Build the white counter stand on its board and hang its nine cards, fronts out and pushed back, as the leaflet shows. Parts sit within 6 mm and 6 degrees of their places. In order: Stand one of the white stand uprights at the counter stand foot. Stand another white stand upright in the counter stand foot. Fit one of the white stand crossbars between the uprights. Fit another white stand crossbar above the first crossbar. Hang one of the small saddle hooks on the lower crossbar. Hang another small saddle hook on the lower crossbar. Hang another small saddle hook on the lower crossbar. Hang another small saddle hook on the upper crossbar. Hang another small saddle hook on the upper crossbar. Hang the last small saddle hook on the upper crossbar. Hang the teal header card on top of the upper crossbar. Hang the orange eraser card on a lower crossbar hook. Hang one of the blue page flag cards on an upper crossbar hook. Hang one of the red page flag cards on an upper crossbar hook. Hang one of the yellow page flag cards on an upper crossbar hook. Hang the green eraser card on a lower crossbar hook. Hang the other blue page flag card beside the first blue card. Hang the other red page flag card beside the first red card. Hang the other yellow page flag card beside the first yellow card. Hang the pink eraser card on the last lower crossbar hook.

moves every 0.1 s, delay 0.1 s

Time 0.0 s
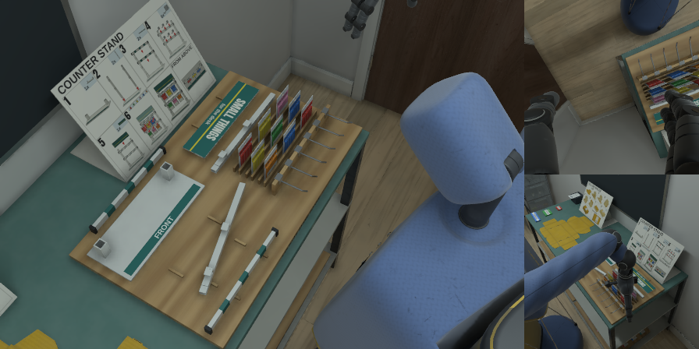C555 R571715510500600500416500446152t500408677i515590678m485590678e674611470

R500499498
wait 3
Re501499504
hold
Re501497505
Re501497506
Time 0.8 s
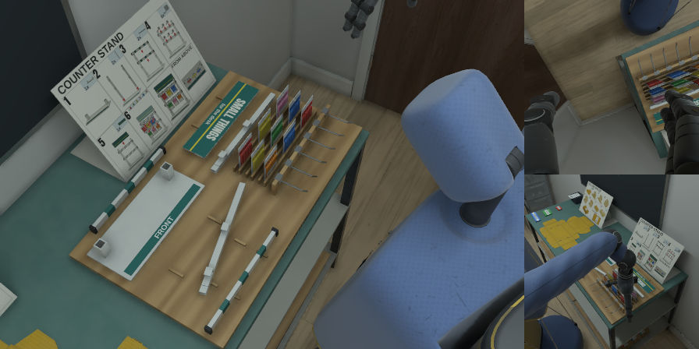C555 R571715510500600500416500446152t500408677i515590678m485590678e674609471

Re501496506
Re502497506
R499499499e502496507
Re501495508
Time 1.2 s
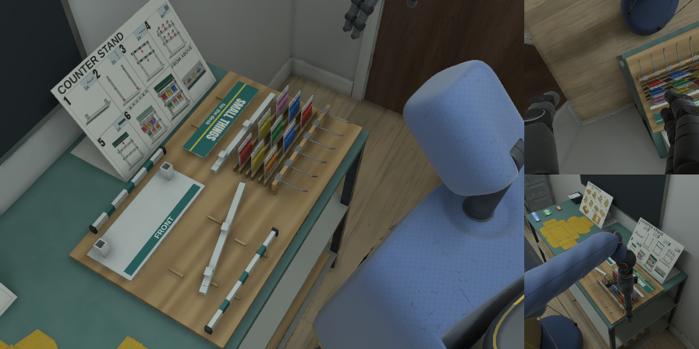C555 R571715510500600500416500445152t500408677i515590678m485590678e673606473

Re501494508
R500499498e502494508
Re502493508
Re501493508
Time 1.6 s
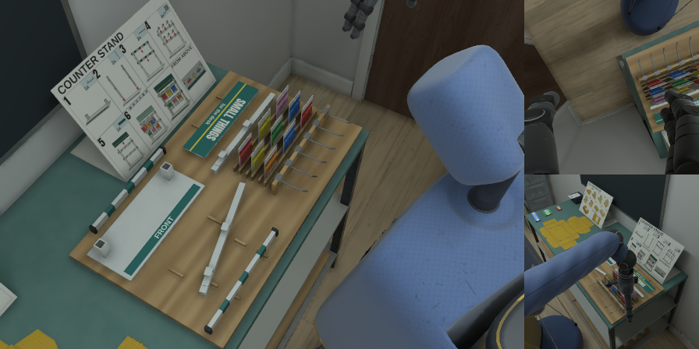C555 R571715510500600500416500446152t500408677i515590678m485590678e673602476

Re501492509
Re501492510
Re500491510
Re500491510
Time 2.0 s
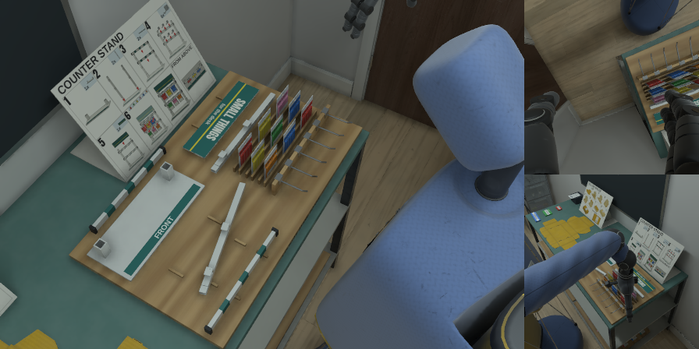C555 R571715510500600500416500446152t500408677i515590678m485590678e673598479

Re500491510
Re500491510
Re499491510
Re499490509
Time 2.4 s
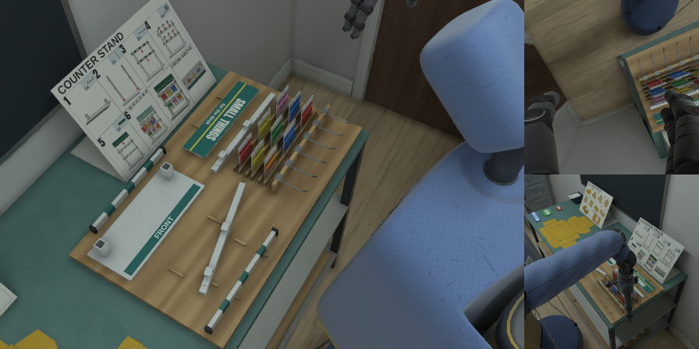C555 R571715510500600500416500446152t500408677i515590678m485590678e671592483

Re499491509
Re499492510
Re499491510
Re498491510
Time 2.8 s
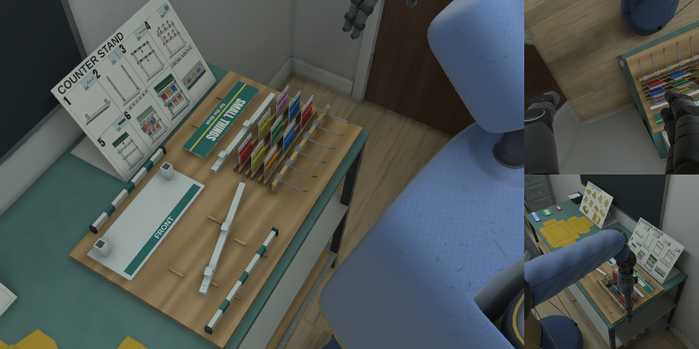C555 R571715510500600500416500446152t500408677i515590678m485590678e670587487

Re498491509
Re498492509
Re498492509
Re498492509
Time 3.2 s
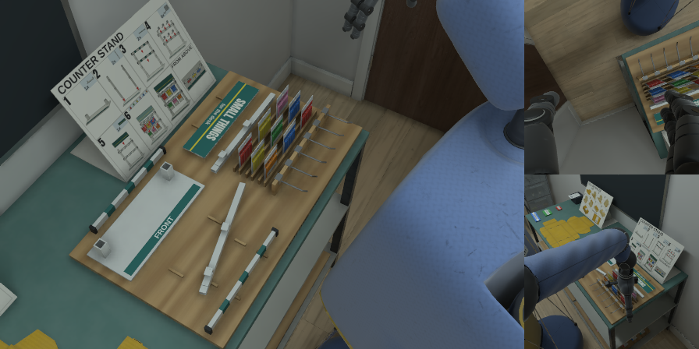C555 R571715510500600500416500446152t500408677i515590678m485590678e668581491

Re498492509
R499498499e498492509
Re497492509
Re497492509
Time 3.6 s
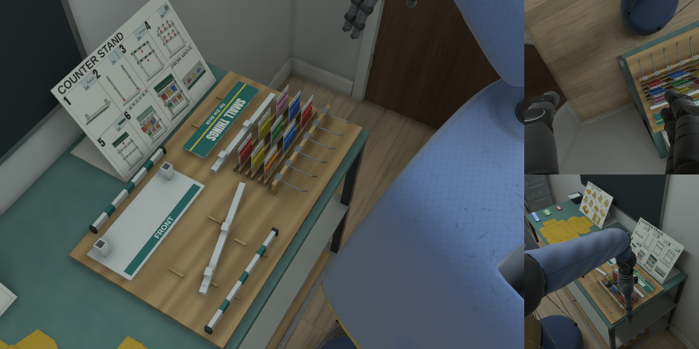C555 R571715510500600500416500446152t500408677i515590678m485590678e666576494

Re497493509
Re498493509
Re497493509
Re497492509
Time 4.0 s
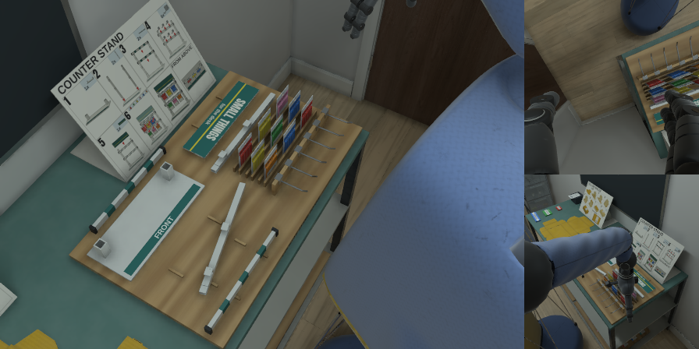C555 R571715510500600500416500446152t500408677i515590678m485590678e663572498

Re497492509
Re497492509
Re497494508
Re498495506
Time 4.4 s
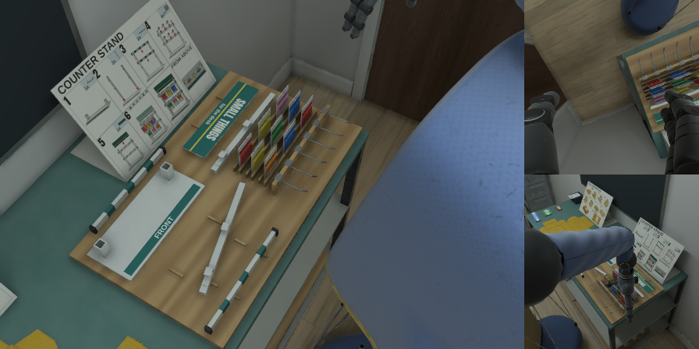C555 R571715510500600500416500446152t500408677i515590678m485590678e660567502

R500498498e499496506
Re499497505
Re499497505
Re499498505
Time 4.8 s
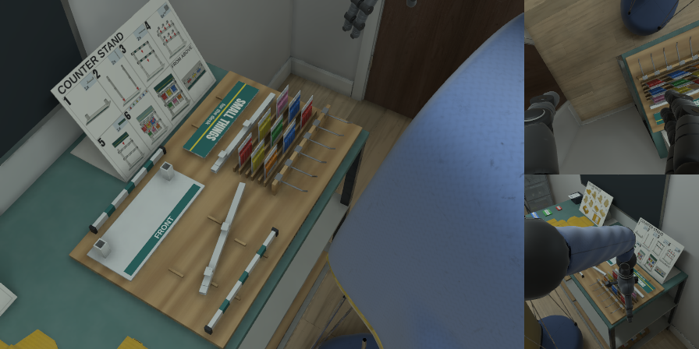C555 R571715510500600500416500446152t500408677i515590678m485590678e659564504

Re499498504
Re500499503
Re500499503
hold
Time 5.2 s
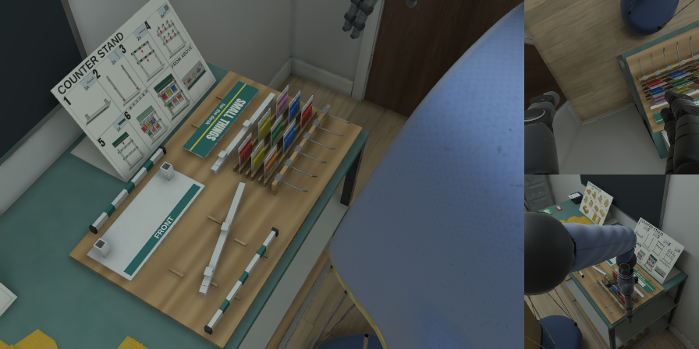C555 R571715510500600500416500446152t500408677i515590678m485590678e658563505

Re501501502
hold
hold
hold
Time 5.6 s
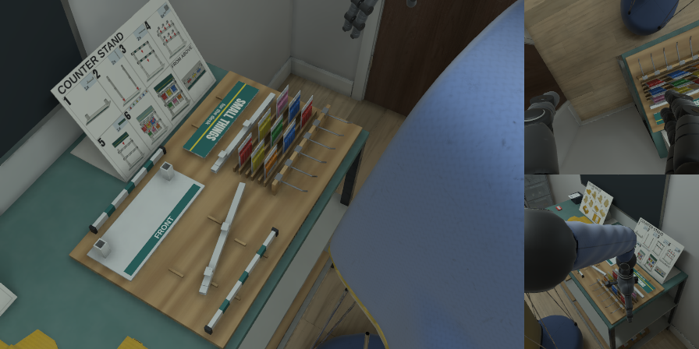C555 R571715510500600500416500446152t500408677i515590678m485590678e657562506

hold
B499500501
B494503507
B485509518
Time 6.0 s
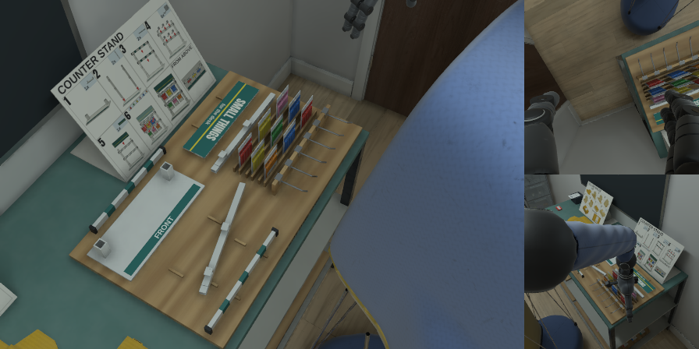C555 R570715509500600500417500445152t500408677i515590678m485590678e656562505

B474514530
R498495494 B464518541
B456522550
B450526557
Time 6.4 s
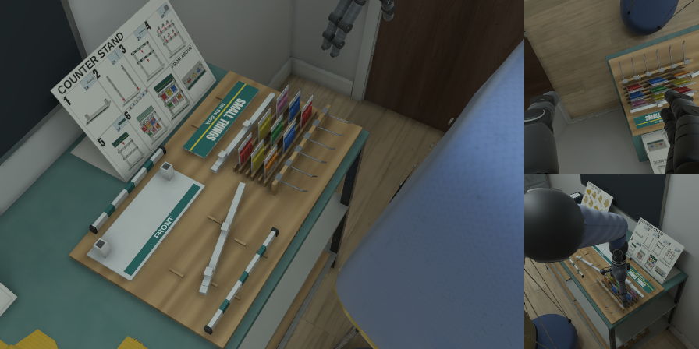C555 R551715488500600500424500435152t500408677i515590678m485590678e637561495

B446527562
B444527564
B445527563
B449526558
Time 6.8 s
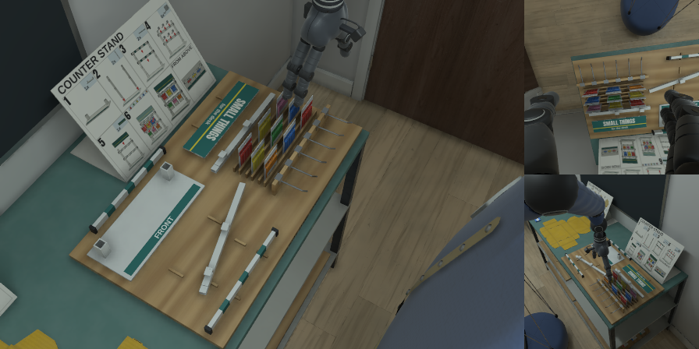C555 R526715452500600500438500422152t500408677i515590678m485590678e610562476

B455523551
B462519543
B472515533
B483510520
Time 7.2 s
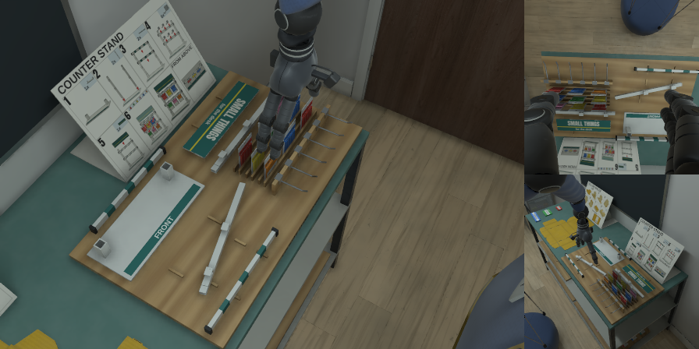C555 R513714425500600500449500414152t500408677i515590678m485590678e592562460

B493504508
hold
hold
hold
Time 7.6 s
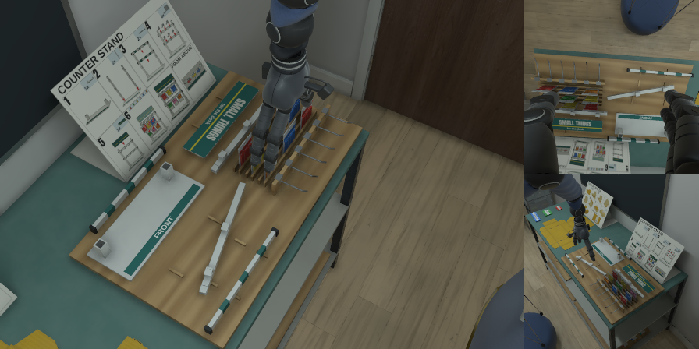C555 R512715423500600500450500413152t500408677i515590678m485590678e591562458

hold
hold
hold
hold
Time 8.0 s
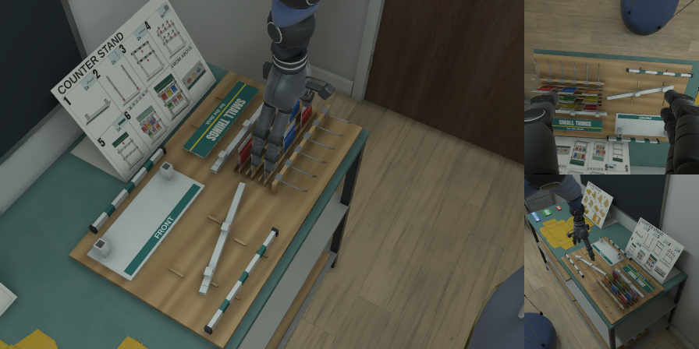C555 R512715422500600500450500413152t500408677i515590678m485590678e591562458

hold
R505495507t500505500i500495500m500495500
R510491513t500512500i500488500m500488500
R508493509
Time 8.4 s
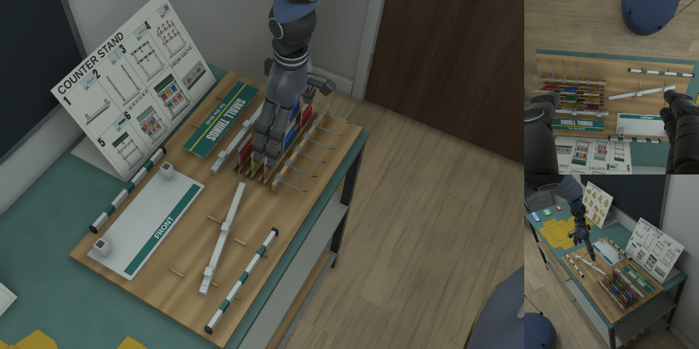C555 R514713426500600500450500413148t500414677i515585679m485585679e596562458

Rt500510499i500490499m500490499
Rt500508499i500489499m500489499
Rt500507500i500489500m500489500
Rt500506500i500488500m500488500
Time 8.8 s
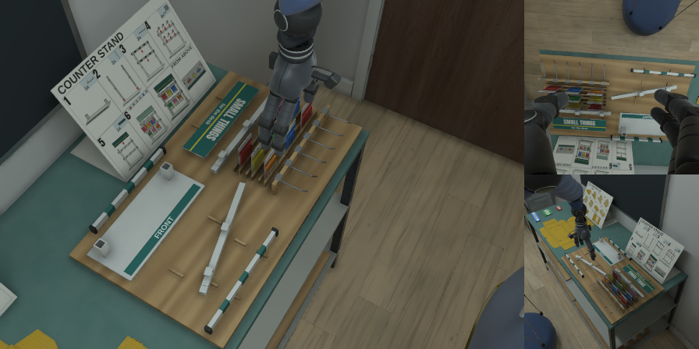C555 R515713426500600500450500413122t500426676i515570678m485570678e596561458

Rt500506500i500487500m500487500
R502497498t500507500i500488500m500488500
Rt500508500i500488500m500488500
R501497497t500509500i500488500m500488500
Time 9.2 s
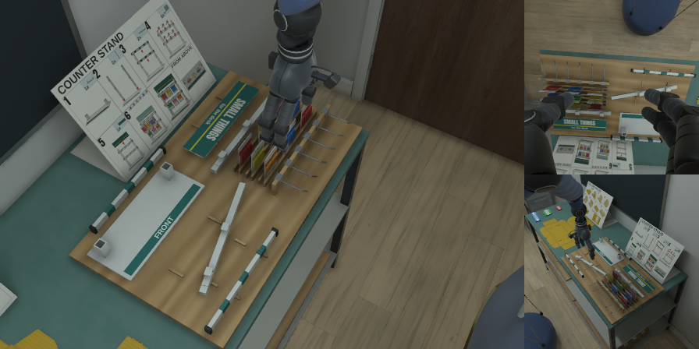C555 R515712426500600500450500413100t500433677i515556678m485556678e596561458

Rt500509500i500488500m500488500
Rt500509500i500488500m500488500
Rt500510500i500488500m500488500
Rt500510500i500488500m500488500
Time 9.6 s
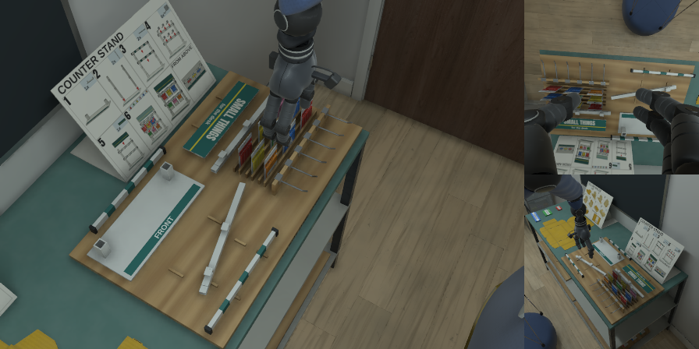C555 R515712426500600500450500413075t500444677i515542678m485542678e596561458

Rt500511500i500488500m500488500
R501498499t500512500i500488500m500488500
R501498500t500512500i500495500m500495500
R501498502500501501500t500512500i500495500m500495500
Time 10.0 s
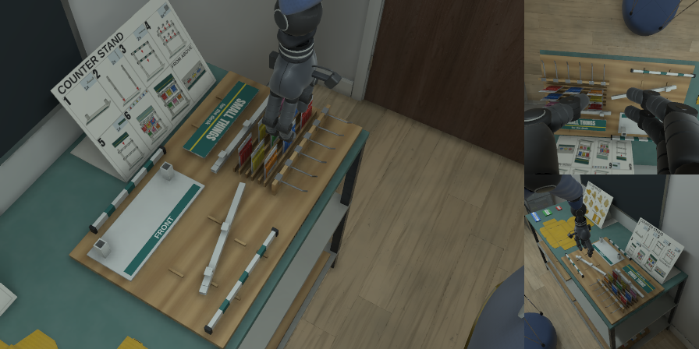C555 R515712426500600500450500413048t500458677i515529678m485529678e597561458

R502498503t500512500i500497500m500497500
R502497503500502500500t500505500i500499500m500499500
R502497504500502500500t500505499i500494499m500494499
R503497505500502501500t500503500i500499500m500499500
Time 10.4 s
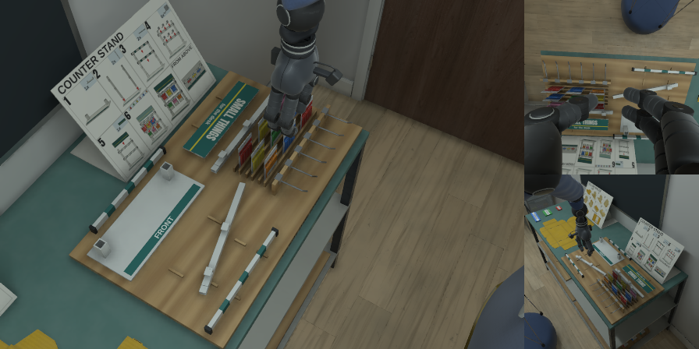C555 R516712429499600500448499415036t500468677i515527678m485527678e600562459

R504496506500502501500t500506499i500496499m500496499
R504496507500502501500t500514496i500491497m500491497e512500502
R504496508500503502500t500501500i500499500m500499500e513500501
R505495508500503502500t500499501i500503501m500503501
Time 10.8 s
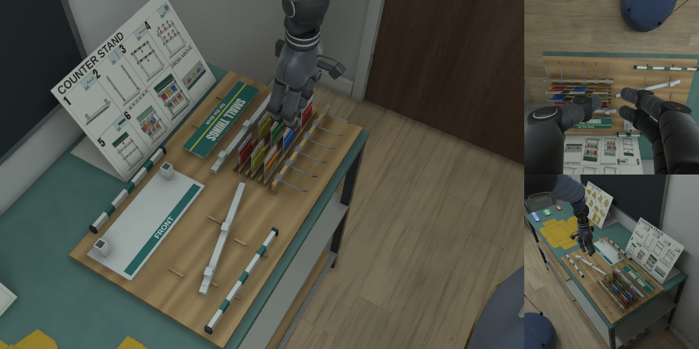C555 R517711433497600499445497417019t500478674i515520676m485520676e605561460

R506496509500503501500
R506496511500504501500
R506496511500504502500e518504503
R506495511500504502500e519503502
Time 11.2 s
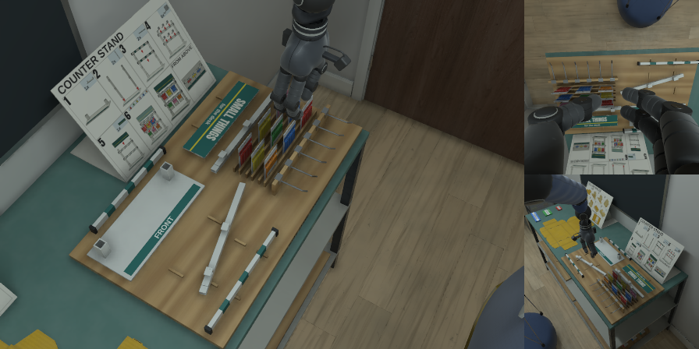C555 R520709438494600499440496420029t500473676i515525678m485525678e613562460

R507495511499504502500e520504502
R508496511499504502500e522506503
R508496512499505503500e524508503
R508497513499505503500e523508502
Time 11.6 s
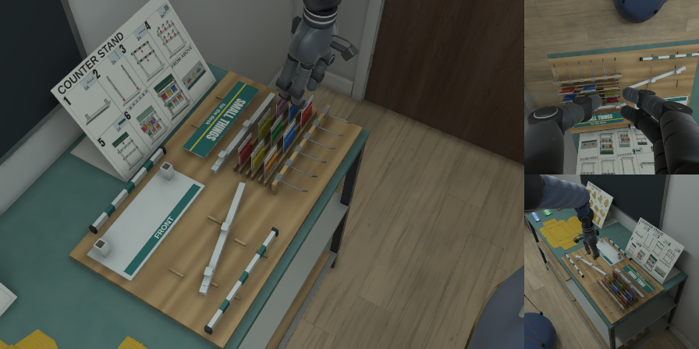C555 R523708444490600497435492424029t500473676i515525678m485525678e622564461

R509497513499505503500e521508501
R509497512499505503500
R509498512499505503500
R510499512498505503500e524511501
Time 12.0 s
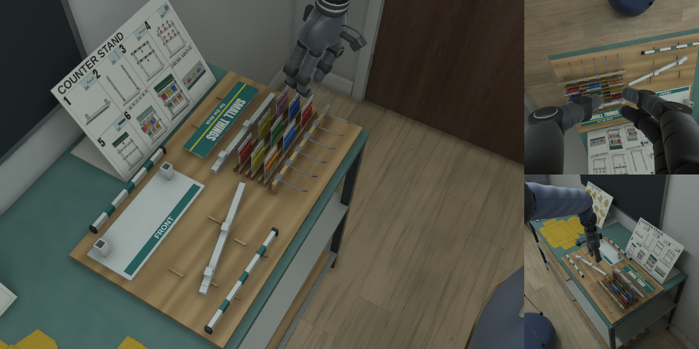C555 R526708450486599496430487430029t500473676i515525678m485525678e633568462

R510499511498506503500
R509499511498506503500
R509500511498505503500e525515501
R509501510498505504500e526516500
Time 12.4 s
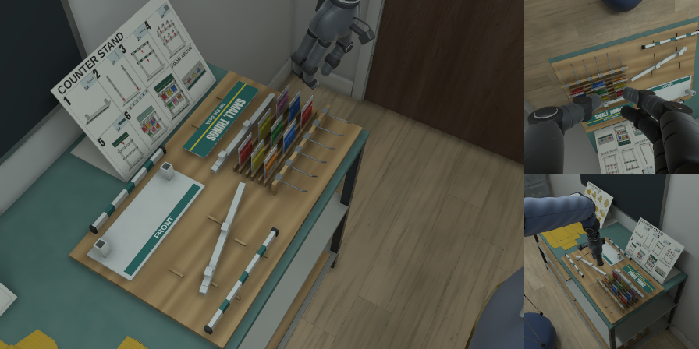C555 R530708456480598494425481436029t500473676i515525678m485525678e644573461

R509503509497506504500e527517500
R509504508497506504500e526520500
R508504507497505504500e526522500
R508505506497505505500e526524499
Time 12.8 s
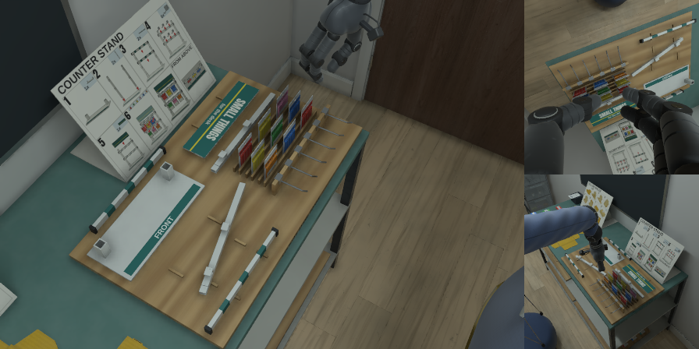C555 R534710460473596491422473444029t500473676i515525678m485525678e656581461

R507506505496506505500
R506508504496506504500
R505509503496505504500e520527499
R503509502496505505500e520527498
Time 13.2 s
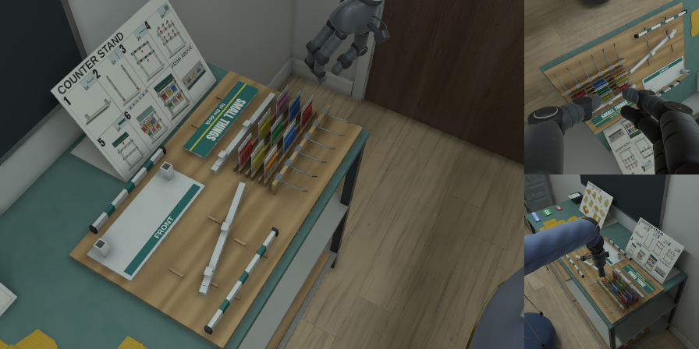C555 R537714463466593487419464453029t500473676i515525678m485525678e666592460

R502509500496505505500e519530498
R502509498496505504500e516530498
R502510497495505503500e514528498
R500509496495504503500
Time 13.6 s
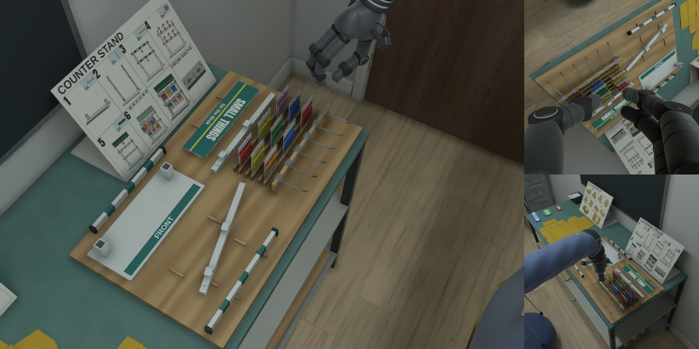C555 R537719463459590484419456462029t500473676i515525678m485525678e674604459

R499508495496504503500
R500508494496504502500e511524498
R500507494496504501500e507525498
R500507493496504500500e504519499
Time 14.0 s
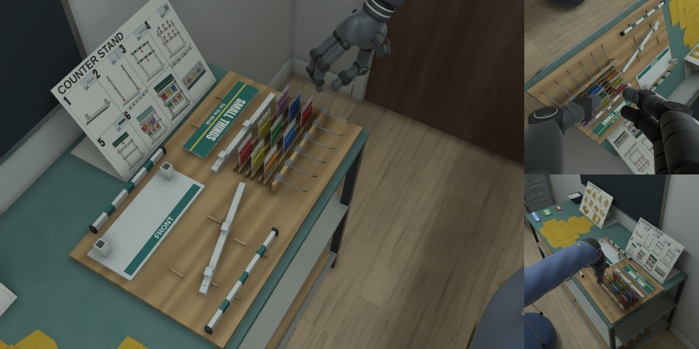C555 R537723461455587480418451471029t500473676i515525678m485525678e678614459

R500506492496504500500e503516498
R499504492497504500500e504514499
R499505492497504499500e501514500
R500505492496504499500
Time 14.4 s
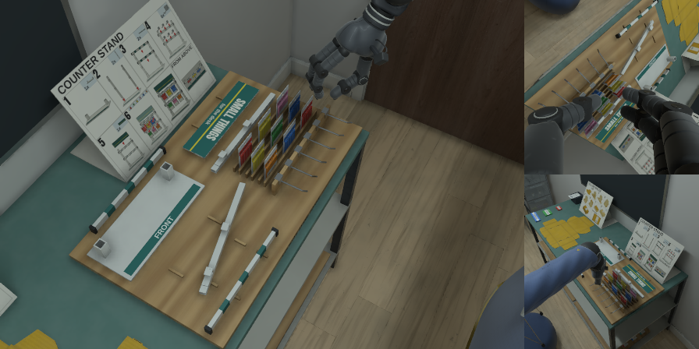C555 R536726458454586478416450479029t500473676i515525678m485525678e679620458

R500505491496504499500
R499503491497503499500
R498504490497503498500
R498504490496503498500e497517501
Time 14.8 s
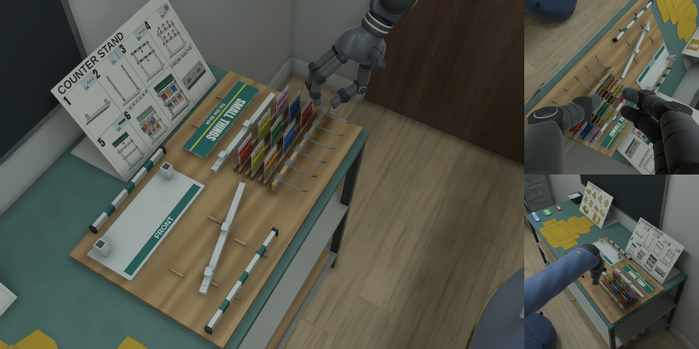C555 R536729455454586476414451486029t500473676i515525678m485525678e679626458

R497504489496503498500e495508502
R495506488496504498500e495508502
R494508485495504498500e494514502
R494504485495504498500e494511502
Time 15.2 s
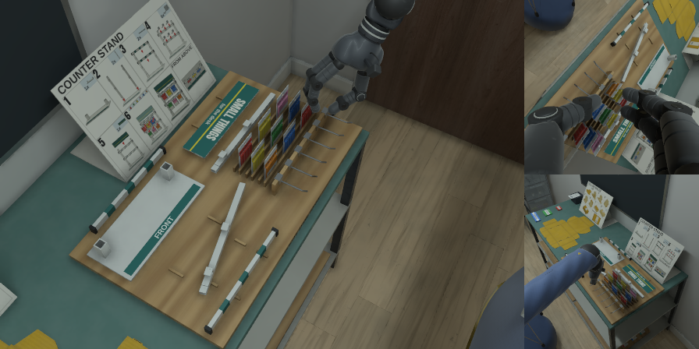C555 R534731451455585473413452493029t500473676i515525678m485525678e677630459

R495504487496503498500e494510502
R495503488497502498500e494509502
R494502488497502498500e491510503
R493501488497502498500e491509503
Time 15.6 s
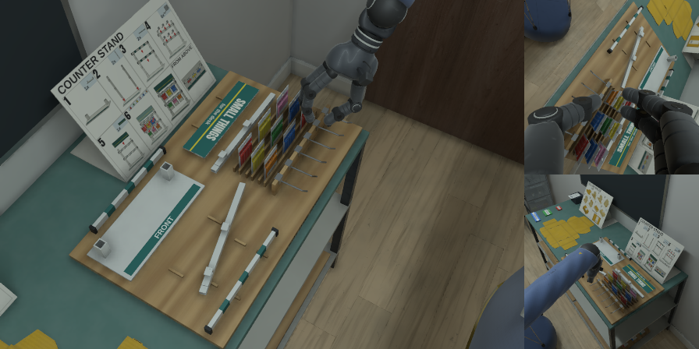C555 R532733446457585470411455499029t500473676i515525678m485525678e674635460

R493502487497502498500e491508503
R493502487497501498500e491507503
R493501488498501498500e490508503
R492500488498502498500e490507503
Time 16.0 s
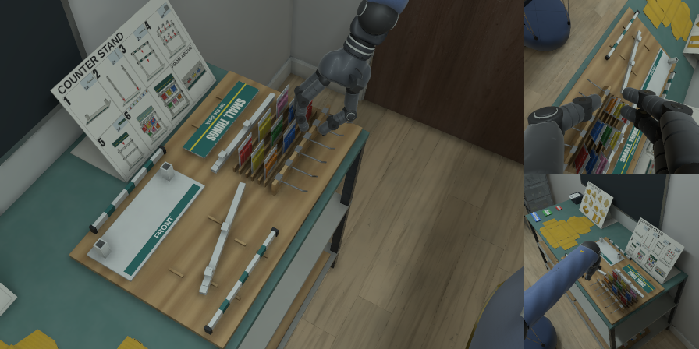C555 R528734441459585468410457503029t500473676i515525678m485525678e670638461

R492500487498501497500e488506504
R493500488498501497500e488505504
R492500488498501498500e490505503
R492499488498501498500e490505503
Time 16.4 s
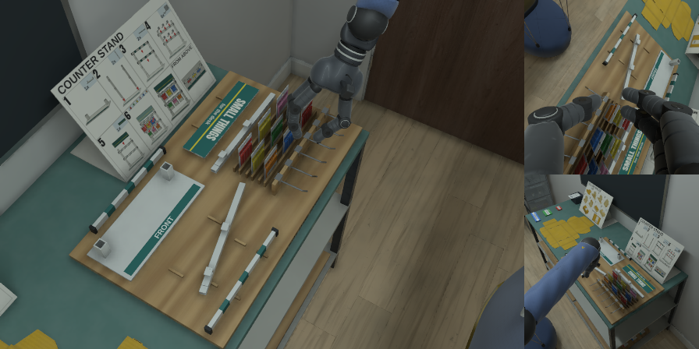C555 R525735436461585465408461506029t500473676i515525678m485525678e664641463

R493499488498501497500e488503504
R493499488499501497500e487502504
R491498488499501497500e487502504
R491498488499500497500e487502504
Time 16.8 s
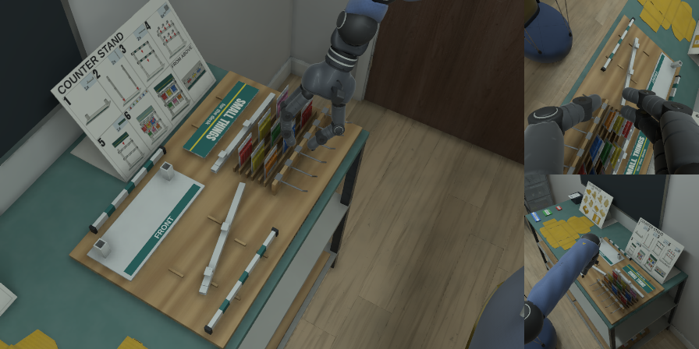C555 R521735431464586464407465509029t500473676i515525678m485525678e658642465

R491498488499500497500e487502504
R491498487499501497500e486501504
R490499486499501497500e483499505
R489499486499501497500e480499505
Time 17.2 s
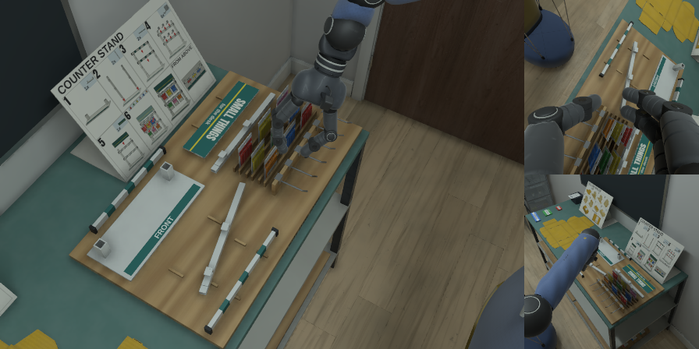C555 R517735426468587463405470510029t500473676i515525678m485525678e651643467

R488498485499501497500e480502504
R488498485499501497500e479501504
R487498484500501496500e477499505
R487498484500501496500e477500504
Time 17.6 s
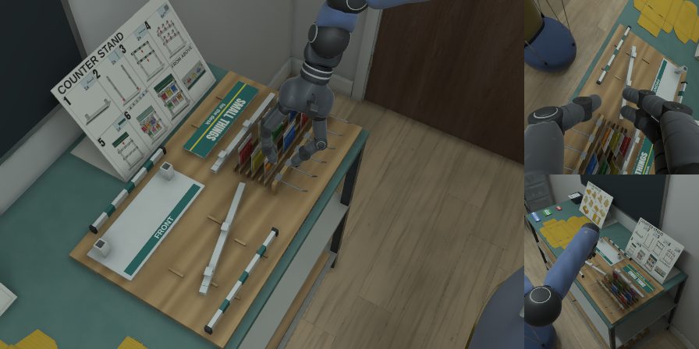C555 R511735420472588462404475512029t500473676i515525678m485525678e641643469

R487498484500501496500e476498504
R488498485500501496500e476496504
R488497485501500497500e476497503
R488496485501501497500e476497502
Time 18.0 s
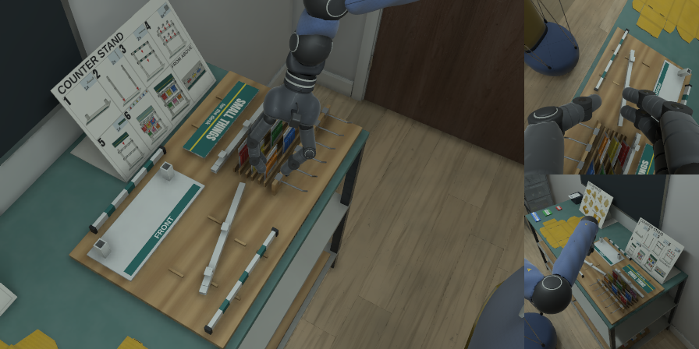C555 R505735414476590463403480513029t500473676i515525678m485525678e629642471

R489496486501501496500e476493503
R489496487502501496500e476491503
R490496488502501496500e477491502
R491496489503501497500e477491501
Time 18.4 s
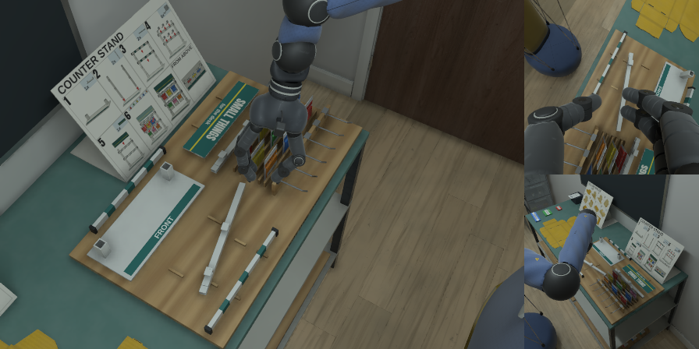C555 R500734409481592465402486515029t500473676i515525678m485525678e618638472

R491496491503501497500e480490501
R492495491503501497500e478492500
R493495492503501497500e479490500
R493495493503501497500e480487500
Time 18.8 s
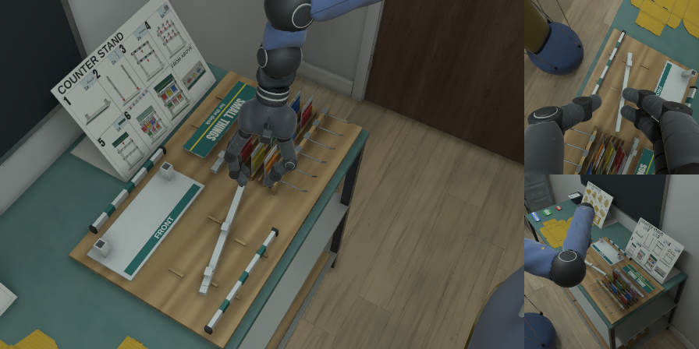C555 R497733406485594469402489516029t500473676i515525678m485525678e608634472

R493495495503501497500e480489499
R494495495504501497500e481488499
R495495495504502497500e483487499
R495494496504502497500e484488499
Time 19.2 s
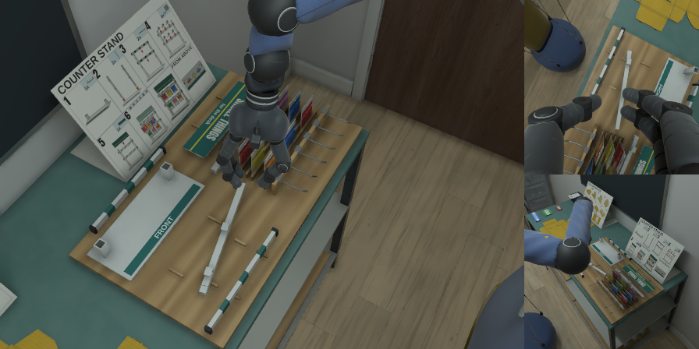C555 R494731404488596474402493518029t500473676i515525678m485525678e599628472

R495494498504501498500e485487498
R496494498504501498500e486489498
R496493498504501498500e485485498
R497496498504501498500
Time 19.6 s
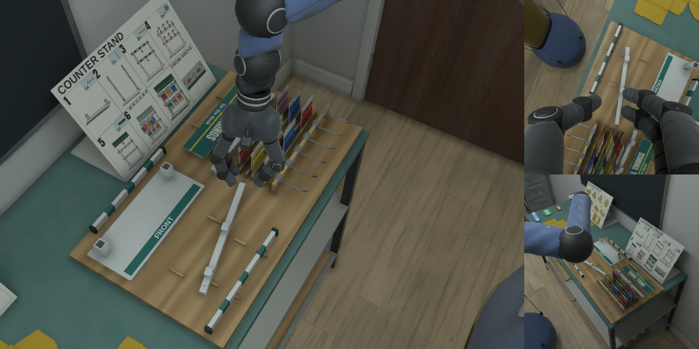C555 R492729404491598480402495519029t500473676i515525678m485525678e592622471

R497494499503502498500
R497494500503502498500
R497494500504501498500e486481497
R498495500504501498500e487479497
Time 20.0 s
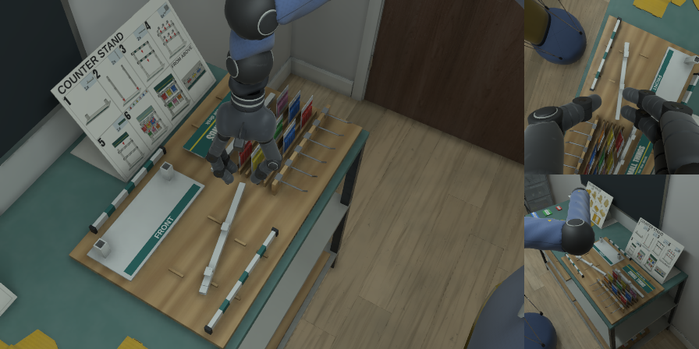C555 R490728405494599485402497521029t500473676i515525678m485525678e586617470

R498494500504501499500e491488497
R499495500503501499500e494492498
R499494501503501499500e494490498
R498495502503501499500e492491497
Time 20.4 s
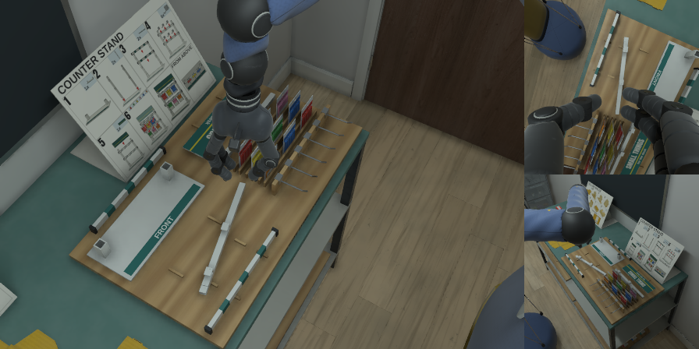C555 R490726406495599490403497523029t500473676i515525678m485525678e582611469

R499496501503501499500e494492498
R499495501503501499500e493493497
R499495500503501499500e496494499
R499496500502501499500e495495498
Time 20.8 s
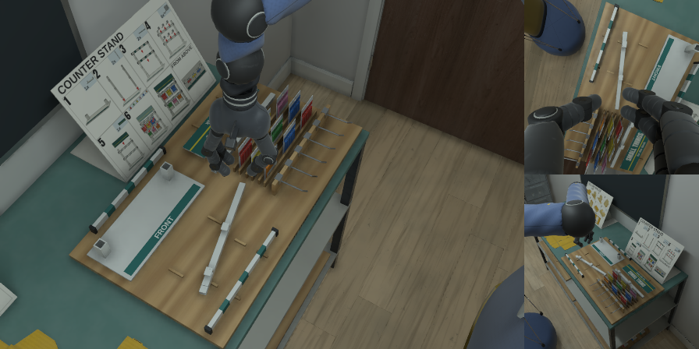C555 R489724407496600494403498524029t500473676i515525678m485525678e579607467

R499496500502501500500e498494499
R499496500502501500500
R500496500
R500497500501501500500
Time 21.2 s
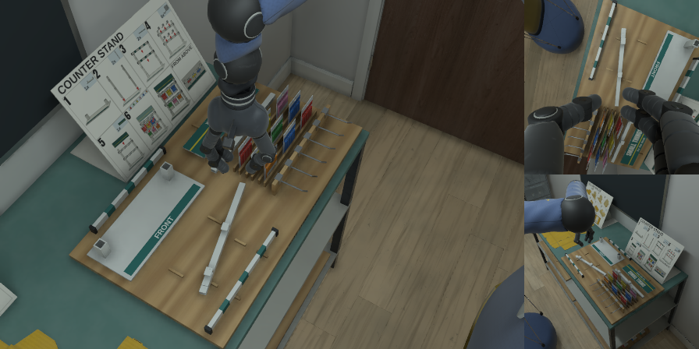C555 R489723408497600496403498526029t500473676i515525678m485525678e577605467

R500498500502501500500
R500498499e498496499
hold
R500498498
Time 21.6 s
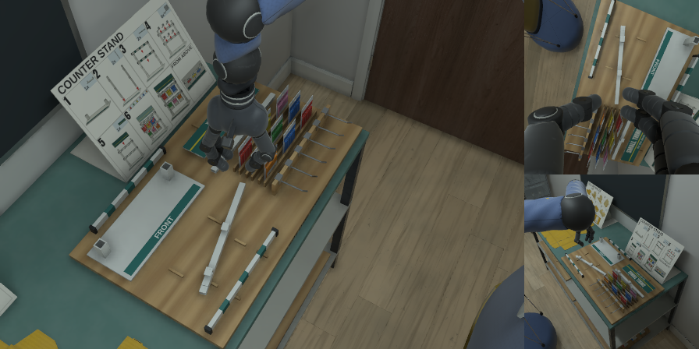C555 R488723409497600498404497526029t500473676i515525678m485525678e576603466

hold
hold
R498508497
R496519494t500507498i500495499m500495499
R494530492t500503500i500497500m500497500
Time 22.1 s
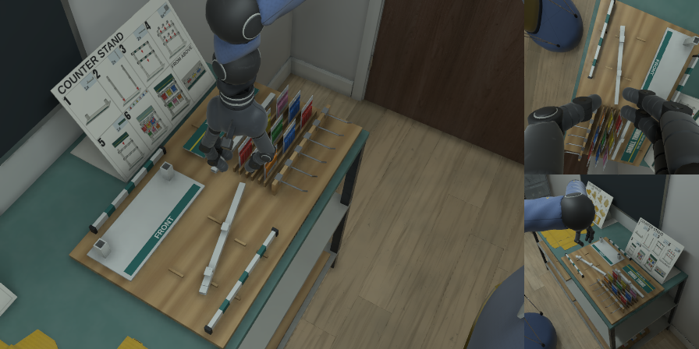C555 R488726408497600498404497526029t500473676i515525678m485525678e574606466

R492536491t500507498i500495499m500495499e485522497
R492538491500500500500t500514495i500489496m500489496e484523496
R492538491t500502500i500498500m500498500e485523496
R492538491t500506499i500495499m500495499e485525495
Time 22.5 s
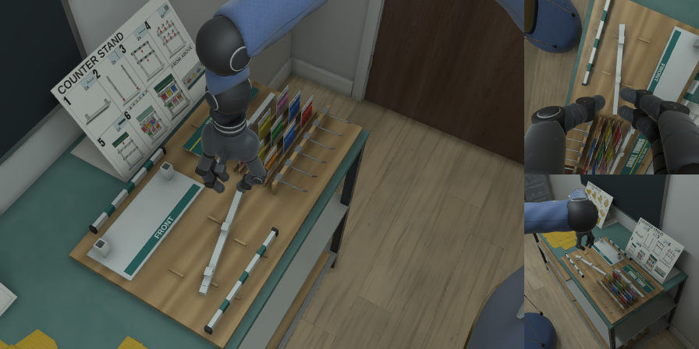C555 R484742405498600497404499527010t500485673i515517676m485517676e565615464

R493538490t500491504i500506503m500506503
R492538490
R492538491e484524492
R492538491e485522492
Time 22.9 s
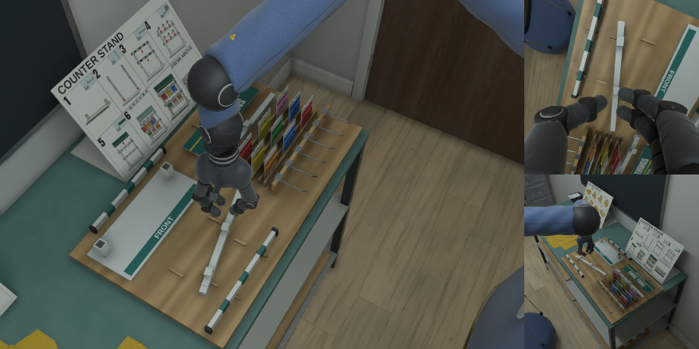C555 R480760401498600497404499526020t500479676i515521678m485521678e558626460

R492537491
R494531492
R496521494
R498510496
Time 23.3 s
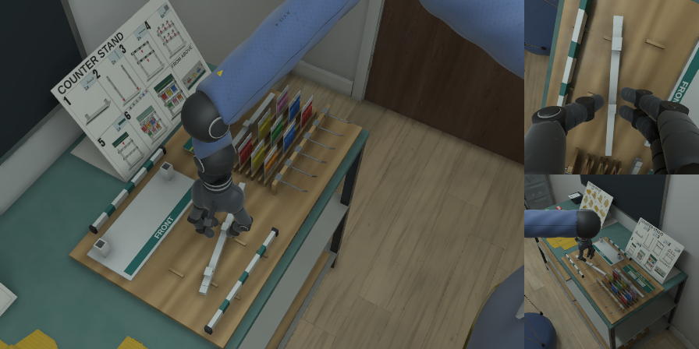C555 R477776398498600497404499526022t500477677i515522678m485522678e552636457

hold
hold
hold
R500508500
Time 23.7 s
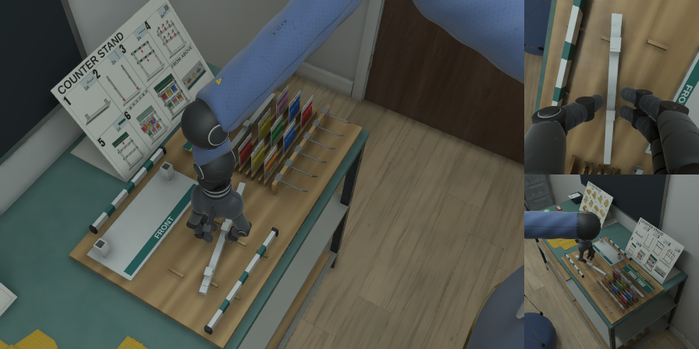C555 R476778398497600498404498526022t500477677i515522678m485522678e552636457

R500517501e497510497
R501519500
R501516500
R501512499501500501500
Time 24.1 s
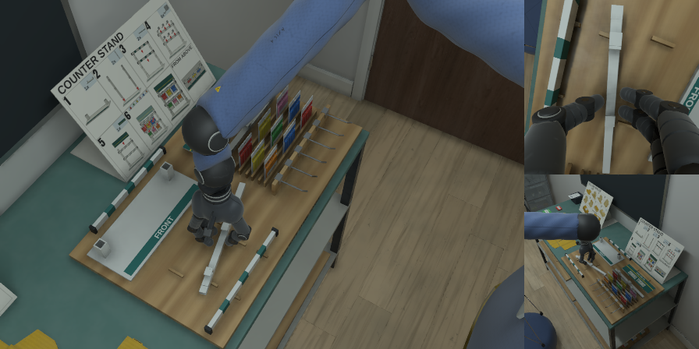C555 R476785399497600497404498526022t500477677i515522678m485522678e551641456

R501506499
R501501499
hold
Rt500505500i500495500m500495500
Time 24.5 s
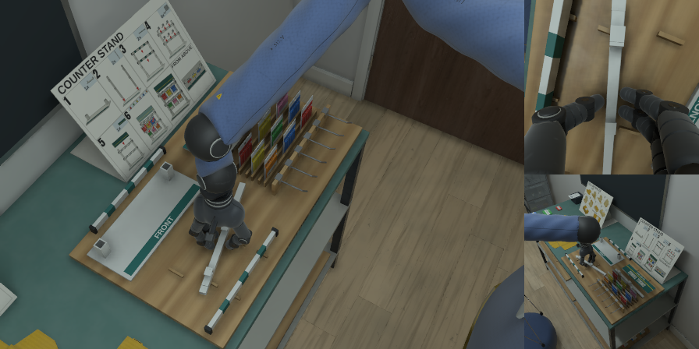C555 R476788399497600498404497526022t500477677i515522678m485522678e551642455

R500500499
Rt500505500i500494500m500494500
Rt500506500i500494500m500494500
Rt500506500i500494500m500494500
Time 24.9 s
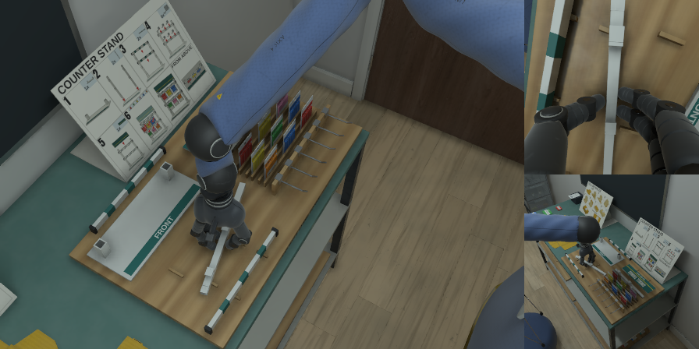C555 R477788399497600498404498526015t500479677i515517678m485517678e551642455

Rt500502499i500494499m500499499
Rt500511495i500493497m500493497
Rt500521490i500487493m500486493
Rt500529486i500482491m500480491
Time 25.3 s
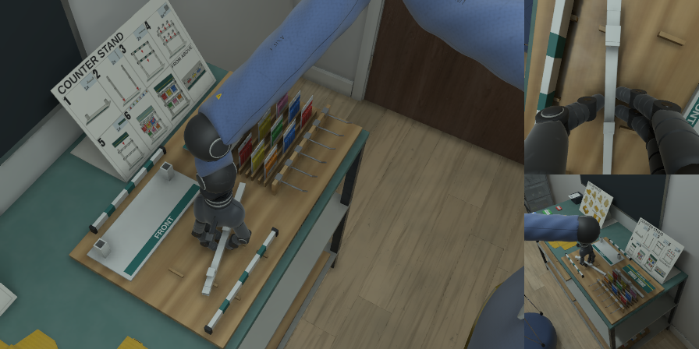C555 R477788399497600498404498526012t500480677i515514678m485514678e551642455

Rm500481492
hold
Rt500526488i500482492
R499498499
R499496499
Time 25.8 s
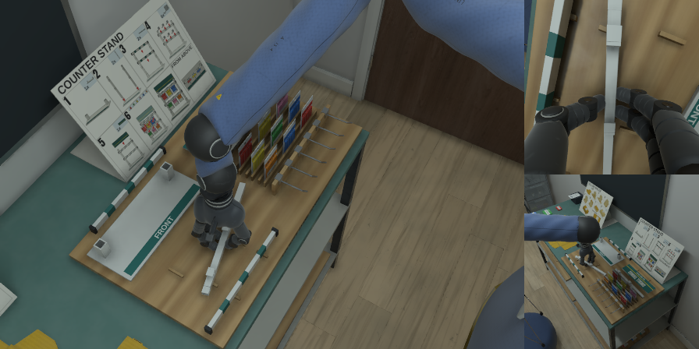C555 R476788399497600498404498526010t500481676i515513678m485514678e551642455

R500496499
hold
R501497498
hold
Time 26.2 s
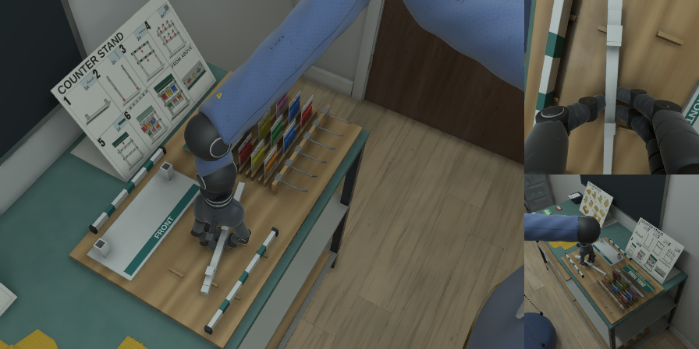C555 R476787399497600498404497526010t500482676i515514678m485514678e551642456

hold
R500487499
R499476499499500500500e504487504
R494470496495501504500e516486510
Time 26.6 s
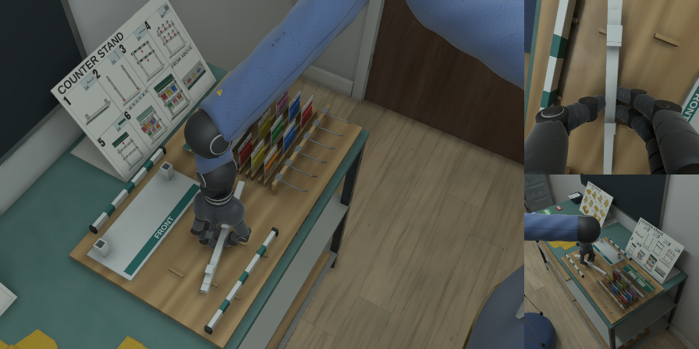C555 R476782399496600497404497526010t500482676i515514678m485514678e552639457

R488469493491502509500e529491515
R480470491486503515500
R473472490481504519500
R472472490480506521500
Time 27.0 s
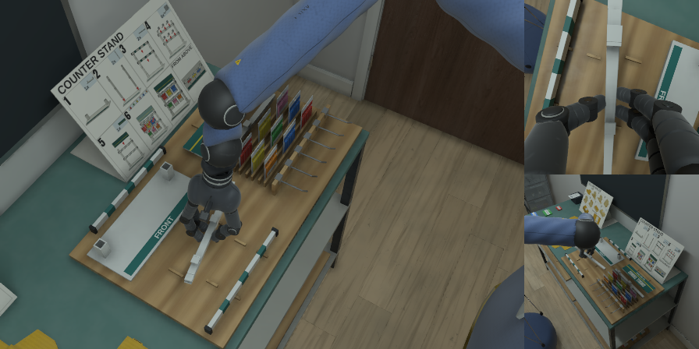C555 R467770395476595479407484533010t500482676i515514678m485514678e570638464

R473472490481507523500e557520514
R475473490482508524500e554523510
R476473491483510525500e551528506
R477475492483512525500e545534501
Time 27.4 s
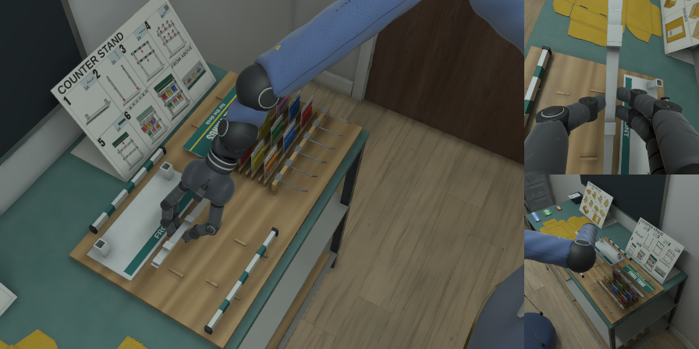C555 R454757390443573461421465550010t500482676i515514678m485514678e591647468

R479477492484513525500e537538497
R479480493485514524500e528542493
R479482493486516523500e519546489
R479483493487519523500e510550484
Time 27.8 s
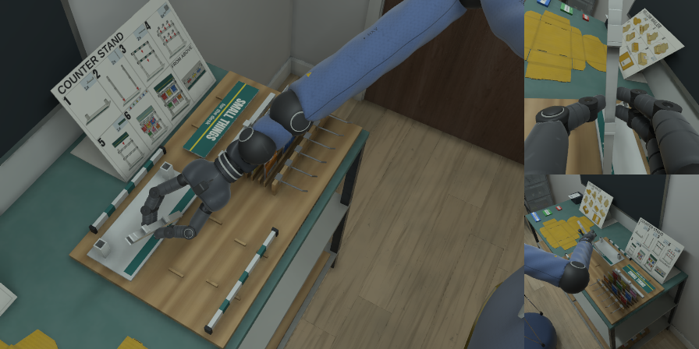C555 R444748388416540464447456573010t500482676i515514678m485514678e602663466

R480484493488521522500e501555479
R479484495488522519500e493558474
R479485495488523518500e486561469
R478484496488525516500e478562462
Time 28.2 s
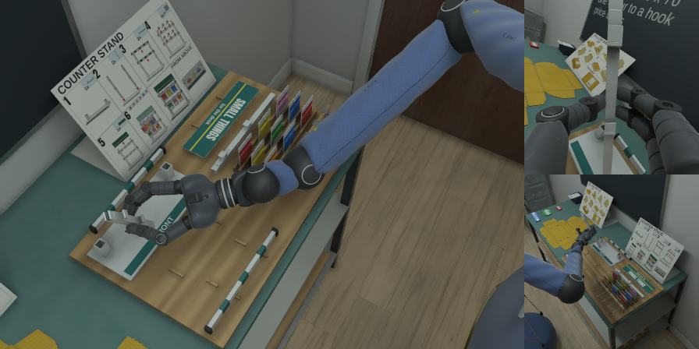C555 R434740387401510488485462591010t500482676i515514678m485514678e599686456

R477483497487526514500e472562456
R476481498487527511500e467559452
R476481499486527509500e462555448
R477481500486525507500e459548446
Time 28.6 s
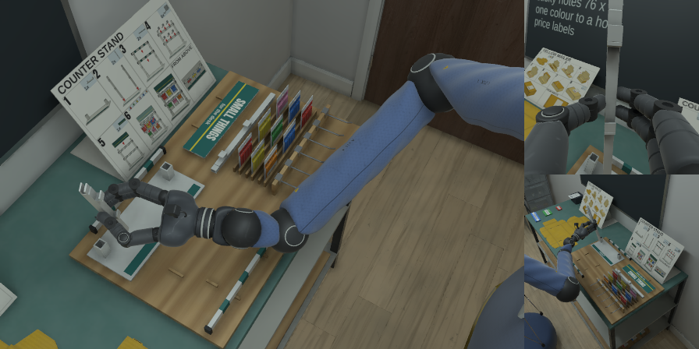C555 R423731388403496525525481595010t500482676i515514678m485514678e585710437

R478484499486523504500e458540445
R481494500488519502500e464530452
R484504501491513501500e473520464
R488511503495507501500e484512478
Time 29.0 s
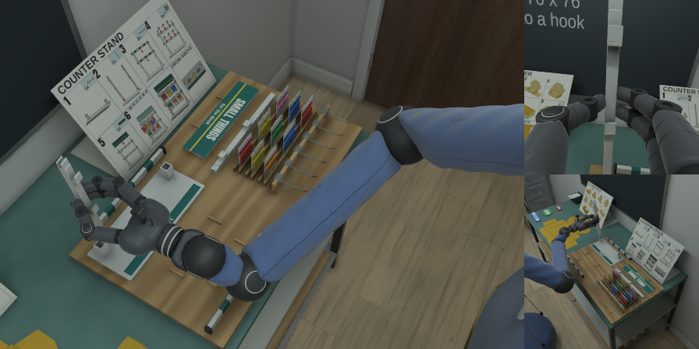C555 R414729390413499549549499587010t500482676i515514678m485514678e570722419

R490513504e491506488
R495510502e496502495
R499503499
hold
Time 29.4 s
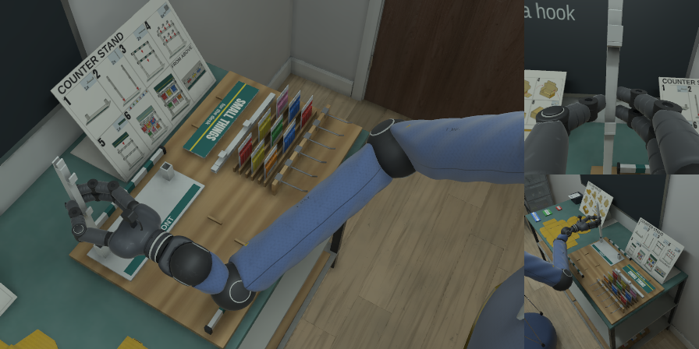C555 R411733391414499552552500586010t500482676i515514678m485514678e568724416

hold
hold
hold
R500499499500501500500
R500501499500502499500
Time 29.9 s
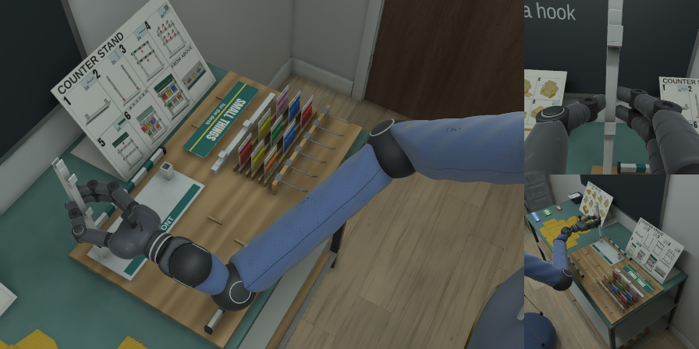C555 R411733391414499552552500586010t500482676i515514678m485514678e568724415

R500503498500502499500
R500504498499503500500
R500504499499503500500
R500503500500502499500
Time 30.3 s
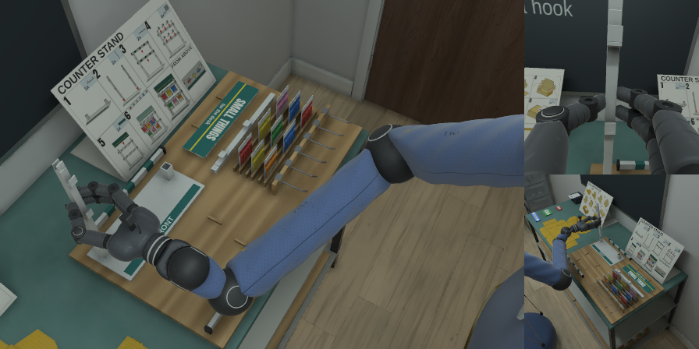C555 R411735391416501555555501584010t500482676i515514678m485514678e567726412

R500503499
R501503498t500525489i500481491m500480491
R501503498
R500503499
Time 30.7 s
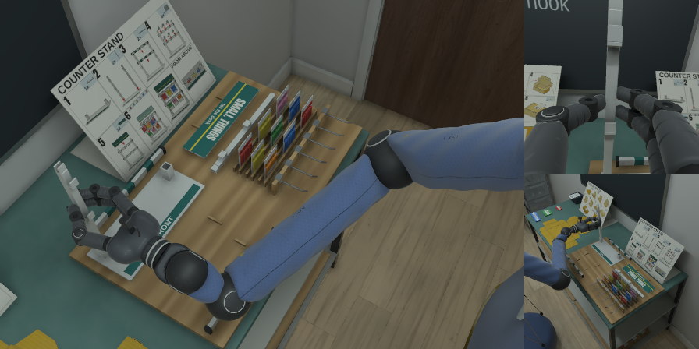C555 R411738391417501556556500583010t500482676i515514678m485514678e567727411

R500503499e498499500
R500503498e498499501
R500502498e499500500
hold
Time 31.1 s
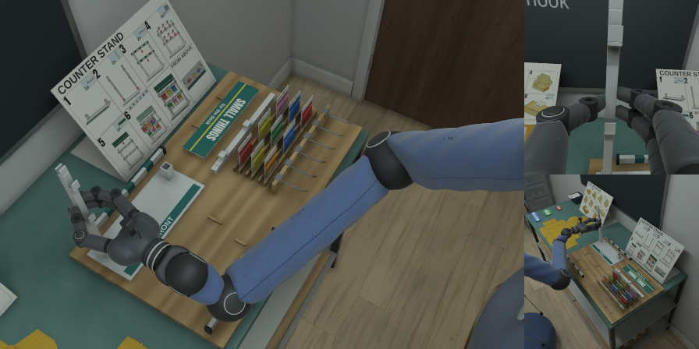C555 R411740391417501556556500583010t500482676i515514678m485514678e567727411

R501499499
hold
hold
R501505498
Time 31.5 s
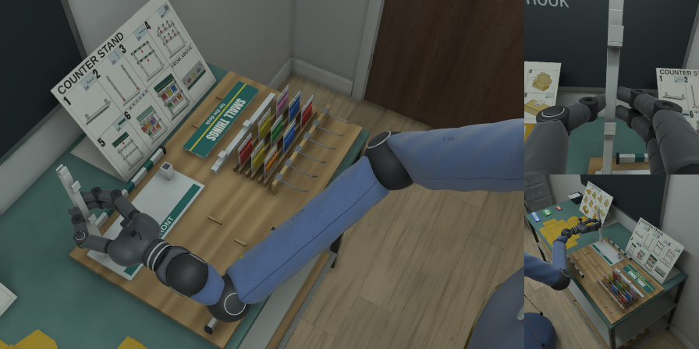C555 R411740392417501556556500583010t500482676i515514678m485514678e567727411

R501511498
R501514498
R500514499e500501498
R501510499
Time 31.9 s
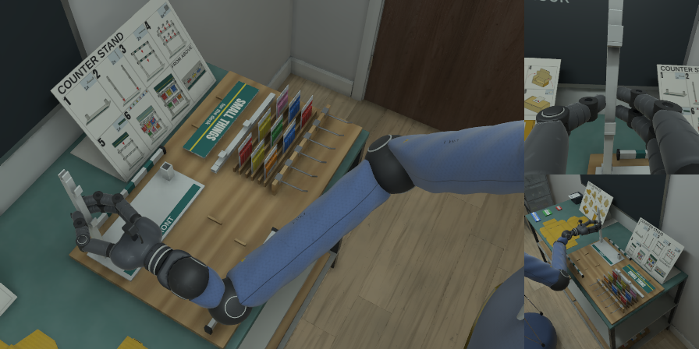C555 R411746391417501556556500583010t500482676i515514678m485514678e567728409

R501505499t500519492i500485494m500485494
Rt500506498i500495498m500495498
Rt500499500i500501500m500501500
R500499499t500498500i500502500m500502500
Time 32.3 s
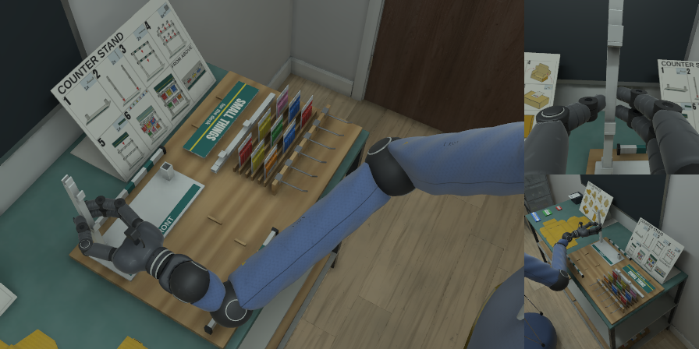C555 R411748392417501556556500583011t500481677i515515678m485515678e567729408

Rt500497500i500503500m500503500
Rt500496500i500504500m500504500
Rt500495500i500506500m500506500
Rt500498500
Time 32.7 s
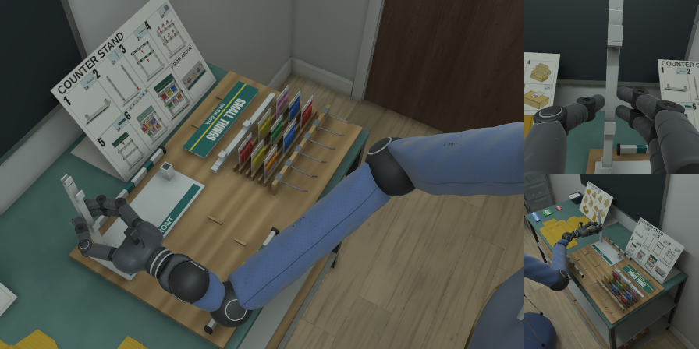C555 R411748392417501556556500583019t500477677i515518678m485518678e567729408

hold
hold
hold
hold
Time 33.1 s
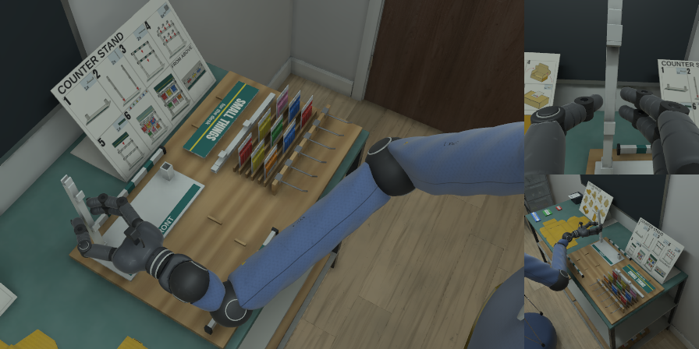C555 R411748392417501556556500583024t500476677i515522678m485522678e567729408

hold
R510498492
R519498488t500499500i500501500m500501500e515508498
R526498491503498496500e522505506
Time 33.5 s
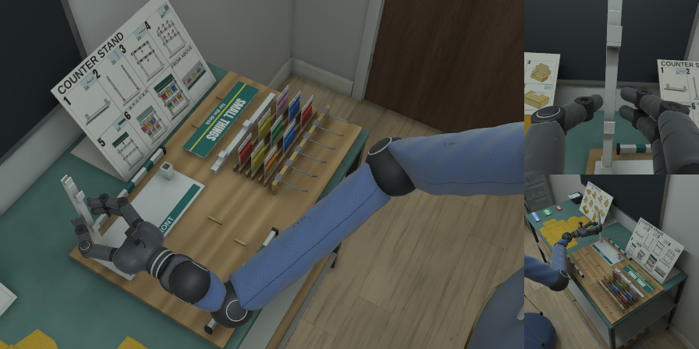C555 R414748390417502556556500583024t500476677i515522678m485523678e571731408

R529497498506497491500e528497519
R530497513510494485500e536487535
R529498525514491479500e540472551
R527498530516489477500e539459560
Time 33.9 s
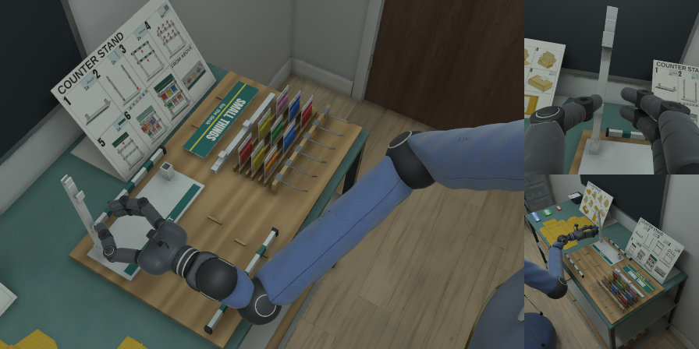C555 R427748393415511551548481586026t500475677i515523678m485523678e586725422

R526498530517488477500e537451560
R526499530517486477500e538446557
R525498530517485478500e538441554
R526499531518484478500e538438549
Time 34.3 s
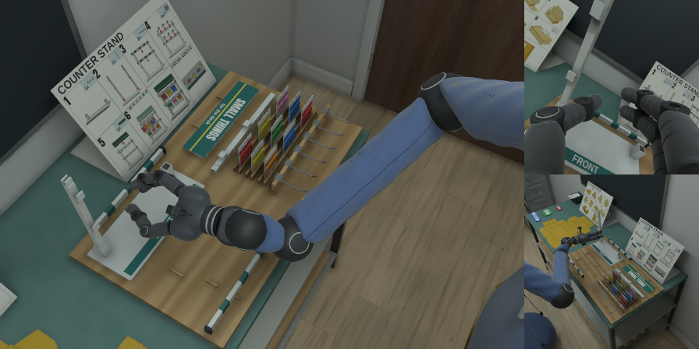C555 R438748406413529540520447582026t500475677i515523678m485523678e601704445

R526500532519482477500e536437543
R526501533519481476500e533438537
R526502535519480476500e529441531
R525502535518479477500e524446525
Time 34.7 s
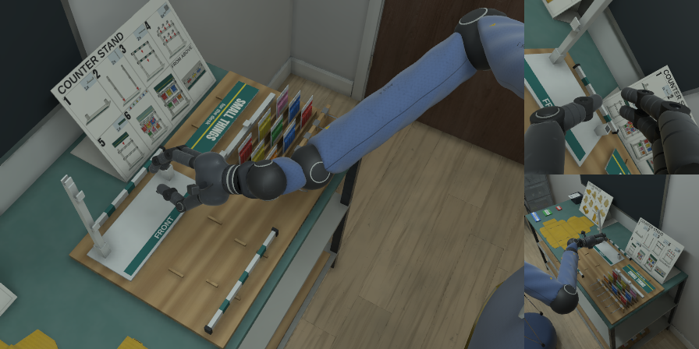C555 R450750420417548529479425562026t500475677i515523678m485524678e615679460

R525503535518478478500e518451519
R524503535517478478500
R523503535516477477500
R522504535516476477500
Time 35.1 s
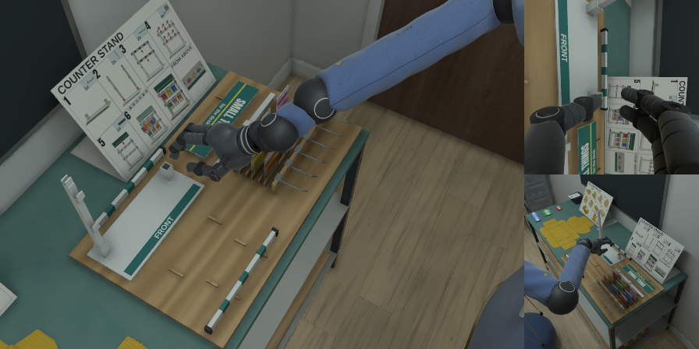C555 R461752435427566520439425526026t500475677i515523678m485524678e621661467

R521504535515476478500
R521505535514476478500e489474507
R521505536513475478500e485476506
R519505537512474478500e480482504
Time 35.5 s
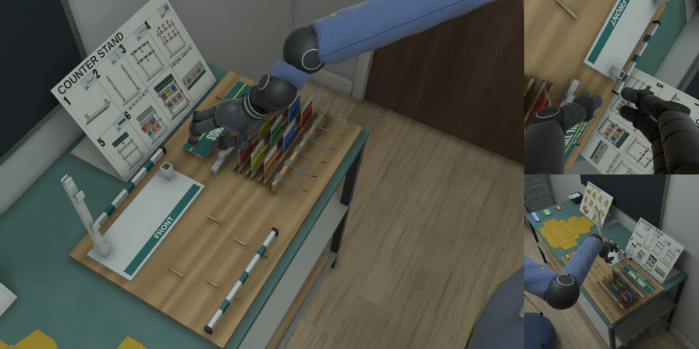C555 R471756451445582513417447483026t500475677i515523678m485524678e619650470

R519506537511474478500e475484503
R519507537509474478500e470486502
R518508538507473478500e465487501
R518509538505474477500
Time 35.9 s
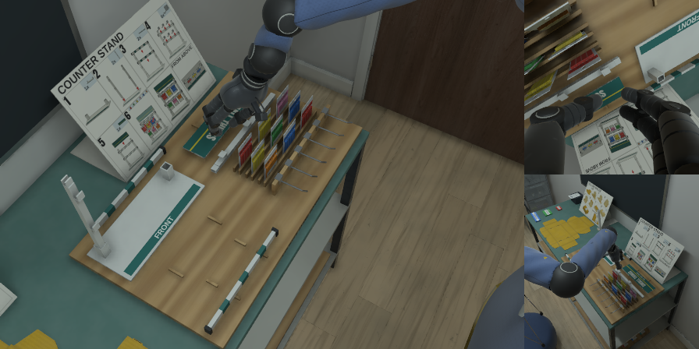C555 R480760467468595508421478443026t500475677i515523678m485524678e609644471

R516509537503475478500
R514510532501478481500
R511512526500483484500
R507515517501489489500
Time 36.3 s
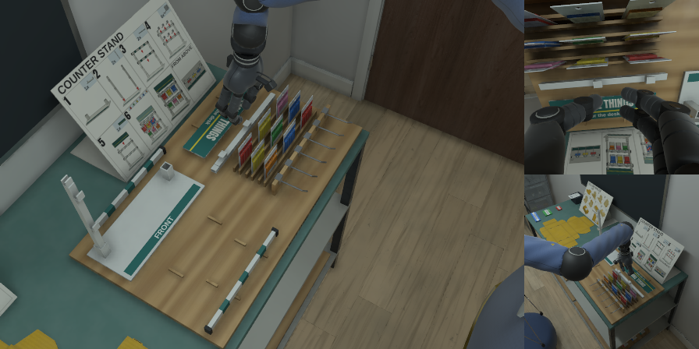C555 R488766483494600504443500418026t500475677i515523678m485524678e592642469

R503518507501495495500
R501515501501499498500
R501506499
hold
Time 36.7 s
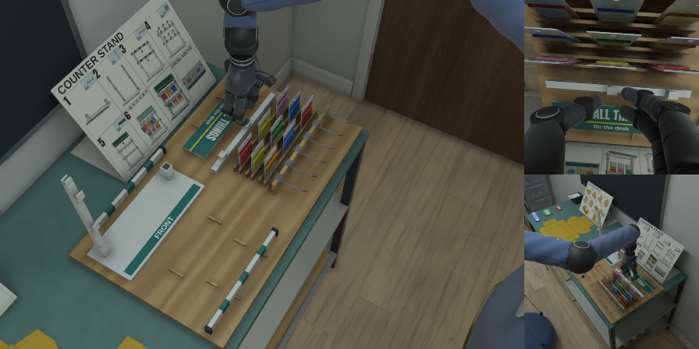C555 R490774486502600503450504414026t500475677i515523678m485524678e587644468

hold
hold
hold
hold
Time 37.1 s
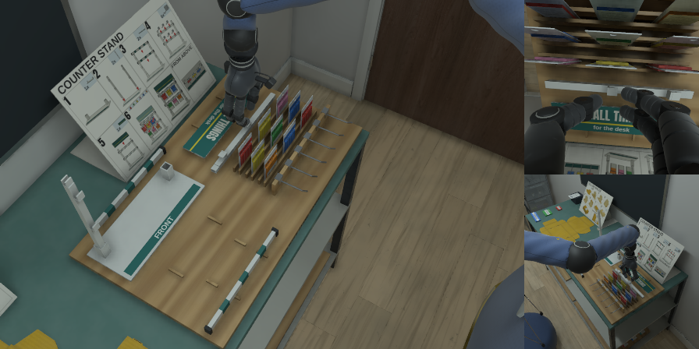C555 R490774486502600504450504414026t500475677i515523678m485524678e587644468

R499498499
hold
hold
hold
R502507498
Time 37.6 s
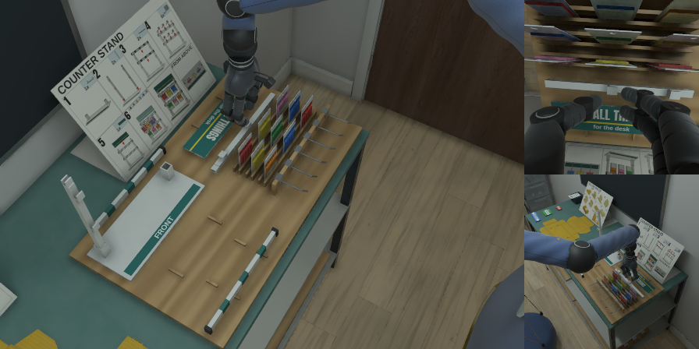C555 R489774486502600504450504414026t500475677i515523678m485524678e587644468

R503517498
R503520498
R502518499500500500500e492509496
R501512499
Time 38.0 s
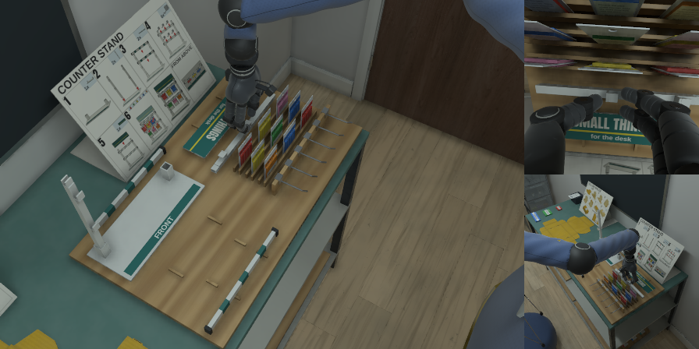C555 R490782486502600504450504414026t500475677i515523678m485524678e585648467

R501505498
R501501498
R501499499
Rt500505500i500496500m500495500
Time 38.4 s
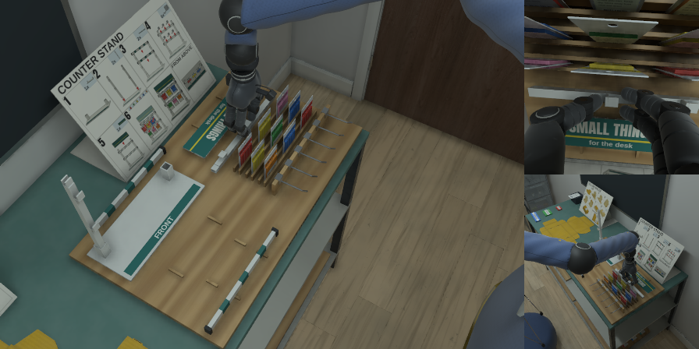C555 R490784486502600504450504414026t500475677i515523678m485524678e585649467

Ri500495500
Rt500505500i500495500m500495500
Rt500506500i500495500m500494500
Rt500506500i500495500m500495500
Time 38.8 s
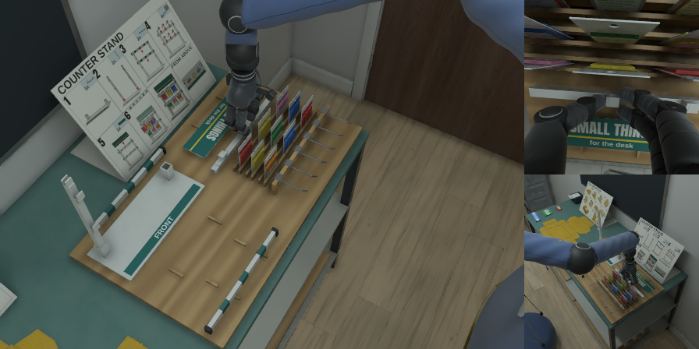C555 R490784486502600504450504414016t500480677i515519678m485518678e585649467

Rt500506500i500499500m500494500
Rt500502499i500498499m500498499
Rt500505497i500495498m500497498
Rt500508496i500492497m500495497
Ri500493498
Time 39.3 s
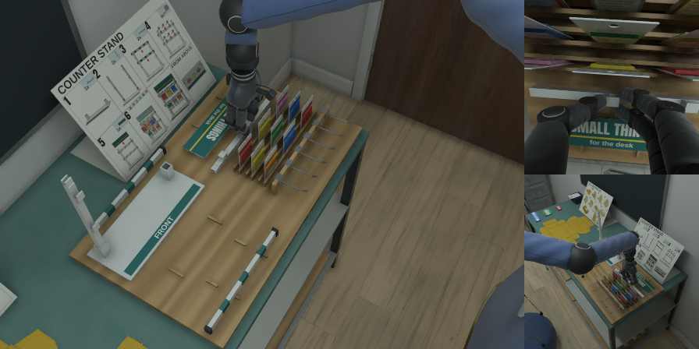C555 R490784486502600504450504414013t500481677i515518678m485516678e585649467

hold
Ri500494498
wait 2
R500490497
R498483495
R492486487
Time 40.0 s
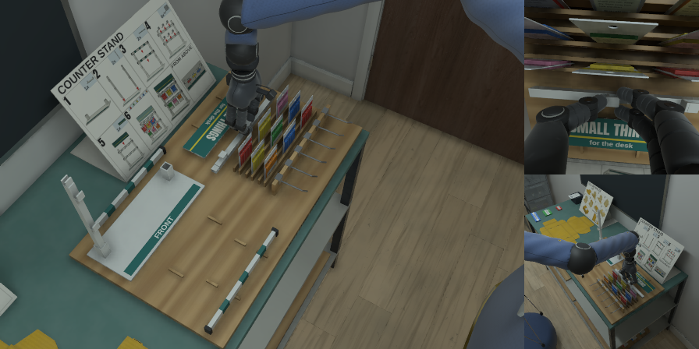C555 R490782486502600504450504414012t500482676i515517678m485515678e585648467

R485492477
R481496472
R480498471
R481498472
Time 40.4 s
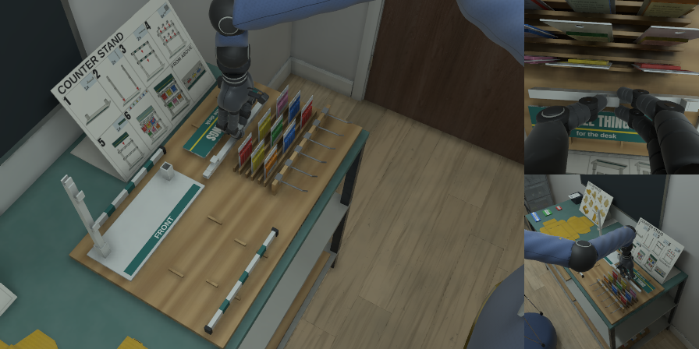C555 R483780476502600504450504414012t500482676i515517678m485515678e579649465

R482497472e477504493
R482497472e477501493
R481497472
R481498471
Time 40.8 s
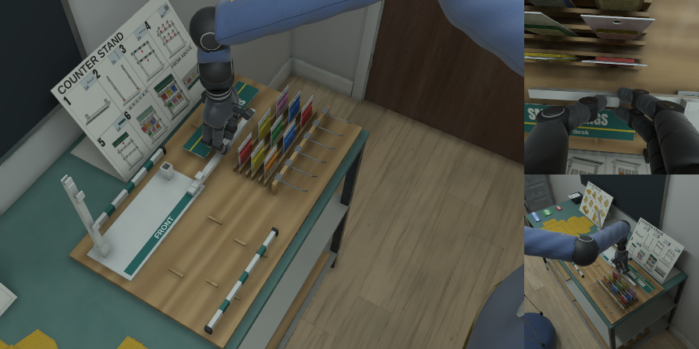C555 R474780464502600504450504414012t500482676i515517678m485515678e571649463

R482499471
R481498471
R481498472
R481498472500500499500
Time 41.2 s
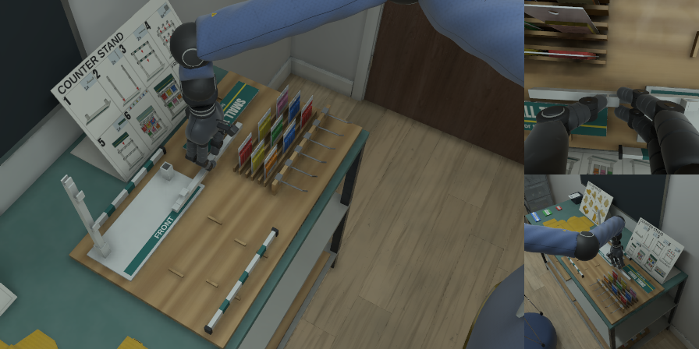C555 R466780452502600504450504414012t500482676i515517678m485515678e562652459

R481497471
R481497471
R482498472e479503488
R482498472e478503487
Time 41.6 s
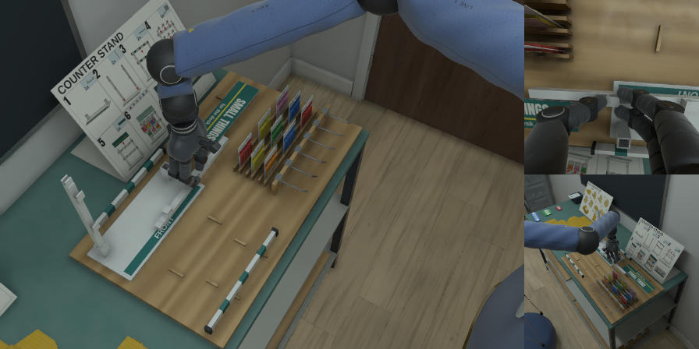C555 R457780440503600504450505414012t500482676i515517678m485515678e552653454

R482498472e477504486
R483499474
R486500479
R492502488
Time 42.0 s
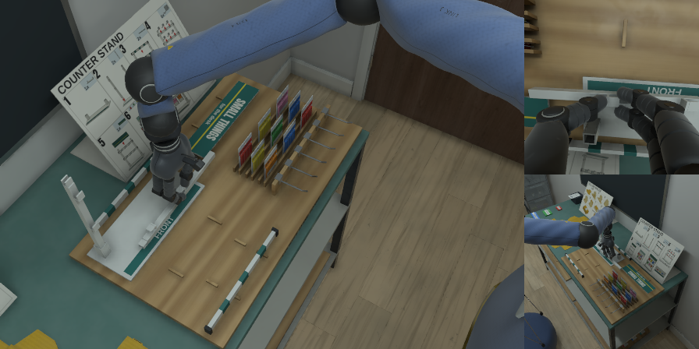C555 R449780429503600504450505414012t500482676i515517678m485515678e544655448

R498505495t500505498i500495498m500497499
R501504498t500502500i500498500m500499500
Rt500499500i500501500m500501500
R501498499t500498500i500502500m500502500
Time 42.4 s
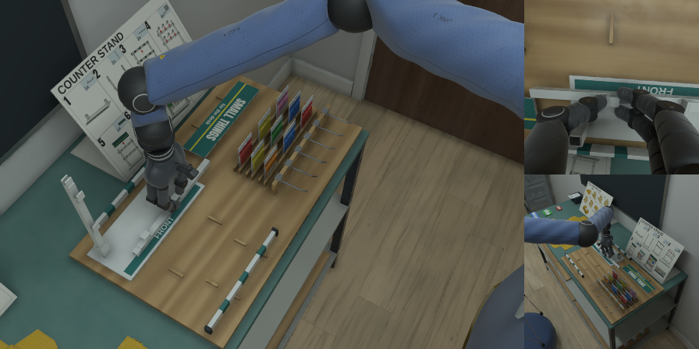C555 R448782427503600504450505414013t500481677i515518679m485516678e543656447

Rt500497500i500503500m500504500
Rt500496500i500504500m500504500
Rt500496500i500505500m500507500
Rm500505500
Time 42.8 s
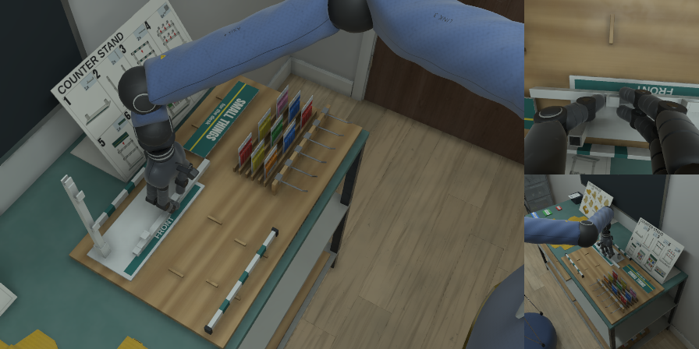C555 R448782427502600504450504414022t500477677i515522679m485520678e543656447

Rt500498500m500503500
hold
hold
Ri500499500
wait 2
R501488499
R502477498500501500500t500501499i500499499
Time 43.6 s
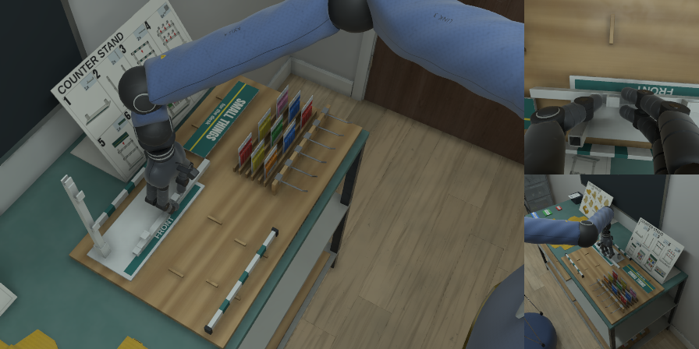C555 R448782427503600504450504414026t500475677i515523679m485523678e543655448

R509471495500505502500t500504499i500496499m500498500e513483512
R519470492501512504500t500502500i500499500e521476518
R529470490501520506500t500502500i500498500e533483522
R533472487501527508500t500499500i500501500e540493522
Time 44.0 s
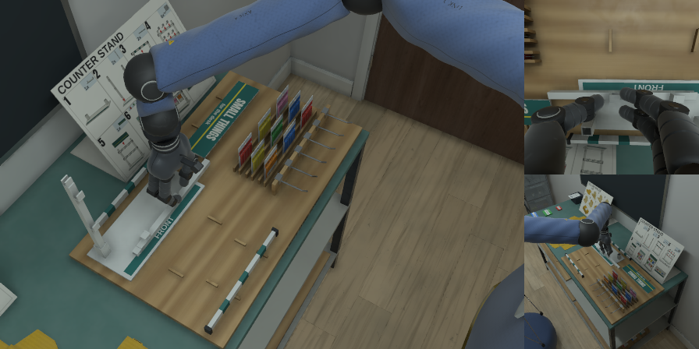C555 R453769425498600505438503421021t500478676i515521678m485522678e553647456

R528479489499532507500t500499500e535498517
R517484493497534506500e521490511
R506491496496535504500e508491505
R497495499496535502500e501502500
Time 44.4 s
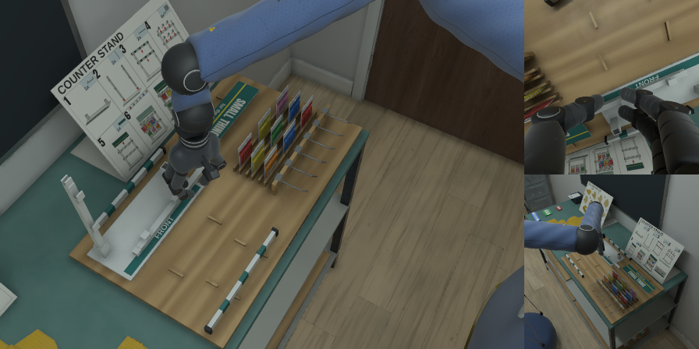C555 R463761421490599507409493460022t500477676i515522678m485521678e564643461

R489501503495535500500e493511495
R482506506495535499500e486510492
R476509508495534498500e476500489
R473511508496532498500e471500486
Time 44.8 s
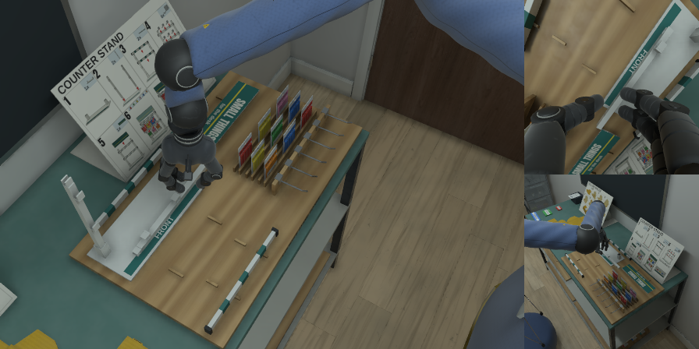C555 R457763424493600504401492514022t500477676i515522678m485521678e557645458

R475513507497526498500
R481517505498519498500
R490520503500510499500
R498520500500503500500
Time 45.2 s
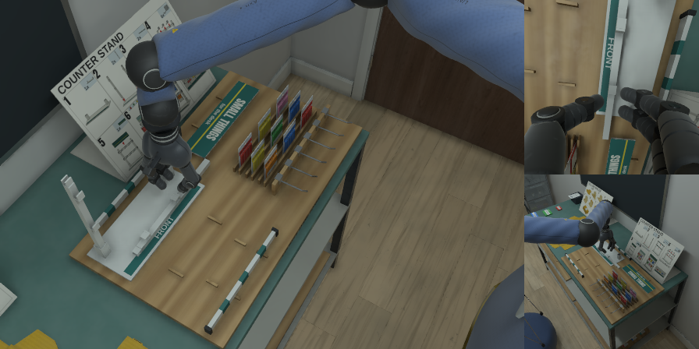C555 R447771427498600501412497548022t500477676i515522678m485521678e548650452

R501511500
hold
R501499498
hold
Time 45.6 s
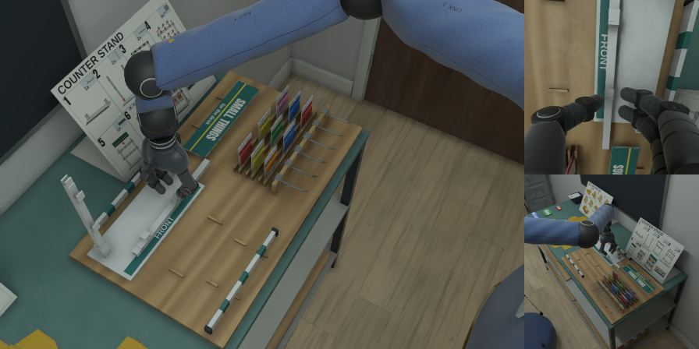C555 R447775427497600501413497549022t500477676i515522678m485521678e548652451

hold
hold
R501508499
R503518498501500500500
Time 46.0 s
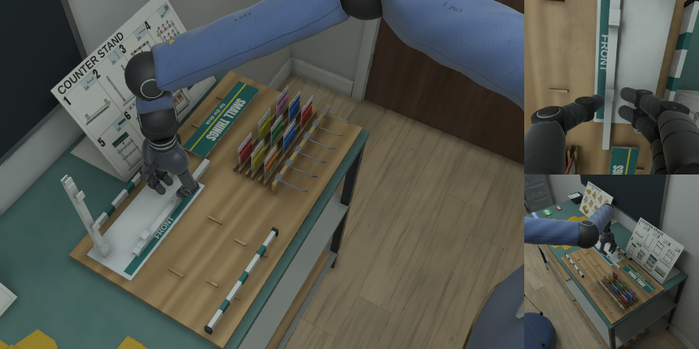C555 R447777427497600501413497549022t500477676i515522678m485521678e548653451

R503520498e496510495
R501517499
R500512498
R501507498
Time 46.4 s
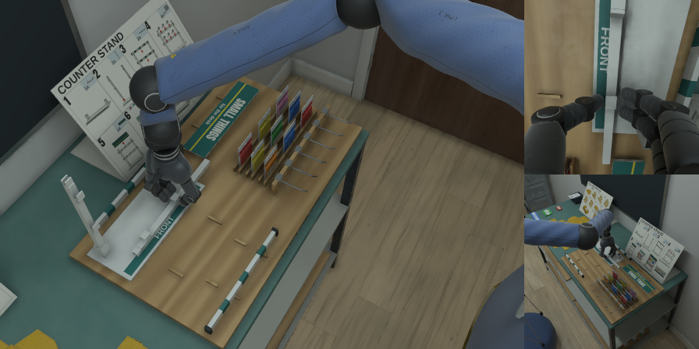C555 R448785427498600502413497549022t500477676i515522678m485521678e547657449

hold
hold
Rt500504500i500496500m500496500
hold
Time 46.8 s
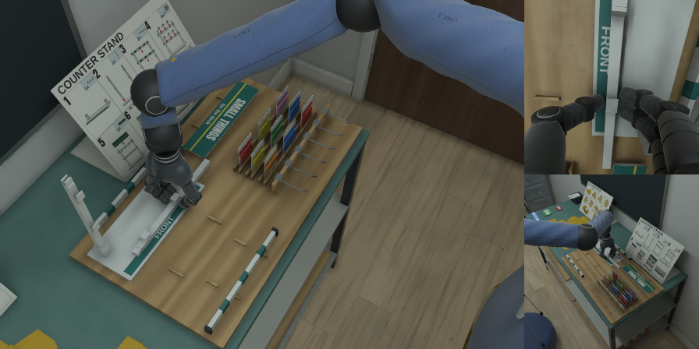C555 R448786427498600502413497549021t500477676i515521678m485521678e547657449

Ri500496500m500496500
Rt500504500i500495500m500495500
Rt500505500m500500501
Ri500501500m500501500
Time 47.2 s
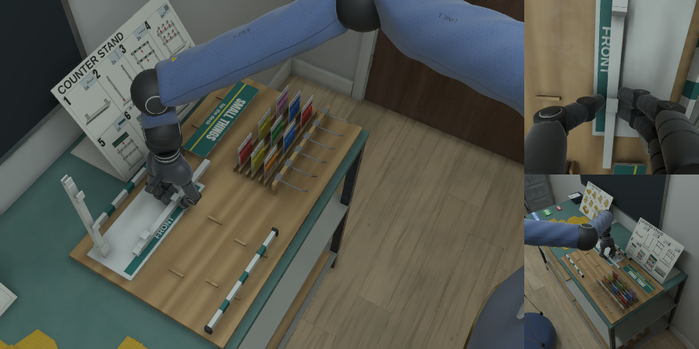C555 R448786427498600501413497549016t500479677i515517678m485517678e547657449

Rt500506500i500502500
Rt500507500
R499501500t500507499
Rt500508499
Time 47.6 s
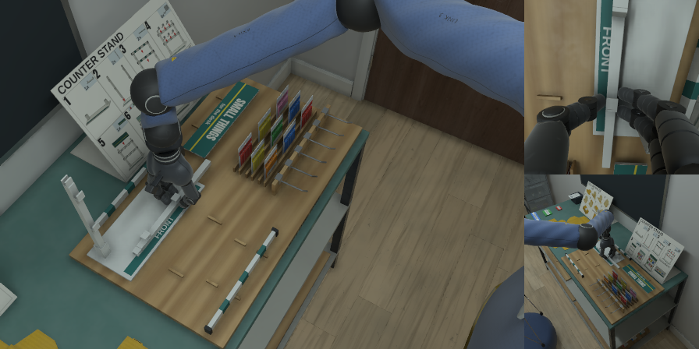C555 R448785427498600501413498549016t500480678i515519678m485519678e546657449

Rt500509498
Rt500509497i500496499m500496499
Rt500518492i500488496m500488496
Rt500526486i500481492m500481492
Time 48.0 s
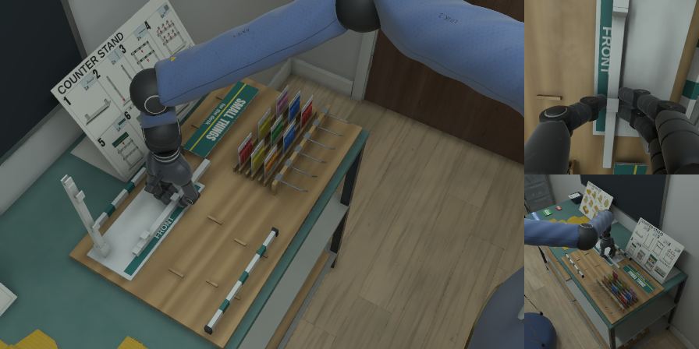C555 R448786427498600501413498549012t500483677i515518678m485517678e546657449

Rt500527486i500480492m500481492
Rm500481492
R500499500i500481492
R500497500
R500496499
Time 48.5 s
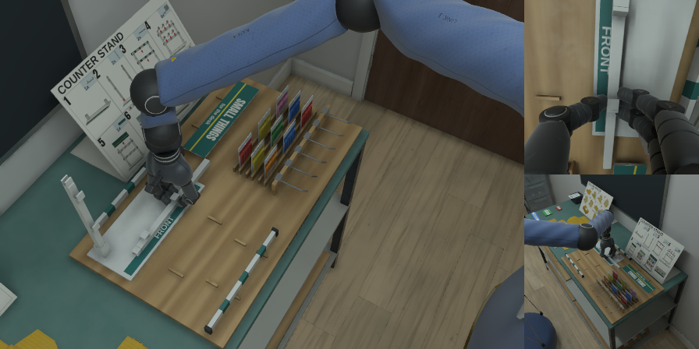C555 R448786427498600501413497549010t500484677i515517678m485517677e547657449

hold
hold
hold
hold
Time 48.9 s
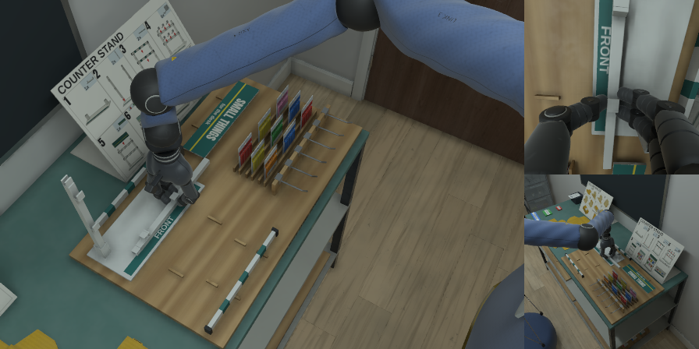C555 R448785427497600502413497549010t500484677i515517678m485517677e547657450

R500487499
R501476499500501501500
R503467499501504504500
R505464499503507509500e525486517
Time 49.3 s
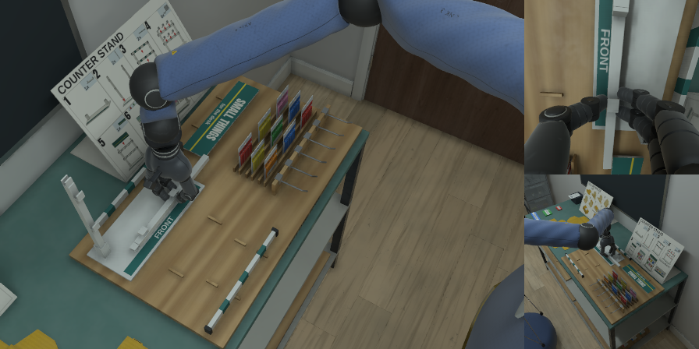C555 R448779427496600502414495550010t500484677i515517678m485517677e551653453

R506463501504511515500e541489523
R508466501504515520500e551495524
R509469501503517522500
R507469502501517523500
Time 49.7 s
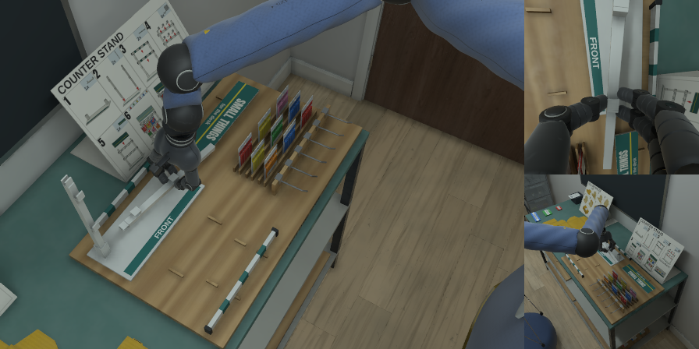C555 R450763428472595511429472565010t500484677i515517678m485517677e571650463

R505472502499517524500
R505475502498516524500
R504476503497516524500e552511508
R503479504496516524500e549512505
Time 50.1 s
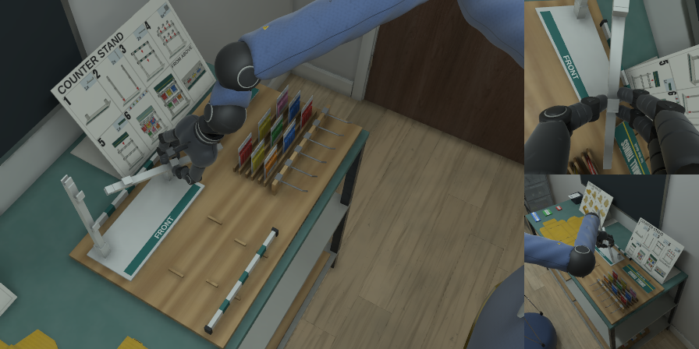C555 R452751430445581521462453580010t500484677i515517678m485517677e593653467

R502482504496515524500e544514502
R502483504495514523500
R501486504495512522500
R500488504495511521500
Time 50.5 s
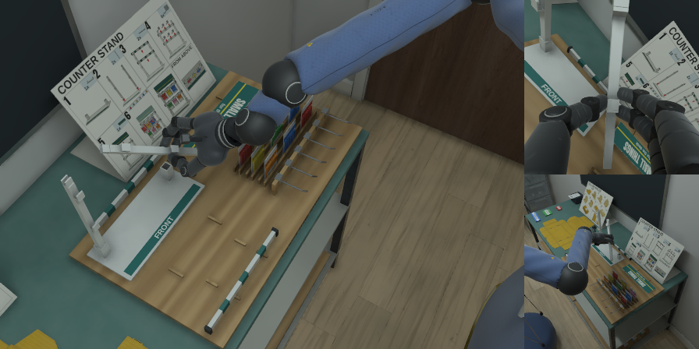C555 R452743432427561531498453588010t500484677i515517678m485517677e608659467

R500490505495510521500
R499491504495509521500e507522493
R498492504496509521500e499526491
R496493505495510522500e493531488
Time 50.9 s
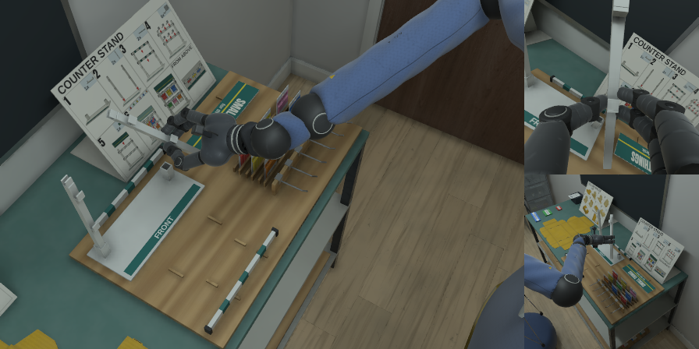C555 R451738435418542539524464590010t500484677i515517678m485517677e612668465

R496495507495510524500e488536485
R495496507495510525500
R495498508495509525500t500525488i500480492
R494501508496508522500
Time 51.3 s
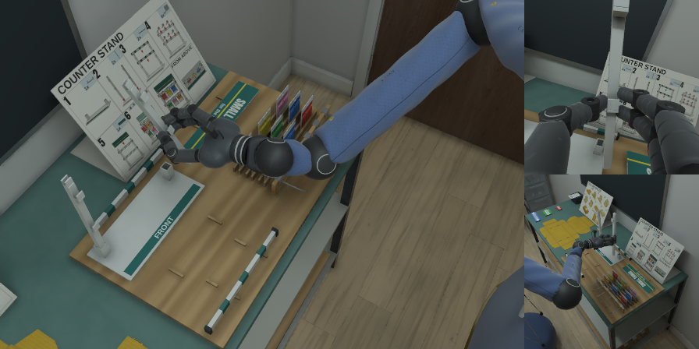C555 R449735439414517548546485588010t500484677i515517678m485517677e607683458

R492508507498506516500
R490513506500504511500e482523485
R490516505e485515490
R492513503e491509494
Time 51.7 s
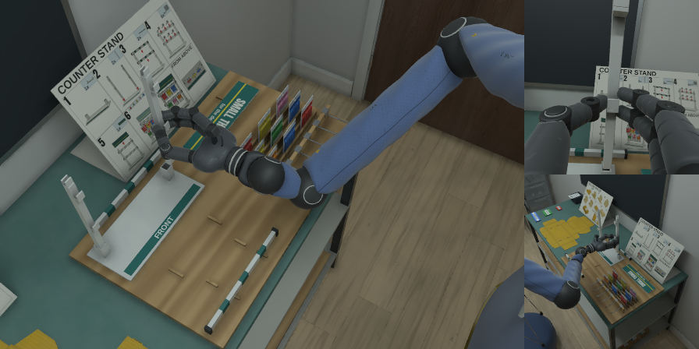C555 R446739443415501553553499585010t500484677i515517678m485517677e600693452

R496506500
R500500499500500500500
hold
hold
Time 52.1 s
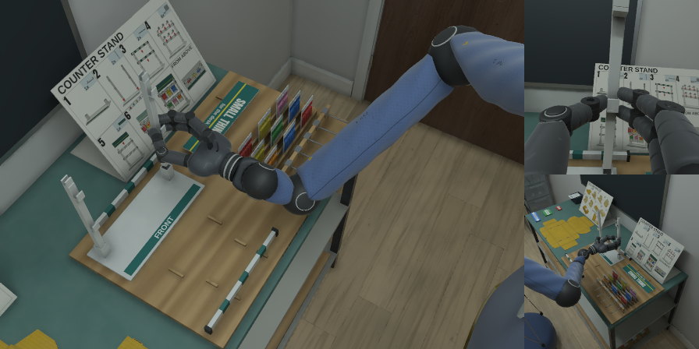C555 R444742444415501553553499585010t500484677i515517678m485517677e599694451

R500499498
R500501498500501500500
R500502499500502500500
R500503499501502500500
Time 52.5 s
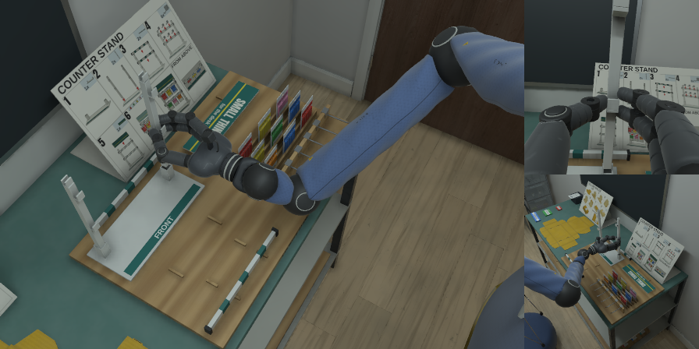C555 R444743444416501554554499584010t500484677i515517678m485517677e599695450

R500503498501502500500
R501503498
R501503498500501501500
R500503499
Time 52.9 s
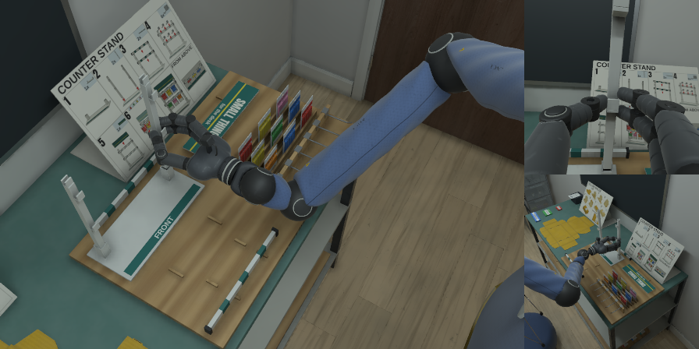C555 R444745444417500556556499583010t500484677i515517678m485517677e598698449

R500503498
R501503499
R501503499t500524488i500480491m500480491
R500503498
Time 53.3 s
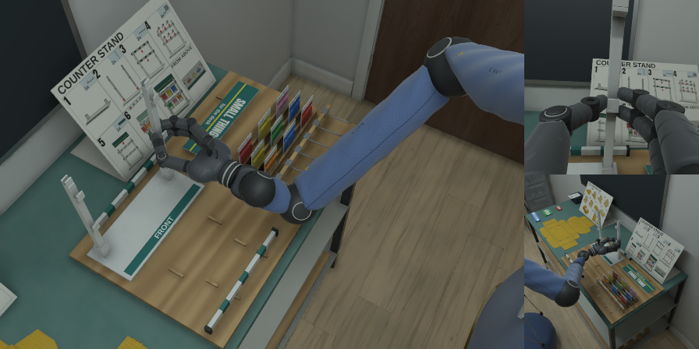C555 R444747444418500557557499582010t500484677i515517678m485517677e597699448

R500502498
hold
R501499498e498496502
Re498496502
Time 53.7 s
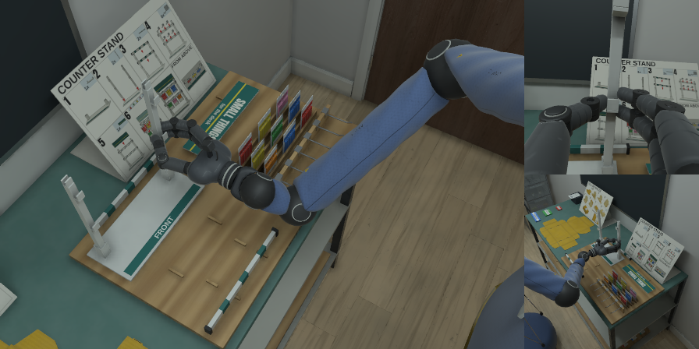C555 R444749444418500557557499582010t500484677i515517677m485516677e597699448

hold
R500500499
R500506499
R500512498
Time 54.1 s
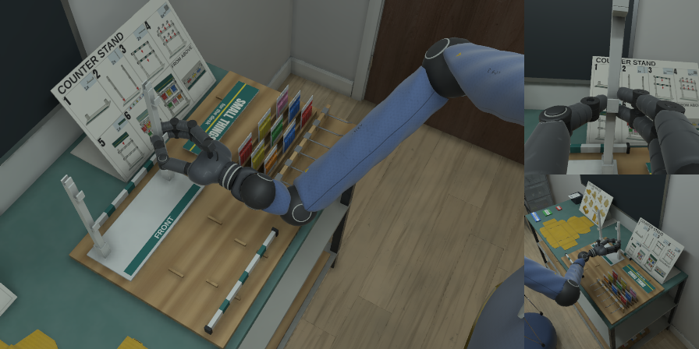C555 R444750444418500557557499582010t500484677i515517677m485516677e596700447

R501514498
R501512498
R501508499
R501504499t500515494i500487495m500488495
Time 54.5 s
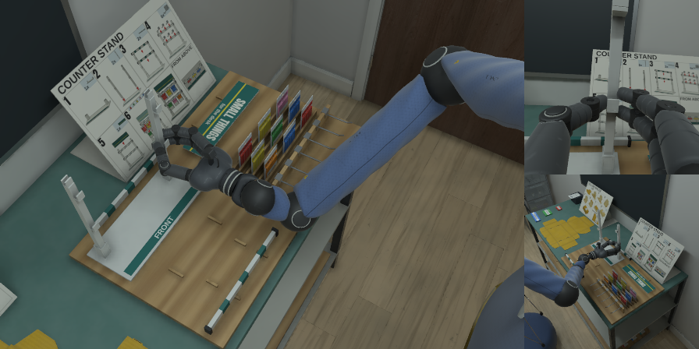C555 R444756444418500557557499582010t500484677i515517677m485516677e596703445

Rt500503499i500498499m500498499
Rt500499500i500501500m500501500
Rt500498500i500502500m500502500
Rt500497500i500503500m500503500
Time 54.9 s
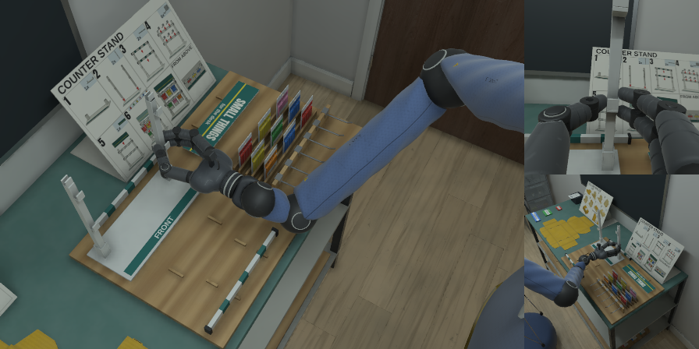C555 R444757444418500557557499582015t500482677i515519678m485519678e596703445

Rt500494499i500505500m500505500
Rt500494499m500505500
Ri500502500m500502500
Rt500499500
hold
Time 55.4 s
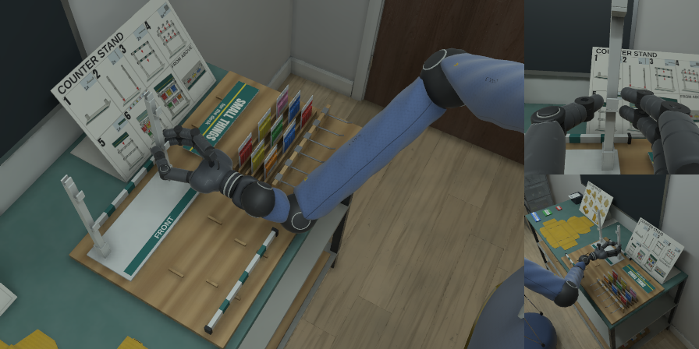C555 R444757444418500557557499582025t500476676i515523678m485523678e596703445

hold
hold
R509498492e503498502
R518498486501499499500i500501500m500501500e509498503
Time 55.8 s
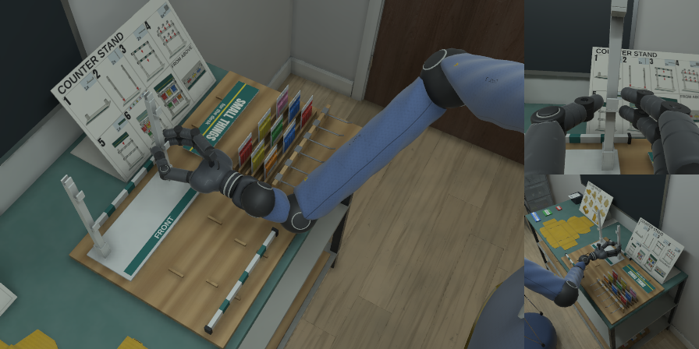C555 R445757444418500557557499582024t500476676i515523678m485523678e596703445

R523497484504498496500t500503499i500498500m500499500e515495506
R524497483508495492500t500501500i500499500e518488511
R521496484513492487500t500503499i500497499m500498499e521477518
R518495487518488482500t500507498i500495499m500495499e523467524
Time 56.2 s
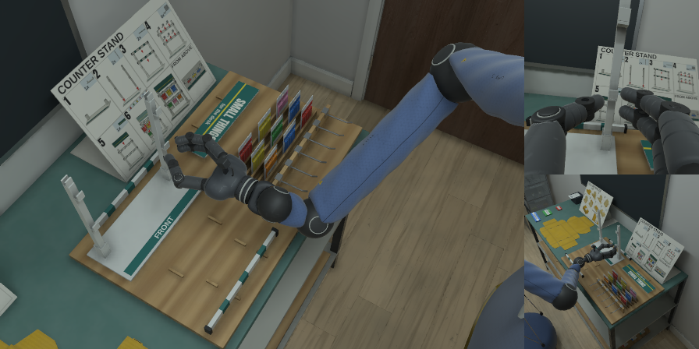C555 R455756437415504552551487585022t500478676i515522678m485522678e604698450

R517493487521486479500t500499501i500500501m500500501e524459526
R519494485523484479500i500501501m500501501e525456525
R520494483524482479500e526454524
R520494483524482480500e526456521
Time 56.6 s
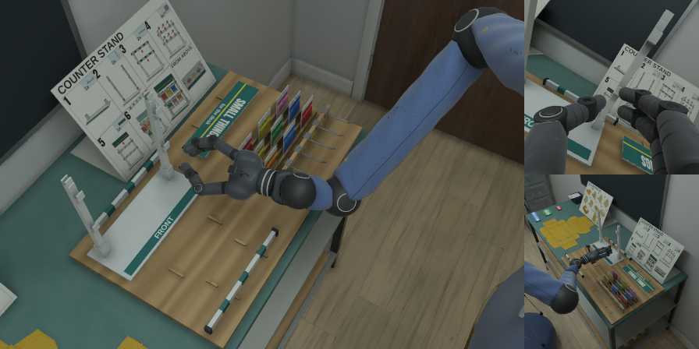C555 R463755431408517537523447582020t500478677i515521678m485521678e614680460

R519494483524481481500e524457518
R518495482524479482500e522457516
R517496483524478483500e519458514
R516496484524478484500
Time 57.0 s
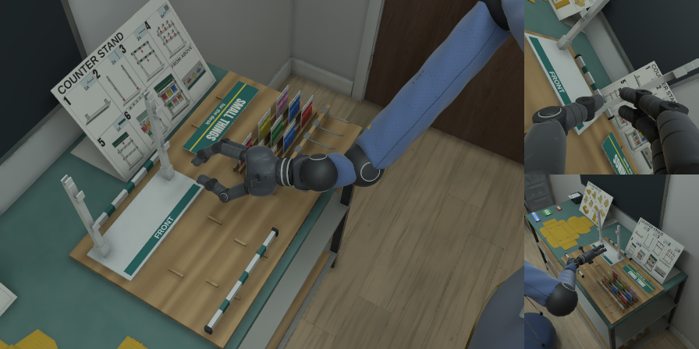C555 R471753423407532519484419557022t500477677i515521678m485522678e623664466

R514497483523477485500
R513498483523476486500
R512499484523476487500e507469507
R511499484523475487500e502471506
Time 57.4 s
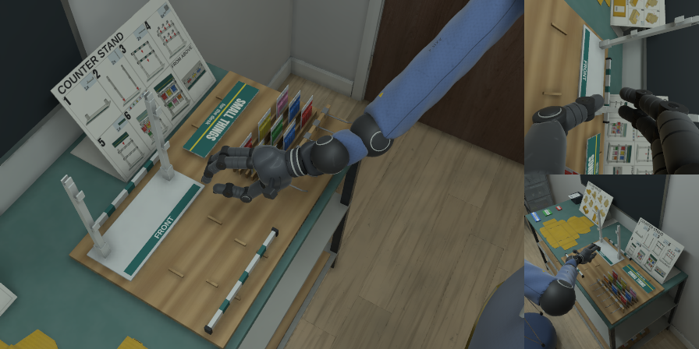C555 R477753416412548503453413514022t500477677i515521678m485522678e627651469

R510500485523474488500e499475505
R510501484522473489500e493477504
R508501483521473489500
R507501483521473490500
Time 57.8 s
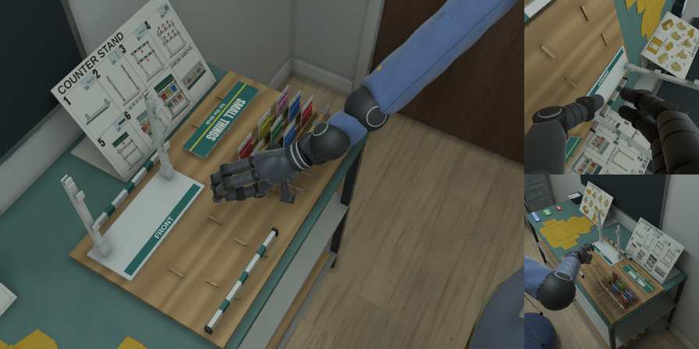C555 R482754408423563490444425465022t500477677i515521678m485522678e625641471

R507502483520472490500
R506502482520471490500e472481503
R505503482519471491500e466481502
R505504482518470491500e462481501
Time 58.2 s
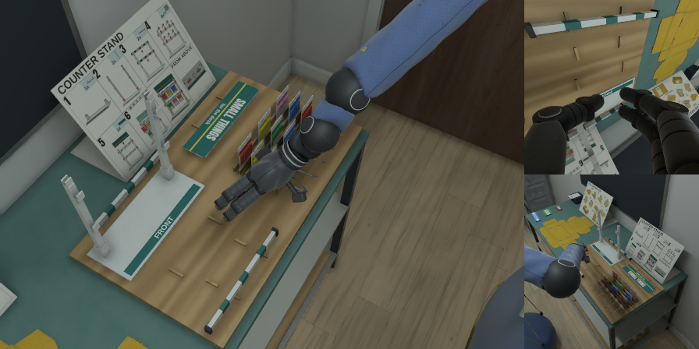C555 R485756401438576482460449424022t500477677i515521678m485522678e614634472

R504504482518470491500e457480500
R504504483518470492500e453480497
R503505482517469491500
R503506482516469491500
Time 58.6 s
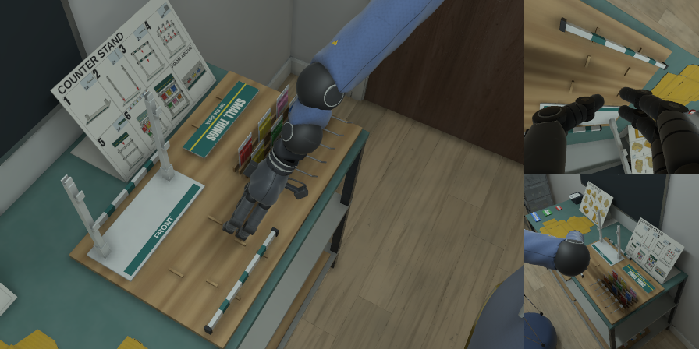C555 R488759393456588479497476403022t500477677i515521678m485522678e594627471

R502506482515469491500e450495490
R503507481514468491500e447497485
R502507480514468491500e440492482
R501507479514468491500e433487477
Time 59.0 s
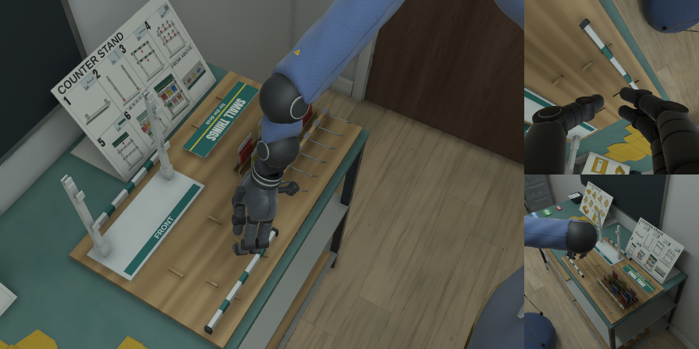C555 R490763386477596483542494409022t500477677i515521678m485522678e571623466

R500507479513469490500
R499504481512471490500
R500508484510475492500e449499473
R500512487508481494500e467516481
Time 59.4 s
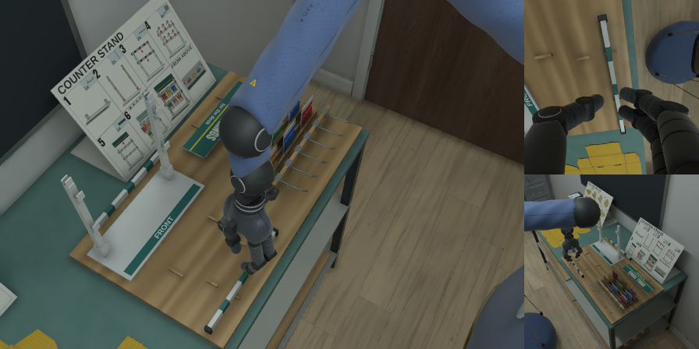C555 R490767378495600494578500437022t500477677i515521678m485522678e545620454

R501517492505489496500e483524490
R501519497e491520493
R500512499
R499502498500500500500
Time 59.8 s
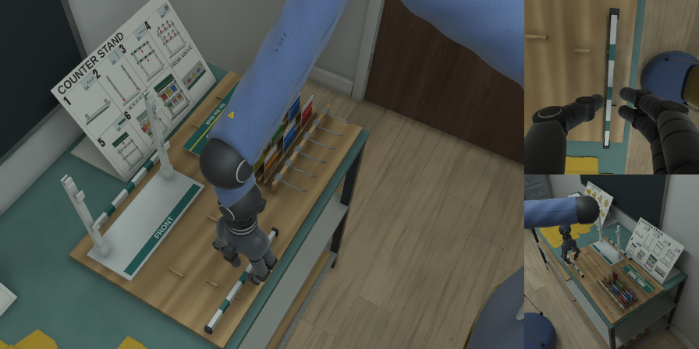C555 R491775376500600500586499448022t500477677i515521678m485522678e539628450

R500499498
hold
hold
hold
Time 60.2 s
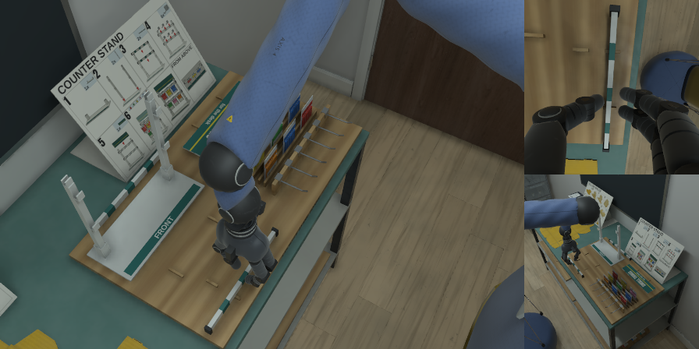C555 R491775375500600500586499449022t500477677i515521678m485522678e539628450

hold
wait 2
R499505499
R498512499
R498516498
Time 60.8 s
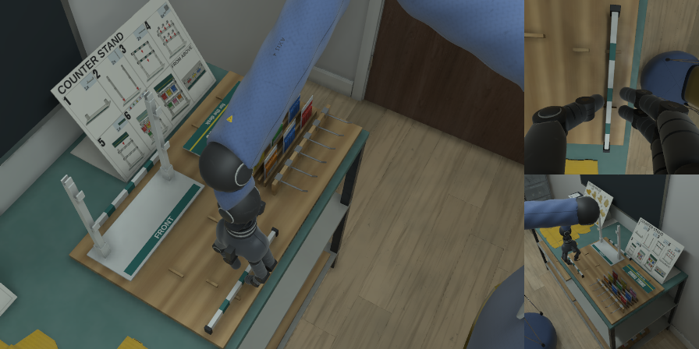C555 R490777376500600500586499448022t500477677i515521678m485522678e539630450

R499516498
R500515499
R500512498
R500507498
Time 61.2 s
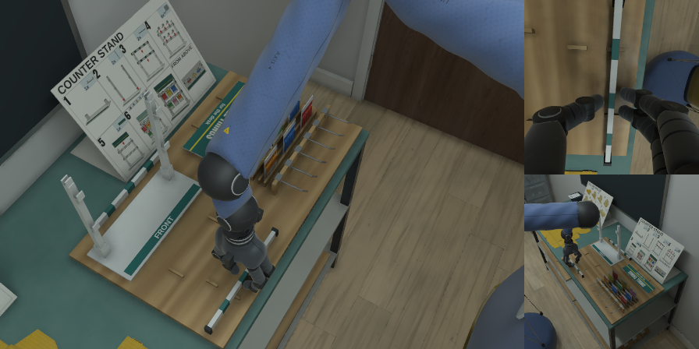C555 R490784376501600499586499448022t500477677i515521678m485522678e538635449

hold
hold
Rt500505500i500496500m500496500
Rt500506500i500495500m500495500
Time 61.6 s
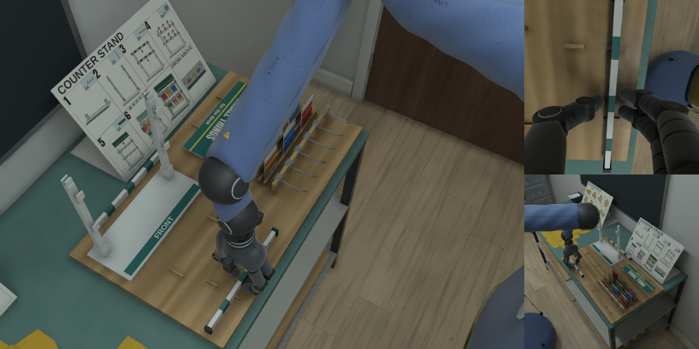C555 R490786376500600500586499448021t500478677i515521678m485521678e538636449

Rt500506500i500495500
Rt500506500i500495500m500495500
Rt500506500i500495500m500495500
Rt500506500i500495500m500495500
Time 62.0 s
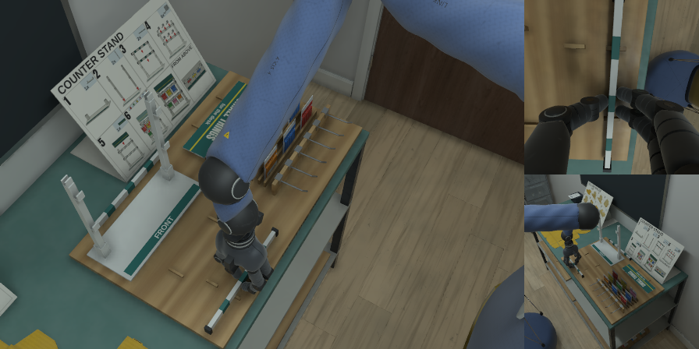C555 R490786376500600500586499448008t500485677i515515678m485515678e538636449

Rt500500499i500499500m500498500
Rt500508497i500494498m500495498
Rt500514493i500490495m500491496
Rt500519491i500486494m500487494
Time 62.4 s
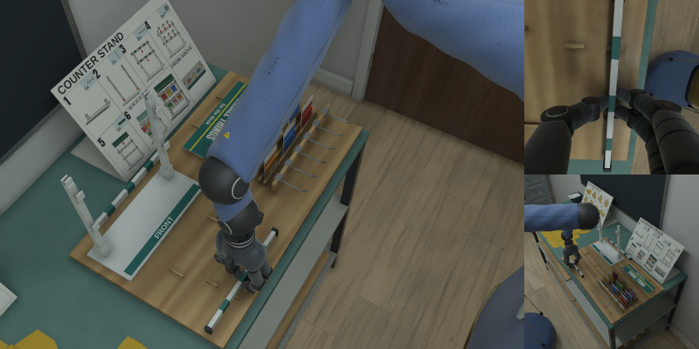C555 R490786376500600500586499448005t500486677i515514679m485514678e538636449

Ri500486494
Ri500486494m500487494
hold
hold
R500489499
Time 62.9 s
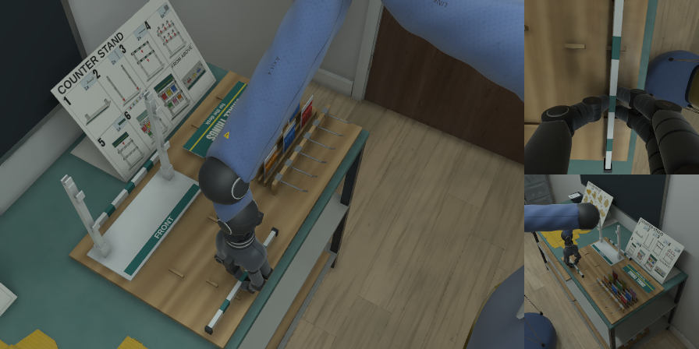C555 R490786376500600500586499448004t500487676i515514678m485514678e538636449

R499479500e502485503
R491472506e501479502
R482469512e502477503
R471467519e501475502
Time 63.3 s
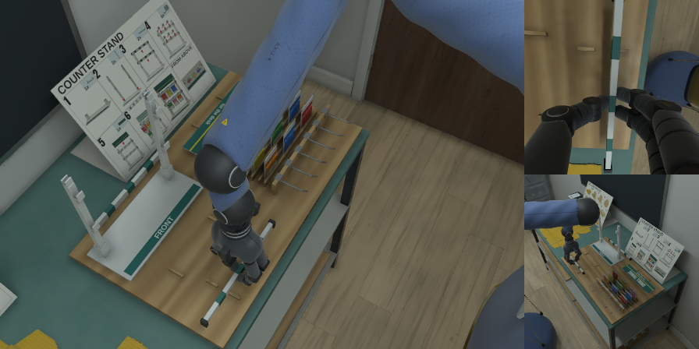C555 R485775379500600500586500448004t500487676i515514678m485514678e538627450

R464467524
R459467526
R459470527
R459471527501499500500e492481494
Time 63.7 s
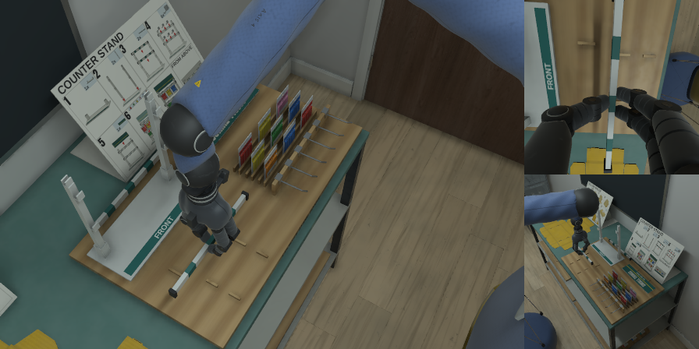C555 R468761391500600499586499449004t500487676i515514678m485514678e538617449

R458472527e489481492
R457473527e487486490
R458476527e489490491
R461478526e488493490
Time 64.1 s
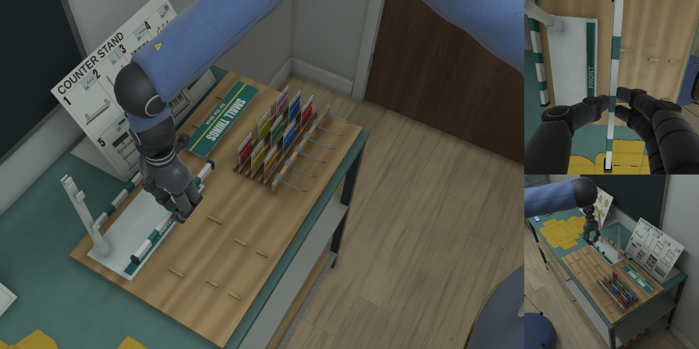C555 R449750404501600499586499449004t500487676i515514678m485514678e533610445

R465481523e485495488
R471487518e485498488
R476494513e485502488
R481497510
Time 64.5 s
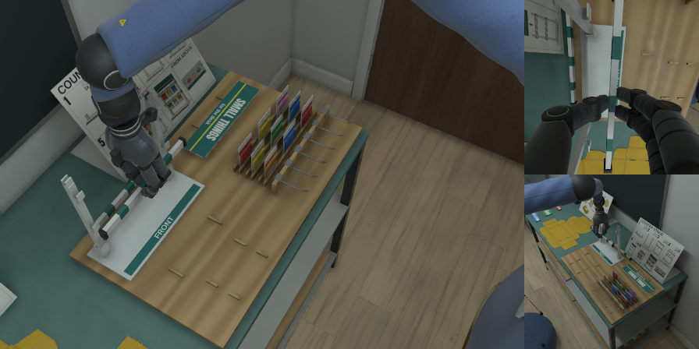C555 R435745413501600500586499449004t500487676i515514678m485514678e527608441

R484497508
R491498503
R498498500
hold
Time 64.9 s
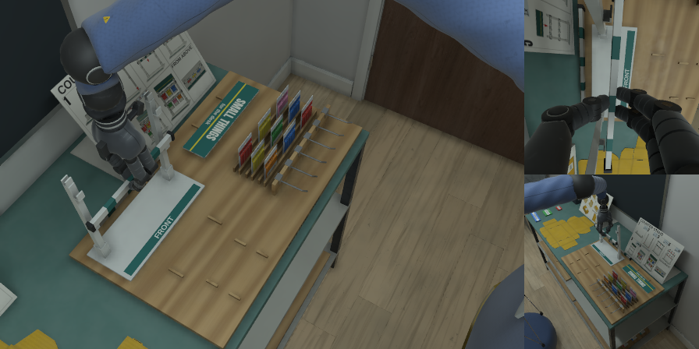C555 R430745416501600500586499449004t500487676i515514678m485514678e524608439

hold
hold
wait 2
R500498497
hold
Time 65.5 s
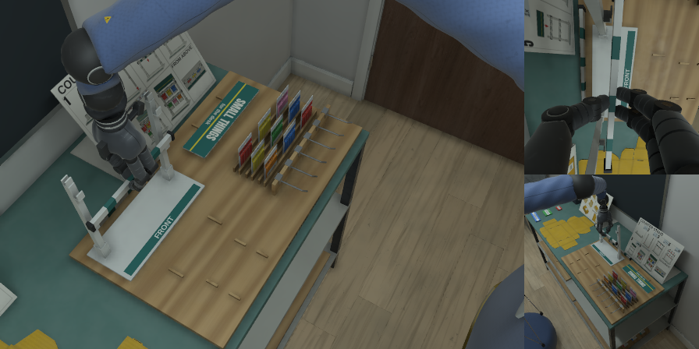C555 R430745416500600500586500449004t500487676i515514678m485514678e524608439

hold
hold
R497501503499500498500
R493504506498500496500
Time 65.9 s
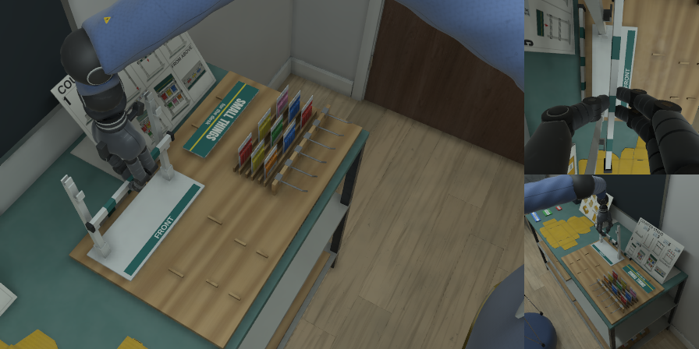C555 R430745416502600500586498449004t500487676i515514678m485514678e523609438

R493503504498500497500
R494500502
R497501501
R500503500
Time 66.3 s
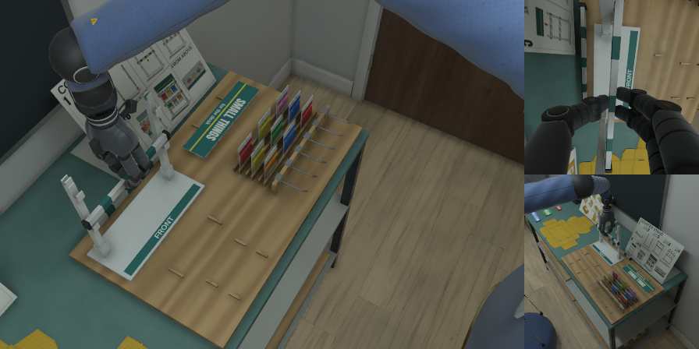C555 R427747418504600497586495449004t500487676i515514678m485514678e520611435

R501505499
R501506498
hold
hold
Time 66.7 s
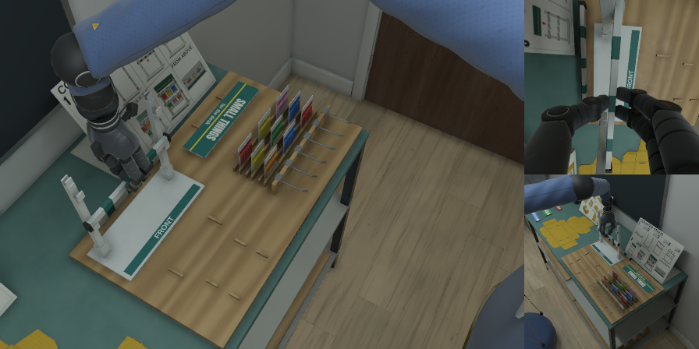C555 R427750418504600498586495449004t500487676i515514678m485514678e520613435

hold
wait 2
R501502499
R501505499t500513494i500489495m500490496
R500504498t500504499i500496499m500497499
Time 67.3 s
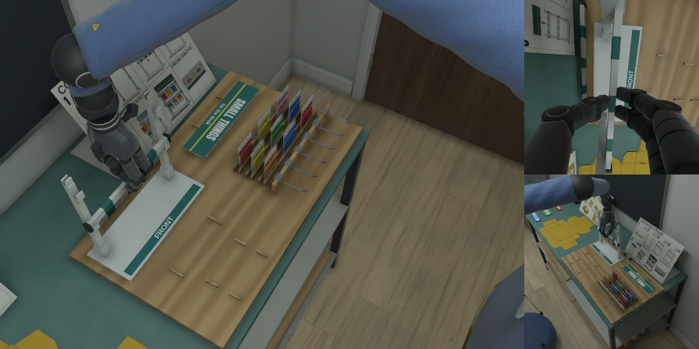C555 R427751418504600498586495449004t500487676i515514678m485514678e520614435

Rt500499500i500501500m500501500
Rt500498500i500502500m500502500
Rt500497500i500503500m500503500
Rt500496500i500504500m500504500
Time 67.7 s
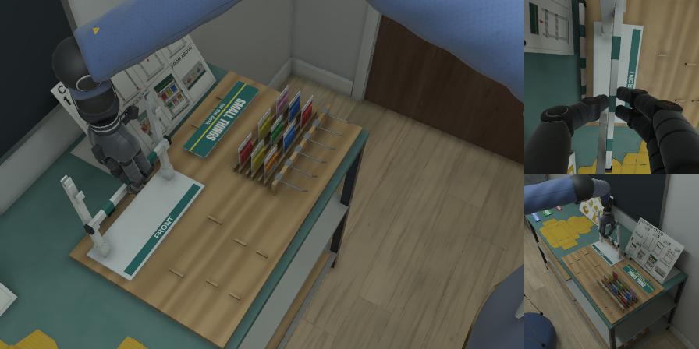C555 R427752418504600498586495449009t500485677i515516678m485516678e520614435

Rt500494500i500505500m500505500
Ri500503500m500502500
Rm500501500
hold
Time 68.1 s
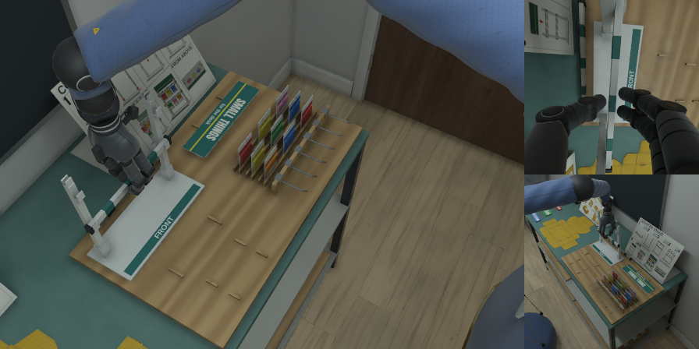C555 R427752418504600498586495450019t500479677i515520678m485520678e520614435

hold
hold
R501488499t500498500i500502500m500502500
R499479500500500499500
R492476507499501499500
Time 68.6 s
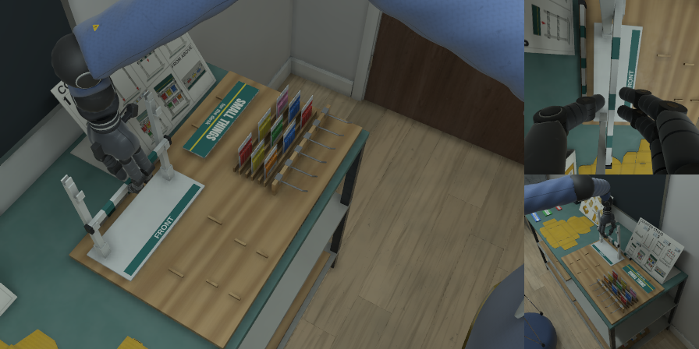C555 R427748419504600498586495450021t500477677i515521678m485521678e520611435

R484481514498501498500
R478500526498501497500
R478521534498501498500
R486534531500500499500
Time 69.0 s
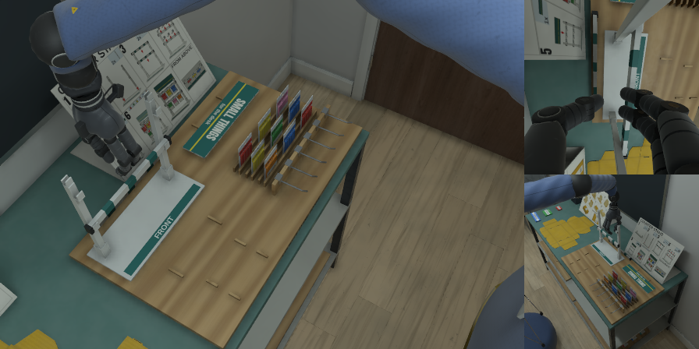C555 R418748430508599494585490448023t500477677i515522678m485522678e512616428

R494537525502499500500
R500535515502498501500e491537488
R502531506
R502530501
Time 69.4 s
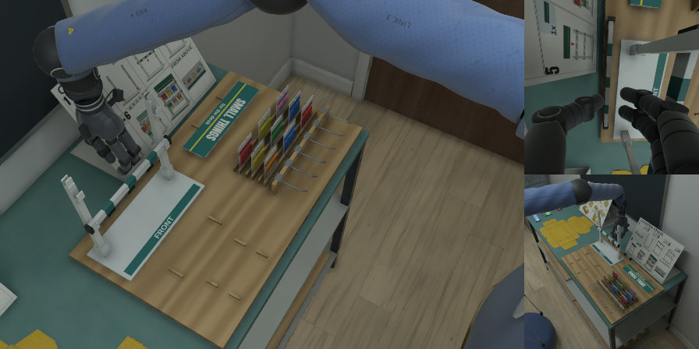C555 R417764438508599495586490450023t500477677i515522678m485522678e508629423

R501529499
R501526498
R501520499
R501510499
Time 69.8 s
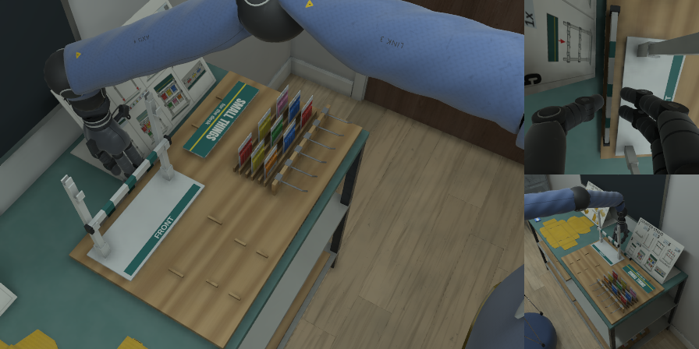C555 R416776438508600495586490450023t500477677i515522678m485522678e506638419

hold
hold
hold
R501499498
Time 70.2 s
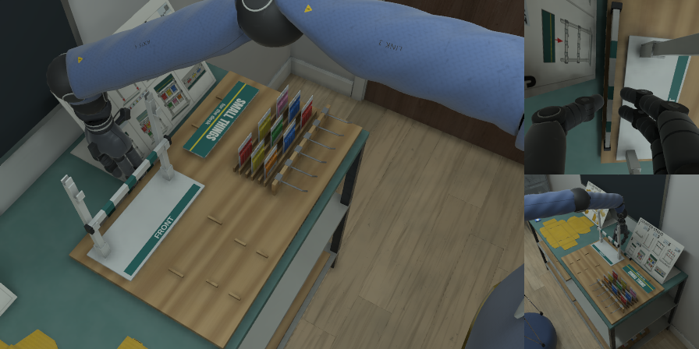C555 R417776438508600495586491450023t500477677i515522678m485522678e507639419

R501503499
R502509499501500500500
R502513499
R501515499
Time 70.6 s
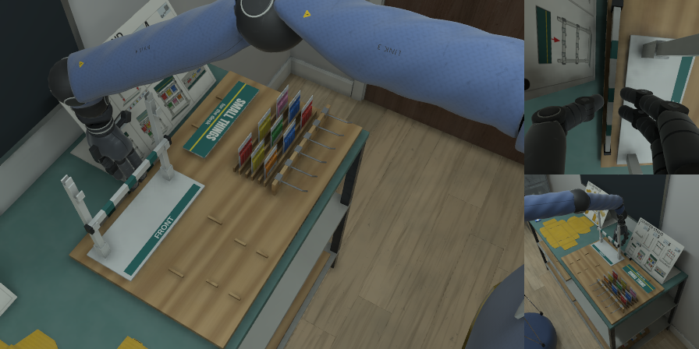C555 R417780438508600496586491450023t500477677i515522678m485522678e506642417

R501515499
R502514498
R502508498
R502502498
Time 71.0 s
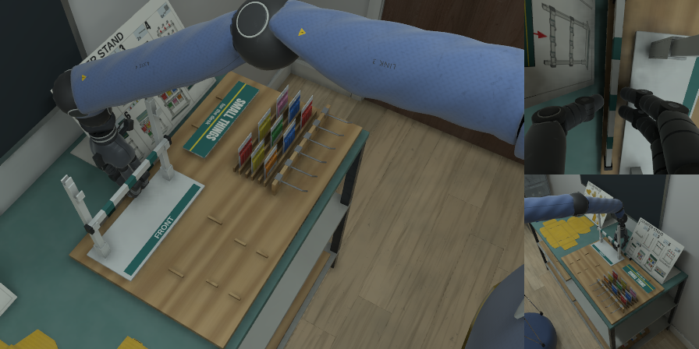C555 R417787438508600496586491450023t500477677i515522678m485522678e505647414

hold
hold
R501499498t500506500i500494500m500495500
hold
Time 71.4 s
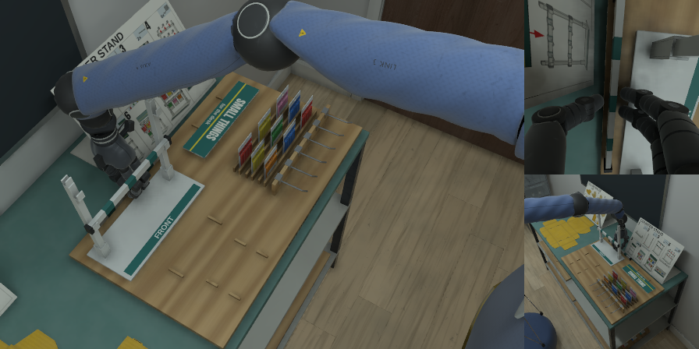C555 R417787438508600496586491450021t500477677i515521678m485521678e505647415

Ri500494500m500495500
Rt500506500i500494500m500495500
Rt500505500i500498500m500495500
Rt500505500i500499499m500495500
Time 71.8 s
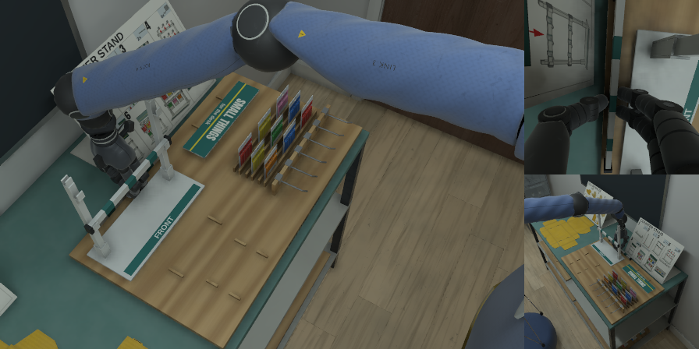C555 R417787438508600496586491450008t500485677i515515679m485515678e505647414

Rt500501500i500497499m500499500
Rt500507497i500492497m500495498
Rt500513493i500487495m500489495
Rt500517491i500485494m500486494
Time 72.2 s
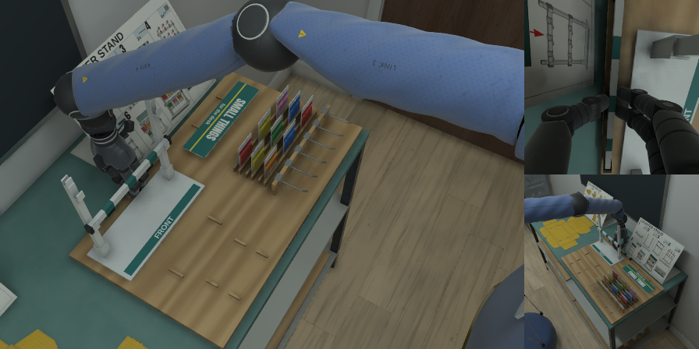C555 R417787438508600496586491450005t500486677i515514678m485515678e505647414

hold
Ri500485494
Rt500516493
hold
hold
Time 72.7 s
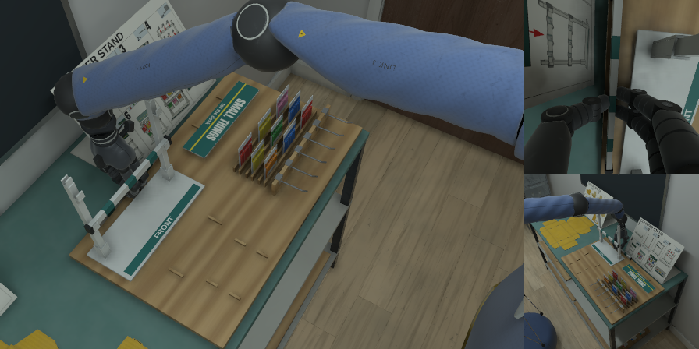C555 R417787438508600496586491450004t500487676i515514678m485514678e505647414

hold
hold
R502497499
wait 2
R502498498
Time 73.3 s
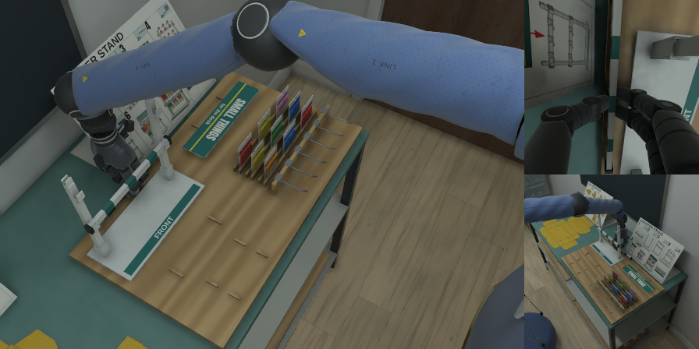C555 R417787438508600496586491450004t500487676i515513678m485514678e505647415

hold
R502496498
R501487499
R501476499
R500463500
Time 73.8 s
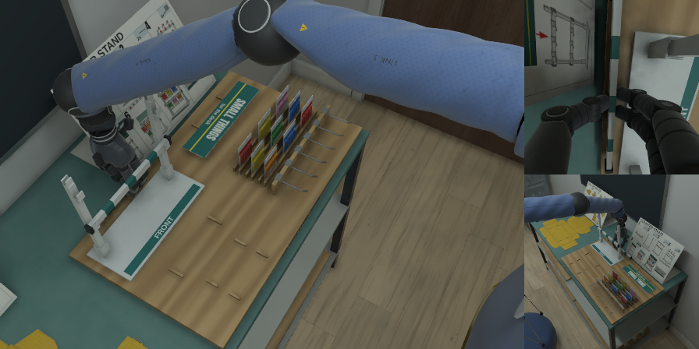C555 R417782438507600496586492450004t500487676i515513678m485514678e506643417

R500455500
R499446499
R498439498
R499435496i500486495m500486494
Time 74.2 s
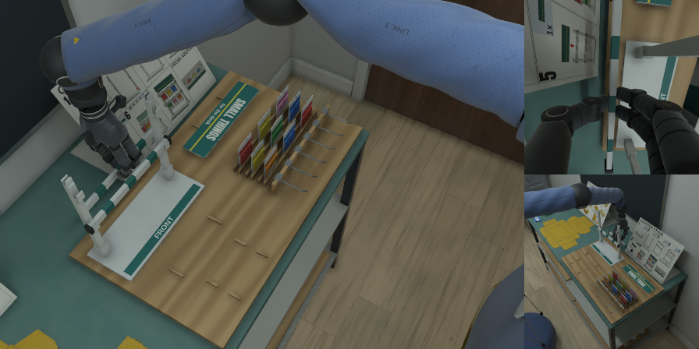C555 R416759438507600497586492450004t500487676i515513678m485514678e510627424

R500434495
R501434492
R501435490e500463497
R501434490e499463494
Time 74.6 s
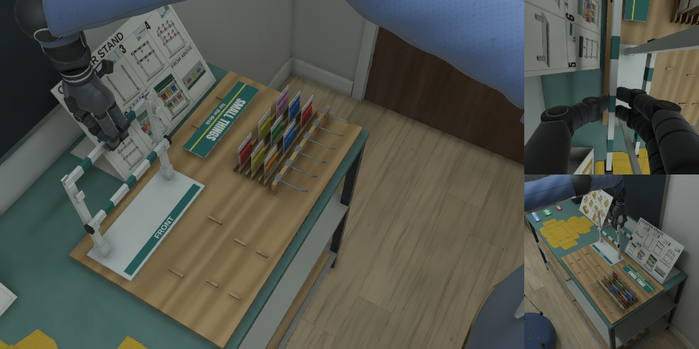C555 R415731436507600497586492450004t500487676i515513678m485514678e514607428

R502434489e500464493
R504436486e502466494
R509439483e505458493
R523457475e514462502
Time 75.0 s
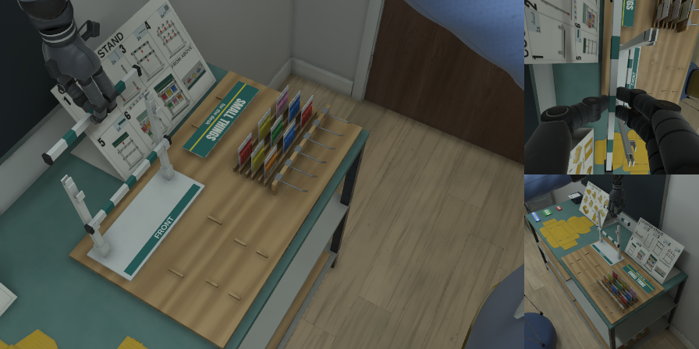C555 R417703430507600496586492450004t500487676i515513678m485514678e519588428

R536476466e523469511
R544493462e524478514
R543505464e522492516
R529523475e509512513
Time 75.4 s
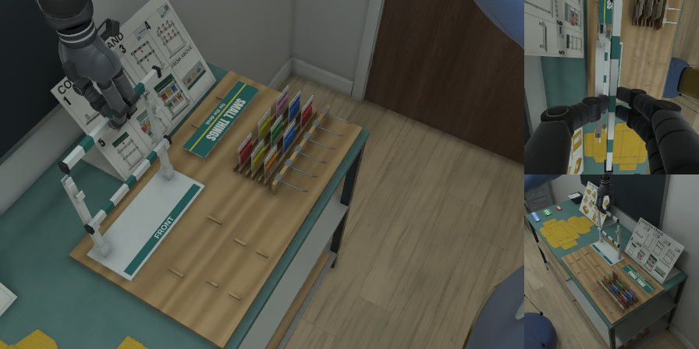C555 R435699415507600497586493450004t500487676i515513678m485514678e531577436

R513536487e496523506
R498536497
R489527503499500499500e486528498
R484513507e486523496
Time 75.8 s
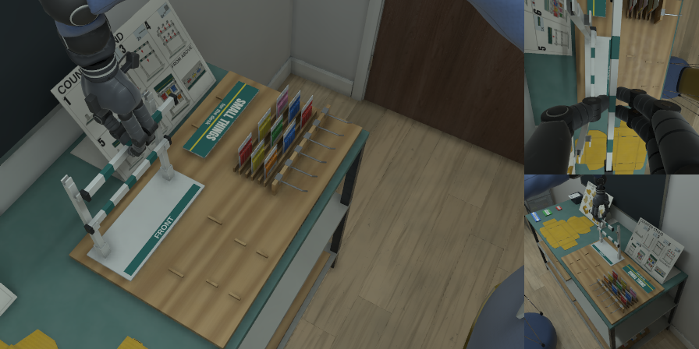C555 R435714414508600496586491450004t500487676i515513678m485514678e528586437

R485503508e487513493
R491497504e491506494
R498498500e496503497
hold
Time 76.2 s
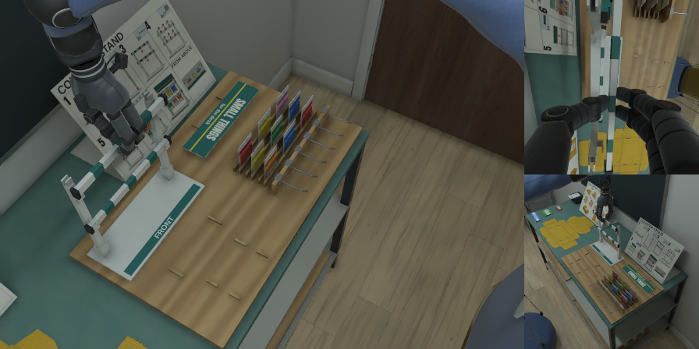C555 R431715416508600495586491450004t500487676i515513678m485514678e526589435

hold
hold
hold
R500498498
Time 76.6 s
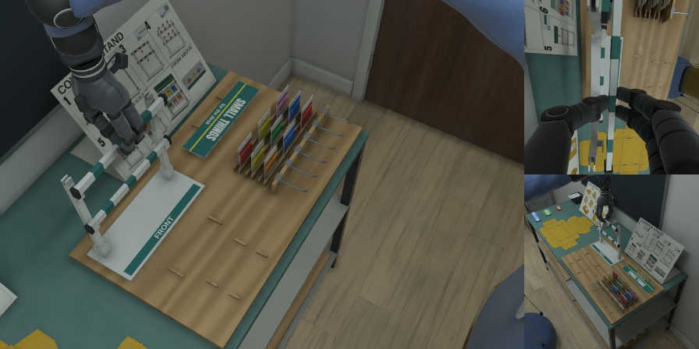C555 R431715416508600496586491450004t500487676i515513678m485514678e525589435

R499498498
hold
R501499498
hold
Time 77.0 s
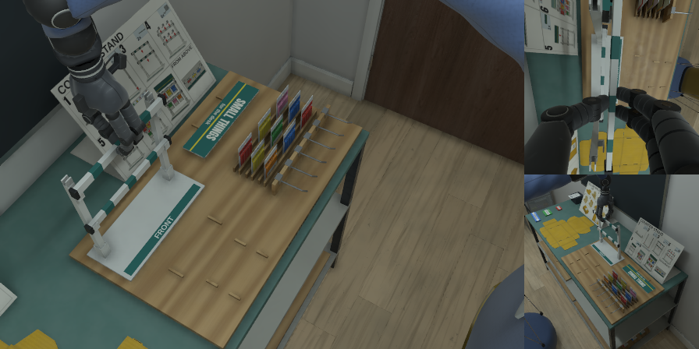C555 R430715416508600496586491450004t500487676i515513678m485514678e525589435

hold
R497501501501501500500
R493504502502501500500
R493503502502501500500
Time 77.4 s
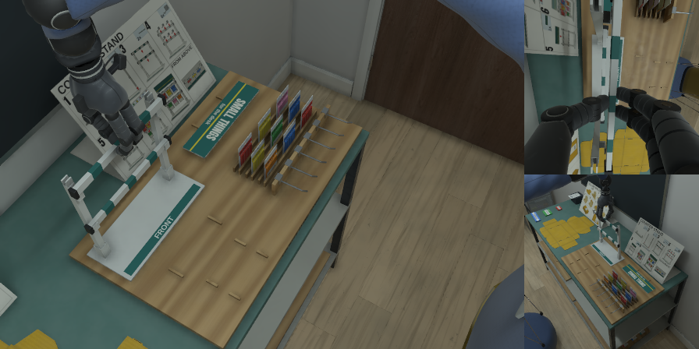C555 R429717417508600497586491449004t500487676i515513678m485514678e523590434

R495501502
R498502500
R500504499
R501505499
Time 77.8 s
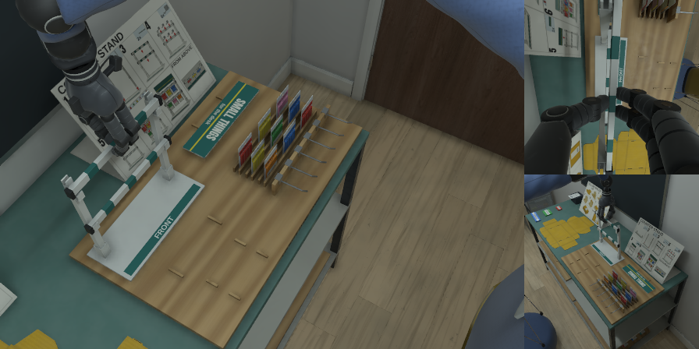C555 R427719418508600498585492448004t500487676i515513678m485514678e522591433

R501505498
R500503498
hold
hold
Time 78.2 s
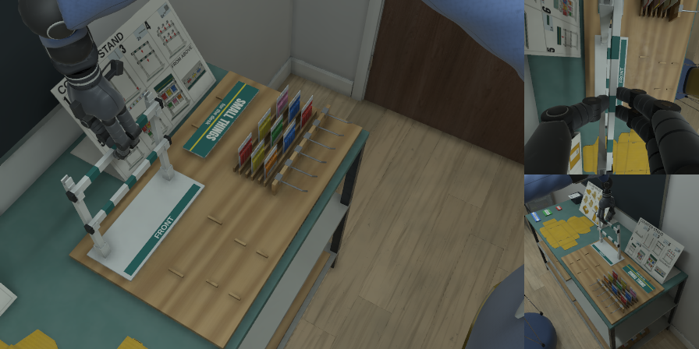C555 R427721418508600498585492448004t500487676i515513678m485514678e521592433

hold
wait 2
R502497499
hold
hold
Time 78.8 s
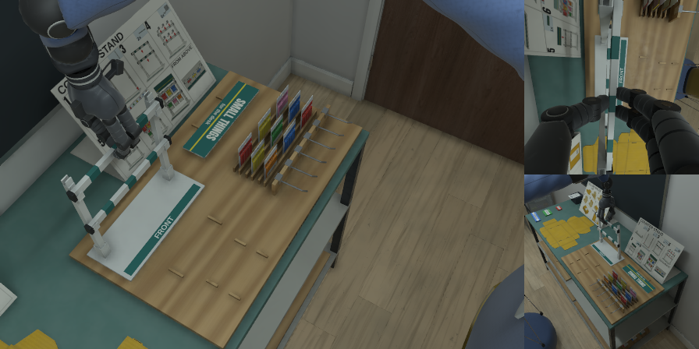C555 R427720418508600498585492448004t500487676i515513678m485514678e522592433

hold
R500502498
R501505498t500512495i500490496m500489496
R501503498t500504499i500496499m500496499
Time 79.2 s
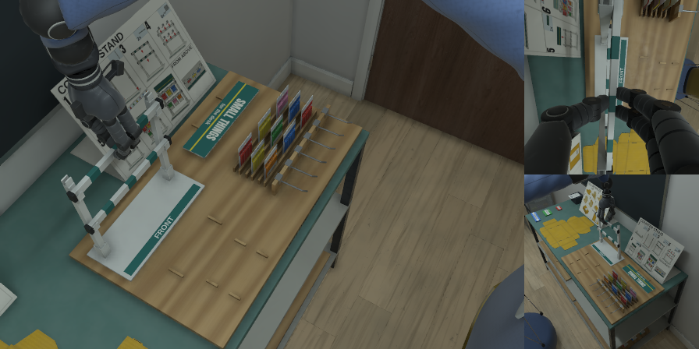C555 R427722418508600498585492448004t500487676i515513678m485514678e522593433

Rt500499500i500501500m500501500
Rt500498500i500502500m500502500
Rt500497500i500503500m500503500
Rt500496500i500504500m500504500
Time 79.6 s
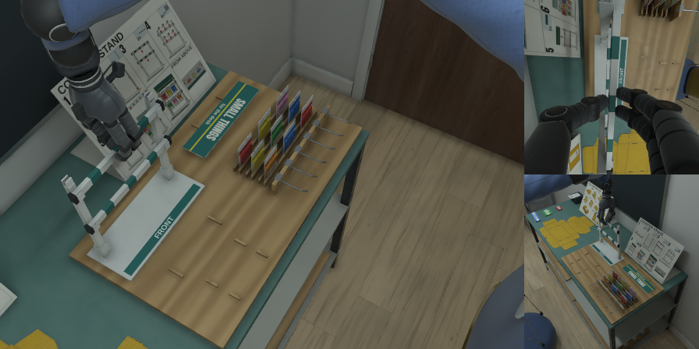C555 R427722418508600498585492448009t500484677i515516679m485516678e522593433

Rt500495500i500505500m500505500
Rm500503500
hold
Rt500499500
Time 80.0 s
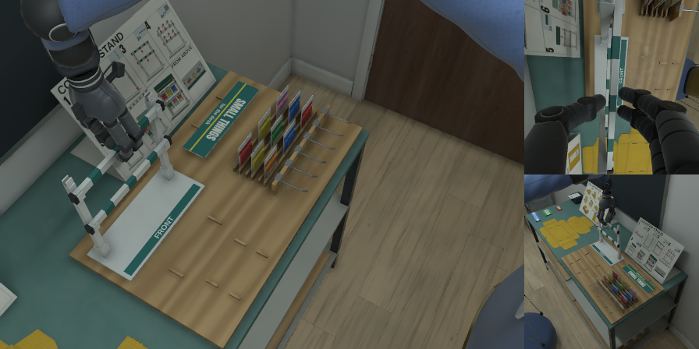C555 R427722418508600498585492448019t500479677i515521679m485520678e522593433

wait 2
R500490499t500498500i500501500m500502500
R499481499
R499477498m500501500
R500480498
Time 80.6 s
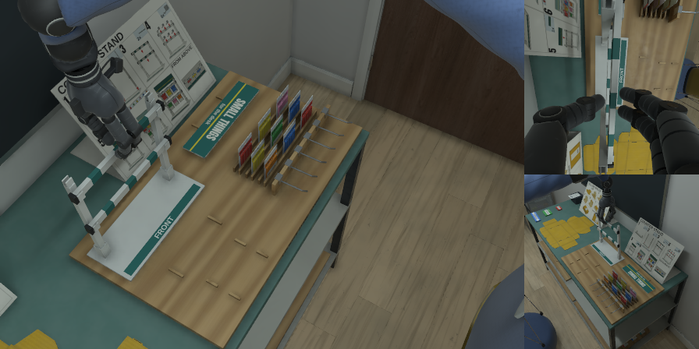C555 R427717419508600498585492448021t500477677i515521679m485521678e522590433

R500487498i500500499
hold
hold
hold
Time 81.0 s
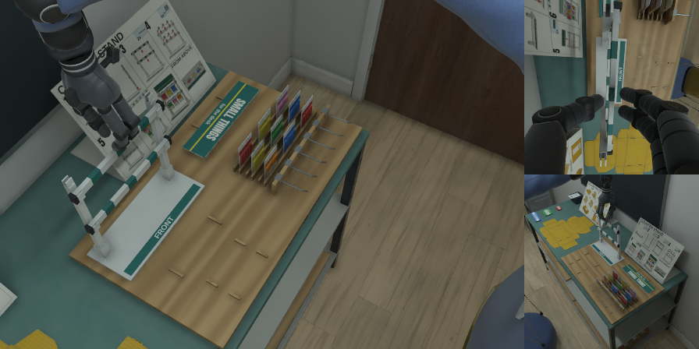C555 R427713418508600498585492448022t500477677i515521678m485522678e523588433

Rt500499500i500501500m500501500
Rt500490503i500510503m500510503
Rt500473506i500528506m500532506
Rt500446504i500552504m500548504
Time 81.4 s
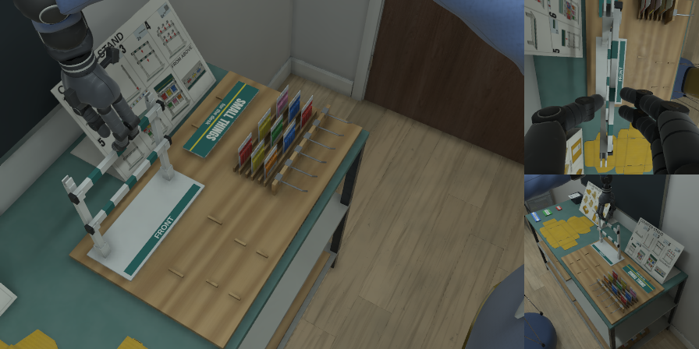C555 R427713418508600498585492448031t500472678i515526679m485526680e523588433

Rt500445498i500553499m500557497
R500499499t500458494i500539495m500541494
Rt500479494i500524494m500524494
Rt500490497
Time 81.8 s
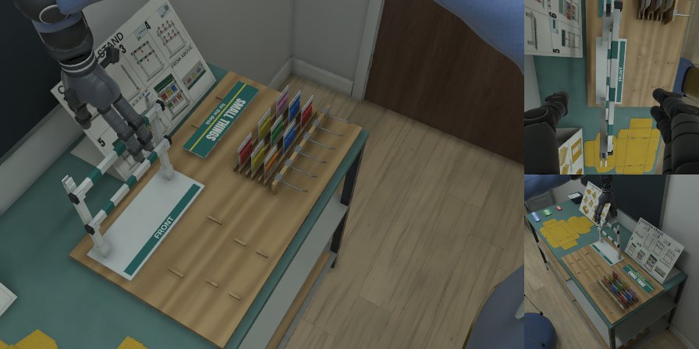C555 R427713419508600498585492448147t500414679i515581681m485585680e523588433

hold
R502498498t500503499i500497499m500497499
R509498499501503501500t500512500i500488500m500488500
R517498500501505502500i500488500m500488500
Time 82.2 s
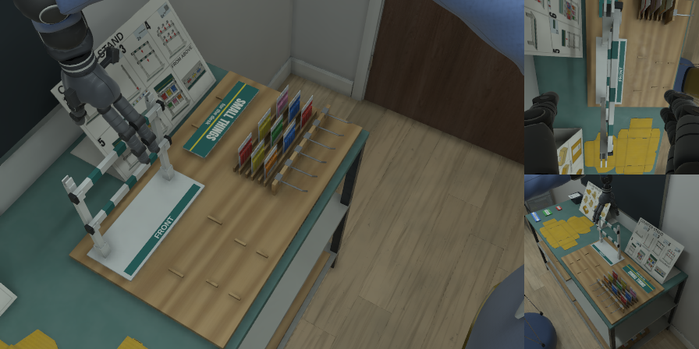C555 R427713419508600498585492448152t500410677i515587678m485587678e524588434

R522498501501506502500t500511500i500489500m500488500
R524498501501507502500t500508500i500489500m500489500
R523498501501507502500t500507500i500489500m500489500e518499514
R522499501501507501500t500506500i500489500m500489500
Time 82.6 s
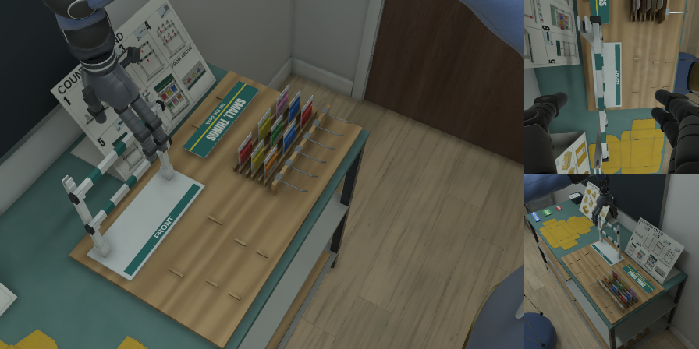C555 R437713420504600499579496439125t500424677i515572678m485572678e535587442

R521499500501507501500t500506500i500489500m500489500
R522499501501507502500t500507500i500489500m500489500
R523499501501507502500t500508499i500489500m500488500
R523500501501507501500t500509499i500489500m500488500
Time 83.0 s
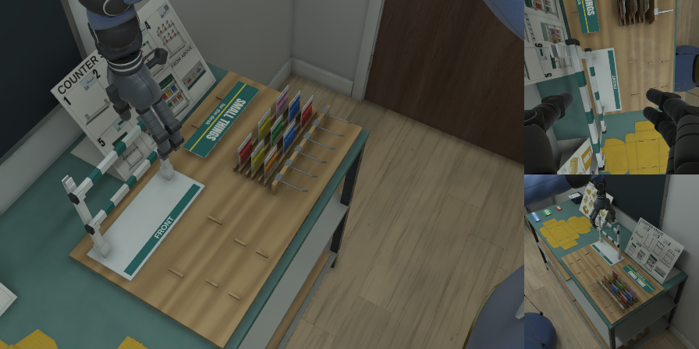C555 R446713421501600501572500431104t500432677i515559678m485559678e544587449

R522501501501507501500t500509500i500488498m500488498
R522501501501508501500t500509500i500488493m500488492
R522502501501508501500t500509500i500488488m500488487
R522502501500508501500t500509500i500487484m500488484
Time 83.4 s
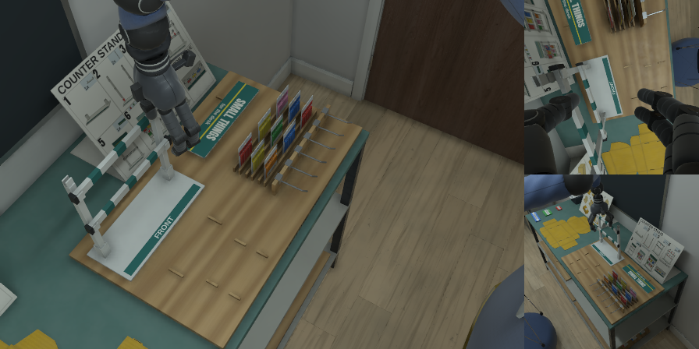C555 R456714422499600502563502423078t500443677i515543674m485543674e553589454

R522503501500508501500t500510497i500489488m500489489
R522504501501508501500t500512490i500490493m500490494e519504510
R522504501501508501500t500512486i500491498m500490499e518503509
R521504501500508501500t500512485i500488500m500488500
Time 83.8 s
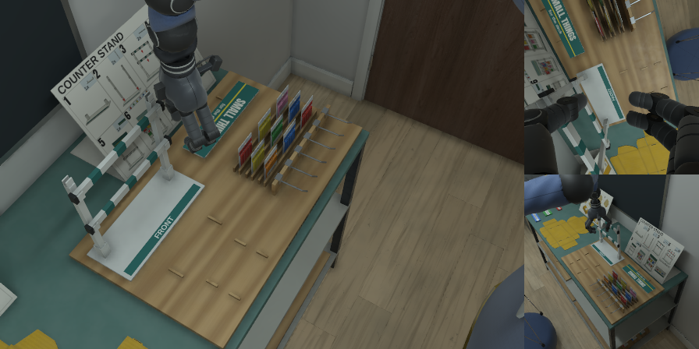C555 R466716423497600504553505415050t500457671i515530660m485529660e562590459

R521505502500508501500t500510490i500495500m500495500
R521506501500508501500t500508495i500495500m500495499
R521506501500508501500t500506499i500497500
R521507501500509501500t500505500
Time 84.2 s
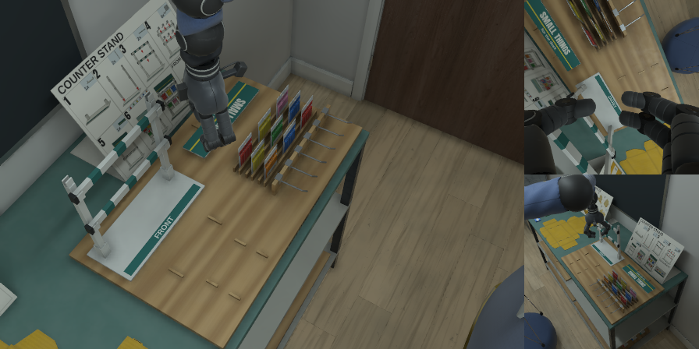C555 R475719424495600504542506409030t500469658i515522660m485521660e571593463

R520507501500509501500t500506500
R520508501499508500500t500507500m500499500
R520509501499508500500e516507506
R519510501500509500500t500501500m500500501
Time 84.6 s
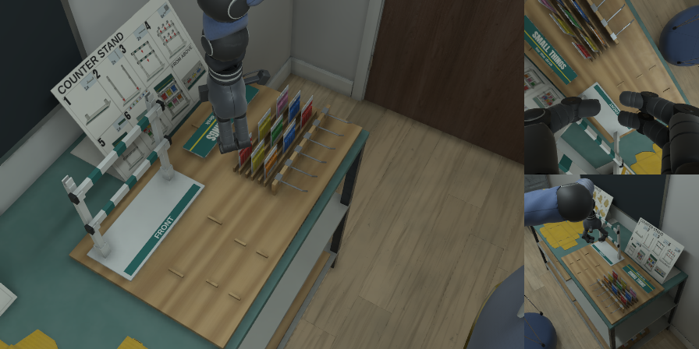C555 R484723425495600504529505405021t500476659i515519660m485520660e579596466

R518510501500509500500t500501499i500497499m500498500
R519510501500509500500t500502500i500499500m500499500
R518511502499509500500t500503499i500498499m500498499
R518511501499509500500t500502500i500501500m500501500
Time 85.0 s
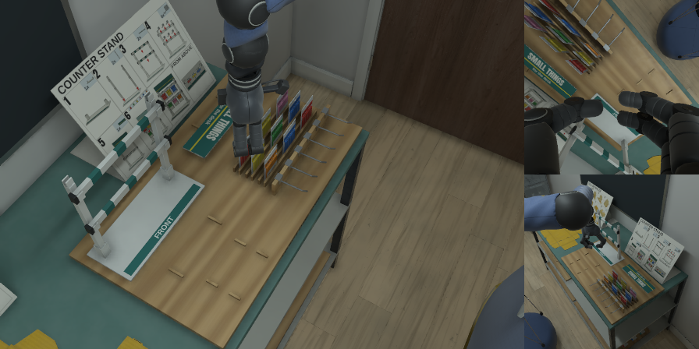C555 R492728427495600504516505401017t500478658i515518660m485518660e585600468

R518512501499509500500m500501500
R517513501499509500500t500500501
R516514501500509500500
R516513501500509500500
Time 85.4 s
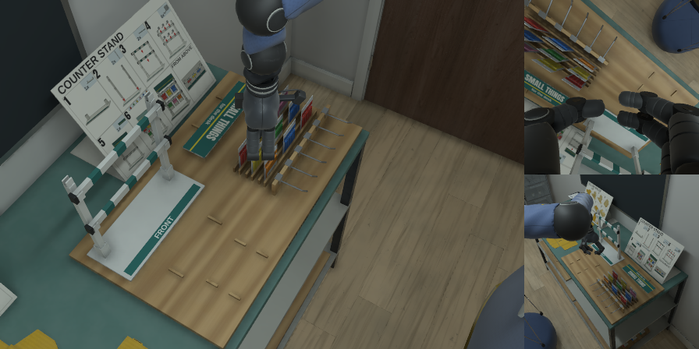C555 R500735428496600503501503400017t500479658i515519660m485519660e591605470

R516514501499509499500e512508503
R515515501499509499500
R513515501499509499500
R514515501499509499500
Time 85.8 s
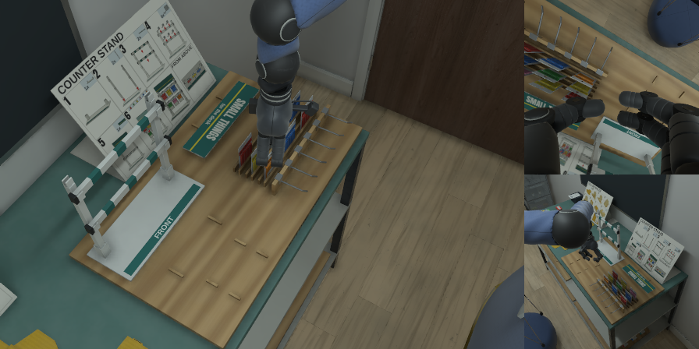C555 R507742429497600502487502401017t500479659i515519660m485519660e595609471

R514515501499509499500
R514516501499508499500
R512516501499508499500
R512517501499509499500e505508501
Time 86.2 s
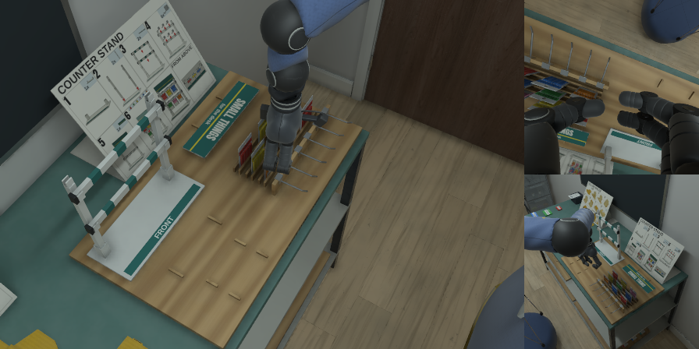C555 R513750430499600501474501403017t500479659i515519660m485519660e599614472

R511517501499509499500e505509501
R511517501499508498500
R511518501499508498500
R510517501500509499500
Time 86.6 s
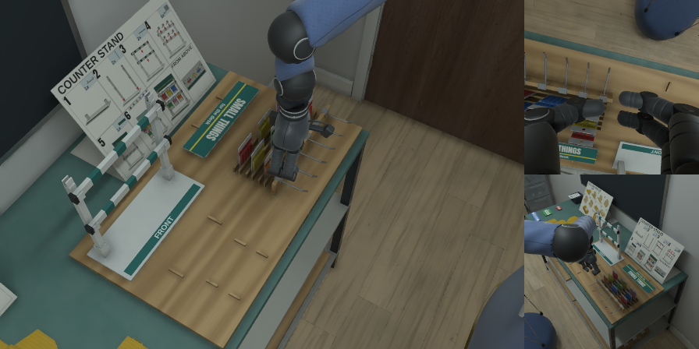C555 R518758431502600499461500408017t500479659i515519660m485519660e600618472

R509517500500508499500
R508516500499506499500
R505514500499504499500
R502511500500503500500e498504500
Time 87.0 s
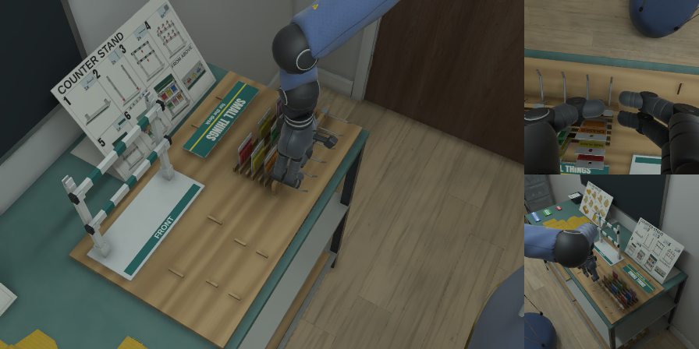C555 R522766432504600498451500413017t500479659i515519660m485519660e601622472

R500510500e496504499
R500509500e497507499
R499509499e500509500
R500510499500500500500e502513500
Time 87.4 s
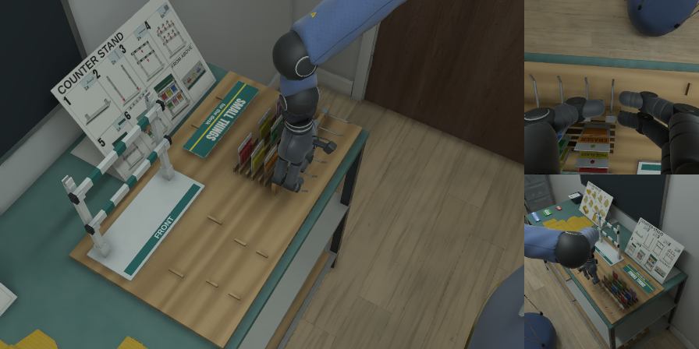C555 R521772432504600498450500414017t500479659i515519660m485519660e599625472

R499504499e502509500
hold
hold
hold
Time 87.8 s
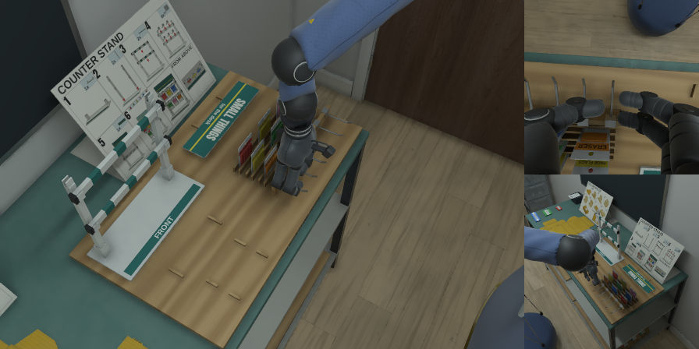C555 R521774432504600497450500414017t500479659i515519660m485519660e599627472

R500505498
R499512498
R499515498
R500515498
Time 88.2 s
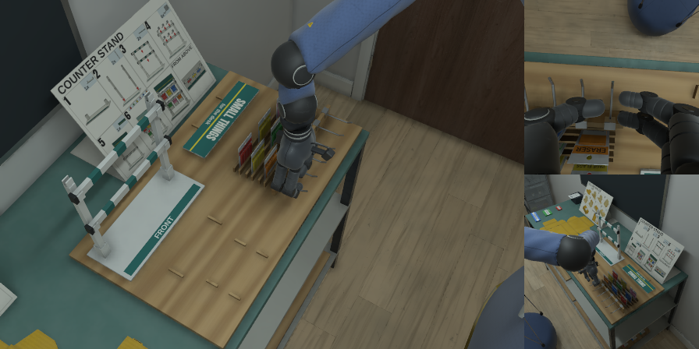C555 R521777432504600498450500414017t500479659i515519660m485519660e597630472

R500514498
R501512498
R501506498
hold
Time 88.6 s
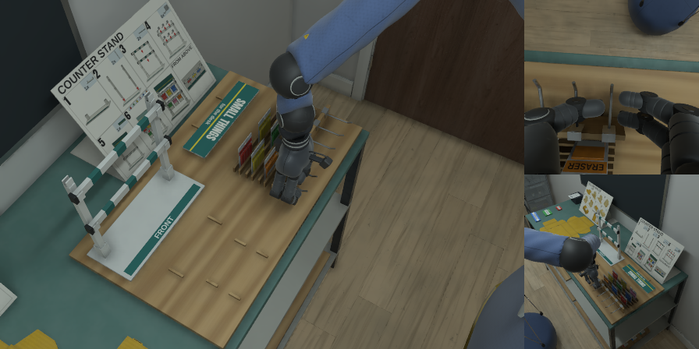C555 R521784432504600498450500414017t500479659i515519660m485519660e596633471

hold
Rt500505500i500496500m500496500
Ri500495500m500495500
Rt500505500
Rt500504500i500495500m500495500
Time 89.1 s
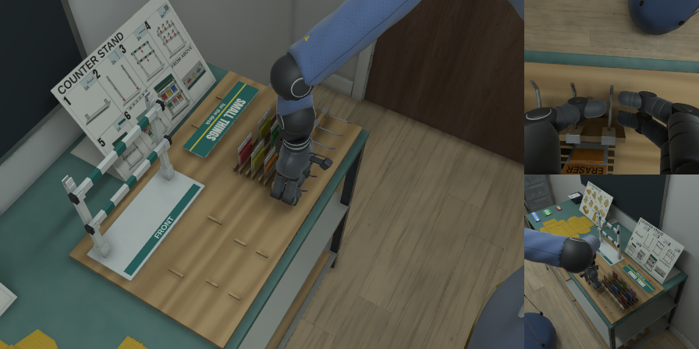C555 R521784432504600498450500414010t500483659i515515660m485516660e596633471

Rt500503500i500495500m500495500
Rt500503500i500495500m500495500
Rt500504500i500495500m500495500
Rt500504500i500496500m500495500
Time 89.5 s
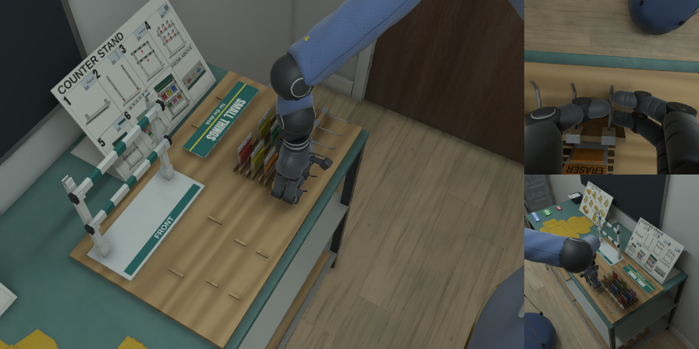C555 R521784432504600498450500414001t500487659i515510660m485510660e596633471

Rt500500499i500500499m500500499
Rt500502497i500498498m500499498
Rt500504497i500497498m500497498
hold
Rt500503500i500497500
R500498499t500503499
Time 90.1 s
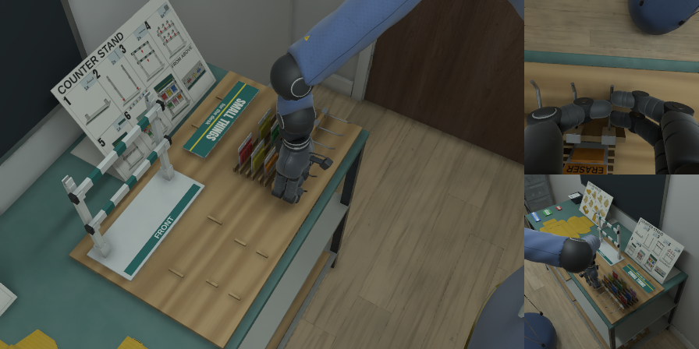C555 R521784432504600498450500414000t500489658i515508660m485508659e596633471

R500491499i500497499m500497499
R500483499t500504498i500496498e503491501
R502475498501500502500m500496498e513486503
R501470495503500505500e519487503
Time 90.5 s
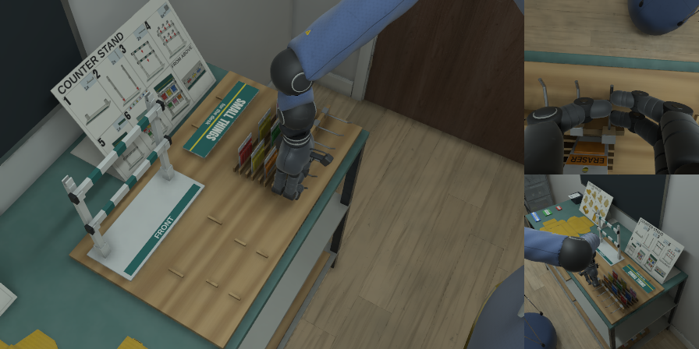C555 R521777432502600498450500414000t500489659i515508660m485508660e599629472

R489467486505500507500t500505497i500495497m500495497e511489503
R474468477505500508500e491491499
R459473472504500506500t500506496m500494496e469493496
R449479469502500503500e453495493
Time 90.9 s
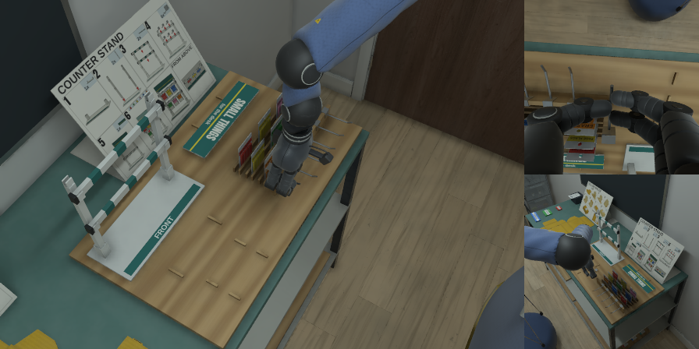C555 R510764424491600505450500414000t500489659i515508660m485508660e594624471

R446483467502500503500e447496489
R446484468502500503500t500508496i500493497m500493496e447497486
R446484469502500503500e448497485
R446485469502500503500e448498482
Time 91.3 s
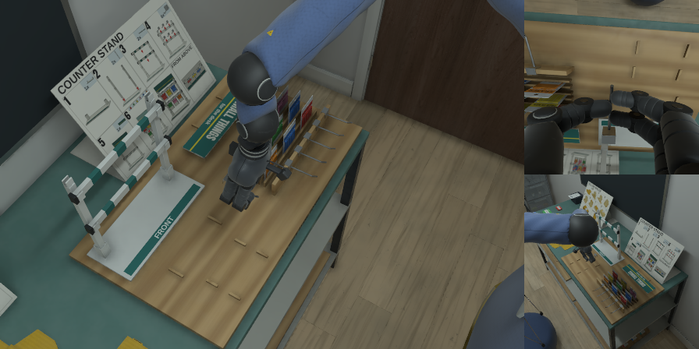C555 R485758410488599507449500414000t500489659i515508660m485508660e569622465

R445486470502500504500t500509495i500492496m500491495e450497480
R444488470502500504500e451499478
R443488472502500503500e452500475
R444490473501500503500t500510493i500491494m500490493e455499475
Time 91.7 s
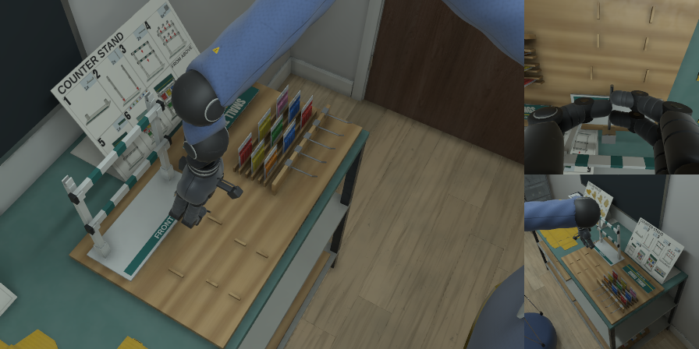C555 R459753398483598510449500414000t500489659i515508661m485508660e545621454

R448491475501500504500
R454493479502500503500
R463497489t500511493i500490494m500489493
R471500498501500502500
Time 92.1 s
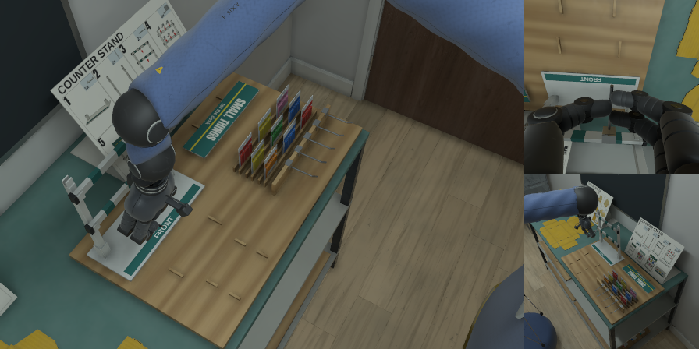C555 R438751390481597512449501414000t500489659i515508660m485508660e529621443

R477501505t500512492m500488492e491504493
R483502508e494502496
R490501505t500513492i500489493m500488491
hold
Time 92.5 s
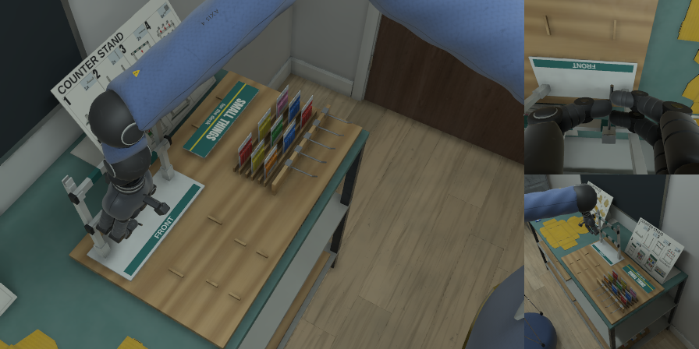C555 R430752393480597512449500414000t500489659i515508660m485508660e526622441

hold
R501498499t500514491i500488492m500486490
hold
hold
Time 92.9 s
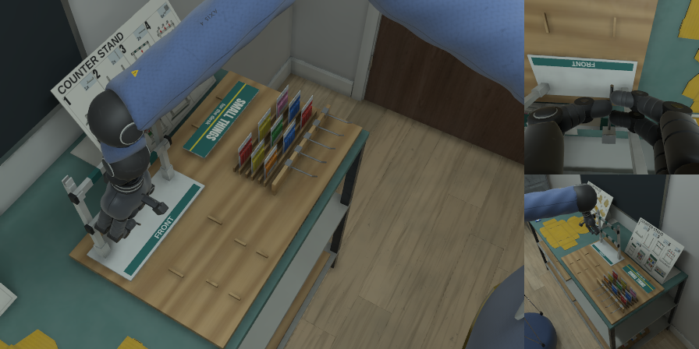C555 R430752393479597512449500414000t500489659i515508660m485508660e526622441

hold
R500499499
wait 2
R500503500500499502500
R498506502500499503500
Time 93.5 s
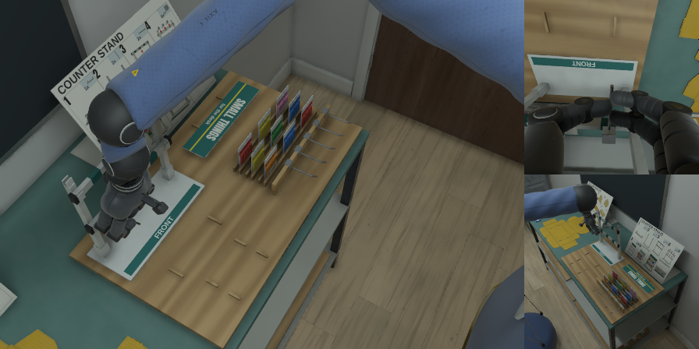C555 R430753393478597512450499413000t500489659i515508660m485508660e527622441

R497506503500500502500
R496503502
R497500501499500499500
R498496500497500496500
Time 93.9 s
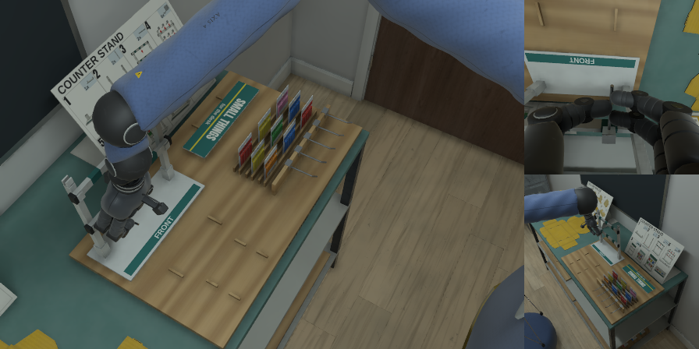C555 R428755395477597511450498413000t500489659i515508660m485508660e527624442

R499494499495500492500
R499493499494500489500
R499493499494500488500
R499494499494500489500
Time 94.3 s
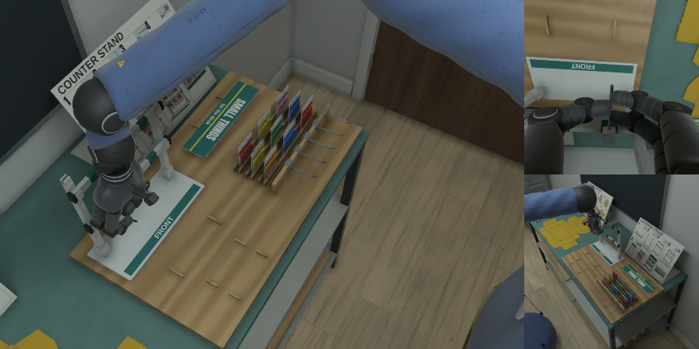C555 R428753395492600503450498414000t500489659i515508660m485508660e523623438

R500496499495500491500
R500498498496500493500m500485489
hold
hold
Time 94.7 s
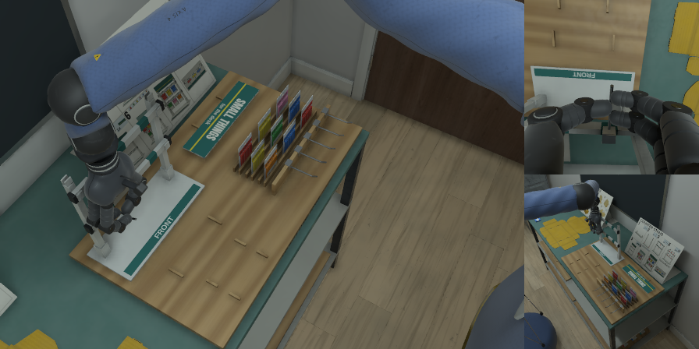C555 R428752395502600496450498414000t500489659i515508660m485508660e520624435

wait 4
R500499498
hold
hold
hold
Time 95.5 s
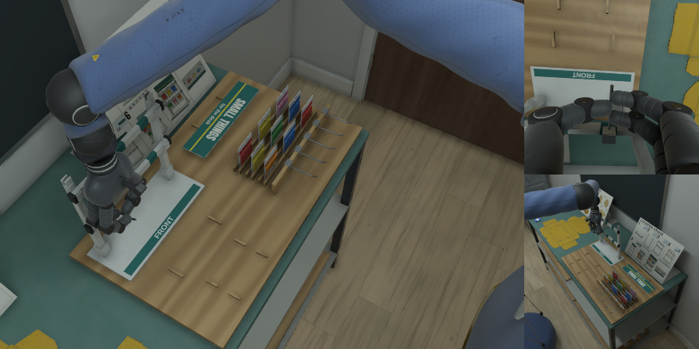C555 R428752395502600497450498414000t500489659i515508660m485508660e519624435

R501501498e496500497
R500504498
R500506499
R501506499t500510494i500491494m500488491
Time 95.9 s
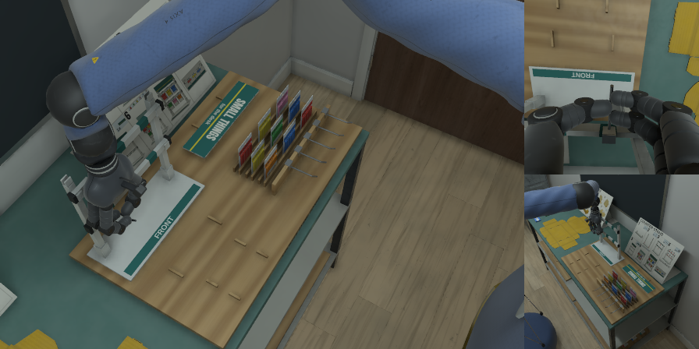C555 R428755395502600497450498414000t500489659i515508660m485508660e519624434

R501502499t500504498i500497498m500496497
R500500499t500499500i500501500m500501500
Rt500498500i500502500m500502500
Rt500496500i500504500m500504500
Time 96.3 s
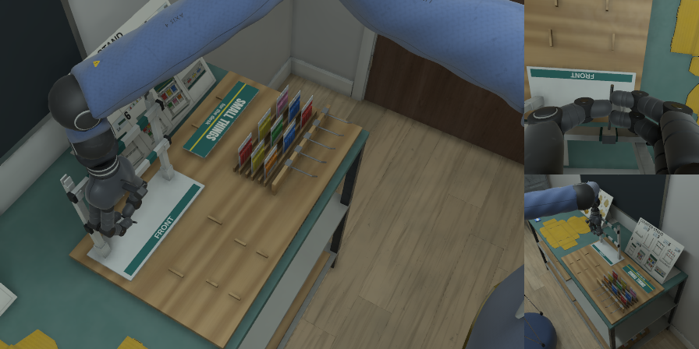C555 R428756395502600497450498414000t500488659i515509660m485509660e519625434

Rt500495500i500505500m500505500
Rt500493500i500509500m500509500
Rm500507500
hold
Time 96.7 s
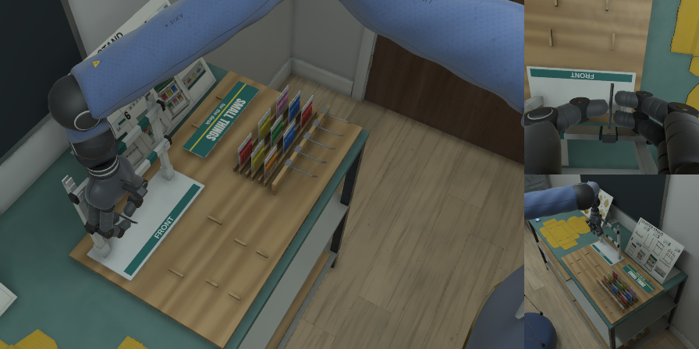C555 R428756395502600497450498414012t500482659i515516660m485516660e519625434

hold
hold
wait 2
R502488498t500499500i500501500m500501500
R505478498
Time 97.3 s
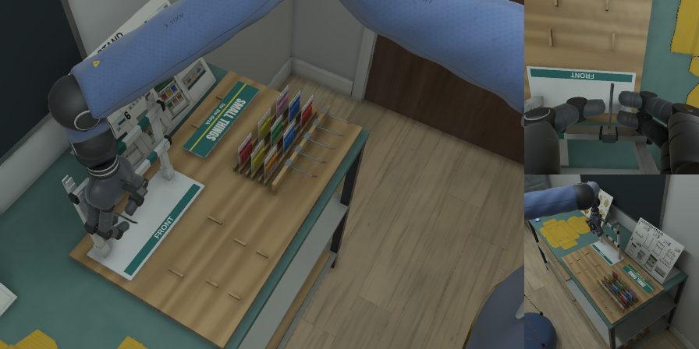C555 R428755395502600497450498414015t500480659i515518660m485518660e519624435

R515479501
R528486506
R542493514
R552499519500500499500e538497530
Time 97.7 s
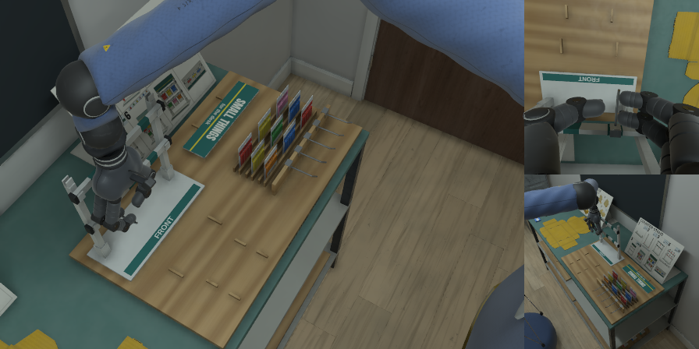C555 R437748397501600497450498414017t500479659i515519661m485519660e530620444

R557504520e542499531
R558505521e546501530
R558506522e548502529
R557506523500500499500e549503526
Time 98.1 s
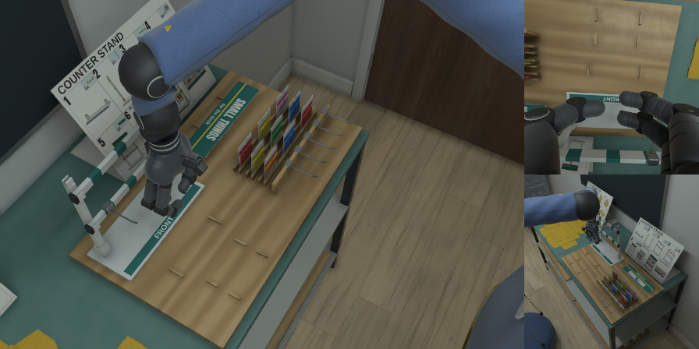C555 R462750407501600497450498414017t500479659i515519661m485519660e551619457

R557508524e550504524
R556510525e549505522
R555510526e552505519
R555511527500500499500e552507517
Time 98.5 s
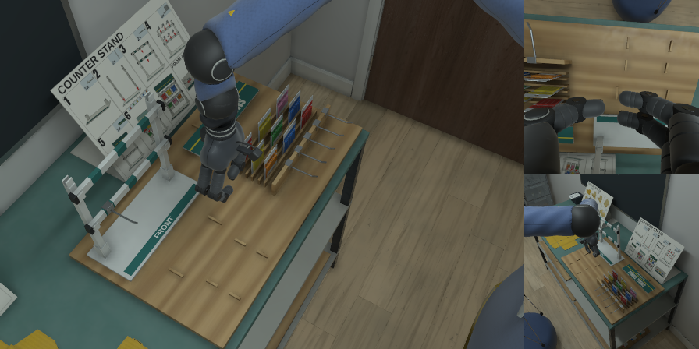C555 R487754418502600497450499414017t500479659i515519661m485519660e575620467

R554513528e551505514
R552514529
R551514530501500499500
R549516529
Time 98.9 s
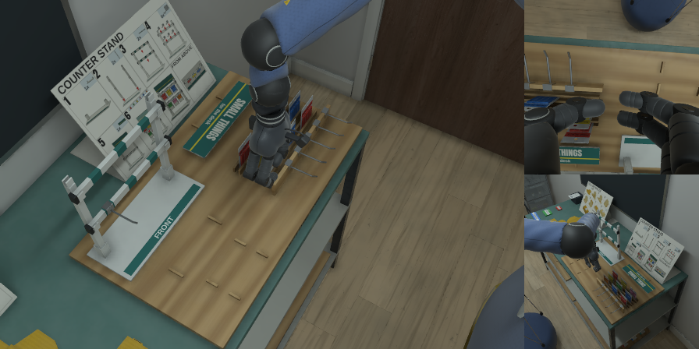C555 R511760432502600497449499414017t500479659i515519661m485519660e599623472

R540518524e538508503
R528519519e524507501
R512520511e508509500
R502520504e496511499
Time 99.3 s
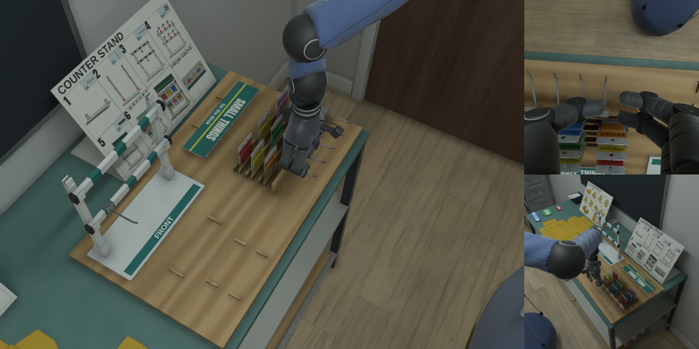C555 R527769442503600498450500414017t500479659i515519661m485519660e610626473

R498511500
hold
hold
R502497498500500500500
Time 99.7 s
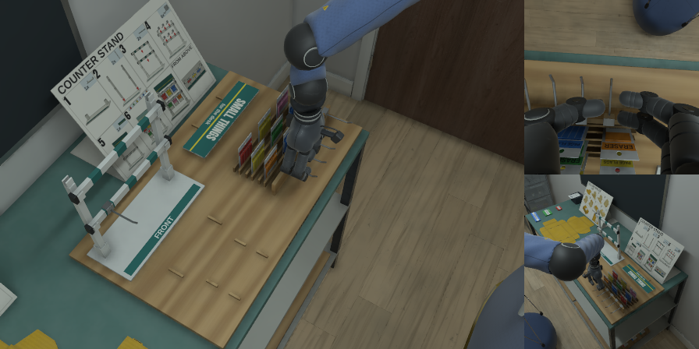C555 R527774443503600498449500414017t500479659i515519661m485519660e609627473

R501498499
R500500499
R500505498
R501510498
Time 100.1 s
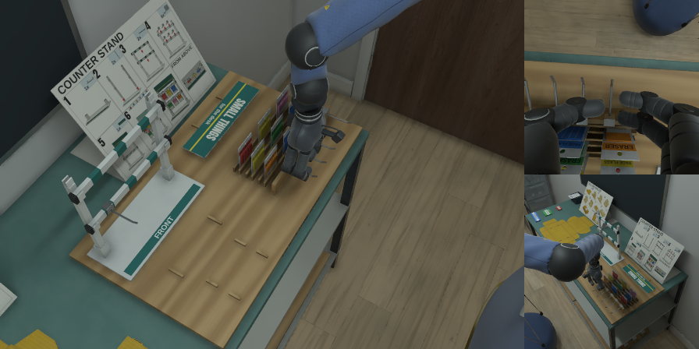C555 R527774443503600498450500414017t500479659i515519661m485519660e609628473

R501514499
R501515498
R501514498
R500511499
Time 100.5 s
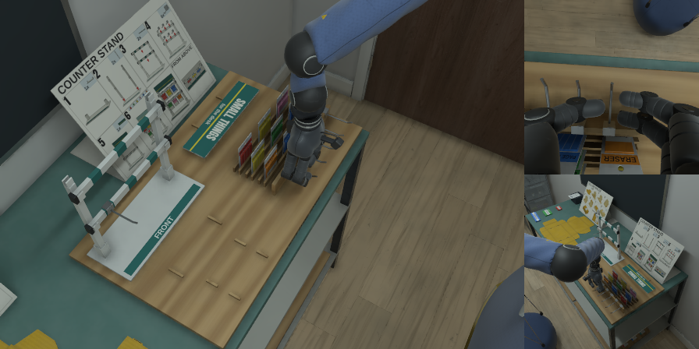C555 R527781442504600497450500414017t500479659i515519661m485519660e607632472

R500506498
R501501498
hold
Rt500505500i500495500m500496500
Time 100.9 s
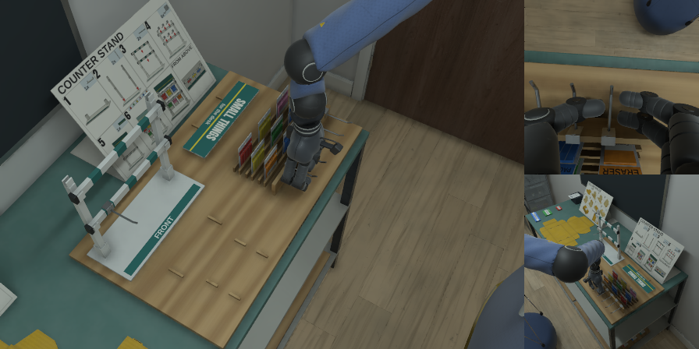C555 R527784443504600498450500414017t500479659i515519661m485519660e607633472

Rt500506500m500495500
Ri500494500m500495500
Rt500504500i500494500m500495500
Rt500503500i500494500m500495500
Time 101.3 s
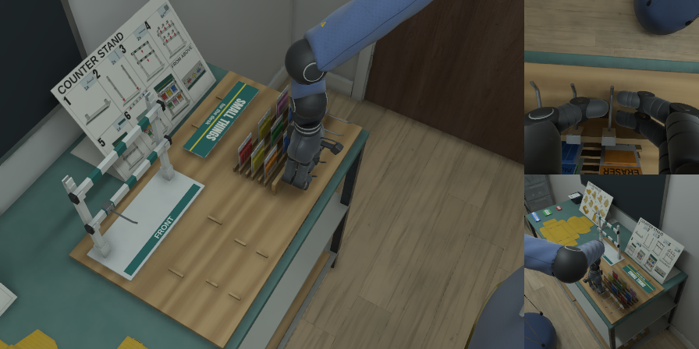C555 R527784442504600498450500414007t500485659i515514661m485514660e607633472

Rt500503500i500494500m500495500
Rt500504500m500495500
Rt500500499i500499499m500499499
Rt500502498i500497498m500498499
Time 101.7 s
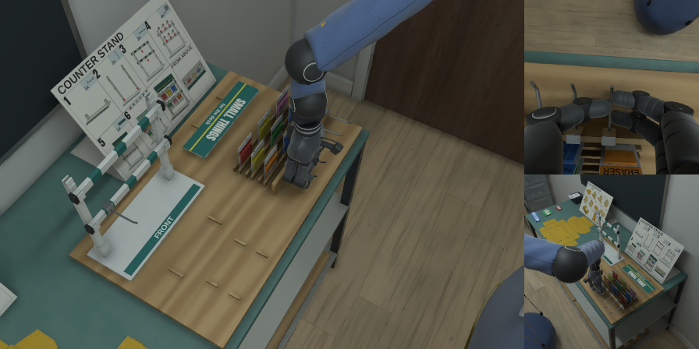C555 R527784442504600498450500414000t500487659i515509661m485509660e607633472

hold
Rt500503498i500496498m500497499
Rt500503499
Ri500497499
R500498499
R500492499e500494501
R501484499
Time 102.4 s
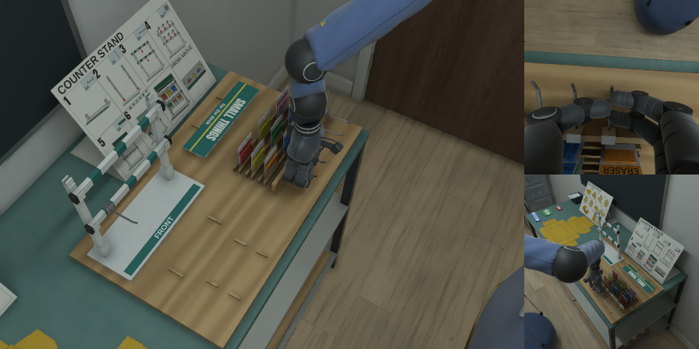C555 R527783443503600498450500414000t500488658i515508660m485508660e606632472

R502475498501500501500
R501471495503500504500t500504498i500497498m500497498
R491468488504500507500
R477467481505500508500
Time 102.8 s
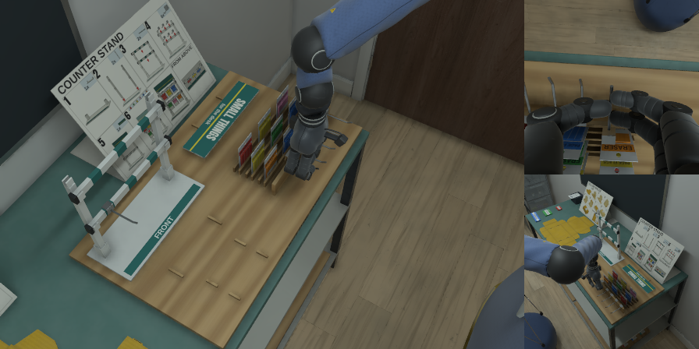C555 R526771440497600501450499414000t500488658i515508660m485508660e613627473

R461472476504500506500t500505497i500495498m500496498e475492499
R450480473502500504500e457494497
R445483472502500503500e449497494
R446485472502500503500t500507496i500494497m500495497e450498493
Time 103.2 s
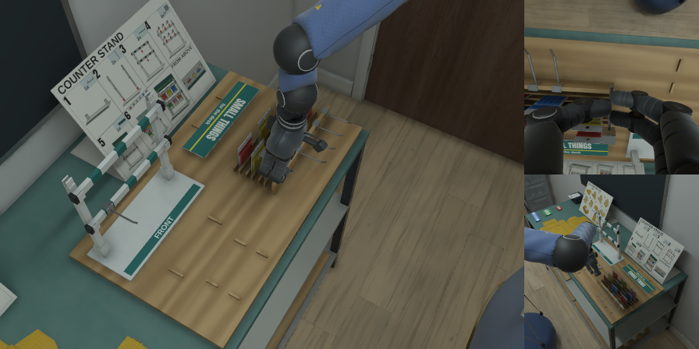C555 R505761430490599506450500414000t500488659i515507660m485508660e596624472

R447485473502500503500e449497490
R447484474502500504500t500508495i500493496m500494496e451496488
R446486474502500504500e452498487
R444488475502500504500e450500483
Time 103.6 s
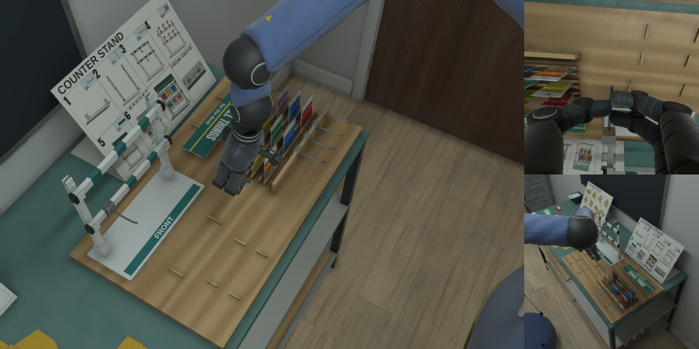C555 R480755419485598509449500414000t500489659i515507660m485508660e573622466

R443489475502500503500t500509495i500492496m500492496e450499482
R444489476502500503500e453500480
R448491479502500504500t500510494i500491495m500492495e459500481
R457496483
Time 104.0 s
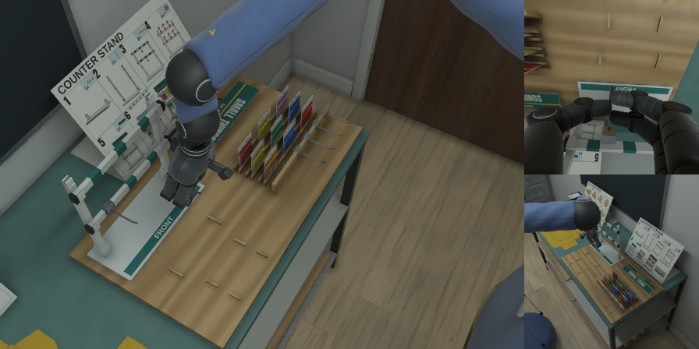C555 R455752409481598511449500414000t500489659i515507660m485508660e550621457

R465496492501499502500
R473499501t500511493m500491494
R479502506
R483502507t500512492i500490494m500490493
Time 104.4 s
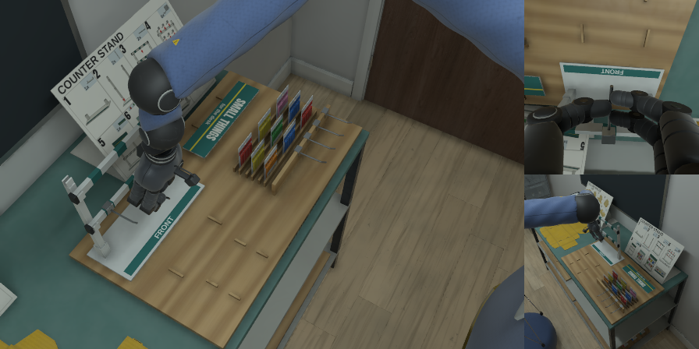C555 R442752409480597512450500413000t500489659i515507660m485508660e542623452

R490501505
hold
Rt500514491i500489493m500489492
hold
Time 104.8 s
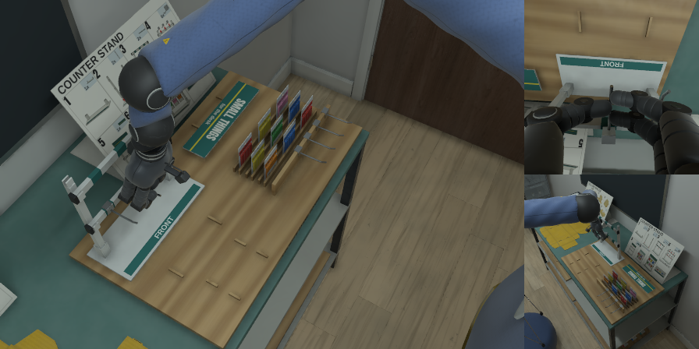C555 R439753411479597512450500413000t500489659i515507660m485508660e541623451

hold
Rt500515490i500487493m500487492
R500501498500501501500
R499504499
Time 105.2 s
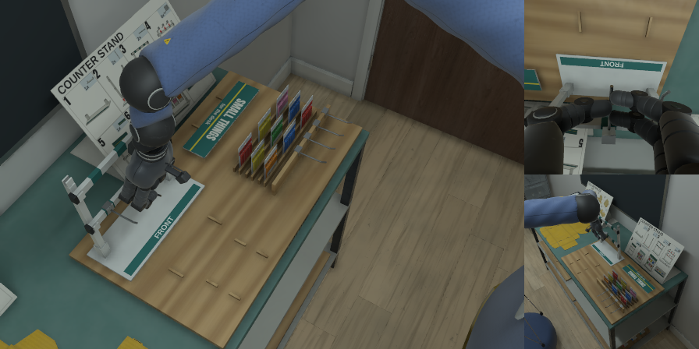C555 R439753411479597512450500414000t500489659i515507661m485508660e541624451

R499504499500501500500
R498501499499501498500
R497498500498500495500e492498495
R498495500496500491500
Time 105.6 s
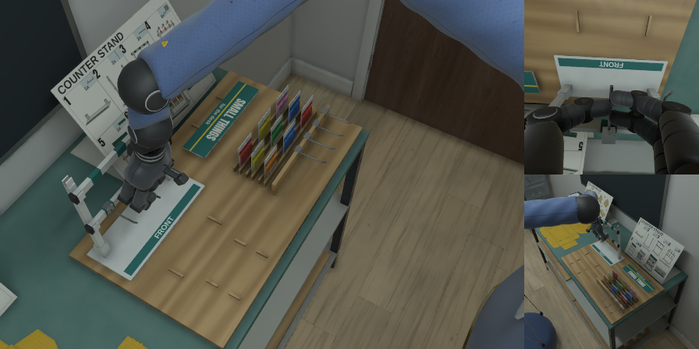C555 R438754411482598510449500414000t500489659i515507661m485508660e539624450

R499493499493500489500
R499493499492500487500
R499494500493500488500
R499496499495501491500
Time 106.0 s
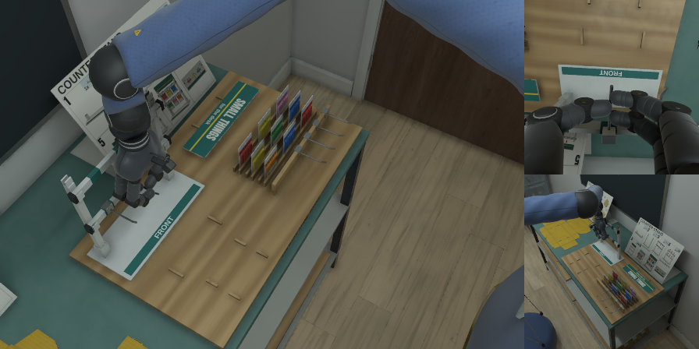C555 R438752411500600499449499414000t500489659i515507661m485508660e532623445

R500498498497500495500
hold
R501498498500500499500
R501498498
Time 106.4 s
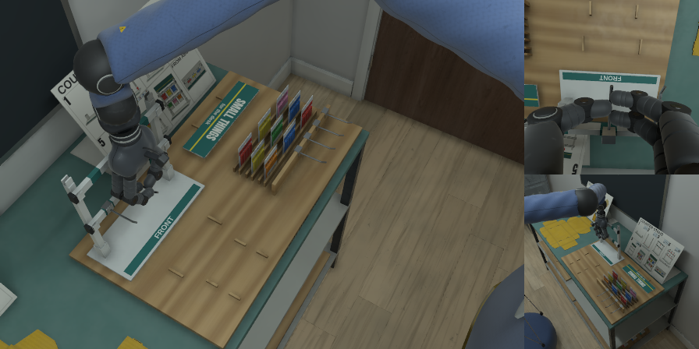C555 R438752411505600496449499414000t500489659i515507661m485508660e530624443

hold
hold
R500502499501500501500
R501504499
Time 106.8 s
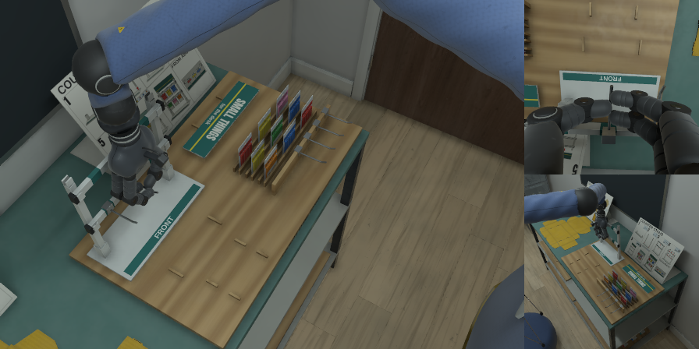C555 R438753411504600497449500414000t500489659i515507661m485508660e529624443

R501505498501500501500
R501505498t500512492i500490494m500489493e498503498
R501503498500500501500t500505497i500496498m500496497
R500500499t500499500i500501500m500501500
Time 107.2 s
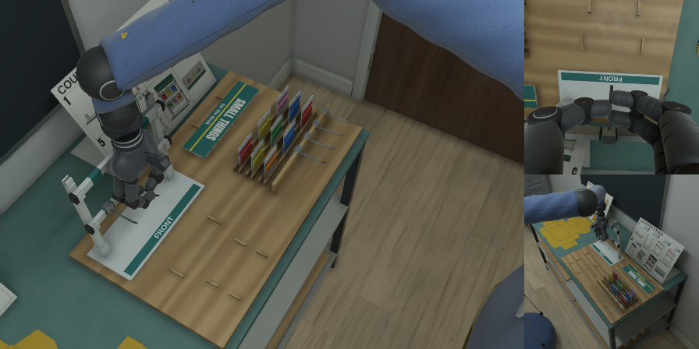C555 R438755411503600498449499414000t500489659i515507661m485508660e530625443

Rt500498500i500502500m500502500
Rt500496500i500504500m500504500
Rt500495500i500506500m500506500
Rt500493500i500510500m500509500
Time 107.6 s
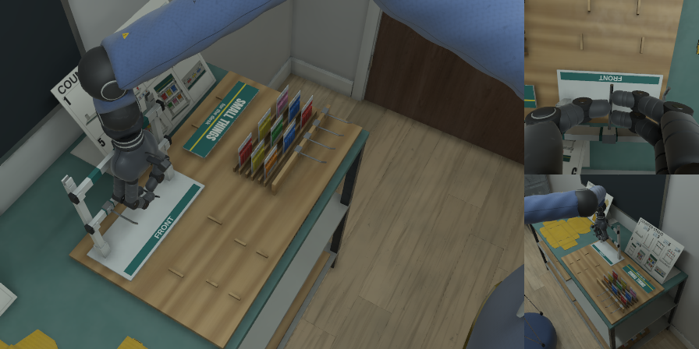C555 R438755411503600497449499414003t500485659i515511661m485511660e530625444

hold
hold
hold
hold
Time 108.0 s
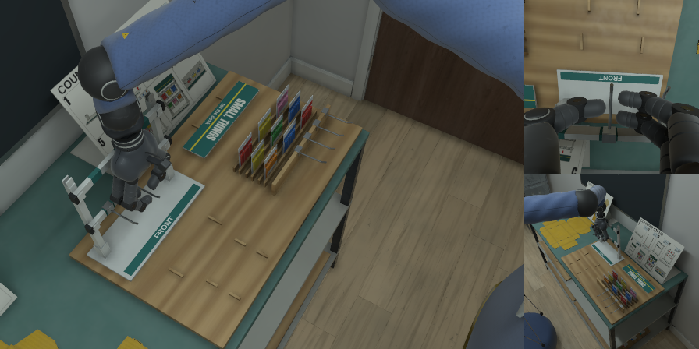C555 R438755411503600497449499414016t500480659i515519661m485518660e530625444

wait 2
R502488498i500500499m500501499
R504479498
R513479501m500501500
R525485504
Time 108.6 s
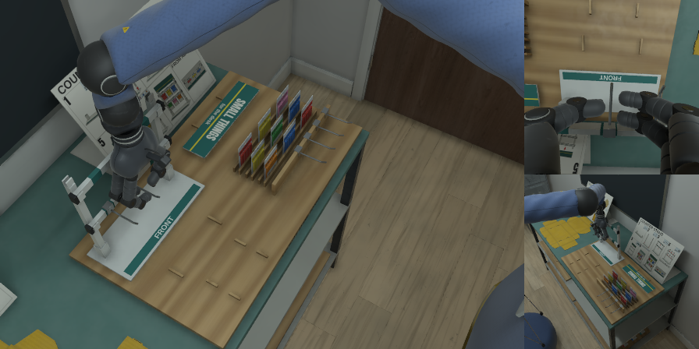C555 R439750411503600498449499414016t500480659i515518660m485519660e533621446

R539492510
R551499515
R556504518
R557505519
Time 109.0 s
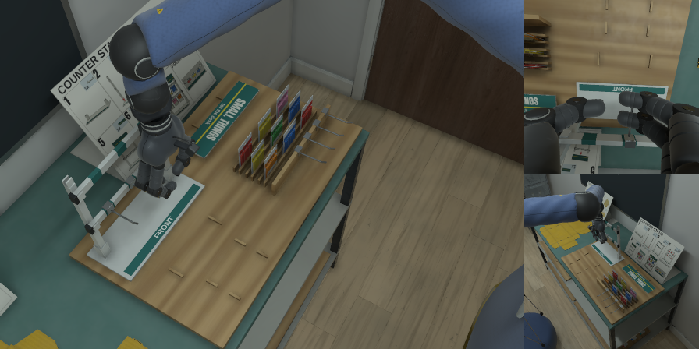C555 R458748417502600498449499414016t500480659i515519660m485519660e552621458

R556506519e547498522
R556507519e547496520
R555508521500499499500e549501518
R555509523e552505516
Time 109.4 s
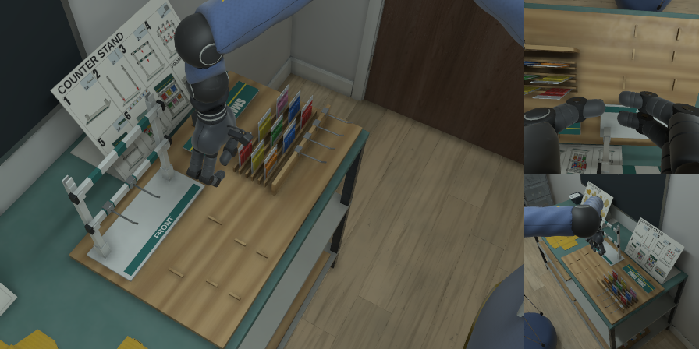C555 R483751426502600498449499414017t500480659i515519660m485519660e574620467

R554511524e552507514
R553511525e551505512
R553513525e551506509
R552514526e551507507
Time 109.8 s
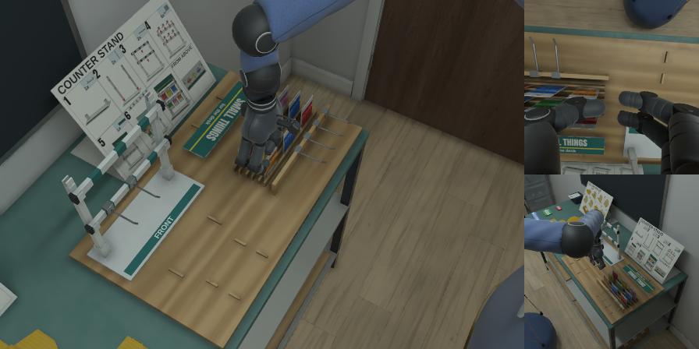C555 R508757437503600497449499414017t500480659i515519660m485519660e599622472

R550515527e551506504
R547515526e548506502
R537518522
R526520516
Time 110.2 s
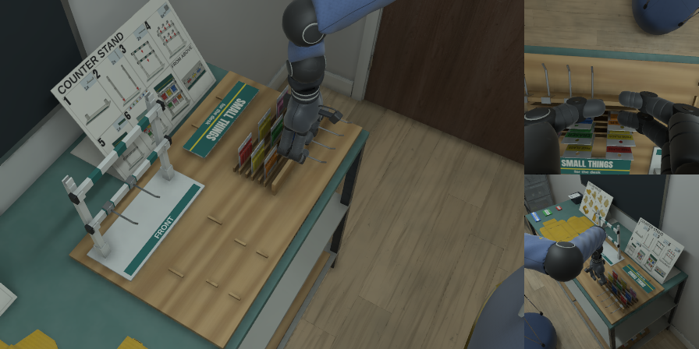C555 R529765449503600497449499414017t500480659i515519660m485519660e618624473

R512519509
R501519503
R498511500
hold
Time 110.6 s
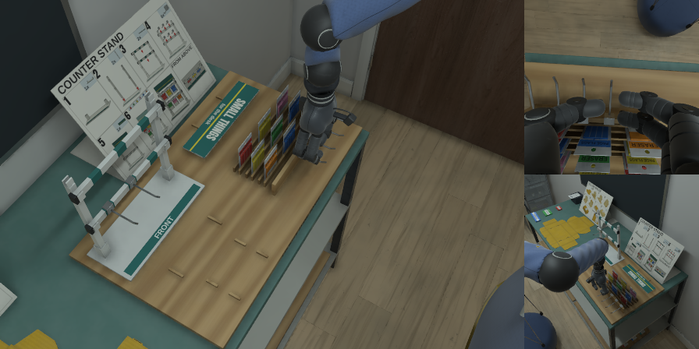C555 R533774453503600497449499414017t500480659i515519660m485519660e619628473

hold
hold
hold
hold
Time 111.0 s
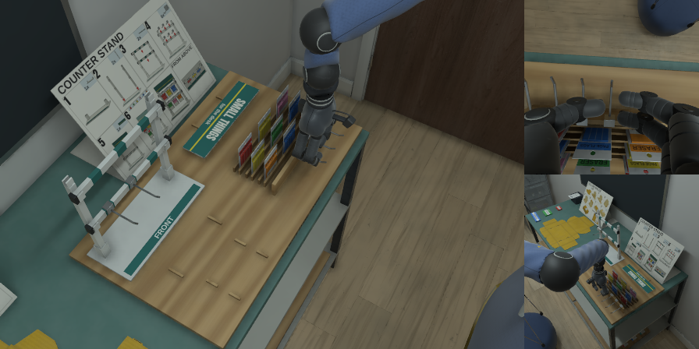C555 R534774453503600497449499414017t500480659i515519660m485519660e620628473

R499499499
hold
R500498499
hold
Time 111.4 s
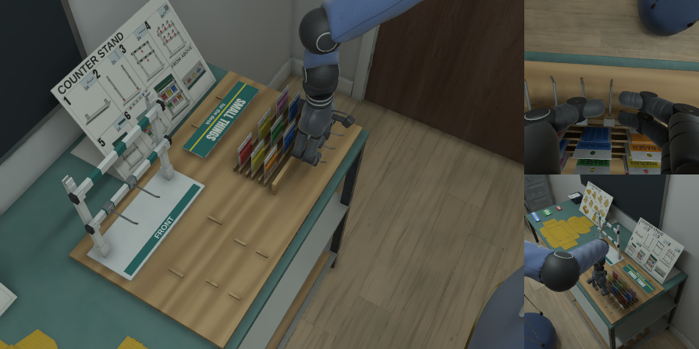C555 R533774453503600497449499414017t500480659i515519660m485519660e619628473

hold
hold
R500505498
R500512498
R500515499
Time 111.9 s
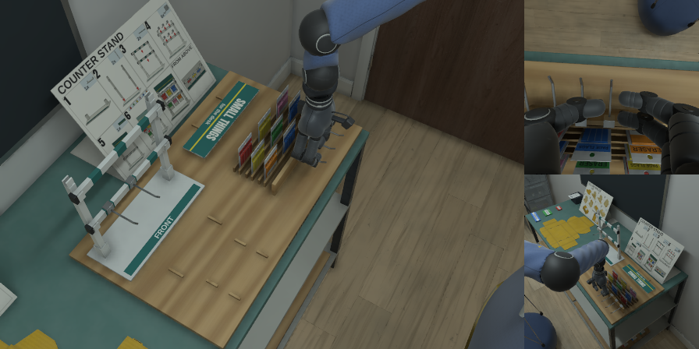C555 R533777453503600497449499414017t500480659i515519660m485519660e618629473

R500515499e493505500
R500514498
R501511498
R501506498
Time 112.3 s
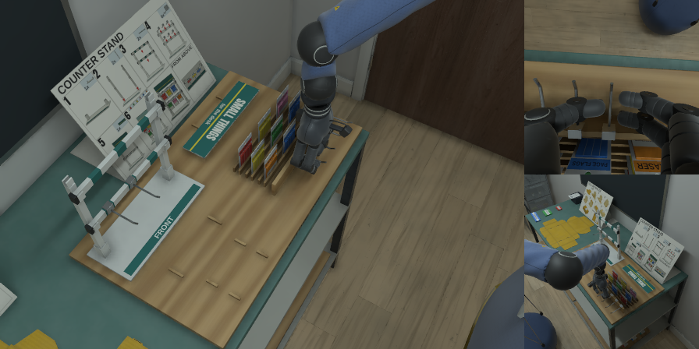C555 R533784453503600497449500414017t500480659i515519660m485519660e615632473

hold
hold
Rt500505499i500496500m500496500
Ri500495500m500495500
Rt500505500m500495500
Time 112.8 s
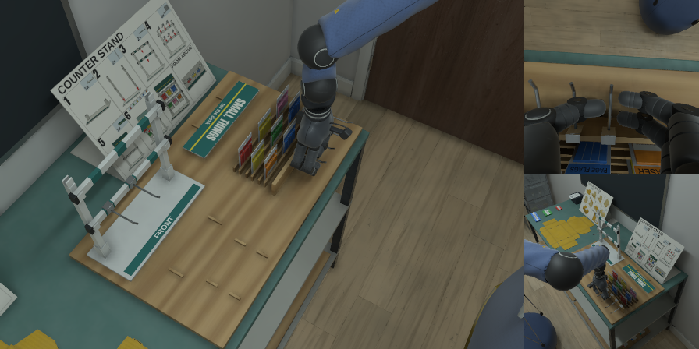C555 R533784453503600498449499414011t500483658i515516660m485517660e615632473

Rt500503500i500495500m500495500
Rt500503500i500495500m500495500
Rt500503500i500495500m500495500
Rt500504500i500495500m500495500
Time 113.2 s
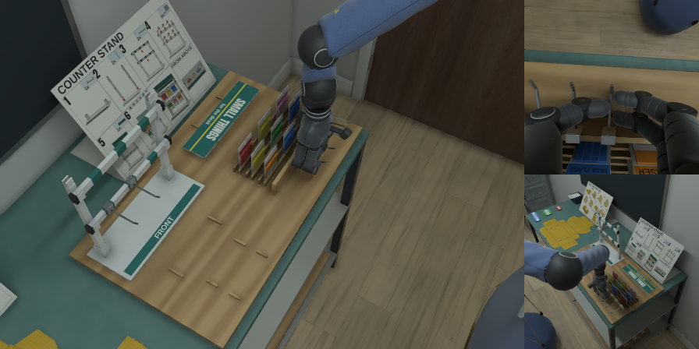C555 R533784453503600498449499414001t500487659i515510660m485511660e615632473

Rt500499500i500500499m500499500
Rt500501498i500499498m500499498
hold
Rt500504499i500497500m500497499
Rt500503499
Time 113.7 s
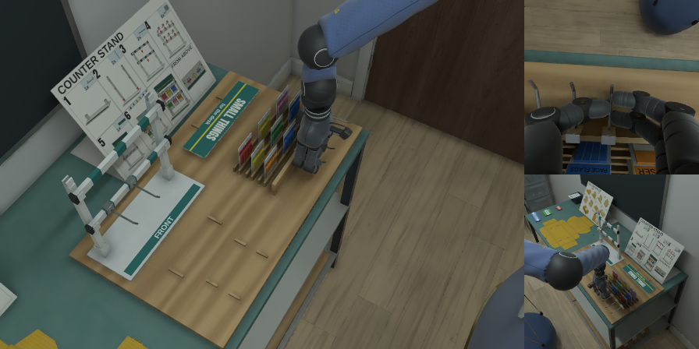C555 R533784453503600498449499414000t500488657i515509659m485509659e615632473

hold
R500498499i500498499
R500492499m500498499
R501484499500500499500i500498499
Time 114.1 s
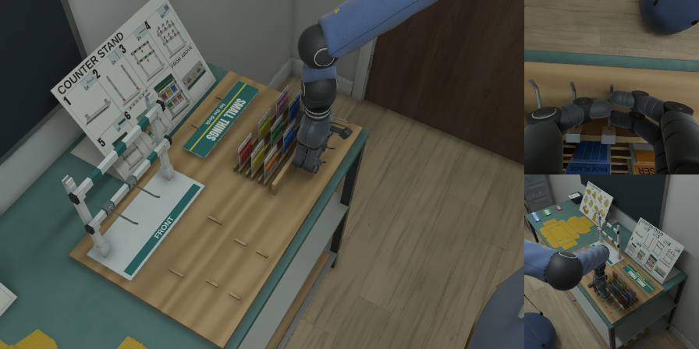C555 R533784453503600498449499414000t500488658i515508660m485508660e616632473

R502477498501500501500t500503499i500498499m500498499
R501473496503500504500i500497499
R494469490504500507500t500504498m500497498
R481466484505500508500i500496498m500496498e509490500
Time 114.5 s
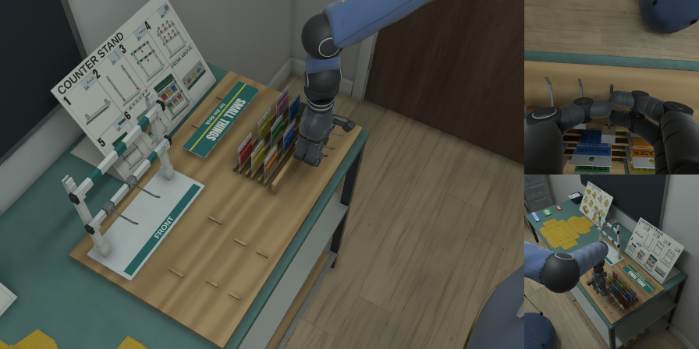C555 R533774453499600500449500414000t500488658i515508660m485508660e623628473

R466471479504500506500t500505498e484490501
R452478476503500504500t500505497i500495497m500495497e463495501
R447483475502500503500e455499499
R447483475502500503500t500506497i500494497m500494497e455496499
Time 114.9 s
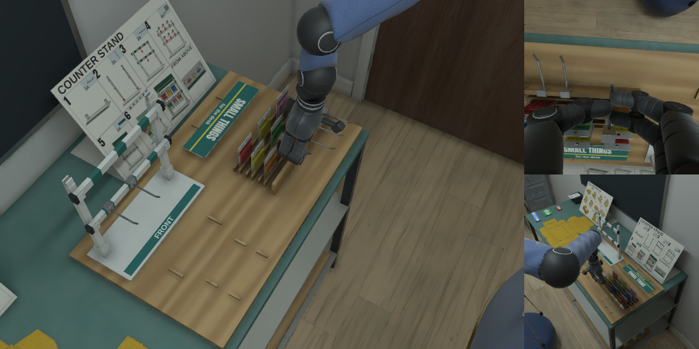C555 R516762444490599506449500414000t500489658i515508660m485508660e609625473

R448483476502500503500e454496497
R449484477502500504500t500507496i500493496m500494496e454497493
R446485477502500504500e451497491
R445488477502500504500t500508495i500492495m500493495e451499490
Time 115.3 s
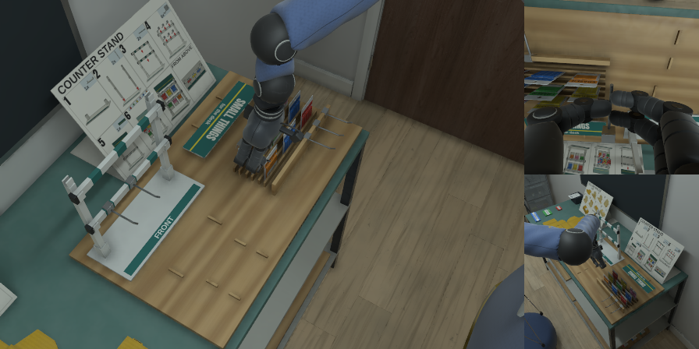C555 R492755434486599509449500414000t500489659i515508660m485508660e587622470

R446490479503500503500
R446487480502500503500t500509495m500492495
R451491482502500503500
R458494487502500503500t500510494i500491494m500491494
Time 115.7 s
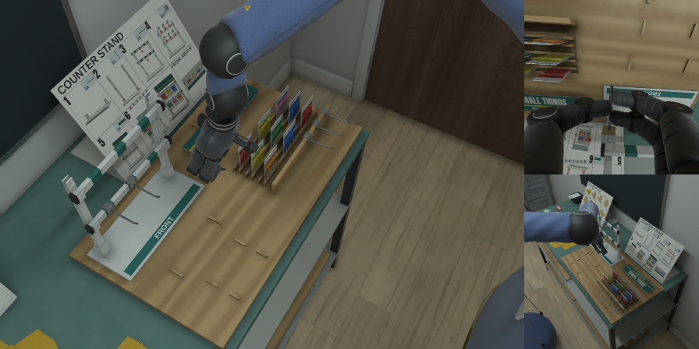C555 R467751426481598512449501414000t500489658i515508660m485508660e566622464

R467497495e475501490
R475499502501500502500e483501492
R480502506t500511494i500490494m500490494
R485503507
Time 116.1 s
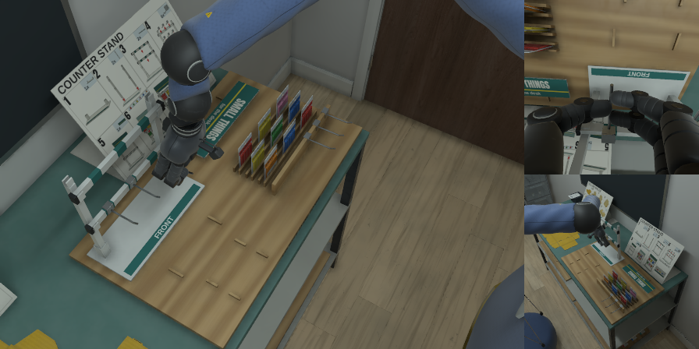C555 R453751425480597513449501414000t500489658i515508660m485508660e556623460

R490499505t500512493i500489493m500489493
hold
hold
Rt500513492i500487492m500488492
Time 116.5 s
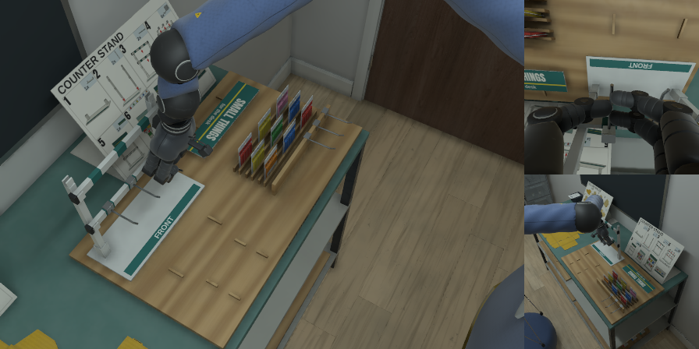C555 R449752427479597513449501414000t500489659i515508660m485508660e555623459

R501499498
Rt500514491m500487492
R501499498
R502499498
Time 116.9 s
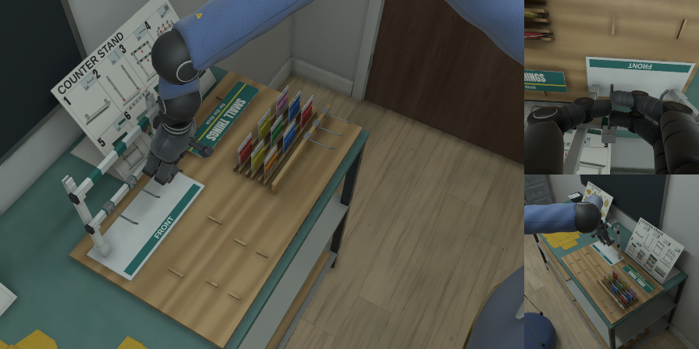C555 R449752427479597513449501414000t500489659i515508660m485508660e555623459

hold
Ri500486491m500486491
hold
hold
R498503500
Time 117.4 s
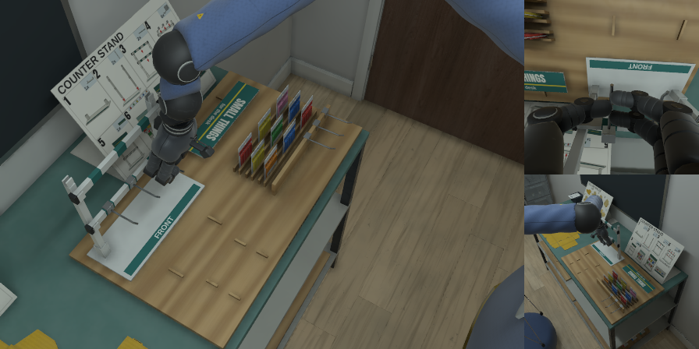C555 R450752427479597513449501414000t500489659i515508660m485508660e556623460

R496507501501500501500
R496505501
R496500501500500500500
R497496500497500495500
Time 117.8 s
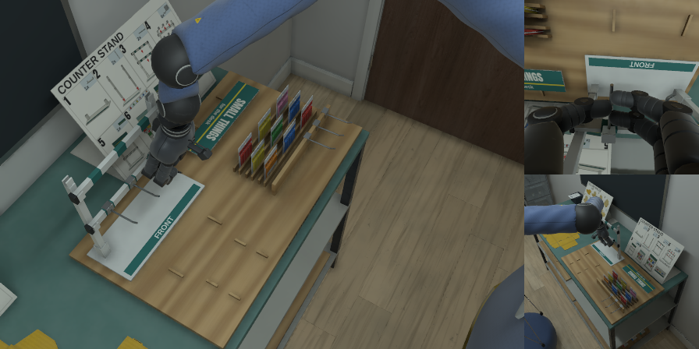C555 R448755428478597514449501414000t500489659i515508660m485508660e554625459

R499494499494500490500
R499493499493500487500e477494487
R499493499492500486500
R499495499494500489500
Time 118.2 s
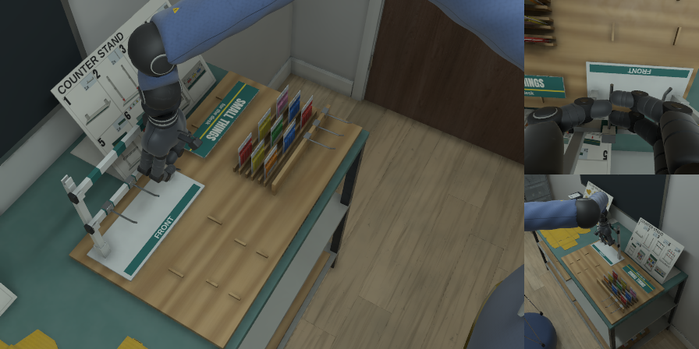C555 R447752428496600503449501414000t500489659i515508660m485508660e546622454

R501499499496500492500
R501497499
R501497499499500498500
hold
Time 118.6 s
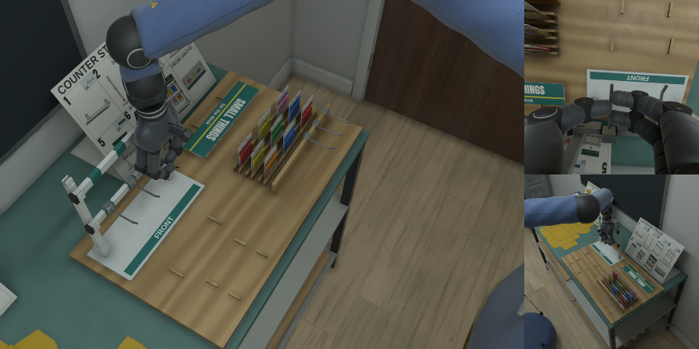C555 R448753428503600499449501414000t500489659i515508660m485508660e542623452

hold
hold
hold
R500498498
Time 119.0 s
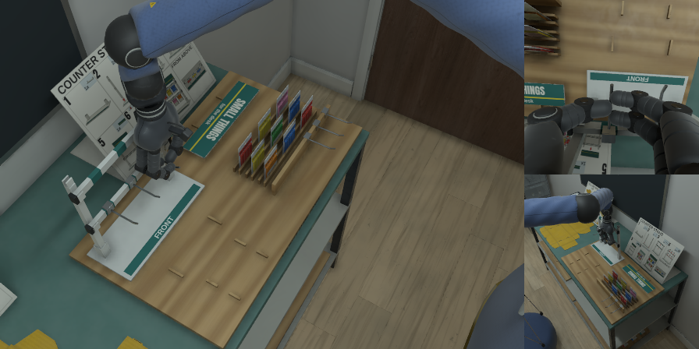C555 R448752428504600499450501414000t500489659i515508660m485508660e541623452

hold
R500498499
R500498499
hold
hold
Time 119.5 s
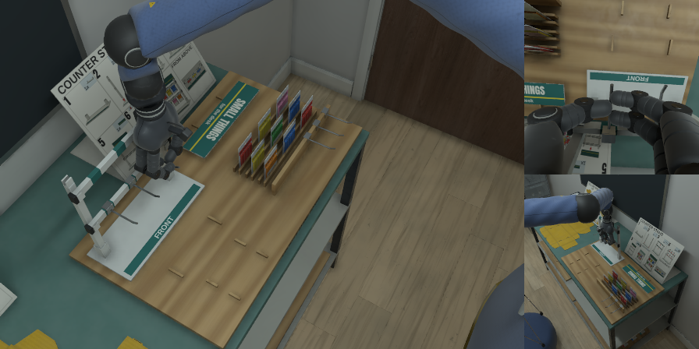C555 R447752428504600499450501414000t500489659i515508660m485508660e541623452

R500501498
R501503498501500501500
R501505499
R501504499t500511494i500489493m500489493
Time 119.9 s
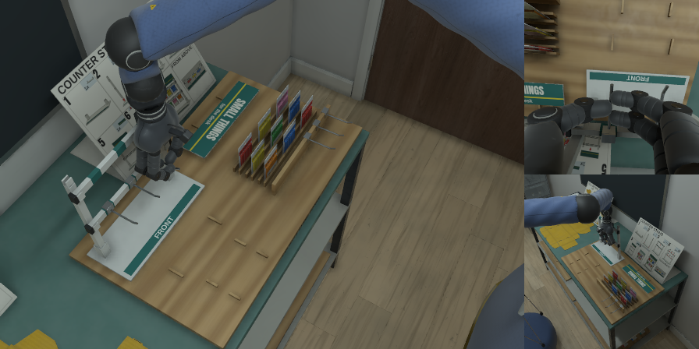C555 R447754428503600499449501414000t500489659i515508660m485508660e542624452

R501502498t500504498i500496498m500496498
Rt500499500i500501500m500501500
Rt500498500i500502500m500502500
Rt500496500i500504500m500504500
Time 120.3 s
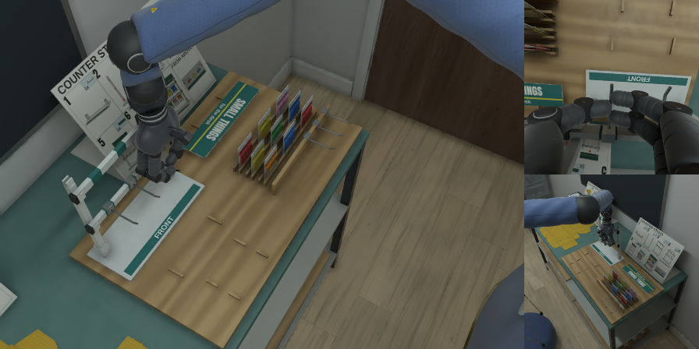C555 R448755428503600499450501414000t500488659i515508660m485508660e541624452

Rt500495500i500505500m500505500
Rt500493500i500509500m500509500
hold
hold
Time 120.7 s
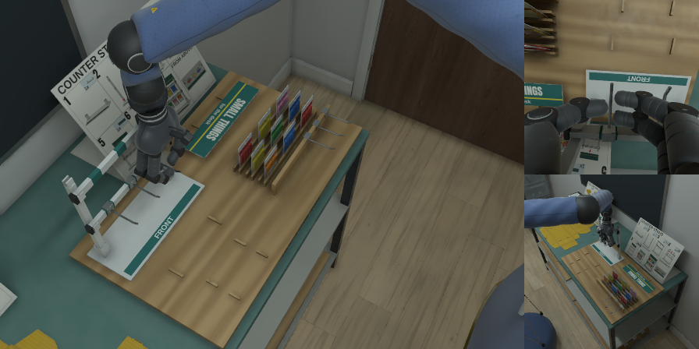C555 R448755428503600499450501414012t500481659i515516660m485516660e541624452

hold
hold
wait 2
R502488498i500501500m500501500
R505478498
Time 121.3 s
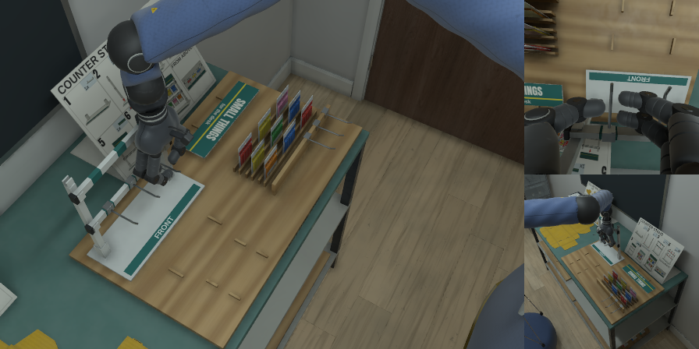C555 R448755428503600499450501414016t500480659i515518660m485518660e542624452

R516478501
R530486505
R545495510e536496520
R556501515e546498523
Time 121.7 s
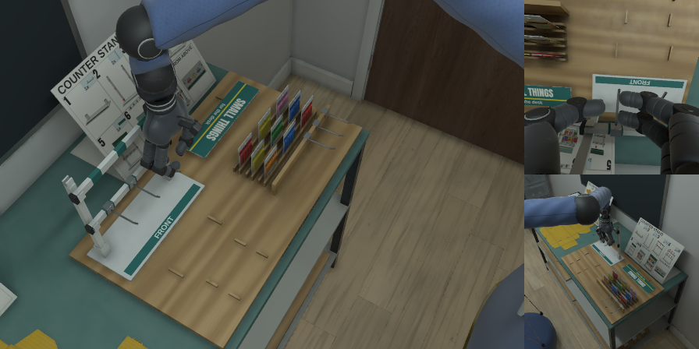C555 R457747430502600500449501414017t500480659i515519660m485519660e554619459

R561504517e553502523
R561507518e553504521
R560508519499500499500e555504517
R559509520e554505515
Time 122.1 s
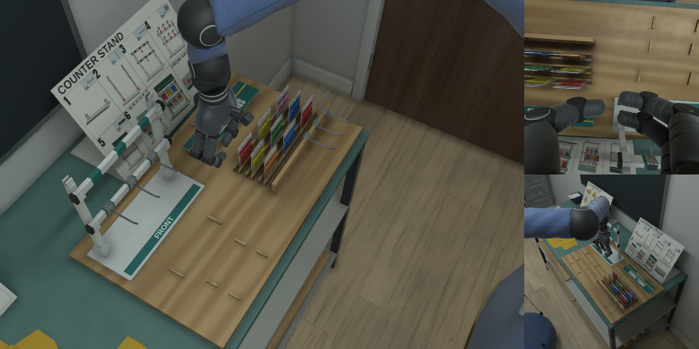C555 R484750438502600500450501414017t500480659i515519660m485519660e579620468

R559510521e555504512
R559512522e554505510
R557514523e554506506
R556515525499500499500
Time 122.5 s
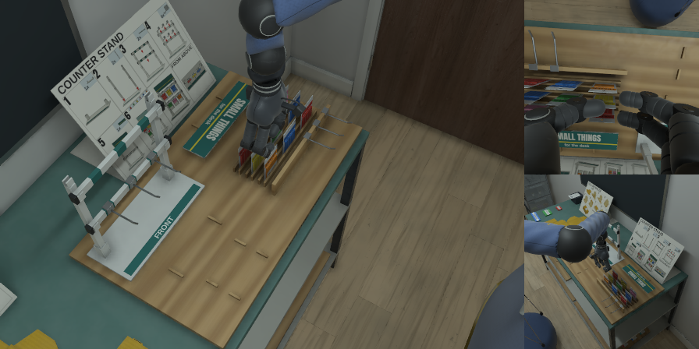C555 R510756448503600499450500414017t500480659i515519660m485519660e605622473

R555516527
R553520526
R542518523
R530519517
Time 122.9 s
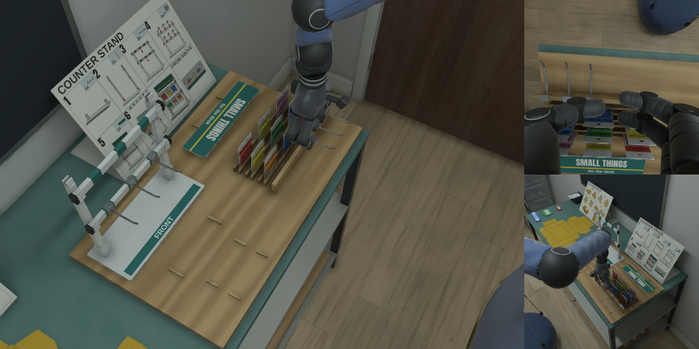C555 R534764460503600498450500414017t500480659i515519660m485519660e626625473

R514521510e505506500
R502521503e493506500
R498511500
hold
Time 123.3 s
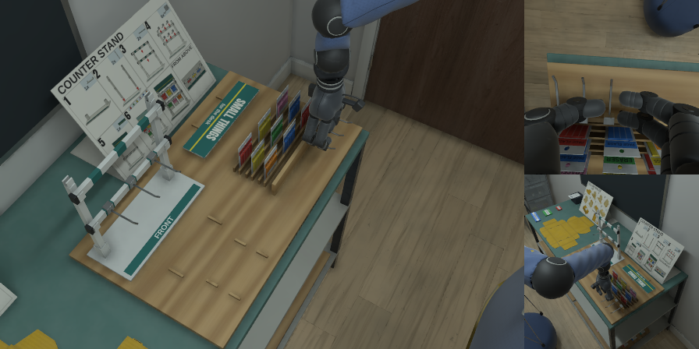C555 R539773464504600498450500414017t500480659i515519660m485519660e626627472

hold
hold
hold
hold
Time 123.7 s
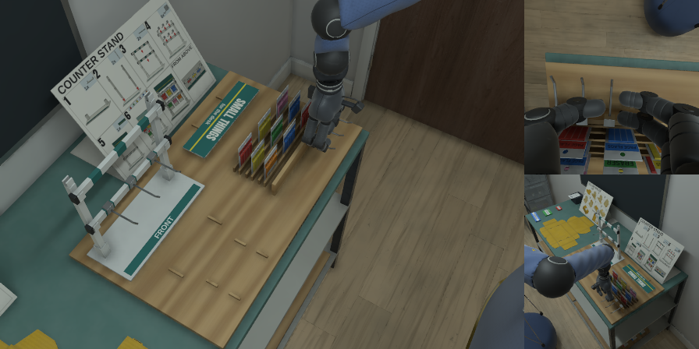C555 R540774464503600498449500414017t500480659i515519660m485519660e626627472

R499498499
hold
hold
hold
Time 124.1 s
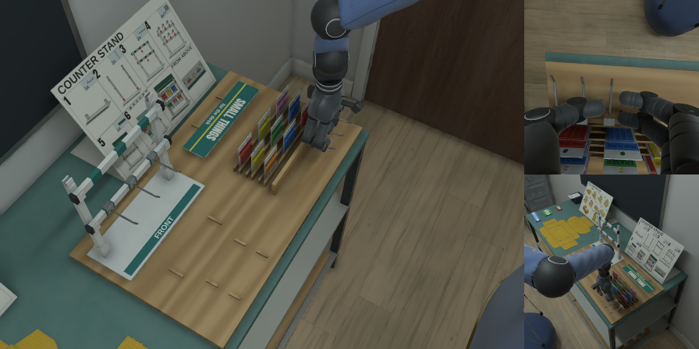C555 R539774464504600498449500414017t500480659i515519660m485519660e626627472

R500505498
R500511498
R501515498
R500516498
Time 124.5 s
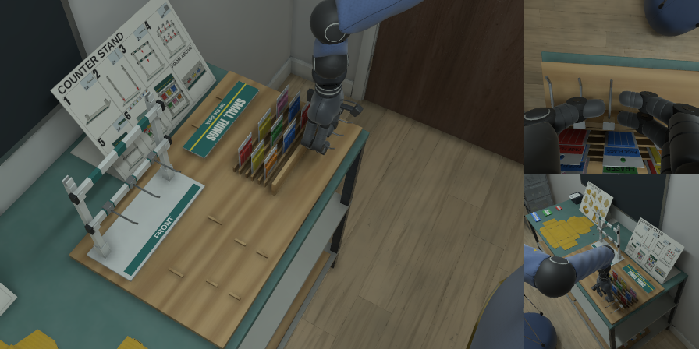C555 R540779464504600498449500414017t500480659i515519660m485519660e624629472

R500514499
R501511499
R501505499
hold
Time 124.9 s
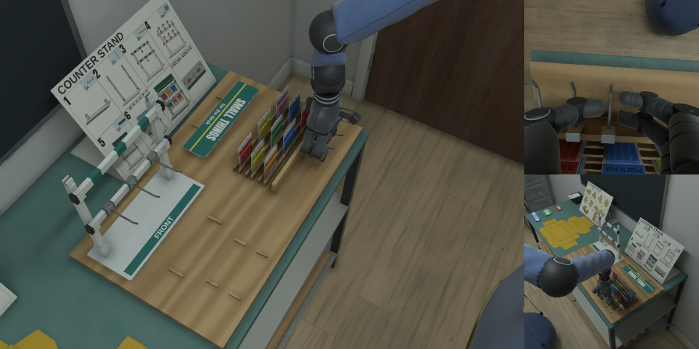C555 R539784464504600498450500414017t500480659i515519660m485519660e622632472

hold
Rt500505500i500495500m500495500
hold
Rt500505500i500495500m500495500
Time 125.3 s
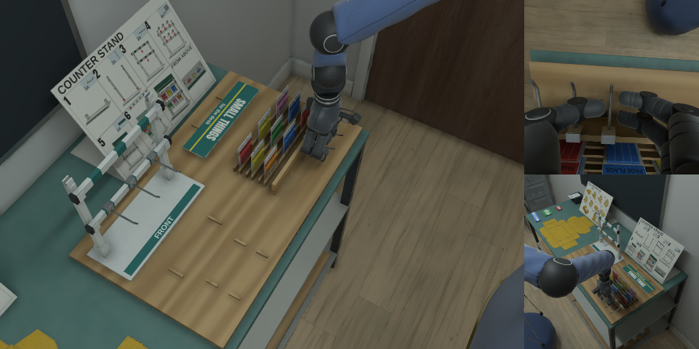C555 R540784464503600498449500414010t500483659i515516660m485516660e623632472

Rt500504500i500494500m500495500
Rt500503500i500495500m500495500
Rt500503500i500495500m500495500
Rt500504500i500495500m500494500
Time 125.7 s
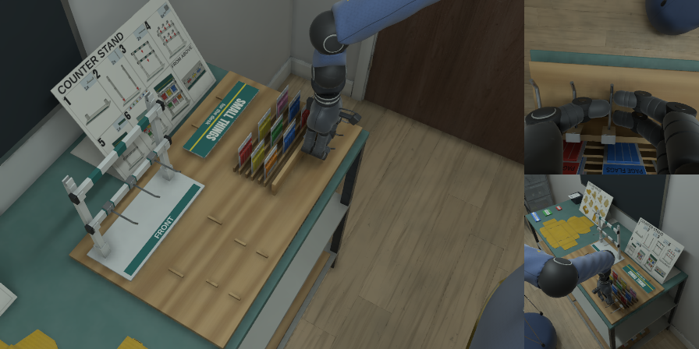C555 R540784464503600498449500414001t500487659i515510660m485511660e623632472

R500499498t500501499i500499499m500499499
Rt500502498i500498498m500499498
hold
Rt500504498i500497499m500497499
Rm500498500
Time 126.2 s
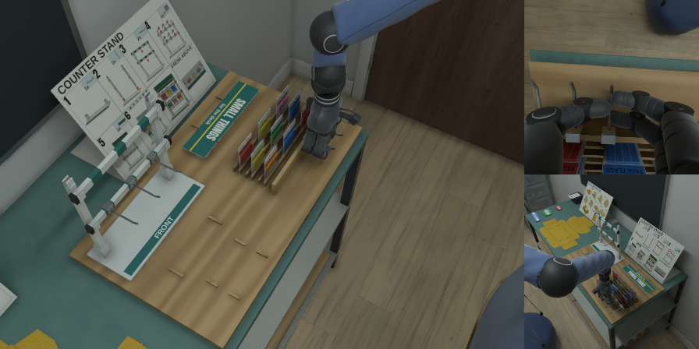C555 R540784464503600498449500414000t500488658i515509659m485509659e622632472

hold
R500494498
R500487499499500499500
R501479499500500500500m500498499
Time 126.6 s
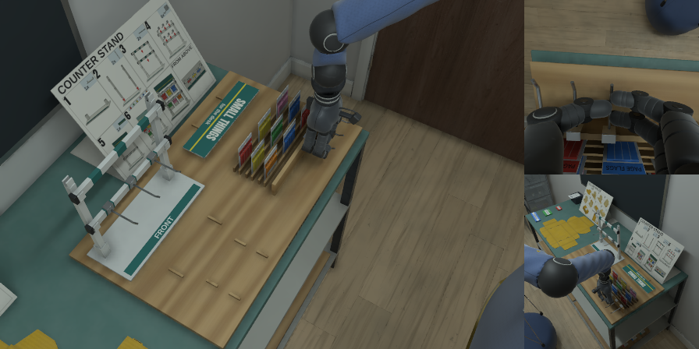C555 R539782464504600497449500414000t500489658i515508660m485508660e623631472

R503473497502500503500e519487500
R499468490502501508500t500504498i500497499m500497499
R488464481500504513500
R476465473496507514500t500505497i500496498m500496498
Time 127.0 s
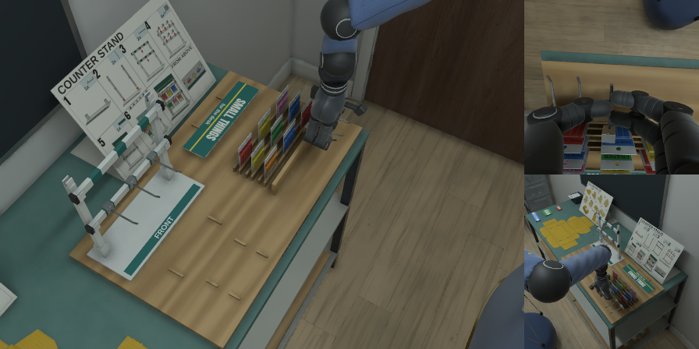C555 R537768460492600499447495415000t500489659i515508660m485508660e636626471

R465470466491508514500
R457474463488508512500t500506496i500495497m500495497e501498500
R455475463487507510500
R454476463488506508500t500507496i500494497m500494497
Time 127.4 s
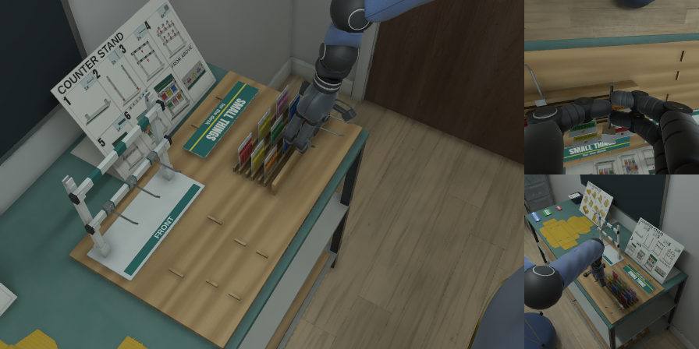C555 R519756445474596487440473425000t500489659i515508660m485508660e637625471

R454478463488506506500
R453478464488504504500t500508495i500493497e469502503
R451479464489502501500e459500503
R449480465492501499500t500509494i500493496m500493496e450499502
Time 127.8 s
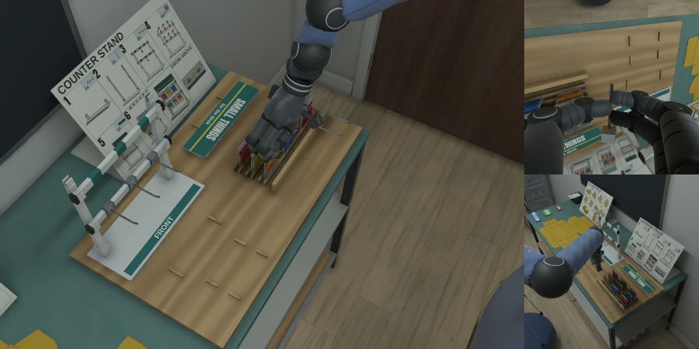C555 R498747429468591473437458435000t500489659i515508660m485508660e623625473

R448480466494500497500e442498500
R449479466497498495500t500510493i500492495m500492495e437495496
R450478466501496495500e431492493
R451477466505495495500e428489489
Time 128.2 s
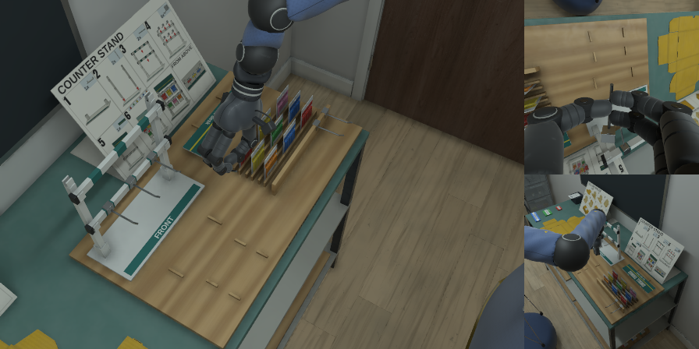C555 R474738415475591468436459435000t500489659i515508660m485508660e594622471

R454478467509495494500t500511493i500491495m500491495e427491483
R455474468512495496500
R458478468515494498500t500512492i500490494
R461480469518493499500e429476468
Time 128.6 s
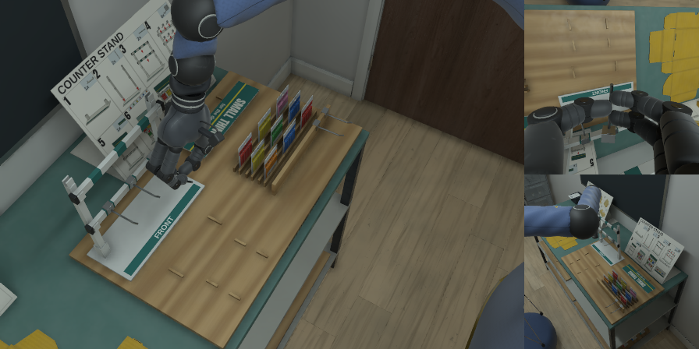C555 R454729401483597482440475424000t500489659i515508660m485508660e562616462

R461478470521493501500t500513491m500490493e431470464
R462479472522493504500e435473460
R467484482517495504500t500514490i500489493m500489493
R473493494511497503500
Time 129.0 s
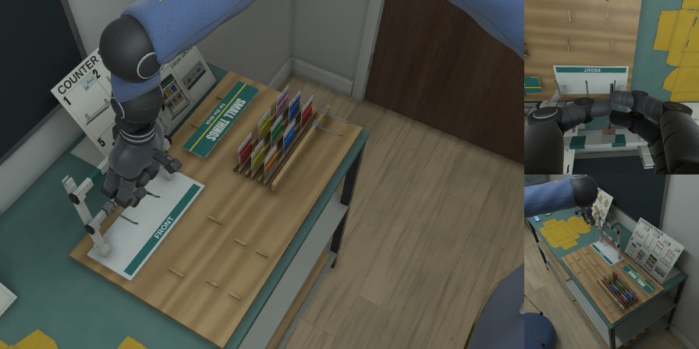C555 R437722391480598508448496415000t500489659i515508660m485508660e536604447

R479500504
R483503509t500515489i500487492m500488492
R490502506501500500500
hold
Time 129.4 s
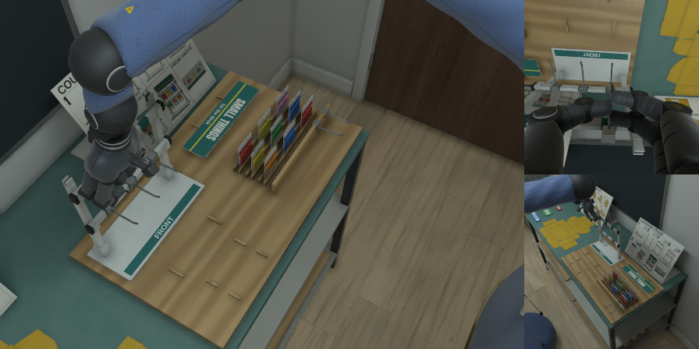C555 R429723394479597512449500414000t500489659i515508660m485508660e530605443

hold
hold
hold
hold
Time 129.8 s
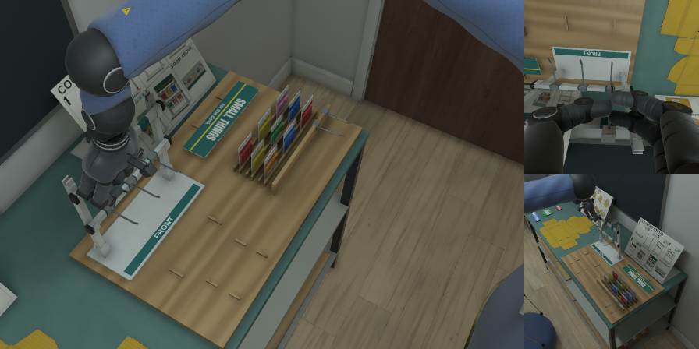C555 R429722394479597512449500414000t500489659i515508660m485508660e530604443

R502499500
hold
R501499498
hold
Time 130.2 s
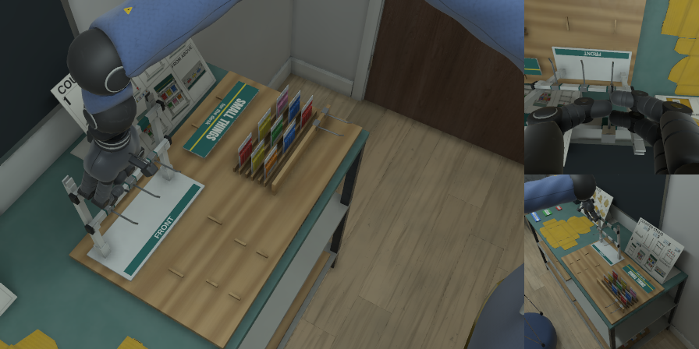C555 R430723394479597512449500414000t500489659i515508660m485508660e530605443

hold
R499502499501500499500
R497505500502501498500
R496503500501501497500
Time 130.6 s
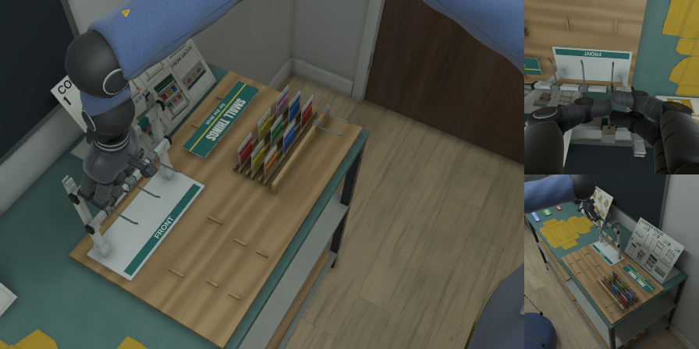C555 R429724394481597514449502414000t500489659i515508660m485508660e528605442

R496499500499500497500
R498495501497500494500e492497493
R499494500495500490500e486490487
R498493499493500487500e481485481
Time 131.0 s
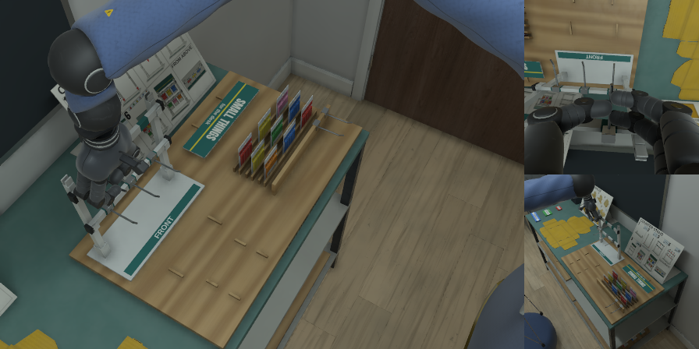C555 R428723395490599509449503414000t500489659i515508660m485508660e524603438

R498493499492500487500e480484479
R499495498494500490500e482489481
R500497499496500493500e486493485
R501498499498500496500
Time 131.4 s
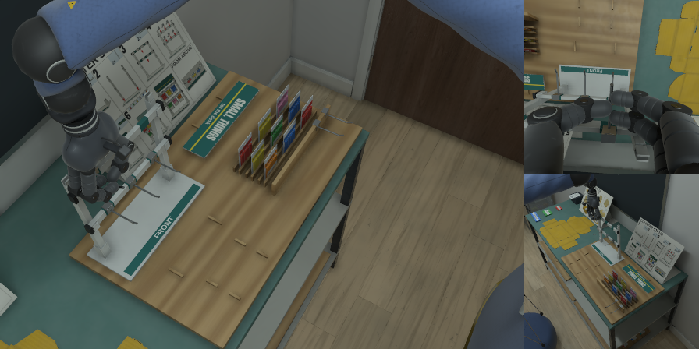C555 R428722395506600500449503414000t500489659i515508660m485508660e518596431

hold
hold
hold
hold
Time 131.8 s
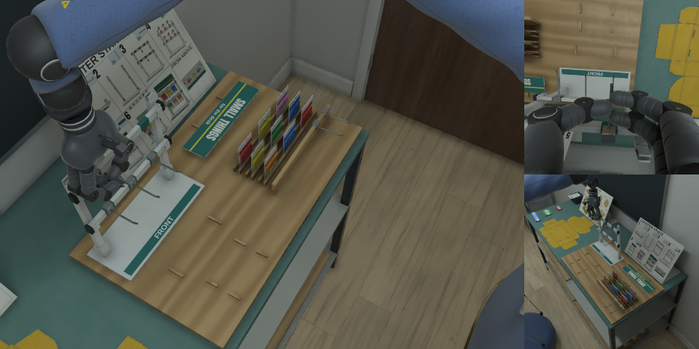C555 R428722395507600499450503414000t500489659i515508660m485508660e517596430

hold
hold
R500498497
hold
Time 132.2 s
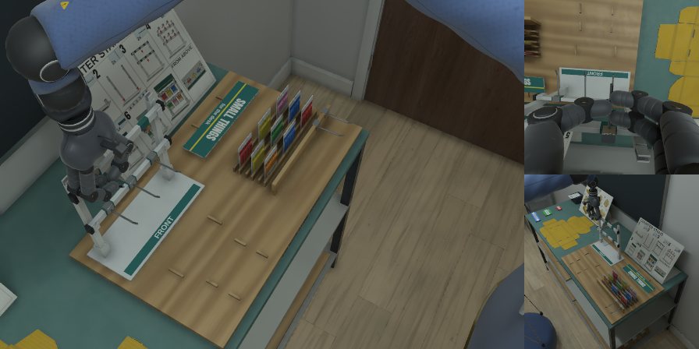C555 R428722395507600499450503414000t500489659i515508660m485508660e517596430

R500499498
hold
hold
R502497499501501504500
R503496499503501508500
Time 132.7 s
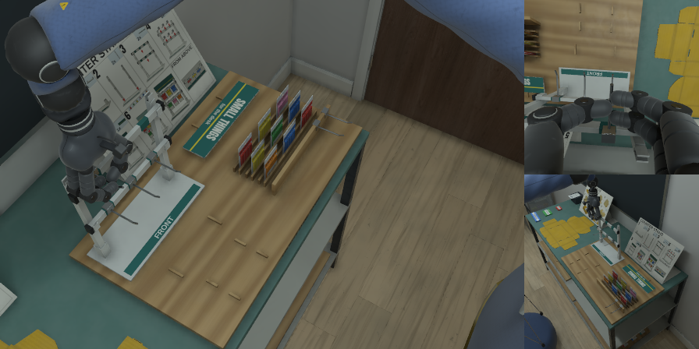C555 R427722395505600500449502414000t500489659i515508660m485508660e519596432

R505498498506500512500
R505502497508500515500
R505503496508500514500
R504502496507500511500e508500507
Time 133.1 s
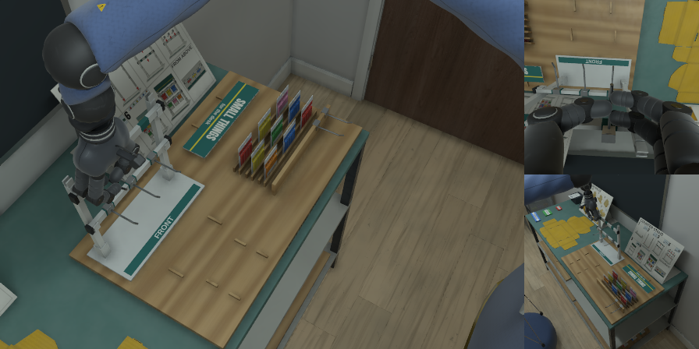C555 R429722395486598510449501414000t500489659i515508660m485508660e526595438

R502501497504500506500e504499503
R501500497501500502500
hold
R500498499
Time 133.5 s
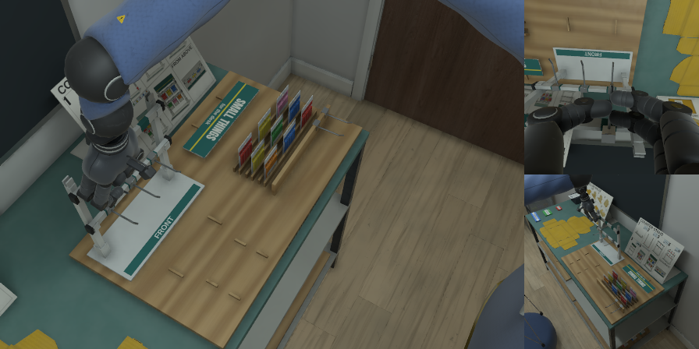C555 R429723394480597514448501414000t500489659i515508660m485508660e527594439

hold
hold
R501498499
R501497499
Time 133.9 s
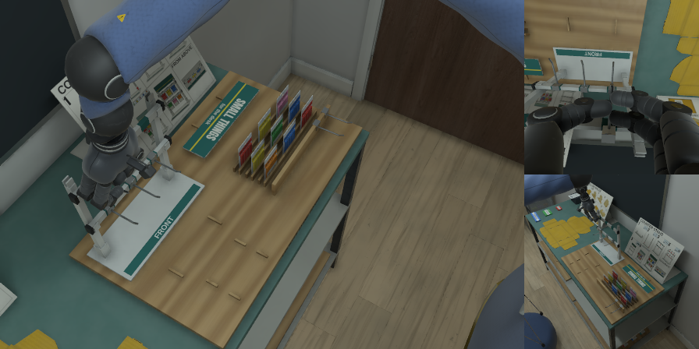C555 R429723394480597513448501414000t500489659i515508660m485508660e527594439

hold
hold
hold
R499501499
R497503499501500499500
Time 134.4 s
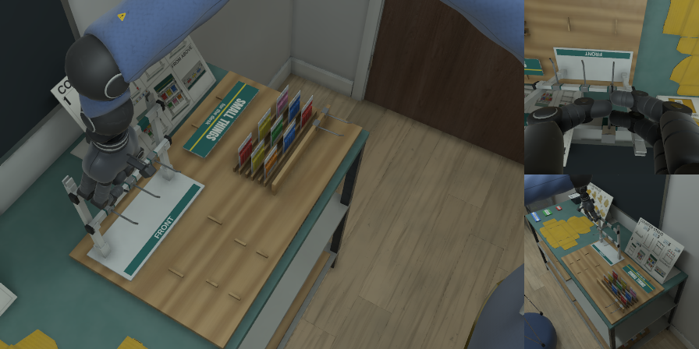C555 R429723395480597513448501414000t500489659i515508660m485508660e527595439

R497502500500500498500
R497498500498500496500
R498495500496500493500
R499494499494500489500
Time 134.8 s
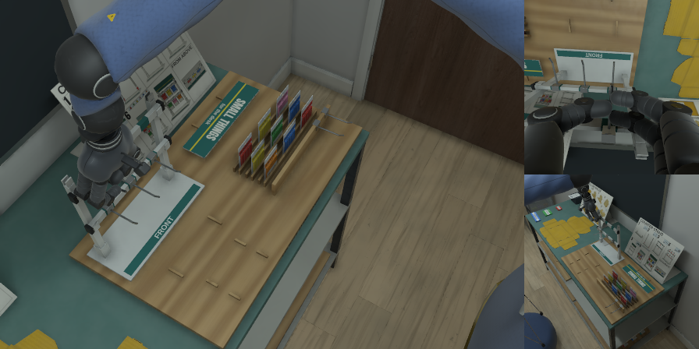C555 R428723395487599510449502414000t500489659i515508660m485508660e524595437

R499494499494500488500
R499494499494500488500
R500496499494500490500
R500498498496500493500
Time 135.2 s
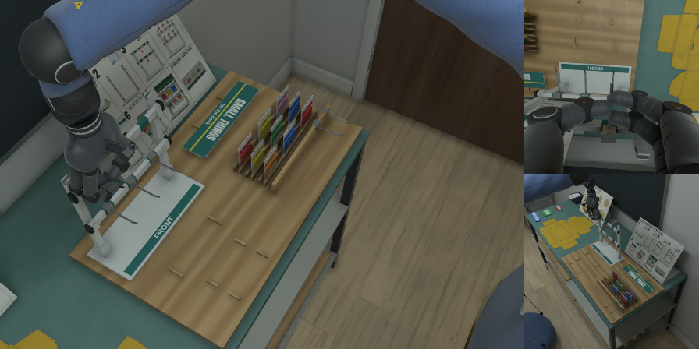C555 R428722395504600500449502414000t500489659i515508660m485508660e519596432

hold
R501499498500500499500
hold
hold
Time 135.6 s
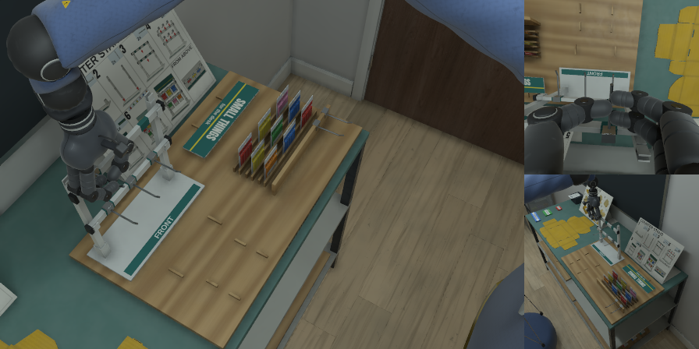C555 R428722395507600499449503414000t500489659i515508660m485508660e518597431

hold
R501497498503500504500
R502496498506500509500e512493510
R504499498507500513500
R506502497508500515500
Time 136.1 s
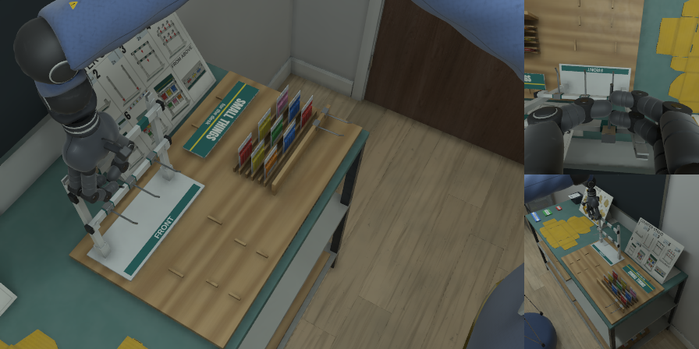C555 R428721395498600505449503414000t500489659i515508660m485508660e522594435

R505502496508500514500
R503502496507500511500
R501501496504500507500
hold
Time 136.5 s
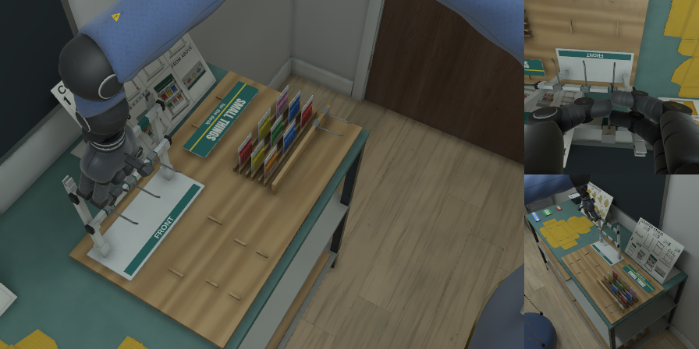C555 R429723394480597516449503414000t500489659i515508660m485508660e526594438

hold
hold
R500501500499500500500
R498503500499500499500
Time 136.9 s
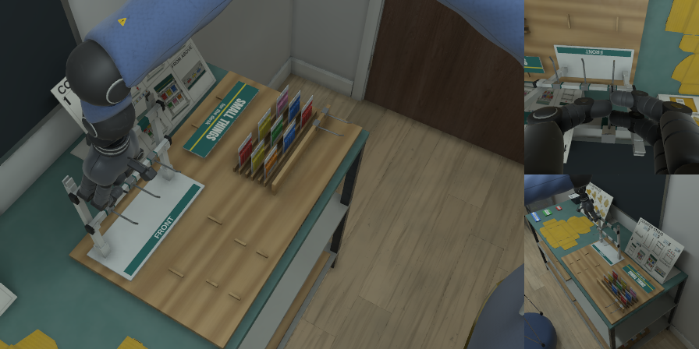C555 R429723394479596516448502414000t500489659i515508660m485508660e527595439

R497502500499500498500
R496499500498500497500
R498496500496500493500
R499494499494500489500e489499490
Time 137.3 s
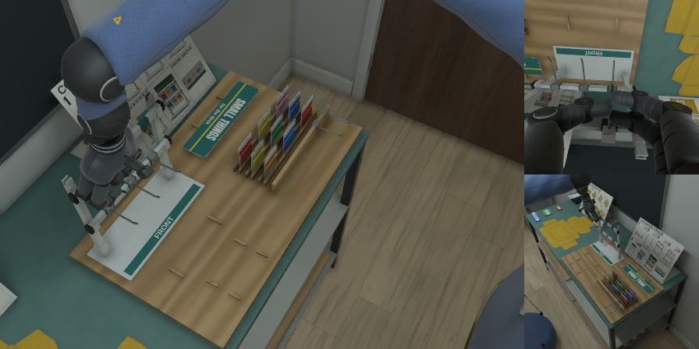C555 R428724395483598513449502414000t500489659i515508660m485508660e525596437

R499493499493500488500
R499493499493500488500
R500496499495500490500
R500499498497500493500
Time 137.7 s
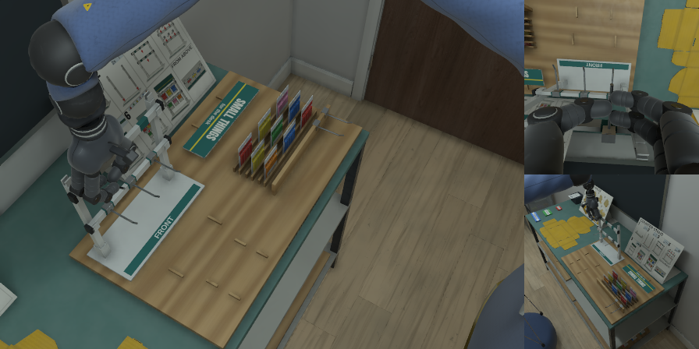C555 R428722395500600502449502414000t500489659i515508660m485508660e520595433

R501499498498500496500
hold
hold
hold
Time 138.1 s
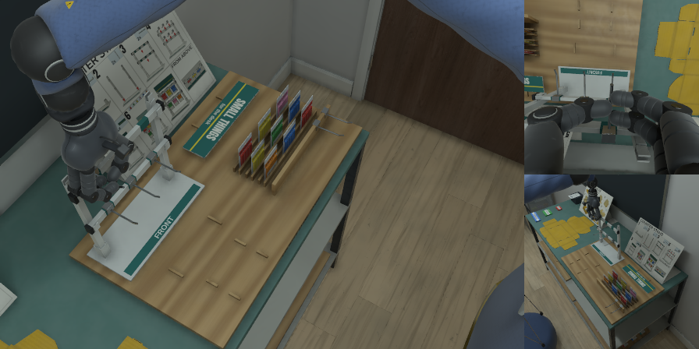C555 R428722395505600499449502414000t500489659i515508660m485508660e518596432

R500503499501500500500
R500506499501500501500
R500507499501500502500
R500506499501500502500t500512493i500490494m500490495
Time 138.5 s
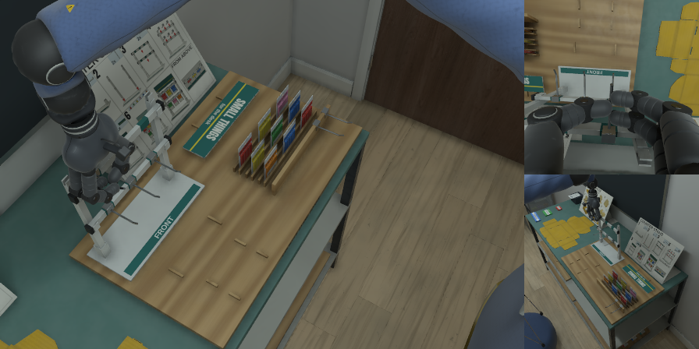C555 R428724395504600500449502414000t500489659i515508660m485508660e518598432

R501504499t500504498i500496498m500497498
Rt500499500i500501500m500501500
Rt500498500i500502500m500502500
Rt500496500i500504500m500504500
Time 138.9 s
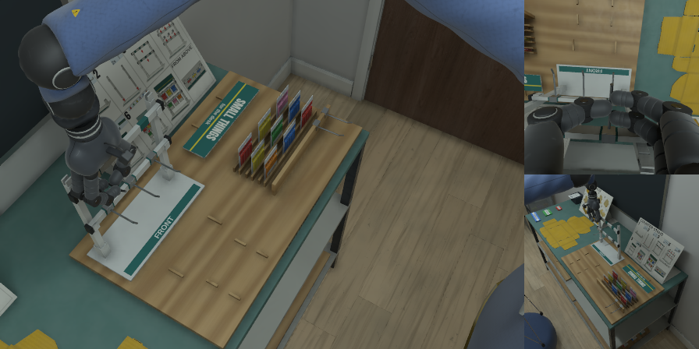C555 R428726395503600501449502414000t500488659i515508661m485508660e519598432

Rt500495500i500505500m500505500
Rt500493500i500509500m500509500
hold
Rm500505500
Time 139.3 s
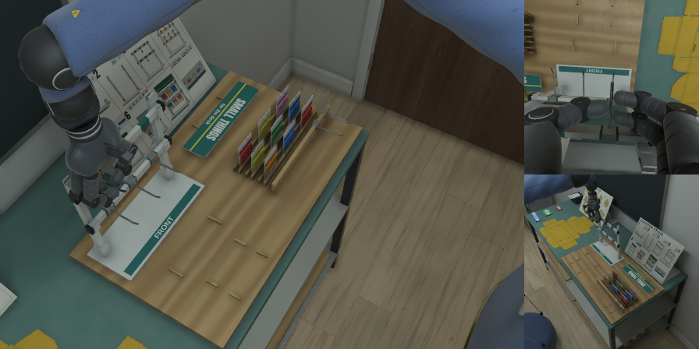C555 R428726396503600501449502414010t500482659i515515660m485515660e519598432

hold
hold
hold
hold
R501488497t500499500i500501500m500501500
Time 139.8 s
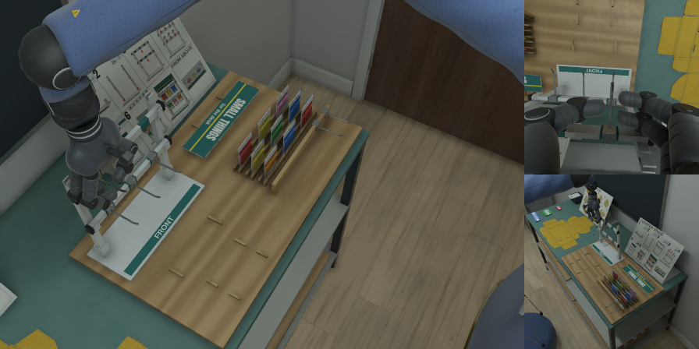C555 R428726396503600501449502414015t500480659i515518661m485518660e519598432

R504479498
R514480504500500501500e514488511
R526488511498499502500e526492522
R538498520496497503500
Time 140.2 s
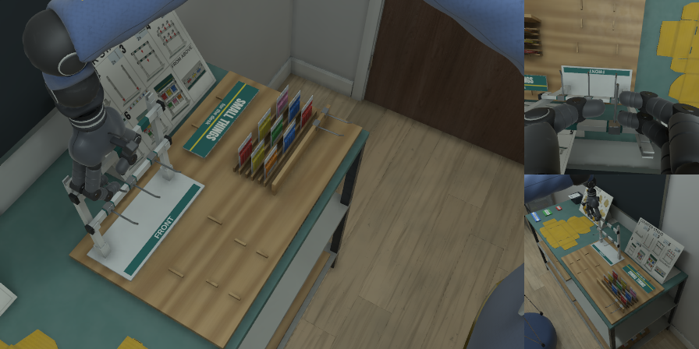C555 R434719398501600500450501414017t500479659i515519661m485519660e526593438

R547506528496496503500
R551511531495497503500
R551513531495497503500e557511536
R551513530496497502500e556509531
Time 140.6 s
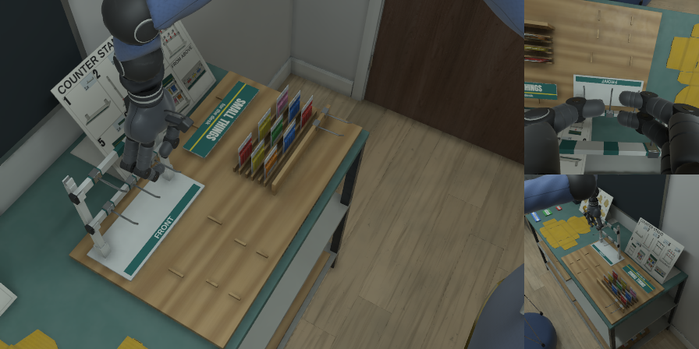C555 R455724411496600493455492411017t500479659i515519661m485519660e551596456

R550513529497498502500e557511528
R550515530498499501500e555513524
R550516531498499501500e554513520
R550517532e553512517
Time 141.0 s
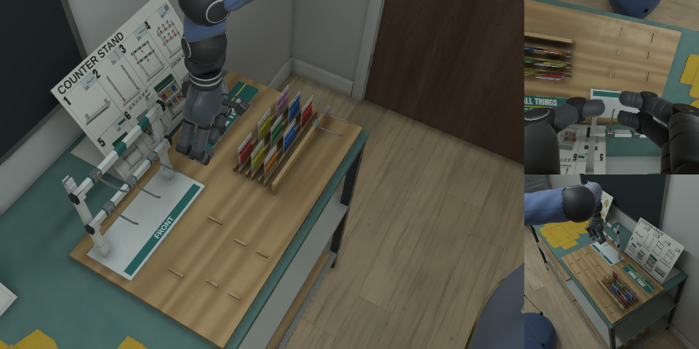C555 R478731425494599489457488411017t500479659i515519661m485519660e577601467

R549518532e551513514
R548519531e546513510
R548520531500500499500e545512508
R547520531501500498500e544512507
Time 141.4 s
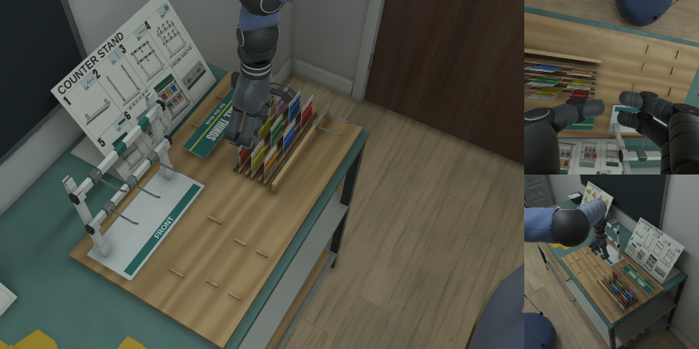C555 R500740440494599489457487411017t500479659i515519661m485519660e599605472

R547521531502501498500e541512505
R546522531502502498500e538512503
R546523531502502497500e532512501
R545523531503502497500e529512500
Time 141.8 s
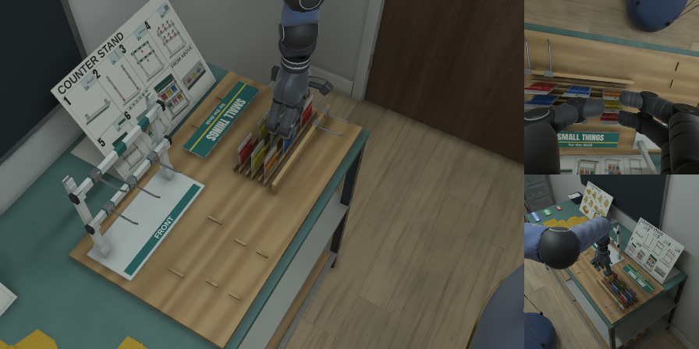C555 R521751454497600491455490411017t500479659i515519661m485519660e617610473

R544523532503502497500e529510500
R544524532504503497500e525509499
R542525529504503496500
R533524524503502497500e515517499
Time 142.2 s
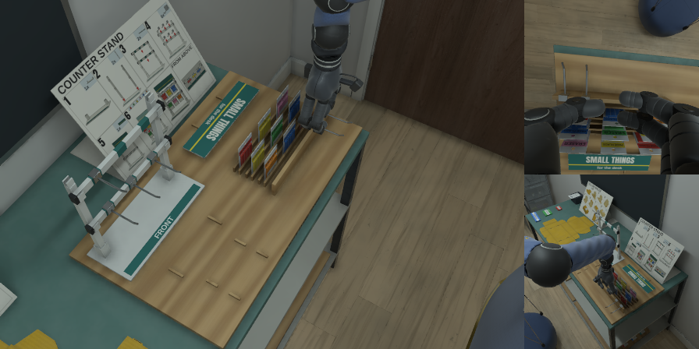C555 R540762469501600495451496413017t500479659i515519661m485519660e629615472

R523523517503502498500e513524498
R511522510e504525499
R502520503
R498511499501500500500
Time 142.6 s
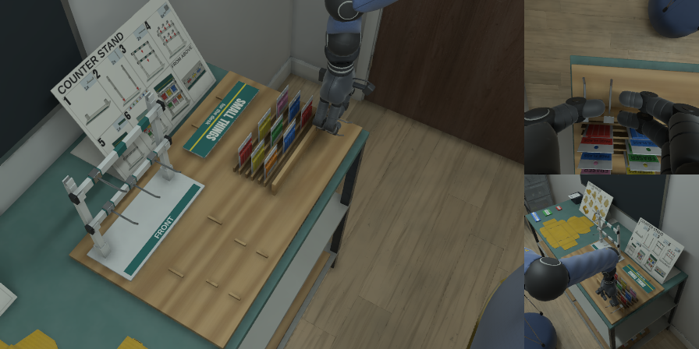C555 R546773475503600497450499414017t500479659i515519661m485519660e631623472

hold
hold
hold
R501505499
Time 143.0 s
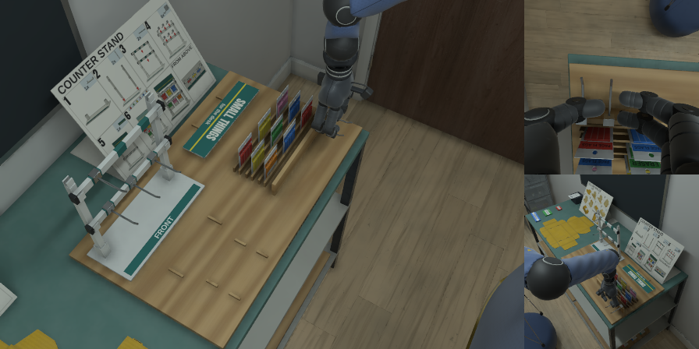C555 R546774475503600498450500414017t500479659i515519661m485519660e631623472

R501511499
R500514498
R500515498
R501514498
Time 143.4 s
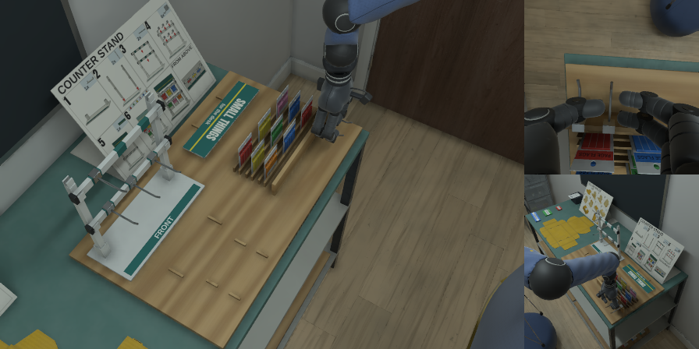C555 R546780475504600498450500413017t500479659i515519661m485519660e628626472

R501511499
R501505498
R501500498
R500498499
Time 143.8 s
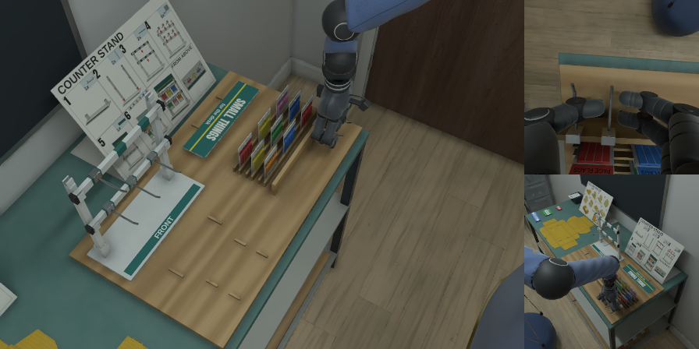C555 R546784475504600498450500414017t500479659i515519661m485519660e627628472

Rt500505500i500495500m500496500
Rt500506500i500494500m500495500
Rm500495500
Rt500504500i500494499m500495500
Rt500503500i500494499m500495500
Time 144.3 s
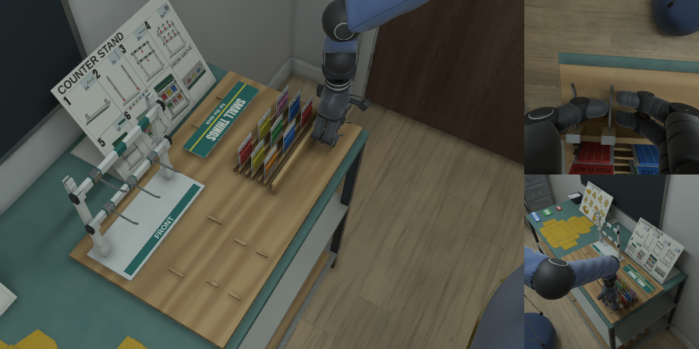C555 R546784475503600498450500413007t500485659i515514661m485514660e627628472

Rt500503500i500494500m500495500
Rt500504500m500495500
Rt500504500i500497500m500496500
Rt500502498i500498498m500498499
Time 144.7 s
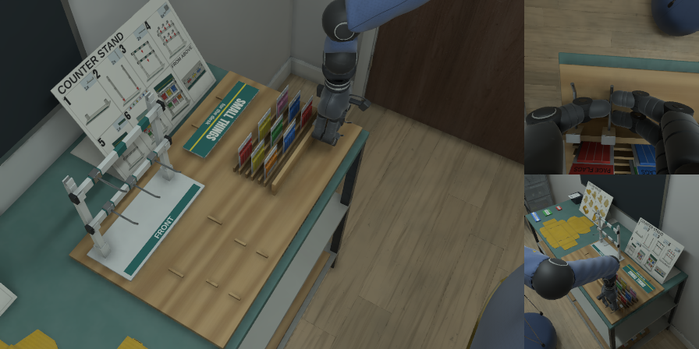C555 R546784475503600498450500414000t500488659i515509661m485509660e627628472

hold
Rt500504497i500496498m500497498
Rt500503499
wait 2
R500492499
R501483498
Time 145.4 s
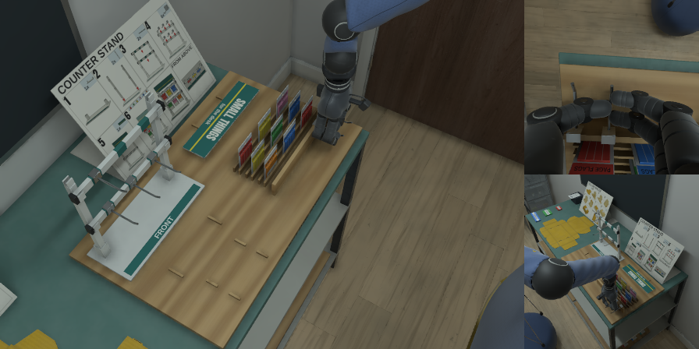C555 R546783475504600498450500414000t500488659i515508660m485508660e628627472

R502476497501500501500e511489500
R501472496502500504500t500504498i500496498
R494467488502501508500
R484465480501503511500t500505497i500495498m500496498
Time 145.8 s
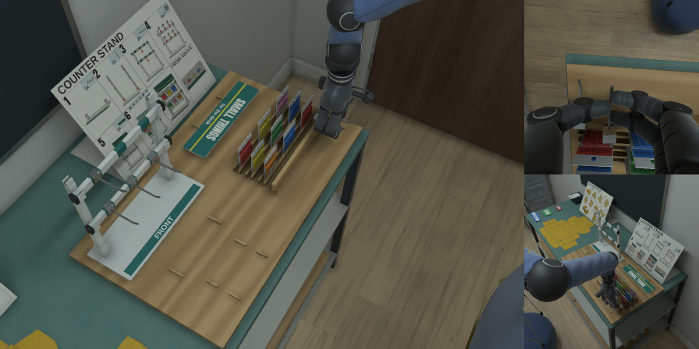C555 R546773474499600500450499414000t500488659i515507660m485508660e638623471

R470469473498504511500
R459474469495504509500t500506496i500494497m500495498e493497501
R454477466494503507500e482496503
R453477466493503507500t500507495i500494496m500495497e479496503
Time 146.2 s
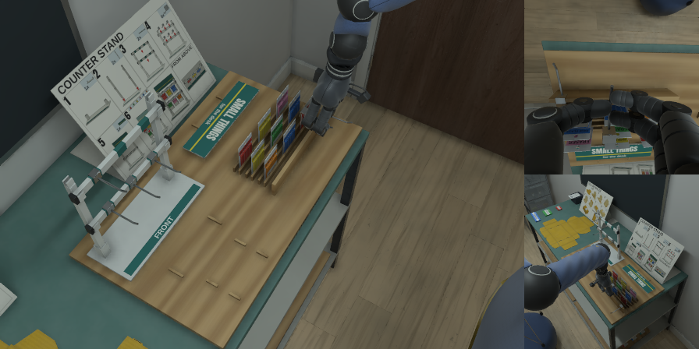C555 R531760462484599497446488417000t500488659i515507661m485508660e637621471

R454477466494503505500e477499503
R455476467495503504500e472499503
R454477466495502503500t500509495i500493496m500494497e464496503
R453477467496501502500
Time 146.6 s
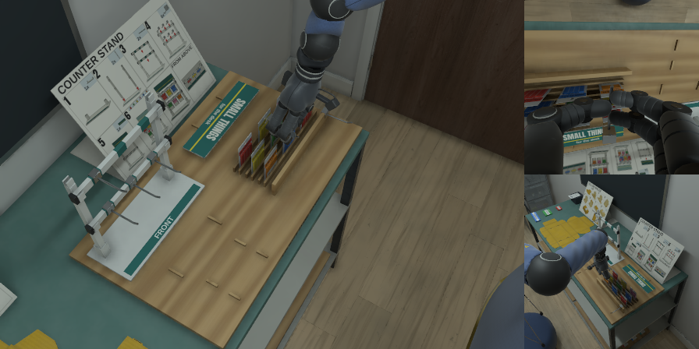C555 R510751447477597490443478421000t500488659i515507660m485508660e623619473

R452476468498500500500t500510494i500492495m500493496
R452476468499500499500
R452476467500499499500e447490496
R453476467502498498500t500511493i500490494m500492495
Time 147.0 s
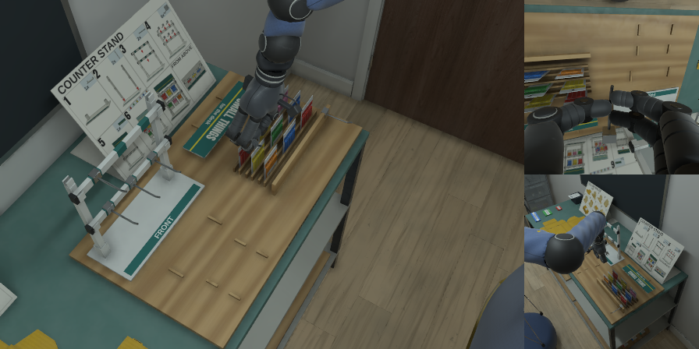C555 R488741433477596487442476422000t500489659i515507661m485508660e601616472

R452475467505498498500
R453476467508498498500
R453475467510497499500t500512492i500489493m500491494e435482481
R454475467511497500500e436479477
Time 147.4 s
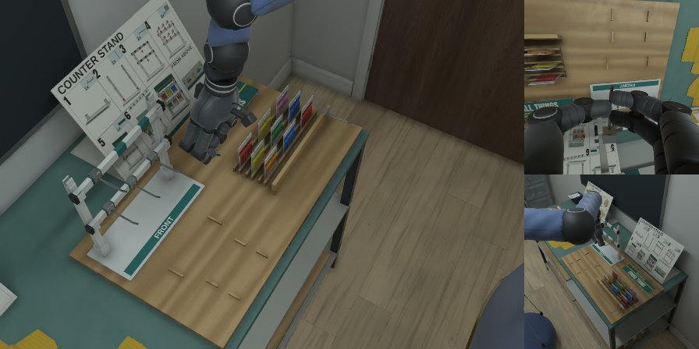C555 R466730419480598494445484418000t500489659i515507661m485508660e572609466

R458477469512497501500e441482475
R463480474512497501500t500513491i500488492m500490494e447484474
R470488485509498501500
R475495497505499501500t500514490i500487492m500489493
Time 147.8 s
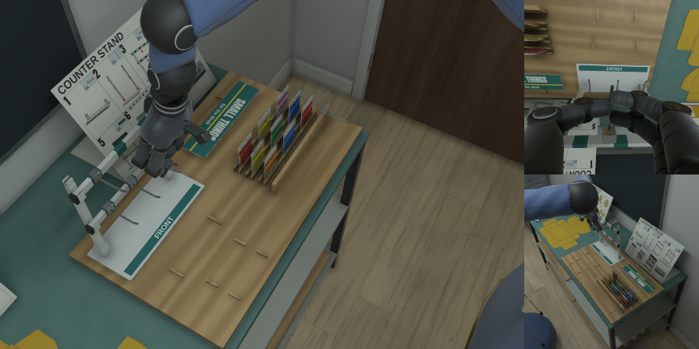C555 R448722408479597510449498414000t500489659i515507661m485508660e549601455

R480500505
R483502508
R490501504t500515490i500486491m500488493
hold
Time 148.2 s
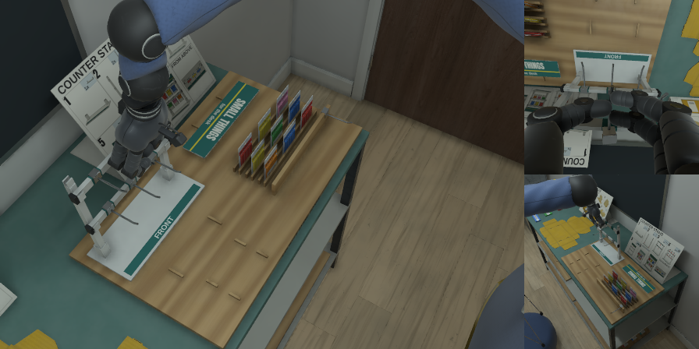C555 R439723411479597512449500414000t500489659i515507661m485508660e544602452

hold
R501497498
R501498499
hold
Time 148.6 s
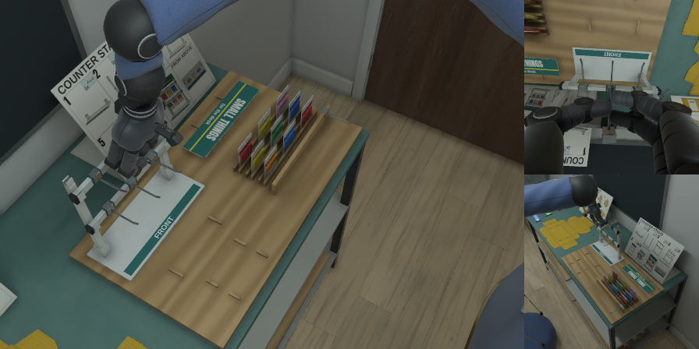C555 R439722411479597512449500414000t500489659i515507661m485508661e544602453

hold
R500499499
hold
hold
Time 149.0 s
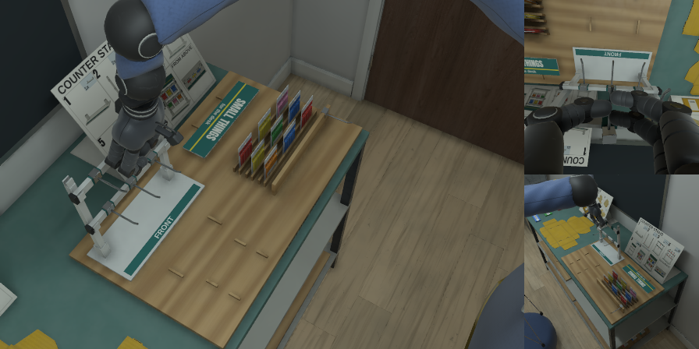C555 R439723411479597512449500414000t500489659i515507661m485508661e544602453

R502501498497499503500
R502504498495498506500
R502505500495498506500
R500504500495499504500
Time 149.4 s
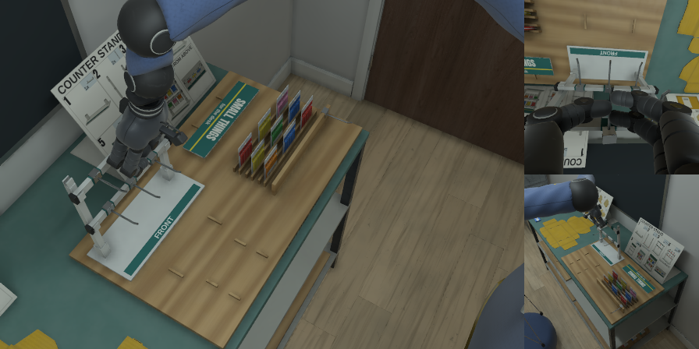C555 R439724411473596506451492413000t500489659i515507661m485508661e551606457

R498500500496499501500
R497497499497500498500e498500499
R498495498496500494500e491497495
R499494499494500490500e486495492
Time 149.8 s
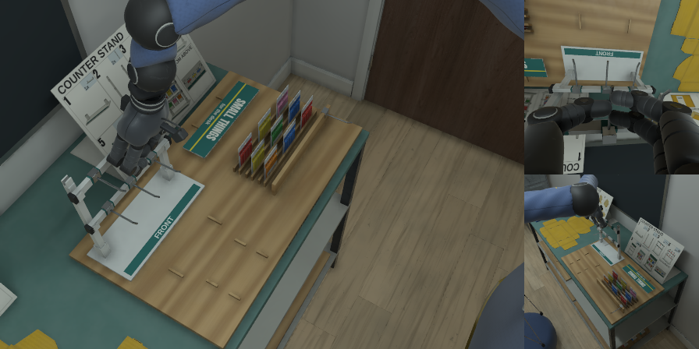C555 R438724411476597500451488414000t500489659i515507661m485508661e550606457

R499493500493500488500e481496489
R499493500493500487500
R500496499494500489500
R501498498496500493500
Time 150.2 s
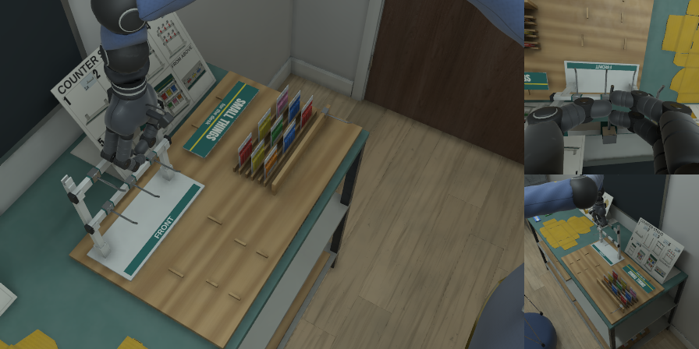C555 R438722412493599490449488415000t500489659i515507661m485508661e543604452

hold
R501498499500500499500
hold
R500498498
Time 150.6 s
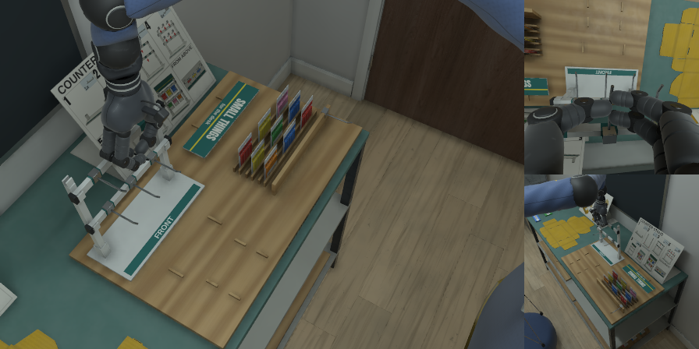C555 R438722412496599488449488415000t500489659i515507661m485508661e541604451

hold
hold
hold
R500498497
hold
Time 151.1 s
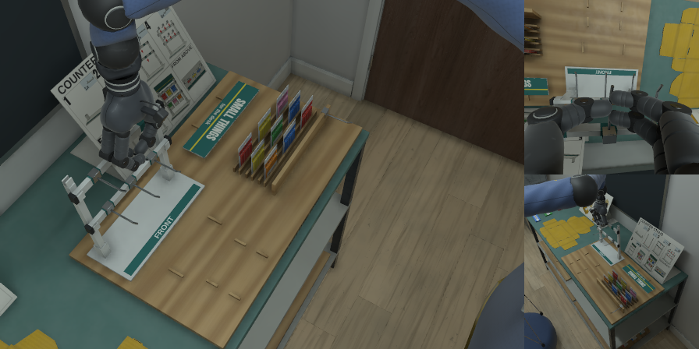C555 R438722411496599488449488415000t500489659i515507661m485508661e541604451

hold
hold
R501501499
R501504499499500501500
R500505499
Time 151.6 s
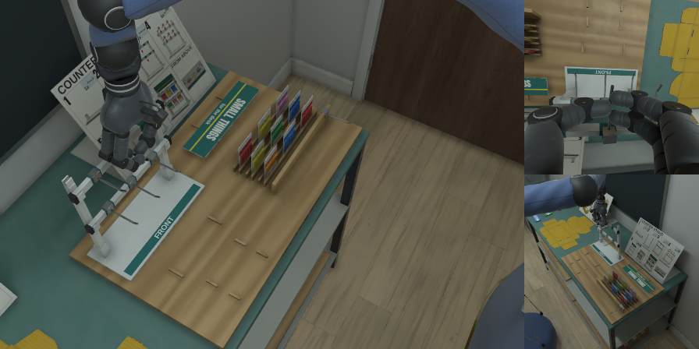C555 R438723411496599488449488415000t500489659i515507661m485508661e542605451

R500504499499500501500t500512492i500489492m500491494
R500502498t500504498i500496498m500497498
Rt500499500i500501500m500501500
R501499498t500498500i500502500m500502500
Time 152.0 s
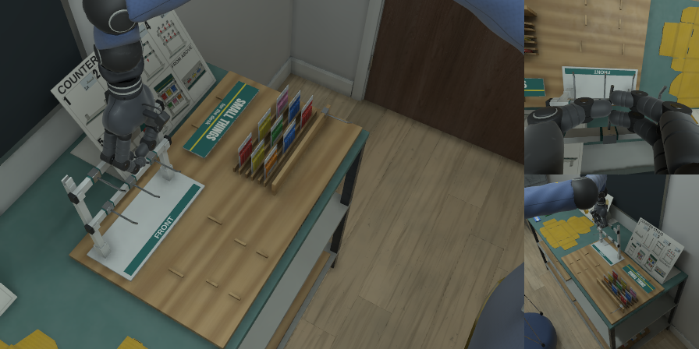C555 R438725411495599487449486415000t500489659i515507661m485508661e542607452

Rt500496500i500504500m500504500
Rt500494500i500507500m500507500
Rt500493500i500509500m500509500
hold
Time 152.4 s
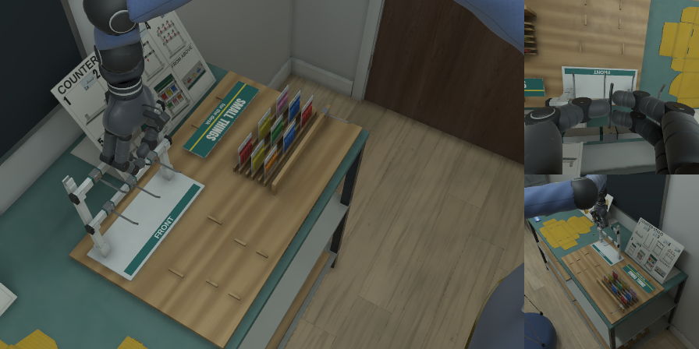C555 R438725411495599487449486415006t500484659i515512661m485512661e542607452

hold
hold
hold
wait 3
R502488498i500501499m500501499
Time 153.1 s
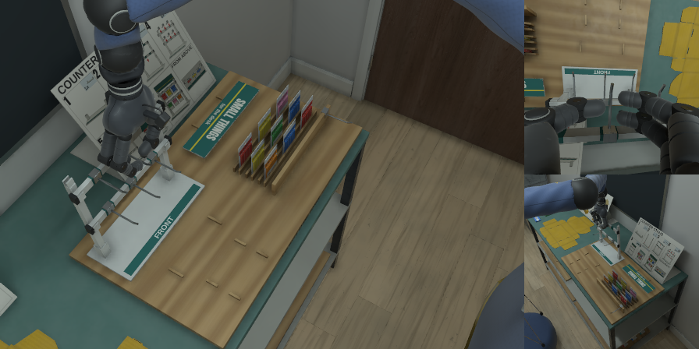C555 R438725411495599487449486415015t500480659i515518661m485518661e542607452

R505478498
R515481504
R527492512e522496512
R540504522e534501518
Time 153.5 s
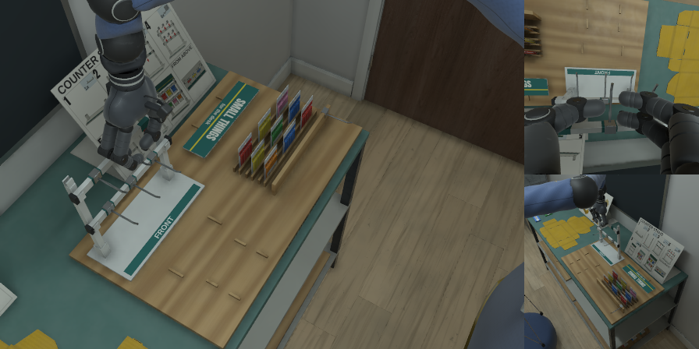C555 R443719413495599487449486415016t500480659i515519660m485519660e549603456

R549512528499500499500e543507522
R552516530e547511522
R552517530500500499500e548510520
R552518530501501499500e546510516
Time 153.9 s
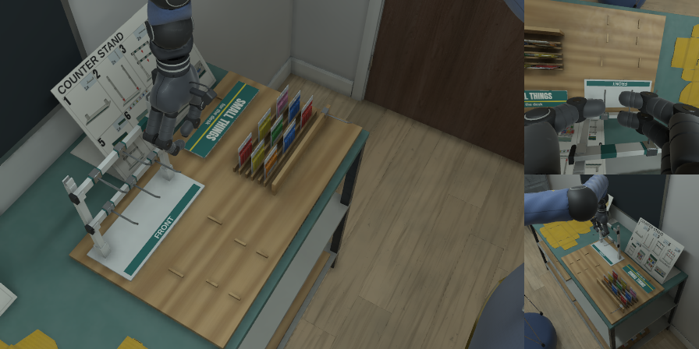C555 R464725426495599486449486415016t500480659i515519660m485519660e571606465

R552517530e547508514
R552518531501500499500
R552519531501500498500
R551521531501500498500
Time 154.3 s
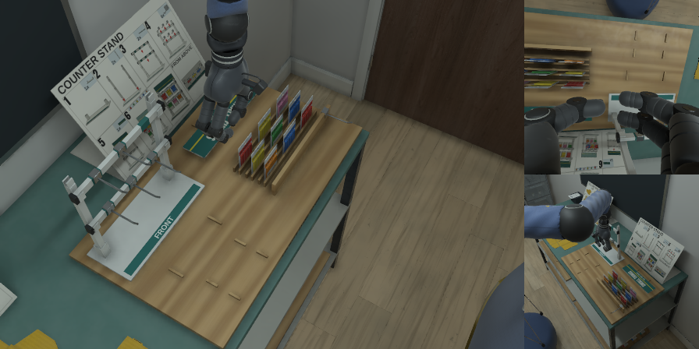C555 R488734440496599488448487415016t500480659i515519660m485519660e593610471

R550520532502500499500e544509506
R550520532502500499500e542506504
R550520532502499498500
R550522532502499498500
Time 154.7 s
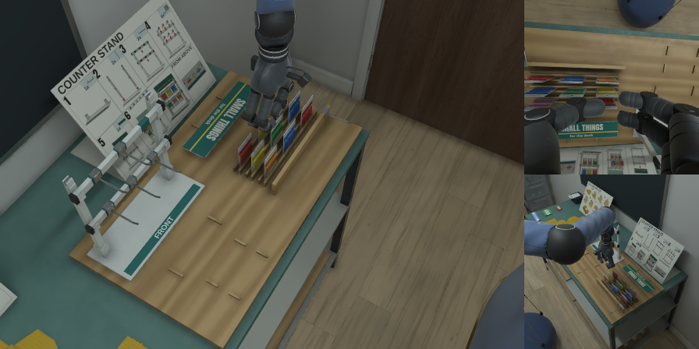C555 R510744455498599489448490415016t500480659i515519660m485519660e613613473

R550523532503500498500
R548523532503500498500e533509499
R547523532503499499500e532506498
R547524532504499499500e531508497
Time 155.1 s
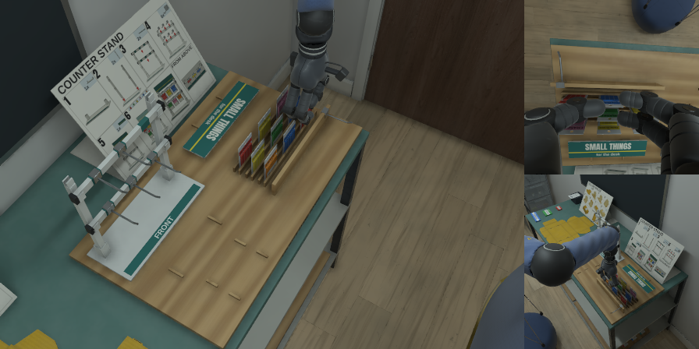C555 R533755470501600492449494414016t500480659i515519660m485519660e629617472

R546524531504500498500e526509497
R537524525503500498500e515508498
R526523520
R512522511502499500500e499514500
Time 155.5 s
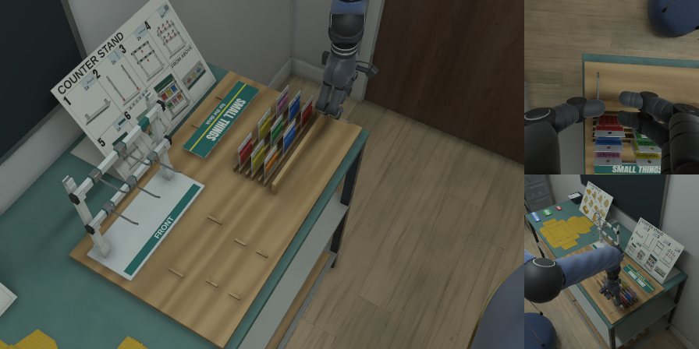C555 R551766483503600496449498414016t500480659i515519660m485519660e638620471

R502520503e496517500
R499511499501500500500
R500502499
hold
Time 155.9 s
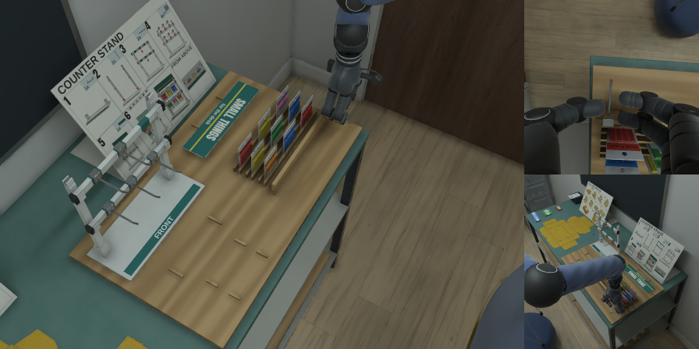C555 R552774486503600497450499413016t500480659i515519660m485519660e637624471

hold
hold
R500505499
R500512499
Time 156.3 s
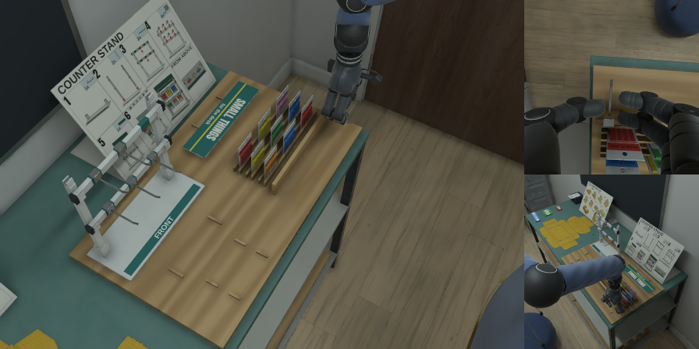C555 R553774485503600498450500413016t500480659i515519660m485519660e637625471

R501515498
R501515498
R501514498
R501511498
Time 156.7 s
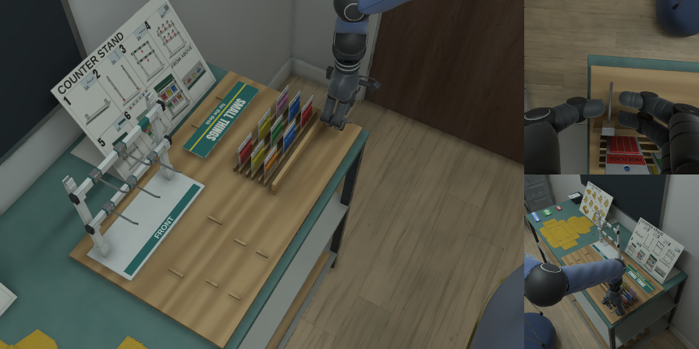C555 R553781485503600498450500413016t500480659i515519660m485519660e634628472

R500505498
hold
hold
Rt500505499i500496500m500496500
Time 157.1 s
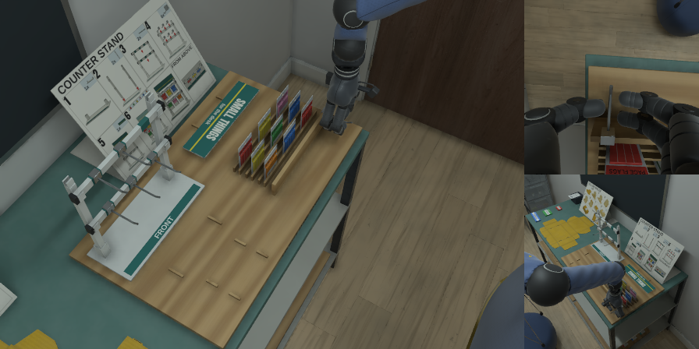C555 R553784485503600498450500413016t500480659i515519660m485519660e633629472

hold
Rt500505499i500495500m500495500
R500499499t500504500i500495500m500495500
Ri500495500m500495500
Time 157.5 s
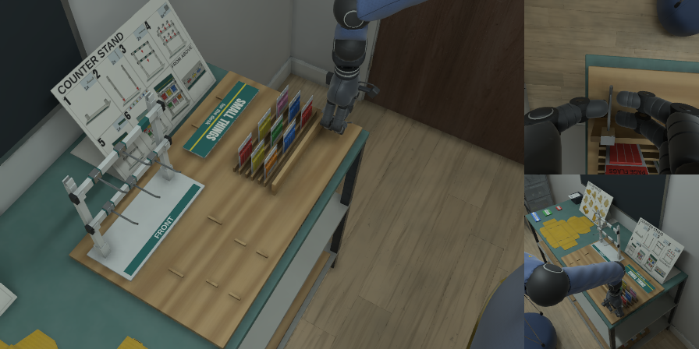C555 R553784485503600498450500413007t500485658i515515660m485515660e633629472

Rt500503500i500495500m500495500
Rt500498500i500495500m500495500
Rt500499500i500499500m500499500
Rt500502499i500499499m500499499
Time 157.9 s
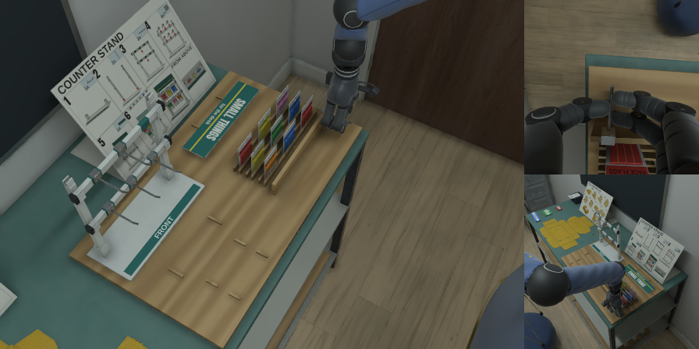C555 R553784485503600498450500413000t500486658i515509660m485509660e633629472

hold
Rt500504498i500498499m500499499
Rt500503499
Rm500499500
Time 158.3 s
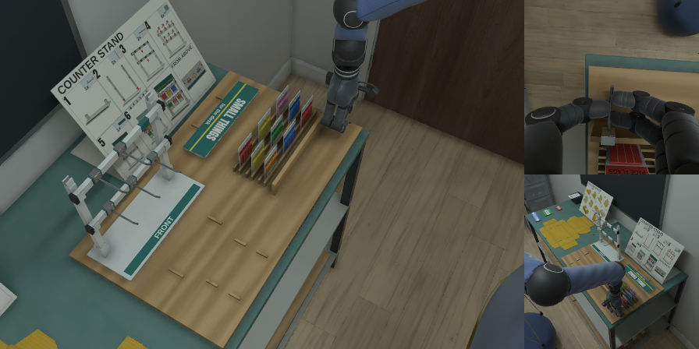C555 R553784485503600498450500413000t500488658i515509659m485509659e633629472

R501497498
R500490498
R500483498m500499500
R502475498501500502500t500502499i500498499m500498499
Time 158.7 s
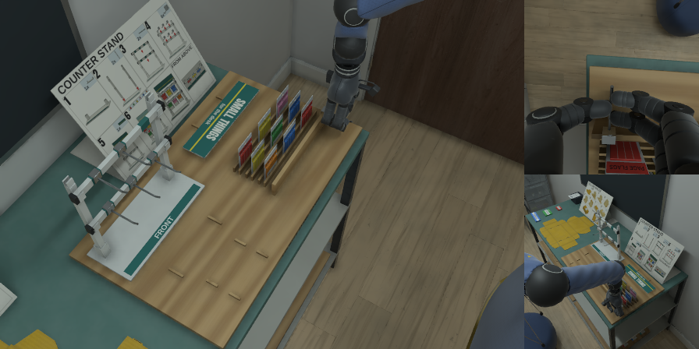C555 R553781485503600498450500413000t500489658i515508659m485509659e635627471

R501469496503501505500t500503499i500497499m500497499e524489497
R492466487502502509500
R478465477501503512500t500504498
R466469471498504512500t500505497i500496498m500496498
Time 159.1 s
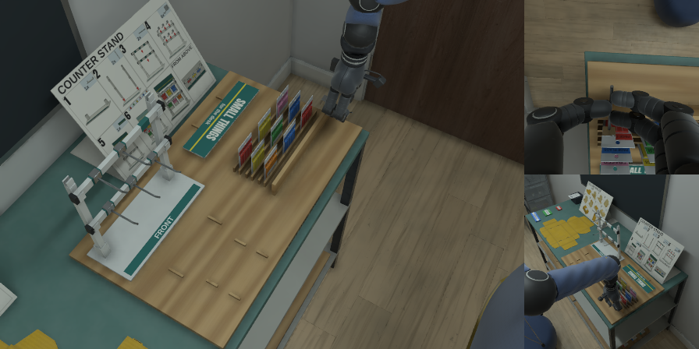C555 R548767480490600501448496415000t500489658i515508660m485508660e648623469

R456472467495504511500i500495498m500495497
R451475466494504509500t500506497e487498503
R451476466494503507500i500495497e481497504
R450476466494502506500t500507496i500494497m500494497e475496505
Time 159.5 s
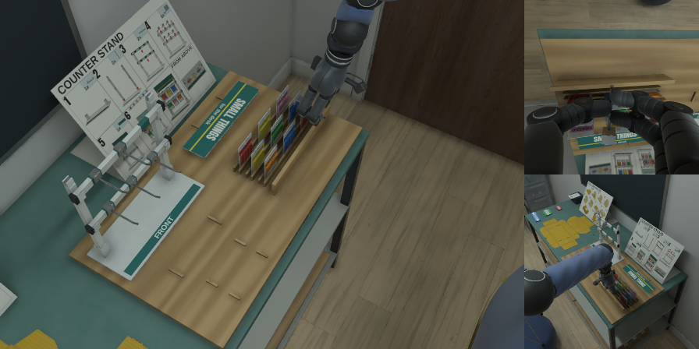C555 R527755466477597495444482419000t500489658i515508660m485508660e643622470

R452477467494502504500
R451476467495502502500
R450475467496501501500t500508495i500493496m500493496
R449475467499500500500
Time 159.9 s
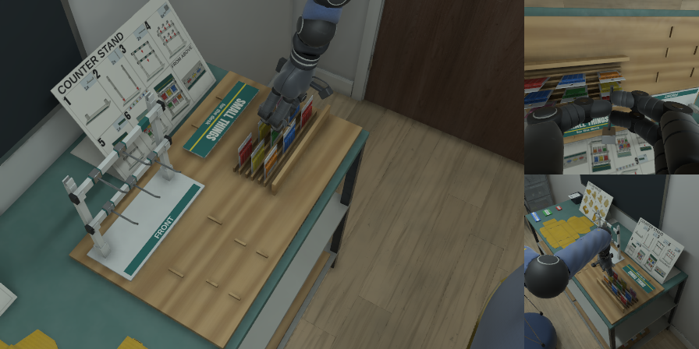C555 R504745452473596488443474422000t500489658i515508660m485508660e627620473

R450474468501499499500t500509494i500492495m500492495e445490502
R450473467503498498500e441485500
R450472467505497497500t500510494i500491495m500491495e436486495
R451472466508496497500e432484491
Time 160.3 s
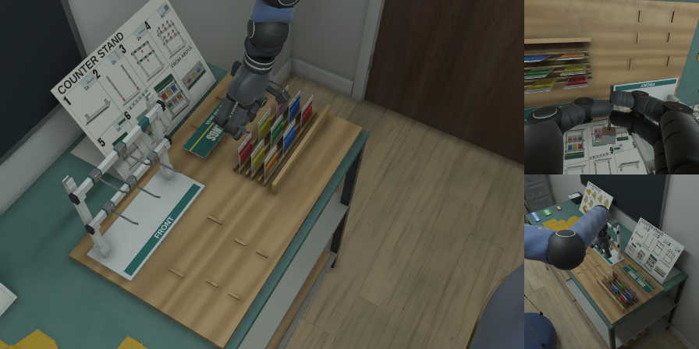C555 R481734438476597492444479420000t500489658i515508660m485508660e600615472

R452472467511496498500t500511493m500490494
R455473469513497499500
R460476473513497499500t500512492i500490494
R467483484510498500500e454485483
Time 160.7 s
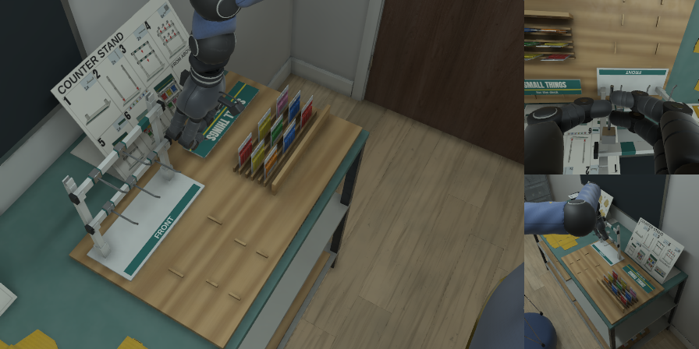C555 R461723426479597507448495414000t500489659i515508660m485508660e571607465

R473492495506499500500t500513492i500489494m500489493e468492487
R478498504503499500500
R482501508
R491502505t500514491i500488493m500488492
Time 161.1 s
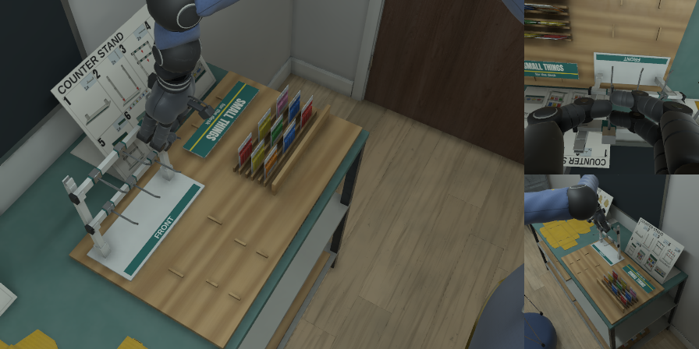C555 R450722427479597513450500414000t500489659i515508660m485508660e560605461

hold
Rt500515490i500487492m500487491
hold
R500499498
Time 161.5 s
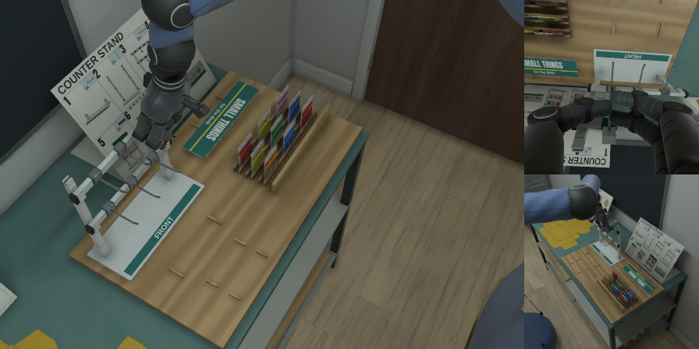C555 R450722427479597513450500414000t500489659i515508660m485508660e560605461

R499503498500500502500
R499506498499500504500
R498503499499500502500
R498498501499500499500
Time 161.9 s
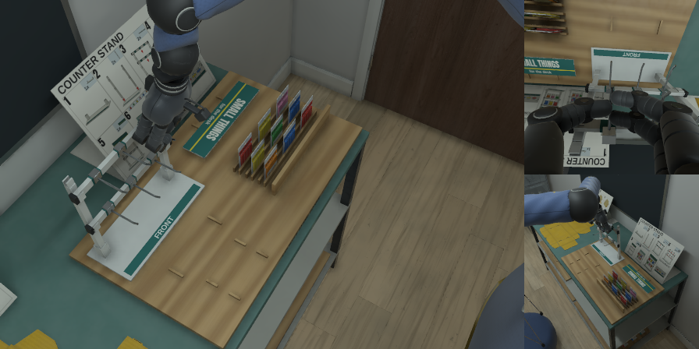C555 R449725427476596512450498414000t500489659i515508660m485508660e561607462

R497495500496500494500
R498494499494500490500
R498493498493500487500e476493488
R499493498493500487500e471487484
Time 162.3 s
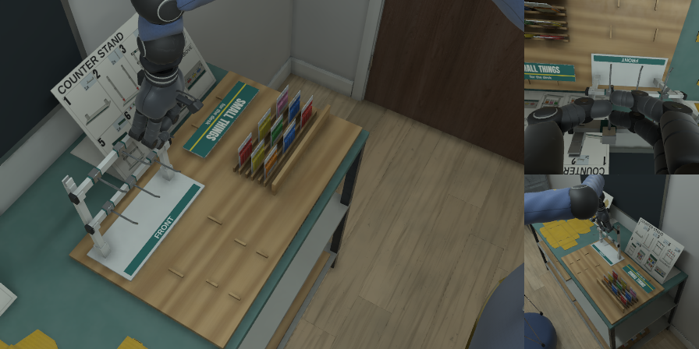C555 R448723427489599504449498414000t500489659i515508660m485508660e555605458

R500494498494500489500e476487486
R501496499496500492500e480491488
Re490496494
hold
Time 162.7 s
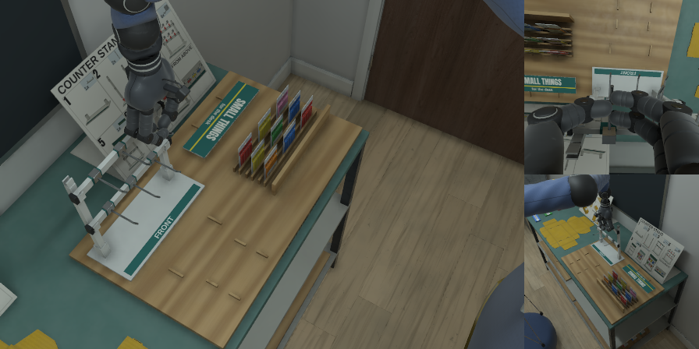C555 R448722427501600497449498414000t500489659i515508660m485508660e548600454

hold
hold
R500502498500500499500
R500505499
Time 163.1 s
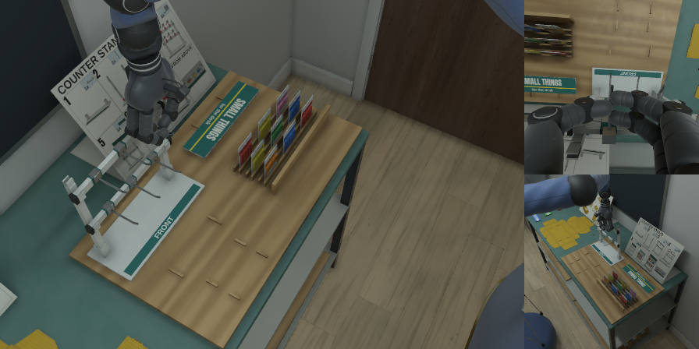C555 R448723427501600497449498414000t500489659i515508660m485508660e547600454

R500506499500500499500
R501505499t500511493i500490494m500489493
R501503499t500504498i500496498m500496498
Rt500499500i500501500m500501500
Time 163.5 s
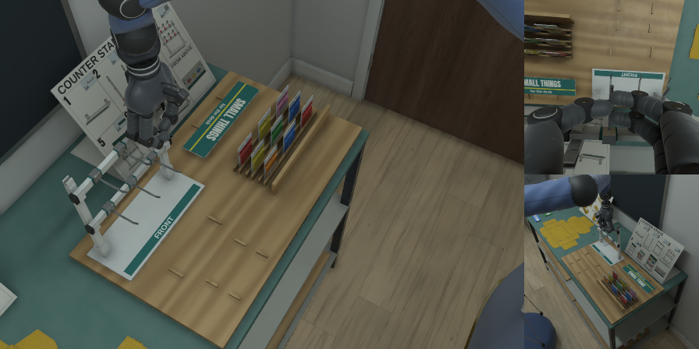C555 R448725428502600497449498414000t500489659i515508660m485508660e546602454

Rt500498500i500502500m500502500
Rt500496500i500504500m500504500
Rt500495500i500505500m500505500
Rt500493500i500509500m500508500
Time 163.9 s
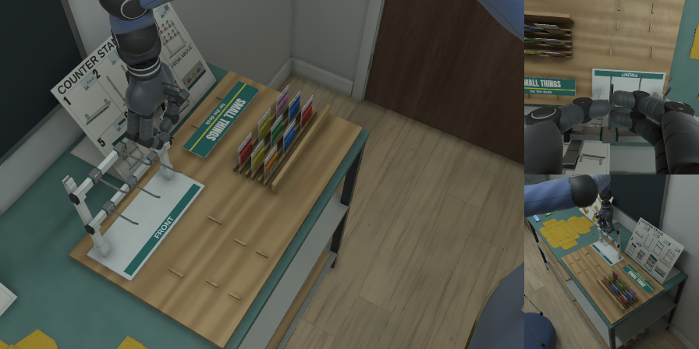C555 R448725428502600497449498414003t500485659i515511660m485511660e546602454

Rm500507500
hold
hold
hold
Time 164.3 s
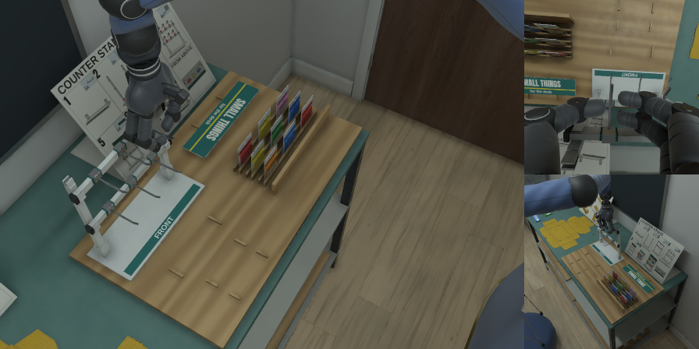C555 R448725428502600497449498414015t500480659i515518660m485518660e546602454

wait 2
R501492498t500499500i500501500m500501500
R502486497
R502481497e501489499
R502478497e499484497
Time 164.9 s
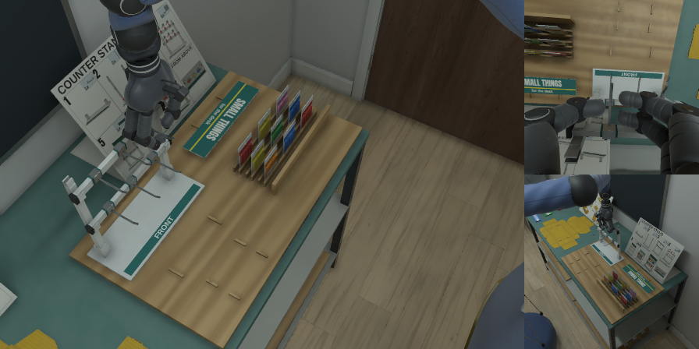C555 R449722427502600497449498414017t500480659i515519660m485519660e547598454

R501479497e499480496
R501485498e498485496
R501491498e499493498
hold
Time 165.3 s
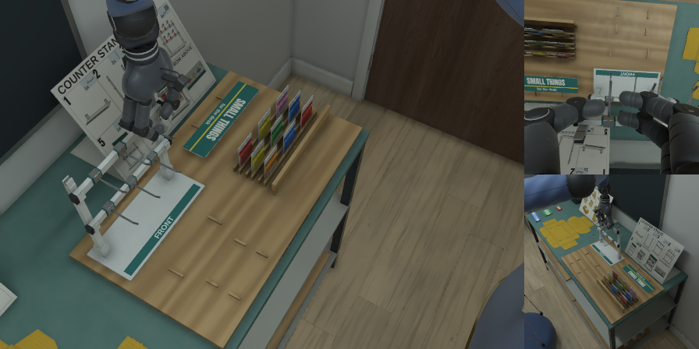C555 R449715427502600497449498414017t500479659i515519660m485519660e547591453

hold
R501499499
hold
hold
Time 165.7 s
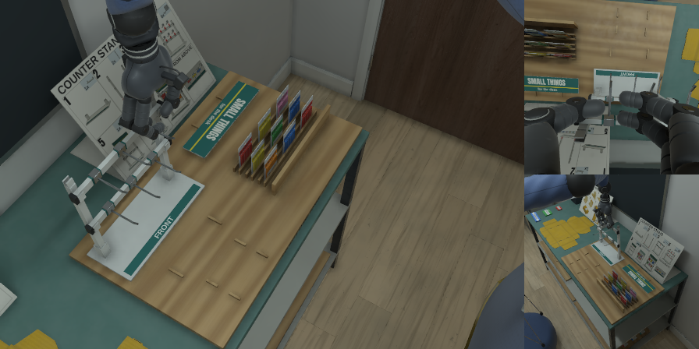C555 R449714427502600497449498414017t500479659i515519660m485519660e547591453

Rt500497503i500503503m500503503
Rt500483514i500518513m500518513
Rt500459521i500544520m500544520
Rt500442516i500558515m500559515
Rt500447505i500553505m500553505
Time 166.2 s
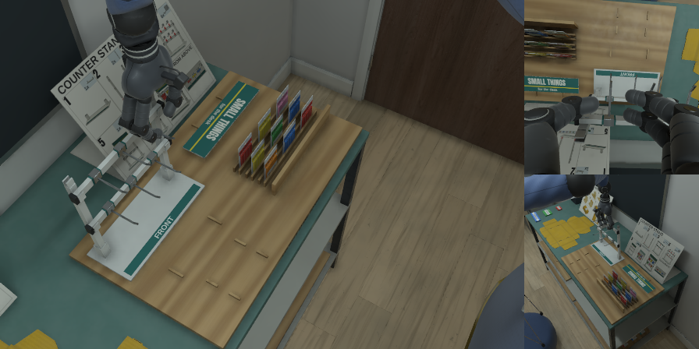C555 R449714427502600497449498414071t500453677i515547678m485547678e547591453

Rt500469498
Rt500484496i500515497m500514497
Rt500494498
hold
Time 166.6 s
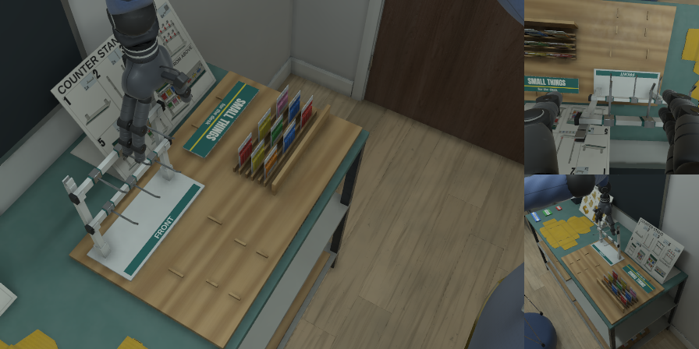C555 R449714427502600497449498414152t500410677i515589679m485589678e547591453

R505498501499501501500t500508500i500492500m500492500
R514498507498503504500t500512500i500488500m500488500
R522499514497505506500t500511500i500489500m500488500
R528500518496507507500t500509499i500490499m500489499
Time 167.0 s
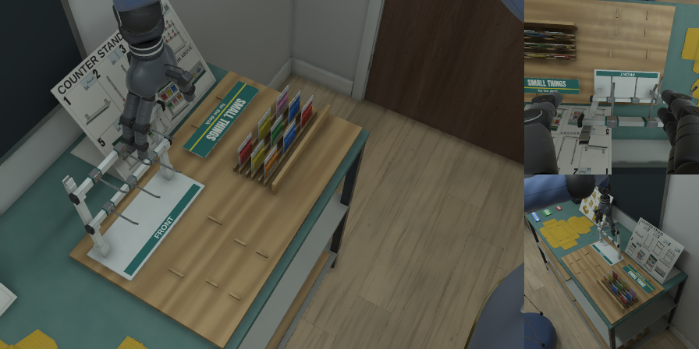C555 R453714430498600495447495416140t500418677i515580679m485580679e558593458

R529502521496509507500t500507500i500490500m500489500e551513523
R527505522496510507500t500506500i500489500m500489500e548513519
R523508523496512505500t500506500i500489500m500488500
R521511523496513504500t500507500i500489500m500488500
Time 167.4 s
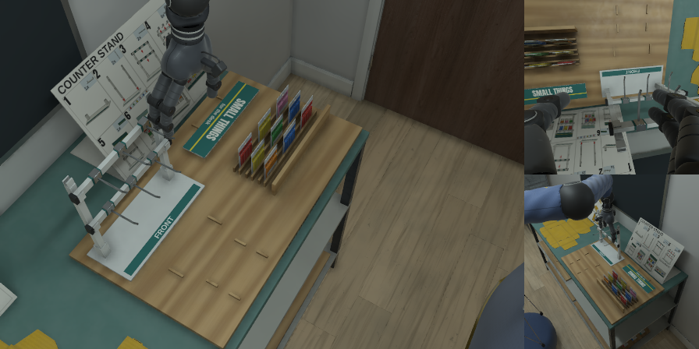C555 R465716440487599490436484425119t500427677i515568678m485567678e580598467

R518513524496514503500t500507500i500489500m500488500
R516515525496516502500t500508500i500489500m500495500
R514517525496516500500t500508500i500496500m500495500e519514505
R511520525497517499500t500509500i500495500m500496500
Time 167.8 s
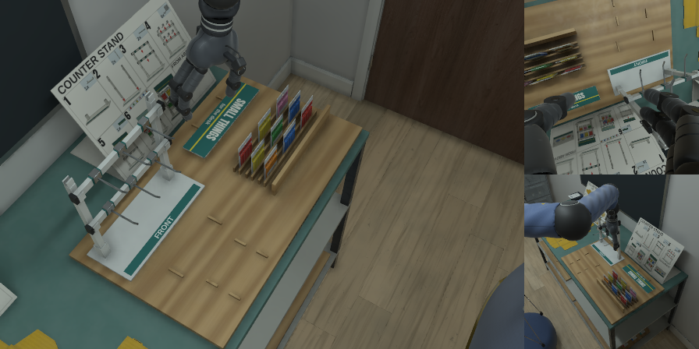C555 R473723451481597488421478443098t500435677i515555678m485556678e592605471

R508520525498517499500t500509500i500497500
R506521524498517498500t500500499
R504522523499518497500t500508499i500490499m500491499
R503523523499518497500t500502500i500499500m500499500
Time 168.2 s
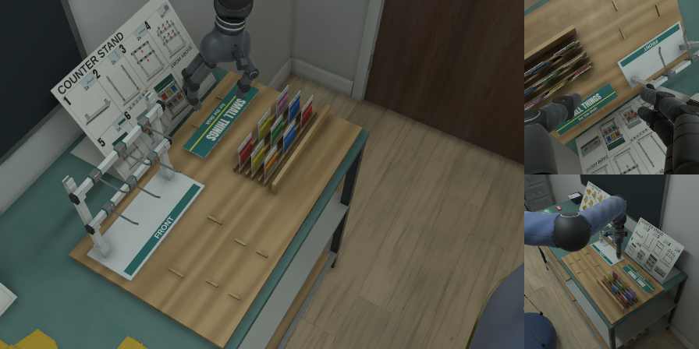C555 R476733463481598489408478467087t500442677i515552678m485552678e594611471

R502523522500518497500t500504500e491512499
R501524522500518496500t500501500
R499524521500518496500
R498524521501518496500
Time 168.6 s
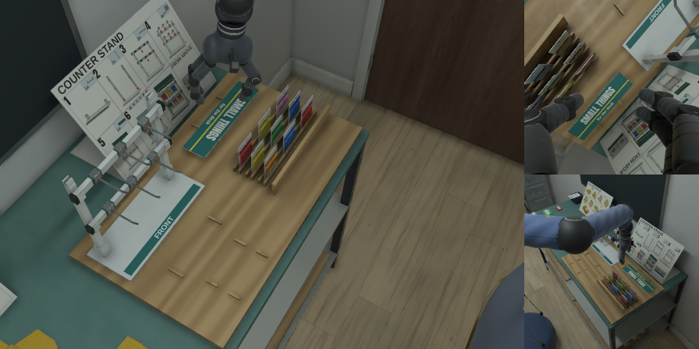C555 R477745474484598492401484494082t500446677i515551678m485551678e589617470

R497524521502518496500
R496525521502518496500
R496525520502518495500
R495524520502518495500e469517490
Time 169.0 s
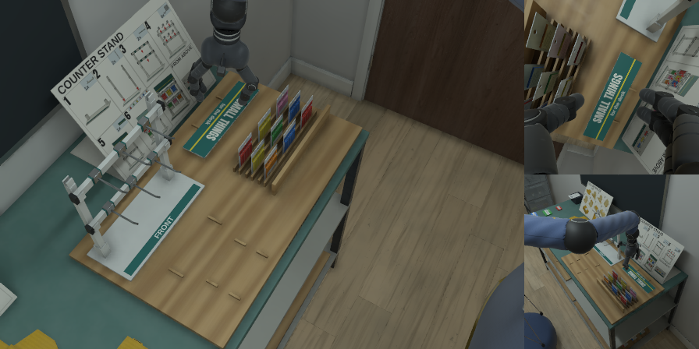C555 R475757484490599496403491522082t500447676i515551678m485551678e579625468

R494524518502518496500
R494524517503517496500
R497523513503512496500
R498519507502507498500
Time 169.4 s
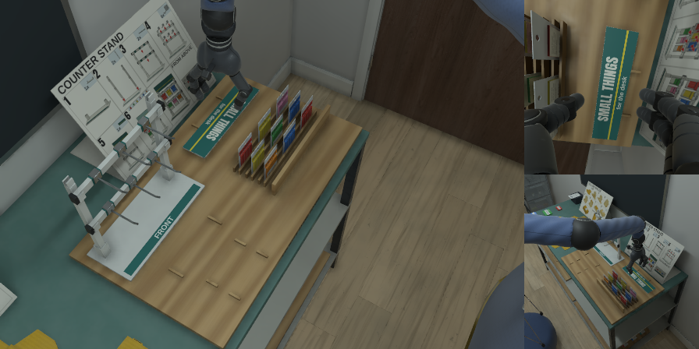C555 R473769493497600500411497546082t500447676i515551678m485551678e568632464

R499516502
R501515499
R500510499
hold
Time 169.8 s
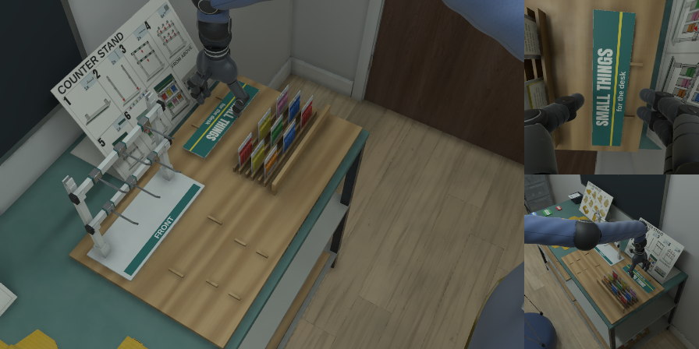C555 R473777495498600501414498550082t500447676i515551678m485551678e565637462

hold
R501498498
hold
hold
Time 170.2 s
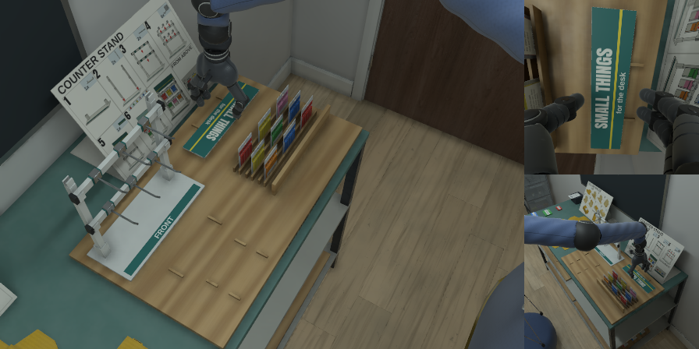C555 R472777495498600502413497550082t500447676i515551678m485551678e565637462

hold
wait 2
R502507498
R504517498500501500500e491512494
R503520499
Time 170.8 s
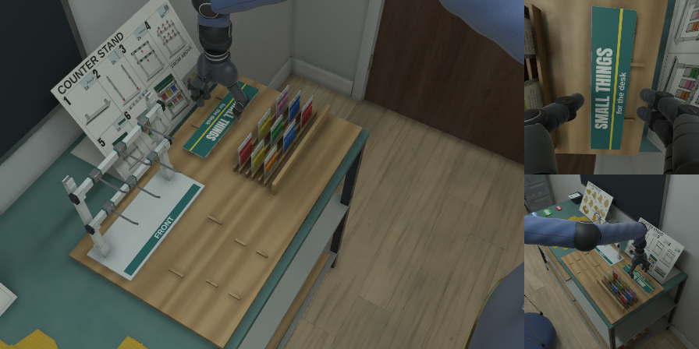C555 R473780495498600501413498550082t500447676i515551678m485551678e564639461

R501516499
R502512498
R501506499
hold
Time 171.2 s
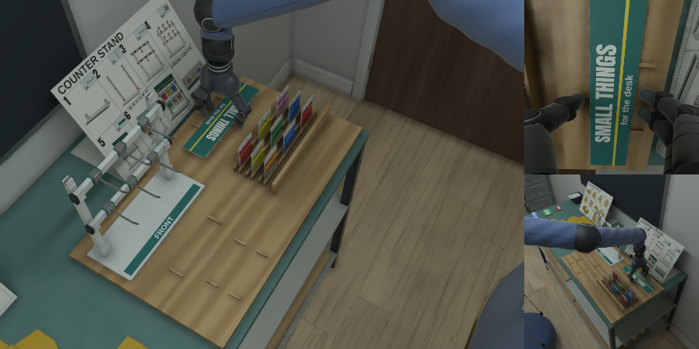C555 R474788495498600501414498551082t500447676i515551678m485551678e563643460

hold
Rt500504500i500496500m500496500
Rt500505500i500495500m500495500
Rm500495500
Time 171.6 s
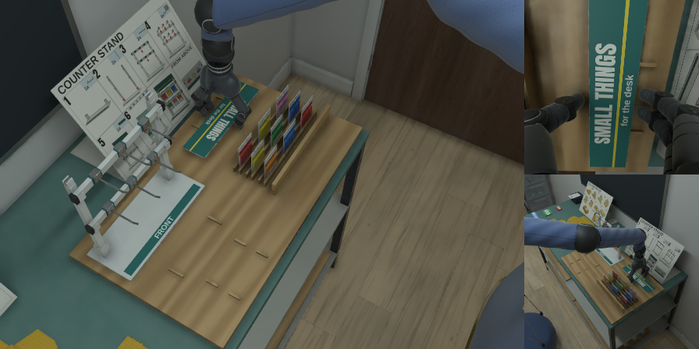C555 R474788495498600501414498551078t500448676i515549678m485548678e563643460

Rt500505500i500495500m500495500
Rt500505500i500495500m500495500
Rt500505500i500495500m500495500
Rt500505500i500495500m500495500
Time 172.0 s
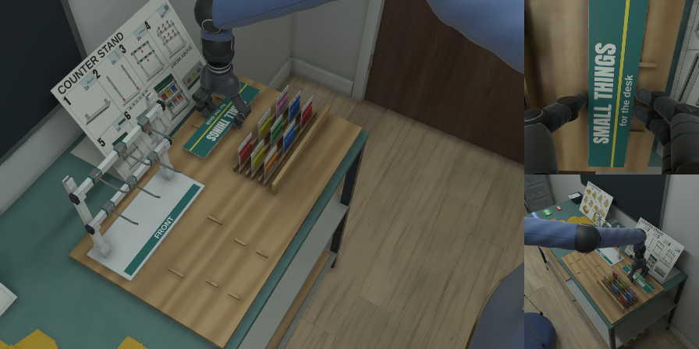C555 R474788495498600501414498551069t500451677i515543678m485543678e562643460

Rt500505500i500495500m500495500
Rt500501500i500499500m500499500
Rt500504500i500498500m500498500
Rt500507499i500496499m500496499
hold
Rt500508499i500495499
Rm500496499
hold
R500497498
R500495498
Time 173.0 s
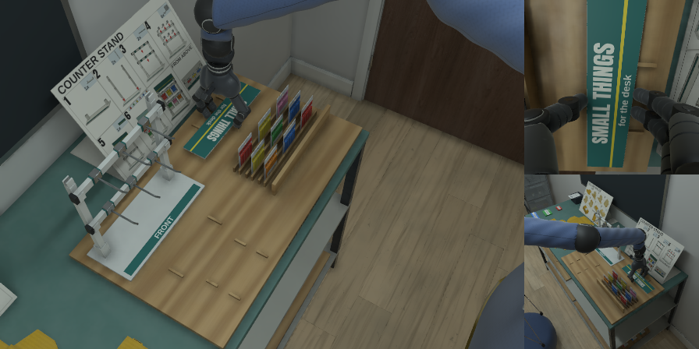C555 R473788495498600501414498551066t500453676i515541678m485541678e563643460

hold
hold
hold
R501487499
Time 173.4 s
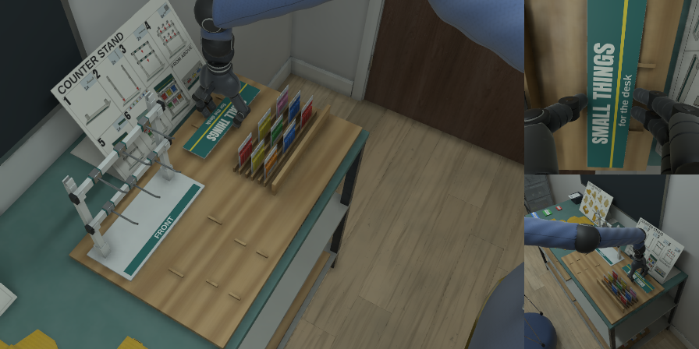C555 R473787495498600502414497551066t500453676i515541678m485541678e563643460

R501476498500499500500
R503469494501497503500
R507468489503494507500e532480516
R511468484504490511500e548475518
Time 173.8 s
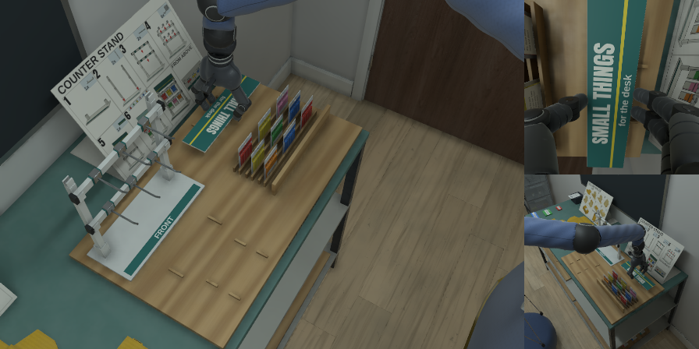C555 R474776493492600504412491546066t500453676i515541678m485541678e574634465

R513471478505487514500e558479517
R514472474507485517500e565486515
R514471471508484519500e569493511
R513467470510483520500
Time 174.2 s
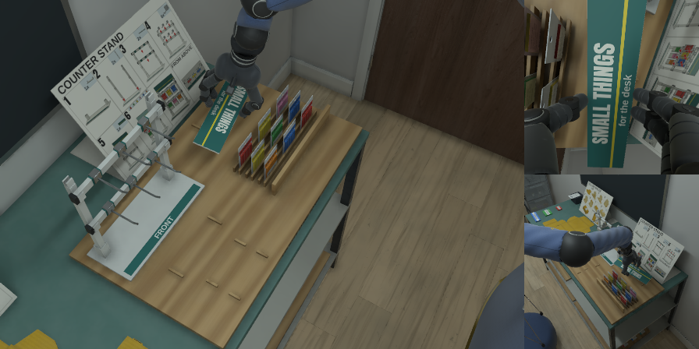C555 R479763482467594510409466524066t500453676i515541678m485541678e602626472

R512466468513482520500
R512467467515482519500
R511467468516483518500
R510468468518483517500
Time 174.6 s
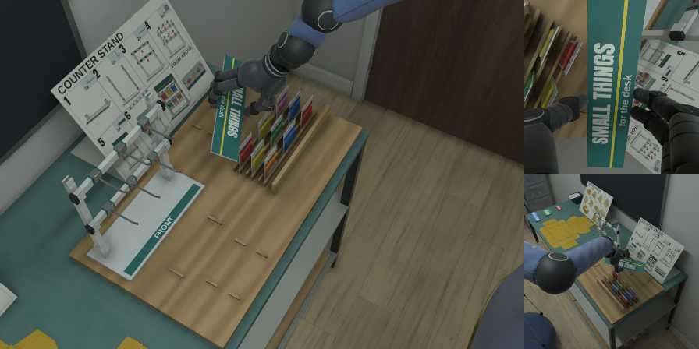C555 R484748469440578518420441490066t500453676i515541678m485541678e630625472

R507468468520484517500
R505468468522485516500e532505495
R504469468524487514500
R502469469525488513500
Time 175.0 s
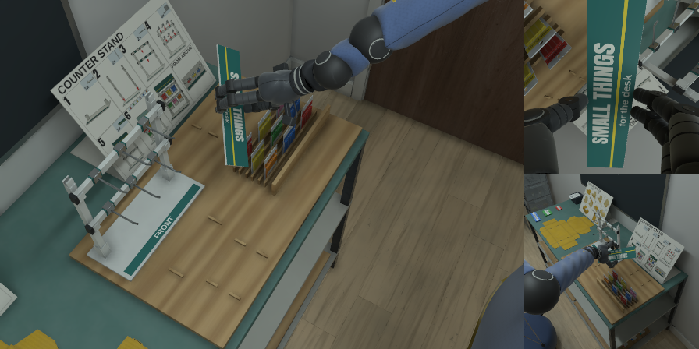C555 R486733455421556524440436452066t500453676i515541678m485541678e644627470

R500471469526489511500
R498472471528491509500
R495474472528493507500
R493475472528494506500e477518502
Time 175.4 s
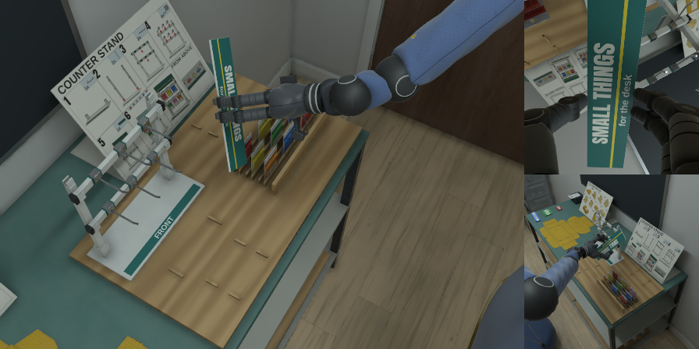C555 R485720443412536530455456422066t500453676i515541678m485541678e642633470

R490476473529495504500e471520502
R487477474530496501500e467522501
R485479475531497499500e464521501
R483480476530497497500e461521499
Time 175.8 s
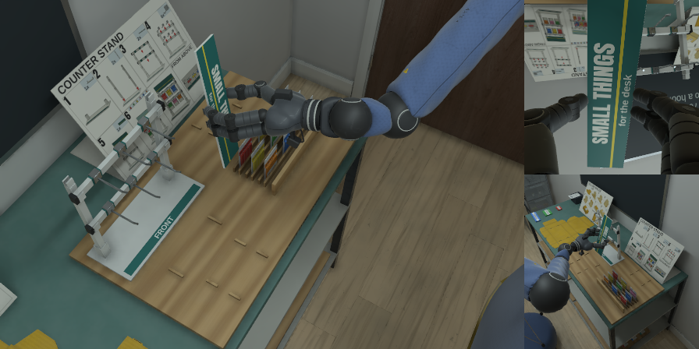C555 R480709432409521535463494407066t500453676i515541678m485541678e629641470

R481482477530498495500e461521498
R478483479529499493500e460519497
R476485481528499491500e461513497
R475486482528499489500e459509496
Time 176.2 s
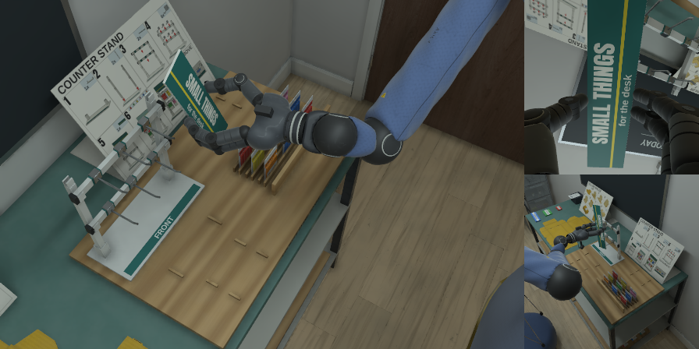C555 R470702424410516540469538413066t500453676i515541678m485541678e611648469

R474488483527499487500e461505496
R473490485526498486500e464500496
R472491486525498485500e465494497
R471491487524498483500e467485498
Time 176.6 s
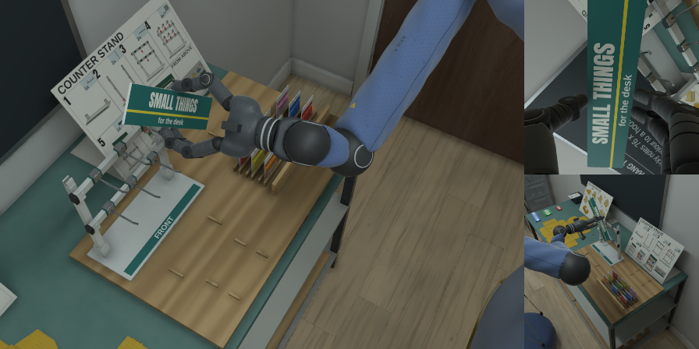C555 R458698418412519543484575435066t500453676i515541678m485541678e593648468

R470493489523497482500e472477499
R471495490520496483500
R477496491516496485500
R481497493513497486500e505491503
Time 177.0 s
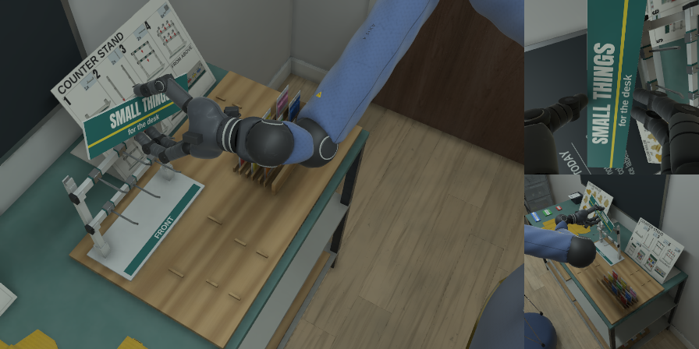C555 R445697415415527546509592462066t500453676i515541678m485541678e581639467

R482498494512497487500e515513501
R482500496511496488500e519531499
R480503499509496489500e519540496
R480507504506497492500e513542493
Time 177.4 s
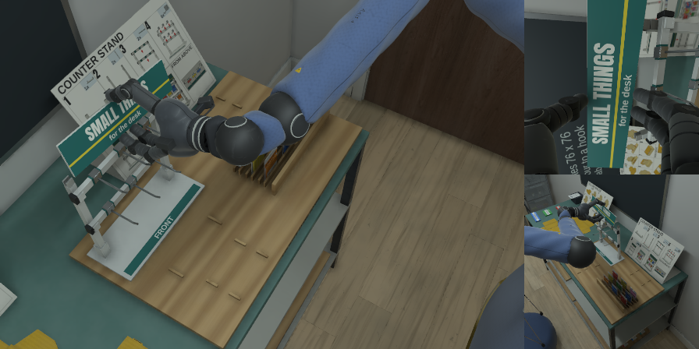C555 R435697414419534548527594479066t500453676i515541678m485541678e583647466

R481510508503498496500e506531493
R483512508e502516496
R485510507e498509497
R491505504e501505499
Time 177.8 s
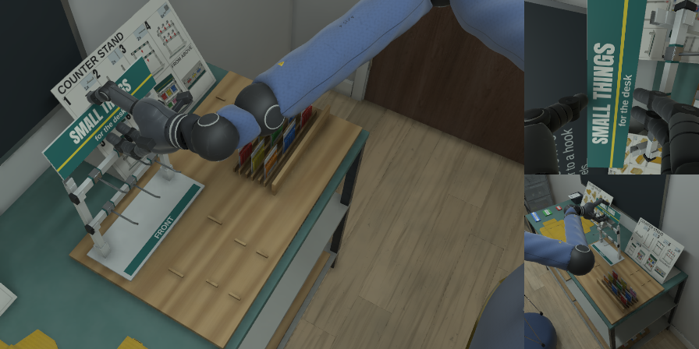C555 R427702419420536548531593482066t500453676i515541678m485541678e582656463

Re503503500
R501499499
hold
hold
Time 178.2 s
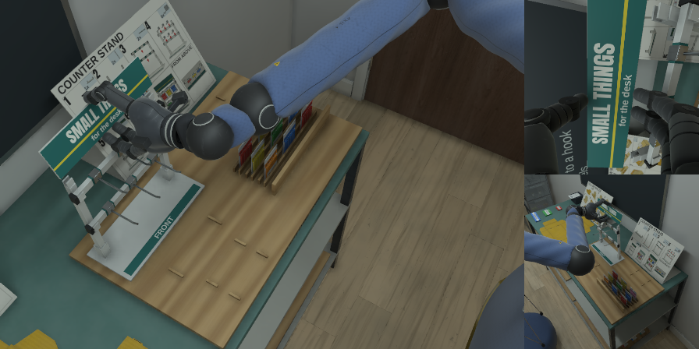C555 R426702419419536547531593482066t500453676i515541678m485541678e582656463

hold
R500499497
R500499497
R500499498
hold
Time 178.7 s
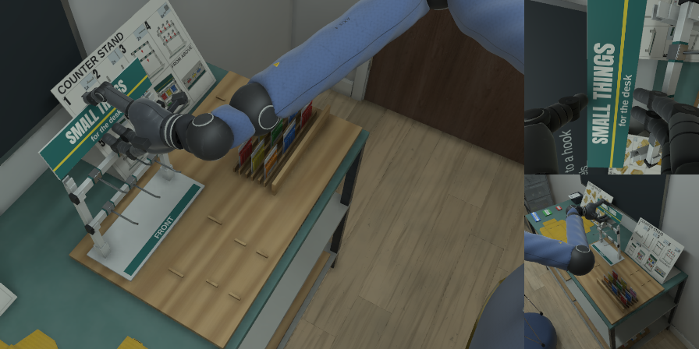C555 R426702419419536547531593482066t500453676i515541678m485541678e581656463

hold
R500503497501501500500
R500507496502501500500
R500507496502501501500
R501506496502501501500
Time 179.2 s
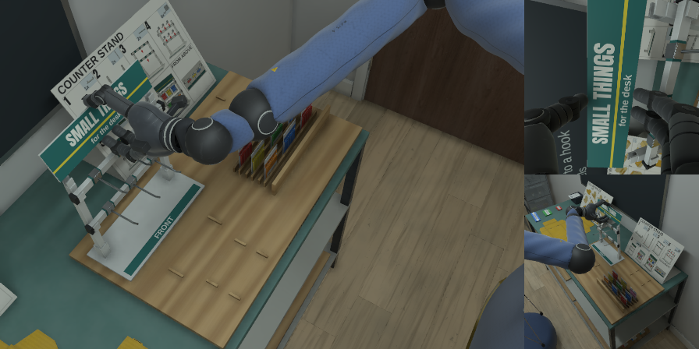C555 R426705419420535548531594483066t500453676i515541678m485541678e578654463

R501504497
R501502498
R500500499
R499500499
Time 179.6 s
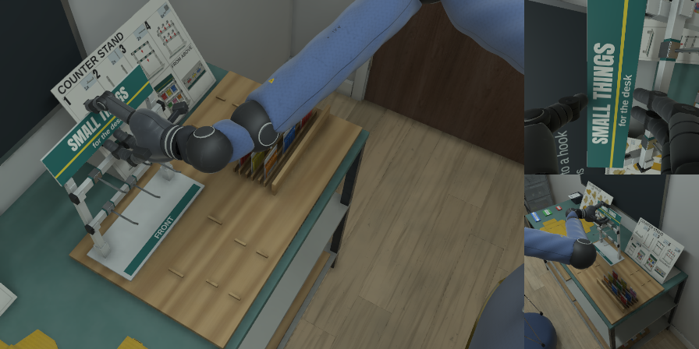C555 R426707418420534549530594484066t500453676i515541678m485541678e576652462

R499501497501500502500
R500501496503500505500e479478498
R501501497504500506500e469473496
R502501497505501507500
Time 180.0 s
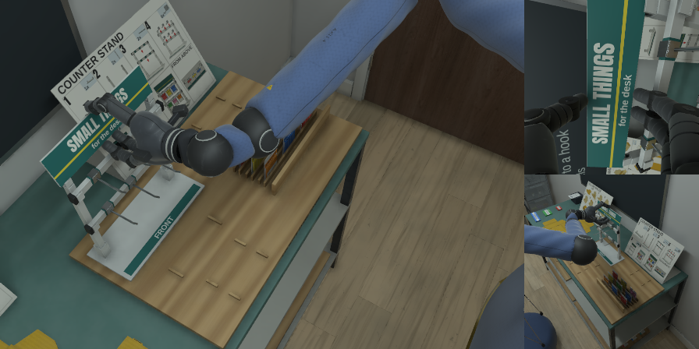C555 R425707418418529550526596487066t500453676i515541678m485541678e567644461

R503500498504501505500
hold
hold
R502500499
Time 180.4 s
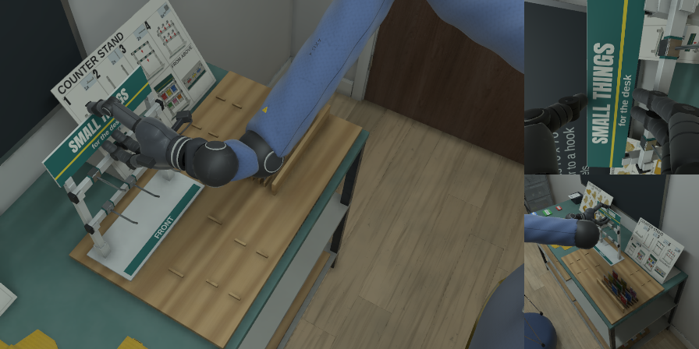C555 R426707418417523551520597490066t500453676i515541678m485541678e560640459

hold
hold
hold
hold
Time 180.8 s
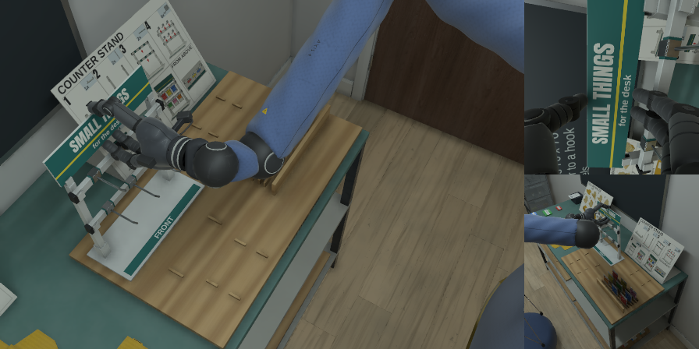C555 R426708418417523551520597490066t500453676i515541678m485541678e560640459

hold
R501499498500500500500t500505500i500497500m500497500
R502499498499500499500t500501500i500499500m500499500
R502499496497500496500t500499500i500501500m500501500
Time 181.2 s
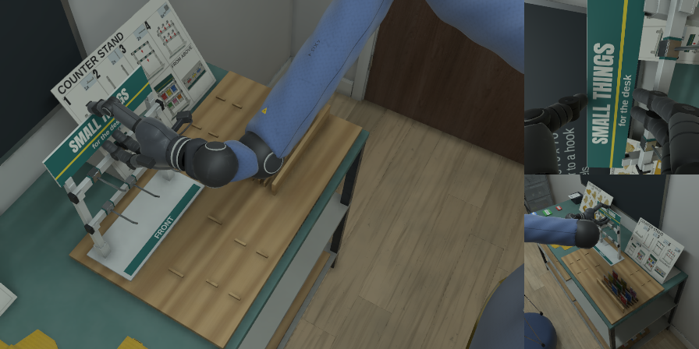C555 R426708418417524551521597489066t500452677i515541678m485541678e561641460

R503497496497500495500t500499500i500502500
R505497495496499494500m500501500
R505497495496499493500m500501500
R505498497496500493500
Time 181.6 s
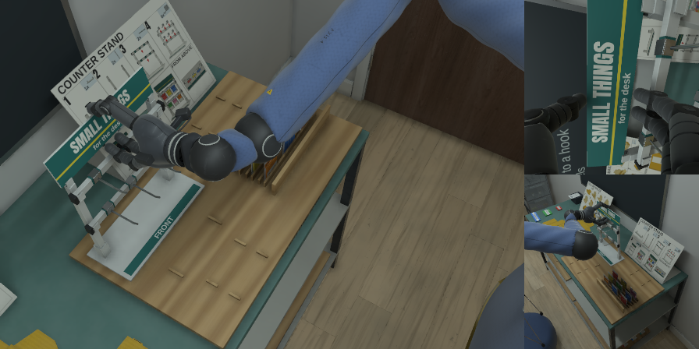C555 R427707417420534550530594484069t500451677i515542678m485542678e573649463

R505498496496499494500
R505499496496499494500e525541494
R505500496496500494500e517541490
R505500496496500494500e513546485
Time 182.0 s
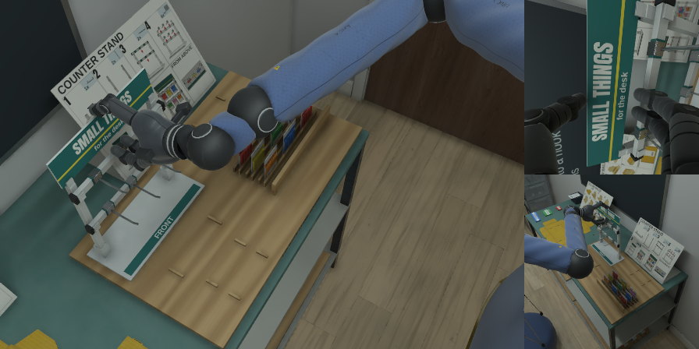C555 R429707415424544548538590478069t500451677i515542678m485542678e583666460

R506500497497500494500
R504498498498500495500t500501500i500501500m500501500
R502494499499500497500t500503500i500503500m500502500
hold
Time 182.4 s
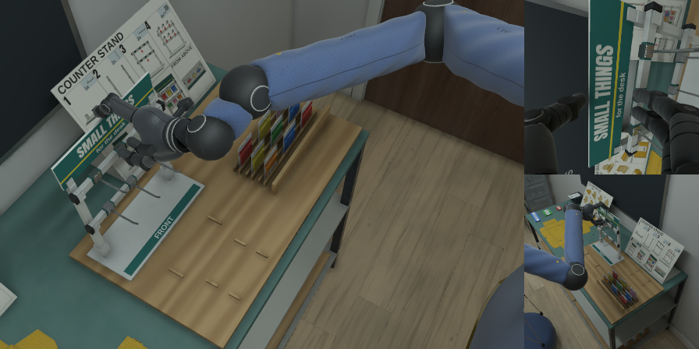C555 R431707415427551545544586475069t500451677i515543678m485543678e585683453

Rm500502500
hold
hold
hold
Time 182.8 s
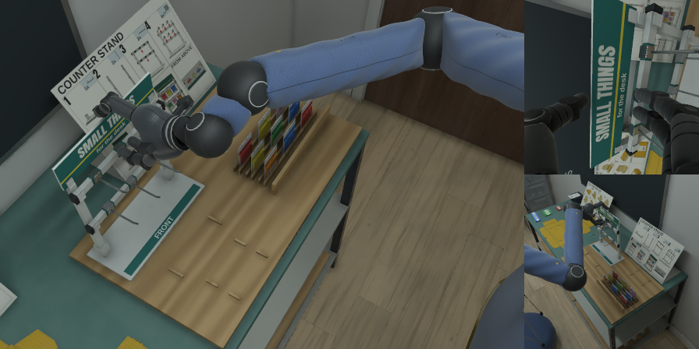C555 R431707415427551546544586475069t500453677i515545678m485544678e585684452

hold
R501497498
hold
hold
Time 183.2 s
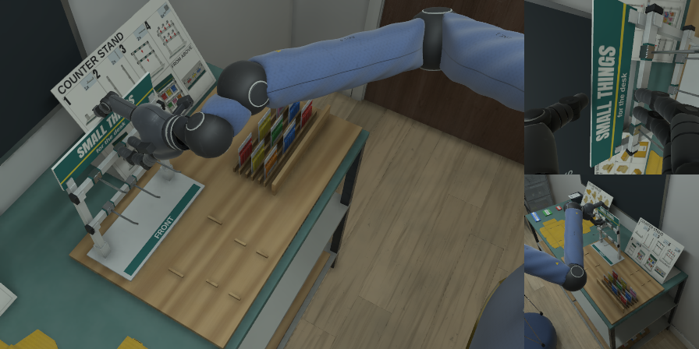C555 R431707415427551546544586475069t500453677i515545678m485544678e585684452

hold
hold
R501498497
R508495493
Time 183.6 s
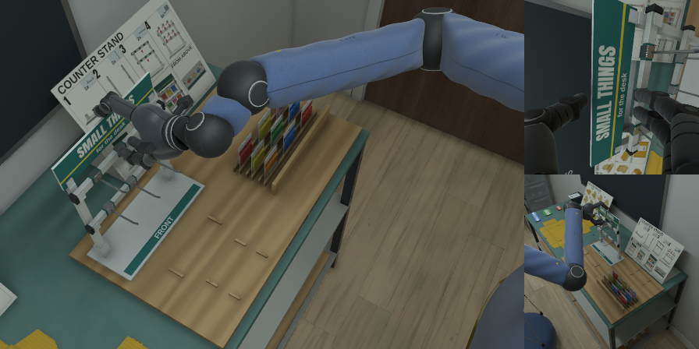C555 R431707415427551546544586475069t500453677i515545678m485544678e585684452

R516492489
R521491486
R524492484e507528482
R524492483e505539473
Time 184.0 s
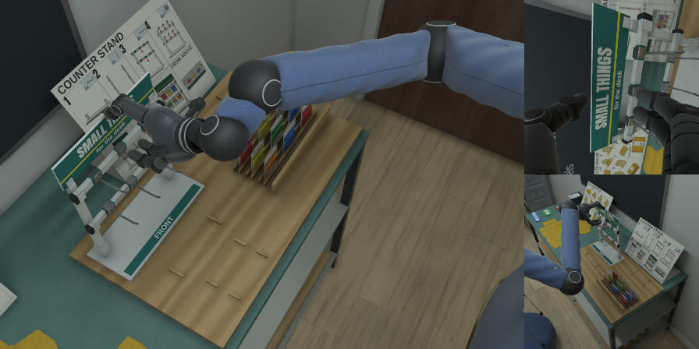C555 R440704410427551545544586475069t500453677i515545678m485544678e588694447

R524496487496504501500t500501500i500499500m500499500e509549467
R523502492489509505500e516549463
R523506495485512507500e522541468
R520510501481515510500e527518487
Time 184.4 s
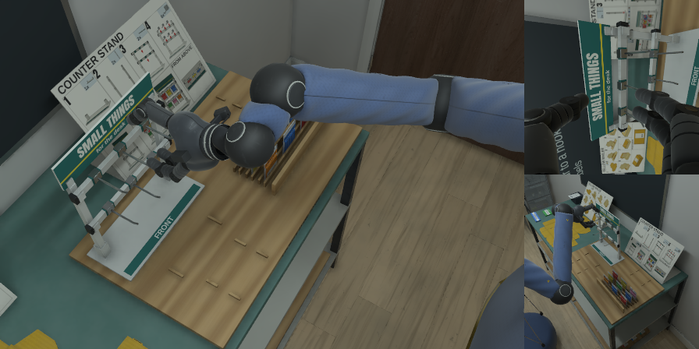C555 R450704407428553545536584459068t500454677i515544678m485544678e595716430

R516514505476518512500e532495513
R514517509474519513500e537484523
R514517510474518514500e540481523
R515517510474517515500
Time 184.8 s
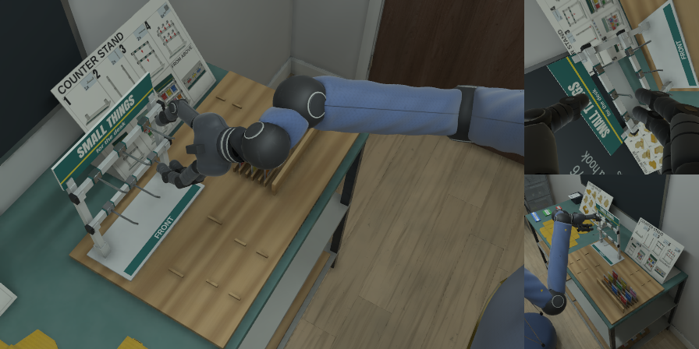C555 R457713410429556544504564423067t500454677i515544678m485544678e609714433

R516516510474517515500
R516517510474517515500
R516517509474516516500
R517516510474515516500e547506489
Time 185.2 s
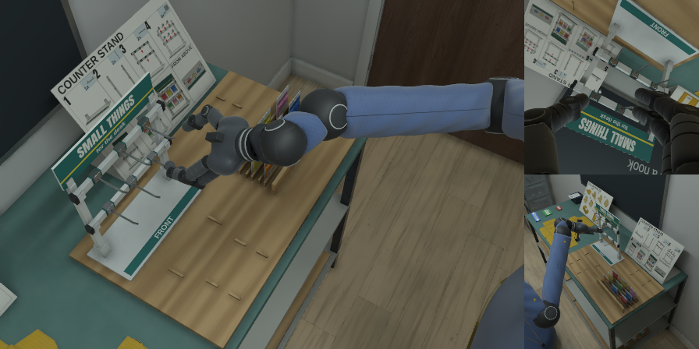C555 R464721415428556540470525408067t500454677i515544678m485544678e627713434

R517516510474515516500
R517517509474515517500
R518516509474514517500
R519516508474514517500
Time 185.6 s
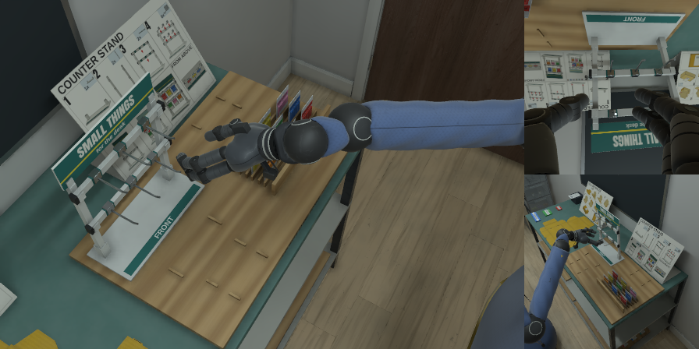C555 R471729420422553534449477417067t500454677i515544678m485544678e646718425

R519516507474514517500
R519516507473514518500
R520515507473513518500
R521515507474513517500
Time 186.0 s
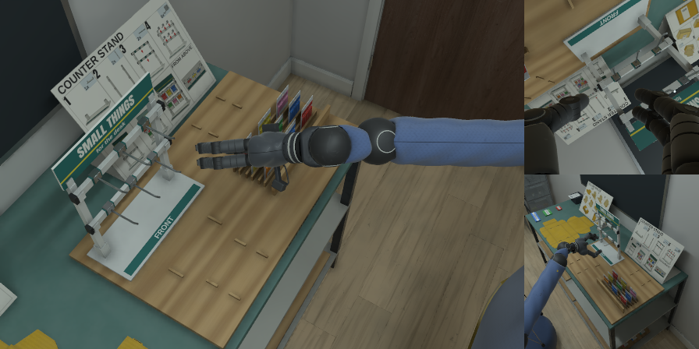C555 R479736424416545530446433449067t500454677i515544678m485544678e663722413

R521515507474513517500
R521515507473513517500
R522515507473513517500
R521515507473513517500
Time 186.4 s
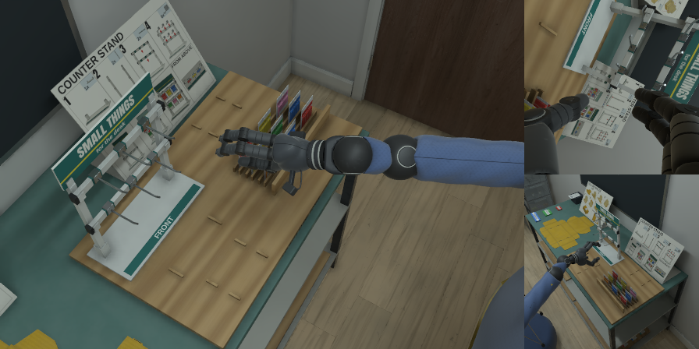C555 R489743427412535531461408493067t500454677i515544678m485544678e676725398

R521515506473513517500
R521515507473513516500
R521515507472512516500e516507465
R520515507472512517500e513507464
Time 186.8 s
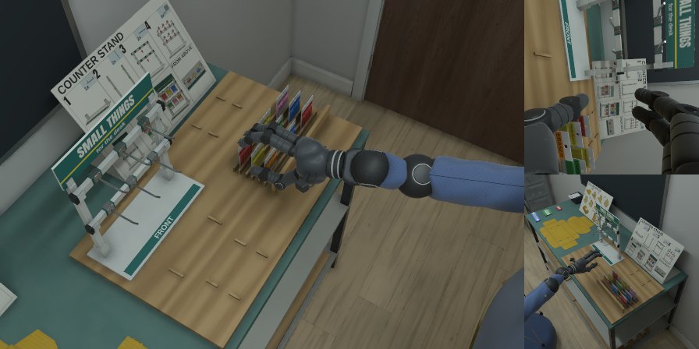C555 R498750431410527535488409539067t500454677i515544678m485544678e684730381

R520515507473512518500e510509461
R520515507473512518500
R520515507473511518500
R520514508473511518500
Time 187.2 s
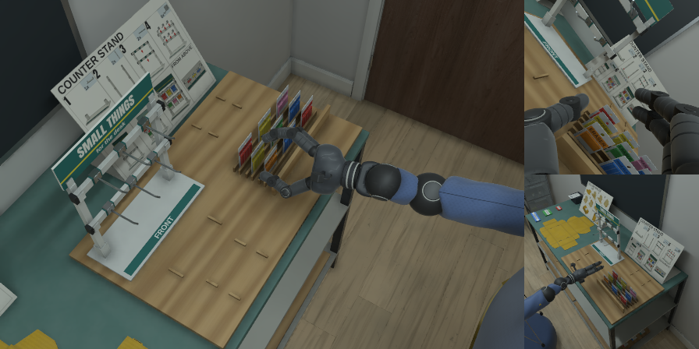C555 R507757435411518541521435573067t500454677i515544678m485544678e687734364

R521514508473511519500
R521514507474510519500
R521515506475509519500
R516514507479508516500
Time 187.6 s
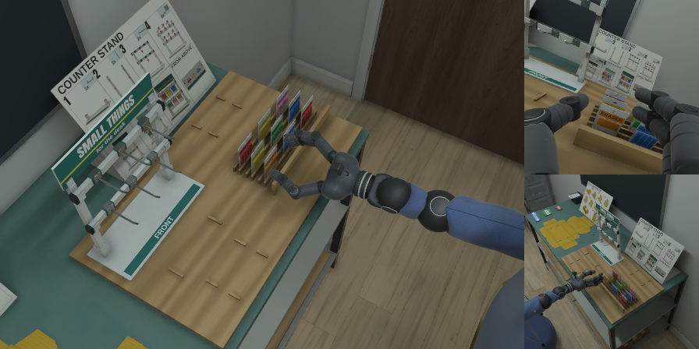C555 R516763439413511549546479586067t500454677i515544678m485544678e687738346

R509514507484507513500
R498514508490504508500e486508492
R489513509e485507505
R490508506e489505506
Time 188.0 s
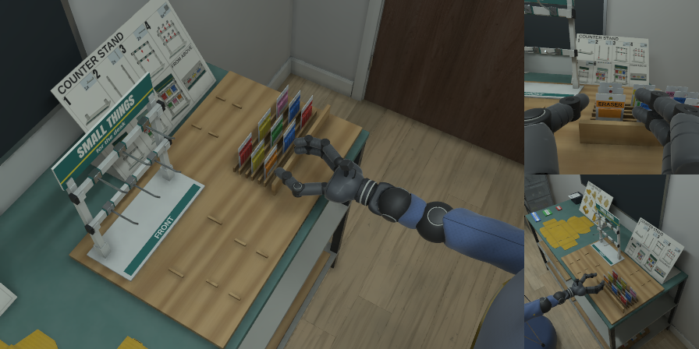C555 R517770443415508553553499585067t500454677i515544678m485544678e681741341

R496503501e496502503
Re500500501
hold
hold
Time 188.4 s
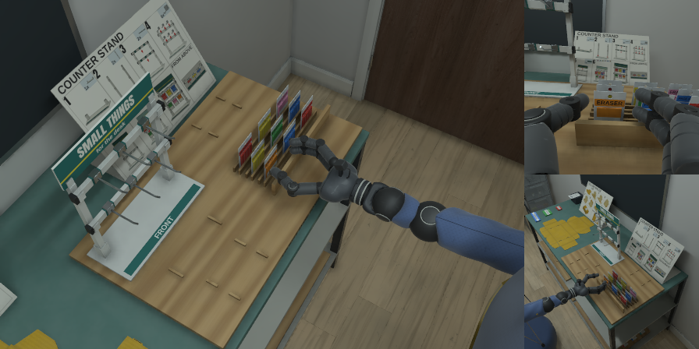C555 R516771444415508553553499585067t500454677i515544678m485544678e679742341

R495501501
R489504505
R486504506
R487505506
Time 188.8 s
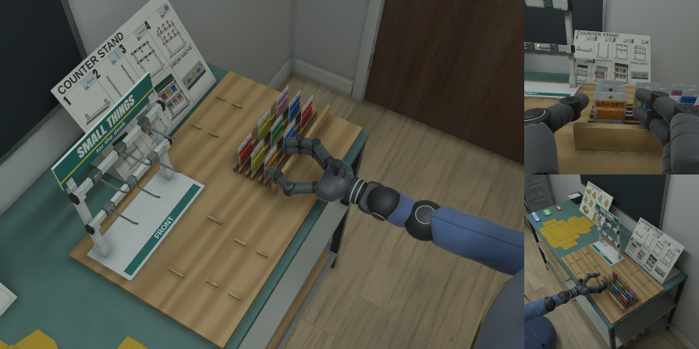C555 R512773446415508553553499585067t500454677i515544678m485544678e675744343

R488504505
R490502504
R494500503
hold
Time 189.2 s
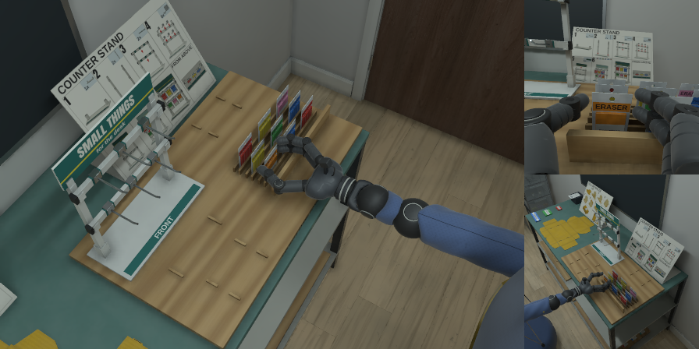C555 R507775448415508553553499585067t500454677i515544678m485544678e671745345

hold
Rt500503500i500497500m500498500
Rt500505500i500495500m500495500
Rt500505500i500495500
Rt500505500i500495500m500495500
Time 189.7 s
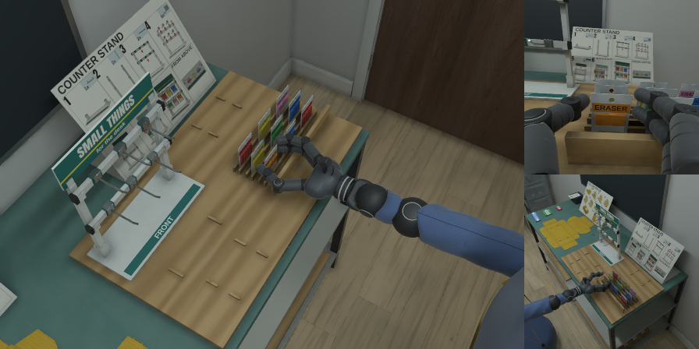C555 R507774448415508553553499585061t500457677i515541678m485541678e671745345

Rt500502499i500499499m500499500
Rt500504499i500497499m500498500
hold
Rm500497500
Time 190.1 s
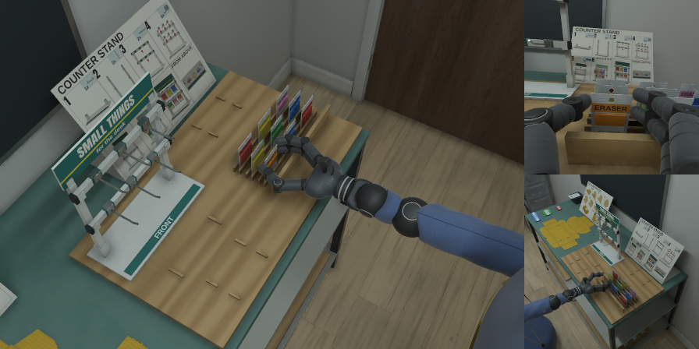C555 R507774448415508553553499585059t500459676i515540678m485540678e671745345

Rt500504500
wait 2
R500494499
R500488498
R500489498
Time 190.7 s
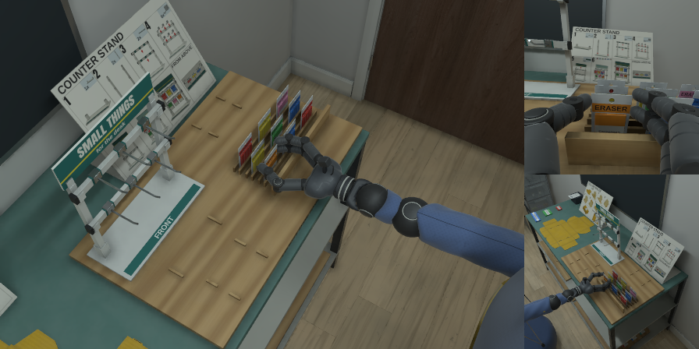C555 R507773448415508553553499585059t500459677i515540678m485540678e671745345

hold
hold
R500498499
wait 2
R500499500
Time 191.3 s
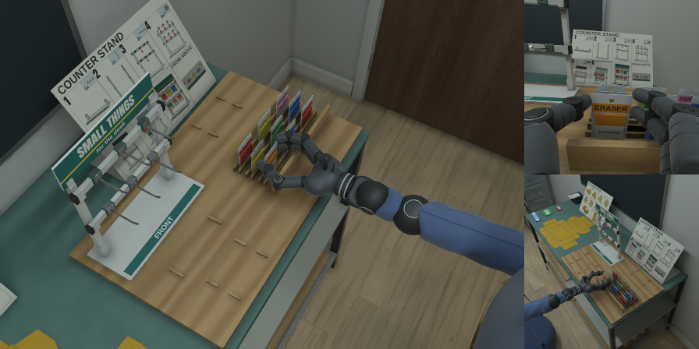C555 R507771448415508553553499585059t500459677i515540678m485540678e671745345

hold
hold
hold
R501491498e504498504
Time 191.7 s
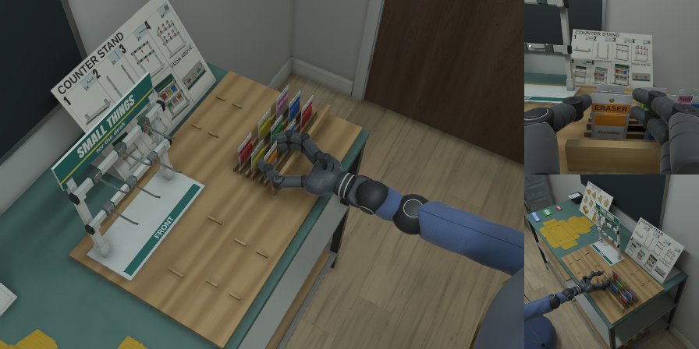C555 R507771449415508553553499585059t500459677i515540678m485540678e671745345

R501483498e506497505
R501477498
R501475497
R493474491498499497500
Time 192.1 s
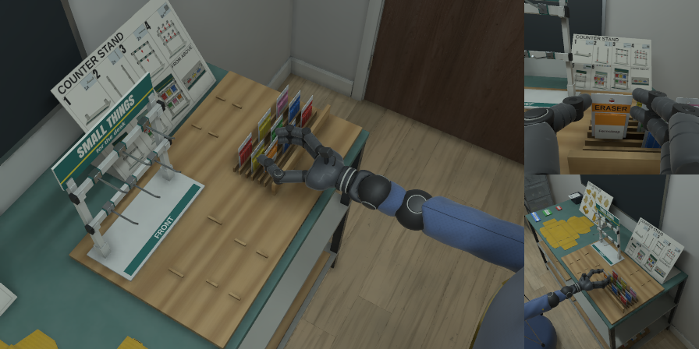C555 R507763448415508553553499585059t500459677i515540678m485540678e674744346

R483476486495498494500
R471482481494498492500
R463489477494498492500
R462493474496498494500e472510506
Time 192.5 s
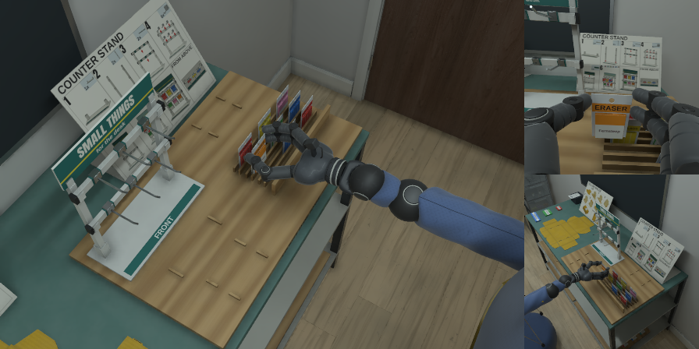C555 R496756440416522549551501586059t500459677i515540678m485540678e667747349

R463494470498499496500e471511498
R465495468500500500500e469512484
R466495467502501504500
R468497466505502507500
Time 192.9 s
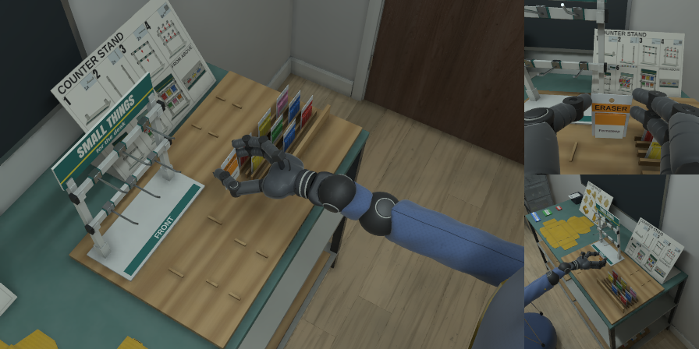C555 R479754427416522549550501586059t500459677i515540678m485540678e653752342

R470499467507502509500
R472500478506502508500
R474500492504502505500
R478500503502501503500
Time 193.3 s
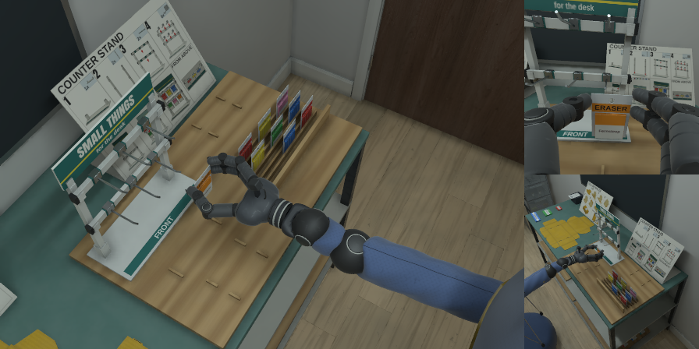C555 R466754418416509553553499585059t500459677i515540678m485540678e640755331

R482500507
R491499505
R498498500
hold
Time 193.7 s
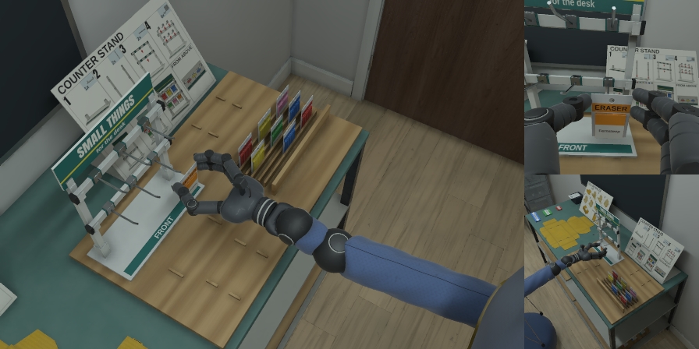C555 R461755421416508553553499585059t500459677i515540678m485540678e635756333

hold
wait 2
R500499499
hold
R501499499
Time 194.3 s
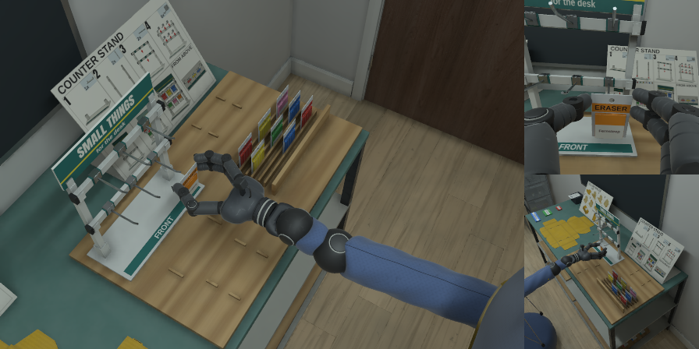C555 R461755421416508553553499585059t500459677i515540678m485540678e635756333

hold
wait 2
R496498499499500498500
R491497500499500496500
R490497501499500497500e490501508
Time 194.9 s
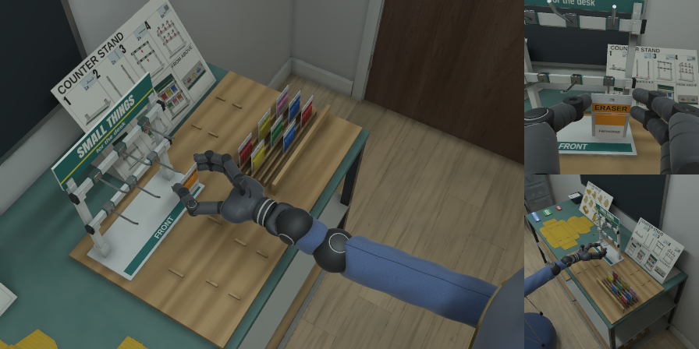C555 R460755421416510553553499585059t500459677i515540678m485540678e633756334

R491498501499500498500
R494500502
R496501502
R496501502
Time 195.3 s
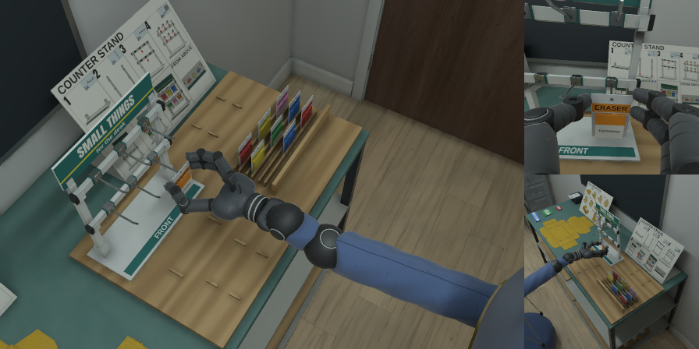C555 R456755422416513553553498585059t500459677i515540678m485540678e630757336

R495501501
R495501501
R495500502
R494500503
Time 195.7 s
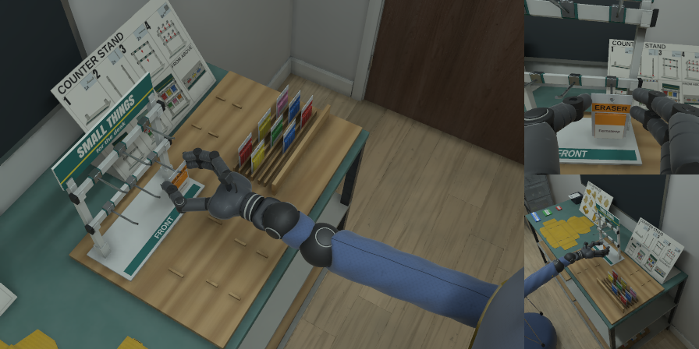C555 R454756424416513553553498585059t500459677i515540678m485540678e628757337

R493500503t500503499i500498500
R493499503t500501500i500499500m500499500
R494499503t500499500i500501500m500501500
R497499501t500498500i500502500m500502500
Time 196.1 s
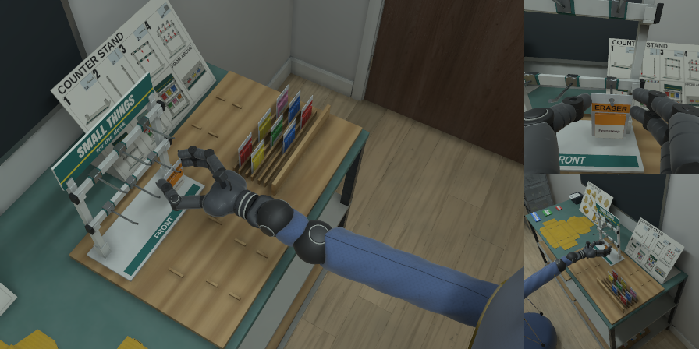C555 R451757426416513553553498585059t500458677i515540678m485540678e624757338

Rt500497500i500504500m500504500
Rt500497500i500504500m500504500
Rt500497500i500502500
Ri500501500
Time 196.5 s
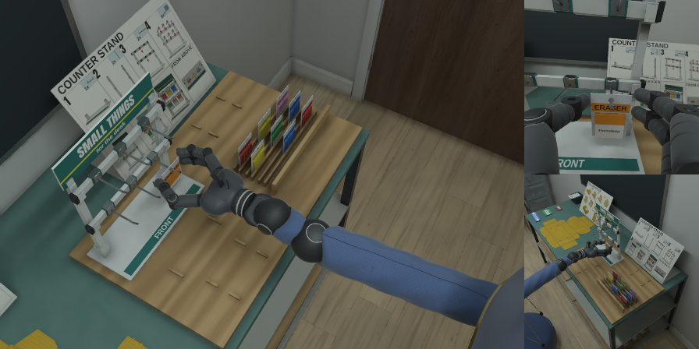C555 R450757426416513553553498585066t500455677i515544678m485544678e624757339

R501498498
R507498495
R512499492t500505500i500496500m500496500
R510499492501500499500t500512500i500488500m500488500
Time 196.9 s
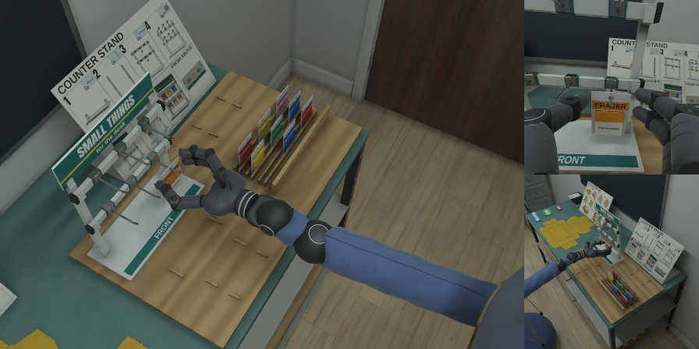C555 R453757424416513553553498585067t500455677i515544678m485544678e627757337

R505499495503500499500t500512500m500488500
R502500497504501499500t500512500i500488500m500488500
R501500498504501499500t500504499i500498500m500497499
R502500498505501499500t500503500i500498500m500497500
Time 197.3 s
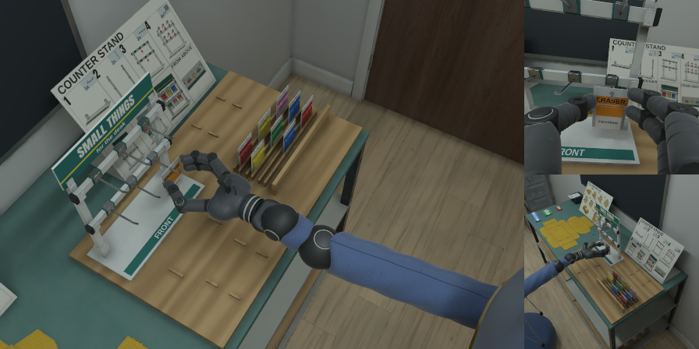C555 R455757423417512554554493584040t500468677i515531678m485531678e628757336

R502500498505501499500t500503500i500499500m500498500
R502500497505501499500t500505499i500496499m500496499
R502500497505500498500t500501500i500499500m500499500
R502500498505500498500i500498500m500499500
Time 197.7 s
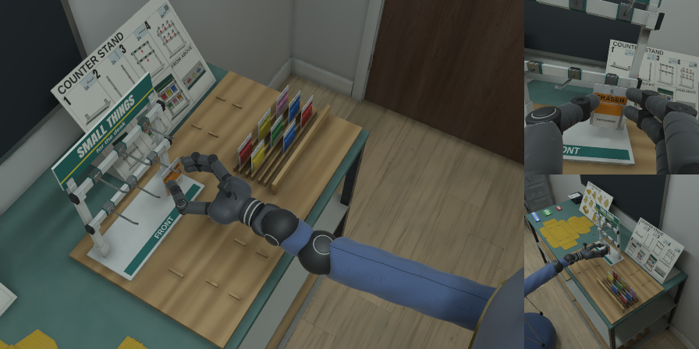C555 R455758423417510556554485583035t500472676i515529677m485529678e629757336

R501499498505501499500
R501499497504501499500e501500503
R502499497504501499500
hold
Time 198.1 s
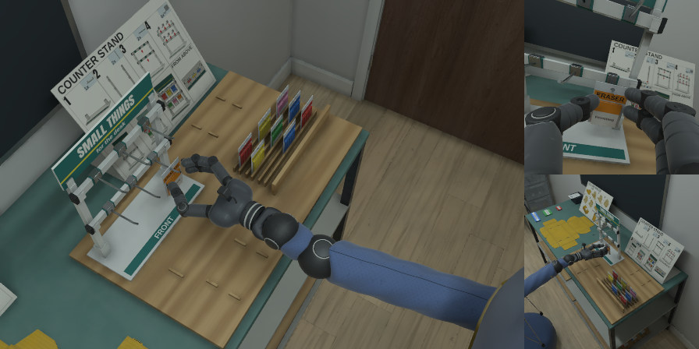C555 R456758422418508557555479581036t500470677i515528678m485529678e630757336

R500499499501500500500
R500499499
hold
hold
hold
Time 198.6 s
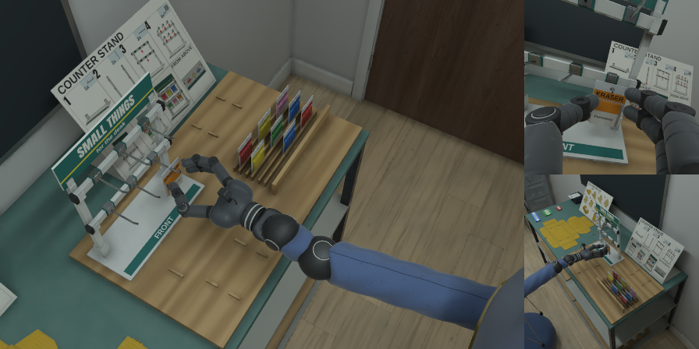C555 R456758422418507557555478581036t500470677i515528678m485529678e630757336

hold
R500498498
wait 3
R495498502
R490498505
R487498507
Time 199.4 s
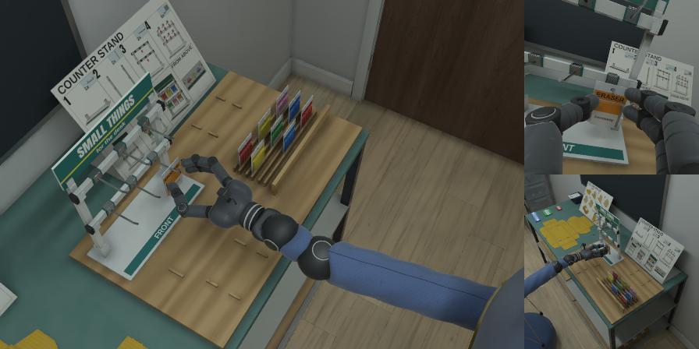C555 R454758423418507557555478581036t500470677i515528678m485529678e627757337

R487499507
R487497507
R488498506
R490498505
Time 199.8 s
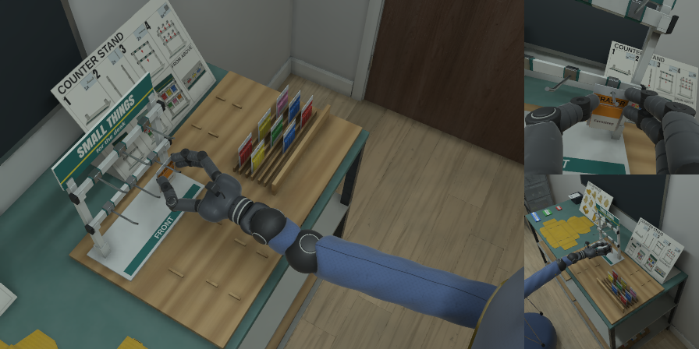C555 R448758427418507557555478581036t500470677i515528678m485529678e621757340

R492497504
R494498502
R496499501
hold
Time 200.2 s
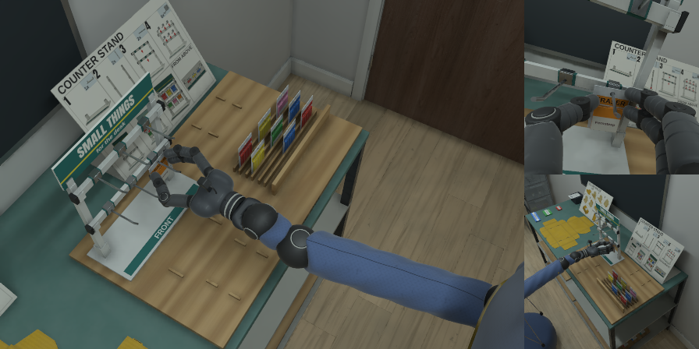C555 R445758429418507557555478581036t500470677i515528678m485529678e618757341

hold
R500498499
R500498499
R502498498
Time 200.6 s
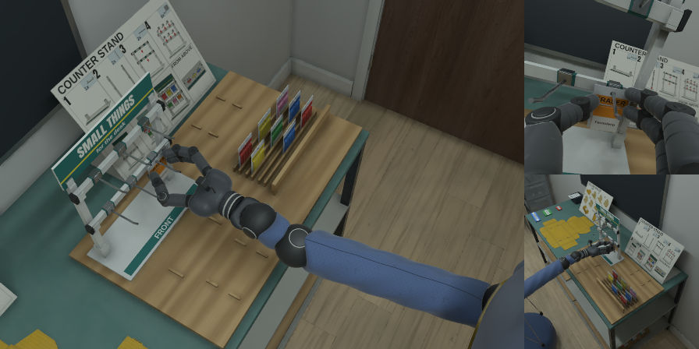C555 R444758429418507557555478581036t500470677i515528678m485529678e618757341

R509498493
R518499488t500495500i500505500m500504500
R527499483t500487500i500513500m500513500e528499492
R534497481500500500500t500485500i500515500m500515500
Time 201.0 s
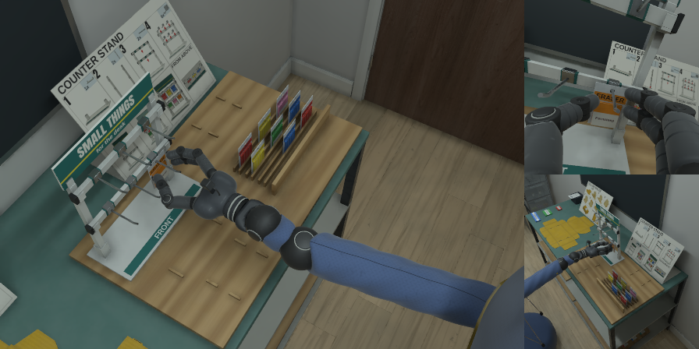C555 R450758426418508557555478581040t500468677i515530678m485530678e625757338

R543497484500501501500
R551497490501502502500
R555500501502503502500
R557502513502504503500
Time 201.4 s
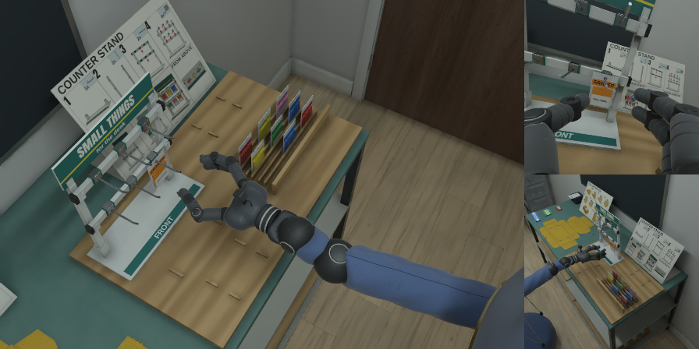C555 R470757420419507559556479580066t500455677i515543678m485544678e645754331

R557504520501504504500e546488501
R557504524500503504500e545486506
R556505527499502504500e544485509
R553506529498500503500
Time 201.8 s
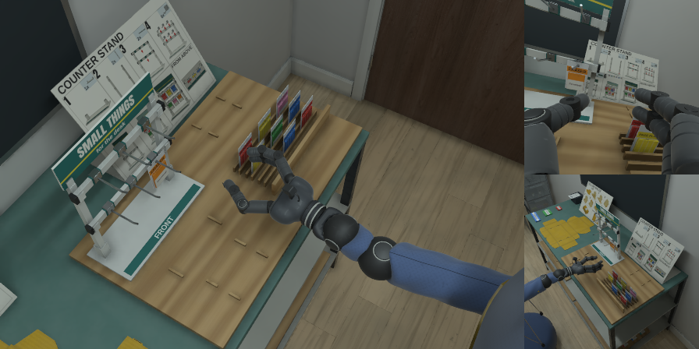C555 R496759430422503562561482577067t500455677i515544678m485544678e666748333

R551506533496498503500
R548506537495497503500
R545508540494496502500
R540509542493495501500e534477538
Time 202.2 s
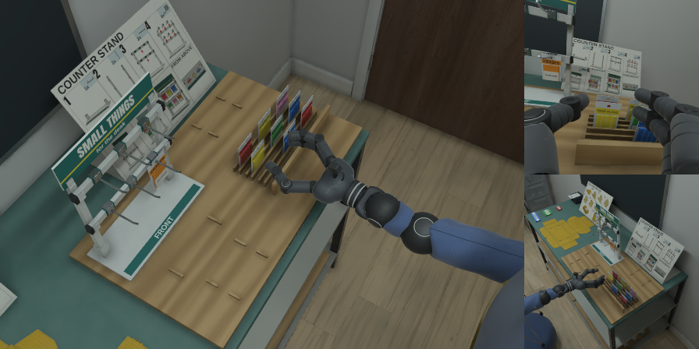C555 R518763446420503559559490580067t500455677i515544678m485544678e684739344

R530510539493495501500e525480539
R518510533494496501500
R502512521496498500500
R490511511
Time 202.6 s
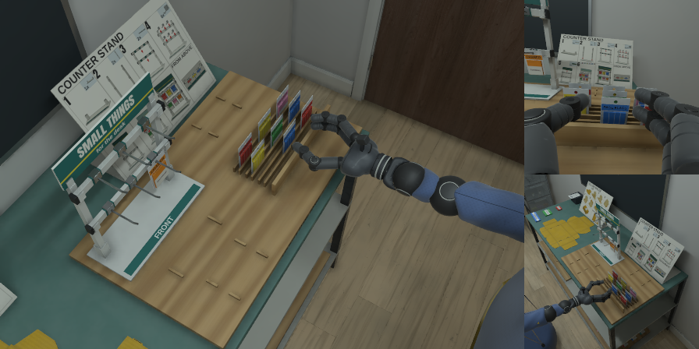C555 R530768462416507553553499585067t500455677i515544678m485544678e690734357

R490506504500500499500
hold
hold
hold
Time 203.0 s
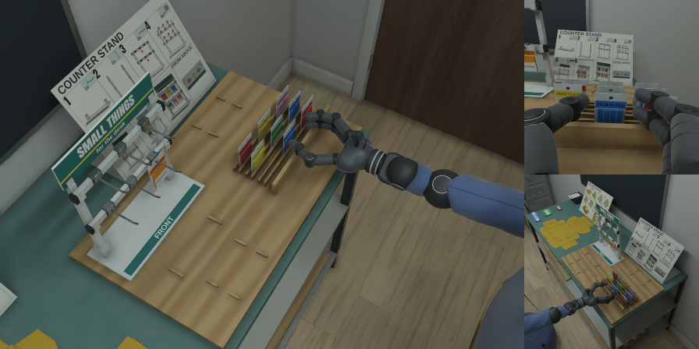C555 R527771464415508553553499585067t500455677i515544678m485544678e687735359

R496502502
R490506506
R487506507
R488505506
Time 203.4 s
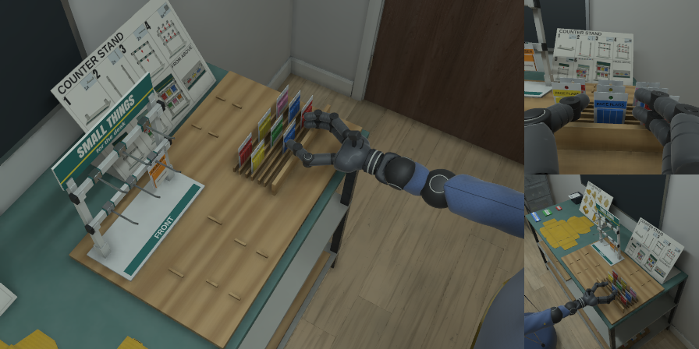C555 R524773466415508553553499585067t500455677i515544678m485544678e683737360

R489503505
R491501504
hold
R499499499
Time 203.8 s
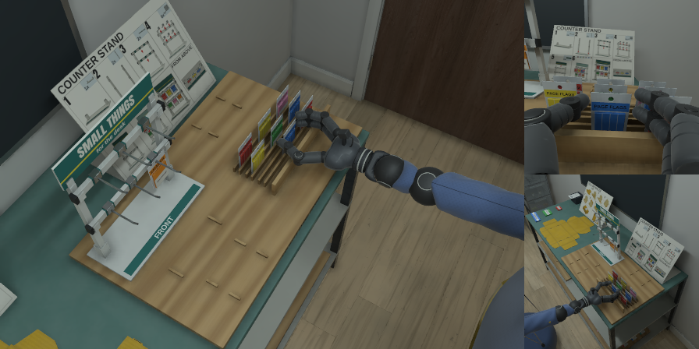C555 R519775469415508553553499585067t500455677i515544678m485544678e679739362

Rt500504500i500496500m500496500
Rt500505500i500495500m500495500
R500498499t500505500
Rt500504500i500496500m500495500
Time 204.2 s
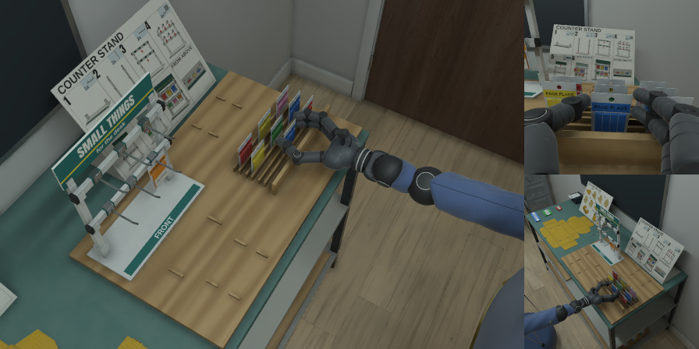C555 R519775469416509553553499585060t500458677i515540678m485541678e679739362

Ri500499500m500499500
Rt500504499i500498500m500498500
hold
Rt500505499i500496499m500497499
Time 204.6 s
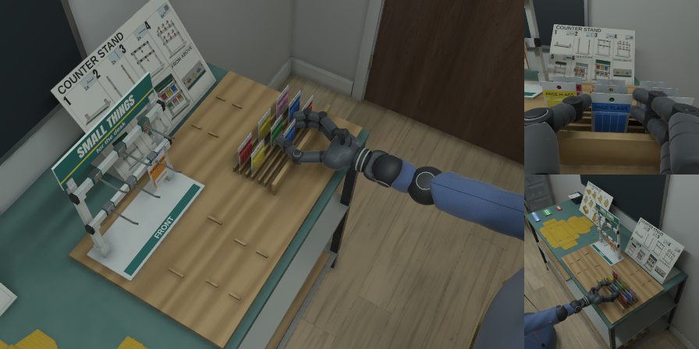C555 R519775469416509553553499585059t500459677i515540678m485540678e679739362

hold
hold
hold
R500492499
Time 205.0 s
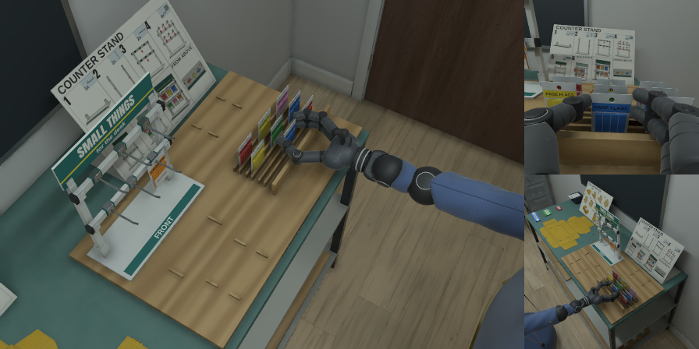C555 R519775469416509553553499585058t500459676i515540678m485540678e679739362

R500487499
R501490498
hold
R500498499
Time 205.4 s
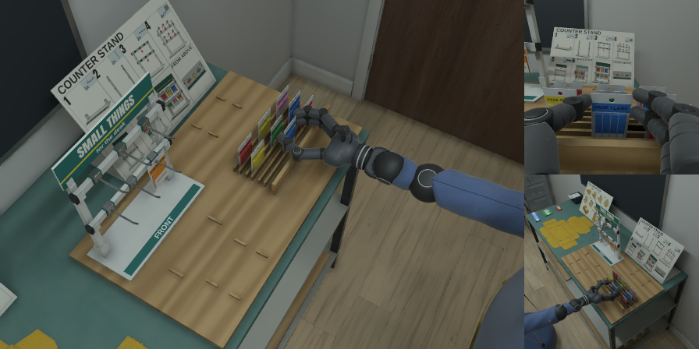C555 R519772469416509553553499585058t500459676i515540678m485540678e680738362

hold
hold
hold
R501491499e504496506
R501483499
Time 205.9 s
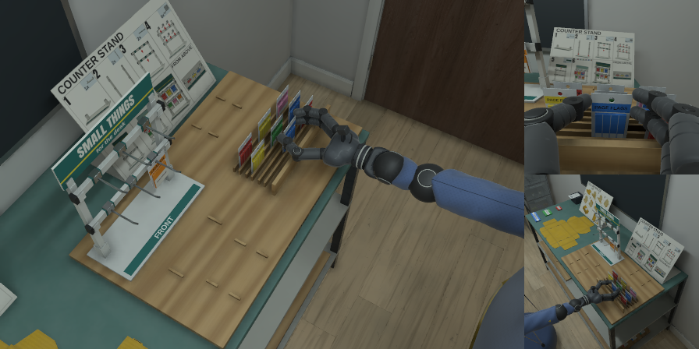C555 R519771469416509553553499585058t500459676i515540678m485540678e681738363

R501477498
R501475495
R497471490500499498500
R491470484499499496500
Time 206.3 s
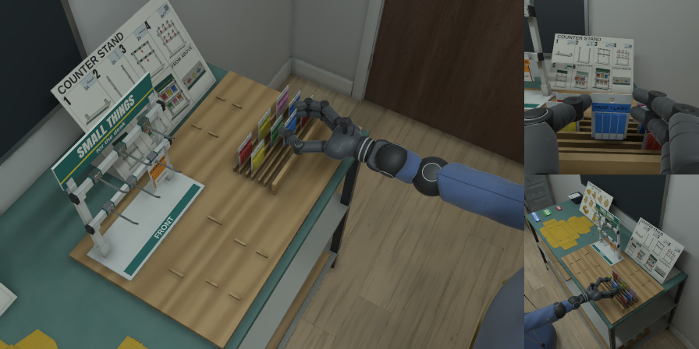C555 R519762468416509553553499585058t500459676i515540678m485540678e684735364

R482471477499499493500
R474474471499499491500e494501509
R471475469499500492500e488505508
R471477469499499493500e483508505
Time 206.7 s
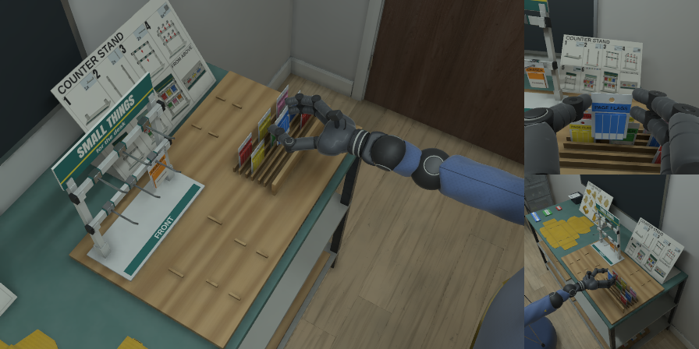C555 R510750457417519552552495586058t500459676i515540678m485540678e681737367

R471477469499499494500e480510502
R471477468499500496500e477511499
R471478467e474513494
R471479468500499499500e472515489
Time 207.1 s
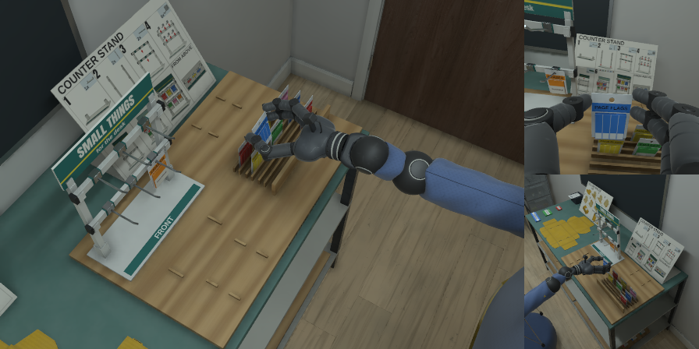C555 R497741444418527551551492586058t500459676i515540678m485540678e670742365

R471479468500499501500e470516484
R471479469501500503500e469516480
R471480468501500505500e469515475
R470482468501501508500e469514470
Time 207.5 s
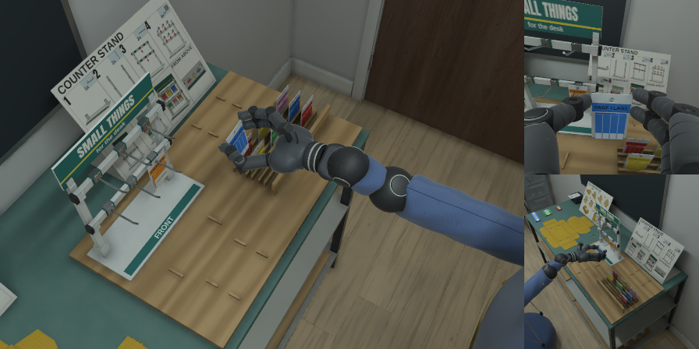C555 R484732430417524551551493586058t500459676i515540678m485540678e655750355

R471483468502501510500e470512467
R471484470503501510500e471510470
R472489481502501508500
R474493495501501506500
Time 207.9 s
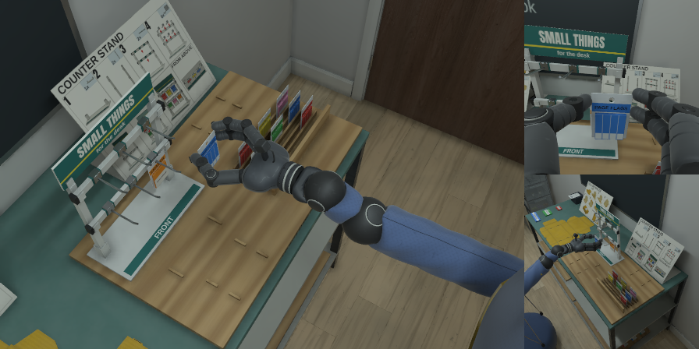C555 R470725418416512552553498585058t500459676i515540678m485540678e641755342

R478497505
R483499507
R491499504
hold
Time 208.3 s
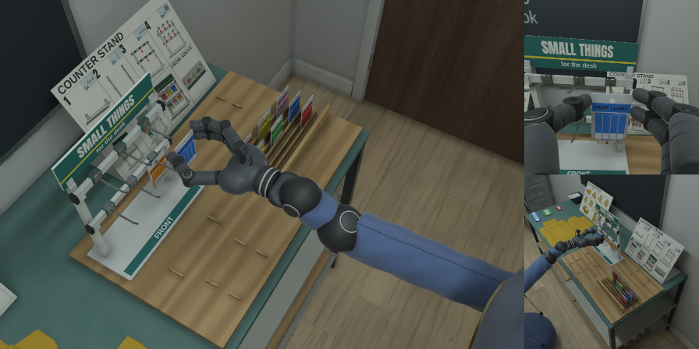C555 R461724420416508553553499585058t500459676i515540678m485540678e633756343

hold
hold
R496498501500500499500
R492499503499500498500
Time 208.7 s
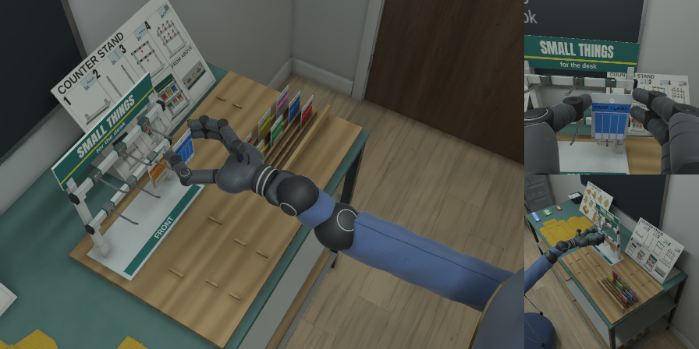C555 R461724420416508553553499585058t500459676i515540678m485540678e632756344

R491500503499500498500
R493500502
R495500501
R496500501
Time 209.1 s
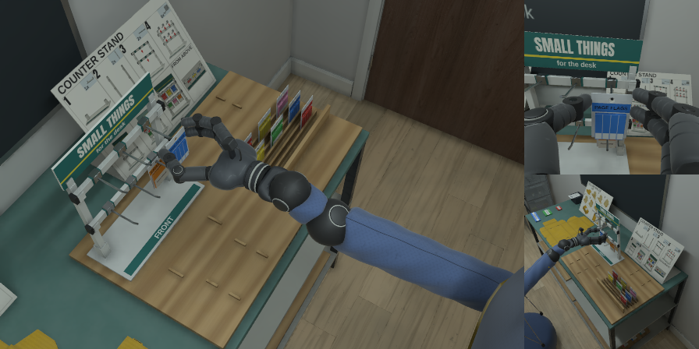C555 R457725422416511553553499585058t500459676i515540678m485540678e629756345

R496501501
R496502502
R495502502
R494500502
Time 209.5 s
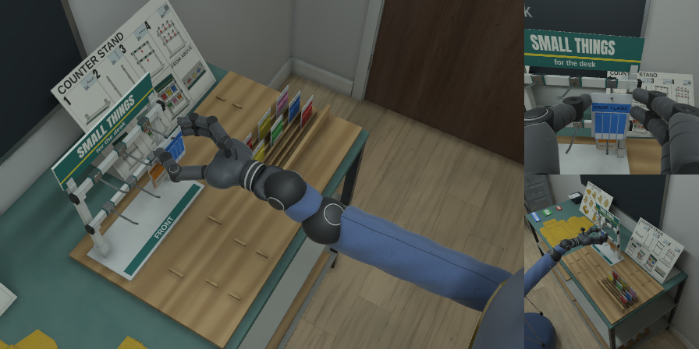C555 R455726423416511553553499585058t500459676i515540678m485540678e627756346

R493499503
R492499503t500503500i500497500m500498500
R493499503t500501500i500499500m500499500
R494499502t500499500i500501500m500501500
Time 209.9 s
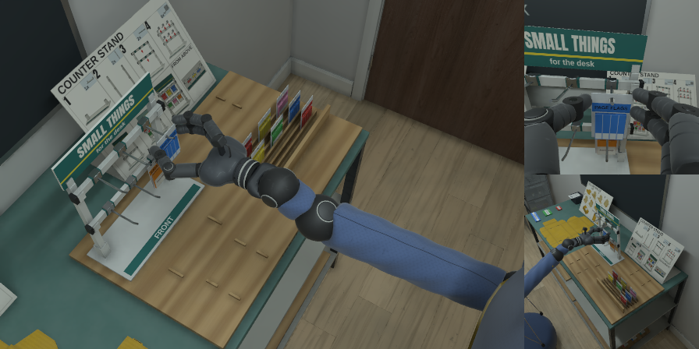C555 R452727425416511553553499585059t500459677i515540678m485540678e623756348

Rt500498500i500502500m500502500e497499506
R500498499t500497500i500504500m500504500
Rt500497500
Rt500497500i500502500m500502500
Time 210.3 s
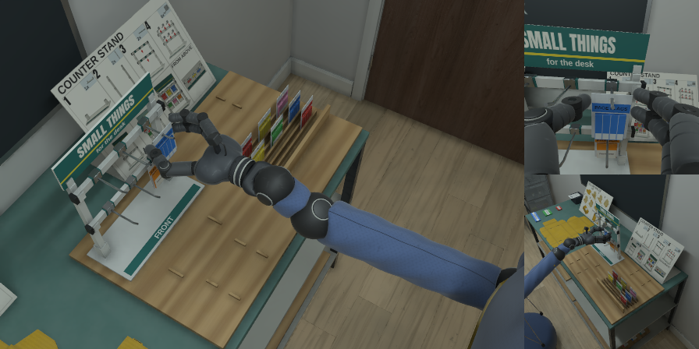C555 R450727426416511553553499585064t500456677i515543678m485543678e623756349

R501499498i500501500m500501500
R503499496t500505500i500496500m500496500
R508498493t500512500i500488500m500488500
R512498491t500512500
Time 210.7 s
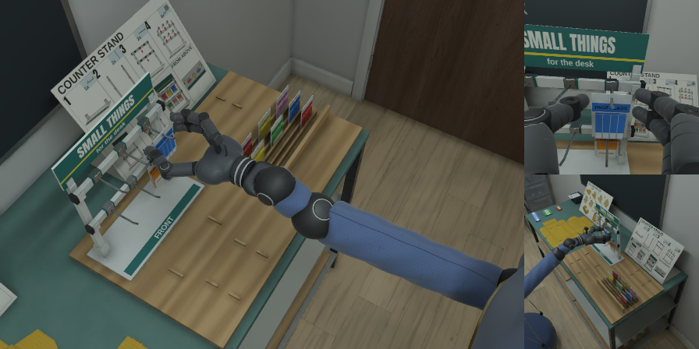C555 R451727425416511553553499585063t500457677i515542678m485542678e624756348

R510499493502501499500t500511500i500488500m500488500
R504499496504501498500t500503499i500498500m500498500
R501500498505501498500t500503500i500498500m500498500
R501500498505501498500t500502500i500499500
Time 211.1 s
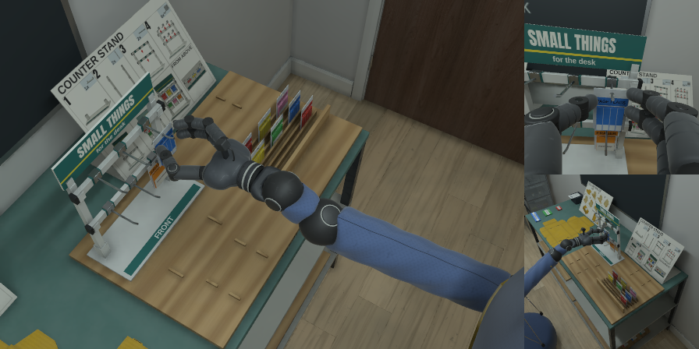C555 R455727423417510554554494584041t500468676i515531678m485531678e626756346

R502500497505500498500t500505499i500497499m500497499
R503500497505500498500t500501500i500499500m500499500
R503500497505501497500t500503499i500497500m500497500
R503500497505501497500t500499501i500499501m500499501
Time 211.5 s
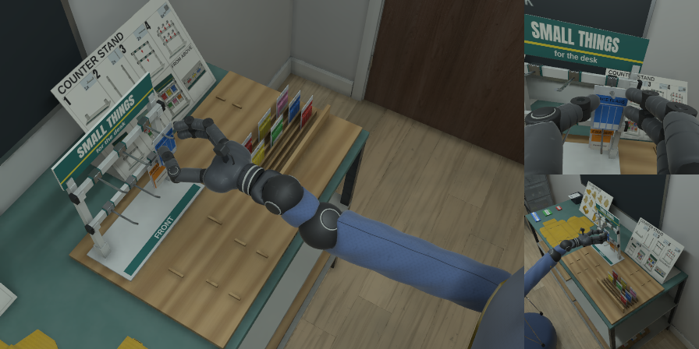C555 R456727423417509555554486583036t500471676i515530677m485530677e627756345

R502499497505501498500t500502500i500499500m500499500
R502499497505501498500t500498500
Rt500499500
R500499498501500500500
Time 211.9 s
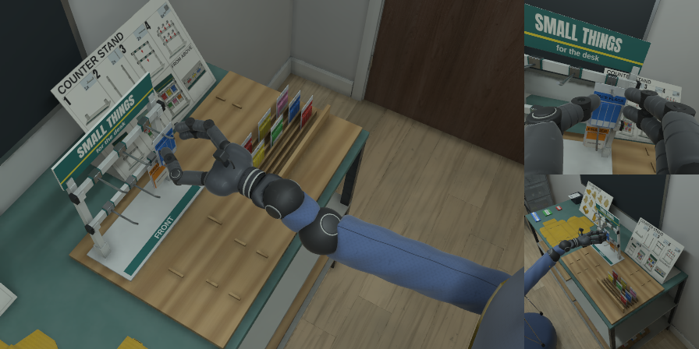C555 R456728422418508557554478581035t500471676i515528678m485529678e628756345

hold
hold
R495499501
R490499505
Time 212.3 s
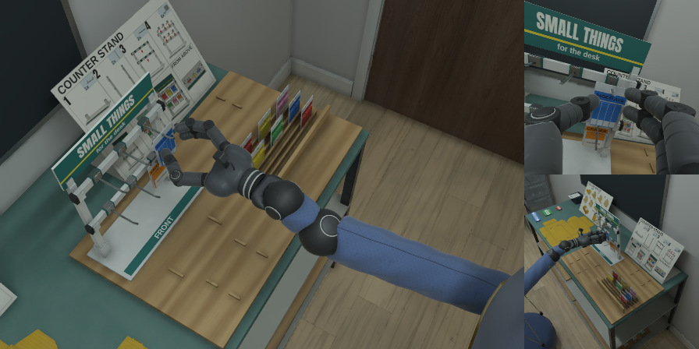C555 R456728422418508557554478581036t500470676i515528678m485529678e627756345

R488498506e489500511
R488497506
R488498506
R488499506
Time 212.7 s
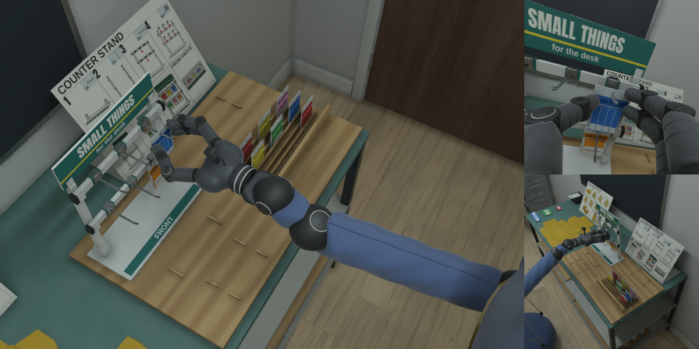C555 R450728426418508557554478581036t500470676i515528678m485529678e621756349

R490498504
R493498503
R495498502
R496498501
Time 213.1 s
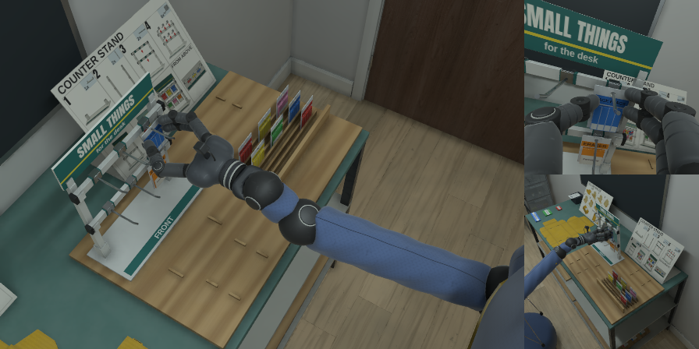C555 R446728429418508557554478581036t500470676i515528678m485529678e618756350

hold
hold
hold
R509499493
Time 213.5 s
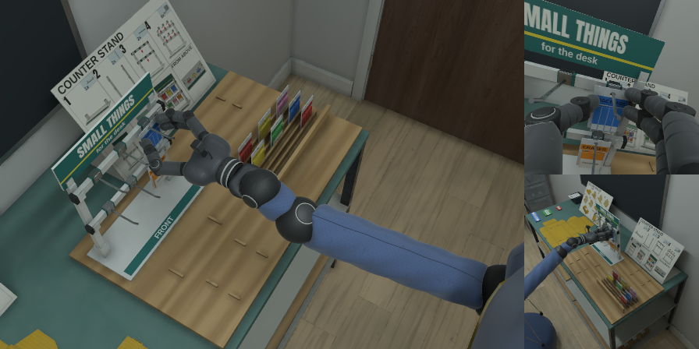C555 R445728429418508557554478581036t500470676i515528678m485529678e617756350

R520499487t500495500i500505500m500505500
R529497481t500487500i500513500m500513500
R536496479501501500500t500485500i500515500m500515500e535499487
R545494480503504497500
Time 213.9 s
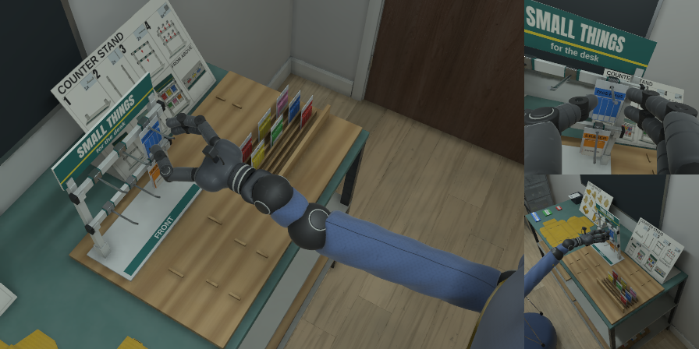C555 R455727423418508557554478581051t500463677i515536678m485536678e629756345

R553492484504508494500
R558491490505512491500
R561492495506514489500
R561496502506514490500
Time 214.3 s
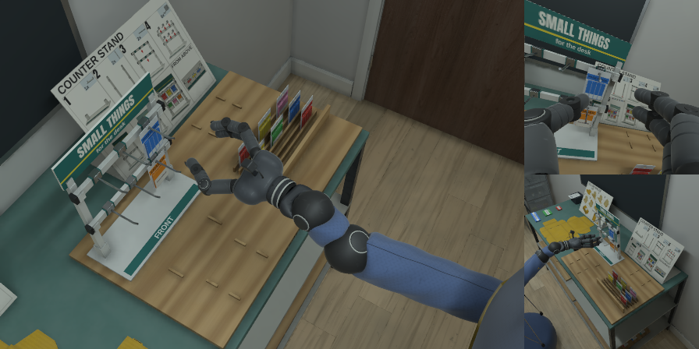C555 R480724418427513567561467572066t500455676i515544678m485544678e641755326

R561500508505513492500
R560506516503511494500e533490483
R557511522502508497500e542488500
R553516529500505499500e550486515
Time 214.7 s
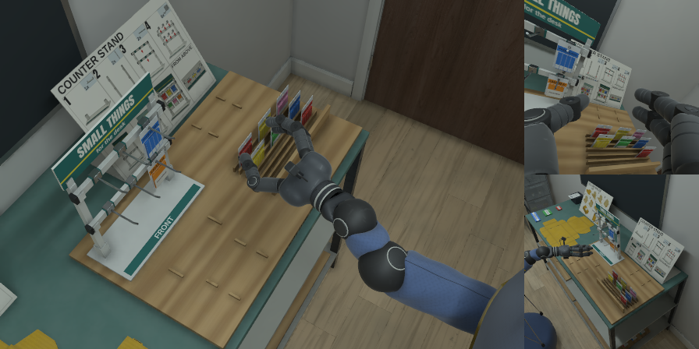C555 R506726423440516579567456560067t500455676i515544678m485544678e657750319

R548519534499502501500e554483524
R542523539497499504500e556478530
R537527542496496506500e556475537
R532530544495494508500e552473542
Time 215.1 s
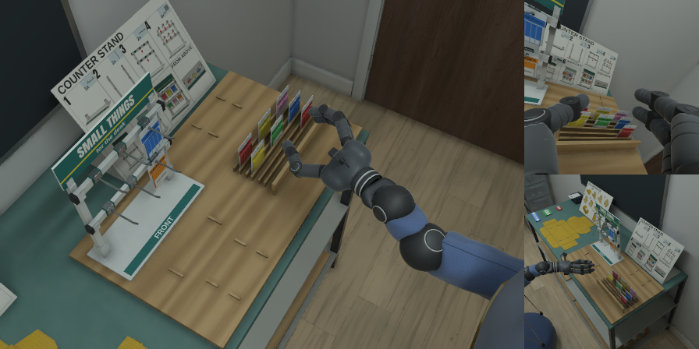C555 R527736439440516578569461561067t500455676i515544678m485544678e681741332

R527531546493492509500e547470549
R523532548492490510500e540468555
R519534549492489511500e530471554
R516535549492488511500e518477551
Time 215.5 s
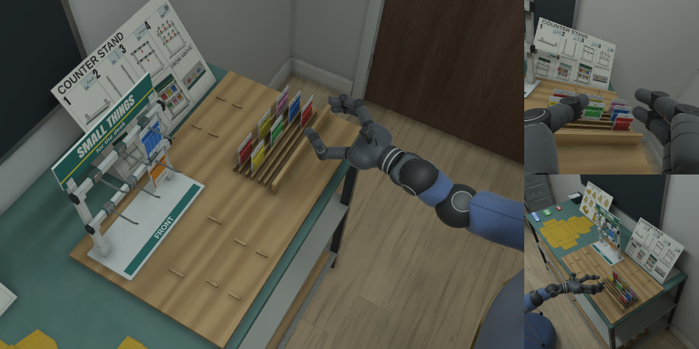C555 R538751460428514568565478573067t500455676i515544678m485544678e698729354

R513534548491488511500e507483547
R507530541492490509500e496491539
R501525532495493506500e488499531
R492519521498496503500e484505521
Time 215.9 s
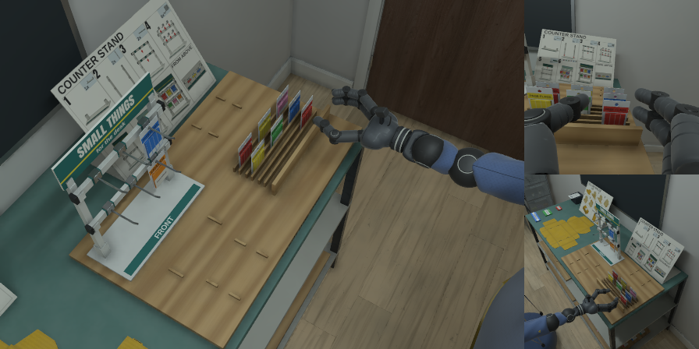C555 R543766480417509554554497584067t500455676i515544678m485544678e697725370

R488513512e483507513
R491506505e490505507
Re497502503
hold
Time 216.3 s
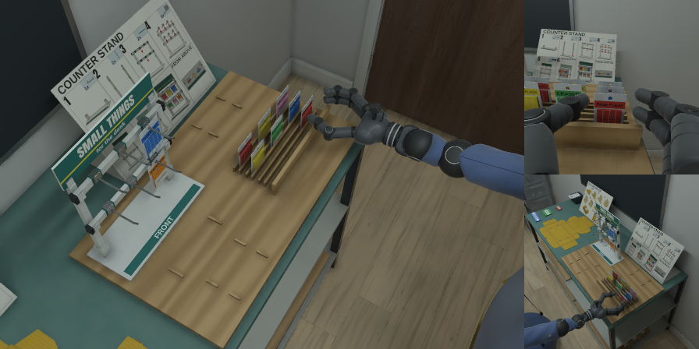C555 R539771485415508552552499585067t500455676i515544678m485544678e693727374

hold
R495502501
R490505504
R488505506
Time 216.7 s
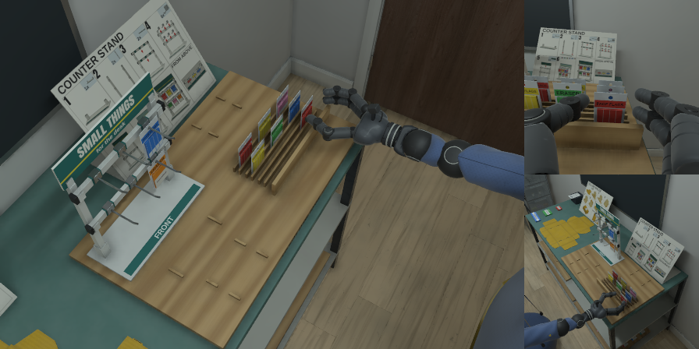C555 R537772486415508552552498585067t500455676i515544678m485544678e690728375

R488504506
R490503505499500500500
R492501504
R496499502
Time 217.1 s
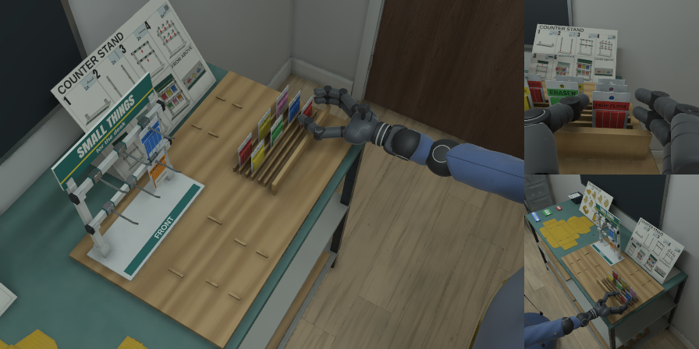C555 R532775489415508552552499585067t500455676i515544678m485544678e685731377

hold
hold
Rt500505500i500495500m500495500
hold
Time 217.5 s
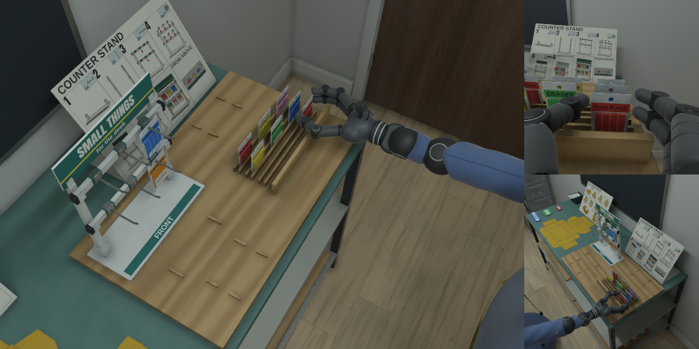C555 R532775489415509552552499585066t500455676i515543678m485544678e685731377

Rt500505500
Rt500501500i500500501m500500501
Rt500503500i500498500m500499500
Rm500498500
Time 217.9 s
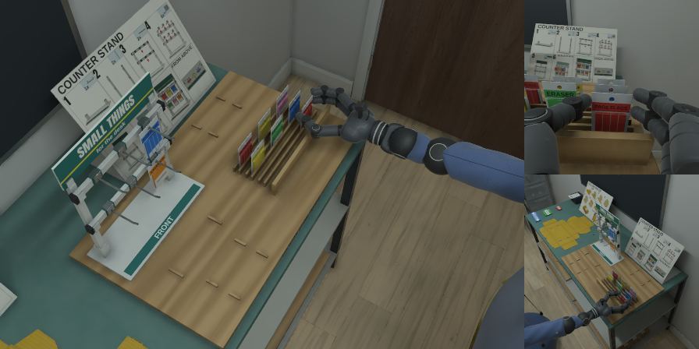C555 R532775489415509552552499585060t500458677i515541678m485541678e685731377

Rt500504499i500496499m500497499
Ri500496499m500497499
Rm500497500
Rt500504500
R500495499
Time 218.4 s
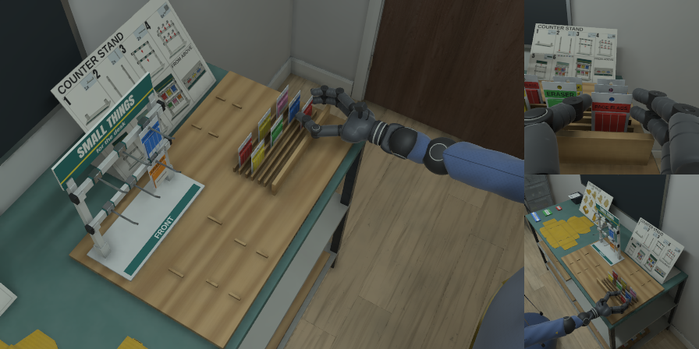C555 R532775489415509552552499585059t500459676i515540678m485540678e685731377

R500489499
R500488498
R500492498
hold
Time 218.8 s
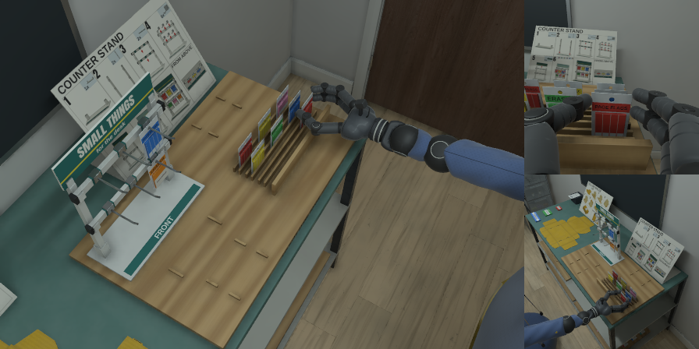C555 R532771489415509552552499585058t500459677i515540678m485540678e686730377

hold
hold
R500492499e502496504
R501484499e505494505
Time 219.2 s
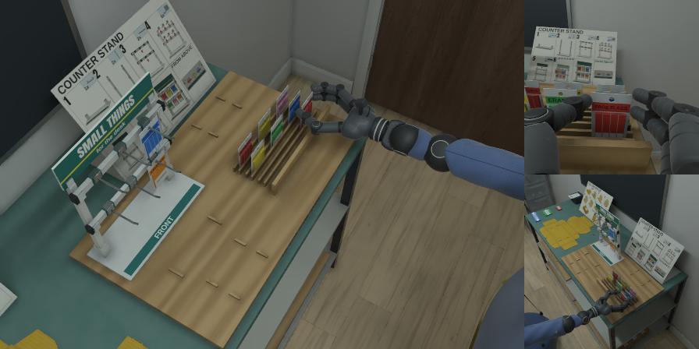C555 R532770489415509552552499585058t500459677i515540678m485540678e687729378

R502478498e508494503
R501475495e509494503
R496473490499501498500e509493503
R491472485497501496500
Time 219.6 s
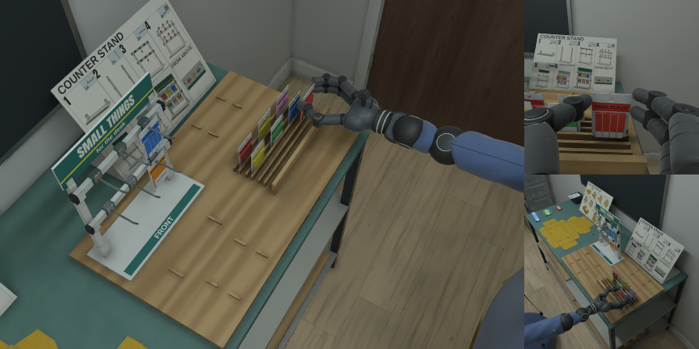C555 R531760488416510553553499585058t500459677i515540678m485540678e691726379

R481475478495502493500
R473479471493503491500
R470481469492503490500e488503509
R469483468492502490500e485504512
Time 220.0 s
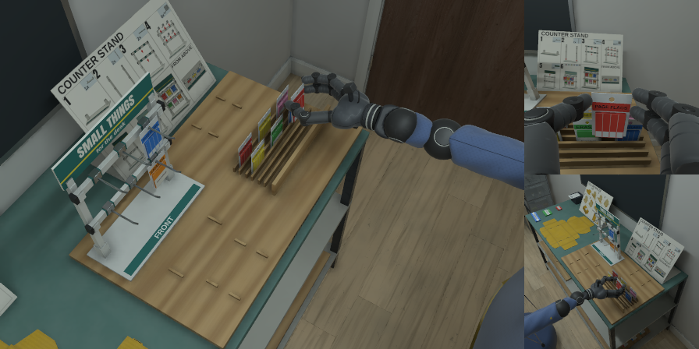C555 R521752476420526554556501583058t500459677i515540678m485540678e688727380

R469483468493502491500e480507511
R470484467494502493500e477510509
R471483466495502494500e475511507
R472484466496501494500
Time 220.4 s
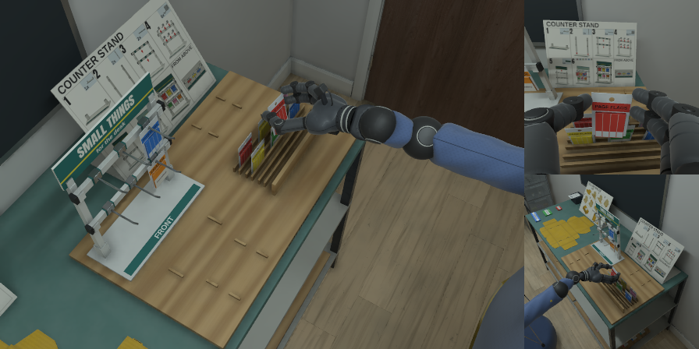C555 R507745462426540554560502580058t500459677i515540678m485540678e678732383

R472484466497501495500
R471485465497501496500
R471486464e468515496
R473487465499500498500
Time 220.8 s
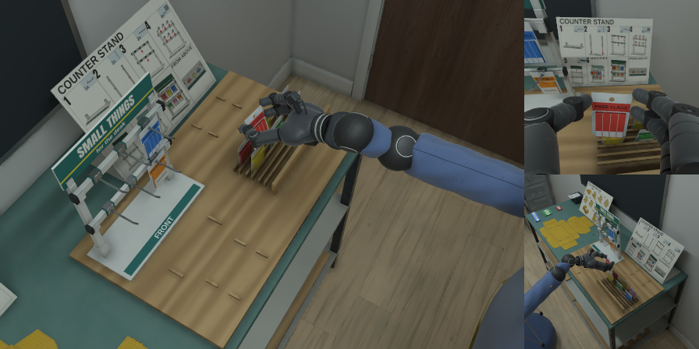C555 R495740447429547553561502579058t500459677i515540678m485540678e663740381

R473487464499500499500
R473487463e468516484
R474488463501500501500e469514483
R474489463502500502500e469514479
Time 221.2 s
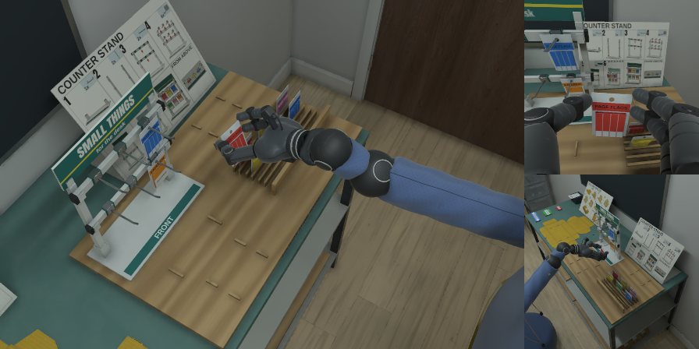C555 R483735432429547553561502580058t500459677i515540678m485540678e648747374

R474489462503499503500
R475489462503499504500
R476490462504499505500
R476491462505499506500e478509471
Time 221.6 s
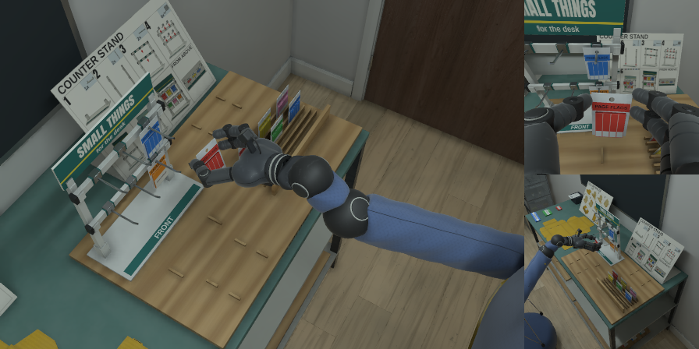C555 R471730415426541553559502581058t500459677i515540678m485540678e635753361

R477491461506499507500e482507473
R477492461506498508500e486506474
R477493460506498508500e490504477
R478493461507498509500e492502481
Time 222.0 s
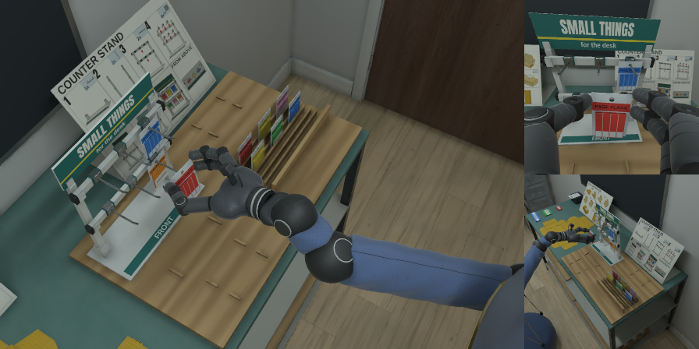C555 R460727399421528554557501582058t500459677i515540678m485540678e627756348

R478493461508497510500e495502485
R478495464508497510500e495502490
R478496477506498508500e491501498
R477498491504498505500
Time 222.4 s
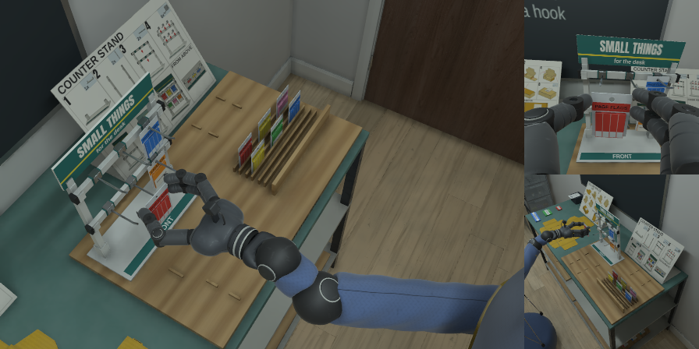C555 R450725385417511554554499584058t500459677i515540678m485540678e623757342

R478499502
R483500507
R491499504
hold
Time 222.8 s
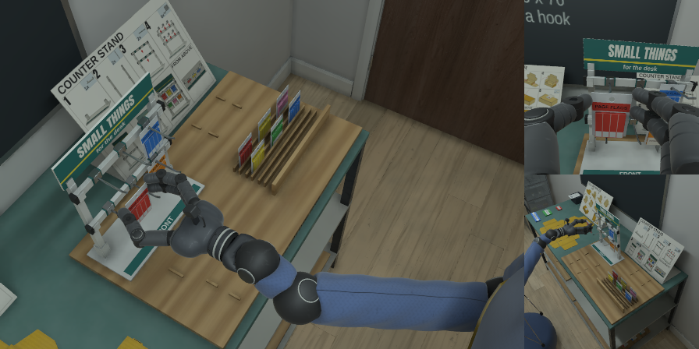C555 R442725387416509553553499585058t500459677i515540678m485540678e617757345

hold
hold
R500499499
hold
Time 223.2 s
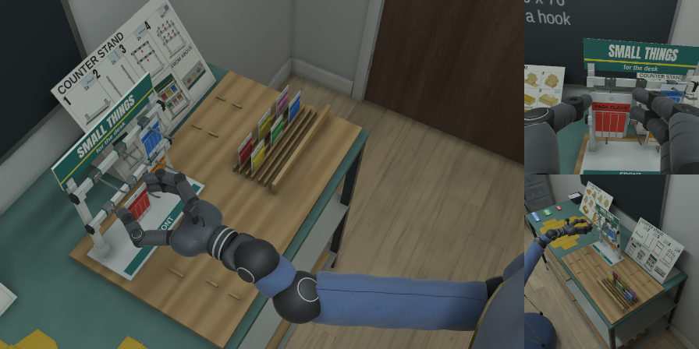C555 R442725387416509553553499585058t500459677i515540678m485540678e617757345

hold
R500499499
hold
hold
R497498500499499499500
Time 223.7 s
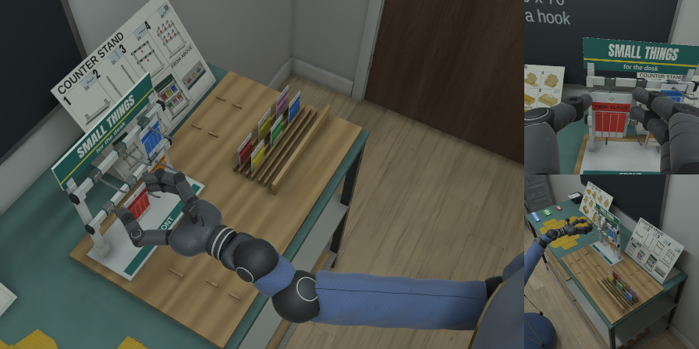C555 R442725387416509553553499585058t500459677i515540678m485540678e617757345

R493497502498499497500
R491497503499499497500
R492499502499499498500
R495501502
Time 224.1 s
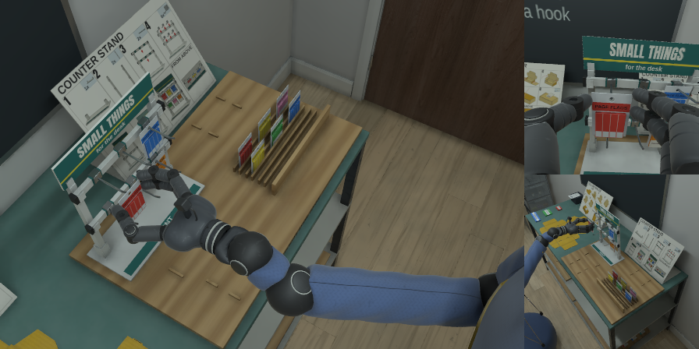C555 R438725389415513551552499586058t500459677i515540678m485540678e613757347

R496500502
R496500501
R495501501
R495501501
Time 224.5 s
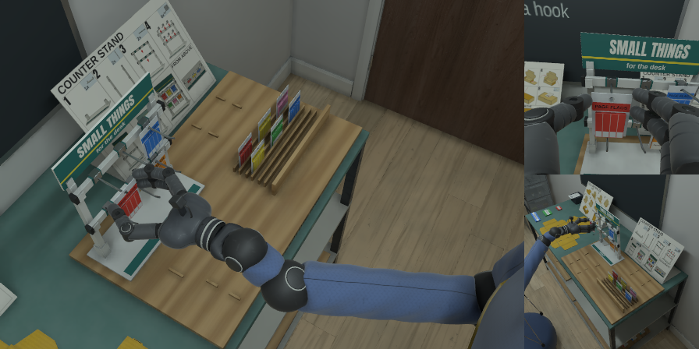C555 R436726390415513551552499586058t500459677i515540678m485540678e612756348

R495501502
R494500502e495499508
R493499503
R492500503
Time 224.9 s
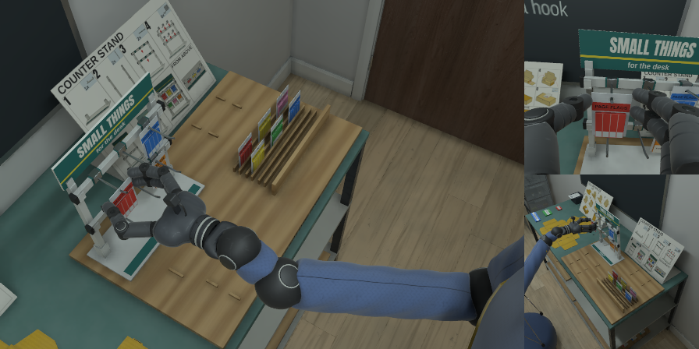C555 R433727392415513551552499586058t500459677i515540678m485540678e609756350

R493500503t500503499i500498500m500498500
R496499501t500501500i500499500m500499500
Rt500499500i500501500m500501500
Rt500498500i500502500m500502500
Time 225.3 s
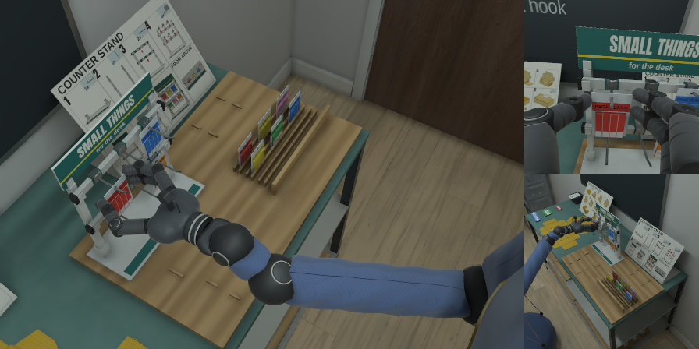C555 R431727393415513551552499586060t500458677i515541678m485540678e607756350

Rt500497500i500504500m500504500
R500498499t500496500i500504500m500504500
Ri500502500
Ri500501500
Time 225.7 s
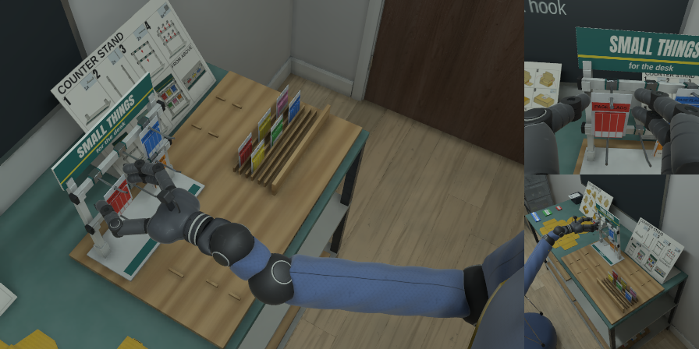C555 R431727393415513551552499586067t500454677i515544678m485544678e607756350

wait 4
R501499498
R506499495
R511499492t500504500i500496500m500496500
R510499492502500499500t500512500i500488500m500488500
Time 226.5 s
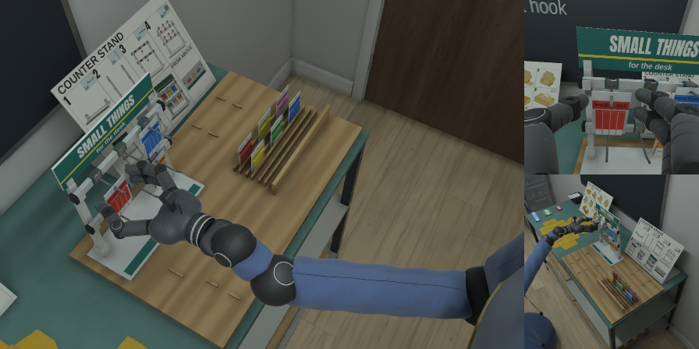C555 R434727392415513551552499586067t500454677i515544678m485544678e610756349

R507499494503501499500t500512500m500488500
R504500496504501499500t500512500i500488500m500488500
R502501497506501498500t500503499i500498500m500498499
R501500498506501498500t500505499i500497500m500496499
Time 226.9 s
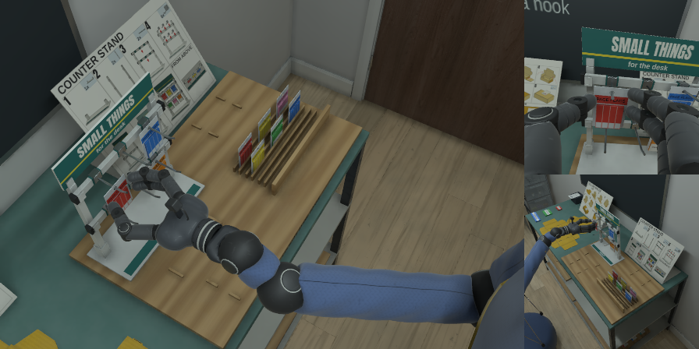C555 R436727390416512553552492585041t500468677i515531678m485531678e611756348

R501500498506501499500t500502500i500499500m500499500
R502500497506502499500t500505500i500497500m500496500
R502500497506502498500t500501500m500498500e499500502
R502500497506501498500t500502500
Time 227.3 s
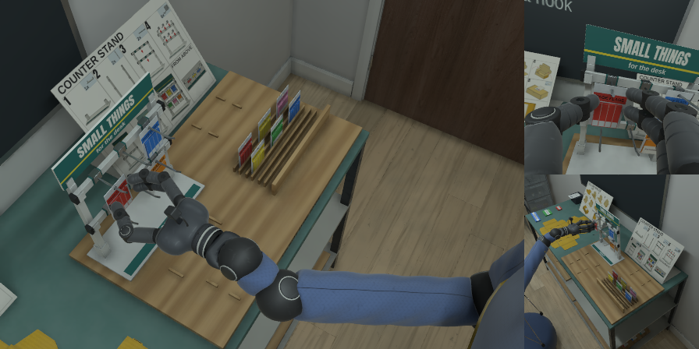C555 R436728390417509556554483583036t500471676i515529678m485529678e611756348

R502501498505501499500t500499500
R501500498503501499500
hold
hold
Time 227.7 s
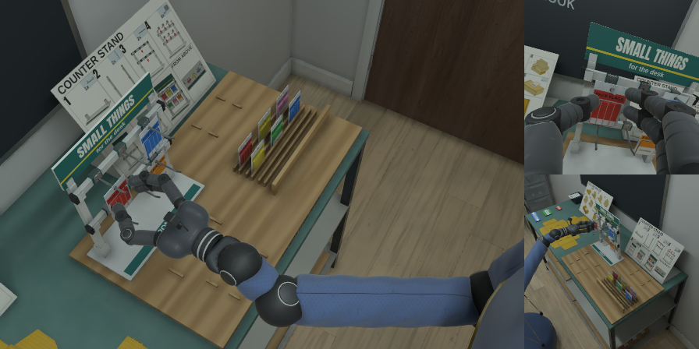C555 R437728390418508557554479581036t500470676i515529678m485529678e611756348

hold
hold
R495498501
R490498504
R488499506
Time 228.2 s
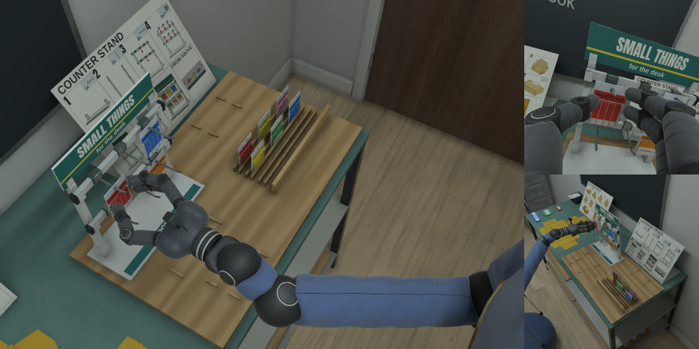C555 R435728390418508557554479581036t500470676i515529678m485529678e608756348

R488499507
R487498507
R488498506
R490498504
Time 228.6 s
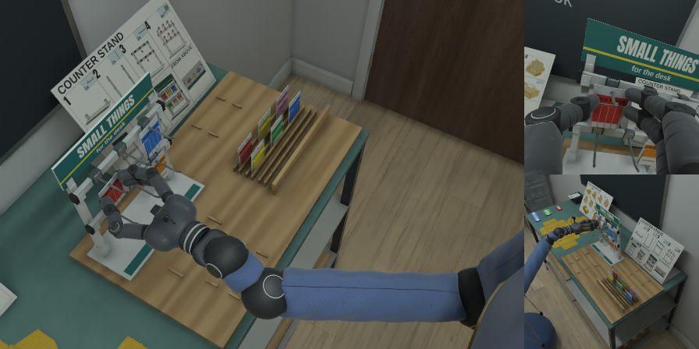C555 R429728394418508557555479581036t500470676i515529678m485529678e603756350

R492498503
R494498502
R497498501
R499498499
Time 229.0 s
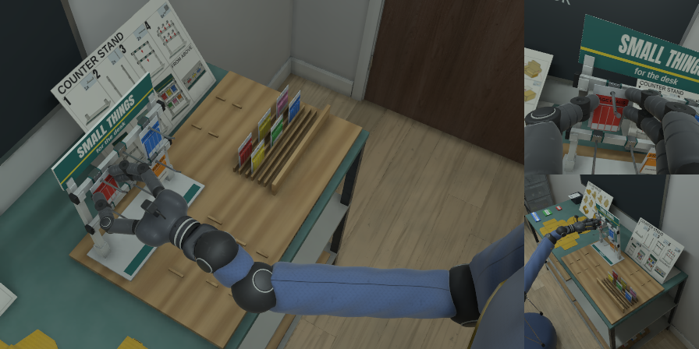C555 R426728396418508557555479581036t500470676i515529678m485529678e600755351

hold
hold
R500499499
R502499498e501499505
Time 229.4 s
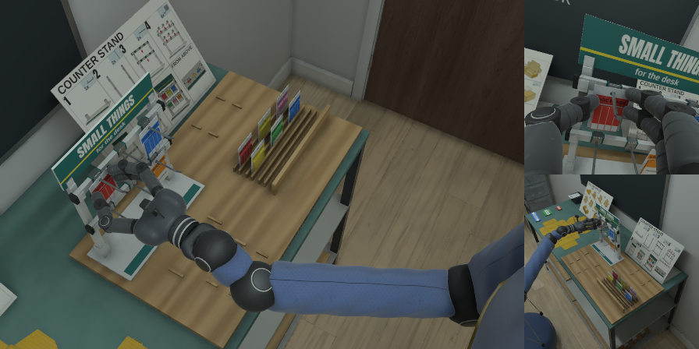C555 R425728396418508557554479581036t500470676i515529678m485529678e600755351

R510499493
R519498487t500495500i500504500m500505500
R528498482t500487500i500513500m500513500
R535496480t500485500i500515500m500515500e532503492
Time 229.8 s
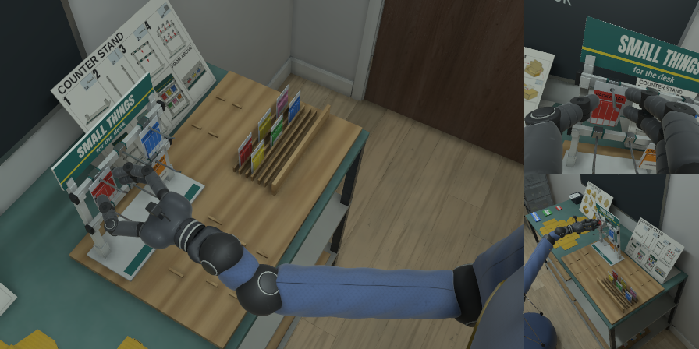C555 R431728393418508557554479581040t500468676i515530678m485531678e608756348

R544500488500500501500e543501499
R552505500499500502500e554499506
R554511513498500502500e560494517
R554516525498500502500e562489526
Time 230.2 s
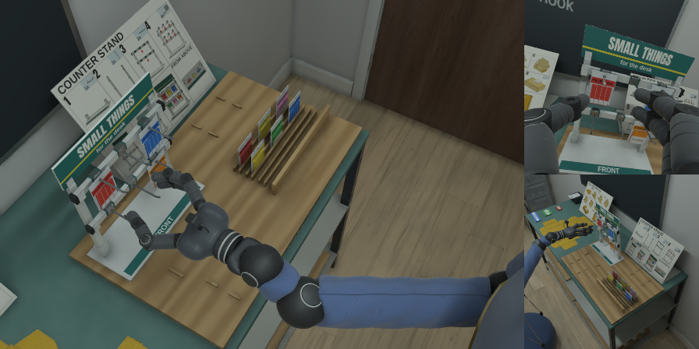C555 R452729390418508556554481582066t500455676i515544678m485544678e630755351

R552518531498499503500e563485531
R550520531497499503500e561482532
R548521533497500502500e557478532
R546522535498500502500e553474531
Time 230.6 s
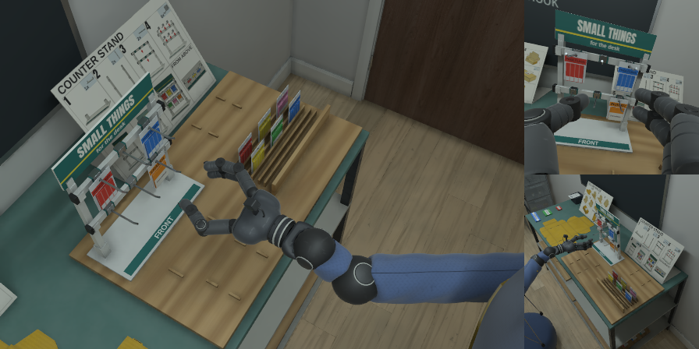C555 R475738404417508555554487583067t500455676i515544678m485544678e657747364

R543524536498499502500e549473530
R541526538497500502500e544472530
R539527541497500502500
R536527542497500502500
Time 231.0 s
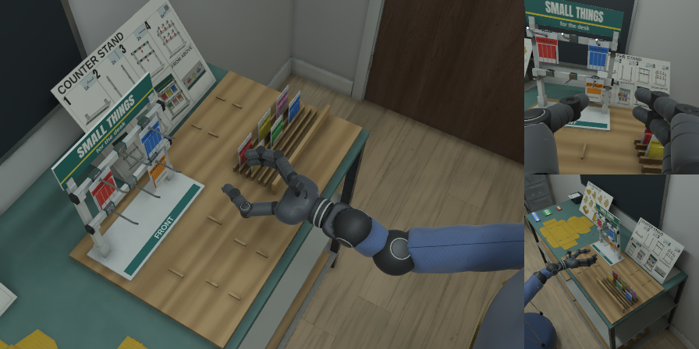C555 R494750421416507554554492584067t500455676i515544678m485544678e677735377

R533530542497500502500
R529529542497500502500e519480521
R520527538498500501500e510486520
R510524531499500501500
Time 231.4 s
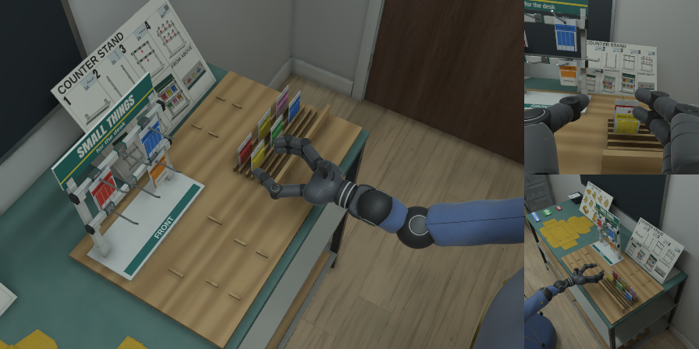C555 R508763440416507553553498585067t500455676i515544678m485544678e685727386

R498519520
R490513511
R491506504
hold
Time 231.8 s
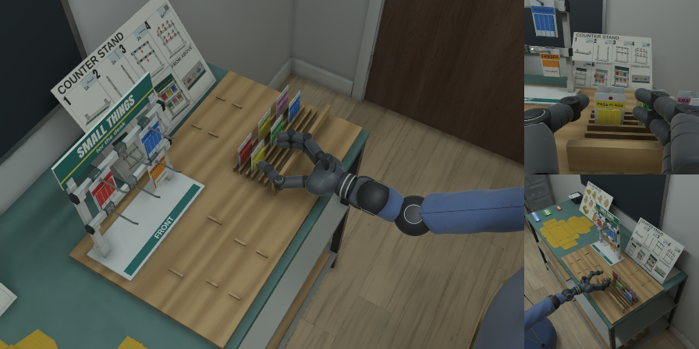C555 R507772449415506553553499585067t500455676i515544678m485544678e681729387

hold
hold
hold
hold
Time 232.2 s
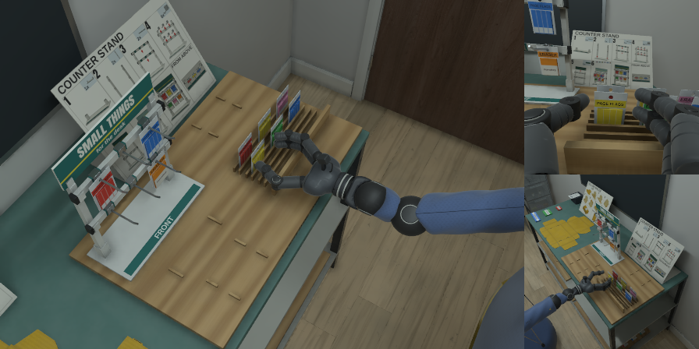C555 R507772449416507553553499585067t500455676i515544678m485544678e681729387

R495501502499500500500
R491504505
R489505506
R490505505
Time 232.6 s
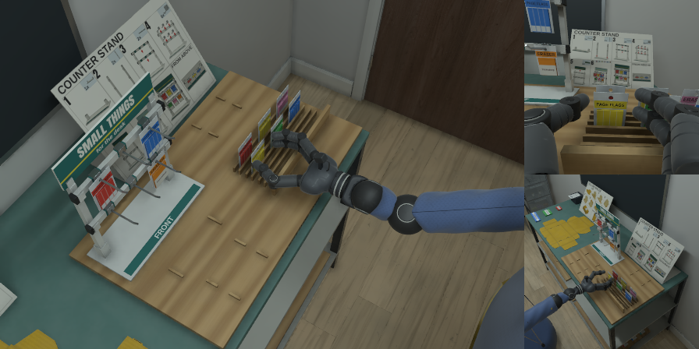C555 R504773451416507553553499585067t500455676i515544678m485544678e677731387

R491502505
R492501504
R496500502
R499499500
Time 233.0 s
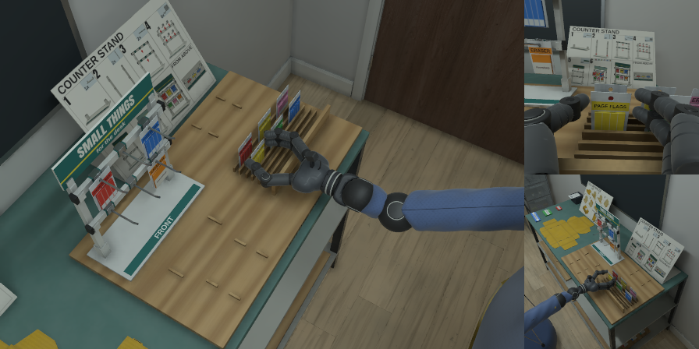C555 R500775453416507553553499585067t500455676i515544678m485544678e674732388

hold
Rt500504500i500496500m500496500
Rt500505500i500495500m500495500
Rt500505500
Rt500504500i500495500m500495500
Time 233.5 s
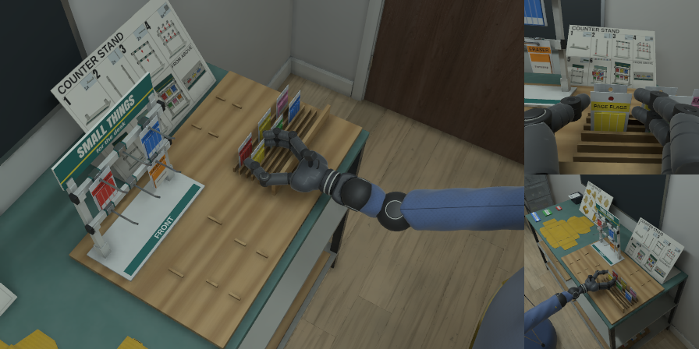C555 R500775453416508553553499585061t500458677i515541678m485541678e674732388

Rt500502500i500499500m500499500
Rt500504500i500497500m500498500
Rt500504499m500499500
Rt500505499i500496499m500497500
hold
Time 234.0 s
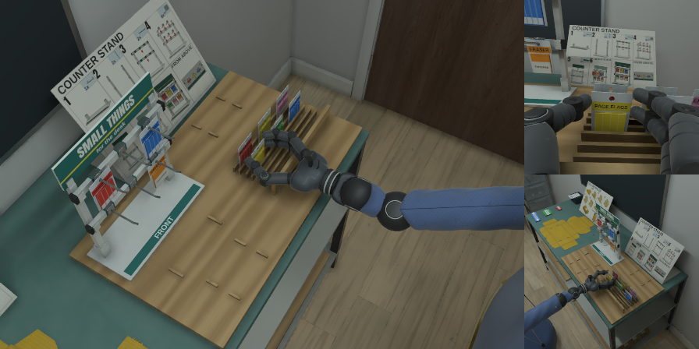C555 R500775453416508553553499585059t500459677i515540678m485540678e674732388

hold
R500497498
R500492498e502495506
R500488499e503494508
R500490500e503497504
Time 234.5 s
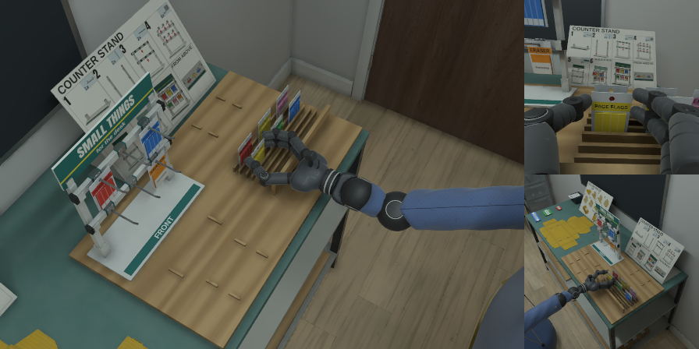C555 R499773453415507553553499585058t500459676i515540678m485540678e674731390

hold
hold
hold
hold
R500491499
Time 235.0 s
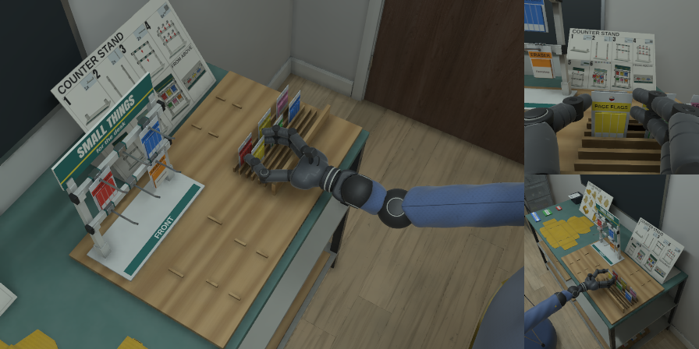C555 R499772453416507553553499585058t500459676i515540678m485540678e674731390

R501484498
R502479497
R502476496
R500472492
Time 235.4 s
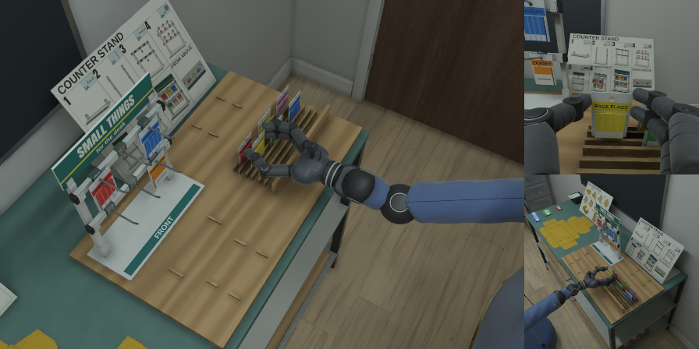C555 R500764453416508553553499585058t500459676i515540678m485540678e677729391

R496471486e505494505
R489472477
R483473470
R480475466
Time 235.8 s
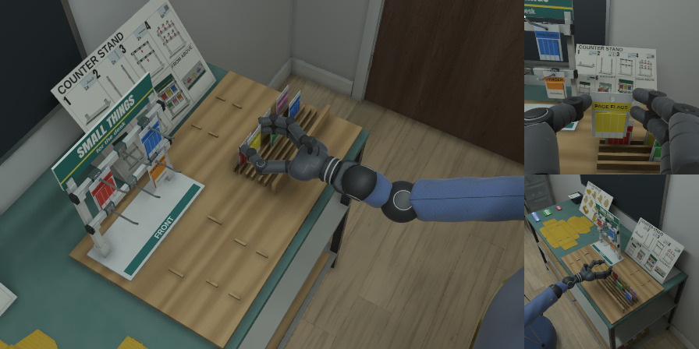C555 R495752444416508553553499585058t500459676i515540678m485540678e676730390

R479476465
R478476466e483513490
R478477467e481513491
R477478468
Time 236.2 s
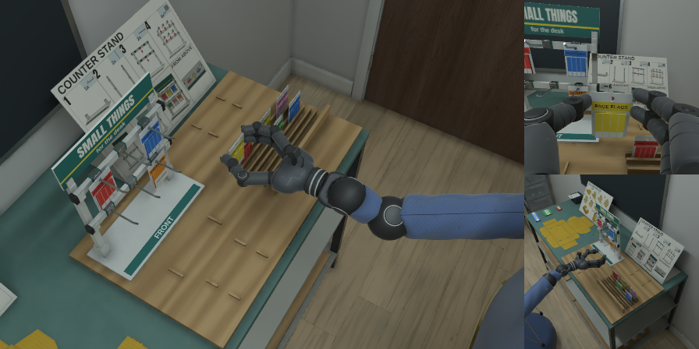C555 R486742429416508553553500585058t500459676i515540678m485540678e668737383

R476478467500499500500
R476478466
R475479467
R474480468e468516481
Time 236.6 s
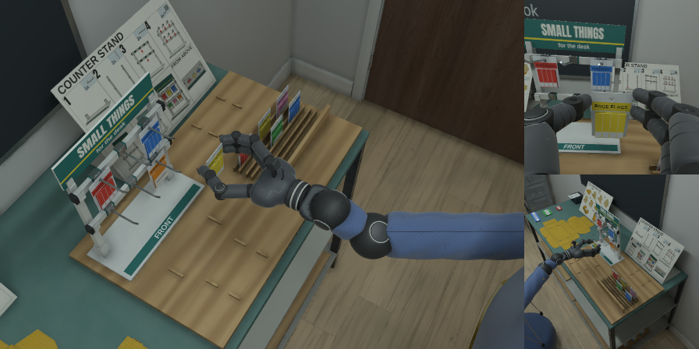C555 R474733415415508553553500585058t500459676i515540678m485540678e655745374

R473481468e466515481
R472482469e465514479
R472484472e465512480
R474489484e469508488
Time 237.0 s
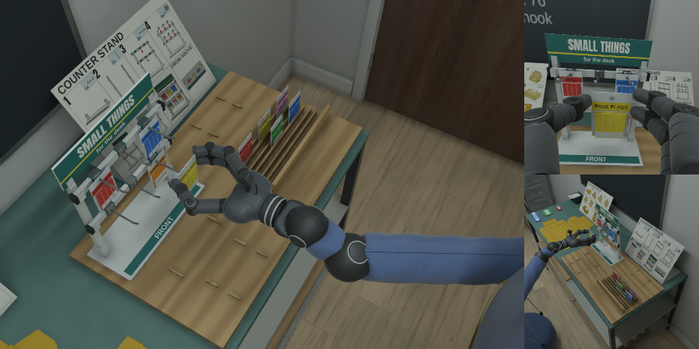C555 R462726402415508553553500585058t500459676i515540678m485540678e639752364

R476494496e473504498
R480497505e479501506
R484499507e484499508
R491499504e491499507
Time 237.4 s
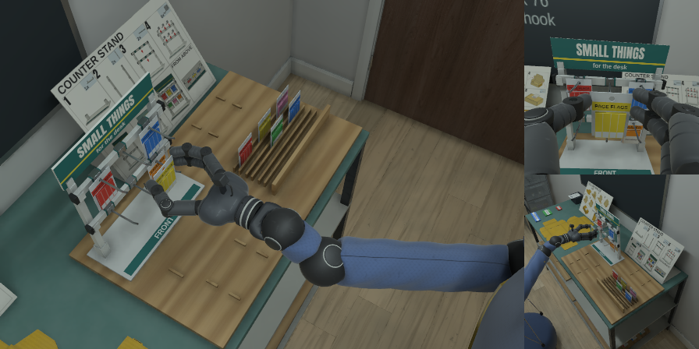C555 R452725403415508553553500585058t500459676i515540678m485540678e629753364

Re497499504
hold
hold
hold
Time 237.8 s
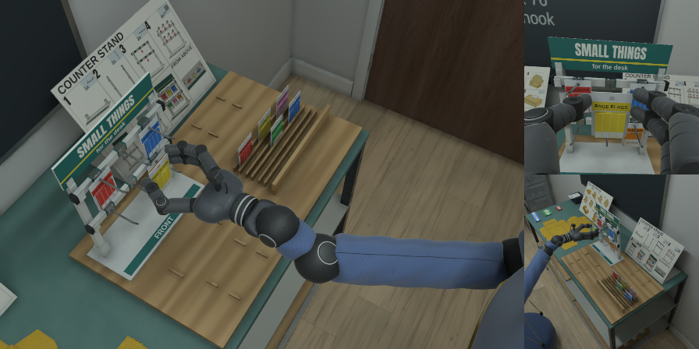C555 R451725404415508552553500585058t500459676i515540678m485540678e629753364

hold
R496499501500501498500
R491499502499501497500
R491500502499501497500
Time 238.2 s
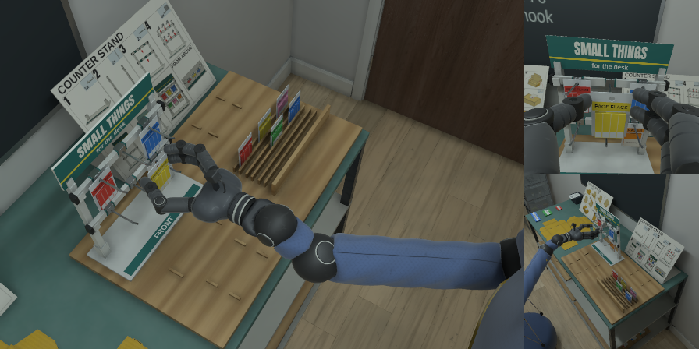C555 R449725404416510553553499585058t500459676i515540678m485540678e626754364

R493500502
R494501501500500499500
R495501501
R496501501
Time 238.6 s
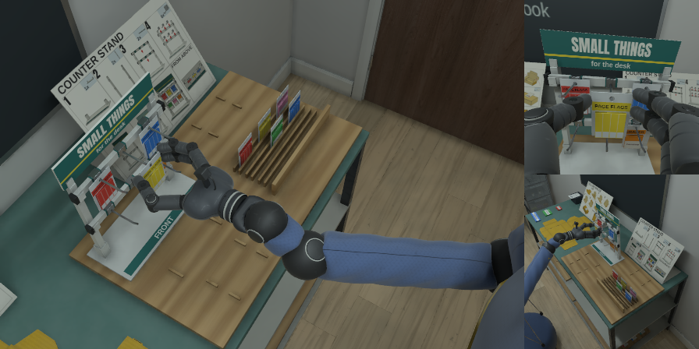C555 R446726406416512553554498584058t500459676i515540678m485540678e622754364

R495501501
R495501502
R495501502
R493500502
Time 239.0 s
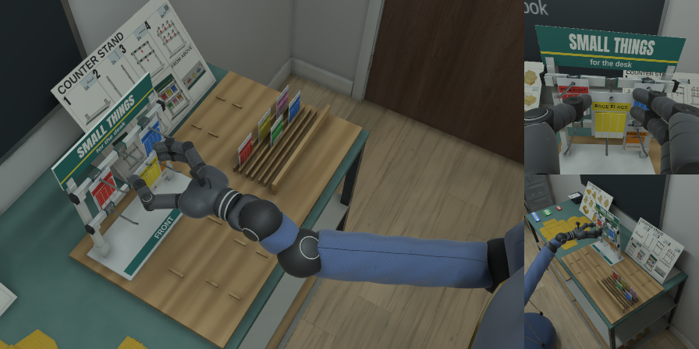C555 R444727407416512553554498584058t500459676i515540678m485540678e621754365

R492499503t500503500i500497500
R493500503t500501500i500499500m500499500e493498507
R494500502t500499500i500501500m500501500e495498507
Rt500498500i500502500m500503500
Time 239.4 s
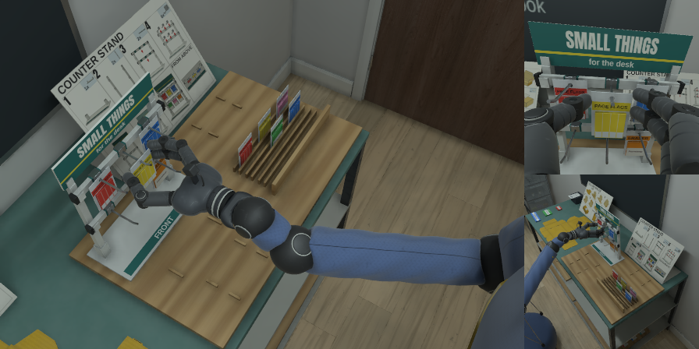C555 R441728409416512554554498584060t500458677i515541678m485540678e617753366

Rt500497500i500504500m500504500
Rt500497500
Rt500497500i500502500
R502498498i500501500
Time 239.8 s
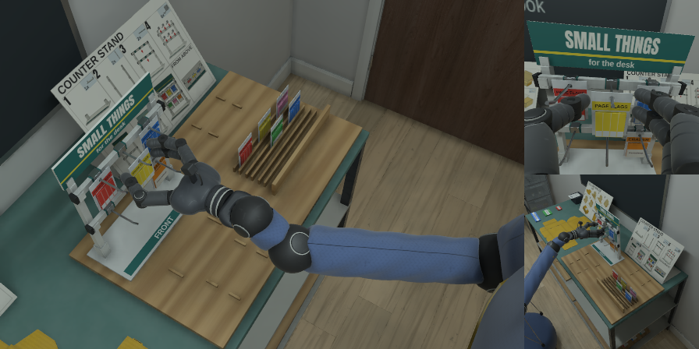C555 R440728409416512553554498584066t500455677i515544678m485544678e617753366

R504498496t500505500i500496500m500496500
R508499494t500512500i500488500m500488500
R511499492t500512500m500488500
R509499493503500499500t500511500i500488500m500488500
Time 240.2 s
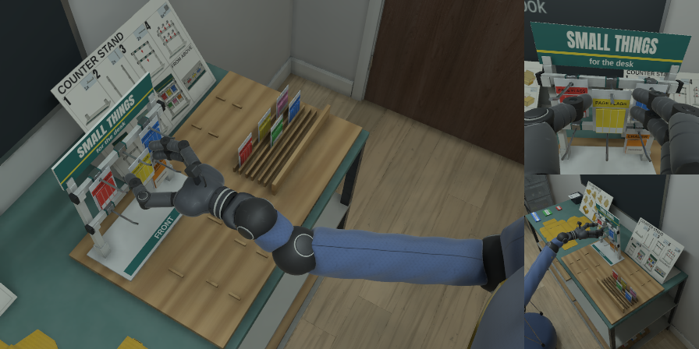C555 R444728408416512553554498584049t500464677i515535678m485535678e620753365

R505499496505501498500t500503499i500498499m500498499
R503499497506501498500t500503500i500498500m500497500
R502500497507501497500t500502500i500499500
R502500497506501497500t500505499i500496500m500496500
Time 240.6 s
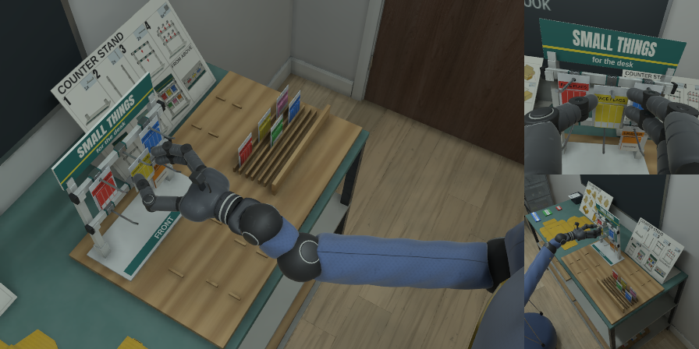C555 R445728407417510555554488583040t500469677i515531678m485531678e621754364

R502499497506501498500t500501500i500500501m500499500
R503499497506500498500t500504499i500498499m500497499e502498505
R503499497506500498500t500499500i500499500m500499500
hold
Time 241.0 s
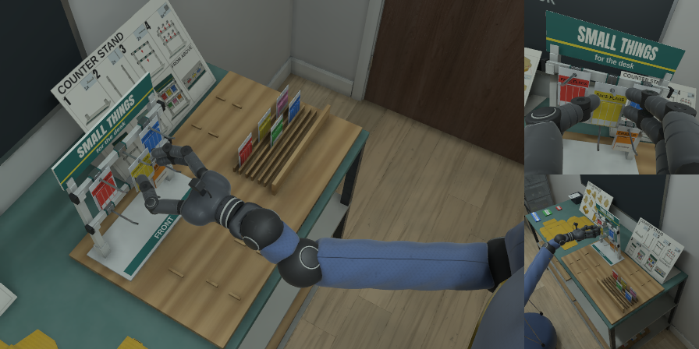C555 R446728406418508556554479582034t500472676i515529677m485528678e622753365

Rt500498501
R500499498m500501500
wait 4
R501498499
hold
hold
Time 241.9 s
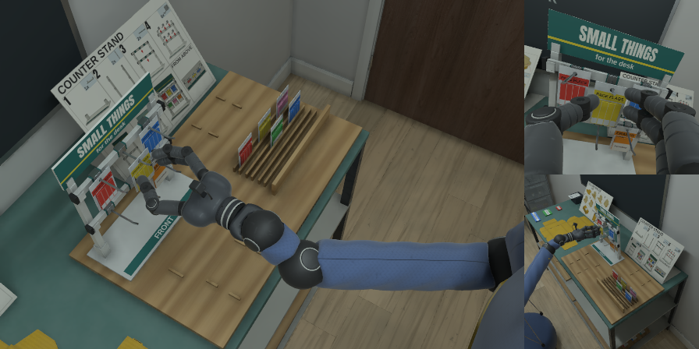C555 R446728406418508557554479581036t500470677i515528678m485529678e622753365

R500498498
hold
R498498500
R493499503
R488499505
R487499506
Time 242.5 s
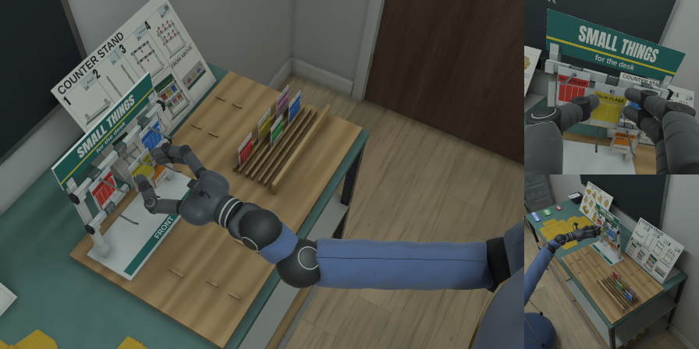C555 R444728407418508557554479581036t500470677i515528678m485529678e619753365

R488498506
R488498506e488498509
R489498505e489498509
R491499504e491498506
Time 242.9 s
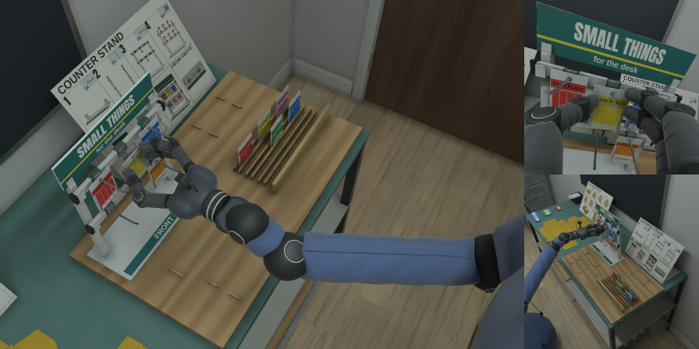C555 R438728411418508557554479581036t500470677i515528678m485529678e614753368

R493498503
R495498501
R497499500
hold
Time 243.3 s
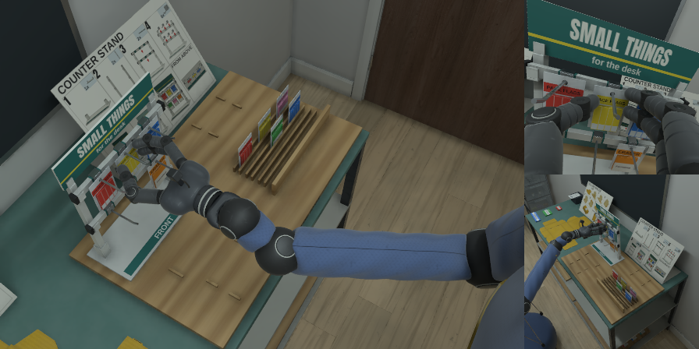C555 R435728412418508557554479581036t500470677i515528678m485529678e611752369

hold
hold
hold
R502498497
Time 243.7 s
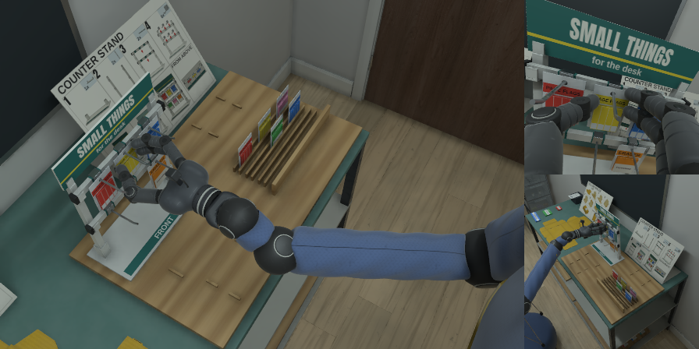C555 R435728413418508557554479581036t500470677i515528678m485529678e611752369

R509498493
R518499488501500500500t500496500i500504500m500504500
R526498483t500487500i500513500m500512500
R532497481500501501500t500485500i500515500m500515500e528502492
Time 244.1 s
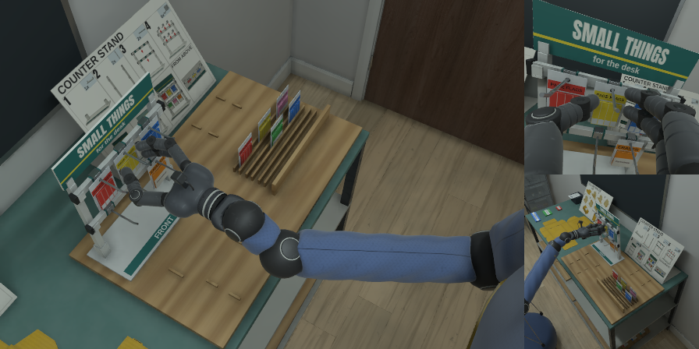C555 R441728409418508556554478581039t500468677i515530678m485531678e618753366

R540498486
R547501494500500501500m500506500
R550507509499500502500
R551512522498500502500e559483525
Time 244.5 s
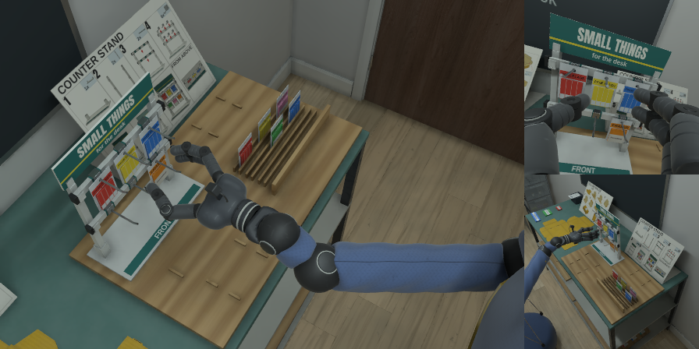C555 R459729405418508557554480582066t500455677i515543678m485543678e639751366

R549515528497499502500e559477532
R548517530497499502500e557474530
R546518531498500502500e554472528
R545519532498500502500e550470527
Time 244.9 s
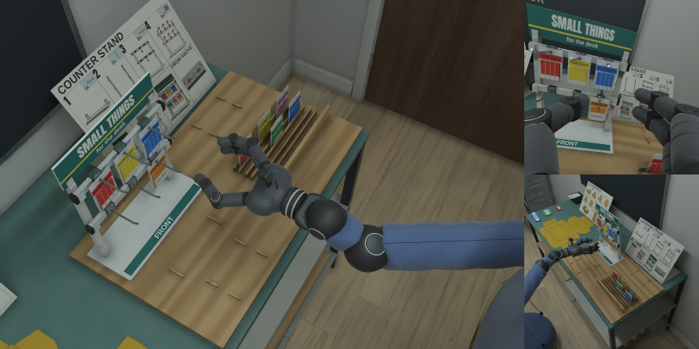C555 R481736418417508555554485583066t500455677i515543678m485544678e664740379

R543520534498500502500e546469526
R541521535497499502500e541468525
R538522537497500502500e536469523
R537524539498500502500
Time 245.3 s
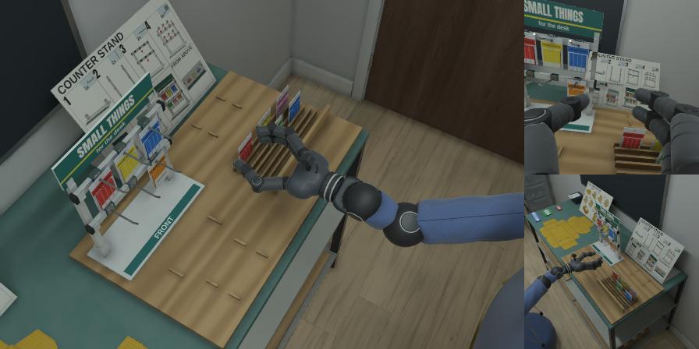C555 R500746434416508554554490584066t500455677i515544678m485544678e682726390

R534525540498500502500
R532526540497500502500e520477517
R530526541497500501500
R526525541498500501500
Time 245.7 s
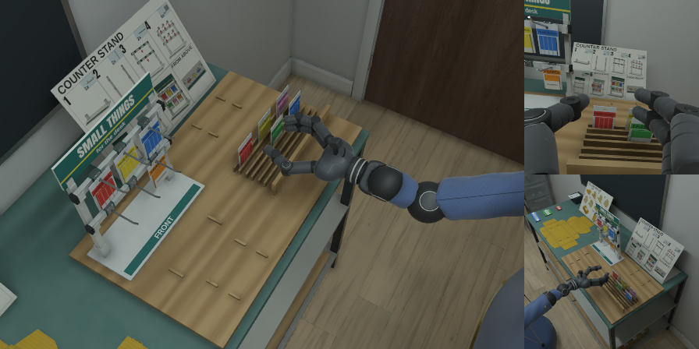C555 R515758452416507553553496585066t500455677i515544678m485544678e692716397

R517524535498500501500
R508521527498500501500
R497516517e489504505
R490512509
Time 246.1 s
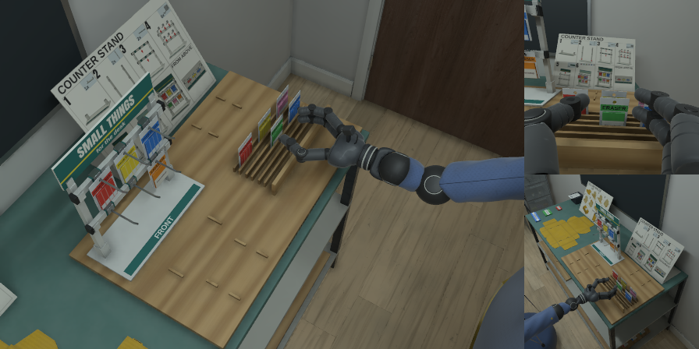C555 R522769467415507552553499585066t500455677i515544678m485544678e690716400

R491506504
hold
hold
hold
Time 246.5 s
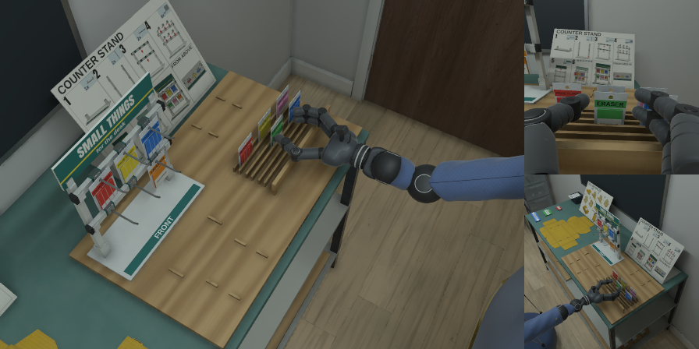C555 R519772469415507553553499585066t500455677i515544678m485544678e687718399

R496501502
R491504505
R489505505
R489504505
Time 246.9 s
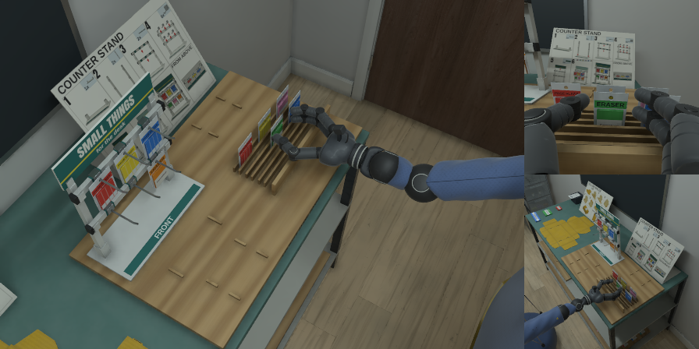C555 R516773471415507553553499585066t500455677i515544678m485544678e683720400

R490502505
R493501504
R496499501
R499499499
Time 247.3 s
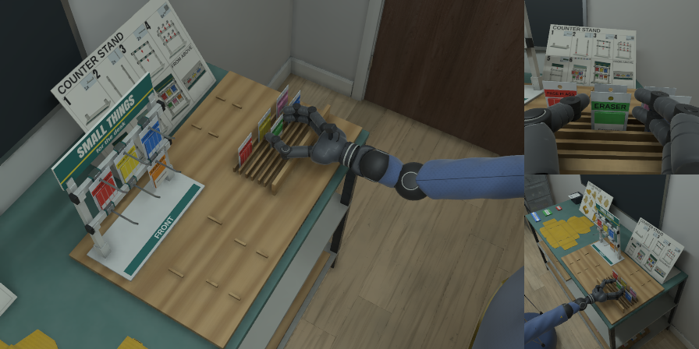C555 R512775474415507553553499585066t500455677i515544678m485544678e680722400

hold
Rt500504500i500496500m500496500
Rt500505500i500495500m500495500
Rt500505500
Rt500501500i500500501m500499500
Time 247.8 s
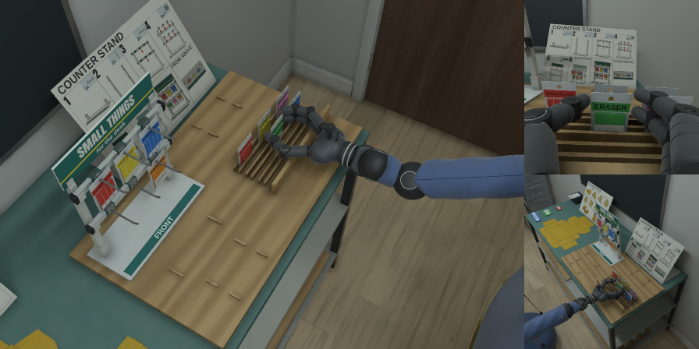C555 R512775474415507553553499585060t500458677i515541678m485541678e680722400

Rt500503499i500498500m500499500
Rt500504499m500498500
Rt500505499i500496499m500497499
Rm500496499
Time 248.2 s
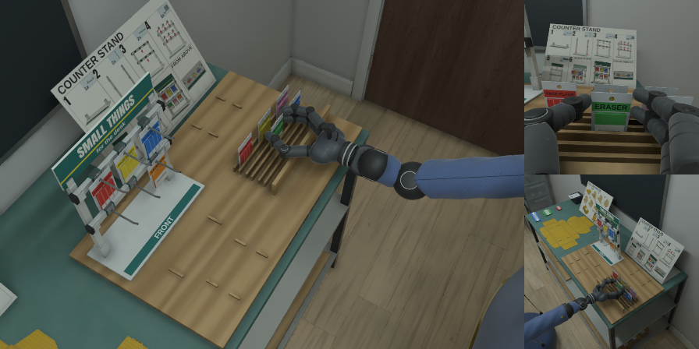C555 R512775474415508553553499585059t500459676i515541678m485540678e680722400

hold
Rm500497500
R500497498
R500492498
R500487499e503494507
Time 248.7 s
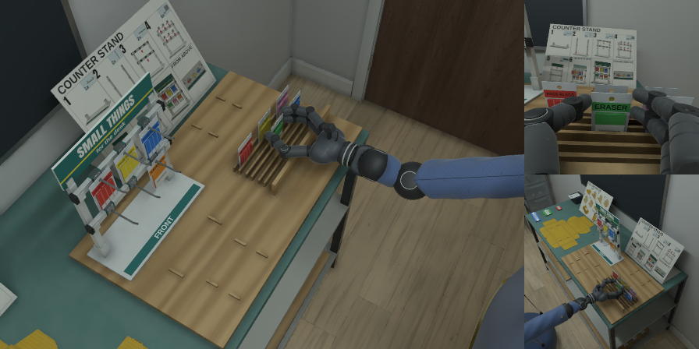C555 R512774473415508553553499585059t500459676i515540678m485540678e680721400

R500490499
hold
hold
R500491499
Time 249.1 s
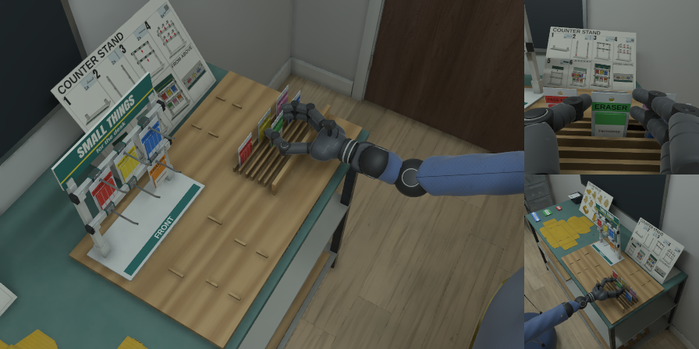C555 R512772474415508553553499585059t500459676i515540678m485540678e681720402

R501483499
R502477497
R501475495
R497475489
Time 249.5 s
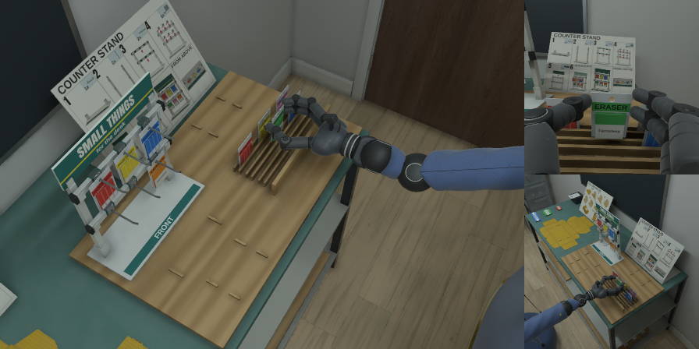C555 R512763473415508553553499585059t500459676i515540678m485540678e684717403

R493477480e503497502
R485483470e497505496
R479490463e490515488
R477494460e487520483
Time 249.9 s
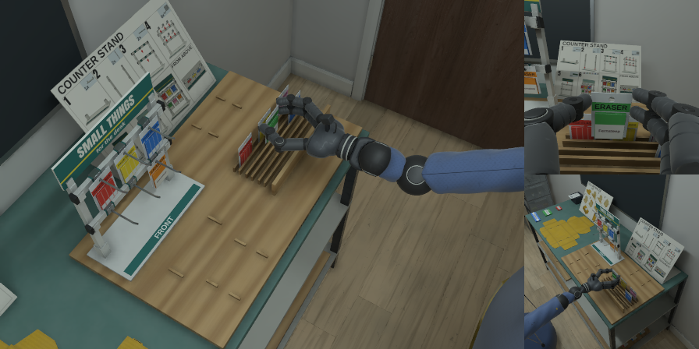C555 R506757461416508553553499585059t500459676i515540678m485540678e683720401

R476494459e485520482
R476494460e483520482
R476495460e483520482
R476496461e481520481
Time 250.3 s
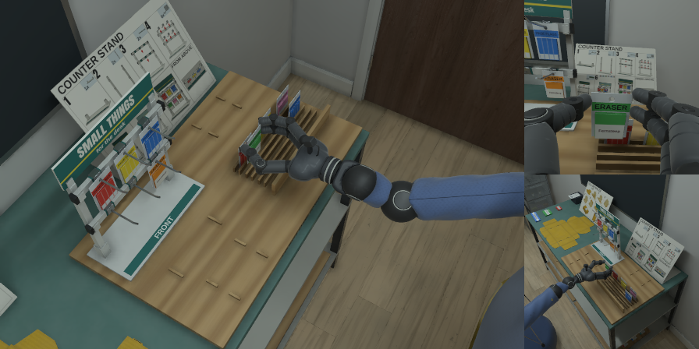C555 R495755443416508553553499585059t500459676i515540678m485540678e675730392

R474495461e479520480
R474496460e478519479
R474496461e478519478
R474497461e477518477
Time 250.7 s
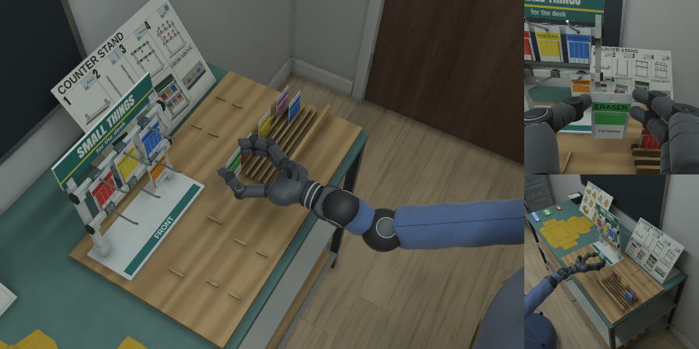C555 R483753427416508553553499585059t500459676i515540678m485540678e665739382

R474498461e476518476
R474497462e475517476
R474498462e474516476
R473498462e473515475
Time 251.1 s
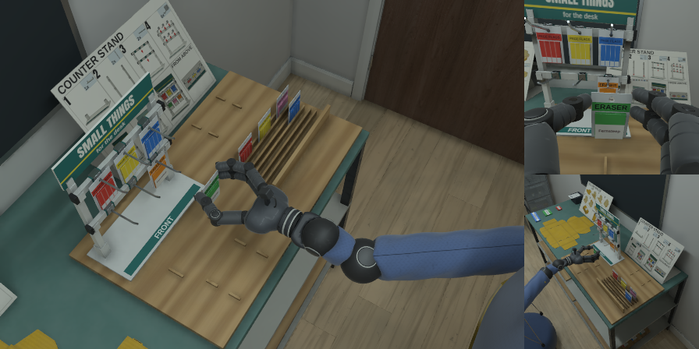C555 R471753410415508553553499585059t500459676i515540678m485540678e653747370

R472499462e472513475
R472499462e471512475
R472499464e471511475
R472501464e471510475
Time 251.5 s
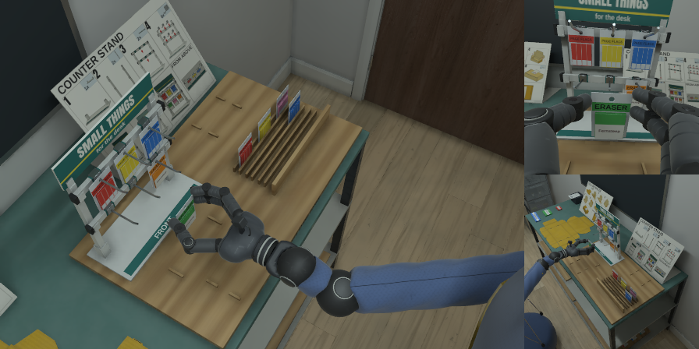C555 R458753394415508553553499585059t500459676i515540678m485540678e639753358

R473500467e471508477
R474500479e473505486
R475500493
R478500503
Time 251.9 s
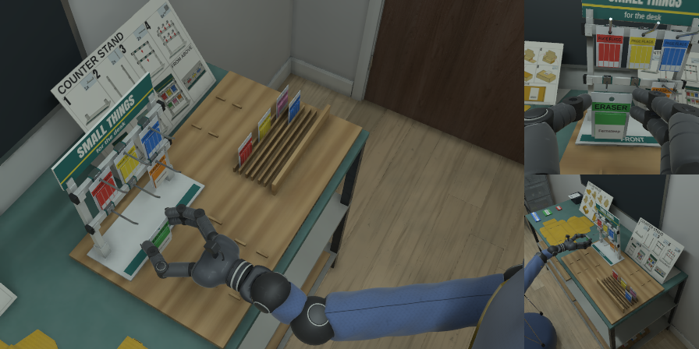C555 R446754385416507553553499585058t500459676i515540678m485540678e627756350

R483500507
R491499504
R498498500
hold
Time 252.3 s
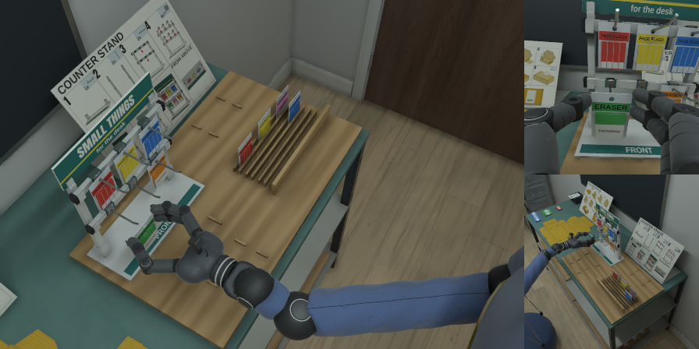C555 R441754387415507553553499585058t500459676i515540678m485540678e622756351

R501499499
hold
hold
R500499499
R500499499
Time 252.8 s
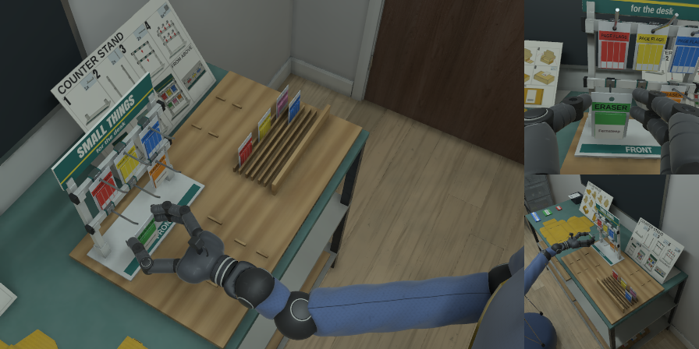C555 R441755387415508553553499585058t500459676i515540678m485540678e622756351

hold
hold
R496499500500501498500
R492499502500502498500
R491499503500502498500
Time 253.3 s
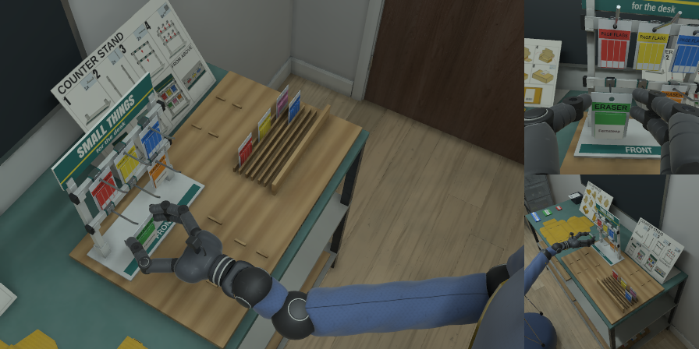C555 R439755388416509554554498584058t500459676i515540678m485540678e620756350

R492499502
R494500502
R496501502
R496501501e495499505
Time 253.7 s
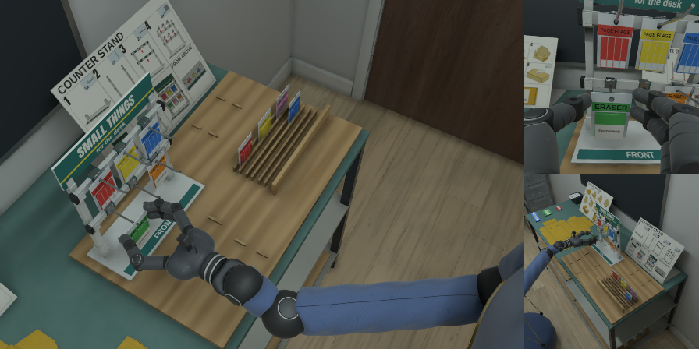C555 R436756390417510555555498584058t500459676i515540678m485540678e616756350

R495502501e494499505
R495502502e494500503
R495500502e494500503
R493499503
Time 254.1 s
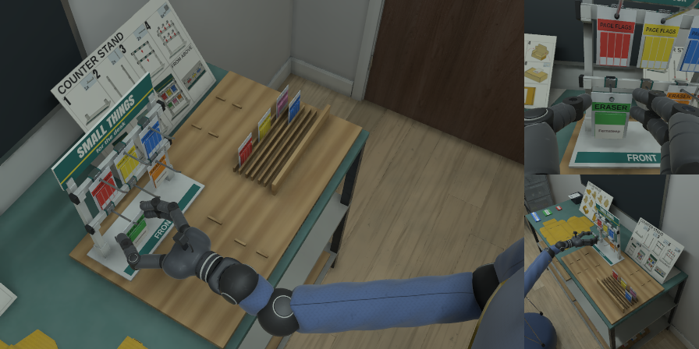C555 R434757391417510555555498584058t500459676i515540678m485540678e614756352

R492500503t500503500i500498500
R494500502t500501500i500499500m500499500
R496499501t500499500i500501500m500501500
Rt500498500i500502500m500502500
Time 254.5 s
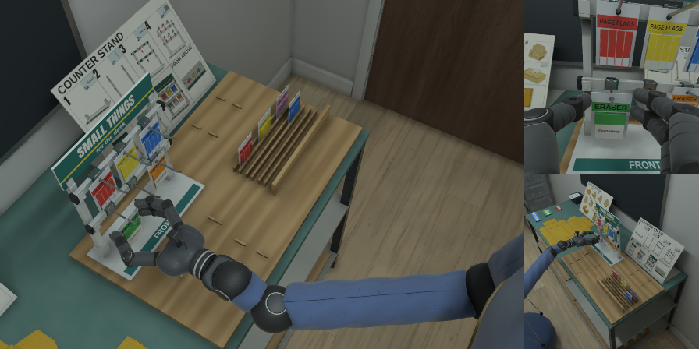C555 R431757393417510555555498584060t500458677i515541678m485540678e611756352

Rt500497500i500504500m500504500
Rt500497500
R501499499m500503500
R503499497t500498500
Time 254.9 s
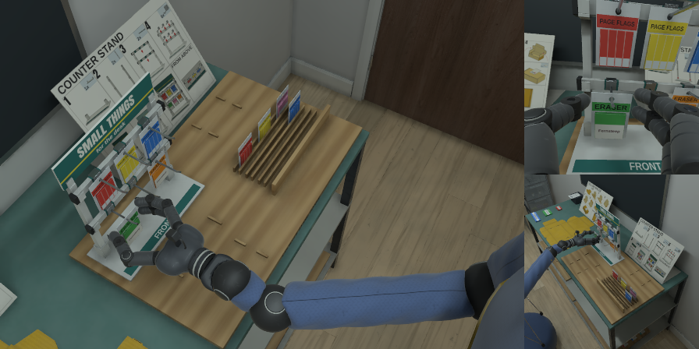C555 R431757393417510555555498584066t500455677i515544678m485544678e611756352

R506499495t500505500i500496500m500496500
R509498494t500512500i500488500m500488500
R510498493501500499500t500512500
R507499494503500498500t500511500i500488500m500488500
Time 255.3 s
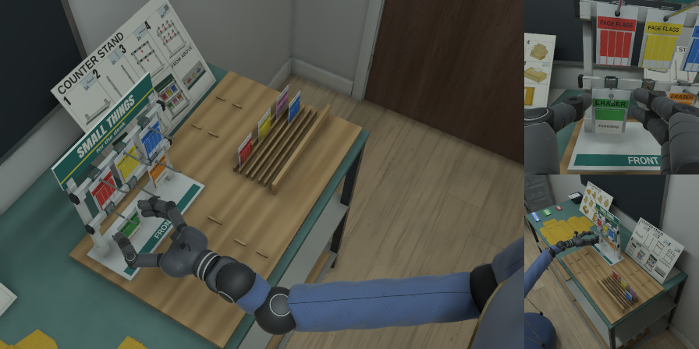C555 R434757391417511555555497584049t500464677i515536678m485536678e615756351

R504500497505501498500t500503499i500498499m500498499
R502500498506501498500t500503500i500497500m500497500
R502500497506500498500t500502500
R502500497506500498500t500505500i500496500m500496500e500499506
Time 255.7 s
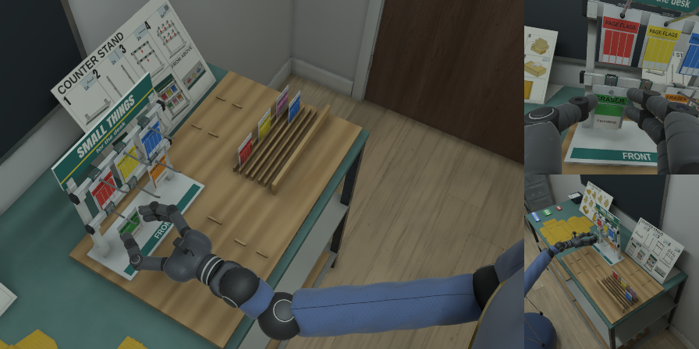C555 R436758390417509556555488583039t500469677i515531678m485531678e615756351

R502500497506501497500t500501500i500499500m500499500
R502499497506501497500t500504499i500497499m500497499
R502499497505500498500t500499500i500499500m500499500
R501499498503500499500
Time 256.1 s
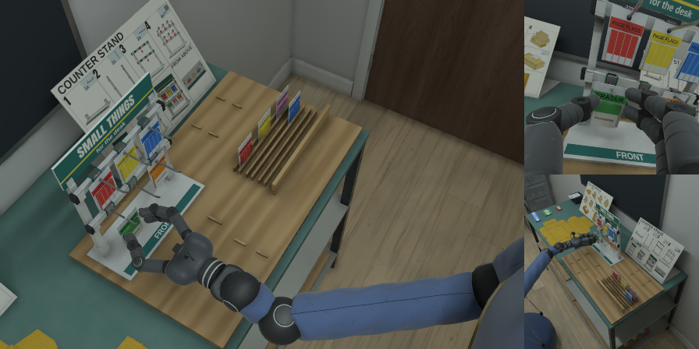C555 R436758389418508557555479581033t500472676i515528677m485528678e615756352

hold
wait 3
R501498498
hold
hold
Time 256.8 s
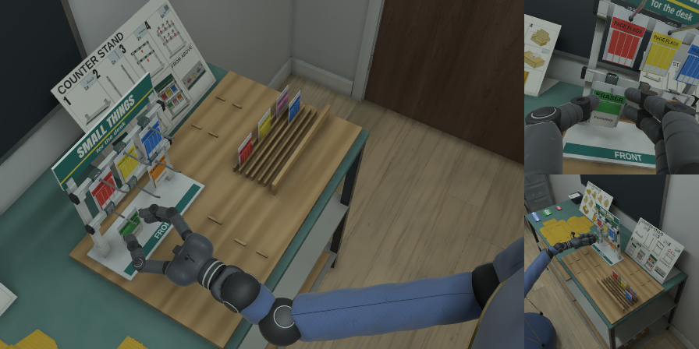C555 R437758389418507557555478581035t500471676i515528678m485528678e615756352

hold
R494498501
R489498505
R487499507
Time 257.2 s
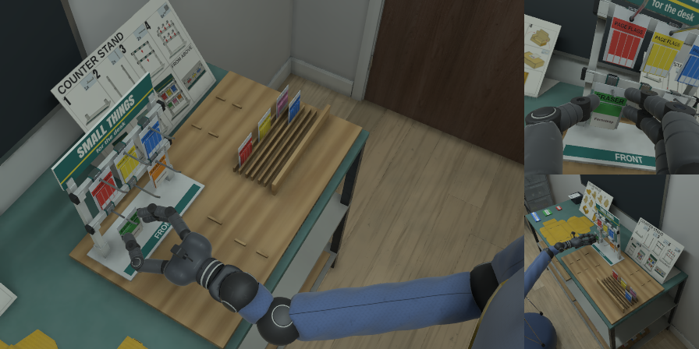C555 R434758391418507557555478581035t500471676i515528678m485528678e612756352

R487500507
R487498507e487498508
R488498506
R490499505
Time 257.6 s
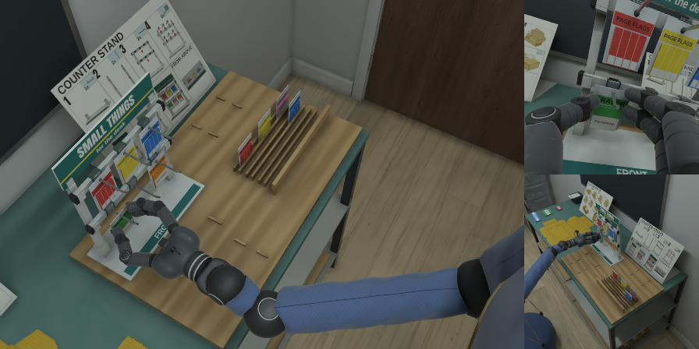C555 R428758394418507557555478581035t500471676i515528678m485528678e607755355

R492498504
R494499503
R496499501
hold
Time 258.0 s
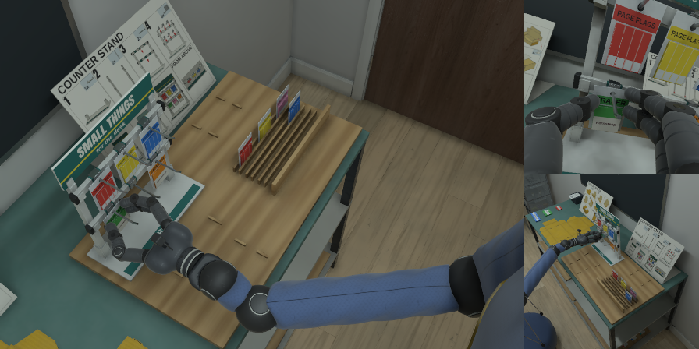C555 R425758396418507557555478581035t500471676i515528678m485528678e604755355

R500498499
hold
hold
R509499493
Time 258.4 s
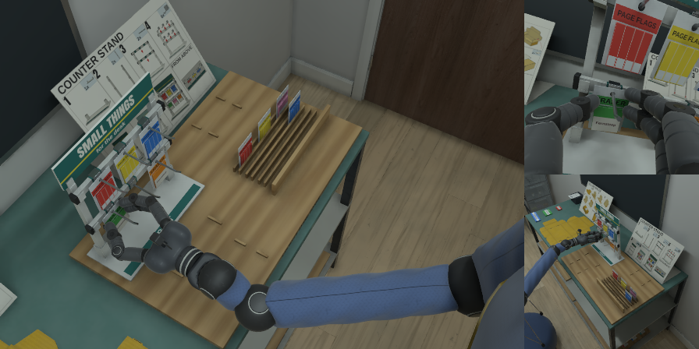C555 R425758396418507557555478581035t500471676i515528678m485528678e604755355

R519499487t500495500i500505500m500505500
R528498482t500487500i500513500m500513500e524502495
R533495482t500485500i500515500m500515500e529502496
R541495488e538501499
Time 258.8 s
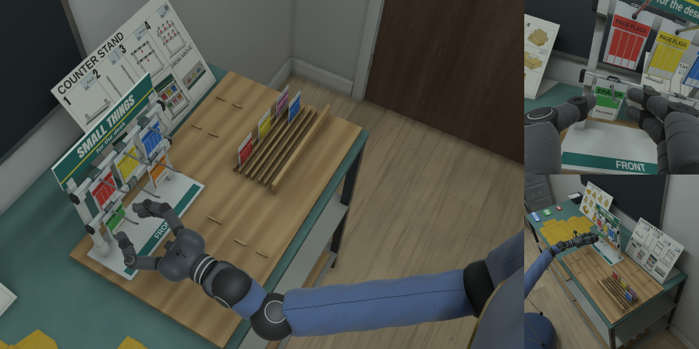C555 R436757390418508557555478581055t500460677i515538678m485538678e615756353

R547495498499500501500m500506500e545498505
R550496516499500502500e550493517
R550498531499500502500e551489527
R549499538498500502500e551486532
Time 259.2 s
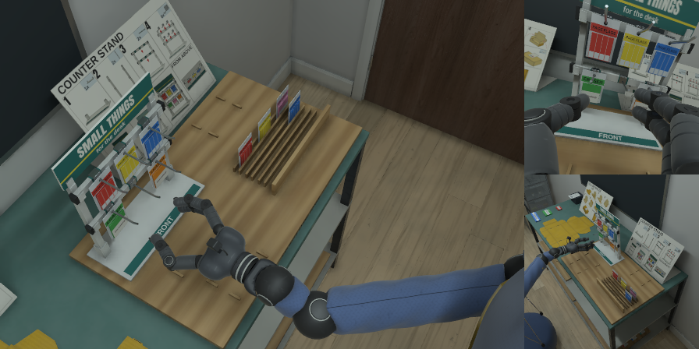C555 R458756396418508557555481582066t500455676i515543678m485544678e637753359

R548499539498500502500e551482533
R547499539499500502500e549479533
R546500539499499502500e548476533
R546501541498499502500e546474533
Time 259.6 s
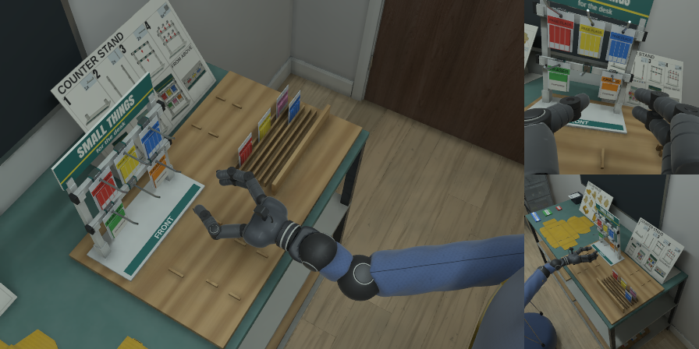C555 R479757414417507556554485583066t500455676i515543678m485544678e659744374

R545502542498500501500e544471533
R543503543498500501500e540469532
R541503544498500502500e537467531
R541503545498500502500e534467530
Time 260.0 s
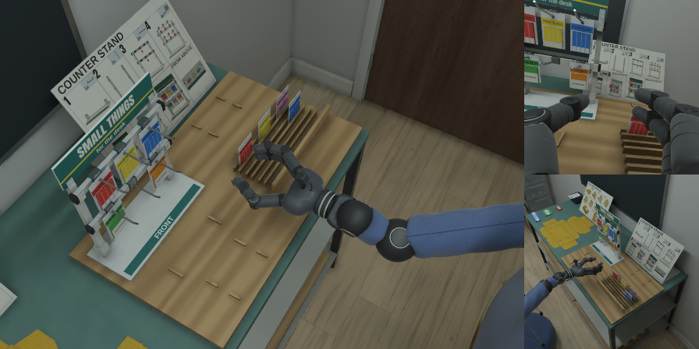C555 R499758434417508555554489584066t500455676i515543678m485544678e677730388

R540504546498500501500e532466528
R539505547498500501500e528467526
R537505548498500502500e523468524
R535507549e519470522
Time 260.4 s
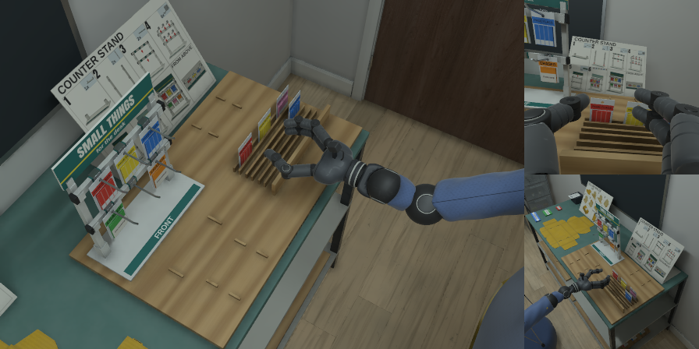C555 R516761455416508554553494584066t500455676i515543678m485544678e690715400

R534507550498500501500e516473520
R533507550498500501500e513476518
R531508548498500501500e508480515
R522509543498500501500e501488512
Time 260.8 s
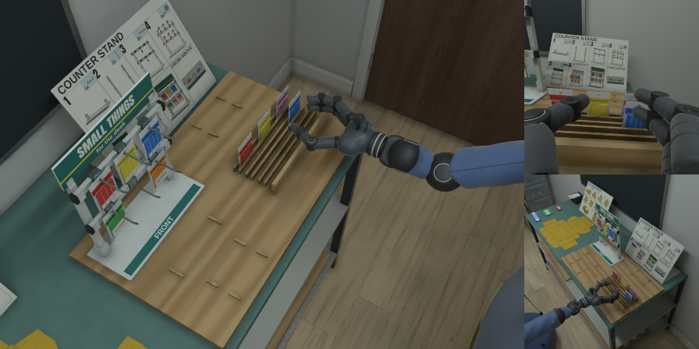C555 R531765478415508553553497585066t500455676i515544678m485544678e696704408

R512510534e495497508
R499511522e488507504
R490511512500501500500e485513501
R491506504
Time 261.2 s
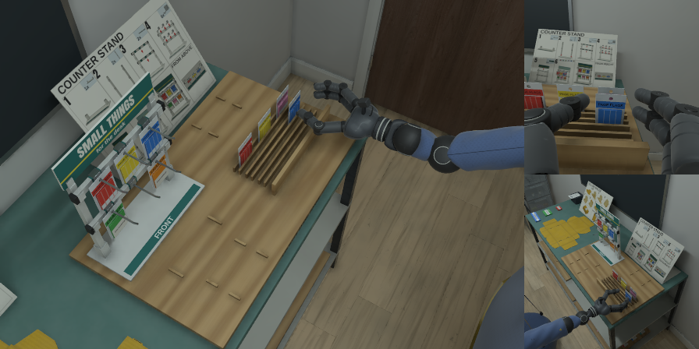C555 R532771489415507552553499585066t500455676i515544678m485544678e691706410

hold
R501498498
hold
R500499499
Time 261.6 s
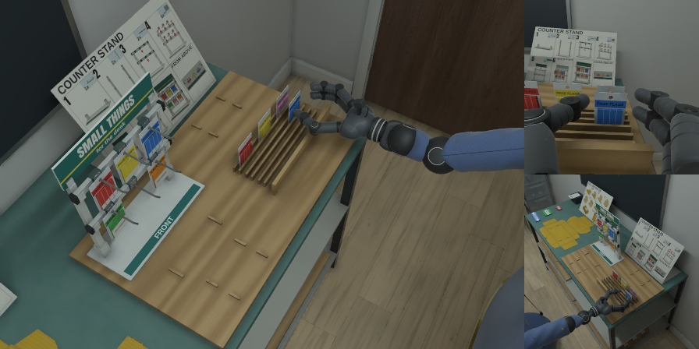C555 R531771490415508553553499585066t500455676i515544678m485544678e691707410

R495502502
R491504504
R489505505
R489504505
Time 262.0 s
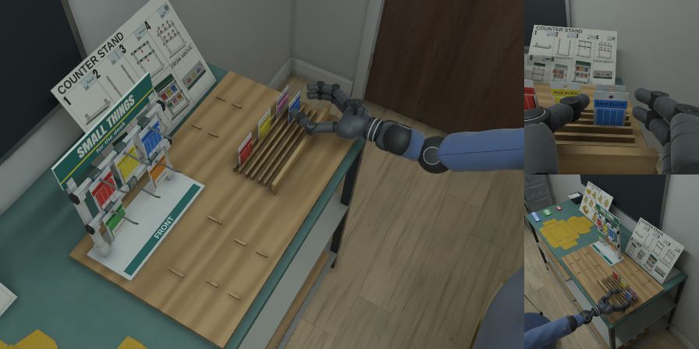C555 R527774492415507553553499585066t500455676i515544678m485544678e687710410

R490503505
R492501504500500500500
R496500501
R499498500
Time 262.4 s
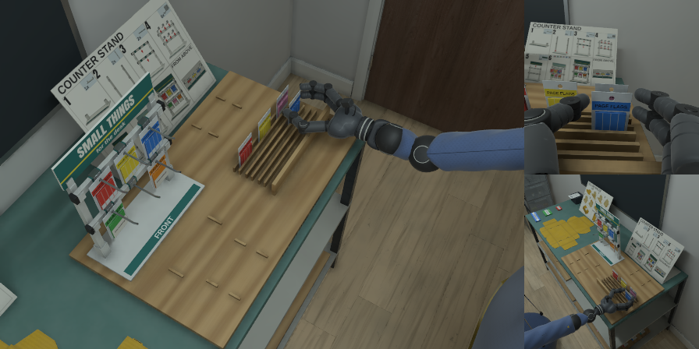C555 R524775494415507553553499585066t500455676i515544678m485544678e684712410

hold
Rt500504500i500496500m500496500
Rt500505500i500495500m500495500
Rm500495500
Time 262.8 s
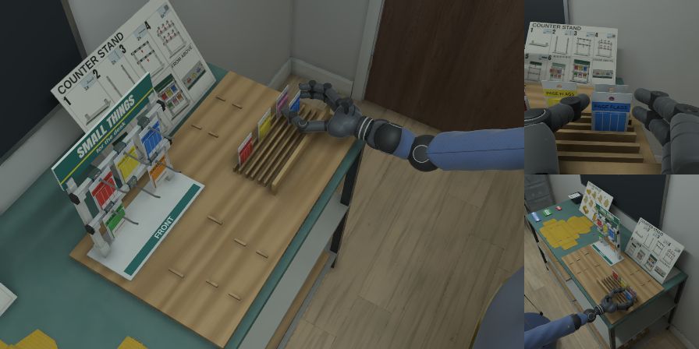C555 R524775494415508553553499585061t500457676i515541678m485541678e683712411

Rt500501500i500500501m500499500
Rt500503500i500498500m500498500
hold
Rt500505499i500496499m500497499
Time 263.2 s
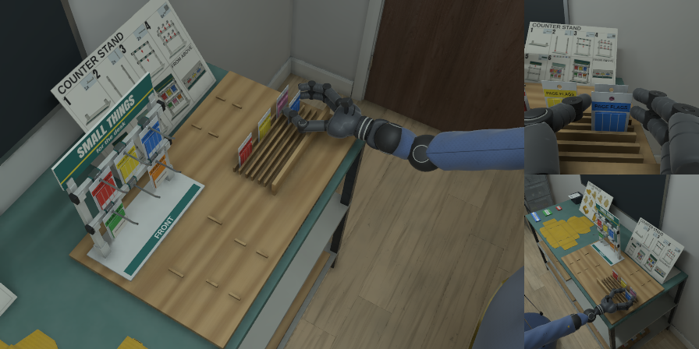C555 R524775494415508553553499585059t500459677i515541678m485540678e683712411

Rm500496499
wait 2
R500497499
R500492499
R500487498e503493506
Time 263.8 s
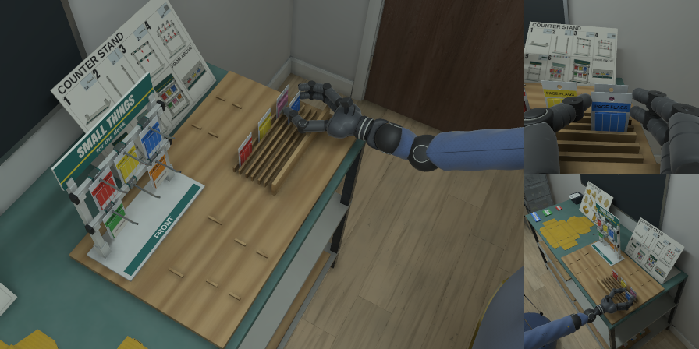C555 R524775494415508553553499585058t500459676i515540678m485540678e684712411

R500490498
hold
hold
R500491499
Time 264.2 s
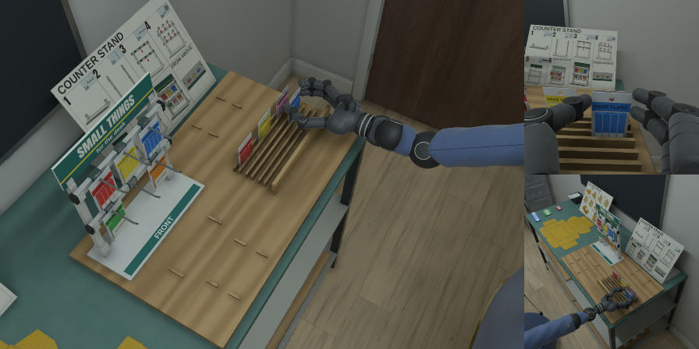C555 R524772494415508553553499585058t500459676i515540678m485540678e685710412

R501483498
R502477497
R502474495
R498472490e508486507
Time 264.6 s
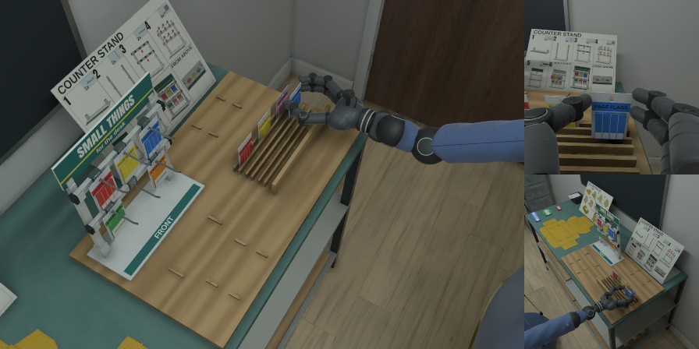C555 R524765493415508553553499585058t500459676i515540678m485540678e688706414

R493472481
R486475472
R480477465
R478479462e496509495
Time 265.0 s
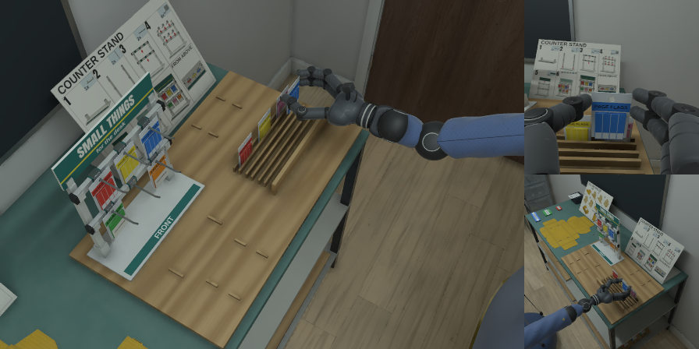C555 R520754484416508553553499585058t500459676i515540678m485540678e690705414

R478480462e494510495
R477480463e492513492
R477481462e490515491
R476481462e488517491
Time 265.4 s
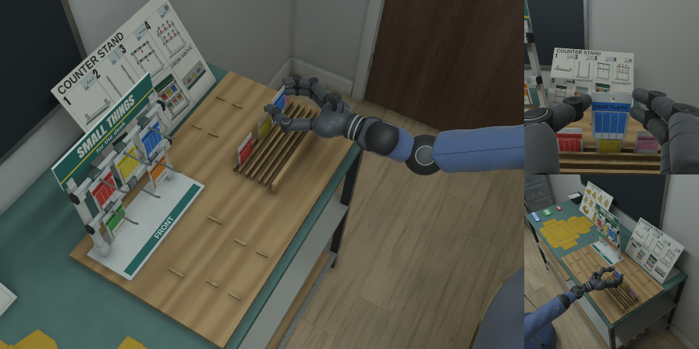C555 R509745468416508553553499585058t500459676i515540678m485540678e686711410

R475482463e486518490
R475482463e484519488
R475482463e482521487
R475483463e480522486
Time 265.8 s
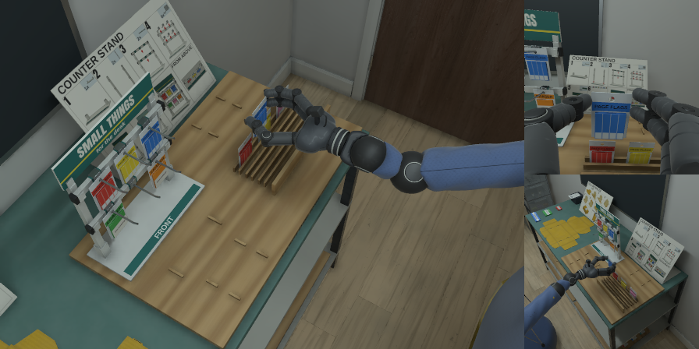C555 R498738452416508553553499585058t500459676i515540678m485540678e678721404

R474482463e477522485
R474484463e475523483
R473485464e473523482
R472485464e470523480
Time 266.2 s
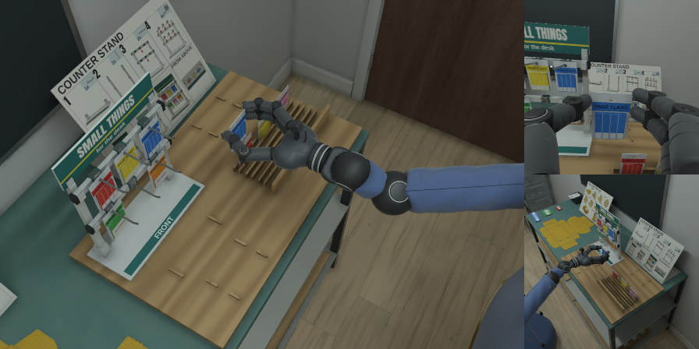C555 R486731436416508553553499585058t500459676i515540678m485540678e666732395

R473485464500500500500e468523479
R473486465e467522478
R472487467e466520478
R473490479e468514486
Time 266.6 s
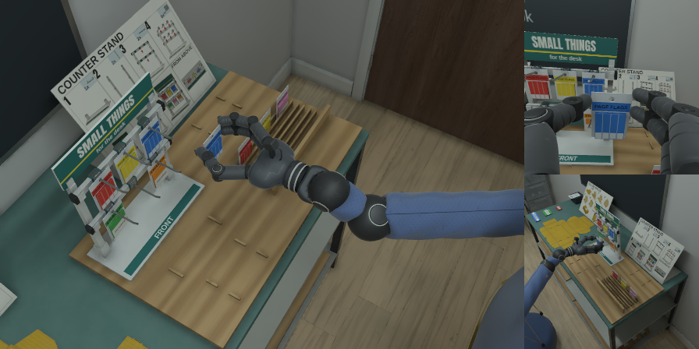C555 R473726421416508553553499585058t500459676i515540678m485540678e651743384

R475494493e472507497
R478498503e478503504
R483500507e484500507
R491498505e491499507
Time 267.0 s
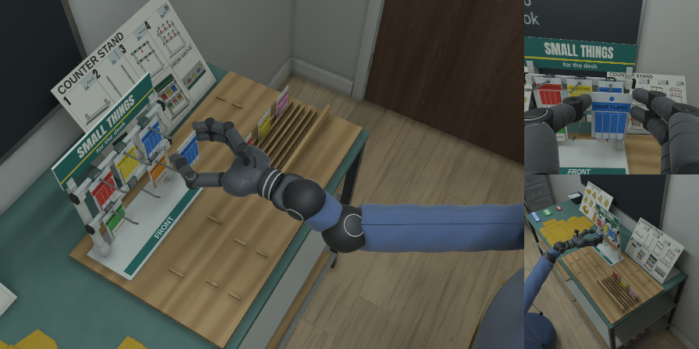C555 R462724419416508553553499584058t500459676i515540678m485540678e640745384

Re498498504
R501498498
hold
hold
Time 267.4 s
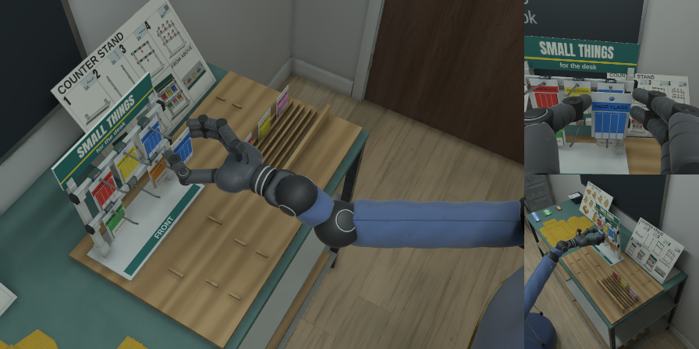C555 R461724420416508553553499585058t500459676i515540678m485540678e640745384

R496500501500501499500
R492500502500501498500
R492500502
R494500502
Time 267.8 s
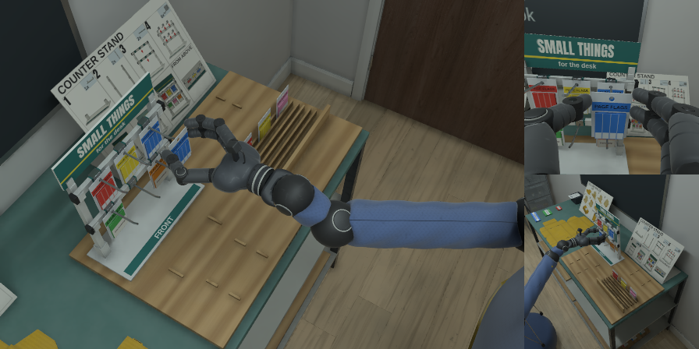C555 R458724421416509554554498584058t500459676i515540678m485540678e637746384

R496501502
R496502501
R496502501e496499504
R496501501e496498505
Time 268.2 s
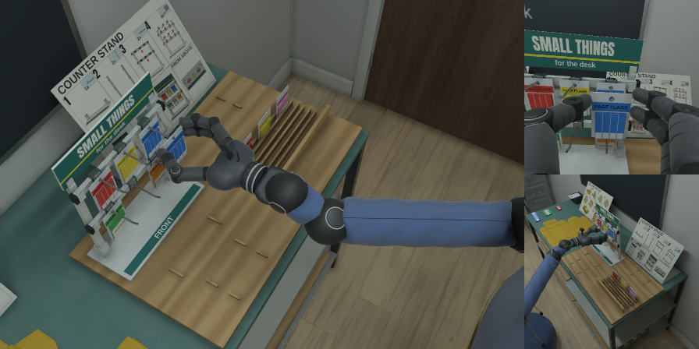C555 R456726422416509554554498584058t500459676i515540678m485540678e635746385

R495500502e495498504
R493500502e494499504
R492500503e492499504
R493499504t500503500i500498500m500498500e492499504
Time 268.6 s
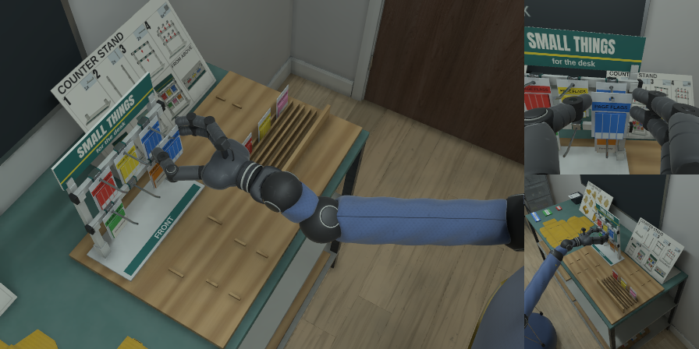C555 R453727424416509554554498584058t500459676i515540678m485540678e632746385

R494499503t500501500i500499500m500499500e494499504
R496499501t500499500i500501500m500501500e496499504
Rt500498500i500502500m500502500e498499503
Rt500497500i500504500m500504500
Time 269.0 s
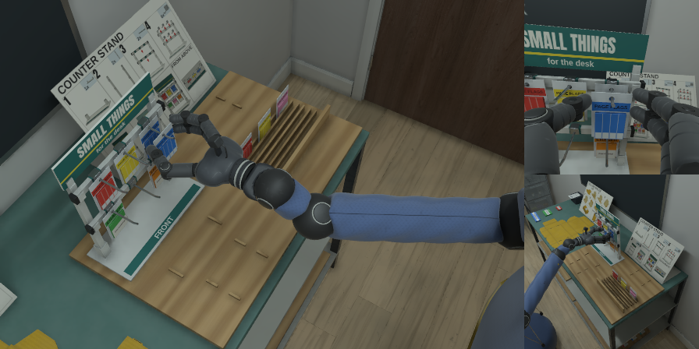C555 R451727426416509554554498584060t500458677i515541678m485541678e630746386

Rt500497500
hold
R503499497
R506499495t500504500i500496500m500496500
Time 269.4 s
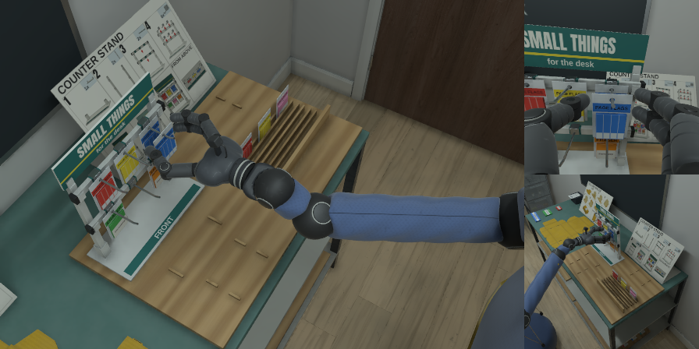C555 R451727426416509554554498584066t500455676i515544678m485544678e631746386

R509498494t500512500i500488500m500488500
R510498493501501500500t500512500i500488500
R507499494503501498500t500511500i500488500m500488500
R504500495505501497500t500503500i500498500m500498500
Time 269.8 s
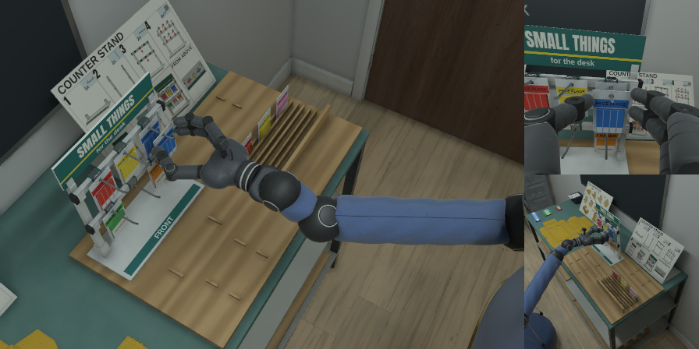C555 R455727424417509554554497584046t500465677i515534678m485534678e633746384

R502500497506501497500t500503500i500497500m500498500
R502500497506501497500t500502500m500499500e501498504
R502499497505500497500t500504499i500496499m500496499
R503499498505500498500t500501500i500499500m500499500
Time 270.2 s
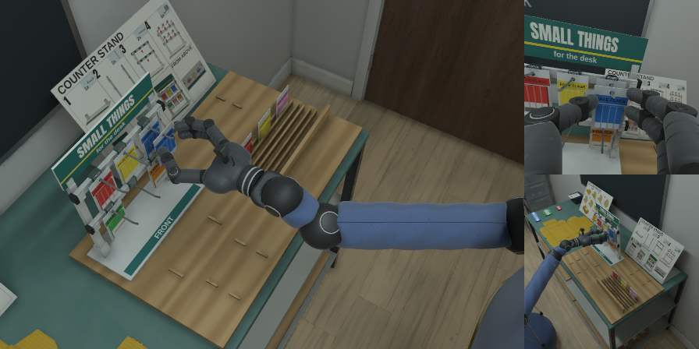C555 R456728423418509556555487583039t500469677i515530678m485531678e634746385

R503499497506501498500t500504499i500497499m500497499
R502499496505501497500t500499500i500499500m500499500
R501499497503501498500
Rt500498501i500500501m500500501
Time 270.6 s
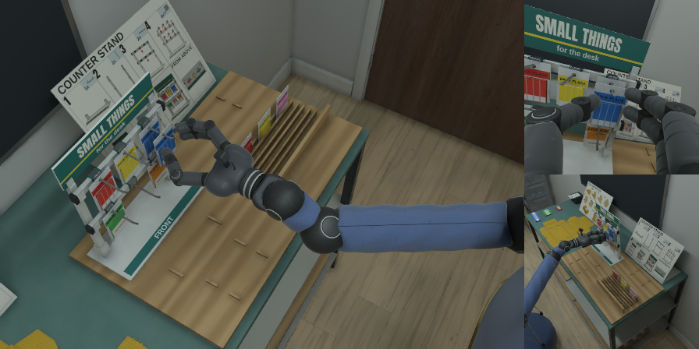C555 R457728422418508557555479581034t500471676i515528678m485528677e633746384

hold
hold
R494498502
R489498505
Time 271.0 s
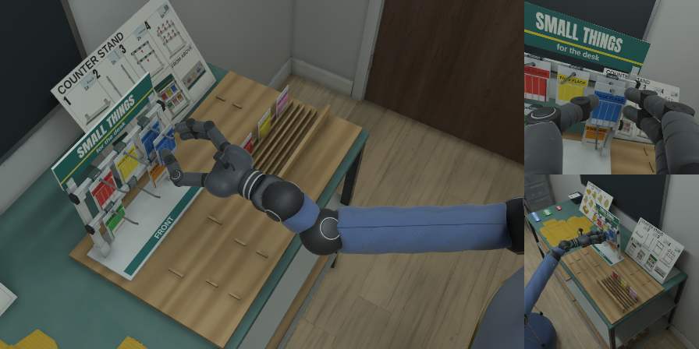C555 R456728422419508558555478581036t500470677i515528678m485529678e632746384

R487499506
R487500506
R488498505
R491498504
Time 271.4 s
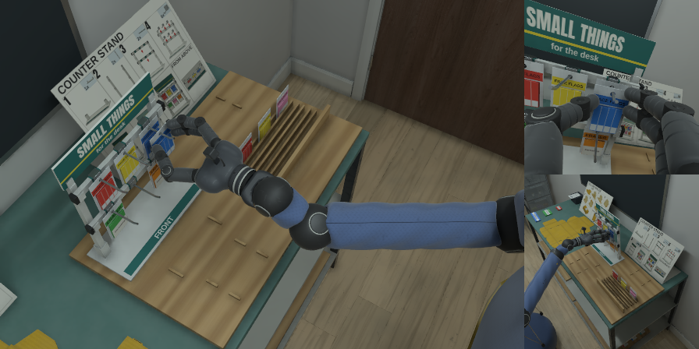C555 R450728426419508558555478581036t500470677i515528678m485529678e627747385

R494499503
R496498501e497497508
Re499497508
R500498499
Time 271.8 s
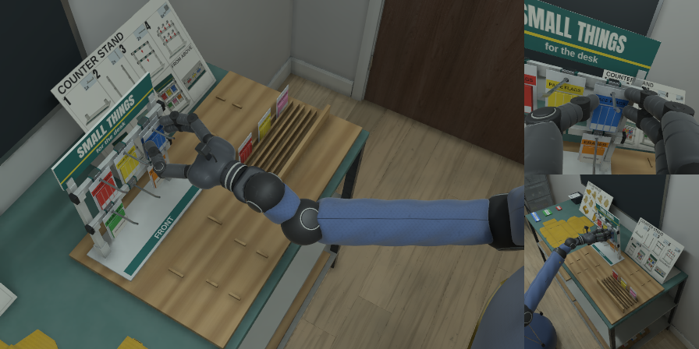C555 R448728428419508558555478581036t500470677i515528678m485529678e625746387

hold
hold
R508499493
R518499488t500497500i500504500m500504500
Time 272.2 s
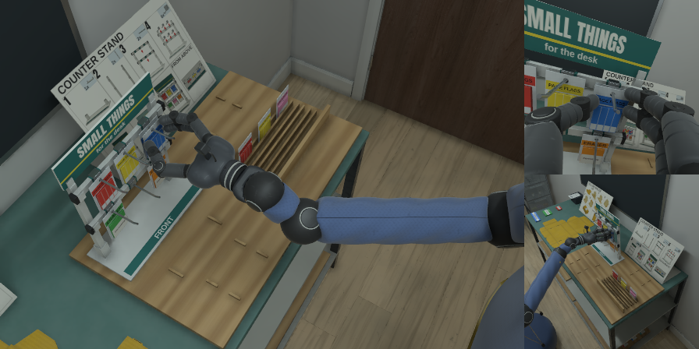C555 R448728427419508558555478581036t500470677i515528678m485529678e626746387

R528497482501500501500t500488500i500512500m500512500
R535497480t500485500i500515500m500515500
R543503488499500501500e545492500
R550512499498499502500e555485509
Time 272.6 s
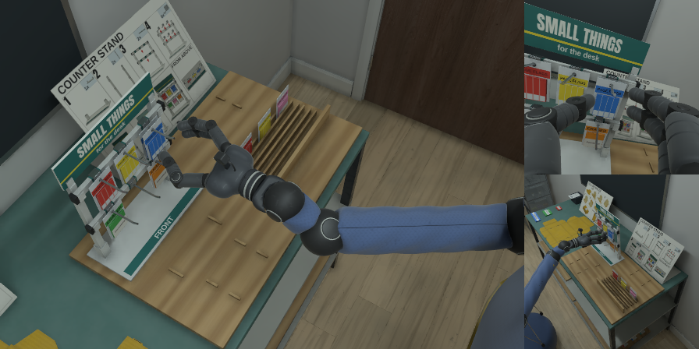C555 R461728420418507557555479581059t500458677i515540679m485540678e641745383

R551521510497499503500e559479514
R548526517497499504500e556476516
R544529522496499504500e550474517
R541533524496499503500e543474516
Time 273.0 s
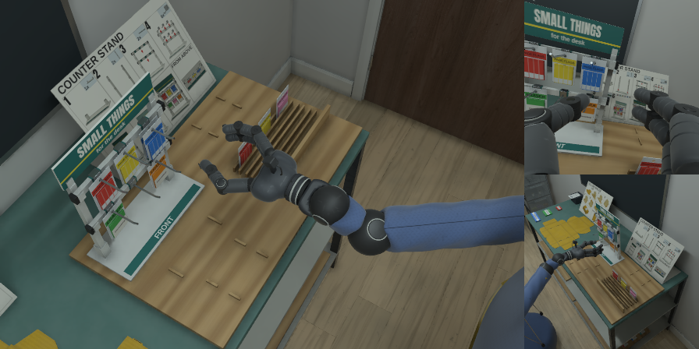C555 R483738426417507556554485583066t500455677i515543678m485544678e666735390

R536535528496499503500e535475515
R530538531496499503500e526479513
R524539533496500503500e516485512
R519538533496500503500
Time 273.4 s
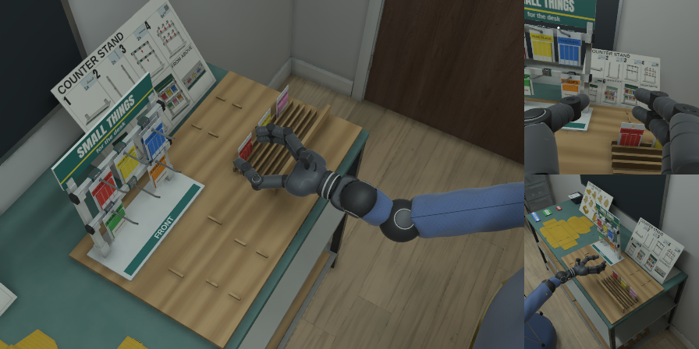C555 R499755439416506554554494584066t500455677i515543678m485544678e678726395

R510533529497499502500
R502527523498500501500
R494520515
R489513509
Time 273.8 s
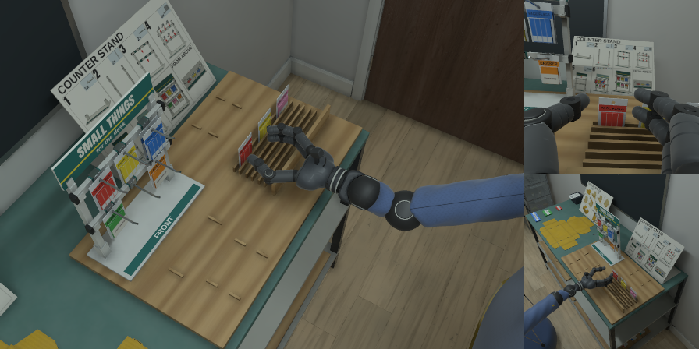C555 R502769452415505553553499585066t500455677i515543678m485544678e675727396

R492505504
R498500500
hold
hold
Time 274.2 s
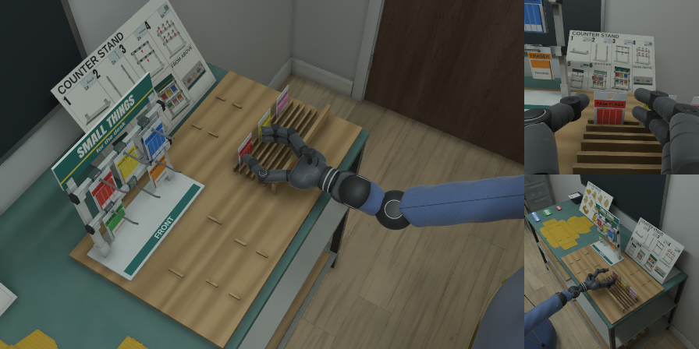C555 R499772454416506553553499584066t500455677i515543678m485544678e673728396

R495502502500499500500
R490505505e489502506
R488505505e488503505
R489504505e489503503
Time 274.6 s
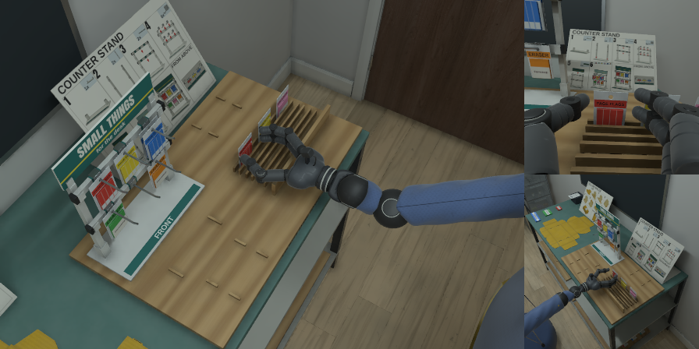C555 R496774455415506553553499585066t500455677i515543678m485544678e669730397

R490502504
R492501503
R496499502
hold
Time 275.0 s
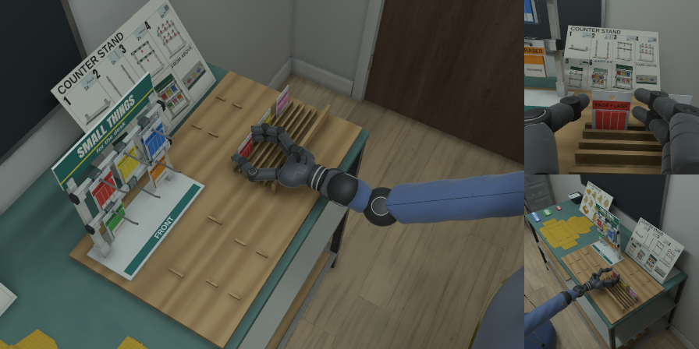C555 R492775458415506553553499585066t500455677i515543678m485544678e666731398

hold
Rt500504500i500495500m500496500
Rt500505500m500495500
Rt500505500i500494500m500495500
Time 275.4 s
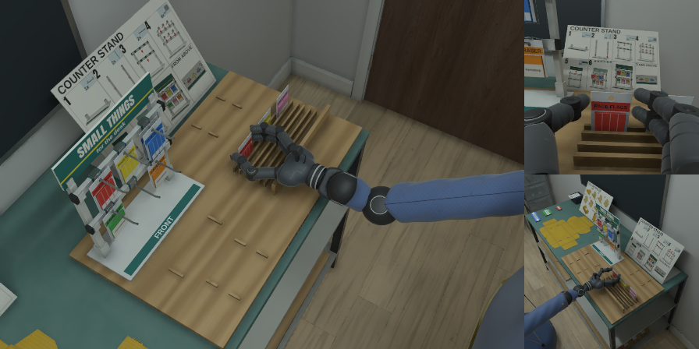C555 R492775458415506553553499585061t500457677i515541679m485541678e666731398

Rt500501500i500499500m500499500
Rt500504499i500497499m500498499
hold
Rt500505499i500496499m500497499
Rm500497500
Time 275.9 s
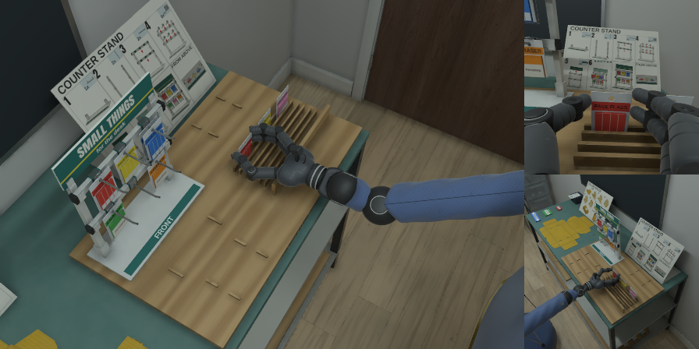C555 R492775458415506553553499585059t500459677i515540678m485540678e666731398

hold
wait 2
R500492498
R500487498
R500490499
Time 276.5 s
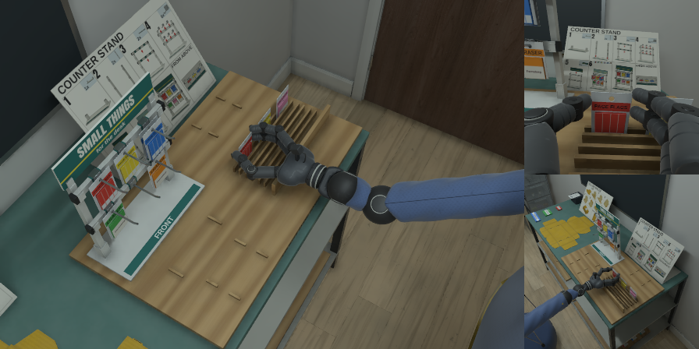C555 R492773458415506553553499585059t500459677i515540678m485540678e666730398

hold
hold
hold
R500491499
R501483498
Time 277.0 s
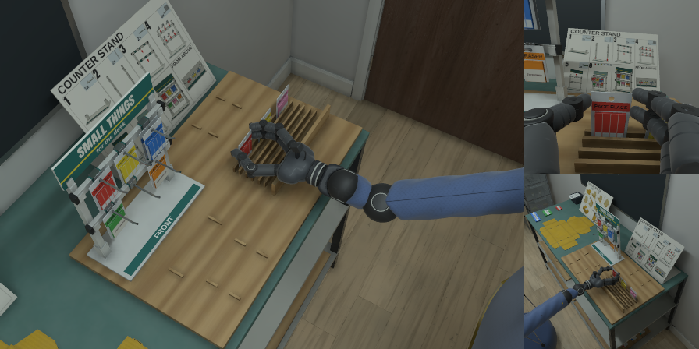C555 R492772458415506553553499585059t500459677i515540678m485540678e667730399

R502477497
R502474496e507491509
R499472489e506492508
R495472480e503498501
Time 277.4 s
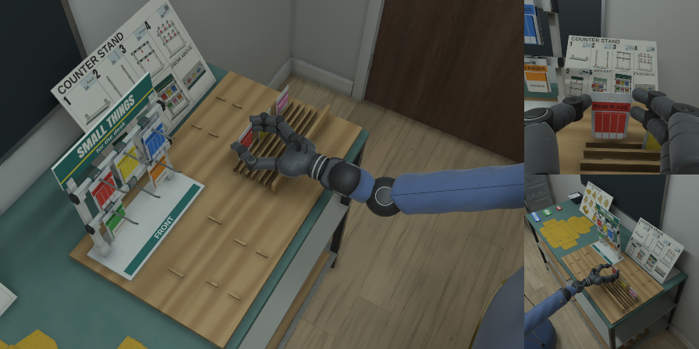C555 R492762457415506553553499585059t500459677i515540678m485540678e670727402

R489474470e497506494
R484476463e492511489
R482478460e488514485
R481479460e486514484
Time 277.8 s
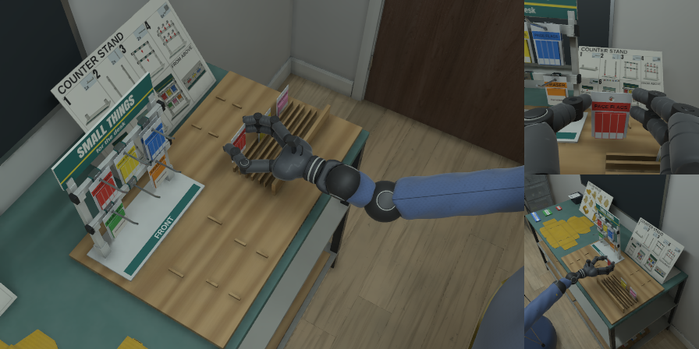C555 R487751443415506553553499585059t500459677i515540678m485540678e667731397

R481479461e484515483
R480479461e482516482
R480480460e480517481
R480481461e478517479
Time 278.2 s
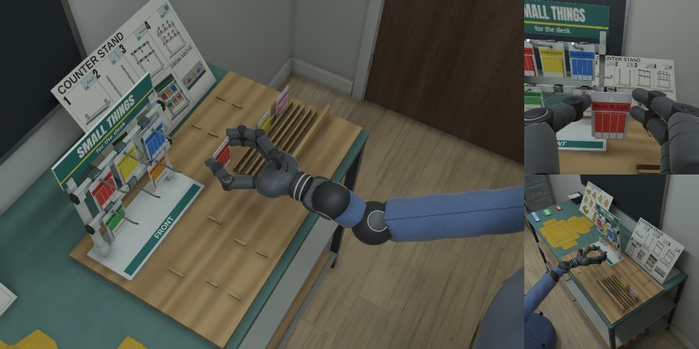C555 R478743426415506553553499585059t500459677i515540678m485540678e658739388

R478481461e476517478
R478481461e474517476
R477483460e473516475
R477483462e471515474
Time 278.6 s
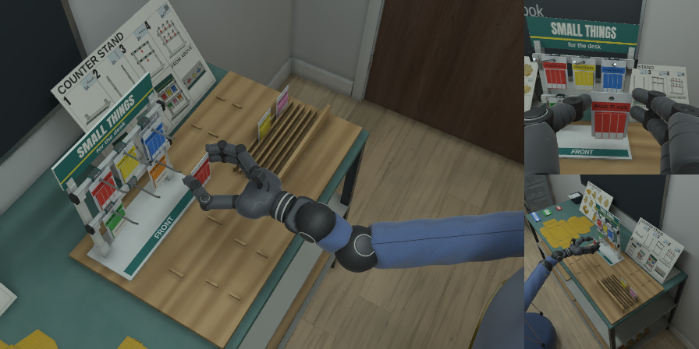C555 R468735409415506553553499585059t500459677i515540678m485540678e646747376

R476483461e470514472
R476483462e468513471
R476484462e467512471
R476486465e468510473
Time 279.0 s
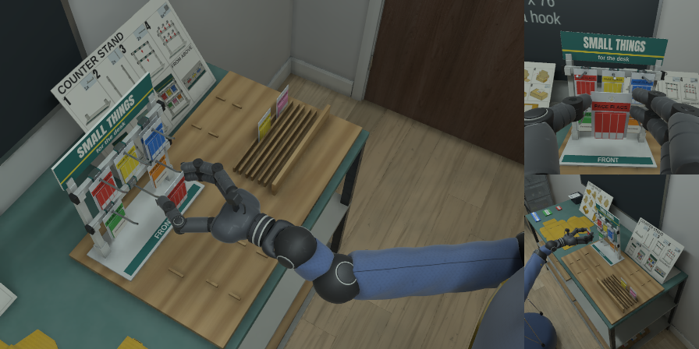C555 R456728393415506553553499585059t500459677i515540678m485540678e632753362

R475489477e469506482
R475493491e472502493
R478498501e478500503
R482499507e483499507
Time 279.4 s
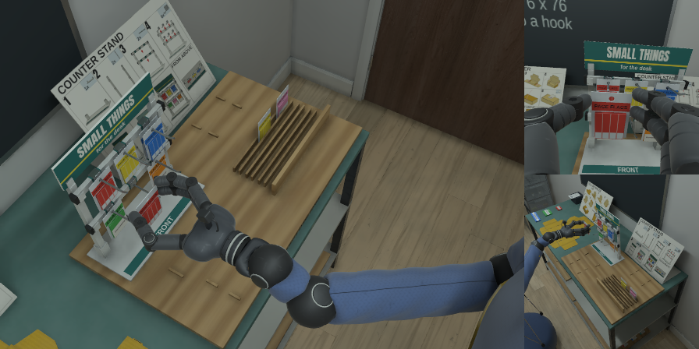C555 R445724385415506553553499585059t500459677i515540678m485540678e619755357

R491500505e491499506
R498498500e498499504
hold
hold
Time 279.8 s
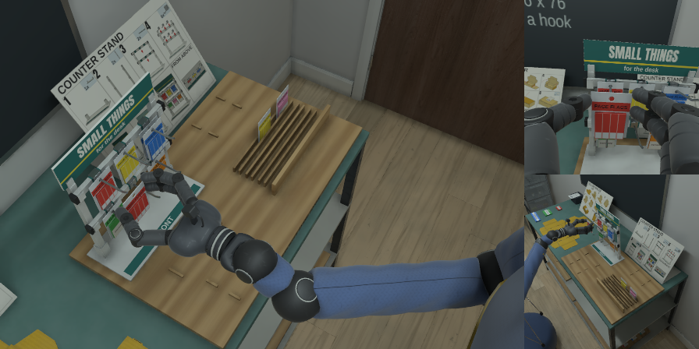C555 R441725387415506553553499585059t500459677i515540678m485540678e617755358

R496499501499500498500
R492499503498501497500
R492499503
R493500502500500499500
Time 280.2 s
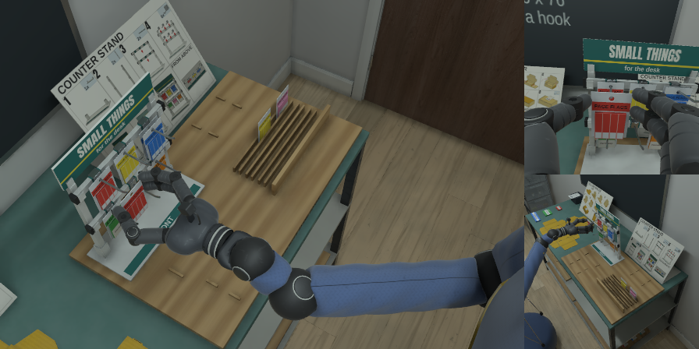C555 R439725388416509553553499585059t500459677i515540678m485540678e613755358

R495500502
R496500502
R496501501
R495501501
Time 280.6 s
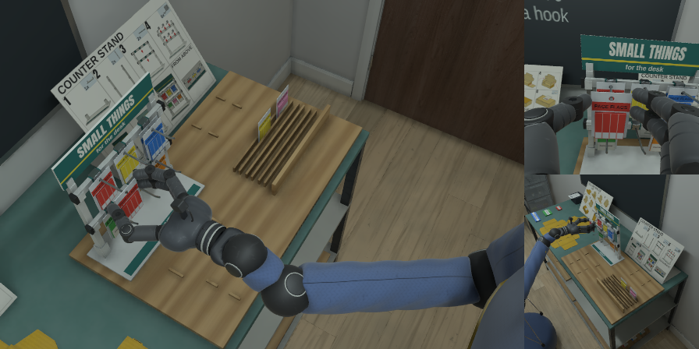C555 R437726390416509553553499585059t500459677i515540678m485540678e612755359

R495501501
R495501502
R493501503
R492499503t500503500i500497500e492498507
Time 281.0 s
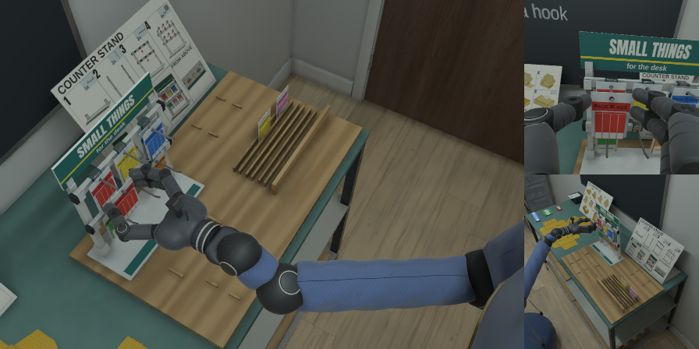C555 R434727391416509553553499585059t500459677i515540678m485540678e609755359

R493499502t500501500i500499500m500499500
R495500502t500499500i500501500m500501500
Rt500498500i500502500m500503500
Rt500497500i500504500m500504500
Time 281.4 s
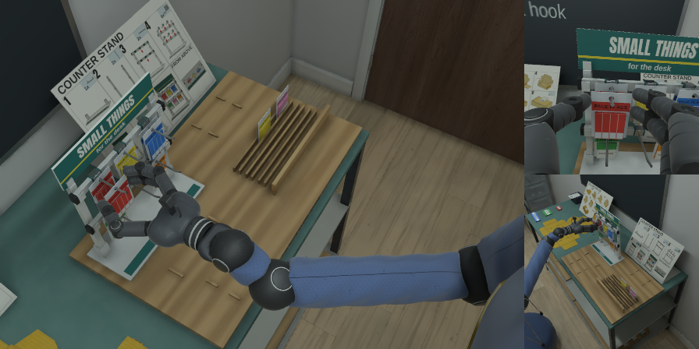C555 R431727393416509553553499585060t500457677i515540678m485540678e607754361

R500498498t500497500m500504500
R500498498i500503500
R502499497
R505499496t500505500i500495500m500495500
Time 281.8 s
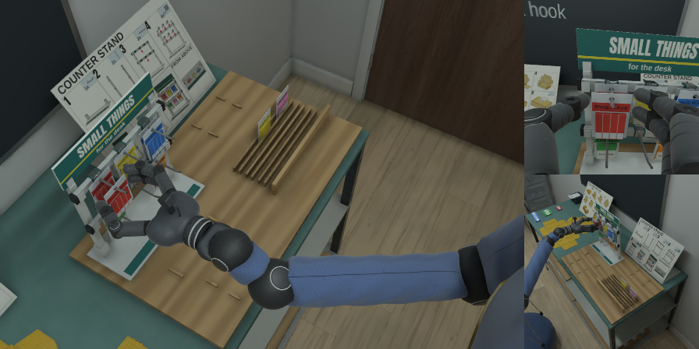C555 R431727393416509553553499585067t500455677i515544678m485544678e607754361

R509498494t500512500i500488500m500488500
R511499492t500512500i500488500m500488500
R508499493503501499500t500511500i500489500m500488500
R504499496505501497500t500504499i500497499m500497499
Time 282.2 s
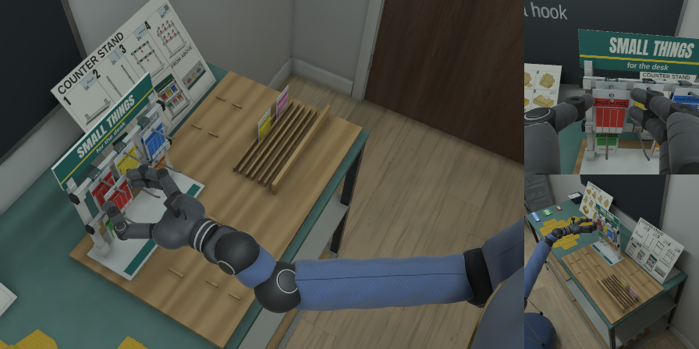C555 R435727391416509553553498585046t500465677i515534678m485534678e611755359

R502500497506501497500t500503500i500497500m500497500
R502500497506501497500t500503500i500498500m500498500
R503499497506501497500t500504499i500496499m500496499e499499503
R503499497506501497500t500501500i500499500m500499500
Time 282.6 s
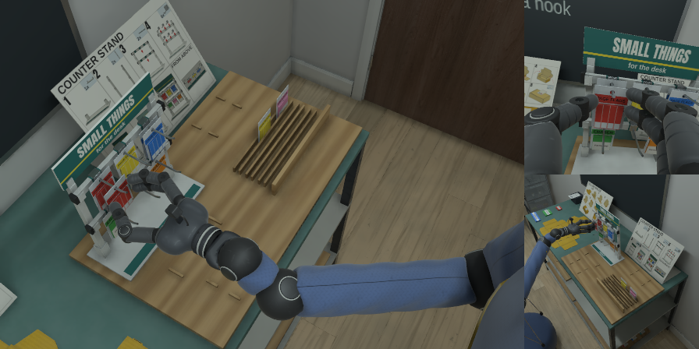C555 R436728390417509555554488583037t500470677i515530678m485530678e610755359

R502499497506501497500i500499500m500499500
R502499497506501497500
hold
hold
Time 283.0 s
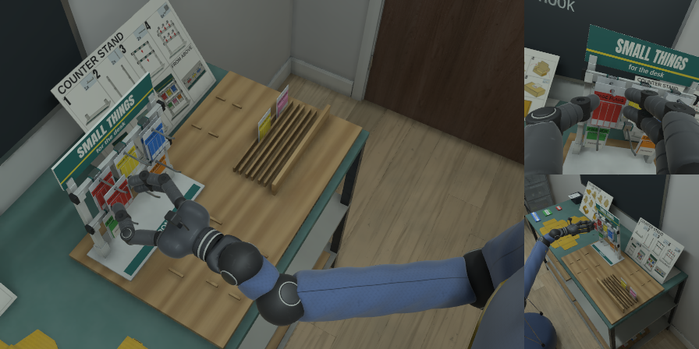C555 R437728389418508557554478581035t500471677i515528678m485529678e610755359

hold
R495499502
R489499505
R486499507
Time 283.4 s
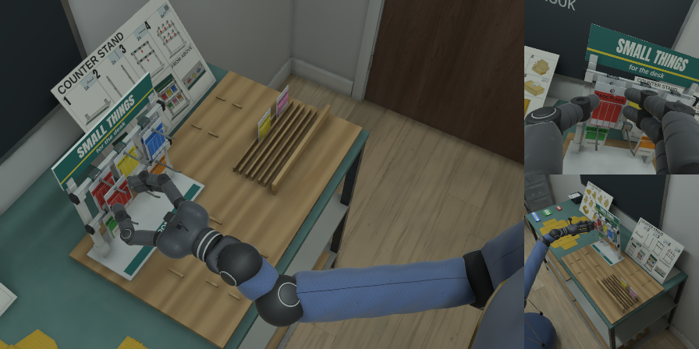C555 R435728390418507557554479581035t500471677i515528678m485528678e608754359

R486499507
R489498506e489498508
R491498504e491498508
R494498502
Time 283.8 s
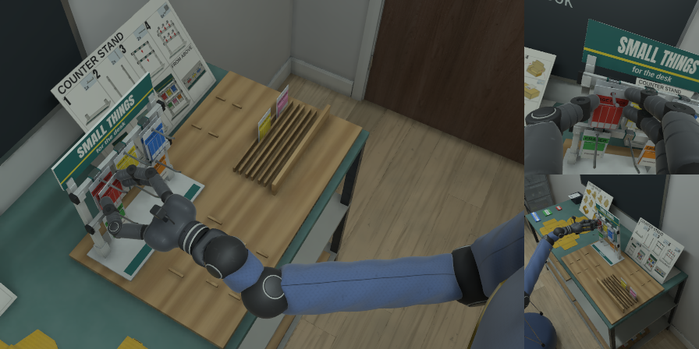C555 R429728394418507557554478581035t500470677i515528678m485528678e603754361

R496499501
R498499500
hold
hold
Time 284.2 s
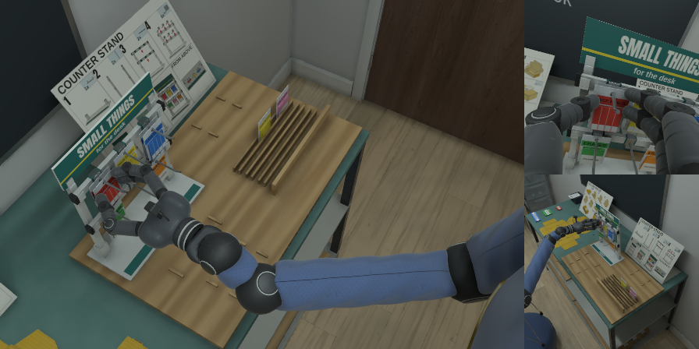C555 R428728395418508557554479581035t500470677i515528678m485528678e602753362

R510499493
R520499486t500495500i500504500m500504500
R531497480501501501500t500487500i500513500m500513500e524503490
R539496480t500485500i500515500m500515500e531503492
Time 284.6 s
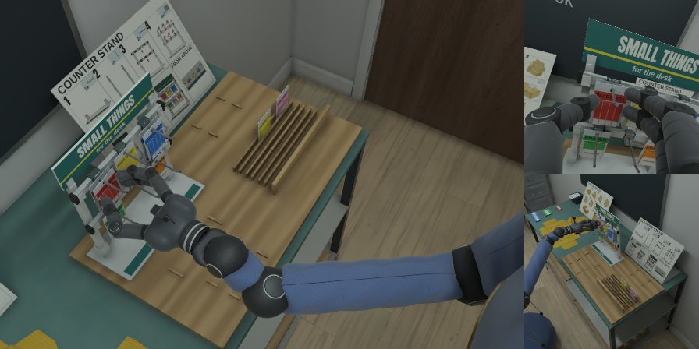C555 R433728391418507557554478581039t500468677i515530678m485530678e609755359

R546501497499500501500i500512500m500512500e544500505
R550507517498500502500e555494520
R551512530498500502500e559488531
R550515537498499502500e560484536
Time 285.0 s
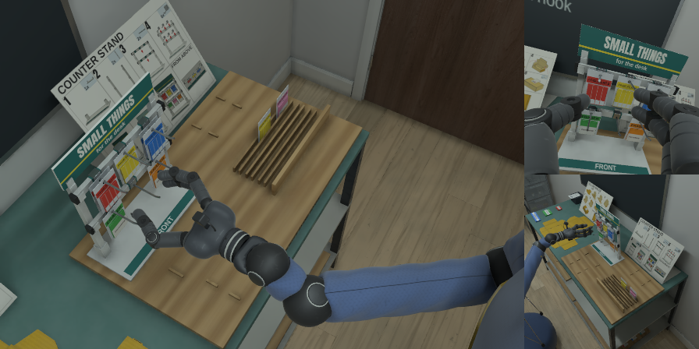C555 R454730393418507557555481581066t500455677i515543678m485543678e632752366

R547516539498499502500e558480538
R545516539498500502500e555475538
R543517540498500502500e552471537
R542519542498499502500e549469536
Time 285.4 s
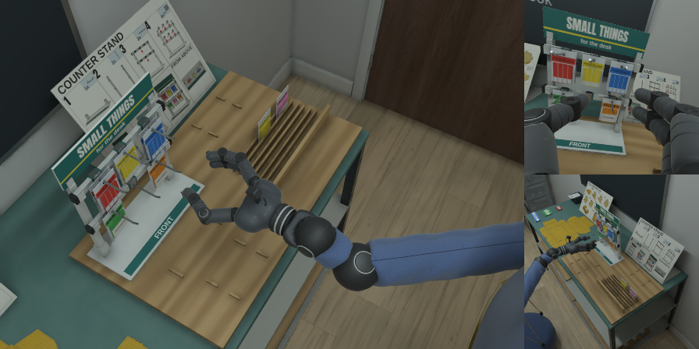C555 R475738411417507556554486583066t500455677i515544678m485544678e657742382

R541520544498500502500e545468534
R539520545498500502500e540467532
R536521546498500502500e535468530
R534522546498499502500e530469527
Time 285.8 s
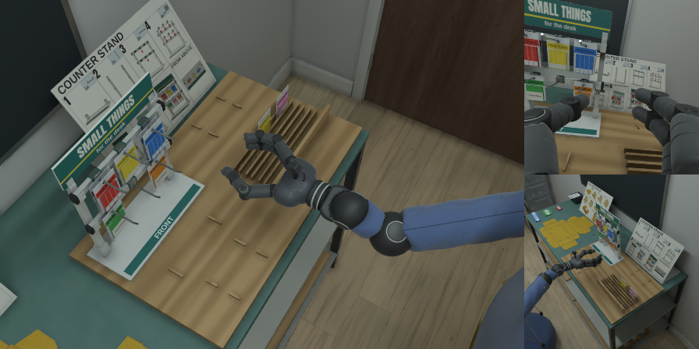C555 R494747432416506555554491584066t500455677i515544678m485544678e675727396

R532523548498500502500e525471523
R531524548497500501500e519474521
R529524549497500501500e515478518
R526525548498500501500e509483515
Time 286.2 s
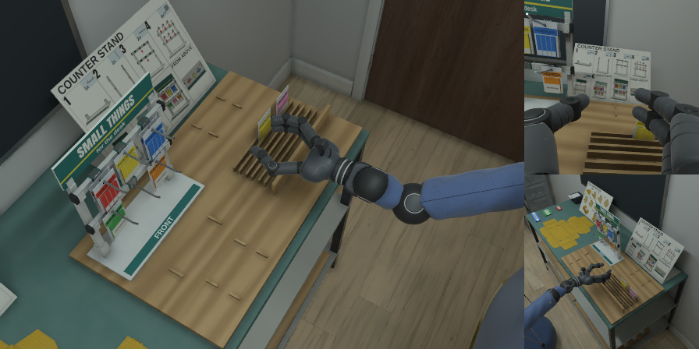C555 R508758454416506553553496585066t500455677i515544678m485544678e684716405

R518523542498500501500e501490511
R509520535498500501500e495498507
R497517522e488506503
R489513512e485510501
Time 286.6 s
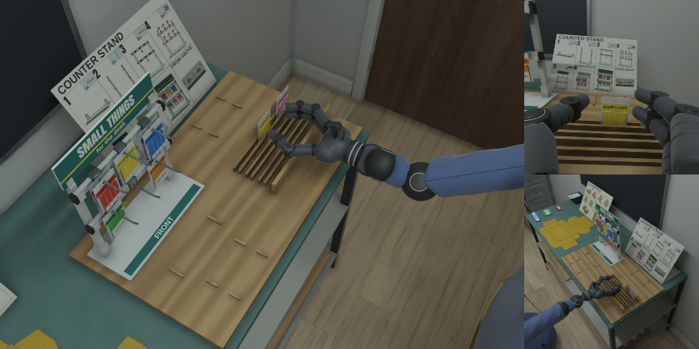C555 R514769472415506552553499585066t500455677i515544678m485544678e682715409

R492506504
R498500500
hold
hold
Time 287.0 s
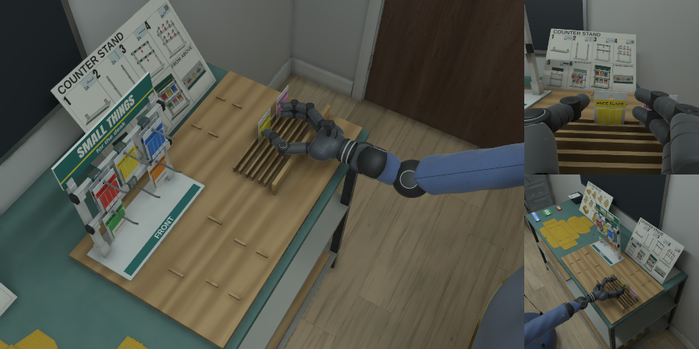C555 R511772474415506553553499585066t500455677i515544678m485544678e679716409

R495501502
R490505505
R488505506
R489504505
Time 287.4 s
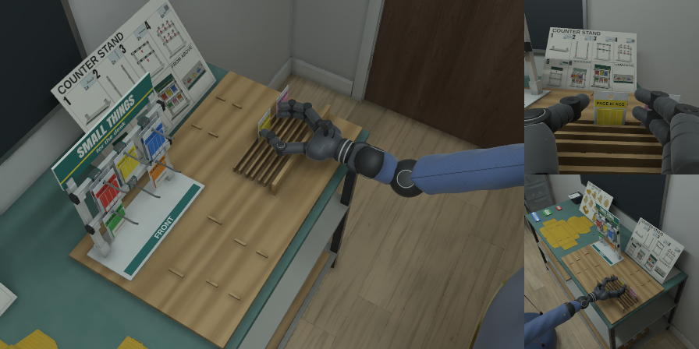C555 R508774476415506553553499585066t500455677i515544678m485544678e675719408

R490502504
R492501504
R496500502
hold
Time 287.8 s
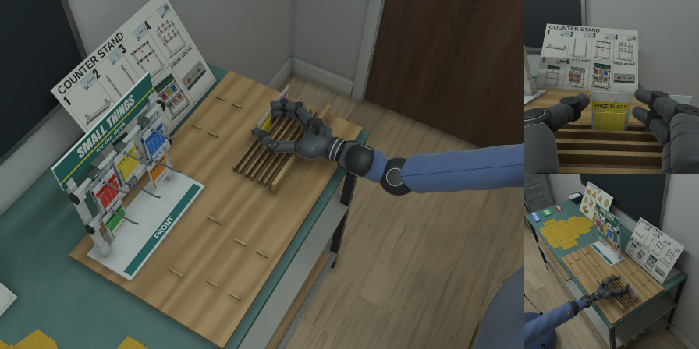C555 R504775478415506553553499585066t500455677i515544678m485544678e672721408

R500498499
Rt500504500i500496500m500496500
Rt500505500i500495500m500495500
Rt500505500
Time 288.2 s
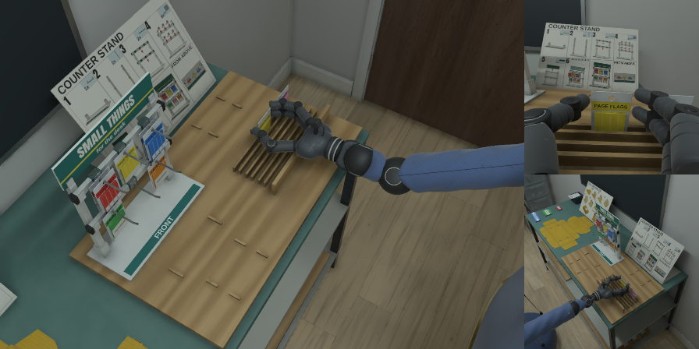C555 R504775478415506553553499585061t500457677i515541678m485541678e672721409

Rt500501500i500499500m500499500
Rt500503500i500498500m500499500
Rm500498500
Rt500505499i500497499m500497499
Ri500496499
hold
Rm500497500
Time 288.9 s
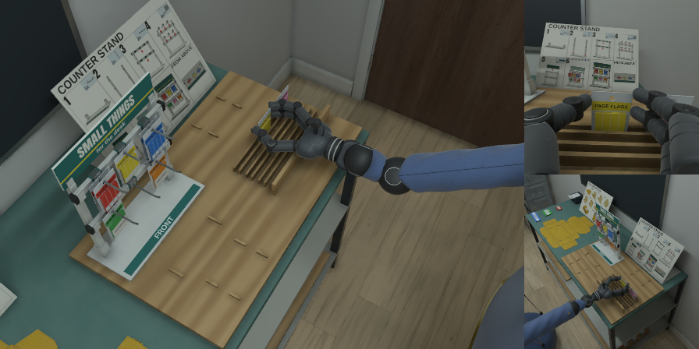C555 R504775478415506553553499585059t500459677i515540678m485540678e672721409

R500497498
R500492498
R501487499
R501490499e502495505
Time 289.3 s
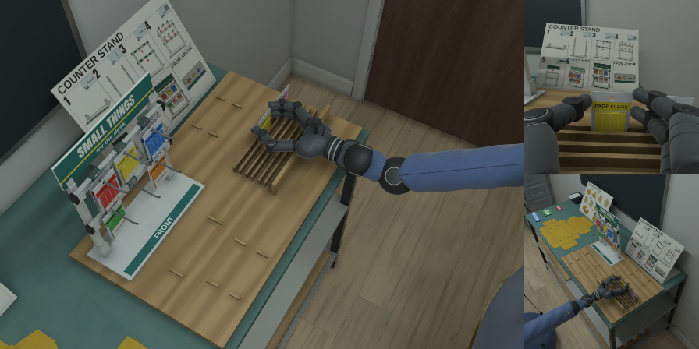C555 R504774478415506553553499585059t500459676i515540678m485540678e673720409

Re500497504
R500498499
hold
hold
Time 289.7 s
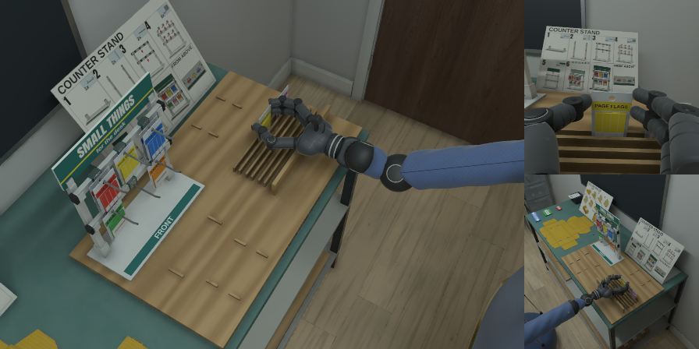C555 R504772478415506553553499585059t500459676i515540678m485540678e673719410

R500491498
R501484498
R502478498
R502476497
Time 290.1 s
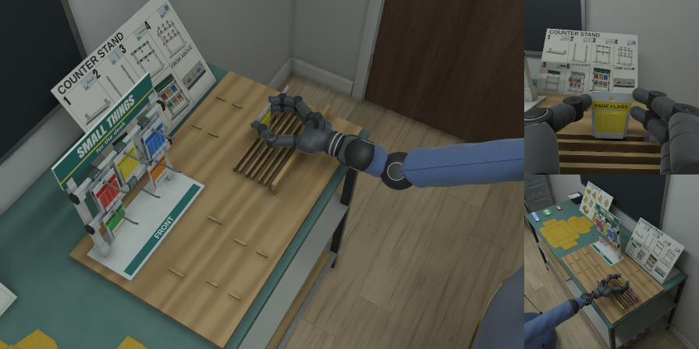C555 R504768478415506553553499585059t500459676i515540678m485540678e675717411

R499472491e507490507
R496471483e506492506
R490474473e502499499
R485478465e497507493
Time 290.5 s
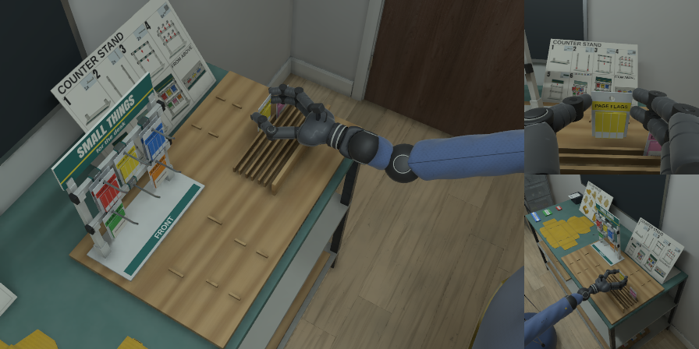C555 R503757473415506553553499585058t500459676i515540678m485540678e677714413

R483480462e494511491
R482481461e492513490
R481480462e490514489
R481481462e488515488
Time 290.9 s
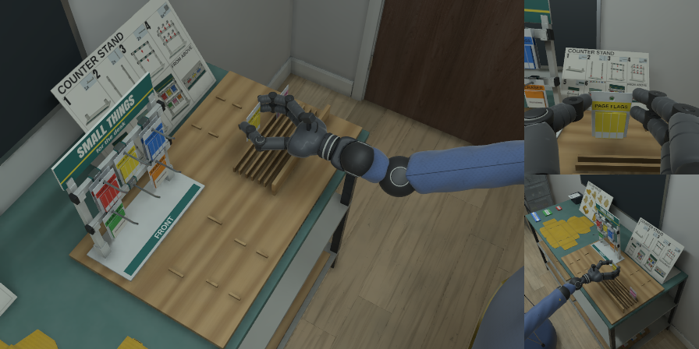C555 R495748457416507553553499585058t500459676i515540678m485540678e674720408

R481481462e487516487
R480481462e485517486
R479482462e483518485
R479482462e481518484
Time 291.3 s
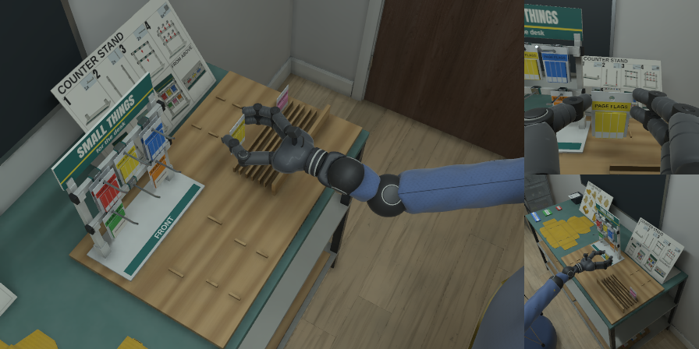C555 R486741440415507553553499585058t500459676i515540678m485540678e666729401

R479483462e480519482
R479483462e478519480
R478484463e475519479
R477484463e473519478
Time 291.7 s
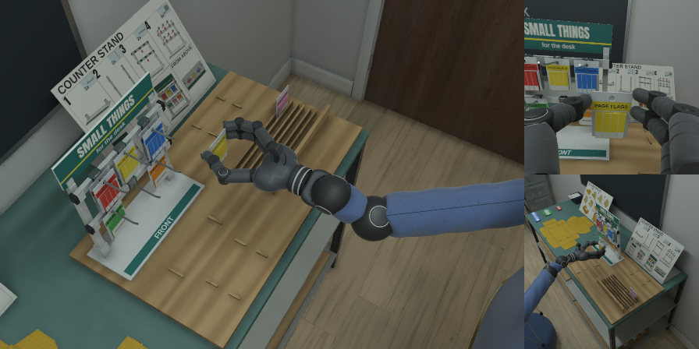C555 R476733424415506553553499585058t500459676i515540678m485540678e656738391

R477485463e472519476
R477486463e471518475
R476486464e469517475
R476486467e469515476
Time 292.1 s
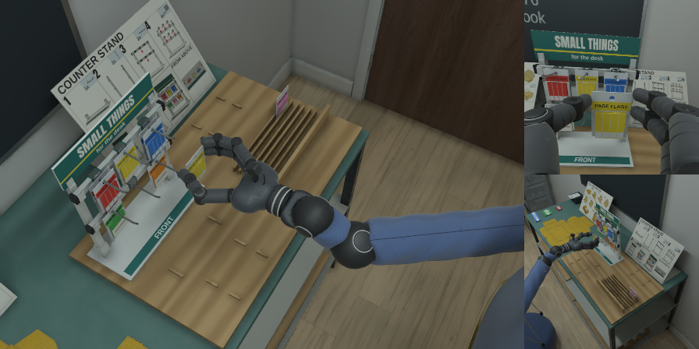C555 R465728408415506553553499585058t500459676i515540678m485540678e642747379

R476491479e471509485
R476495493e474504496
R479498503
R484499508
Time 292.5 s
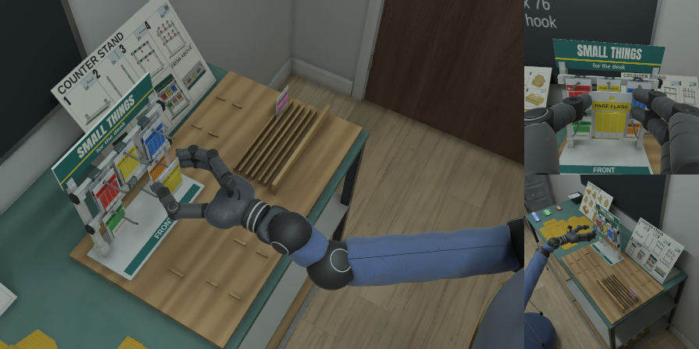C555 R454725401415506553553499585058t500459676i515540678m485540678e630750374

R492499505500500499500
hold
hold
hold
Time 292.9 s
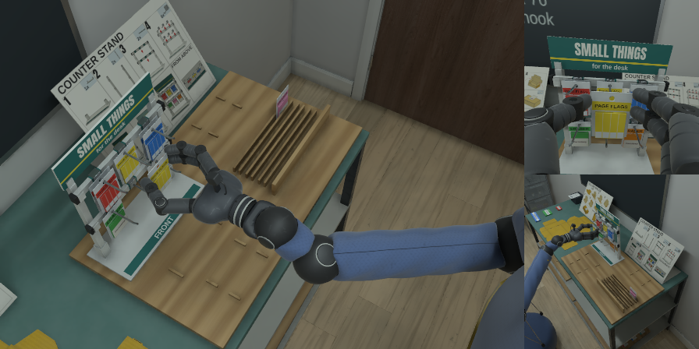C555 R451725404416507553553499585058t500459676i515540678m485540678e628750375

R495499500500500499500
R491500502499500498500
R492500502499500498500
R494500502
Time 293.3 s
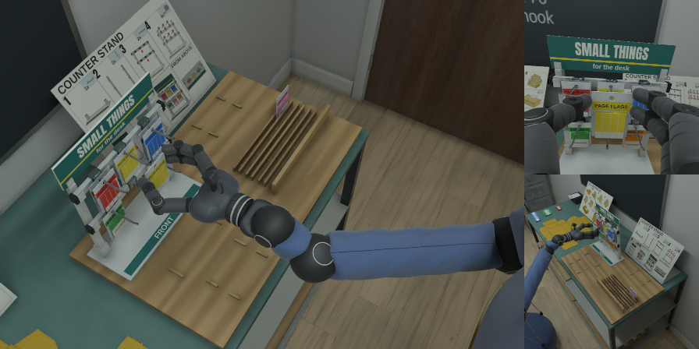C555 R449725404416509553553499585058t500459676i515540678m485540678e625750375

R495500502
R496501501
R496502501
R496502501
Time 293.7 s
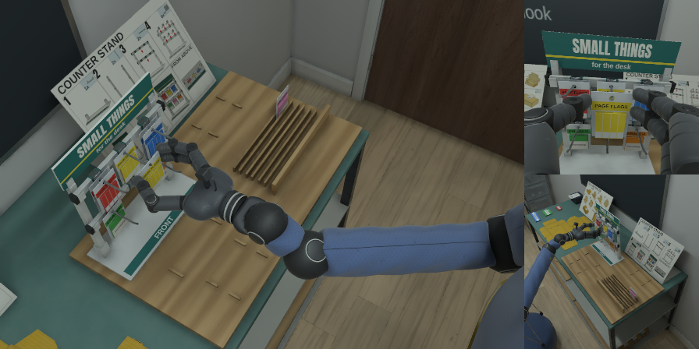C555 R446726406416509553553499585058t500459676i515540678m485540678e623750376

R495501501
R494500502
R493500503e493498506
R493500503t500503500i500498500e493498507
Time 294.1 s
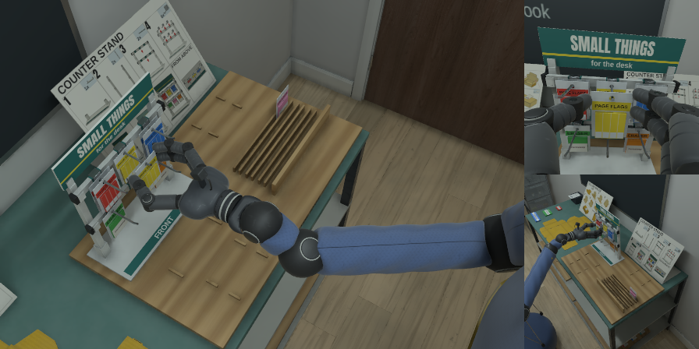C555 R444727407416509553553499585058t500459676i515540678m485540678e621750377

R494499503t500501500i500499500m500499500e494498505
R495499502t500499500i500501500m500501500e495499503
R497499500t500498500i500502500m500502500e497499503
Rt500497500i500504500m500504500e499499502
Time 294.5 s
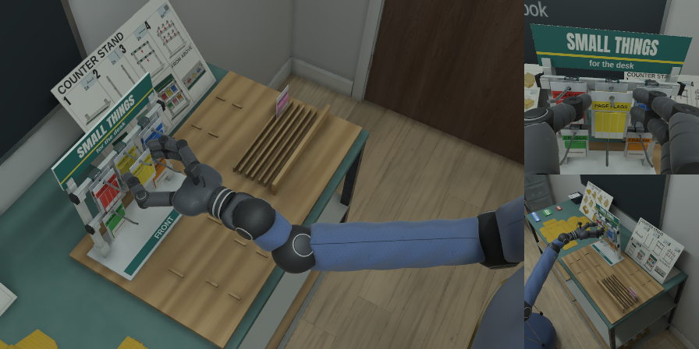C555 R441728409416509553553499585060t500458677i515541678m485541678e618750378

Rt500497500
Rt500497500i500502500
R502498498i500501500
R504498497
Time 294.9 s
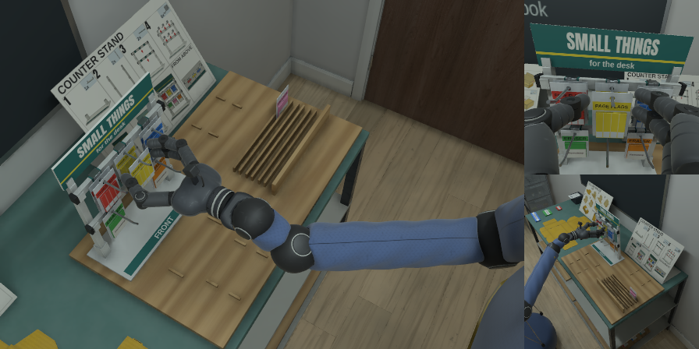C555 R441728409416509553553499585067t500455677i515544678m485544678e619750378

R508499494
R512499491t500504500i500496500m500496500
R509498493502501499500t500512500i500488500m500488500
R504498496505501498500t500512500
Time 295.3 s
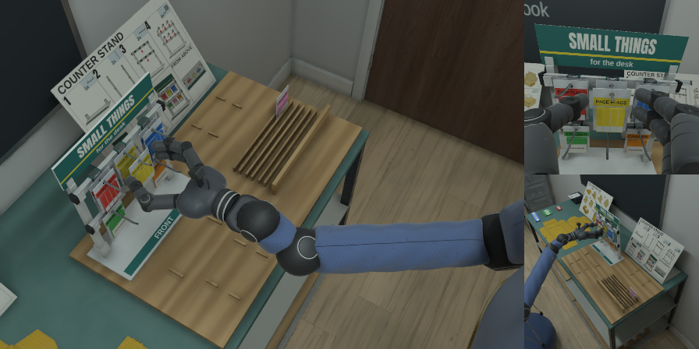C555 R445728407416510553553498585064t500456677i515543678m485543678e622750376

R502500496506501497500t500512500i500488500m500488500
R503500497506501497500t500503500i500498500m500498500e499499503
R503499497506501497500t500503500i500498500m500497500
R503499497506501497500t500502500i500499500
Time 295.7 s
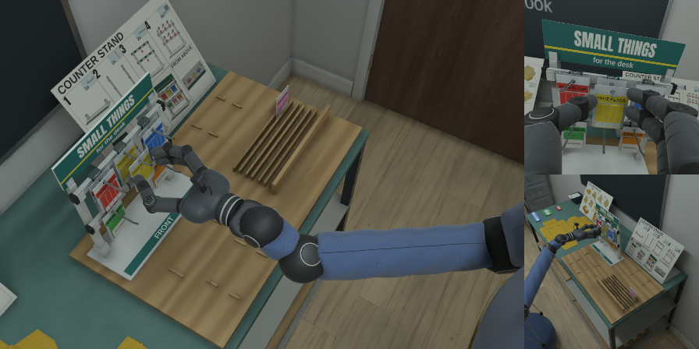C555 R446728406417508555554488583041t500468677i515531678m485531678e622750376

R502500496506501497500t500505499i500496499m500496499
R502500497506501497500t500501500i500499500m500499500
Rt500504499i500497500m500497500
Rt500499500i500499500m500499500
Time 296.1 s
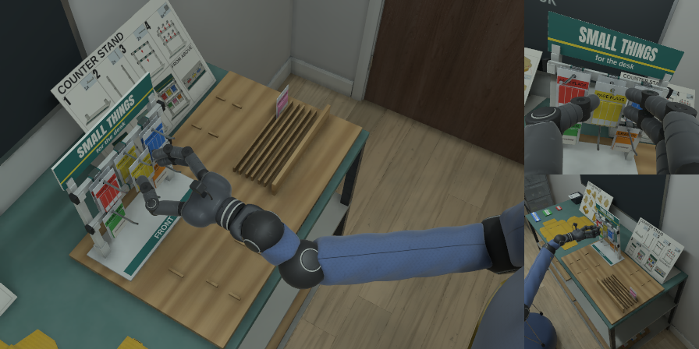C555 R447728406418508557554479581036t500471676i515529678m485529678e621750375

Ri500499500
hold
R500498499
R495498501
R489498505
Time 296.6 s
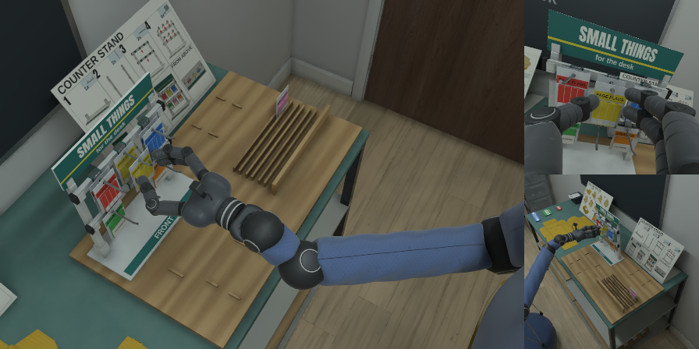C555 R446728406418508557554479581035t500470676i515528678m485528678e620750375

R486498507
R486498507
R489499505e490497508
R491498503
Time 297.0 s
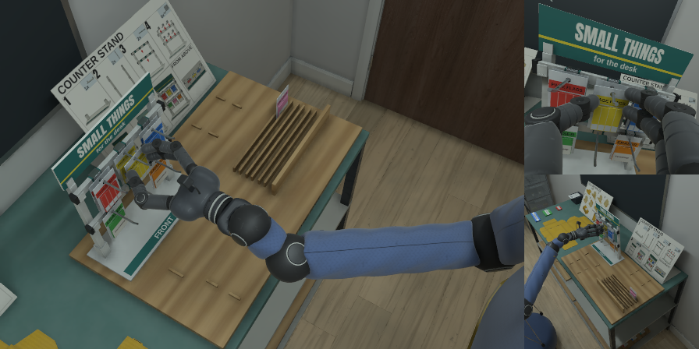C555 R440728410418507557554479581036t500470676i515528678m485528678e615750377

R493498503
R496499501
R498499499
hold
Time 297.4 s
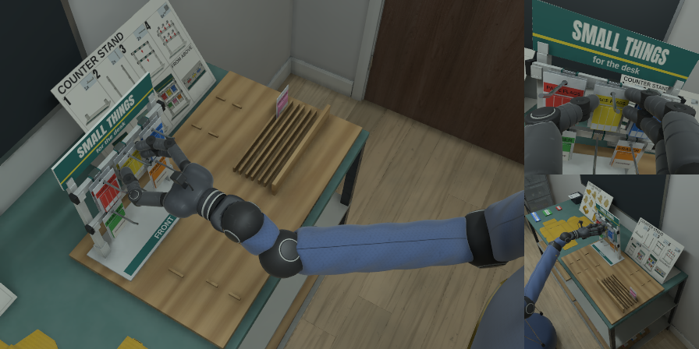C555 R437728411418507557554479581036t500470676i515528678m485528678e613750378

hold
R501498499
hold
hold
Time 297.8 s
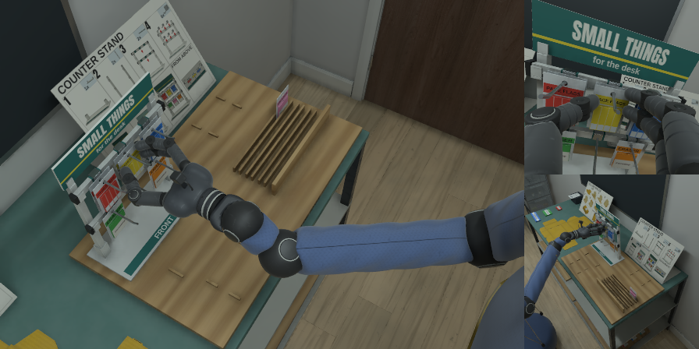C555 R437728411418507557554479581036t500470676i515528678m485528678e613749378

R509499493
R519499487501500500500t500495500i500505500m500505500
R528497481t500487500i500513500m500514500e524502493
R535495481t500485500i500515500m500515500e530501494
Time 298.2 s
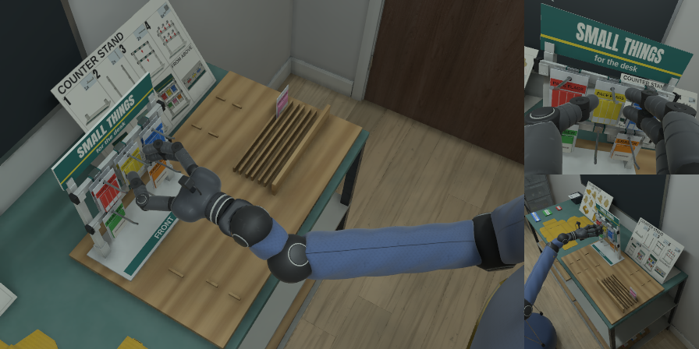C555 R445728406418507557554478581045t500465676i515533678m485532678e620750376

R543500495500501501500e541496504
R548506513499500502500e551489517
R548510527498500502500e556482528
R547513534498500502500e556476533
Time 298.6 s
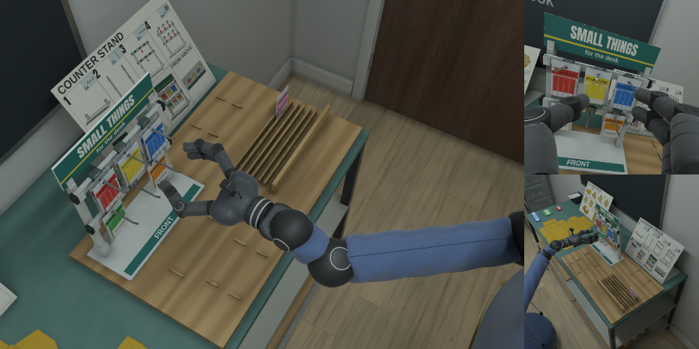C555 R465730411418507557555481582066t500455676i515543678m485543678e641746382

R545514536498499502500e554472534
R543515537498499502500e551469533
R542515538498500502500e547467531
R541516539498500502500e543465529
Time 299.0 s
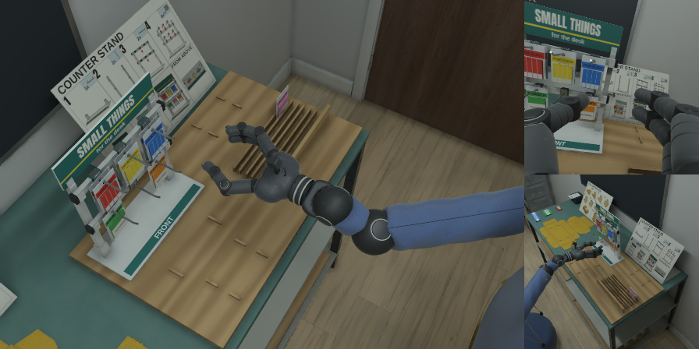C555 R485737428417507555554486583066t500455676i515544678m485543678e664733396

R539516540498500502500e540464528
R538517542498500502500e535465526
R536519543498500501500e531466523
R534519543498500501500e526468521
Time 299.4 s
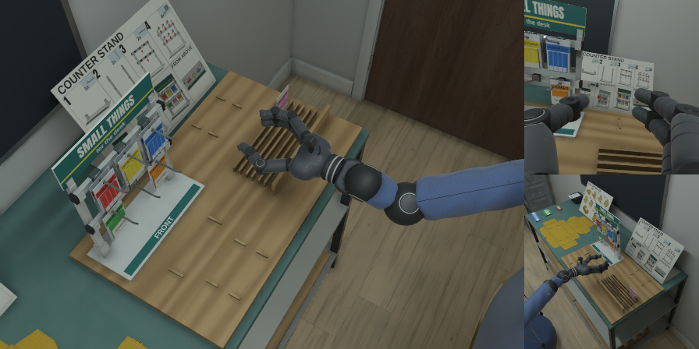C555 R502746447416506555554490584066t500455676i515544678m485543678e680717407

R533519544498500502500e521471518
R532521545498500502500e517475516
R530521546498500501500
R528522546498500501500
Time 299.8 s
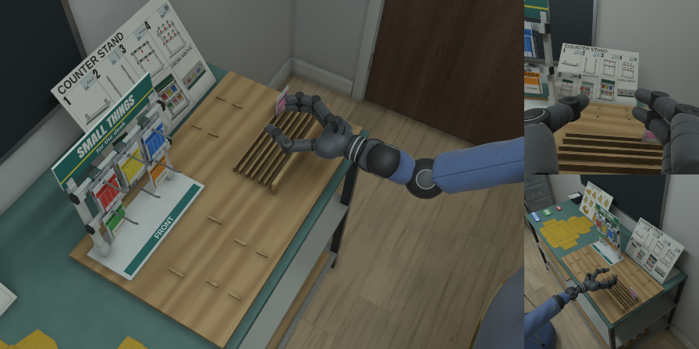C555 R516756468416506554553495584066t500455676i515544678m485543678e688706414

R526522547498500501500
R523522546498500501500e500491509
R516520539498500501500e494497507
R507518530e490505503
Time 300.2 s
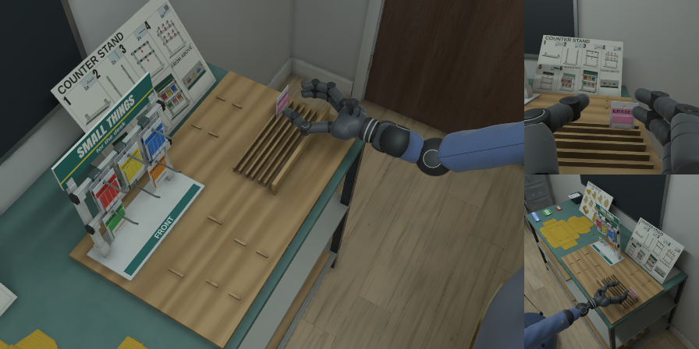C555 R526766488415505552552499585066t500455676i515544678m485543678e688702418

R496515519e486511501
R490512510e484513499
R492505504e489509499
Re496503500
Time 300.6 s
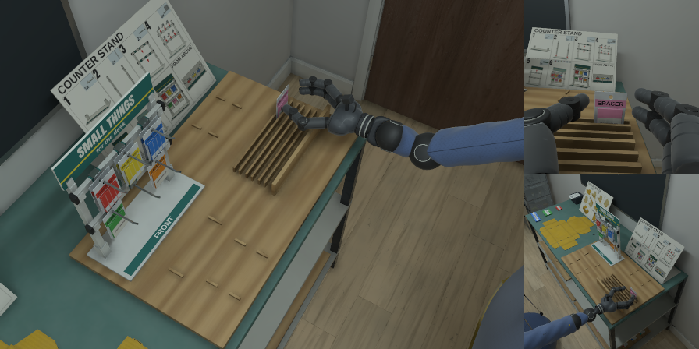C555 R523772494415505553553499585067t500455676i515544678m485543678e682707417

hold
R501498499500500500500
hold
R499499499
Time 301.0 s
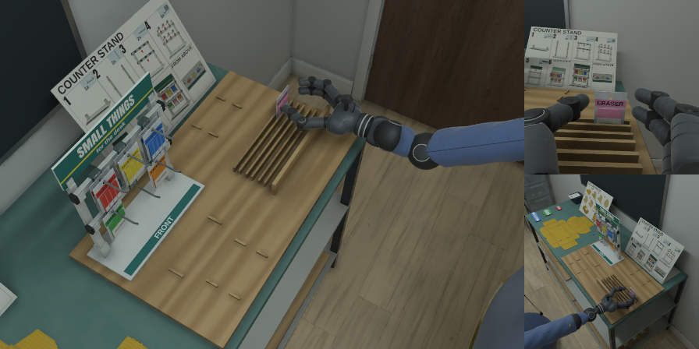C555 R523772494415506553553499585067t500455676i515544678m485543678e682707417

R495501501
R491504504
R489505506
R488504505
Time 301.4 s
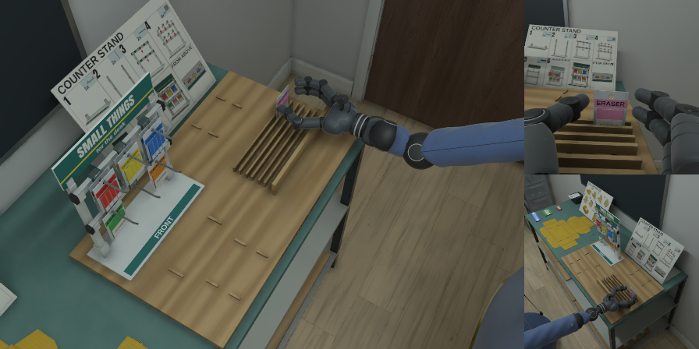C555 R520774497415505553553499585067t500455676i515544678m485543678e679710417

R490503505
R492501504
R495499501
R499499499
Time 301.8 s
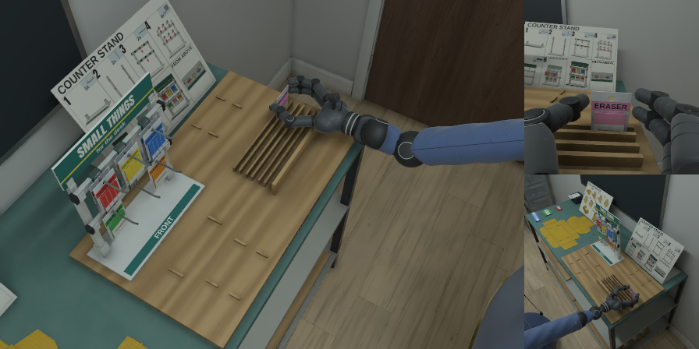C555 R516775499415506553553499585067t500455676i515544678m485543678e675712417

hold
Rt500504500i500496500m500496500
Rt500505500i500495500m500495500
hold
Rt500501500i500500501m500500501
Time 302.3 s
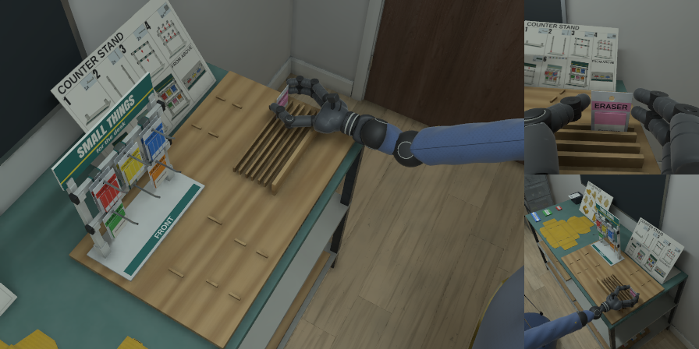C555 R516776499415506553553498585060t500458676i515541678m485541678e675712417

Rt500502500i500499500m500499500
Rt500503500i500498500m500498500
Rt500504499i500496499m500496499
hold
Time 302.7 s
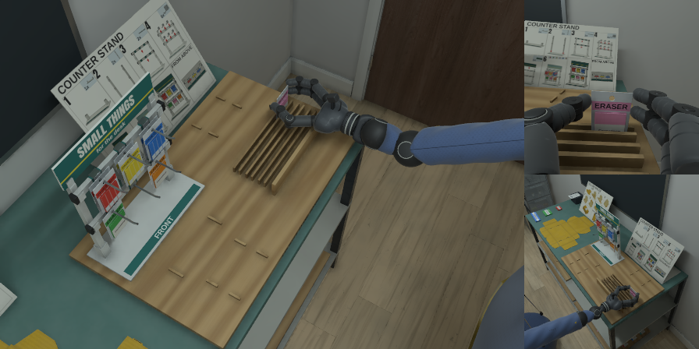C555 R516776499415506553553498585059t500459676i515541678m485540678e675712417

hold
Rt500504500
R500497499
R500492499e501496504
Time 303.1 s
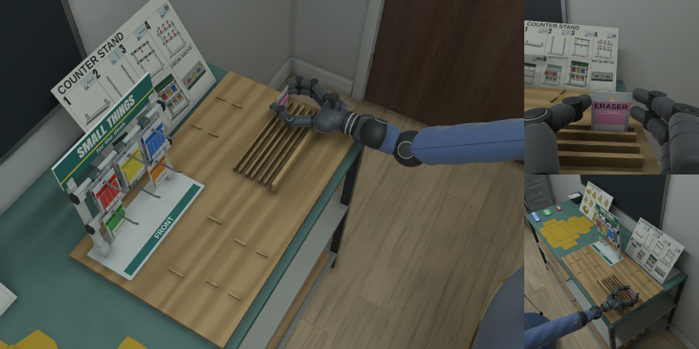C555 R516775499415506553553498585059t500459676i515540678m485540678e675712417

R500487498e503494506
R500489498e502496503
hold
R501498499
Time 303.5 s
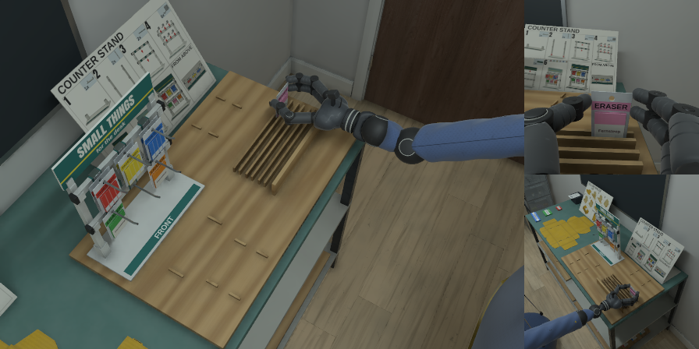C555 R516772499415506553553499585059t500459677i515540678m485540678e676710419

hold
hold
hold
R500491499
R500483498
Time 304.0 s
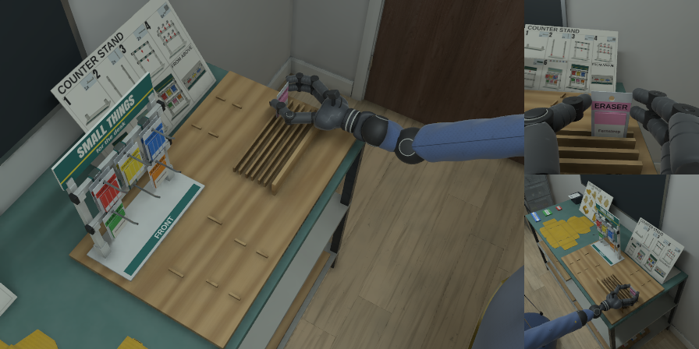C555 R516772499415506553553499585059t500459677i515540678m485540678e677709419

R502477498
R502474495
R498474487e508488506
R493478476e505494503
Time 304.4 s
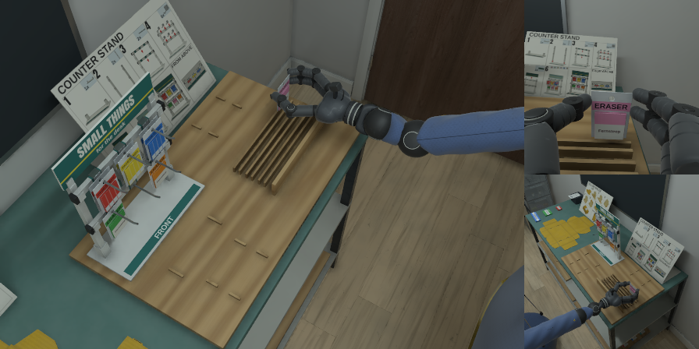C555 R516762497415506553553499585059t500459677i515540678m485540678e681704422

R486484467e501504496
R481490460e496513490
R479493457e493517487
R478494457e491518487
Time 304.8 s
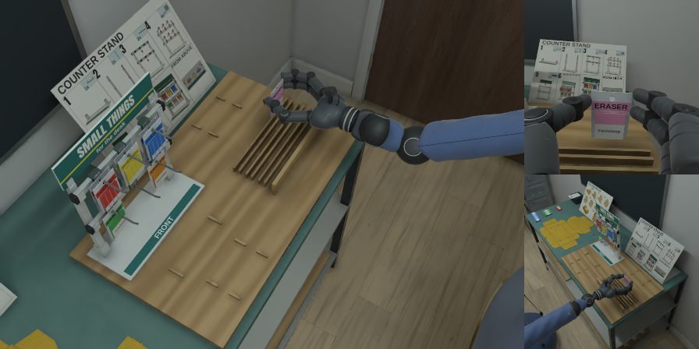C555 R509757482415506553553499585059t500459677i515540678m485540678e680708418

R478494458e490519486
R479495457e489520485
R479495457e488520484
R478495458e486521483
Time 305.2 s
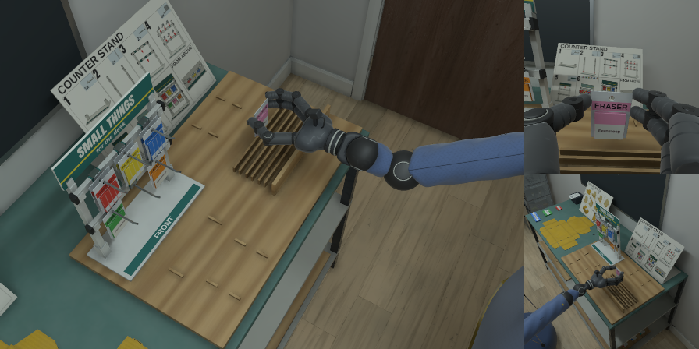C555 R499755464415506553553499585059t500459677i515540678m485540678e675717411

R477496457500499501500e484522483
R477497458e483522481
R477496459e482522480
R476497459e480522479
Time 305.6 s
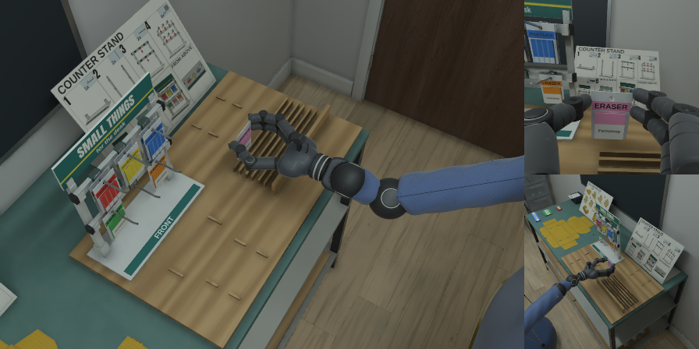C555 R489754445415505553553499585059t500459677i515540678m485540678e667728402

R476498458e479521479
R476497458e478521478
R475498459e477520477
R475499460e476519476
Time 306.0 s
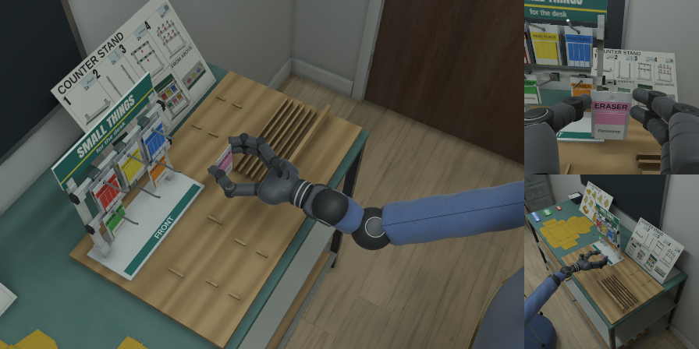C555 R478753427415505553553499585059t500459677i515540678m485540678e657738391

R475499459e475519475
R475499460500500500500e474518474
R475500460e473516474
R475500463e473514476
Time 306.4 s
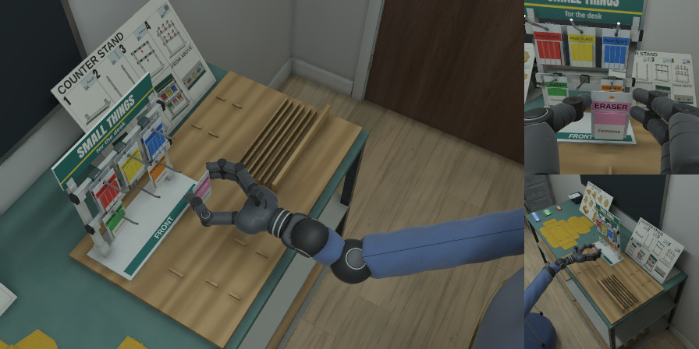C555 R466754410415506553553499585059t500459677i515540678m485540678e645746379

R474500476e474511483
R475500490e475507493
R478500501e479503501
R483500507e484501505
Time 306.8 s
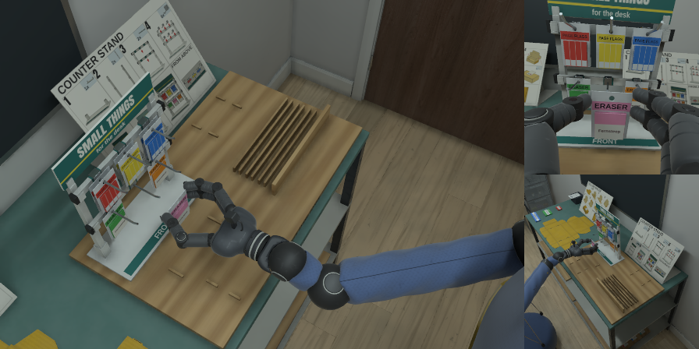C555 R454754402415505553553499585059t500459677i515540678m485540678e634750373

R491499505e491499505
hold
hold
hold
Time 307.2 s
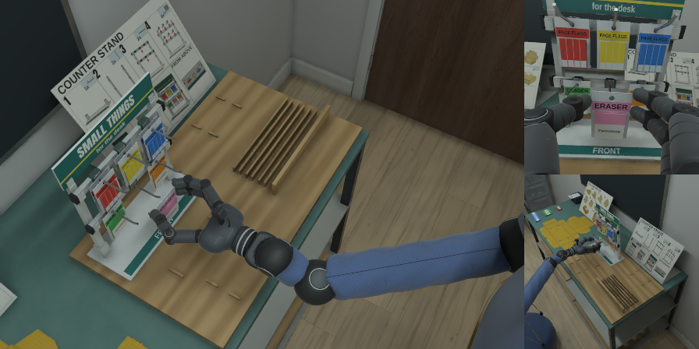C555 R451755404415505553553499585059t500459677i515540678m485540678e632750374

R496499501500500499500
R491500502
R491500502499499499500
R493500502
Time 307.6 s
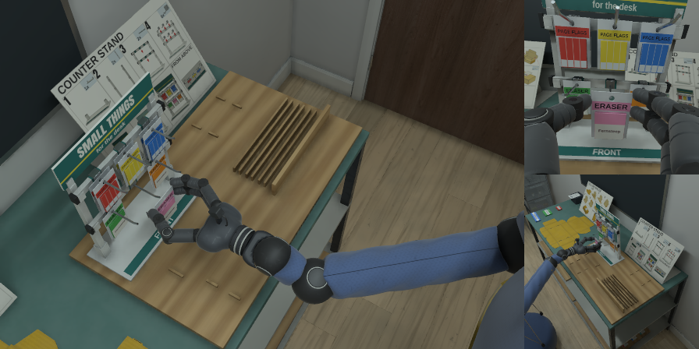C555 R448755405415506552552499585059t500459677i515540678m485540678e629750375

R495501502
R496501501
R495501501
R495501502
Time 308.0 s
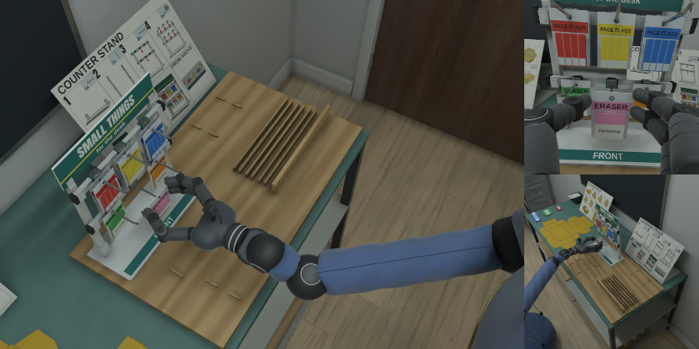C555 R446756406415507552552499585059t500459677i515540678m485540678e627750375

R495501502
R494501503
R493500504
R492499503t500503499i500498500e491499505
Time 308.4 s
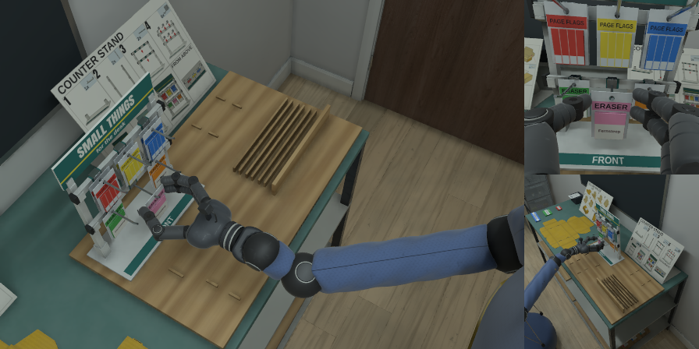C555 R443757408415507552552499585059t500459677i515540678m485540678e624750376

R494499502t500501500i500499500m500499500e493499505
R497499501t500499500i500501500m500501500e496499503
Rt500498500i500502500m500502500
Rt500497500i500504500m500504500
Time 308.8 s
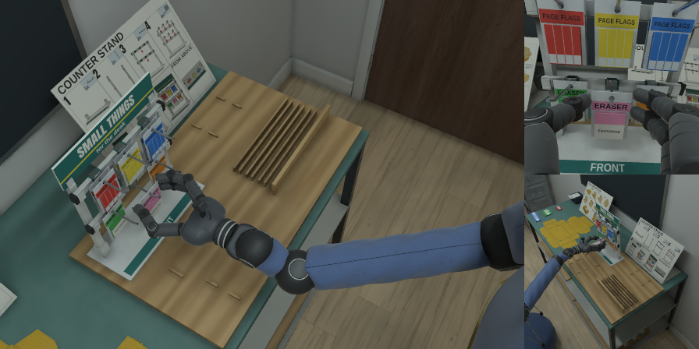C555 R441758409415507552552499585060t500458677i515541678m485541678e623750377

Rt500497500
R502499498
R506499495
R510499492501500500500t500504500i500496500m500496500
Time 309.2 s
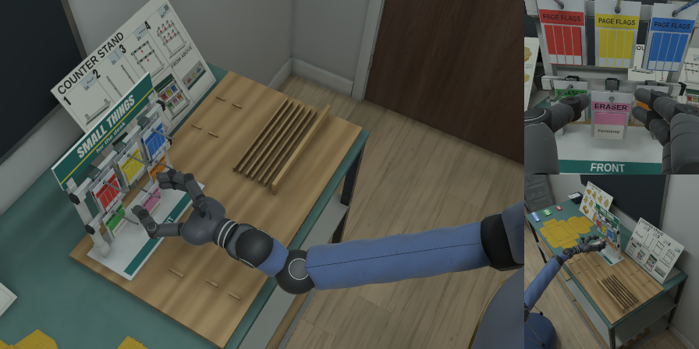C555 R441758409415507552552499585066t500455677i515544678m485544678e624750377

R510498493502501499500t500512500i500488500m500488500
R507498495503501498500t500512500
R504499495505501497500t500511500i500488500m500488500
R503500496506502496500t500503500i500498500m500498500
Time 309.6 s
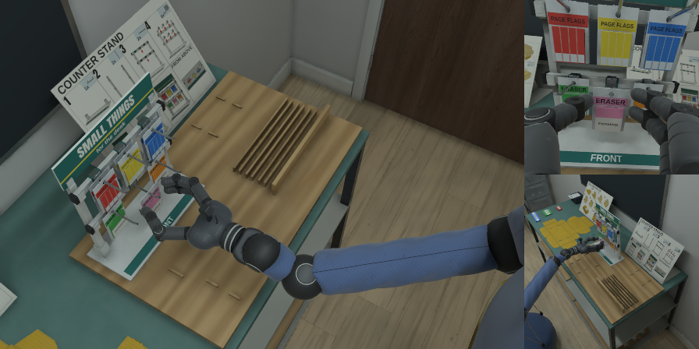C555 R445758407415507553553495585046t500465677i515534678m485534678e626750375

R502499497506502496500t500503500i500498500m500498500
R502499497507502496500t500502500i500499500m500499500
R503499497507502496500t500505499i500496500m500496500e497500501
R502499497506502496500t500501500i500499500m500499500
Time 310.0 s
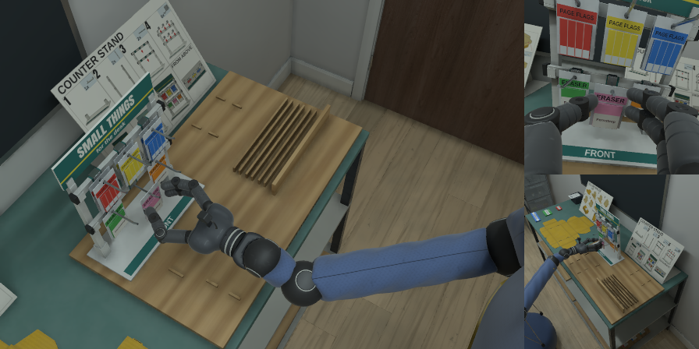C555 R446758406417507556554483582039t500469677i515531678m485531678e625751374

R501499498t500504499i500497499m500497499
Rt500499500i500499500m500499500
hold
Rm500500501
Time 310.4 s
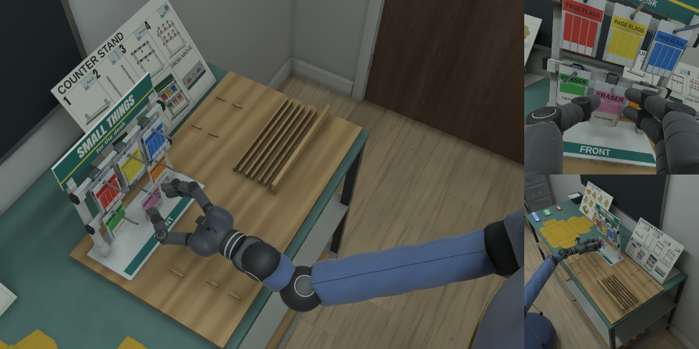C555 R446758405418508557555479581035t500471676i515528678m485528678e624751374

R500498499
R495498502
R490498505
R487499506
R487499506
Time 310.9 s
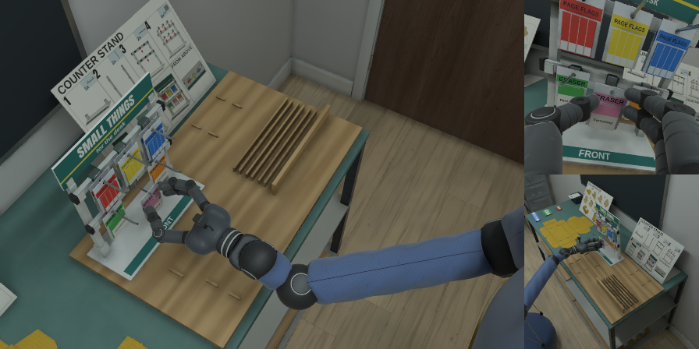C555 R443758407418507557555479581035t500470676i515528678m485528678e620751374

R487499506
R488498506e488498508
R490498505
R492498504
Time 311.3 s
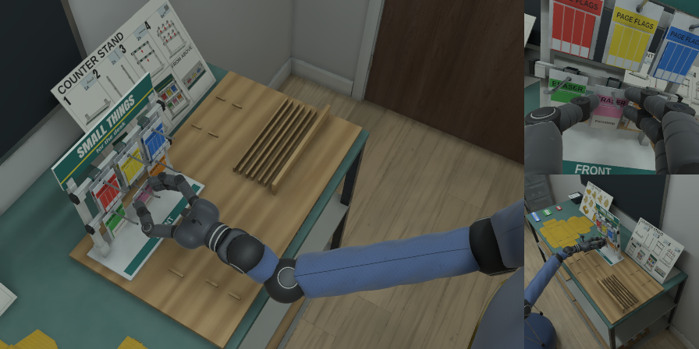C555 R438758411418507557555479581035t500470676i515528678m485528678e615750376

R493498502
R495498501
hold
hold
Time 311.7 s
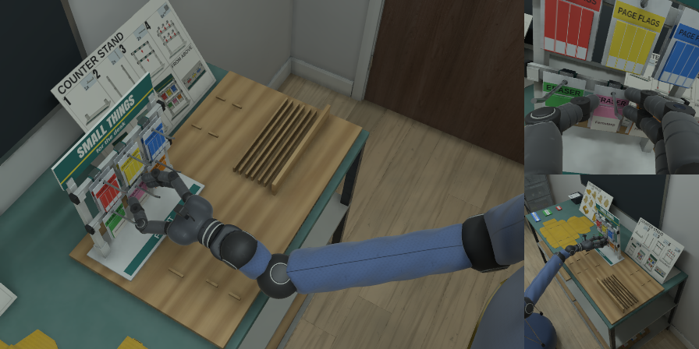C555 R435758412418507557555479581035t500470676i515528678m485528678e613750376

R501499499
hold
hold
R508499494
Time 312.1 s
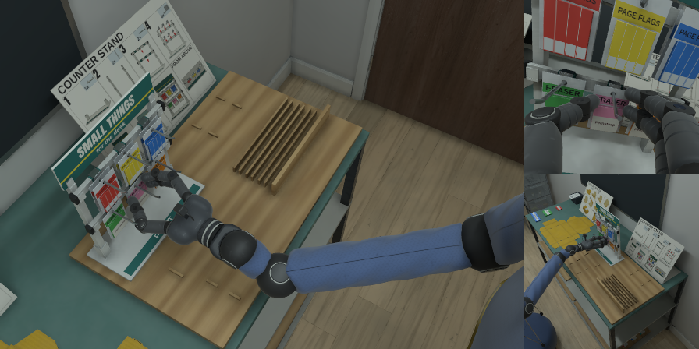C555 R435758412418508557555479581035t500470676i515528678m485528678e613750376

R517499489t500495500i500505500m500505499
R525498484t500487500i500513500m500513499
R529496481501500501500t500496500i500504500m500504500e526500497
R534492479t500492500i500509500m500509500e530499498
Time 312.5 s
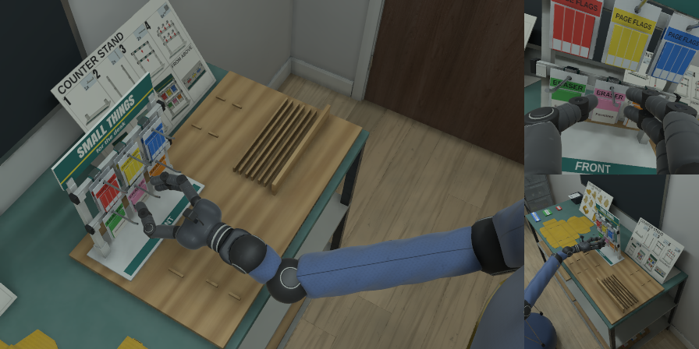C555 R443758407418508557555479581050t500463676i515535678m485535678e623751374

R536488478499499502500t500487500i500513500m500513500e534498496
R534480479496498505500t500478500i500522500m500522500e534497497
R530473481495498508500t500474500i500526500m500527500e531496500
R527471483494498509500t500477500i500523500m500524500e529494502
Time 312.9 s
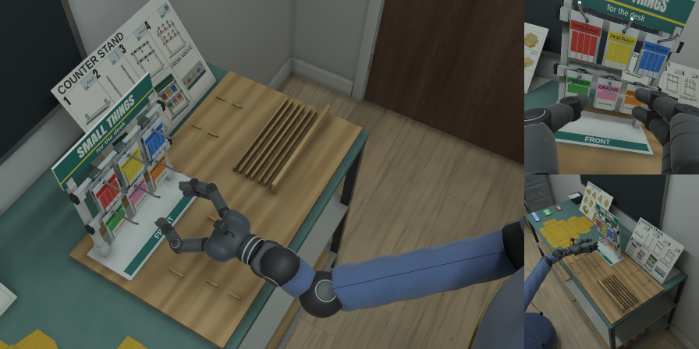C555 R458751398417506555554485583082t500447677i515551678m485551678e638750373

R525473484494497509500
R521478487496498507500
R515483491497499505500
R507491495
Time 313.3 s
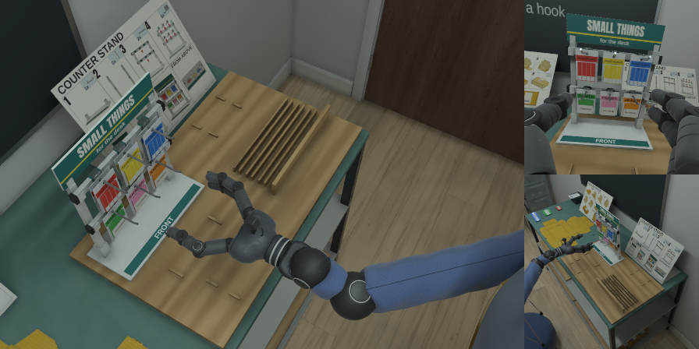C555 R469741392415501552552497585119t500429677i515569678m485570678e648747373

R502496497i500501500
hold
R500499499
hold
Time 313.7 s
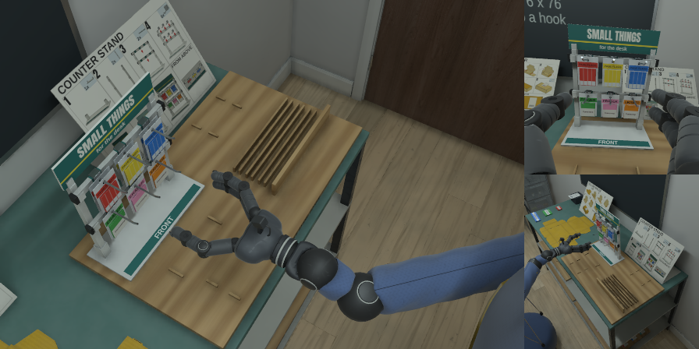C555 R470740392415501552552499585119t500428677i515570678m485570678e648747372

hold
hold
hold
hold
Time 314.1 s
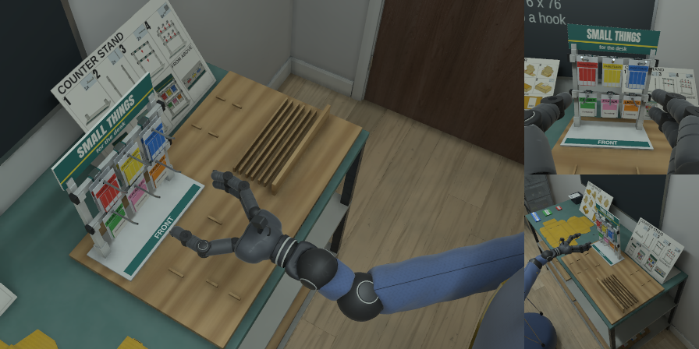C555 R470740392415500552552499585120t500428677i515570678m485570678e648747372

hold
hold
hold
hold
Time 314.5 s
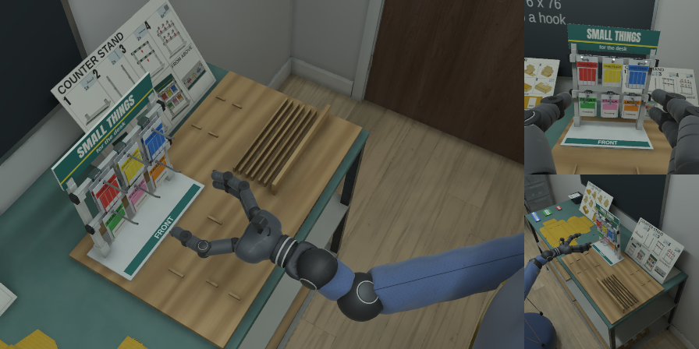C555 R470740392415500552552499585120t500428677i515570678m485570678e648747372

done
